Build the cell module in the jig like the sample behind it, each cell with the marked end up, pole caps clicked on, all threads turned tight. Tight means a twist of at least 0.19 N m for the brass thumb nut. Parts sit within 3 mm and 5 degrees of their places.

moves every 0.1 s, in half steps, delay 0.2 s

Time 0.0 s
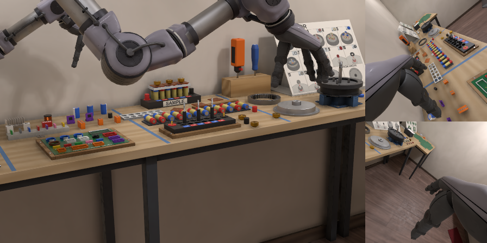C516 R565564557500600500589500546096t515488623i526605624m505606625r484606622l460602603e471545524 L426572687500600500411500454096t515512623i526395624m505394625r484394622l460398603e340559642

hold
R500494500 L500494500
R500480500e500482500 L500480500e502482501
R500464500e500464500 L500464500e500464500
R500458500e499454502 L500458500e498454499
R500466500e497460501 L500466500e498458496
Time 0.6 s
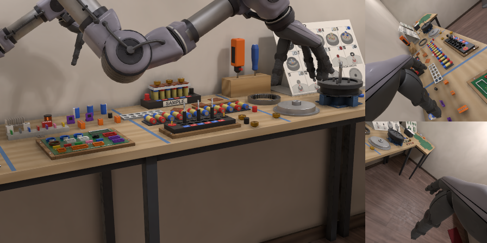C516 R565561557500600500589500546096t515488623i526605624m505606625r484606622l460602603e471544524 L426569687500600500411500454096t515512623i526395624m505394625r484394622l460398603e340558643

R500482500e499478502 L500480500e499476497
hold
hold
hold
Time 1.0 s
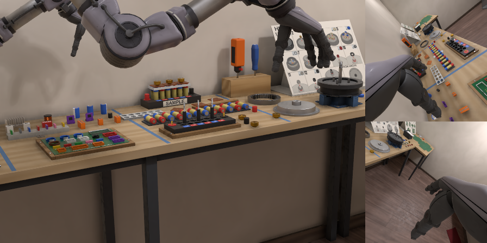C516 R565555557500600500589500546096t515488623i526605624m505606625r484606622l460602603e471536524 L426563687500600500411500454096t515512623i526395624m505394625r484394622l460398603e340550642

hold
R500498500
B500499502
B499496505
R500500500 B498493510
B498489515
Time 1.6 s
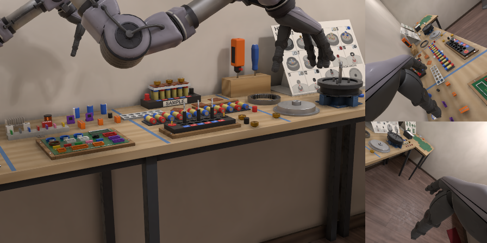C516 R565555557500600500589500546096t515488623i526605624m505606625r484606622l460602603e471536524 L426563687500600500411500454096t515512623i526395624m505394625r484394622l460398603e340550642

B497485521
B497481526
B496477530
B495474535
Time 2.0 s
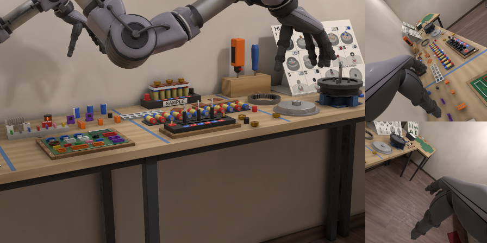C516 R567555561500600500587500550096t515488623i526605624m505606625r484606622l460602603e475536523 L422563685500600500413500450096t515512623i526395624m505394625r484394622l460398603e339550636

B495471539
B494468544
B494464549
B494461553
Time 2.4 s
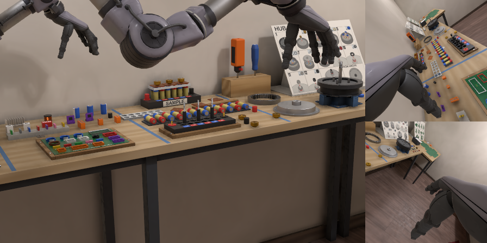C516 R571555568500600500581500558096t515488623i526605624m505606625r484606622l460602603e484536522 L416563678500600500419500442096t515512623i526395624m505394625r484394622l460398603e337550622

B494457558
B493455561
B492452565
B492450568
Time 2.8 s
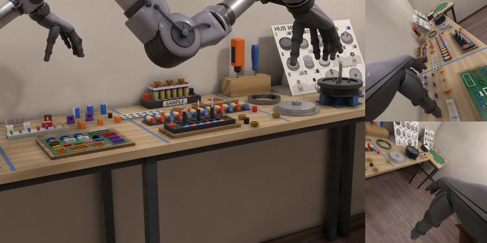C516 R576555579500600500573500568096t515488623i526605624m505606625r484606622l460602603e497536523 L408563668500600500427500432096t515512623i526395624m505394625r484394622l460398603e337550599

B492447572
B493446574
B492444576
B492440581
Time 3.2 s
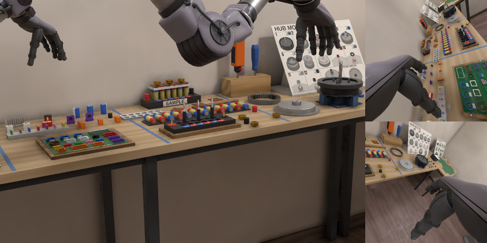C516 R581555599500600500557500582096t515488623i526605624m505606625r484606622l460602603e514536526 L397563649500600500443500418096t515512623i526395624m505394625r484394622l460398603e342550570

B492439582
B492438584
L501500502 B491436586
B491435589
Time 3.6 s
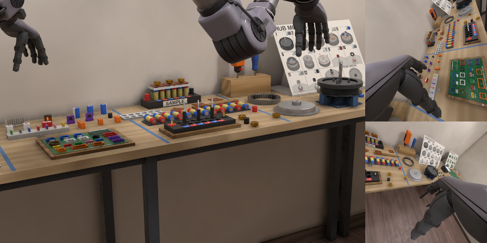C516 R581555618500600500539500592096t515488623i526605624m505606625r484606622l460602603e532536535 L391563631500600500461500408096t515512623i526395624m505394625r484394622l460398603e355550538

B492434589
B492434589
B492434589
B491432592
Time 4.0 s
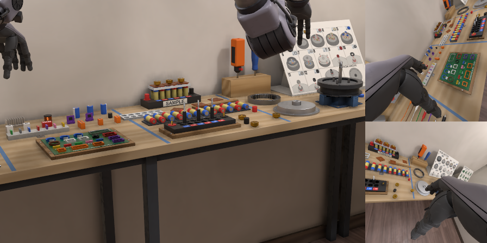C516 R575555644500600500512500599096t515488623i526605624m505606625r484606622l460602603e550536549 L390563603500600500488500401096t515512623i526395624m505394625r484394622l460398603e378550507

B491432592
B491432592
B492434590
B492434590
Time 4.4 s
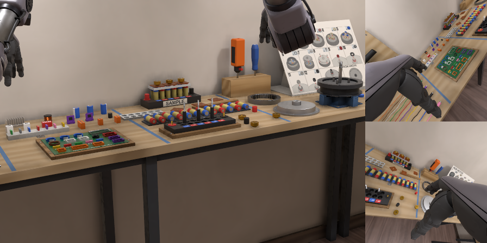C516 R564555666500600500486500599096t515488623i526605624m505606625r484606622l460602603e564536567 L395563578500600500514500401096t515512623i526395624m505394625r484394622l460398603e409550482

B492433590
B491436586
B491436586
B492438584
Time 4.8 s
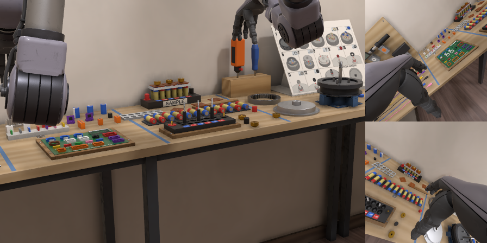C516 R547555684500600500461500592096t515488623i526605624m505606625r484606622l460602603e573536589 L407563556500600500539500408096t515512623i526395624m505394625r484394622l460398603e444550466

B492439583
B492441581
B492444576
B492445574
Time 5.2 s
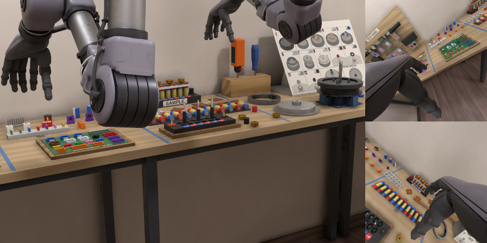C516 R527555697500600500439500579096t515488623i526605624m505606625r484606622l460602603e576536610 L423563538500600500561500421096t515512623i526395624m505394625r484394622l460398603e481550460

B492447571
B493449569
B493452566
B493455561
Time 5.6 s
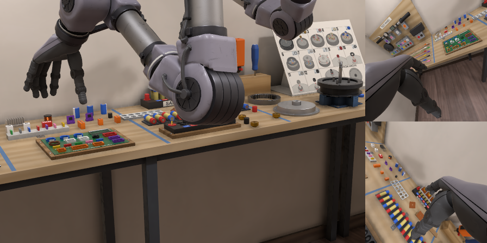C516 R508555703500600500424500565096t515488623i526605624m505606625r484606622l460602603e574536629 L440563526500600500576500435096t515512623i526395624m505394625r484394622l460398603e514550463

B493458557
B494461554
B494464550
B494467545
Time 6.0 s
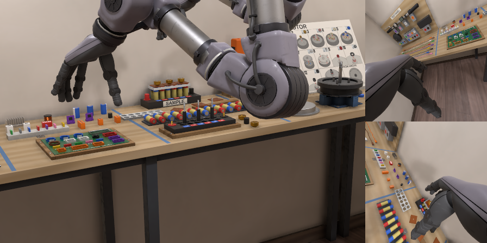C516 R493555706500600500414500551096t515488623i526605624m505606625r484606622l460602603e569536645 L455563519500600500586500449096t515512623i526395624m505394625r484394622l460398603e540550470

B495469541
B495473537
B496477531
B496481526
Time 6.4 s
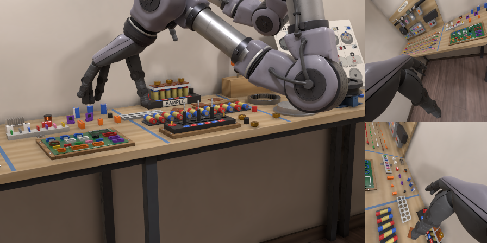C516 R478555705500600500407500538096t515488623i526605624m505606625r484606622l460602603e564536656 L469563515500600500593500462096t515512623i526395624m505394625r484394622l460398603e559550479

B497485521
B498488517
B499492511
B499495506
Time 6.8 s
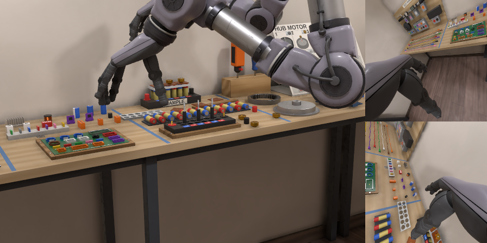C516 R472555705500600500405500531096t515488623i526605624m505606625r484606622l460602603e560536662 L476563514500600500595500469096t515512623i526395624m505394625r484394622l460398603e569550485

hold
hold
hold
hold
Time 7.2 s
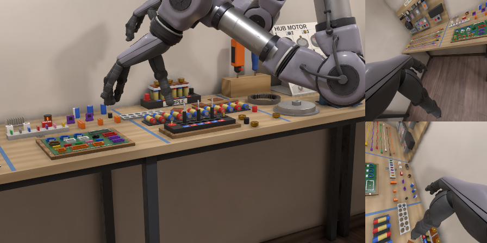C516 R469555704500600500404500528096t515488623i526605624m505606625r484606622l460602603e559536663 L479563514500600500596500472096t515512623i526395624m505394625r484394622l460398603e572550487

hold
Rm500499500
Rm500488501r501494501l500499500
Rm500457488r503467498l504482506
Rm500442464r505439474l510452499
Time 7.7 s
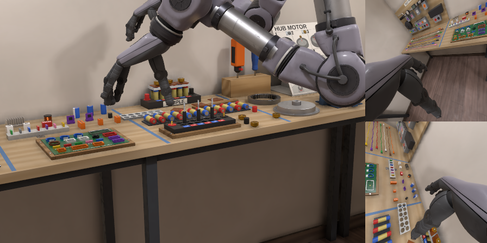C516 R469555704500600500404500528096t515488623i526605624m505606625r484606622l460602603e559536663 L479563514500600500596500472096t515512623i526395624m505394625r484394622l460398603e572550487

Ri500499500m500457455r504446453l512439473
Rm500481466r501472451l508459454
Rr500494471l502485460
Rm500498493
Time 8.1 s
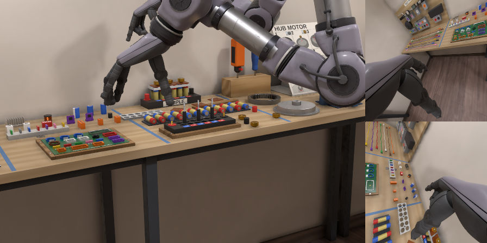C516 R469555704500600500404500528073t515488623i526605625m505548592r489546596l471552600e559536663 L479563514500600500596500472096t515512623i526395624m505394625r484394622l460398603e572550487

Rm500500496r500500496l500501494
R500504500t500503501i499493501
R500510498500498500500t500506501i499489501l500500499
R499520494500494500500t500509501i499488501
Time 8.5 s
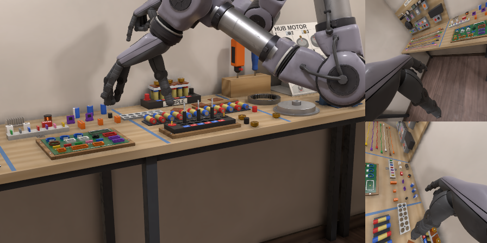C516 R469555704500600500404500528071t515488623i526604624m505543576r489540568l473537561e559536663 L479563514500600500596500472096t515512623i526395624m505394625r484394622l460398603e572550487

R499532492500490500500t500510500i499490500
R498542490500486502500t500510500i499490500
R500548488500484502500t500511500i499489500
R500548488500484502500t500511500i499489500
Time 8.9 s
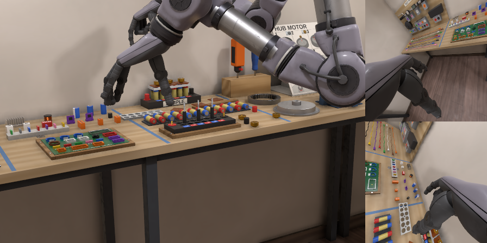C516 R469559703500600500403500524054t515497624i524590626m505543575r489540566l473537560e560537662 L479563514500600500596500472096t515512623i526395624m505394625r484394622l460398603e572550487

R500548488500484502500t500511500i499489500
R498548488500482502500t500511500i499489500
R500548488500482500500t500510500i499489500
R498548488500484500500t500508500i499490500
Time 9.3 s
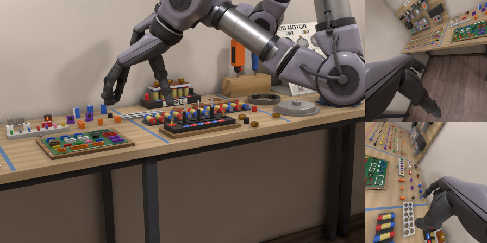C516 R468569701499600500401499513034t515511624i523577626m505543575r489540566l473537560e562539661 L479563514500600500596500472096t515512623i526395624m505394625r484394622l460398603e572550487

R498548488500484502500t500508500i500495500
R498550488498484502500t500509500i500496500
R500548488498484502500t500502500i500495499m500500499
R498546490500484500500t501511497i499486495m500500497r500500498l500500498
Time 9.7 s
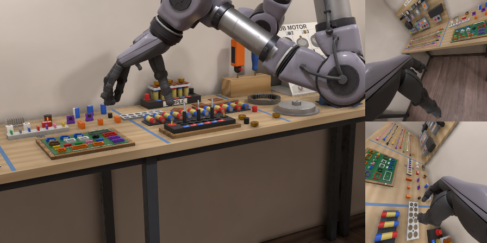C516 R468578698499600500400499502018t515521624i522565626m505543575r489540566l473537560e562540659 L479563514500600500596500472096t515512623i526395624m505394625r484394622l460398603e572550487

R500548488500484500500t500501500i500501500m500500499r500499500l500501500
R498548488500484502500t499501500i500504501m500500501r500500501l500500501
R500548488500486502500t500507499i500496499m500500499r500500499l500500499
R498546488500486500500t499499501i500502501m500500501r500501500l500499500
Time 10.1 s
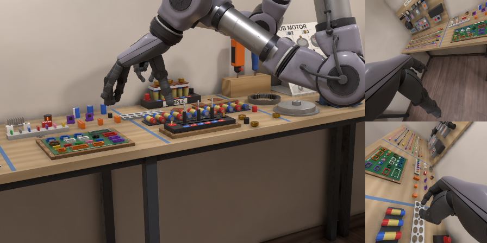C516 R468589696498600499401498489003t516531623i521555623m505543573r489540565l473538558e561540658 L479563514500600500596500472096t515512623i526395624m505394625r484394622l460398603e572550487

R498548488500486500500t500501500i500501500
R498546488500488502500t500497501i501506502r500500501l500500501
R500544488500490502500
R500540490500492500500
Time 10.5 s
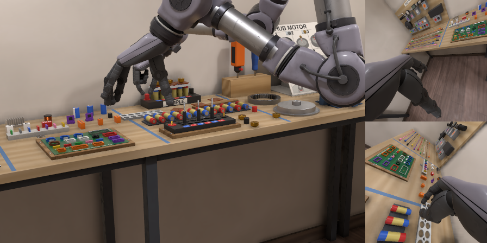C516 R467599693497600499402497478005t515531624i522560625m505543574r489541566l473537559e558540656 L479563514500600500596500472096t515512623i526395624m505394625r484394622l460398603e572550487

R497528494
R499516496500498500500
hold
R500502500
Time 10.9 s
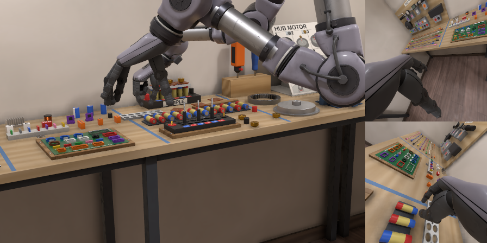C516 R467607691497600499404497473008t515530624i522562626m505543574r489540566l473537559e554539655 L479563514500600500596500472096t515512623i526395624m505394625r484394622l460398603e572550487

hold
hold
R500508500
R500516500
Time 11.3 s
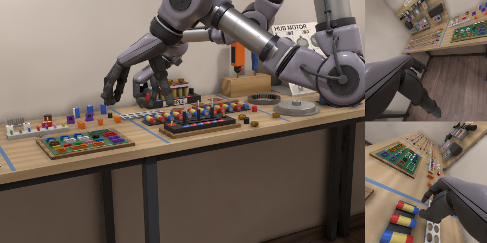C516 R467608691497600499404496472008t515530624i522562626m505543574r489540566l473537559e554539655 L479563514500600500596500472096t515512623i526395624m505394625r484394622l460398603e572550487

R500528500
R500538500
R502540500
R500532500
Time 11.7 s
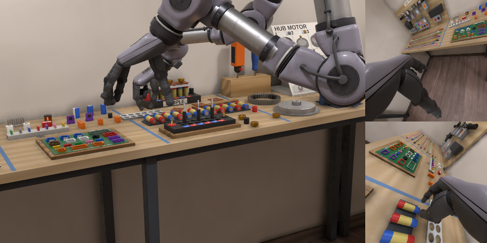C516 R467611691497600499404496472008t515530624i522562626m505543574r489540566l473537559e552538655 L479563514500600500596500472096t515512623i526395624m505394625r484394622l460398603e572550487

R500522502
R498512502
hold
hold
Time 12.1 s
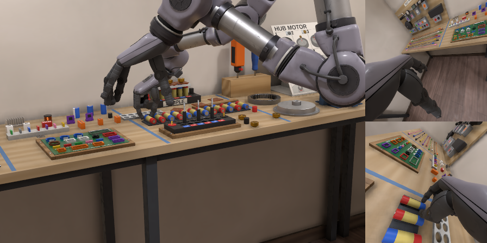C516 R467618691497600499404496472008t515530624i522562626m505543574r489540566l473537559e547535655 L479563514500600500596500472096t515512623i526395624m505394625r484394622l460398603e572550487

Ri500497500
R502502500i500494500
Ri500494500
Rt500502500i500497499
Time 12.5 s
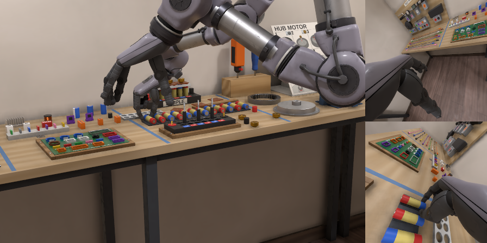C516 R467619691497600499404496472007t515530624i522562626m505543574r489540566l473537559e546534655 L479563514500600500596500472096t515512623i526395624m505394625r484394622l460398603e572550487

Rt500507498i499494497m500500498r500500499l500500499
Rt501512497i499490496m500500497r500500497l500500497
Rt501513497i499489496m500500497
R500502500m500500497r500500497l500500497
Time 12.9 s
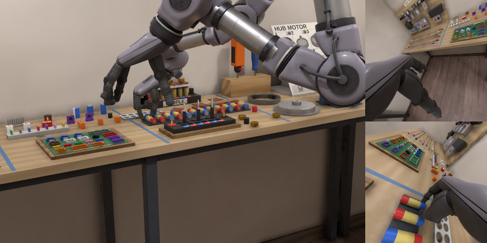C516 R467619691497600499404497472005t515531624i521559626m505543573r489540566l473537559e547535655 L479563514500600500596500472096t515512623i526395624m505394625r484394622l460398603e572550487

Ri499488496m500500497r500500497l500500498
Rm500500497l500500498
Rm500500497r500500497l500500498
Rt501509497i499489496m500500497l500501498
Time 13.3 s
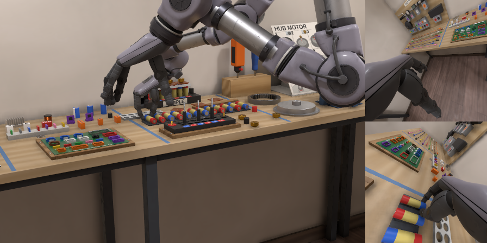C516 R467619691497600499404497473004t515532624i521559626m505543569r489540562l473537555e546534655 L479563514500600500596500472096t515512623i526395624m505394625r484394622l460398603e572550487

R502494498498500498500t501507498i499492497m500500497r500501497l500501498
R503486495493500497500t501505499i499493498
R505472493487500494500t502505499i500495498m500501499r500501499l500501499
R505458491483500493500t502504499m500501501r500501501l500501501
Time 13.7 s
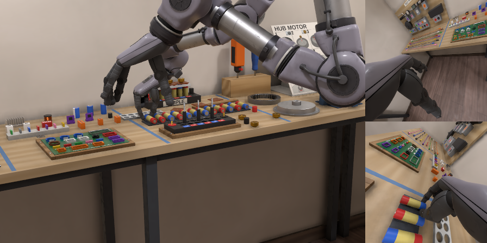C516 R468618691498600498404497473005t514531624i521559626m505544565r488541558l473538553e547535655 L479563514500600500596500472096t515512623i526395624m505394625r484394622l460398603e572550487

R506448487478500489500i500496499m500500502r500500502
R509446482476500488500t501503499i500497499m500500503r500500502l500500502
R511446480476500488500r500499502l500499502
R511450478476500488500m500500502r500499502l500499502
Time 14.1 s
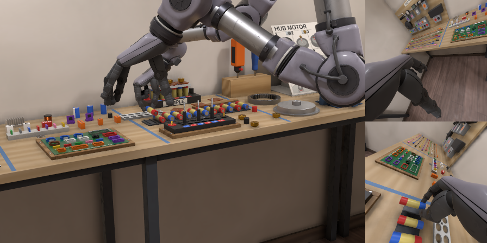C516 R469609688504599484404500473006t515531624i522560626m505544566r488542559l473539553e549535657 L479563514500600500596500472096t515512623i526395624m505394625r484394622l460398603e572550487

R507462483480500489500m500499502
R504472489487500494500r500500502l500500501
R503486495493500497500
Rm500500501l500500501
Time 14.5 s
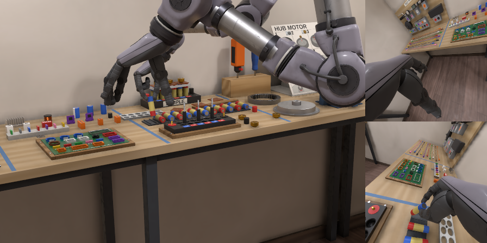C516 R471600684511595470404503473006t515530624i522559626m505543569r489541561l473538556e551534659 L479563514500600500596500472096t515512623i526395624m505394625r484394622l460398603e572550487

Ri500497500
hold
R502498500500498500500t501505499i500495499
R511496490502492502500t501509498i499491497m500500499r500500499l500500499
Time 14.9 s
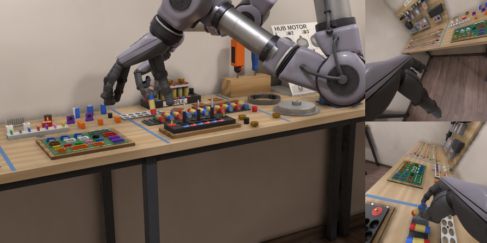C516 R472599683512594468404503473006t515530624i522560626m505543570r489541563l473538556e551534660 L479563514500600500596500472096t515512623i526395624m505394625r484394622l460398603e572550487

R523492480507486505500t501512497i499488495m500500497r500500497l500500498
R543486463514476510500
R562480447521464515500t502513497i499488496m500500497r500500497l500500498
R571480438521460519500m500500497r500501497l500501498
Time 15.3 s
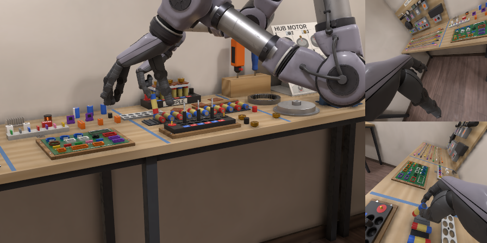C516 R475597681512595473406502466004t514531624i521558626m505543568r489541561l473538555e554536659 L479563514500600500596500472096t515512623i526395624m505394625r484394622l460398603e572550487

R571482436519460519500i499488496m500500497l500501498
R561492441514470514500
R545504452508480509500t504512496i499487495m500501498r500501498l500501498
R529518465503490504500
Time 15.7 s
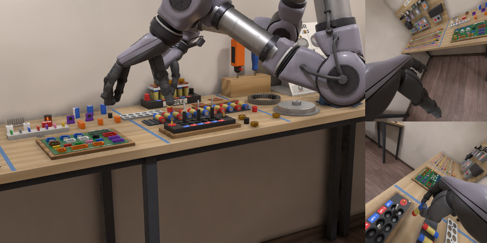C516 R488594669504599490418498442004t514532624i521559626m505543565r488542557l473539553e575545655 L479563514500600500596500472096t515512623i526395624m505394625r484394622l460398603e572550487

R517528479
R507528491
R503518495
R502508500
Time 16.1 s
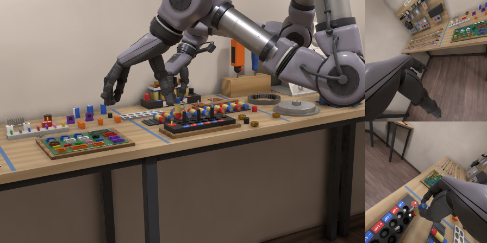C516 R494598662502600493422497437005t515532624i521559626m505544563r488543556l472540551e583548651 L479563514500600500596500472096t515512623i526395624m505394625r484394622l460398603e572550487

hold
hold
R498500500
hold
R502502498498500502500
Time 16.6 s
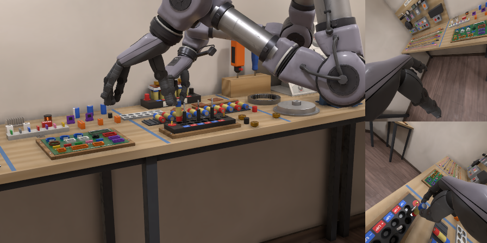C516 R494599662502600493422497437005t515532624i521559626m505544563r488543556l472540551e583548650 L479563514500600500596500472096t515512623i526395624m505394625r484394622l460398603e572550487

R504504497496500503500
R504508499496500503500
R502510500
R500512500
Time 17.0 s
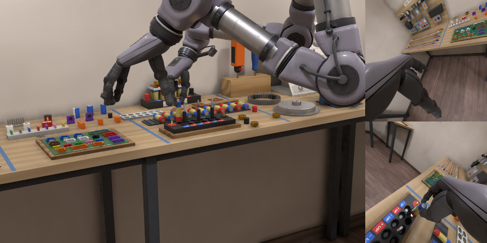C516 R494600662501600492422496437005t515532624i521559626m505544563r488543556l472540551e584548650 L479563514500600500596500472096t515512623i526395624m505394625r484394622l460398603e572550487

R500512498
R498510500
R500510500
R500512500
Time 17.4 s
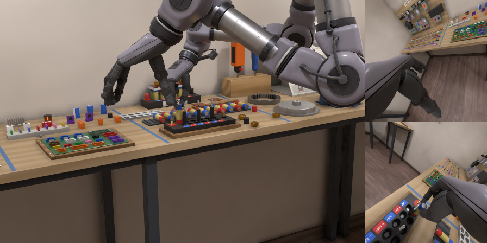C516 R495602662501600491422495437005t515532624i521559626m505544563r488543556l472540551e584548650 L479563514500600500596500472096t515512623i526395624m505394625r484394622l460398603e572550487

R500512500
R500510500
hold
hold
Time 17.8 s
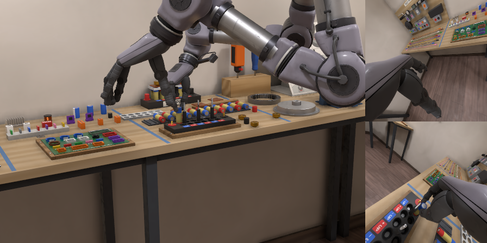C516 R495605662501600491422495437005t515532624i521559626m505544563r488543556l472540551e583549649 L479563514500600500596500472096t515512623i526395624m505394625r484394622l460398603e572550487

Rt503511497i499489496m500501499
Rt501505499i499495498
Rt500499500i500501500m500499500
Rm500499501
Rt500499500
Ri500501500
Rt500498500i500502500
Rt500496500i500504500
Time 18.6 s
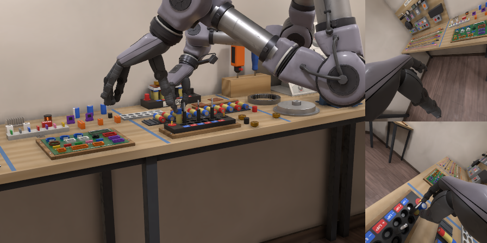C516 R495605662501600491422495437007t514530624i522560626m505544563r488543556l472540551e583549649 L479563514500600500596500472096t515512623i526395624m505394625r484394622l460398603e572550487

Rt500497500i500502500
Rt500499500i500503500m500499504r500498504l500499503
Rt500502500m500499507r500497506l500499504
R500494500t501502500i500501500m500499507r500497507l500499504
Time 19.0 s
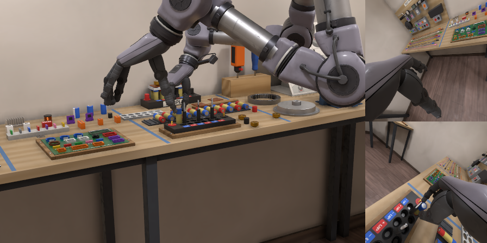C516 R495605662501600491422495437012t514526624i522563626m505544564r488543556l472540551e583549649 L479563514500600500596500472096t515512623i526395624m505394625r484394622l460398603e572550487

R500486500m500500506r500499506l500499504
R499476504l500499504
R495466507500502500500i500498499m500501503r500501503l500499504
R485472523502508502500t500502500i500496499
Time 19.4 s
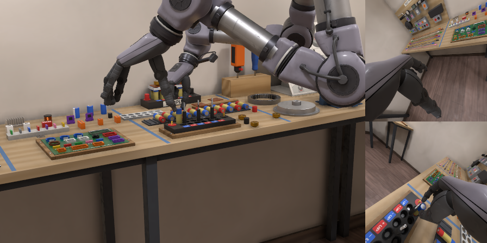C516 R495604662501600491422495437010t515528624i522565626m505543571r489539563l473539556e584549650 L479563514500600500596500472096t515512623i526395624m505394625r484394622l460398603e572550487

R476486540502516502500t500506499i499492498m500500499r500501499l500500499
R465506560504524501500t500501500i500500501m500500501r500500501l500499500
R455518574504528501500i500503501m500500501r500500501l500500501
R450526579506530501500i500503501m500500501r500500501l500500501
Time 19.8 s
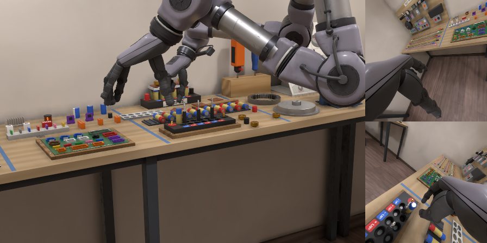C516 R492599666500600492419495442006t515531624i522560625m505544574r489540566l473538559e583547653 L479563514500600500596500472096t515512623i526395624m505394625r484394622l460398603e572550487

R450530581507532503500i500501500
R452530577507530503500
R457526570506524501500
R465520556504516501500
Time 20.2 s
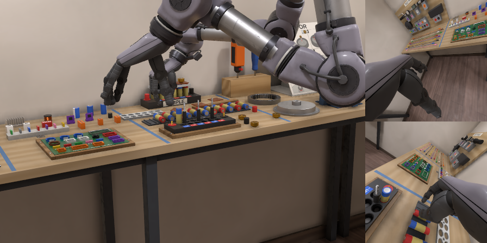C516 R481604684497600495408495462008t515530624i522562626m505543574r489540566l473538560e573544656 L479563514500600500596500472096t515512623i526395624m505394625r484394622l460398603e572550487

R476512538504510501500
R491508520
R497504505502502500500
hold
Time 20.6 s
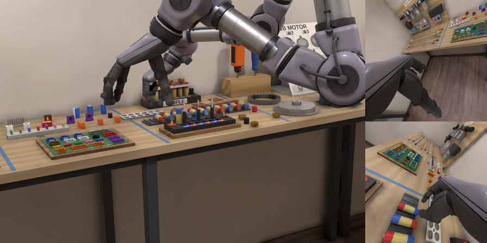C516 R475608694496600498404496472008t515530624i522563626m505543574r489540566l473538560e562540658 L479563514500600500596500472096t515512623i526395624m505394625r484394622l460398603e572550487

hold
R500508500
R500516502
R502528502500502500500
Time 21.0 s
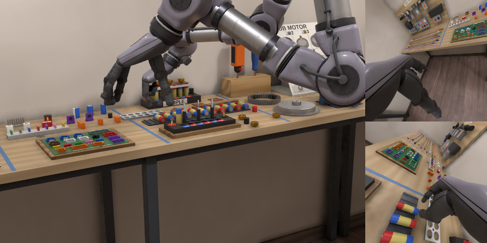C516 R475608695496600499404496473008t515530624i522563626m505543574r489540566l473538560e561540658 L479563514500600500596500472096t515512623i526395624m505394625r484394622l460398603e572550487

R502538502500504500500
R502538500
R500530500
R500522500
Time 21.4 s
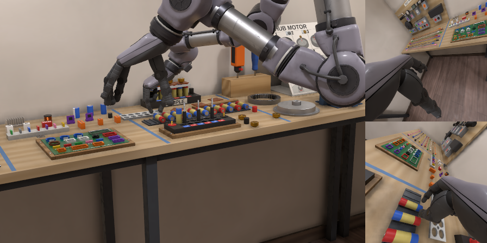C516 R475615695496600498403496474008t515530624i522563626m505543574r489540566l473538560e559540658 L479563514500600500596500472096t515512623i526395624m505394625r484394622l460398603e572550487

R500514500
hold
hold
Ri500498500
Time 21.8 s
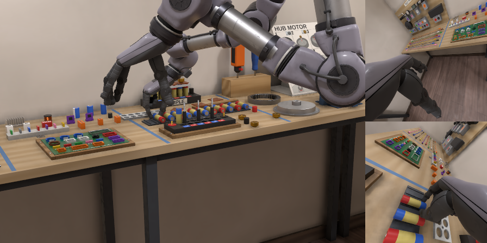C516 R475619695496600499404496474007t515531624i522563626m505543574r489540566l473538560e556538657 L479563514500600500596500472096t515512623i526395624m505394625r484394622l460398603e572550487

R502502500i499494500
hold
Rt500502500i500497499
Rt500507498i499494497m500500498r500500498l500500499
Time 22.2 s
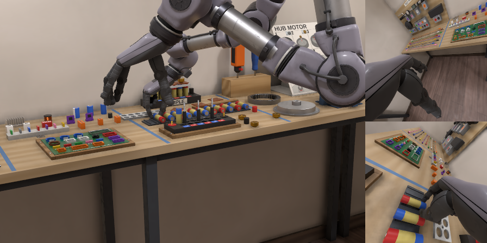C516 R475619695496600499403496474006t516531624i522561626m505543574r489540566l473538560e556538657 L479563514500600500596500472096t515512623i526395624m505394625r484394622l460398603e572550487

Rt500511497i499491496m500500497r500500497l500500497
Rt501511497i499489496m500500497r500500497
Rm500500497r500500497l500500497
Rm500500497r500500497l500500498
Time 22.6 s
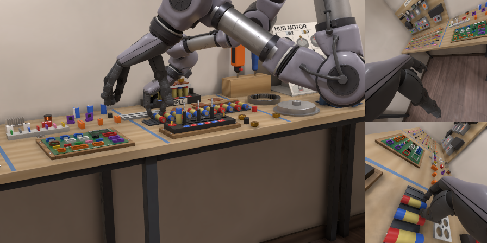C516 R475619695496600499403496474004t515532624i522560626m505544572r489540564l473538558e556538657 L479563514500600500596500472096t515512623i526395624m505394625r484394622l460398603e572550487

Rm500500497r500500497l500500498
Rm500500497r500500497l500500498
Rt501509498i499490497m500500497r500501497l500500498
R502496498498500498500t501506498i499492497m500500497r500501497l500501498
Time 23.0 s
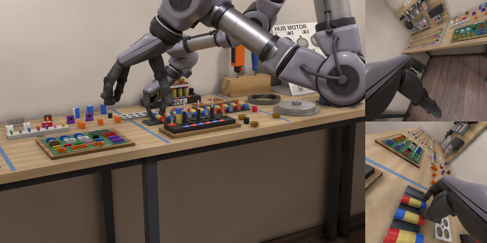C516 R475619695496600499403496474004t515533624i522560626m505544568r489540560l473538555e556538657 L479563514500600500596500472096t515512623i526395624m505394625r484394622l460398603e572550487

R504486497493500495500t501505499i499494498m500500497
R503470493487500494500t502503499i500495498m500501499r500501500l500501499
R503458491483500493500i500496499m500501501r500500501l500501500
R506450487478500489500t502503499i500497499m500500502r500500502l500500501
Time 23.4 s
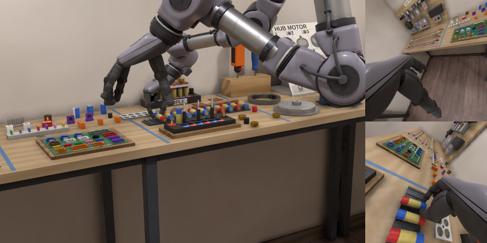C516 R476618694498600496403497474005t515532624i522560625m505544565r488541557l473538553e556538658 L479563514500600500596500472096t515512623i526395624m505394625r484394622l460398603e572550487

R509446480476500488500t501503499m500499503r500499503l500500502
R509442478476500488500t500502500i500497499m500499503
R511448480476500488500r500499502l500500502
R508460485480500491500i500498500m500500502r500500502
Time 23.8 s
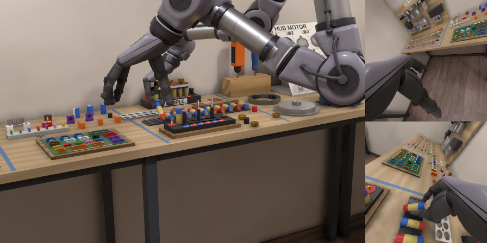C516 R477606690506598480403501475006t516531624i522560625m505544567r488541560l473539554e558537660 L479563514500600500596500472096t515512623i526395624m505394625r484394622l460398603e572550487

R504474489487500494500
R503488493493500495500l500499501
R502496498496500499500m500500501
R500500500r500500501
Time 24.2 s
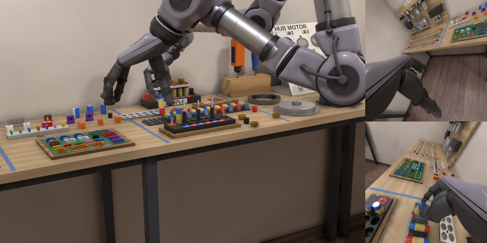C516 R479599687511595470403503475006t515531624i522561626m505543569r489541562l473539556e559536663 L479563514500600500596500472096t515512623i526395624m505394625r484394622l460398603e572550487

hold
hold
Rl500500501
R503496495502502500500t501507498i499494498
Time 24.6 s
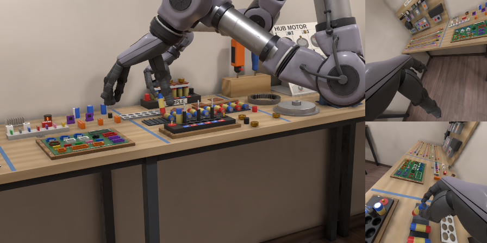C516 R479599687512594468403503475006t515531624i522561626m505543570r489541563l473538556e559536663 L479563514500600500596500472096t515512623i526395624m505394625r484394622l460398603e572550487

R510488486504504501500t501511497i499490496m500500498r500500498l500501498
R521476468509510505500t502512497i499489496m500500497r500500497
R534460450513516508500t502512497i499489496m500500497
R544448432518520509500m500500497r500500497l500501498
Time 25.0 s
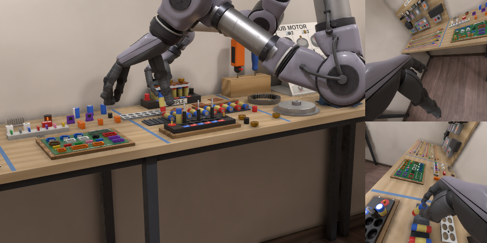C516 R480597685510595470403503477004t515532624i522559625m505543569r489541562l473538556e562538662 L479563514500600500596500472096t515512623i526395624m505394625r484394622l460398603e572550487

R547444426518522509500m500500497l500501498
R546446424518522509500m500500497r500501497l500501498
R543458428515518508500
R538470435515516506500m500501498r500501498l500501498
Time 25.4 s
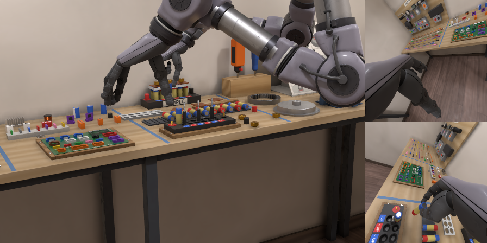C516 R488588674502598480401500489004t514532624i522559625m505543566r488541559l472539553e585546656 L479563514500600500596500472096t515512623i526395624m505394625r484394622l460398603e572550487

R533484440511514502500
R524494451506510501500
R517500467504504501500
R509500482504502501500
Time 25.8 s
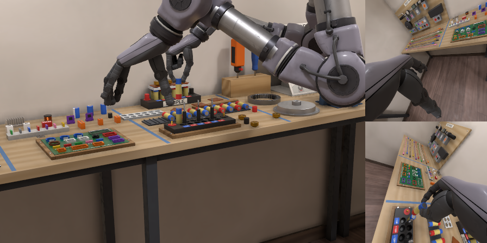C516 R496581659495599491400495502004t514532624i522559625m505544563r488542556l472541551e597551640 L479563514500600500596500472096t515512623i526395624m505394625r484394622l460398603e572550487

hold
R500500498
hold
hold
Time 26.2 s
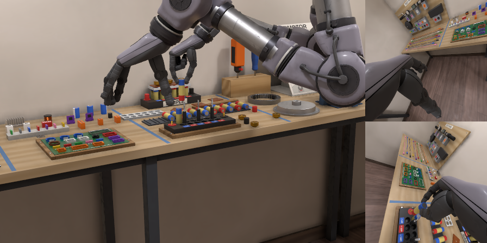C516 R498581655494600493400495504004t514532624i522559625m505544563r488542556l472541551e598553632 L479563514500600500596500472096t515512623i526395624m505394625r484394622l460398603e572550487

R500508500t504512496m500501500r500501500
R500518500
R502534500502500498500
R502546500504500497500
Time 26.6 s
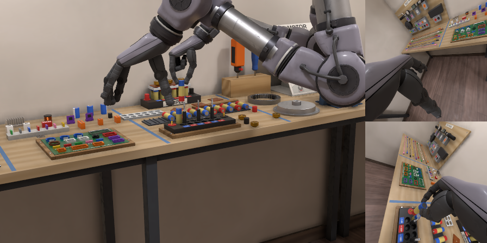C516 R498582656495600493400495504005t515532624i522560625m505545563r488543556l472541551e598553632 L479563514500600500596500472096t515512623i526395624m505394625r484394622l460398603e572550487

R502554500
R500554500502500500500
R500546502502500500500
R500538502
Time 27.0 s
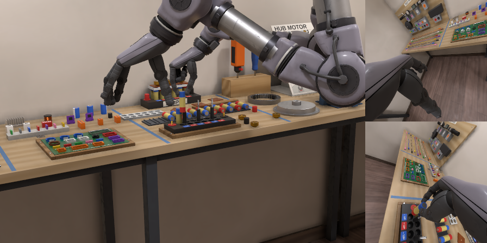C516 R498592656496600495400496504005t516532624i522560625m505545563r488543556l472541551e599553629 L479563514500600500596500472096t515512623i526395624m505394625r484394622l460398603e572550487

R502526502
R502516502
hold
hold
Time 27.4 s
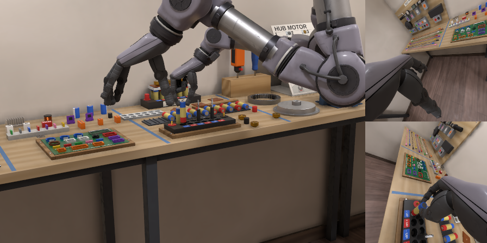C516 R498599656496600496400496504005t516532624i522560625m505545563r488543556l472541551e599554627 L479563514500600500596500472096t515512623i526395624m505394625r484394622l460398603e572550487

hold
R500500500502500502500
R500502502505500503500
R500506502
R500508502500500502500
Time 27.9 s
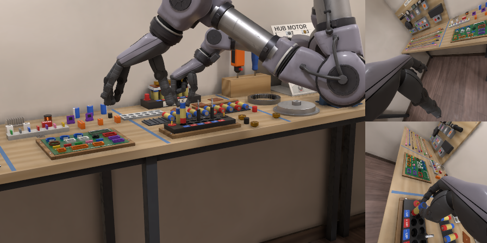C516 R498600656495600497400495504005t516532624i522560625m505545563r488543556l472541551e599554627 L479563514500600500596500472096t515512623i526395624m505394625r484394622l460398603e572550487

R500510500t502511497
R500512500
R500512500
R500510500
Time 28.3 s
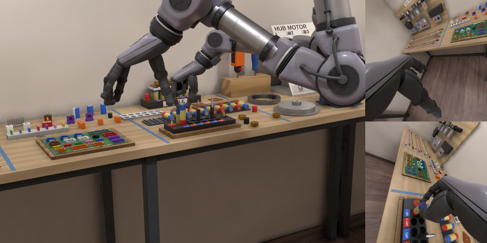C516 R498601657494600497400494503005t516532624i522560625m505545563r488543556l472541551e599554626 L479563514500600500596500472096t515512623i526395624m505394625r484394622l460398603e572550487

R500510500
R500512500
R500512500
R500508500
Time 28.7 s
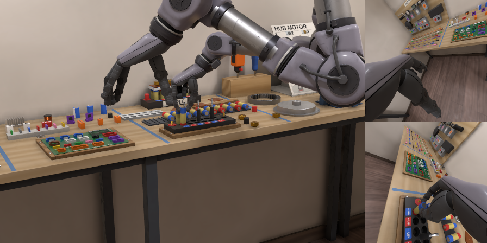C516 R499604656494600497400494503005t515532624i522559625m505545563r488543556l472541551e599554626 L479563514500600500596500472096t515512623i526395624m505394625r484394622l460398603e572550487

hold
hold
Rt502511497i499490497
Rt501505499i500496499
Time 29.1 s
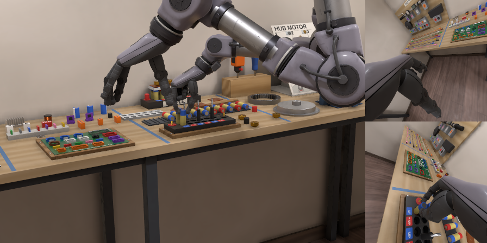C516 R498605656494600497400494503005t515532624i522559625m505545563r488543556l472541551e599554626 L479563514500600500596500472096t515512623i526395624m505394625r484394622l460398603e572550487

Rt500499500i500500499
Ri500500499
Rt500499500i500501500
Rt500499500
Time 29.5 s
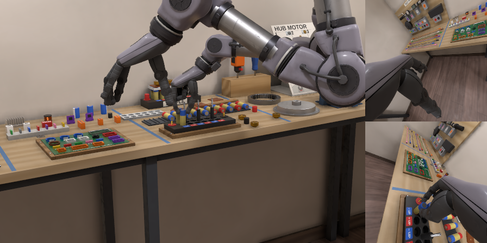C516 R498605656494600497400494503007t515531624i522561625m505545563r488543556l472541551e599554626 L479563514500600500596500472096t515512623i526395624m505394625r484394622l460398603e572550487

Rt500498500i500502500
hold
Ri500502500m500499502r500499501l500499501
R500494500m500499504r500499503l500499503
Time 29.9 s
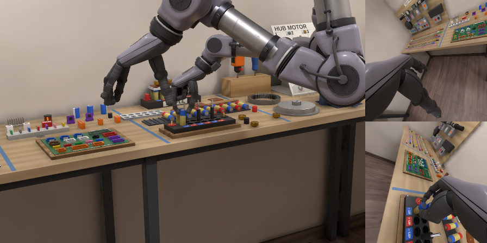C516 R498605656494600497400494503009t515530624i522562626m505545563r488543556l472541551e599554626 L479563514500600500596500472096t515512623i526395624m505394625r484394622l460398603e572550487

R500486500m500499507r500498506l500499504
R498470502m500499507r500498506l500499505
R499452506t500501500i500499500m500499507r500498507l501498506
R495446517500496500500t500502499i500497499m500500504
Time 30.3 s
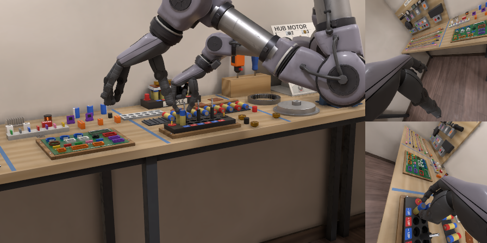C516 R498604656494600497400494504010t515529624i522564626m505544567r488542559l472540554e599554626 L479563514500600500596500472096t515512623i526395624m505394625r484394622l460398603e572550487

R489450530502492500500t500500501i500499500
R478474552502488500500t500501500i500499500
R471504570502484498500t501505499i500495499m500500499r500501499l500500499
R468526586502480498500t500501500i500501500m500500501r500501500l500501500
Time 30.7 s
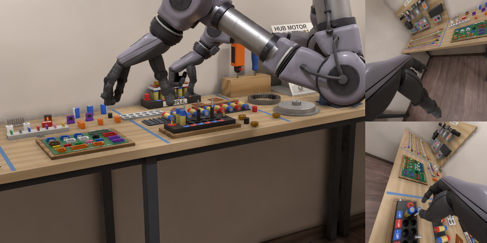C516 R497594660494600498400494501008t515530624i522562625m505544574r489540566l473537559e599553632 L479563514500600500596500472096t515512623i526395624m505394625r484394622l460398603e572550487

R466536589502478500500i500502500m500500501l500500501
R465542593502478500500i500503501r500500501l500500501
R464540591502480500500
R465536585502484500500
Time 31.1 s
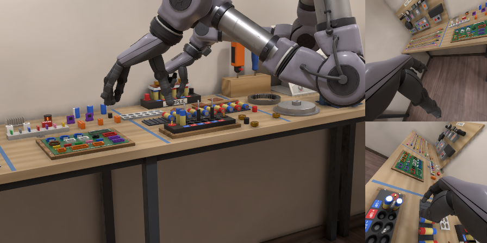C516 R490599678496600498401495485007t515531624i522562625m505544574r489541566l473538560e591549649 L479563514500600500596500472096t515512623i526395624m505394625r484394622l460398603e572550487

R470534576502486500500
R477528556502490500500
R487516534
R496510515
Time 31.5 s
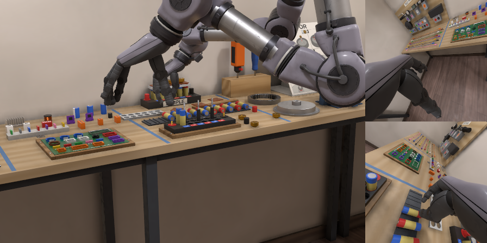C516 R483606696496600498404496474008t515530625i522563626m505544575r489540566l473538560e574543659 L479563514500600500596500472096t515512623i526395624m505394625r484394622l460398603e572550487

hold
hold
hold
R500508500
R500516502
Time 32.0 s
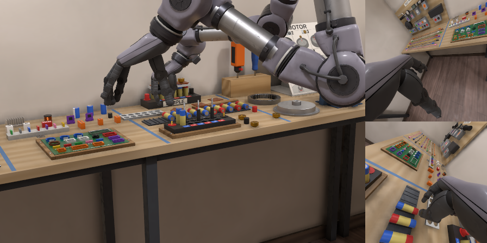C516 R482608699496600499404496473008t515530625i522563626m505544575r489540566l473538560e569540661 L479563514500600500596500472096t515512623i526395624m505394625r484394622l460398603e572550487

R502530500
R502538500
R502540500500502498500
R500532500
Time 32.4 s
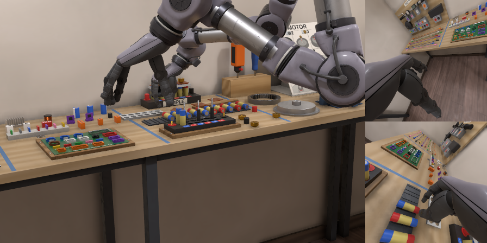C516 R482611699496600499404496473008t515530625i522563626m505544575r489540566l473538560e567540661 L479563514500600500596500472096t515512623i526395624m505394625r484394622l460398603e572550487

R500522500
R502512500
hold
hold
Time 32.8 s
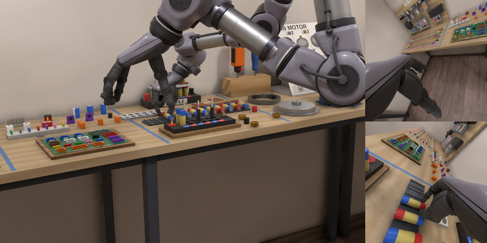C516 R482618699497600499404497474007t515531625i522563626m505544575r489540566l473538560e563540660 L479563514500600500596500472096t515512623i526395624m505394625r484394622l460398603e572550487

R500502500t500502500i500498500
Rt500505500i500494500
R500502500t500501500i500498500
Rt500505499i500495498m500500499r500500499l500500499
Rt500509497i499491496m500500497r500500497l500500497
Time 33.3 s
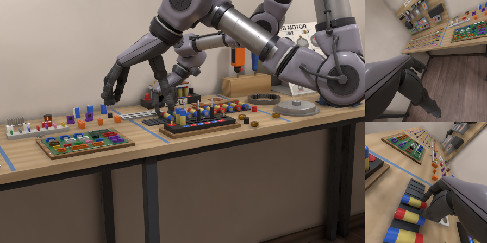C516 R482619699497600499404497474005t515532625i522562626m505544575r489540566l473538560e563540660 L479563514500600500596500472096t515512623i526395624m505394625r484394622l460398603e572550487

Rt501512496i499489496
Rm500500497r500500497l500500497
Ri499489496m500500497r500500497l500500498
Rm500500497r500500497l500500498
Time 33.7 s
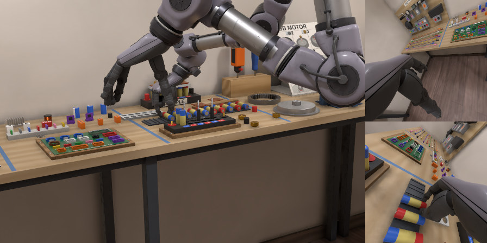C516 R482619699497600499404497474004t515533624i522561625m505544573r489541564l473538558e563540660 L479563514500600500596500472096t515512623i526395624m505394625r484394622l460398603e572550487

Rm500500497r500500497l500500498
hold
R502500500498500500500t501510497i499490497m500500497r500501497l500501498
R502494498496500499500t501508498i499493498m500500497l500501498
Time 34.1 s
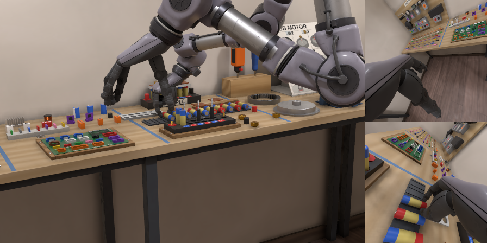C516 R482619699497600499404497474004t515533624i522561625m505544568r489541560l473538555e563540660 L479563514500600500596500472096t515512623i526395624m505394625r484394622l460398603e572550487

R502486498493500497500t502506499i500494499m500500497
R503470493489500494500t502505499i500495498m500501499r500501500l500501499
R505458491485500492500t502504499i500495498m500500501r500500501l500501501
R508450487478500489500t501503499m500500503r500500502l500500502
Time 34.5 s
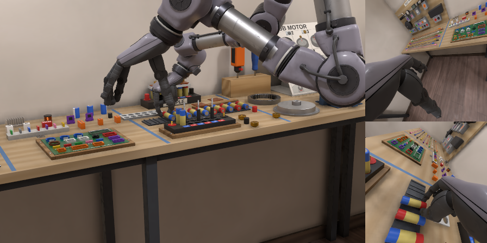C516 R483618698498600496404497474004t514533624i522561626m505544565r488541557l473539553e563539660 L479563514500600500596500472096t515512623i526395624m505394625r484394622l460398603e572550487

R509446482476500488500i500496499r500499503
R509444480473500486500i500497499m500500503l500499502
R511448480476500488500r500499502
R508460485480500491500t501503500m500500502
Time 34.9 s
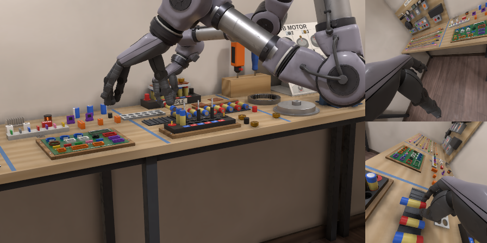C516 R484608695505598483403500474005t515532624i522561625m505544567r488541559l473539554e565538663 L479563514500600500596500472096t515512623i526395624m505394625r484394622l460398603e572550487

R506474489487498494500i500497500r500500501l500500501
R503486493491498497500m500500501r500500501
R500494498496500499500t501503499m500500501l500500501
R500500500r500500501
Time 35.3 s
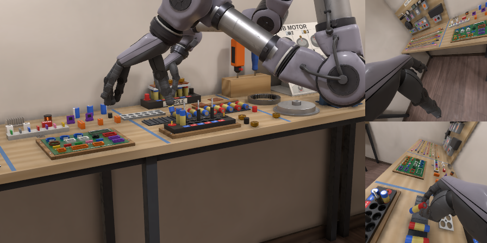C516 R486599691512595470404503474005t515532625i522561626m505544569r489541561l473538555e566536666 L479563514500600500596500472096t515512623i526395624m505394625r484394622l460398603e572550487

hold
hold
Rm500500501
R502500498502504500500t501507498i499493497
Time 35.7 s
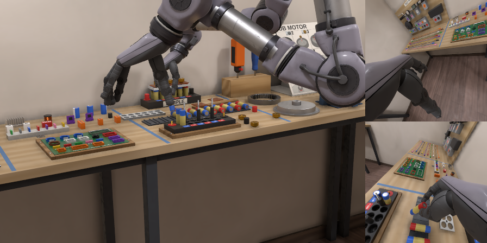C516 R487599691512594468404503474005t515532624i522562626m505544570r489541563l473538556e565536666 L479563514500600500596500472096t515512623i526395624m505394625r484394622l460398603e572550487

R507498491504510501500t501511497i499489496m500500498r500500498l500500499
R515496479511520504500t502512496i499489496m500500497r500500497l500500498
R523492468517532507500m500500497
R528488459521540507500m500500497r500501497l500500498
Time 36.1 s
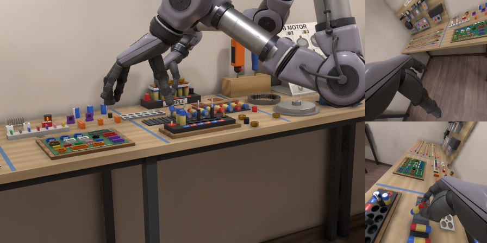C516 R487598690511594469403504477004t515533624i522560625m505544570r489541562l473538556e568537666 L479563514500600500596500472096t515512623i526395624m505394625r484394622l460398603e572550487

R529486453524544508500i499489496m500500497l500501498
R528486451524546508500
R528486449525546506500m500500497r500501498l500501498
R528488449525546502500
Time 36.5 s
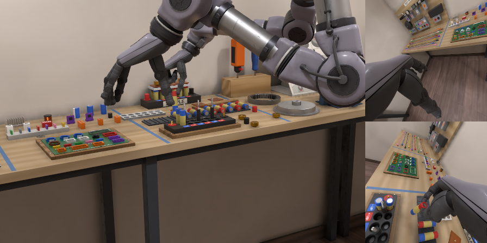C516 R492596683500598482400501503004t514534624i522560625m505544566r488542558l473539554e589545658 L479563514500600500596500472096t515512623i526395624m505394625r484394622l460398603e572550487

R524490451524544500500
R525498453520536499500
R525508453514524498500
R518520463508514497500
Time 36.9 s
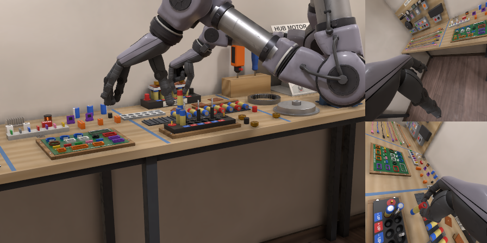C516 R497594674494600498405495531004t514533624i522560625m505544563r488542557l472540552e598552635 L479563514500600500596500472096t515512623i526395624m505394625r484394622l460398603e572550487

R510528474
R504528485
R503522493
R500514498
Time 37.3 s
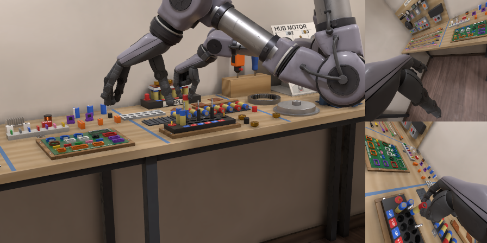C516 R501596666495600508411492545004t514533624i522560625m505544563r488542556l472540552e599554618 L479563514500600500596500472096t515512623i526395624m505394625r484394622l460398603e572550487

hold
hold
hold
hold
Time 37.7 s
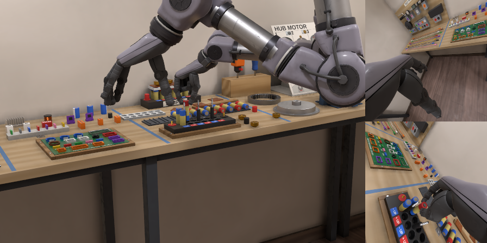C516 R501600665496600508411493545004t514533624i522560625m505544563r488542556l472540552e599554617 L479563514500600500596500472096t515512623i526395624m505394625r484394622l460398603e572550487

R500500500502500502500
R502502498
R502508498
R500510498
R498512500
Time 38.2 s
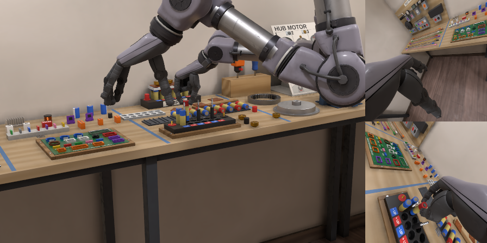C516 R501600665495600509411492545004t514533624i522560625m505544563r488542556l472540552e599554616 L479563514500600500596500472096t515512623i526395624m505394625r484394622l460398603e572550487

R500512500
R500512500
R500512500
R500512500
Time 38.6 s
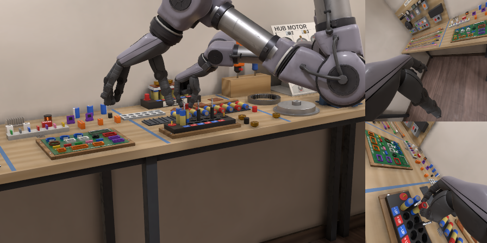C516 R501603665495600509411492545004t514533624i522560625m505544563r488542556l472540552e599554616 L479563514500600500596500472096t515512623i526395624m505394625r484394622l460398603e572550487

R500512500
hold
hold
Rt504512497m500501499r500501499l500501499
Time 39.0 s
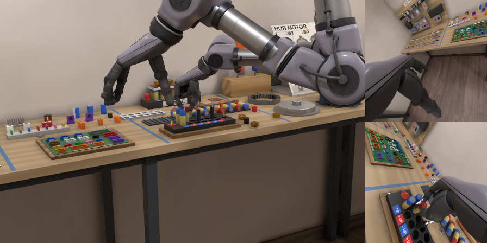C516 R501605665495600509411492545004t514533624i522560625m505544563r488542556l472540552e599554616 L479563514500600500596500472096t515512623i526395624m505394625r484394622l460398603e572550487

hold
Rt502509498i499492498
Rt500503499i500497499m500500501r500499501l500499500
Rt499500500i500500499m500499501l500499501
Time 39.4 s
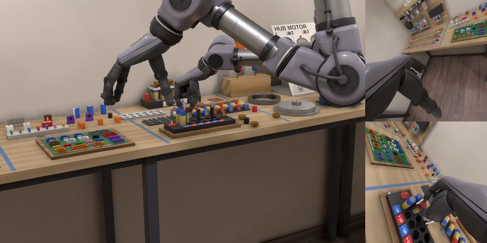C516 R501605665495600509411492545004t515533624i522560625m505545563r488543556l472540551e599554616 L479563514500600500596500472096t515512623i526395624m505394625r484394622l460398603e572550487

Rt500499500i500500499
Rt500499500i500501500
hold
Rt500498499i500502500
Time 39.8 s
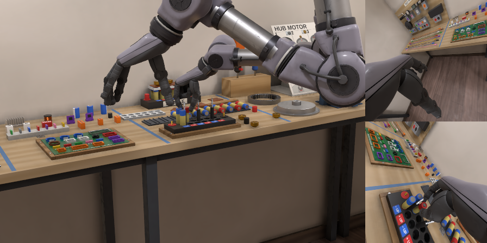C516 R501605665495600509411492545006t514532624i522562625m505544563r488542557l472540551e599554616 L479563514500600500596500472096t515512623i526395624m505394625r484394622l460398603e572550487

Ri500501500
Rt500499500
R500492500t500499500m500499505r500499504l500499504
R500482500m500500506r500498506
R499470504500498500500t501499500m500500506r500498506l500499505
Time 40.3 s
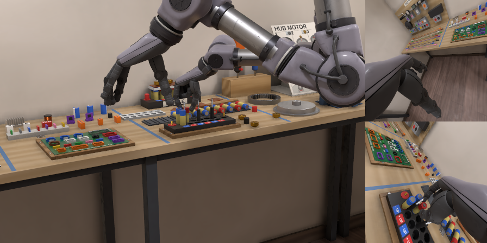C516 R501605665495600509411492545009t514530624i522564625m505544563r488542557l472540552e599554616 L479563514500600500596500472096t515512623i526395624m505394625r484394622l460398603e572550487

R496462513500492500500t501500501i500499500m500500507r500499506l500499505
R491468534500482498500t501502500i500497499m500500505
R484486553498468498500t500507499i499493498m500500501r500501500l500499500
R476508575496454499500t500501500i500499500m500500501r500500501l500500501
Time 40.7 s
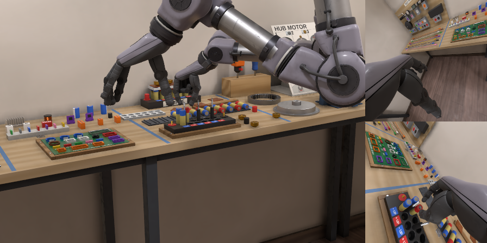C516 R501600666495600508410492543009t515529624i522564625m505543571r489540564l473538558e599554618 L479563514500600500596500472096t515512623i526395624m505394625r484394622l460398603e572550487

R473522585493446497500t500503499i500498499m500500499r500500499l500500499
R471530594493442497500t500497501i500504502m500500501r500500501l500500501
R469532598495442497500i500503501
R471530596496448499500r500500501
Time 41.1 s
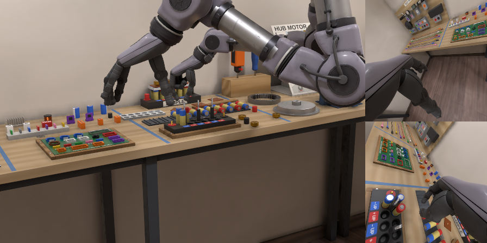C516 R498600677495600505402494520004t515533624i522560625m505543574r489540565l473537559e597551642 L479563514500600500596500472096t515512623i526395624m505394625r484394622l460398603e572550487

R475524581496460499500
R481518560498472498500
R488510536500484500500
R494506515500494500500
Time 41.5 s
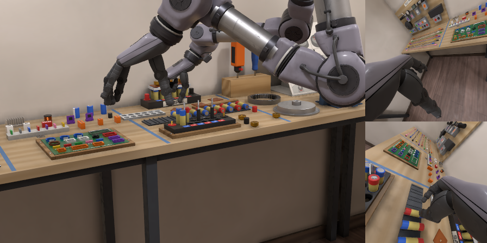C516 R491607698496600500402496479007t515531625i522563626m505543574r489540566l473537560e582542662 L479563514500600500596500472096t515512623i526395624m505394625r484394622l460398603e572550487

hold
hold
hold
R500508500
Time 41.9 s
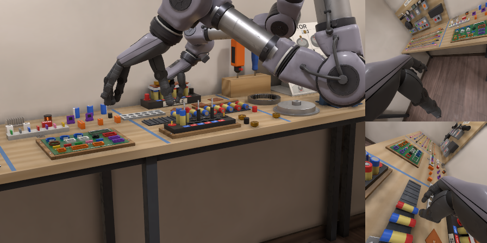C516 R490608703496600499404496472007t515530625i522563626m505543574r489540566l473537560e575539665 L479563514500600500596500472096t515512623i526395624m505394625r484394622l460398603e572550487

R500518500
R502530498500502500500
R502538498
R502538498500502500500
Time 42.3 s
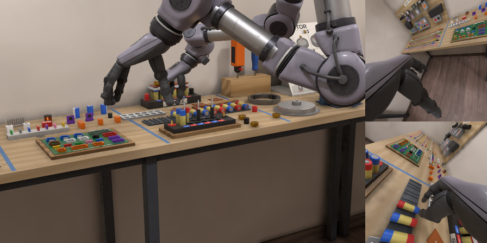C516 R489610703496600499404496473007t515530625i522563626m505543574r489540566l473537560e575540664 L479563514500600500596500472096t515512623i526395624m505394625r484394622l460398603e572550487

R500532500500502500500
R500522502
R500514500
hold
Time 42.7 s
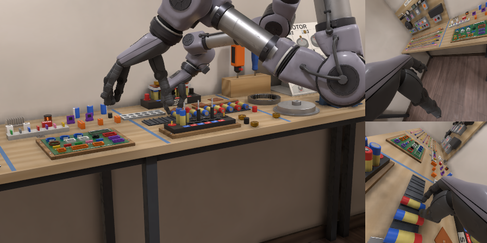C516 R490618702497600499403496474007t515530625i522563626m505543574r489540566l473537560e571540663 L479563514500600500596500472096t515512623i526395624m505394625r484394622l460398603e572550487

hold
hold
R500502500t500501500i500497500
Ri500495500
R500504500
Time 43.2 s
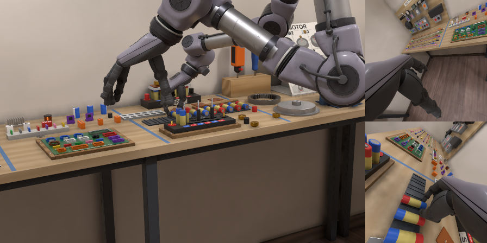C516 R490619702497600499403496474007t515531624i522563626m505543574r489540566l473537560e570540663 L479563514500600500596500472096t515512623i526395624m505394625r484394622l460398603e572550487

Rt500504499i500497499
Rt500509497i499494497m500500498r500500498l500500498
Rt500513496i499490496m500500497r500500497
Rm500500497r500500497l500500497
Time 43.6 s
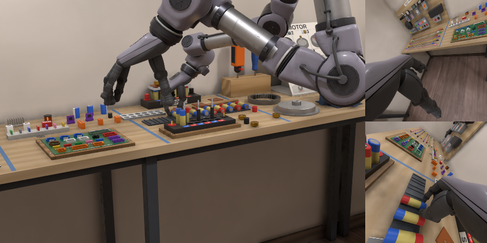C516 R489619703497600499403496474006t516531625i522561626m505543574r489540566l473537560e569540663 L479563514500600500596500472096t515512623i526395624m505394625r484394622l460398603e572550487

Rm500500497r500500497
Rm500500497r500500497l500500498
Rt502510497m500500497r500500497l500500498
hold
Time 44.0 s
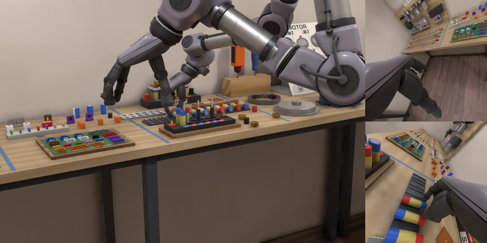C516 R490619703497600499403497474004t515533624i522561625m505543570r489540562l473537556e569540663 L479563514500600500596500472096t515512623i526395624m505394625r484394622l460398603e572550487

R502498498498500500500t501507498i499492497m500500497r500501497l500500498
R501492496496500499500t501505499i499494498m500500497l500501498
R503478495491500495500t501504499i499495498
R503462493485500492500i500496499m500501500r500501500l500501499
R506454489480500491500t502503499i500497499m500501501r500500501l500501501
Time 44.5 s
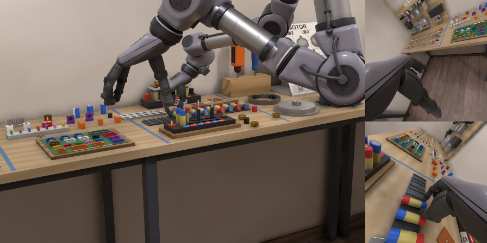C516 R490618702497600497403497474004t515533624i522561625m505544566r488541558l473538554e570540663 L479563514500600500596500472096t515512623i526395624m505394625r484394622l460398603e572550487

R508448485476500490500m500500502r500500502
R509446480476500488500t501502500i500498499m500500503r500499503l500500502
R509444480473500486500
R509452480478500487500i500498500m500500502r500500502l500499502
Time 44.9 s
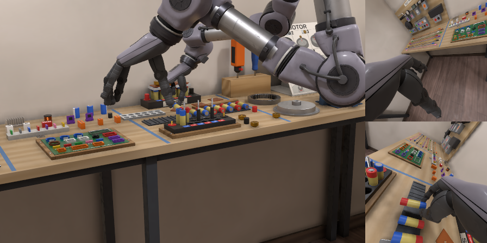C516 R491610699503599485403499475005t515532624i522561625m505544566r488541559l473539554e572538666 L479563514500600500596500472096t515512623i526395624m505394625r484394622l460398603e572550487

R508466487482500491500m500500502
R505480491489500496500r500500501
hold
Rr500499501l500500501
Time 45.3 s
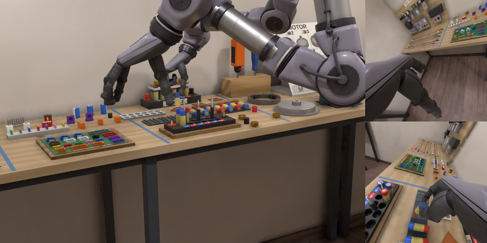C516 R493600695511595471403503475006t515532624i522562626m505544569r489541561l473538556e573536669 L479563514500600500596500472096t515512623i526395624m505394625r484394622l460398603e572550487

hold
R500500500r500500501
R501498496500494500500t501506499i500494498
R504496487500486500500t501510497i499490496m500500498r500501498l500501498
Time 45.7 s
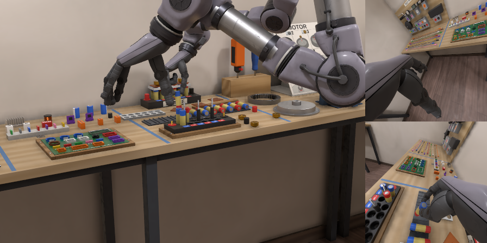C516 R494599694512594468403503474006t515532624i522562626m505544570r489540562l473538557e573536670 L479563514500600500596500472096t515512623i526395624m505394625r484394622l460398603e572550487

R508492474502474502500t501511497i499489496m500500497
R514488459503460504500t501512496m500500497r500500497l500500498
R520486446503450506500m500500497r500501497l500501498
R521484442503444506500t503511497m500500497l500501498
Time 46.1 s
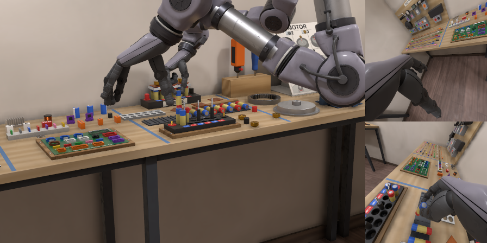C516 R495598692514594470406503465004t515533624i522560625m505544568r488541561l473539555e572536669 L479563514500600500596500472096t515512623i526395624m505394625r484394622l460398603e572550487

R523484442503444506500i499489496m500500497r500501497l500501498
R523484440503444506500
R523492440501452504500m500501498r500501498l500501498
R523502444500464502500
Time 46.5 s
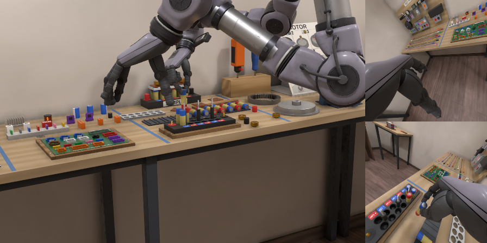C516 R499595681520596479426501433004t514533624i522560625m505544565r488542558l472540553e572538666 L479563514500600500596500472096t515512623i526395624m505394625r484394622l460398603e572550487

R521514456500478500500
R518526471500490500500
R510528484
R505522493
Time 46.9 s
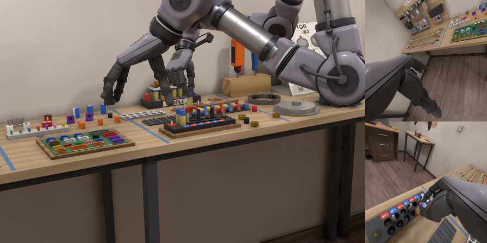C516 R503594671522597486445500416004t514533624i522560625m505545563r488543556l472541551e573542660 L479563514500600500596500472096t515512623i526395624m505394625r484394622l460398603e572550487

R502514498
hold
hold
hold
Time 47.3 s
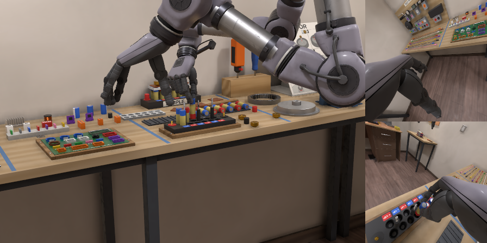C516 R505600668522596486447500415004t514533624i522560625m505545563r488543556l472541551e574544658 L479563514500600500596500472096t515512623i526395624m505394625r484394622l460398603e572550487

R502500502500500502500
R504500501503500504500
R504504501505500503500
R500508500
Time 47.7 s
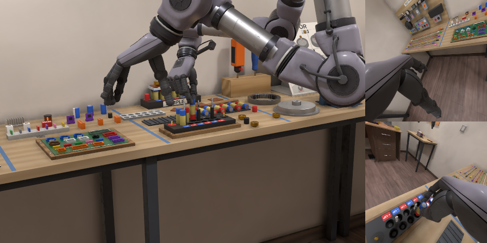C516 R505600668522597486447500415004t514533624i522560625m505545563r488543556l472541551e574544658 L479563514500600500596500472096t515512623i526395624m505394625r484394622l460398603e572550487

R500510500
R500512500
R500512500
R500512500
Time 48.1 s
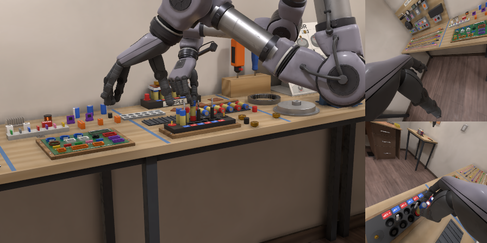C516 R506601668520597488447501415004t514533624i522560625m505545563r488543556l472541551e575544657 L479563514500600500596500472096t515512623i526395624m505394625r484394622l460398603e572550487

R500512500
R500512502
R500510500
R498506500
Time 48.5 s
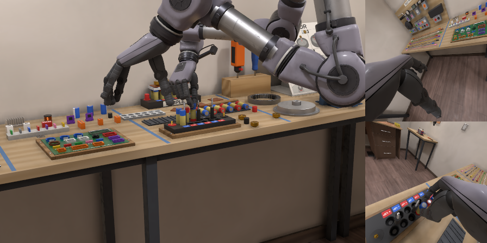C516 R506604668521597488447501415004t514533624i522560625m505545563r488543556l472541551e575544657 L479563514500600500596500472096t515512623i526395624m505394625r484394622l460398603e572550487

Rt504512497
hold
hold
Rt502508498i499493498
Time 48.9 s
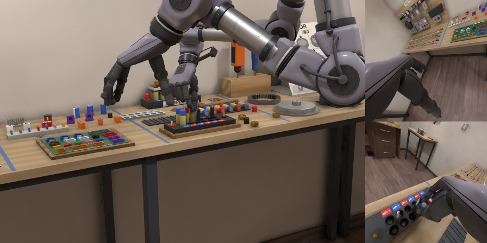C516 R506606668521597488447501415004t515533624i522560625m505545563r488543556l472541551e574544656 L479563514500600500596500472096t515512623i526395624m505394625r484394622l460398603e572550487

Rt500502499i500498499
Rt499500500i500501500
Rt500499500
hold
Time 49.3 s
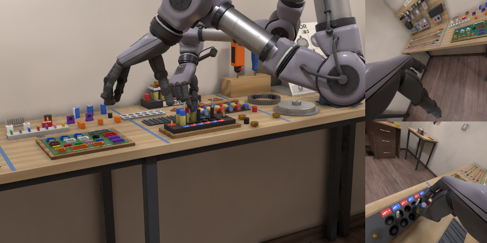C516 R506605668521597488447501415005t515533624i522561625m505545563r488543556l472541551e574544656 L479563514500600500596500472096t515512623i526395624m505394625r484394622l460398603e572550487

Rt500499500i500501500
Rt500498500i500502500
hold
Rm500500501r500499501l500500501
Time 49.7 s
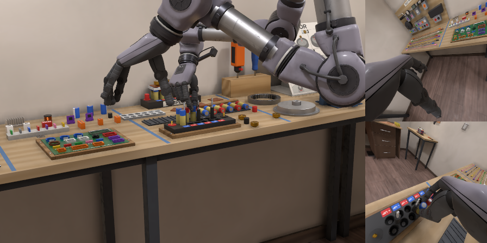C516 R506605668521597488447501415008t515531625i522562625m505545563r488543556l472541551e574544656 L479563514500600500596500472096t515512623i526395624m505394625r484394622l460398603e572550487

Rt500499500m500499505r500498504l500498503
R500498500m500499506r500498506l500499504
R500490500m500500506r500498506l500499504
R500480500m500500506r500499505l500499504
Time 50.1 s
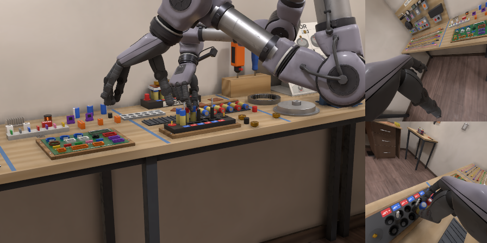C516 R506605668521597488447501415010t515529625i522564625m505545563r488542557l472541552e574544656 L479563514500600500596500472096t515512623i526395624m505394625r484394622l460398603e572550487

R501466504500502502500m500499505r500500504l500499504
R498458512500506502500t500501500i500499500m500499504r500500503l500499503
R495464533503518506500t500504499i500498499m500500501r500500501
R489482555504532510500t501509498i500493498m500500498r500500498l500500499
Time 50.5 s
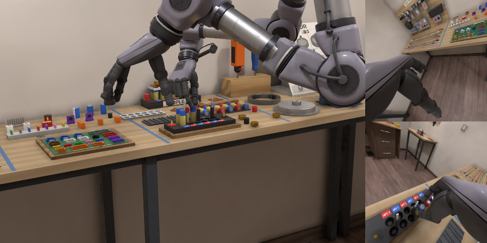C516 R506601668520597488447501415010t515529625i522564625m505544572r489540565l473538558e576544658 L479563514500600500596500472096t515512623i526395624m505394625r484394622l460398603e572550487

R488508573506544511500t500501499i500501500m500500501r500500501l500499500
R484526586508554513500t500503499i500498500m500499500r500499500
R481536592512558514500t499495501i500503501m500500501r500500501l500500501
R479538595514558514500i500501501
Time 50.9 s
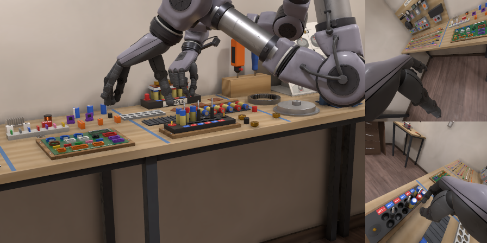C516 R504597676514598488434500425002t515535623i522560624m505544573r489540565l473538559e582540665 L479563514500600500596500472096t515512623i526395624m505394625r484394622l460398603e572550487

R480536590514550512500
R483532580511542508500
R487524559509528507500
R492516536507514503500
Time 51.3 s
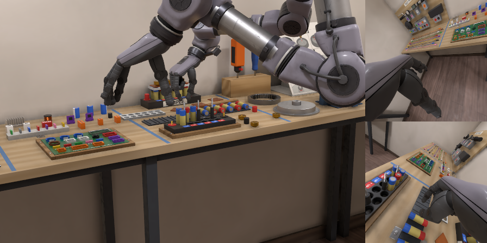C516 R499605697500600494409497459007t515531624i522563626m505543574r489540566l473538559e584538668 L479563514500600500596500472096t515512623i526395624m505394625r484394622l460398603e572550487

R497510517504506501500
hold
hold
hold
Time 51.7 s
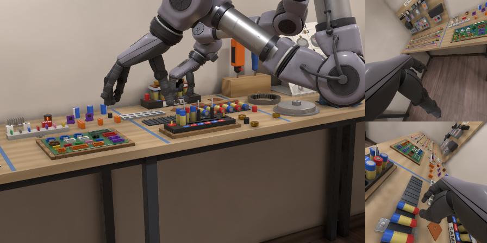C516 R497608706497600498404496472008t514530624i522563626m505543574r489540566l473538559e581538668 L479563514500600500596500472096t515512623i526395624m505394625r484394622l460398603e572550487

R500506500
R500516500
R500528500500502500500
R500538500
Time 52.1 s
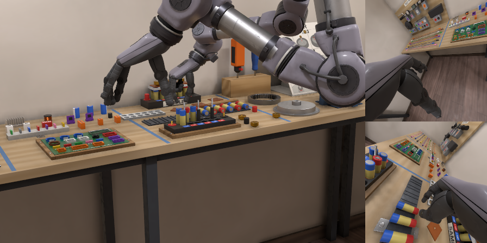C516 R497608706496600498404496472008t514530624i522563626m505543574r489540566l473538559e581538668 L479563514500600500596500472096t515512623i526395624m505394625r484394622l460398603e572550487

R500538500500502500500
R500532498
R500522500
R502514500
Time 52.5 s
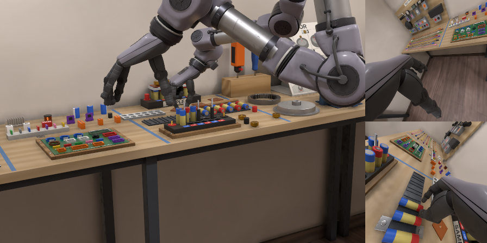C516 R497616706496600498404496473008t514530624i522563626m505543574r489540566l473538559e577539666 L479563514500600500596500472096t515512623i526395624m505394625r484394622l460398603e572550487

R500506500
Rt501500500
hold
Ri500498500
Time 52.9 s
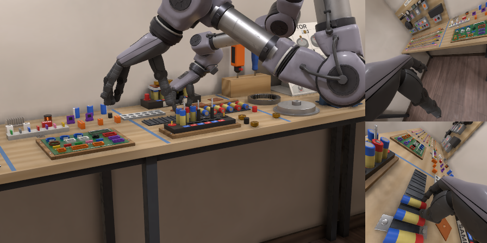C516 R497619706496600498404496474007t515531624i522563626m505543574r489540566l473538559e575539666 L479563514500600500596500472096t515512623i526395624m505394625r484394622l460398603e572550487

Rt500499500i500495500
hold
Rt500501500i500498499
R502502500t501506499i500495498m500500499r500500499l500500499
Rt501511497i499492496m500500497r500500497l500500497
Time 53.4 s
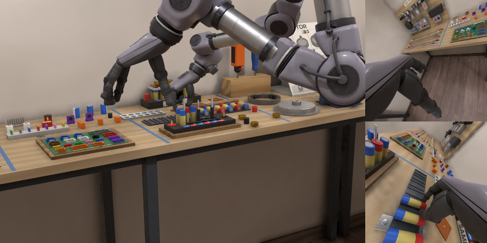C516 R497619706496600498404496474006t515530624i522560626m505543574r489540566l473538559e575539666 L479563514500600500596500472096t515512623i526395624m505394625r484394622l460398603e572550487

Rt501511497i499490496
Rm500500497r500500497l500500498
Ri499490497m500500497r500500497l500500498
Rm500500497l500500498
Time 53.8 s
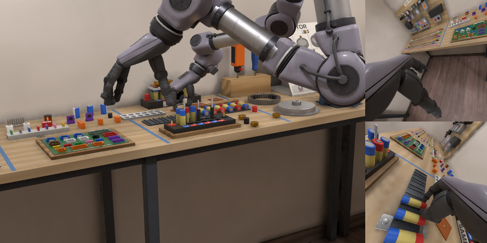C516 R497619706497600498404496474004t515532624i522560625m505543571r489540563l473538557e575539666 L479563514500600500596500472096t515512623i526395624m505394625r484394622l460398603e572550487

Rm500500497r500500497l500500498
R500500500t501508498i499491497m500500497l500501498
R500494498498500498500t501506499i499493498m500500497r500501497l500501498
R501486496493500497500t501505499i499495498l500501498
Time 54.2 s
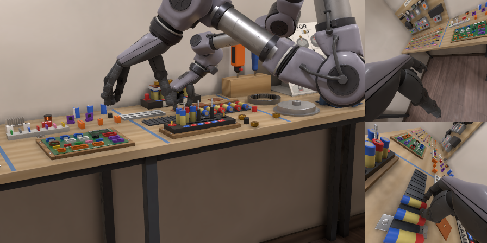C516 R497619706497600498404496474004t515532624i522560625m505543568r489540560l473538555e575539666 L479563514500600500596500472096t515512623i526395624m505394625r484394622l460398603e572550487

R503470493489500494500t502504499i500496499m500501499r500502499l500501499
R507458491484500490500t502503499i500497499m500501501r500501501
R508450487478500489500i500498499m500500502r500500502l500500502
R509446482476500488500t501502499m500500503r500499503
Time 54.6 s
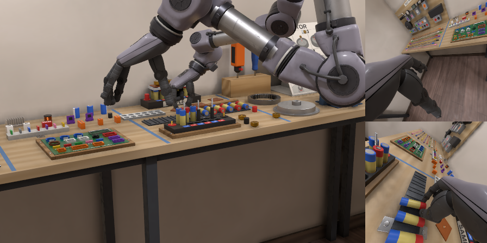C516 R497616705499600494404497474005t515532624i522560625m505544565r488541557l472539552e576538667 L479563514500600500596500472096t515512623i526395624m505394625r484394622l460398603e572550487

R509446480474500488500t500502500l500499502
R511448480476500488500i500498500m500500502r500499502l500499502
R510458484480500491500m500500502r500500502
R506474489487500492500
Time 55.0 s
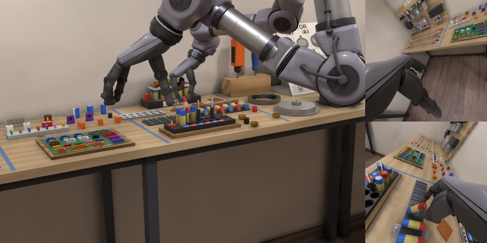C516 R499605701507597478403501474006t515531624i522560625m505544568r488541560l473539554e578536671 L479563514500600500596500472096t515512623i526395624m505394625r484394622l460398603e572550487

R503488493491500495500m500500502r500500501l500500501
hold
hold
Rr500500501
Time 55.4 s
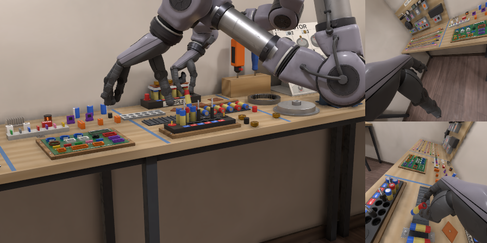C516 R501599698512594469404504474006t515531624i522561626m505544569r489541562l473538556e579534673 L479563514500600500596500472096t515512623i526395624m505394625r484394622l460398603e572550487

R500498498500498502500t501504499i500496499
R498492486503492504500t501508498i499492498m500500499r500500499
R497484470507484505500t501511496i499489496m500500497r500500497l500500498
R495470444511470508500
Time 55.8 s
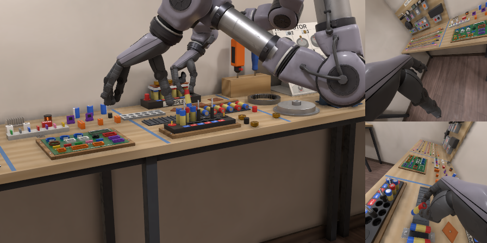C516 R501598698512594468404503473006t515531624i522561626m505544571r489541563l473538556e579534673 L479563514500600500596500472096t515512623i526395624m505394625r484394622l460398603e572550487

R496458424516458512500t502512497i499489496m500500497r500500497l500500498
R496450412519450515500m500500497r500501497l500501498
R497448407517448517500m500500497l500501498
R499452409513450518500m500500497r500501498l500501498
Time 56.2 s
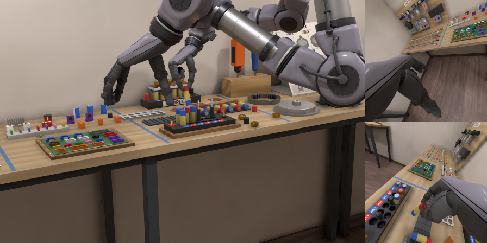C516 R500594690512596476409501459004t514532624i522559625m505544568r489541560l473538555e584536671 L479563514500600500596500472096t515512623i526395624m505394625r484394622l460398603e572550487

R506462414511454518500
R515476420509460517500
R523488431506468513500m500501499r500501499l500501499
R523496452503478508500
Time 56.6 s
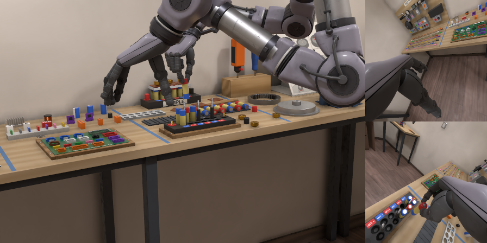C516 R500583670504600493432497427004t514533624i522559625m505544564r488542557l472539552e588540665 L479563514500600500596500472096t515512623i526395624m505394625r484394622l460398603e572550487

R515498469501486506500
R508500487
R503500495498498500500
hold
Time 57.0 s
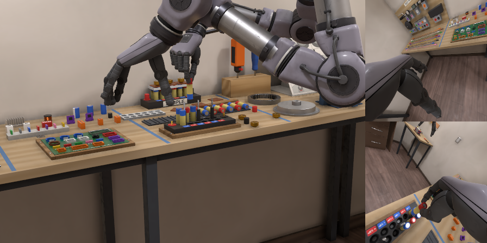C516 R504581659497600497446496416004t514533624i522559625m505545563r488543556l472540551e592543661 L479563514500600500596500472096t515512623i526395624m505394625r484394622l460398603e572550487

hold
hold
R500508500
R498518500
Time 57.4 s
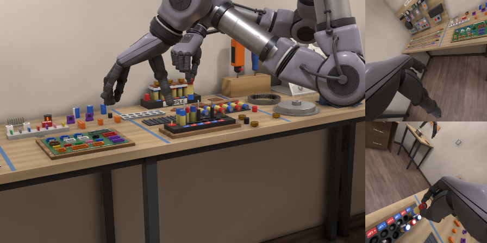C516 R504581659497600496447495415004t514533624i522559625m505545563r488543556l472540551e593543661 L479563514500600500596500472096t515512623i526395624m505394625r484394622l460398603e572550487

R500536500
R500548500t504512496
R500554500
R498552500
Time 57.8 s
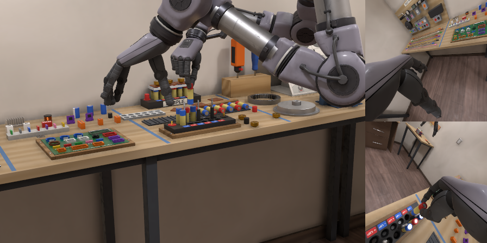C516 R504587659497600496447495415004t514533624i522559625m505545563r488543556l472540551e592544659 L479563514500600500596500472096t515512623i526395624m505394625r484394622l460398603e572550487

R498546500502500500500
R498536500
R498526500
R498514500
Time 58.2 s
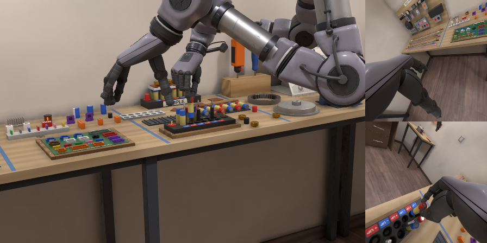C516 R504597659497600496447495415004t515533624i522560626m505545563r488543556l472540551e590547654 L479563514500600500596500472096t515512623i526395624m505394625r484394622l460398603e572550487

R500506500
hold
hold
R500500502
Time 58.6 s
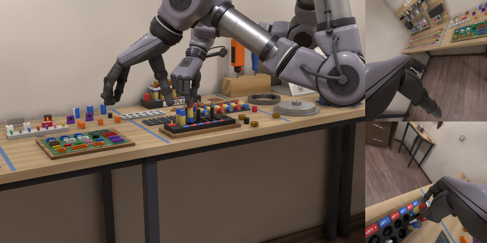C516 R504600659497600497447496415004t515533624i522560626m505545563r488543556l472540551e589548652 L479563514500600500596500472096t515512623i526395624m505394625r484394622l460398603e572550487

R498502502496500503500
R498504502
R500508502
R500510500
R500512500
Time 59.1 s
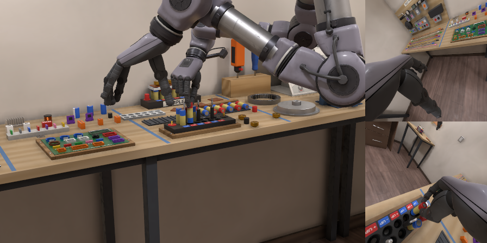C516 R503600659496600495447494415004t515533624i522560626m505545563r488543556l472540551e589547653 L479563514500600500596500472096t515512623i526395624m505394625r484394622l460398603e572550487

R500512500
R500512500
R500512500
R498512500
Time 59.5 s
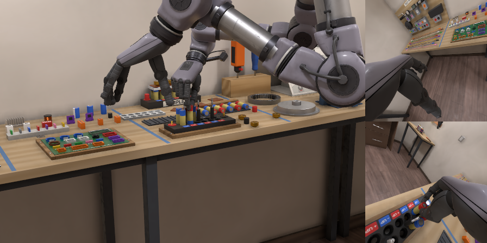C516 R504603659496600495447494415004t515533624i522560626m505545563r488543556l472540551e589548652 L479563514500600500596500472096t515512623i526395624m505394625r484394622l460398603e572550487

R500510500
R500506500
hold
hold
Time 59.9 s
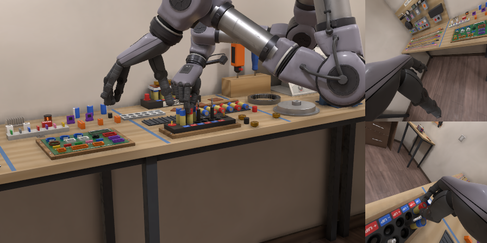C516 R503605659496600495447494415004t515533624i522560626m505545563r488543556l472540551e588548651 L479563514500600500596500472096t515512623i526395624m505394625r484394622l460398603e572550487

Rt502511497
Rt501505499i499495499
Rt501500500i500501500
Rt500499500
hold
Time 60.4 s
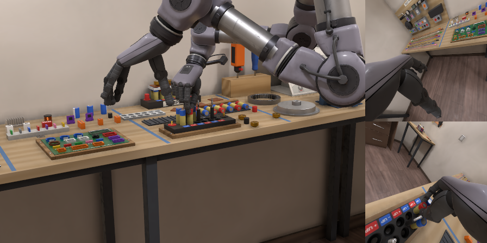C516 R503605659496600495447494415005t515532624i522560626m505545563r488543556l472540551e588548651 L479563514500600500596500472096t515512623i526395624m505394625r484394622l460398603e572550487

Rt500499500i500500499
Rt500499500i500501500
Rt500498500i500502500
hold
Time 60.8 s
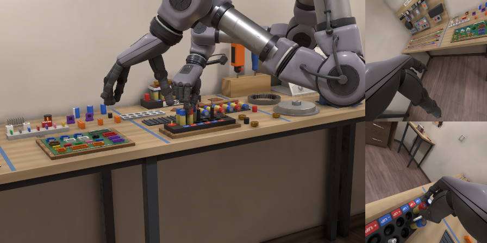C516 R503605659496600495447494415007t515531624i522562626m505545563r488543556l472540551e588548651 L479563514500600500596500472096t515512623i526395624m505394625r484394622l460398603e572550487

R500494500
R500486500
R500472502
R501456504m500499503r500499503l500499502
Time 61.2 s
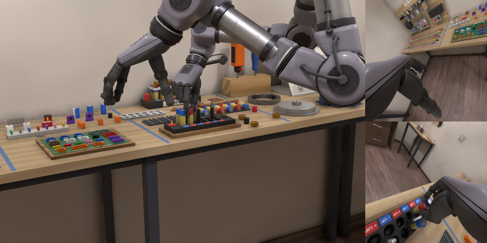C516 R503605659496600495447494415010t515529624i522563626m505545563r488543556l472540551e588548651 L479563514500600500596500472096t515512623i526395624m505394625r484394622l460398603e572550487

R499452518500508500500t501503499i500497499m500498511r500497510l501497508
R501464540500518500500t501507499i500493498m500499509r500498508l501498506
R502488564500528498500t500501500i500498500m500500507r500499506l500499505
R502510589500540498500t500503499i500497499m500500501r500500501l500500501
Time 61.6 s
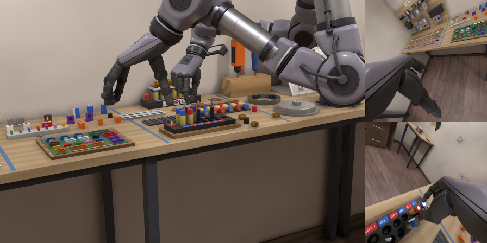C516 R503597661496600496445494417009t515529624i522563625m505543567r488541560l473539554e590546655 L479563514500600500596500472096t515512623i526395624m505394625r484394622l460398603e572550487

R500526601500546498500t499497501i500504501m500500502r500500501l500500502
R501532605502550498500m500500501r500500501l500500501
R501534605502548500500
R501536605502546500500
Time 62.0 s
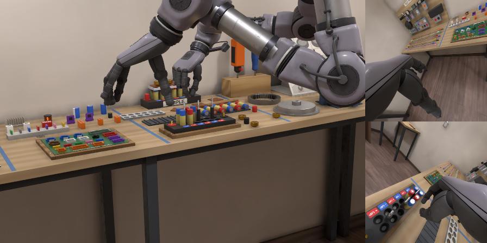C516 R504598677497600496426495433003t515533623i522559624m505543573r489540565l473538559e594540665 L479563514500600500596500472096t515512623i526395624m505394625r484394622l460398603e572550487

R500534601502542498500
R499532593502536498500
R499524571502524500500
R502516548502514500500
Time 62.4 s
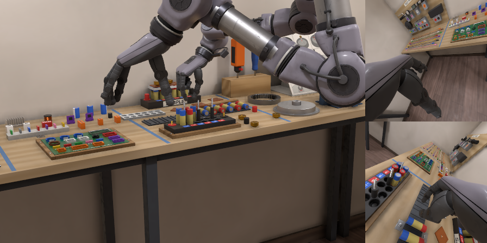C516 R504605699497600497408496461008t515530624i522563625m505543574r489540566l473538559e592537670 L479563514500600500596500472096t515512623i526395624m505394625r484394622l460398603e572550487

R500508524
R499504508
hold
hold
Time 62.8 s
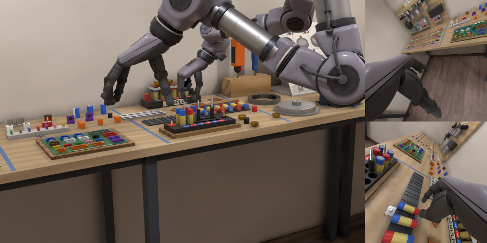C516 R504608710497600498404497472008t515530624i522563625m505543574r489540566l473538559e587536672 L479563514500600500596500472096t515512623i526395624m505394625r484394622l460398603e572550487

R500508500
R500516500500502502500
R502528500
R504536499
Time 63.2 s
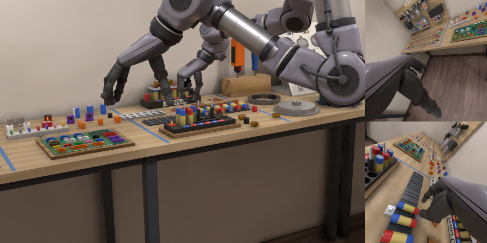C516 R504609710497600498404497472008t515530624i522563625m505543574r489540566l473538559e587536671 L479563514500600500596500472096t515512623i526395624m505394625r484394622l460398603e572550487

R502538500500502500500
R500532500
R500522500
R500512500
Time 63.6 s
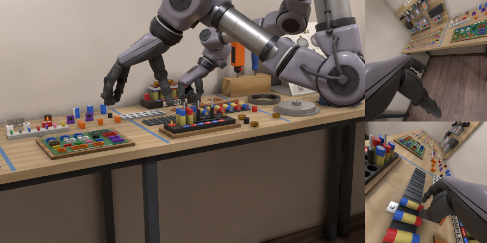C516 R504616710496600498404496473008t515530624i522563625m505543574r489540566l473538559e584537669 L479563514500600500596500472096t515512623i526395624m505394625r484394622l460398603e572550487

R500506500
Rt500499500
hold
Rt500500501i500497500
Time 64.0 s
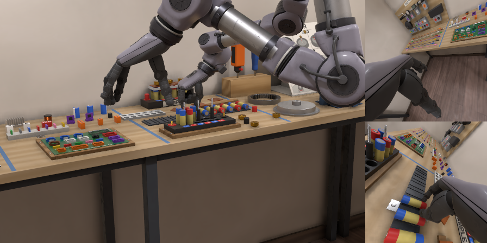C516 R504619710496600498404496474007t515531624i522563625m505543574r489540566l473538559e581538669 L479563514500600500596500472096t515512623i526395624m505394625r484394622l460398603e572550487

Rt500499500i500496500
Ri500495500
Rt500504499i500498499
Rt501509498i500494498m500500498r500500498l500500498
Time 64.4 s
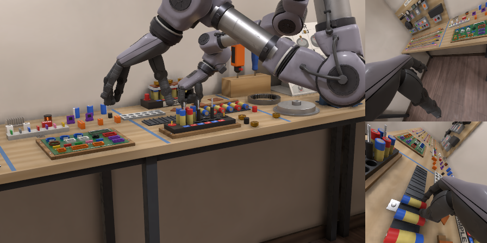C516 R504619710496600498404496474006t515531625i522561626m505543574r489540566l473538559e581538669 L479563514500600500596500472096t515512623i526395624m505394625r484394622l460398603e572550487

R502502500t501513497i499490496m500500497r500500497
Rm500500497l500500497
Ri499489496m500500497r500500497
Rm500500497r500500497l500500498
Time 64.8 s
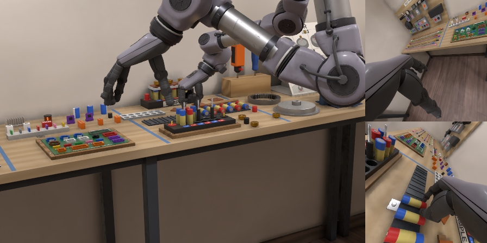C516 R504619710497600498404496474004t515533624i522561626m505543572r489540564l473538558e581538669 L479563514500600500596500472096t515512623i526395624m505394625r484394622l460398603e572550487

Rm500500497l500500498
Rm500500497r500500497l500500498
R500498498t501508498i499492497m500500497l500501498
R501492496496500499500t501506498i499494498m500500497r500501497l500501498
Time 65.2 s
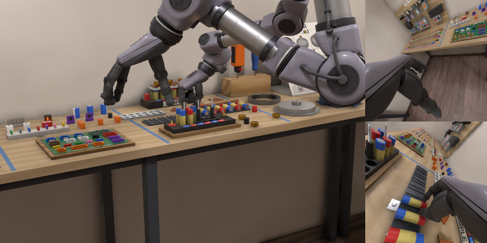C516 R504619710497600498404496474003t515533624i522560625m505543569r489540561l473538556e581538669 L479563514500600500596500472096t515512623i526395624m505394625r484394622l460398603e572550487

R503478493491500495500t502505499i500495499m500501498
R503464493485500492500t502504499i500496499r500501500
R506454489480500491500m500500501r500500502l500500501
R508446485478500489500t501503499i500496499m500500503
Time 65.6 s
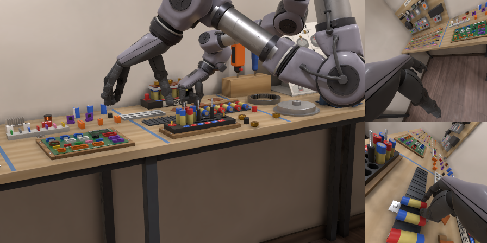C516 R505617709498600495403497474004t514533624i522561625m505544565r488541557l473539553e582537669 L479563514500600500596500472096t515512623i526395624m505394625r484394622l460398603e572550487

R509446482476500488500i500497499r500500502l500500502
R511446480473498486500m500500503r500500502l500500502
R509454482476498490500
R508466487483500493500m500500502r500499502
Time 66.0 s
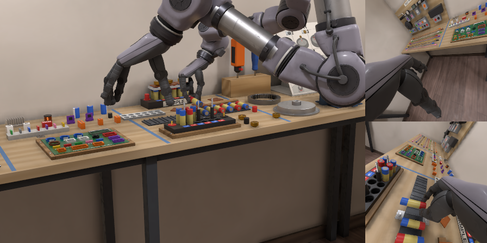C516 R507606705505598481403500474005t515532624i522561626m505544567r488541560l473539554e585534673 L479563514500600500596500472096t515512623i526395624m505394625r484394622l460398603e572550487

R505482491491500495500t500502500l500499501
R501492496495500497500
Rr500500501
R500500500i500498499m500499501l500500501
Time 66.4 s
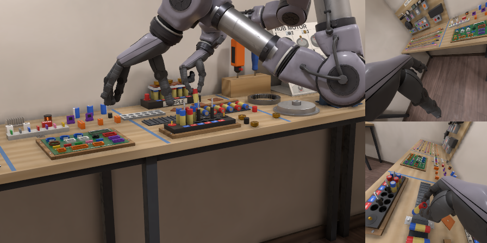C516 R508599702511595469404503474005t515532624i522561626m505544569r489541562l473539555e585532676 L479563514500600500596500472096t515512623i526395624m505394625r484394622l460398603e572550487

Rt501503499
R501498496502504500500t501507498i499494498
R502496486504512501500t502511497i499490497m500500498r500501498l500501498
R505494471511526502500t502512497i499488497m500500497r500500497
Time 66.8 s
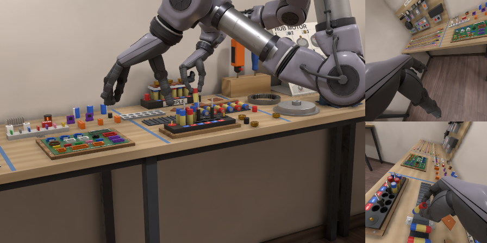C516 R509599702512594468404503474005t515532625i522561625m505543571r489540563l473538557e585531676 L479563514500600500596500472096t515512623i526395624m505394625r484394622l460398603e572550487

R506492452515538504500m500500497r500500497l500500498
R508488438519548503500i499489496m500500497r500501497l500501498
R506484428521554503500m500500497r500501497l500501498
R504484426521554503500m500500497l500501498
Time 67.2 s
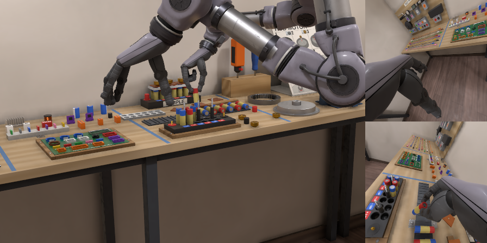C516 R509598697506596473401504490003t514533624i522560626m505543568r489541560l473539555e598532674 L479563514500600500596500472096t515512623i526395624m505394625r484394622l460398603e572550487

R502484427520554501500r500501498l500501498
R505490432518548499500m500501498l500501498
R510498436514538498500
R514512449508524497500
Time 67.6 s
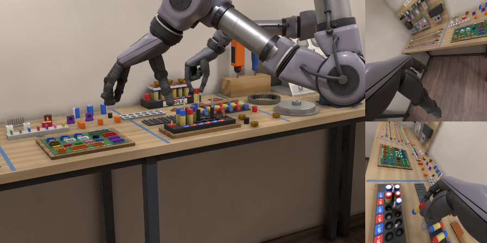C516 R510595683497599487404501528003t514533624i522560625m505543565r488542557l472540552e612541658 L479563514500600500596500472096t515512623i526395624m505394625r484394622l460398603e572550487

R511526466504510497500
R507530481
R503526491
R499516496
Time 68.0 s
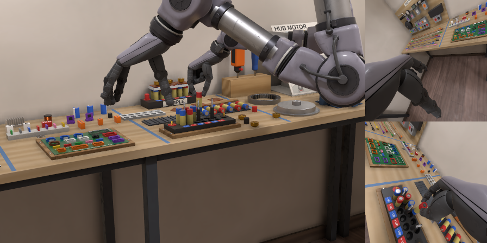C516 R512595673496600494411500546004t514533624i522560625m505544563r488543556l472541551e612549636 L479563514500600500596500472096t515512623i526395624m505394625r484394622l460398603e572550487

R498506500
hold
hold
R500500500
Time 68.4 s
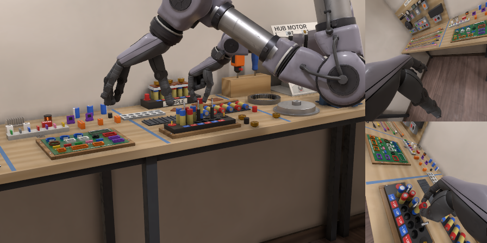C516 R512600671497600494411500545004t514533624i522560625m505544563r488543556l472541551e612550634 L479563514500600500596500472096t515512623i526395624m505394625r484394622l460398603e572550487

R500500498504500499500
R501502496508500499500
R501504496508500501500
R500508498
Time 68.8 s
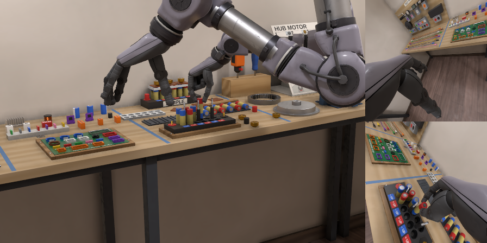C516 R512600671497600495411499545004t514533624i522560625m505544563r488543556l472541551e612550633 L479563514500600500596500472096t515512623i526395624m505394625r484394622l460398603e572550487

R500510500
R500512500
R500512500
R500512500
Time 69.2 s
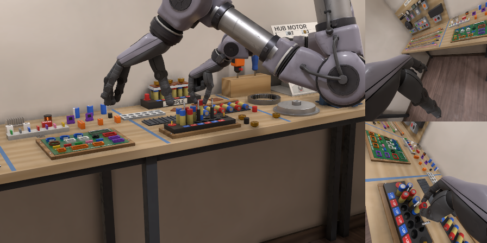C516 R513601671497600499411498545004t514533624i522560625m505544563r488543556l472541551e611551630 L479563514500600500596500472096t515512623i526395624m505394625r484394622l460398603e572550487

R500512500
R500512500
R500510500
hold
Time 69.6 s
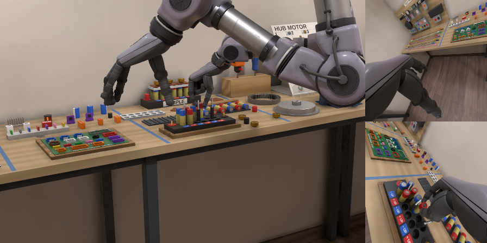C516 R513604671497600499411498545004t514533624i522560625m505544563r488543556l472541551e611551629 L479563514500600500596500472096t515512623i526395624m505394625r484394622l460398603e572550487

hold
Rt503511497m500501499
Rt502505499i500495499
Rt500499500i500501500m500499500
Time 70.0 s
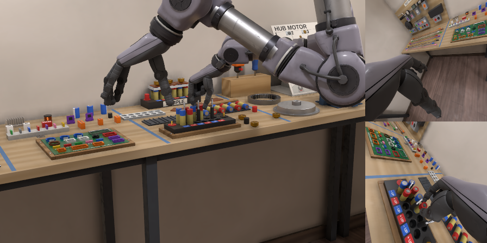C516 R513605671497600499411498545004t514533624i522560625m505544563r488543556l472541551e611551629 L479563514500600500596500472096t515512623i526395624m505394625r484394622l460398603e572550487

Rm500499501
hold
Rt500499500i500501500
Rt500499500
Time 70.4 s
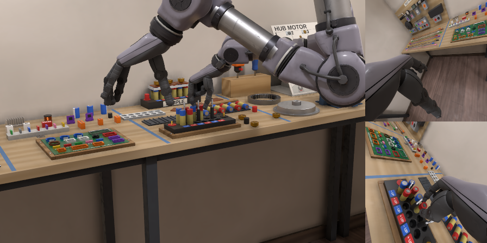C516 R513605671497600499411498545006t514532625i522562626m505544563r488543556l472541551e611551629 L479563514500600500596500472096t515512623i526395624m505394625r484394622l460398603e572550487

Rt500497500i500503500
Rt500498500i500502500
hold
Rm500499505r500498504l500498504
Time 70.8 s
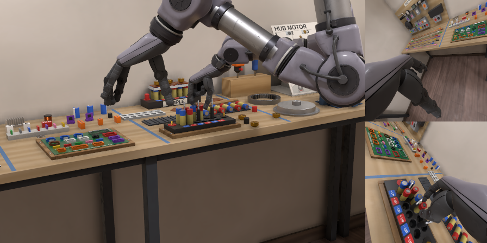C516 R513605671497600499411498545009t514529625i522564626m505544563r488543556l472541551e611551629 L479563514500600500596500472096t515512623i526395624m505394625r484394622l460398603e572550487

R500496500m500500506r500499505l500499504
R500488500m500500506r500499505l500499504
R500476500m500500506r500499505l500499504
R500462502t501501500i500499500m500500505r500499505l500498505
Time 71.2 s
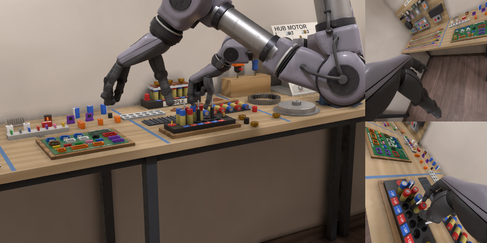C516 R513605671497600499411498545010t514529625i522565626m505544568r488541560l473539555e611551629 L479563514500600500596500472096t515512623i526395624m505394625r484394622l460398603e572550487

R498460514500494500500t501503499i500498499l500499503
R497470533500484500500t501507498i499493498m500500499r500500501l500499500
R497490557502470500500t500501500i500499500m500500501r500500501l500500501
R498510575502458500500t500498501m500500501l500500501
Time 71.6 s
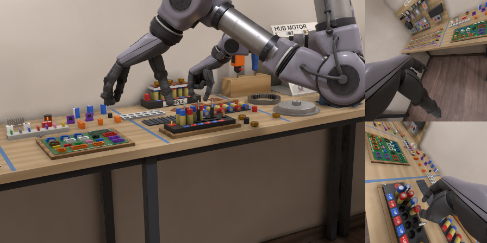C516 R513598672497600499410498543007t515531624i522563625m505544574r489540566l473538559e612550632 L479563514500600500596500472096t515512623i526395624m505394625r484394622l460398603e572550487

R500524587500452500500l500500501
R499528593500450500500
R499528595500450502500
R497526594500452502500
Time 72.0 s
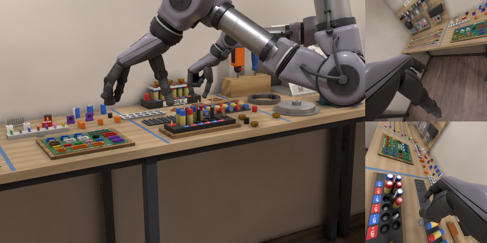C516 R512601688498600499401498514007t515531625i522562625m505544574r489540566l473537560e613542655 L479563514500600500596500472096t515512623i526395624m505394625r484394622l460398603e572550487

R498524589502456502500
R497522580502464502500
R499518557500476500500
R500512535500486500500
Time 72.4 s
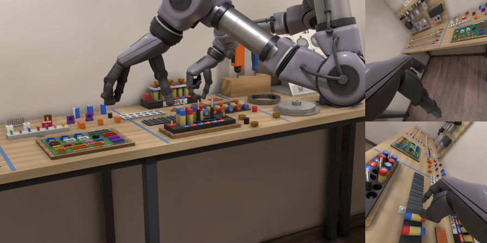C516 R512606707497600499402497481007t515530625i522562625m505544574r489540566l473537560e603534671 L479563514500600500596500472096t515512623i526395624m505394625r484394622l460398603e572550487

R499506518
hold
R500502500500500500500
hold
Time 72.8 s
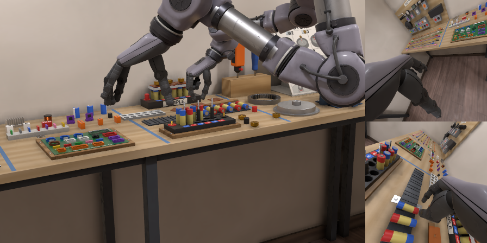C516 R512608714497600499404497473007t515530625i522562625m505544574r489540566l473537560e594532675 L479563514500600500596500472096t515512623i526395624m505394625r484394622l460398603e572550487

hold
R500504500
R500512500
R500524498
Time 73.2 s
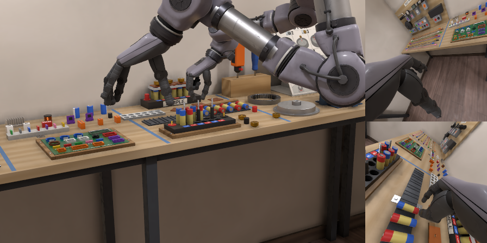C516 R512608714497600499404497473007t515530625i522562625m505544574r489540566l473537560e594533675 L479563514500600500596500472096t515512623i526395624m505394625r484394622l460398603e572550487

R500534498
R500538498
R500536500500502500500
R500526500
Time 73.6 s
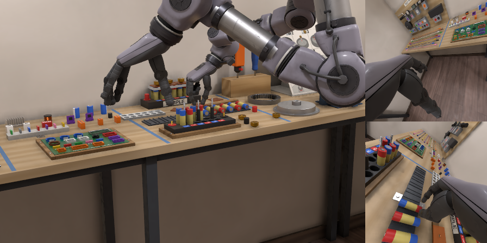C516 R512614714497600499404497473007t515530625i522562625m505544574r489540566l473537560e591534673 L479563514500600500596500472096t515512623i526395624m505394625r484394622l460398603e572550487

R502516500500500500500
R500508500
hold
hold
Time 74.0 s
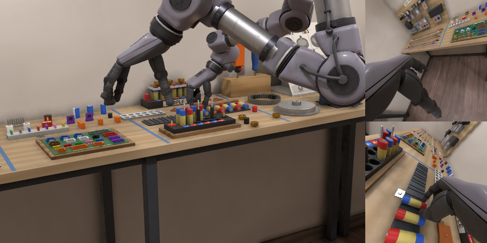C516 R512619714497600499404496473007t515531625i522563625m505544574r489540566l473537560e587536672 L479563514500600500596500472096t515512623i526395624m505394625r484394622l460398603e572550487

Rt499501500
Ri500497500
Ri500496500
Ri500495500
Rt500505499i500497499m500500499r500500499l500500499
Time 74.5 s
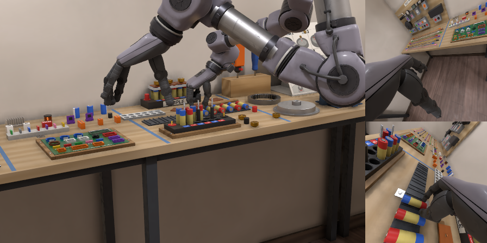C516 R512619714497600499404497473007t515531625i522562625m505544574r489540566l473537560e586536671 L479563514500600500596500472096t515512623i526395624m505394625r484394622l460398603e572550487

Rt501510497i500494497m500500497r500500497l500500498
Rt501514496i499491496l500500497
R500502500m500500497r500500497
Rt501511497i499490497m500500497r500500497l500500498
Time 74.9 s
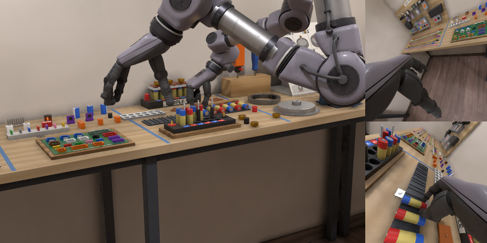C516 R512619714497600499404497473005t515532624i522560625m505544573r489540565l473537559e586536671 L479563514500600500596500472096t515512623i526395624m505394625r484394622l460398603e572550487

Rm500500497r500500497l500500498
Rm500500497r500500497l500500498
hold
R502498498498500500500t502508498i500492497m500500497r500501497l500501498
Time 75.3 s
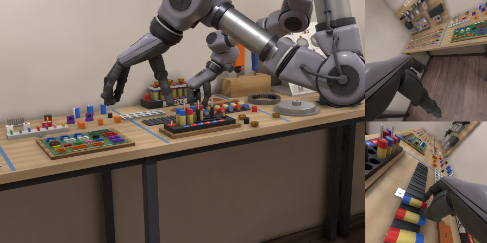C516 R512619714497600499404497473004t515533624i522561625m505544569r489540561l473537556e586536671 L479563514500600500596500472096t515512623i526395624m505394625r484394622l460398603e572550487

R502490498496500499500t502506498i500494498m500500497l500501498
R503476495489500496500t502505499i500496499
R503462491485500492500t501504499r500501500l500501499
R506452487480500489500t501503499i500497499m500500502r500500502l500501501
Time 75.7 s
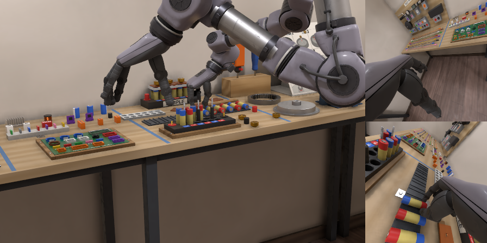C516 R512618713497600497404497473004t515533624i522561625m505544566r488541558l473538553e587535672 L479563514500600500596500472096t515512623i526395624m505394625r484394622l460398603e572550487

R510446484478500487500m500500503
R511446482474500488500i500497499m500500503r500499503l500500502
R511446480474500488500t501503500m500500502l500499502
R509454480478500489500t501502500i500498500m500500502r500500502
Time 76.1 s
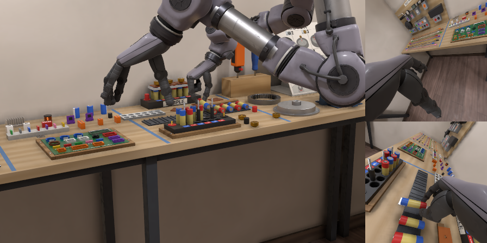C516 R513610711503599486404499474005t515532624i522561625m505544566r488542559l473539553e589532675 L479563514500600500596500472096t515512623i526395624m505394625r484394622l460398603e572550487

R506470487485500492500m500500502
R503484493491500495500i500498499r500500501l500500501
hold
R500498498498500498500m500500501r500500501
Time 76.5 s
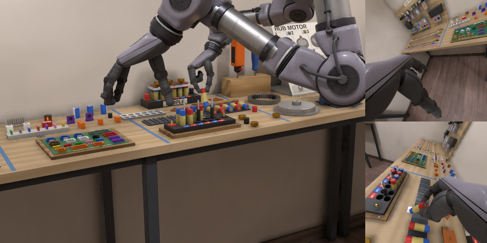C516 R516600706511595470404503474005t515532625i522562626m505544569r489541561l473538555e591529679 L479563514500600500596500472096t515512623i526395624m505394625r484394622l460398603e572550487

hold
hold
R499494492502494502500t500506498i499494498
R496488478507486503500t501511497i499489497m500500497r500500498l500500498
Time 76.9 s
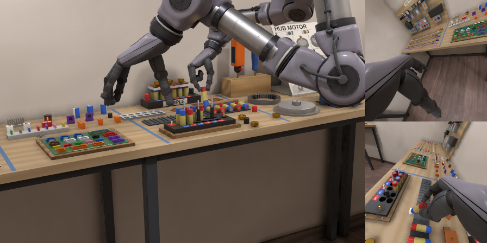C516 R516599706512594468404504474005t515532625i522562625m505544570r489541562l473538556e590529679 L479563514500600500596500472096t515512623i526395624m505394625r484394622l460398603e572550487

R492474453511474506500t501511497r500500497
R488462427516462510500m500500497l500500498
R485452409519452515500m500500497r500501497l500501498
R484448401521448517500i499489496m500500497l500501498
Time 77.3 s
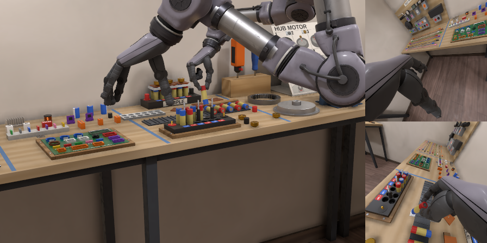C516 R515597703513595472406503467004t515533624i522561625m505544569r489541561l473538555e593529679 L479563514500600500596500472096t515512623i526395624m505394625r484394622l460398603e572550487

R488452405519450517500t503510497m500500497r500501497l500501498
R495456406515452518500
R507470416511458516500t503511497i499490496m500501498r500501498l500501498
R519484428508464515500
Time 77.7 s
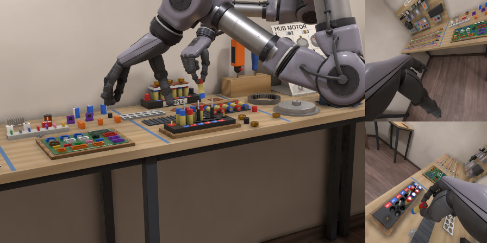C516 R512586682508599492424501435004t514533624i522560625m505544565r488542558l472539552e600531676 L479563514500600500596500472096t515512623i526395624m505394625r484394622l460398603e572550487

R521494444506474511500
R518498461503482508500
R511500480
R505500493
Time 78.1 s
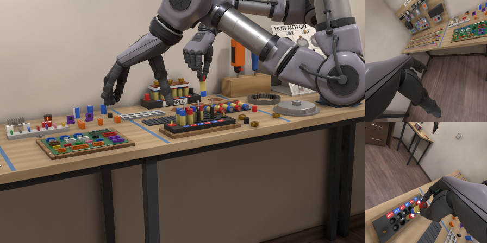C516 R514582669499600500442500418004t515533624i522560625m505545563r488543556l472540551e605533672 L479563514500600500596500472096t515512623i526395624m505394625r484394622l460398603e572550487

hold
hold
R498508500500498500500
R500518500
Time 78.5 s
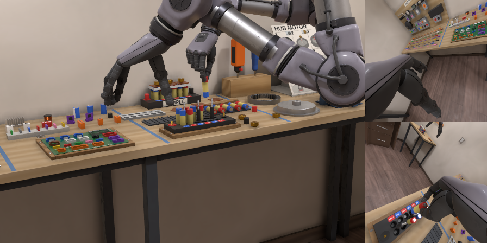C516 R516582665497600501447499415004t515533624i522560625m505545563r488543556l472540550e607533671 L479563514500600500596500472096t515512623i526395624m505394625r484394622l460398603e572550487

R500534498500500502500
R500546500501500504500
R498554500
R498554500501500504500
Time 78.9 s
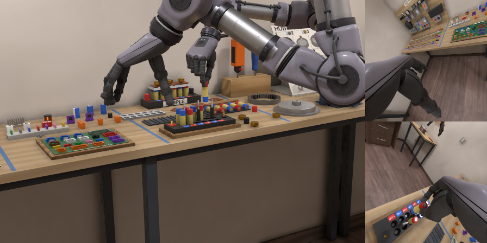C516 R516585665496600501447499415004t515533624i522560625m505545563r488543556l472540550e606535669 L479563514500600500596500472096t515512623i526395624m505394625r484394622l460398603e572550487

R498544500
R500538500
R498524500500500500500
R498514500
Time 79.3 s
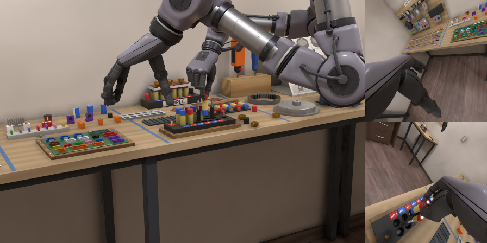C516 R515597665494600501448498415004t515533624i522560625m505545563r488543556l472540550e605540662 L479563514500600500596500472096t515512623i526395624m505394625r484394622l460398603e572550487

R500506500
R500502500
hold
hold
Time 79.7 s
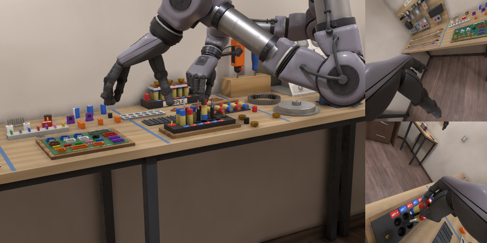C516 R515600665494600501447498415004t515533624i522560625m505545563r488543556l472540550e603542660 L479563514500600500596500472096t515512623i526395624m505394625r484394622l460398603e572550487

hold
R498502502498500502500
R498504502
R500508502
R500510500
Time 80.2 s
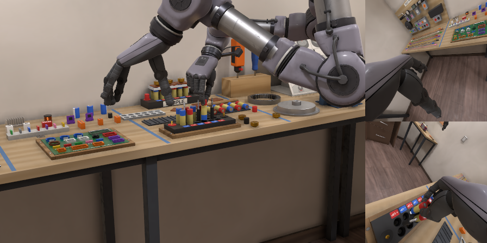C516 R515600665493600500447497415004t515533624i522560625m505545563r488543556l472540550e603542660 L479563514500600500596500472096t515512623i526395624m505394625r484394622l460398603e572550487

R500512500
R500512500
R500512500
R500512500
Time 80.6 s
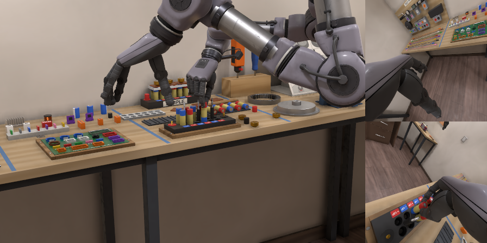C516 R515602665493600500447496415004t515533624i522560625m505545563r488543556l472540550e603542660 L479563514500600500596500472096t515512623i526395624m505394625r484394622l460398603e572550487

R498510500
R500510500
R500508500
Rt504511497
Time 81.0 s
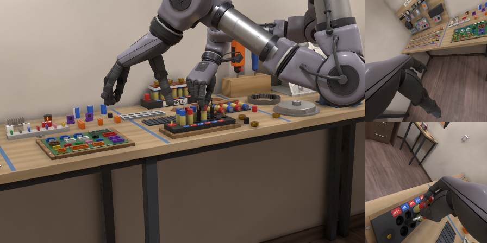C516 R515605665493600500447497415004t515533624i522560625m505545563r488543556l472540550e602543658 L479563514500600500596500472096t515512623i526395624m505394625r484394622l460398603e572550487

hold
hold
Rt501507498i499493498
Rt500502500i500498500
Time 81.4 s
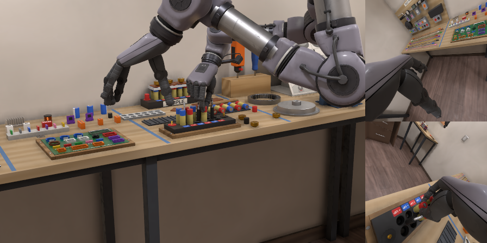C516 R515606665493600500447496415004t516533624i522560625m505545563r488543556l472540550e602543658 L479563514500600500596500472096t515512623i526395624m505394625r484394622l460398603e572550487

Rt499500500i500501500
Rt500499500
Ri500501499
Rt500499500
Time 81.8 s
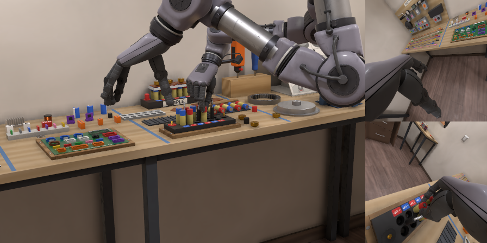C516 R515606665493600500447497415006t515532625i522562625m505545563r488543556l472540550e602543658 L479563514500600500596500472096t515512623i526395624m505394625r484394622l460398603e572550487

Rt500499500i500501500
hold
R500498500
R500490500t500498500m500499503r500499502l500499502
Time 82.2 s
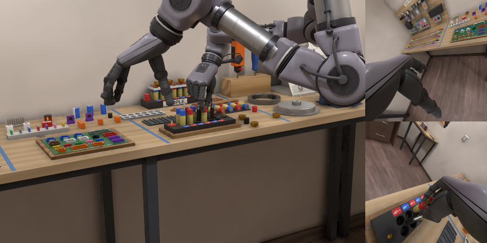C516 R515606665493600500447497415008t515531625i522563625m505545563r488543556l472540550e602543658 L479563514500600500596500472096t515512623i526395624m505394625r484394622l460398603e572550487

R500480500m500500506r500499505l500499504
R500464502m500500506r500499505l500499504
R500456512500504500500t500501500m500500508r500498508l501498507
R504462534500514498500t500505499i500498500
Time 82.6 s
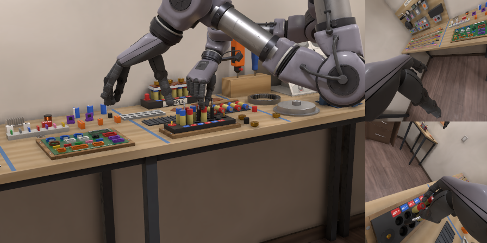C516 R515603665493600500447497415010t515529625i522563625m505544567r488542559l472539553e602543659 L479563514500600500596500472096t515512623i526395624m505394625r484394622l460398603e572550487

R505478558498524498500t500501500i500501501
R505500582498536498500t500501500i500501500
R506518598498544498500t500499500i500499500
R508528608495548497500i500499500
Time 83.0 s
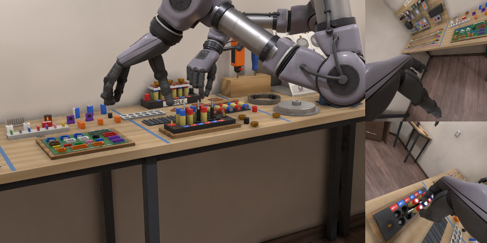C516 R515596671494600500440497420007t515532624i522563625m505544574r489540566l473537559e606536667 L479563514500600500596500472096t515512623i526395624m505394625r484394622l460398603e572550487

R508532612496550499500
R508532610498548498500
R507532604498544498500
R506530600498538498500
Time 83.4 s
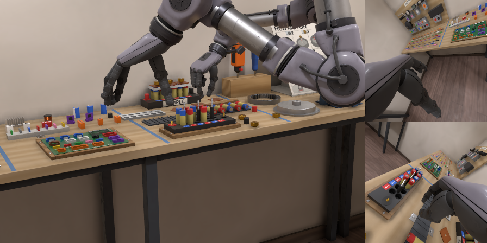C516 R517602696496600499415496448007t515531624i522563626m505544574r489540566l473537559e606530675 L479563514500600500596500472096t515512623i526395624m505394625r484394622l460398603e572550487

R506524586500530500500
R506518560500518500500
R504512534502508500500
hold
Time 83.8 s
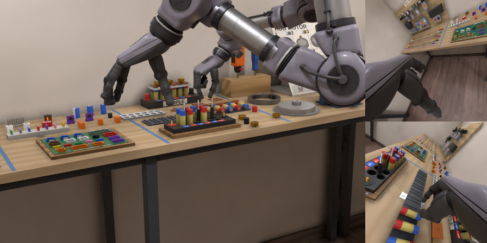C516 R518607713496600498405496469007t515531624i522563626m505544574r489540566l473537559e600529677 L479563514500600500596500472096t515512623i526395624m505394625r484394622l460398603e572550487

hold
R500500500500500500500
hold
hold
R500508500
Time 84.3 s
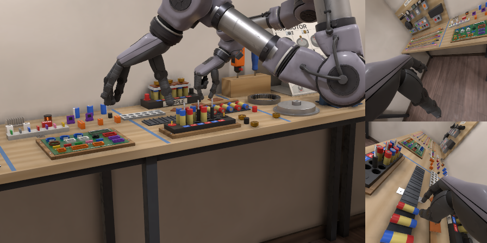C516 R519608717496600498404496472007t515531624i522563626m505544574r489540566l473537559e598529678 L479563514500600500596500472096t515512623i526395624m505394625r484394622l460398603e572550487

R500516500
R500530500500502500500
R500538500
R500538500500502500500
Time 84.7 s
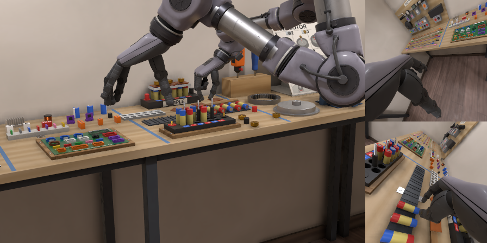C516 R519610718496600498404496472007t515531624i522563626m505544574r489540566l473537559e597530677 L479563514500600500596500472096t515512623i526395624m505394625r484394622l460398603e572550487

R500530500
R500520502502502500500
R502514500
R500506500
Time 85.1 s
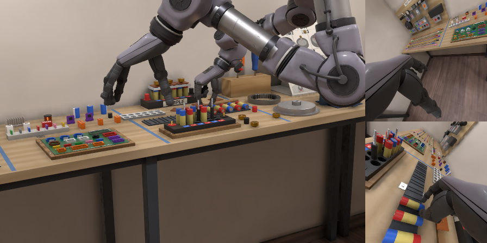C516 R519617718496600498404496474008t515531624i522563626m505544574r489540566l473537559e591533675 L479563514500600500596500472096t515512623i526395624m505394625r484394622l460398603e572550487

hold
Rt500499500
Ri500498500
Ri500495500
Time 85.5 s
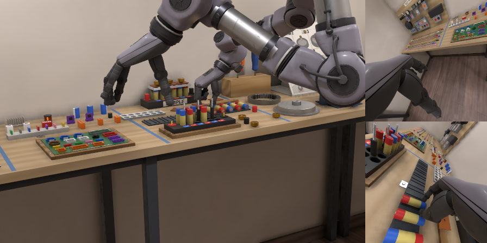C516 R519619718496600499403496474007t515531624i522563626m505544574r489540566l473537559e591533674 L479563514500600500596500472096t515512623i526395624m505394625r484394622l460398603e572550487

R500502500i500495500
Rt499500500i500498499
Rt500505499i500495498m500500499r500500499l500500499
Rt500510498i499492497m500500497r500500497l500500498
Rt501512497i499490496l500500497
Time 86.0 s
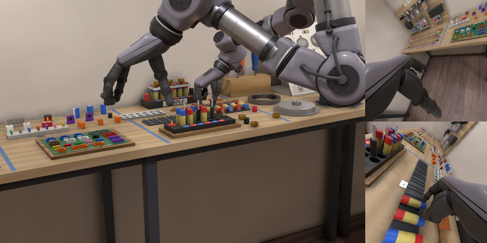C516 R518619718496600499403496474007t515530624i522560626m505544574r489540566l473537559e590533674 L479563514500600500596500472096t515512623i526395624m505394625r484394622l460398603e572550487

Rm500500497r500500497
Ri499489496m500500497r500500497l500500498
Rm500500497l500500498
Rm500500497r500500497l500500498
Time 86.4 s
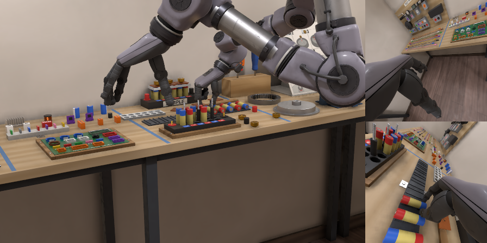C516 R519619718496600499403496474004t515532624i522560625m505544570r489540562l473537556e590533674 L479563514500600500596500472096t515512623i526395624m505394625r484394622l460398603e572550487

R500500500t501509497i499491497m500500497l500500498
R502494498496500499500t501507498i499493498m500500497r500501497l500501498
R503486495493500497500t501505499i500494499m500500497
R503470493489500494500t501504500i499495499m500500499r500502499l500501499
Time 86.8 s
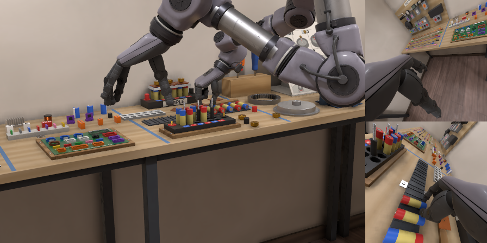C516 R519619718497600499403496474004t515532624i522560625m505544566r489540559l473537554e590533674 L479563514500600500596500472096t515512623i526395624m505394625r484394622l460398603e572550487

R505458491482500491500t501503500i499496499m500500501r500501501l500501500
R506450487478500489500i500497499m500500503r500500502l500501501
R509446482476500488500t502503499m500500503r500499503l500500502
R511446478474500488500t501503499m500500503r500499503
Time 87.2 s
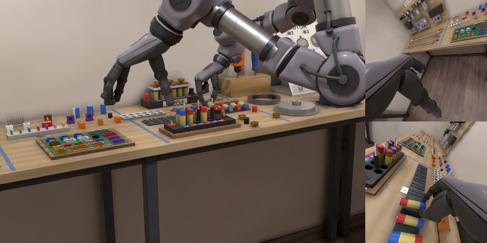C516 R520612716502599489403499475006t515531625i522560626m505544565r488542558l473539553e592531676 L479563514500600500596500472096t515512623i526395624m505394625r484394622l460398603e572550487

R511448480474500488500t501502499i500498499l500499502
R508460485480498491500m500500502r500500502
R504474489487498494500
R503488493493500497500l500500501
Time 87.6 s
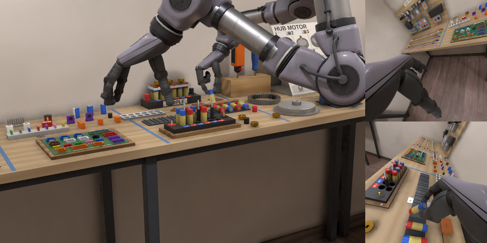C516 R522602712509596474403502475006t515531624i522560626m505544568r489541561l473538555e595527681 L479563514500600500596500472096t515512623i526395624m505394625r484394622l460398603e572550487

R502496498m500500501
hold
Rr500499501
R498500498t501504499i500496499
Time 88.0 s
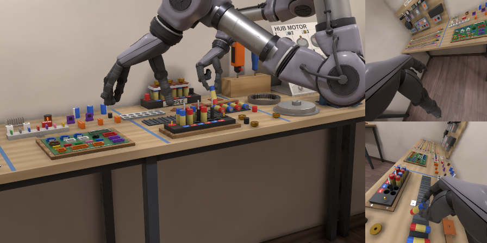C516 R523599710512594468403503474006t515531624i522560625m505544570r489541562l473538556e595525682 L479563514500600500596500472096t515512623i526395624m505394625r484394622l460398603e572550487

R494494489502506500500t501509498i499492498m500500499r500500499
R487488472506514501500t501512497i499489497m500500497r500500497l500500498
R477476447513524504500i499489496
R467468424517532507500t502511497i499488496m500500497r500500497l500500498
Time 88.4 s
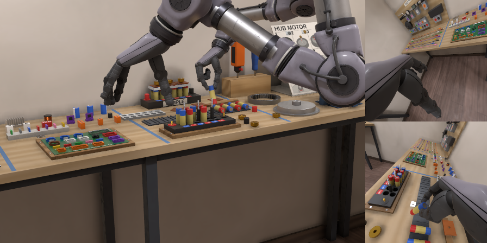C516 R522598708511594469403504477005t515532624i522560626m505544570r489541562l473538556e596525682 L479563514500600500596500472096t515512623i526395624m505394625r484394622l460398603e572550487

R461462409519536507500m500500497r500501497l500501498
R456460402521538507500m500500497l500501498
R453458400521540507500
R454458404521540505500m500501498r500501498l500501498
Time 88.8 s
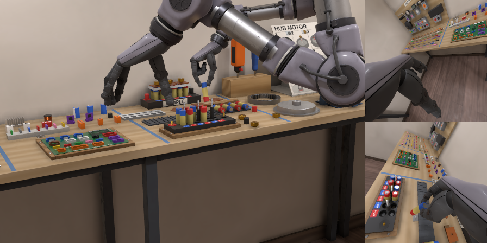C516 R516592696503598479400502496004t514532624i522559626m505544566r488541559l473538554e611524679 L479563514500600500596500472096t515512623i526395624m505394625r484394622l460398603e572550487

R463462409523540502500
R474470415522538500500
R498482423518534499500
R513492433516528497500
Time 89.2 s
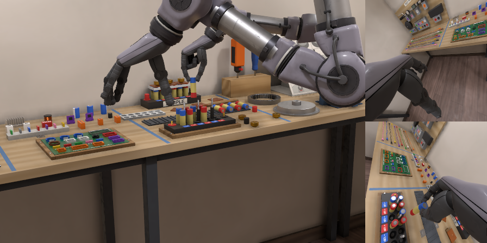C516 R506583674495600496404496527005t514532624i522559626m505545563r488542556l472540551e611543654 L479563514500600500596500472096t515512623i526395624m505394625r484394622l460398603e572550487

R519500452512520496500
R513500467508512497500
R508500485504506497500
Rt504512497m500500499r500501500
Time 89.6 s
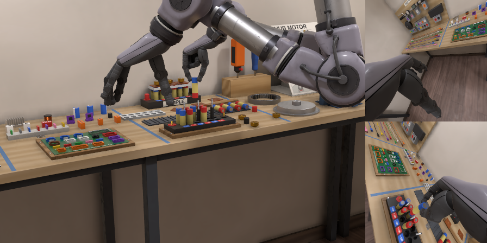C516 R508581663496600506410494543005t514532624i522559626m505545563r488542556l472540551e605553619 L479563514500600500596500472096t515512623i526395624m505394625r484394622l460398603e572550487

R500502500
hold
hold
hold
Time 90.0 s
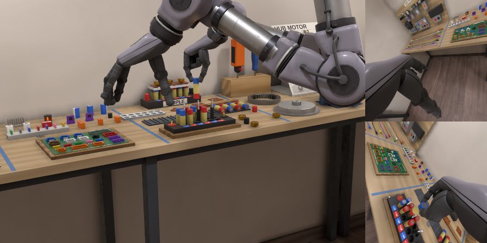C516 R509581661497600508411494545005t515532624i522559626m505545562r488543556l472540551e604553614 L479563514500600500596500472096t515512623i526395624m505394625r484394622l460398603e572550487

R500508500
R500518500502500500500
R502534500
R502546500504500501500
R502554502
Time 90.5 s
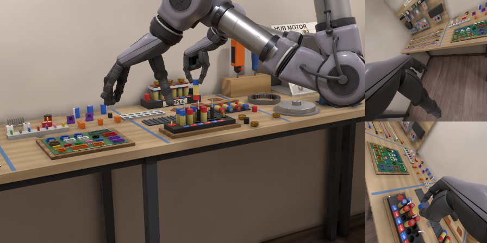C516 R509583661497600508411494545005t515532624i522560626m505545562r488543556l472540551e604553613 L479563514500600500596500472096t515512623i526395624m505394625r484394622l460398603e572550487

R502554500502500502500
R502546502502500502500
R502538502
R500524502
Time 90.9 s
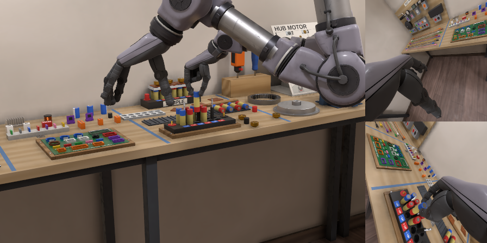C516 R509592662497599510411493545005t515532624i522560626m505545562r488543556l472540551e606553612 L479563514500600500596500472096t515512623i526395624m505394625r484394622l460398603e572550487

R500514502
R500506500
hold
hold
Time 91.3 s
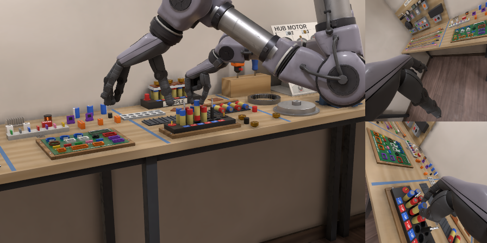C516 R510599662496599511411492545005t515532624i522560626m505545562r488543556l472540551e607553612 L479563514500600500596500472096t515512623i526395624m505394625r484394622l460398603e572550487

hold
R498500500
R498502500502500500500
R498504500
R500508500
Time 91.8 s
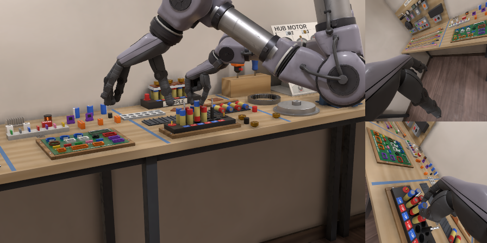C516 R510600662496599511411492545005t515532624i522560626m505545562r488543556l472540551e606553612 L479563514500600500596500472096t515512623i526395624m505394625r484394622l460398603e572550487

R500510500
R500512500
R500512500
R500512500
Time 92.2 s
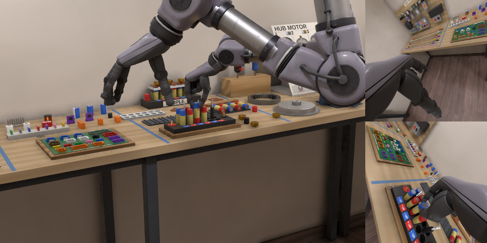C516 R510601662496599512411491545005t515532624i522560626m505545562r488543556l472540551e606553612 L479563514500600500596500472096t515512623i526395624m505394625r484394622l460398603e572550487

R500512500
R500512500
R500512500
Rt501512496i499489496
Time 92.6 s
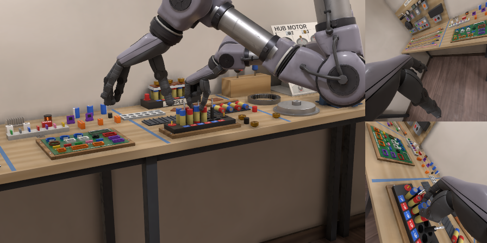C516 R509604662496599512411491545005t515532624i522560626m505545562r488543556l472540551e606553612 L479563514500600500596500472096t515512623i526395624m505394625r484394622l460398603e572550487

hold
hold
hold
Rt502508498i499492497
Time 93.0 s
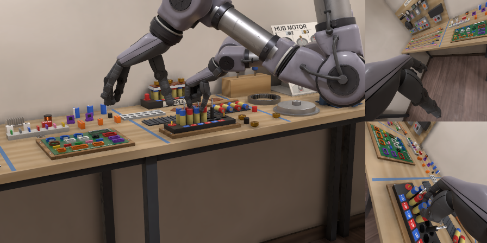C516 R509605662496599512411491545004t514533624i522560626m505545562r488543556l472540551e606553612 L479563514500600500596500472096t515512623i526395624m505394625r484394622l460398603e572550487

Rt501502499i500498499
Rt500499500i500501500
hold
Rt500499500
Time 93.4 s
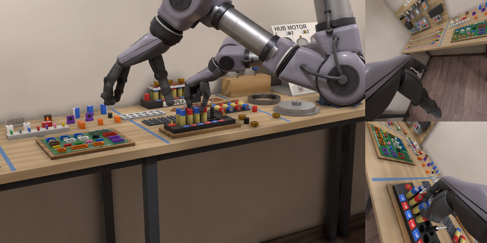C516 R509605662496599512411491545006t514532624i522561626m505545562r488543556l472540551e606553612 L479563514500600500596500472096t515512623i526395624m505394625r484394622l460398603e572550487

Ri500501500
Rt500497500i500503500
hold
hold
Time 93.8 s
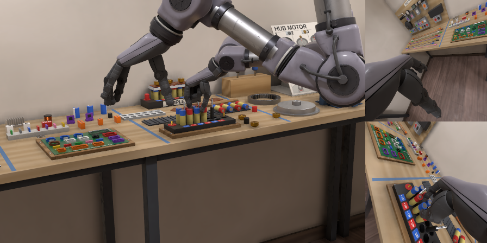C516 R509605662496599512411491545008t514530624i522562626m505545562r488543556l472540551e606553612 L479563514500600500596500472096t515512623i526395624m505394625r484394622l460398603e572550487

Rt500501500
R500498500
R500492500
R500482502
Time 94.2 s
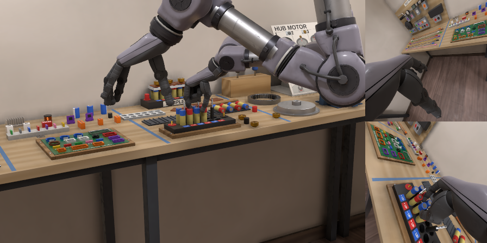C516 R509605662496599512411491545011t514529624i522564626m505545562r488543556l472540551e606553612 L479563514500600500596500472096t515512623i526395624m505394625r484394622l460398603e572550487

R501468506500498500500
R504460513500494500500t501500500i500498499m500499512r500497510l501498508
R510466537498488500500t501501500
R518482560496478501500i500499500r500498507
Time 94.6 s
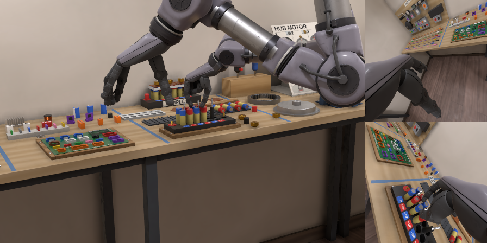C516 R510600663496599512411491544010t514530624i522564626m505545563r488543556l472540551e606553612 L479563514500600500596500472096t515512623i526395624m505394625r484394622l460398603e572550487

R524498583496468499500m500500503r500500503
R525514593496462499500r500500501l500500501
R527522601493460497500
R529522603493460497500
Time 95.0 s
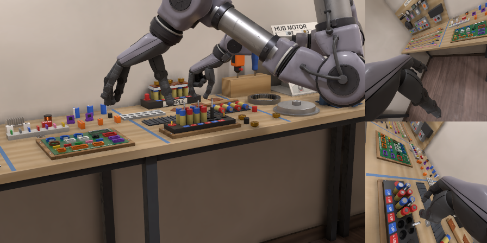C516 R513597673495599509405492531008t515530624i522563626m505544574r489540565l473538559e614549633 L479563514500600500596500472096t515512623i526395624m505394625r484394622l460398603e572550487

R529520603493460497500
R529522601494460499500
R527522601494462499500
R524520597495466497500
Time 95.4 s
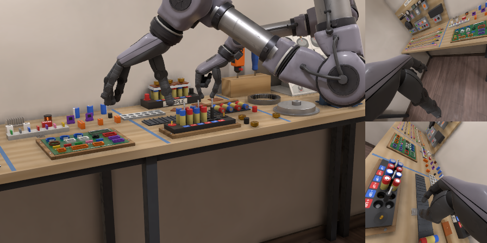C516 R519603697496600503400496499008t515530624i522563626m505544575r489540566l473538560e618534665 L479563514500600500596500472096t515512623i526395624m505394625r484394622l460398603e572550487

R522518586495472497500
R518516572496478499500
R514510548498486500500
R508506527
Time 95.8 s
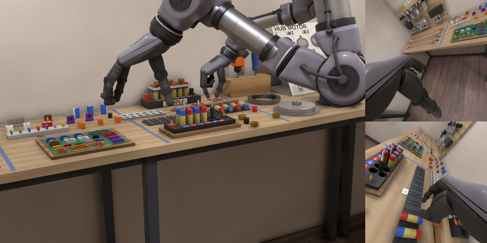C516 R524607716497600499403497477008t515530624i522563626m505544575r489540566l473538560e608525679 L479563514500600500596500472096t515512623i526395624m505394625r484394622l460398603e572550487

R504504512
hold
hold
hold
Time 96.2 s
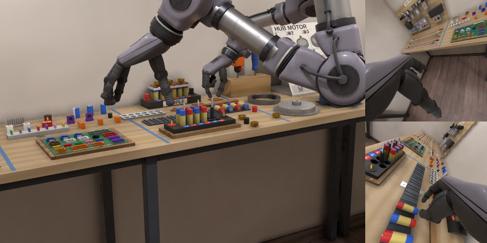C516 R526608722496600499404496472008t515530624i522563626m505544575r489540566l473538560e602525681 L479563514500600500596500472096t515512623i526395624m505394625r484394622l460398603e572550487

hold
R500502500
R502508500
R502516498
R502530498500502500500
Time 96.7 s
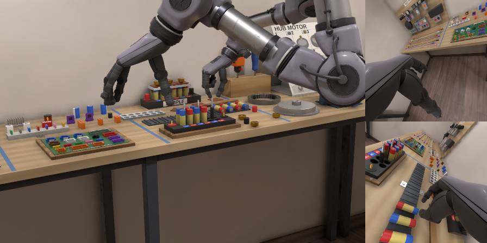C516 R526608722497600499404496472008t515530624i522563626m505544575r489540566l473538560e602525680 L479563514500600500596500472096t515512623i526395624m505394625r484394622l460398603e572550487

R500540500
R500538500500502500500
R500532500500502500500
R502522500
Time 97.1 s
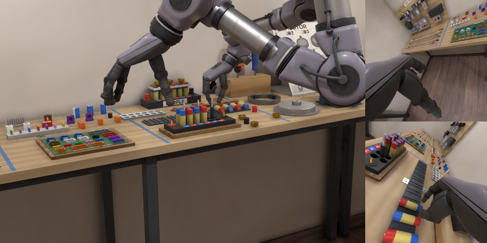C516 R526615721497600498404496473008t515530624i522563626m505544575r489540566l473538560e598528678 L479563514500600500596500472096t515512623i526395624m505394625r484394622l460398603e572550487

R500512500
hold
R500502502
R502502500i500498500
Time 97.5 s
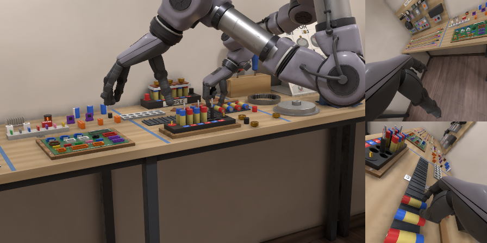C516 R526619721496600498403496474007t515531624i522563626m505544575r489540566l473538560e594531677 L479563514500600500596500472096t515512623i526395624m505394625r484394622l460398603e572550487

Rt500499501i500495500
R502502500i500494500
Rt500501500i500497499
Rt500506498i499494497m500500498r500500498l500500499
Rt500511497i499491496m500500497r500500497l500500497
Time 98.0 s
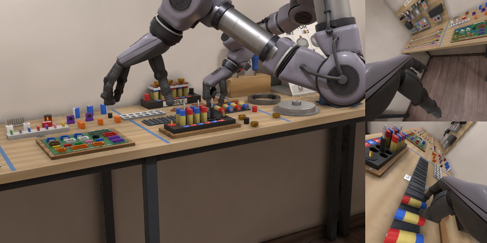C516 R526619721496600499403496474006t515531624i522561626m505544575r489540566l473538560e594531677 L479563514500600500596500472096t515512623i526395624m505394625r484394622l460398603e572550487

Rt501511497i499490496m500500497r500500497
Ri499489496m500500497r500500497l500500498
Rm500500497r500500497l500500498
Rm500500497r500500497l500500498
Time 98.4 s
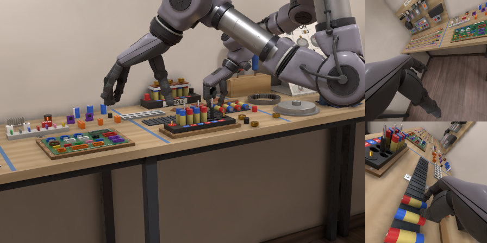C516 R526619721497600499403496474004t515533624i522560625m505544572r489540564l473538558e594531677 L479563514500600500596500472096t515512623i526395624m505394625r484394622l460398603e572550487

Rm500500497r500500497l500500498
Rt501509498i499491497m500500497r500501497l500500498
R502494498498500498500t501506498i499493498m500500497l500501498
R501486496493500497500t501505499i499494499m500500497l500501498
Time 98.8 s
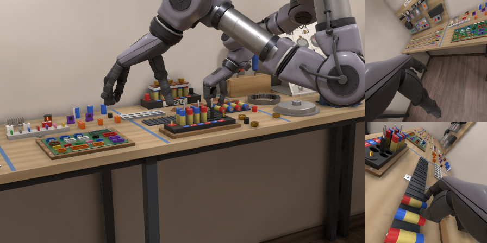C516 R526619721497600499403496474004t515533624i522560625m505544568r489540560l473538555e594531677 L479563514500600500596500472096t515512623i526395624m505394625r484394622l460398603e572550487

R503472493487500494500t502504499i500495499m500501499r500501500l500501499
R505458491482500491500t502503500i500496499m500500501r500501501l500501500
R508448487478500489500i500497499m500500502r500500502l500500501
R509444482476500488500t501503499m500500503r500499502l500500502
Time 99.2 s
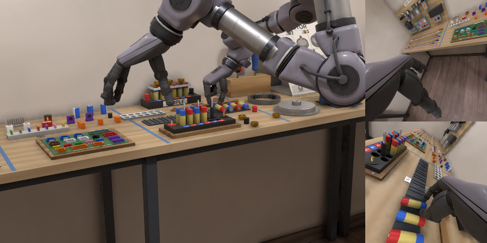C516 R527616720499600494403497474005t514532624i522560626m505544565r488541558l473539553e595529678 L479563514500600500596500472096t515512623i526395624m505394625r484394622l460398603e572550487

R509444478474500488500t500503499i500498499m500500503r500499502l500499502
R509448480474500488500t500502499r500500502l500499502
R510462484480500491500m500500502r500500502
R506474489487500494500r500500502l500500501
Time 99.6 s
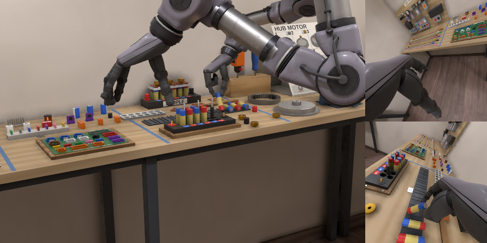C516 R529605716507597478403501475006t515531624i522561626m505544568r488541560l473539554e598524682 L479563514500600500596500472096t515512623i526395624m505394625r484394622l460398603e572550487

R503486493l500500501
R500496498498500498500m500500501
Rl500500501
hold
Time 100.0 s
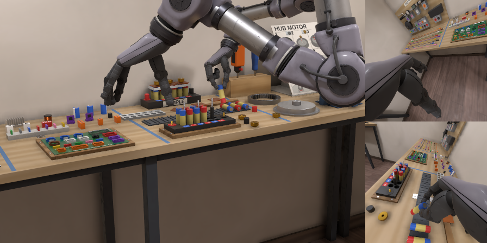C516 R530599714512594468403503475006t515531624i522561626m505544570r489541562l473538556e599522684 L479563514500600500596500472096t515512623i526395624m505394625r484394622l460398603e572550487

R500500498500498500500t501504499i500497499r500500501
R494496487502492502500t501509498i499492498m500500499r500500499l500500499
R485494470507482505500t501512497i499489497m500500497r500500497l500500498
R475490443512466510500
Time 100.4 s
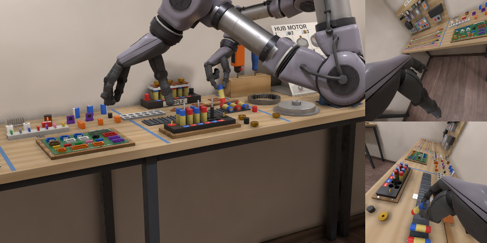C516 R530599713512594468404504474006t515531624i522561625m505544570r489541563l473538557e599522684 L479563514500600500596500472096t515512623i526395624m505394625r484394622l460398603e572550487

R465486423516456514500t502511497i499488496m500500497r500500497l500500498
R459484409519448517500t503511497m500500497r500501497l500501498
R459484407517444519500m500500497l500501498
R460484405514444522500
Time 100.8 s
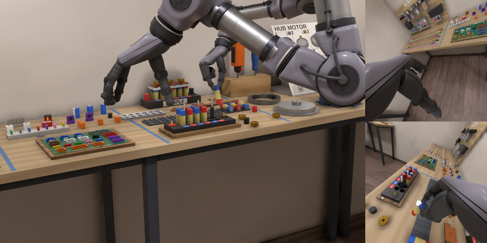C516 R526597703512597479411501454004t514533624i522560626m505544567r488541559l473538555e601524682 L479563514500600500596500472096t515512623i526395624m505394625r484394622l460398603e572550487

R462484407512446522500m500501498r500501498l500501498
R476494417509458519500
R491506433506472513500
R504520451503484506500
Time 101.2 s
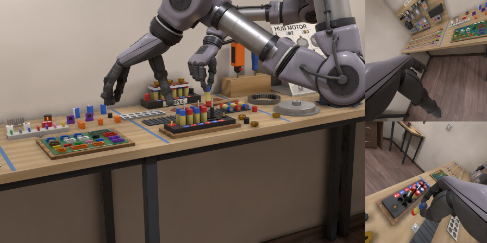C516 R517594684502600493436496423004t514533624i522560626m505544564r488542557l472539552e601531675 L479563514500600500596500472096t515512623i526395624m505394625r484394622l460398603e572550487

R509528470
R506528489498500500500
R504520497
R500510500
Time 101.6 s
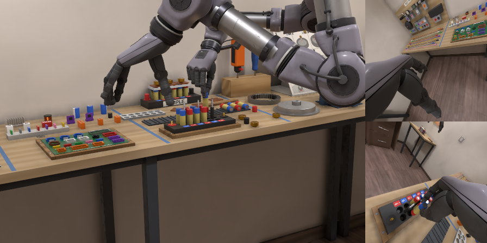C516 R516597674497600496448496415004t514533624i522560626m505545563r488543556l472540551e601536669 L479563514500600500596500472096t515512623i526395624m505394625r484394622l460398603e572550487

hold
hold
hold
hold
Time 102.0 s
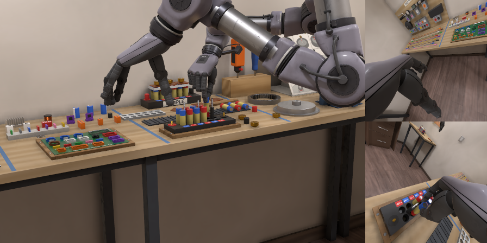C516 R517600673497600496447495415004t514533624i522560626m505545563r488543556l472540551e601537667 L479563514500600500596500472096t515512623i526395624m505394625r484394622l460398603e572550487

R502500502499500504500
R504504501497500505500
R504508501
R500512500
R498512500
R500512500
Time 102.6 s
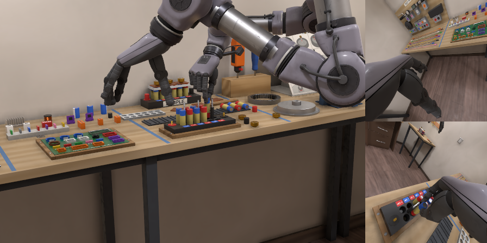C516 R517601673495600494447493415004t514533624i522560626m505545563r488543556l472540551e602537668 L479563514500600500596500472096t515512623i526395624m505394625r484394622l460398603e572550487

R500512500
R500512500t504512497m500500499
R500512500
R500510500
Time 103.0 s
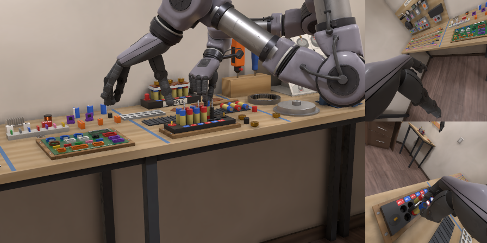C516 R517603673495600494447492415004t514533624i522560626m505545563r488543556l472540551e601538666 L479563514500600500596500472096t515512623i526395624m505394625r484394622l460398603e572550487

R500506500
hold
hold
Rt501508497i499492497
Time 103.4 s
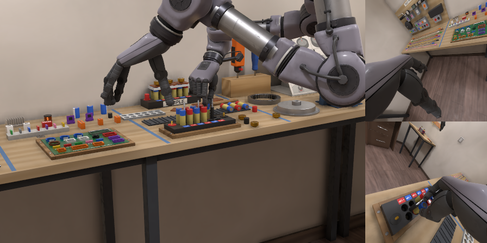C516 R517605673495600494447492415005t515533624i522560626m505545562r488543556l472540551e600539665 L479563514500600500596500472096t515512623i526395624m505394625r484394622l460398603e572550487

Rt501502499i500498499
Rt500499500i500501500
hold
Rt500499500i500501500
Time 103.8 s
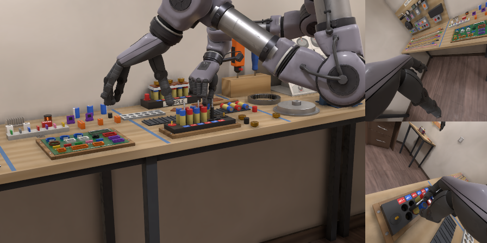C516 R517605673495600494447492415006t515532624i522561626m505545562r488543556l472540551e600539665 L479563514500600500596500472096t515512623i526395624m505394625r484394622l460398603e572550487

hold
Rt500497500i500503500
hold
Rt500498500m500499502r500499502l500499502
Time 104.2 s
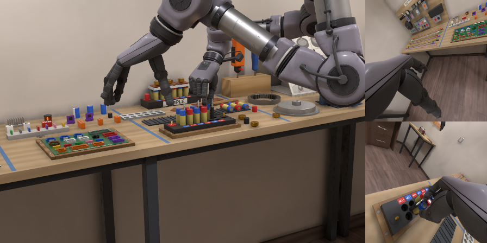C516 R517605673495600494447493415008t515530624i522562626m505545562r488543556l472540551e600539665 L479563514500600500596500472096t515512623i526395624m505394625r484394622l460398603e572550487

Rm500499503r500499503
hold
R500492500
R500480500
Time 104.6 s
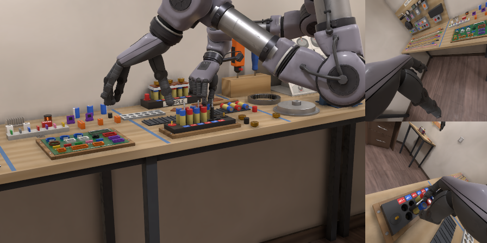C516 R517605673495600494447493415011t515528624i522564626m505544565r488542558l473539553e600539665 L479563514500600500596500472096t515512623i526395624m505394625r484394622l460398603e572550487

R501466506500502500500m500500502r500499502l500500502
R505464517500506500500t500502500i500498499m500500509r500498508l500499506
R513474540500516500500t500503500i499495499r500499507
R521494564502526498500t500507498i499491497m500500503r500500502l500499502
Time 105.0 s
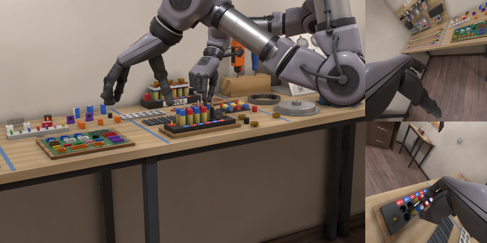C516 R517602674495600494447493416011t515528624i522565626m505544566r488541559l473539554e602537668 L479563514500600500596500472096t515512623i526395624m505394625r484394622l460398603e572550487

R528510585502538498500t500501500i500499500m500500502r500500501l500500501
R530518594500544498500i500503501
R531522600500546498500l500500501
R531522602502546498500
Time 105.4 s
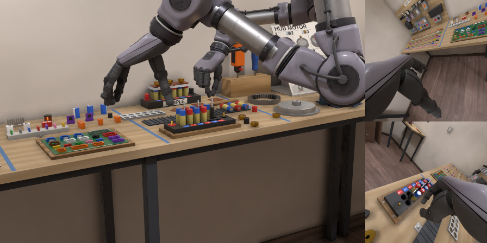C516 R522600688495600496430494429004t515532624i522559625m505544574r489540565l473538559e607529676 L479563514500600500596500472096t515512623i526395624m505394625r484394622l460398603e572550487

R530522598502544498500i500501500
R530524598502542498500
R527522593502536500500
R526520583502530500500
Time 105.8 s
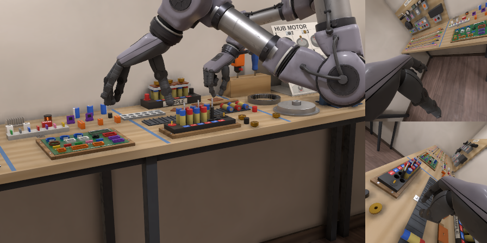C516 R527604706496600497413495452007t515531624i522562626m505544575r489540566l473538559e610522681 L479563514500600500596500472096t515512623i526395624m505394625r484394622l460398603e572550487

R520514560502518498500
R510508537502508498500
R503504516
hold
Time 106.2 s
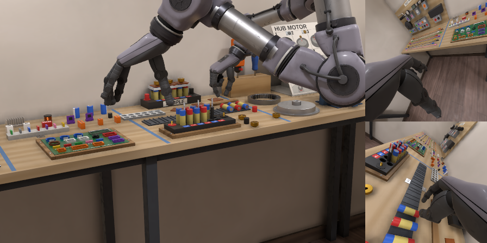C516 R533608724497600498404496472007t515531624i522563625m505544575r489540566l473538559e606521683 L479563514500600500596500472096t515512623i526395624m505394625r484394622l460398603e572550487

hold
hold
R500506500
R502516500500502500500
R502530500
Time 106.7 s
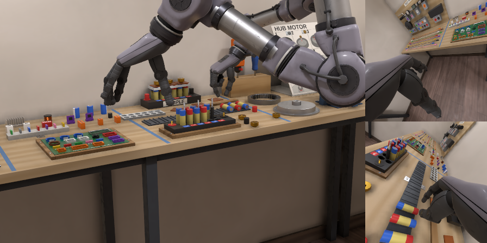C516 R533608725497600499404497472007t515531624i522563625m505544575r489540566l473538559e605522683 L479563514500600500596500472096t515512623i526395624m505394625r484394622l460398603e572550487

R502538500500502502500
R500538500
R502532500500502500500
R500522500
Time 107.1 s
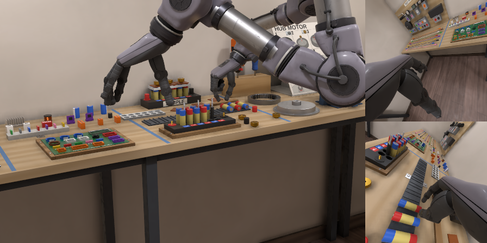C516 R533613725496600499404496473007t515531624i522563625m505544575r489540566l473538559e601525681 L479563514500600500596500472096t515512623i526395624m505394625r484394622l460398603e572550487

R500512500
R500506500
hold
Rt500499500
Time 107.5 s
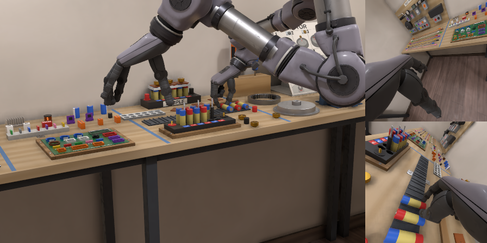C516 R533618725496600498404496474007t515531624i522563625m505544575r489540566l473538559e597528679 L479563514500600500596500472096t515512623i526395624m505394625r484394622l460398603e572550487

Ri500499500
Ri500495500
hold
Ri500499500
Rt501505499i500497498m500500499
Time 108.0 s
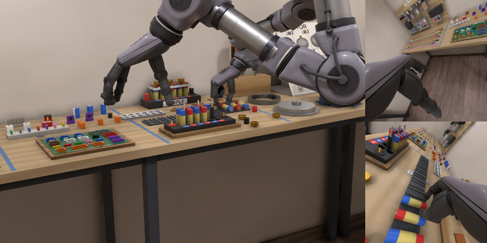C516 R533619725496600499404496474006t515531624i522562626m505544575r489540566l473538559e597528679 L479563514500600500596500472096t515512623i526395624m505394625r484394622l460398603e572550487

Rt501509498i500493497m500500497r500500497l500500498
Rt501511497i499489496
Rm500500497r500500497l500500497
Rm500500497r500500497
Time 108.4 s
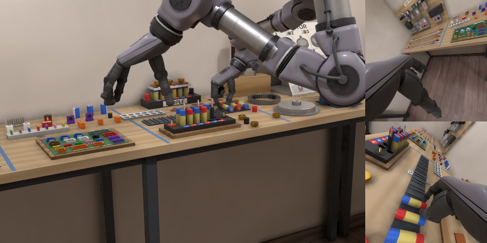C516 R534619725496600499404496474004t515532624i522560625m505544573r489540564l473538558e597528679 L479563514500600500596500472096t515512623i526395624m505394625r484394622l460398603e572550487

Rm500500497l500500498
Rm500500497r500500497l500500498
Rt501508498i499491497m500500497r500501497l500500498
R500494500498500498500t501506499i499493498m500500497l500501498
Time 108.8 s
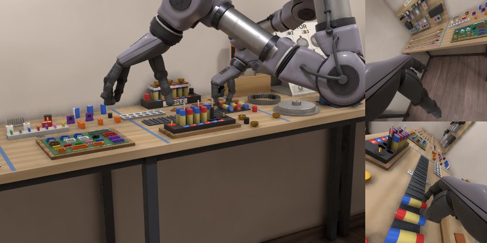C516 R534619725496600499403496474004t514533624i522560625m505544569r489540561l473538555e597528679 L479563514500600500596500472096t515512623i526395624m505394625r484394622l460398603e572550487

R502486498493500497500t501504499i499495499m500500497r500501498l500501498
R503470493489500494500t502503499i500496499m500501498r500501499
R506458489482500491500i500497499m500500501r500501501l500501500
R510450486478498489500t501502499m500500502r500500502l500500501
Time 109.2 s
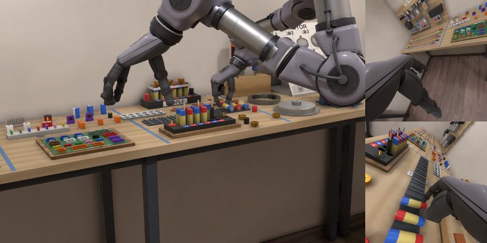C516 R534617725497600497403497474005t514532624i522560625m505544566r488541558l473539553e597527680 L479563514500600500596500472096t515512623i526395624m505394625r484394622l460398603e572550487

R509446482474500488500i500498499m500500503r500500503l500500502
R511446480474500488500t500502500m500500503r500499502l500499502
R511448478476500488500i500499500r500499502
R510458484480500491500m500500502l500500502
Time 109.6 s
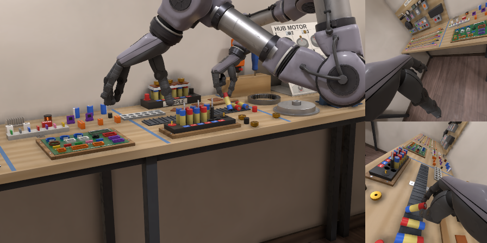C516 R536606721506598480403500474006t515531624i522560625m505544567r488541560l473539554e600523683 L479563514500600500596500472096t515512623i526395624m505394625r484394622l460398603e572550487

R506472489487500492500r500500502
Ri500497499l500500501
Rm500500501
R500500500498500500500
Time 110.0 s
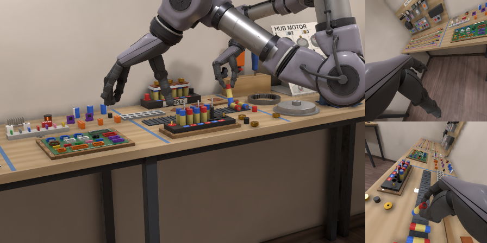C516 R538599717511594469403503474006t515531624i522561626m505544570r489541562l473539556e602518686 L479563514500600500596500472096t515512623i526395624m505394625r484394622l460398603e572550487

hold
Rl500500501
R498500498t501504499i500496499
R494498489504508501500t501509498i499492498m500500499r500500499l500500499
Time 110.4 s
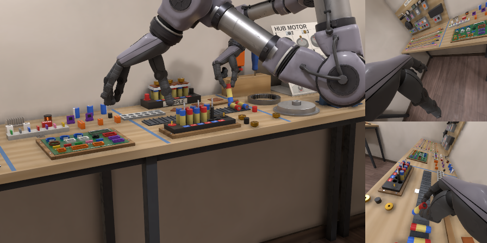C516 R538599717512594468404503474006t515531624i522561625m505544570r489541563l473538556e602518686 L479563514500600500596500472096t515512623i526395624m505394625r484394622l460398603e572550487

R488494474509518503500t501512497i499489497m500500497r500500497l500500498
R481492448514532502500i499489496
R472490428519544503500t502512497i499488496m500500497r500500497l500500498
R469488420519544505500t503511497m500500497r500501497l500501498
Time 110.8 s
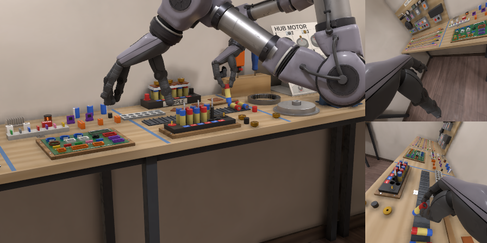C516 R536598714509595471402504482004t514533624i522560626m505544569r489541561l473538555e607516686 L479563514500600500596500472096t515512623i526395624m505394625r484394622l460398603e572550487

R468486426515538506500m500500497l500501498
R469488434515534506500
R469490434517536503500m500501498r500501498l500501498
R468490428518540501500
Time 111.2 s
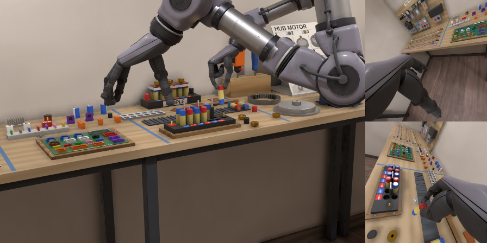C516 R530596701501598481400503509004t514533624i522560626m505544565r488542558l473539553e622511684 L479563514500600500596500472096t515512623i526395624m505394625r484394622l460398603e572550487

R470490430518540499500
R479496431516534499500
R492508438512526498500
R501522455506514499500
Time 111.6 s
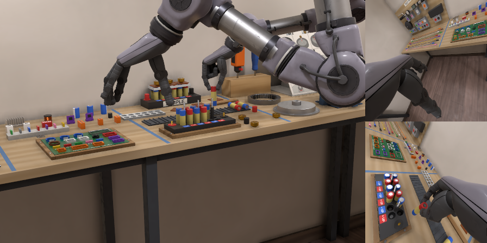C516 R523594685496600494407499538004t514533624i522560626m505545563r488543556l472540551e627530664 L479563514500600500596500472096t515512623i526395624m505394625r484394622l460398603e572550487

R504530475
R504528489
R501518496
R500508500t504512497m500500499l500500499
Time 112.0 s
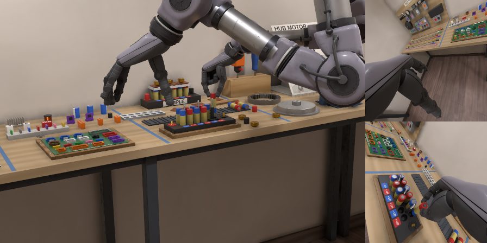C516 R523597677497600499411498546004t514533624i522560626m505545563r488543556l472540551e624542644 L479563514500600500596500472096t515512623i526395624m505394625r484394622l460398603e572550487

hold
R500500500
hold
hold
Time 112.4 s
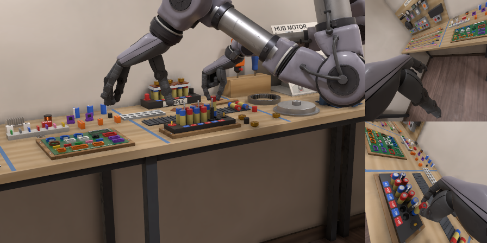C516 R523600677497600498411498545004t515533624i522560626m505545563r488543556l472540551e624543642 L479563514500600500596500472096t515512623i526395624m505394625r484394622l460398603e572550487

R502500498502500502500
R501502496505500503500
R501508496
R500512498
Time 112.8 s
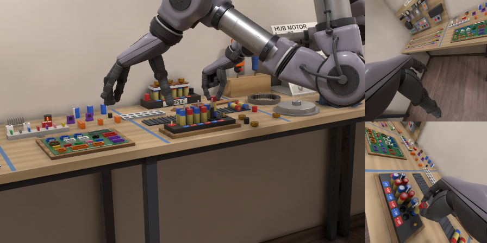C516 R523600677496600500411497545004t515533624i522560626m505545562r488543556l472540551e624543641 L479563514500600500596500472096t515512623i526395624m505394625r484394622l460398603e572550487

R500512500
R500512500
R500512500
R500512500
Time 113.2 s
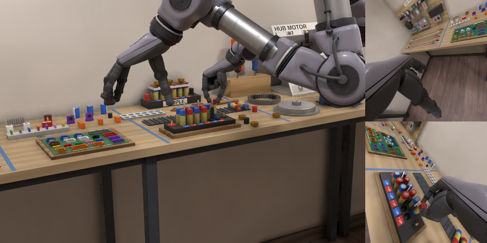C516 R523602676495600500411496545004t515533624i522560626m505545562r488543556l472540551e624544639 L479563514500600500596500472096t515512623i526395624m505394625r484394622l460398603e572550487

R500512500
R500512500
hold
R500502500
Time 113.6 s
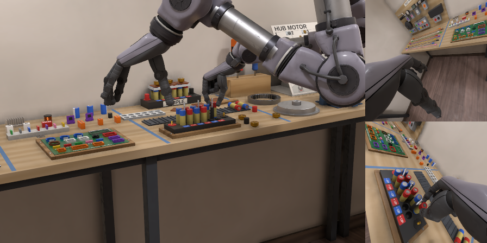C516 R524605676495600500411496545004t515533624i522560626m505545562r488543556l472540551e623544638 L479563514500600500596500472096t515512623i526395624m505394625r484394622l460398603e572550487

hold
hold
Rt502507498i500493498
Rt500501500i500499500
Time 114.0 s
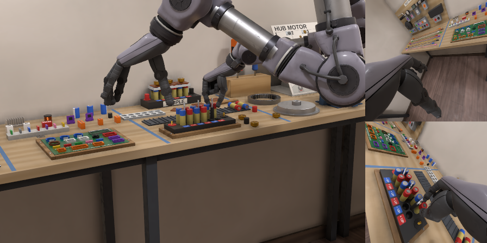C516 R523605676495600501411495545004t515533624i522560626m505545562r488543556l472540551e623545637 L479563514500600500596500472096t515512623i526395624m505394625r484394622l460398603e572550487

Rt500499500i500501500
hold
Rt500499500i500501500
hold
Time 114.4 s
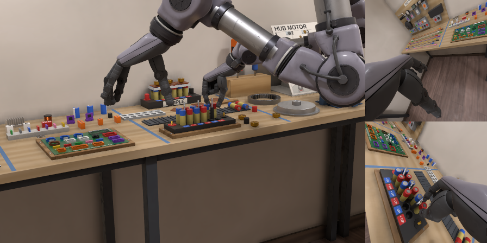C516 R523605676495600500411495545007t514531625i522561626m505545562r488543556l472540551e623545637 L479563514500600500596500472096t515512623i526395624m505394625r484394622l460398603e572550487

Rt500496500i500503500
Rt500497500i500504500
Ri500502500
hold
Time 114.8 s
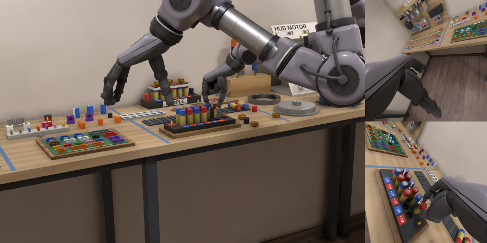C516 R524605676495600500411495545010t514529625i522563626m505545562r488543556l472540551e623545637 L479563514500600500596500472096t515512623i526395624m505394625r484394622l460398603e572550487

R500498500m500500501r500500501
R500490500
R500478500
R500464500
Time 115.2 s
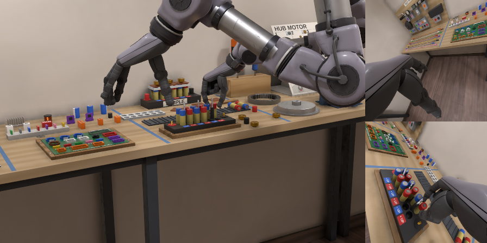C516 R524605676495600500411495545012t514528625i522565626m505545563r488543556l472540551e623545637 L479563514500600500596500472096t515512623i526395624m505394625r484394622l460398603e572550487

R503458508500498500500t501502500i500498500m500498511r500497510l501498509
R507462519500492500500
R513476540500484500500m500499508r500498507
R518496562500474500500t500501500m500501502r500500502
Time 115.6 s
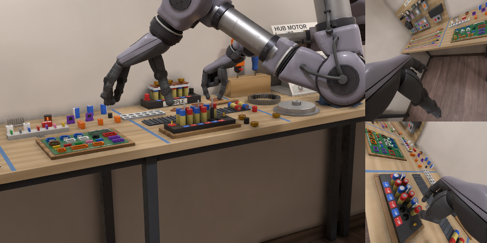C516 R524599676495600500411495545011t514528625i522564626m505544566r488541559l473539552e625542641 L479563514500600500596500472096t515512623i526395624m505394625r484394622l460398603e572550487

R525512581500464498500
R531522592500458498500
R532524594500458500500
R529522589500462500500
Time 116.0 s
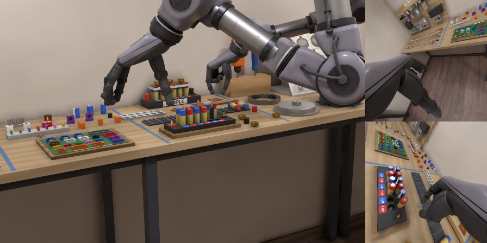C516 R528598690496600500403496524008t515530625i522563626m505544574r489540566l473538559e629529662 L479563514500600500596500472096t515512623i526395624m505394625r484394622l460398603e572550487

R528522583502464500500
R528522585502464500500
R528522585500464498500
R526520583500466500500
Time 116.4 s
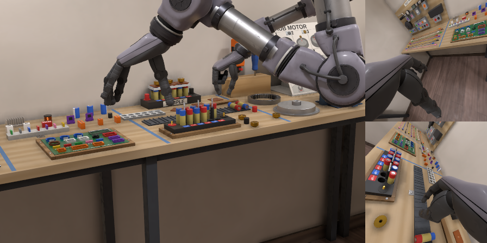C516 R534602707496600499400496500008t515530625i522563626m505544574r489540566l473538559e624515680 L479563514500600500596500472096t515512623i526395624m505394625r484394622l460398603e572550487

R523520577500470500500
R520516558500480500500
R512510535500490500500
R507506519
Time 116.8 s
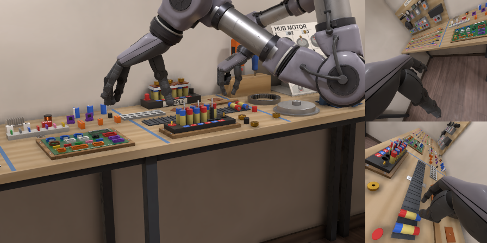C516 R540607726497600499403496475008t515530625i522563626m505544574r489540566l473538559e612516685 L479563514500600500596500472096t515512623i526395624m505394625r484394622l460398603e572550487

hold
hold
hold
R502508500
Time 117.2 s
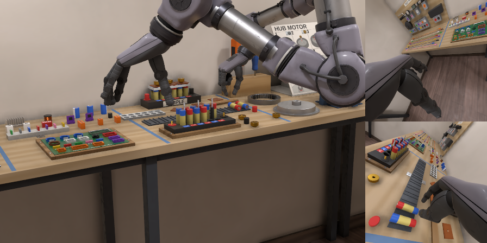C516 R541608729496600499404496473008t515530625i522563626m505544574r489540566l473538559e607518685 L479563514500600500596500472096t515512623i526395624m505394625r484394622l460398603e572550487

R502518500
R500530500
R500538500
R500538498500502500500
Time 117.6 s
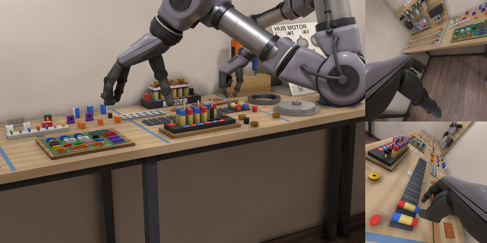C516 R541610729497600499404497473008t515530625i522563626m505544574r489540566l473538559e606520684 L479563514500600500596500472096t515512623i526395624m505394625r484394622l460398603e572550487

R500534500
R500522500
R500512500
hold
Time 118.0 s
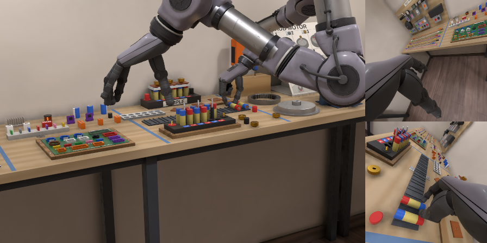C516 R541618729496600499404496474007t515531625i522563626m505544574r489540566l473538559e599525682 L479563514500600500596500472096t515512623i526395624m505394625r484394622l460398603e572550487

hold
R500502500i500496499
Ri500493499
R502504500t500501500i500497500
Rt500506499i500496499r500500499
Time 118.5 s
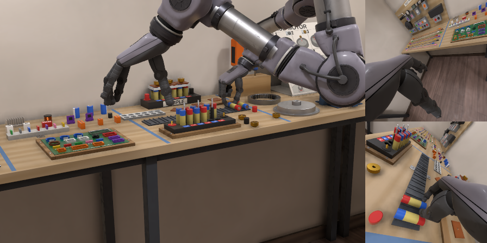C516 R541619729497600499404496474006t515531624i522562626m505544574r489540566l473538559e598526681 L479563514500600500596500472096t515512623i526395624m505394625r484394622l460398603e572550487

Rt500510497i499492497m500500497r500500497l500500498
Rt501512496i499488495
R500502500m500500497r500500497l500500497
Ri499487496m500500497r500500497
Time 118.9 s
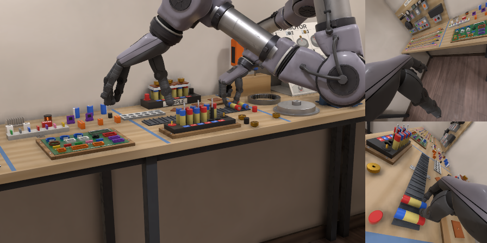C516 R541619729497600499404497474005t515533624i522561626m505544573r489540565l473538559e598526681 L479563514500600500596500472096t515512623i526395624m505394625r484394622l460398603e572550487

Rm500500497r500500497l500500498
Rm500500497r500500497l500500498
hold
Rt501509498i499489496m500500497r500501497l500501498
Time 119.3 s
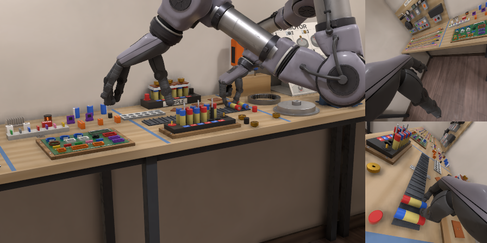C516 R541619729497600499404496474004t515533624i522560626m505544569r489540561l473538556e597526681 L479563514500600500596500472096t515512623i526395624m505394625r484394622l460398603e572550487

R502494498496500499500t501507499i499491497m500500497l500501498
R503486495493500495500t501506499i499493498r500501499l500501498
R505472493487500494500t502505499i500494498r500502500
R504458489482500491500t502505499i500495499m500500501r500501501l500500501
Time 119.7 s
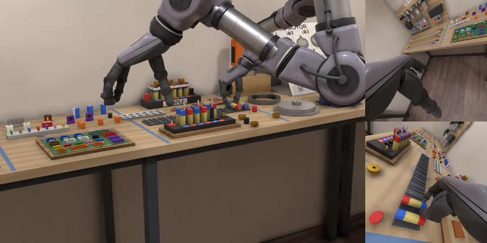C516 R541618729497600497403497474004t514532624i522560626m505544565r488541557l473539553e598525681 L479563514500600500596500472096t515512623i526395624m505394625r484394622l460398603e572550487

R506448487478500489500t502504499i500496498m500500503r500500502
R507444483476500488500t501504499i500496499r500499503l500499502
R511444480474500488500t501503499m500500503
R511448480476500488500i500496499r500500502l500500502
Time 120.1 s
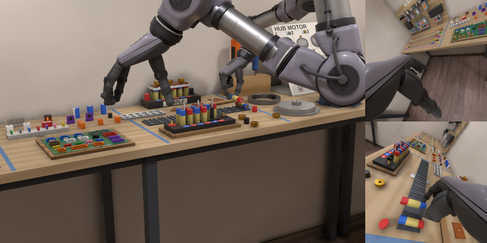C516 R543609726504599485403500474005t515532625i522560626m505544566r488541559l473539554e600522684 L479563514500600500596500472096t515512623i526395624m505394625r484394622l460398603e572550487

R509460482480500491500m500500502r500500502
R506474487487500494500i500497499
R503486493491500497500m500500502l500499501
hold
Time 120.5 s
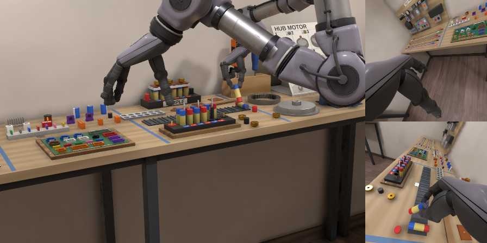C516 R545600722511595470403503474005t515531624i522560626m505544569r489541562l473539556e603516687 L479563514500600500596500472096t515512623i526395624m505394625r484394622l460398603e572550487

hold
hold
R492496489504504501500t501507498i500493498
R482490475509510503500t501512497i499489496m500500498r500500498l500501498
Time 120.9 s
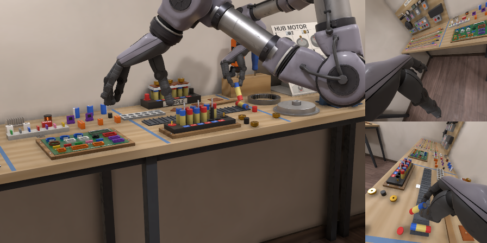C516 R545599721512594468403503474005t515532624i522561626m505544571r489541562l473538557e603516688 L479563514500600500596500472096t515512623i526395624m505394625r484394622l460398603e572550487

R470480450513518504500t501513497i499488496m500500497r500500497
R457474434515526506500m500500497l500500498
R456472426515526506500t503512497i499488496m500500497r500501497l500501498
R458476432515524506500m500500497l500501498
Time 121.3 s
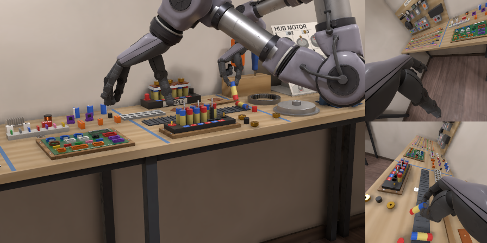C516 R540596714508596474401503483004t514533624i522560626m505544568r488541560l473539555e611510689 L479563514500600500596500472096t515512623i526395624m505394625r484394622l460398603e572550487

R461478437513522506500m500500497r500501498l500501498
R461478437513522506500
R464478441513520506500m500501498r500501498l500501498
R462478443513520504500
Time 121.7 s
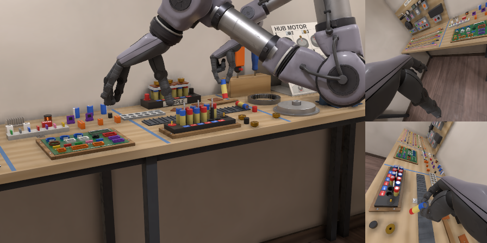C516 R532591701501599483400501500004t514533624i522560626m505544565r488542557l472539552e620499691 L479563514500600500596500472096t515512623i526395624m505394625r484394622l460398603e572550487

R459478436515524504500
R449474425521530503500
R452474419523532502500
R460474419522530500500
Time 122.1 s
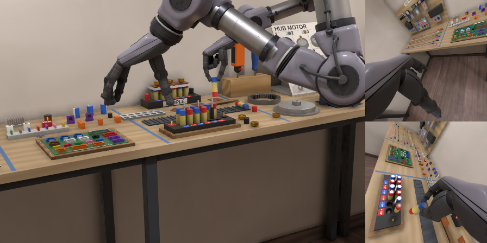C516 R524586688497600493401498516004t514533624i522560626m505545563r488543556l472540551e627513680 L479563514500600500596500472096t515512623i526395624m505394625r484394622l460398603e572550487

R486482427520528499500
R507490432518526497500
R518498448513520496500
R515500465510514496500
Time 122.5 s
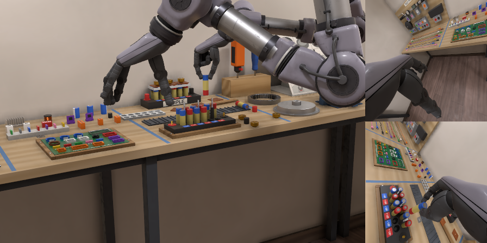C516 R517582674496600507406494534004t514533624i522560626m505545563r488543555l472540551e621543644 L479563514500600500596500472096t515512623i526395624m505394625r484394622l460398603e572550487

R509502482508508499500
hold
hold
hold
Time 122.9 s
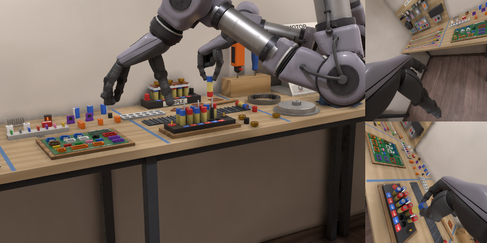C516 R520582667499599515411492544004t514533624i522560626m505545563r488543555l472540551e617550620 L479563514500600500596500472096t515512623i526395624m505394625r484394622l460398603e572550487

R500508500
R500518500
R500532500
R500544502502500500500
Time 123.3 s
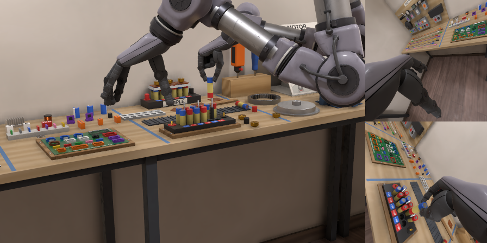C516 R521583667499599516411492544004t514533624i522560626m505545563r488543555l472540551e617550619 L479563514500600500596500472096t515512623i526395624m505394625r484394622l460398603e572550487

R500554502
R500554502t504512496m500500499
R500546502
R502538502
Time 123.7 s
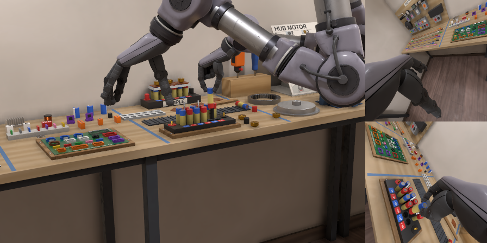C516 R520592667499599517411492544004t514533624i522560626m505545563r488543555l472540551e617550618 L479563514500600500596500472096t515512623i526395624m505394625r484394622l460398603e572550487

R502524502
R500514500
hold
hold
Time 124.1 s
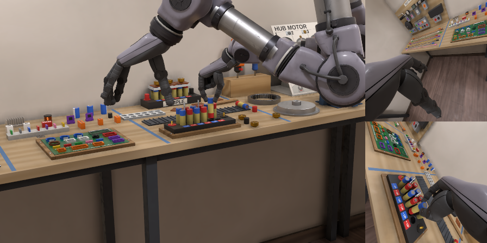C516 R521599667499599517411492544004t515533624i522560626m505545562r488543555l472540551e617550617 L479563514500600500596500472096t515512623i526395624m505394625r484394622l460398603e572550487

hold
R500500502502502500500
R500500502504500501500
R502502502504500501500
R502506502
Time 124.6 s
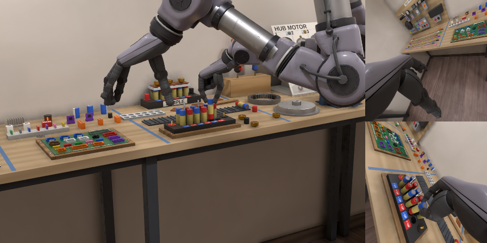C516 R521600667499598517411492545004t515533624i522560626m505545562r488543555l472540551e617550617 L479563514500600500596500472096t515512623i526395624m505394625r484394622l460398603e572550487

R500510502
R500512500
R500512500
R500512500
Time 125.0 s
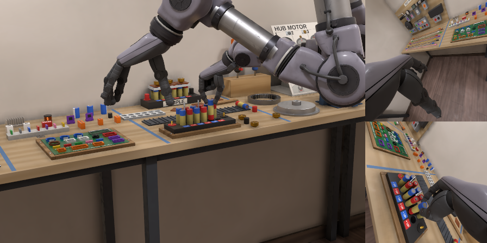C516 R521601668499598519411490544004t515533624i522560626m505545562r488543555l472540551e617550616 L479563514500600500596500472096t515512623i526395624m505394625r484394622l460398603e572550487

R500512500
R500512500
R500510500
R500510500
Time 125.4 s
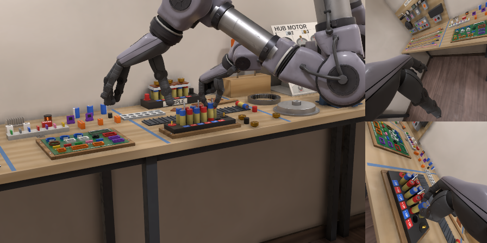C516 R521603668499598519411490544004t515533624i522560626m505545562r488543555l472540551e617550616 L479563514500600500596500472096t515512623i526395624m505394625r484394622l460398603e572550487

hold
R500502500
hold
hold
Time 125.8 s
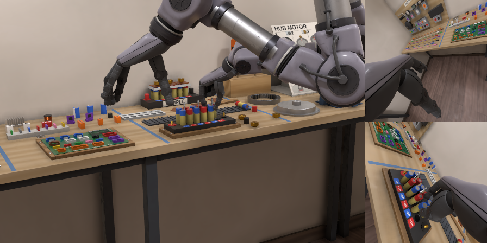C516 R521605668499598519411490544004t515533624i522560626m505545562r488543555l472540551e617550616 L479563514500600500596500472096t515512623i526395624m505394625r484394622l460398603e572550487

Rt501507498i499492497
Rt500502500i500498500
Rt500499500i500501500
hold
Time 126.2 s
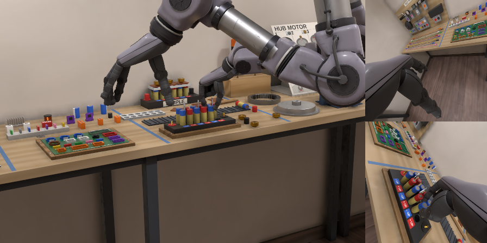C516 R521605668499598519411490544004t515533624i522560626m505545562r488543555l472540551e617550616 L479563514500600500596500472096t515512623i526395624m505394625r484394622l460398603e572550487

Ri500501500
Rt500499500i500501500
Rt500497500i500503500
hold
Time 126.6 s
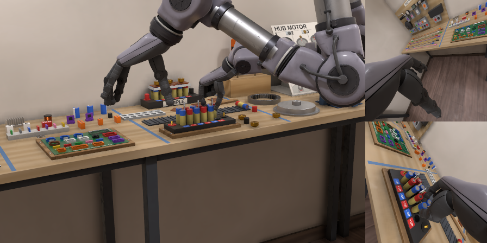C516 R521605668499598519411490544007t515531624i522562626m505545562r488543555l472540551e617550616 L479563514500600500596500472096t515512623i526395624m505394625r484394622l460398603e572550487

hold
hold
R500498500
R500488500
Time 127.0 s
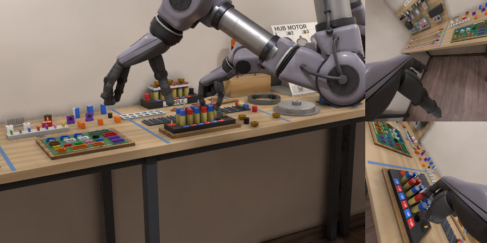C516 R521605668499598519411490544011t515528624i522565626m505545562r488543555l472540551e617550616 L479563514500600500596500472096t515512623i526395624m505394625r484394622l460398603e572550487

R500476502t501502500i500499500
R504458510500498500500
R510450525500492500500t500502500m500499505r500498504l500498504
R523462551498482500500i500499500m500499506r500497506l501497505
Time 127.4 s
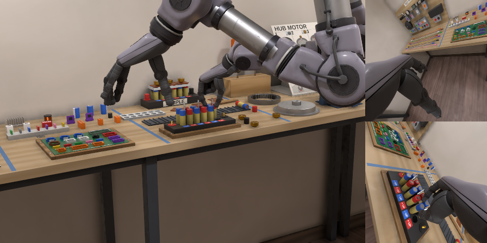C516 R521602668499598519411490544010t515529624i522564626m505545562r488543555l472540551e617550616 L479563514500600500596500472096t515512623i526395624m505394625r484394622l460398603e572550487

R533482576494474499500m500501507r500497507l501498506
R542502596492466499500i500499499m500500506r500499506l500499505
R543516602490462500500m500500505r500500504
R545524604489462498500m500499504l500500502
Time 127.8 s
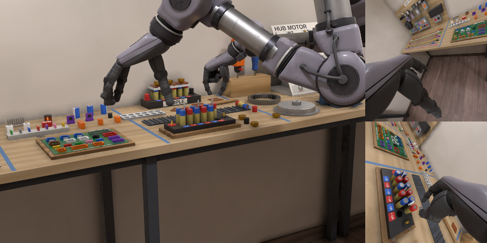C516 R526595680496599516405491531008t515530624i522563626m505544569r489540562l473537557e626543637 L479563514500600500596500472096t515512623i526395624m505394625r484394622l460398603e572550486

R543522602489464498500r500500501
R535518588491470497500r500500501
R528516570494476499500
R526516561496480499500
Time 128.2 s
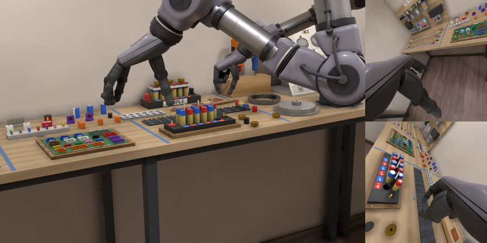C516 R535600700494600508400494506007t515530625i522563625m505543574r489540565l473537559e631519671 L479563514500600500596500472096t515512623i526395624m505394625r484394622l460398603e572550486

R526516563495480497500
R527514565495480497500
R524512563493478497500
R527514565493478497500
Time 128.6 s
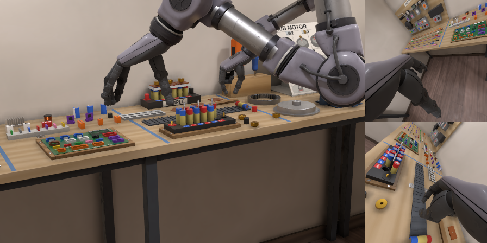C516 R540604714495600504401495491007t515530625i522563625m505543574r489540566l473537559e625508684 L479563514500600500596500472096t515512623i526395624m505394625r484394622l460398603e572550487

R531518576495478497500
R528516570496482499500
R522512547498488498500
R512508524
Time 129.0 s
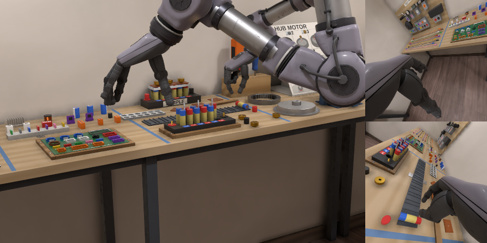C516 R546607728496600500403496476007t515530625i522563625m505543574r489540566l473537559e615511687 L479563514500600500596500472096t515512623i526395624m505394625r484394622l460398603e572550487

R508504509
R502502502
hold
hold
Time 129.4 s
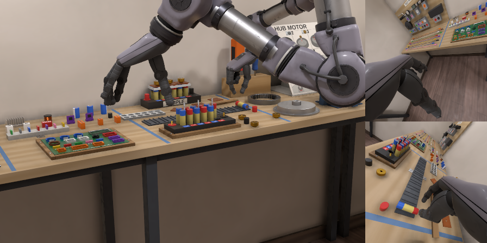C516 R548608733497600499404496473007t515530625i522563625m505543574r489540566l473537559e608515686 L479563514500600500596500472096t515512623i526395624m505394625r484394622l460398603e572550487

R500508500
R500518500498500500500
R500530500498502500500
R498538500
R500540500
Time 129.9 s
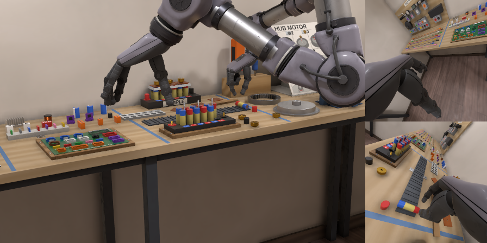C516 R548610733497600499404497473007t515530625i522563625m505543574r489540566l473537559e607517686 L479563514500600500596500472096t515512623i526395624m505394625r484394622l460398603e572550487

R498534500
R500522500500500500500
R500514500
hold
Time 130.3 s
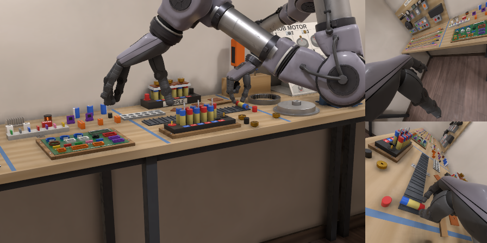C516 R548617733497600498404496474007t515530625i522563625m505543574r489540566l473537559e599523683 L479563514500600500596500472096t515512623i526395624m505394625r484394622l460398603e572550487

hold
hold
hold
Ri500496500
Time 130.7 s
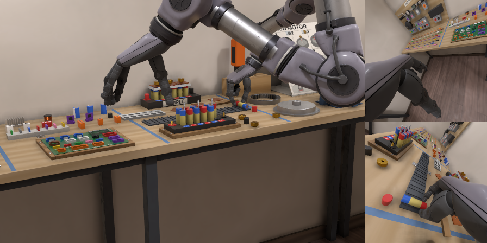C516 R548619733497600498404496474008t515530625i522563625m505543574r489540566l473537559e596524683 L479563514500600500596500472096t515512623i526395624m505394625r484394622l460398603e572550487

hold
R500502500t500501500i500501500
R500502500t500506499i500497499m500500499r500500499
Rt501509498i500495498m500500497r500500497l500500498
Rt500507498
Rt501508498i500493498m500500497r500500497l500500497
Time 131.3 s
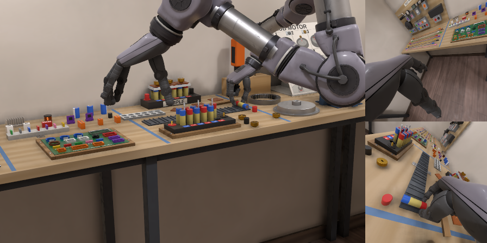C516 R548619733497600498404496474007t515531625i522562625m505543574r489540566l473537559e596524683 L479563514500600500596500472096t515512623i526395624m505394625r484394622l460398603e572550487

Rt501510497m500500497r500500497
Rt501511497i499492498m500500497l500500498
Rt501512496i499491497m500500497r500500497l500500498
Rt501511497i499492497m500500497l500500498
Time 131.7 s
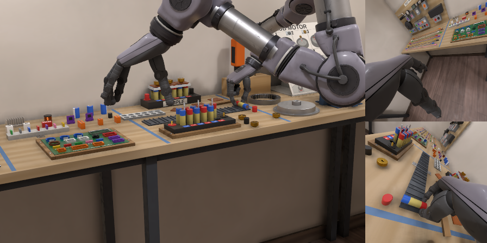C516 R548619733497600498404496474005t515531624i522561625m505544571r489540562l473537557e596524683 L479563514500600500596500472096t515512623i526395624m505394625r484394622l460398603e572550487

R500494498498500498500t501508498i500496499m500500497r500501497l500501498
R501486496493500497500t501507498i500497499m500500497l500501498
R503470491487500494500t501505499i500498500m500501499r500502499l500501499
R506460489482500491500t501503499i500498499m500500501r500501501l500501500
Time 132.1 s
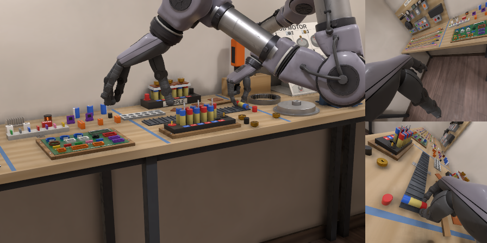C516 R548619733497600498404496474004t515532624i522559625m505544567r489540559l473538554e596524683 L479563514500600500596500472096t515512623i526395624m505394625r484394622l460398603e572550487

R508450487478500489500t501502500i500498499m500500502r500500502l500500501
R509444482476500488500t501501500m500500503r500499503l500500502
R509444480476500488500m500500503
R511448480476500488500i500498500r500500502l500500502
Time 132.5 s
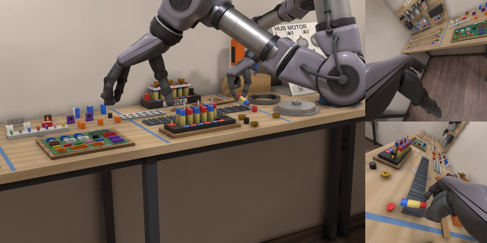C516 R550611730503599486403499474005t514533624i522561625m505544566r488542558l473539553e600520685 L479563514500600500596500472096t515512623i526395624m505394625r484394622l460398603e572550487

R507460483480500491500m500500502r500500502
R506474489487500494500
R503486493491500497500l500499501
Rm500500501
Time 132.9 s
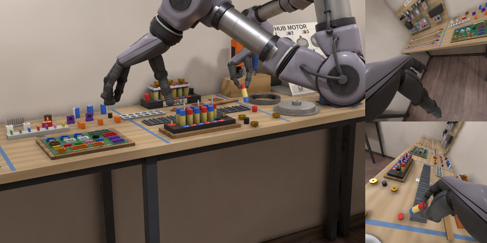C516 R552600726511595471404503474006t515532624i522562626m505544569r489541561l473539556e604515688 L479563514500600500596500472096t515512623i526395624m505394625r484394622l460398603e572550487

hold
Rr500500501
R500500498t500503499i499496498
R492496489502496500500t500507498i499492497m500500499r500500499
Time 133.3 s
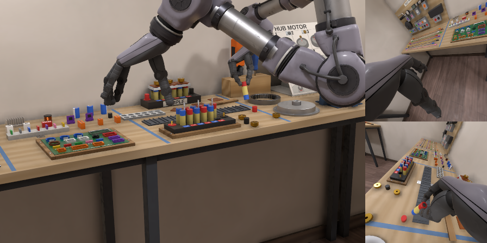C516 R552599725512594468404503474006t515532624i522562626m505544570r489541562l473538556e603514689 L479563514500600500596500472096t515512623i526395624m505394625r484394622l460398603e572550487

R481490473504490501500t501511497i499489496m500500497r500500497l500501498
R464480451507480505500
R452474429510474509500t503511497m500500497r500500497l500500498
R442468416512468510500m500500497r500501497l500501498
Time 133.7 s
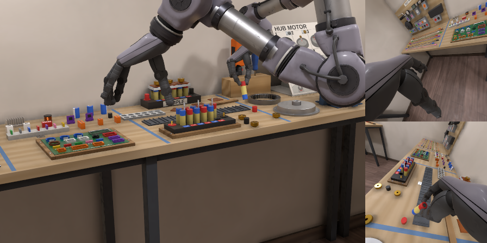C516 R550598722513594470404503471004t514532624i522560625m505544569r489541561l473538556e606513689 L479563514500600500596500472096t515512623i526395624m505394625r484394622l460398603e572550487

R441466410512468510500m500500497l500501498
R439466411510466511500m500500497r500501498l500501498
R441466410508468511500
R439466411508468513500m500501498r500501498l500501498
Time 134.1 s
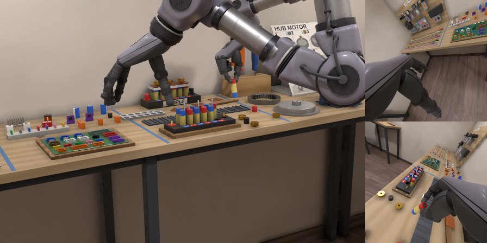C516 R539592707512597480413501451004t514533624i522560625m505544565r488542558l472539553e612508690 L479563514500600500596500472096t515512623i526395624m505394625r484394622l460398603e572550487

R443468414508468513500
R456472418508468513500
R471478422506470511500
R495486430506472511500
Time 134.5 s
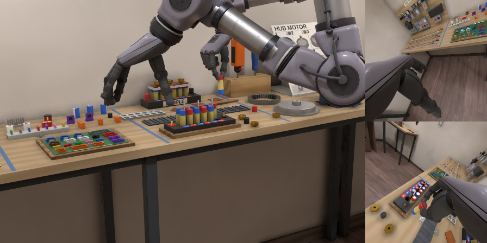C516 R529586691509599488424499435004t514533624i522560625m505545563r488543556l472540551e612512687 L479563514500600500596500472096t515512623i526395624m505394625r484394622l460398603e572550487

R512494437504474510500
R519498454503480508500
R514500471501488506500
R508500487
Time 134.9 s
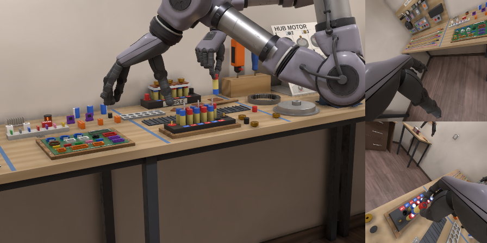C516 R525582674502600495442497419004t514533624i522560625m505545562r488543555l472540551e613517684 L479563514500600500596500472096t515512623i526395624m505394625r484394622l460398603e572550487

hold
hold
hold
R498506500500498500500
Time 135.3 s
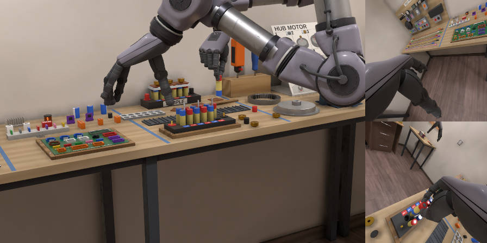C516 R527582670499600496447496416004t514533624i522560625m505545562r488543555l472540551e615515684 L479563514500600500596500472096t515512623i526395624m505394625r484394622l460398603e572550487

R498518500502498500500
R498532500
R500546500502500500500
R500552500504500501500
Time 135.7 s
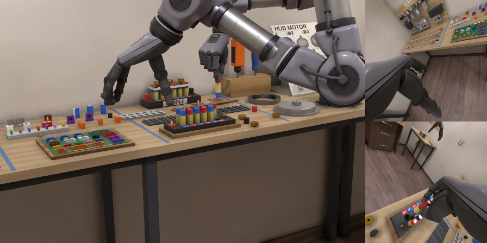C516 R526583670499600496447496415004t514533624i522560625m505545562r488543555l472540551e615518682 L479563514500600500596500472096t515512623i526395624m505394625r484394622l460398603e572550487

R498552498
R498546498
R498538500
R498524502
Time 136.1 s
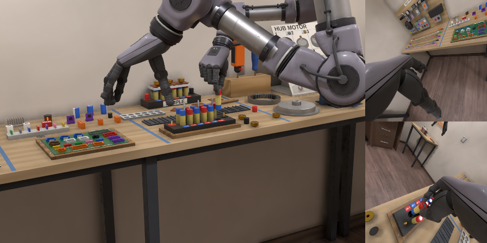C516 R526593670499600498447498415004t514533624i522560625m505545562r488543555l472540551e613528674 L479563514500600500596500472096t515512623i526395624m505394625r484394622l460398603e572550487

R500514500
R500506500
hold
hold
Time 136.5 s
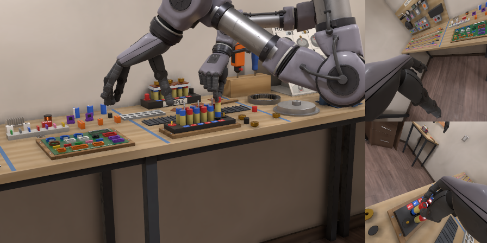C516 R526600670499600498447498415004t514533624i522560625m505545562r488543555l472540551e611533670 L479563514500600500596500472096t515512623i526395624m505394625r484394622l460398603e572550487

hold
R498500500
R498502502500500502500
R498506502
R500510502
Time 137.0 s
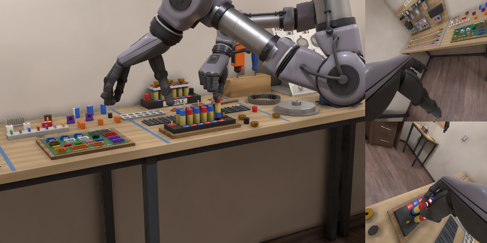C516 R526600670499600498447498415004t514533624i522560625m505545562r488543555l472540551e611533669 L479563514500600500596500472096t515512623i526395624m505394625r484394622l460398603e572550487

R500512500
R500512500t504510497
R500512500
R500512500
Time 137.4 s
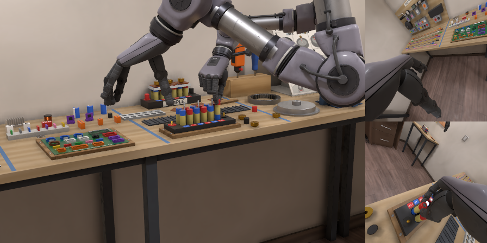C516 R525601671498600498447497415004t514533624i522560625m505545562r488543555l472540551e610534668 L479563514500600500596500472096t515512623i526395624m505394625r484394622l460398603e572550487

R500510500
R500510500
R500510500
hold
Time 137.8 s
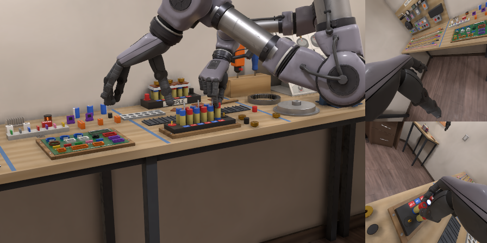C516 R526604671498600498447497415005t515533624i522560625m505545562r488543555l472540551e610536667 L479563514500600500596500472096t515512623i526395624m505394625r484394622l460398603e572550487

hold
hold
Rt501507498i499493498
Rt500502500i500498500
Rt500499500i500501500
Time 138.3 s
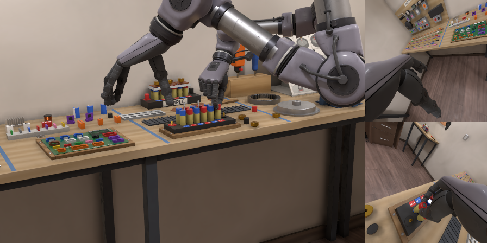C516 R525605671498600498447497415005t515533624i522560625m505545562r488543555l472540551e609536666 L479563514500600500596500472096t515512623i526395624m505394625r484394622l460398603e572550487

hold
Rt500499500
Ri500501500
Rt500499500
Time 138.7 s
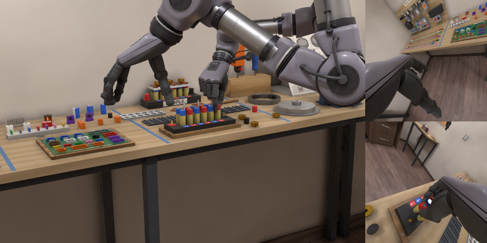C516 R526605671498600498447497415007t515531624i522562625m505545562r488543555l472540551e609536666 L479563514500600500596500472096t515512623i526395624m505394625r484394622l460398603e572550487

hold
R500498500
R500492500t500499500m500499505r500498504l500498504
R500482500i500501500m500499506r500499505l501497505
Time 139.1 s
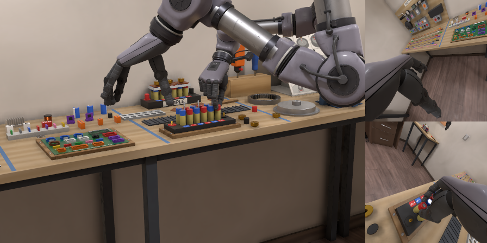C516 R526605671498600498447497415008t515530624i522563625m505545562r488543555l472540551e609536666 L479563514500600500596500472096t515512623i526395624m505394625r484394622l460398603e572550487

R500462502m500500506r500500506l501498506
R500450502i500501500m500500506r500499506l500499505
R500452500m500500505
R500466498i500501500m500499504r500499504l500500502
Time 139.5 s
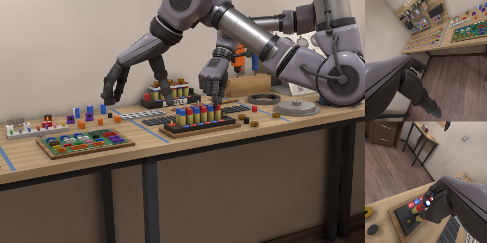C516 R526601671498600498447498415009t515529624i522563625m505544568r488542560l473538556e611534669 L479563514500600500596500472096t515512623i526395624m505394625r484394622l460398603e572550487

R500484498
Rm500500501
R500500500
hold
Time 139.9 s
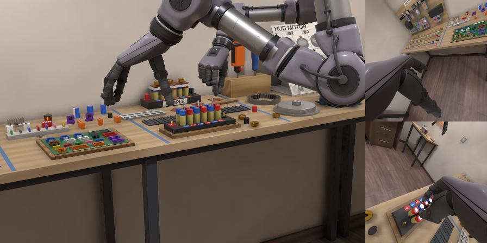C516 R526594671498600499447498415009t515529624i522564625m505543573r489540565l473537559e613529673 L479563514500600500596500472096t515512623i526395624m505394625r484394622l460398603e572550487

Rt500499500
Rt500493501i501508502m500500507
Rt500480502i502523503m500507526
Rt500468500i503530501m500532545
Rt501470498i503528497m500555541
Rt500478496i502519496m500550522
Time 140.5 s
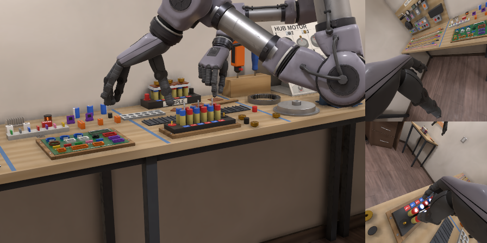C516 R526594671498600498447497415032t515516626i523581628m505546593r489541566l473537559e613529674 L479563514500600500596500472096t515512623i526395624m505394625r484394622l460398603e572550487

Rt500488498m500532505
Rm500514500
Rt500498500
Ri500501500
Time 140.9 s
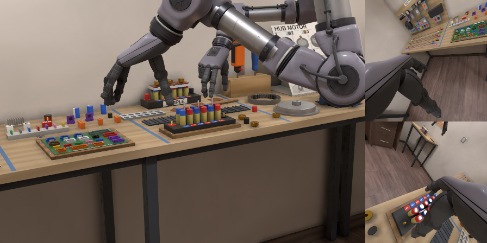C516 R526594671498600498447497415096t515489623i526605624m505603626r489541566l473537559e613529674 L479563514500600500596500472096t515512623i526395624m505394625r484394622l460398603e572550487

hold
R502500502500502500500t500508501i499493501m500498499
R507498503500506500500t500511501i499489501m500494499
R513496504500514500500t500511501i499489501m500491500
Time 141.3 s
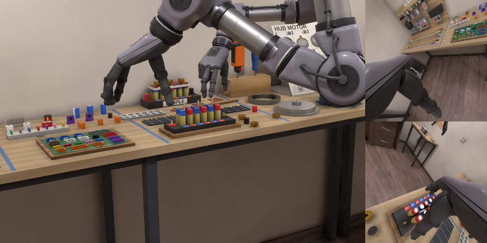C516 R526594671498600498447497415096t515488623i526606624m505606626r489541566l473537559e613529674 L479563514500600500596500472096t515512623i526395624m505394625r484394622l460398603e572550487

R519496505500524500500t500509500i499491500m500490500
R525496506500532500500t500510500i499490500m500490500
R528496508500538498500t500511500i499489500m500489500
R530498507500540498500t500511500i499489500m500489500
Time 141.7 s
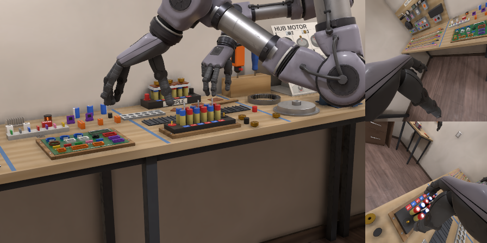C516 R528593672498600499437498422076t515502624i525591626m505595625r489541566l473537559e617524676 L479563514500600500596500472096t515512623i526395624m505394625r484394622l460398603e572550487

R527502506500540500500t500511500i499490500m500489500
R529508505500542500500t500511500i499490500m500489500
R529512505500540500500t500510500i499489500m500489500
R530518507502540500500t500509500i499494500m500489500
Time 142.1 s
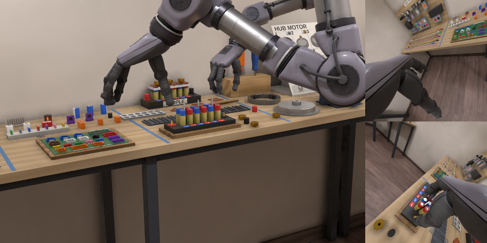C516 R534593673499600499418498443048t515516624i523577626m505581625r489541566l473537559e626511681 L479563514500600500596500472096t515512623i526395624m505394625r484394622l460398603e572550487

R530524507502540500500t500502500i500495500m500495500
R532532507500542500500t500503500m500495500
R532534507500542500500i500497500m500499500
R532536509502540500500t500499500i500499500
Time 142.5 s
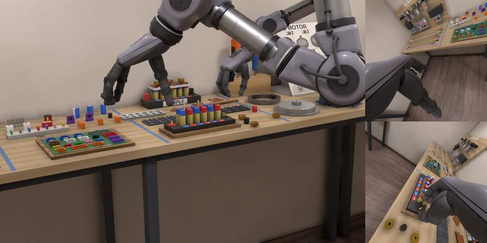C516 R540596674499600500406499466030t515524624i522569626m505570625r489541566l473537559e633509678 L479563514500600500596500472096t515512623i526395624m505394625r484394622l460398603e572550487

R534538509502536498500t500501500i500501500m500499500
R530534507500530498500i500501500
R523526506500520500500
R517518503500512500500
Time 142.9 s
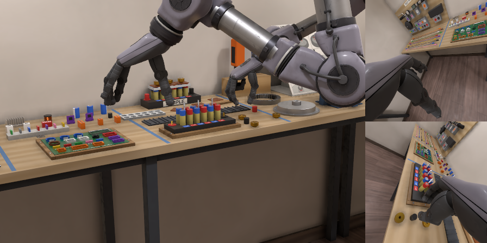C516 R547605676500600500400500496028t515525624i522567626m505568625r489541566l473537559e640516666 L479563514500600500596500472096t515512623i526395624m505394625r484394622l460398603e572550487

hold
hold
hold
hold
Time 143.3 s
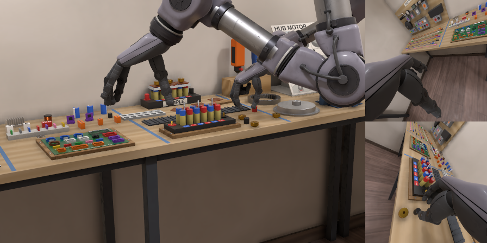C516 R550608677500600500400500504027t515526624i522568626m505568625r489541566l473537559e643518661 L479563514500600500596500472096t515512623i526395624m505394625r484394622l460398603e572550487

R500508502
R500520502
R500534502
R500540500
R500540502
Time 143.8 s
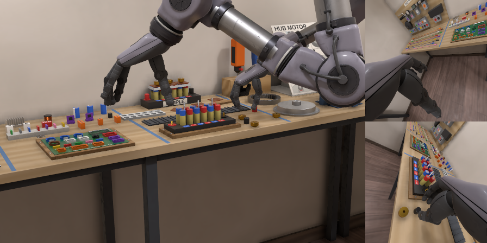C516 R550610677500600500400500504027t515526624i522568626m505568625r489541566l473537559e642520660 L479563514500600500596500472096t515512623i526395624m505394625r484394622l460398603e572550487

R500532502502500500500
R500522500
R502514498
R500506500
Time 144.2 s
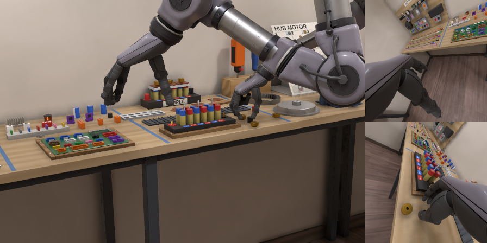C516 R550616677500600500400500504026t515526624i522568626m505568625r489541566l473537559e639526654 L479563514500600500596500472096t515512623i526395624m505394625r484394622l460398603e572550487

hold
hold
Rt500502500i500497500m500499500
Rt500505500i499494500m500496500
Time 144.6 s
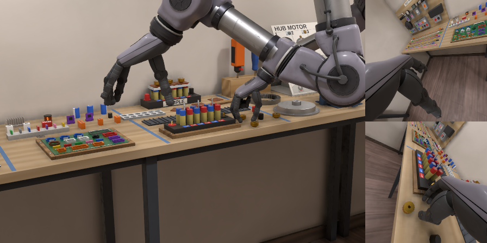C516 R550619677500600501400500504026t515526624i522568626m505568625r489541566l473537559e639528653 L479563514500600500596500472096t515512623i526395624m505394625r484394622l460398603e572550487

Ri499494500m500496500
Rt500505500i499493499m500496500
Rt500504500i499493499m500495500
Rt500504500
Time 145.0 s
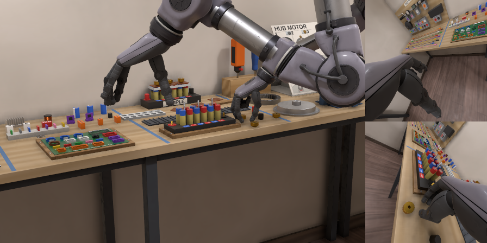C516 R550619677500600501400500504017t515530624i522562626m505564625r489541566l473537559e639528653 L479563514500600500596500472096t515512623i526395624m505394625r484394622l460398603e572550487

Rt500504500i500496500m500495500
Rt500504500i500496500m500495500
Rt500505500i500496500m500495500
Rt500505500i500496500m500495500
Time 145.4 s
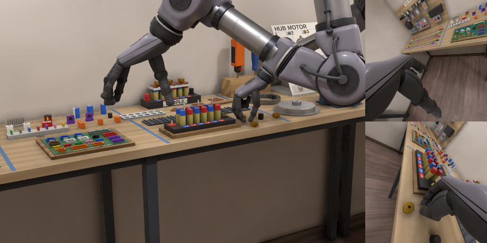C516 R550619677500600501400500504006t515535624i521555625m505559625r489541566l473537559e639528653 L479563514500600500596500472096t515512623i526395624m505394625r484394622l460398603e572550487

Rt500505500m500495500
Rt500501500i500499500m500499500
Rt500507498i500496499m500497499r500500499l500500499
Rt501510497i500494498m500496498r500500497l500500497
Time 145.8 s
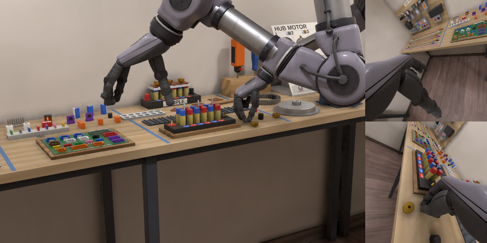C516 R550619677500600501400500504000t515540625i521552626m505552625r489541566l473537559e639528653 L479563514500600500596500472096t515512623i526395624m505394625r484394622l460398603e572550487

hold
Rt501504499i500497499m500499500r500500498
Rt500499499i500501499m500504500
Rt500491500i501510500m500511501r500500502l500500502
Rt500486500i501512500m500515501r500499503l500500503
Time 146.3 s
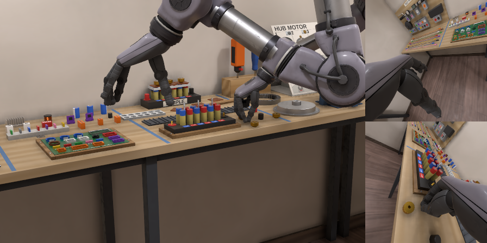C516 R550619677500600501400500504000t515542624i521551626m505551625r489541563l473537556e639528653 L479563514500600500596500472096t515512623i526395624m505394625r484394622l460398603e572550487

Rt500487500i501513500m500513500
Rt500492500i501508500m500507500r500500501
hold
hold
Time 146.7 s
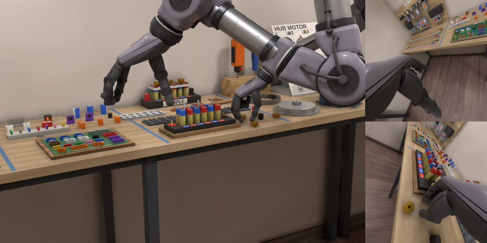C516 R550619677500600501400500504019t515530624i522563625m505565625r489540566l473537559e639528653 L479563514500600500596500472096t515512623i526395624m505394625r484394622l460398603e572550487

R500498500
R500492500
R500482500
R502468502500502500500
R505460505500504500500
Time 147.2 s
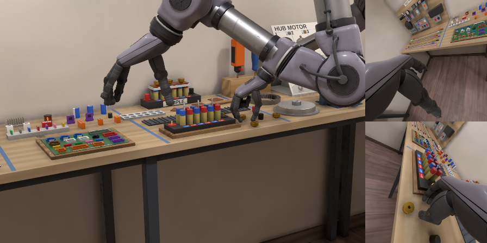C516 R550618677500600501400500504026t515527624i522567625m505567625r489540566l473537559e639528653 L479563514500600500596500472096t515512623i526395624m505394625r484394622l460398603e572550487

R512460512500514500500
R519468519500524500500
R531482527498538500500
R538492534498548500500
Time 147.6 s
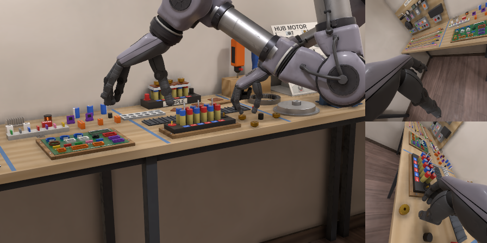C516 R551611679500600501400500508026t515527624i522567625m505567625r489540566l473537559e642521658 L479563514500600500596500472096t515512623i526395624m505394625r484394622l460398603e572550487

R545496537500552502500
R542496536500548502500
R533498529500534502500
R520498521500520500500
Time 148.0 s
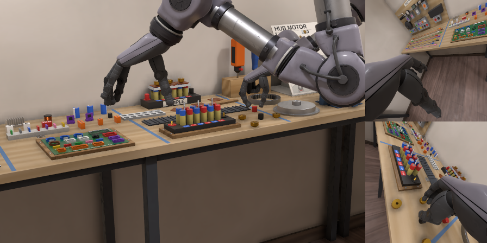C516 R559608685500600500408500538026t515527624i522567625m505567625r489540566l473537559e647515660 L479563514500600500596500472096t515512623i526395624m505394625r484394622l460398603e572550487

R508500509500510500500
hold
R500500500
hold
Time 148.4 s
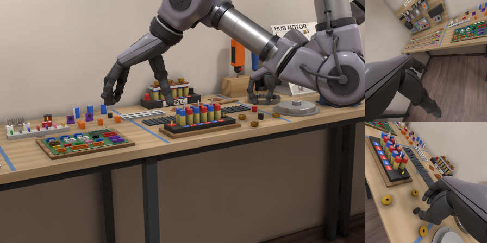C516 R563608690500600500416500554026t515527624i522567625m505567625r489540566l473537559e648511662 L479563514500600500596500472096t515512623i526395624m505394625r484394622l460398603e572550487

hold
R500508500
R500518500
R500532500
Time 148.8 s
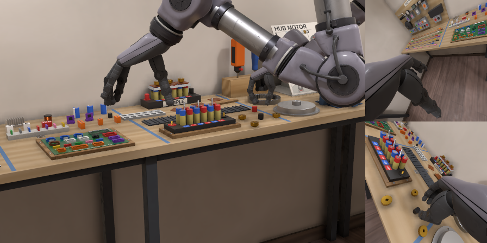C516 R564608690500600500416500554026t515527624i522567625m505567625r489540566l473537559e648511662 L479563514500600500596500472096t515512623i526395624m505394625r484394622l460398603e572550487

R500542500
R500542500
R498534500
R500520500
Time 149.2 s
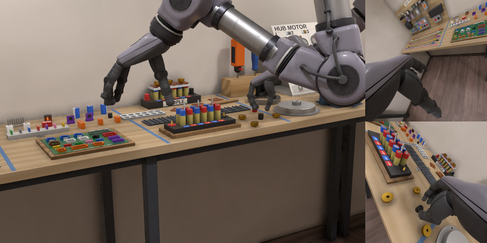C516 R564613690500600500416500554026t515527624i522567625m505567625r489540566l473537559e647518656 L479563514500600500596500472096t515512623i526395624m505394625r484394622l460398603e572550487

R500512500
hold
hold
hold
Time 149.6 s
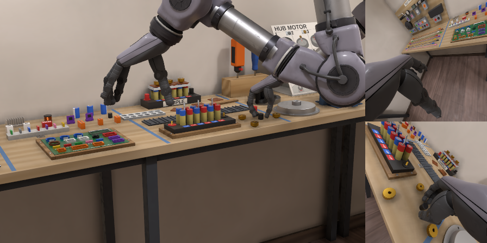C516 R563619690500600500416500554026t515527624i522567625m505567625r489540566l473537559e645523651 L479563514500600500596500472096t515512623i526395624m505394625r484394622l460398603e572550487

Rt500504500i500497500m500497500
Rt500505500i500495500m500495500
Rt500505500i500495500m500495500
Rt500504500i500495500m500495500
Rt500504500i500495500m500495500
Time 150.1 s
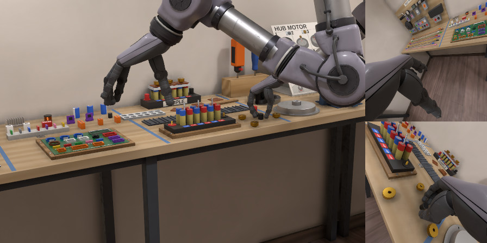C516 R563619690500600500416500554020t515529624i522565625m505565625r489540566l473537559e645523651 L479563514500600500596500472096t515512623i526395624m505394625r484394622l460398603e572550487

Rt500504500i499495500m500495500
Rt500501500i500499500m500499500
Rt501506498i500498499m500498499r500500499
Rt501510497i500496498m500497498r500500497l500500497
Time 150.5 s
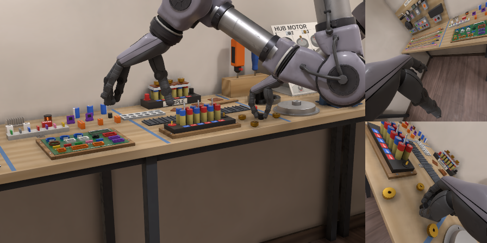C516 R563619690500600500416499554012t515532625i522560626m505559626r489540566l473537559e645523651 L479563514500600500596500472096t515512623i526395624m505394625r484394622l460398603e572550487

Rt501509497
Rt501509498i500494499m500495498r500500497
Rr500500497l500500498
Rl500500498
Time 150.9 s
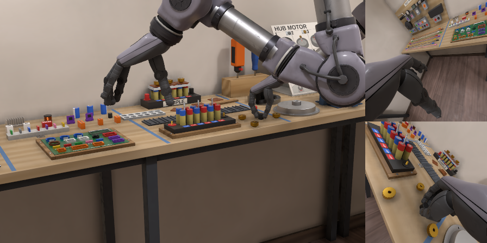C516 R564619690500600500416500554011t515534624i522560625m505560625r489540563l473537557e645523651 L479563514500600500596500472096t515512623i526395624m505394625r484394622l460398603e572550487

Rr500500497l500500498
Rt501509497i500495498l500501498
R500496500r500501497l500501498
R500490500
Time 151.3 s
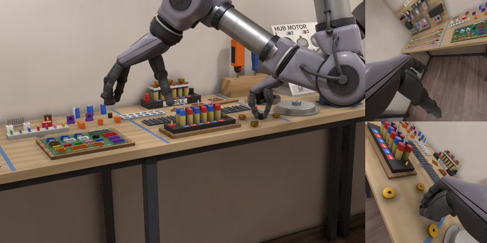C516 R563619690500600500416500554011t515533625i522559626m505559625r489540560l473537554e645523651 L479563514500600500596500472096t515512623i526395624m505394625r484394622l460398603e572550487

R498478500r500501498l500501498
R498466498
R487462494500508500500
R469466487500518500500r500501499l500501499
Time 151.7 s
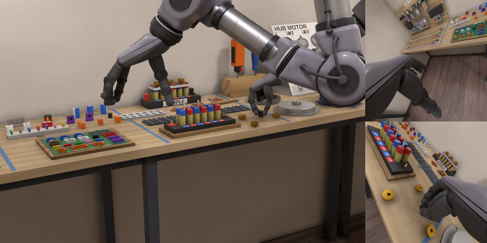C516 R563616690500600500416500554011t515533624i522559626m505559625r488541557l473539552e645521653 L479563514500600500596500472096t515512623i526395624m505394625r484394622l460398603e572550487

R448474478500532500500
R430482471500544500500
R417488465500550500500
R411490462500552500500
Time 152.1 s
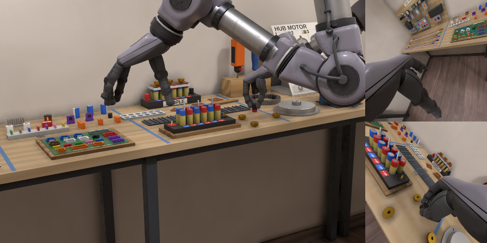C516 R556609687500600500426499567011t515533624i522559626m505559625r488542556l472540551e645522652 L479563514500600500596500472096t515512623i526395624m505394625r484394622l460398603e572550487

R413490464500548500500
R426494470500540500500
R444498477500530498500
R463500484500516498500
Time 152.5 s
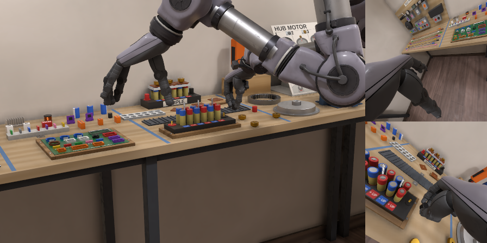C516 R538607679499600500453500589011t515533624i522559626m505559625r488542556l472540551e629543631 L479563514500600500596500472096t515512623i526395624m505394625r484394622l460398603e572550487

R480502491500506500500
hold
hold
hold
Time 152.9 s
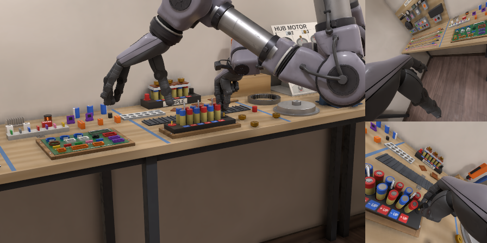C516 R531607676500600500463500593011t515533624i522559626m505559625r488542556l472540551e616550621 L479563514500600500596500472096t515512623i526395624m505394625r484394622l460398603e572550487

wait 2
R500502502
R498506502
R498510502
R500512500
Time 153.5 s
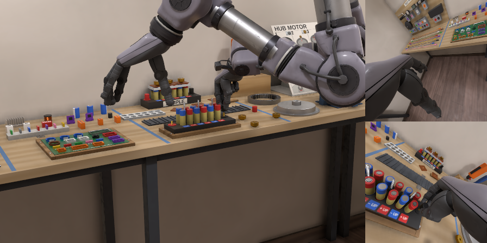C516 R532607677500600500463500593011t515533624i522559626m505559625r488542556l472540551e616550621 L479563514500600500596500472096t515512623i526395624m505394625r484394622l460398603e572550487

R500512500
R500512500
R500512500
R500510500
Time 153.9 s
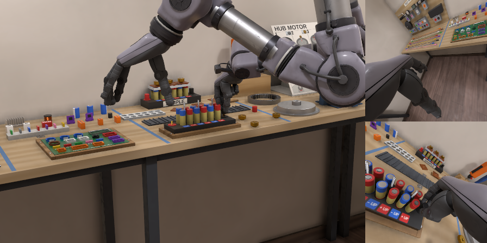C516 R531610677500600500463500593011t515533624i522559626m505559625r488542556l472540551e615550621 L479563514500600500596500472096t515512623i526395624m505394625r484394622l460398603e572550487

R500508500
hold
hold
Rt501508498i500496499m500497499
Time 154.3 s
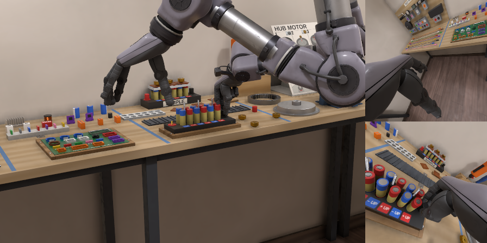C516 R531612677500600500463500593011t515533624i522559625m505559625r488542556l472540551e615550621 L479563514500600500596500472096t515512623i526395624m505394625r484394622l460398603e572550487

Rt500503499i500498499m500499499
Rt500499500i500501500m500501500
hold
Rt500499500i500501500m500501500
Ri500501500m500501500
Rt500498500i500503500m500503500
Rt500494500i501507500m500506500r500499502l500499502
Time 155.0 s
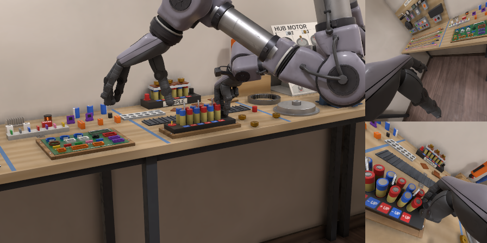C516 R531612677500600500463500593014t515531624i522561626m505560625r488542556l472540551e615550621 L479563514500600500596500472096t515512623i526395624m505394625r484394622l460398603e572550487

Rm500506500r500499505l500499504
Rt500497500r500499505l501498505
Ri500501500r500499506l500498505
Rr500499505l500499504
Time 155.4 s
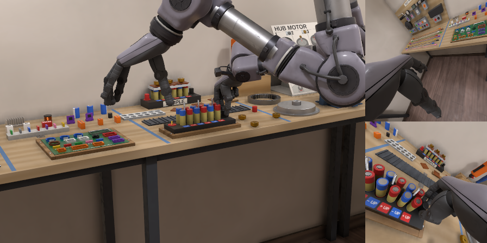C516 R531612677500600500463500593024t514526624i522566625m505566625r488541558l473539553e615550621 L479563514500600500596500472096t515512623i526395624m505394625r484394622l460398603e572550487

Rr500499504l500500503
R500494500
R500488500r500500501l500500501
R502476500
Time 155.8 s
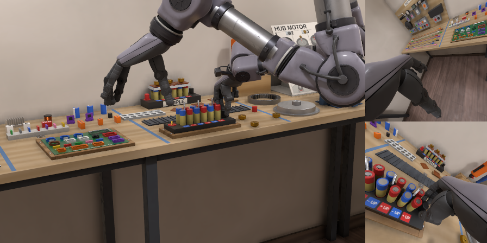C516 R531612677500600500463500593026t514526624i522568625m505567625r489540565l473538558e615550621 L479563514500600500596500472096t515512623i526395624m505394625r484394622l460398603e572550487

R504464501500498500500
R507456503500496500500
R509454503500496498500
R506462501500496498500
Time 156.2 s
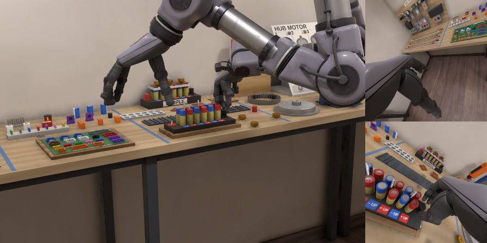C516 R532607677499600500463500593026t514526624i522568625m505567625r489540566l473538559e616550622 L479563514500600500596500472096t515512623i526395624m505394625r484394622l460398603e572550487

R504474501
R502486502
hold
hold
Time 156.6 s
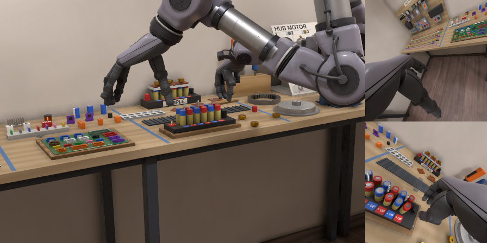C516 R533599677500600500460500592026t514526624i522568625m505567625r489540566l473538559e619549624 L479563514500600500596500472096t515512623i526395624m505394625r484394622l460398603e572550487

hold
hold
Rt509505500i501509501m500503501r500500501
Rt536521494i503527500m500519505r500499513l500499504
Rt550540480i505552489m500552500r499517542l500504524
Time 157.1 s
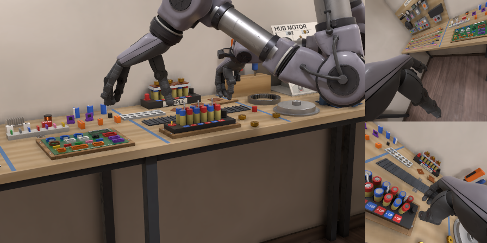C516 R533599677500600500460500592026t515526624i522568626m505567625r489540566l473538559e619548625 L479563514500600500596500472096t515512623i526395624m505394625r484394622l460398603e572550487

Rt540554464i506559476m500566487r495566550l493537544
Rt505558457i505543476m500561473r492596521l485574528
Rt488540469i502519485r492581491l484577499
Rt491516488i501508492m500510492l491544486
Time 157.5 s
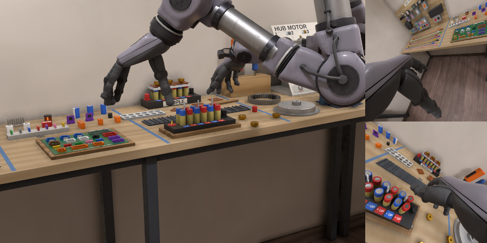C516 R533599677500600500460500592040t571573598i528628611m505628622r486580620l470556599e619548625 L479563514500600500596500472096t515512623i526395624m505394625r484394622l460398603e572550487

Rt496502500i500496504m500495504r499513489l497513491
Rt498488509i496470522m500466519r501489508l500499500
Rt489475512i493436528m500418508r506439517l507470514
Rt478462508i492423517m500408473r508406489l514432501
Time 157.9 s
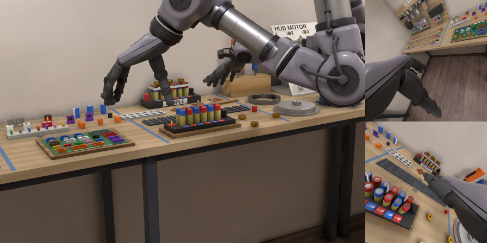C516 R533599677500600500460500592026t559600578i529637604m505644610r480640602l457617590e619548625 L479563514500600500596500472096t515512623i526395624m505394625r484394622l460398603e572550487

Rt467455496i494440502m500436454r506421455l515428472
Rt475469493i497468496m500477464r502463450l509455457
Rt485482496l502487472
Rt494497496m500498493
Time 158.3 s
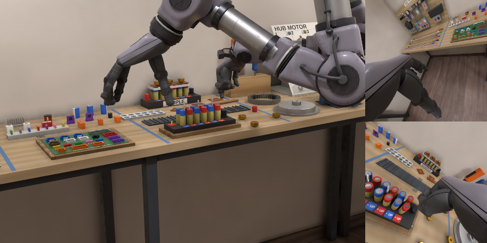C516 R533599677500600500460500592000t532555586i521555627m505546586r489542583l473542580e619548625 L479563514500600500596500472096t515512623i526395624m505394625r484394622l460398603e572550487

Rt497499498i500497499m500500495r500500497l500500496
R500506500t499499499
R500514500t499499499
R500526498t500500499
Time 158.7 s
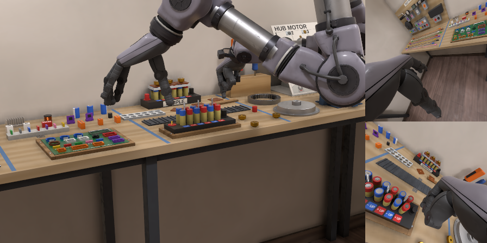C516 R533599677500600500460500592000t522545582i520548625m505543575r489540567l473537561e619548625 L479563514500600500596500472096t515512623i526395624m505394625r484394622l460398603e572550487

R500536498
R500534498t500500499
R500524500500500502500
R500514500
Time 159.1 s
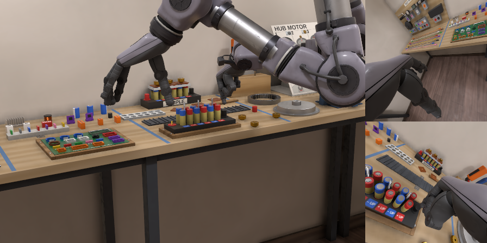C516 R533605677500600500460500592000t521544581i520547624m505544575r489540566l473537560e619549623 L479563514500600500596500472096t515512623i526395624m505394625r484394622l460398603e572550487

hold
hold
hold
hold
R500504500
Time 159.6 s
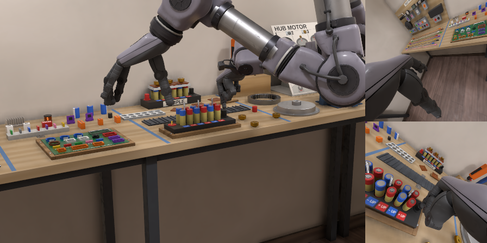C516 R533607677500600500460500592000t521544580i520547624m505544575r489540566l473537560e618549623 L479563514500600500596500472096t515512623i526395624m505394625r484394622l460398603e572550487

R500510500
R500512500
R500512498
R501516496
R503520493
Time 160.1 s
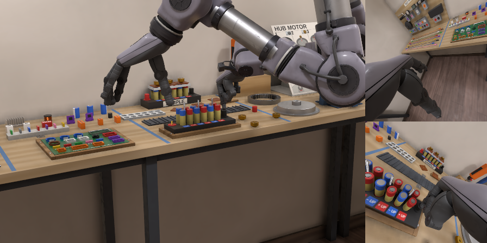C516 R533608677499600500460499592000t521544580i520545624m505544575r489540566l473537560e618549622 L479563514500600500596500472096t515512623i526395624m505394625r484394622l460398603e572550487

R505524493i500503501
R507528491
R506532489
R508536487i500505502
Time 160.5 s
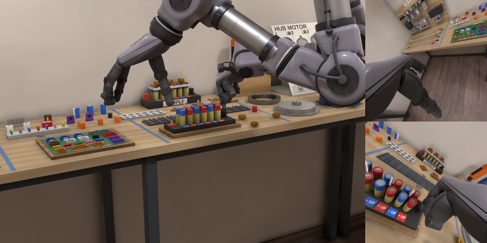C516 R533609677499600501460499592000t521543580i520542623m505544575r489540566l473537560e618549622 L479563514500600500596500472096t515512623i526395624m505394625r484394622l460398603e572550487

R508540485
R509544482497500496500i501507503
R504502489498500498500i501509504
Ri501511504
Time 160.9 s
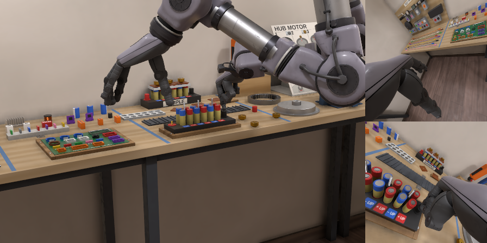C516 R532609678498600502460498592000t521543581i520540621m505544575r489540566l473537560e618549622 L479563515500600500596500472096t515512623i526395624m505394625r484394622l460398603e572550487

Ri501511504
R500506500
Ri501508503
Ri501509503
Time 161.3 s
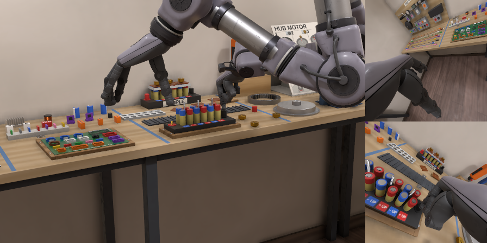C516 R533609677498600501460499591000t521544580i520545624m505544575r489540566l473537560e618549622 L479563514500600500596500472096t515512623i526395624m505394625r484394622l460398603e572551487

R502500498500500498500
R504486497i501507502
R502470500i501506502
R500454502i500498500
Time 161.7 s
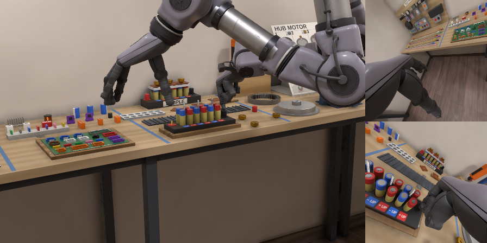C516 R533608677499600501460499591000t521544580i520548625m505544575r489540566l473537560e618549622 L479563514500600500596500472096t515512623i526395624m505394625r484394622l460398603e572550487

R500452500i500496499
R500454500i500494498
R500468500
R500486500
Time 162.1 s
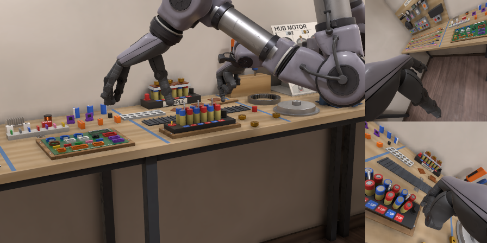C516 R533600677499600501460499592000t521544580i521551626m505544575r489540566l473537560e620548623 L479563514500600500596500472096t515512623i526395624m505394625r484394622l460398603e572550487

hold
hold
hold
R500494500
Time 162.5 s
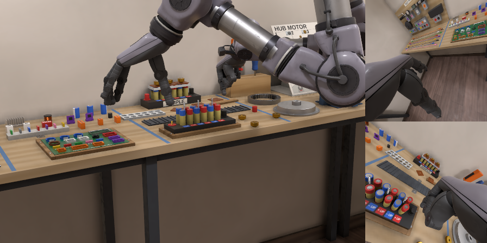C516 R533596677499600501460499591000t521544580i520547624m505544575r489540566l473537560e620548624 L479563514500600500596500472096t515512623i526395624m505394625r484394622l460398603e572550487

R500488500
R500482500
R500478500
R500476500
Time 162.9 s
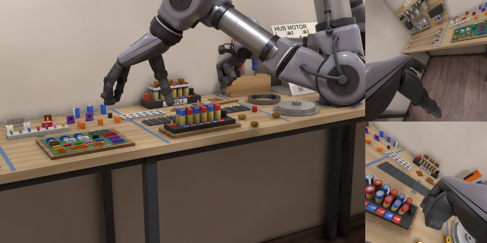C516 R533595677499600501460499591000t521544580i520547624m505544575r489540566l473537560e620548624 L479563514500600500596500472096t515512623i526395624m505394625r484394622l460398603e572550487

R500480500
hold
hold
hold
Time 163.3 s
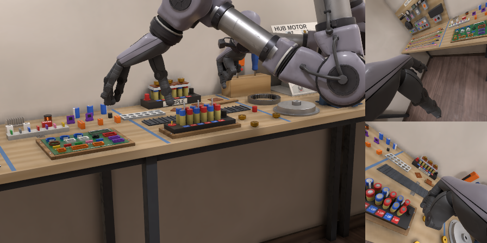C516 R533591677499600501460499592000t521544580i520547624m505544575r489540566l473537560e621548625 L479563514500600500596500472096t515512623i526395624m505394625r484394622l460398603e572550487

B504502500
B514507500
B528515500
L494498499 B540523500
B548527499
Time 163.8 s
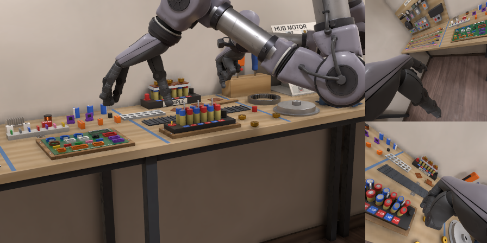C516 R533590677499600501460499591000t521544580i520547624m505544575r489540566l473537560e618548625 L478563514500600500596500472096t515512623i526395624m505394625r484394622l460398603e570550486

B549527499
B544524500
R502500502 B535520500
B520511500
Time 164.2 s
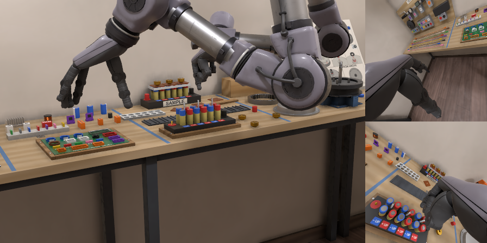C516 R513590672499600501460499592000t521544580i520547624m505544575r489540566l473537560e598548620 L459563509500600500596500472096t515512623i526395624m505394625r484394622l460398603e549550482

R508500501500500498500
R507500503
hold
hold
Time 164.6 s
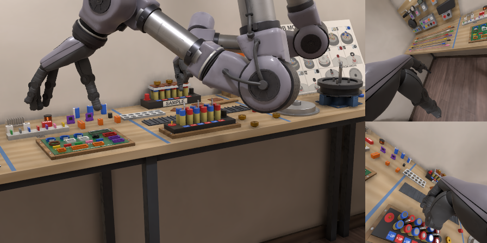C516 R499590669500600501460499592000t521544580i520547624m505544575r489540566l473537560e586548618 L445563506500600500596500472096t515512623i526395624m505394625r484394622l460398603e538550479

hold
hold
hold
Rt499501507i501508503m500500503
Rt498495525i502526505m500503519
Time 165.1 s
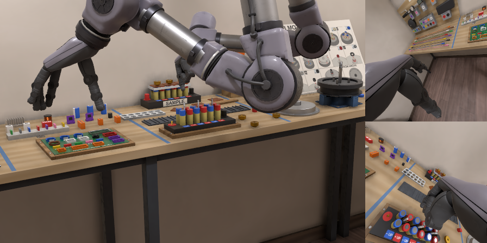C516 R500590669500600501460499592000t521544580i520547624m505544575r489540566l473537560e587548618 L446563507500600500596500472096t515512623i526395624m505394625r484394622l460398603e539550479

Rt496472541i504543503m500523541
Rt495449534i504541499m500547543
Rt496453517i503533495m500557528
Rt498470502m500534510
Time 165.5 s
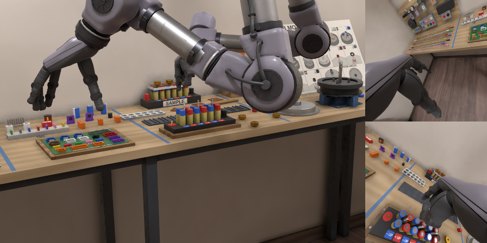C516 R500590669500600501460499592007t519538607i523572629m505548597r489540566l473537560e587548618 L446563507500600500596500472096t515512623i526395624m505394625r484394622l460398603e538550479

Rt499488499m500520501
Rt500495499
hold
hold
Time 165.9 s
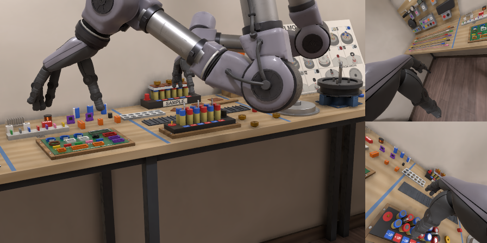C516 R500590669500600501460499592096t515489623i526605624m505604626r489540566l473537560e587548618 L446563507500600500596500472096t515512623i526395624m505394625r484394622l460398603e538550479

R509500507500504500500t500505501i499495501m500498500
R523502516500510500500t500509501i499491501m500494500
R542504532500518500500t500512501i499489501m500491500
R558506545500528500500t500512501i499490500m500489500
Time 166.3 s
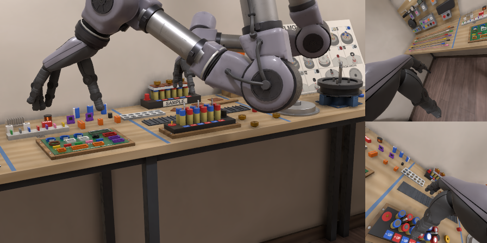C516 R501590670500600501462499592096t515490623i526602625m505605626r489540566l473537560e588548619 L446563507500600500596500472096t515512623i526395624m505394625r484394622l460398603e538550479

R569508551500534500500i499490500m500489500
R574510555500538500500i499490500m500489500
R572514555500538500500t500501498i499490500m500490500
R572516555500538500500t500504499i499490500m500489500
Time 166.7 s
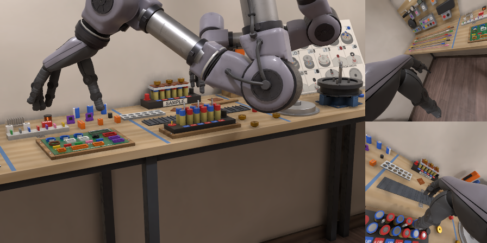C516 R512592678500600500478499598072t515504626i524590626m505593626r489540566l473537560e597541631 L446563507500600500596500472096t515512623i526395624m505394625r484394622l460398603e538550479

R574520555500538498500t500508500i499489500m500489500
R572522553500538498500t500510500i499489500m500489500
R570524553500536500500t500511500i499494500m500489500
R569524551500534500500t500510500i500495500m500494500
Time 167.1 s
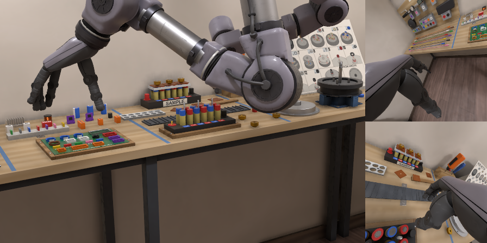C516 R529596691500600500509500600051t515510625i523574626m505578626r489540566l473537560e604529646 L446563507500600500596500472096t515512623i526395624m505394625r484394622l460398603e538550479

R569524551500534500500t500510500m500495500
R570526553500534500500t500501499i500496499m500498499
R567526552500532500500t500505499i500496499m500495499r500501498l500501498
R569526551500530498500t500502500i500500499m500499500r500501500l500501500
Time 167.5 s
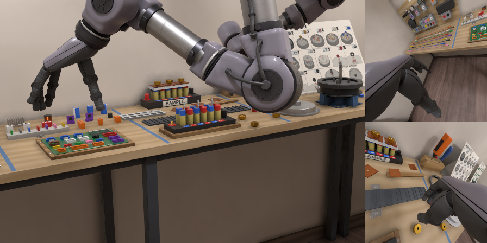C516 R543601702499600500533500594031t515522625i522568626m505569626r489540566l473537560e607517658 L446563507500600500596500472096t515512623i526395624m505394625r484394622l460398603e538550479

R565522548502524498500t500504500i500501500r500500501
R558520543502518500500t500501500i500501500m500499500r500500501
R539514530500510500500t500505499i500498500m500497499r500500498l500500498
R525510518t500499500i500502500m500501500r500499500l500499500
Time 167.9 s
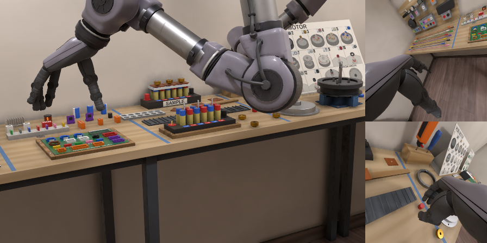C516 R555605711500600500549500587027t515525624i522567625m505567625r489540566l473538560e606511664 L446563507500600500596500472096t515512623i526395624m505394625r484394622l460398603e538550479

R509504507500502500500t500503500i500499500m500499500r500499500l500500499
Rt500499501i500501501m500502501r500500501l500500501
R500500500
hold
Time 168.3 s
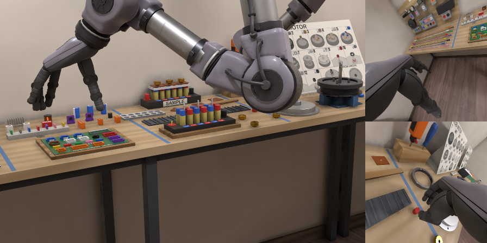C516 R561608715500600500554500584024t515527624i522567625m505566625r489540566l473538559e606508666 L446563507500600500596500472096t515512623i526395624m505394625r484394622l460398603e538550479

hold
R500508500
R498518500
R498532498500500498500
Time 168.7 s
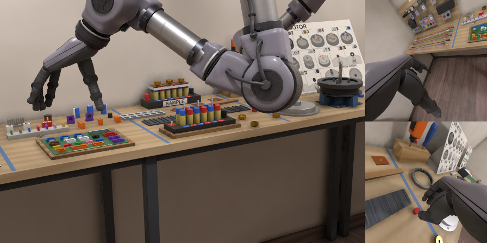C516 R561608716500600500554500584026t515526625i522567626m505567626r489540566l473538560e606508666 L446563507500600500596500472096t515512623i526395624m505394625r484394622l460398603e538550479

R500542500
R500542498
R500534498
R500522500
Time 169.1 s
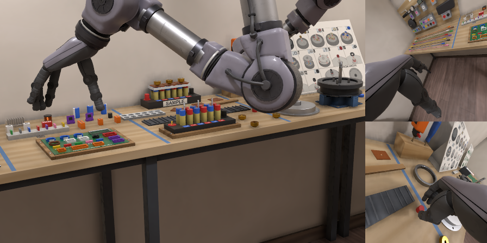C516 R561614716501600500554500584026t515526625i522567626m505567626r489540566l473538560e605517659 L446563507500600500596500472096t515512623i526395624m505394625r484394622l460398603e538550480

R500512502
hold
hold
hold
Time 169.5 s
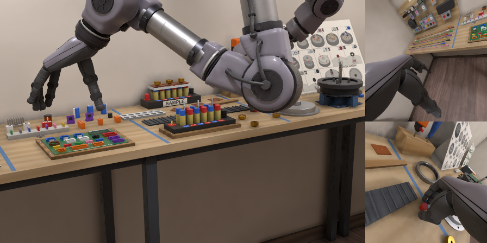C516 R561619716501600500554500584026t515526625i522567626m505567626r489540566l473538560e603523655 L446563507500600500596500472096t515512623i526395624m505394625r484394622l460398603e538550479

Rt500505500i500495500m500496500
Rt500506500i499494500m500494500
Rt500506500i499493500m500494500
Rt500505500i499493500m500494500
Rt500505500i499493500m500494500
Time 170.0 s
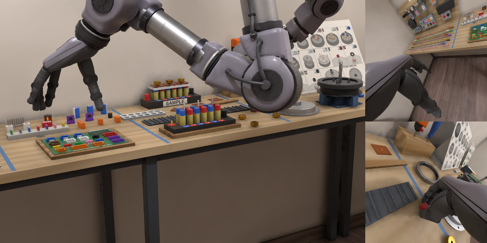C516 R561619716501600500554500584017t515531625i522562626m505563626r489540566l473538560e603524655 L446563507500600500596500472096t515512623i526395624m505394625r484394622l460398603e538550479

Rt500500499i500498499m500494499
Rt500506498i500496498m500498498
Rt501511497i500495498m500498498r500500497l500500498
Rt501510498i500496499m500499499
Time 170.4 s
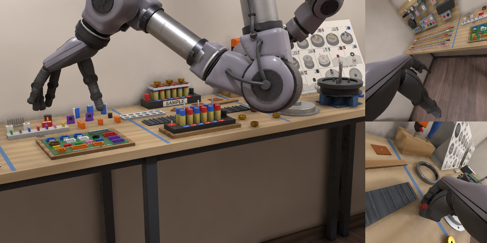C516 R561619716501600500554500584012t515530625i521558626m505558626r489540566l473538560e603524655 L446563507500600500596500472096t515512623i526395624m505394625r484394622l460398603e538550479

Rt501508498r500500497l500500497
Rm500497499r500500497
Rl500500498
Rr500500497l500500498
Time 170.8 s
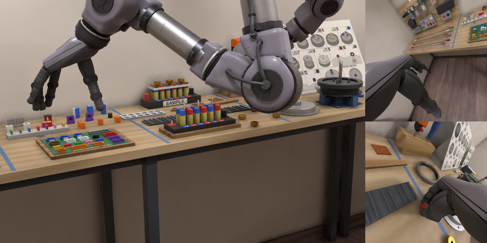C516 R561619716501600500554500584011t515533625i521559626m505559626r489540563l473538557e603524655 L446563507500600500596500472096t515512623i526395624m505394625r484394622l460398603e538550479

R500496500
R500486500t501508498r500501498l500501498
R498472498500498500500
R493456497500496500500i500495498r500501499l500501498
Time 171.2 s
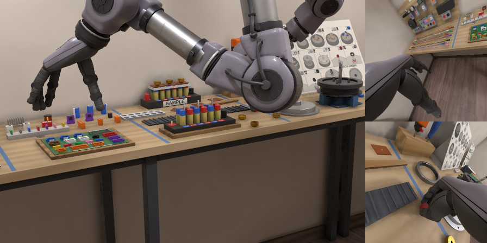C516 R561619715500600500554500584011t515533625i521559626m505559626r489540559l473538555e603523655 L446563507500600500596500472096t515512623i526395624m505394625r484394622l460398603e538550479

R479450483500488500500m500496498r500501499
R460452464500476500500l500501499
R438460445500460500500t501509497i500494498r500501499l500501499
R424466433498448500500t501510497r500501499
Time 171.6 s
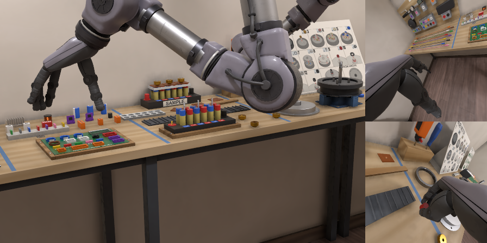C516 R559611714500600500551499586011t515533625i521558626m505559626r488542558l473539553e606515661 L446563507500600500596500472096t515512623i526395624m505394625r484394622l460398603e538550479

R417468429498442500500r500501499
R417468427498440500500r500500499l500500499
R417470429500440500500
R415470429500440500500
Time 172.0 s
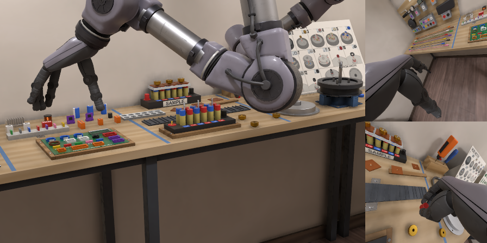C516 R543602700501600500514500599011t515533624i521558625m505559625r488543557l472540552e609514658 L446563507500600500596500472096t515512623i526395624m505394625r484394622l460398603e538550479

R415470429498442500500
R417470429498442500500
R415468429498442502500
R417472427498442502500
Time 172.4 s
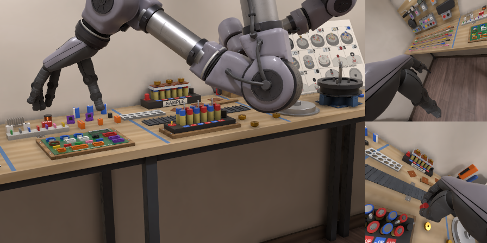C516 R525596685501600500471500596011t515533624i521558625m505559625r488543556l472540551e610522648 L446563507500600500596500472096t515512623i526395624m505394625r484394622l460398603e538550480

R417476427500444500500
R413484425500444500500
R418498430498450500500
R424510435498456500500
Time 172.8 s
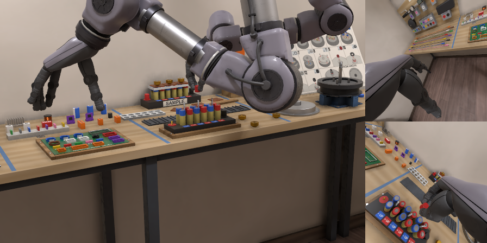C516 R508590670501600501436500577011t515533624i521558625m505559625r488543556l472540551e605534634 L446563507500600500596500472096t515512623i526395624m505394625r484394622l460398603e539550480

R443524449498468500500
R464534467500482500500
R481542483500492500500
R488548490
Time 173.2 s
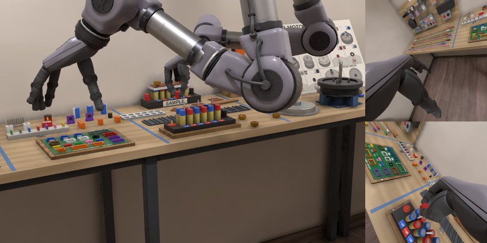C516 R494593657501600500417501556011t515533624i521558625m505559625r488543556l472540551e591546617 L446563507500600500596500472096t515512623i526395624m505394625r484394622l460398603e539550480

R490550491
R492546491
R493538493
R495528495
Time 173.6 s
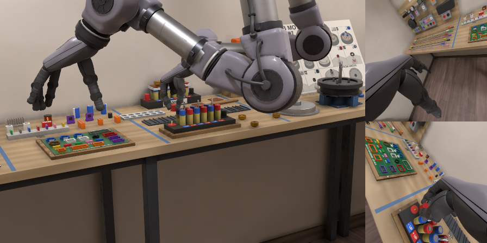C516 R491603655501600500416501555011t515533624i521558625m505559625r488543556l472540551e586549611 L446563507500600500596500472096t515512623i526395624m505394625r484394622l460398603e538550480

R498516498
R500506500
hold
hold
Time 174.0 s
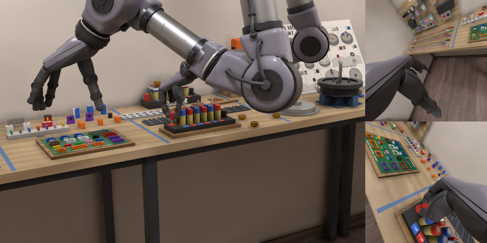C516 R490608654501600500416501555011t515533624i521558625m505559625r488543556l472540551e584550608 L446563507500600500596500472096t515512623i526395624m505394625r484394622l460398603e538550479

Rt502510497
hold
hold
R502500502
hold
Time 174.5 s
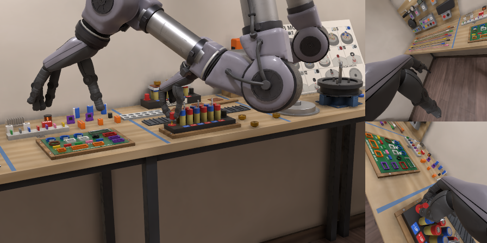C516 R490608654501600500416500555010t515533624i521558626m505559625r488543556l472540551e584550608 L446563507500600500596500472096t515512623i526395624m505394625r484394622l460398603e538550479

hold
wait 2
R496502499501500504500
R494506499501500506500
R496510499
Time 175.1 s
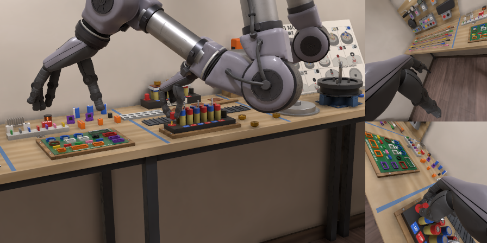C516 R491608655501600500416500555010t515533624i521558626m505559625r488543556l472540551e585549609 L446563507500600500596500472096t515512623i526395624m505394625r484394622l460398603e538550479

R500510500
R500510500
R500512500
R500512500
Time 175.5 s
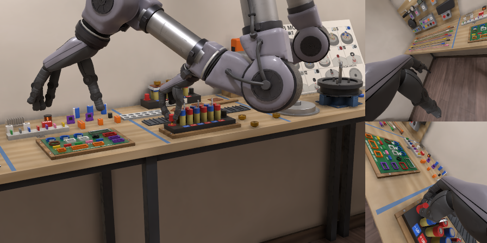C516 R490609654498600501416498555010t515533624i521558626m505559625r488543556l472540551e584550608 L446563507500600500596500472096t515512623i526395624m505394625r484394622l460398603e538550479

R500512500
R500508500
hold
hold
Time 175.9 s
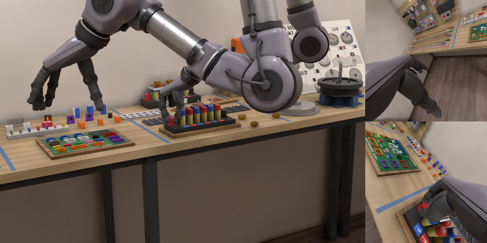C516 R490611654498600501416498555010t515533624i521558626m505559625r488543556l472540551e584550608 L446563507500600500596500472096t515512623i526395624m505394625r484394622l460398603e538550479

Rt501506499i500497499m500498499
Rt500501500i500499500m500499500
Rt500499500i500501500m500501500
hold
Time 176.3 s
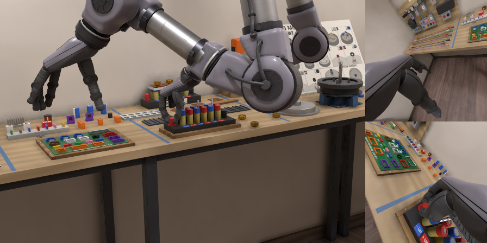C516 R490612654498600501416498555011t515533624i521559626m505559625r488543556l472540551e584550608 L446563507500600500596500472096t515512623i526395624m505394625r484394622l460398603e538550479

Rt500499500i500501500m500501500
Ri500501500m500501500
Rt500496500i500504500m500504500
Rt500494500i501507500m500508500r500499504l500499503
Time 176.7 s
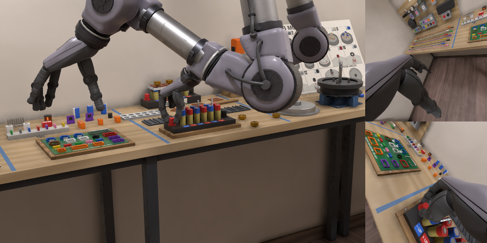C516 R490612654498600501416498555014t515531624i522560626m505560625r488543556l472540551e584550608 L446563507500600500596500472096t515512623i526395624m505394625r484394622l460398603e538550479

Rt500495500m500506500r500498506l501498505
Rt500498500r500498507l500498506
Rr500499505l500499505
Rr500500504
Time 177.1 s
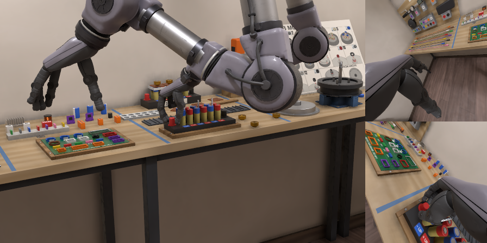C516 R490612654498600501416498555026t515526625i522567626m505567625r489541561l473538555e584550608 L446563507500600500596500472096t515512623i526395624m505394625r484394622l460398603e538550479

R500498500r500500502l500500502
R500494500
R500484500
R502470502500502500500
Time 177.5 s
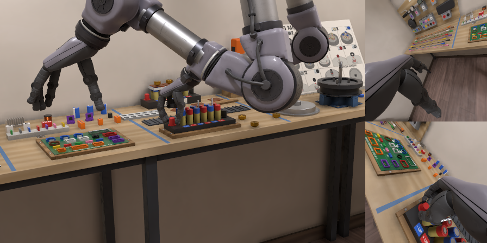C516 R490612654498600501416498555026t515526625i522567626m505567625r489540566l473538559e584550608 L446563507500600500596500472096t515512623i526395624m505394625r484394622l460398603e538550479

R503458504
R505452505500502498500
R503456506499502496500
R503466506
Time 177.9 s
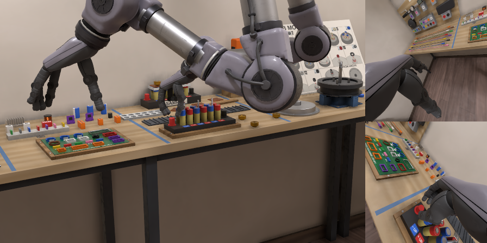C516 R490605655498600501417498556026t515526625i522567626m505567625r489540566l473538559e585549609 L446563507500600500596500472096t515512623i526395624m505394625r484394622l460398603e538550479

R501480504
R502492502
hold
hold
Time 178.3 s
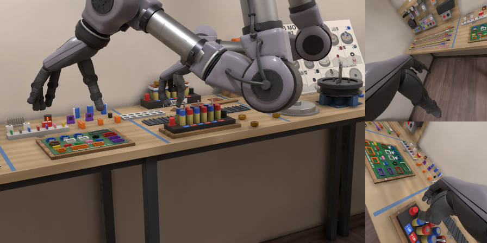C516 R491599656500600500417500556026t515526625i522567626m505567625r489540566l473538559e586549611 L446563507500600500596500472096t515512623i526395624m505394625r484394622l460398603e538550479

hold
Rt502501500i500502500
Rt522508499i502517501m500510503r500499504l500500501
Rt544530488i504544494m500534504r500504527l501498510
Rt547548472i506561481m500563492r498539552l497517537
Rt526559459i505550476m500570475r492592535l488560540
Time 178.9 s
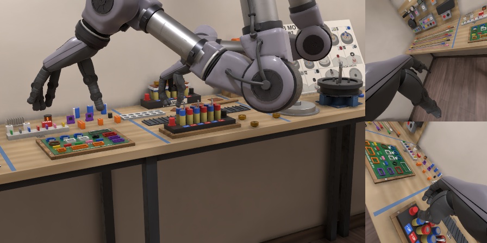C516 R491599656500600500417500556028t522528625i523572626m505570626r489540567l473538559e586549611 L446563507500600500596500472096t515512623i526395624m505394625r484394622l460398603e538550479

Rt498550461i503528481r491597502l484578517
Rt486530477i501511490r494564478l486565488
Rt494509492i500502499
Rt499495506i498483514m500486511r500500499l498508493
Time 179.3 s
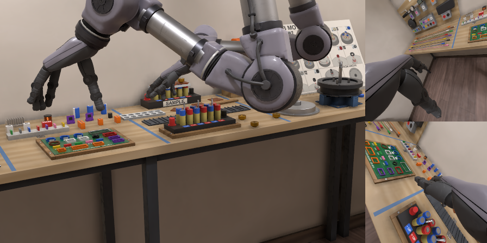C516 R491599656500600500417500556036t569590584i529636605m505646609r482622615l463591604e586549611 L446563507500600500596500472096t515512623i526395624m505394625r484394622l460398603e538550479

Rt495482512i495451527m500442521r504462520l503487509
Rt483469512i493429522m500405495r508415509l512446514
Rt470459503i493432508m500416460r508409471l516423486
Rt470462495i496459498m500455454r504441448l512438464
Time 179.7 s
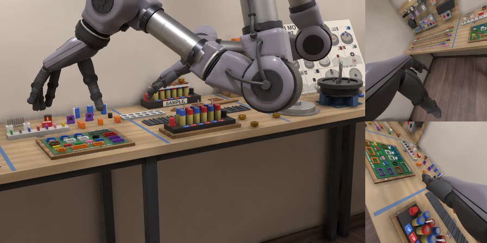C516 R491599656500600500417500556015t560594583i527619618m505629620r481632608l457616591e586549611 L446563507500600500596500472096t515512623i526395624m505394625r484394622l460398603e538550479

Rt478474492r501480463l505473461
Rt490488495r500497488
Rt496496498i500496499m500499495r500500494l500500493
R500506500t498498499i500496499m500500496l500501497
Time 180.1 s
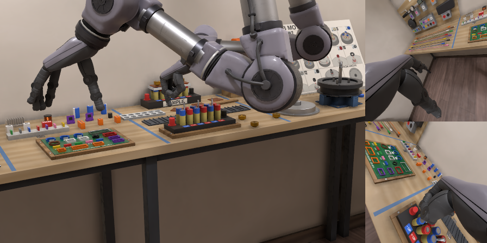C516 R491599656500600500417500556000t526549584i521553626m505544579r489540572l473537567e586549611 L446563507500600500596500472096t515512623i526395624m505394625r484394622l460398603e538550479

R500520500i500496499
R500532502500502500500
R500538502
R498534500
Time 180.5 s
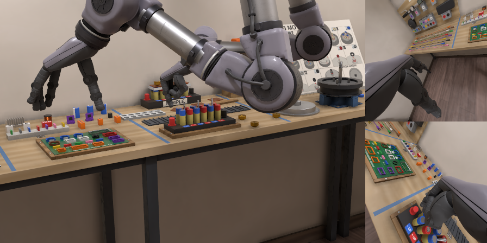C516 R491601656500600500417500556000t522544581i521549625m505544575r489540566l473538560e586549611 L446563507500600500596500472096t515512623i526395624m505394625r484394622l460398603e538550479

hold
R500506500
hold
hold
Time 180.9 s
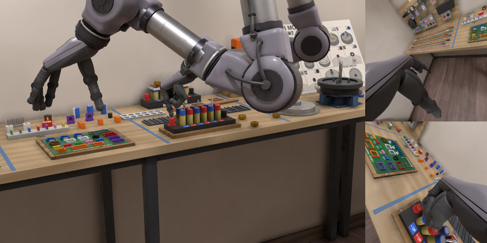C516 R491607656500600500418500557000t521544581i520548625m505544574r489540566l473538559e585549610 L446563507500600500596500472096t515512623i526395624m505394625r484394622l460398603e538550479

hold
R500504500
R500510500
R502512500
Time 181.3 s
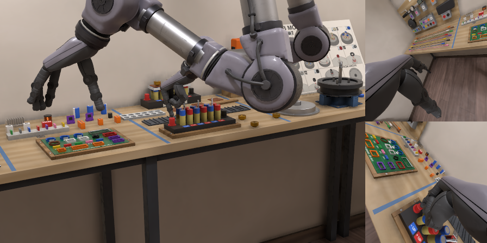C516 R491607656500600500418500557000t521544581i520548625m505544574r489540566l473538559e585549610 L446563507500600500596500472096t515512623i526395624m505394625r484394622l460398603e538550479

R502512498
R506516497
R507520495
R509524494
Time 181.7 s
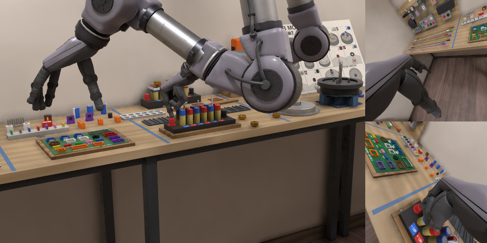C516 R490608656499600501418499557000t521544581i520546624m505544574r489540566l473538559e585549610 L446563507500600500596500472096t515512623i526395624m505394625r484394622l460398603e538550479

R511528494i500504502
R513532492i500506502
R515536491
R516540489i500505502
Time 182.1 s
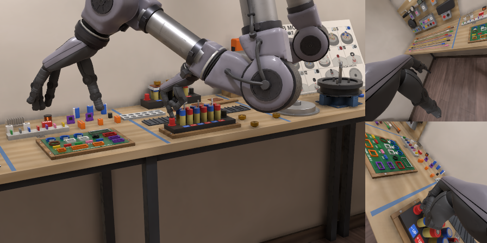C516 R490609657498600501418498557000t521544581i520543623m505544574r489540566l473538559e585549610 L445563507500600500596500472096t515512623i526395624m505394625r484394622l460398603e539550479

R518544489
R503502495500500500500i501507503
Ri501509504
R501504496i501510504
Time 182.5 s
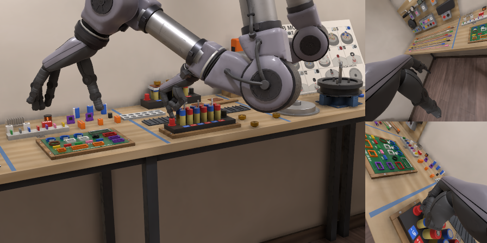C516 R489609657497600501418497557000t521543581i520540622m505544574r489540566l473538559e585549610 L445563507500600500596500472096t515512623i526395624m505394625r484394622l460398603e539550479

Ri501506502
hold
Ri500505502
hold
R502496498i500506502
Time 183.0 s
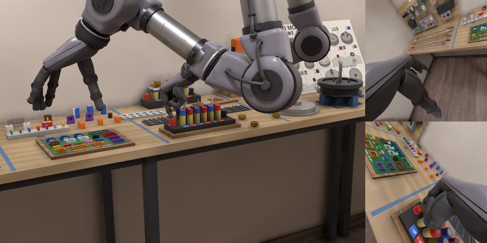C516 R490609656497600501418497557000t521544581i520546624m505544574r489540566l473538559e585549610 L446563507500600500596500472096t515512623i526395624m505394625r484394622l460398603e538550479

R502482498i501507502
R500464500i500504501
R498450500i500499500
R500452500i500499500
R500458500
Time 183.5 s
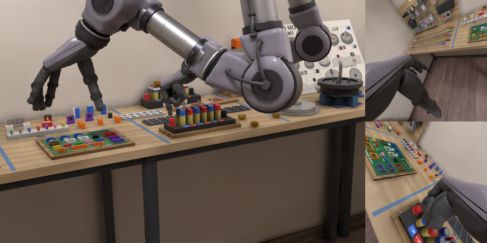C516 R490605656497600501418497557000t521544581i521549625m505544574r489540566l473538559e586549610 L446563507500600500596500472096t515512623i526395624m505394625r484394622l460398603e538550479

R500474500i500499500
hold
hold
hold
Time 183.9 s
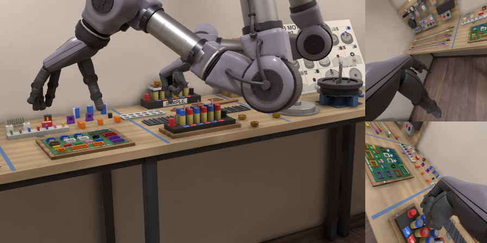C516 R490596656497600501418497557000t521544581i520547625m505544574r489540566l473538559e587549611 L446563507500600500596500472096t515512623i526395624m505394625r484394622l460398603e538550479

hold
hold
hold
R498500500
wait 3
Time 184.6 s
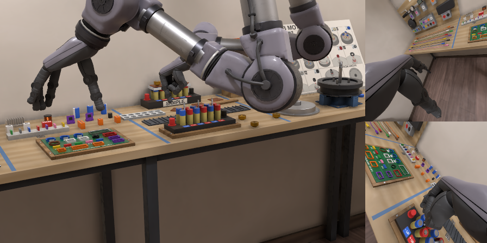C516 R490596656497600501418497557000t521544581i520547625m505544574r489540566l473538559e587549611 L446563507500600500596500472096t515512623i526395624m505394625r484394622l460398603e538550479

Rt500500501i500501501
Rt499500512i501513503
Rt497486535i503533505
Rt495459541i504544502
Rt495447527i504541498
Rt497461509i503529495
Rt499481499i502518496
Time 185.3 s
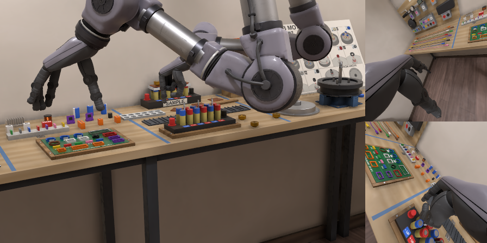C516 R490596656497600501418497557002t519538606i522567629m505544574r489540566l473538559e587549611 L446563507500600500596500472096t515512623i526395624m505394625r484394622l460398603e538550479

Rt500492499
hold
hold
R494500513500504500500t500505501i500498500
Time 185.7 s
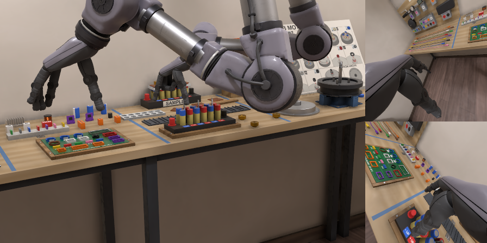C516 R490596656497600501418497557068t515490624i526603625m505544574r489540566l473538559e587549611 L446563507500600500596500472096t515512623i526395624m505394625r484394622l460398603e538550479

R485502531500510500500t500509502i500494501
R473506557500520498500t499511501i499492500
R462514577500530498500t500511500i500493499
R456520590500536500500t500511500i500495499
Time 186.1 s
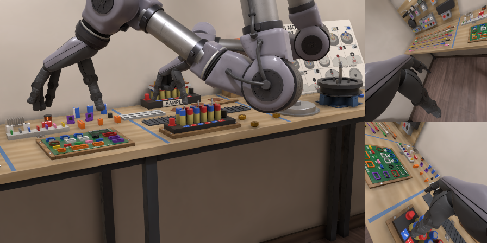C516 R488596659497600501420497559063t515493624i525599626m505544574r489540566l473538559e585549613 L446563507500600500596500472096t515512623i526395624m505394625r484394622l460398603e538550479

R454524593500538500500t500509500i499494499
R453528597500538500500t500505500i500496500
R451528597502536498500t500503500i500496500
R451528597502536498500i500495500
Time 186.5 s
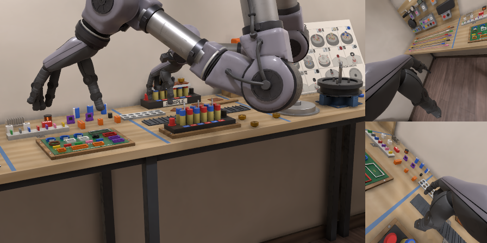C516 R480600676498600500436498577046t515506625i524590626m505544574r489540566l473538559e572552625 L446563507500600500596500472096t515512623i526395624m505394625r484394622l460398603e538550479

R452526593502534500500t500503500m500500499
R456526588500530500500t500499500i500500499m500500499
R462524579500524500500t500498500i500499500m500499500
R473516555502514500500t500502500i500495500m500500499
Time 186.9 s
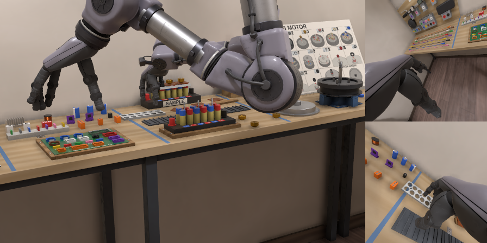C516 R470606696499600501457499590039t515509625i524584626m505544574r489540566l473538559e554551635 L446563507500600500596500472096t515512623i526395624m505394625r484394622l460398603e539550479

R485510533502506500500t500499500i500499501m500500501
R494506513t500501500i500498500
Ri500502500m500500501
hold
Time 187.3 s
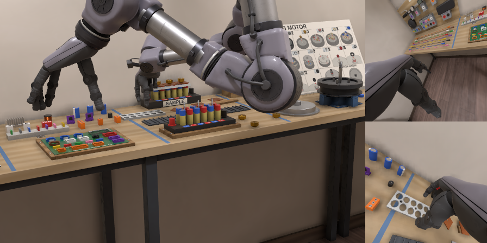C516 R464609708499600501468499595038t515509625i524582626m505543573r489540566l473538559e541548641 L446563507500600500596500472096t515512623i526395624m505394625r484394622l460398603e539550479

hold
R498508498
R498518498
R498532498
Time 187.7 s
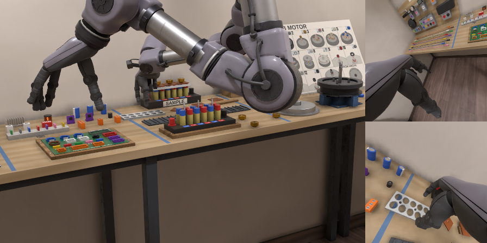C516 R464610709499600501468499595038t515510625i524583626m505543575r489540566l473538559e540548641 L446563507500600500596500472096t515512623i526395624m505394625r484394622l460398603e538550479

R498540498
R498540500502500500500
R498532500
R500522500
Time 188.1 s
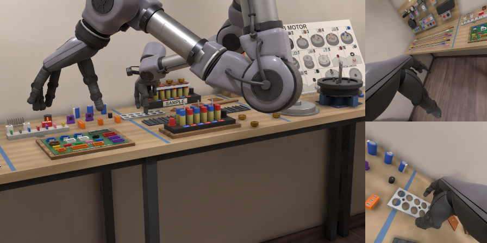C516 R464616709499600501468499595038t515510625i524583626m505543575r489540566l473538559e537548640 L446563507500600500596500472096t515512623i526395624m505394625r484394622l460398603e538550479

R502514500
R502508500i500498500
Rt500504500i499495500
hold
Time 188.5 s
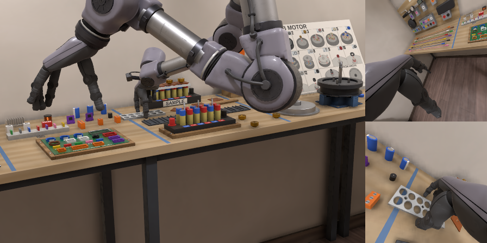C516 R463620709499600502468498595040t515508624i524583626m505543575r489540566l473538559e535547640 L446563507500600500596500472096t515512623i526395624m505394625r484394622l460398603e538550479

Ri499495500
Ri500495500
Ri500495500
Rt501500500i500495500
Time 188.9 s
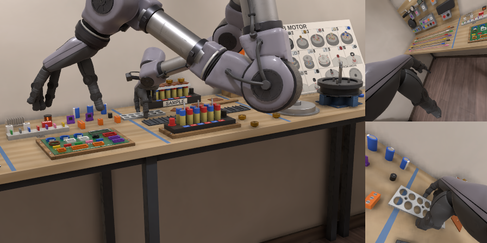C516 R463620709499600501468499595037t514509624i523578626m505543575r489540566l473538559e535547640 L446563507500600500596500472096t515512623i526395624m505394625r484394622l460398603e539550479

Rt501501500i500498500
Rt501506500i500495499m500500498r500500499l500500499
Rt501510500i500492498m500500497r500500497l500500497
Rm500500497
Rt501511500m500500497r500500497l500500498
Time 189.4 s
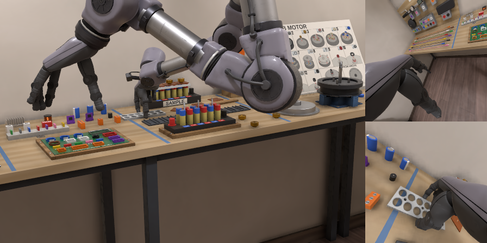C516 R463620709499600501468498595035t514508624i523574626m505543573r489540565l473538559e535547640 L446563507500600500596500472096t515512623i526395624m505394625r484394622l460398603e538550479

Rm500500497r500500497l500500498
Rm500500497l500500498
Rm500500497r500500497l500500498
R504506497
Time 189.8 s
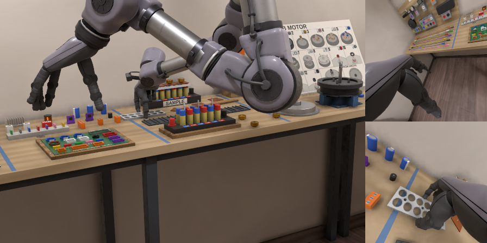C516 R463620709499600501468499595034t514509624i523573625m505543569r489540561l473538556e535547640 L446563507500600500596500472096t515512623i526395624m505394625r484394622l460398603e538550479

R504500497m500500497r500501497l500501498
R504490497
R504472497i500492499m500500497r500501498l500501498
R506454497
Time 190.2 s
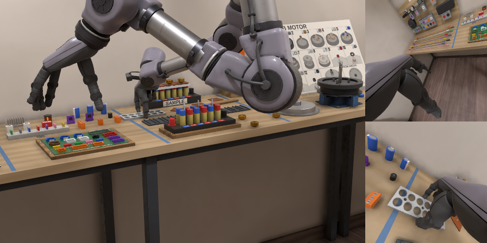C516 R463620709500600501468499595034t514510624i523574625m505544566r488541558l473539553e535547640 L446563507500600500596500472096t515512623i526395624m505394625r484394622l460398603e538550479

R518450485
R534454470m500501499r500501499l500501499
R555460452
R568464442
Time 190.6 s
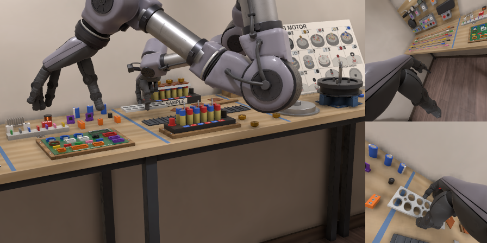C516 R466611707499600502468498595033t514510625i523574625m505544564r488542556l472539552e541549639 L446563507500600500596500472096t515512623i526395624m505394625r484394622l460398603e538550479

R574468435498498500500
R576470433
R574470435500498498500
R574470433500498498500
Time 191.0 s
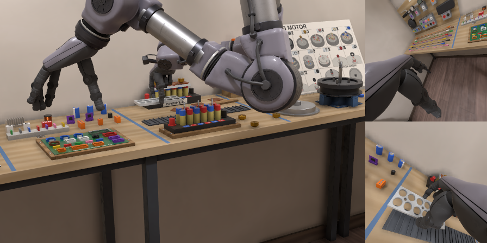C516 R480604695499600502467498595034t514510625i523574625m505544563r488542556l472540551e560551635 L446563507500600500596500472096t515512623i526395624m505394625r484394622l460398603e538550479

R574470433
R576470433498498500500
R574472435
R569478440
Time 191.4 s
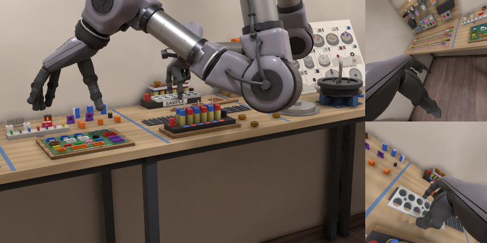C516 R495597681499600502466498594034t514510625i523574625m505544563r488542556l472540551e578549628 L446563507500600500596500472096t515512623i526395624m505394625r484394622l460398603e538550479

R558490448
R544502460500498500500
R527510477
R514512488
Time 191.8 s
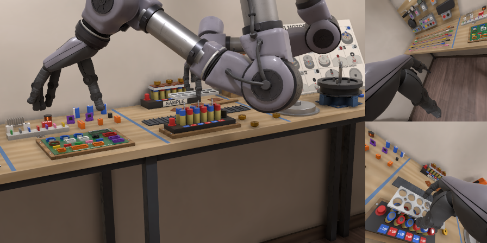C516 R507593670499600502466498594034t514510625i523574625m505544563r488542556l472540551e594545619 L446563507500600500596500472096t515512623i526395624m505394625r484394622l460398603e538550479

R503508495
R500504498
hold
hold
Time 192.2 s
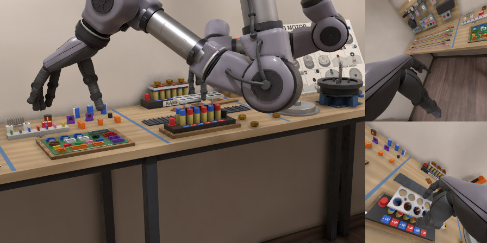C516 R511595667499600502465498594034t514510625i523574625m505545563r488542556l472540551e597543614 L446563507500600500596500472096t515512623i526395624m505394625r484394622l460398603e538550479

R500502502498500498500
R501504504
R499508504498500498500
R498510502
R498510500
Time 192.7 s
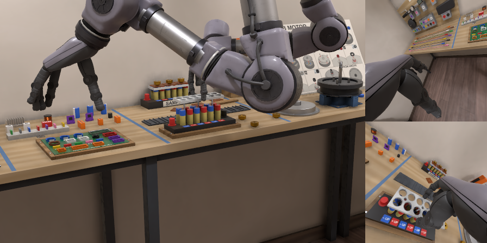C516 R511596667500600501465499594034t514510625i523574625m505544563r488542556l472540551e597543615 L446563507500600500596500472096t515512623i526395624m505394625r484394622l460398603e538550479

R500512500
R502514500
R502512500
R500510500
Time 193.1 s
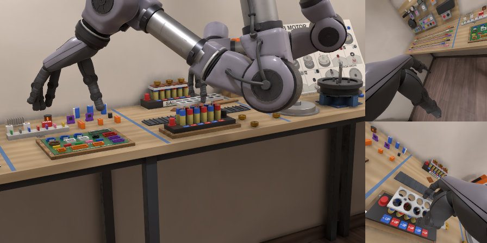C516 R511598667500600500465500594034t514510625i523574625m505544563r488542556l472540551e596544615 L446563507500600500596500472096t515512623i526395624m505394625r484394622l460398603e538550479

R500512500
R500512500
R500512500
R500512500
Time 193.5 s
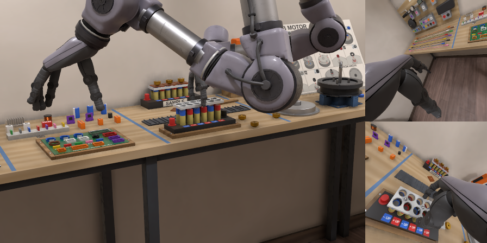C516 R511600667500600500465500594034t514510625i523574625m505545563r488542556l472540551e596544615 L446563507500600500596500472096t515512623i526395624m505394625r484394622l460398603e538550479

R500512500
R500512500
R500510500
hold
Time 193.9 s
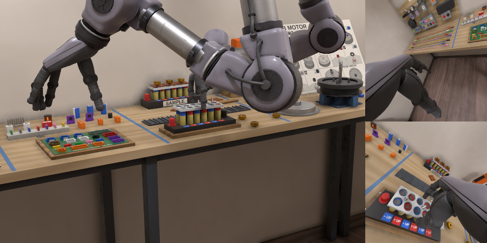C516 R511603667500600500465500594034t514510625i523574625m505544563r488542556l472540551e596544614 L446563507500600500596500472096t515512623i526395624m505394625r484394622l460398603e538550479

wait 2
Rt500505500i500495500
Rt500501500i500499500
Rt500499500i500501500
hold
Rt500499500i500501500
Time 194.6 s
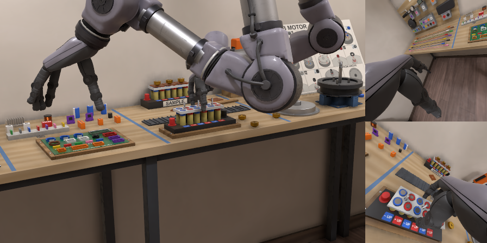C516 R511604667500600500465500594035t514509625i523575626m505544563r488542556l472540551e595544614 L446563507500600500596500472096t515512623i526395624m505394625r484394622l460398603e538550479

Rt500499500i500501500
Rt500496500i500504500
hold
Rt501498500i501505500m500499504r500499504l500499503
Rt501501500i501505500m500500506r500498506l501498505
R500498500t500503500m500500506r500497507l501498506
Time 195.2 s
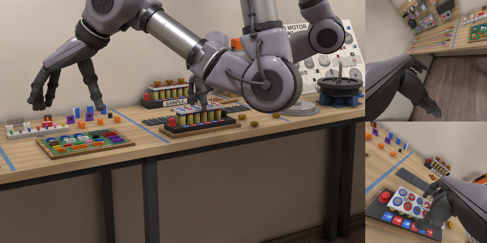C516 R511604667500600500465500594041t514505625i523579626m505544563r488542556l472540551e595544614 L446563507500600500596500472096t515512623i526395624m505394625r484394622l460398603e538550479

R500492500t500503500m500500506r500499505
R500482500t500503500m500499505r500500504l500500503
R500468500l500500502
R500462500m500500502
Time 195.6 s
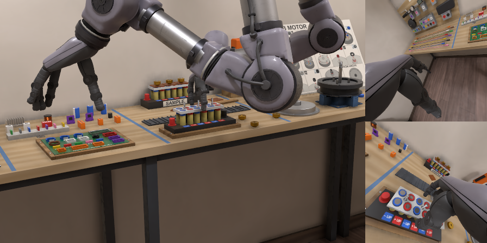C516 R511604667500600500465500594041t515507625i524583626m505544570r489540563l473538557e595544614 L446563507500600500596500472096t515512623i526395624m505394625r484394622l460398603e538550479

R500466500r500500501
R500476500
R500488500
hold
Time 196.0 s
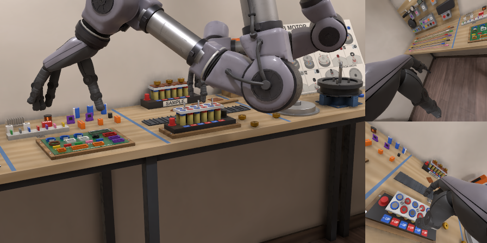C516 R511596667500600500465500594039t515509624i524584626m505543574r489540566l473538559e597543615 L446563507500600500596500472096t515512623i526395624m505394625r484394622l460398603e538550479

hold
Ri500501500
Rt500496501i500506501
Rt500488501i501513501
Rt500482499i501516499
Rt500484498i501514498
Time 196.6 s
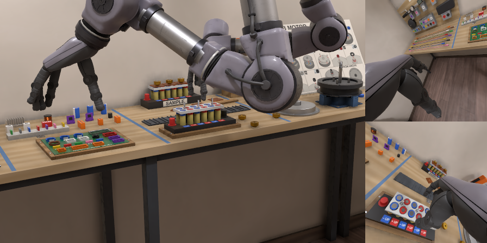C516 R511595667500600500465500594044t515507625i524588626m505543574r489540566l473538559e597543616 L446563507500600500596500472096t515512623i526395624m505394625r484394622l460398603e538550479

hold
hold
hold
hold
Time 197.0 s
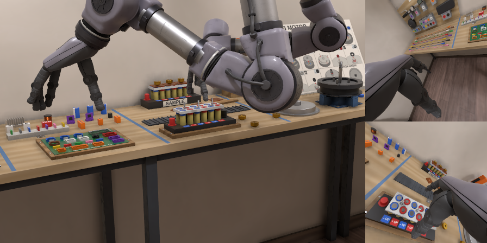C516 R511595667500600500465500594070t515489623i526605625m505543574r489540566l473538559e597543616 L446563507500600500596500472096t515512623i526395624m505394625r484394622l460398603e538550479

R497492509500504500500t501507501i500497501
R493486521500508500500t500511501i499494501
R487488547500516500500t500512501i499491501
R484498565500524500500t500511497i499490500
R479512582500534500500t500511492i499490498
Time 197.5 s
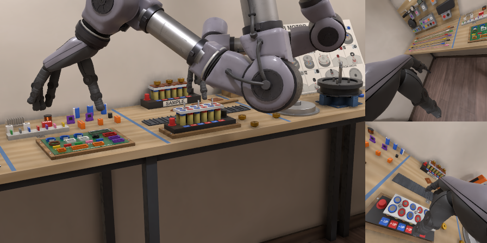C516 R510594669500600500468500595062t515495624i526601626m505543574r489540566l473538559e596544618 L446563507500600500596500472096t515512623i526395624m505394625r484394622l460398603e538550479

R475526593500540500500t500511488i499490494
R473534596502540500500t500507489i499490489
R475536595502540500500i499491487
R475538595502540500500t500502495i500497493
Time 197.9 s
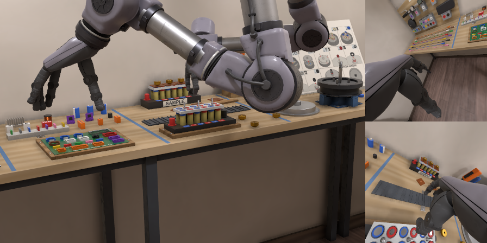C516 R506596685500600500489500599040t515510617i524587624m505543574r489540566l473538559e587545633 L446563507500600500596500472096t515512623i526395624m505394625r484394622l460398603e539550479

R473538596502538500500t500501499i500499498
R475540595502536498500t500504498i500498500m500500499r500500499l500500499
R475540591502534500500t500501499i500499498m500500501r500500501l500500501
R476538587502530500500t500502500i500499500m500500499r500500499l500500501
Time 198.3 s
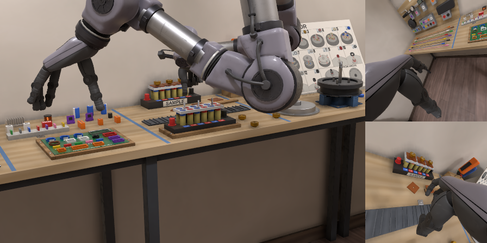C516 R502603703500600500514500599032t515514609i524579612m505543574r489540566l473538559e570547643 L446563507500600500596500472096t515512623i526395624m505394625r484394622l460398603e539550479

R478532577502524500500t500499500i500500498m500500501r500500501
R486522553500514500500
R491514530500506500500
R498508511
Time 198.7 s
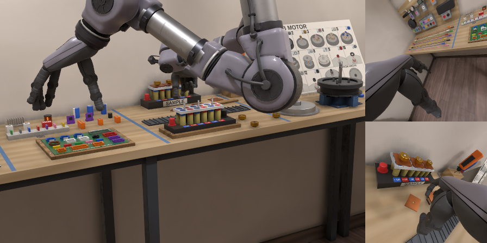C516 R497612723501600501539499592029t515516609i524578611m505543574r489540566l473538560e550545650 L446563507500600500596500472096t515512623i526395624m505394625r484394622l460398603e539550479

R498504502
Rr500500499
hold
R500502500
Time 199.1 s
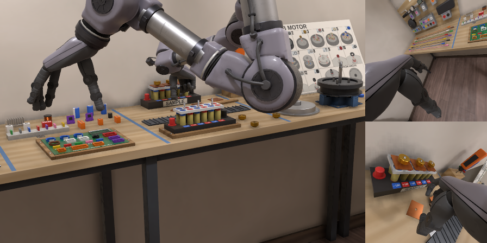C516 R495613727501600500541499591030t515516608i524577610m505543575r489540567l473538560e544544651 L446563507500600500596500472096t515512623i526395624m505394625r484394622l460398603e538550479

R500508498
R498518498
R496530499502502500500
R498540498
R498540498
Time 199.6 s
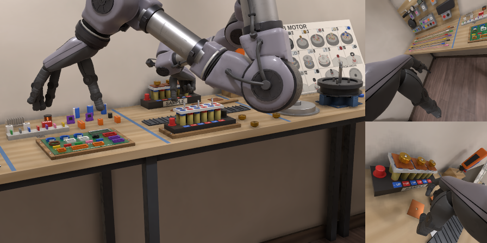C516 R495615727501600500541499591030t515516608i524577610m505543575r489540566l473538560e543544651 L446563507500600500596500472096t515512623i526395624m505394625r484394622l460398603e538550479

R500532500
R500522500
R500514500
hold
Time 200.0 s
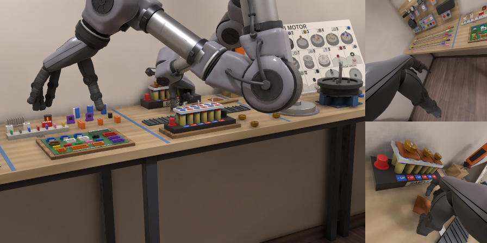C516 R495622727501600501542499591030t515516608i524577610m505543575r489540566l473538560e537543649 L446563507500600500596500472096t515512623i526395624m505394625r484394622l460398603e538550479

R500502500
Rt501501500i500498500
Rt500505500i499495500
hold
Ri500495500
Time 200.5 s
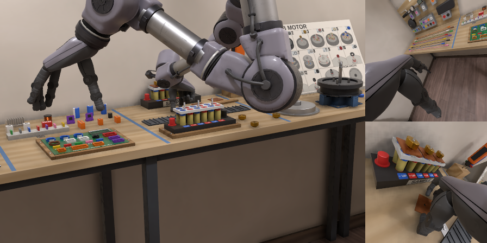C516 R495624727501600501542498591029t515516608i524576609m505543575r489540566l473538560e536543649 L446563507500600500596500472096t515512623i526395624m505394625r484394622l460398603e538550479

Rt500503500i499495500
Rt501501500i500498499m500500499l500500499
Rt501504500i500497499m500500497r500500497l500500497
hold
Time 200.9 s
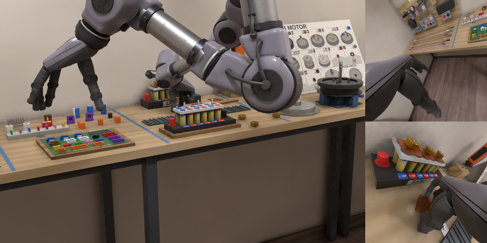C516 R495624727501600501542498591024t515519608i523572610m505543575r489540566l473538560e536543649 L446563507500600500596500472096t515512623i526395624m505394625r484394622l460398603e538550479

Rt501505499i500496499m500500497r500500497l500500497
Rm500500497r500500497l500500498
hold
Rt500505499m500500497r500500497l500500498
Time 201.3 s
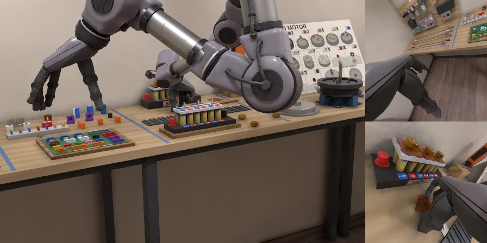C516 R495624727501600501542498591023t515520608i523572609m505544571r489540562l473538556e536543649 L446563507500600500596500472096t515512623i526395624m505394625r484394622l460398603e538550479

hold
Rm500500497r500501498l500501498
R502494498
R502484498m500500497r500501499l500501499
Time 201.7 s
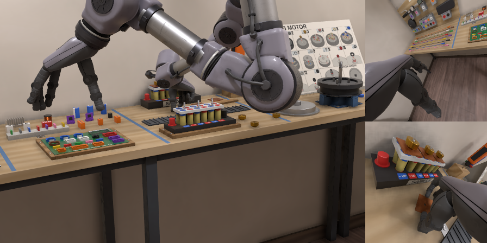C516 R495624727501600502542498591023t515520608i523572609m505544568r489540559l473538554e536543649 L446563507500600500596500472096t515512623i526395624m505394625r484394622l460398603e538550479

R502466498
R501454492500498500500
R501452471500490500500
R505458446500482500500
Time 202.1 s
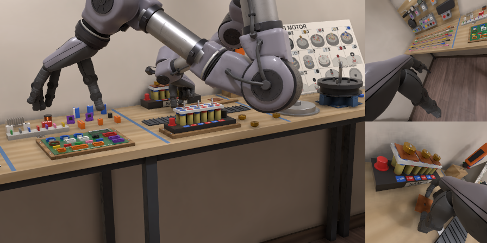C516 R495619727501600502542498591023t515520608i523572609m505544565r488541558l473539553e539544649 L446563507500600500596500472096t515512623i526395624m505394625r484394622l460398603e538550479

R508462424500470500500
R509468407498464500500
R510470399498460500500
R509470395500458500500
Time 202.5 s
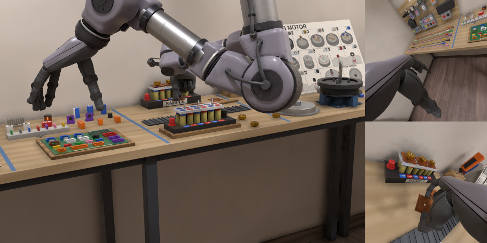C516 R496611715500600502527498596023t515520608i523572609m505544564r488541558l473539553e554547646 L446563507500600500596500472096t515512623i526395624m505394625r484394622l460398603e538550479

R509470395500458500500
R509470395498460500500
R509470395498460500500
R509472395498460500500
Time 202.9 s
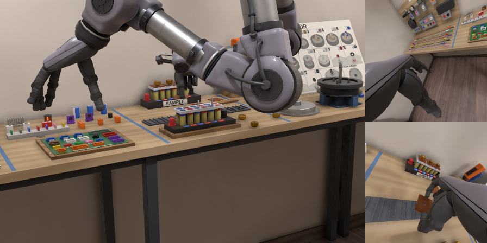C516 R498604693500600502498498600023t515520608i523572609m505544564r488541558l473539553e571549635 L446563507500600500596500472096t515512623i526395624m505394625r484394622l460398603e538550479

R508476401498466500500
R507478408500470500500
R505490422500478500500
R504504440500486500500
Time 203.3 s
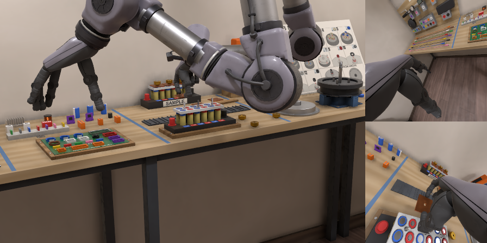C516 R500598672500600502472498596023t515520608i523572609m505544564r488541558l473539553e582550619 L446563507500600500596500472096t515512623i526395624m505394625r484394622l460398603e538550479

R502510465498492500500
R503510481
R501506494
hold
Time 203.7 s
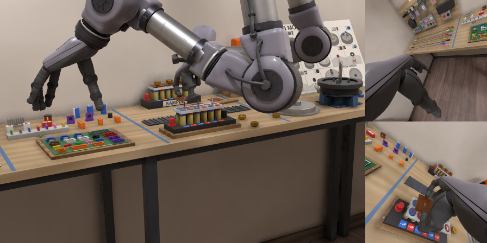C516 R501599661500600502463499593023t515520608i523572609m505544564r488541558l473539553e585549604 L446563507500600500596500472096t515512623i526395624m505394625r484394622l460398603e538550480

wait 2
R500500500
R500502500500502502500
R500504500501502504500
R500506500501502504500
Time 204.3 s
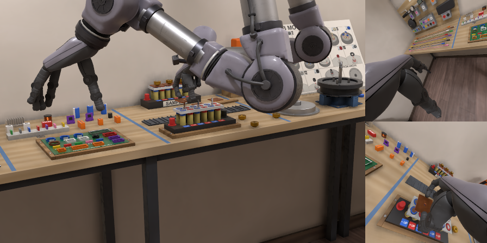C516 R501599661500600501463499593023t515520608i523572609m505544564r488541558l473539553e585549603 L446563507500600500596500472096t515512623i526395624m505394625r484394622l460398603e538550479

R500508500
R500510500
R500512500
R500512500
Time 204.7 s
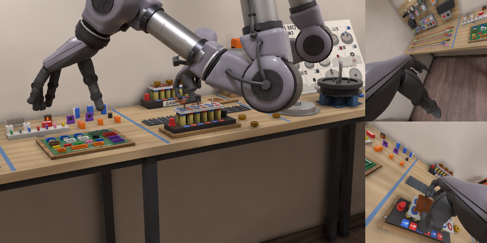C516 R501600661498600502465498593023t515520608i523572609m505544564r488541558l473539553e585549603 L446563507500600500596500472096t515512623i526395624m505394625r484394622l460398603e538550479

R500512500
R500510500
R500512500
R500512500
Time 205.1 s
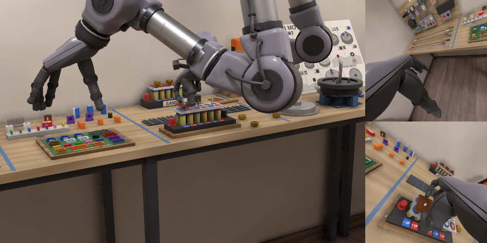C516 R501603661498600502465498594023t515520608i523572609m505544564r488541558l473539553e585549603 L446563507500600500596500472096t515512623i526395624m505394625r484394622l460398603e538550479

R500510500
hold
R500502500
hold
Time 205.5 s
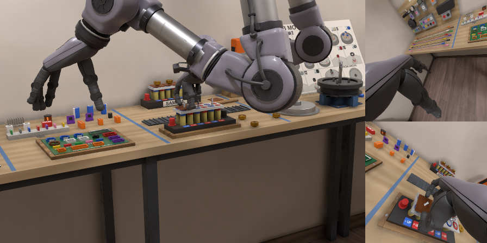C516 R501606660498600502465498594023t515520608i523572609m505544564r488541558l473539553e585549603 L446563507500600500596500472096t515512623i526395624m505394625r484394622l460398603e538550479

hold
Rt501502500i500498500
Rt500500501i500499500
Rt500499500i500501500
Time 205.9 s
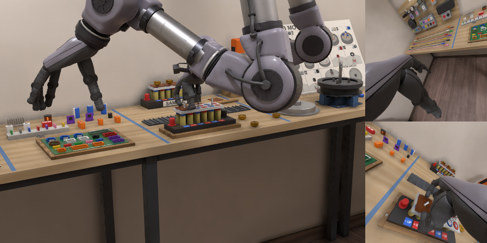C516 R501606661498600502465498594023t515520608i523572609m505544564r488541558l473539553e585549603 L446563507500600500596500472096t515512623i526395624m505394625r484394622l460398603e538550479

hold
Rt500498500i500502500
Rt500496500i500504500m500500504r500499503l500499502
Rt500496501i500504501m500500506r500499505l500499504
Rm500500506r500499506l500499505
Rm500500505r500500505
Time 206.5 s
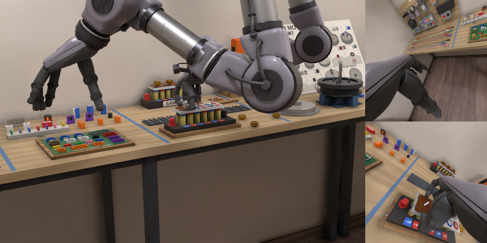C516 R501606661498600502465498594026t515518608i523575610m505543565r488541559l473539553e585549603 L446563507500600500596500472096t515512623i526395624m505394625r484394622l460398603e538550479

Rm500500504r500500503l500500502
R500496500l500500501
R500486500l500500501
R500472502
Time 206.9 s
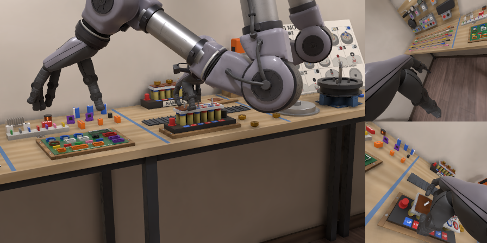C516 R501606661498600502465498594030t515515609i524577611m505543573r489540565l473538558e585549603 L446563507500600500596500472096t515512623i526395624m505394625r484394622l460398603e538550479

R501458506
R504456524t501500499i500500499
R510464547
R514482575502498500500
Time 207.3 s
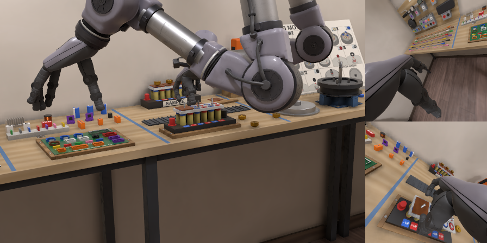C516 R501601661497600502465498594030t515515609i524577611m505543574r489540566l473538559e585549604 L446563507500600500596500472096t515512623i526395624m505394625r484394622l460398603e538550479

R518502594
R520518606502498500500
R520522610502498500500
R522524610502498502500
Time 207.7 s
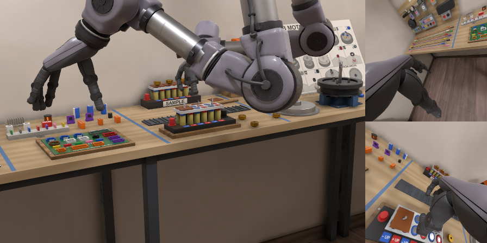C516 R503596672497600502464497593030t516515608i524577610m505543574r489540566l473538559e591546623 L446563507500600500596500472096t515512623i526395624m505394625r484394622l460398603e538550479

R522524608
R522526608502498500500
R520524608504498499500
R520526608
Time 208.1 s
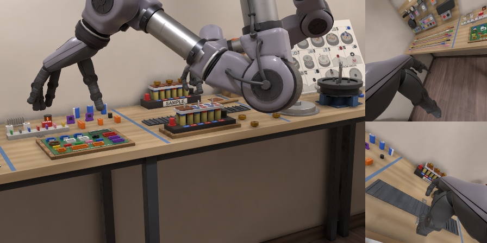C516 R508602697497600503462496593030t516515608i524577610m505543574r489540566l473538559e594535647 L446563507500600500596500472096t515512623i526395624m505394625r484394622l460398603e538550479

R520526610
R519524602502498502500
R517520590
R514518573
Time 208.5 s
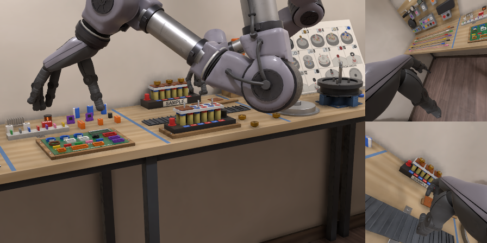C516 R512607720497600504462495592030t516515608i524577610m505543574r489540566l473538559e590530659 L446563507500600500596500472096t515512623i526395624m505394625r484394622l460398603e538550479

R508512547502500500500
R504508522
hold
hold
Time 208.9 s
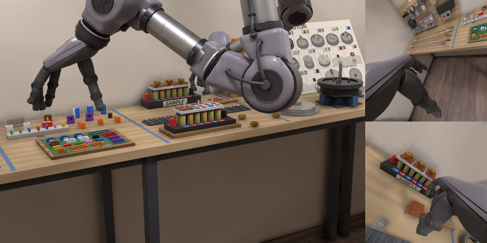C516 R515610735496600504461495592030t516515608i524577610m505543574r489540566l473538559e583530663 L446563507500600500596500472096t515512623i526395624m505394625r484394622l460398603e538550479

hold
hold
R500508500
R500518500
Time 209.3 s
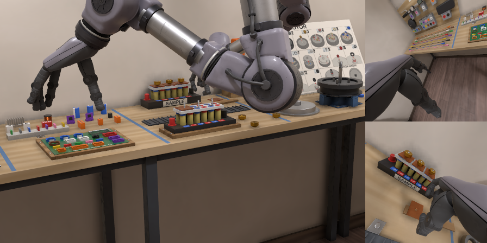C516 R515611737497600505461494592030t516515608i524577610m505543574r489540566l473538559e583530663 L446563507500600500596500472096t515512623i526395624m505394625r484394622l460398603e538550479

R498532500500502500500
R496542501498502498500
R496542499
R498534498
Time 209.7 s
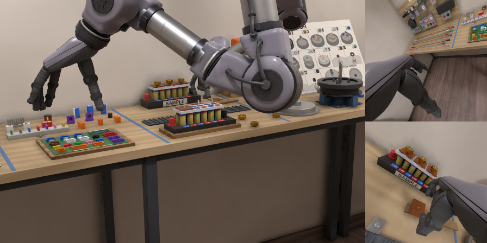C516 R515616737497600505461494592030t516515608i524577610m505543574r489540566l473538559e580533661 L446563507500600500596500472096t515512623i526395624m505394625r484394622l460398603e538550479

R500524500
R500514500
hold
hold
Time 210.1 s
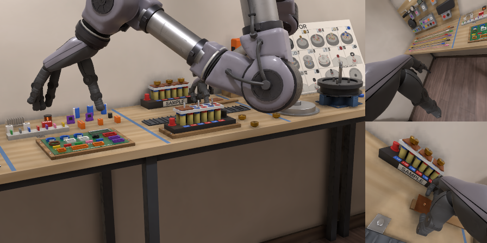C516 R514622737497600504462495592030t516515608i524577610m505543574r489540566l473538559e573537658 L446563507500600500596500472096t515512623i526395624m505394625r484394622l460398603e538550480

hold
Rt500503500i500497500
Rt500505500i500495500
Ri500495500
Rt500505500i500495500
Rt500501500i500499500
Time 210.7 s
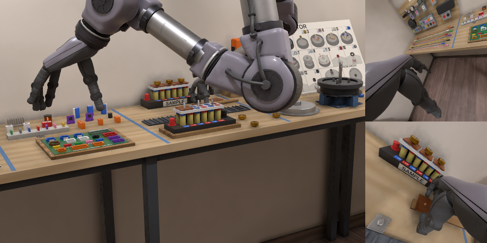C516 R514622737498600504462495592026t516518608i523575610m505543574r489540566l473538559e573538658 L446563507500600500596500472096t515512623i526395624m505394625r484394622l460398603e538550479

Rt500503500i500497499m500500498r500500499l500500499
Rt500503499i500497498m500500497r500500497l500500497
Rt500505499i500495498m500500497
Rm500500497r500500497l500500498
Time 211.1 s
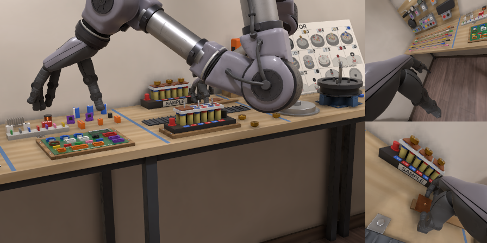C516 R514622737498600504462495592023t516519608i523572610m505543573r489540565l473538559e573538658 L446563507500600500596500472096t515512623i526395624m505394625r484394622l460398603e538550479

Rm500500497r500500497l500500498
Rm500500497l500500498
R500496500m500500497r500500497l500500498
R500486500
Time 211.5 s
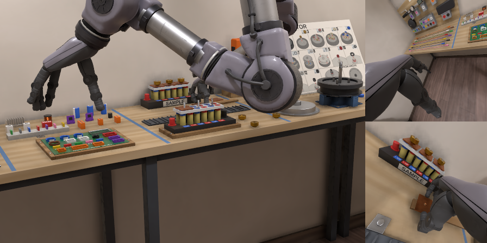C516 R514622737498600504462495592023t515520608i523572609m505544569r489540561l473538555e573538658 L446563507500600500596500472096t515512623i526395624m505394625r484394622l460398603e538550479

R500474490m500501497r500501498l500501498
R499460472
R499456443
R497460417
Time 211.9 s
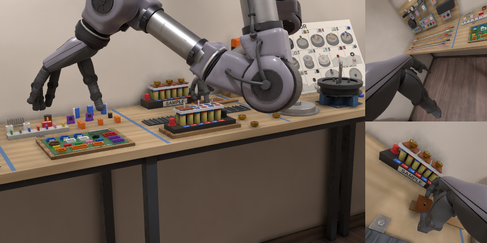C516 R514619735498600504462495592023t515520609i523572609m505544565r488541558l473538553e576536659 L446563507500600500596500472096t515512623i526395624m505394625r484394622l460398603e538550479

R495464397498502498500
R494466390
R495466385
R495468385496500501500
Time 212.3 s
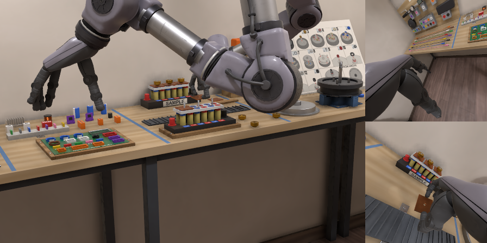C516 R514610718498600504462495593023t515520609i523572609m505545564r488541558l473539553e589532657 L446563507500600500596500472096t515512623i526395624m505394625r484394622l460398603e538550479

R495466385496500499500
R494466388
R493468386498502498500
R496474389
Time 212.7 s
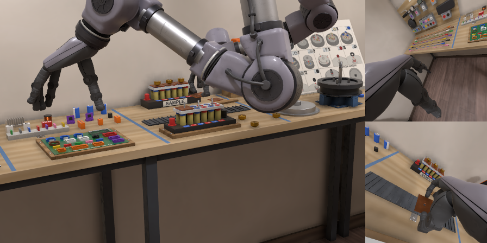C516 R513603695499600503463497593023t515520609i523572609m505545564r488541558l473539553e598533647 L446563507500600500596500472096t515512623i526395624m505394625r484394622l460398603e538550479

R496482399
R496494415
R496504440
R498508466498500500500
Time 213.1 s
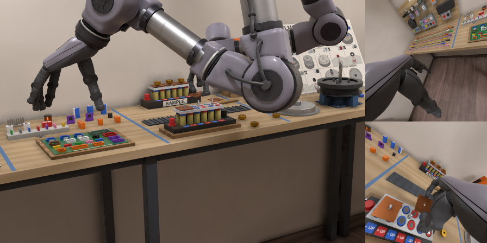C516 R512598673499600503464497593023t515520609i523572609m505545564r488541558l473539553e599540626 L446563507500600500596500472096t515512623i526395624m505394625r484394622l460398603e538550480

R499508484
hold
hold
hold
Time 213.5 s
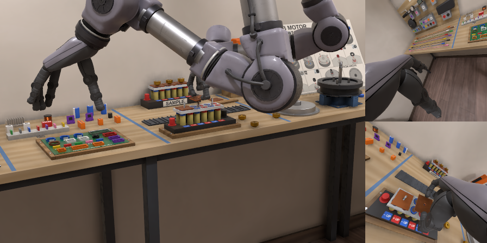C516 R512600666499600502464498593023t515520609i523572609m505545564r488541558l473539553e598543613 L446563507500600500596500472096t515512623i526395624m505394625r484394622l460398603e538550480

hold
R500502502497500505500
R499504504495498507500
R501506504
R500508502500500502500t502505498i500496499r500501499l500501499
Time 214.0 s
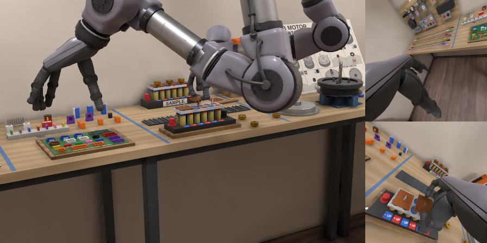C516 R512600666499600501464498593023t515520609i523572609m505545564r488541558l473539553e598543614 L446563507500600500596500472096t515512623i526395624m505394625r484394622l460398603e538550479

R500510500
R500510500
R498510500
R500512500
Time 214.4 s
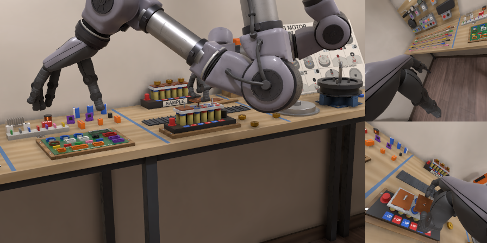C516 R512601667496600500463499593023t516520608i523573610m505545564r488542557l472539552e599542615 L446563507500600500596500472096t515512623i526395624m505394625r484394622l460398603e538550479

R500512500
R500512502
R500512500
R500510500
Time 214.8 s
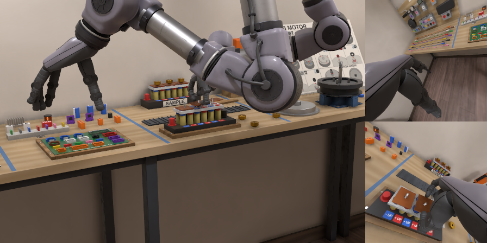C516 R512604667496600500463499593023t516520608i523573610m505545564r488542557l472540552e599543614 L446563507500600500596500472096t515512623i526395624m505394625r484394622l460398603e538550479

R500506500
hold
hold
Rt500502500i500498500
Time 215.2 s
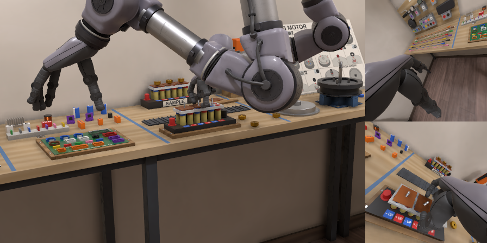C516 R512606667496600500463498593023t516520608i523573610m505545564r488542557l472540552e598543614 L446563507500600500596500472096t515512623i526395624m505394625r484394622l460398603e538550479

Rt500499500i500499500
Ri500501500
Rt500499500
Rt500499500i500502500
Rt500497500i500503500m500499502r500499502l500499502
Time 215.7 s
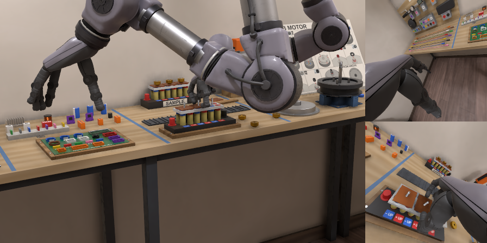C516 R512606667496600500463498593025t516519608i523573610m505545564r488542557l472540552e598543614 L446563507500600500596500472096t515512623i526395624m505394625r484394622l460398603e538550479

Rt500496501i501504501m500499505r500499505l500499504
Rm500500506r500499505l500498505
Rm500500506r500499505l500499505
Ri500501500m500500505r500499504
R500496500t499500500l500500502
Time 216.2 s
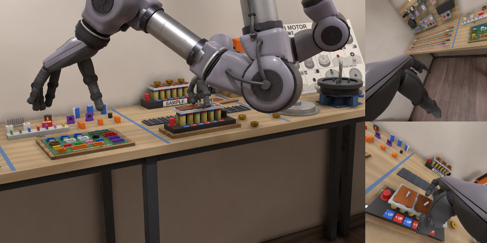C516 R512606667496600500463499593030t516515609i524577611m505544570r489541562l473538556e598543614 L446563507500600500596500472096t515512623i526395624m505394625r484394622l460398603e538550479

R500490500r500500502
R500474500l500500501
R500456500
R498448502
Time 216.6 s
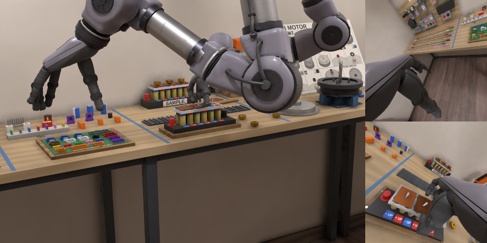C516 R512605667496600500463498593030t515515609i524578611m505544574r489540565l473538559e598543614 L446563507500600500596500472096t515512623i526395624m505394625r484394622l460398603e538550479

R498454502
R500470500
R500486498
hold
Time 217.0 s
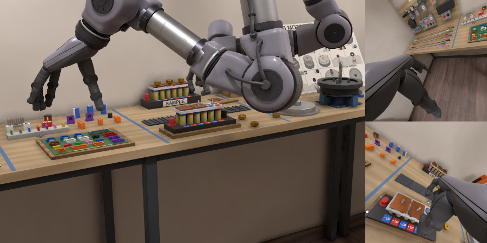C516 R512596667496600500463498593030t515515609i524578611m505544574r489540566l473538559e600541617 L446563507500600500596500472096t515512623i526395624m505394625r484394622l460398603e538550479

R500500500
hold
B503497500
B511488500
B523476500
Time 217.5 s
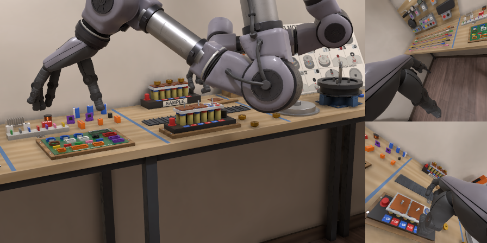C516 R512594667496600500463499593030t515515609i524578611m505544574r489540566l473538559e601541617 L446563507500600500596500472096t515512623i526395624m505394625r484394622l460398603e538550479

B532467501
B536463501
B534465501
B528471500
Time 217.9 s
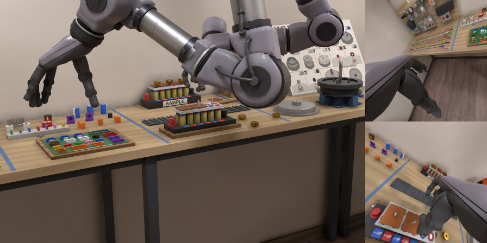C516 R506594677496600500463498593030t515515609i524578611m505544574r489540566l473538559e595541627 L440563517500600500596500472096t515512623i526395624m505394625r484394622l460398603e533550490

B516483500
hold
hold
hold
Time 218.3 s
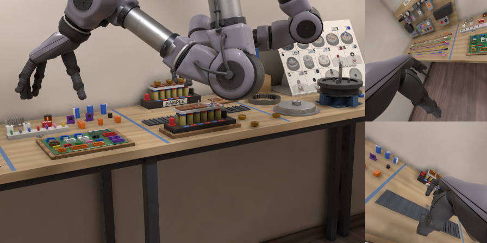C516 R498594692496600500463498593030t515515609i524578611m505544574r489540566l473538559e587541642 L432563532500600500596500472096t515512623i526395624m505394625r484394622l460398603e525550505

hold
hold
hold
R506500513500506500500
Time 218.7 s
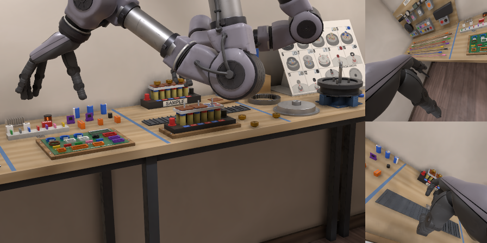C516 R498594691496600500463498593030t515515609i524578611m505544574r489540566l473538559e587541642 L433563531500600500596500472096t515512623i526395624m505394625r484394622l460398603e526550504

R513500530500516500500i500500499
R523502553500532500500
R532502572500548500500
R538502587500560502500
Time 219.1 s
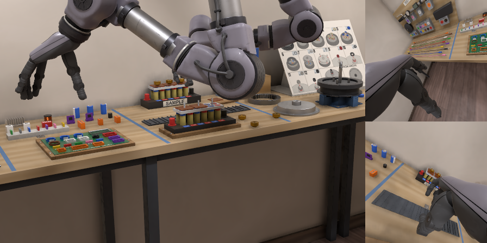C516 R500594694496600500468499595030t515515609i524578610m505544574r489540566l473538559e588540646 L433563531500600500596500472096t515512623i526395624m505394625r484394622l460398603e526550504

R541502593500564502500
R542502595500566502500
R542502595500564500500
R544502596500566500500
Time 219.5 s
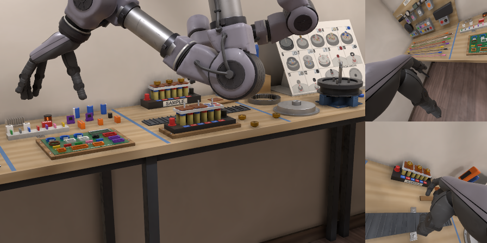C516 R507595711495600501507499600030t515515609i524578610m505544574r489540566l473538559e587536663 L433563531500600500596500472096t515512623i526395624m505394625r484394622l460398603e526550504

R544502598500566500500
R544502598500566500500
R543502600500566500500
R545500604502564500500
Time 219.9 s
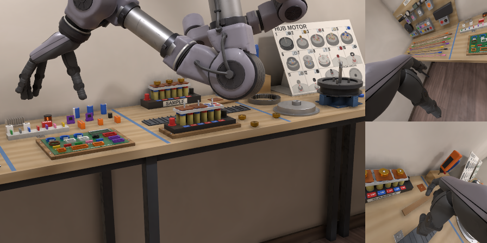C516 R515595728495600503546500589030t515515609i524578610m505544574r489540566l473538559e582528682 L433563531500600500596500472096t515512623i526395624m505394625r484394622l460398603e526550504

R545502600502558500500
R540508587502546500500
R532518574500532500500
R522534549500518500500
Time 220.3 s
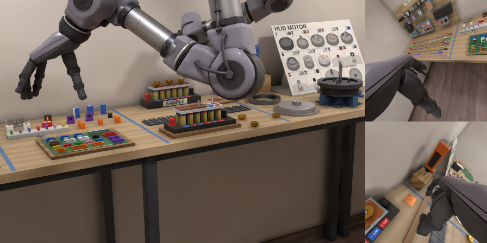C516 R525596752496600506583500555030t515515609i524578610m505544574r489540566l473538559e573522694 L433563531500600500596500472096t515512623i526395624m505394625r484394622l460398603e526550504

R510550523
R503564506
R500564498
R500550498
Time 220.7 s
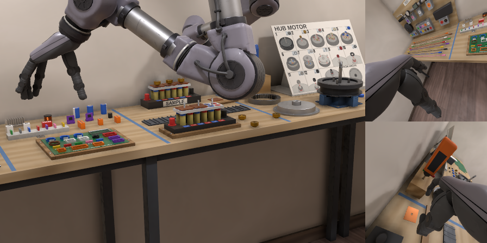C516 R531602763497600506591500540030t515515609i524578610m505544574r489540566l473538559e564527694 L433563531500600500596500472096t515512623i526395624m505394625r484394622l460398603e526550504

R500534498
R498516498
R498506498
hold
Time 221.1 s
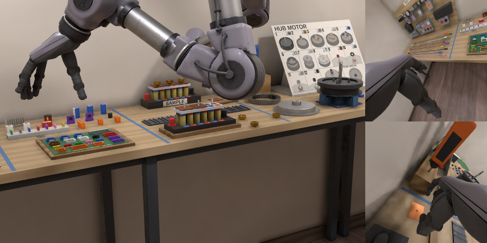C516 R531612763497600506591500541030t515515609i524578610m505544574r489540566l473538559e556533689 L433563531500600500596500472096t515512623i526395624m505394625r484394622l460398603e526550504

hold
R500508500
R500518500
R498532498
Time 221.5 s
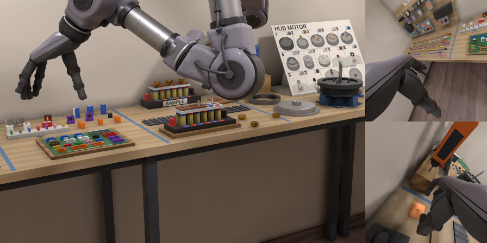C516 R531613763497600506591500541030t515515609i524578610m505544574r489540566l473538559e556534689 L433563531500600500596500472096t515512623i526395624m505394625r484394622l460398603e526550504

R498542500
R498542498
R500534500
R500522500
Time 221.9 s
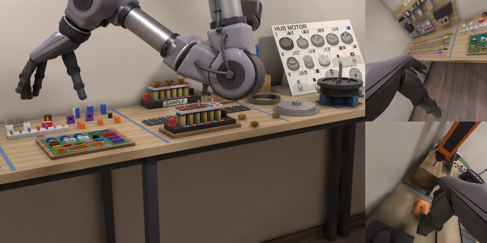C516 R530620763497600506591500541030t515515609i524578610m505544574r489540566l473538559e550537687 L433563531500600500596500472096t515512623i526395624m505394625r484394622l460398603e526550504

R500514500
hold
hold
Rt501500500
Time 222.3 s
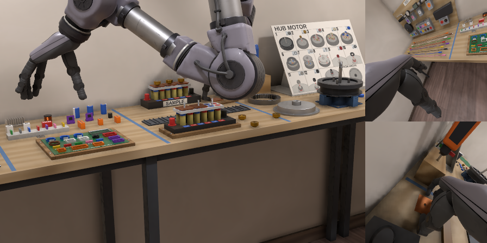C516 R530624763497600506591500541030t515515609i524578609m505544574r489540566l473538559e545538686 L433563531500600500596500472096t515512623i526395624m505394625r484394622l460398603e526550504

Rt501503500i500496500
Rt501505500i500495500
hold
Rt500505500i500495500
Rt500504500i500495500
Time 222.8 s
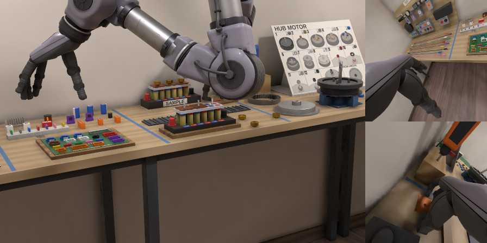C516 R530624763497600506591500542025t516518608i523574609m505544574r489540566l473538559e545538686 L433563531500600500596500472096t515512623i526395624m505394625r484394622l460398603e526550504

Rt500501500i500499500
Rt500503499i500497499m500500498r500500498l500500498
Rm500500497r500500497
Rt501505499i500495499m500500497l500500497
Rm500500497r500500497
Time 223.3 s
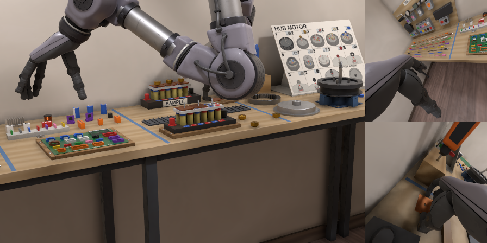C516 R530624763497600506591500541023t515519608i523573609m505544573r489540565l473538558e544538686 L433563531500600500596500472096t515512623i526395624m505394625r484394622l460398603e526550504

Rm500500497r500500497l500500498
Rm500500497l500500498
Rt500505499m500500497r500500497l500500498
R500498498
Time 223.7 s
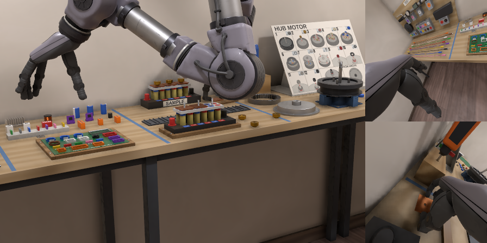C516 R530624763497600507591500541023t516520608i523572609m505544569r489540561l473538556e544538686 L433563531500600500596500472096t515512623i526395624m505394625r484394622l460398603e526550504

R500490500m500500497r500501498l500501498
R502474500
R502456502
R502444500m500501499r500501499l500501499
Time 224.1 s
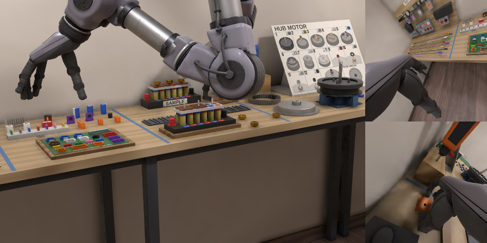C516 R530624763497600506591500541023t515520608i523572610m505544566r488541558l473538554e545538686 L433563531500600500596500472096t515512623i526395624m505394625r484394622l460398603e526550504

R500442500
R498446488500494500500
R497452468500486500500
R497464442500472500500
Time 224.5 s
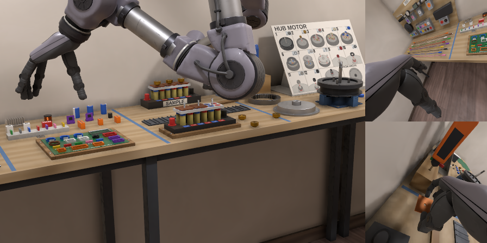C516 R530613763497600507591500542023t515520608i523572610m505544564r488542557l472539552e556534689 L433563531500600500596500472096t515512623i526395624m505394625r484394622l460398603e526550504

R494476416498458500500
R494484398498446500500
R492488390498440500500
R492488390498440500500
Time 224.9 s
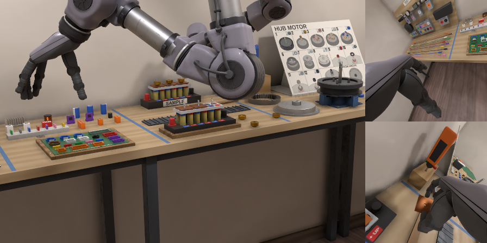C516 R529605752496600507582499558023t515520608i523572610m505545564r488542557l472539552e573528689 L433563531500600500596500472096t515512623i526395624m505394625r484394622l460398603e526550504

R490488390498440500500
R490490390500440500500
R490490390500440502500
R491490392498442502500
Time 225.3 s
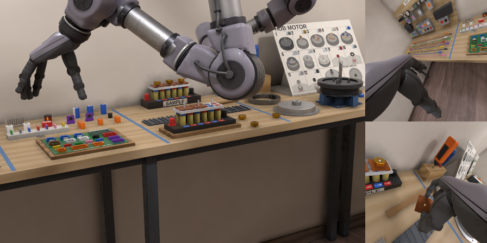C516 R527602727494600504546499589023t515520608i523572610m505545564r488542557l472539552e589523681 L433563531500600500596500472096t515512623i526395624m505394625r484394622l460398603e526550504

R491488394498444500500
R490488390498444500500
R490490390500446502500t502504499
R493490392500448502500
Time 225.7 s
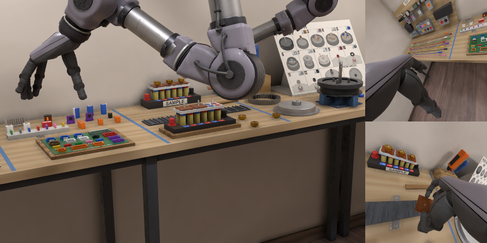C516 R526600704494600501507499600023t515520608i523572610m505545564r488542557l472539552e601523663 L433563531500600500596500472096t515512623i526395624m505394625r484394622l460398603e526550504

R493492392498452500500
R491496406498462500500
R492504424500474502500
R495510446500484502500
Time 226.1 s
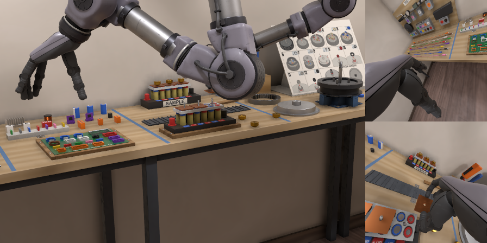C516 R524598685494600499476500597023t516520608i523572610m505545564r488542557l472539552e608523639 L433563531500600500596500472096t515512623i526395624m505394625r484394622l460398603e526550504

R497512468
R497510484498498500500
R499504494
hold
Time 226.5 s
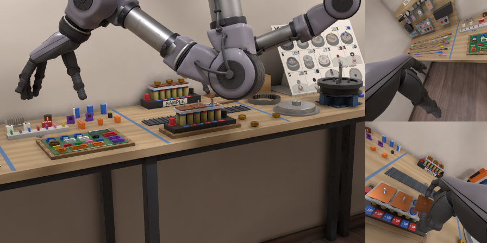C516 R523599672493600499463499593023t516520608i523572610m505545564r488542557l472539552e606523621 L433563531500600500596500472096t515512623i526395624m505394625r484394622l460398603e526550504

hold
hold
R500502500500500502500
R500504502501500506500
R500506502499500506500
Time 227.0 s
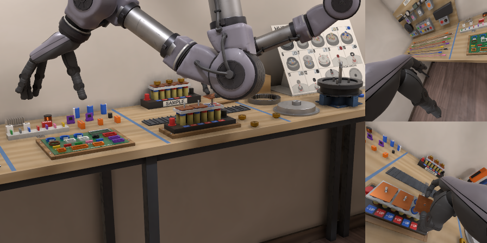C516 R523599672493600498463499593023t516520608i523572610m505545564r488542557l472539552e606524619 L433563531500600500596500472096t515512623i526395624m505394625r484394622l460398603e526550504

R500508502
R498510500500500502500
R500510500
R500512500
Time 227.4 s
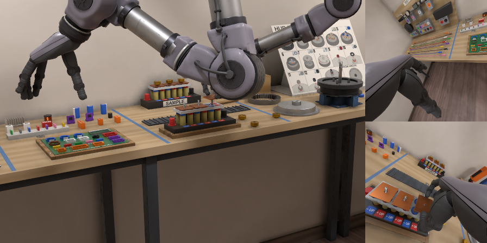C516 R523600672490600498463499593023t516520608i523572610m505545564r488542557l472539552e607523621 L433563531500600500596500472096t515512623i526395624m505394625r484394622l460398603e526550504

R500512500
R500512500
R500512500
R500512500
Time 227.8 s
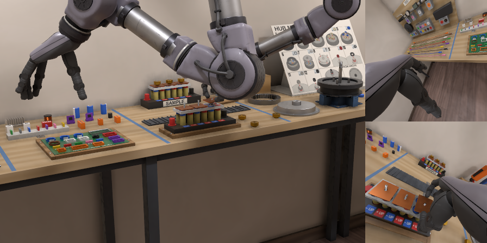C516 R523603672490599498463498593023t516520608i523572610m505545564r488542557l472539552e606524621 L433563531500600500596500472096t515512623i526395624m505394625r484394622l460398603e526550504

R500512500t500504500i500495498
R500508500
hold
R500500500
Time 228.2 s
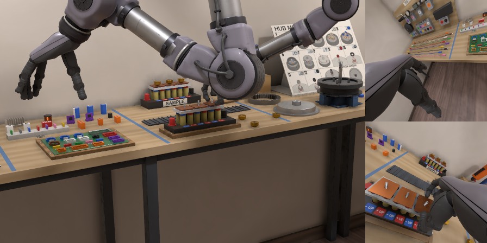C516 R523606672490599498463498593023t516520609i523572610m505545564r488542557l472539552e605525621 L433563531500600500596500472096t515512623i526395624m505394625r484394622l460398603e526550504

hold
hold
hold
hold
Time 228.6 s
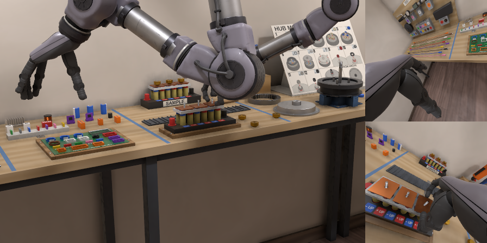C516 R523606672490599498463498593024t516520609i523572610m505545564r488542557l472539552e605525621 L433563531500600500596500472096t515512623i526395624m505394625r484394622l460398603e526550504

hold
Rt500504499i500496498
Rt500502499i500498499
Rt500499500i500501500
hold
Ri500501500
Rt500498500i500502500
Rt500495501i501505501m500499505r500499504l500499503
Rt500496500m500500506r500498506l500498505
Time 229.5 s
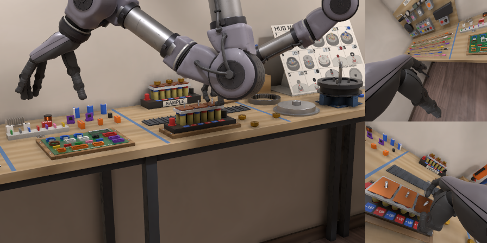C516 R523606672490599498463498593025t516519609i523573609m505545564r488542557l472539552e605525621 L433563531500600500596500472096t515512623i526395624m505394625r484394622l460398603e526550504

Rm500500506r500498506l500498505
Rm500500505r500499505l500499504
Rm500499504
R500496500l500500502
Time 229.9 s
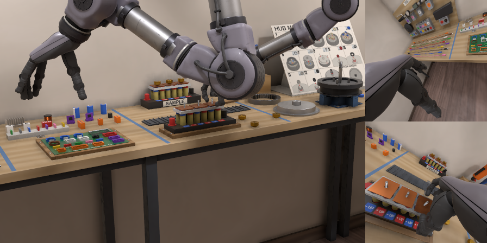C516 R523606672490599498463498593031t516515609i524577610m505544570r489540563l473537557e605525621 L433563531500600500596500472096t515512623i526395624m505394625r484394622l460398603e526550504

R500492500
R500480500m500500501
R500464500
R500452500
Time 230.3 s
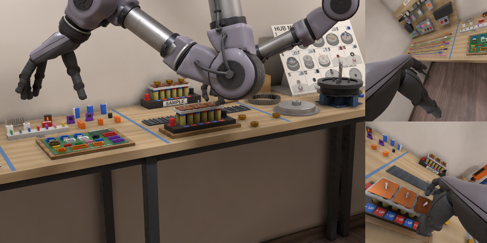C516 R523605672490599498463498593031t516515609i524578610m505543573r489540566l473537559e606524621 L433563531500600500596500472096t515512623i526395624m505394625r484394622l460398603e526550504

R500444500
R500450500
R500464500
R500480500
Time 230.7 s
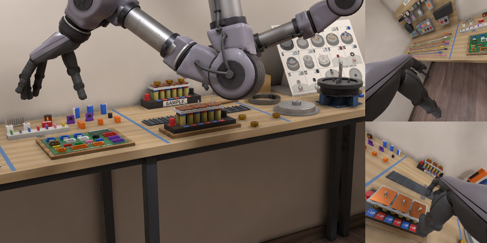C516 R523594672490599498463498593031t516515609i524578610m505543574r489540566l473537560e608521621 L433563531500600500596500472096t515512623i526395624m505394625r484394622l460398603e526550504

hold
hold
hold
B496502500
B487506500
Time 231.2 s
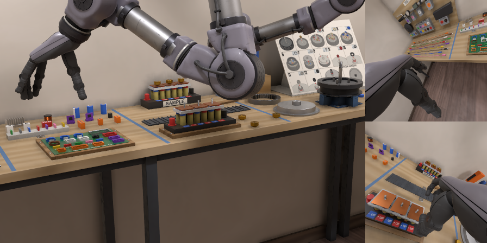C516 R523591672490599498463498593031t516515609i524578610m505543574r489540566l473537560e609520620 L433563531500600500596500472096t515512623i526395624m505394625r484394622l460398603e526550504

B474511500
B462516500
B452520500
B445523499
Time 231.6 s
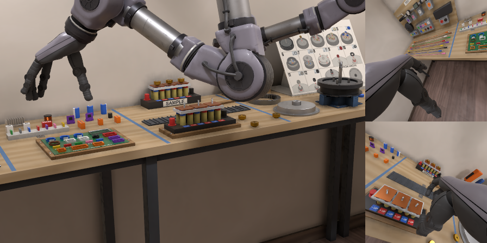C516 R528591668490599498463498593031t516515609i524578610m505543574r489540566l473537560e613520617 L438563527500600500596500472096t515512623i526395624m505394625r484394622l460398603e530550501

R502500498 B441525499
B439526500
B441526500
B443524500
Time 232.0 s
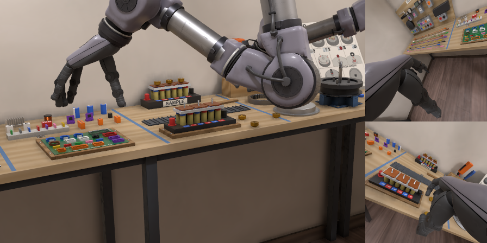C516 R548591652490599498464498593031t516515609i524578610m505543574r489540566l473537560e632520602 L458563511500600500596500472096t515512623i526395624m505394625r484394622l460398603e548550486

B450521500
B458518500
B469514499
B482508499
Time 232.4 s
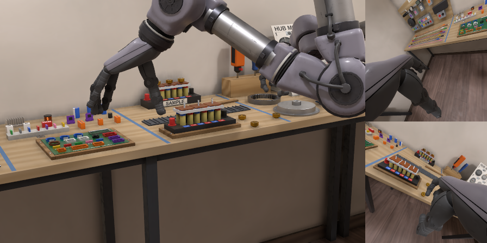C516 R567591636490599498464498593031t516515609i524578610m505543574r489540566l473537560e651520586 L477563495500600500596500472096t515512623i526395624m505394625r484394622l460398603e568550470

hold
hold
hold
hold
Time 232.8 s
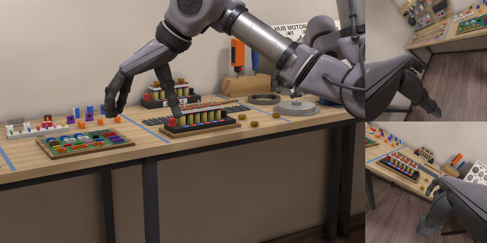C516 R573591631490599498464498593031t516515609i524578610m505543574r489540566l473537560e659520579 L483563491500600500596500472096t515512623i526395624m505394625r484394622l460398603e575550463

hold
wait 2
Rt500498505i500505507m500500507
Rt499490512i501514513m500507526
Rt499480514i502522513m500532545
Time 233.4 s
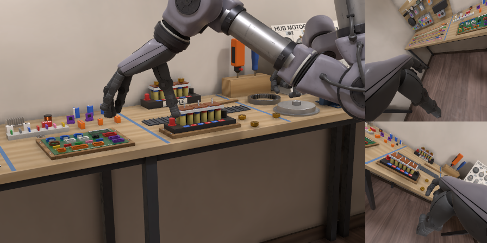C516 R572591632490599498464498593031t516515609i524578610m505543574r489540566l473537560e659520579 L482563491500600500596500472096t515512623i526395624m505394625r484394622l460398603e575550464

Rt500477508i501518507m500556541
Ri501512501m500550522
Rm500532504
Rm500514499
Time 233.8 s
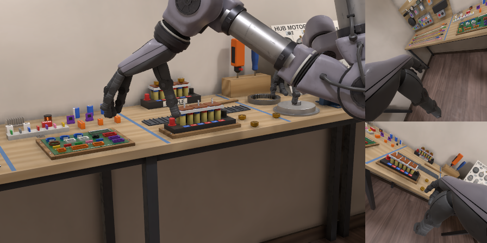C516 R573591631490599498464498593065t515499623i525598625m505561614r489540566l473537560e659520579 L482563491500600500596500472096t515512623i526395624m505394625r484394622l460398603e575550464

Rt500499500m500506500
hold
Rt500506501i500499500m500498500
R495502509500498500500t500510501i500496500m500494500
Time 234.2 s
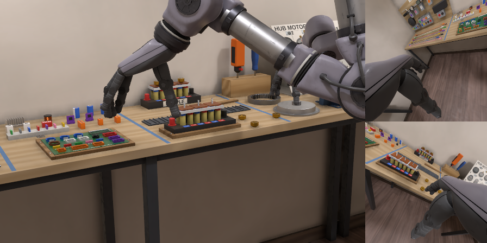C516 R573591631490599498464498593096t515488623i526604625m505606625r489540566l473537560e659520579 L482563491500600500596500472096t515512623i526395624m505394625r484394622l460398603e575550464

R489506522500494500500t500511501i499493500m500491500
R481514546502486498500t500510500i499493499m500490500
R473520567501478496500t500510500m500490500
R465524585501472494500t500511500i499494499m500490500
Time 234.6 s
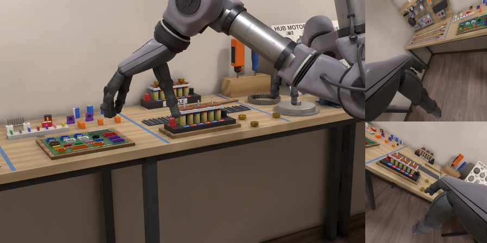C516 R572591633490599498462498592086t515497624i525597627m505600625r489540566l473537560e659520584 L482563491500600500596500472096t515512623i526395624m505394625r484394622l460398603e575550464

R462524589501470496500t500511500i499493500m500489500
R462526589503468495500t500511500i499490500m500489500
R460526592503468495500t500511500i499490500m500489500
R460526590503468495500t500509500i499489500m500489500
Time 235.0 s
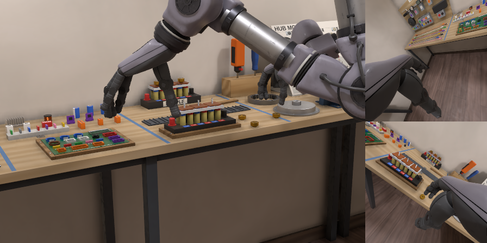C516 R565596649493600497446499584062t515510624i524588625m505587625r489540566l473537560e657519615 L482563491500600500596500472096t515512623i526395624m505394625r484394622l460398603e575550464

R460526590503470495500t500502500i499489500m500495500
R462526589503472495500t500502500i500495500m500495500
R462524587504472497500t500498500i500499500m500499500
R465522583504476497500t500504499i500499499m500497499r500500499l500500499
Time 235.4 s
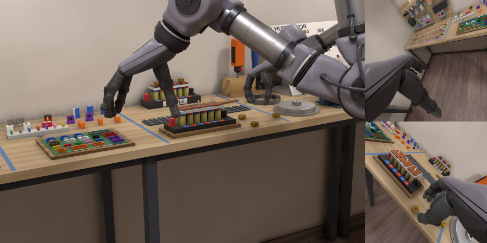C516 R557602668497600498428500569038t515521624i523575626m505574625r489540566l473537560e648516638 L482563491500600500596500472096t515512623i526395624m505394625r484394622l460398603e575550464

R468522574504482497500t500501500i500498500m500498500r500500501l500501500
R476516553502488500500t500501500m500499500r500500501
R487510531t500505500i500497500m500497500r500501498l500500499
R494506515502498500500t500499500i500499500m500500501r500501500l500499500
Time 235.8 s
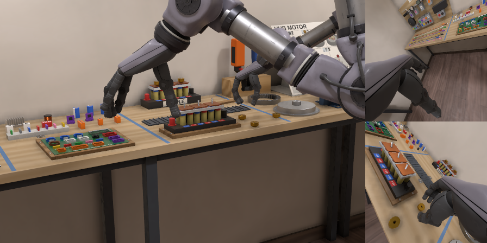C516 R550607686500600500417500556034t515522624i523572625m505571625r489540565l473538559e637520645 L482563491500600500596500472096t515512623i526395624m505394625r484394622l460398603e575550464

Rt499500500m500501500
Rt500498500i500501500m500501500r500499501l500500501
hold
hold
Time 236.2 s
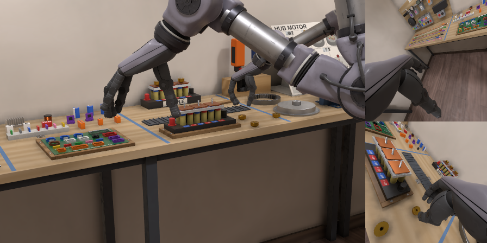C516 R548608690500600500416500554032t515523624i523570625m505571626r489541566l473537559e634522646 L482563491500600500596500472096t515512623i526395624m505394625r484394622l460398603e575550464

R500506500
R500516500
R500530500
R500540498
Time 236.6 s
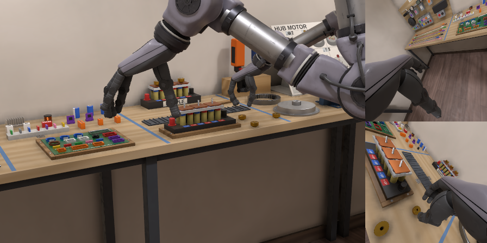C516 R548608690500600500416500554033t515523624i523571625m505571625r489540566l473538560e634522646 L482563491500600500596500472096t515512623i526395624m505394625r484394622l460398603e575550464

R499540496
R500534498
R500524500
R500516500
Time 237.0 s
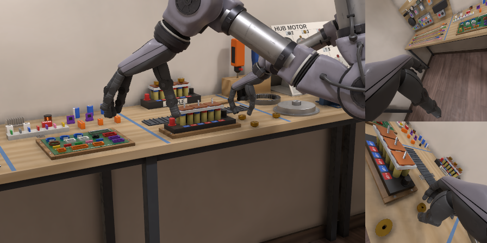C516 R548616689500600500416500554033t515522624i523571625m505571625r489540566l473538560e631529641 L482563491500600500596500472096t515512623i526395624m505394625r484394622l460398603e575550464

hold
hold
Rt500501500i500499500m500499500
Rt500504500i500496500m500495500
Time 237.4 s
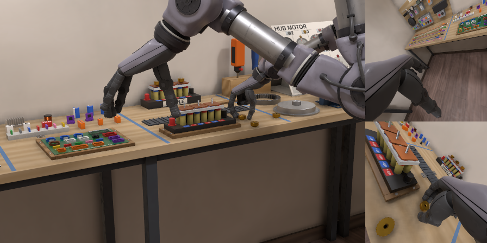C516 R548619689500600500416500554033t515522624i523571625m505571625r489540566l473538560e629532638 L482563491500600500596500472096t515512623i526395624m505394625r484394622l460398603e575550464

Ri500495500
Rt500504500i500495500m500495500
Rt500504500i500495500m500495500
Ri500495500m500495500
Rt500499500i500495500m500497500
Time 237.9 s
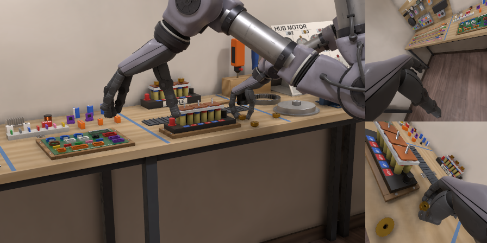C516 R548619689500600500416500554023t515527624i522565625m505565625r489540566l473538560e629532638 L482563491500600500596500472096t515512623i526395624m505394625r484394622l460398603e575550464

Rt500503499i500499499m500499499
Rt500509498i500498499m500498498r500501498l500500498
Rt501511498m500497499r500500497
Rt501509498i500497499m500496499r500500497l500500497
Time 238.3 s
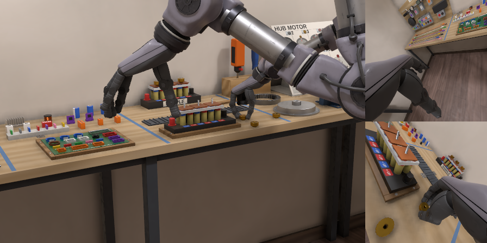C516 R548619689500600500416500554021t515527624i522563625m505563625r489540566l473538560e629532638 L482563491500600500596500472096t515512623i526395624m505394625r484394622l460398603e575550464

Ri500496499r500500497
Ri500495499m500495498r500500497l500500498
Rr500500497l500500498
hold
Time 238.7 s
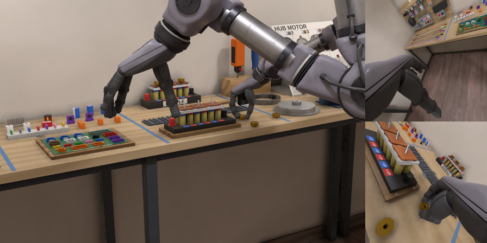C516 R548619689500600500416500554019t515529624i522563625m505564626r489540562l473538556e629532638 L482563491500600500596500472096t515512623i526395624m505394625r484394622l460398603e575550464

Rr500501497l500500498
R500494500
R500484500r500501498l500501498
R496466499500498500500
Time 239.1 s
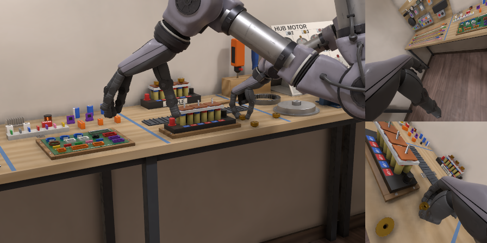C516 R548619689500600500416500554019t515529624i522563625m505563625r489540559l473538555e629532638 L482563491500600500596500472096t515512623i526395624m505394625r484394622l460398603e575550464

R491452497500494500500r500501499l500501498
R478444487500482500500
R464442478500466500500
R450440468498452500500r500501499l500501499
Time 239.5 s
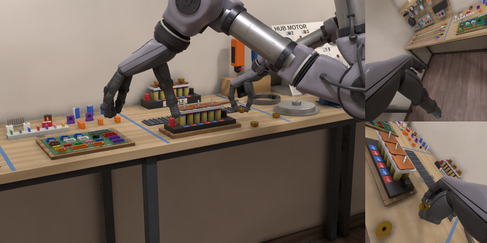C516 R547612689500600501414500551019t515529624i522563625m505563625r488542557l473539552e632527642 L482563491500600500596500472096t515512623i526395624m505394625r484394622l460398603e575550464

R443440465498442500500
R439444463500438500500
R435444462500434500500
R435450462500436498500
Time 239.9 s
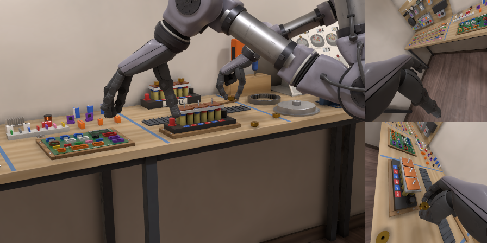C516 R536600682500600500402500518019t515529624i522563625m505563625r488543556l472540551e631518652 L482563491500600500596500472096t515512623i526395624m505394625r484394622l460398603e575550464

R433458460498434498500
R432474459498434500500
R432490459498436500500
R432504459498438500500
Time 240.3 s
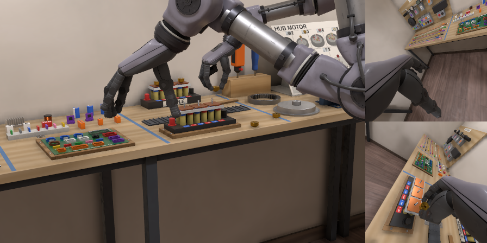C516 R523590674501600501404501472019t515529624i522563625m505563625r488543556l472540551e621517658 L482563491500600500596500472096t515512623i526395624m505394625r484394622l460398603e575550464

R428512455500436500500
R430518457500444500500
R437520462500456500500
R455518471500470500500
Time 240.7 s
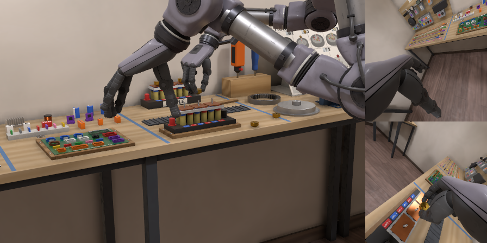C516 R509591665500600500426500433019t515529624i522563625m505563625r488543556l472540551e600533650 L482563491500600500596500472096t515512623i526395624m505394625r484394622l460398603e575550464

R473510482
R491504493500496498500
R498502498
hold
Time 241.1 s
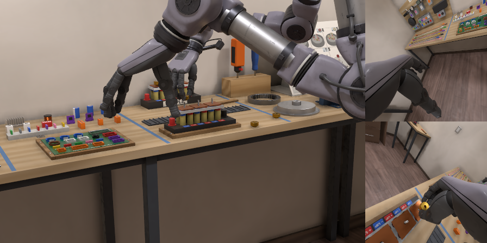C516 R500594660499600500439500421019t515529624i522563625m505563625r488543556l472540551e583540642 L482563491500600500596500472096t515512623i526395624m505394625r484394622l460398603e575550464

hold
hold
R500502500500488502500
R498504498502474502500
R498506498500466502500
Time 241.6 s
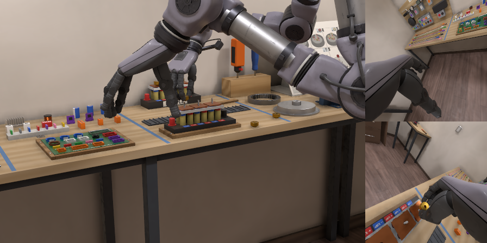C516 R500595660500600500439500421019t515529624i522563625m505563625r488543556l472540551e582540642 L482563491500600500596500472096t515512623i526395624m505394625r484394622l460398603e575550464

R498508500500464500500
R500510502500464498500
R500512500502464500500
R500512500502464500500
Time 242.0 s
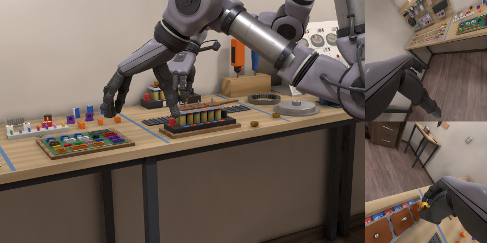C516 R500596660499600500457500410019t515529624i522563625m505563625r488543556l472540551e575539641 L482563491500600500596500472096t515512623i526395624m505394625r484394622l460398603e575550464

R500512500500466500500
R500510500500466498500
R500508500500464498500
R500504500502476500500
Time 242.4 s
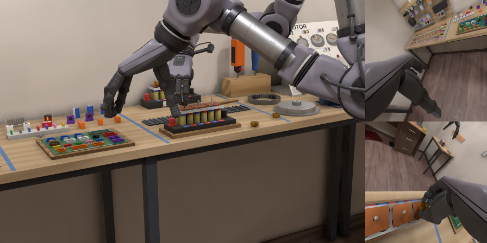C516 R500599660499600500481500402019t515529624i522563625m505563625r488543556l472540551e566538639 L482563491500600500596500472096t515512623i526395624m505394625r484394622l460398603e575550464

R500502500502490500500
hold
hold
R500500498500550500500t500506499i500497499m500498500r500500501
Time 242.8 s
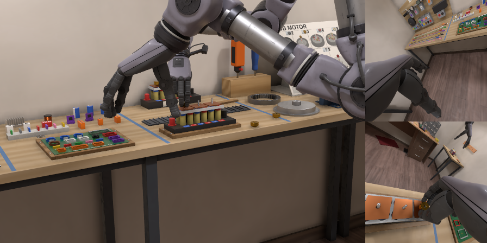C516 R500600660499600501499501400019t516528624i522563625m505563625r488543556l472540551e560536637 L482563491500600500596500472096t515512623i526395624m505394625r484394622l460398603e575550464

R498500498500598500500t500509498i500495499m500496499l500500501
R502500498498622500500t500511497i500494498
R500500498498622502500t502513497m500494498l500501500
R500500498498624502500t503514496i499493498m500493497
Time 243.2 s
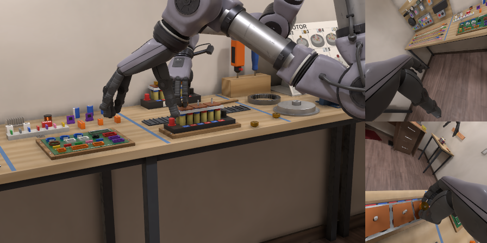C516 R500600660500600502467501406019t515529624i522563625m505563626r488543556l472540551e570539639 L482563491500600500596500472096t515512623i526395624m505394625r484394622l460398603e575550463

R498500498499624504500t503515496r500500499
R498500500501626504500t503514496
R498500500500622502500
R498500500500622502500i499492497
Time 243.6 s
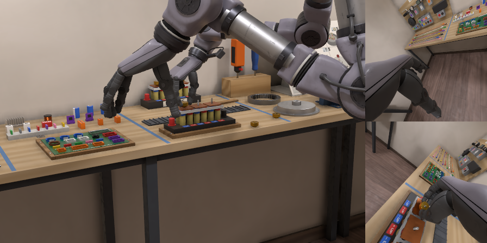C516 R500600660501600500406501465018t515529624i522563625m505563625r488543556l472541551e593545635 L482563491500600500596500472096t515512623i526395624m505394625r484394622l460398603e575550463

R498500500500626502500
R498500500502626502500
R498500502502624500500
R498500502502624500500
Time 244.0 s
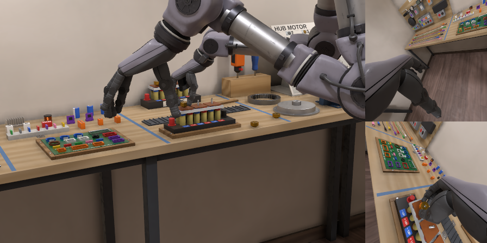C516 R499600660500600499413500549018t516530624i522563625m505563625r488543555l472541551e595552615 L482563491500600500596500472096t515512623i526395624m505394625r484394622l460398603e575550464

R500500502502622500500
R500500502502622498500
R500500502502624498500
R502500502500624498500
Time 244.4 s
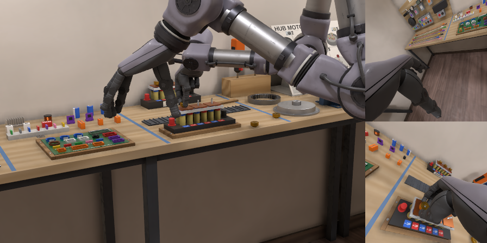C516 R499600660499600499482501598018t516529624i522563625m505562625r488543555l472541551e579554601 L482563491500600500596500472096t515512623i526395624m505394625r484394622l460398603e575550464

R502500502500618498500t501511497i500495498m500495498
R502498502502580498500t500504499i500498499m500498499
R502498502502532498500t501500500i500501500m500501500
R502498500500466498500t501500500
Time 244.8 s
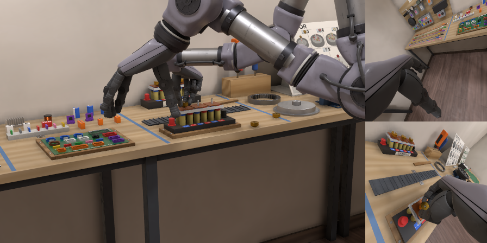C516 R499600660498600500563501578018t515529624i522562625m505562625r488543555l472541551e557548604 L482563491500600500596500472096t515512623i526395624m505394625r484394622l460398603e575550464

R500498500500408498500t501500500i500501500m500501500
R502500498500380500500t500500499i500502500m500501500
R500500498502374500500t499498500i500503500m500503500
R500498498502374500500t500497500i500503500
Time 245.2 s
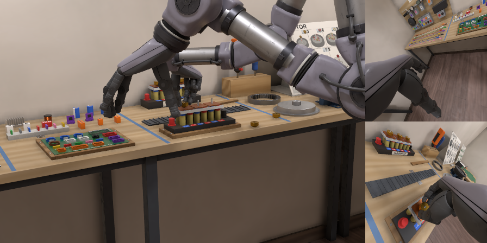C516 R499600661499600500550500586022t516527624i522564625m505564625r488543555l472541551e560549602 L482563491500600500596500472096t515512623i526395624m505394625r484394622l460398603e575550464

R500498498500374502500t500497500
R500500500500374502500t500499500m500502500r500499503l500499503
R500498500500370502500i500501500m500502500r500497506l500499504
R500498498500374502500r500497507l500499504
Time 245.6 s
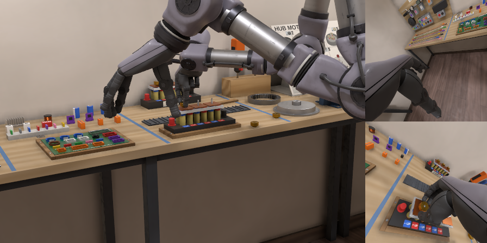C516 R499600660500600500465500594027t516524624i522567625m505567625r488543555l472541551e582554602 L482563491500600500596500472096t515512623i526395624m505394625r484394622l460398603e575550463

R500498498500372502500i500501500r500499506l500499504
R500498500498372502500r500500504l500499504
R500496500498374500500r500500503l500499503
R500496500498374500500l500499502
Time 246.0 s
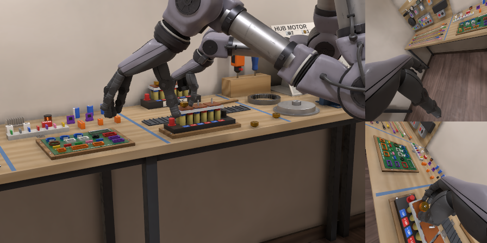C516 R500600660501600501405500530029t516524624i522568625m505568625r489540563l473539556e596551619 L482563491500600500596500472096t515512623i526395624m505394625r484394622l460398603e575550463

R500496500498376500500
R500496500496374501500
R500496500498372500500t499501500m500499500
R500500500498370498500t499504500i500497500m500495500
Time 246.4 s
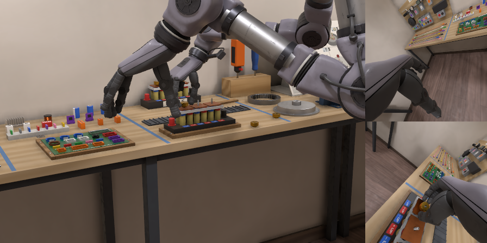C516 R500600660500600502417501445029t516524624i522568625m505568625r489540566l473538559e590543637 L482563491500600500596500472096t515512623i526395624m505394625r484394622l460398603e575550464

R500502500498380498500t500504500
R500498498498424498500t500504500m500495500
R502498500497468496500t500501500i500497500m500496500
Rt500499500
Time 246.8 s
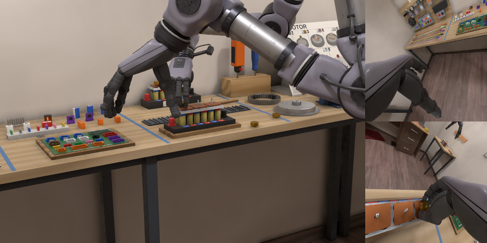C516 R500600660498600501490501400023t515527624i522566625m505565625r489540566l473538559e563537638 L482563491500600500596500472096t515512623i526395624m505394625r484394622l460398603e575550464

R500500500500500498500i500497501m500500499
R500500500502508500500t500502499i500501500m500498499
R500500498502550500500t501509498i500499499m500496498r500500499l500500499
R500498498500594500500t501514497i500496498m500493498r500500497l500500497
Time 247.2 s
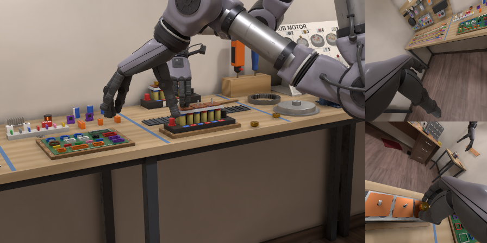C516 R500600660499600500504500400022t515526624i522564625m505563626r489540566l473538559e557536637 L482563491500600500596500472096t515512623i526395624m505394625r484394622l460398603e575550464

R502498498498618500500t501512497
R500498498498622502500t502512497i500495499m500492497r500500497l500500498
R500498498498594502500t503513497m500491497r500500497l500500498
R500498498499562504500t503514496i500494498m500491496l500500498
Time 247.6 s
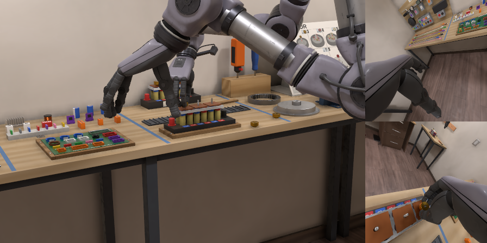C516 R500600660500600501452501412019t514529624i522563624m505563625r489540563l473538557e575540639 L482563491500600500596500472096t515512623i526395624m505394625r484394622l460398603e575550463

R498498498498546502500r500500497l500500498
R500498498498542502500l500501498
R498498500500542502500i500495499r500501497l500501498
R498498500500546500500
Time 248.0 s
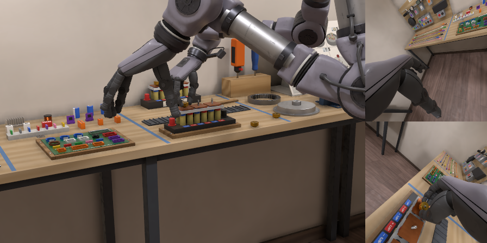C516 R500600660500600501416500445018t514529624i522563624m505562625r489540560l473538555e590543637 L482563491500600500596500472096t515512623i526395624m505394625r484394622l460398603e575550464

R498498500500574500500l500501498
R498500500500604500500t502513497i500496499m500492497r500501499
R498500498500622502500t502514496i500494498m500492497
R498500498500626502500r500501499l500501499
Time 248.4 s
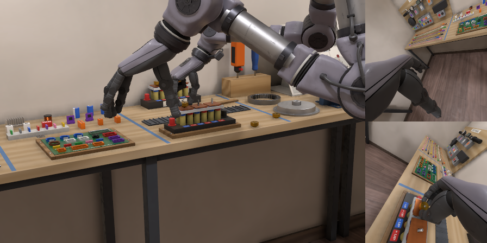C516 R500600660500600500401500484018t515529624i522563625m505562625r488541557l473539552e596546632 L482563491500600500596500472096t515512623i526395624m505394625r484394622l460398603e575550464

R498500500502628500500r500501499
R498500500502626500500r500501499
R498500500502626498500
R498500502502626498500
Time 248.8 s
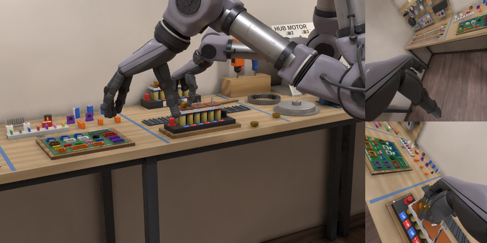C516 R500600660499600499424500565018t515529624i522563625m505562625r488542556l472540551e592553610 L482563491500600500596500472096t515512623i526395624m505394625r484394622l460398603e575550464

R500498502500628498500
R500498502500624500500
R500500502500626498500
R500500502499620496500t502511497i500496499m500494497
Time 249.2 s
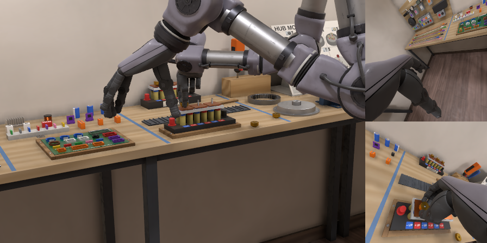C516 R499600660499600500491500600018t515529624i522563625m505562625r488543556l472540551e574553600 L482563491500600500596500472096t515512623i526395624m505394625r484394622l460398603e575550464

R500498502499582496500t501504499i500499500m500498499
R500498500500534498500t501500500i500501500m500501500
R500498500500464498500i500501500
R500498500500408498500t501500500i500501500m500501500
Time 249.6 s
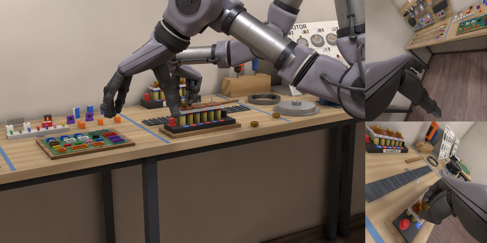C516 R500600660498600500569501573019t514528624i522563625m505562625r488543556l472540551e554546605 L482563491500600500596500472096t515512623i526395624m505394625r484394622l460398603e575550464

R502498498500378498500t500499500i500501500
R501500496502376500500t499497500i500503500m500503500
R500500498502374502500i500503500
R500500498500374500500r500500501
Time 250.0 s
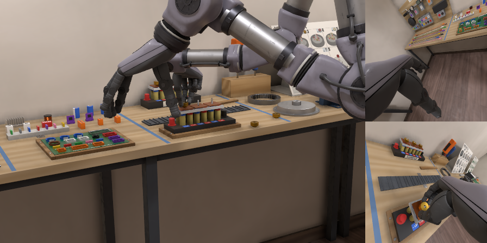C516 R499600660499600500540500592022t516527624i522564625m505564625r488543556l472540551e566551601 L482563491500600500596500472096t515512623i526395624m505394625r484394622l460398603e575550464

R500500500500372500500t500500499m500503500r500498505l500499504
R500498500500370502500t500501500i500501500r500497506
R502498498500374502500r500498507l500499504
R502498498500372502500r500500505l500499504
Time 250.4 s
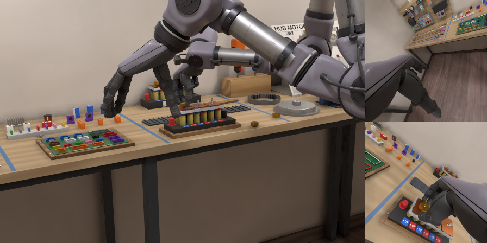C516 R499600660501600500454500589027t515524624i522567625m505567625r488543556l472540551e587554605 L482563491500600500596500472096t515512623i526395624m505394625r484394622l460398603e575550463

R500500500498374500500i500501500r500500504l500499504
R500498500498374500500l500499504
R500496500498374500500
R502498500498372500500
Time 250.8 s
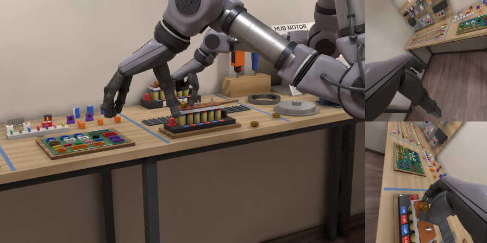C516 R500600659501600501400500508028t515525624i522568625m505569625r489540565l473538557e597549625 L482563491500600500596500472096t515512623i526395624m505394625r484394622l460398603e575550463

R500498500498374500500
R500496500498372498500t500501500m500498500
R500498500498372498500t500505500i500497500m500495500
R500500502497380496500m500495500
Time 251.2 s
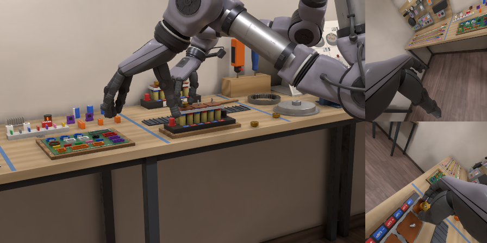C516 R500600660499600503431501427028t515525624i522569625m505569625r489540566l473538560e584542639 L482563491500600500596500472096t515512623i526395624m505394625r484394622l460398603e575550464

R500500500495420497500t500504500i500497501m500495500
Rt500499500i500497501m500499500
R504500497500494498500i500496500m500501500
Rt500504499i500499499m500498499
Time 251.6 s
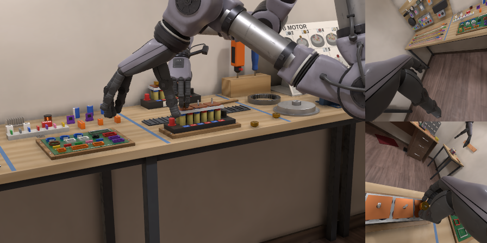C516 R500600660498600501501501400022t515528625i522566625m505564626r489540566l473538560e559536637 L482563491500600500596500472096t515512623i526395624m505394625r484394622l460398603e575550464

Rt501511498i500497499m500494498r500500498l500500498
R500500500500508500500r500500497
R500500498500550500500t501508498i500498500m500496499r500500497l500500497
R499498496500594500500t501509497i500498499r500500497
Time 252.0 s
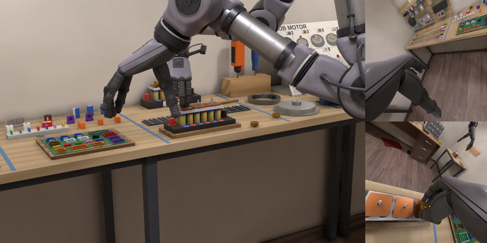C516 R500600660499600501504501400021t515527624i522563625m505564625r489540566l473538560e558536637 L482563491500600500596500472096t515512623i526395624m505394625r484394622l460398603e575550464

R501498496498618500500t501511497i500497499m500495498r500500497l500500498
R499498496498620502500t501512497i500496499m500494498r500500497l500500498
R498498498496592503500t502514496m500493497r500501497l500500498
R498498498499564504500t502515496i500495498m500492497r500501497l500500498
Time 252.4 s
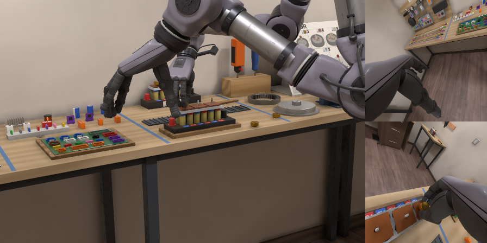C516 R500600660500600502451502413019t514529624i522563625m505563625r489540561l473538556e576541639 L482563491500600500596500472096t515512623i526395624m505394625r484394622l460398603e575550463

R498498500500546502500i500494498l500501498
R498498498500542502500t502515496r500501498l500501498
R498498500500540502500l500501498
R498498500500546502500
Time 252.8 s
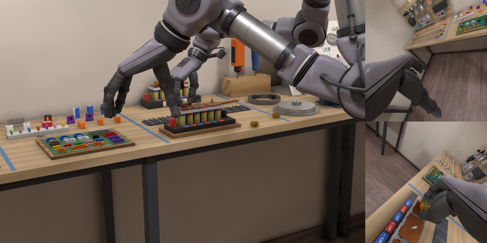C516 R500600659500600500416500446018t514529624i522563625m505563625r488541558l473538554e591543637 L482563491500600500596500472096t515512623i526395624m505394625r484394622l460398603e575550464

R498498500500574500500r500501499l500501499
R498500500500604500500t502511497i500497499m500494497l500501499
R498500500500622500500t502512497i500496499m500493497
R498500502500624500500t502513497i500495499m500492497
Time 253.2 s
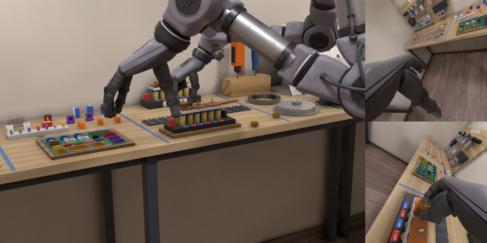C516 R500600659499600500403500475018t514529624i522563625m505563625r488542556l472539552e597546631 L482563491500600500596500472096t515512623i526395624m505394625r484394622l460398603e575550464

R498500502502624500500t502515496i499494498
R498500502502626500500
R498500502502626498500
R500498502502624498500
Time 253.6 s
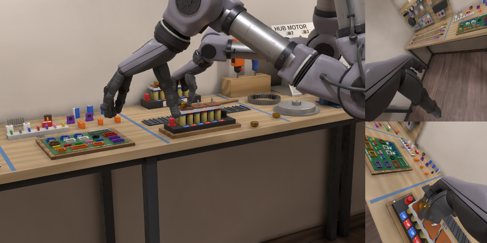C516 R500600660499600499424500565018t515530624i522563625m505563625r488543556l472540551e592553610 L482563491500600500596500472096t515512623i526395624m505394625r484394622l460398603e575550464

R500498502502626498500
R503500504502628498500
R503500504500624498500
R502500502499616496500t500511497i500495499m500494498
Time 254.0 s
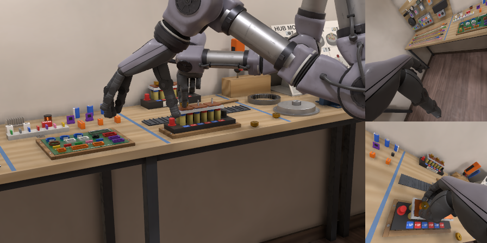C516 R499600660498600500503500600018t515530624i522563625m505563625r488543556l472540551e574553600 L482563491500600500596500472096t515512623i526395624m505394625r484394622l460398603e575550464

R502498502499584496500t500504499i500499500m500498499
R502498502499534496500t501500500i500501500m500501500
R504498499500466498500t501500500
R502498500500408498500t501500500i500501500m500501500
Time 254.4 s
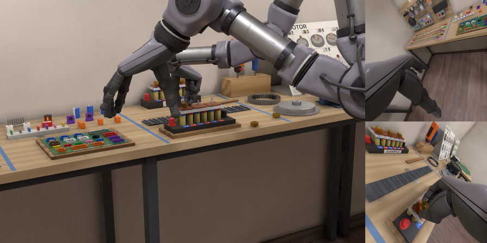C516 R499600660499600501572500570019t515529624i522563625m505563626r488543556l472540551e554546604 L482563491500600500596500472096t515512623i526395624m505394625r484394622l460398603e575550464

R502500498500380498500i500502500m500501500
R500500498500372498500t500498500i500504500m500503500
R500498498502372500500t499497499m500503500
R502500498502372502500
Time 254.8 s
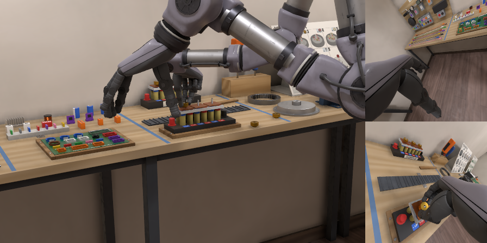C516 R499600660499600500531500595022t516527625i522565625m505565626r488543556l472540551e566551601 L482563491500600500596500472096t515512623i526395624m505394625r484394622l460398603e575550464

R502500500500372502500m500502500r500499504l500499503
R500500500500372500500r500497506l501498505
R500498500500372500500r500498508l501498506
R500498498500372500500l500499505
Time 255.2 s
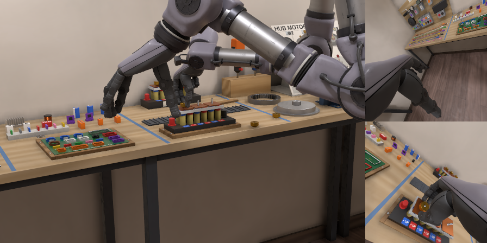C516 R500600660500600500445500583028t515524624i522568625m505568626r488542556l472540551e587554604 L482563491500600500596500472096t515512623i526395624m505394625r484394622l460398603e575550463

R502498500498372502500t500500501i500501501r500500504
R500498500498372500500l500500502
R502496502498372500500
R500496500498374500500r500500501
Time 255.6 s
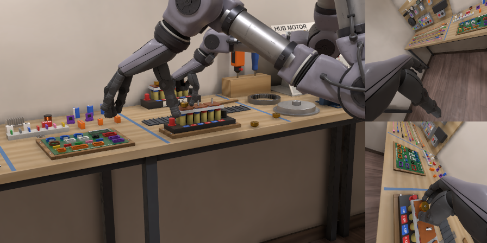C516 R500600659501600502402500520029t515524624i522568625m505569626r489540564l473538558e597549625 L482563491500600500596500472096t515512623i526395624m505394625r484394622l460398603e575550463

R502496498496374501500
R500498498496370501500t500503500i500497500m500498500
R500500502498374498500t500506500i499493500m500494500
R500502502498380498500t500506500
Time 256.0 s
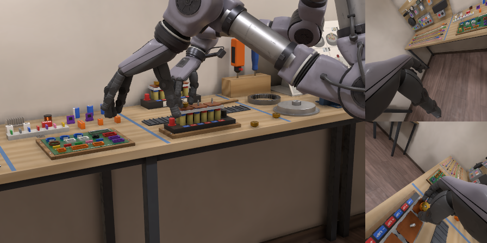C516 R500600660500600502424501435029t515524625i522569626m505569626r489540566l473538559e584542639 L482563491500600500596500472096t515512623i526395624m505394625r484394622l460398603e575550464

R498498498498420498500t500506500i500495500m500494500
Rt500506498i500497498m500498498r500500499
Rt500512496i500495498m500497498r500500497l500500498
hold
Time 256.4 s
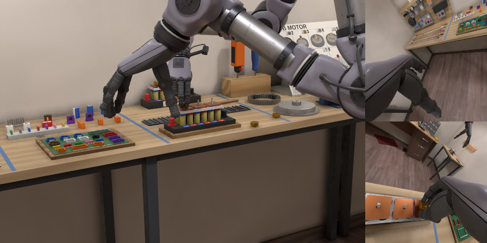C516 R500600660498600501501501400020t516528625i522564626m505564626r489540566l473538559e559536637 L482563491500600500596500472096t515512623i526395624m505394625r484394622l460398603e575550464

R500498498500508498500t501512496r500500497l500500497
R500498498500548500500r500500497
R500496498500594500500t501513496i500495498m500495498l500500498
R500496498500618500500t501515496i500494498r500500497l500500498
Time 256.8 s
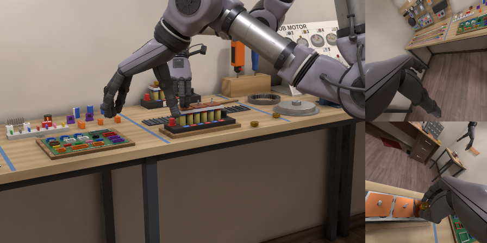C516 R500600660499600500503500400019t515529624i522563625m505564625r489540563l473538557e558536637 L482563491500600500596500472096t515512623i526395624m505394625r484394622l460398603e575550464

R498496498498626502500i499493498m500494497l500500498
R498496498499624504500m500493497r500501497l500501498
R498496500501624504500l500501498
R496496501500624502500t503514496r500501498l500501498
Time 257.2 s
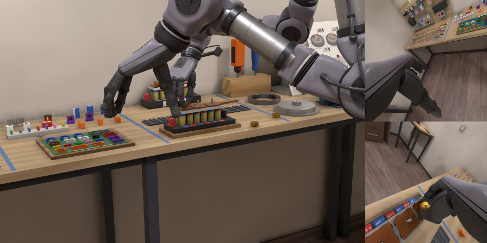C516 R500600660501600501433501426018t514530624i522563625m505564625r489540559l473538554e583542639 L482563491500600500596500472096t515512623i526395624m505394625r484394622l460398603e575550463

R496498501500624502500
R496498503501624504500
R498498502502626502500r500501499l500501499
R498496502502626500500
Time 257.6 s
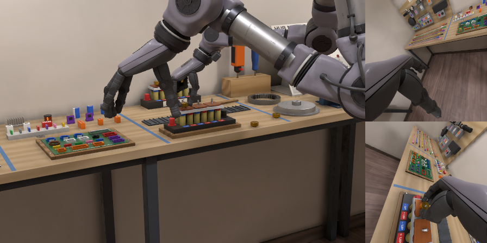C516 R500600659501600499400501505018t514530624i522563625m505564625r488541557l473539552e597548627 L482563491500600500596500472096t515512623i526395624m505394625r484394622l460398603e575550464

R498496502504624499500
R499498504504624499500
R499498504502624498500
R501496504502626498500
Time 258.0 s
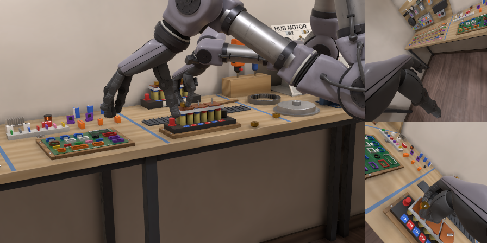C516 R500600660499600499441500581018t515530624i522563625m505564625r488542556l472540551e589554606 L482563491500600500596500472096t515512623i526395624m505394625r484394622l460398603e575550464

R501496504502624498500
R503498504502626498500
R503498504500618498500t501511497i500494498m500496498r500501500
R502496502499584496500t500504499i500498500m500499500r500501500
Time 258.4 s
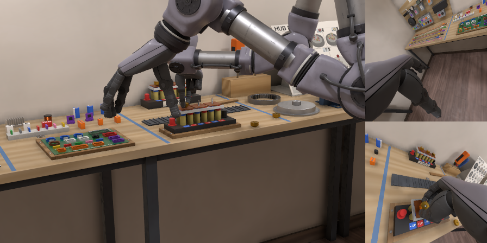C516 R499600660498600500514501599018t515530624i522563625m505564625r488542556l472540551e568552600 L482563491500600500596500472096t515512623i526395624m505394625r484394622l460398603e575550464

R502496502499532496500t501500500i500501500m500501500r500499500
R502496500500462498500t501500500r500499500
R502496500500408500500t501500500i500501500m500501500
R502500498500380500500i500502500m500501500
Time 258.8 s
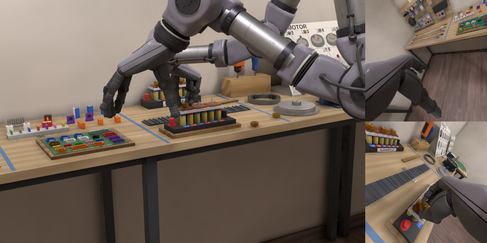C516 R500600660499600501574500567020t515529624i522563625m505564625r488543556l472540551e553546605 L482563491500600500596500472096t515512623i526395624m505394625r484394622l460398603e575550464

R500500498502372500500t499498499i500504500m500503500
R500498498502374500500t499497499
R500498498502372500500
R500498498500370502500i500502500m500501500r500499502l500499502
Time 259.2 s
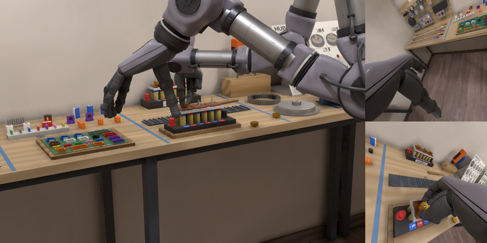C516 R500600660500600500509500600024t516527625i522566625m505566625r488542556l472540551e572553600 L482563491500600500596500472096t515512623i526395624m505394625r484394622l460398603e575550464

R500498498500374502500i500501500r500499505l500499504
R500498500500374502500r500498506l501498505
R502498500500374502500t500500501r500499506l500499505
R502496500498370502500r500500505l500499504
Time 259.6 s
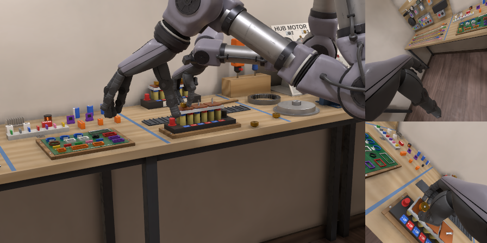C516 R500600660501600500427501569029t515525624i522569625m505568625r488541558l473539553e591554609 L482563491500600500596500472096t515512623i526395624m505394625r484394622l460398603e575550463

R500496498498372502500m500501500l500500503
R500496500498374502500r500500502
R500498498498372502500
R500496500498374500500
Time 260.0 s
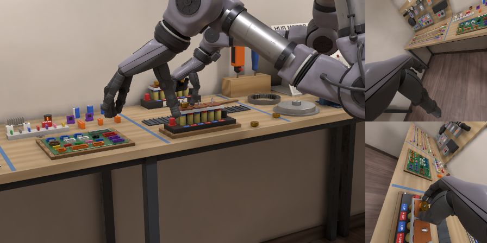C516 R500600660501600501401501486029t515524625i522569625m505568625r489540565l473538559e596547630 L482563491500600500596500472096t515512623i526395624m505394625r484394622l460398603e575550463

R500496498498370500500t500503500i500498500m500499501
R500500500498374500500t500506500i500495500m500496501
R500502500498380498500t500506500m500495500
R498500500498420498500t500505500i500495500m500494500
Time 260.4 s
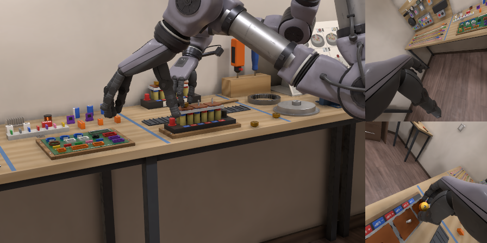C516 R500600660500600502449501414028t515525625i522568625m505569625r489540566l473538559e578541640 L482563491500600500596500472096t515512623i526395624m505394625r484394622l460398603e575550464

R498498498t500503499i500499500m500498499
Rt500510497i500497499m500497498r500500498l500500499
R500500498500498500500t500515495i500494498m500494497r500500497l500500497
Rt501516495r500500497
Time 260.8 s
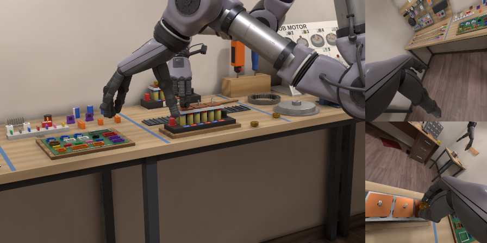C516 R501600660499600500503500400020t516528625i522564626m505564626r489540566l473538559e558536637 L482563491500600500596500472096t515512623i526395624m505394625r484394622l460398603e575550464

Rt500516495i499493498m500492497r500500497l500500498
R498498498500508500500r500500497l500500498
R497498496500550500500r500500497l500500498
R497498496500594500500r500500497l500500498
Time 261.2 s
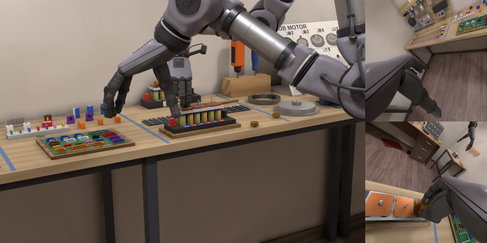C516 R501600660499600500504500400018t516530624i522562625m505564625r489540562l473538556e558536637 L482563491500600500596500472096t515512623i526395624m505394625r484394622l460398603e575550464

R499498496500620502500
R496498499498622502500t502516495r500501497l500501498
R496498499498626502500
R496498501500626502500
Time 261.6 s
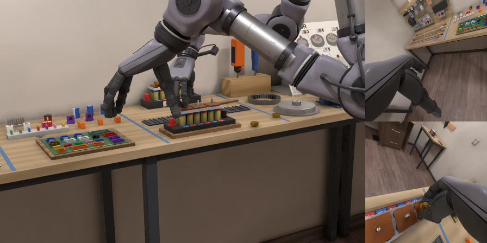C516 R500600660501600501451501413017t515530624i522562625m505564625r489540559l473538554e576540639 L482563491500600500596500472096t515512623i526395624m505394625r484394622l460398603e575550463

R496498501501624504500r500501499l500501498
R496498503501626504500
R498498502500626502500
R499498504502624500500
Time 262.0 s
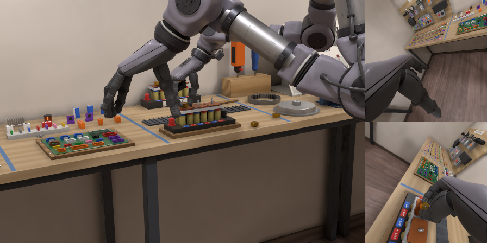C516 R500600659501600500402501483017t515531624i522562625m505564625r488541556l473539552e596546632 L482563491500600500596500472096t515512623i526395624m505394625r484394622l460398603e575550464

R499498504502624500500
R499498504502624500500
R501498504502624498500
R501498504502626498500
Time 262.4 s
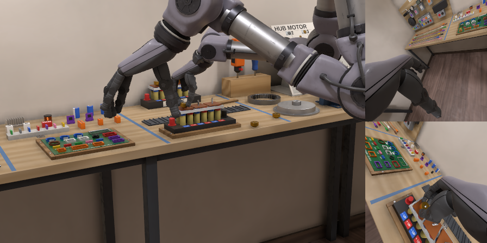C516 R499600659499600499425500566017t516531624i522562625m505564625r488542556l472540551e592553610 L482563491500600500596500472096t515512623i526395624m505394625r484394622l460398603e575550464

R503498504502626498500
R505498503502622498500
R505500503500626498500
R505500503500618498500t500511497i500495499m500494498r500501500l500501500
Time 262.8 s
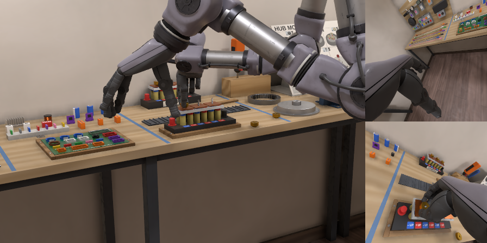C516 R499600660498600500503500600018t516531624i522563625m505564625r488542556l472540551e574553600 L482563491500600500596500472096t515512623i526395624m505394625r484394622l460398603e575550464

R504498501500580498500t500504499i500498499m500498499
R504498499500532498500t500500499i500501500m500501500r500499500l500499500
R504498499500464498500t501500500r500499500l500499500
R502498500500408500500i500502500m500501500
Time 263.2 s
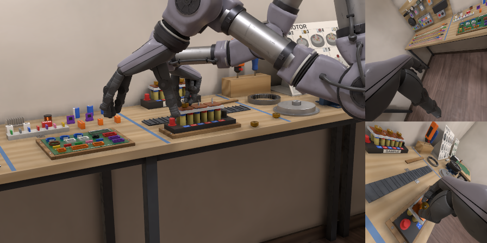C516 R499600661499600501572500569018t516529624i522562625m505564625r488543556l472540551e554546605 L482563491500600500596500472096t515512623i526395624m505394625r484394622l460398603e575550464

R504500497500380500500t499500500m500502500
R502500498500372500500t499499499i500504500m500504500
R500498498502368500500t499497499m500503500
R500498498502370502500
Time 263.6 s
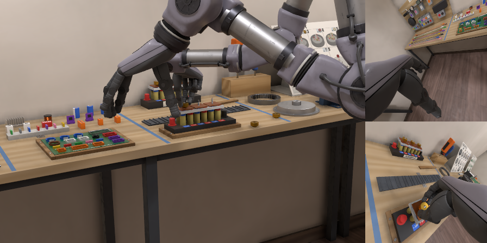C516 R500600660499600500532500595022t517527625i522565625m505565625r488542556l472539551e566551601 L482563491500600500596500472096t515512623i526395624m505394625r484394622l460398603e575550464

R500496498500372502500i500502500r500500502l500500501
R500496498500372502500r500499505l500499504
R500494498501370504500t499500500r500499505l500499504
R500496498501370504500r500499506l500499505
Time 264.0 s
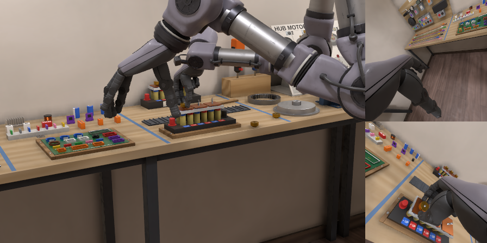C516 R500600660501600500455501589028t516525624i522567625m505568625r488542556l472539551e587554605 L482563491500600500596500472096t515512623i526395624m505394625r484394622l460398603e575550463

R500494498501372504500r500499505l500499505
R500494498500370502500
R500494500498372502500r500500502
R500494498498370502500
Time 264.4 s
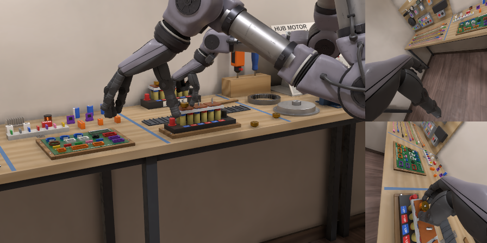C516 R500600660501600501402501520029t515525624i522569625m505568625r489540563l473538556e597549625 L482563491500600500596500472096t515512623i526395624m505394625r484394622l460398603e575550463

R500494498498370502500
R500496498498372502500i500499500m500499500
R498500500498372502500t500503500i500496500m500495500
R498502500498380500500
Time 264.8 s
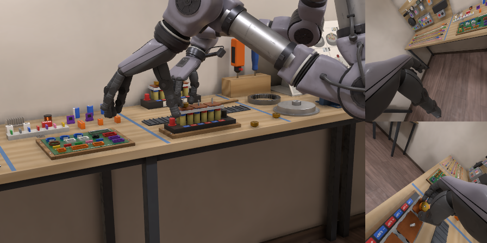C516 R500600660501600502423502436029t515525624i522569625m505568625r489540566l473537559e584542639 L482563491500600500596500472096t515512623i526395624m505394625r484394622l460398603e575550464

R498500498498420500500i500496500m500495500
R500498498498466500500t500503501i500496500m500501500
R502500500t500499500i500501500m500499500
Rt500504499i500499500m500497499r500500499
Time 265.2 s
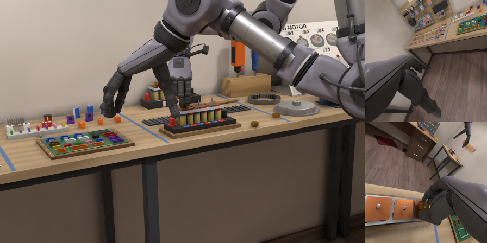C516 R500600660499600500500500400022t515527624i522565625m505564625r489540566l473537559e559536637 L482563491500600500596500472096t515512623i526395624m505394625r484394622l460398603e575550464

R498500498502508500500t501508498i500498499m500494498r500500497l500500498
R498500498502550500500t501510498i500496499
R500500498500594500500t500511498i500496499m500494498r500500497l500500497
R502500498498618500500t500511497i500495499r500500497
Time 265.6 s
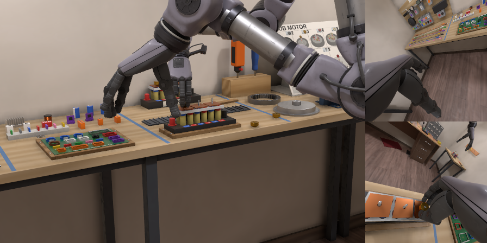C516 R500600660499600500502500400020t515528624i522563625m505563625r489540564l473537559e559536637 L482563491500600500596500472096t515512623i526395624m505394625r484394622l460398603e575550464

R500500498498626502500t501512497i500494499m500494498l500500498
R498500498498626502500t502514496i499494498m500492497r500500497l500500498
R498500498501624504500l500500498
R498500498501626504500r500501497l500501498
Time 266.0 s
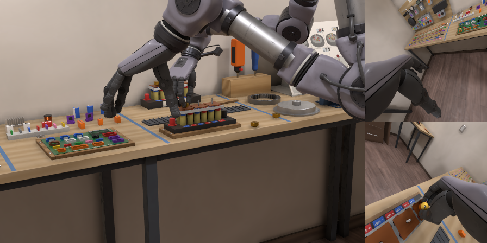C516 R500600660501600501433501426018t514529624i522562625m505563625r489540561l473537556e583542639 L482563491500600500596500472096t515512623i526395624m505394625r484394622l460398603e575550463

R498500500501626504500t502513496l500501498
R498500500500624502500
R498500500502622502500r500501499l500501498
R498500500502626502500
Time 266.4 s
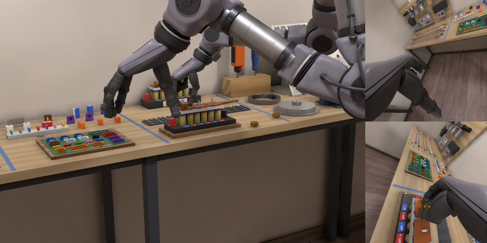C516 R500600660500600500400500506018t515529624i522562625m505562625r488541557l473538553e597548626 L482563491500600500596500472096t515512623i526395624m505394625r484394622l460398603e575550464

R500500500502626500500
R500500502502624500500
R500500502502624500500
R500500502502628498500
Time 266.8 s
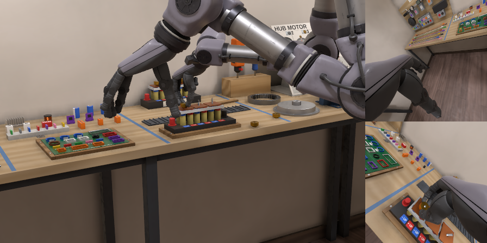C516 R500600660499600499441500581018t515529624i522563625m505562625r488542556l472539551e589554606 L482563491500600500596500472096t515512623i526395624m505394625r484394622l460398603e575550464

R502500502500626498500i499493498r500501499l500501500
R502500502500626498500
R502500502500618498500t501510498i500495499m500495499
R502498500500582498500t500504500i500499500m500499500
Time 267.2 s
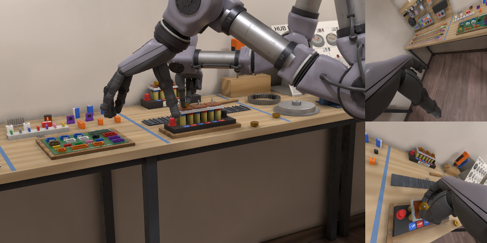C516 R500600660499600500514500599018t515529624i522562625m505562625r488542556l472539551e568552600 L482563491500600500596500472096t515512623i526395624m505394625r484394622l460398603e575550464

R502498500500534498500t500501500i500501500m500501500r500499501l500499500
R502500500500466498500t500500499i500501500
R500500500500412498500t501500499i500501499m500501499
R500500498500382500500t500500499i500502500m500501500
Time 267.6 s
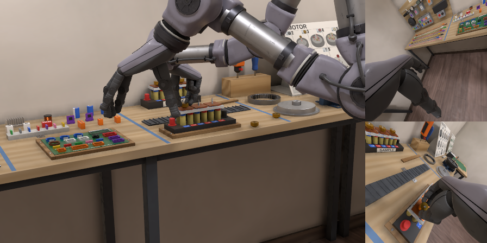C516 R500600660499600501574501567020t515528624i522563625m505563625r488543556l472540551e554546605 L482563491500600500596500472096t515512623i526395624m505394625r484394622l460398603e575550464

R500498498502380502500t500498500i500503500m500503500
R500498498502376502500
R500498498502376502500
R500498500502378502500i500501500m500502500r500499503l500499503
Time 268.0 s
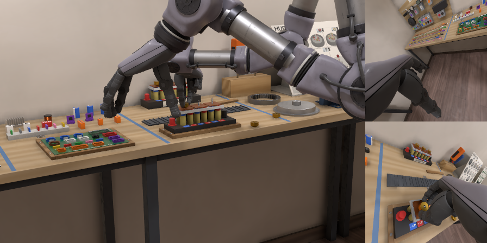C516 R500600660500600500513500599023t515526624i522565625m505565625r488542556l472539551e571552600 L482563491500600500596500472096t515512623i526395624m505394625r484394622l460398603e575550464

R500498500500380502500i500502500m500502500r500499505l500499504
R500496498500376502500m500502500r500499505l500498505
R500496498500376502500r500499506l500499505
R500496500500376502500l500500504
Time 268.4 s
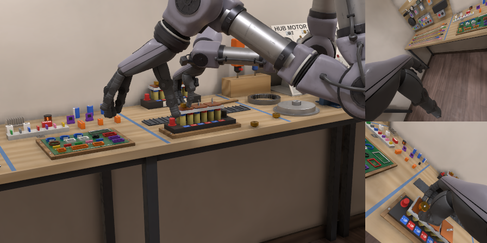C516 R500600660501600500434500575027t515525624i522567625m505568625r488541559l473538554e590554607 L482563491500600500596500472096t515512623i526395624m505394625r484394622l460398603e575550463

R500496500498378502500r500500503
R498494500498380502500
R500496498498376502500r500500501l500500501
R500496500498376502500
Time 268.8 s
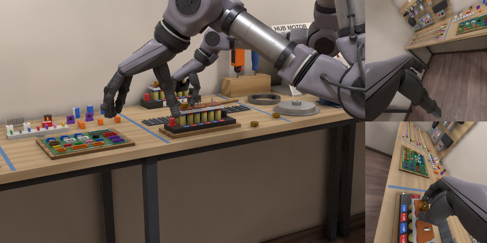C516 R500600660501600501400501498029t515525624i522568625m505569625r489540565l473538559e597548628 L482563491500600500596500472096t515512623i526395624m505394625r484394622l460398603e575550463

R500496500498378500500m500499500
R498500502498378500500t500504500i500497500m500495500
R496502503498384500500
R496500501498426500500m500495500
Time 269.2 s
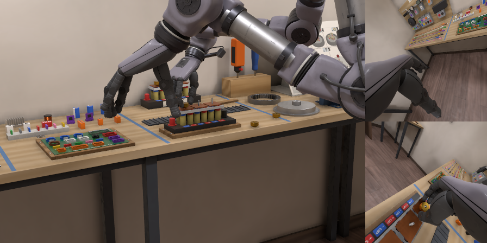C516 R501600660500600501436501423029t515525624i522568625m505569625r489540566l473538560e582541639 L482563491500600500596500472096t515512623i526395624m505394625r484394622l460398603e575550464

R498500498500470500500t500503500i500497500m500500501
Rt500498500m500501500
R500500500i500497501
Rt500499500i500501500m500499499
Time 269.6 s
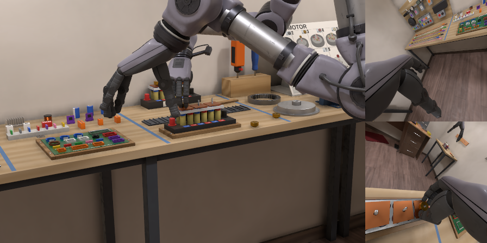C516 R500600660499600500485500401022t515527624i522565625m505563625r489540566l473538560e564538638 L482563491500600500596500472096t515512623i526395624m505394625r484394622l460398603e575550464

Rt500506499i500499499m500496499r500500499l500500499
R500500502t501512497i500497498m500494498r500500497l500500497
R498500502t501514497i500495499m500493498
Ri500495499r500500497l500500497
Ri500494499r500500497l500500498
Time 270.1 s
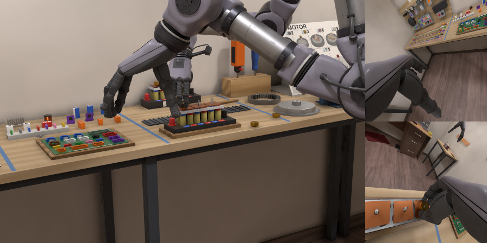C516 R500600660499600501486500401020t515529624i522564625m505563625r489540565l473538558e563538638 L482563491500600500596500472096t515512623i526395624m505394625r484394622l460398603e575550464

Rm500493497l500500498
Rr500500497l500500498
R500500500500526500500t501519494i499490497m500489496l500501498
R498498500500572500500t502526490i499486495m500486494r500501497l500501498
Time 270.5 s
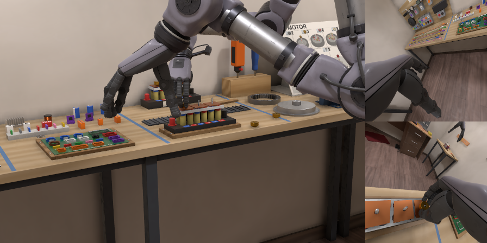C516 R500600660499600501486500401018t515530624i522564625m505563625r489540561l473538555e563537638 L482563491500600500596500472096t515512623i526395624m505394625r484394622l460398603e575550464

R500498500500608500500t502524491i499488496m500488495l500501498
R500498500498620500500t503525490i499487495m500487494r500501498l500501498
R500498502498624502500t504528489i499486495m500485493r500501499
R500500502500622502500t504530488i499485495r500501499l500501499
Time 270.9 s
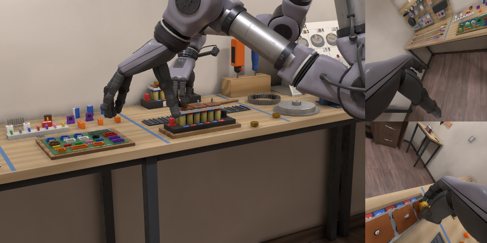C516 R500600660500600501447501415017t514530624i522563625m505562625r488541558l473539553e577541640 L482563491500600500596500472096t515512623i526395624m505394625r484394622l460398603e575550463

R500500502501606504500r500501499
R500500502501572504500r500501499
R500500502500548502500
R500500502502540500500
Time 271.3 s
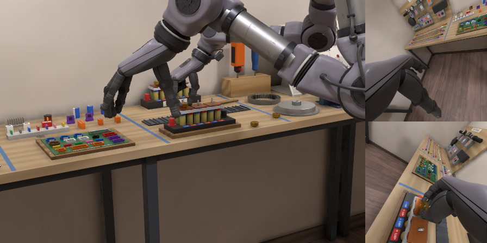C516 R500600660500600500401500483017t514531624i522563625m505562625r488542556l472540551e596546632 L482563491500600500596500472096t515512623i526395624m505394625r484394622l460398603e575550464

R500500502502538500500
R500500502500538500500
R500500502500538500500
R500500502500538500500
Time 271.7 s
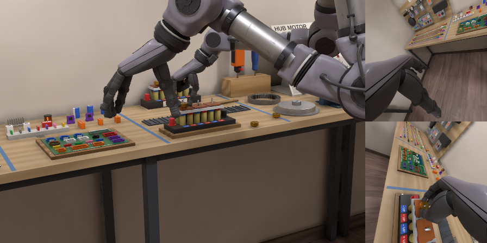C516 R500600660499600500401499511017t514531624i522563625m505562625r488543556l472540551e598549624 L482563491500600500596500472096t515512623i526395624m505394625r484394622l460398603e575550464

R500500502502532500500t505529487i499485494
R500500502502522500500
R502500502500516500500
R502500502500514500500
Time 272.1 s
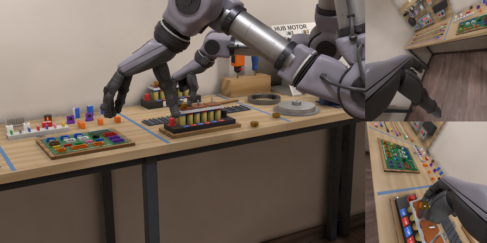C516 R500600660499600500408499539017t514531624i522563625m505562625r488543556l472540551e597551617 L482563491500600500596500472096t515512623i526395624m505394625r484394622l460398603e575550464

R500500502500512498500
R500500502500512498500
R500498502500518500500
R502498502500528500500t506529488m500484493
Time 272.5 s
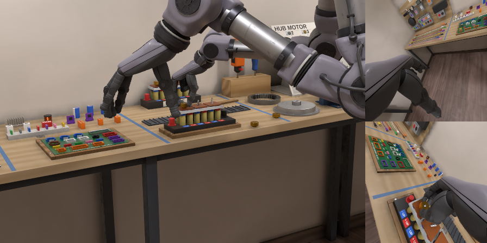C516 R500600660499600500413499549016t514531623i522563625m505562625r488543556l472540551e596552615 L482563491500600500596500472096t515512623i526395624m505394625r484394622l460398603e575550464

R500500502500530500500
R500500500502524500500
R500498500502516500500
R500500500500512500500
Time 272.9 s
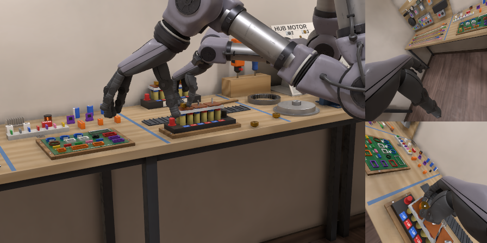C516 R500600660499600500422499563017t515531623i522563625m505562625r488543556l472540551e593553611 L482563491500600500596500472096t515512623i526395624m505394625r484394622l460398603e575550464

R500500502500512500500
R500500502500514500500
R500498500500514500500
R500498500500512500500
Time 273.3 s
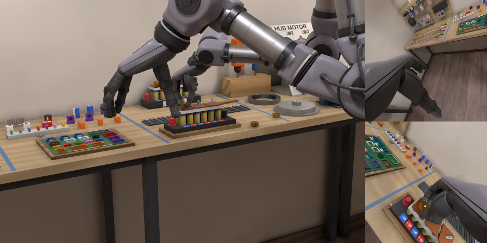C516 R500600660499600501428499569017t515531623i522563625m505562625r488543556l472540551e592554608 L482563491500600500596500472096t515512623i526395624m505394625r484394622l460398603e575550464

R500500500500512500500
R500500502500514500500
R500500502500514500500
R500498500500514500500
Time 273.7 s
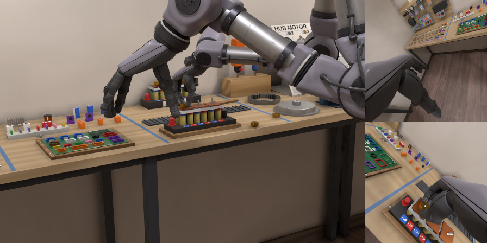C516 R500600660499600501434499575017t514531623i522563625m505562625r488543556l472540551e590554606 L482563491500600500596500472096t515512623i526395624m505394625r484394622l460398603e575550464

R500498500500514498500
R500500500500514500500
R500500500500498500500t507530488m500484492
hold
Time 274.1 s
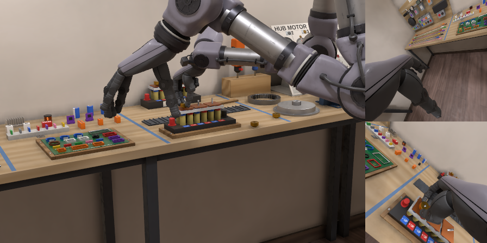C516 R500600660499600501443499582017t514531623i522563624m505562625r488543556l472540551e588554605 L482563491500600500596500472096t515512623i526395624m505394625r484394622l460398603e575550464

hold
hold
hold
R500500500500512500500
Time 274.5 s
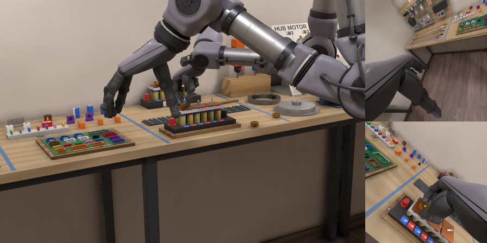C516 R500600660499600501442499581017t515531624i522563624m505562625r488543556l472540551e588554605 L482563491500600500596500472096t515512623i526395624m505394625r484394622l460398603e575550464

R500498500500524500500
R500498500500530500500
R500500500500530500500
R500500500500530500500
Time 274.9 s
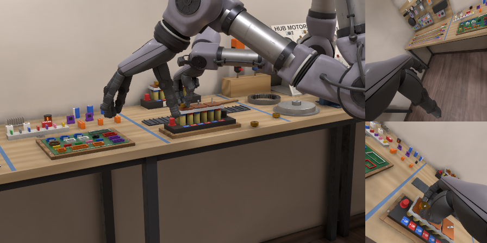C516 R500600660499600501448499585017t514531624i522563624m505562625r488543556l472540551e587554604 L482563491500600500596500472096t515512623i526395624m505394625r484394622l460398603e575550464

R500500500500528500500
R500498500500520500500t508530487i499486495
hold
hold
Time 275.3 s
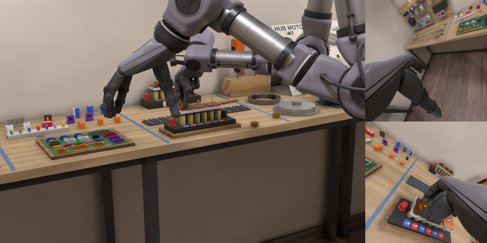C516 R499600660499600501466499594017t514531624i522563624m505562625r488543556l472540551e583554601 L482563491500600500596500472096t515512623i526395624m505394625r484394622l460398603e575550464

hold
hold
hold
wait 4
Rt509530487
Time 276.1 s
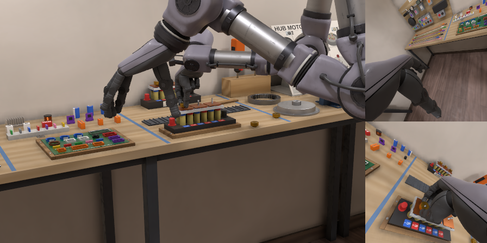C516 R500600660499600501469499595017t514531624i522563624m505562625r488543556l472540551e582554601 L482563491500600500596500472096t515512623i526395624m505394625r484394622l460398603e575550464

hold
hold
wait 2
R500498498
hold
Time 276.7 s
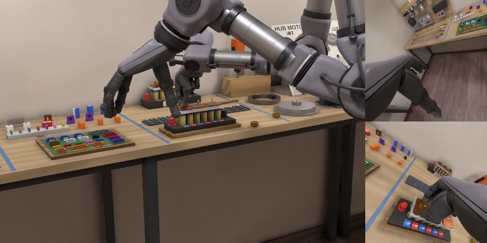C516 R500600660499600501469499595017t515531624i522563625m505562625r488543556l472540551e582554601 L482563491500600500596500472096t515512623i526395624m505394625r484394622l460398603e575550464

hold
R500498498500514500500
R500498498500526500500
R500498498500532500500
R500500500500532500500m500483491
R500500500500522500500
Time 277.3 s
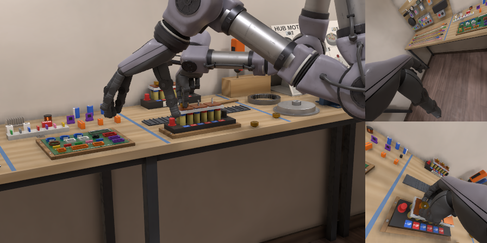C516 R500600660499600501480499598017t516531624i522563625m505563625r488543556l472540551e580554600 L482563491500600500596500472096t515512623i526395624m505394625r484394622l460398603e575550464

hold
hold
hold
Rt505523492i499489497m500487494
Rt502508498i500496499m500495498
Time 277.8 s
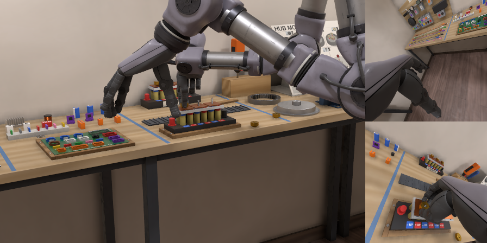C516 R499600660499600501491499600017t516531624i522563625m505563625r488543556l472540551e576554599 L482563491500600500596500472096t515512623i526395624m505394625r484394622l460398603e575550464

Rt500499500i500501500m500501500
hold
Rt501500500i500501500
Rt501500500m500500499
Rt501498500i500503500m500502500
Rt501495500i501506500m500505500r500499503l500499502
Rt500495500i501507500m500505500r500499505l500498505
Rt499497500i500503500m500503500r500499505l501498506
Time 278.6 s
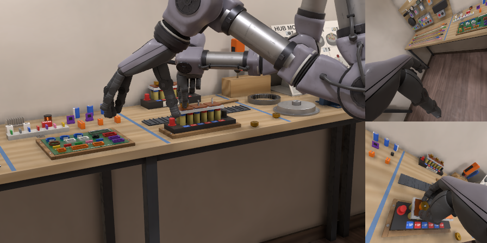C516 R500600660499600501492499600023t515528624i522566625m505565625r488543556l472540551e576554599 L482563491500600500596500472096t515512623i526395624m505394625r484394622l460398603e575550464

R500498500i500499500r500499506l500499505
R500490500r500499505l500500503
R500480500r500499504l500500502
R504466499500498500500
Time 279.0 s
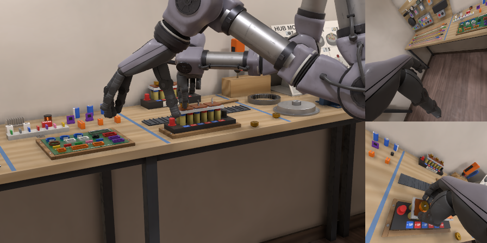C516 R500600660499600501492499600032t515523624i523571625m505570625r488541562l473538557e576554599 L482563491500600500596500472096t515512623i526395624m505394625r484394622l460398603e575550464

R512456500500494500500i500501500m500501500
R531458505500482500500
R552472510500468500500
R575490512500454500500
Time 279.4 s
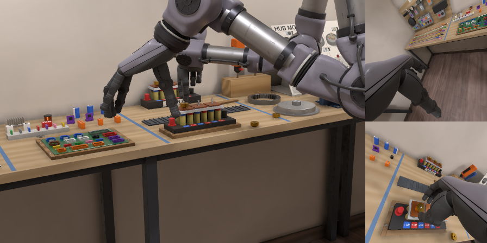C516 R501594660499600501490499600031t515523624i523570625m505570625r489540566l473538559e577554600 L482563491500600500596500472096t515512623i526395624m505394625r484394622l460398603e575550464

R587504514500442500500
R589514514500438500500
R591520513500436500500
R591530513500438500500
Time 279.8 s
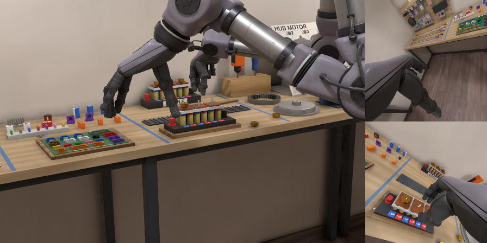C516 R512590662499600501466499594032t515523624i523571625m505571625r489540566l473538559e599554607 L482563491500600500596500472096t515512623i526395624m505394625r484394622l460398603e575550463

R594538515500438500500
R594546515500440500500
R596550515500444500500
R587548514498454500500
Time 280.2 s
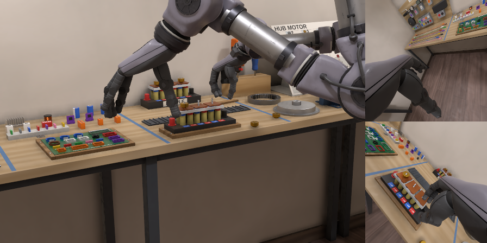C516 R533596665499600501424499565032t515523624i523571625m505571625r489540566l473538559e630538626 L482563491500600500596500472096t515512623i526395624m505394625r484394622l460398603e575550463

R577542514498462500500
R555530511500476500500
R534520507500488500500
R512508502
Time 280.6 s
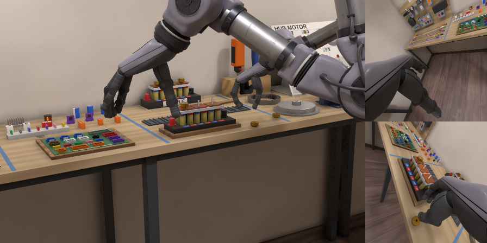C516 R549605667499600501407499538032t515523624i523571625m505571625r489540566l473538559e643520639 L482563491500600500596500472096t515512623i526395624m505394625r484394622l460398603e575550463

R504502501
hold
hold
hold
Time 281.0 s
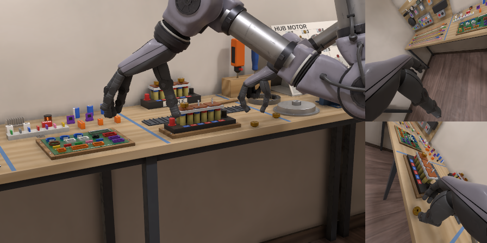C516 R556608668499600501405499530032t515523624i523571625m505571625r489540566l473538559e645517641 L482563491500600500596500472096t515512623i526395624m505394625r484394622l460398603e575550464

hold
R500508500
R500518500
R500532500
R500540500
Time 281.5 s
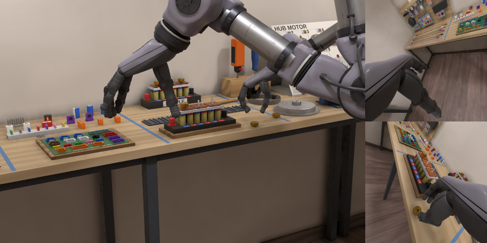C516 R556609668499600501405499530032t515523624i523571625m505571625r489540566l473538559e645518640 L482563491500600500596500472096t515512623i526395624m505394625r484394622l460398603e575550464

R500540500
R500532500500500498500
R500522500
R498514500
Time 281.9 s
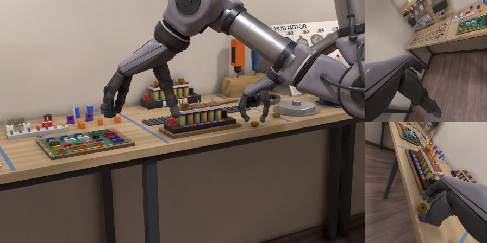C516 R555616668499600501405499530032t515523624i523571625m505571625r489540566l473538559e642525634 L482563491500600500596500472096t515512623i526395624m505394625r484394622l460398603e575550464

R500506500
hold
hold
Rt500502500i500498500m500497500
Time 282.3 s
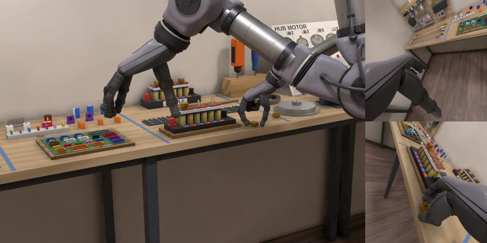C516 R555620668500600500405500530032t515523624i523571625m505571625r489540566l473538559e641528632 L482563491500600500596500472096t515512623i526395624m505394625r484394622l460398603e575550464

Rt500504500i500496500m500496500
Rm500496500
Rt500503500i500496500m500496500
Rt500503500i500496500m500496500
Rt500503500i500496500m500496500
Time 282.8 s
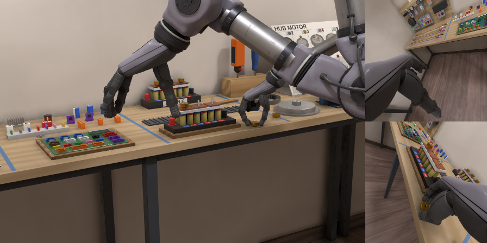C516 R555620668500600500405500530025t515527624i522567625m505567625r489540566l473538559e641528632 L482563491500600500596500472096t515512623i526395624m505394625r484394622l460398603e575550464

Rt500503500i500496500m500498500
Rt500498500i500496500m500501500
Rt500503499i500499499m500498499
Rt501508498i500498499m500496498r500500497l500500498
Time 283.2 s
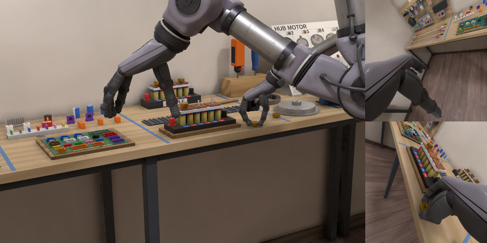C516 R555619668500600500405500530021t515528624i522563625m505564625r489540566l473538559e641527632 L482563491500600500596500472096t515512623i526395624m505394625r484394622l460398603e575550464

Rt501506499i500500499m500497499
Ri500499500r500500497l500500497
Rt500505499i500498500r500500497
Rl500500498
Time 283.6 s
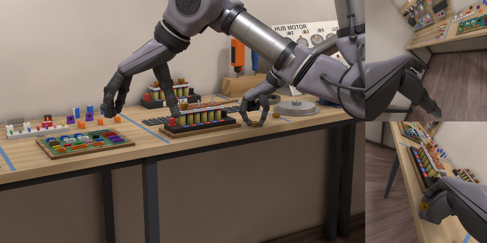C516 R555620668500600500405500530020t515529624i522564625m505564625r489540563l473538557e641527632 L482563491500600500596500472096t515512623i526395624m505394625r484394622l460398603e575550464

Rt500506499i500497499m500497499r500501497l500501498
R500494500
R500484500r500501498l500501498
R494470499500494500500m500496499
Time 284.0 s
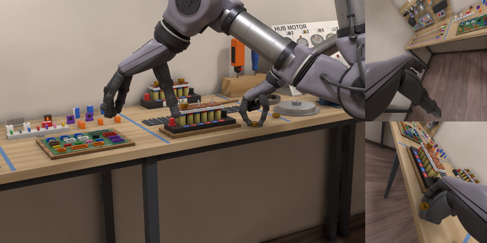C516 R555619668500600500405500530020t515529624i522563625m505564625r488541560l473538554e641527632 L482563491500600500596500472096t515512623i526395624m505394625r484394622l460398603e575550464

R482452499500486500500t501507498r500501499
R464440500500472500500r500501499l500501499
R445436499500454500500t501508498i500496499r500501499
R433434499500440500500r500500498l500501499
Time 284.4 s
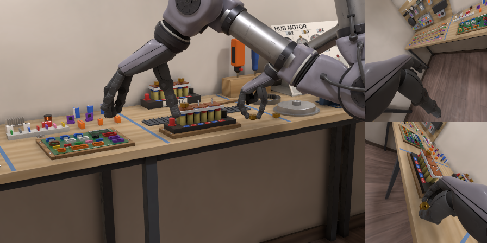C516 R553612668500600501403500524019t515529624i522563625m505564625r488542558l473539553e642523637 L482563491500600500596500472096t515512623i526395624m505394625r484394622l460398603e575550464

R426432496498434500500l500501499
R424438496498432498500m500495498r500500499
R422450497500432498500
R420466495500432500500
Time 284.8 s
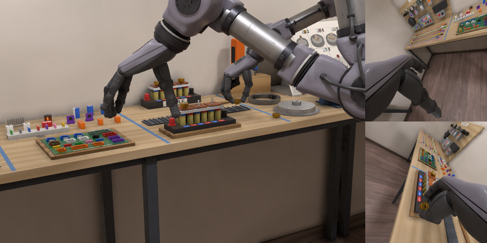C516 R541600667500600501401500488019t515529624i522563625m505564625r488542556l472540552e634512654 L482563491500600500596500472096t515512623i526395624m505394625r484394622l460398603e575550464

R418482495498432500500
R418496495498436500500
R418506495498444500500
R436510494500460500500
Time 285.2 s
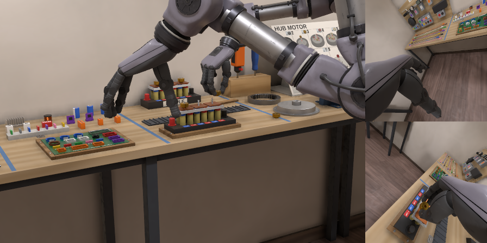C516 R526593667500600501417501444019t515529624i522563625m505563625r488543556l472541551e617521657 L482563491500600500596500472096t515512623i526395624m505394625r484394622l460398603e575550464

R459508495500476500500
R481504497
hold
R500500500
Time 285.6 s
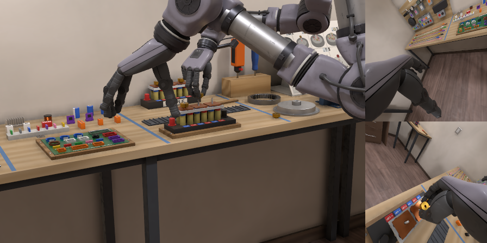C516 R512594666499600500439499421019t515529624i522563625m505563625r488543556l472541551e595535649 L482563491500600500596500472096t515512623i526395624m505394625r484394622l460398603e575550464

R500500502
hold
R498502500500492500500
R498504500500478500500
R498508500500468500500t499508498l500500499
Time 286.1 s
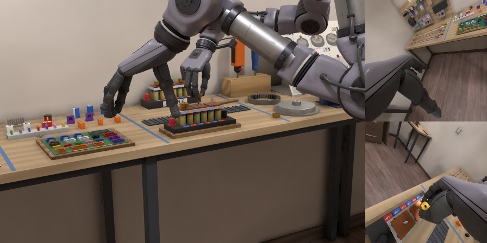C516 R511595666499600500439500421019t515529624i522563625m505563625r488543556l472541551e594535649 L482563491500600500596500472096t515512623i526395624m505394625r484394622l460398603e575550464

R500510500502464500500
R500510500502464498500
R500510500500464498500
R500512502500464500500
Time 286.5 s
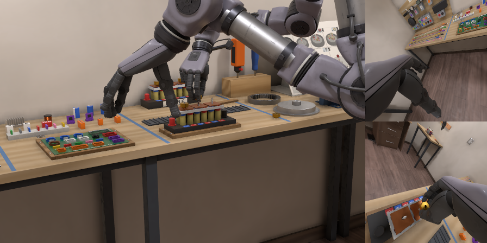C516 R511596666499600501459500409019t514529624i522563625m505563625r488543556l472541551e587536647 L482563491500600500596500472096t515512623i526395624m505394625r484394622l460398603e575550464

R500512500500464500500
R498510500500464500500
R498508500500464500500
R500506500502472498500
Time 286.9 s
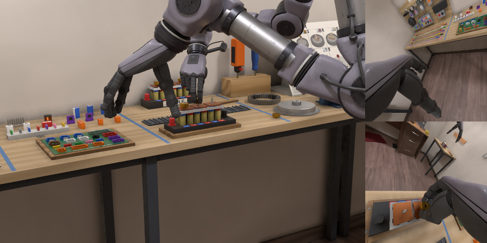C516 R511599666499600500484500401019t514529624i522563625m505563625r488543556l472541551e577537645 L482563491500600500596500472096t515512623i526395624m505394625r484394622l460398603e575550464

Rt501508498i500497499
hold
R498500500500500500500
hold
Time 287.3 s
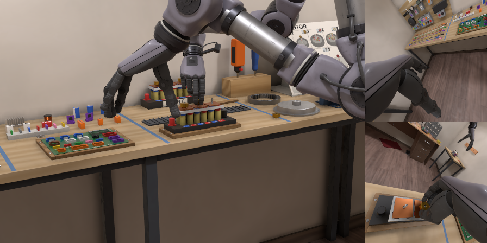C516 R511600666500600500499500400019t515529624i522563625m505563625r488543556l472541551e569537642 L482563491500600500596500472096t515512623i526395624m505394625r484394622l460398603e575550464

hold
R500500498500550502500t501512497i500494499m500494498l500500501
R498500498502600502500t501515496i499493498m500493497
R502498498500622500500
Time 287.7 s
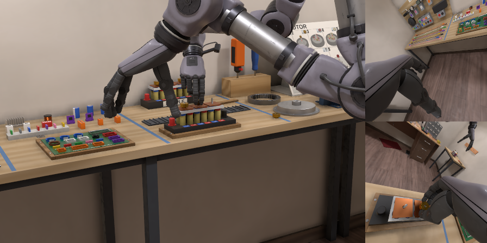C516 R511600666500600500497500400019t515529624i522563625m505563625r488543556l472541551e569537642 L482563491500600500596500472096t515512623i526395624m505394625r484394622l460398603e575550464

R498498498498624500500m500492497
R498498498498622502500l500500499
R498498500501620504500
R498500500501618504500
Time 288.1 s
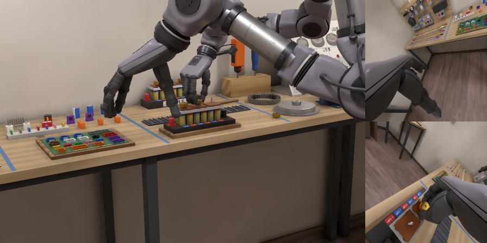C516 R511600666502600501422502437018t514530624i522563625m505563625r488543556l472541551e594538646 L482563491500600500596500472096t515512623i526395624m505394625r484394622l460398603e575550463

R498500500501620504500
R498500500502622502500
R498500500502622500500
R498500502502626500500
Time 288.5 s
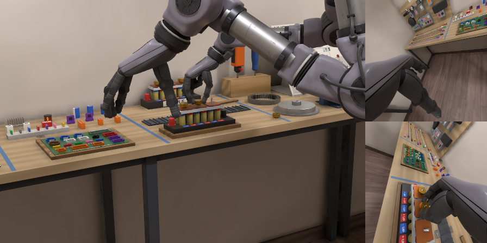C516 R511600666500600499400501506018t514530624i522563625m505563625r488543556l472541550e609542635 L482563491500600500596500472096t515512623i526395624m505394625r484394622l460398603e575550464

R500500502502628500500
R500500502504626499500
R500500502504628497500
R500500502502624498500
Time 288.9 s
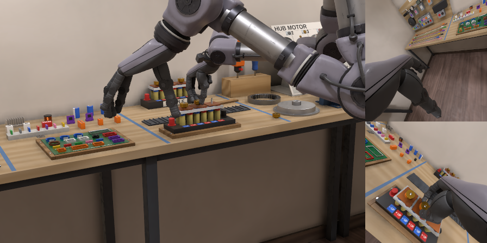C516 R510600666499600499450501587018t514530624i522563625m505563625r488543556l472541550e600552613 L482563491500600500596500472096t515512623i526395624m505394625r484394622l460398603e575550464

R500500502502624498500
R502500502500626498500
R502500502499624496500t502513497i500494499m500494498
R502500502499592496500t501505499i500498499m500497499
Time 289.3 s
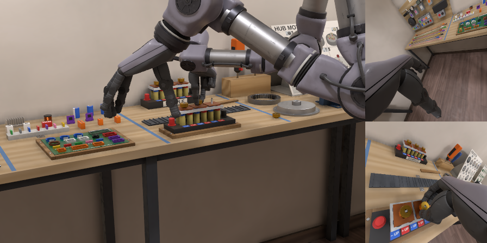C516 R510600666498600500535500594018t514530624i522563625m505563625r488543556l472541550e579553605 L482563491500600500596500472096t515512623i526395624m505394625r484394622l460398603e575550464

R502498502499544496500t501500500i500501500m500501500
R502498500500478498500t501500500
R500498500500418498500t500500499i500501500m500501500
R502500498500384498500t500500499i500501500
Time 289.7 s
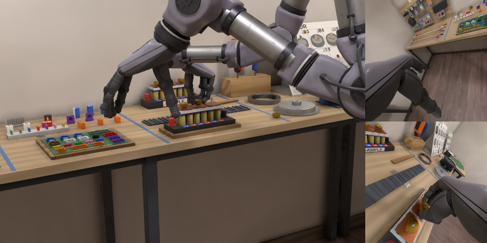C516 R510600666499600500577501564020t514528624i522563625m505563625r488543556l472541550e562549610 L482563491500600500596500472096t515512623i526395624m505394625r484394622l460398603e575550464

R502500498500374500500t500498500i500503500m500502500
R502500498502374500500t500497500i500503500m500503500
R500500498502374500500
R500500498500372502500t500499500m500502500r500499502l500499502
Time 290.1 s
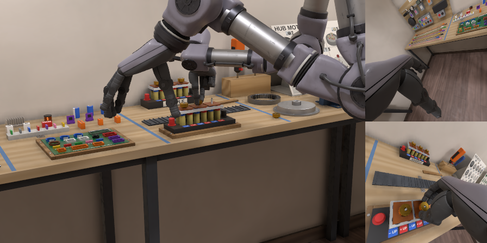C516 R510600666500600500506500600024t515526624i522566625m505565625r488543556l472541550e580554605 L482563491500600500596500472096t515512623i526395624m505394625r484394622l460398603e575550464

R502498500498374502500i500501500r500499505l501498505
R502498500498374502500i500501500m500501500r500498506l501497505
R500498500498376502500m500501500r500498506l500498505
R500498500498376500500i500501500r500499505l500499504
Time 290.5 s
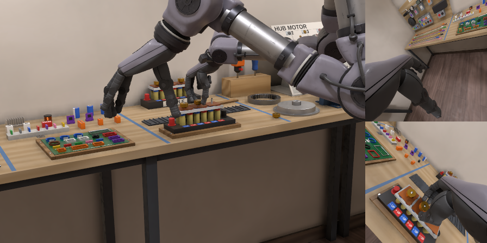C516 R511600666501600500433500574028t515524624i522567625m505568625r488542558l472539553e601552614 L482563491500600500596500472096t515512623i526395624m505394625r484394622l460398603e575550463

R502498500498378500500l500500503
R500496500498378500500
R500498500498378500500r500500501
R500498500498378500500
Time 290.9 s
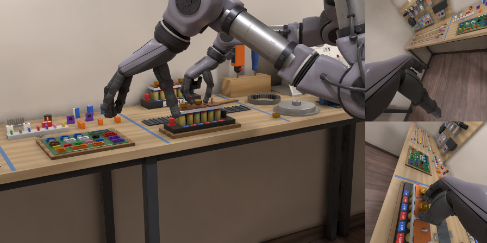C516 R511600665501600501401501485029t515525624i522569625m505569625r489540565l473537559e608542636 L482563491500600500596500472096t515512623i526395624m505394625r484394622l460398603e575550463

R500498500496374501500i500501500l500500501
R500498500496374499500t500503500i500498500m500496500
R500502502498372498500t500504500i500496500m500495500
R498500500498406498500t500504500m500495500
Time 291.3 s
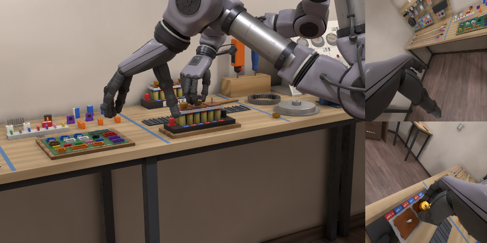C516 R511600666500600502438502422029t515525624i522569625m505569625r489540566l473537559e592537646 L482563491500600500596500472096t515512623i526395624m505394625r484394622l460398603e575550464

R500498498497454496500t500504500i500496500m500499500
Rt500499500i500496500m500501500
R502500498500498498500i500498500
Rt501506499m500496499r500500499l500500499
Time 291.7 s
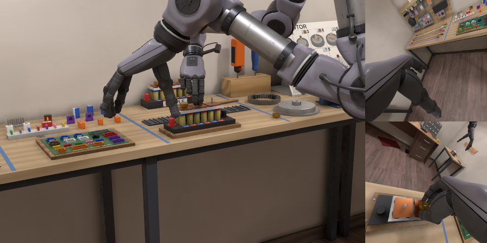C516 R511600666499600500499500400022t515528624i522565625m505565626r489540566l473537560e570537643 L482563491500600500596500472096t515512623i526395624m505394625r484394622l460398603e575550464

R500500500500530500500t501511498i500498499m500494498r500500497l500500497
R500498498500578500500t501508498m500496498
R502498498500614500500t500508498i500497499m500496499r500500497l500500497
R499498496500624500500t501508498i500496499m500495499r500500497l500500498
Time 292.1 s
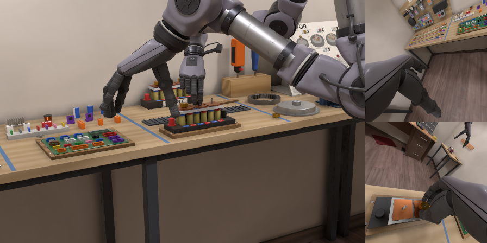C516 R511600666500600501485501401019t515529624i522564625m505563625r489540564l473537558e572537643 L482563491500600500596500472096t515512623i526395624m505394625r484394622l460398603e575550464

R498498498498624502500t502510498i500495499l500500498
R498498498499622504500t503511497i500494498m500493497r500500497l500500498
R500498500501620504500t503514496m500493497l500500498
R498498500501618504500t502515496i499493498m500492497r500501497l500501498
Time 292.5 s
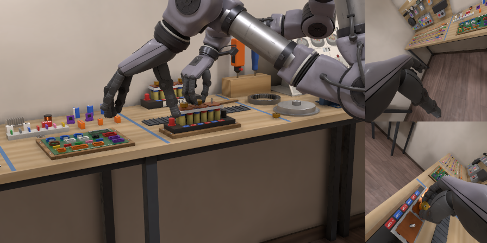C516 R511600666502600501421502438019t514529624i522563625m505563625r489540561l473537555e597538645 L482563491500600500596500472096t515512623i526395624m505394625r484394622l460398603e575550463

R498498498501622504500t502514496l500501498
R498498500500624502500r500501498
R498500500502624500500r500501499l500501499
R498500500502624500500
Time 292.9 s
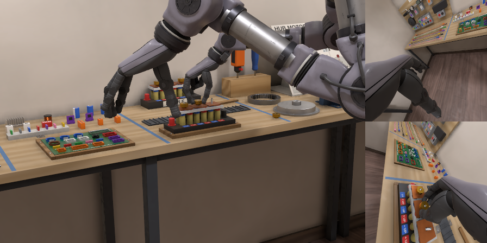C516 R511600666500600499404501529018t515530624i522564625m505563625r488541557l473538552e609544632 L482563491500600500596500472096t515512623i526395624m505394625r484394622l460398603e575550464

R498500500502628500500m500493497r500501499l500501499
R498500502502628500500
R498498502504626497500
R500498502502628498500
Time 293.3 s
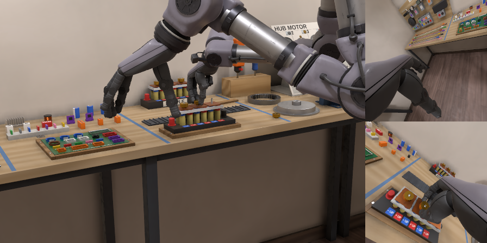C516 R510600666499600499461501592018t515530624i522563625m505563625r488542556l472539551e597553611 L482563491500600500596500472096t515512623i526395624m505394625r484394622l460398603e575550464

R500498502502626498500
R500500502502626498500
R500498502502606498500t501508498i500497499m500496499
R502498502502564498500t500501500i500499500m500499500
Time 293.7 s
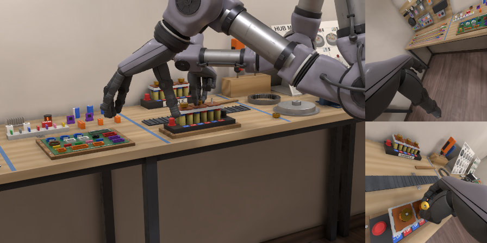C516 R510600666499600500548501588018t515530624i522563625m505562625r488542556l472540551e575553606 L482563491500600500596500472096t515512623i526395624m505394625r484394622l460398603e575550464

R502498502500508498500t500499500i500501500m500501500
R500498500500440498500
R500498498500394500500t501500500i500501500
R502498498500376500500t501500500i500502500m500501500
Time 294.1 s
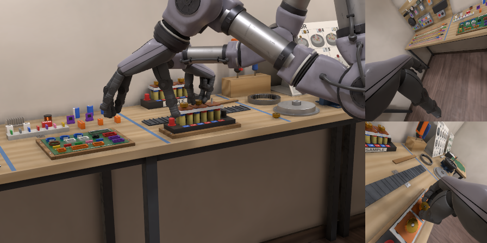C516 R510600666500600500571500570021t514527624i522564625m505564625r488542556l472540551e563549609 L482563491500600500596500472096t515512623i526395624m505394625r484394622l460398603e575550464

R502498500500374500500t500497500i500504500m500503500
R500500500500372500500
R500500498500372502500i500501500
R500500498500374502500i500501500m500502500r500499504l500499504
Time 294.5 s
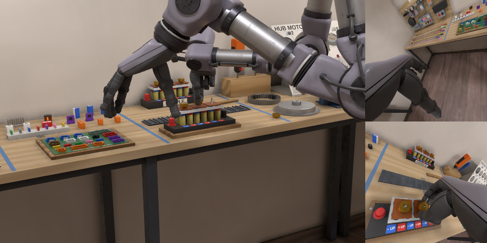C516 R510600666500600499504500600024t515526624i522566625m505565625r488542556l472540551e583554605 L482563491500600500596500472096t515512623i526395624m505394625r484394622l460398603e575550464

R500498498500376502500r500499505l501498505
R500498500498374502500r500499505l501498505
R500498500498376502500r500499506l500499504
R500496500498376502500r500499505l500500503
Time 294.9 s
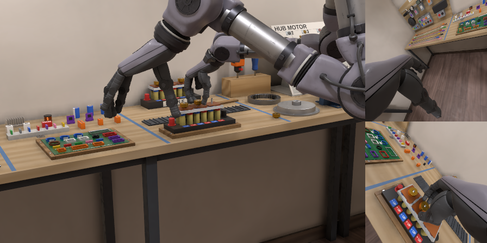C516 R511600666501600501418501557029t515524624i522568625m505568625r488541560l473538555e604551617 L482563491500600500596500472096t515512623i526395624m505394625r484394622l460398603e575550463

R500496500498378500500
R500498500498380500500t500501500l500500501
R500498500496378501500r500500501l500500501
R500496498496376501500
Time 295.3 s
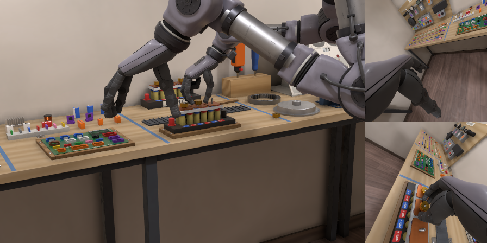C516 R511600666501600502401501484029t515524624i522569625m505568625r489540565l473537559e607540639 L482563491500600500596500472096t515512623i526395624m505394625r484394622l460398603e575550463

R500498498496376501500t500502500i500499500m500498500
R500500500498372498500t500505500i500496500m500495500
R500500500498386498500
R498498498498430498500t500505500i500496500m500499500
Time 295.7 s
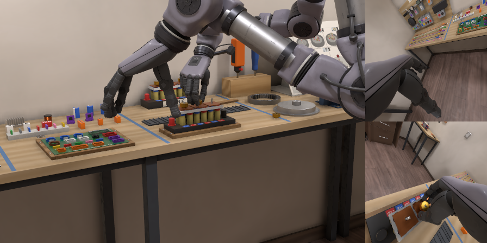C516 R511600666499600501458501409026t515526624i522568625m505567625r489540566l473537560e588538646 L482563491500600500596500472096t515512623i526395624m505394625r484394622l460398603e575550464

Rt500499500i500496500m500501500
Rt500502499i500501500m500499499
Rt501508498i500498499m500496499r500500499l500500499
R500500500t501513497i500496499m500493498r500500497l500500497
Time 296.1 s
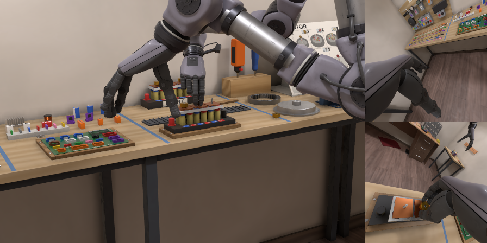C516 R511600666499600500499500400022t515527625i522564625m505565625r489540566l473537560e570537642 L482563491500600500596500472096t515512623i526395624m505394625r484394622l460398603e575550464

hold
R502502500r500500497l500500497
Rt502512497r500500497l500500498
Rl500500498
Rt502513497i500496499m500494498r500500497l500500498
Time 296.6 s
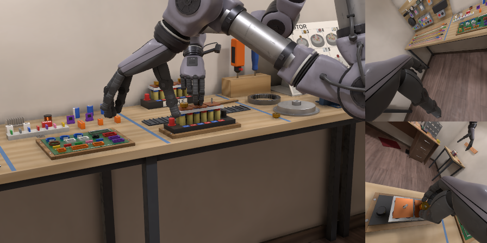C516 R511600666500600500499500400019t514529624i522564625m505563625r489540563l473537557e570537642 L482563491500600500596500472096t515512623i526395624m505394625r484394622l460398603e575550464

Rt502513496l500501498
Rt502516495i500494498m500493497r500501497l500501498
R500500498500534500500m500492497r500501497l500501498
R499500496500582500500
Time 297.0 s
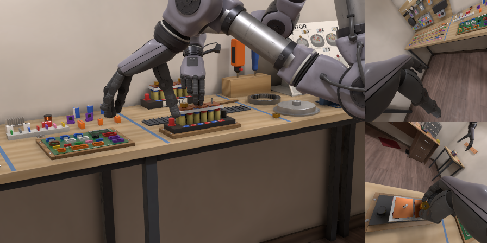C516 R511600666499600500499500400019t514530624i522563625m505563625r489540559l473538553e570537642 L482563491500600500596500472096t515512623i526395624m505394625r484394622l460398603e575550464

R501498496500614500500r500501498l500501499
R499498496500624500500l500501499
R500498498498626502500
R498498498499620504500
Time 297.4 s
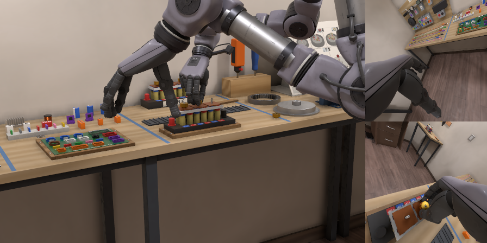C516 R511600666501600501443502418018t514530624i522563625m505563625r488542556l472539552e585538645 L482563491500600500596500472096t515512623i526395624m505394625r484394622l460398603e575550463

R498500500501618504500
R498500500500620502500
R498500500502622502500
R498500500502624502500
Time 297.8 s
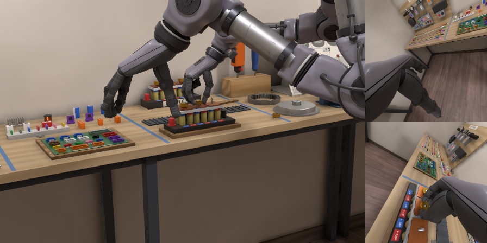C516 R511600666501600500401501489018t515530624i522564625m505564625r488542556l472540551e607539641 L482563491500600500596500472096t515512623i526395624m505394625r484394622l460398603e575550463

R498500500502626502500
R498500502502626500500
R498500502502624498500
R500500502504624497500
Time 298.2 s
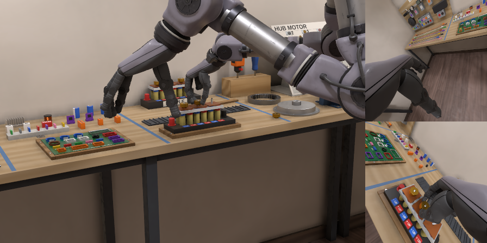C516 R511600666500600499428501569018t515530624i522564625m505563625r488542556l472540551e605550620 L482563491500600500596500472096t515512623i526395624m505394625r484394622l460398603e575550464

R500498502504628497500
R500498502502626498500
R501500504502626498500
R503500504502624498500
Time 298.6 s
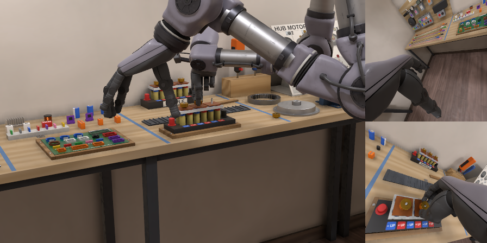C516 R510600666499600499508501600018t515530624i522564625m505563625r488542556l472540551e586554605 L482563491500600500596500472096t515512623i526395624m505394625r484394622l460398603e575550464

R502498502502602498500t500508498i500497499m500496498
R502498502500558498500t500501500i500501500m500501500
R502498502500500500500t500499500
R502498502500434500500i500501500m500501500
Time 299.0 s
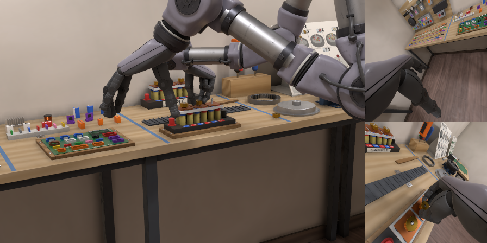C516 R510600666500600501575500566019t515529624i522564625m505563625r488542556l472540551e564550608 L482563491500600500596500472096t515512623i526395624m505394625r484394622l460398603e575550464

R502500498500390500500i500501500m500501500
R502500498500372500500t500500499i500502500
R500498498500372500500t500498500i500503500m500503500
R500498500500372500500t500497500
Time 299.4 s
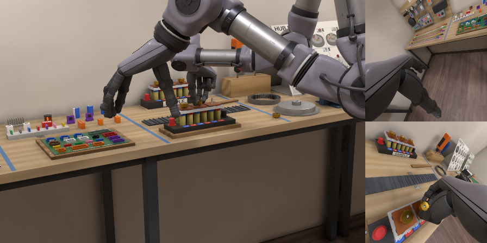C516 R511600666500600500535500594023t515527624i522565625m505565625r488542556l472540551e572552606 L482563491500600500596500472096t515512623i526395624m505394625r484394622l460398603e575550464

R498498498500372502500i500501500
R500498498500370502500t500499500m500502500r500499504l500499503
R500498498500374502500i500501500r500499505l500499504
R500498500498372502500r500500507l500499505
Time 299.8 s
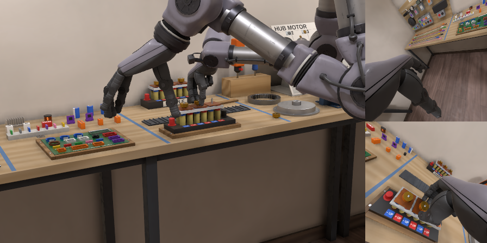C516 R511600666501600500448501586027t515525624i522568625m505568625r488542556l472540551e595554609 L482563491500600500596500472096t515512623i526395624m505394625r484394622l460398603e575550463

R500496500498374502500r500499506l500499505
R500494500498378502500r500499505l500499504
R500496498498378502500
R500498498496380503500
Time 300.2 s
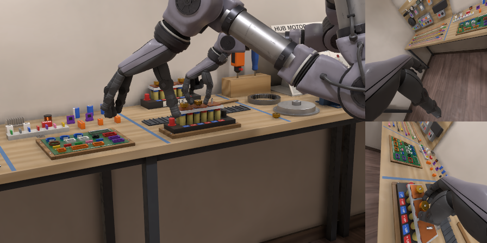C516 R511600666502600501401502513029t515525624i522569625m505569625r489541564l473538558e608545629 L482563491500600500596500472096t515512623i526395624m505394625r484394622l460398603e575550463

R498496500496378503500
R498496500496376501500
R498498498498374500500t500502500i500499500m500499500
R498500498498372500500t500504500i500497500m500496500
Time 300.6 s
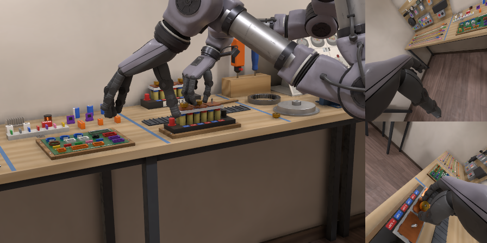C516 R511600666501600502425501434028t515525624i522569625m505568625r489540566l473538559e600538645 L482563491500600500596500472096t515512623i526395624m505394625r484394622l460398603e575550464

R500500500498392500500t500504500
R498498498498434498500t500504500i500497500m500496500
Rt500504500i500497500m500501500
Rt500499500i500497500m500501500
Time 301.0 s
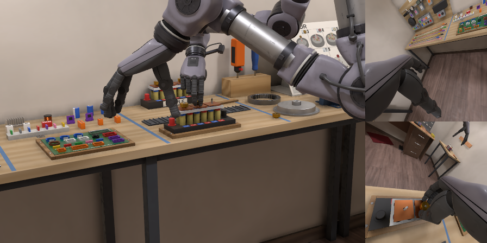C516 R511600666499600501495501400022t515528624i522566625m505565625r489540566l473538559e574537643 L482563491500600500596500472096t515512623i526395624m505394625r484394622l460398603e575550464

Ri500497500
Rt500505499i500499500m500498500
Rt500512497i500498499m500495498r500500498l500500498
R498500500r500500497
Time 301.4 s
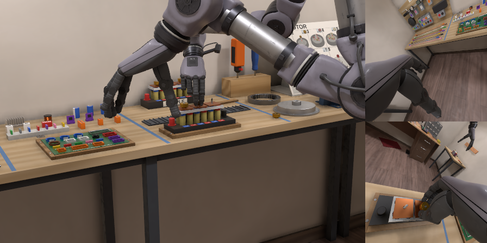C516 R511600666500600501499501400022t515527625i522564625m505566625r489540566l473538559e570537642 L482563491500600500596500472096t515512623i526395624m505394625r484394622l460398603e575550464

Rl500500497
Rt501511497i500497499m500496499r500500497
R498500498t501512497i500496499m500495499r500500497l500500498
Rt501514496i500495499m500494498l500500498
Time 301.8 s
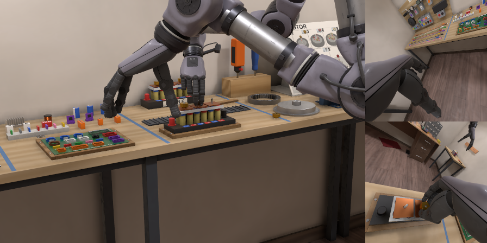C516 R511600666500600501499501400019t515530624i522564625m505564625r489540563l473538557e569537642 L482563491500600500596500472096t515512623i526395624m505394625r484394622l460398603e575550464

R498500498500504500500t501515496i500494499m500493498r500500497l500500498
R497498496500540500500l500501498
R497496496500586502500r500501497l500501498
R499498496500616502500l500501498
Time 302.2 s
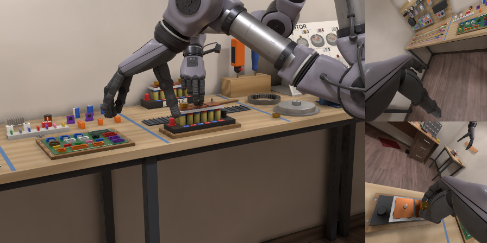C516 R511600666500600501496501400018t516530624i522563625m505564625r489540559l473538554e569537642 L482563491500600500596500472096t515512623i526395624m505394625r484394622l460398603e575550464

R497498496498624502500
R496496499498622502500r500501499l500501499
R496496501500620502500
R496498501501618504500
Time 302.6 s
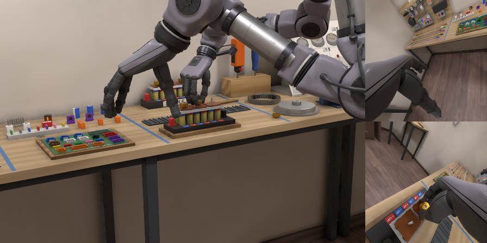C516 R511600666501600501432502426018t515530624i522563625m505564625r488541557l473539552e593538646 L482563491500600500596500472096t515512623i526395624m505394625r484394622l460398603e575550463

R498498500503618504500
R498498502502618502500
R496498503502624502500
R498498502502626502500
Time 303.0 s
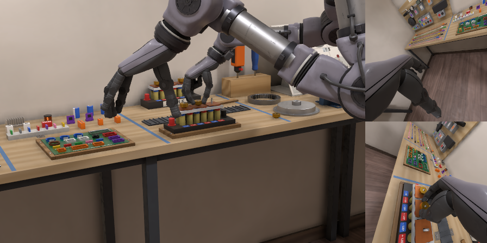C516 R511600665501600499400501501018t515530624i522563625m505564625r488542556l472539551e609542636 L482563491500600500596500472096t515512623i526395624m505394625r484394622l460398603e575550464

R498498502504624499500
R499498504504626497500
R499498504502624498500
R500498502502604498500
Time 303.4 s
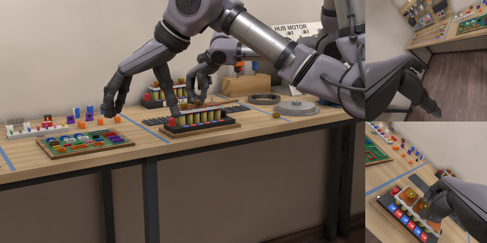C516 R510600665499600499446500584018t515531624i522563625m505564625r488542556l472539551e601552614 L482563491500600500596500472096t515512623i526395624m505394625r484394622l460398603e575550464

R500498502504574497500
R502498502502552498500
R502498502502542498500
R502498502500540498500
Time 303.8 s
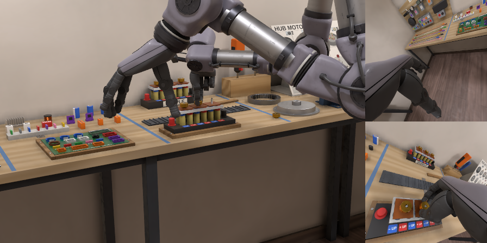C516 R510600666499600500509500600018t515530624i522563625m505564625r488542556l472539551e584554605 L482563491500600500596500472096t515512623i526395624m505394625r484394622l460398603e575550464

R502498502500542498500
R502498502500562498500
R500500502500594498500t503514496m500493497r500501499l500501499
R500498502500588498500t501507498i500497499m500497498
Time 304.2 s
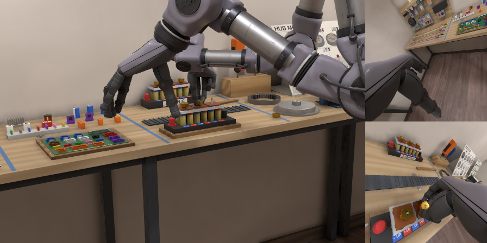C516 R510600666499600500539500592018t515530624i522563625m505564625r488542556l472539551e575553605 L482563491500600500596500472096t515512623i526395624m505394625r484394622l460398603e575550464

R502496502500552500500t499500500i500500501m500501500r500499500l500499500
R502498500500490500500t500499500i500501500r500499501l500499501
R500498500500428500500m500501500
R502500498500386500500t500500499i500501499m500501500
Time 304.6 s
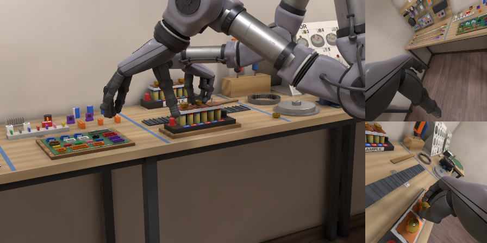C516 R510600666500600501577500563021t515529625i522564626m505565625r488542556l472539551e562549609 L482563491500600500596500472096t515512623i526395624m505394625r484394622l460398603e575550464

R502500498500376500500t500499500i500502500m500502500
R500498498500372500500t500496500i500504500m500504500
R500498498500370500500m500503500
R502498498500374502500
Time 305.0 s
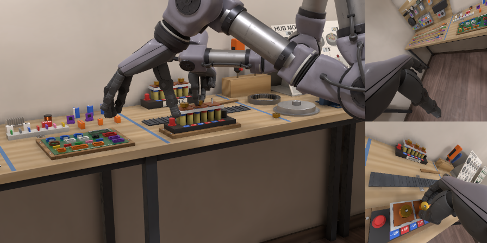C516 R510600666500600500511500599024t515527624i522566625m505567625r488542556l472539551e578553605 L482563491500600500596500472096t515512623i526395624m505394625r484394622l460398603e575550464

R500498500500374502500r500499504l500499504
R500498500500372502500m500499500r500498506l500498505
R500498500498374502500r500498506l500498505
R500498498498374502500r500500505l500499504
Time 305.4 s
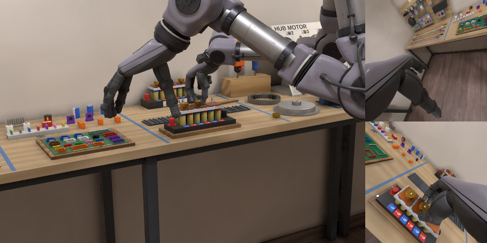C516 R510600666502600500429501571029t515524624i522569625m505570625r488541559l473539554e600552613 L482563491500600500596500472096t515512623i526395624m505394625r484394622l460398603e575550463

R500496498498374502500r500500504l500500503
R500496498498376502500
R500496500496378503500
R500496500496378501500
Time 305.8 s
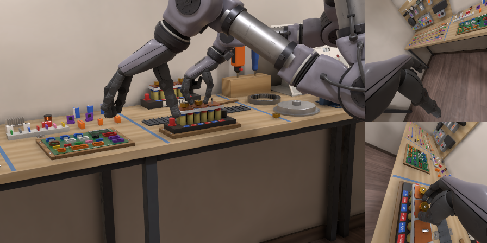C516 R511600665502600501400502501029t515524624i522569625m505569625r489540565l473537558e608542635 L482563491500600500596500472096t515512623i526395624m505394625r484394622l460398603e575550463

R500496498498378500500
R500500498498376500500t500503500i500497500m500497500
R500502500498374500500t500505500i500495500m500495500
R498500500496394499500t500505500m500495500
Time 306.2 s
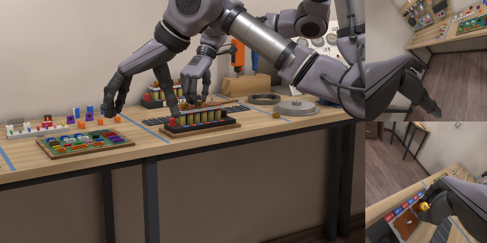C516 R511600666501600502435502424029t515524624i522569625m505568625r489540566l473537559e593537646 L482563491500600500596500472096t515512623i526395624m505394625r484394622l460398603e575550464

R498498498498442498500t500505500i500495500m500495500
Rt500503499i500499499m500499499
Rt500509497i500496498m500497498r500500498l500500499
Rt501515495i500494498m500495497r500500497l500500497
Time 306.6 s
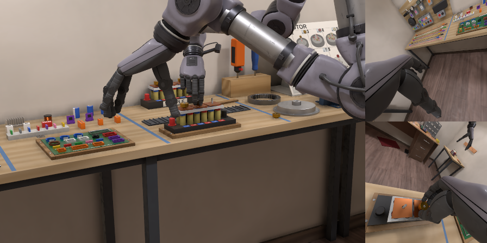C516 R511600666499600500498500400021t515528625i522565626m505563626r489540566l473537559e570537643 L482563491500600500596500472096t515512623i526395624m505394625r484394622l460398603e575550464

R500500500500522500500t502516496m500494498r500500497
R500500498500568500500t502515496i500494499m500494498r500500497l500500498
R499500496500606500500i499493498r500500497l500500498
R499498496500622502500m500493498r500500497l500500498
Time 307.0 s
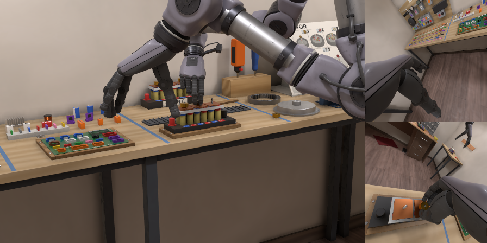C516 R511600666500600501494501400018t515529624i522564625m505563625r489540563l473537557e571537643 L482563491500600500596500472096t515512623i526395624m505394625r484394622l460398603e575550464

R497498496498626502500r500500497l500500498
R498498498499624504500
R498500498501618504500r500501498l500501498
R498500498501618504500
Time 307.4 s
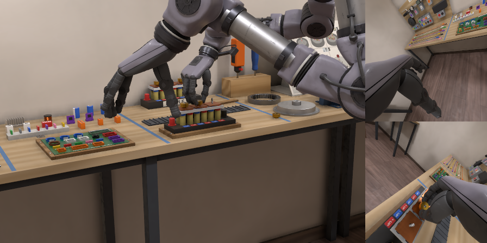C516 R511600666502600500417502445018t515529624i522563625m505563625r489540559l473537554e597538645 L482563491500600500596500472096t515512623i526395624m505394625r484394622l460398603e575550463

R498500498500618502500
R498500498502622502500m500494497r500501498l500501499
R498500500502624502500
R498500500502624502500
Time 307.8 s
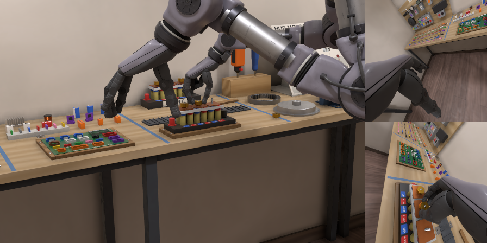C516 R511600666501600499403501525018t515529624i522563625m505562625r488541557l473538552e609543633 L482563491500600500596500472096t515512623i526395624m505394625r484394622l460398603e575550464

R496500501502628500500t503515496r500501499l500501499
R496500501502626498500
R498498500502626498500
R498498502502624498500
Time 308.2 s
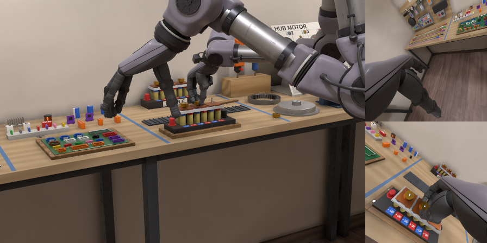C516 R511600666499600499458501591018t515529624i522563625m505562625r488542555l472540551e598553611 L482563491500600500596500472096t515512623i526395624m505394625r484394622l460398603e575550464

R498500502502626498500
R498500502502626498500
R500498502502614498500t501510497i500496499m500496499
R500498502502574498500t500502500i500499500m500499500
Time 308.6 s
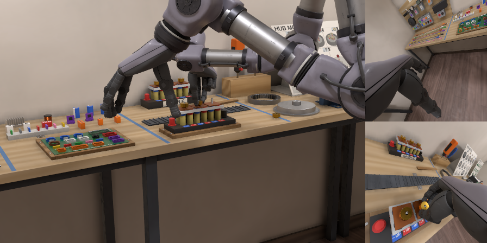C516 R511600666499600499544501590018t515530624i522563625m505562625r488543555l472540551e576553605 L482563491500600500596500472096t515512623i526395624m505394625r484394622l460398603e575550464

R500498502500518498500t500499500i500501500m500500499
R500498500500452498500m500500499
R500498498500402498500t501500500i500501500m500501500
R500498498500378498500t501499500i500502500m500501500
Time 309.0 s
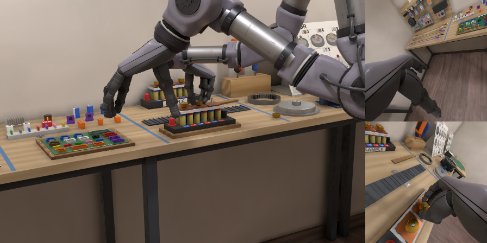C516 R511600666499600500576500565021t514528625i522564625m505563625r488543555l472540551e563549609 L482563491500600500596500472096t515512623i526395624m505394625r484394622l460398603e575550464

R500498498500374500500t500497500i500503500m500503500
R498500500500372502500
R500500498500374502500r500500501l500500501
R500500500500374502500i500501500m500502500r500499505l500499504
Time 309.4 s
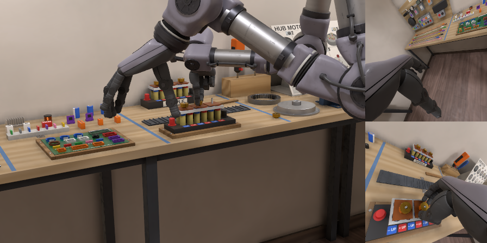C516 R510600666501600500497500600025t515526625i522567625m505566625r488543555l472540551e582554605 L482563491500600500596500472096t515512623i526395624m505394625r484394622l460398603e575550464

R502500500500374502500r500499506l501498505
R502498500498374502500r500499505l501498506
R500498500498374502500r500499505
R500498500498378500500i500501501m500500501r500499505l500500503
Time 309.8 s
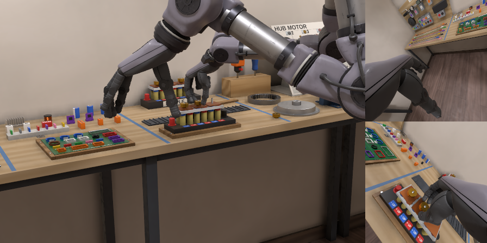C516 R510600666501600501420500560028t515525624i522568625m505568625r488542560l473538555e603551616 L482563491500600500596500472096t515512623i526395624m505394625r484394622l460398603e575550463

R500498500498378500500
R500498500496378501500l500500501
R500496500496378501500
R500496500496376499500
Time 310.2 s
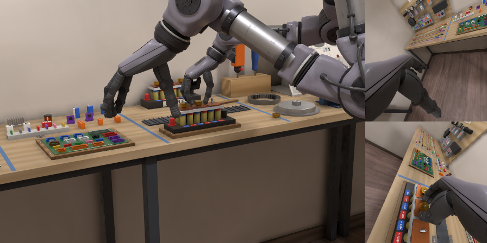C516 R511600665501600502401501489029t515525624i522569626m505569625r489540565l473538559e608541638 L482563491500600500596500472096t515512623i526395624m505394625r484394622l460398603e575550463

R502498500498376498500t500502500i500496500m500498500
R500502500498374498500t500506500i499493500m500495500
R500502500497382496500i499493500m500494500
R498498498495424497500t500505500i500497499m500495500
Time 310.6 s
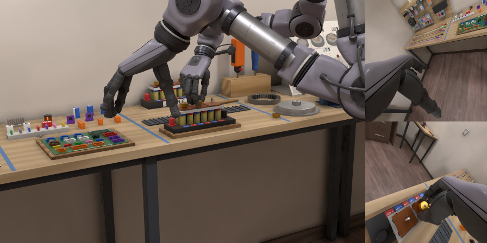C516 R511600666499600502455501411026t515526624i522567626m505567626r489540566l473538559e589538646 L482563491500600500596500472096t515512623i526395624m505394625r484394622l460398603e575550464

R500498498497468496500t500503499i500495498m500499499
Rt500510497i499493498m500497498r500500498l500500498
R502498500t501512496i499492498m500496497r500500497
Rl500500497
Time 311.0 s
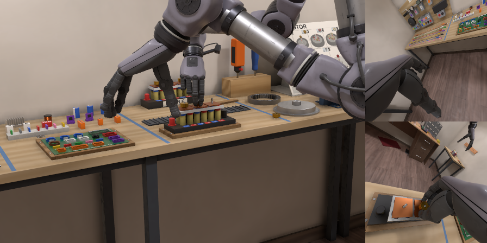C516 R511600666499600500499500400020t515528625i522563626m505563625r489540566l473538559e570537642 L482563491500600500596500472096t515512623i526395624m505394625r484394622l460398603e575550464

R500498500500508500500t501512497m500496499r500500497
R500496498500550500500r500500497l500500498
R500494498500594500500l500500498
R502494498500618500500t502513497r500500497l500500498
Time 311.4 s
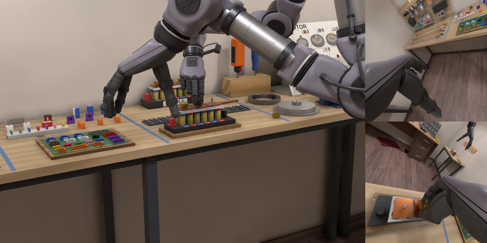C516 R511600666500600500497500400019t515529624i522563626m505562625r489540563l473538556e570537642 L482563491500600500596500472096t515512623i526395624m505394625r484394622l460398603e575550464

R500496498500624502500t503514496i499492498m500495498l500501498
R498496498498624502500t503515495i499491497m500493497r500501497l500501498
R498496500499622504500t503516495l500501498
R498496500501618504500r500501498l500501498
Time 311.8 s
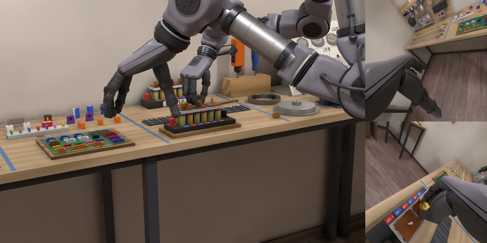C516 R511600666501600501422502438018t514529624i522563626m505563625r488541559l473538554e594538646 L482563491500600500596500472096t515512623i526395624m505394625r484394622l460398603e575550463

R498496500503620504500i499490497r500501499
R496496501502618502500
R496496501502624502500
R496496501502624502500
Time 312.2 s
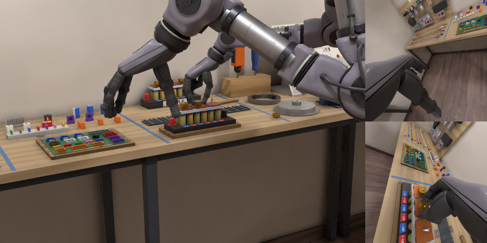C516 R511600666501600500401501517018t514530624i522563626m505563625r488542556l472539551e609542635 L482563491500600500596500472096t515512623i526395624m505394625r484394622l460398603e575550464

R498496500502626502500
R498496502502626500500
R498496502502628498500
R498496502502626498500
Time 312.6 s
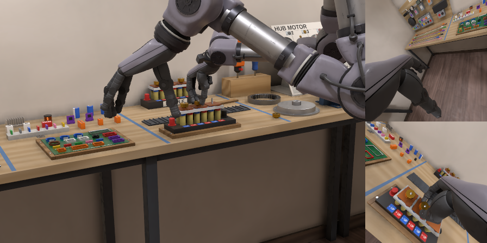C516 R511600666499600499450501586018t514530624i522563626m505563625r488542556l472539551e600552613 L482563491500600500596500472096t515512623i526395624m505394625r484394622l460398603e575550464

R498496502502628498500
R498496502502624498500
R498496502502622498500t503513497i499492498m500495498r500501499l500501499
R500496502502590498500t501506499i500497499m500498499r500501500l500501500
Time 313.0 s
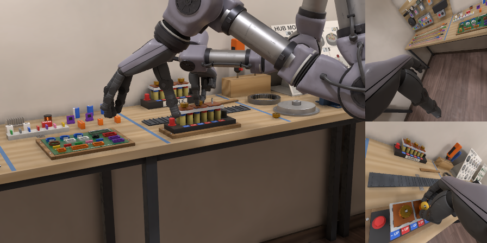C516 R511600666499600499536501593018t514530624i522563626m505562625r488542556l472539551e578553605 L482563491500600500596500472096t515512623i526395624m505394625r484394622l460398603e575550464

R500494502500544498500t501500500i500501500m500501500r500499500l500499500
R500496500500480498500t500499500r500499501l500499501
R500496500500422498500i500501500
R501498496500388498500t500499500i500501500m500500499
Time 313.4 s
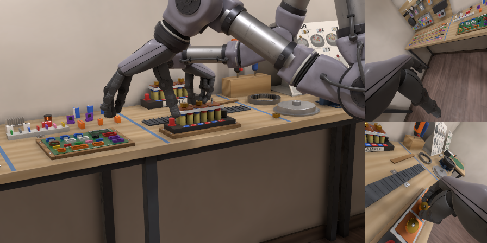C516 R511600666499600500577501564021t514528625i522564626m505564625r488542556l472539551e563549609 L482563491500600500596500472096t515512623i526395624m505394625r484394622l460398603e575550464

R500500498500378500500t500498500i500502500m500502500
R500500500500376500500t500496500i500504500m500504500
R500500498500378502500t500498500m500504500
R500498498500380502500i500503500r500499502l500499502
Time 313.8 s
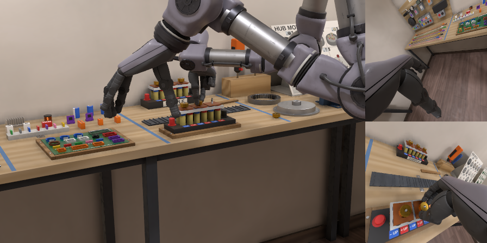C516 R510600666500600500510500600024t514526624i522566626m505566625r488542557l472539552e578553605 L482563491500600500596500472096t515512623i526395624m505394625r484394622l460398603e575550464

R500500498500380502500r500499505l500499504
R502500500500380502500t501500500r500498506l500499505
R502498500498378502500r500499506l500499505
R500498500498380500500i500500499
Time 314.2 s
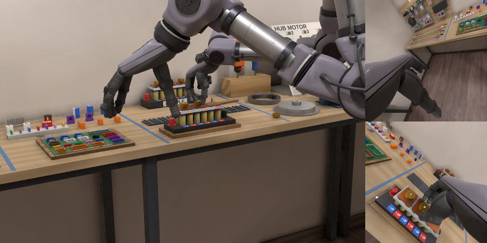C516 R510600666501600501431500572029t514525624i522569626m505569625r488541560l473538555e600552613 L482563491500600500596500472096t515512623i526395624m505394625r484394622l460398603e575550463

R500498502498378500500r500500503l500500502
R500498500498380500500
R502498500496380501500
R500498500496380501500
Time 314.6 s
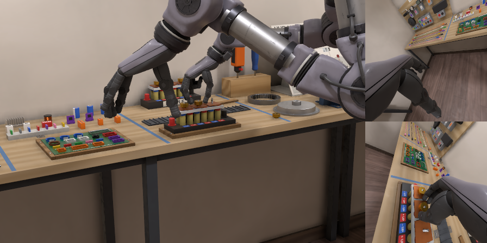C516 R511600666501600502400501495029t515525624i522569625m505569625r489540565l473538559e609543634 L482563491500600500596500472096t515512623i526395624m505394625r484394622l460398603e575550463

R500498500496380501500t500501500
R498500502498380500500t500505500i500497500m500496500
R498504502498380498500i500496500
R498502500496418499500t500505500m500496500
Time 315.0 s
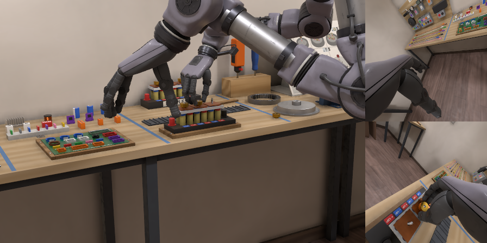C516 R511600666500600502438501421029t515525624i522569625m505569625r489540566l473538559e595537646 L482563491500600500596500472096t515512623i526395624m505394625r484394622l460398603e575550464

R500498498497462496500t500505500i500496500m500496500
Rt500500499i500496500m500496500
R500500498500500498500t500503499i500499500m500499500
Rt501510497i500497499m500498498r500500498l500500499
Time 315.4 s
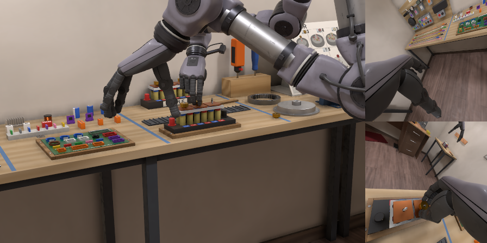C516 R511600666500600501482501402020t515529625i522566625m505564625r489540566l473538559e575537644 L482563491500600500596500472096t515512623i526395624m505394625r484394622l460398603e575550464

R500500500500504500500t502517495i500495498m500496497r500500497l500500497
R500500500500538500500t503526491i499489497m500490496r500500497
R500500498500582500500t504532487i499485495m500486494r500500497l500500498
R500498498500608500500r500500497l500500498
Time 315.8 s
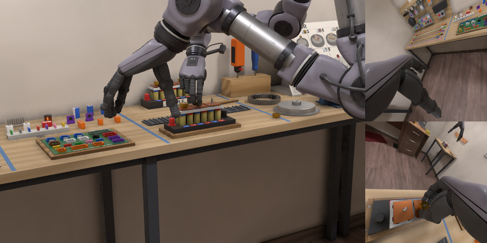C516 R511600666500600501478501402018t515530624i522565625m505563624r489540564l473538557e575537644 L482563491500600500596500472096t515512623i526395624m505394625r484394622l460398603e575550464

R500498498500618502500t504531486i499484494m500486494r500500497l500500498
R500500498500618502500r500500497l500500498
R500500500500616502500r500501497l500501498
R498500500501594504500
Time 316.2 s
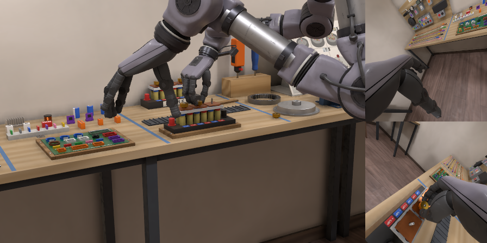C516 R511600666501600501424501435017t514532624i522564625m505563624r489540560l473538555e596538646 L482563491500600500596500472096t515512623i526395624m505394625r484394622l460398603e575550463

R498500500501564504500
R498500500500546502500t506532487m500485494r500501498l500501498
R498500502502540500500
R498500502502542500500
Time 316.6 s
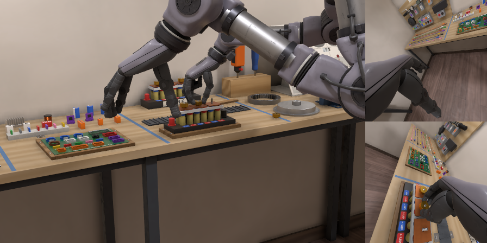C516 R511600666500600500400500500017t513532624i522564625m505563624r488541557l473539553e609541637 L482563491500600500596500472096t515512623i526395624m505394625r484394622l460398603e575550464

R498500502500540500500t508532486r500501499l500501499
R498500502500542500500
R498500502502542500500
R498500500502540500500
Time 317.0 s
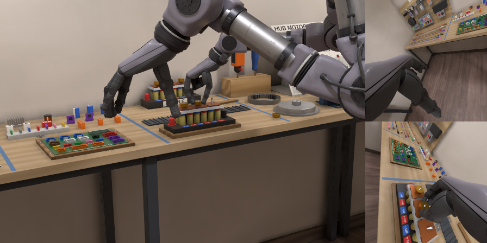C516 R511600666500600500403500525017t513531624i522564625m505563625r488542556l472540551e610545630 L482563491500600500596500472096t515512623i526395624m505394625r484394622l460398603e575550464

R498500500500540500500
R498500500500532500500
R498500500500522500500
R498500502500516500500
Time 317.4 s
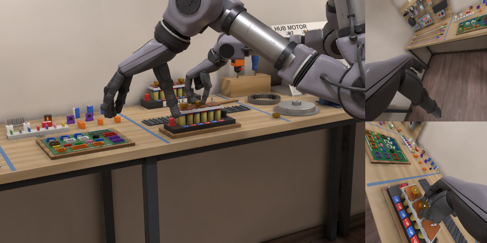C516 R511600666500600500416500554017t514531624i522564625m505562625r488543555l472540551e607549622 L482563491500600500596500472096t515512623i526395624m505394625r484394622l460398603e575550464

R500500502500514500500
R498500502502514500500
R498500502502514500500
R498500502500514500500
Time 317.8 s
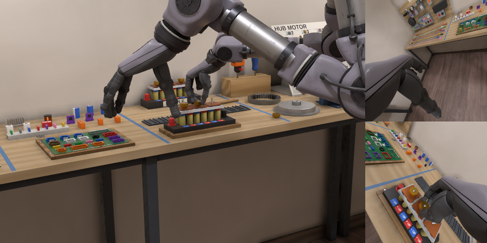C516 R511600666499600500423500563016t513531624i522564625m505562625r488543555l472540551e605550618 L482563491500600500596500472096t515512623i526395624m505394625r484394622l460398603e575550464

R498500502500514500500
R498500502500514500500
R498500502500514500500t509532486
R500500502500514500500
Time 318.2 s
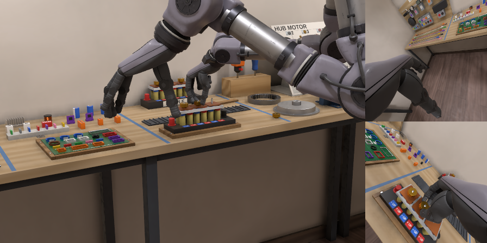C516 R511600666499600500429499571016t513531624i522563625m505562625r488543555l472540551e604551616 L482563491500600500596500472096t515512623i526395624m505394625r484394622l460398603e575550464

R500500502500514498500
R498500502500514498500
R498500502500514500500
R500500502500514500500
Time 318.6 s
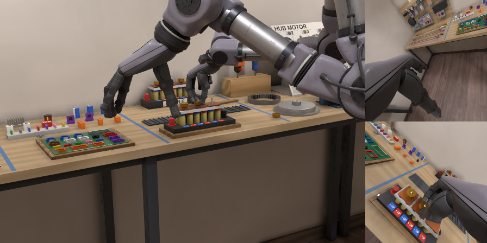C516 R511600666500600500436500577017t514531624i522564625m505562625r488543555l472540551e602552614 L482563491500600500596500472096t515512623i526395624m505394625r484394622l460398603e575550464

R498500500500514500500
R498500500500514500500
R498500502500516500500
R500500502500516500500t510532486m500485493
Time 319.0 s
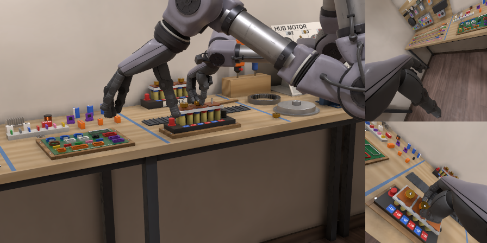C516 R511600666500600500444500583017t513531624i522563625m505563625r488543555l472540551e600553612 L482563491500600500596500472096t515512623i526395624m505394625r484394622l460398603e575550464

R500500502500514500500
R500500502500514500500
R498500500500514500500
R498500500502514500500
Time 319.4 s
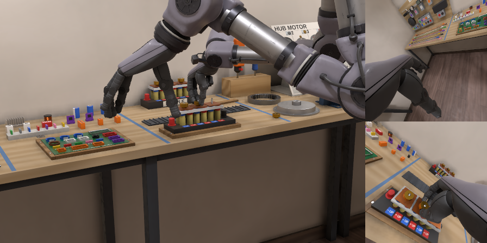C516 R511600666500600500451500587017t514531624i522563625m505562625r488543555l472540551e598553610 L482563491500600500596500472096t515512623i526395624m505394625r484394622l460398603e575550464

R498500500500516500500
R498500502500524500500
R498500502500534500500
R500500500500492500500
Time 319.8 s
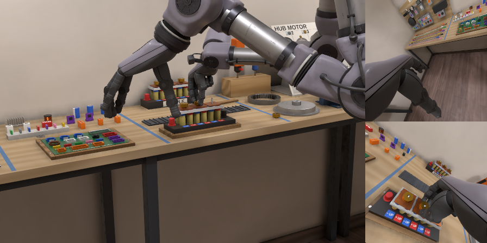C516 R511600666500600500461500592017t514531624i522563624m505562625r488543555l472540551e595554608 L482563491500600500596500472096t515512623i526395624m505394625r484394622l460398603e575550464

hold
hold
hold
hold
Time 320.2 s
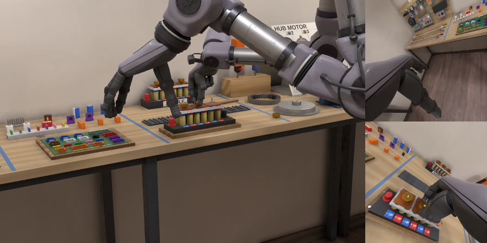C516 R511600666500600500460500592017t517531624i522563624m505562624r488543555l472540551e595554608 L482563491500600500596500472096t515512623i526395624m505394625r484394622l460398603e575550464

Rt504521493i499491497m500491496
Rt501504499i500498499m500498499
Rt500499500i500501500m500501500
hold
Rt501500500i500501500m500501500
Rt501500500i500501500
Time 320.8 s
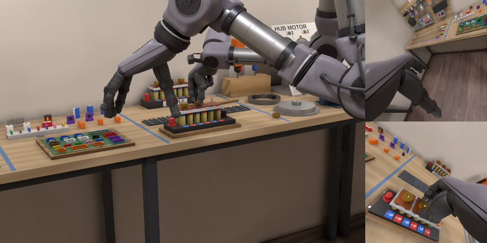C516 R511600666500600500460500592020t516529625i522565625m505564625r488543555l472540551e595554608 L482563491500600500596500472096t515512623i526395624m505394625r484394622l460398603e575550464

Rt501497500i500504500m500504500
Rt501496499m500504500
hold
Rt499498500r500498505l500498504
R500498500500488500500r500499505l501497505
R498498500500458500500t498500500r500499505l501498506
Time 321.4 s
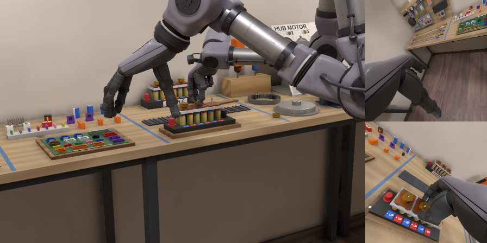C516 R511600666500600500461500592028t517525624i522569625m505568625r488543555l472540551e595554608 L482563491500600500596500472096t515512623i526395624m505394625r484394622l460398603e575550464

R500498502500430500500r500499506l500499505
R502500502500418500500
R502500502500428500500r500499504l500500502
R502500500500458502500
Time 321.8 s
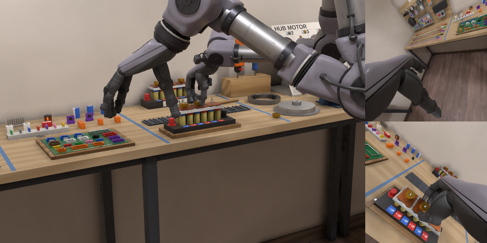C516 R510600666500600500438500579029t515524624i522569625m505568625r489541562l473537557e600552613 L482563491500600500596500472096t515512623i526395624m505394625r484394622l460398603e575550464

Rr500500501
hold
hold
Ri500500501
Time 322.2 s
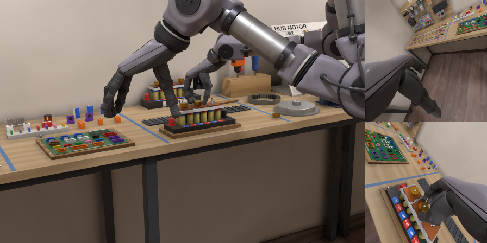C516 R511600666500600500416499554029t515524624i522569625m505568625r489540566l473537559e607549621 L482563491500600500596500472096t515512623i526395624m505394625r484394622l460398603e575550464

hold
R500502502
hold
hold
hold
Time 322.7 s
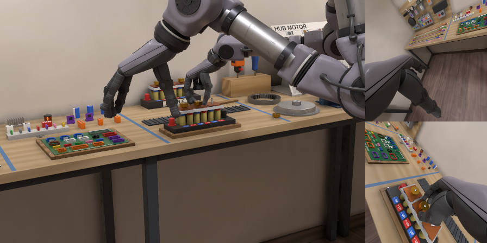C516 R511601666499600500416499554029t515524624i522569626m505568625r489540566l473537559e607549621 L482563491500600500596500472096t515512623i526395624m505394625r484394622l460398603e575550464

Rt500502501i500496500m500498501
Rt500505501i499494500m500495501
R502500500t500508500i499494500m500494500
Ri499493500m500494500
R500500500500502500500t500502499i500497499
R500500500500504498500t501513496i499491497m500494497r500500499l500500499
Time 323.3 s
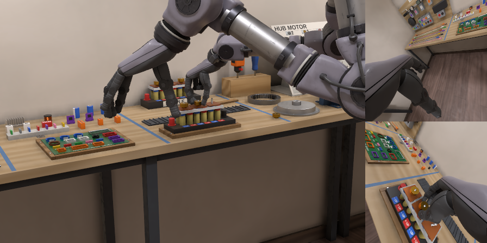C516 R511600666499600500416499554023t515527625i522565626m505565626r489540566l473537559e607549621 L482563491500600500596500472096t515512623i526395624m505394625r484394622l460398603e575550464

R502500500500510498500t502526491i499486495m500489494r500500497l500500498
R502500500500518500500t504534485i499482493m500485492l500500497
R500500500500524500500t504533486r500500497
R500498500500526500500t505533486i498481493m500484493r500500497l500500498
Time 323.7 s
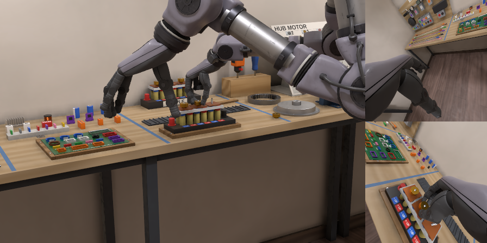C516 R511600666500600500417500556018t515529624i522563626m505562625r489540565l473537559e606549620 L482563491500600500596500472096t515512623i526395624m505394625r484394622l460398603e575550464

R500498500500528500500l500500498
R500500502502528500500t507533486m500484492r500500497l500500498
R500500502502526500500t509532486i499483493l500501498
R502498502500526500500t510531487i499484494m500485493r500501497l500501498
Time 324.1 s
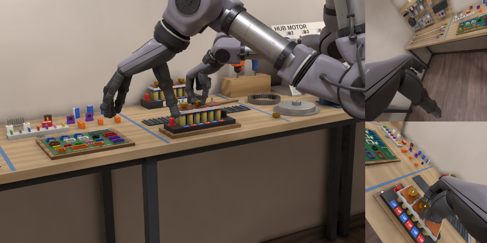C516 R511600666499600500428500569017t512531624i522563625m505562625r489540561l473537556e603551616 L482563491500600500596500472096t515512623i526395624m505394625r484394622l460398603e575550464

R502498502500520500500t511530488i499485495l500501498
R502500502500514498500r500501498l500501498
R500500500500496500500r500501498
Rt511529488i499483494m500487494r500501499l500501499
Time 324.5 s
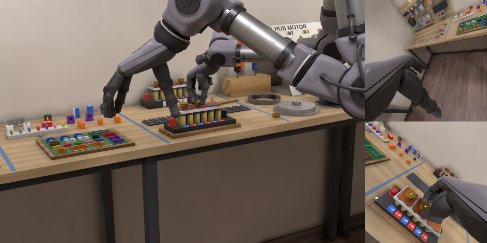C516 R511600666499600500442499581017t510530624i522562625m505563625r488541558l473538553e600553612 L482563491500600500596500472096t515512623i526395624m505394625r484394622l460398603e575550464

hold
hold
R498500498
hold
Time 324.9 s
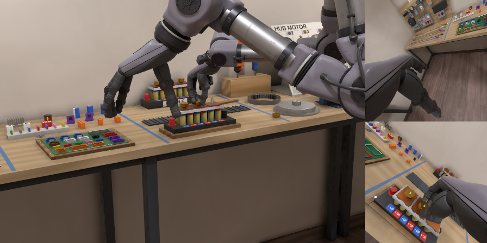C516 R511601666499600500441499580016t513530624i522563626m505561625r488542556l472539551e601552612 L482563491500600500596500472096t515512623i526395624m505394625r484394622l460398603e575550464

Rt506516495i499491497m500494497
Rt500502500i500499500m500499500
Rt500499500i500501500m500501500
hold
Rt501500500i500501500m500501500
Rt501500500i500501500
Rt501496500i500504500m500504500
Rt502494499i501506499m500508499r500499504l500499504
Rt502495499i500504499m500508499r500499505l501498505
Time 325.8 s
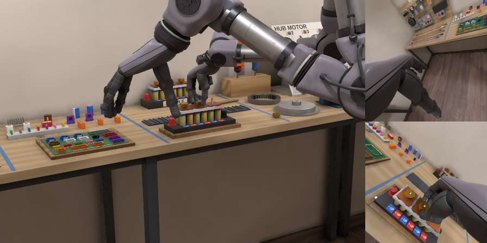C516 R511601666499600500441499580022t512528625i522565626m505563625r488542556l472540551e601552612 L482563491500600500596500472096t515512623i526395624m505394625r484394622l460398603e575550464

Rt502498500m500504500r500499505l501498505
R500496500t501501500m500500501r500499505l500499504
R500488500r500499505l500500503
R502478500500496500500t500500501i500501500m500500501
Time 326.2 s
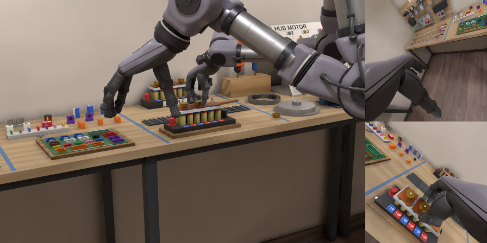C516 R511601666499600500441499580033t514522624i523570625m505571625r488541560l473538555e600552612 L482563491500600500596500472096t515512623i526395624m505394625r484394622l460398603e575550464

R504470501500490500500t500499500m500501500l500500501
R507470503500478500500l500500501
R511478506500462500500
R518486509500448500500
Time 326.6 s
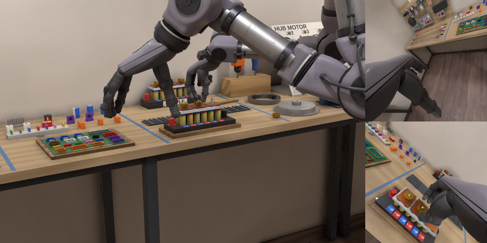C516 R511596666499600500438499579033t515523624i523571625m505571626r489540566l473538559e602552614 L482563491500600500596500472096t515512623i526395624m505394625r484394622l460398603e575550464

R528492512500442500500
R537494514500438500500
R546496519500438500500
R557498525498440500500
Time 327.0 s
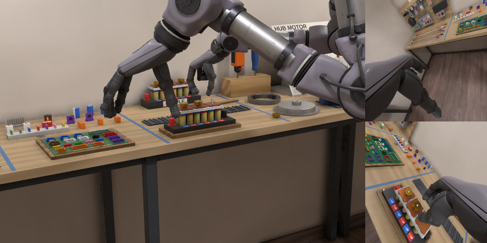C516 R515593667499600501416499554034t515522624i523571625m505571625r489540566l473538560e613545627 L482563491500600500596500472096t515512623i526395624m505394625r484394622l460398603e575550463

R568500529498440500500
R576504532498444500500
R585510537498448500500
R585514537500458500500
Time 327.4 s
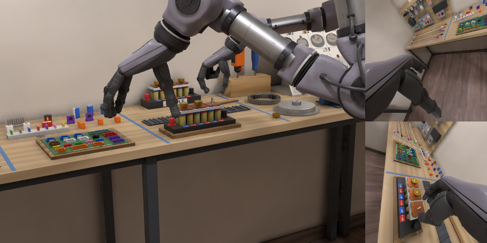C516 R526593672500600500401500514034t515522624i523571625m505571625r489540566l473538560e626525649 L482563491500600500596500472096t515512623i526395624m505394625r484394622l460398603e575550463

R570514533500470500500m500499500
R555516525500480500500
R550516522500482500500
R557518523500482498500
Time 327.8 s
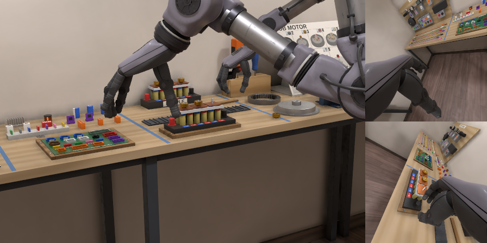C516 R542595678499600500401499483034t515522624i523571625m505571625r489540566l473538560e628497666 L482563491500600500596500472096t515512623i526395624m505394625r484394622l460398603e575550463

R561520526500480498500
R565524528498480498500
R574528530498480500500
R584532533498480500500
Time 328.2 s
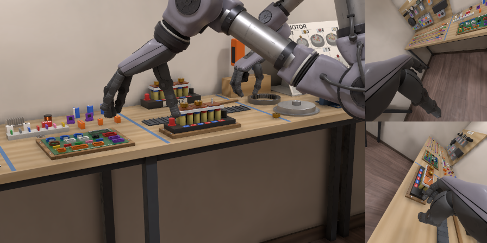C516 R551599683499600501404500472033t515522624i523571625m505570625r489540566l473538560e622488672 L482563491500600500596500472096t515512623i526395624m505394625r484394622l460398603e575550464

R582532531500482500500
R574530528500486500500
R554522521500492500500
R535512514500496498500
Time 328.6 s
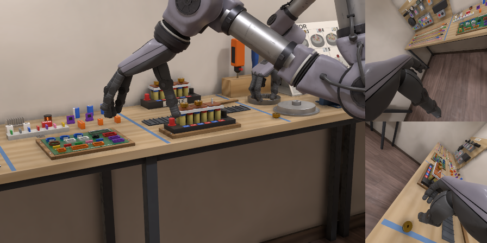C516 R567605689499600500409499459033t515522624i523571625m505570625r489540566l473538560e625493669 L482563491500600500596500472096t515512623i526395624m505394625r484394622l460398603e575550464

R515504506
hold
hold
hold
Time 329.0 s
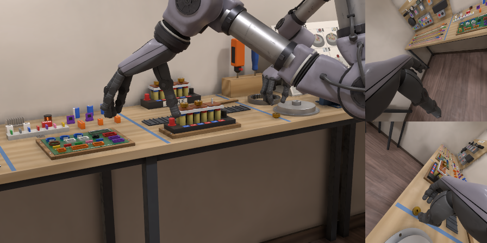C516 R577608693499600500411499454033t515522624i523571625m505570625r489540566l473538560e626497667 L482563491500600500596500472096t515512623i526395624m505394625r484394622l460398603e575550464

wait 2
R500508500
R500518502
R500532500
R498540500
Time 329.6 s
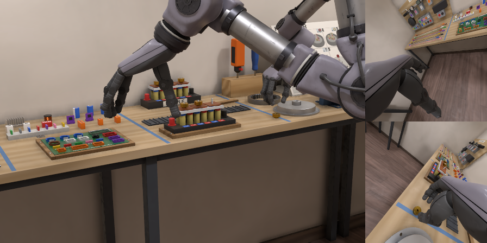C516 R577609693499600500411500454033t515522624i523571625m505570625r489540566l473538560e627498667 L482563491500600500596500472096t515512623i526395624m505394625r484394622l460398603e575550464

R498540498
R500532498
R500522500502498500500
R500512502
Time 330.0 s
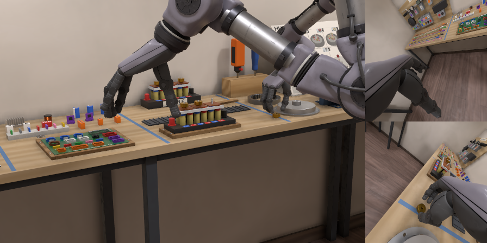C516 R577616693499600500411499454033t515522624i523571625m505570625r489540566l473538560e626509662 L482563491500600500596500472096t515512623i526395624m505394625r484394622l460398603e575550464

hold
hold
R500500500
Rt500502500i500497500m500496500
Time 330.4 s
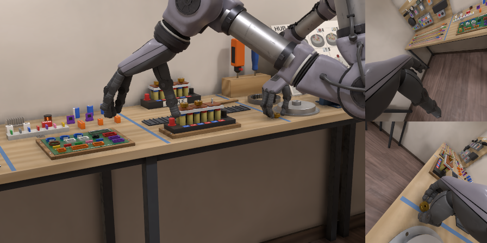C516 R577619693499600500412500453033t515522624i523571625m505570625r489540566l473538560e625512660 L482563491500600500596500472096t515512623i526395624m505394625r484394622l460398603e575550464

Rt500504500i500496500m500495500
Rm500495500
Rt500503500i500496500m500495499
Rt500503501i500496501m500495500
Rt500503500i500496500m500495500
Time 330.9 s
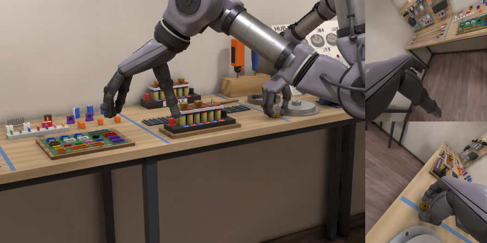C516 R577620693499600500412500453027t515525624i522568625m505566625r489540566l473538560e625512660 L482563491500600500596500472096t515512623i526395624m505394625r484394622l460398603e575550464

Rt500499500i499495500m500501500
Ri499493500
Rt500504499i500499499m500497499
Rt501511498i500498499m500494499r500500498l500500498
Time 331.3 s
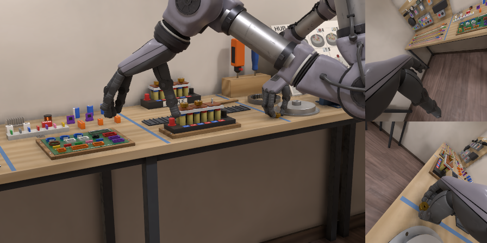C516 R577619693499600500412500453021t515526625i522563626m505563626r489540566l473538560e625512660 L482563491500600500596500472096t515512623i526395624m505394625r484394622l460398603e575550464

Rt501509499i500500499m500496499r500500497
Rt501506499r500500497l500500497
Ri500498499m500497499r500500497
Rt500506499i500497499m500496499l500500498
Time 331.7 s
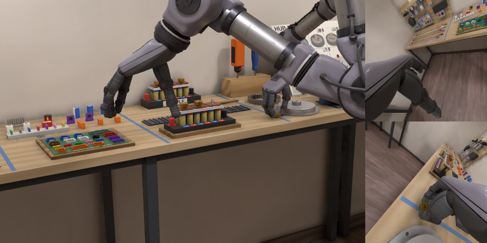C516 R577619693499600500412500453019t515528624i522563626m505562626r489540564l473538558e625512660 L482563491500600500596500472096t515512623i526395624m505394625r484394622l460398603e575550464

Rr500501498l500501498
R500496500t500507498r500501498
R500486500m500496498r500501498l500501498
R498472500i500497499r500501498l500501498
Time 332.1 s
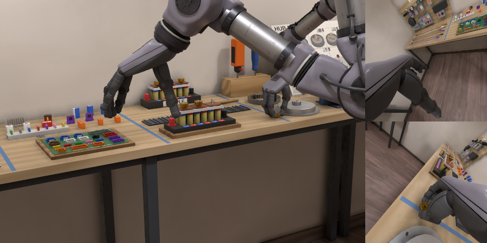C516 R577619693499600500412500453019t515528625i522563625m505562626r489540561l473538555e625512660 L482563491500600500596500472096t515512623i526395624m505394625r484394622l460398603e575550464

R498458500m500495498r500501498
R485450494500494500500
R463450486498486500500l500500499
R437456474498476500500t500508498i500497499
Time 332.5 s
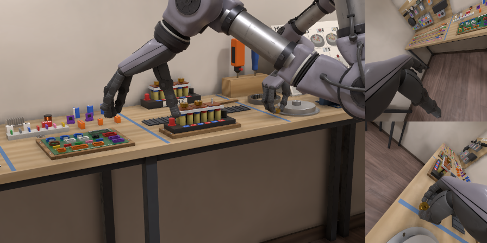C516 R577616693500600501412500453019t515528624i522563625m505562625r488542559l473539553e627506663 L482563491500600500596500472096t515512623i526395624m505394625r484394622l460398603e575550464

R417464467500468500500t500509498i500496499r500501499l500501499
R407468463500462500500m500495498r500501498l500501499
R402470461500462500500
R402470461500462500500
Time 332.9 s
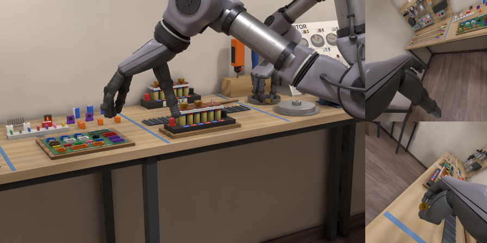C516 R566605689500600500420500440019t515528624i522562625m505562625r488542558l472539552e624499667 L482563491500600500596500472096t515512623i526395624m505394625r484394622l460398603e575550464

R405470463500462500500
R405470463500464500500
R402470461500464500500
R411476464500470500500
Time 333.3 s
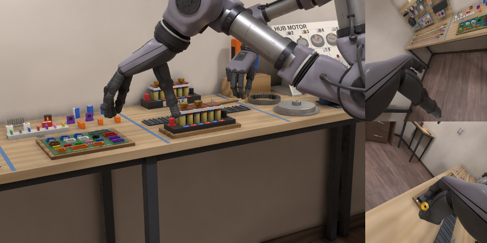C516 R546599681500600500440500420019t515528624i522562625m505562625r488543556l472540551e617512663 L482563491500600500596500472096t515512623i526395624m505394625r484394622l460398603e575550464

R422486468500476500500
R443496477500484500500
R465504486
R485506494500498500500
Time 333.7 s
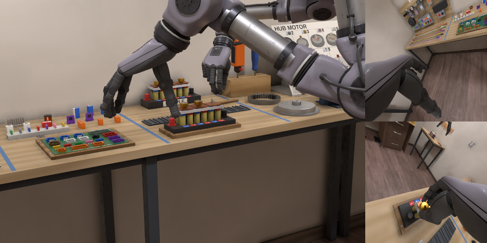C516 R527594674500600500459500409019t515528624i522562625m505562625r488543556l472540551e601527656 L482563491500600500596500472096t515512623i526395624m505394625r484394622l460398603e575550464

hold
hold
hold
R500500500500498500500
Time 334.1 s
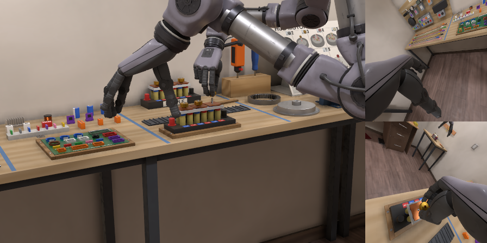C516 R522595671500600500462500407019t515528624i522562625m505562625r488543556l472540551e595531653 L482563491500600500596500472096t515512623i526395624m505394625r484394622l460398603e575550464

R500502498500492500500
R500506498500484500500
R500508498500478500500
R500510498500476500500
R500510500500476500500
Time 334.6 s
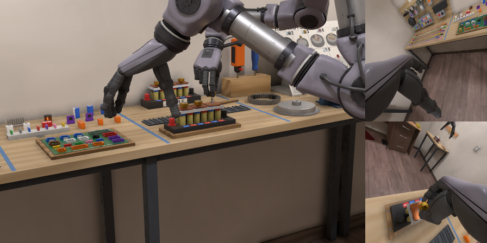C516 R522595671499600500467500406019t515528624i522562625m505562625r488543556l472540551e593532653 L482563491500600500596500472096t515512623i526395624m505394625r484394622l460398603e575550464

R500512500500476500500
R500512500500476500500
R500512500502478500500i500497499m500494497l500500499
R500510500502478498500
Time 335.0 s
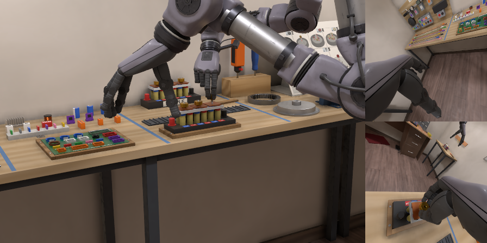C516 R522597671499600500484500401019t515528624i522562625m505562625r488543556l472540551e586534650 L482563491500600500596500472096t515512623i526395624m505394625r484394622l460398603e575550464

R500508500500478498500
R500504500500486500500
hold
hold
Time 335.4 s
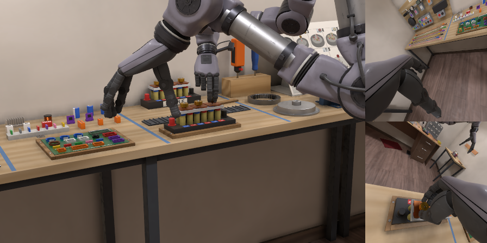C516 R522599671500600500498500400019t515528624i522562625m505561625r488543556l472540551e580535648 L482563491500600500596500472096t515512623i526395624m505394625r484394622l460398603e575550464

hold
R500500498500550500500t501513497i500495499m500492497l500500501
R498498498500598500500t501516496i500494499
R500498498500622500500m500492497
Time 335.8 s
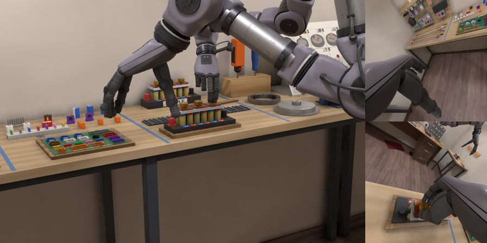C516 R522600671499600500500500400019t515528624i522562625m505561625r488543556l472540550e579535647 L482563491500600500596500472096t515512623i526395624m505394625r484394622l460398603e575550464

R498498498498624500500m500491496
R498498498498618502500
R498498500501614504500
R498498500501608504500
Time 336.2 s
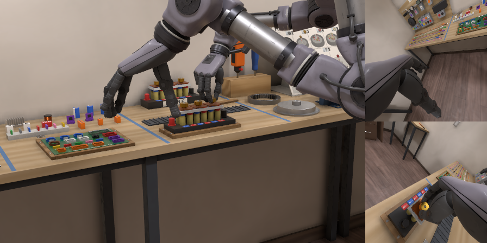C516 R522600671501600500425501434018t514528624i522562625m505561625r488543556l472540551e603531652 L482563491500600500596500472096t515512623i526395624m505394625r484394622l460398603e575550463

R500498500501606504500
R498498500500606502500
R500500500500610502500
R500500500502614502500
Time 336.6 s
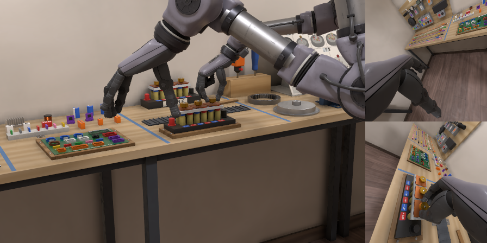C516 R522600671501600500400501495018t514529624i522562626m505562625r488543556l472540551e619531646 L482563491500600500596500472096t515512623i526395624m505394625r484394622l460398603e575550463

R500500500502620500500
R500500500502624500500
R500500502502628500500
R500500502502626498500
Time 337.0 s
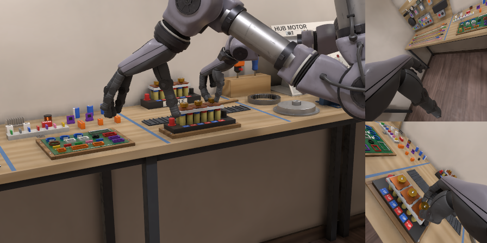C516 R522600671499600499434501575018t514529624i522563626m505562625r488543556l472540551e616544626 L482563491500600500596500472096t515512623i526395624m505394625r484394622l460398603e575550464

R500500500502624498500
R502500500502626498500
R502500500500628498500
R502500502499616496500t501511497i500495498m500493497
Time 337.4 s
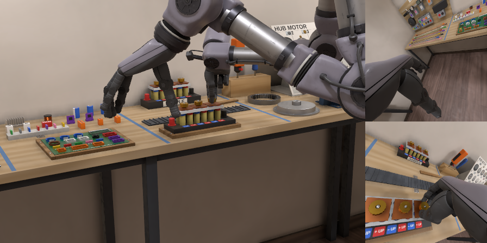C516 R522600672498600500517501598018t515529624i522563626m505562625r488543556l472540551e595553612 L482563491500600500596500472096t515512623i526395624m505394625r484394622l460398603e575550464

R502498500499576496500t500503499i500499499m500498499
R502498500500526498500t500501500i500501500m500501500
R502498500500458498500t501500500
R500498500500404498500t500499500i500501500m500501500
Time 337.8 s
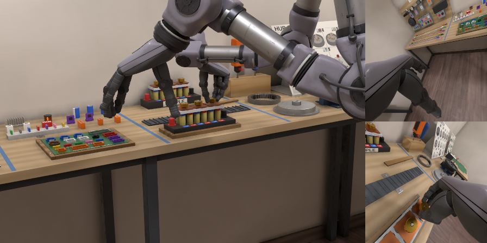C516 R522600672499600500573501568019t514528624i522563625m505562625r488543556l472540551e575551614 L482563491500600500596500472096t515512623i526395624m505394625r484394622l460398603e575550464

R500498498502378500500i500502500m500501500
R500498498502376502500t499497500i500504500m500504500
R498498498500374500500t500497500i500504500m500504500
R500500498500372500500i500504500m500504500r500499502l500499502
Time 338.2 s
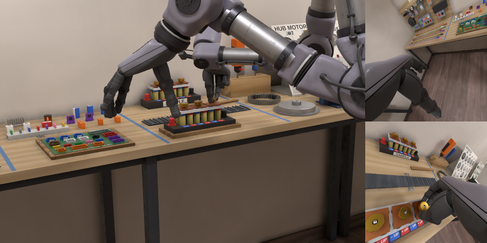C516 R522600672500600500530500596023t515526625i522565625m505564625r488543556l472540551e588553611 L482563491500600500596500472096t515512623i526395624m505394625r484394622l460398603e575550464

R500498500500372502500t501500500r500498506l500499504
R500498500500372502500i500501500r500497507l500499504
R500496500500374502500t500501500r500498506l500499504
R498496498498376502500r500500504l500499504
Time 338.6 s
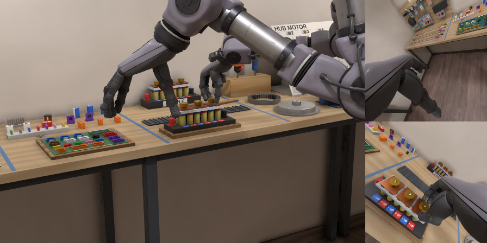C516 R522600671501600500435501576030t515524624i522569625m505568625r488541560l473539554e611548620 L482563491500600500596500472096t515512623i526395624m505394625r484394622l460398603e575550463

R500496498498386502500r500500503l500499503
R498496498498392502500l500499502
R500498498498396500500
R498496500498392500500
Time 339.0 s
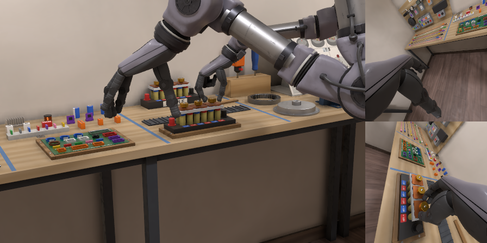C516 R522600671501600501400501503029t515525625i522569625m505568625r489540565l473538559e620534642 L482563491500600500596500472096t515512623i526395624m505394625r484394622l460398603e575550463

R500498500498392500500
R500498498498382500500
R500498500498374500500t500503500i500497500m500498500
R500500500498372500500t500506500i499495500m500495500
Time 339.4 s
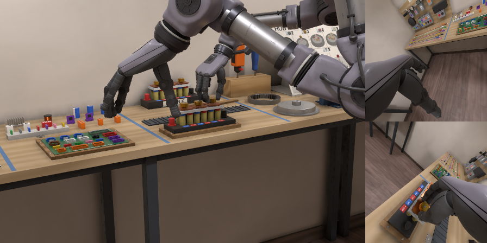C516 R522600671500600502426501433029t515525625i522569625m505568625r489540566l473537559e609529652 L482563491500600500596500472096t515512623i526395624m505394625r484394622l460398603e575550464

R500502502498386498500i499494500
R500500498497432496500t500505500i499494500m500495500
R500498498497474496500t500504499i500498500m500499500
Rt500511497i500497499m500497499r500501498l500500498
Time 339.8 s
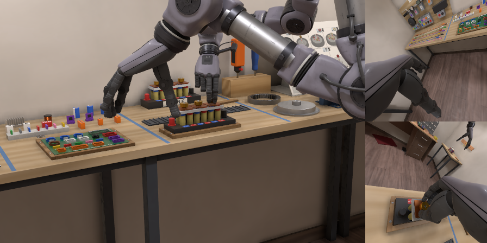C516 R522600671499600500498500400021t515528625i522564626m505565625r489540566l473537559e584535649 L482563491500600500596500472096t515512623i526395624m505394625r484394622l460398603e575550464

Rt501514496i500496498m500496498r500500497
Rt500509497i500498498m500497498r500500497l500500497
Rt500511497i500497499m500496498r500500497
R497500496502534500500t501513496i500496499m500495498r500500497l500500498
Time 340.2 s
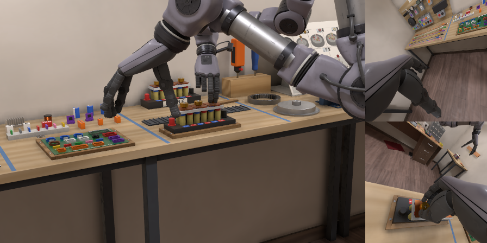C516 R523600672500600500502500400019t515529625i522563625m505564625r489540564l473537557e579535647 L482563491500600500596500472096t515512623i526395624m505394625r484394622l460398603e575550464

R497498496502582502500t501515496i500495499m500494498r500500497l500500498
R497498496500616502500r500500497l500500498
R497498496498624502500r500501497l500501498
R495496497498620502500m500494497l500501498
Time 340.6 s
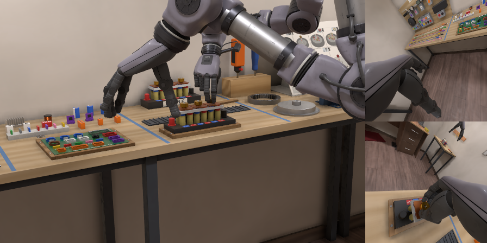C516 R522600671500600501465501406018t514530624i522563625m505564625r489540560l473537555e588535649 L482563491500600500596500472096t515512623i526395624m505394625r484394622l460398603e575550463

R496496499498614502500r500501498l500501498
R496498501499608504500
R496498501501606504500
R496498501502604502500t503515496r500501499l500501499
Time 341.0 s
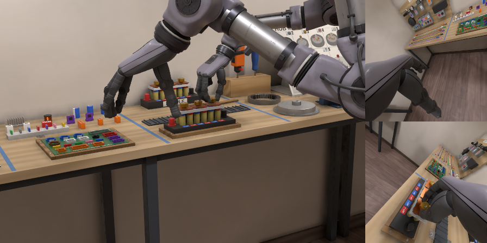C516 R522600671501600500407501463018t514530624i522563625m505564625r488541557l473538552e612529651 L482563491500600500596500472096t515512623i526395624m505394625r484394622l460398603e575550463

R496498503502608502500
R498498502502610502500
R498498502502618502500
R498498502502622500500
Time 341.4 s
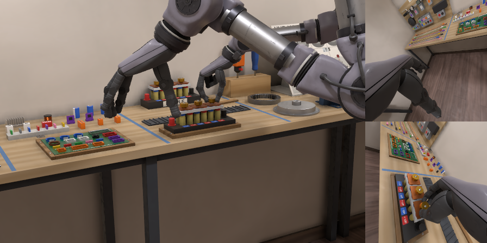C516 R522600671501600499404501527018t515530624i522563625m505564625r488542556l472539551e620536638 L482563491500600500596500472096t515512623i526395624m505394625r484394622l460398603e575550464

R498498502502624500500
R500500502502626498500t501513496i499493498m500493498r500501500l500501500
R500498502502624498500
R502498502501624496500
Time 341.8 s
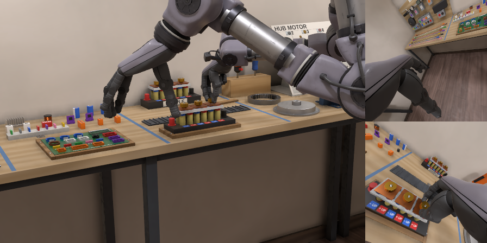C516 R521600671498600499468500595018t515531624i522564625m505564625r488542556l472540551e609550618 L482563491500600500596500472096t515512623i526395624m505394625r484394622l460398603e575550464

R503500504499624496500
R503500504500622498500t501512496i500494498
R504498501500590498500t501505498i500498499m500498499
R504498499500544498500t500501500i500501500m500501500
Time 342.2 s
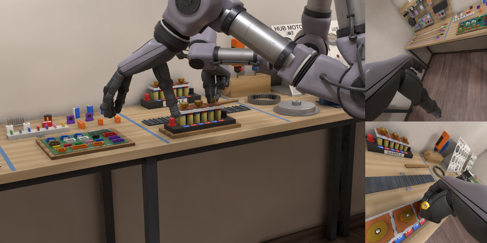C516 R521600672499600500543501590018t515530624i522563625m505564625r488543556l472540551e584553611 L482563491500600500596500472096t515512623i526395624m505394625r484394622l460398603e575550464

R502498500500476498500t501500500i500501500m500501500
R500498500500416498500i500501500m500502500
R502500498500382500500t500500499i500502500
R502498498502376500500t499499500i500503500m500503500
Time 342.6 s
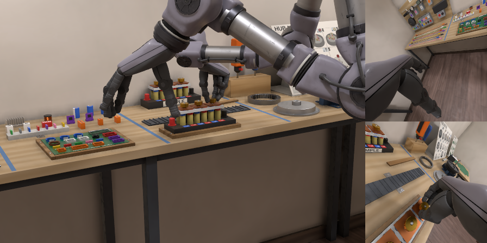C516 R522600672499600500563500577021t515528625i522565625m505565625r488543556l472540551e576551613 L482563491500600500596500472096t515512623i526395624m505394625r484394622l460398603e575550464

R500498500502374502500t499497500i500504500m500503500
R498498498500372502500t499497500i500502500m500502500
R500498498500372502500r500499503l500499502
R500498498500370502500t500499500r500497506l500499504
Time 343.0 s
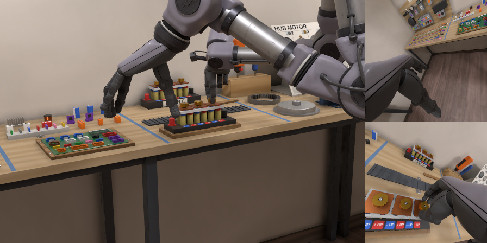C516 R522600672501600500493500600026t515527624i522568625m505568625r488543556l472540551e598553612 L482563491500600500596500472096t515512623i526395624m505394625r484394622l460398603e575550463

R500498498498372502500r500497507l500499504
R498496500498376502500r500498506l500499505
R498494498498380502500r500500504
R498494498498390502500l500499503
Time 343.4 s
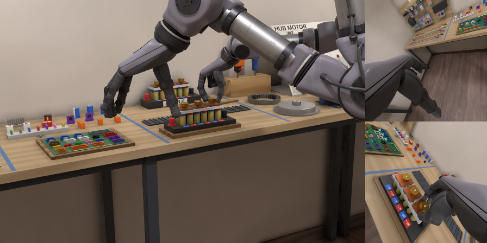C516 R522600671501600500418501557029t515525624i522569625m505568625r489540561l473539555e618543629 L482563491500600500596500472096t515512623i526395624m505394625r484394622l460398603e575550463

R498496498498394502500l500499502
R500498498498394502500r500500501
R500496498496392503500
R499496496496386501500
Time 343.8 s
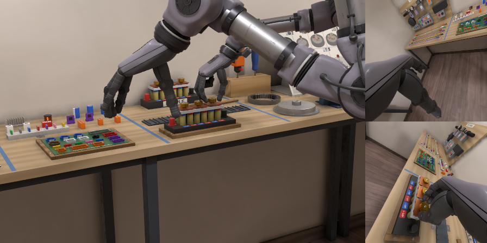C516 R522600671501600501404501471029t515525624i522568625m505568625r489540565l473538559e617530648 L482563491500600500596500472096t515512623i526395624m505394625r484394622l460398603e575550464

R498498498498378500500t500501500
R498500500498372500500t500505500i500496500m500496500
R500502500498378500500
R500500498498416498500t500505500i500496500m500496500
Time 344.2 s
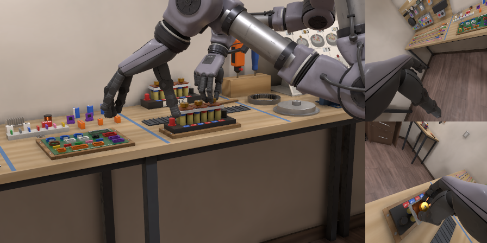C516 R522600671499600501455501411028t515525624i522568625m505568625r489540566l473538559e599532652 L482563491500600500596500472096t515512623i526395624m505394625r484394622l460398603e575550464

R497498496500466498500t500499500i500496500m500496500
R500500498t500502499i500501500m500501500
R500500498500498500500t500507498i500499499m500499499r500500499
Rt501514497i500497499m500497499r500500497l500500498
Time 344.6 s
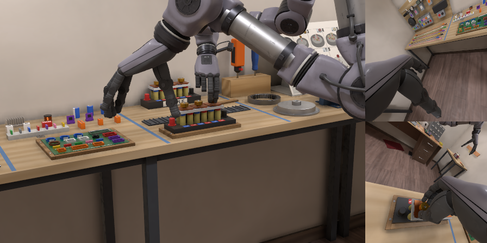C516 R522600671499600500502500400022t515526625i522563625m505563625r489540566l473538559e580535647 L482563491500600500596500472096t515512623i526395624m505394625r484394622l460398603e575550464

Rt501518495i500494498m500494498
R497500496500514500500r500500497l500500497
R497500496500558500500i500494499m500494498r500500497
R497500494500602500500l500500498
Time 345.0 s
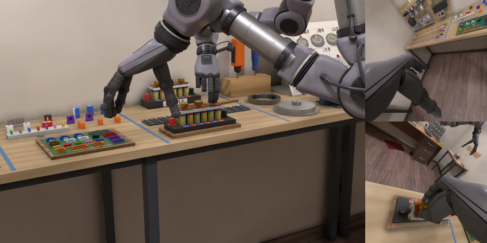C516 R522600672500600500502500400019t515529624i522563624m505563625r489540563l473538558e580535647 L482563491500600500596500472096t515512623i526395624m505394625r484394622l460398603e575550464

R497498496500620500500r500500497l500500498
R495498497498622502500m500493497l500500498
R496498499499616504500r500501497l500501498
R496498499501614504500
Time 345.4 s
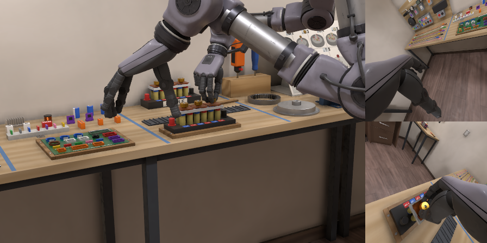C516 R522600671502600501438502422018t515529624i522562625m505563625r489540560l473538555e598532651 L482563491500600500596500472096t515512623i526395624m505394625r484394622l460398603e575550463

R496498501501608504500r500501498l500501498
R496498503501604504500
R498500502500606502500
R498500502502608502500r500501499l500501499
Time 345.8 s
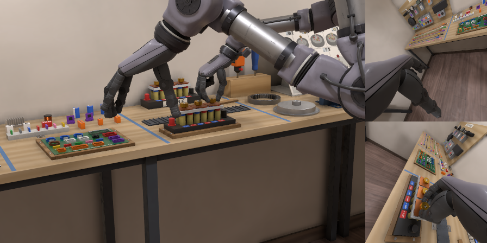C516 R522600671501600499400500490018t515529624i522562625m505563625r488542557l473539553e617530648 L482563491500600500596500472096t515512623i526395624m505394625r484394622l460398603e575550463

R498500502502614500500
R500500502502618500500
R500500502502624498500
R503500504502626498500
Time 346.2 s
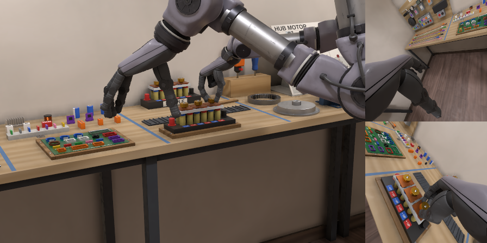C516 R521600671499600499416500554018t515530624i522563625m505563625r488542556l472540551e618542630 L482563491500600500596500472096t515512623i526395624m505394625r484394622l460398603e575550464

R502500502502626498500
R502500502502626498500
R502500502500624498500
R504500501500626498500
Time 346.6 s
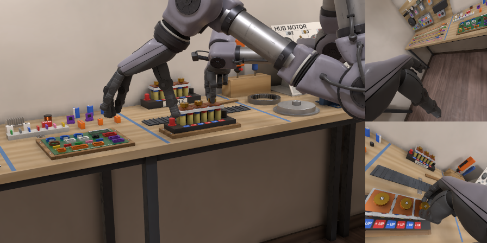C516 R521600672498600500489500599018t515530624i522563625m505563625r488543556l472540551e600552613 L482563491500600500596500472096t515512623i526395624m505394625r484394622l460398603e575550464

R504500501499608496500t501509498i500496499m500496499
R504500499499566496500t500502500i500499500m500499500
R504500499500510498500t500499500i500501500m500501500
R502500498498446500500
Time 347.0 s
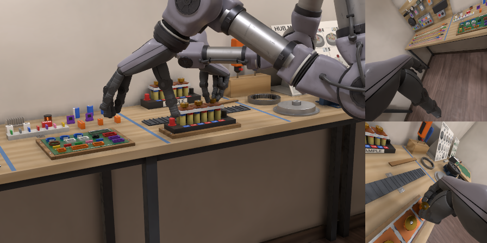C516 R522600672499600501572500569019t515529624i522563625m505564625r488543556l472540551e577552613 L482563491500600500596500472096t515512623i526395624m505394625r484394622l460398603e575550464

R502500498498396500500i500501500m500501500
R502498498500376500500t500499500i500501500m500502500
R500498498502372502500t500497500i500503500m500503500
R498498498502372502500
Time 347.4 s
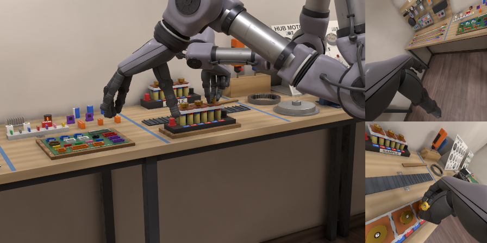C516 R522600672500600499547501588022t516528624i522565625m505565625r488543556l472540551e583553611 L482563491500600500596500472096t515512623i526395624m505394625r484394622l460398603e575550464

R498498498500372502500
R498496498500372502500i500502500m500501500r500498504l500499504
R498494500501372504500i500501500r500497506l501498505
R500494498501374504500r500498508l501498505
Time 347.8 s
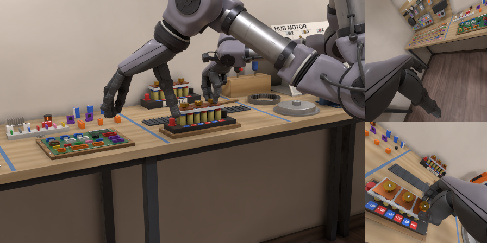C516 R522600671501600500450501587028t515525624i522568625m505568625r488542556l472540551e607550616 L482563491500600500596500472096t515512623i526395624m505394625r484394622l460398603e575550463

R500494498498376502500m500501500l500499504
R497494496498386502500r500500504l500500503
R495494497498390502500
R498496498498392502500
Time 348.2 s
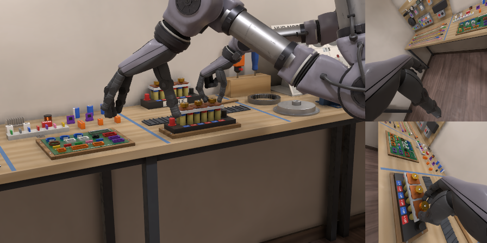C516 R522600671501600500404501528028t515525624i522569625m505568625r489540564l473537557e620537637 L482563491500600500596500472096t515512623i526395624m505394625r484394622l460398603e575550463

R499496496498392502500
R499496496499388504500
R500496498498380502500
R498498500498374502500t500503500i500497500m500498500
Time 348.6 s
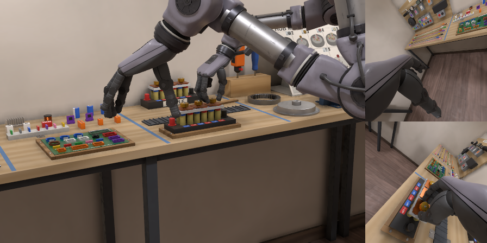C516 R522600671501600501416501446029t515525624i522569625m505569625r489540566l473538559e613529651 L482563491500600500596500472096t515512623i526395624m505394625r484394622l460398603e575550464

R498502500498372500500t500505500i500495500m500496500
R500502498498394500500i500495500
R498498498498442500500t499499500i500495500m500496500
R498500498500480500500m500496501
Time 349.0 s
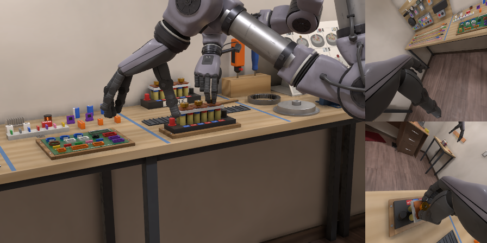C516 R523600671500600501476501403024t516527624i522566625m505567625r489540566l473538559e588534650 L482563491500600500596500472096t515512623i526395624m505394625r484394622l460398603e575550464

Rt499503499i500499499m500501500
R498500498t500508498i500498499m500500499r500500499
Rt501510498i500498499m500499499r500500497l500500497
R500500498500506500500i500497499m500498499
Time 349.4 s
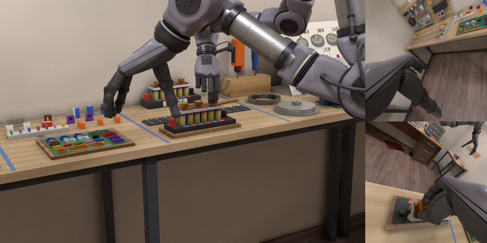C516 R523600671500600500502500400022t515526624i522562625m505563625r489540566l473538559e579535647 L482563491500600500596500472096t515512623i526395624m505394625r484394622l460398603e575550464

R498500498500544500500t501510498i500496499m500497499r500500497
R497500496500590500500t501512498i500495499r500500497l500500498
R499498496500618500500t501513497i500494499m500497499l500500498
R497498496500624502500t501514496i499493498m500496498r500500497l500500498
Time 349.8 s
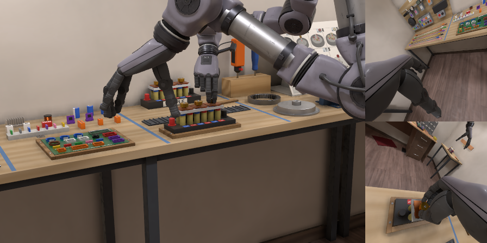C516 R522600671500600500482500402019t515528624i522562625m505563624r489540562l473538556e583535648 L482563491500600500596500472096t515512623i526395624m505394625r484394622l460398603e575550464

R498498498501620504500t502515495i499492497m500495498l500501498
R496498499501612504500t503515496r500501497l500501498
R496498501499610504500l500501498
R496498501501606504500l500501498
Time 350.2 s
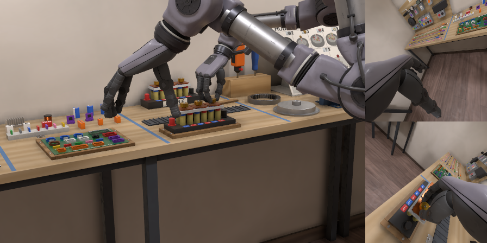C516 R522600671501600501414501448018t514529624i522562625m505563624r489540559l473538553e608530652 L482563491500600500596500472096t515512623i526395624m505394625r484394622l460398603e575550463

R498498500501606504500t503514496r500501499
R498498500502608502500
R498498502502612502500
R498498502502618500500r500501499l500501500
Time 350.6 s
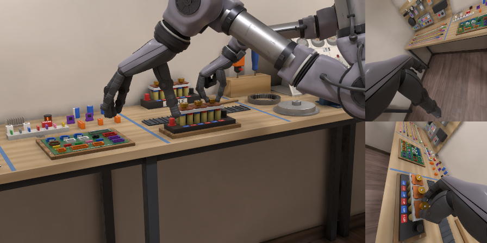C516 R522600671500600499402500522018t515529624i522562625m505563624r488541557l472539551e620534642 L482563491500600500596500472096t515512623i526395624m505394625r484394622l460398603e575550464

R500500502502624500500
R500500502502624500500
R500498500502628500500
R502498502502624498500
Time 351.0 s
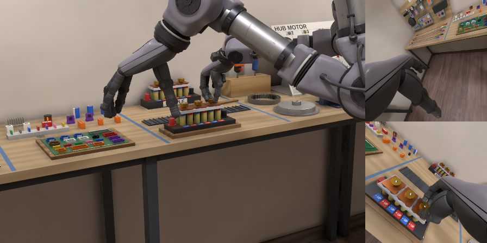C516 R522600671499600499451501587018t516530624i522563625m505563624r488542556l472540551e613547622 L482563491500600500596500472096t515512623i526395624m505394625r484394622l460398603e575550464

R502498502501624496500
R502500502501624496500
R502500500500616498500t501511497i499493498m500496498
R502498500500580498500t500504499i500498499m500499499
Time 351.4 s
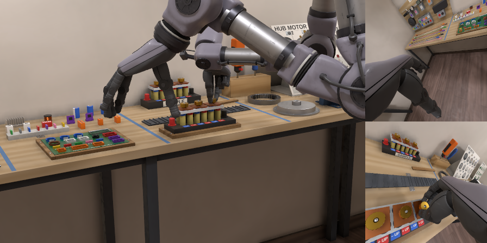C516 R522600672498600499527501596018t516529624i522563625m505563624r488542556l472540551e589553611 L482563491500600500596500472096t515512623i526395624m505394625r484394622l460398603e575550464

R502498500500530498500t500499500i500501500m500501500
R502498500500464498500
R502498500500408500500i500501500m500501500
R502498498502380500500t500499500i500501500m500501500
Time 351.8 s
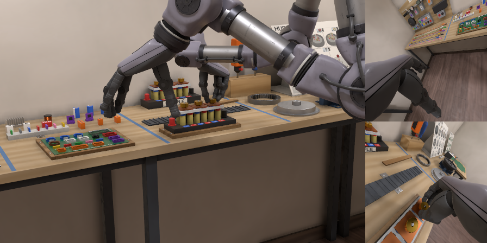C516 R522600672499600500575501566020t515528624i522564625m505564624r488542556l472540551e574551614 L482563491500600500596500472096t515512623i526395624m505394625r484394622l460398603e575550464

R500498498502374500500t500498500i500503500m500503500
R498498498500372502500t500497500m500502500
R498498500500370502500t500498500
R500498500500372502500i500501500m500501500r500499503l500499503
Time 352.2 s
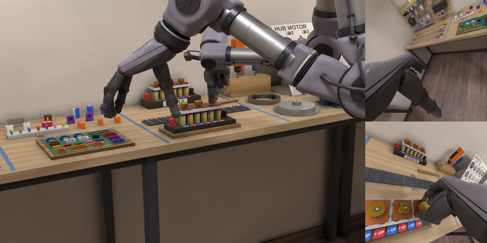C516 R522600671500600500511500599024t516527624i522566625m505566624r488542556l472540551e593553611 L482563491500600500596500472096t515512623i526395624m505394625r484394622l460398603e575550463

R498498498500374502500t499500500i500501500m500501501r500498506l501498505
R500496498500374502500i500501500m500502501r500498508l501498506
R500496498498378502500
R498496498498382502500r500500504l500499503
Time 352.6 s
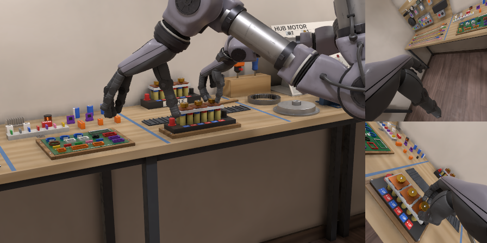C516 R522600671501600500421501562028t515525624i522568625m505568625r489541560l473539555e615546624 L482563491500600500596500472096t515512623i526395624m505394625r484394622l460398603e575550463

R498496498498390502500
R500496498498396502500
R500496498496394503500r500500501l500500501
R498496500496392501500
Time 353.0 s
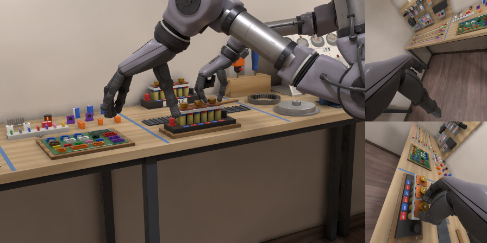C516 R522600671501600501400501495028t515525624i522569625m505569625r489540565l473537559e619532645 L482563491500600500596500472096t515512623i526395624m505394625r484394622l460398603e575550464

R498496498498384500500
R500498498498378500500t500502500i500498500m500498500
R500502500498374500500t500505500i500496500m500495500
R500502502498382500500t500505500i500496500
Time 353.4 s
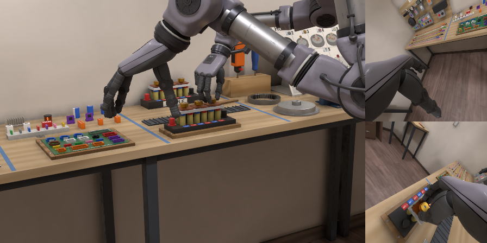C516 R522600671500600501440501420028t515525624i522569625m505569625r489540566l473537560e604531652 L482563491500600500596500472096t515512623i526395624m505394625r484394622l460398603e575550464

R498498498498424498500t500505500i500495500m500495500
Rt500501500i500499500m500499500
R500500498t500508498i500498499m500498499r500500499l500500499
Rt500514496i500496499m500496498r500500497l500500497
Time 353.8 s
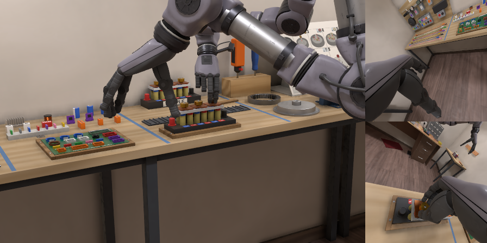C516 R522600671499600500500500400021t516527625i522564625m505564625r489540566l473537560e581535648 L482563491500600500596500472096t515512623i526395624m505394625r484394622l460398603e575550464

R498500498500510500500t500510497i500498499m500497498
R497500496500554502500t500510497i500498499m500496498r500500497l500500497
R497500494500598502500t500511497i500497499r500500497l500500498
R497498496500622500500t500513496m500495498l500500498
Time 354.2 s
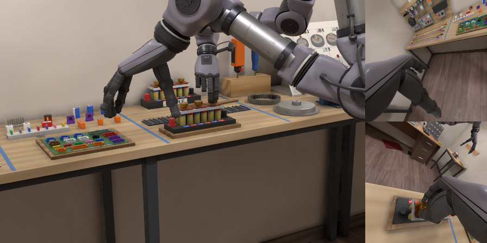C516 R522600671500600500496500400019t516528624i522562625m505563625r489540563l473537557e580535647 L482563491500600500596500472096t515512623i526395624m505394625r484394622l460398603e575550464

R495498497498620500500t501514496i500496499m500494498r500500497l500500498
R496496499498618502500t502515496l500501498
R496496501501612504500i500495499m500493498r500501497l500501498
R496498501501608504500m500492497l500501498
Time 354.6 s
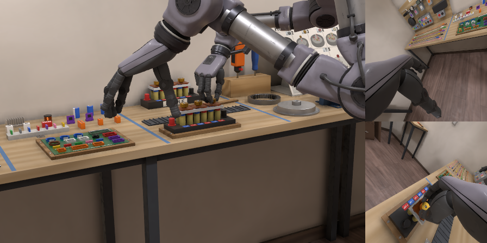C516 R522600671502600500423501436018t515529624i522562624m505564625r489540560l473537554e604531652 L482563491500600500596500472096t515512623i526395624m505394625r484394622l460398603e575550463

R496498503501606504500
R496498503502606502500i500494498r500501498l500501499
R498498502502610502500
R500500502502612502500
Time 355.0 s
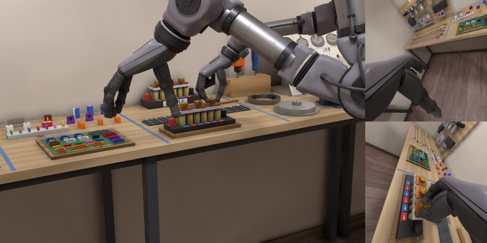C516 R522600671500600499400501507018t515530624i522563625m505564625r488541557l473539552e619532646 L482563491500600500596500472096t515512623i526395624m505394625r484394622l460398603e575550463

R500500502502620500500r500501500l500501499
R500500502502626498500
R500500502502626498500
R502498502502616498500
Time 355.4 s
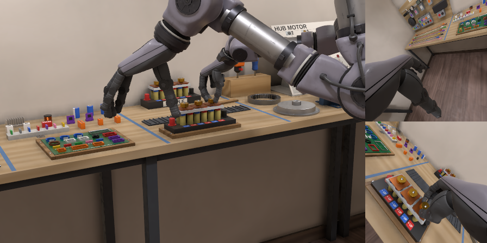C516 R521600671499600499437500577018t516530624i522563625m505564625r488543556l472540551e616545625 L482563491500600500596500472096t515512623i526395624m505394625r484394622l460398603e575550464

R502498500502586498500
R504498499502558498500
R504498501500544498500
R504500501500542498500
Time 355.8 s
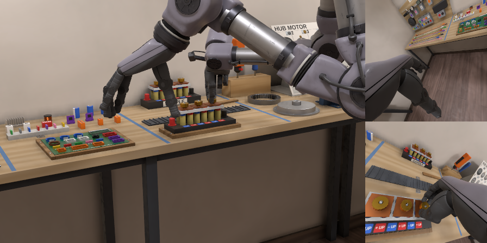C516 R521600671499600500498500600018t516530624i522563625m505564625r488543556l472540551e597553611 L482563491500600500596500472096t515512623i526395624m505394625r484394622l460398603e575550464

R504498501500542498500
R504498501500550498500
R504500501498580498500
R504500501498596498500t500509498i500495499m500495498
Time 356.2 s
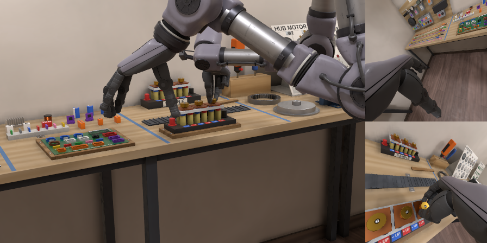C516 R521600672499600501532500595018t516530624i522563625m505564625r488543556l472540551e589553610 L482563491500600500596500472096t515512623i526395624m505394625r484394622l460398603e575550464

R504498499498570498500t500502500i500499500m500499500
R504498499500520498500t500500499i500501500m500501500
R504500497500452498500t500500499i500501500m500501500
R502500498500400498500i500501500m500502500
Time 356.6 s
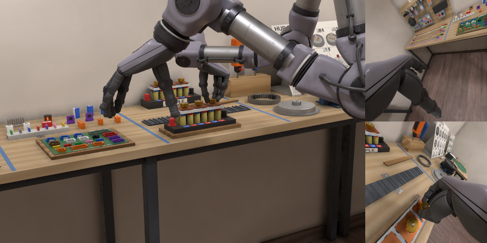C516 R522600672499600501575500566020t517528625i522563625m505564625r488543556l472540551e575551613 L482563491500600500596500472096t515512623i526395624m505394625r484394622l460398603e575550464

R502498498500374500500t499500500i500501500
R500498498500372500500t500497500i500503500m500503500
R498498498500370500500i500503500
R498498498500372502500t500498500
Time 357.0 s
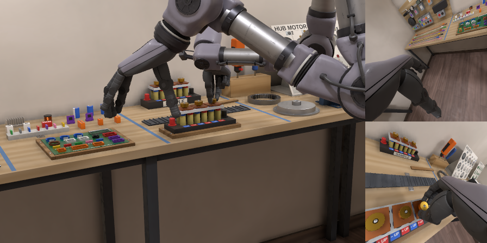C516 R522600672500600500517500599023t516527624i522565625m505566625r488543556l472540551e588553611 L482563491500600500596500472096t515512623i526395624m505394625r484394622l460398603e575550464

R498498500500372502500t499499500i500501500m500501500r500498504l500498504
R500496500500374502500r500499505l500499504
R500496498501376504500i500501500r500499505l500499504
R498496498499376504500r500499505l500499505
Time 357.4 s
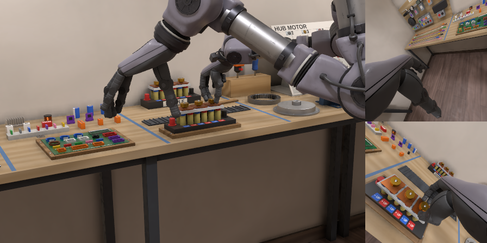C516 R522600671501600500434501575028t516525624i522568625m505568625r488542558l473539553e612548620 L482563491500600500596500472096t515512623i526395624m505394625r484394622l460398603e575550463

R498496498498384502500r500499505
R498494498498392502500l500499503
R500496498498392502500t499500500
R500496498498394502500l500500501
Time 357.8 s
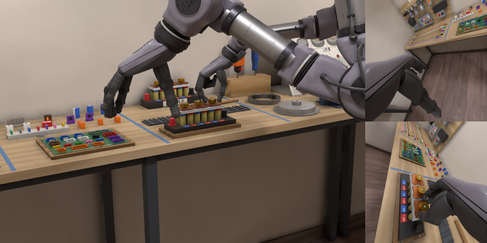C516 R522600671501600500400501501028t516525624i522569625m505568625r489540565l473538558e620534642 L482563491500600500596500472096t515512623i526395624m505394625r484394622l460398603e575550463

R498496498498390502500
R498496498498382502500
R500498498498376502500t500502500i500498500m500498500
R500502500500372500500t500504500i500496500m500496500
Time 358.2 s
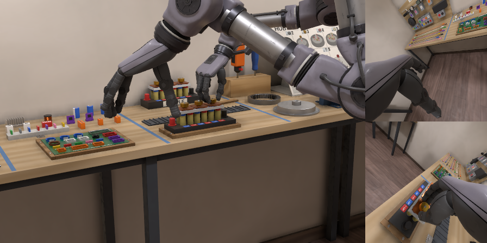C516 R522600671501600501427501431028t515525624i522569625m505568625r489541566l473538559e609529652 L482563491500600500596500472096t515512623i526395624m505394625r484394622l460398603e575550464

R500502500500390500500i500496500m500495500
R496500499498434498500t500504500i500496500m500495500
Rt500499500i500496500m500496500
R500500498500496500500t500504499i500499499m500499499
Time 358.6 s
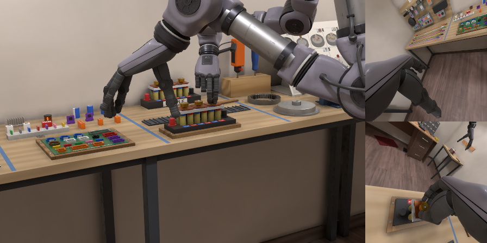C516 R523600671499600501492501400023t515527624i522566625m505565625r489541566l473538560e583535648 L482563491500600500596500472096t515512623i526395624m505394625r484394622l460398603e575550464

Rt501510498i500497499m500497498r500500498l500500498
Rt501512497m500497498r500500497
Rt501512497m500496499l500500497
R498500498500502500500t500513496i500496499m500495498r500500497
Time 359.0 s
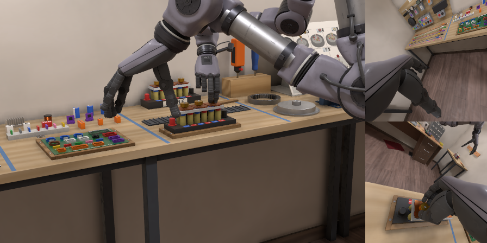C516 R523600671500600500502500400020t515528624i522562624m505563625r489541565l473538558e580536647 L482563491500600500596500472096t515512623i526395624m505394625r484394622l460398603e575550464

R498500498500540500500t500514496m500494498r500500497l500500498
R497500496500586500500i500495498l500500498
R499498496500614500500r500500497l500500498
R497498496500622502500t502514496l500500498
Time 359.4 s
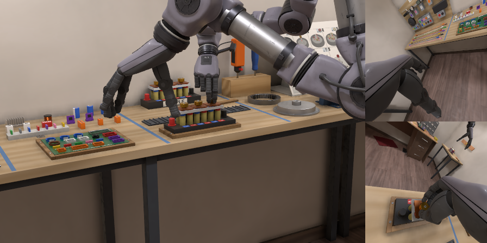C516 R522600671500600500492500400018t515529624i522562625m505562625r489541561l473538556e583535648 L482563491500600500596500472096t515512623i526395624m505394625r484394622l460398603e575550464

R498498498501622504500r500501497l500501498
R498496500499614504500
R498496500499610504500
R498498500500606502500t503513497m500493497r500501499l500501498
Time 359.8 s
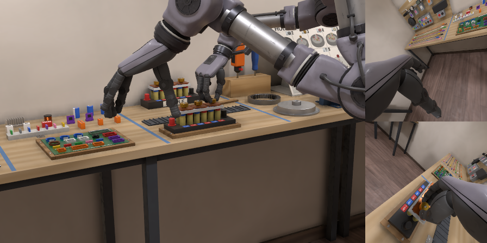C516 R522600671501600501415501447018t514529624i522562624m505563625r488541558l473538553e608530652 L482563491500600500596500472096t515512623i526395624m505394625r484394622l460398603e575550463

R498498500502606502500
R498498502502608502500
R498498502502610502500
R500500502502618502500
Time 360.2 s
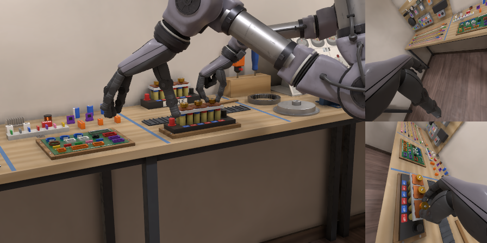C516 R522600671501600499402501520018t515530624i522563624m505563625r488542556l472539551e620534642 L482563491500600500596500472096t515512623i526395624m505394625r484394622l460398603e575550464

R500500502502622500500
R500498502502624500500
R500498502502624498500
R502498502502626498500
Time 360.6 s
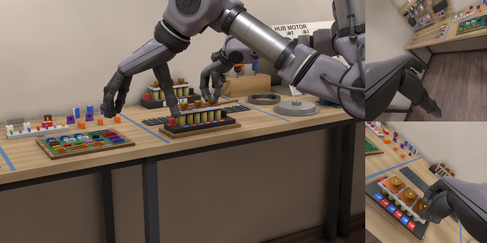C516 R522600671499600499449501586018t516530624i522563624m505563625r488542556l472539551e613547622 L482563491500600500596500472096t515512623i526395624m505394625r484394622l460398603e575550464

R502498502502624498500
R502500502502628498500
R502500502499618496500t500510497m500495498l500501500
R502498502499586496500t500504499i500498499m500498499
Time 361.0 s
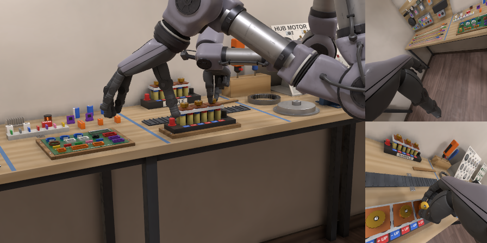C516 R522600672498600500535501594018t516530624i522563624m505563625r488542556l472539551e590553611 L482563491500600500596500472096t515512623i526395624m505394625r484394622l460398603e575550464

Rt501500500i500501500m500501500l500499500
R504498499500472500500t501500500l500499500
R502498500500416500500t501500500i500501500m500501500
R502498498502388500500i500501500m500501500
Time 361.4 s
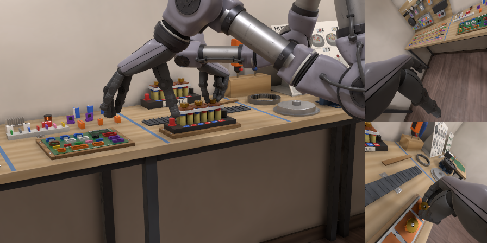C516 R522600672500600500574500567021t516528624i522564624m505564625r488542556l472539551e574551614 L482563491500600500596500472096t515512623i526395624m505394625r484394622l460398603e575550464

R500498498502378500500t499498499i500503500m500503500
R498498498500378502500i500503500
R498500500500376502500t499498500i500502500
R500498500500378502500m500502500r500499503l500499503
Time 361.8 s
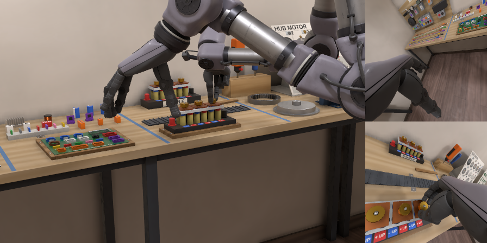C516 R522600671500600500506500600024t517527624i522566624m505566625r488542556l472539551e591553611 L482563491500600500596500472096t515512623i526395624m505394625r484394622l460398603e575550464

R500498498500378502500r500498506l500499504
R500496498500378502500t499500500i500501500r500498506l500499506
R500496498498382502500i500501501r500499505l500499505
R498496498498384502500r500500504
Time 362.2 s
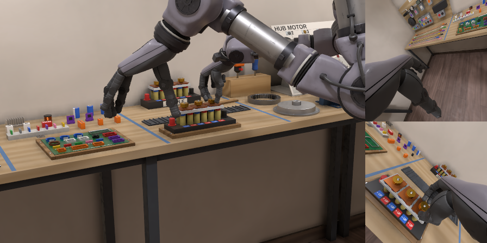C516 R522600671501600500429501570028t516525624i522568624m505568625r489541561l473538554e613547622 L482563491500600500596500472096t515512623i526395624m505394625r484394622l460398603e575550463

R498496498499390504500r500500503l500500502
R498496498498392502500
R500496498498396502500l500500501
R498496498498392502500
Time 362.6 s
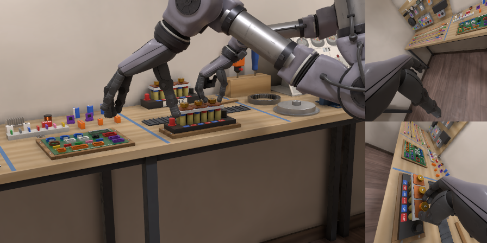C516 R522600671501600501400501507028t515525624i522569625m505568625r489540565l473537559e620534643 L482563491500600500596500472096t515512623i526395624m505394625r484394622l460398603e575550463

R500498498498388500500
R500498500498382500500t500502500i500497500m500498500
R500502502498378500500t500504500i500495500m500496501
R498504502498394500500t500504500i499495500
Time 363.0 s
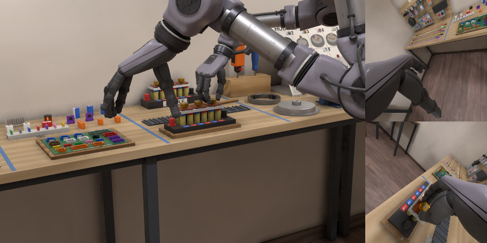C516 R522600671500600501429501429028t515525624i522569625m505568625r489540566l473537559e608530652 L482563491500600500596500472096t515512623i526395624m505394625r484394622l460398603e575550464

R496502499498440498500t500504500i500495500m500495500
Rt500501500i500499500m500499500
R500500500t500508498i500497499m500497499r500500499l500500499
R500500500t501514496i500494498m500495498r500500497l500500497
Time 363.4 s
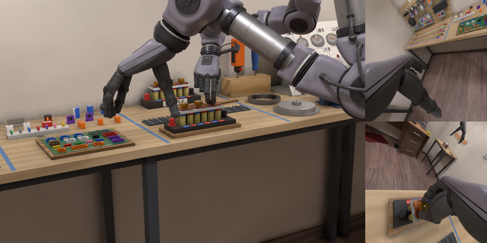C516 R522601671500600500481500402021t515528625i522564626m505564626r489540566l473537559e586535649 L482563491500600500596500472096t515512623i526395624m505394625r484394622l460398603e575550464

R500500500500516500500t501521493i499490497m500491496
R500498498500560500500t503531487i499485494m500486493r500500497l500500497
R500498498500598500500t503531487i499485494r500500497l500500498
R498496498500614502500t504532487i499483494m500485493l500500498
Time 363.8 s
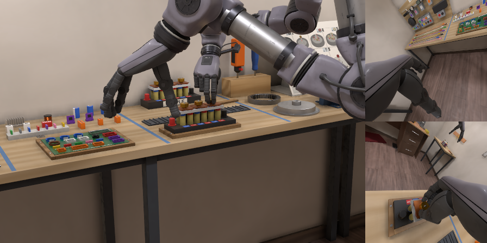C516 R522601672500600500472500404018t515530624i522563625m505563625r489540563l473537557e587535649 L482563491500600500596500472096t515512623i526395624m505394625r484394622l460398603e575550464

R498498500500614502500r500500497l500500498
R500498500500610502500l500501498
R500498502500600502500m500484493r500501497l500501498
R500498502501578504500
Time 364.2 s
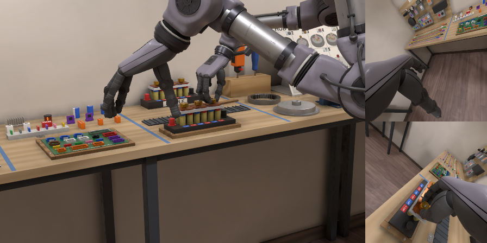C516 R522601671501600500412501452017t513531624i522562625m505563625r489540559l473538554e609530652 L482563491500600500596500472096t515512623i526395624m505394625r484394622l460398603e575550463

R500498502501556504500
R500498502502544502500t507531487r500501499l500501499
R500498502502540500500t507524491i499487496m500487495r500501499
R500500502502540500500t507525490i499487495m500487494r500501499l500501499
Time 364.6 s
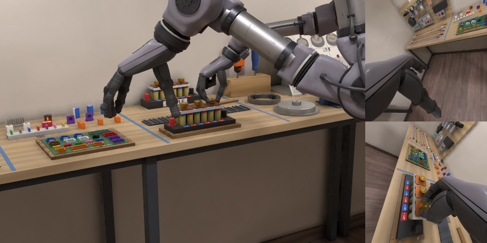C516 R522601671500600499400500498017t513531624i522562625m505563625r488541557l473538552e620532645 L482563491500600500596500472096t515512623i526395624m505394625r484394622l460398603e575550464

R500500502500542500500t507528488i499485494m500485493r500501499l500501499
R502500500500540500500t506531486i499483493m500484492
R502498500500540500500
R502498500500542500500
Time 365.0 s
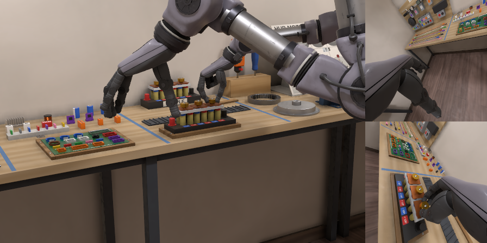C516 R522601671499600500405500530017t514531624i522563625m505563625r488543556l472540551e621536638 L482563491500600500596500472096t515512623i526395624m505394625r484394622l460398603e575550464

R500498500500542500500t507530487m500483492
R500498500502540498500
R502498500502540498500
R502500500500542500500
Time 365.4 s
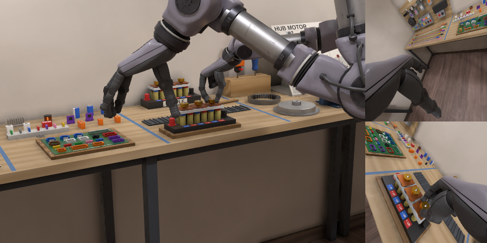C516 R522601671499600500417499556016t513532624i522563625m505564625r488543556l472540551e619542630 L482563491500600500596500472096t515512623i526395624m505394625r484394622l460398603e575550464

R502500502500542500500
R502498500500542498500
R502498500500540498500
R502500502500530500500t509530487
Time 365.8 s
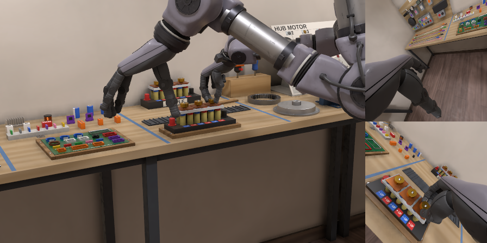C516 R522601671499600500437499578016t513532624i522563625m505564625r488543556l472540551e615546622 L482563491500600500596500472096t515512623i526395624m505394625r484394622l460398603e575550464

R502498502500520500500
R502498500500516498500
R502500500500514498500
R502498500500514498500
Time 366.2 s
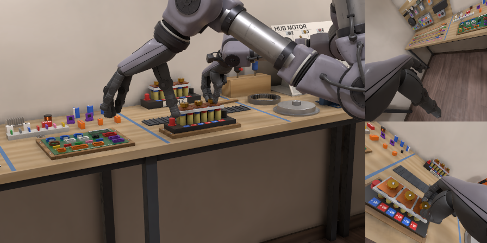C516 R522601671499600500453499588016t513532624i522563625m505564625r488543556l472540551e610549618 L482563491500600500596500472096t515512623i526395624m505394625r484394622l460398603e575550464

R502498502500514500500t510531487
R502500500500498500500
R502500500500492500500
hold
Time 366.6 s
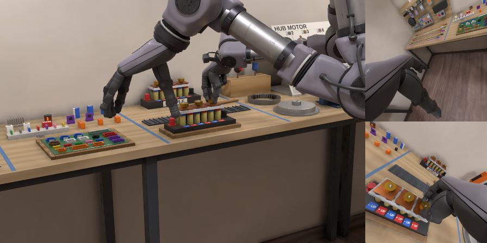C516 R522601671499600500461499592017t513531624i522563625m505564625r488543556l472540551e608550616 L482563491500600500596500472096t515512623i526395624m505394625r484394622l460398603e575550464

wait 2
Rt507523492i499488496m500488495
Rt502507498i500496499m500496499
Rt500499500i500501500m500501500
hold
Ri500501500
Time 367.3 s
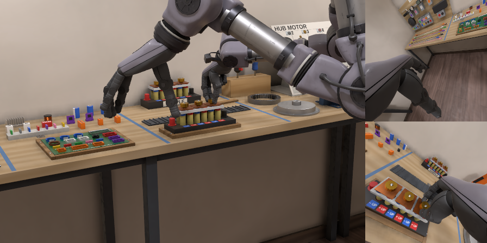C516 R522601671499600500457499590017t514531624i522563625m505564625r488543556l472540551e609550616 L482563491500600500596500472096t515512623i526395624m505394625r484394622l460398603e575550464

Rt501500500m500500499
Rt500497500i500503500m500503500
Rt501493500i501506500m500506500r500499503l500499503
Rt501494500i501506500m500505500r500498506l501498505
Rt501497500i500503500m500501500r500497507l501498506
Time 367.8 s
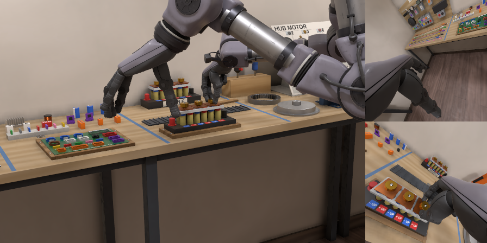C516 R522601671499600500457499590023t514528624i522566625m505567625r488543556l472540551e609550616 L482563491500600500596500472096t515512623i526395624m505394625r484394622l460398603e575550464

R500498500i500499500r500499506l500499505
R500490500r500500504
R500480498t500498500i500502500m500502500r500500503l500500502
R499462494t500494500i501506500m500506500
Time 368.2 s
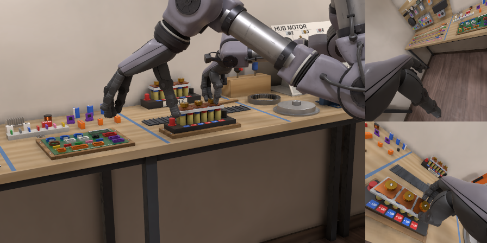C516 R522601671499600500457499590033t515523624i523571625m505571625r489540562l473538557e609550616 L482563491500600500596500472096t515512623i526395624m505394625r484394622l460398603e575550464

R496446490i501507500m500507500
R495436483
R494430475m500502500
R495432472
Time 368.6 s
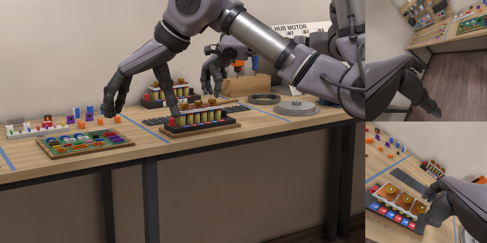C516 R522593670499600500457499590041t515519624i523575625m505575626r489540566l473538559e609550618 L482563491500600500596500472096t515512623i526395624m505394625r484394622l460398603e575550464

R496436474
R497454480
R498474488
R499488494
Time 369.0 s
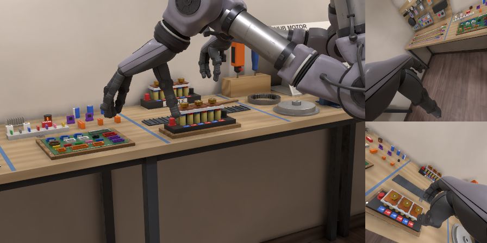C516 R521579665499600501457499590045t515517624i523577625m505577626r489540566l473538559e608550616 L482563491500600500596500472096t515512623i526395624m505394625r484394622l460398603e575550464

hold
hold
hold
hold
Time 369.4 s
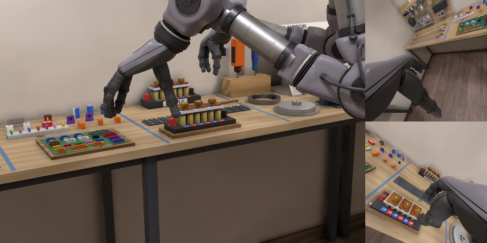C516 R520576663499600500457499590045t515517624i523577625m505577626r489540566l473538559e606551616 L482563491500600500596500472096t515512623i526395624m505394625r484394622l460398603e575550464

hold
hold
hold
hold
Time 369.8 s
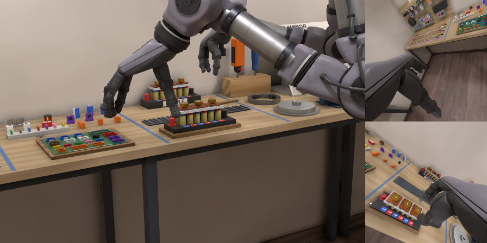C516 R520576663499600500457499590045t515517624i523577625m505577626r489540566l473538559e606551616 L482563491500600500596500472096t515512623i526395624m505394625r484394622l460398603e575550464

hold
hold
hold
hold
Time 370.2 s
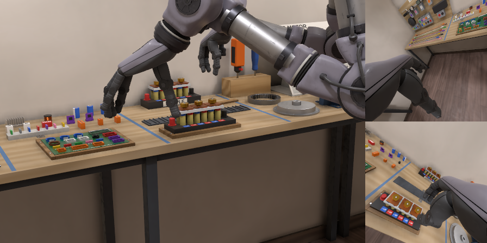C516 R520576663499600500457499590045t515517624i523577625m505577626r489540566l473538559e606551616 L482563491500600500596500472096t515512623i526395624m505394625r484394622l460398603e575550464

done
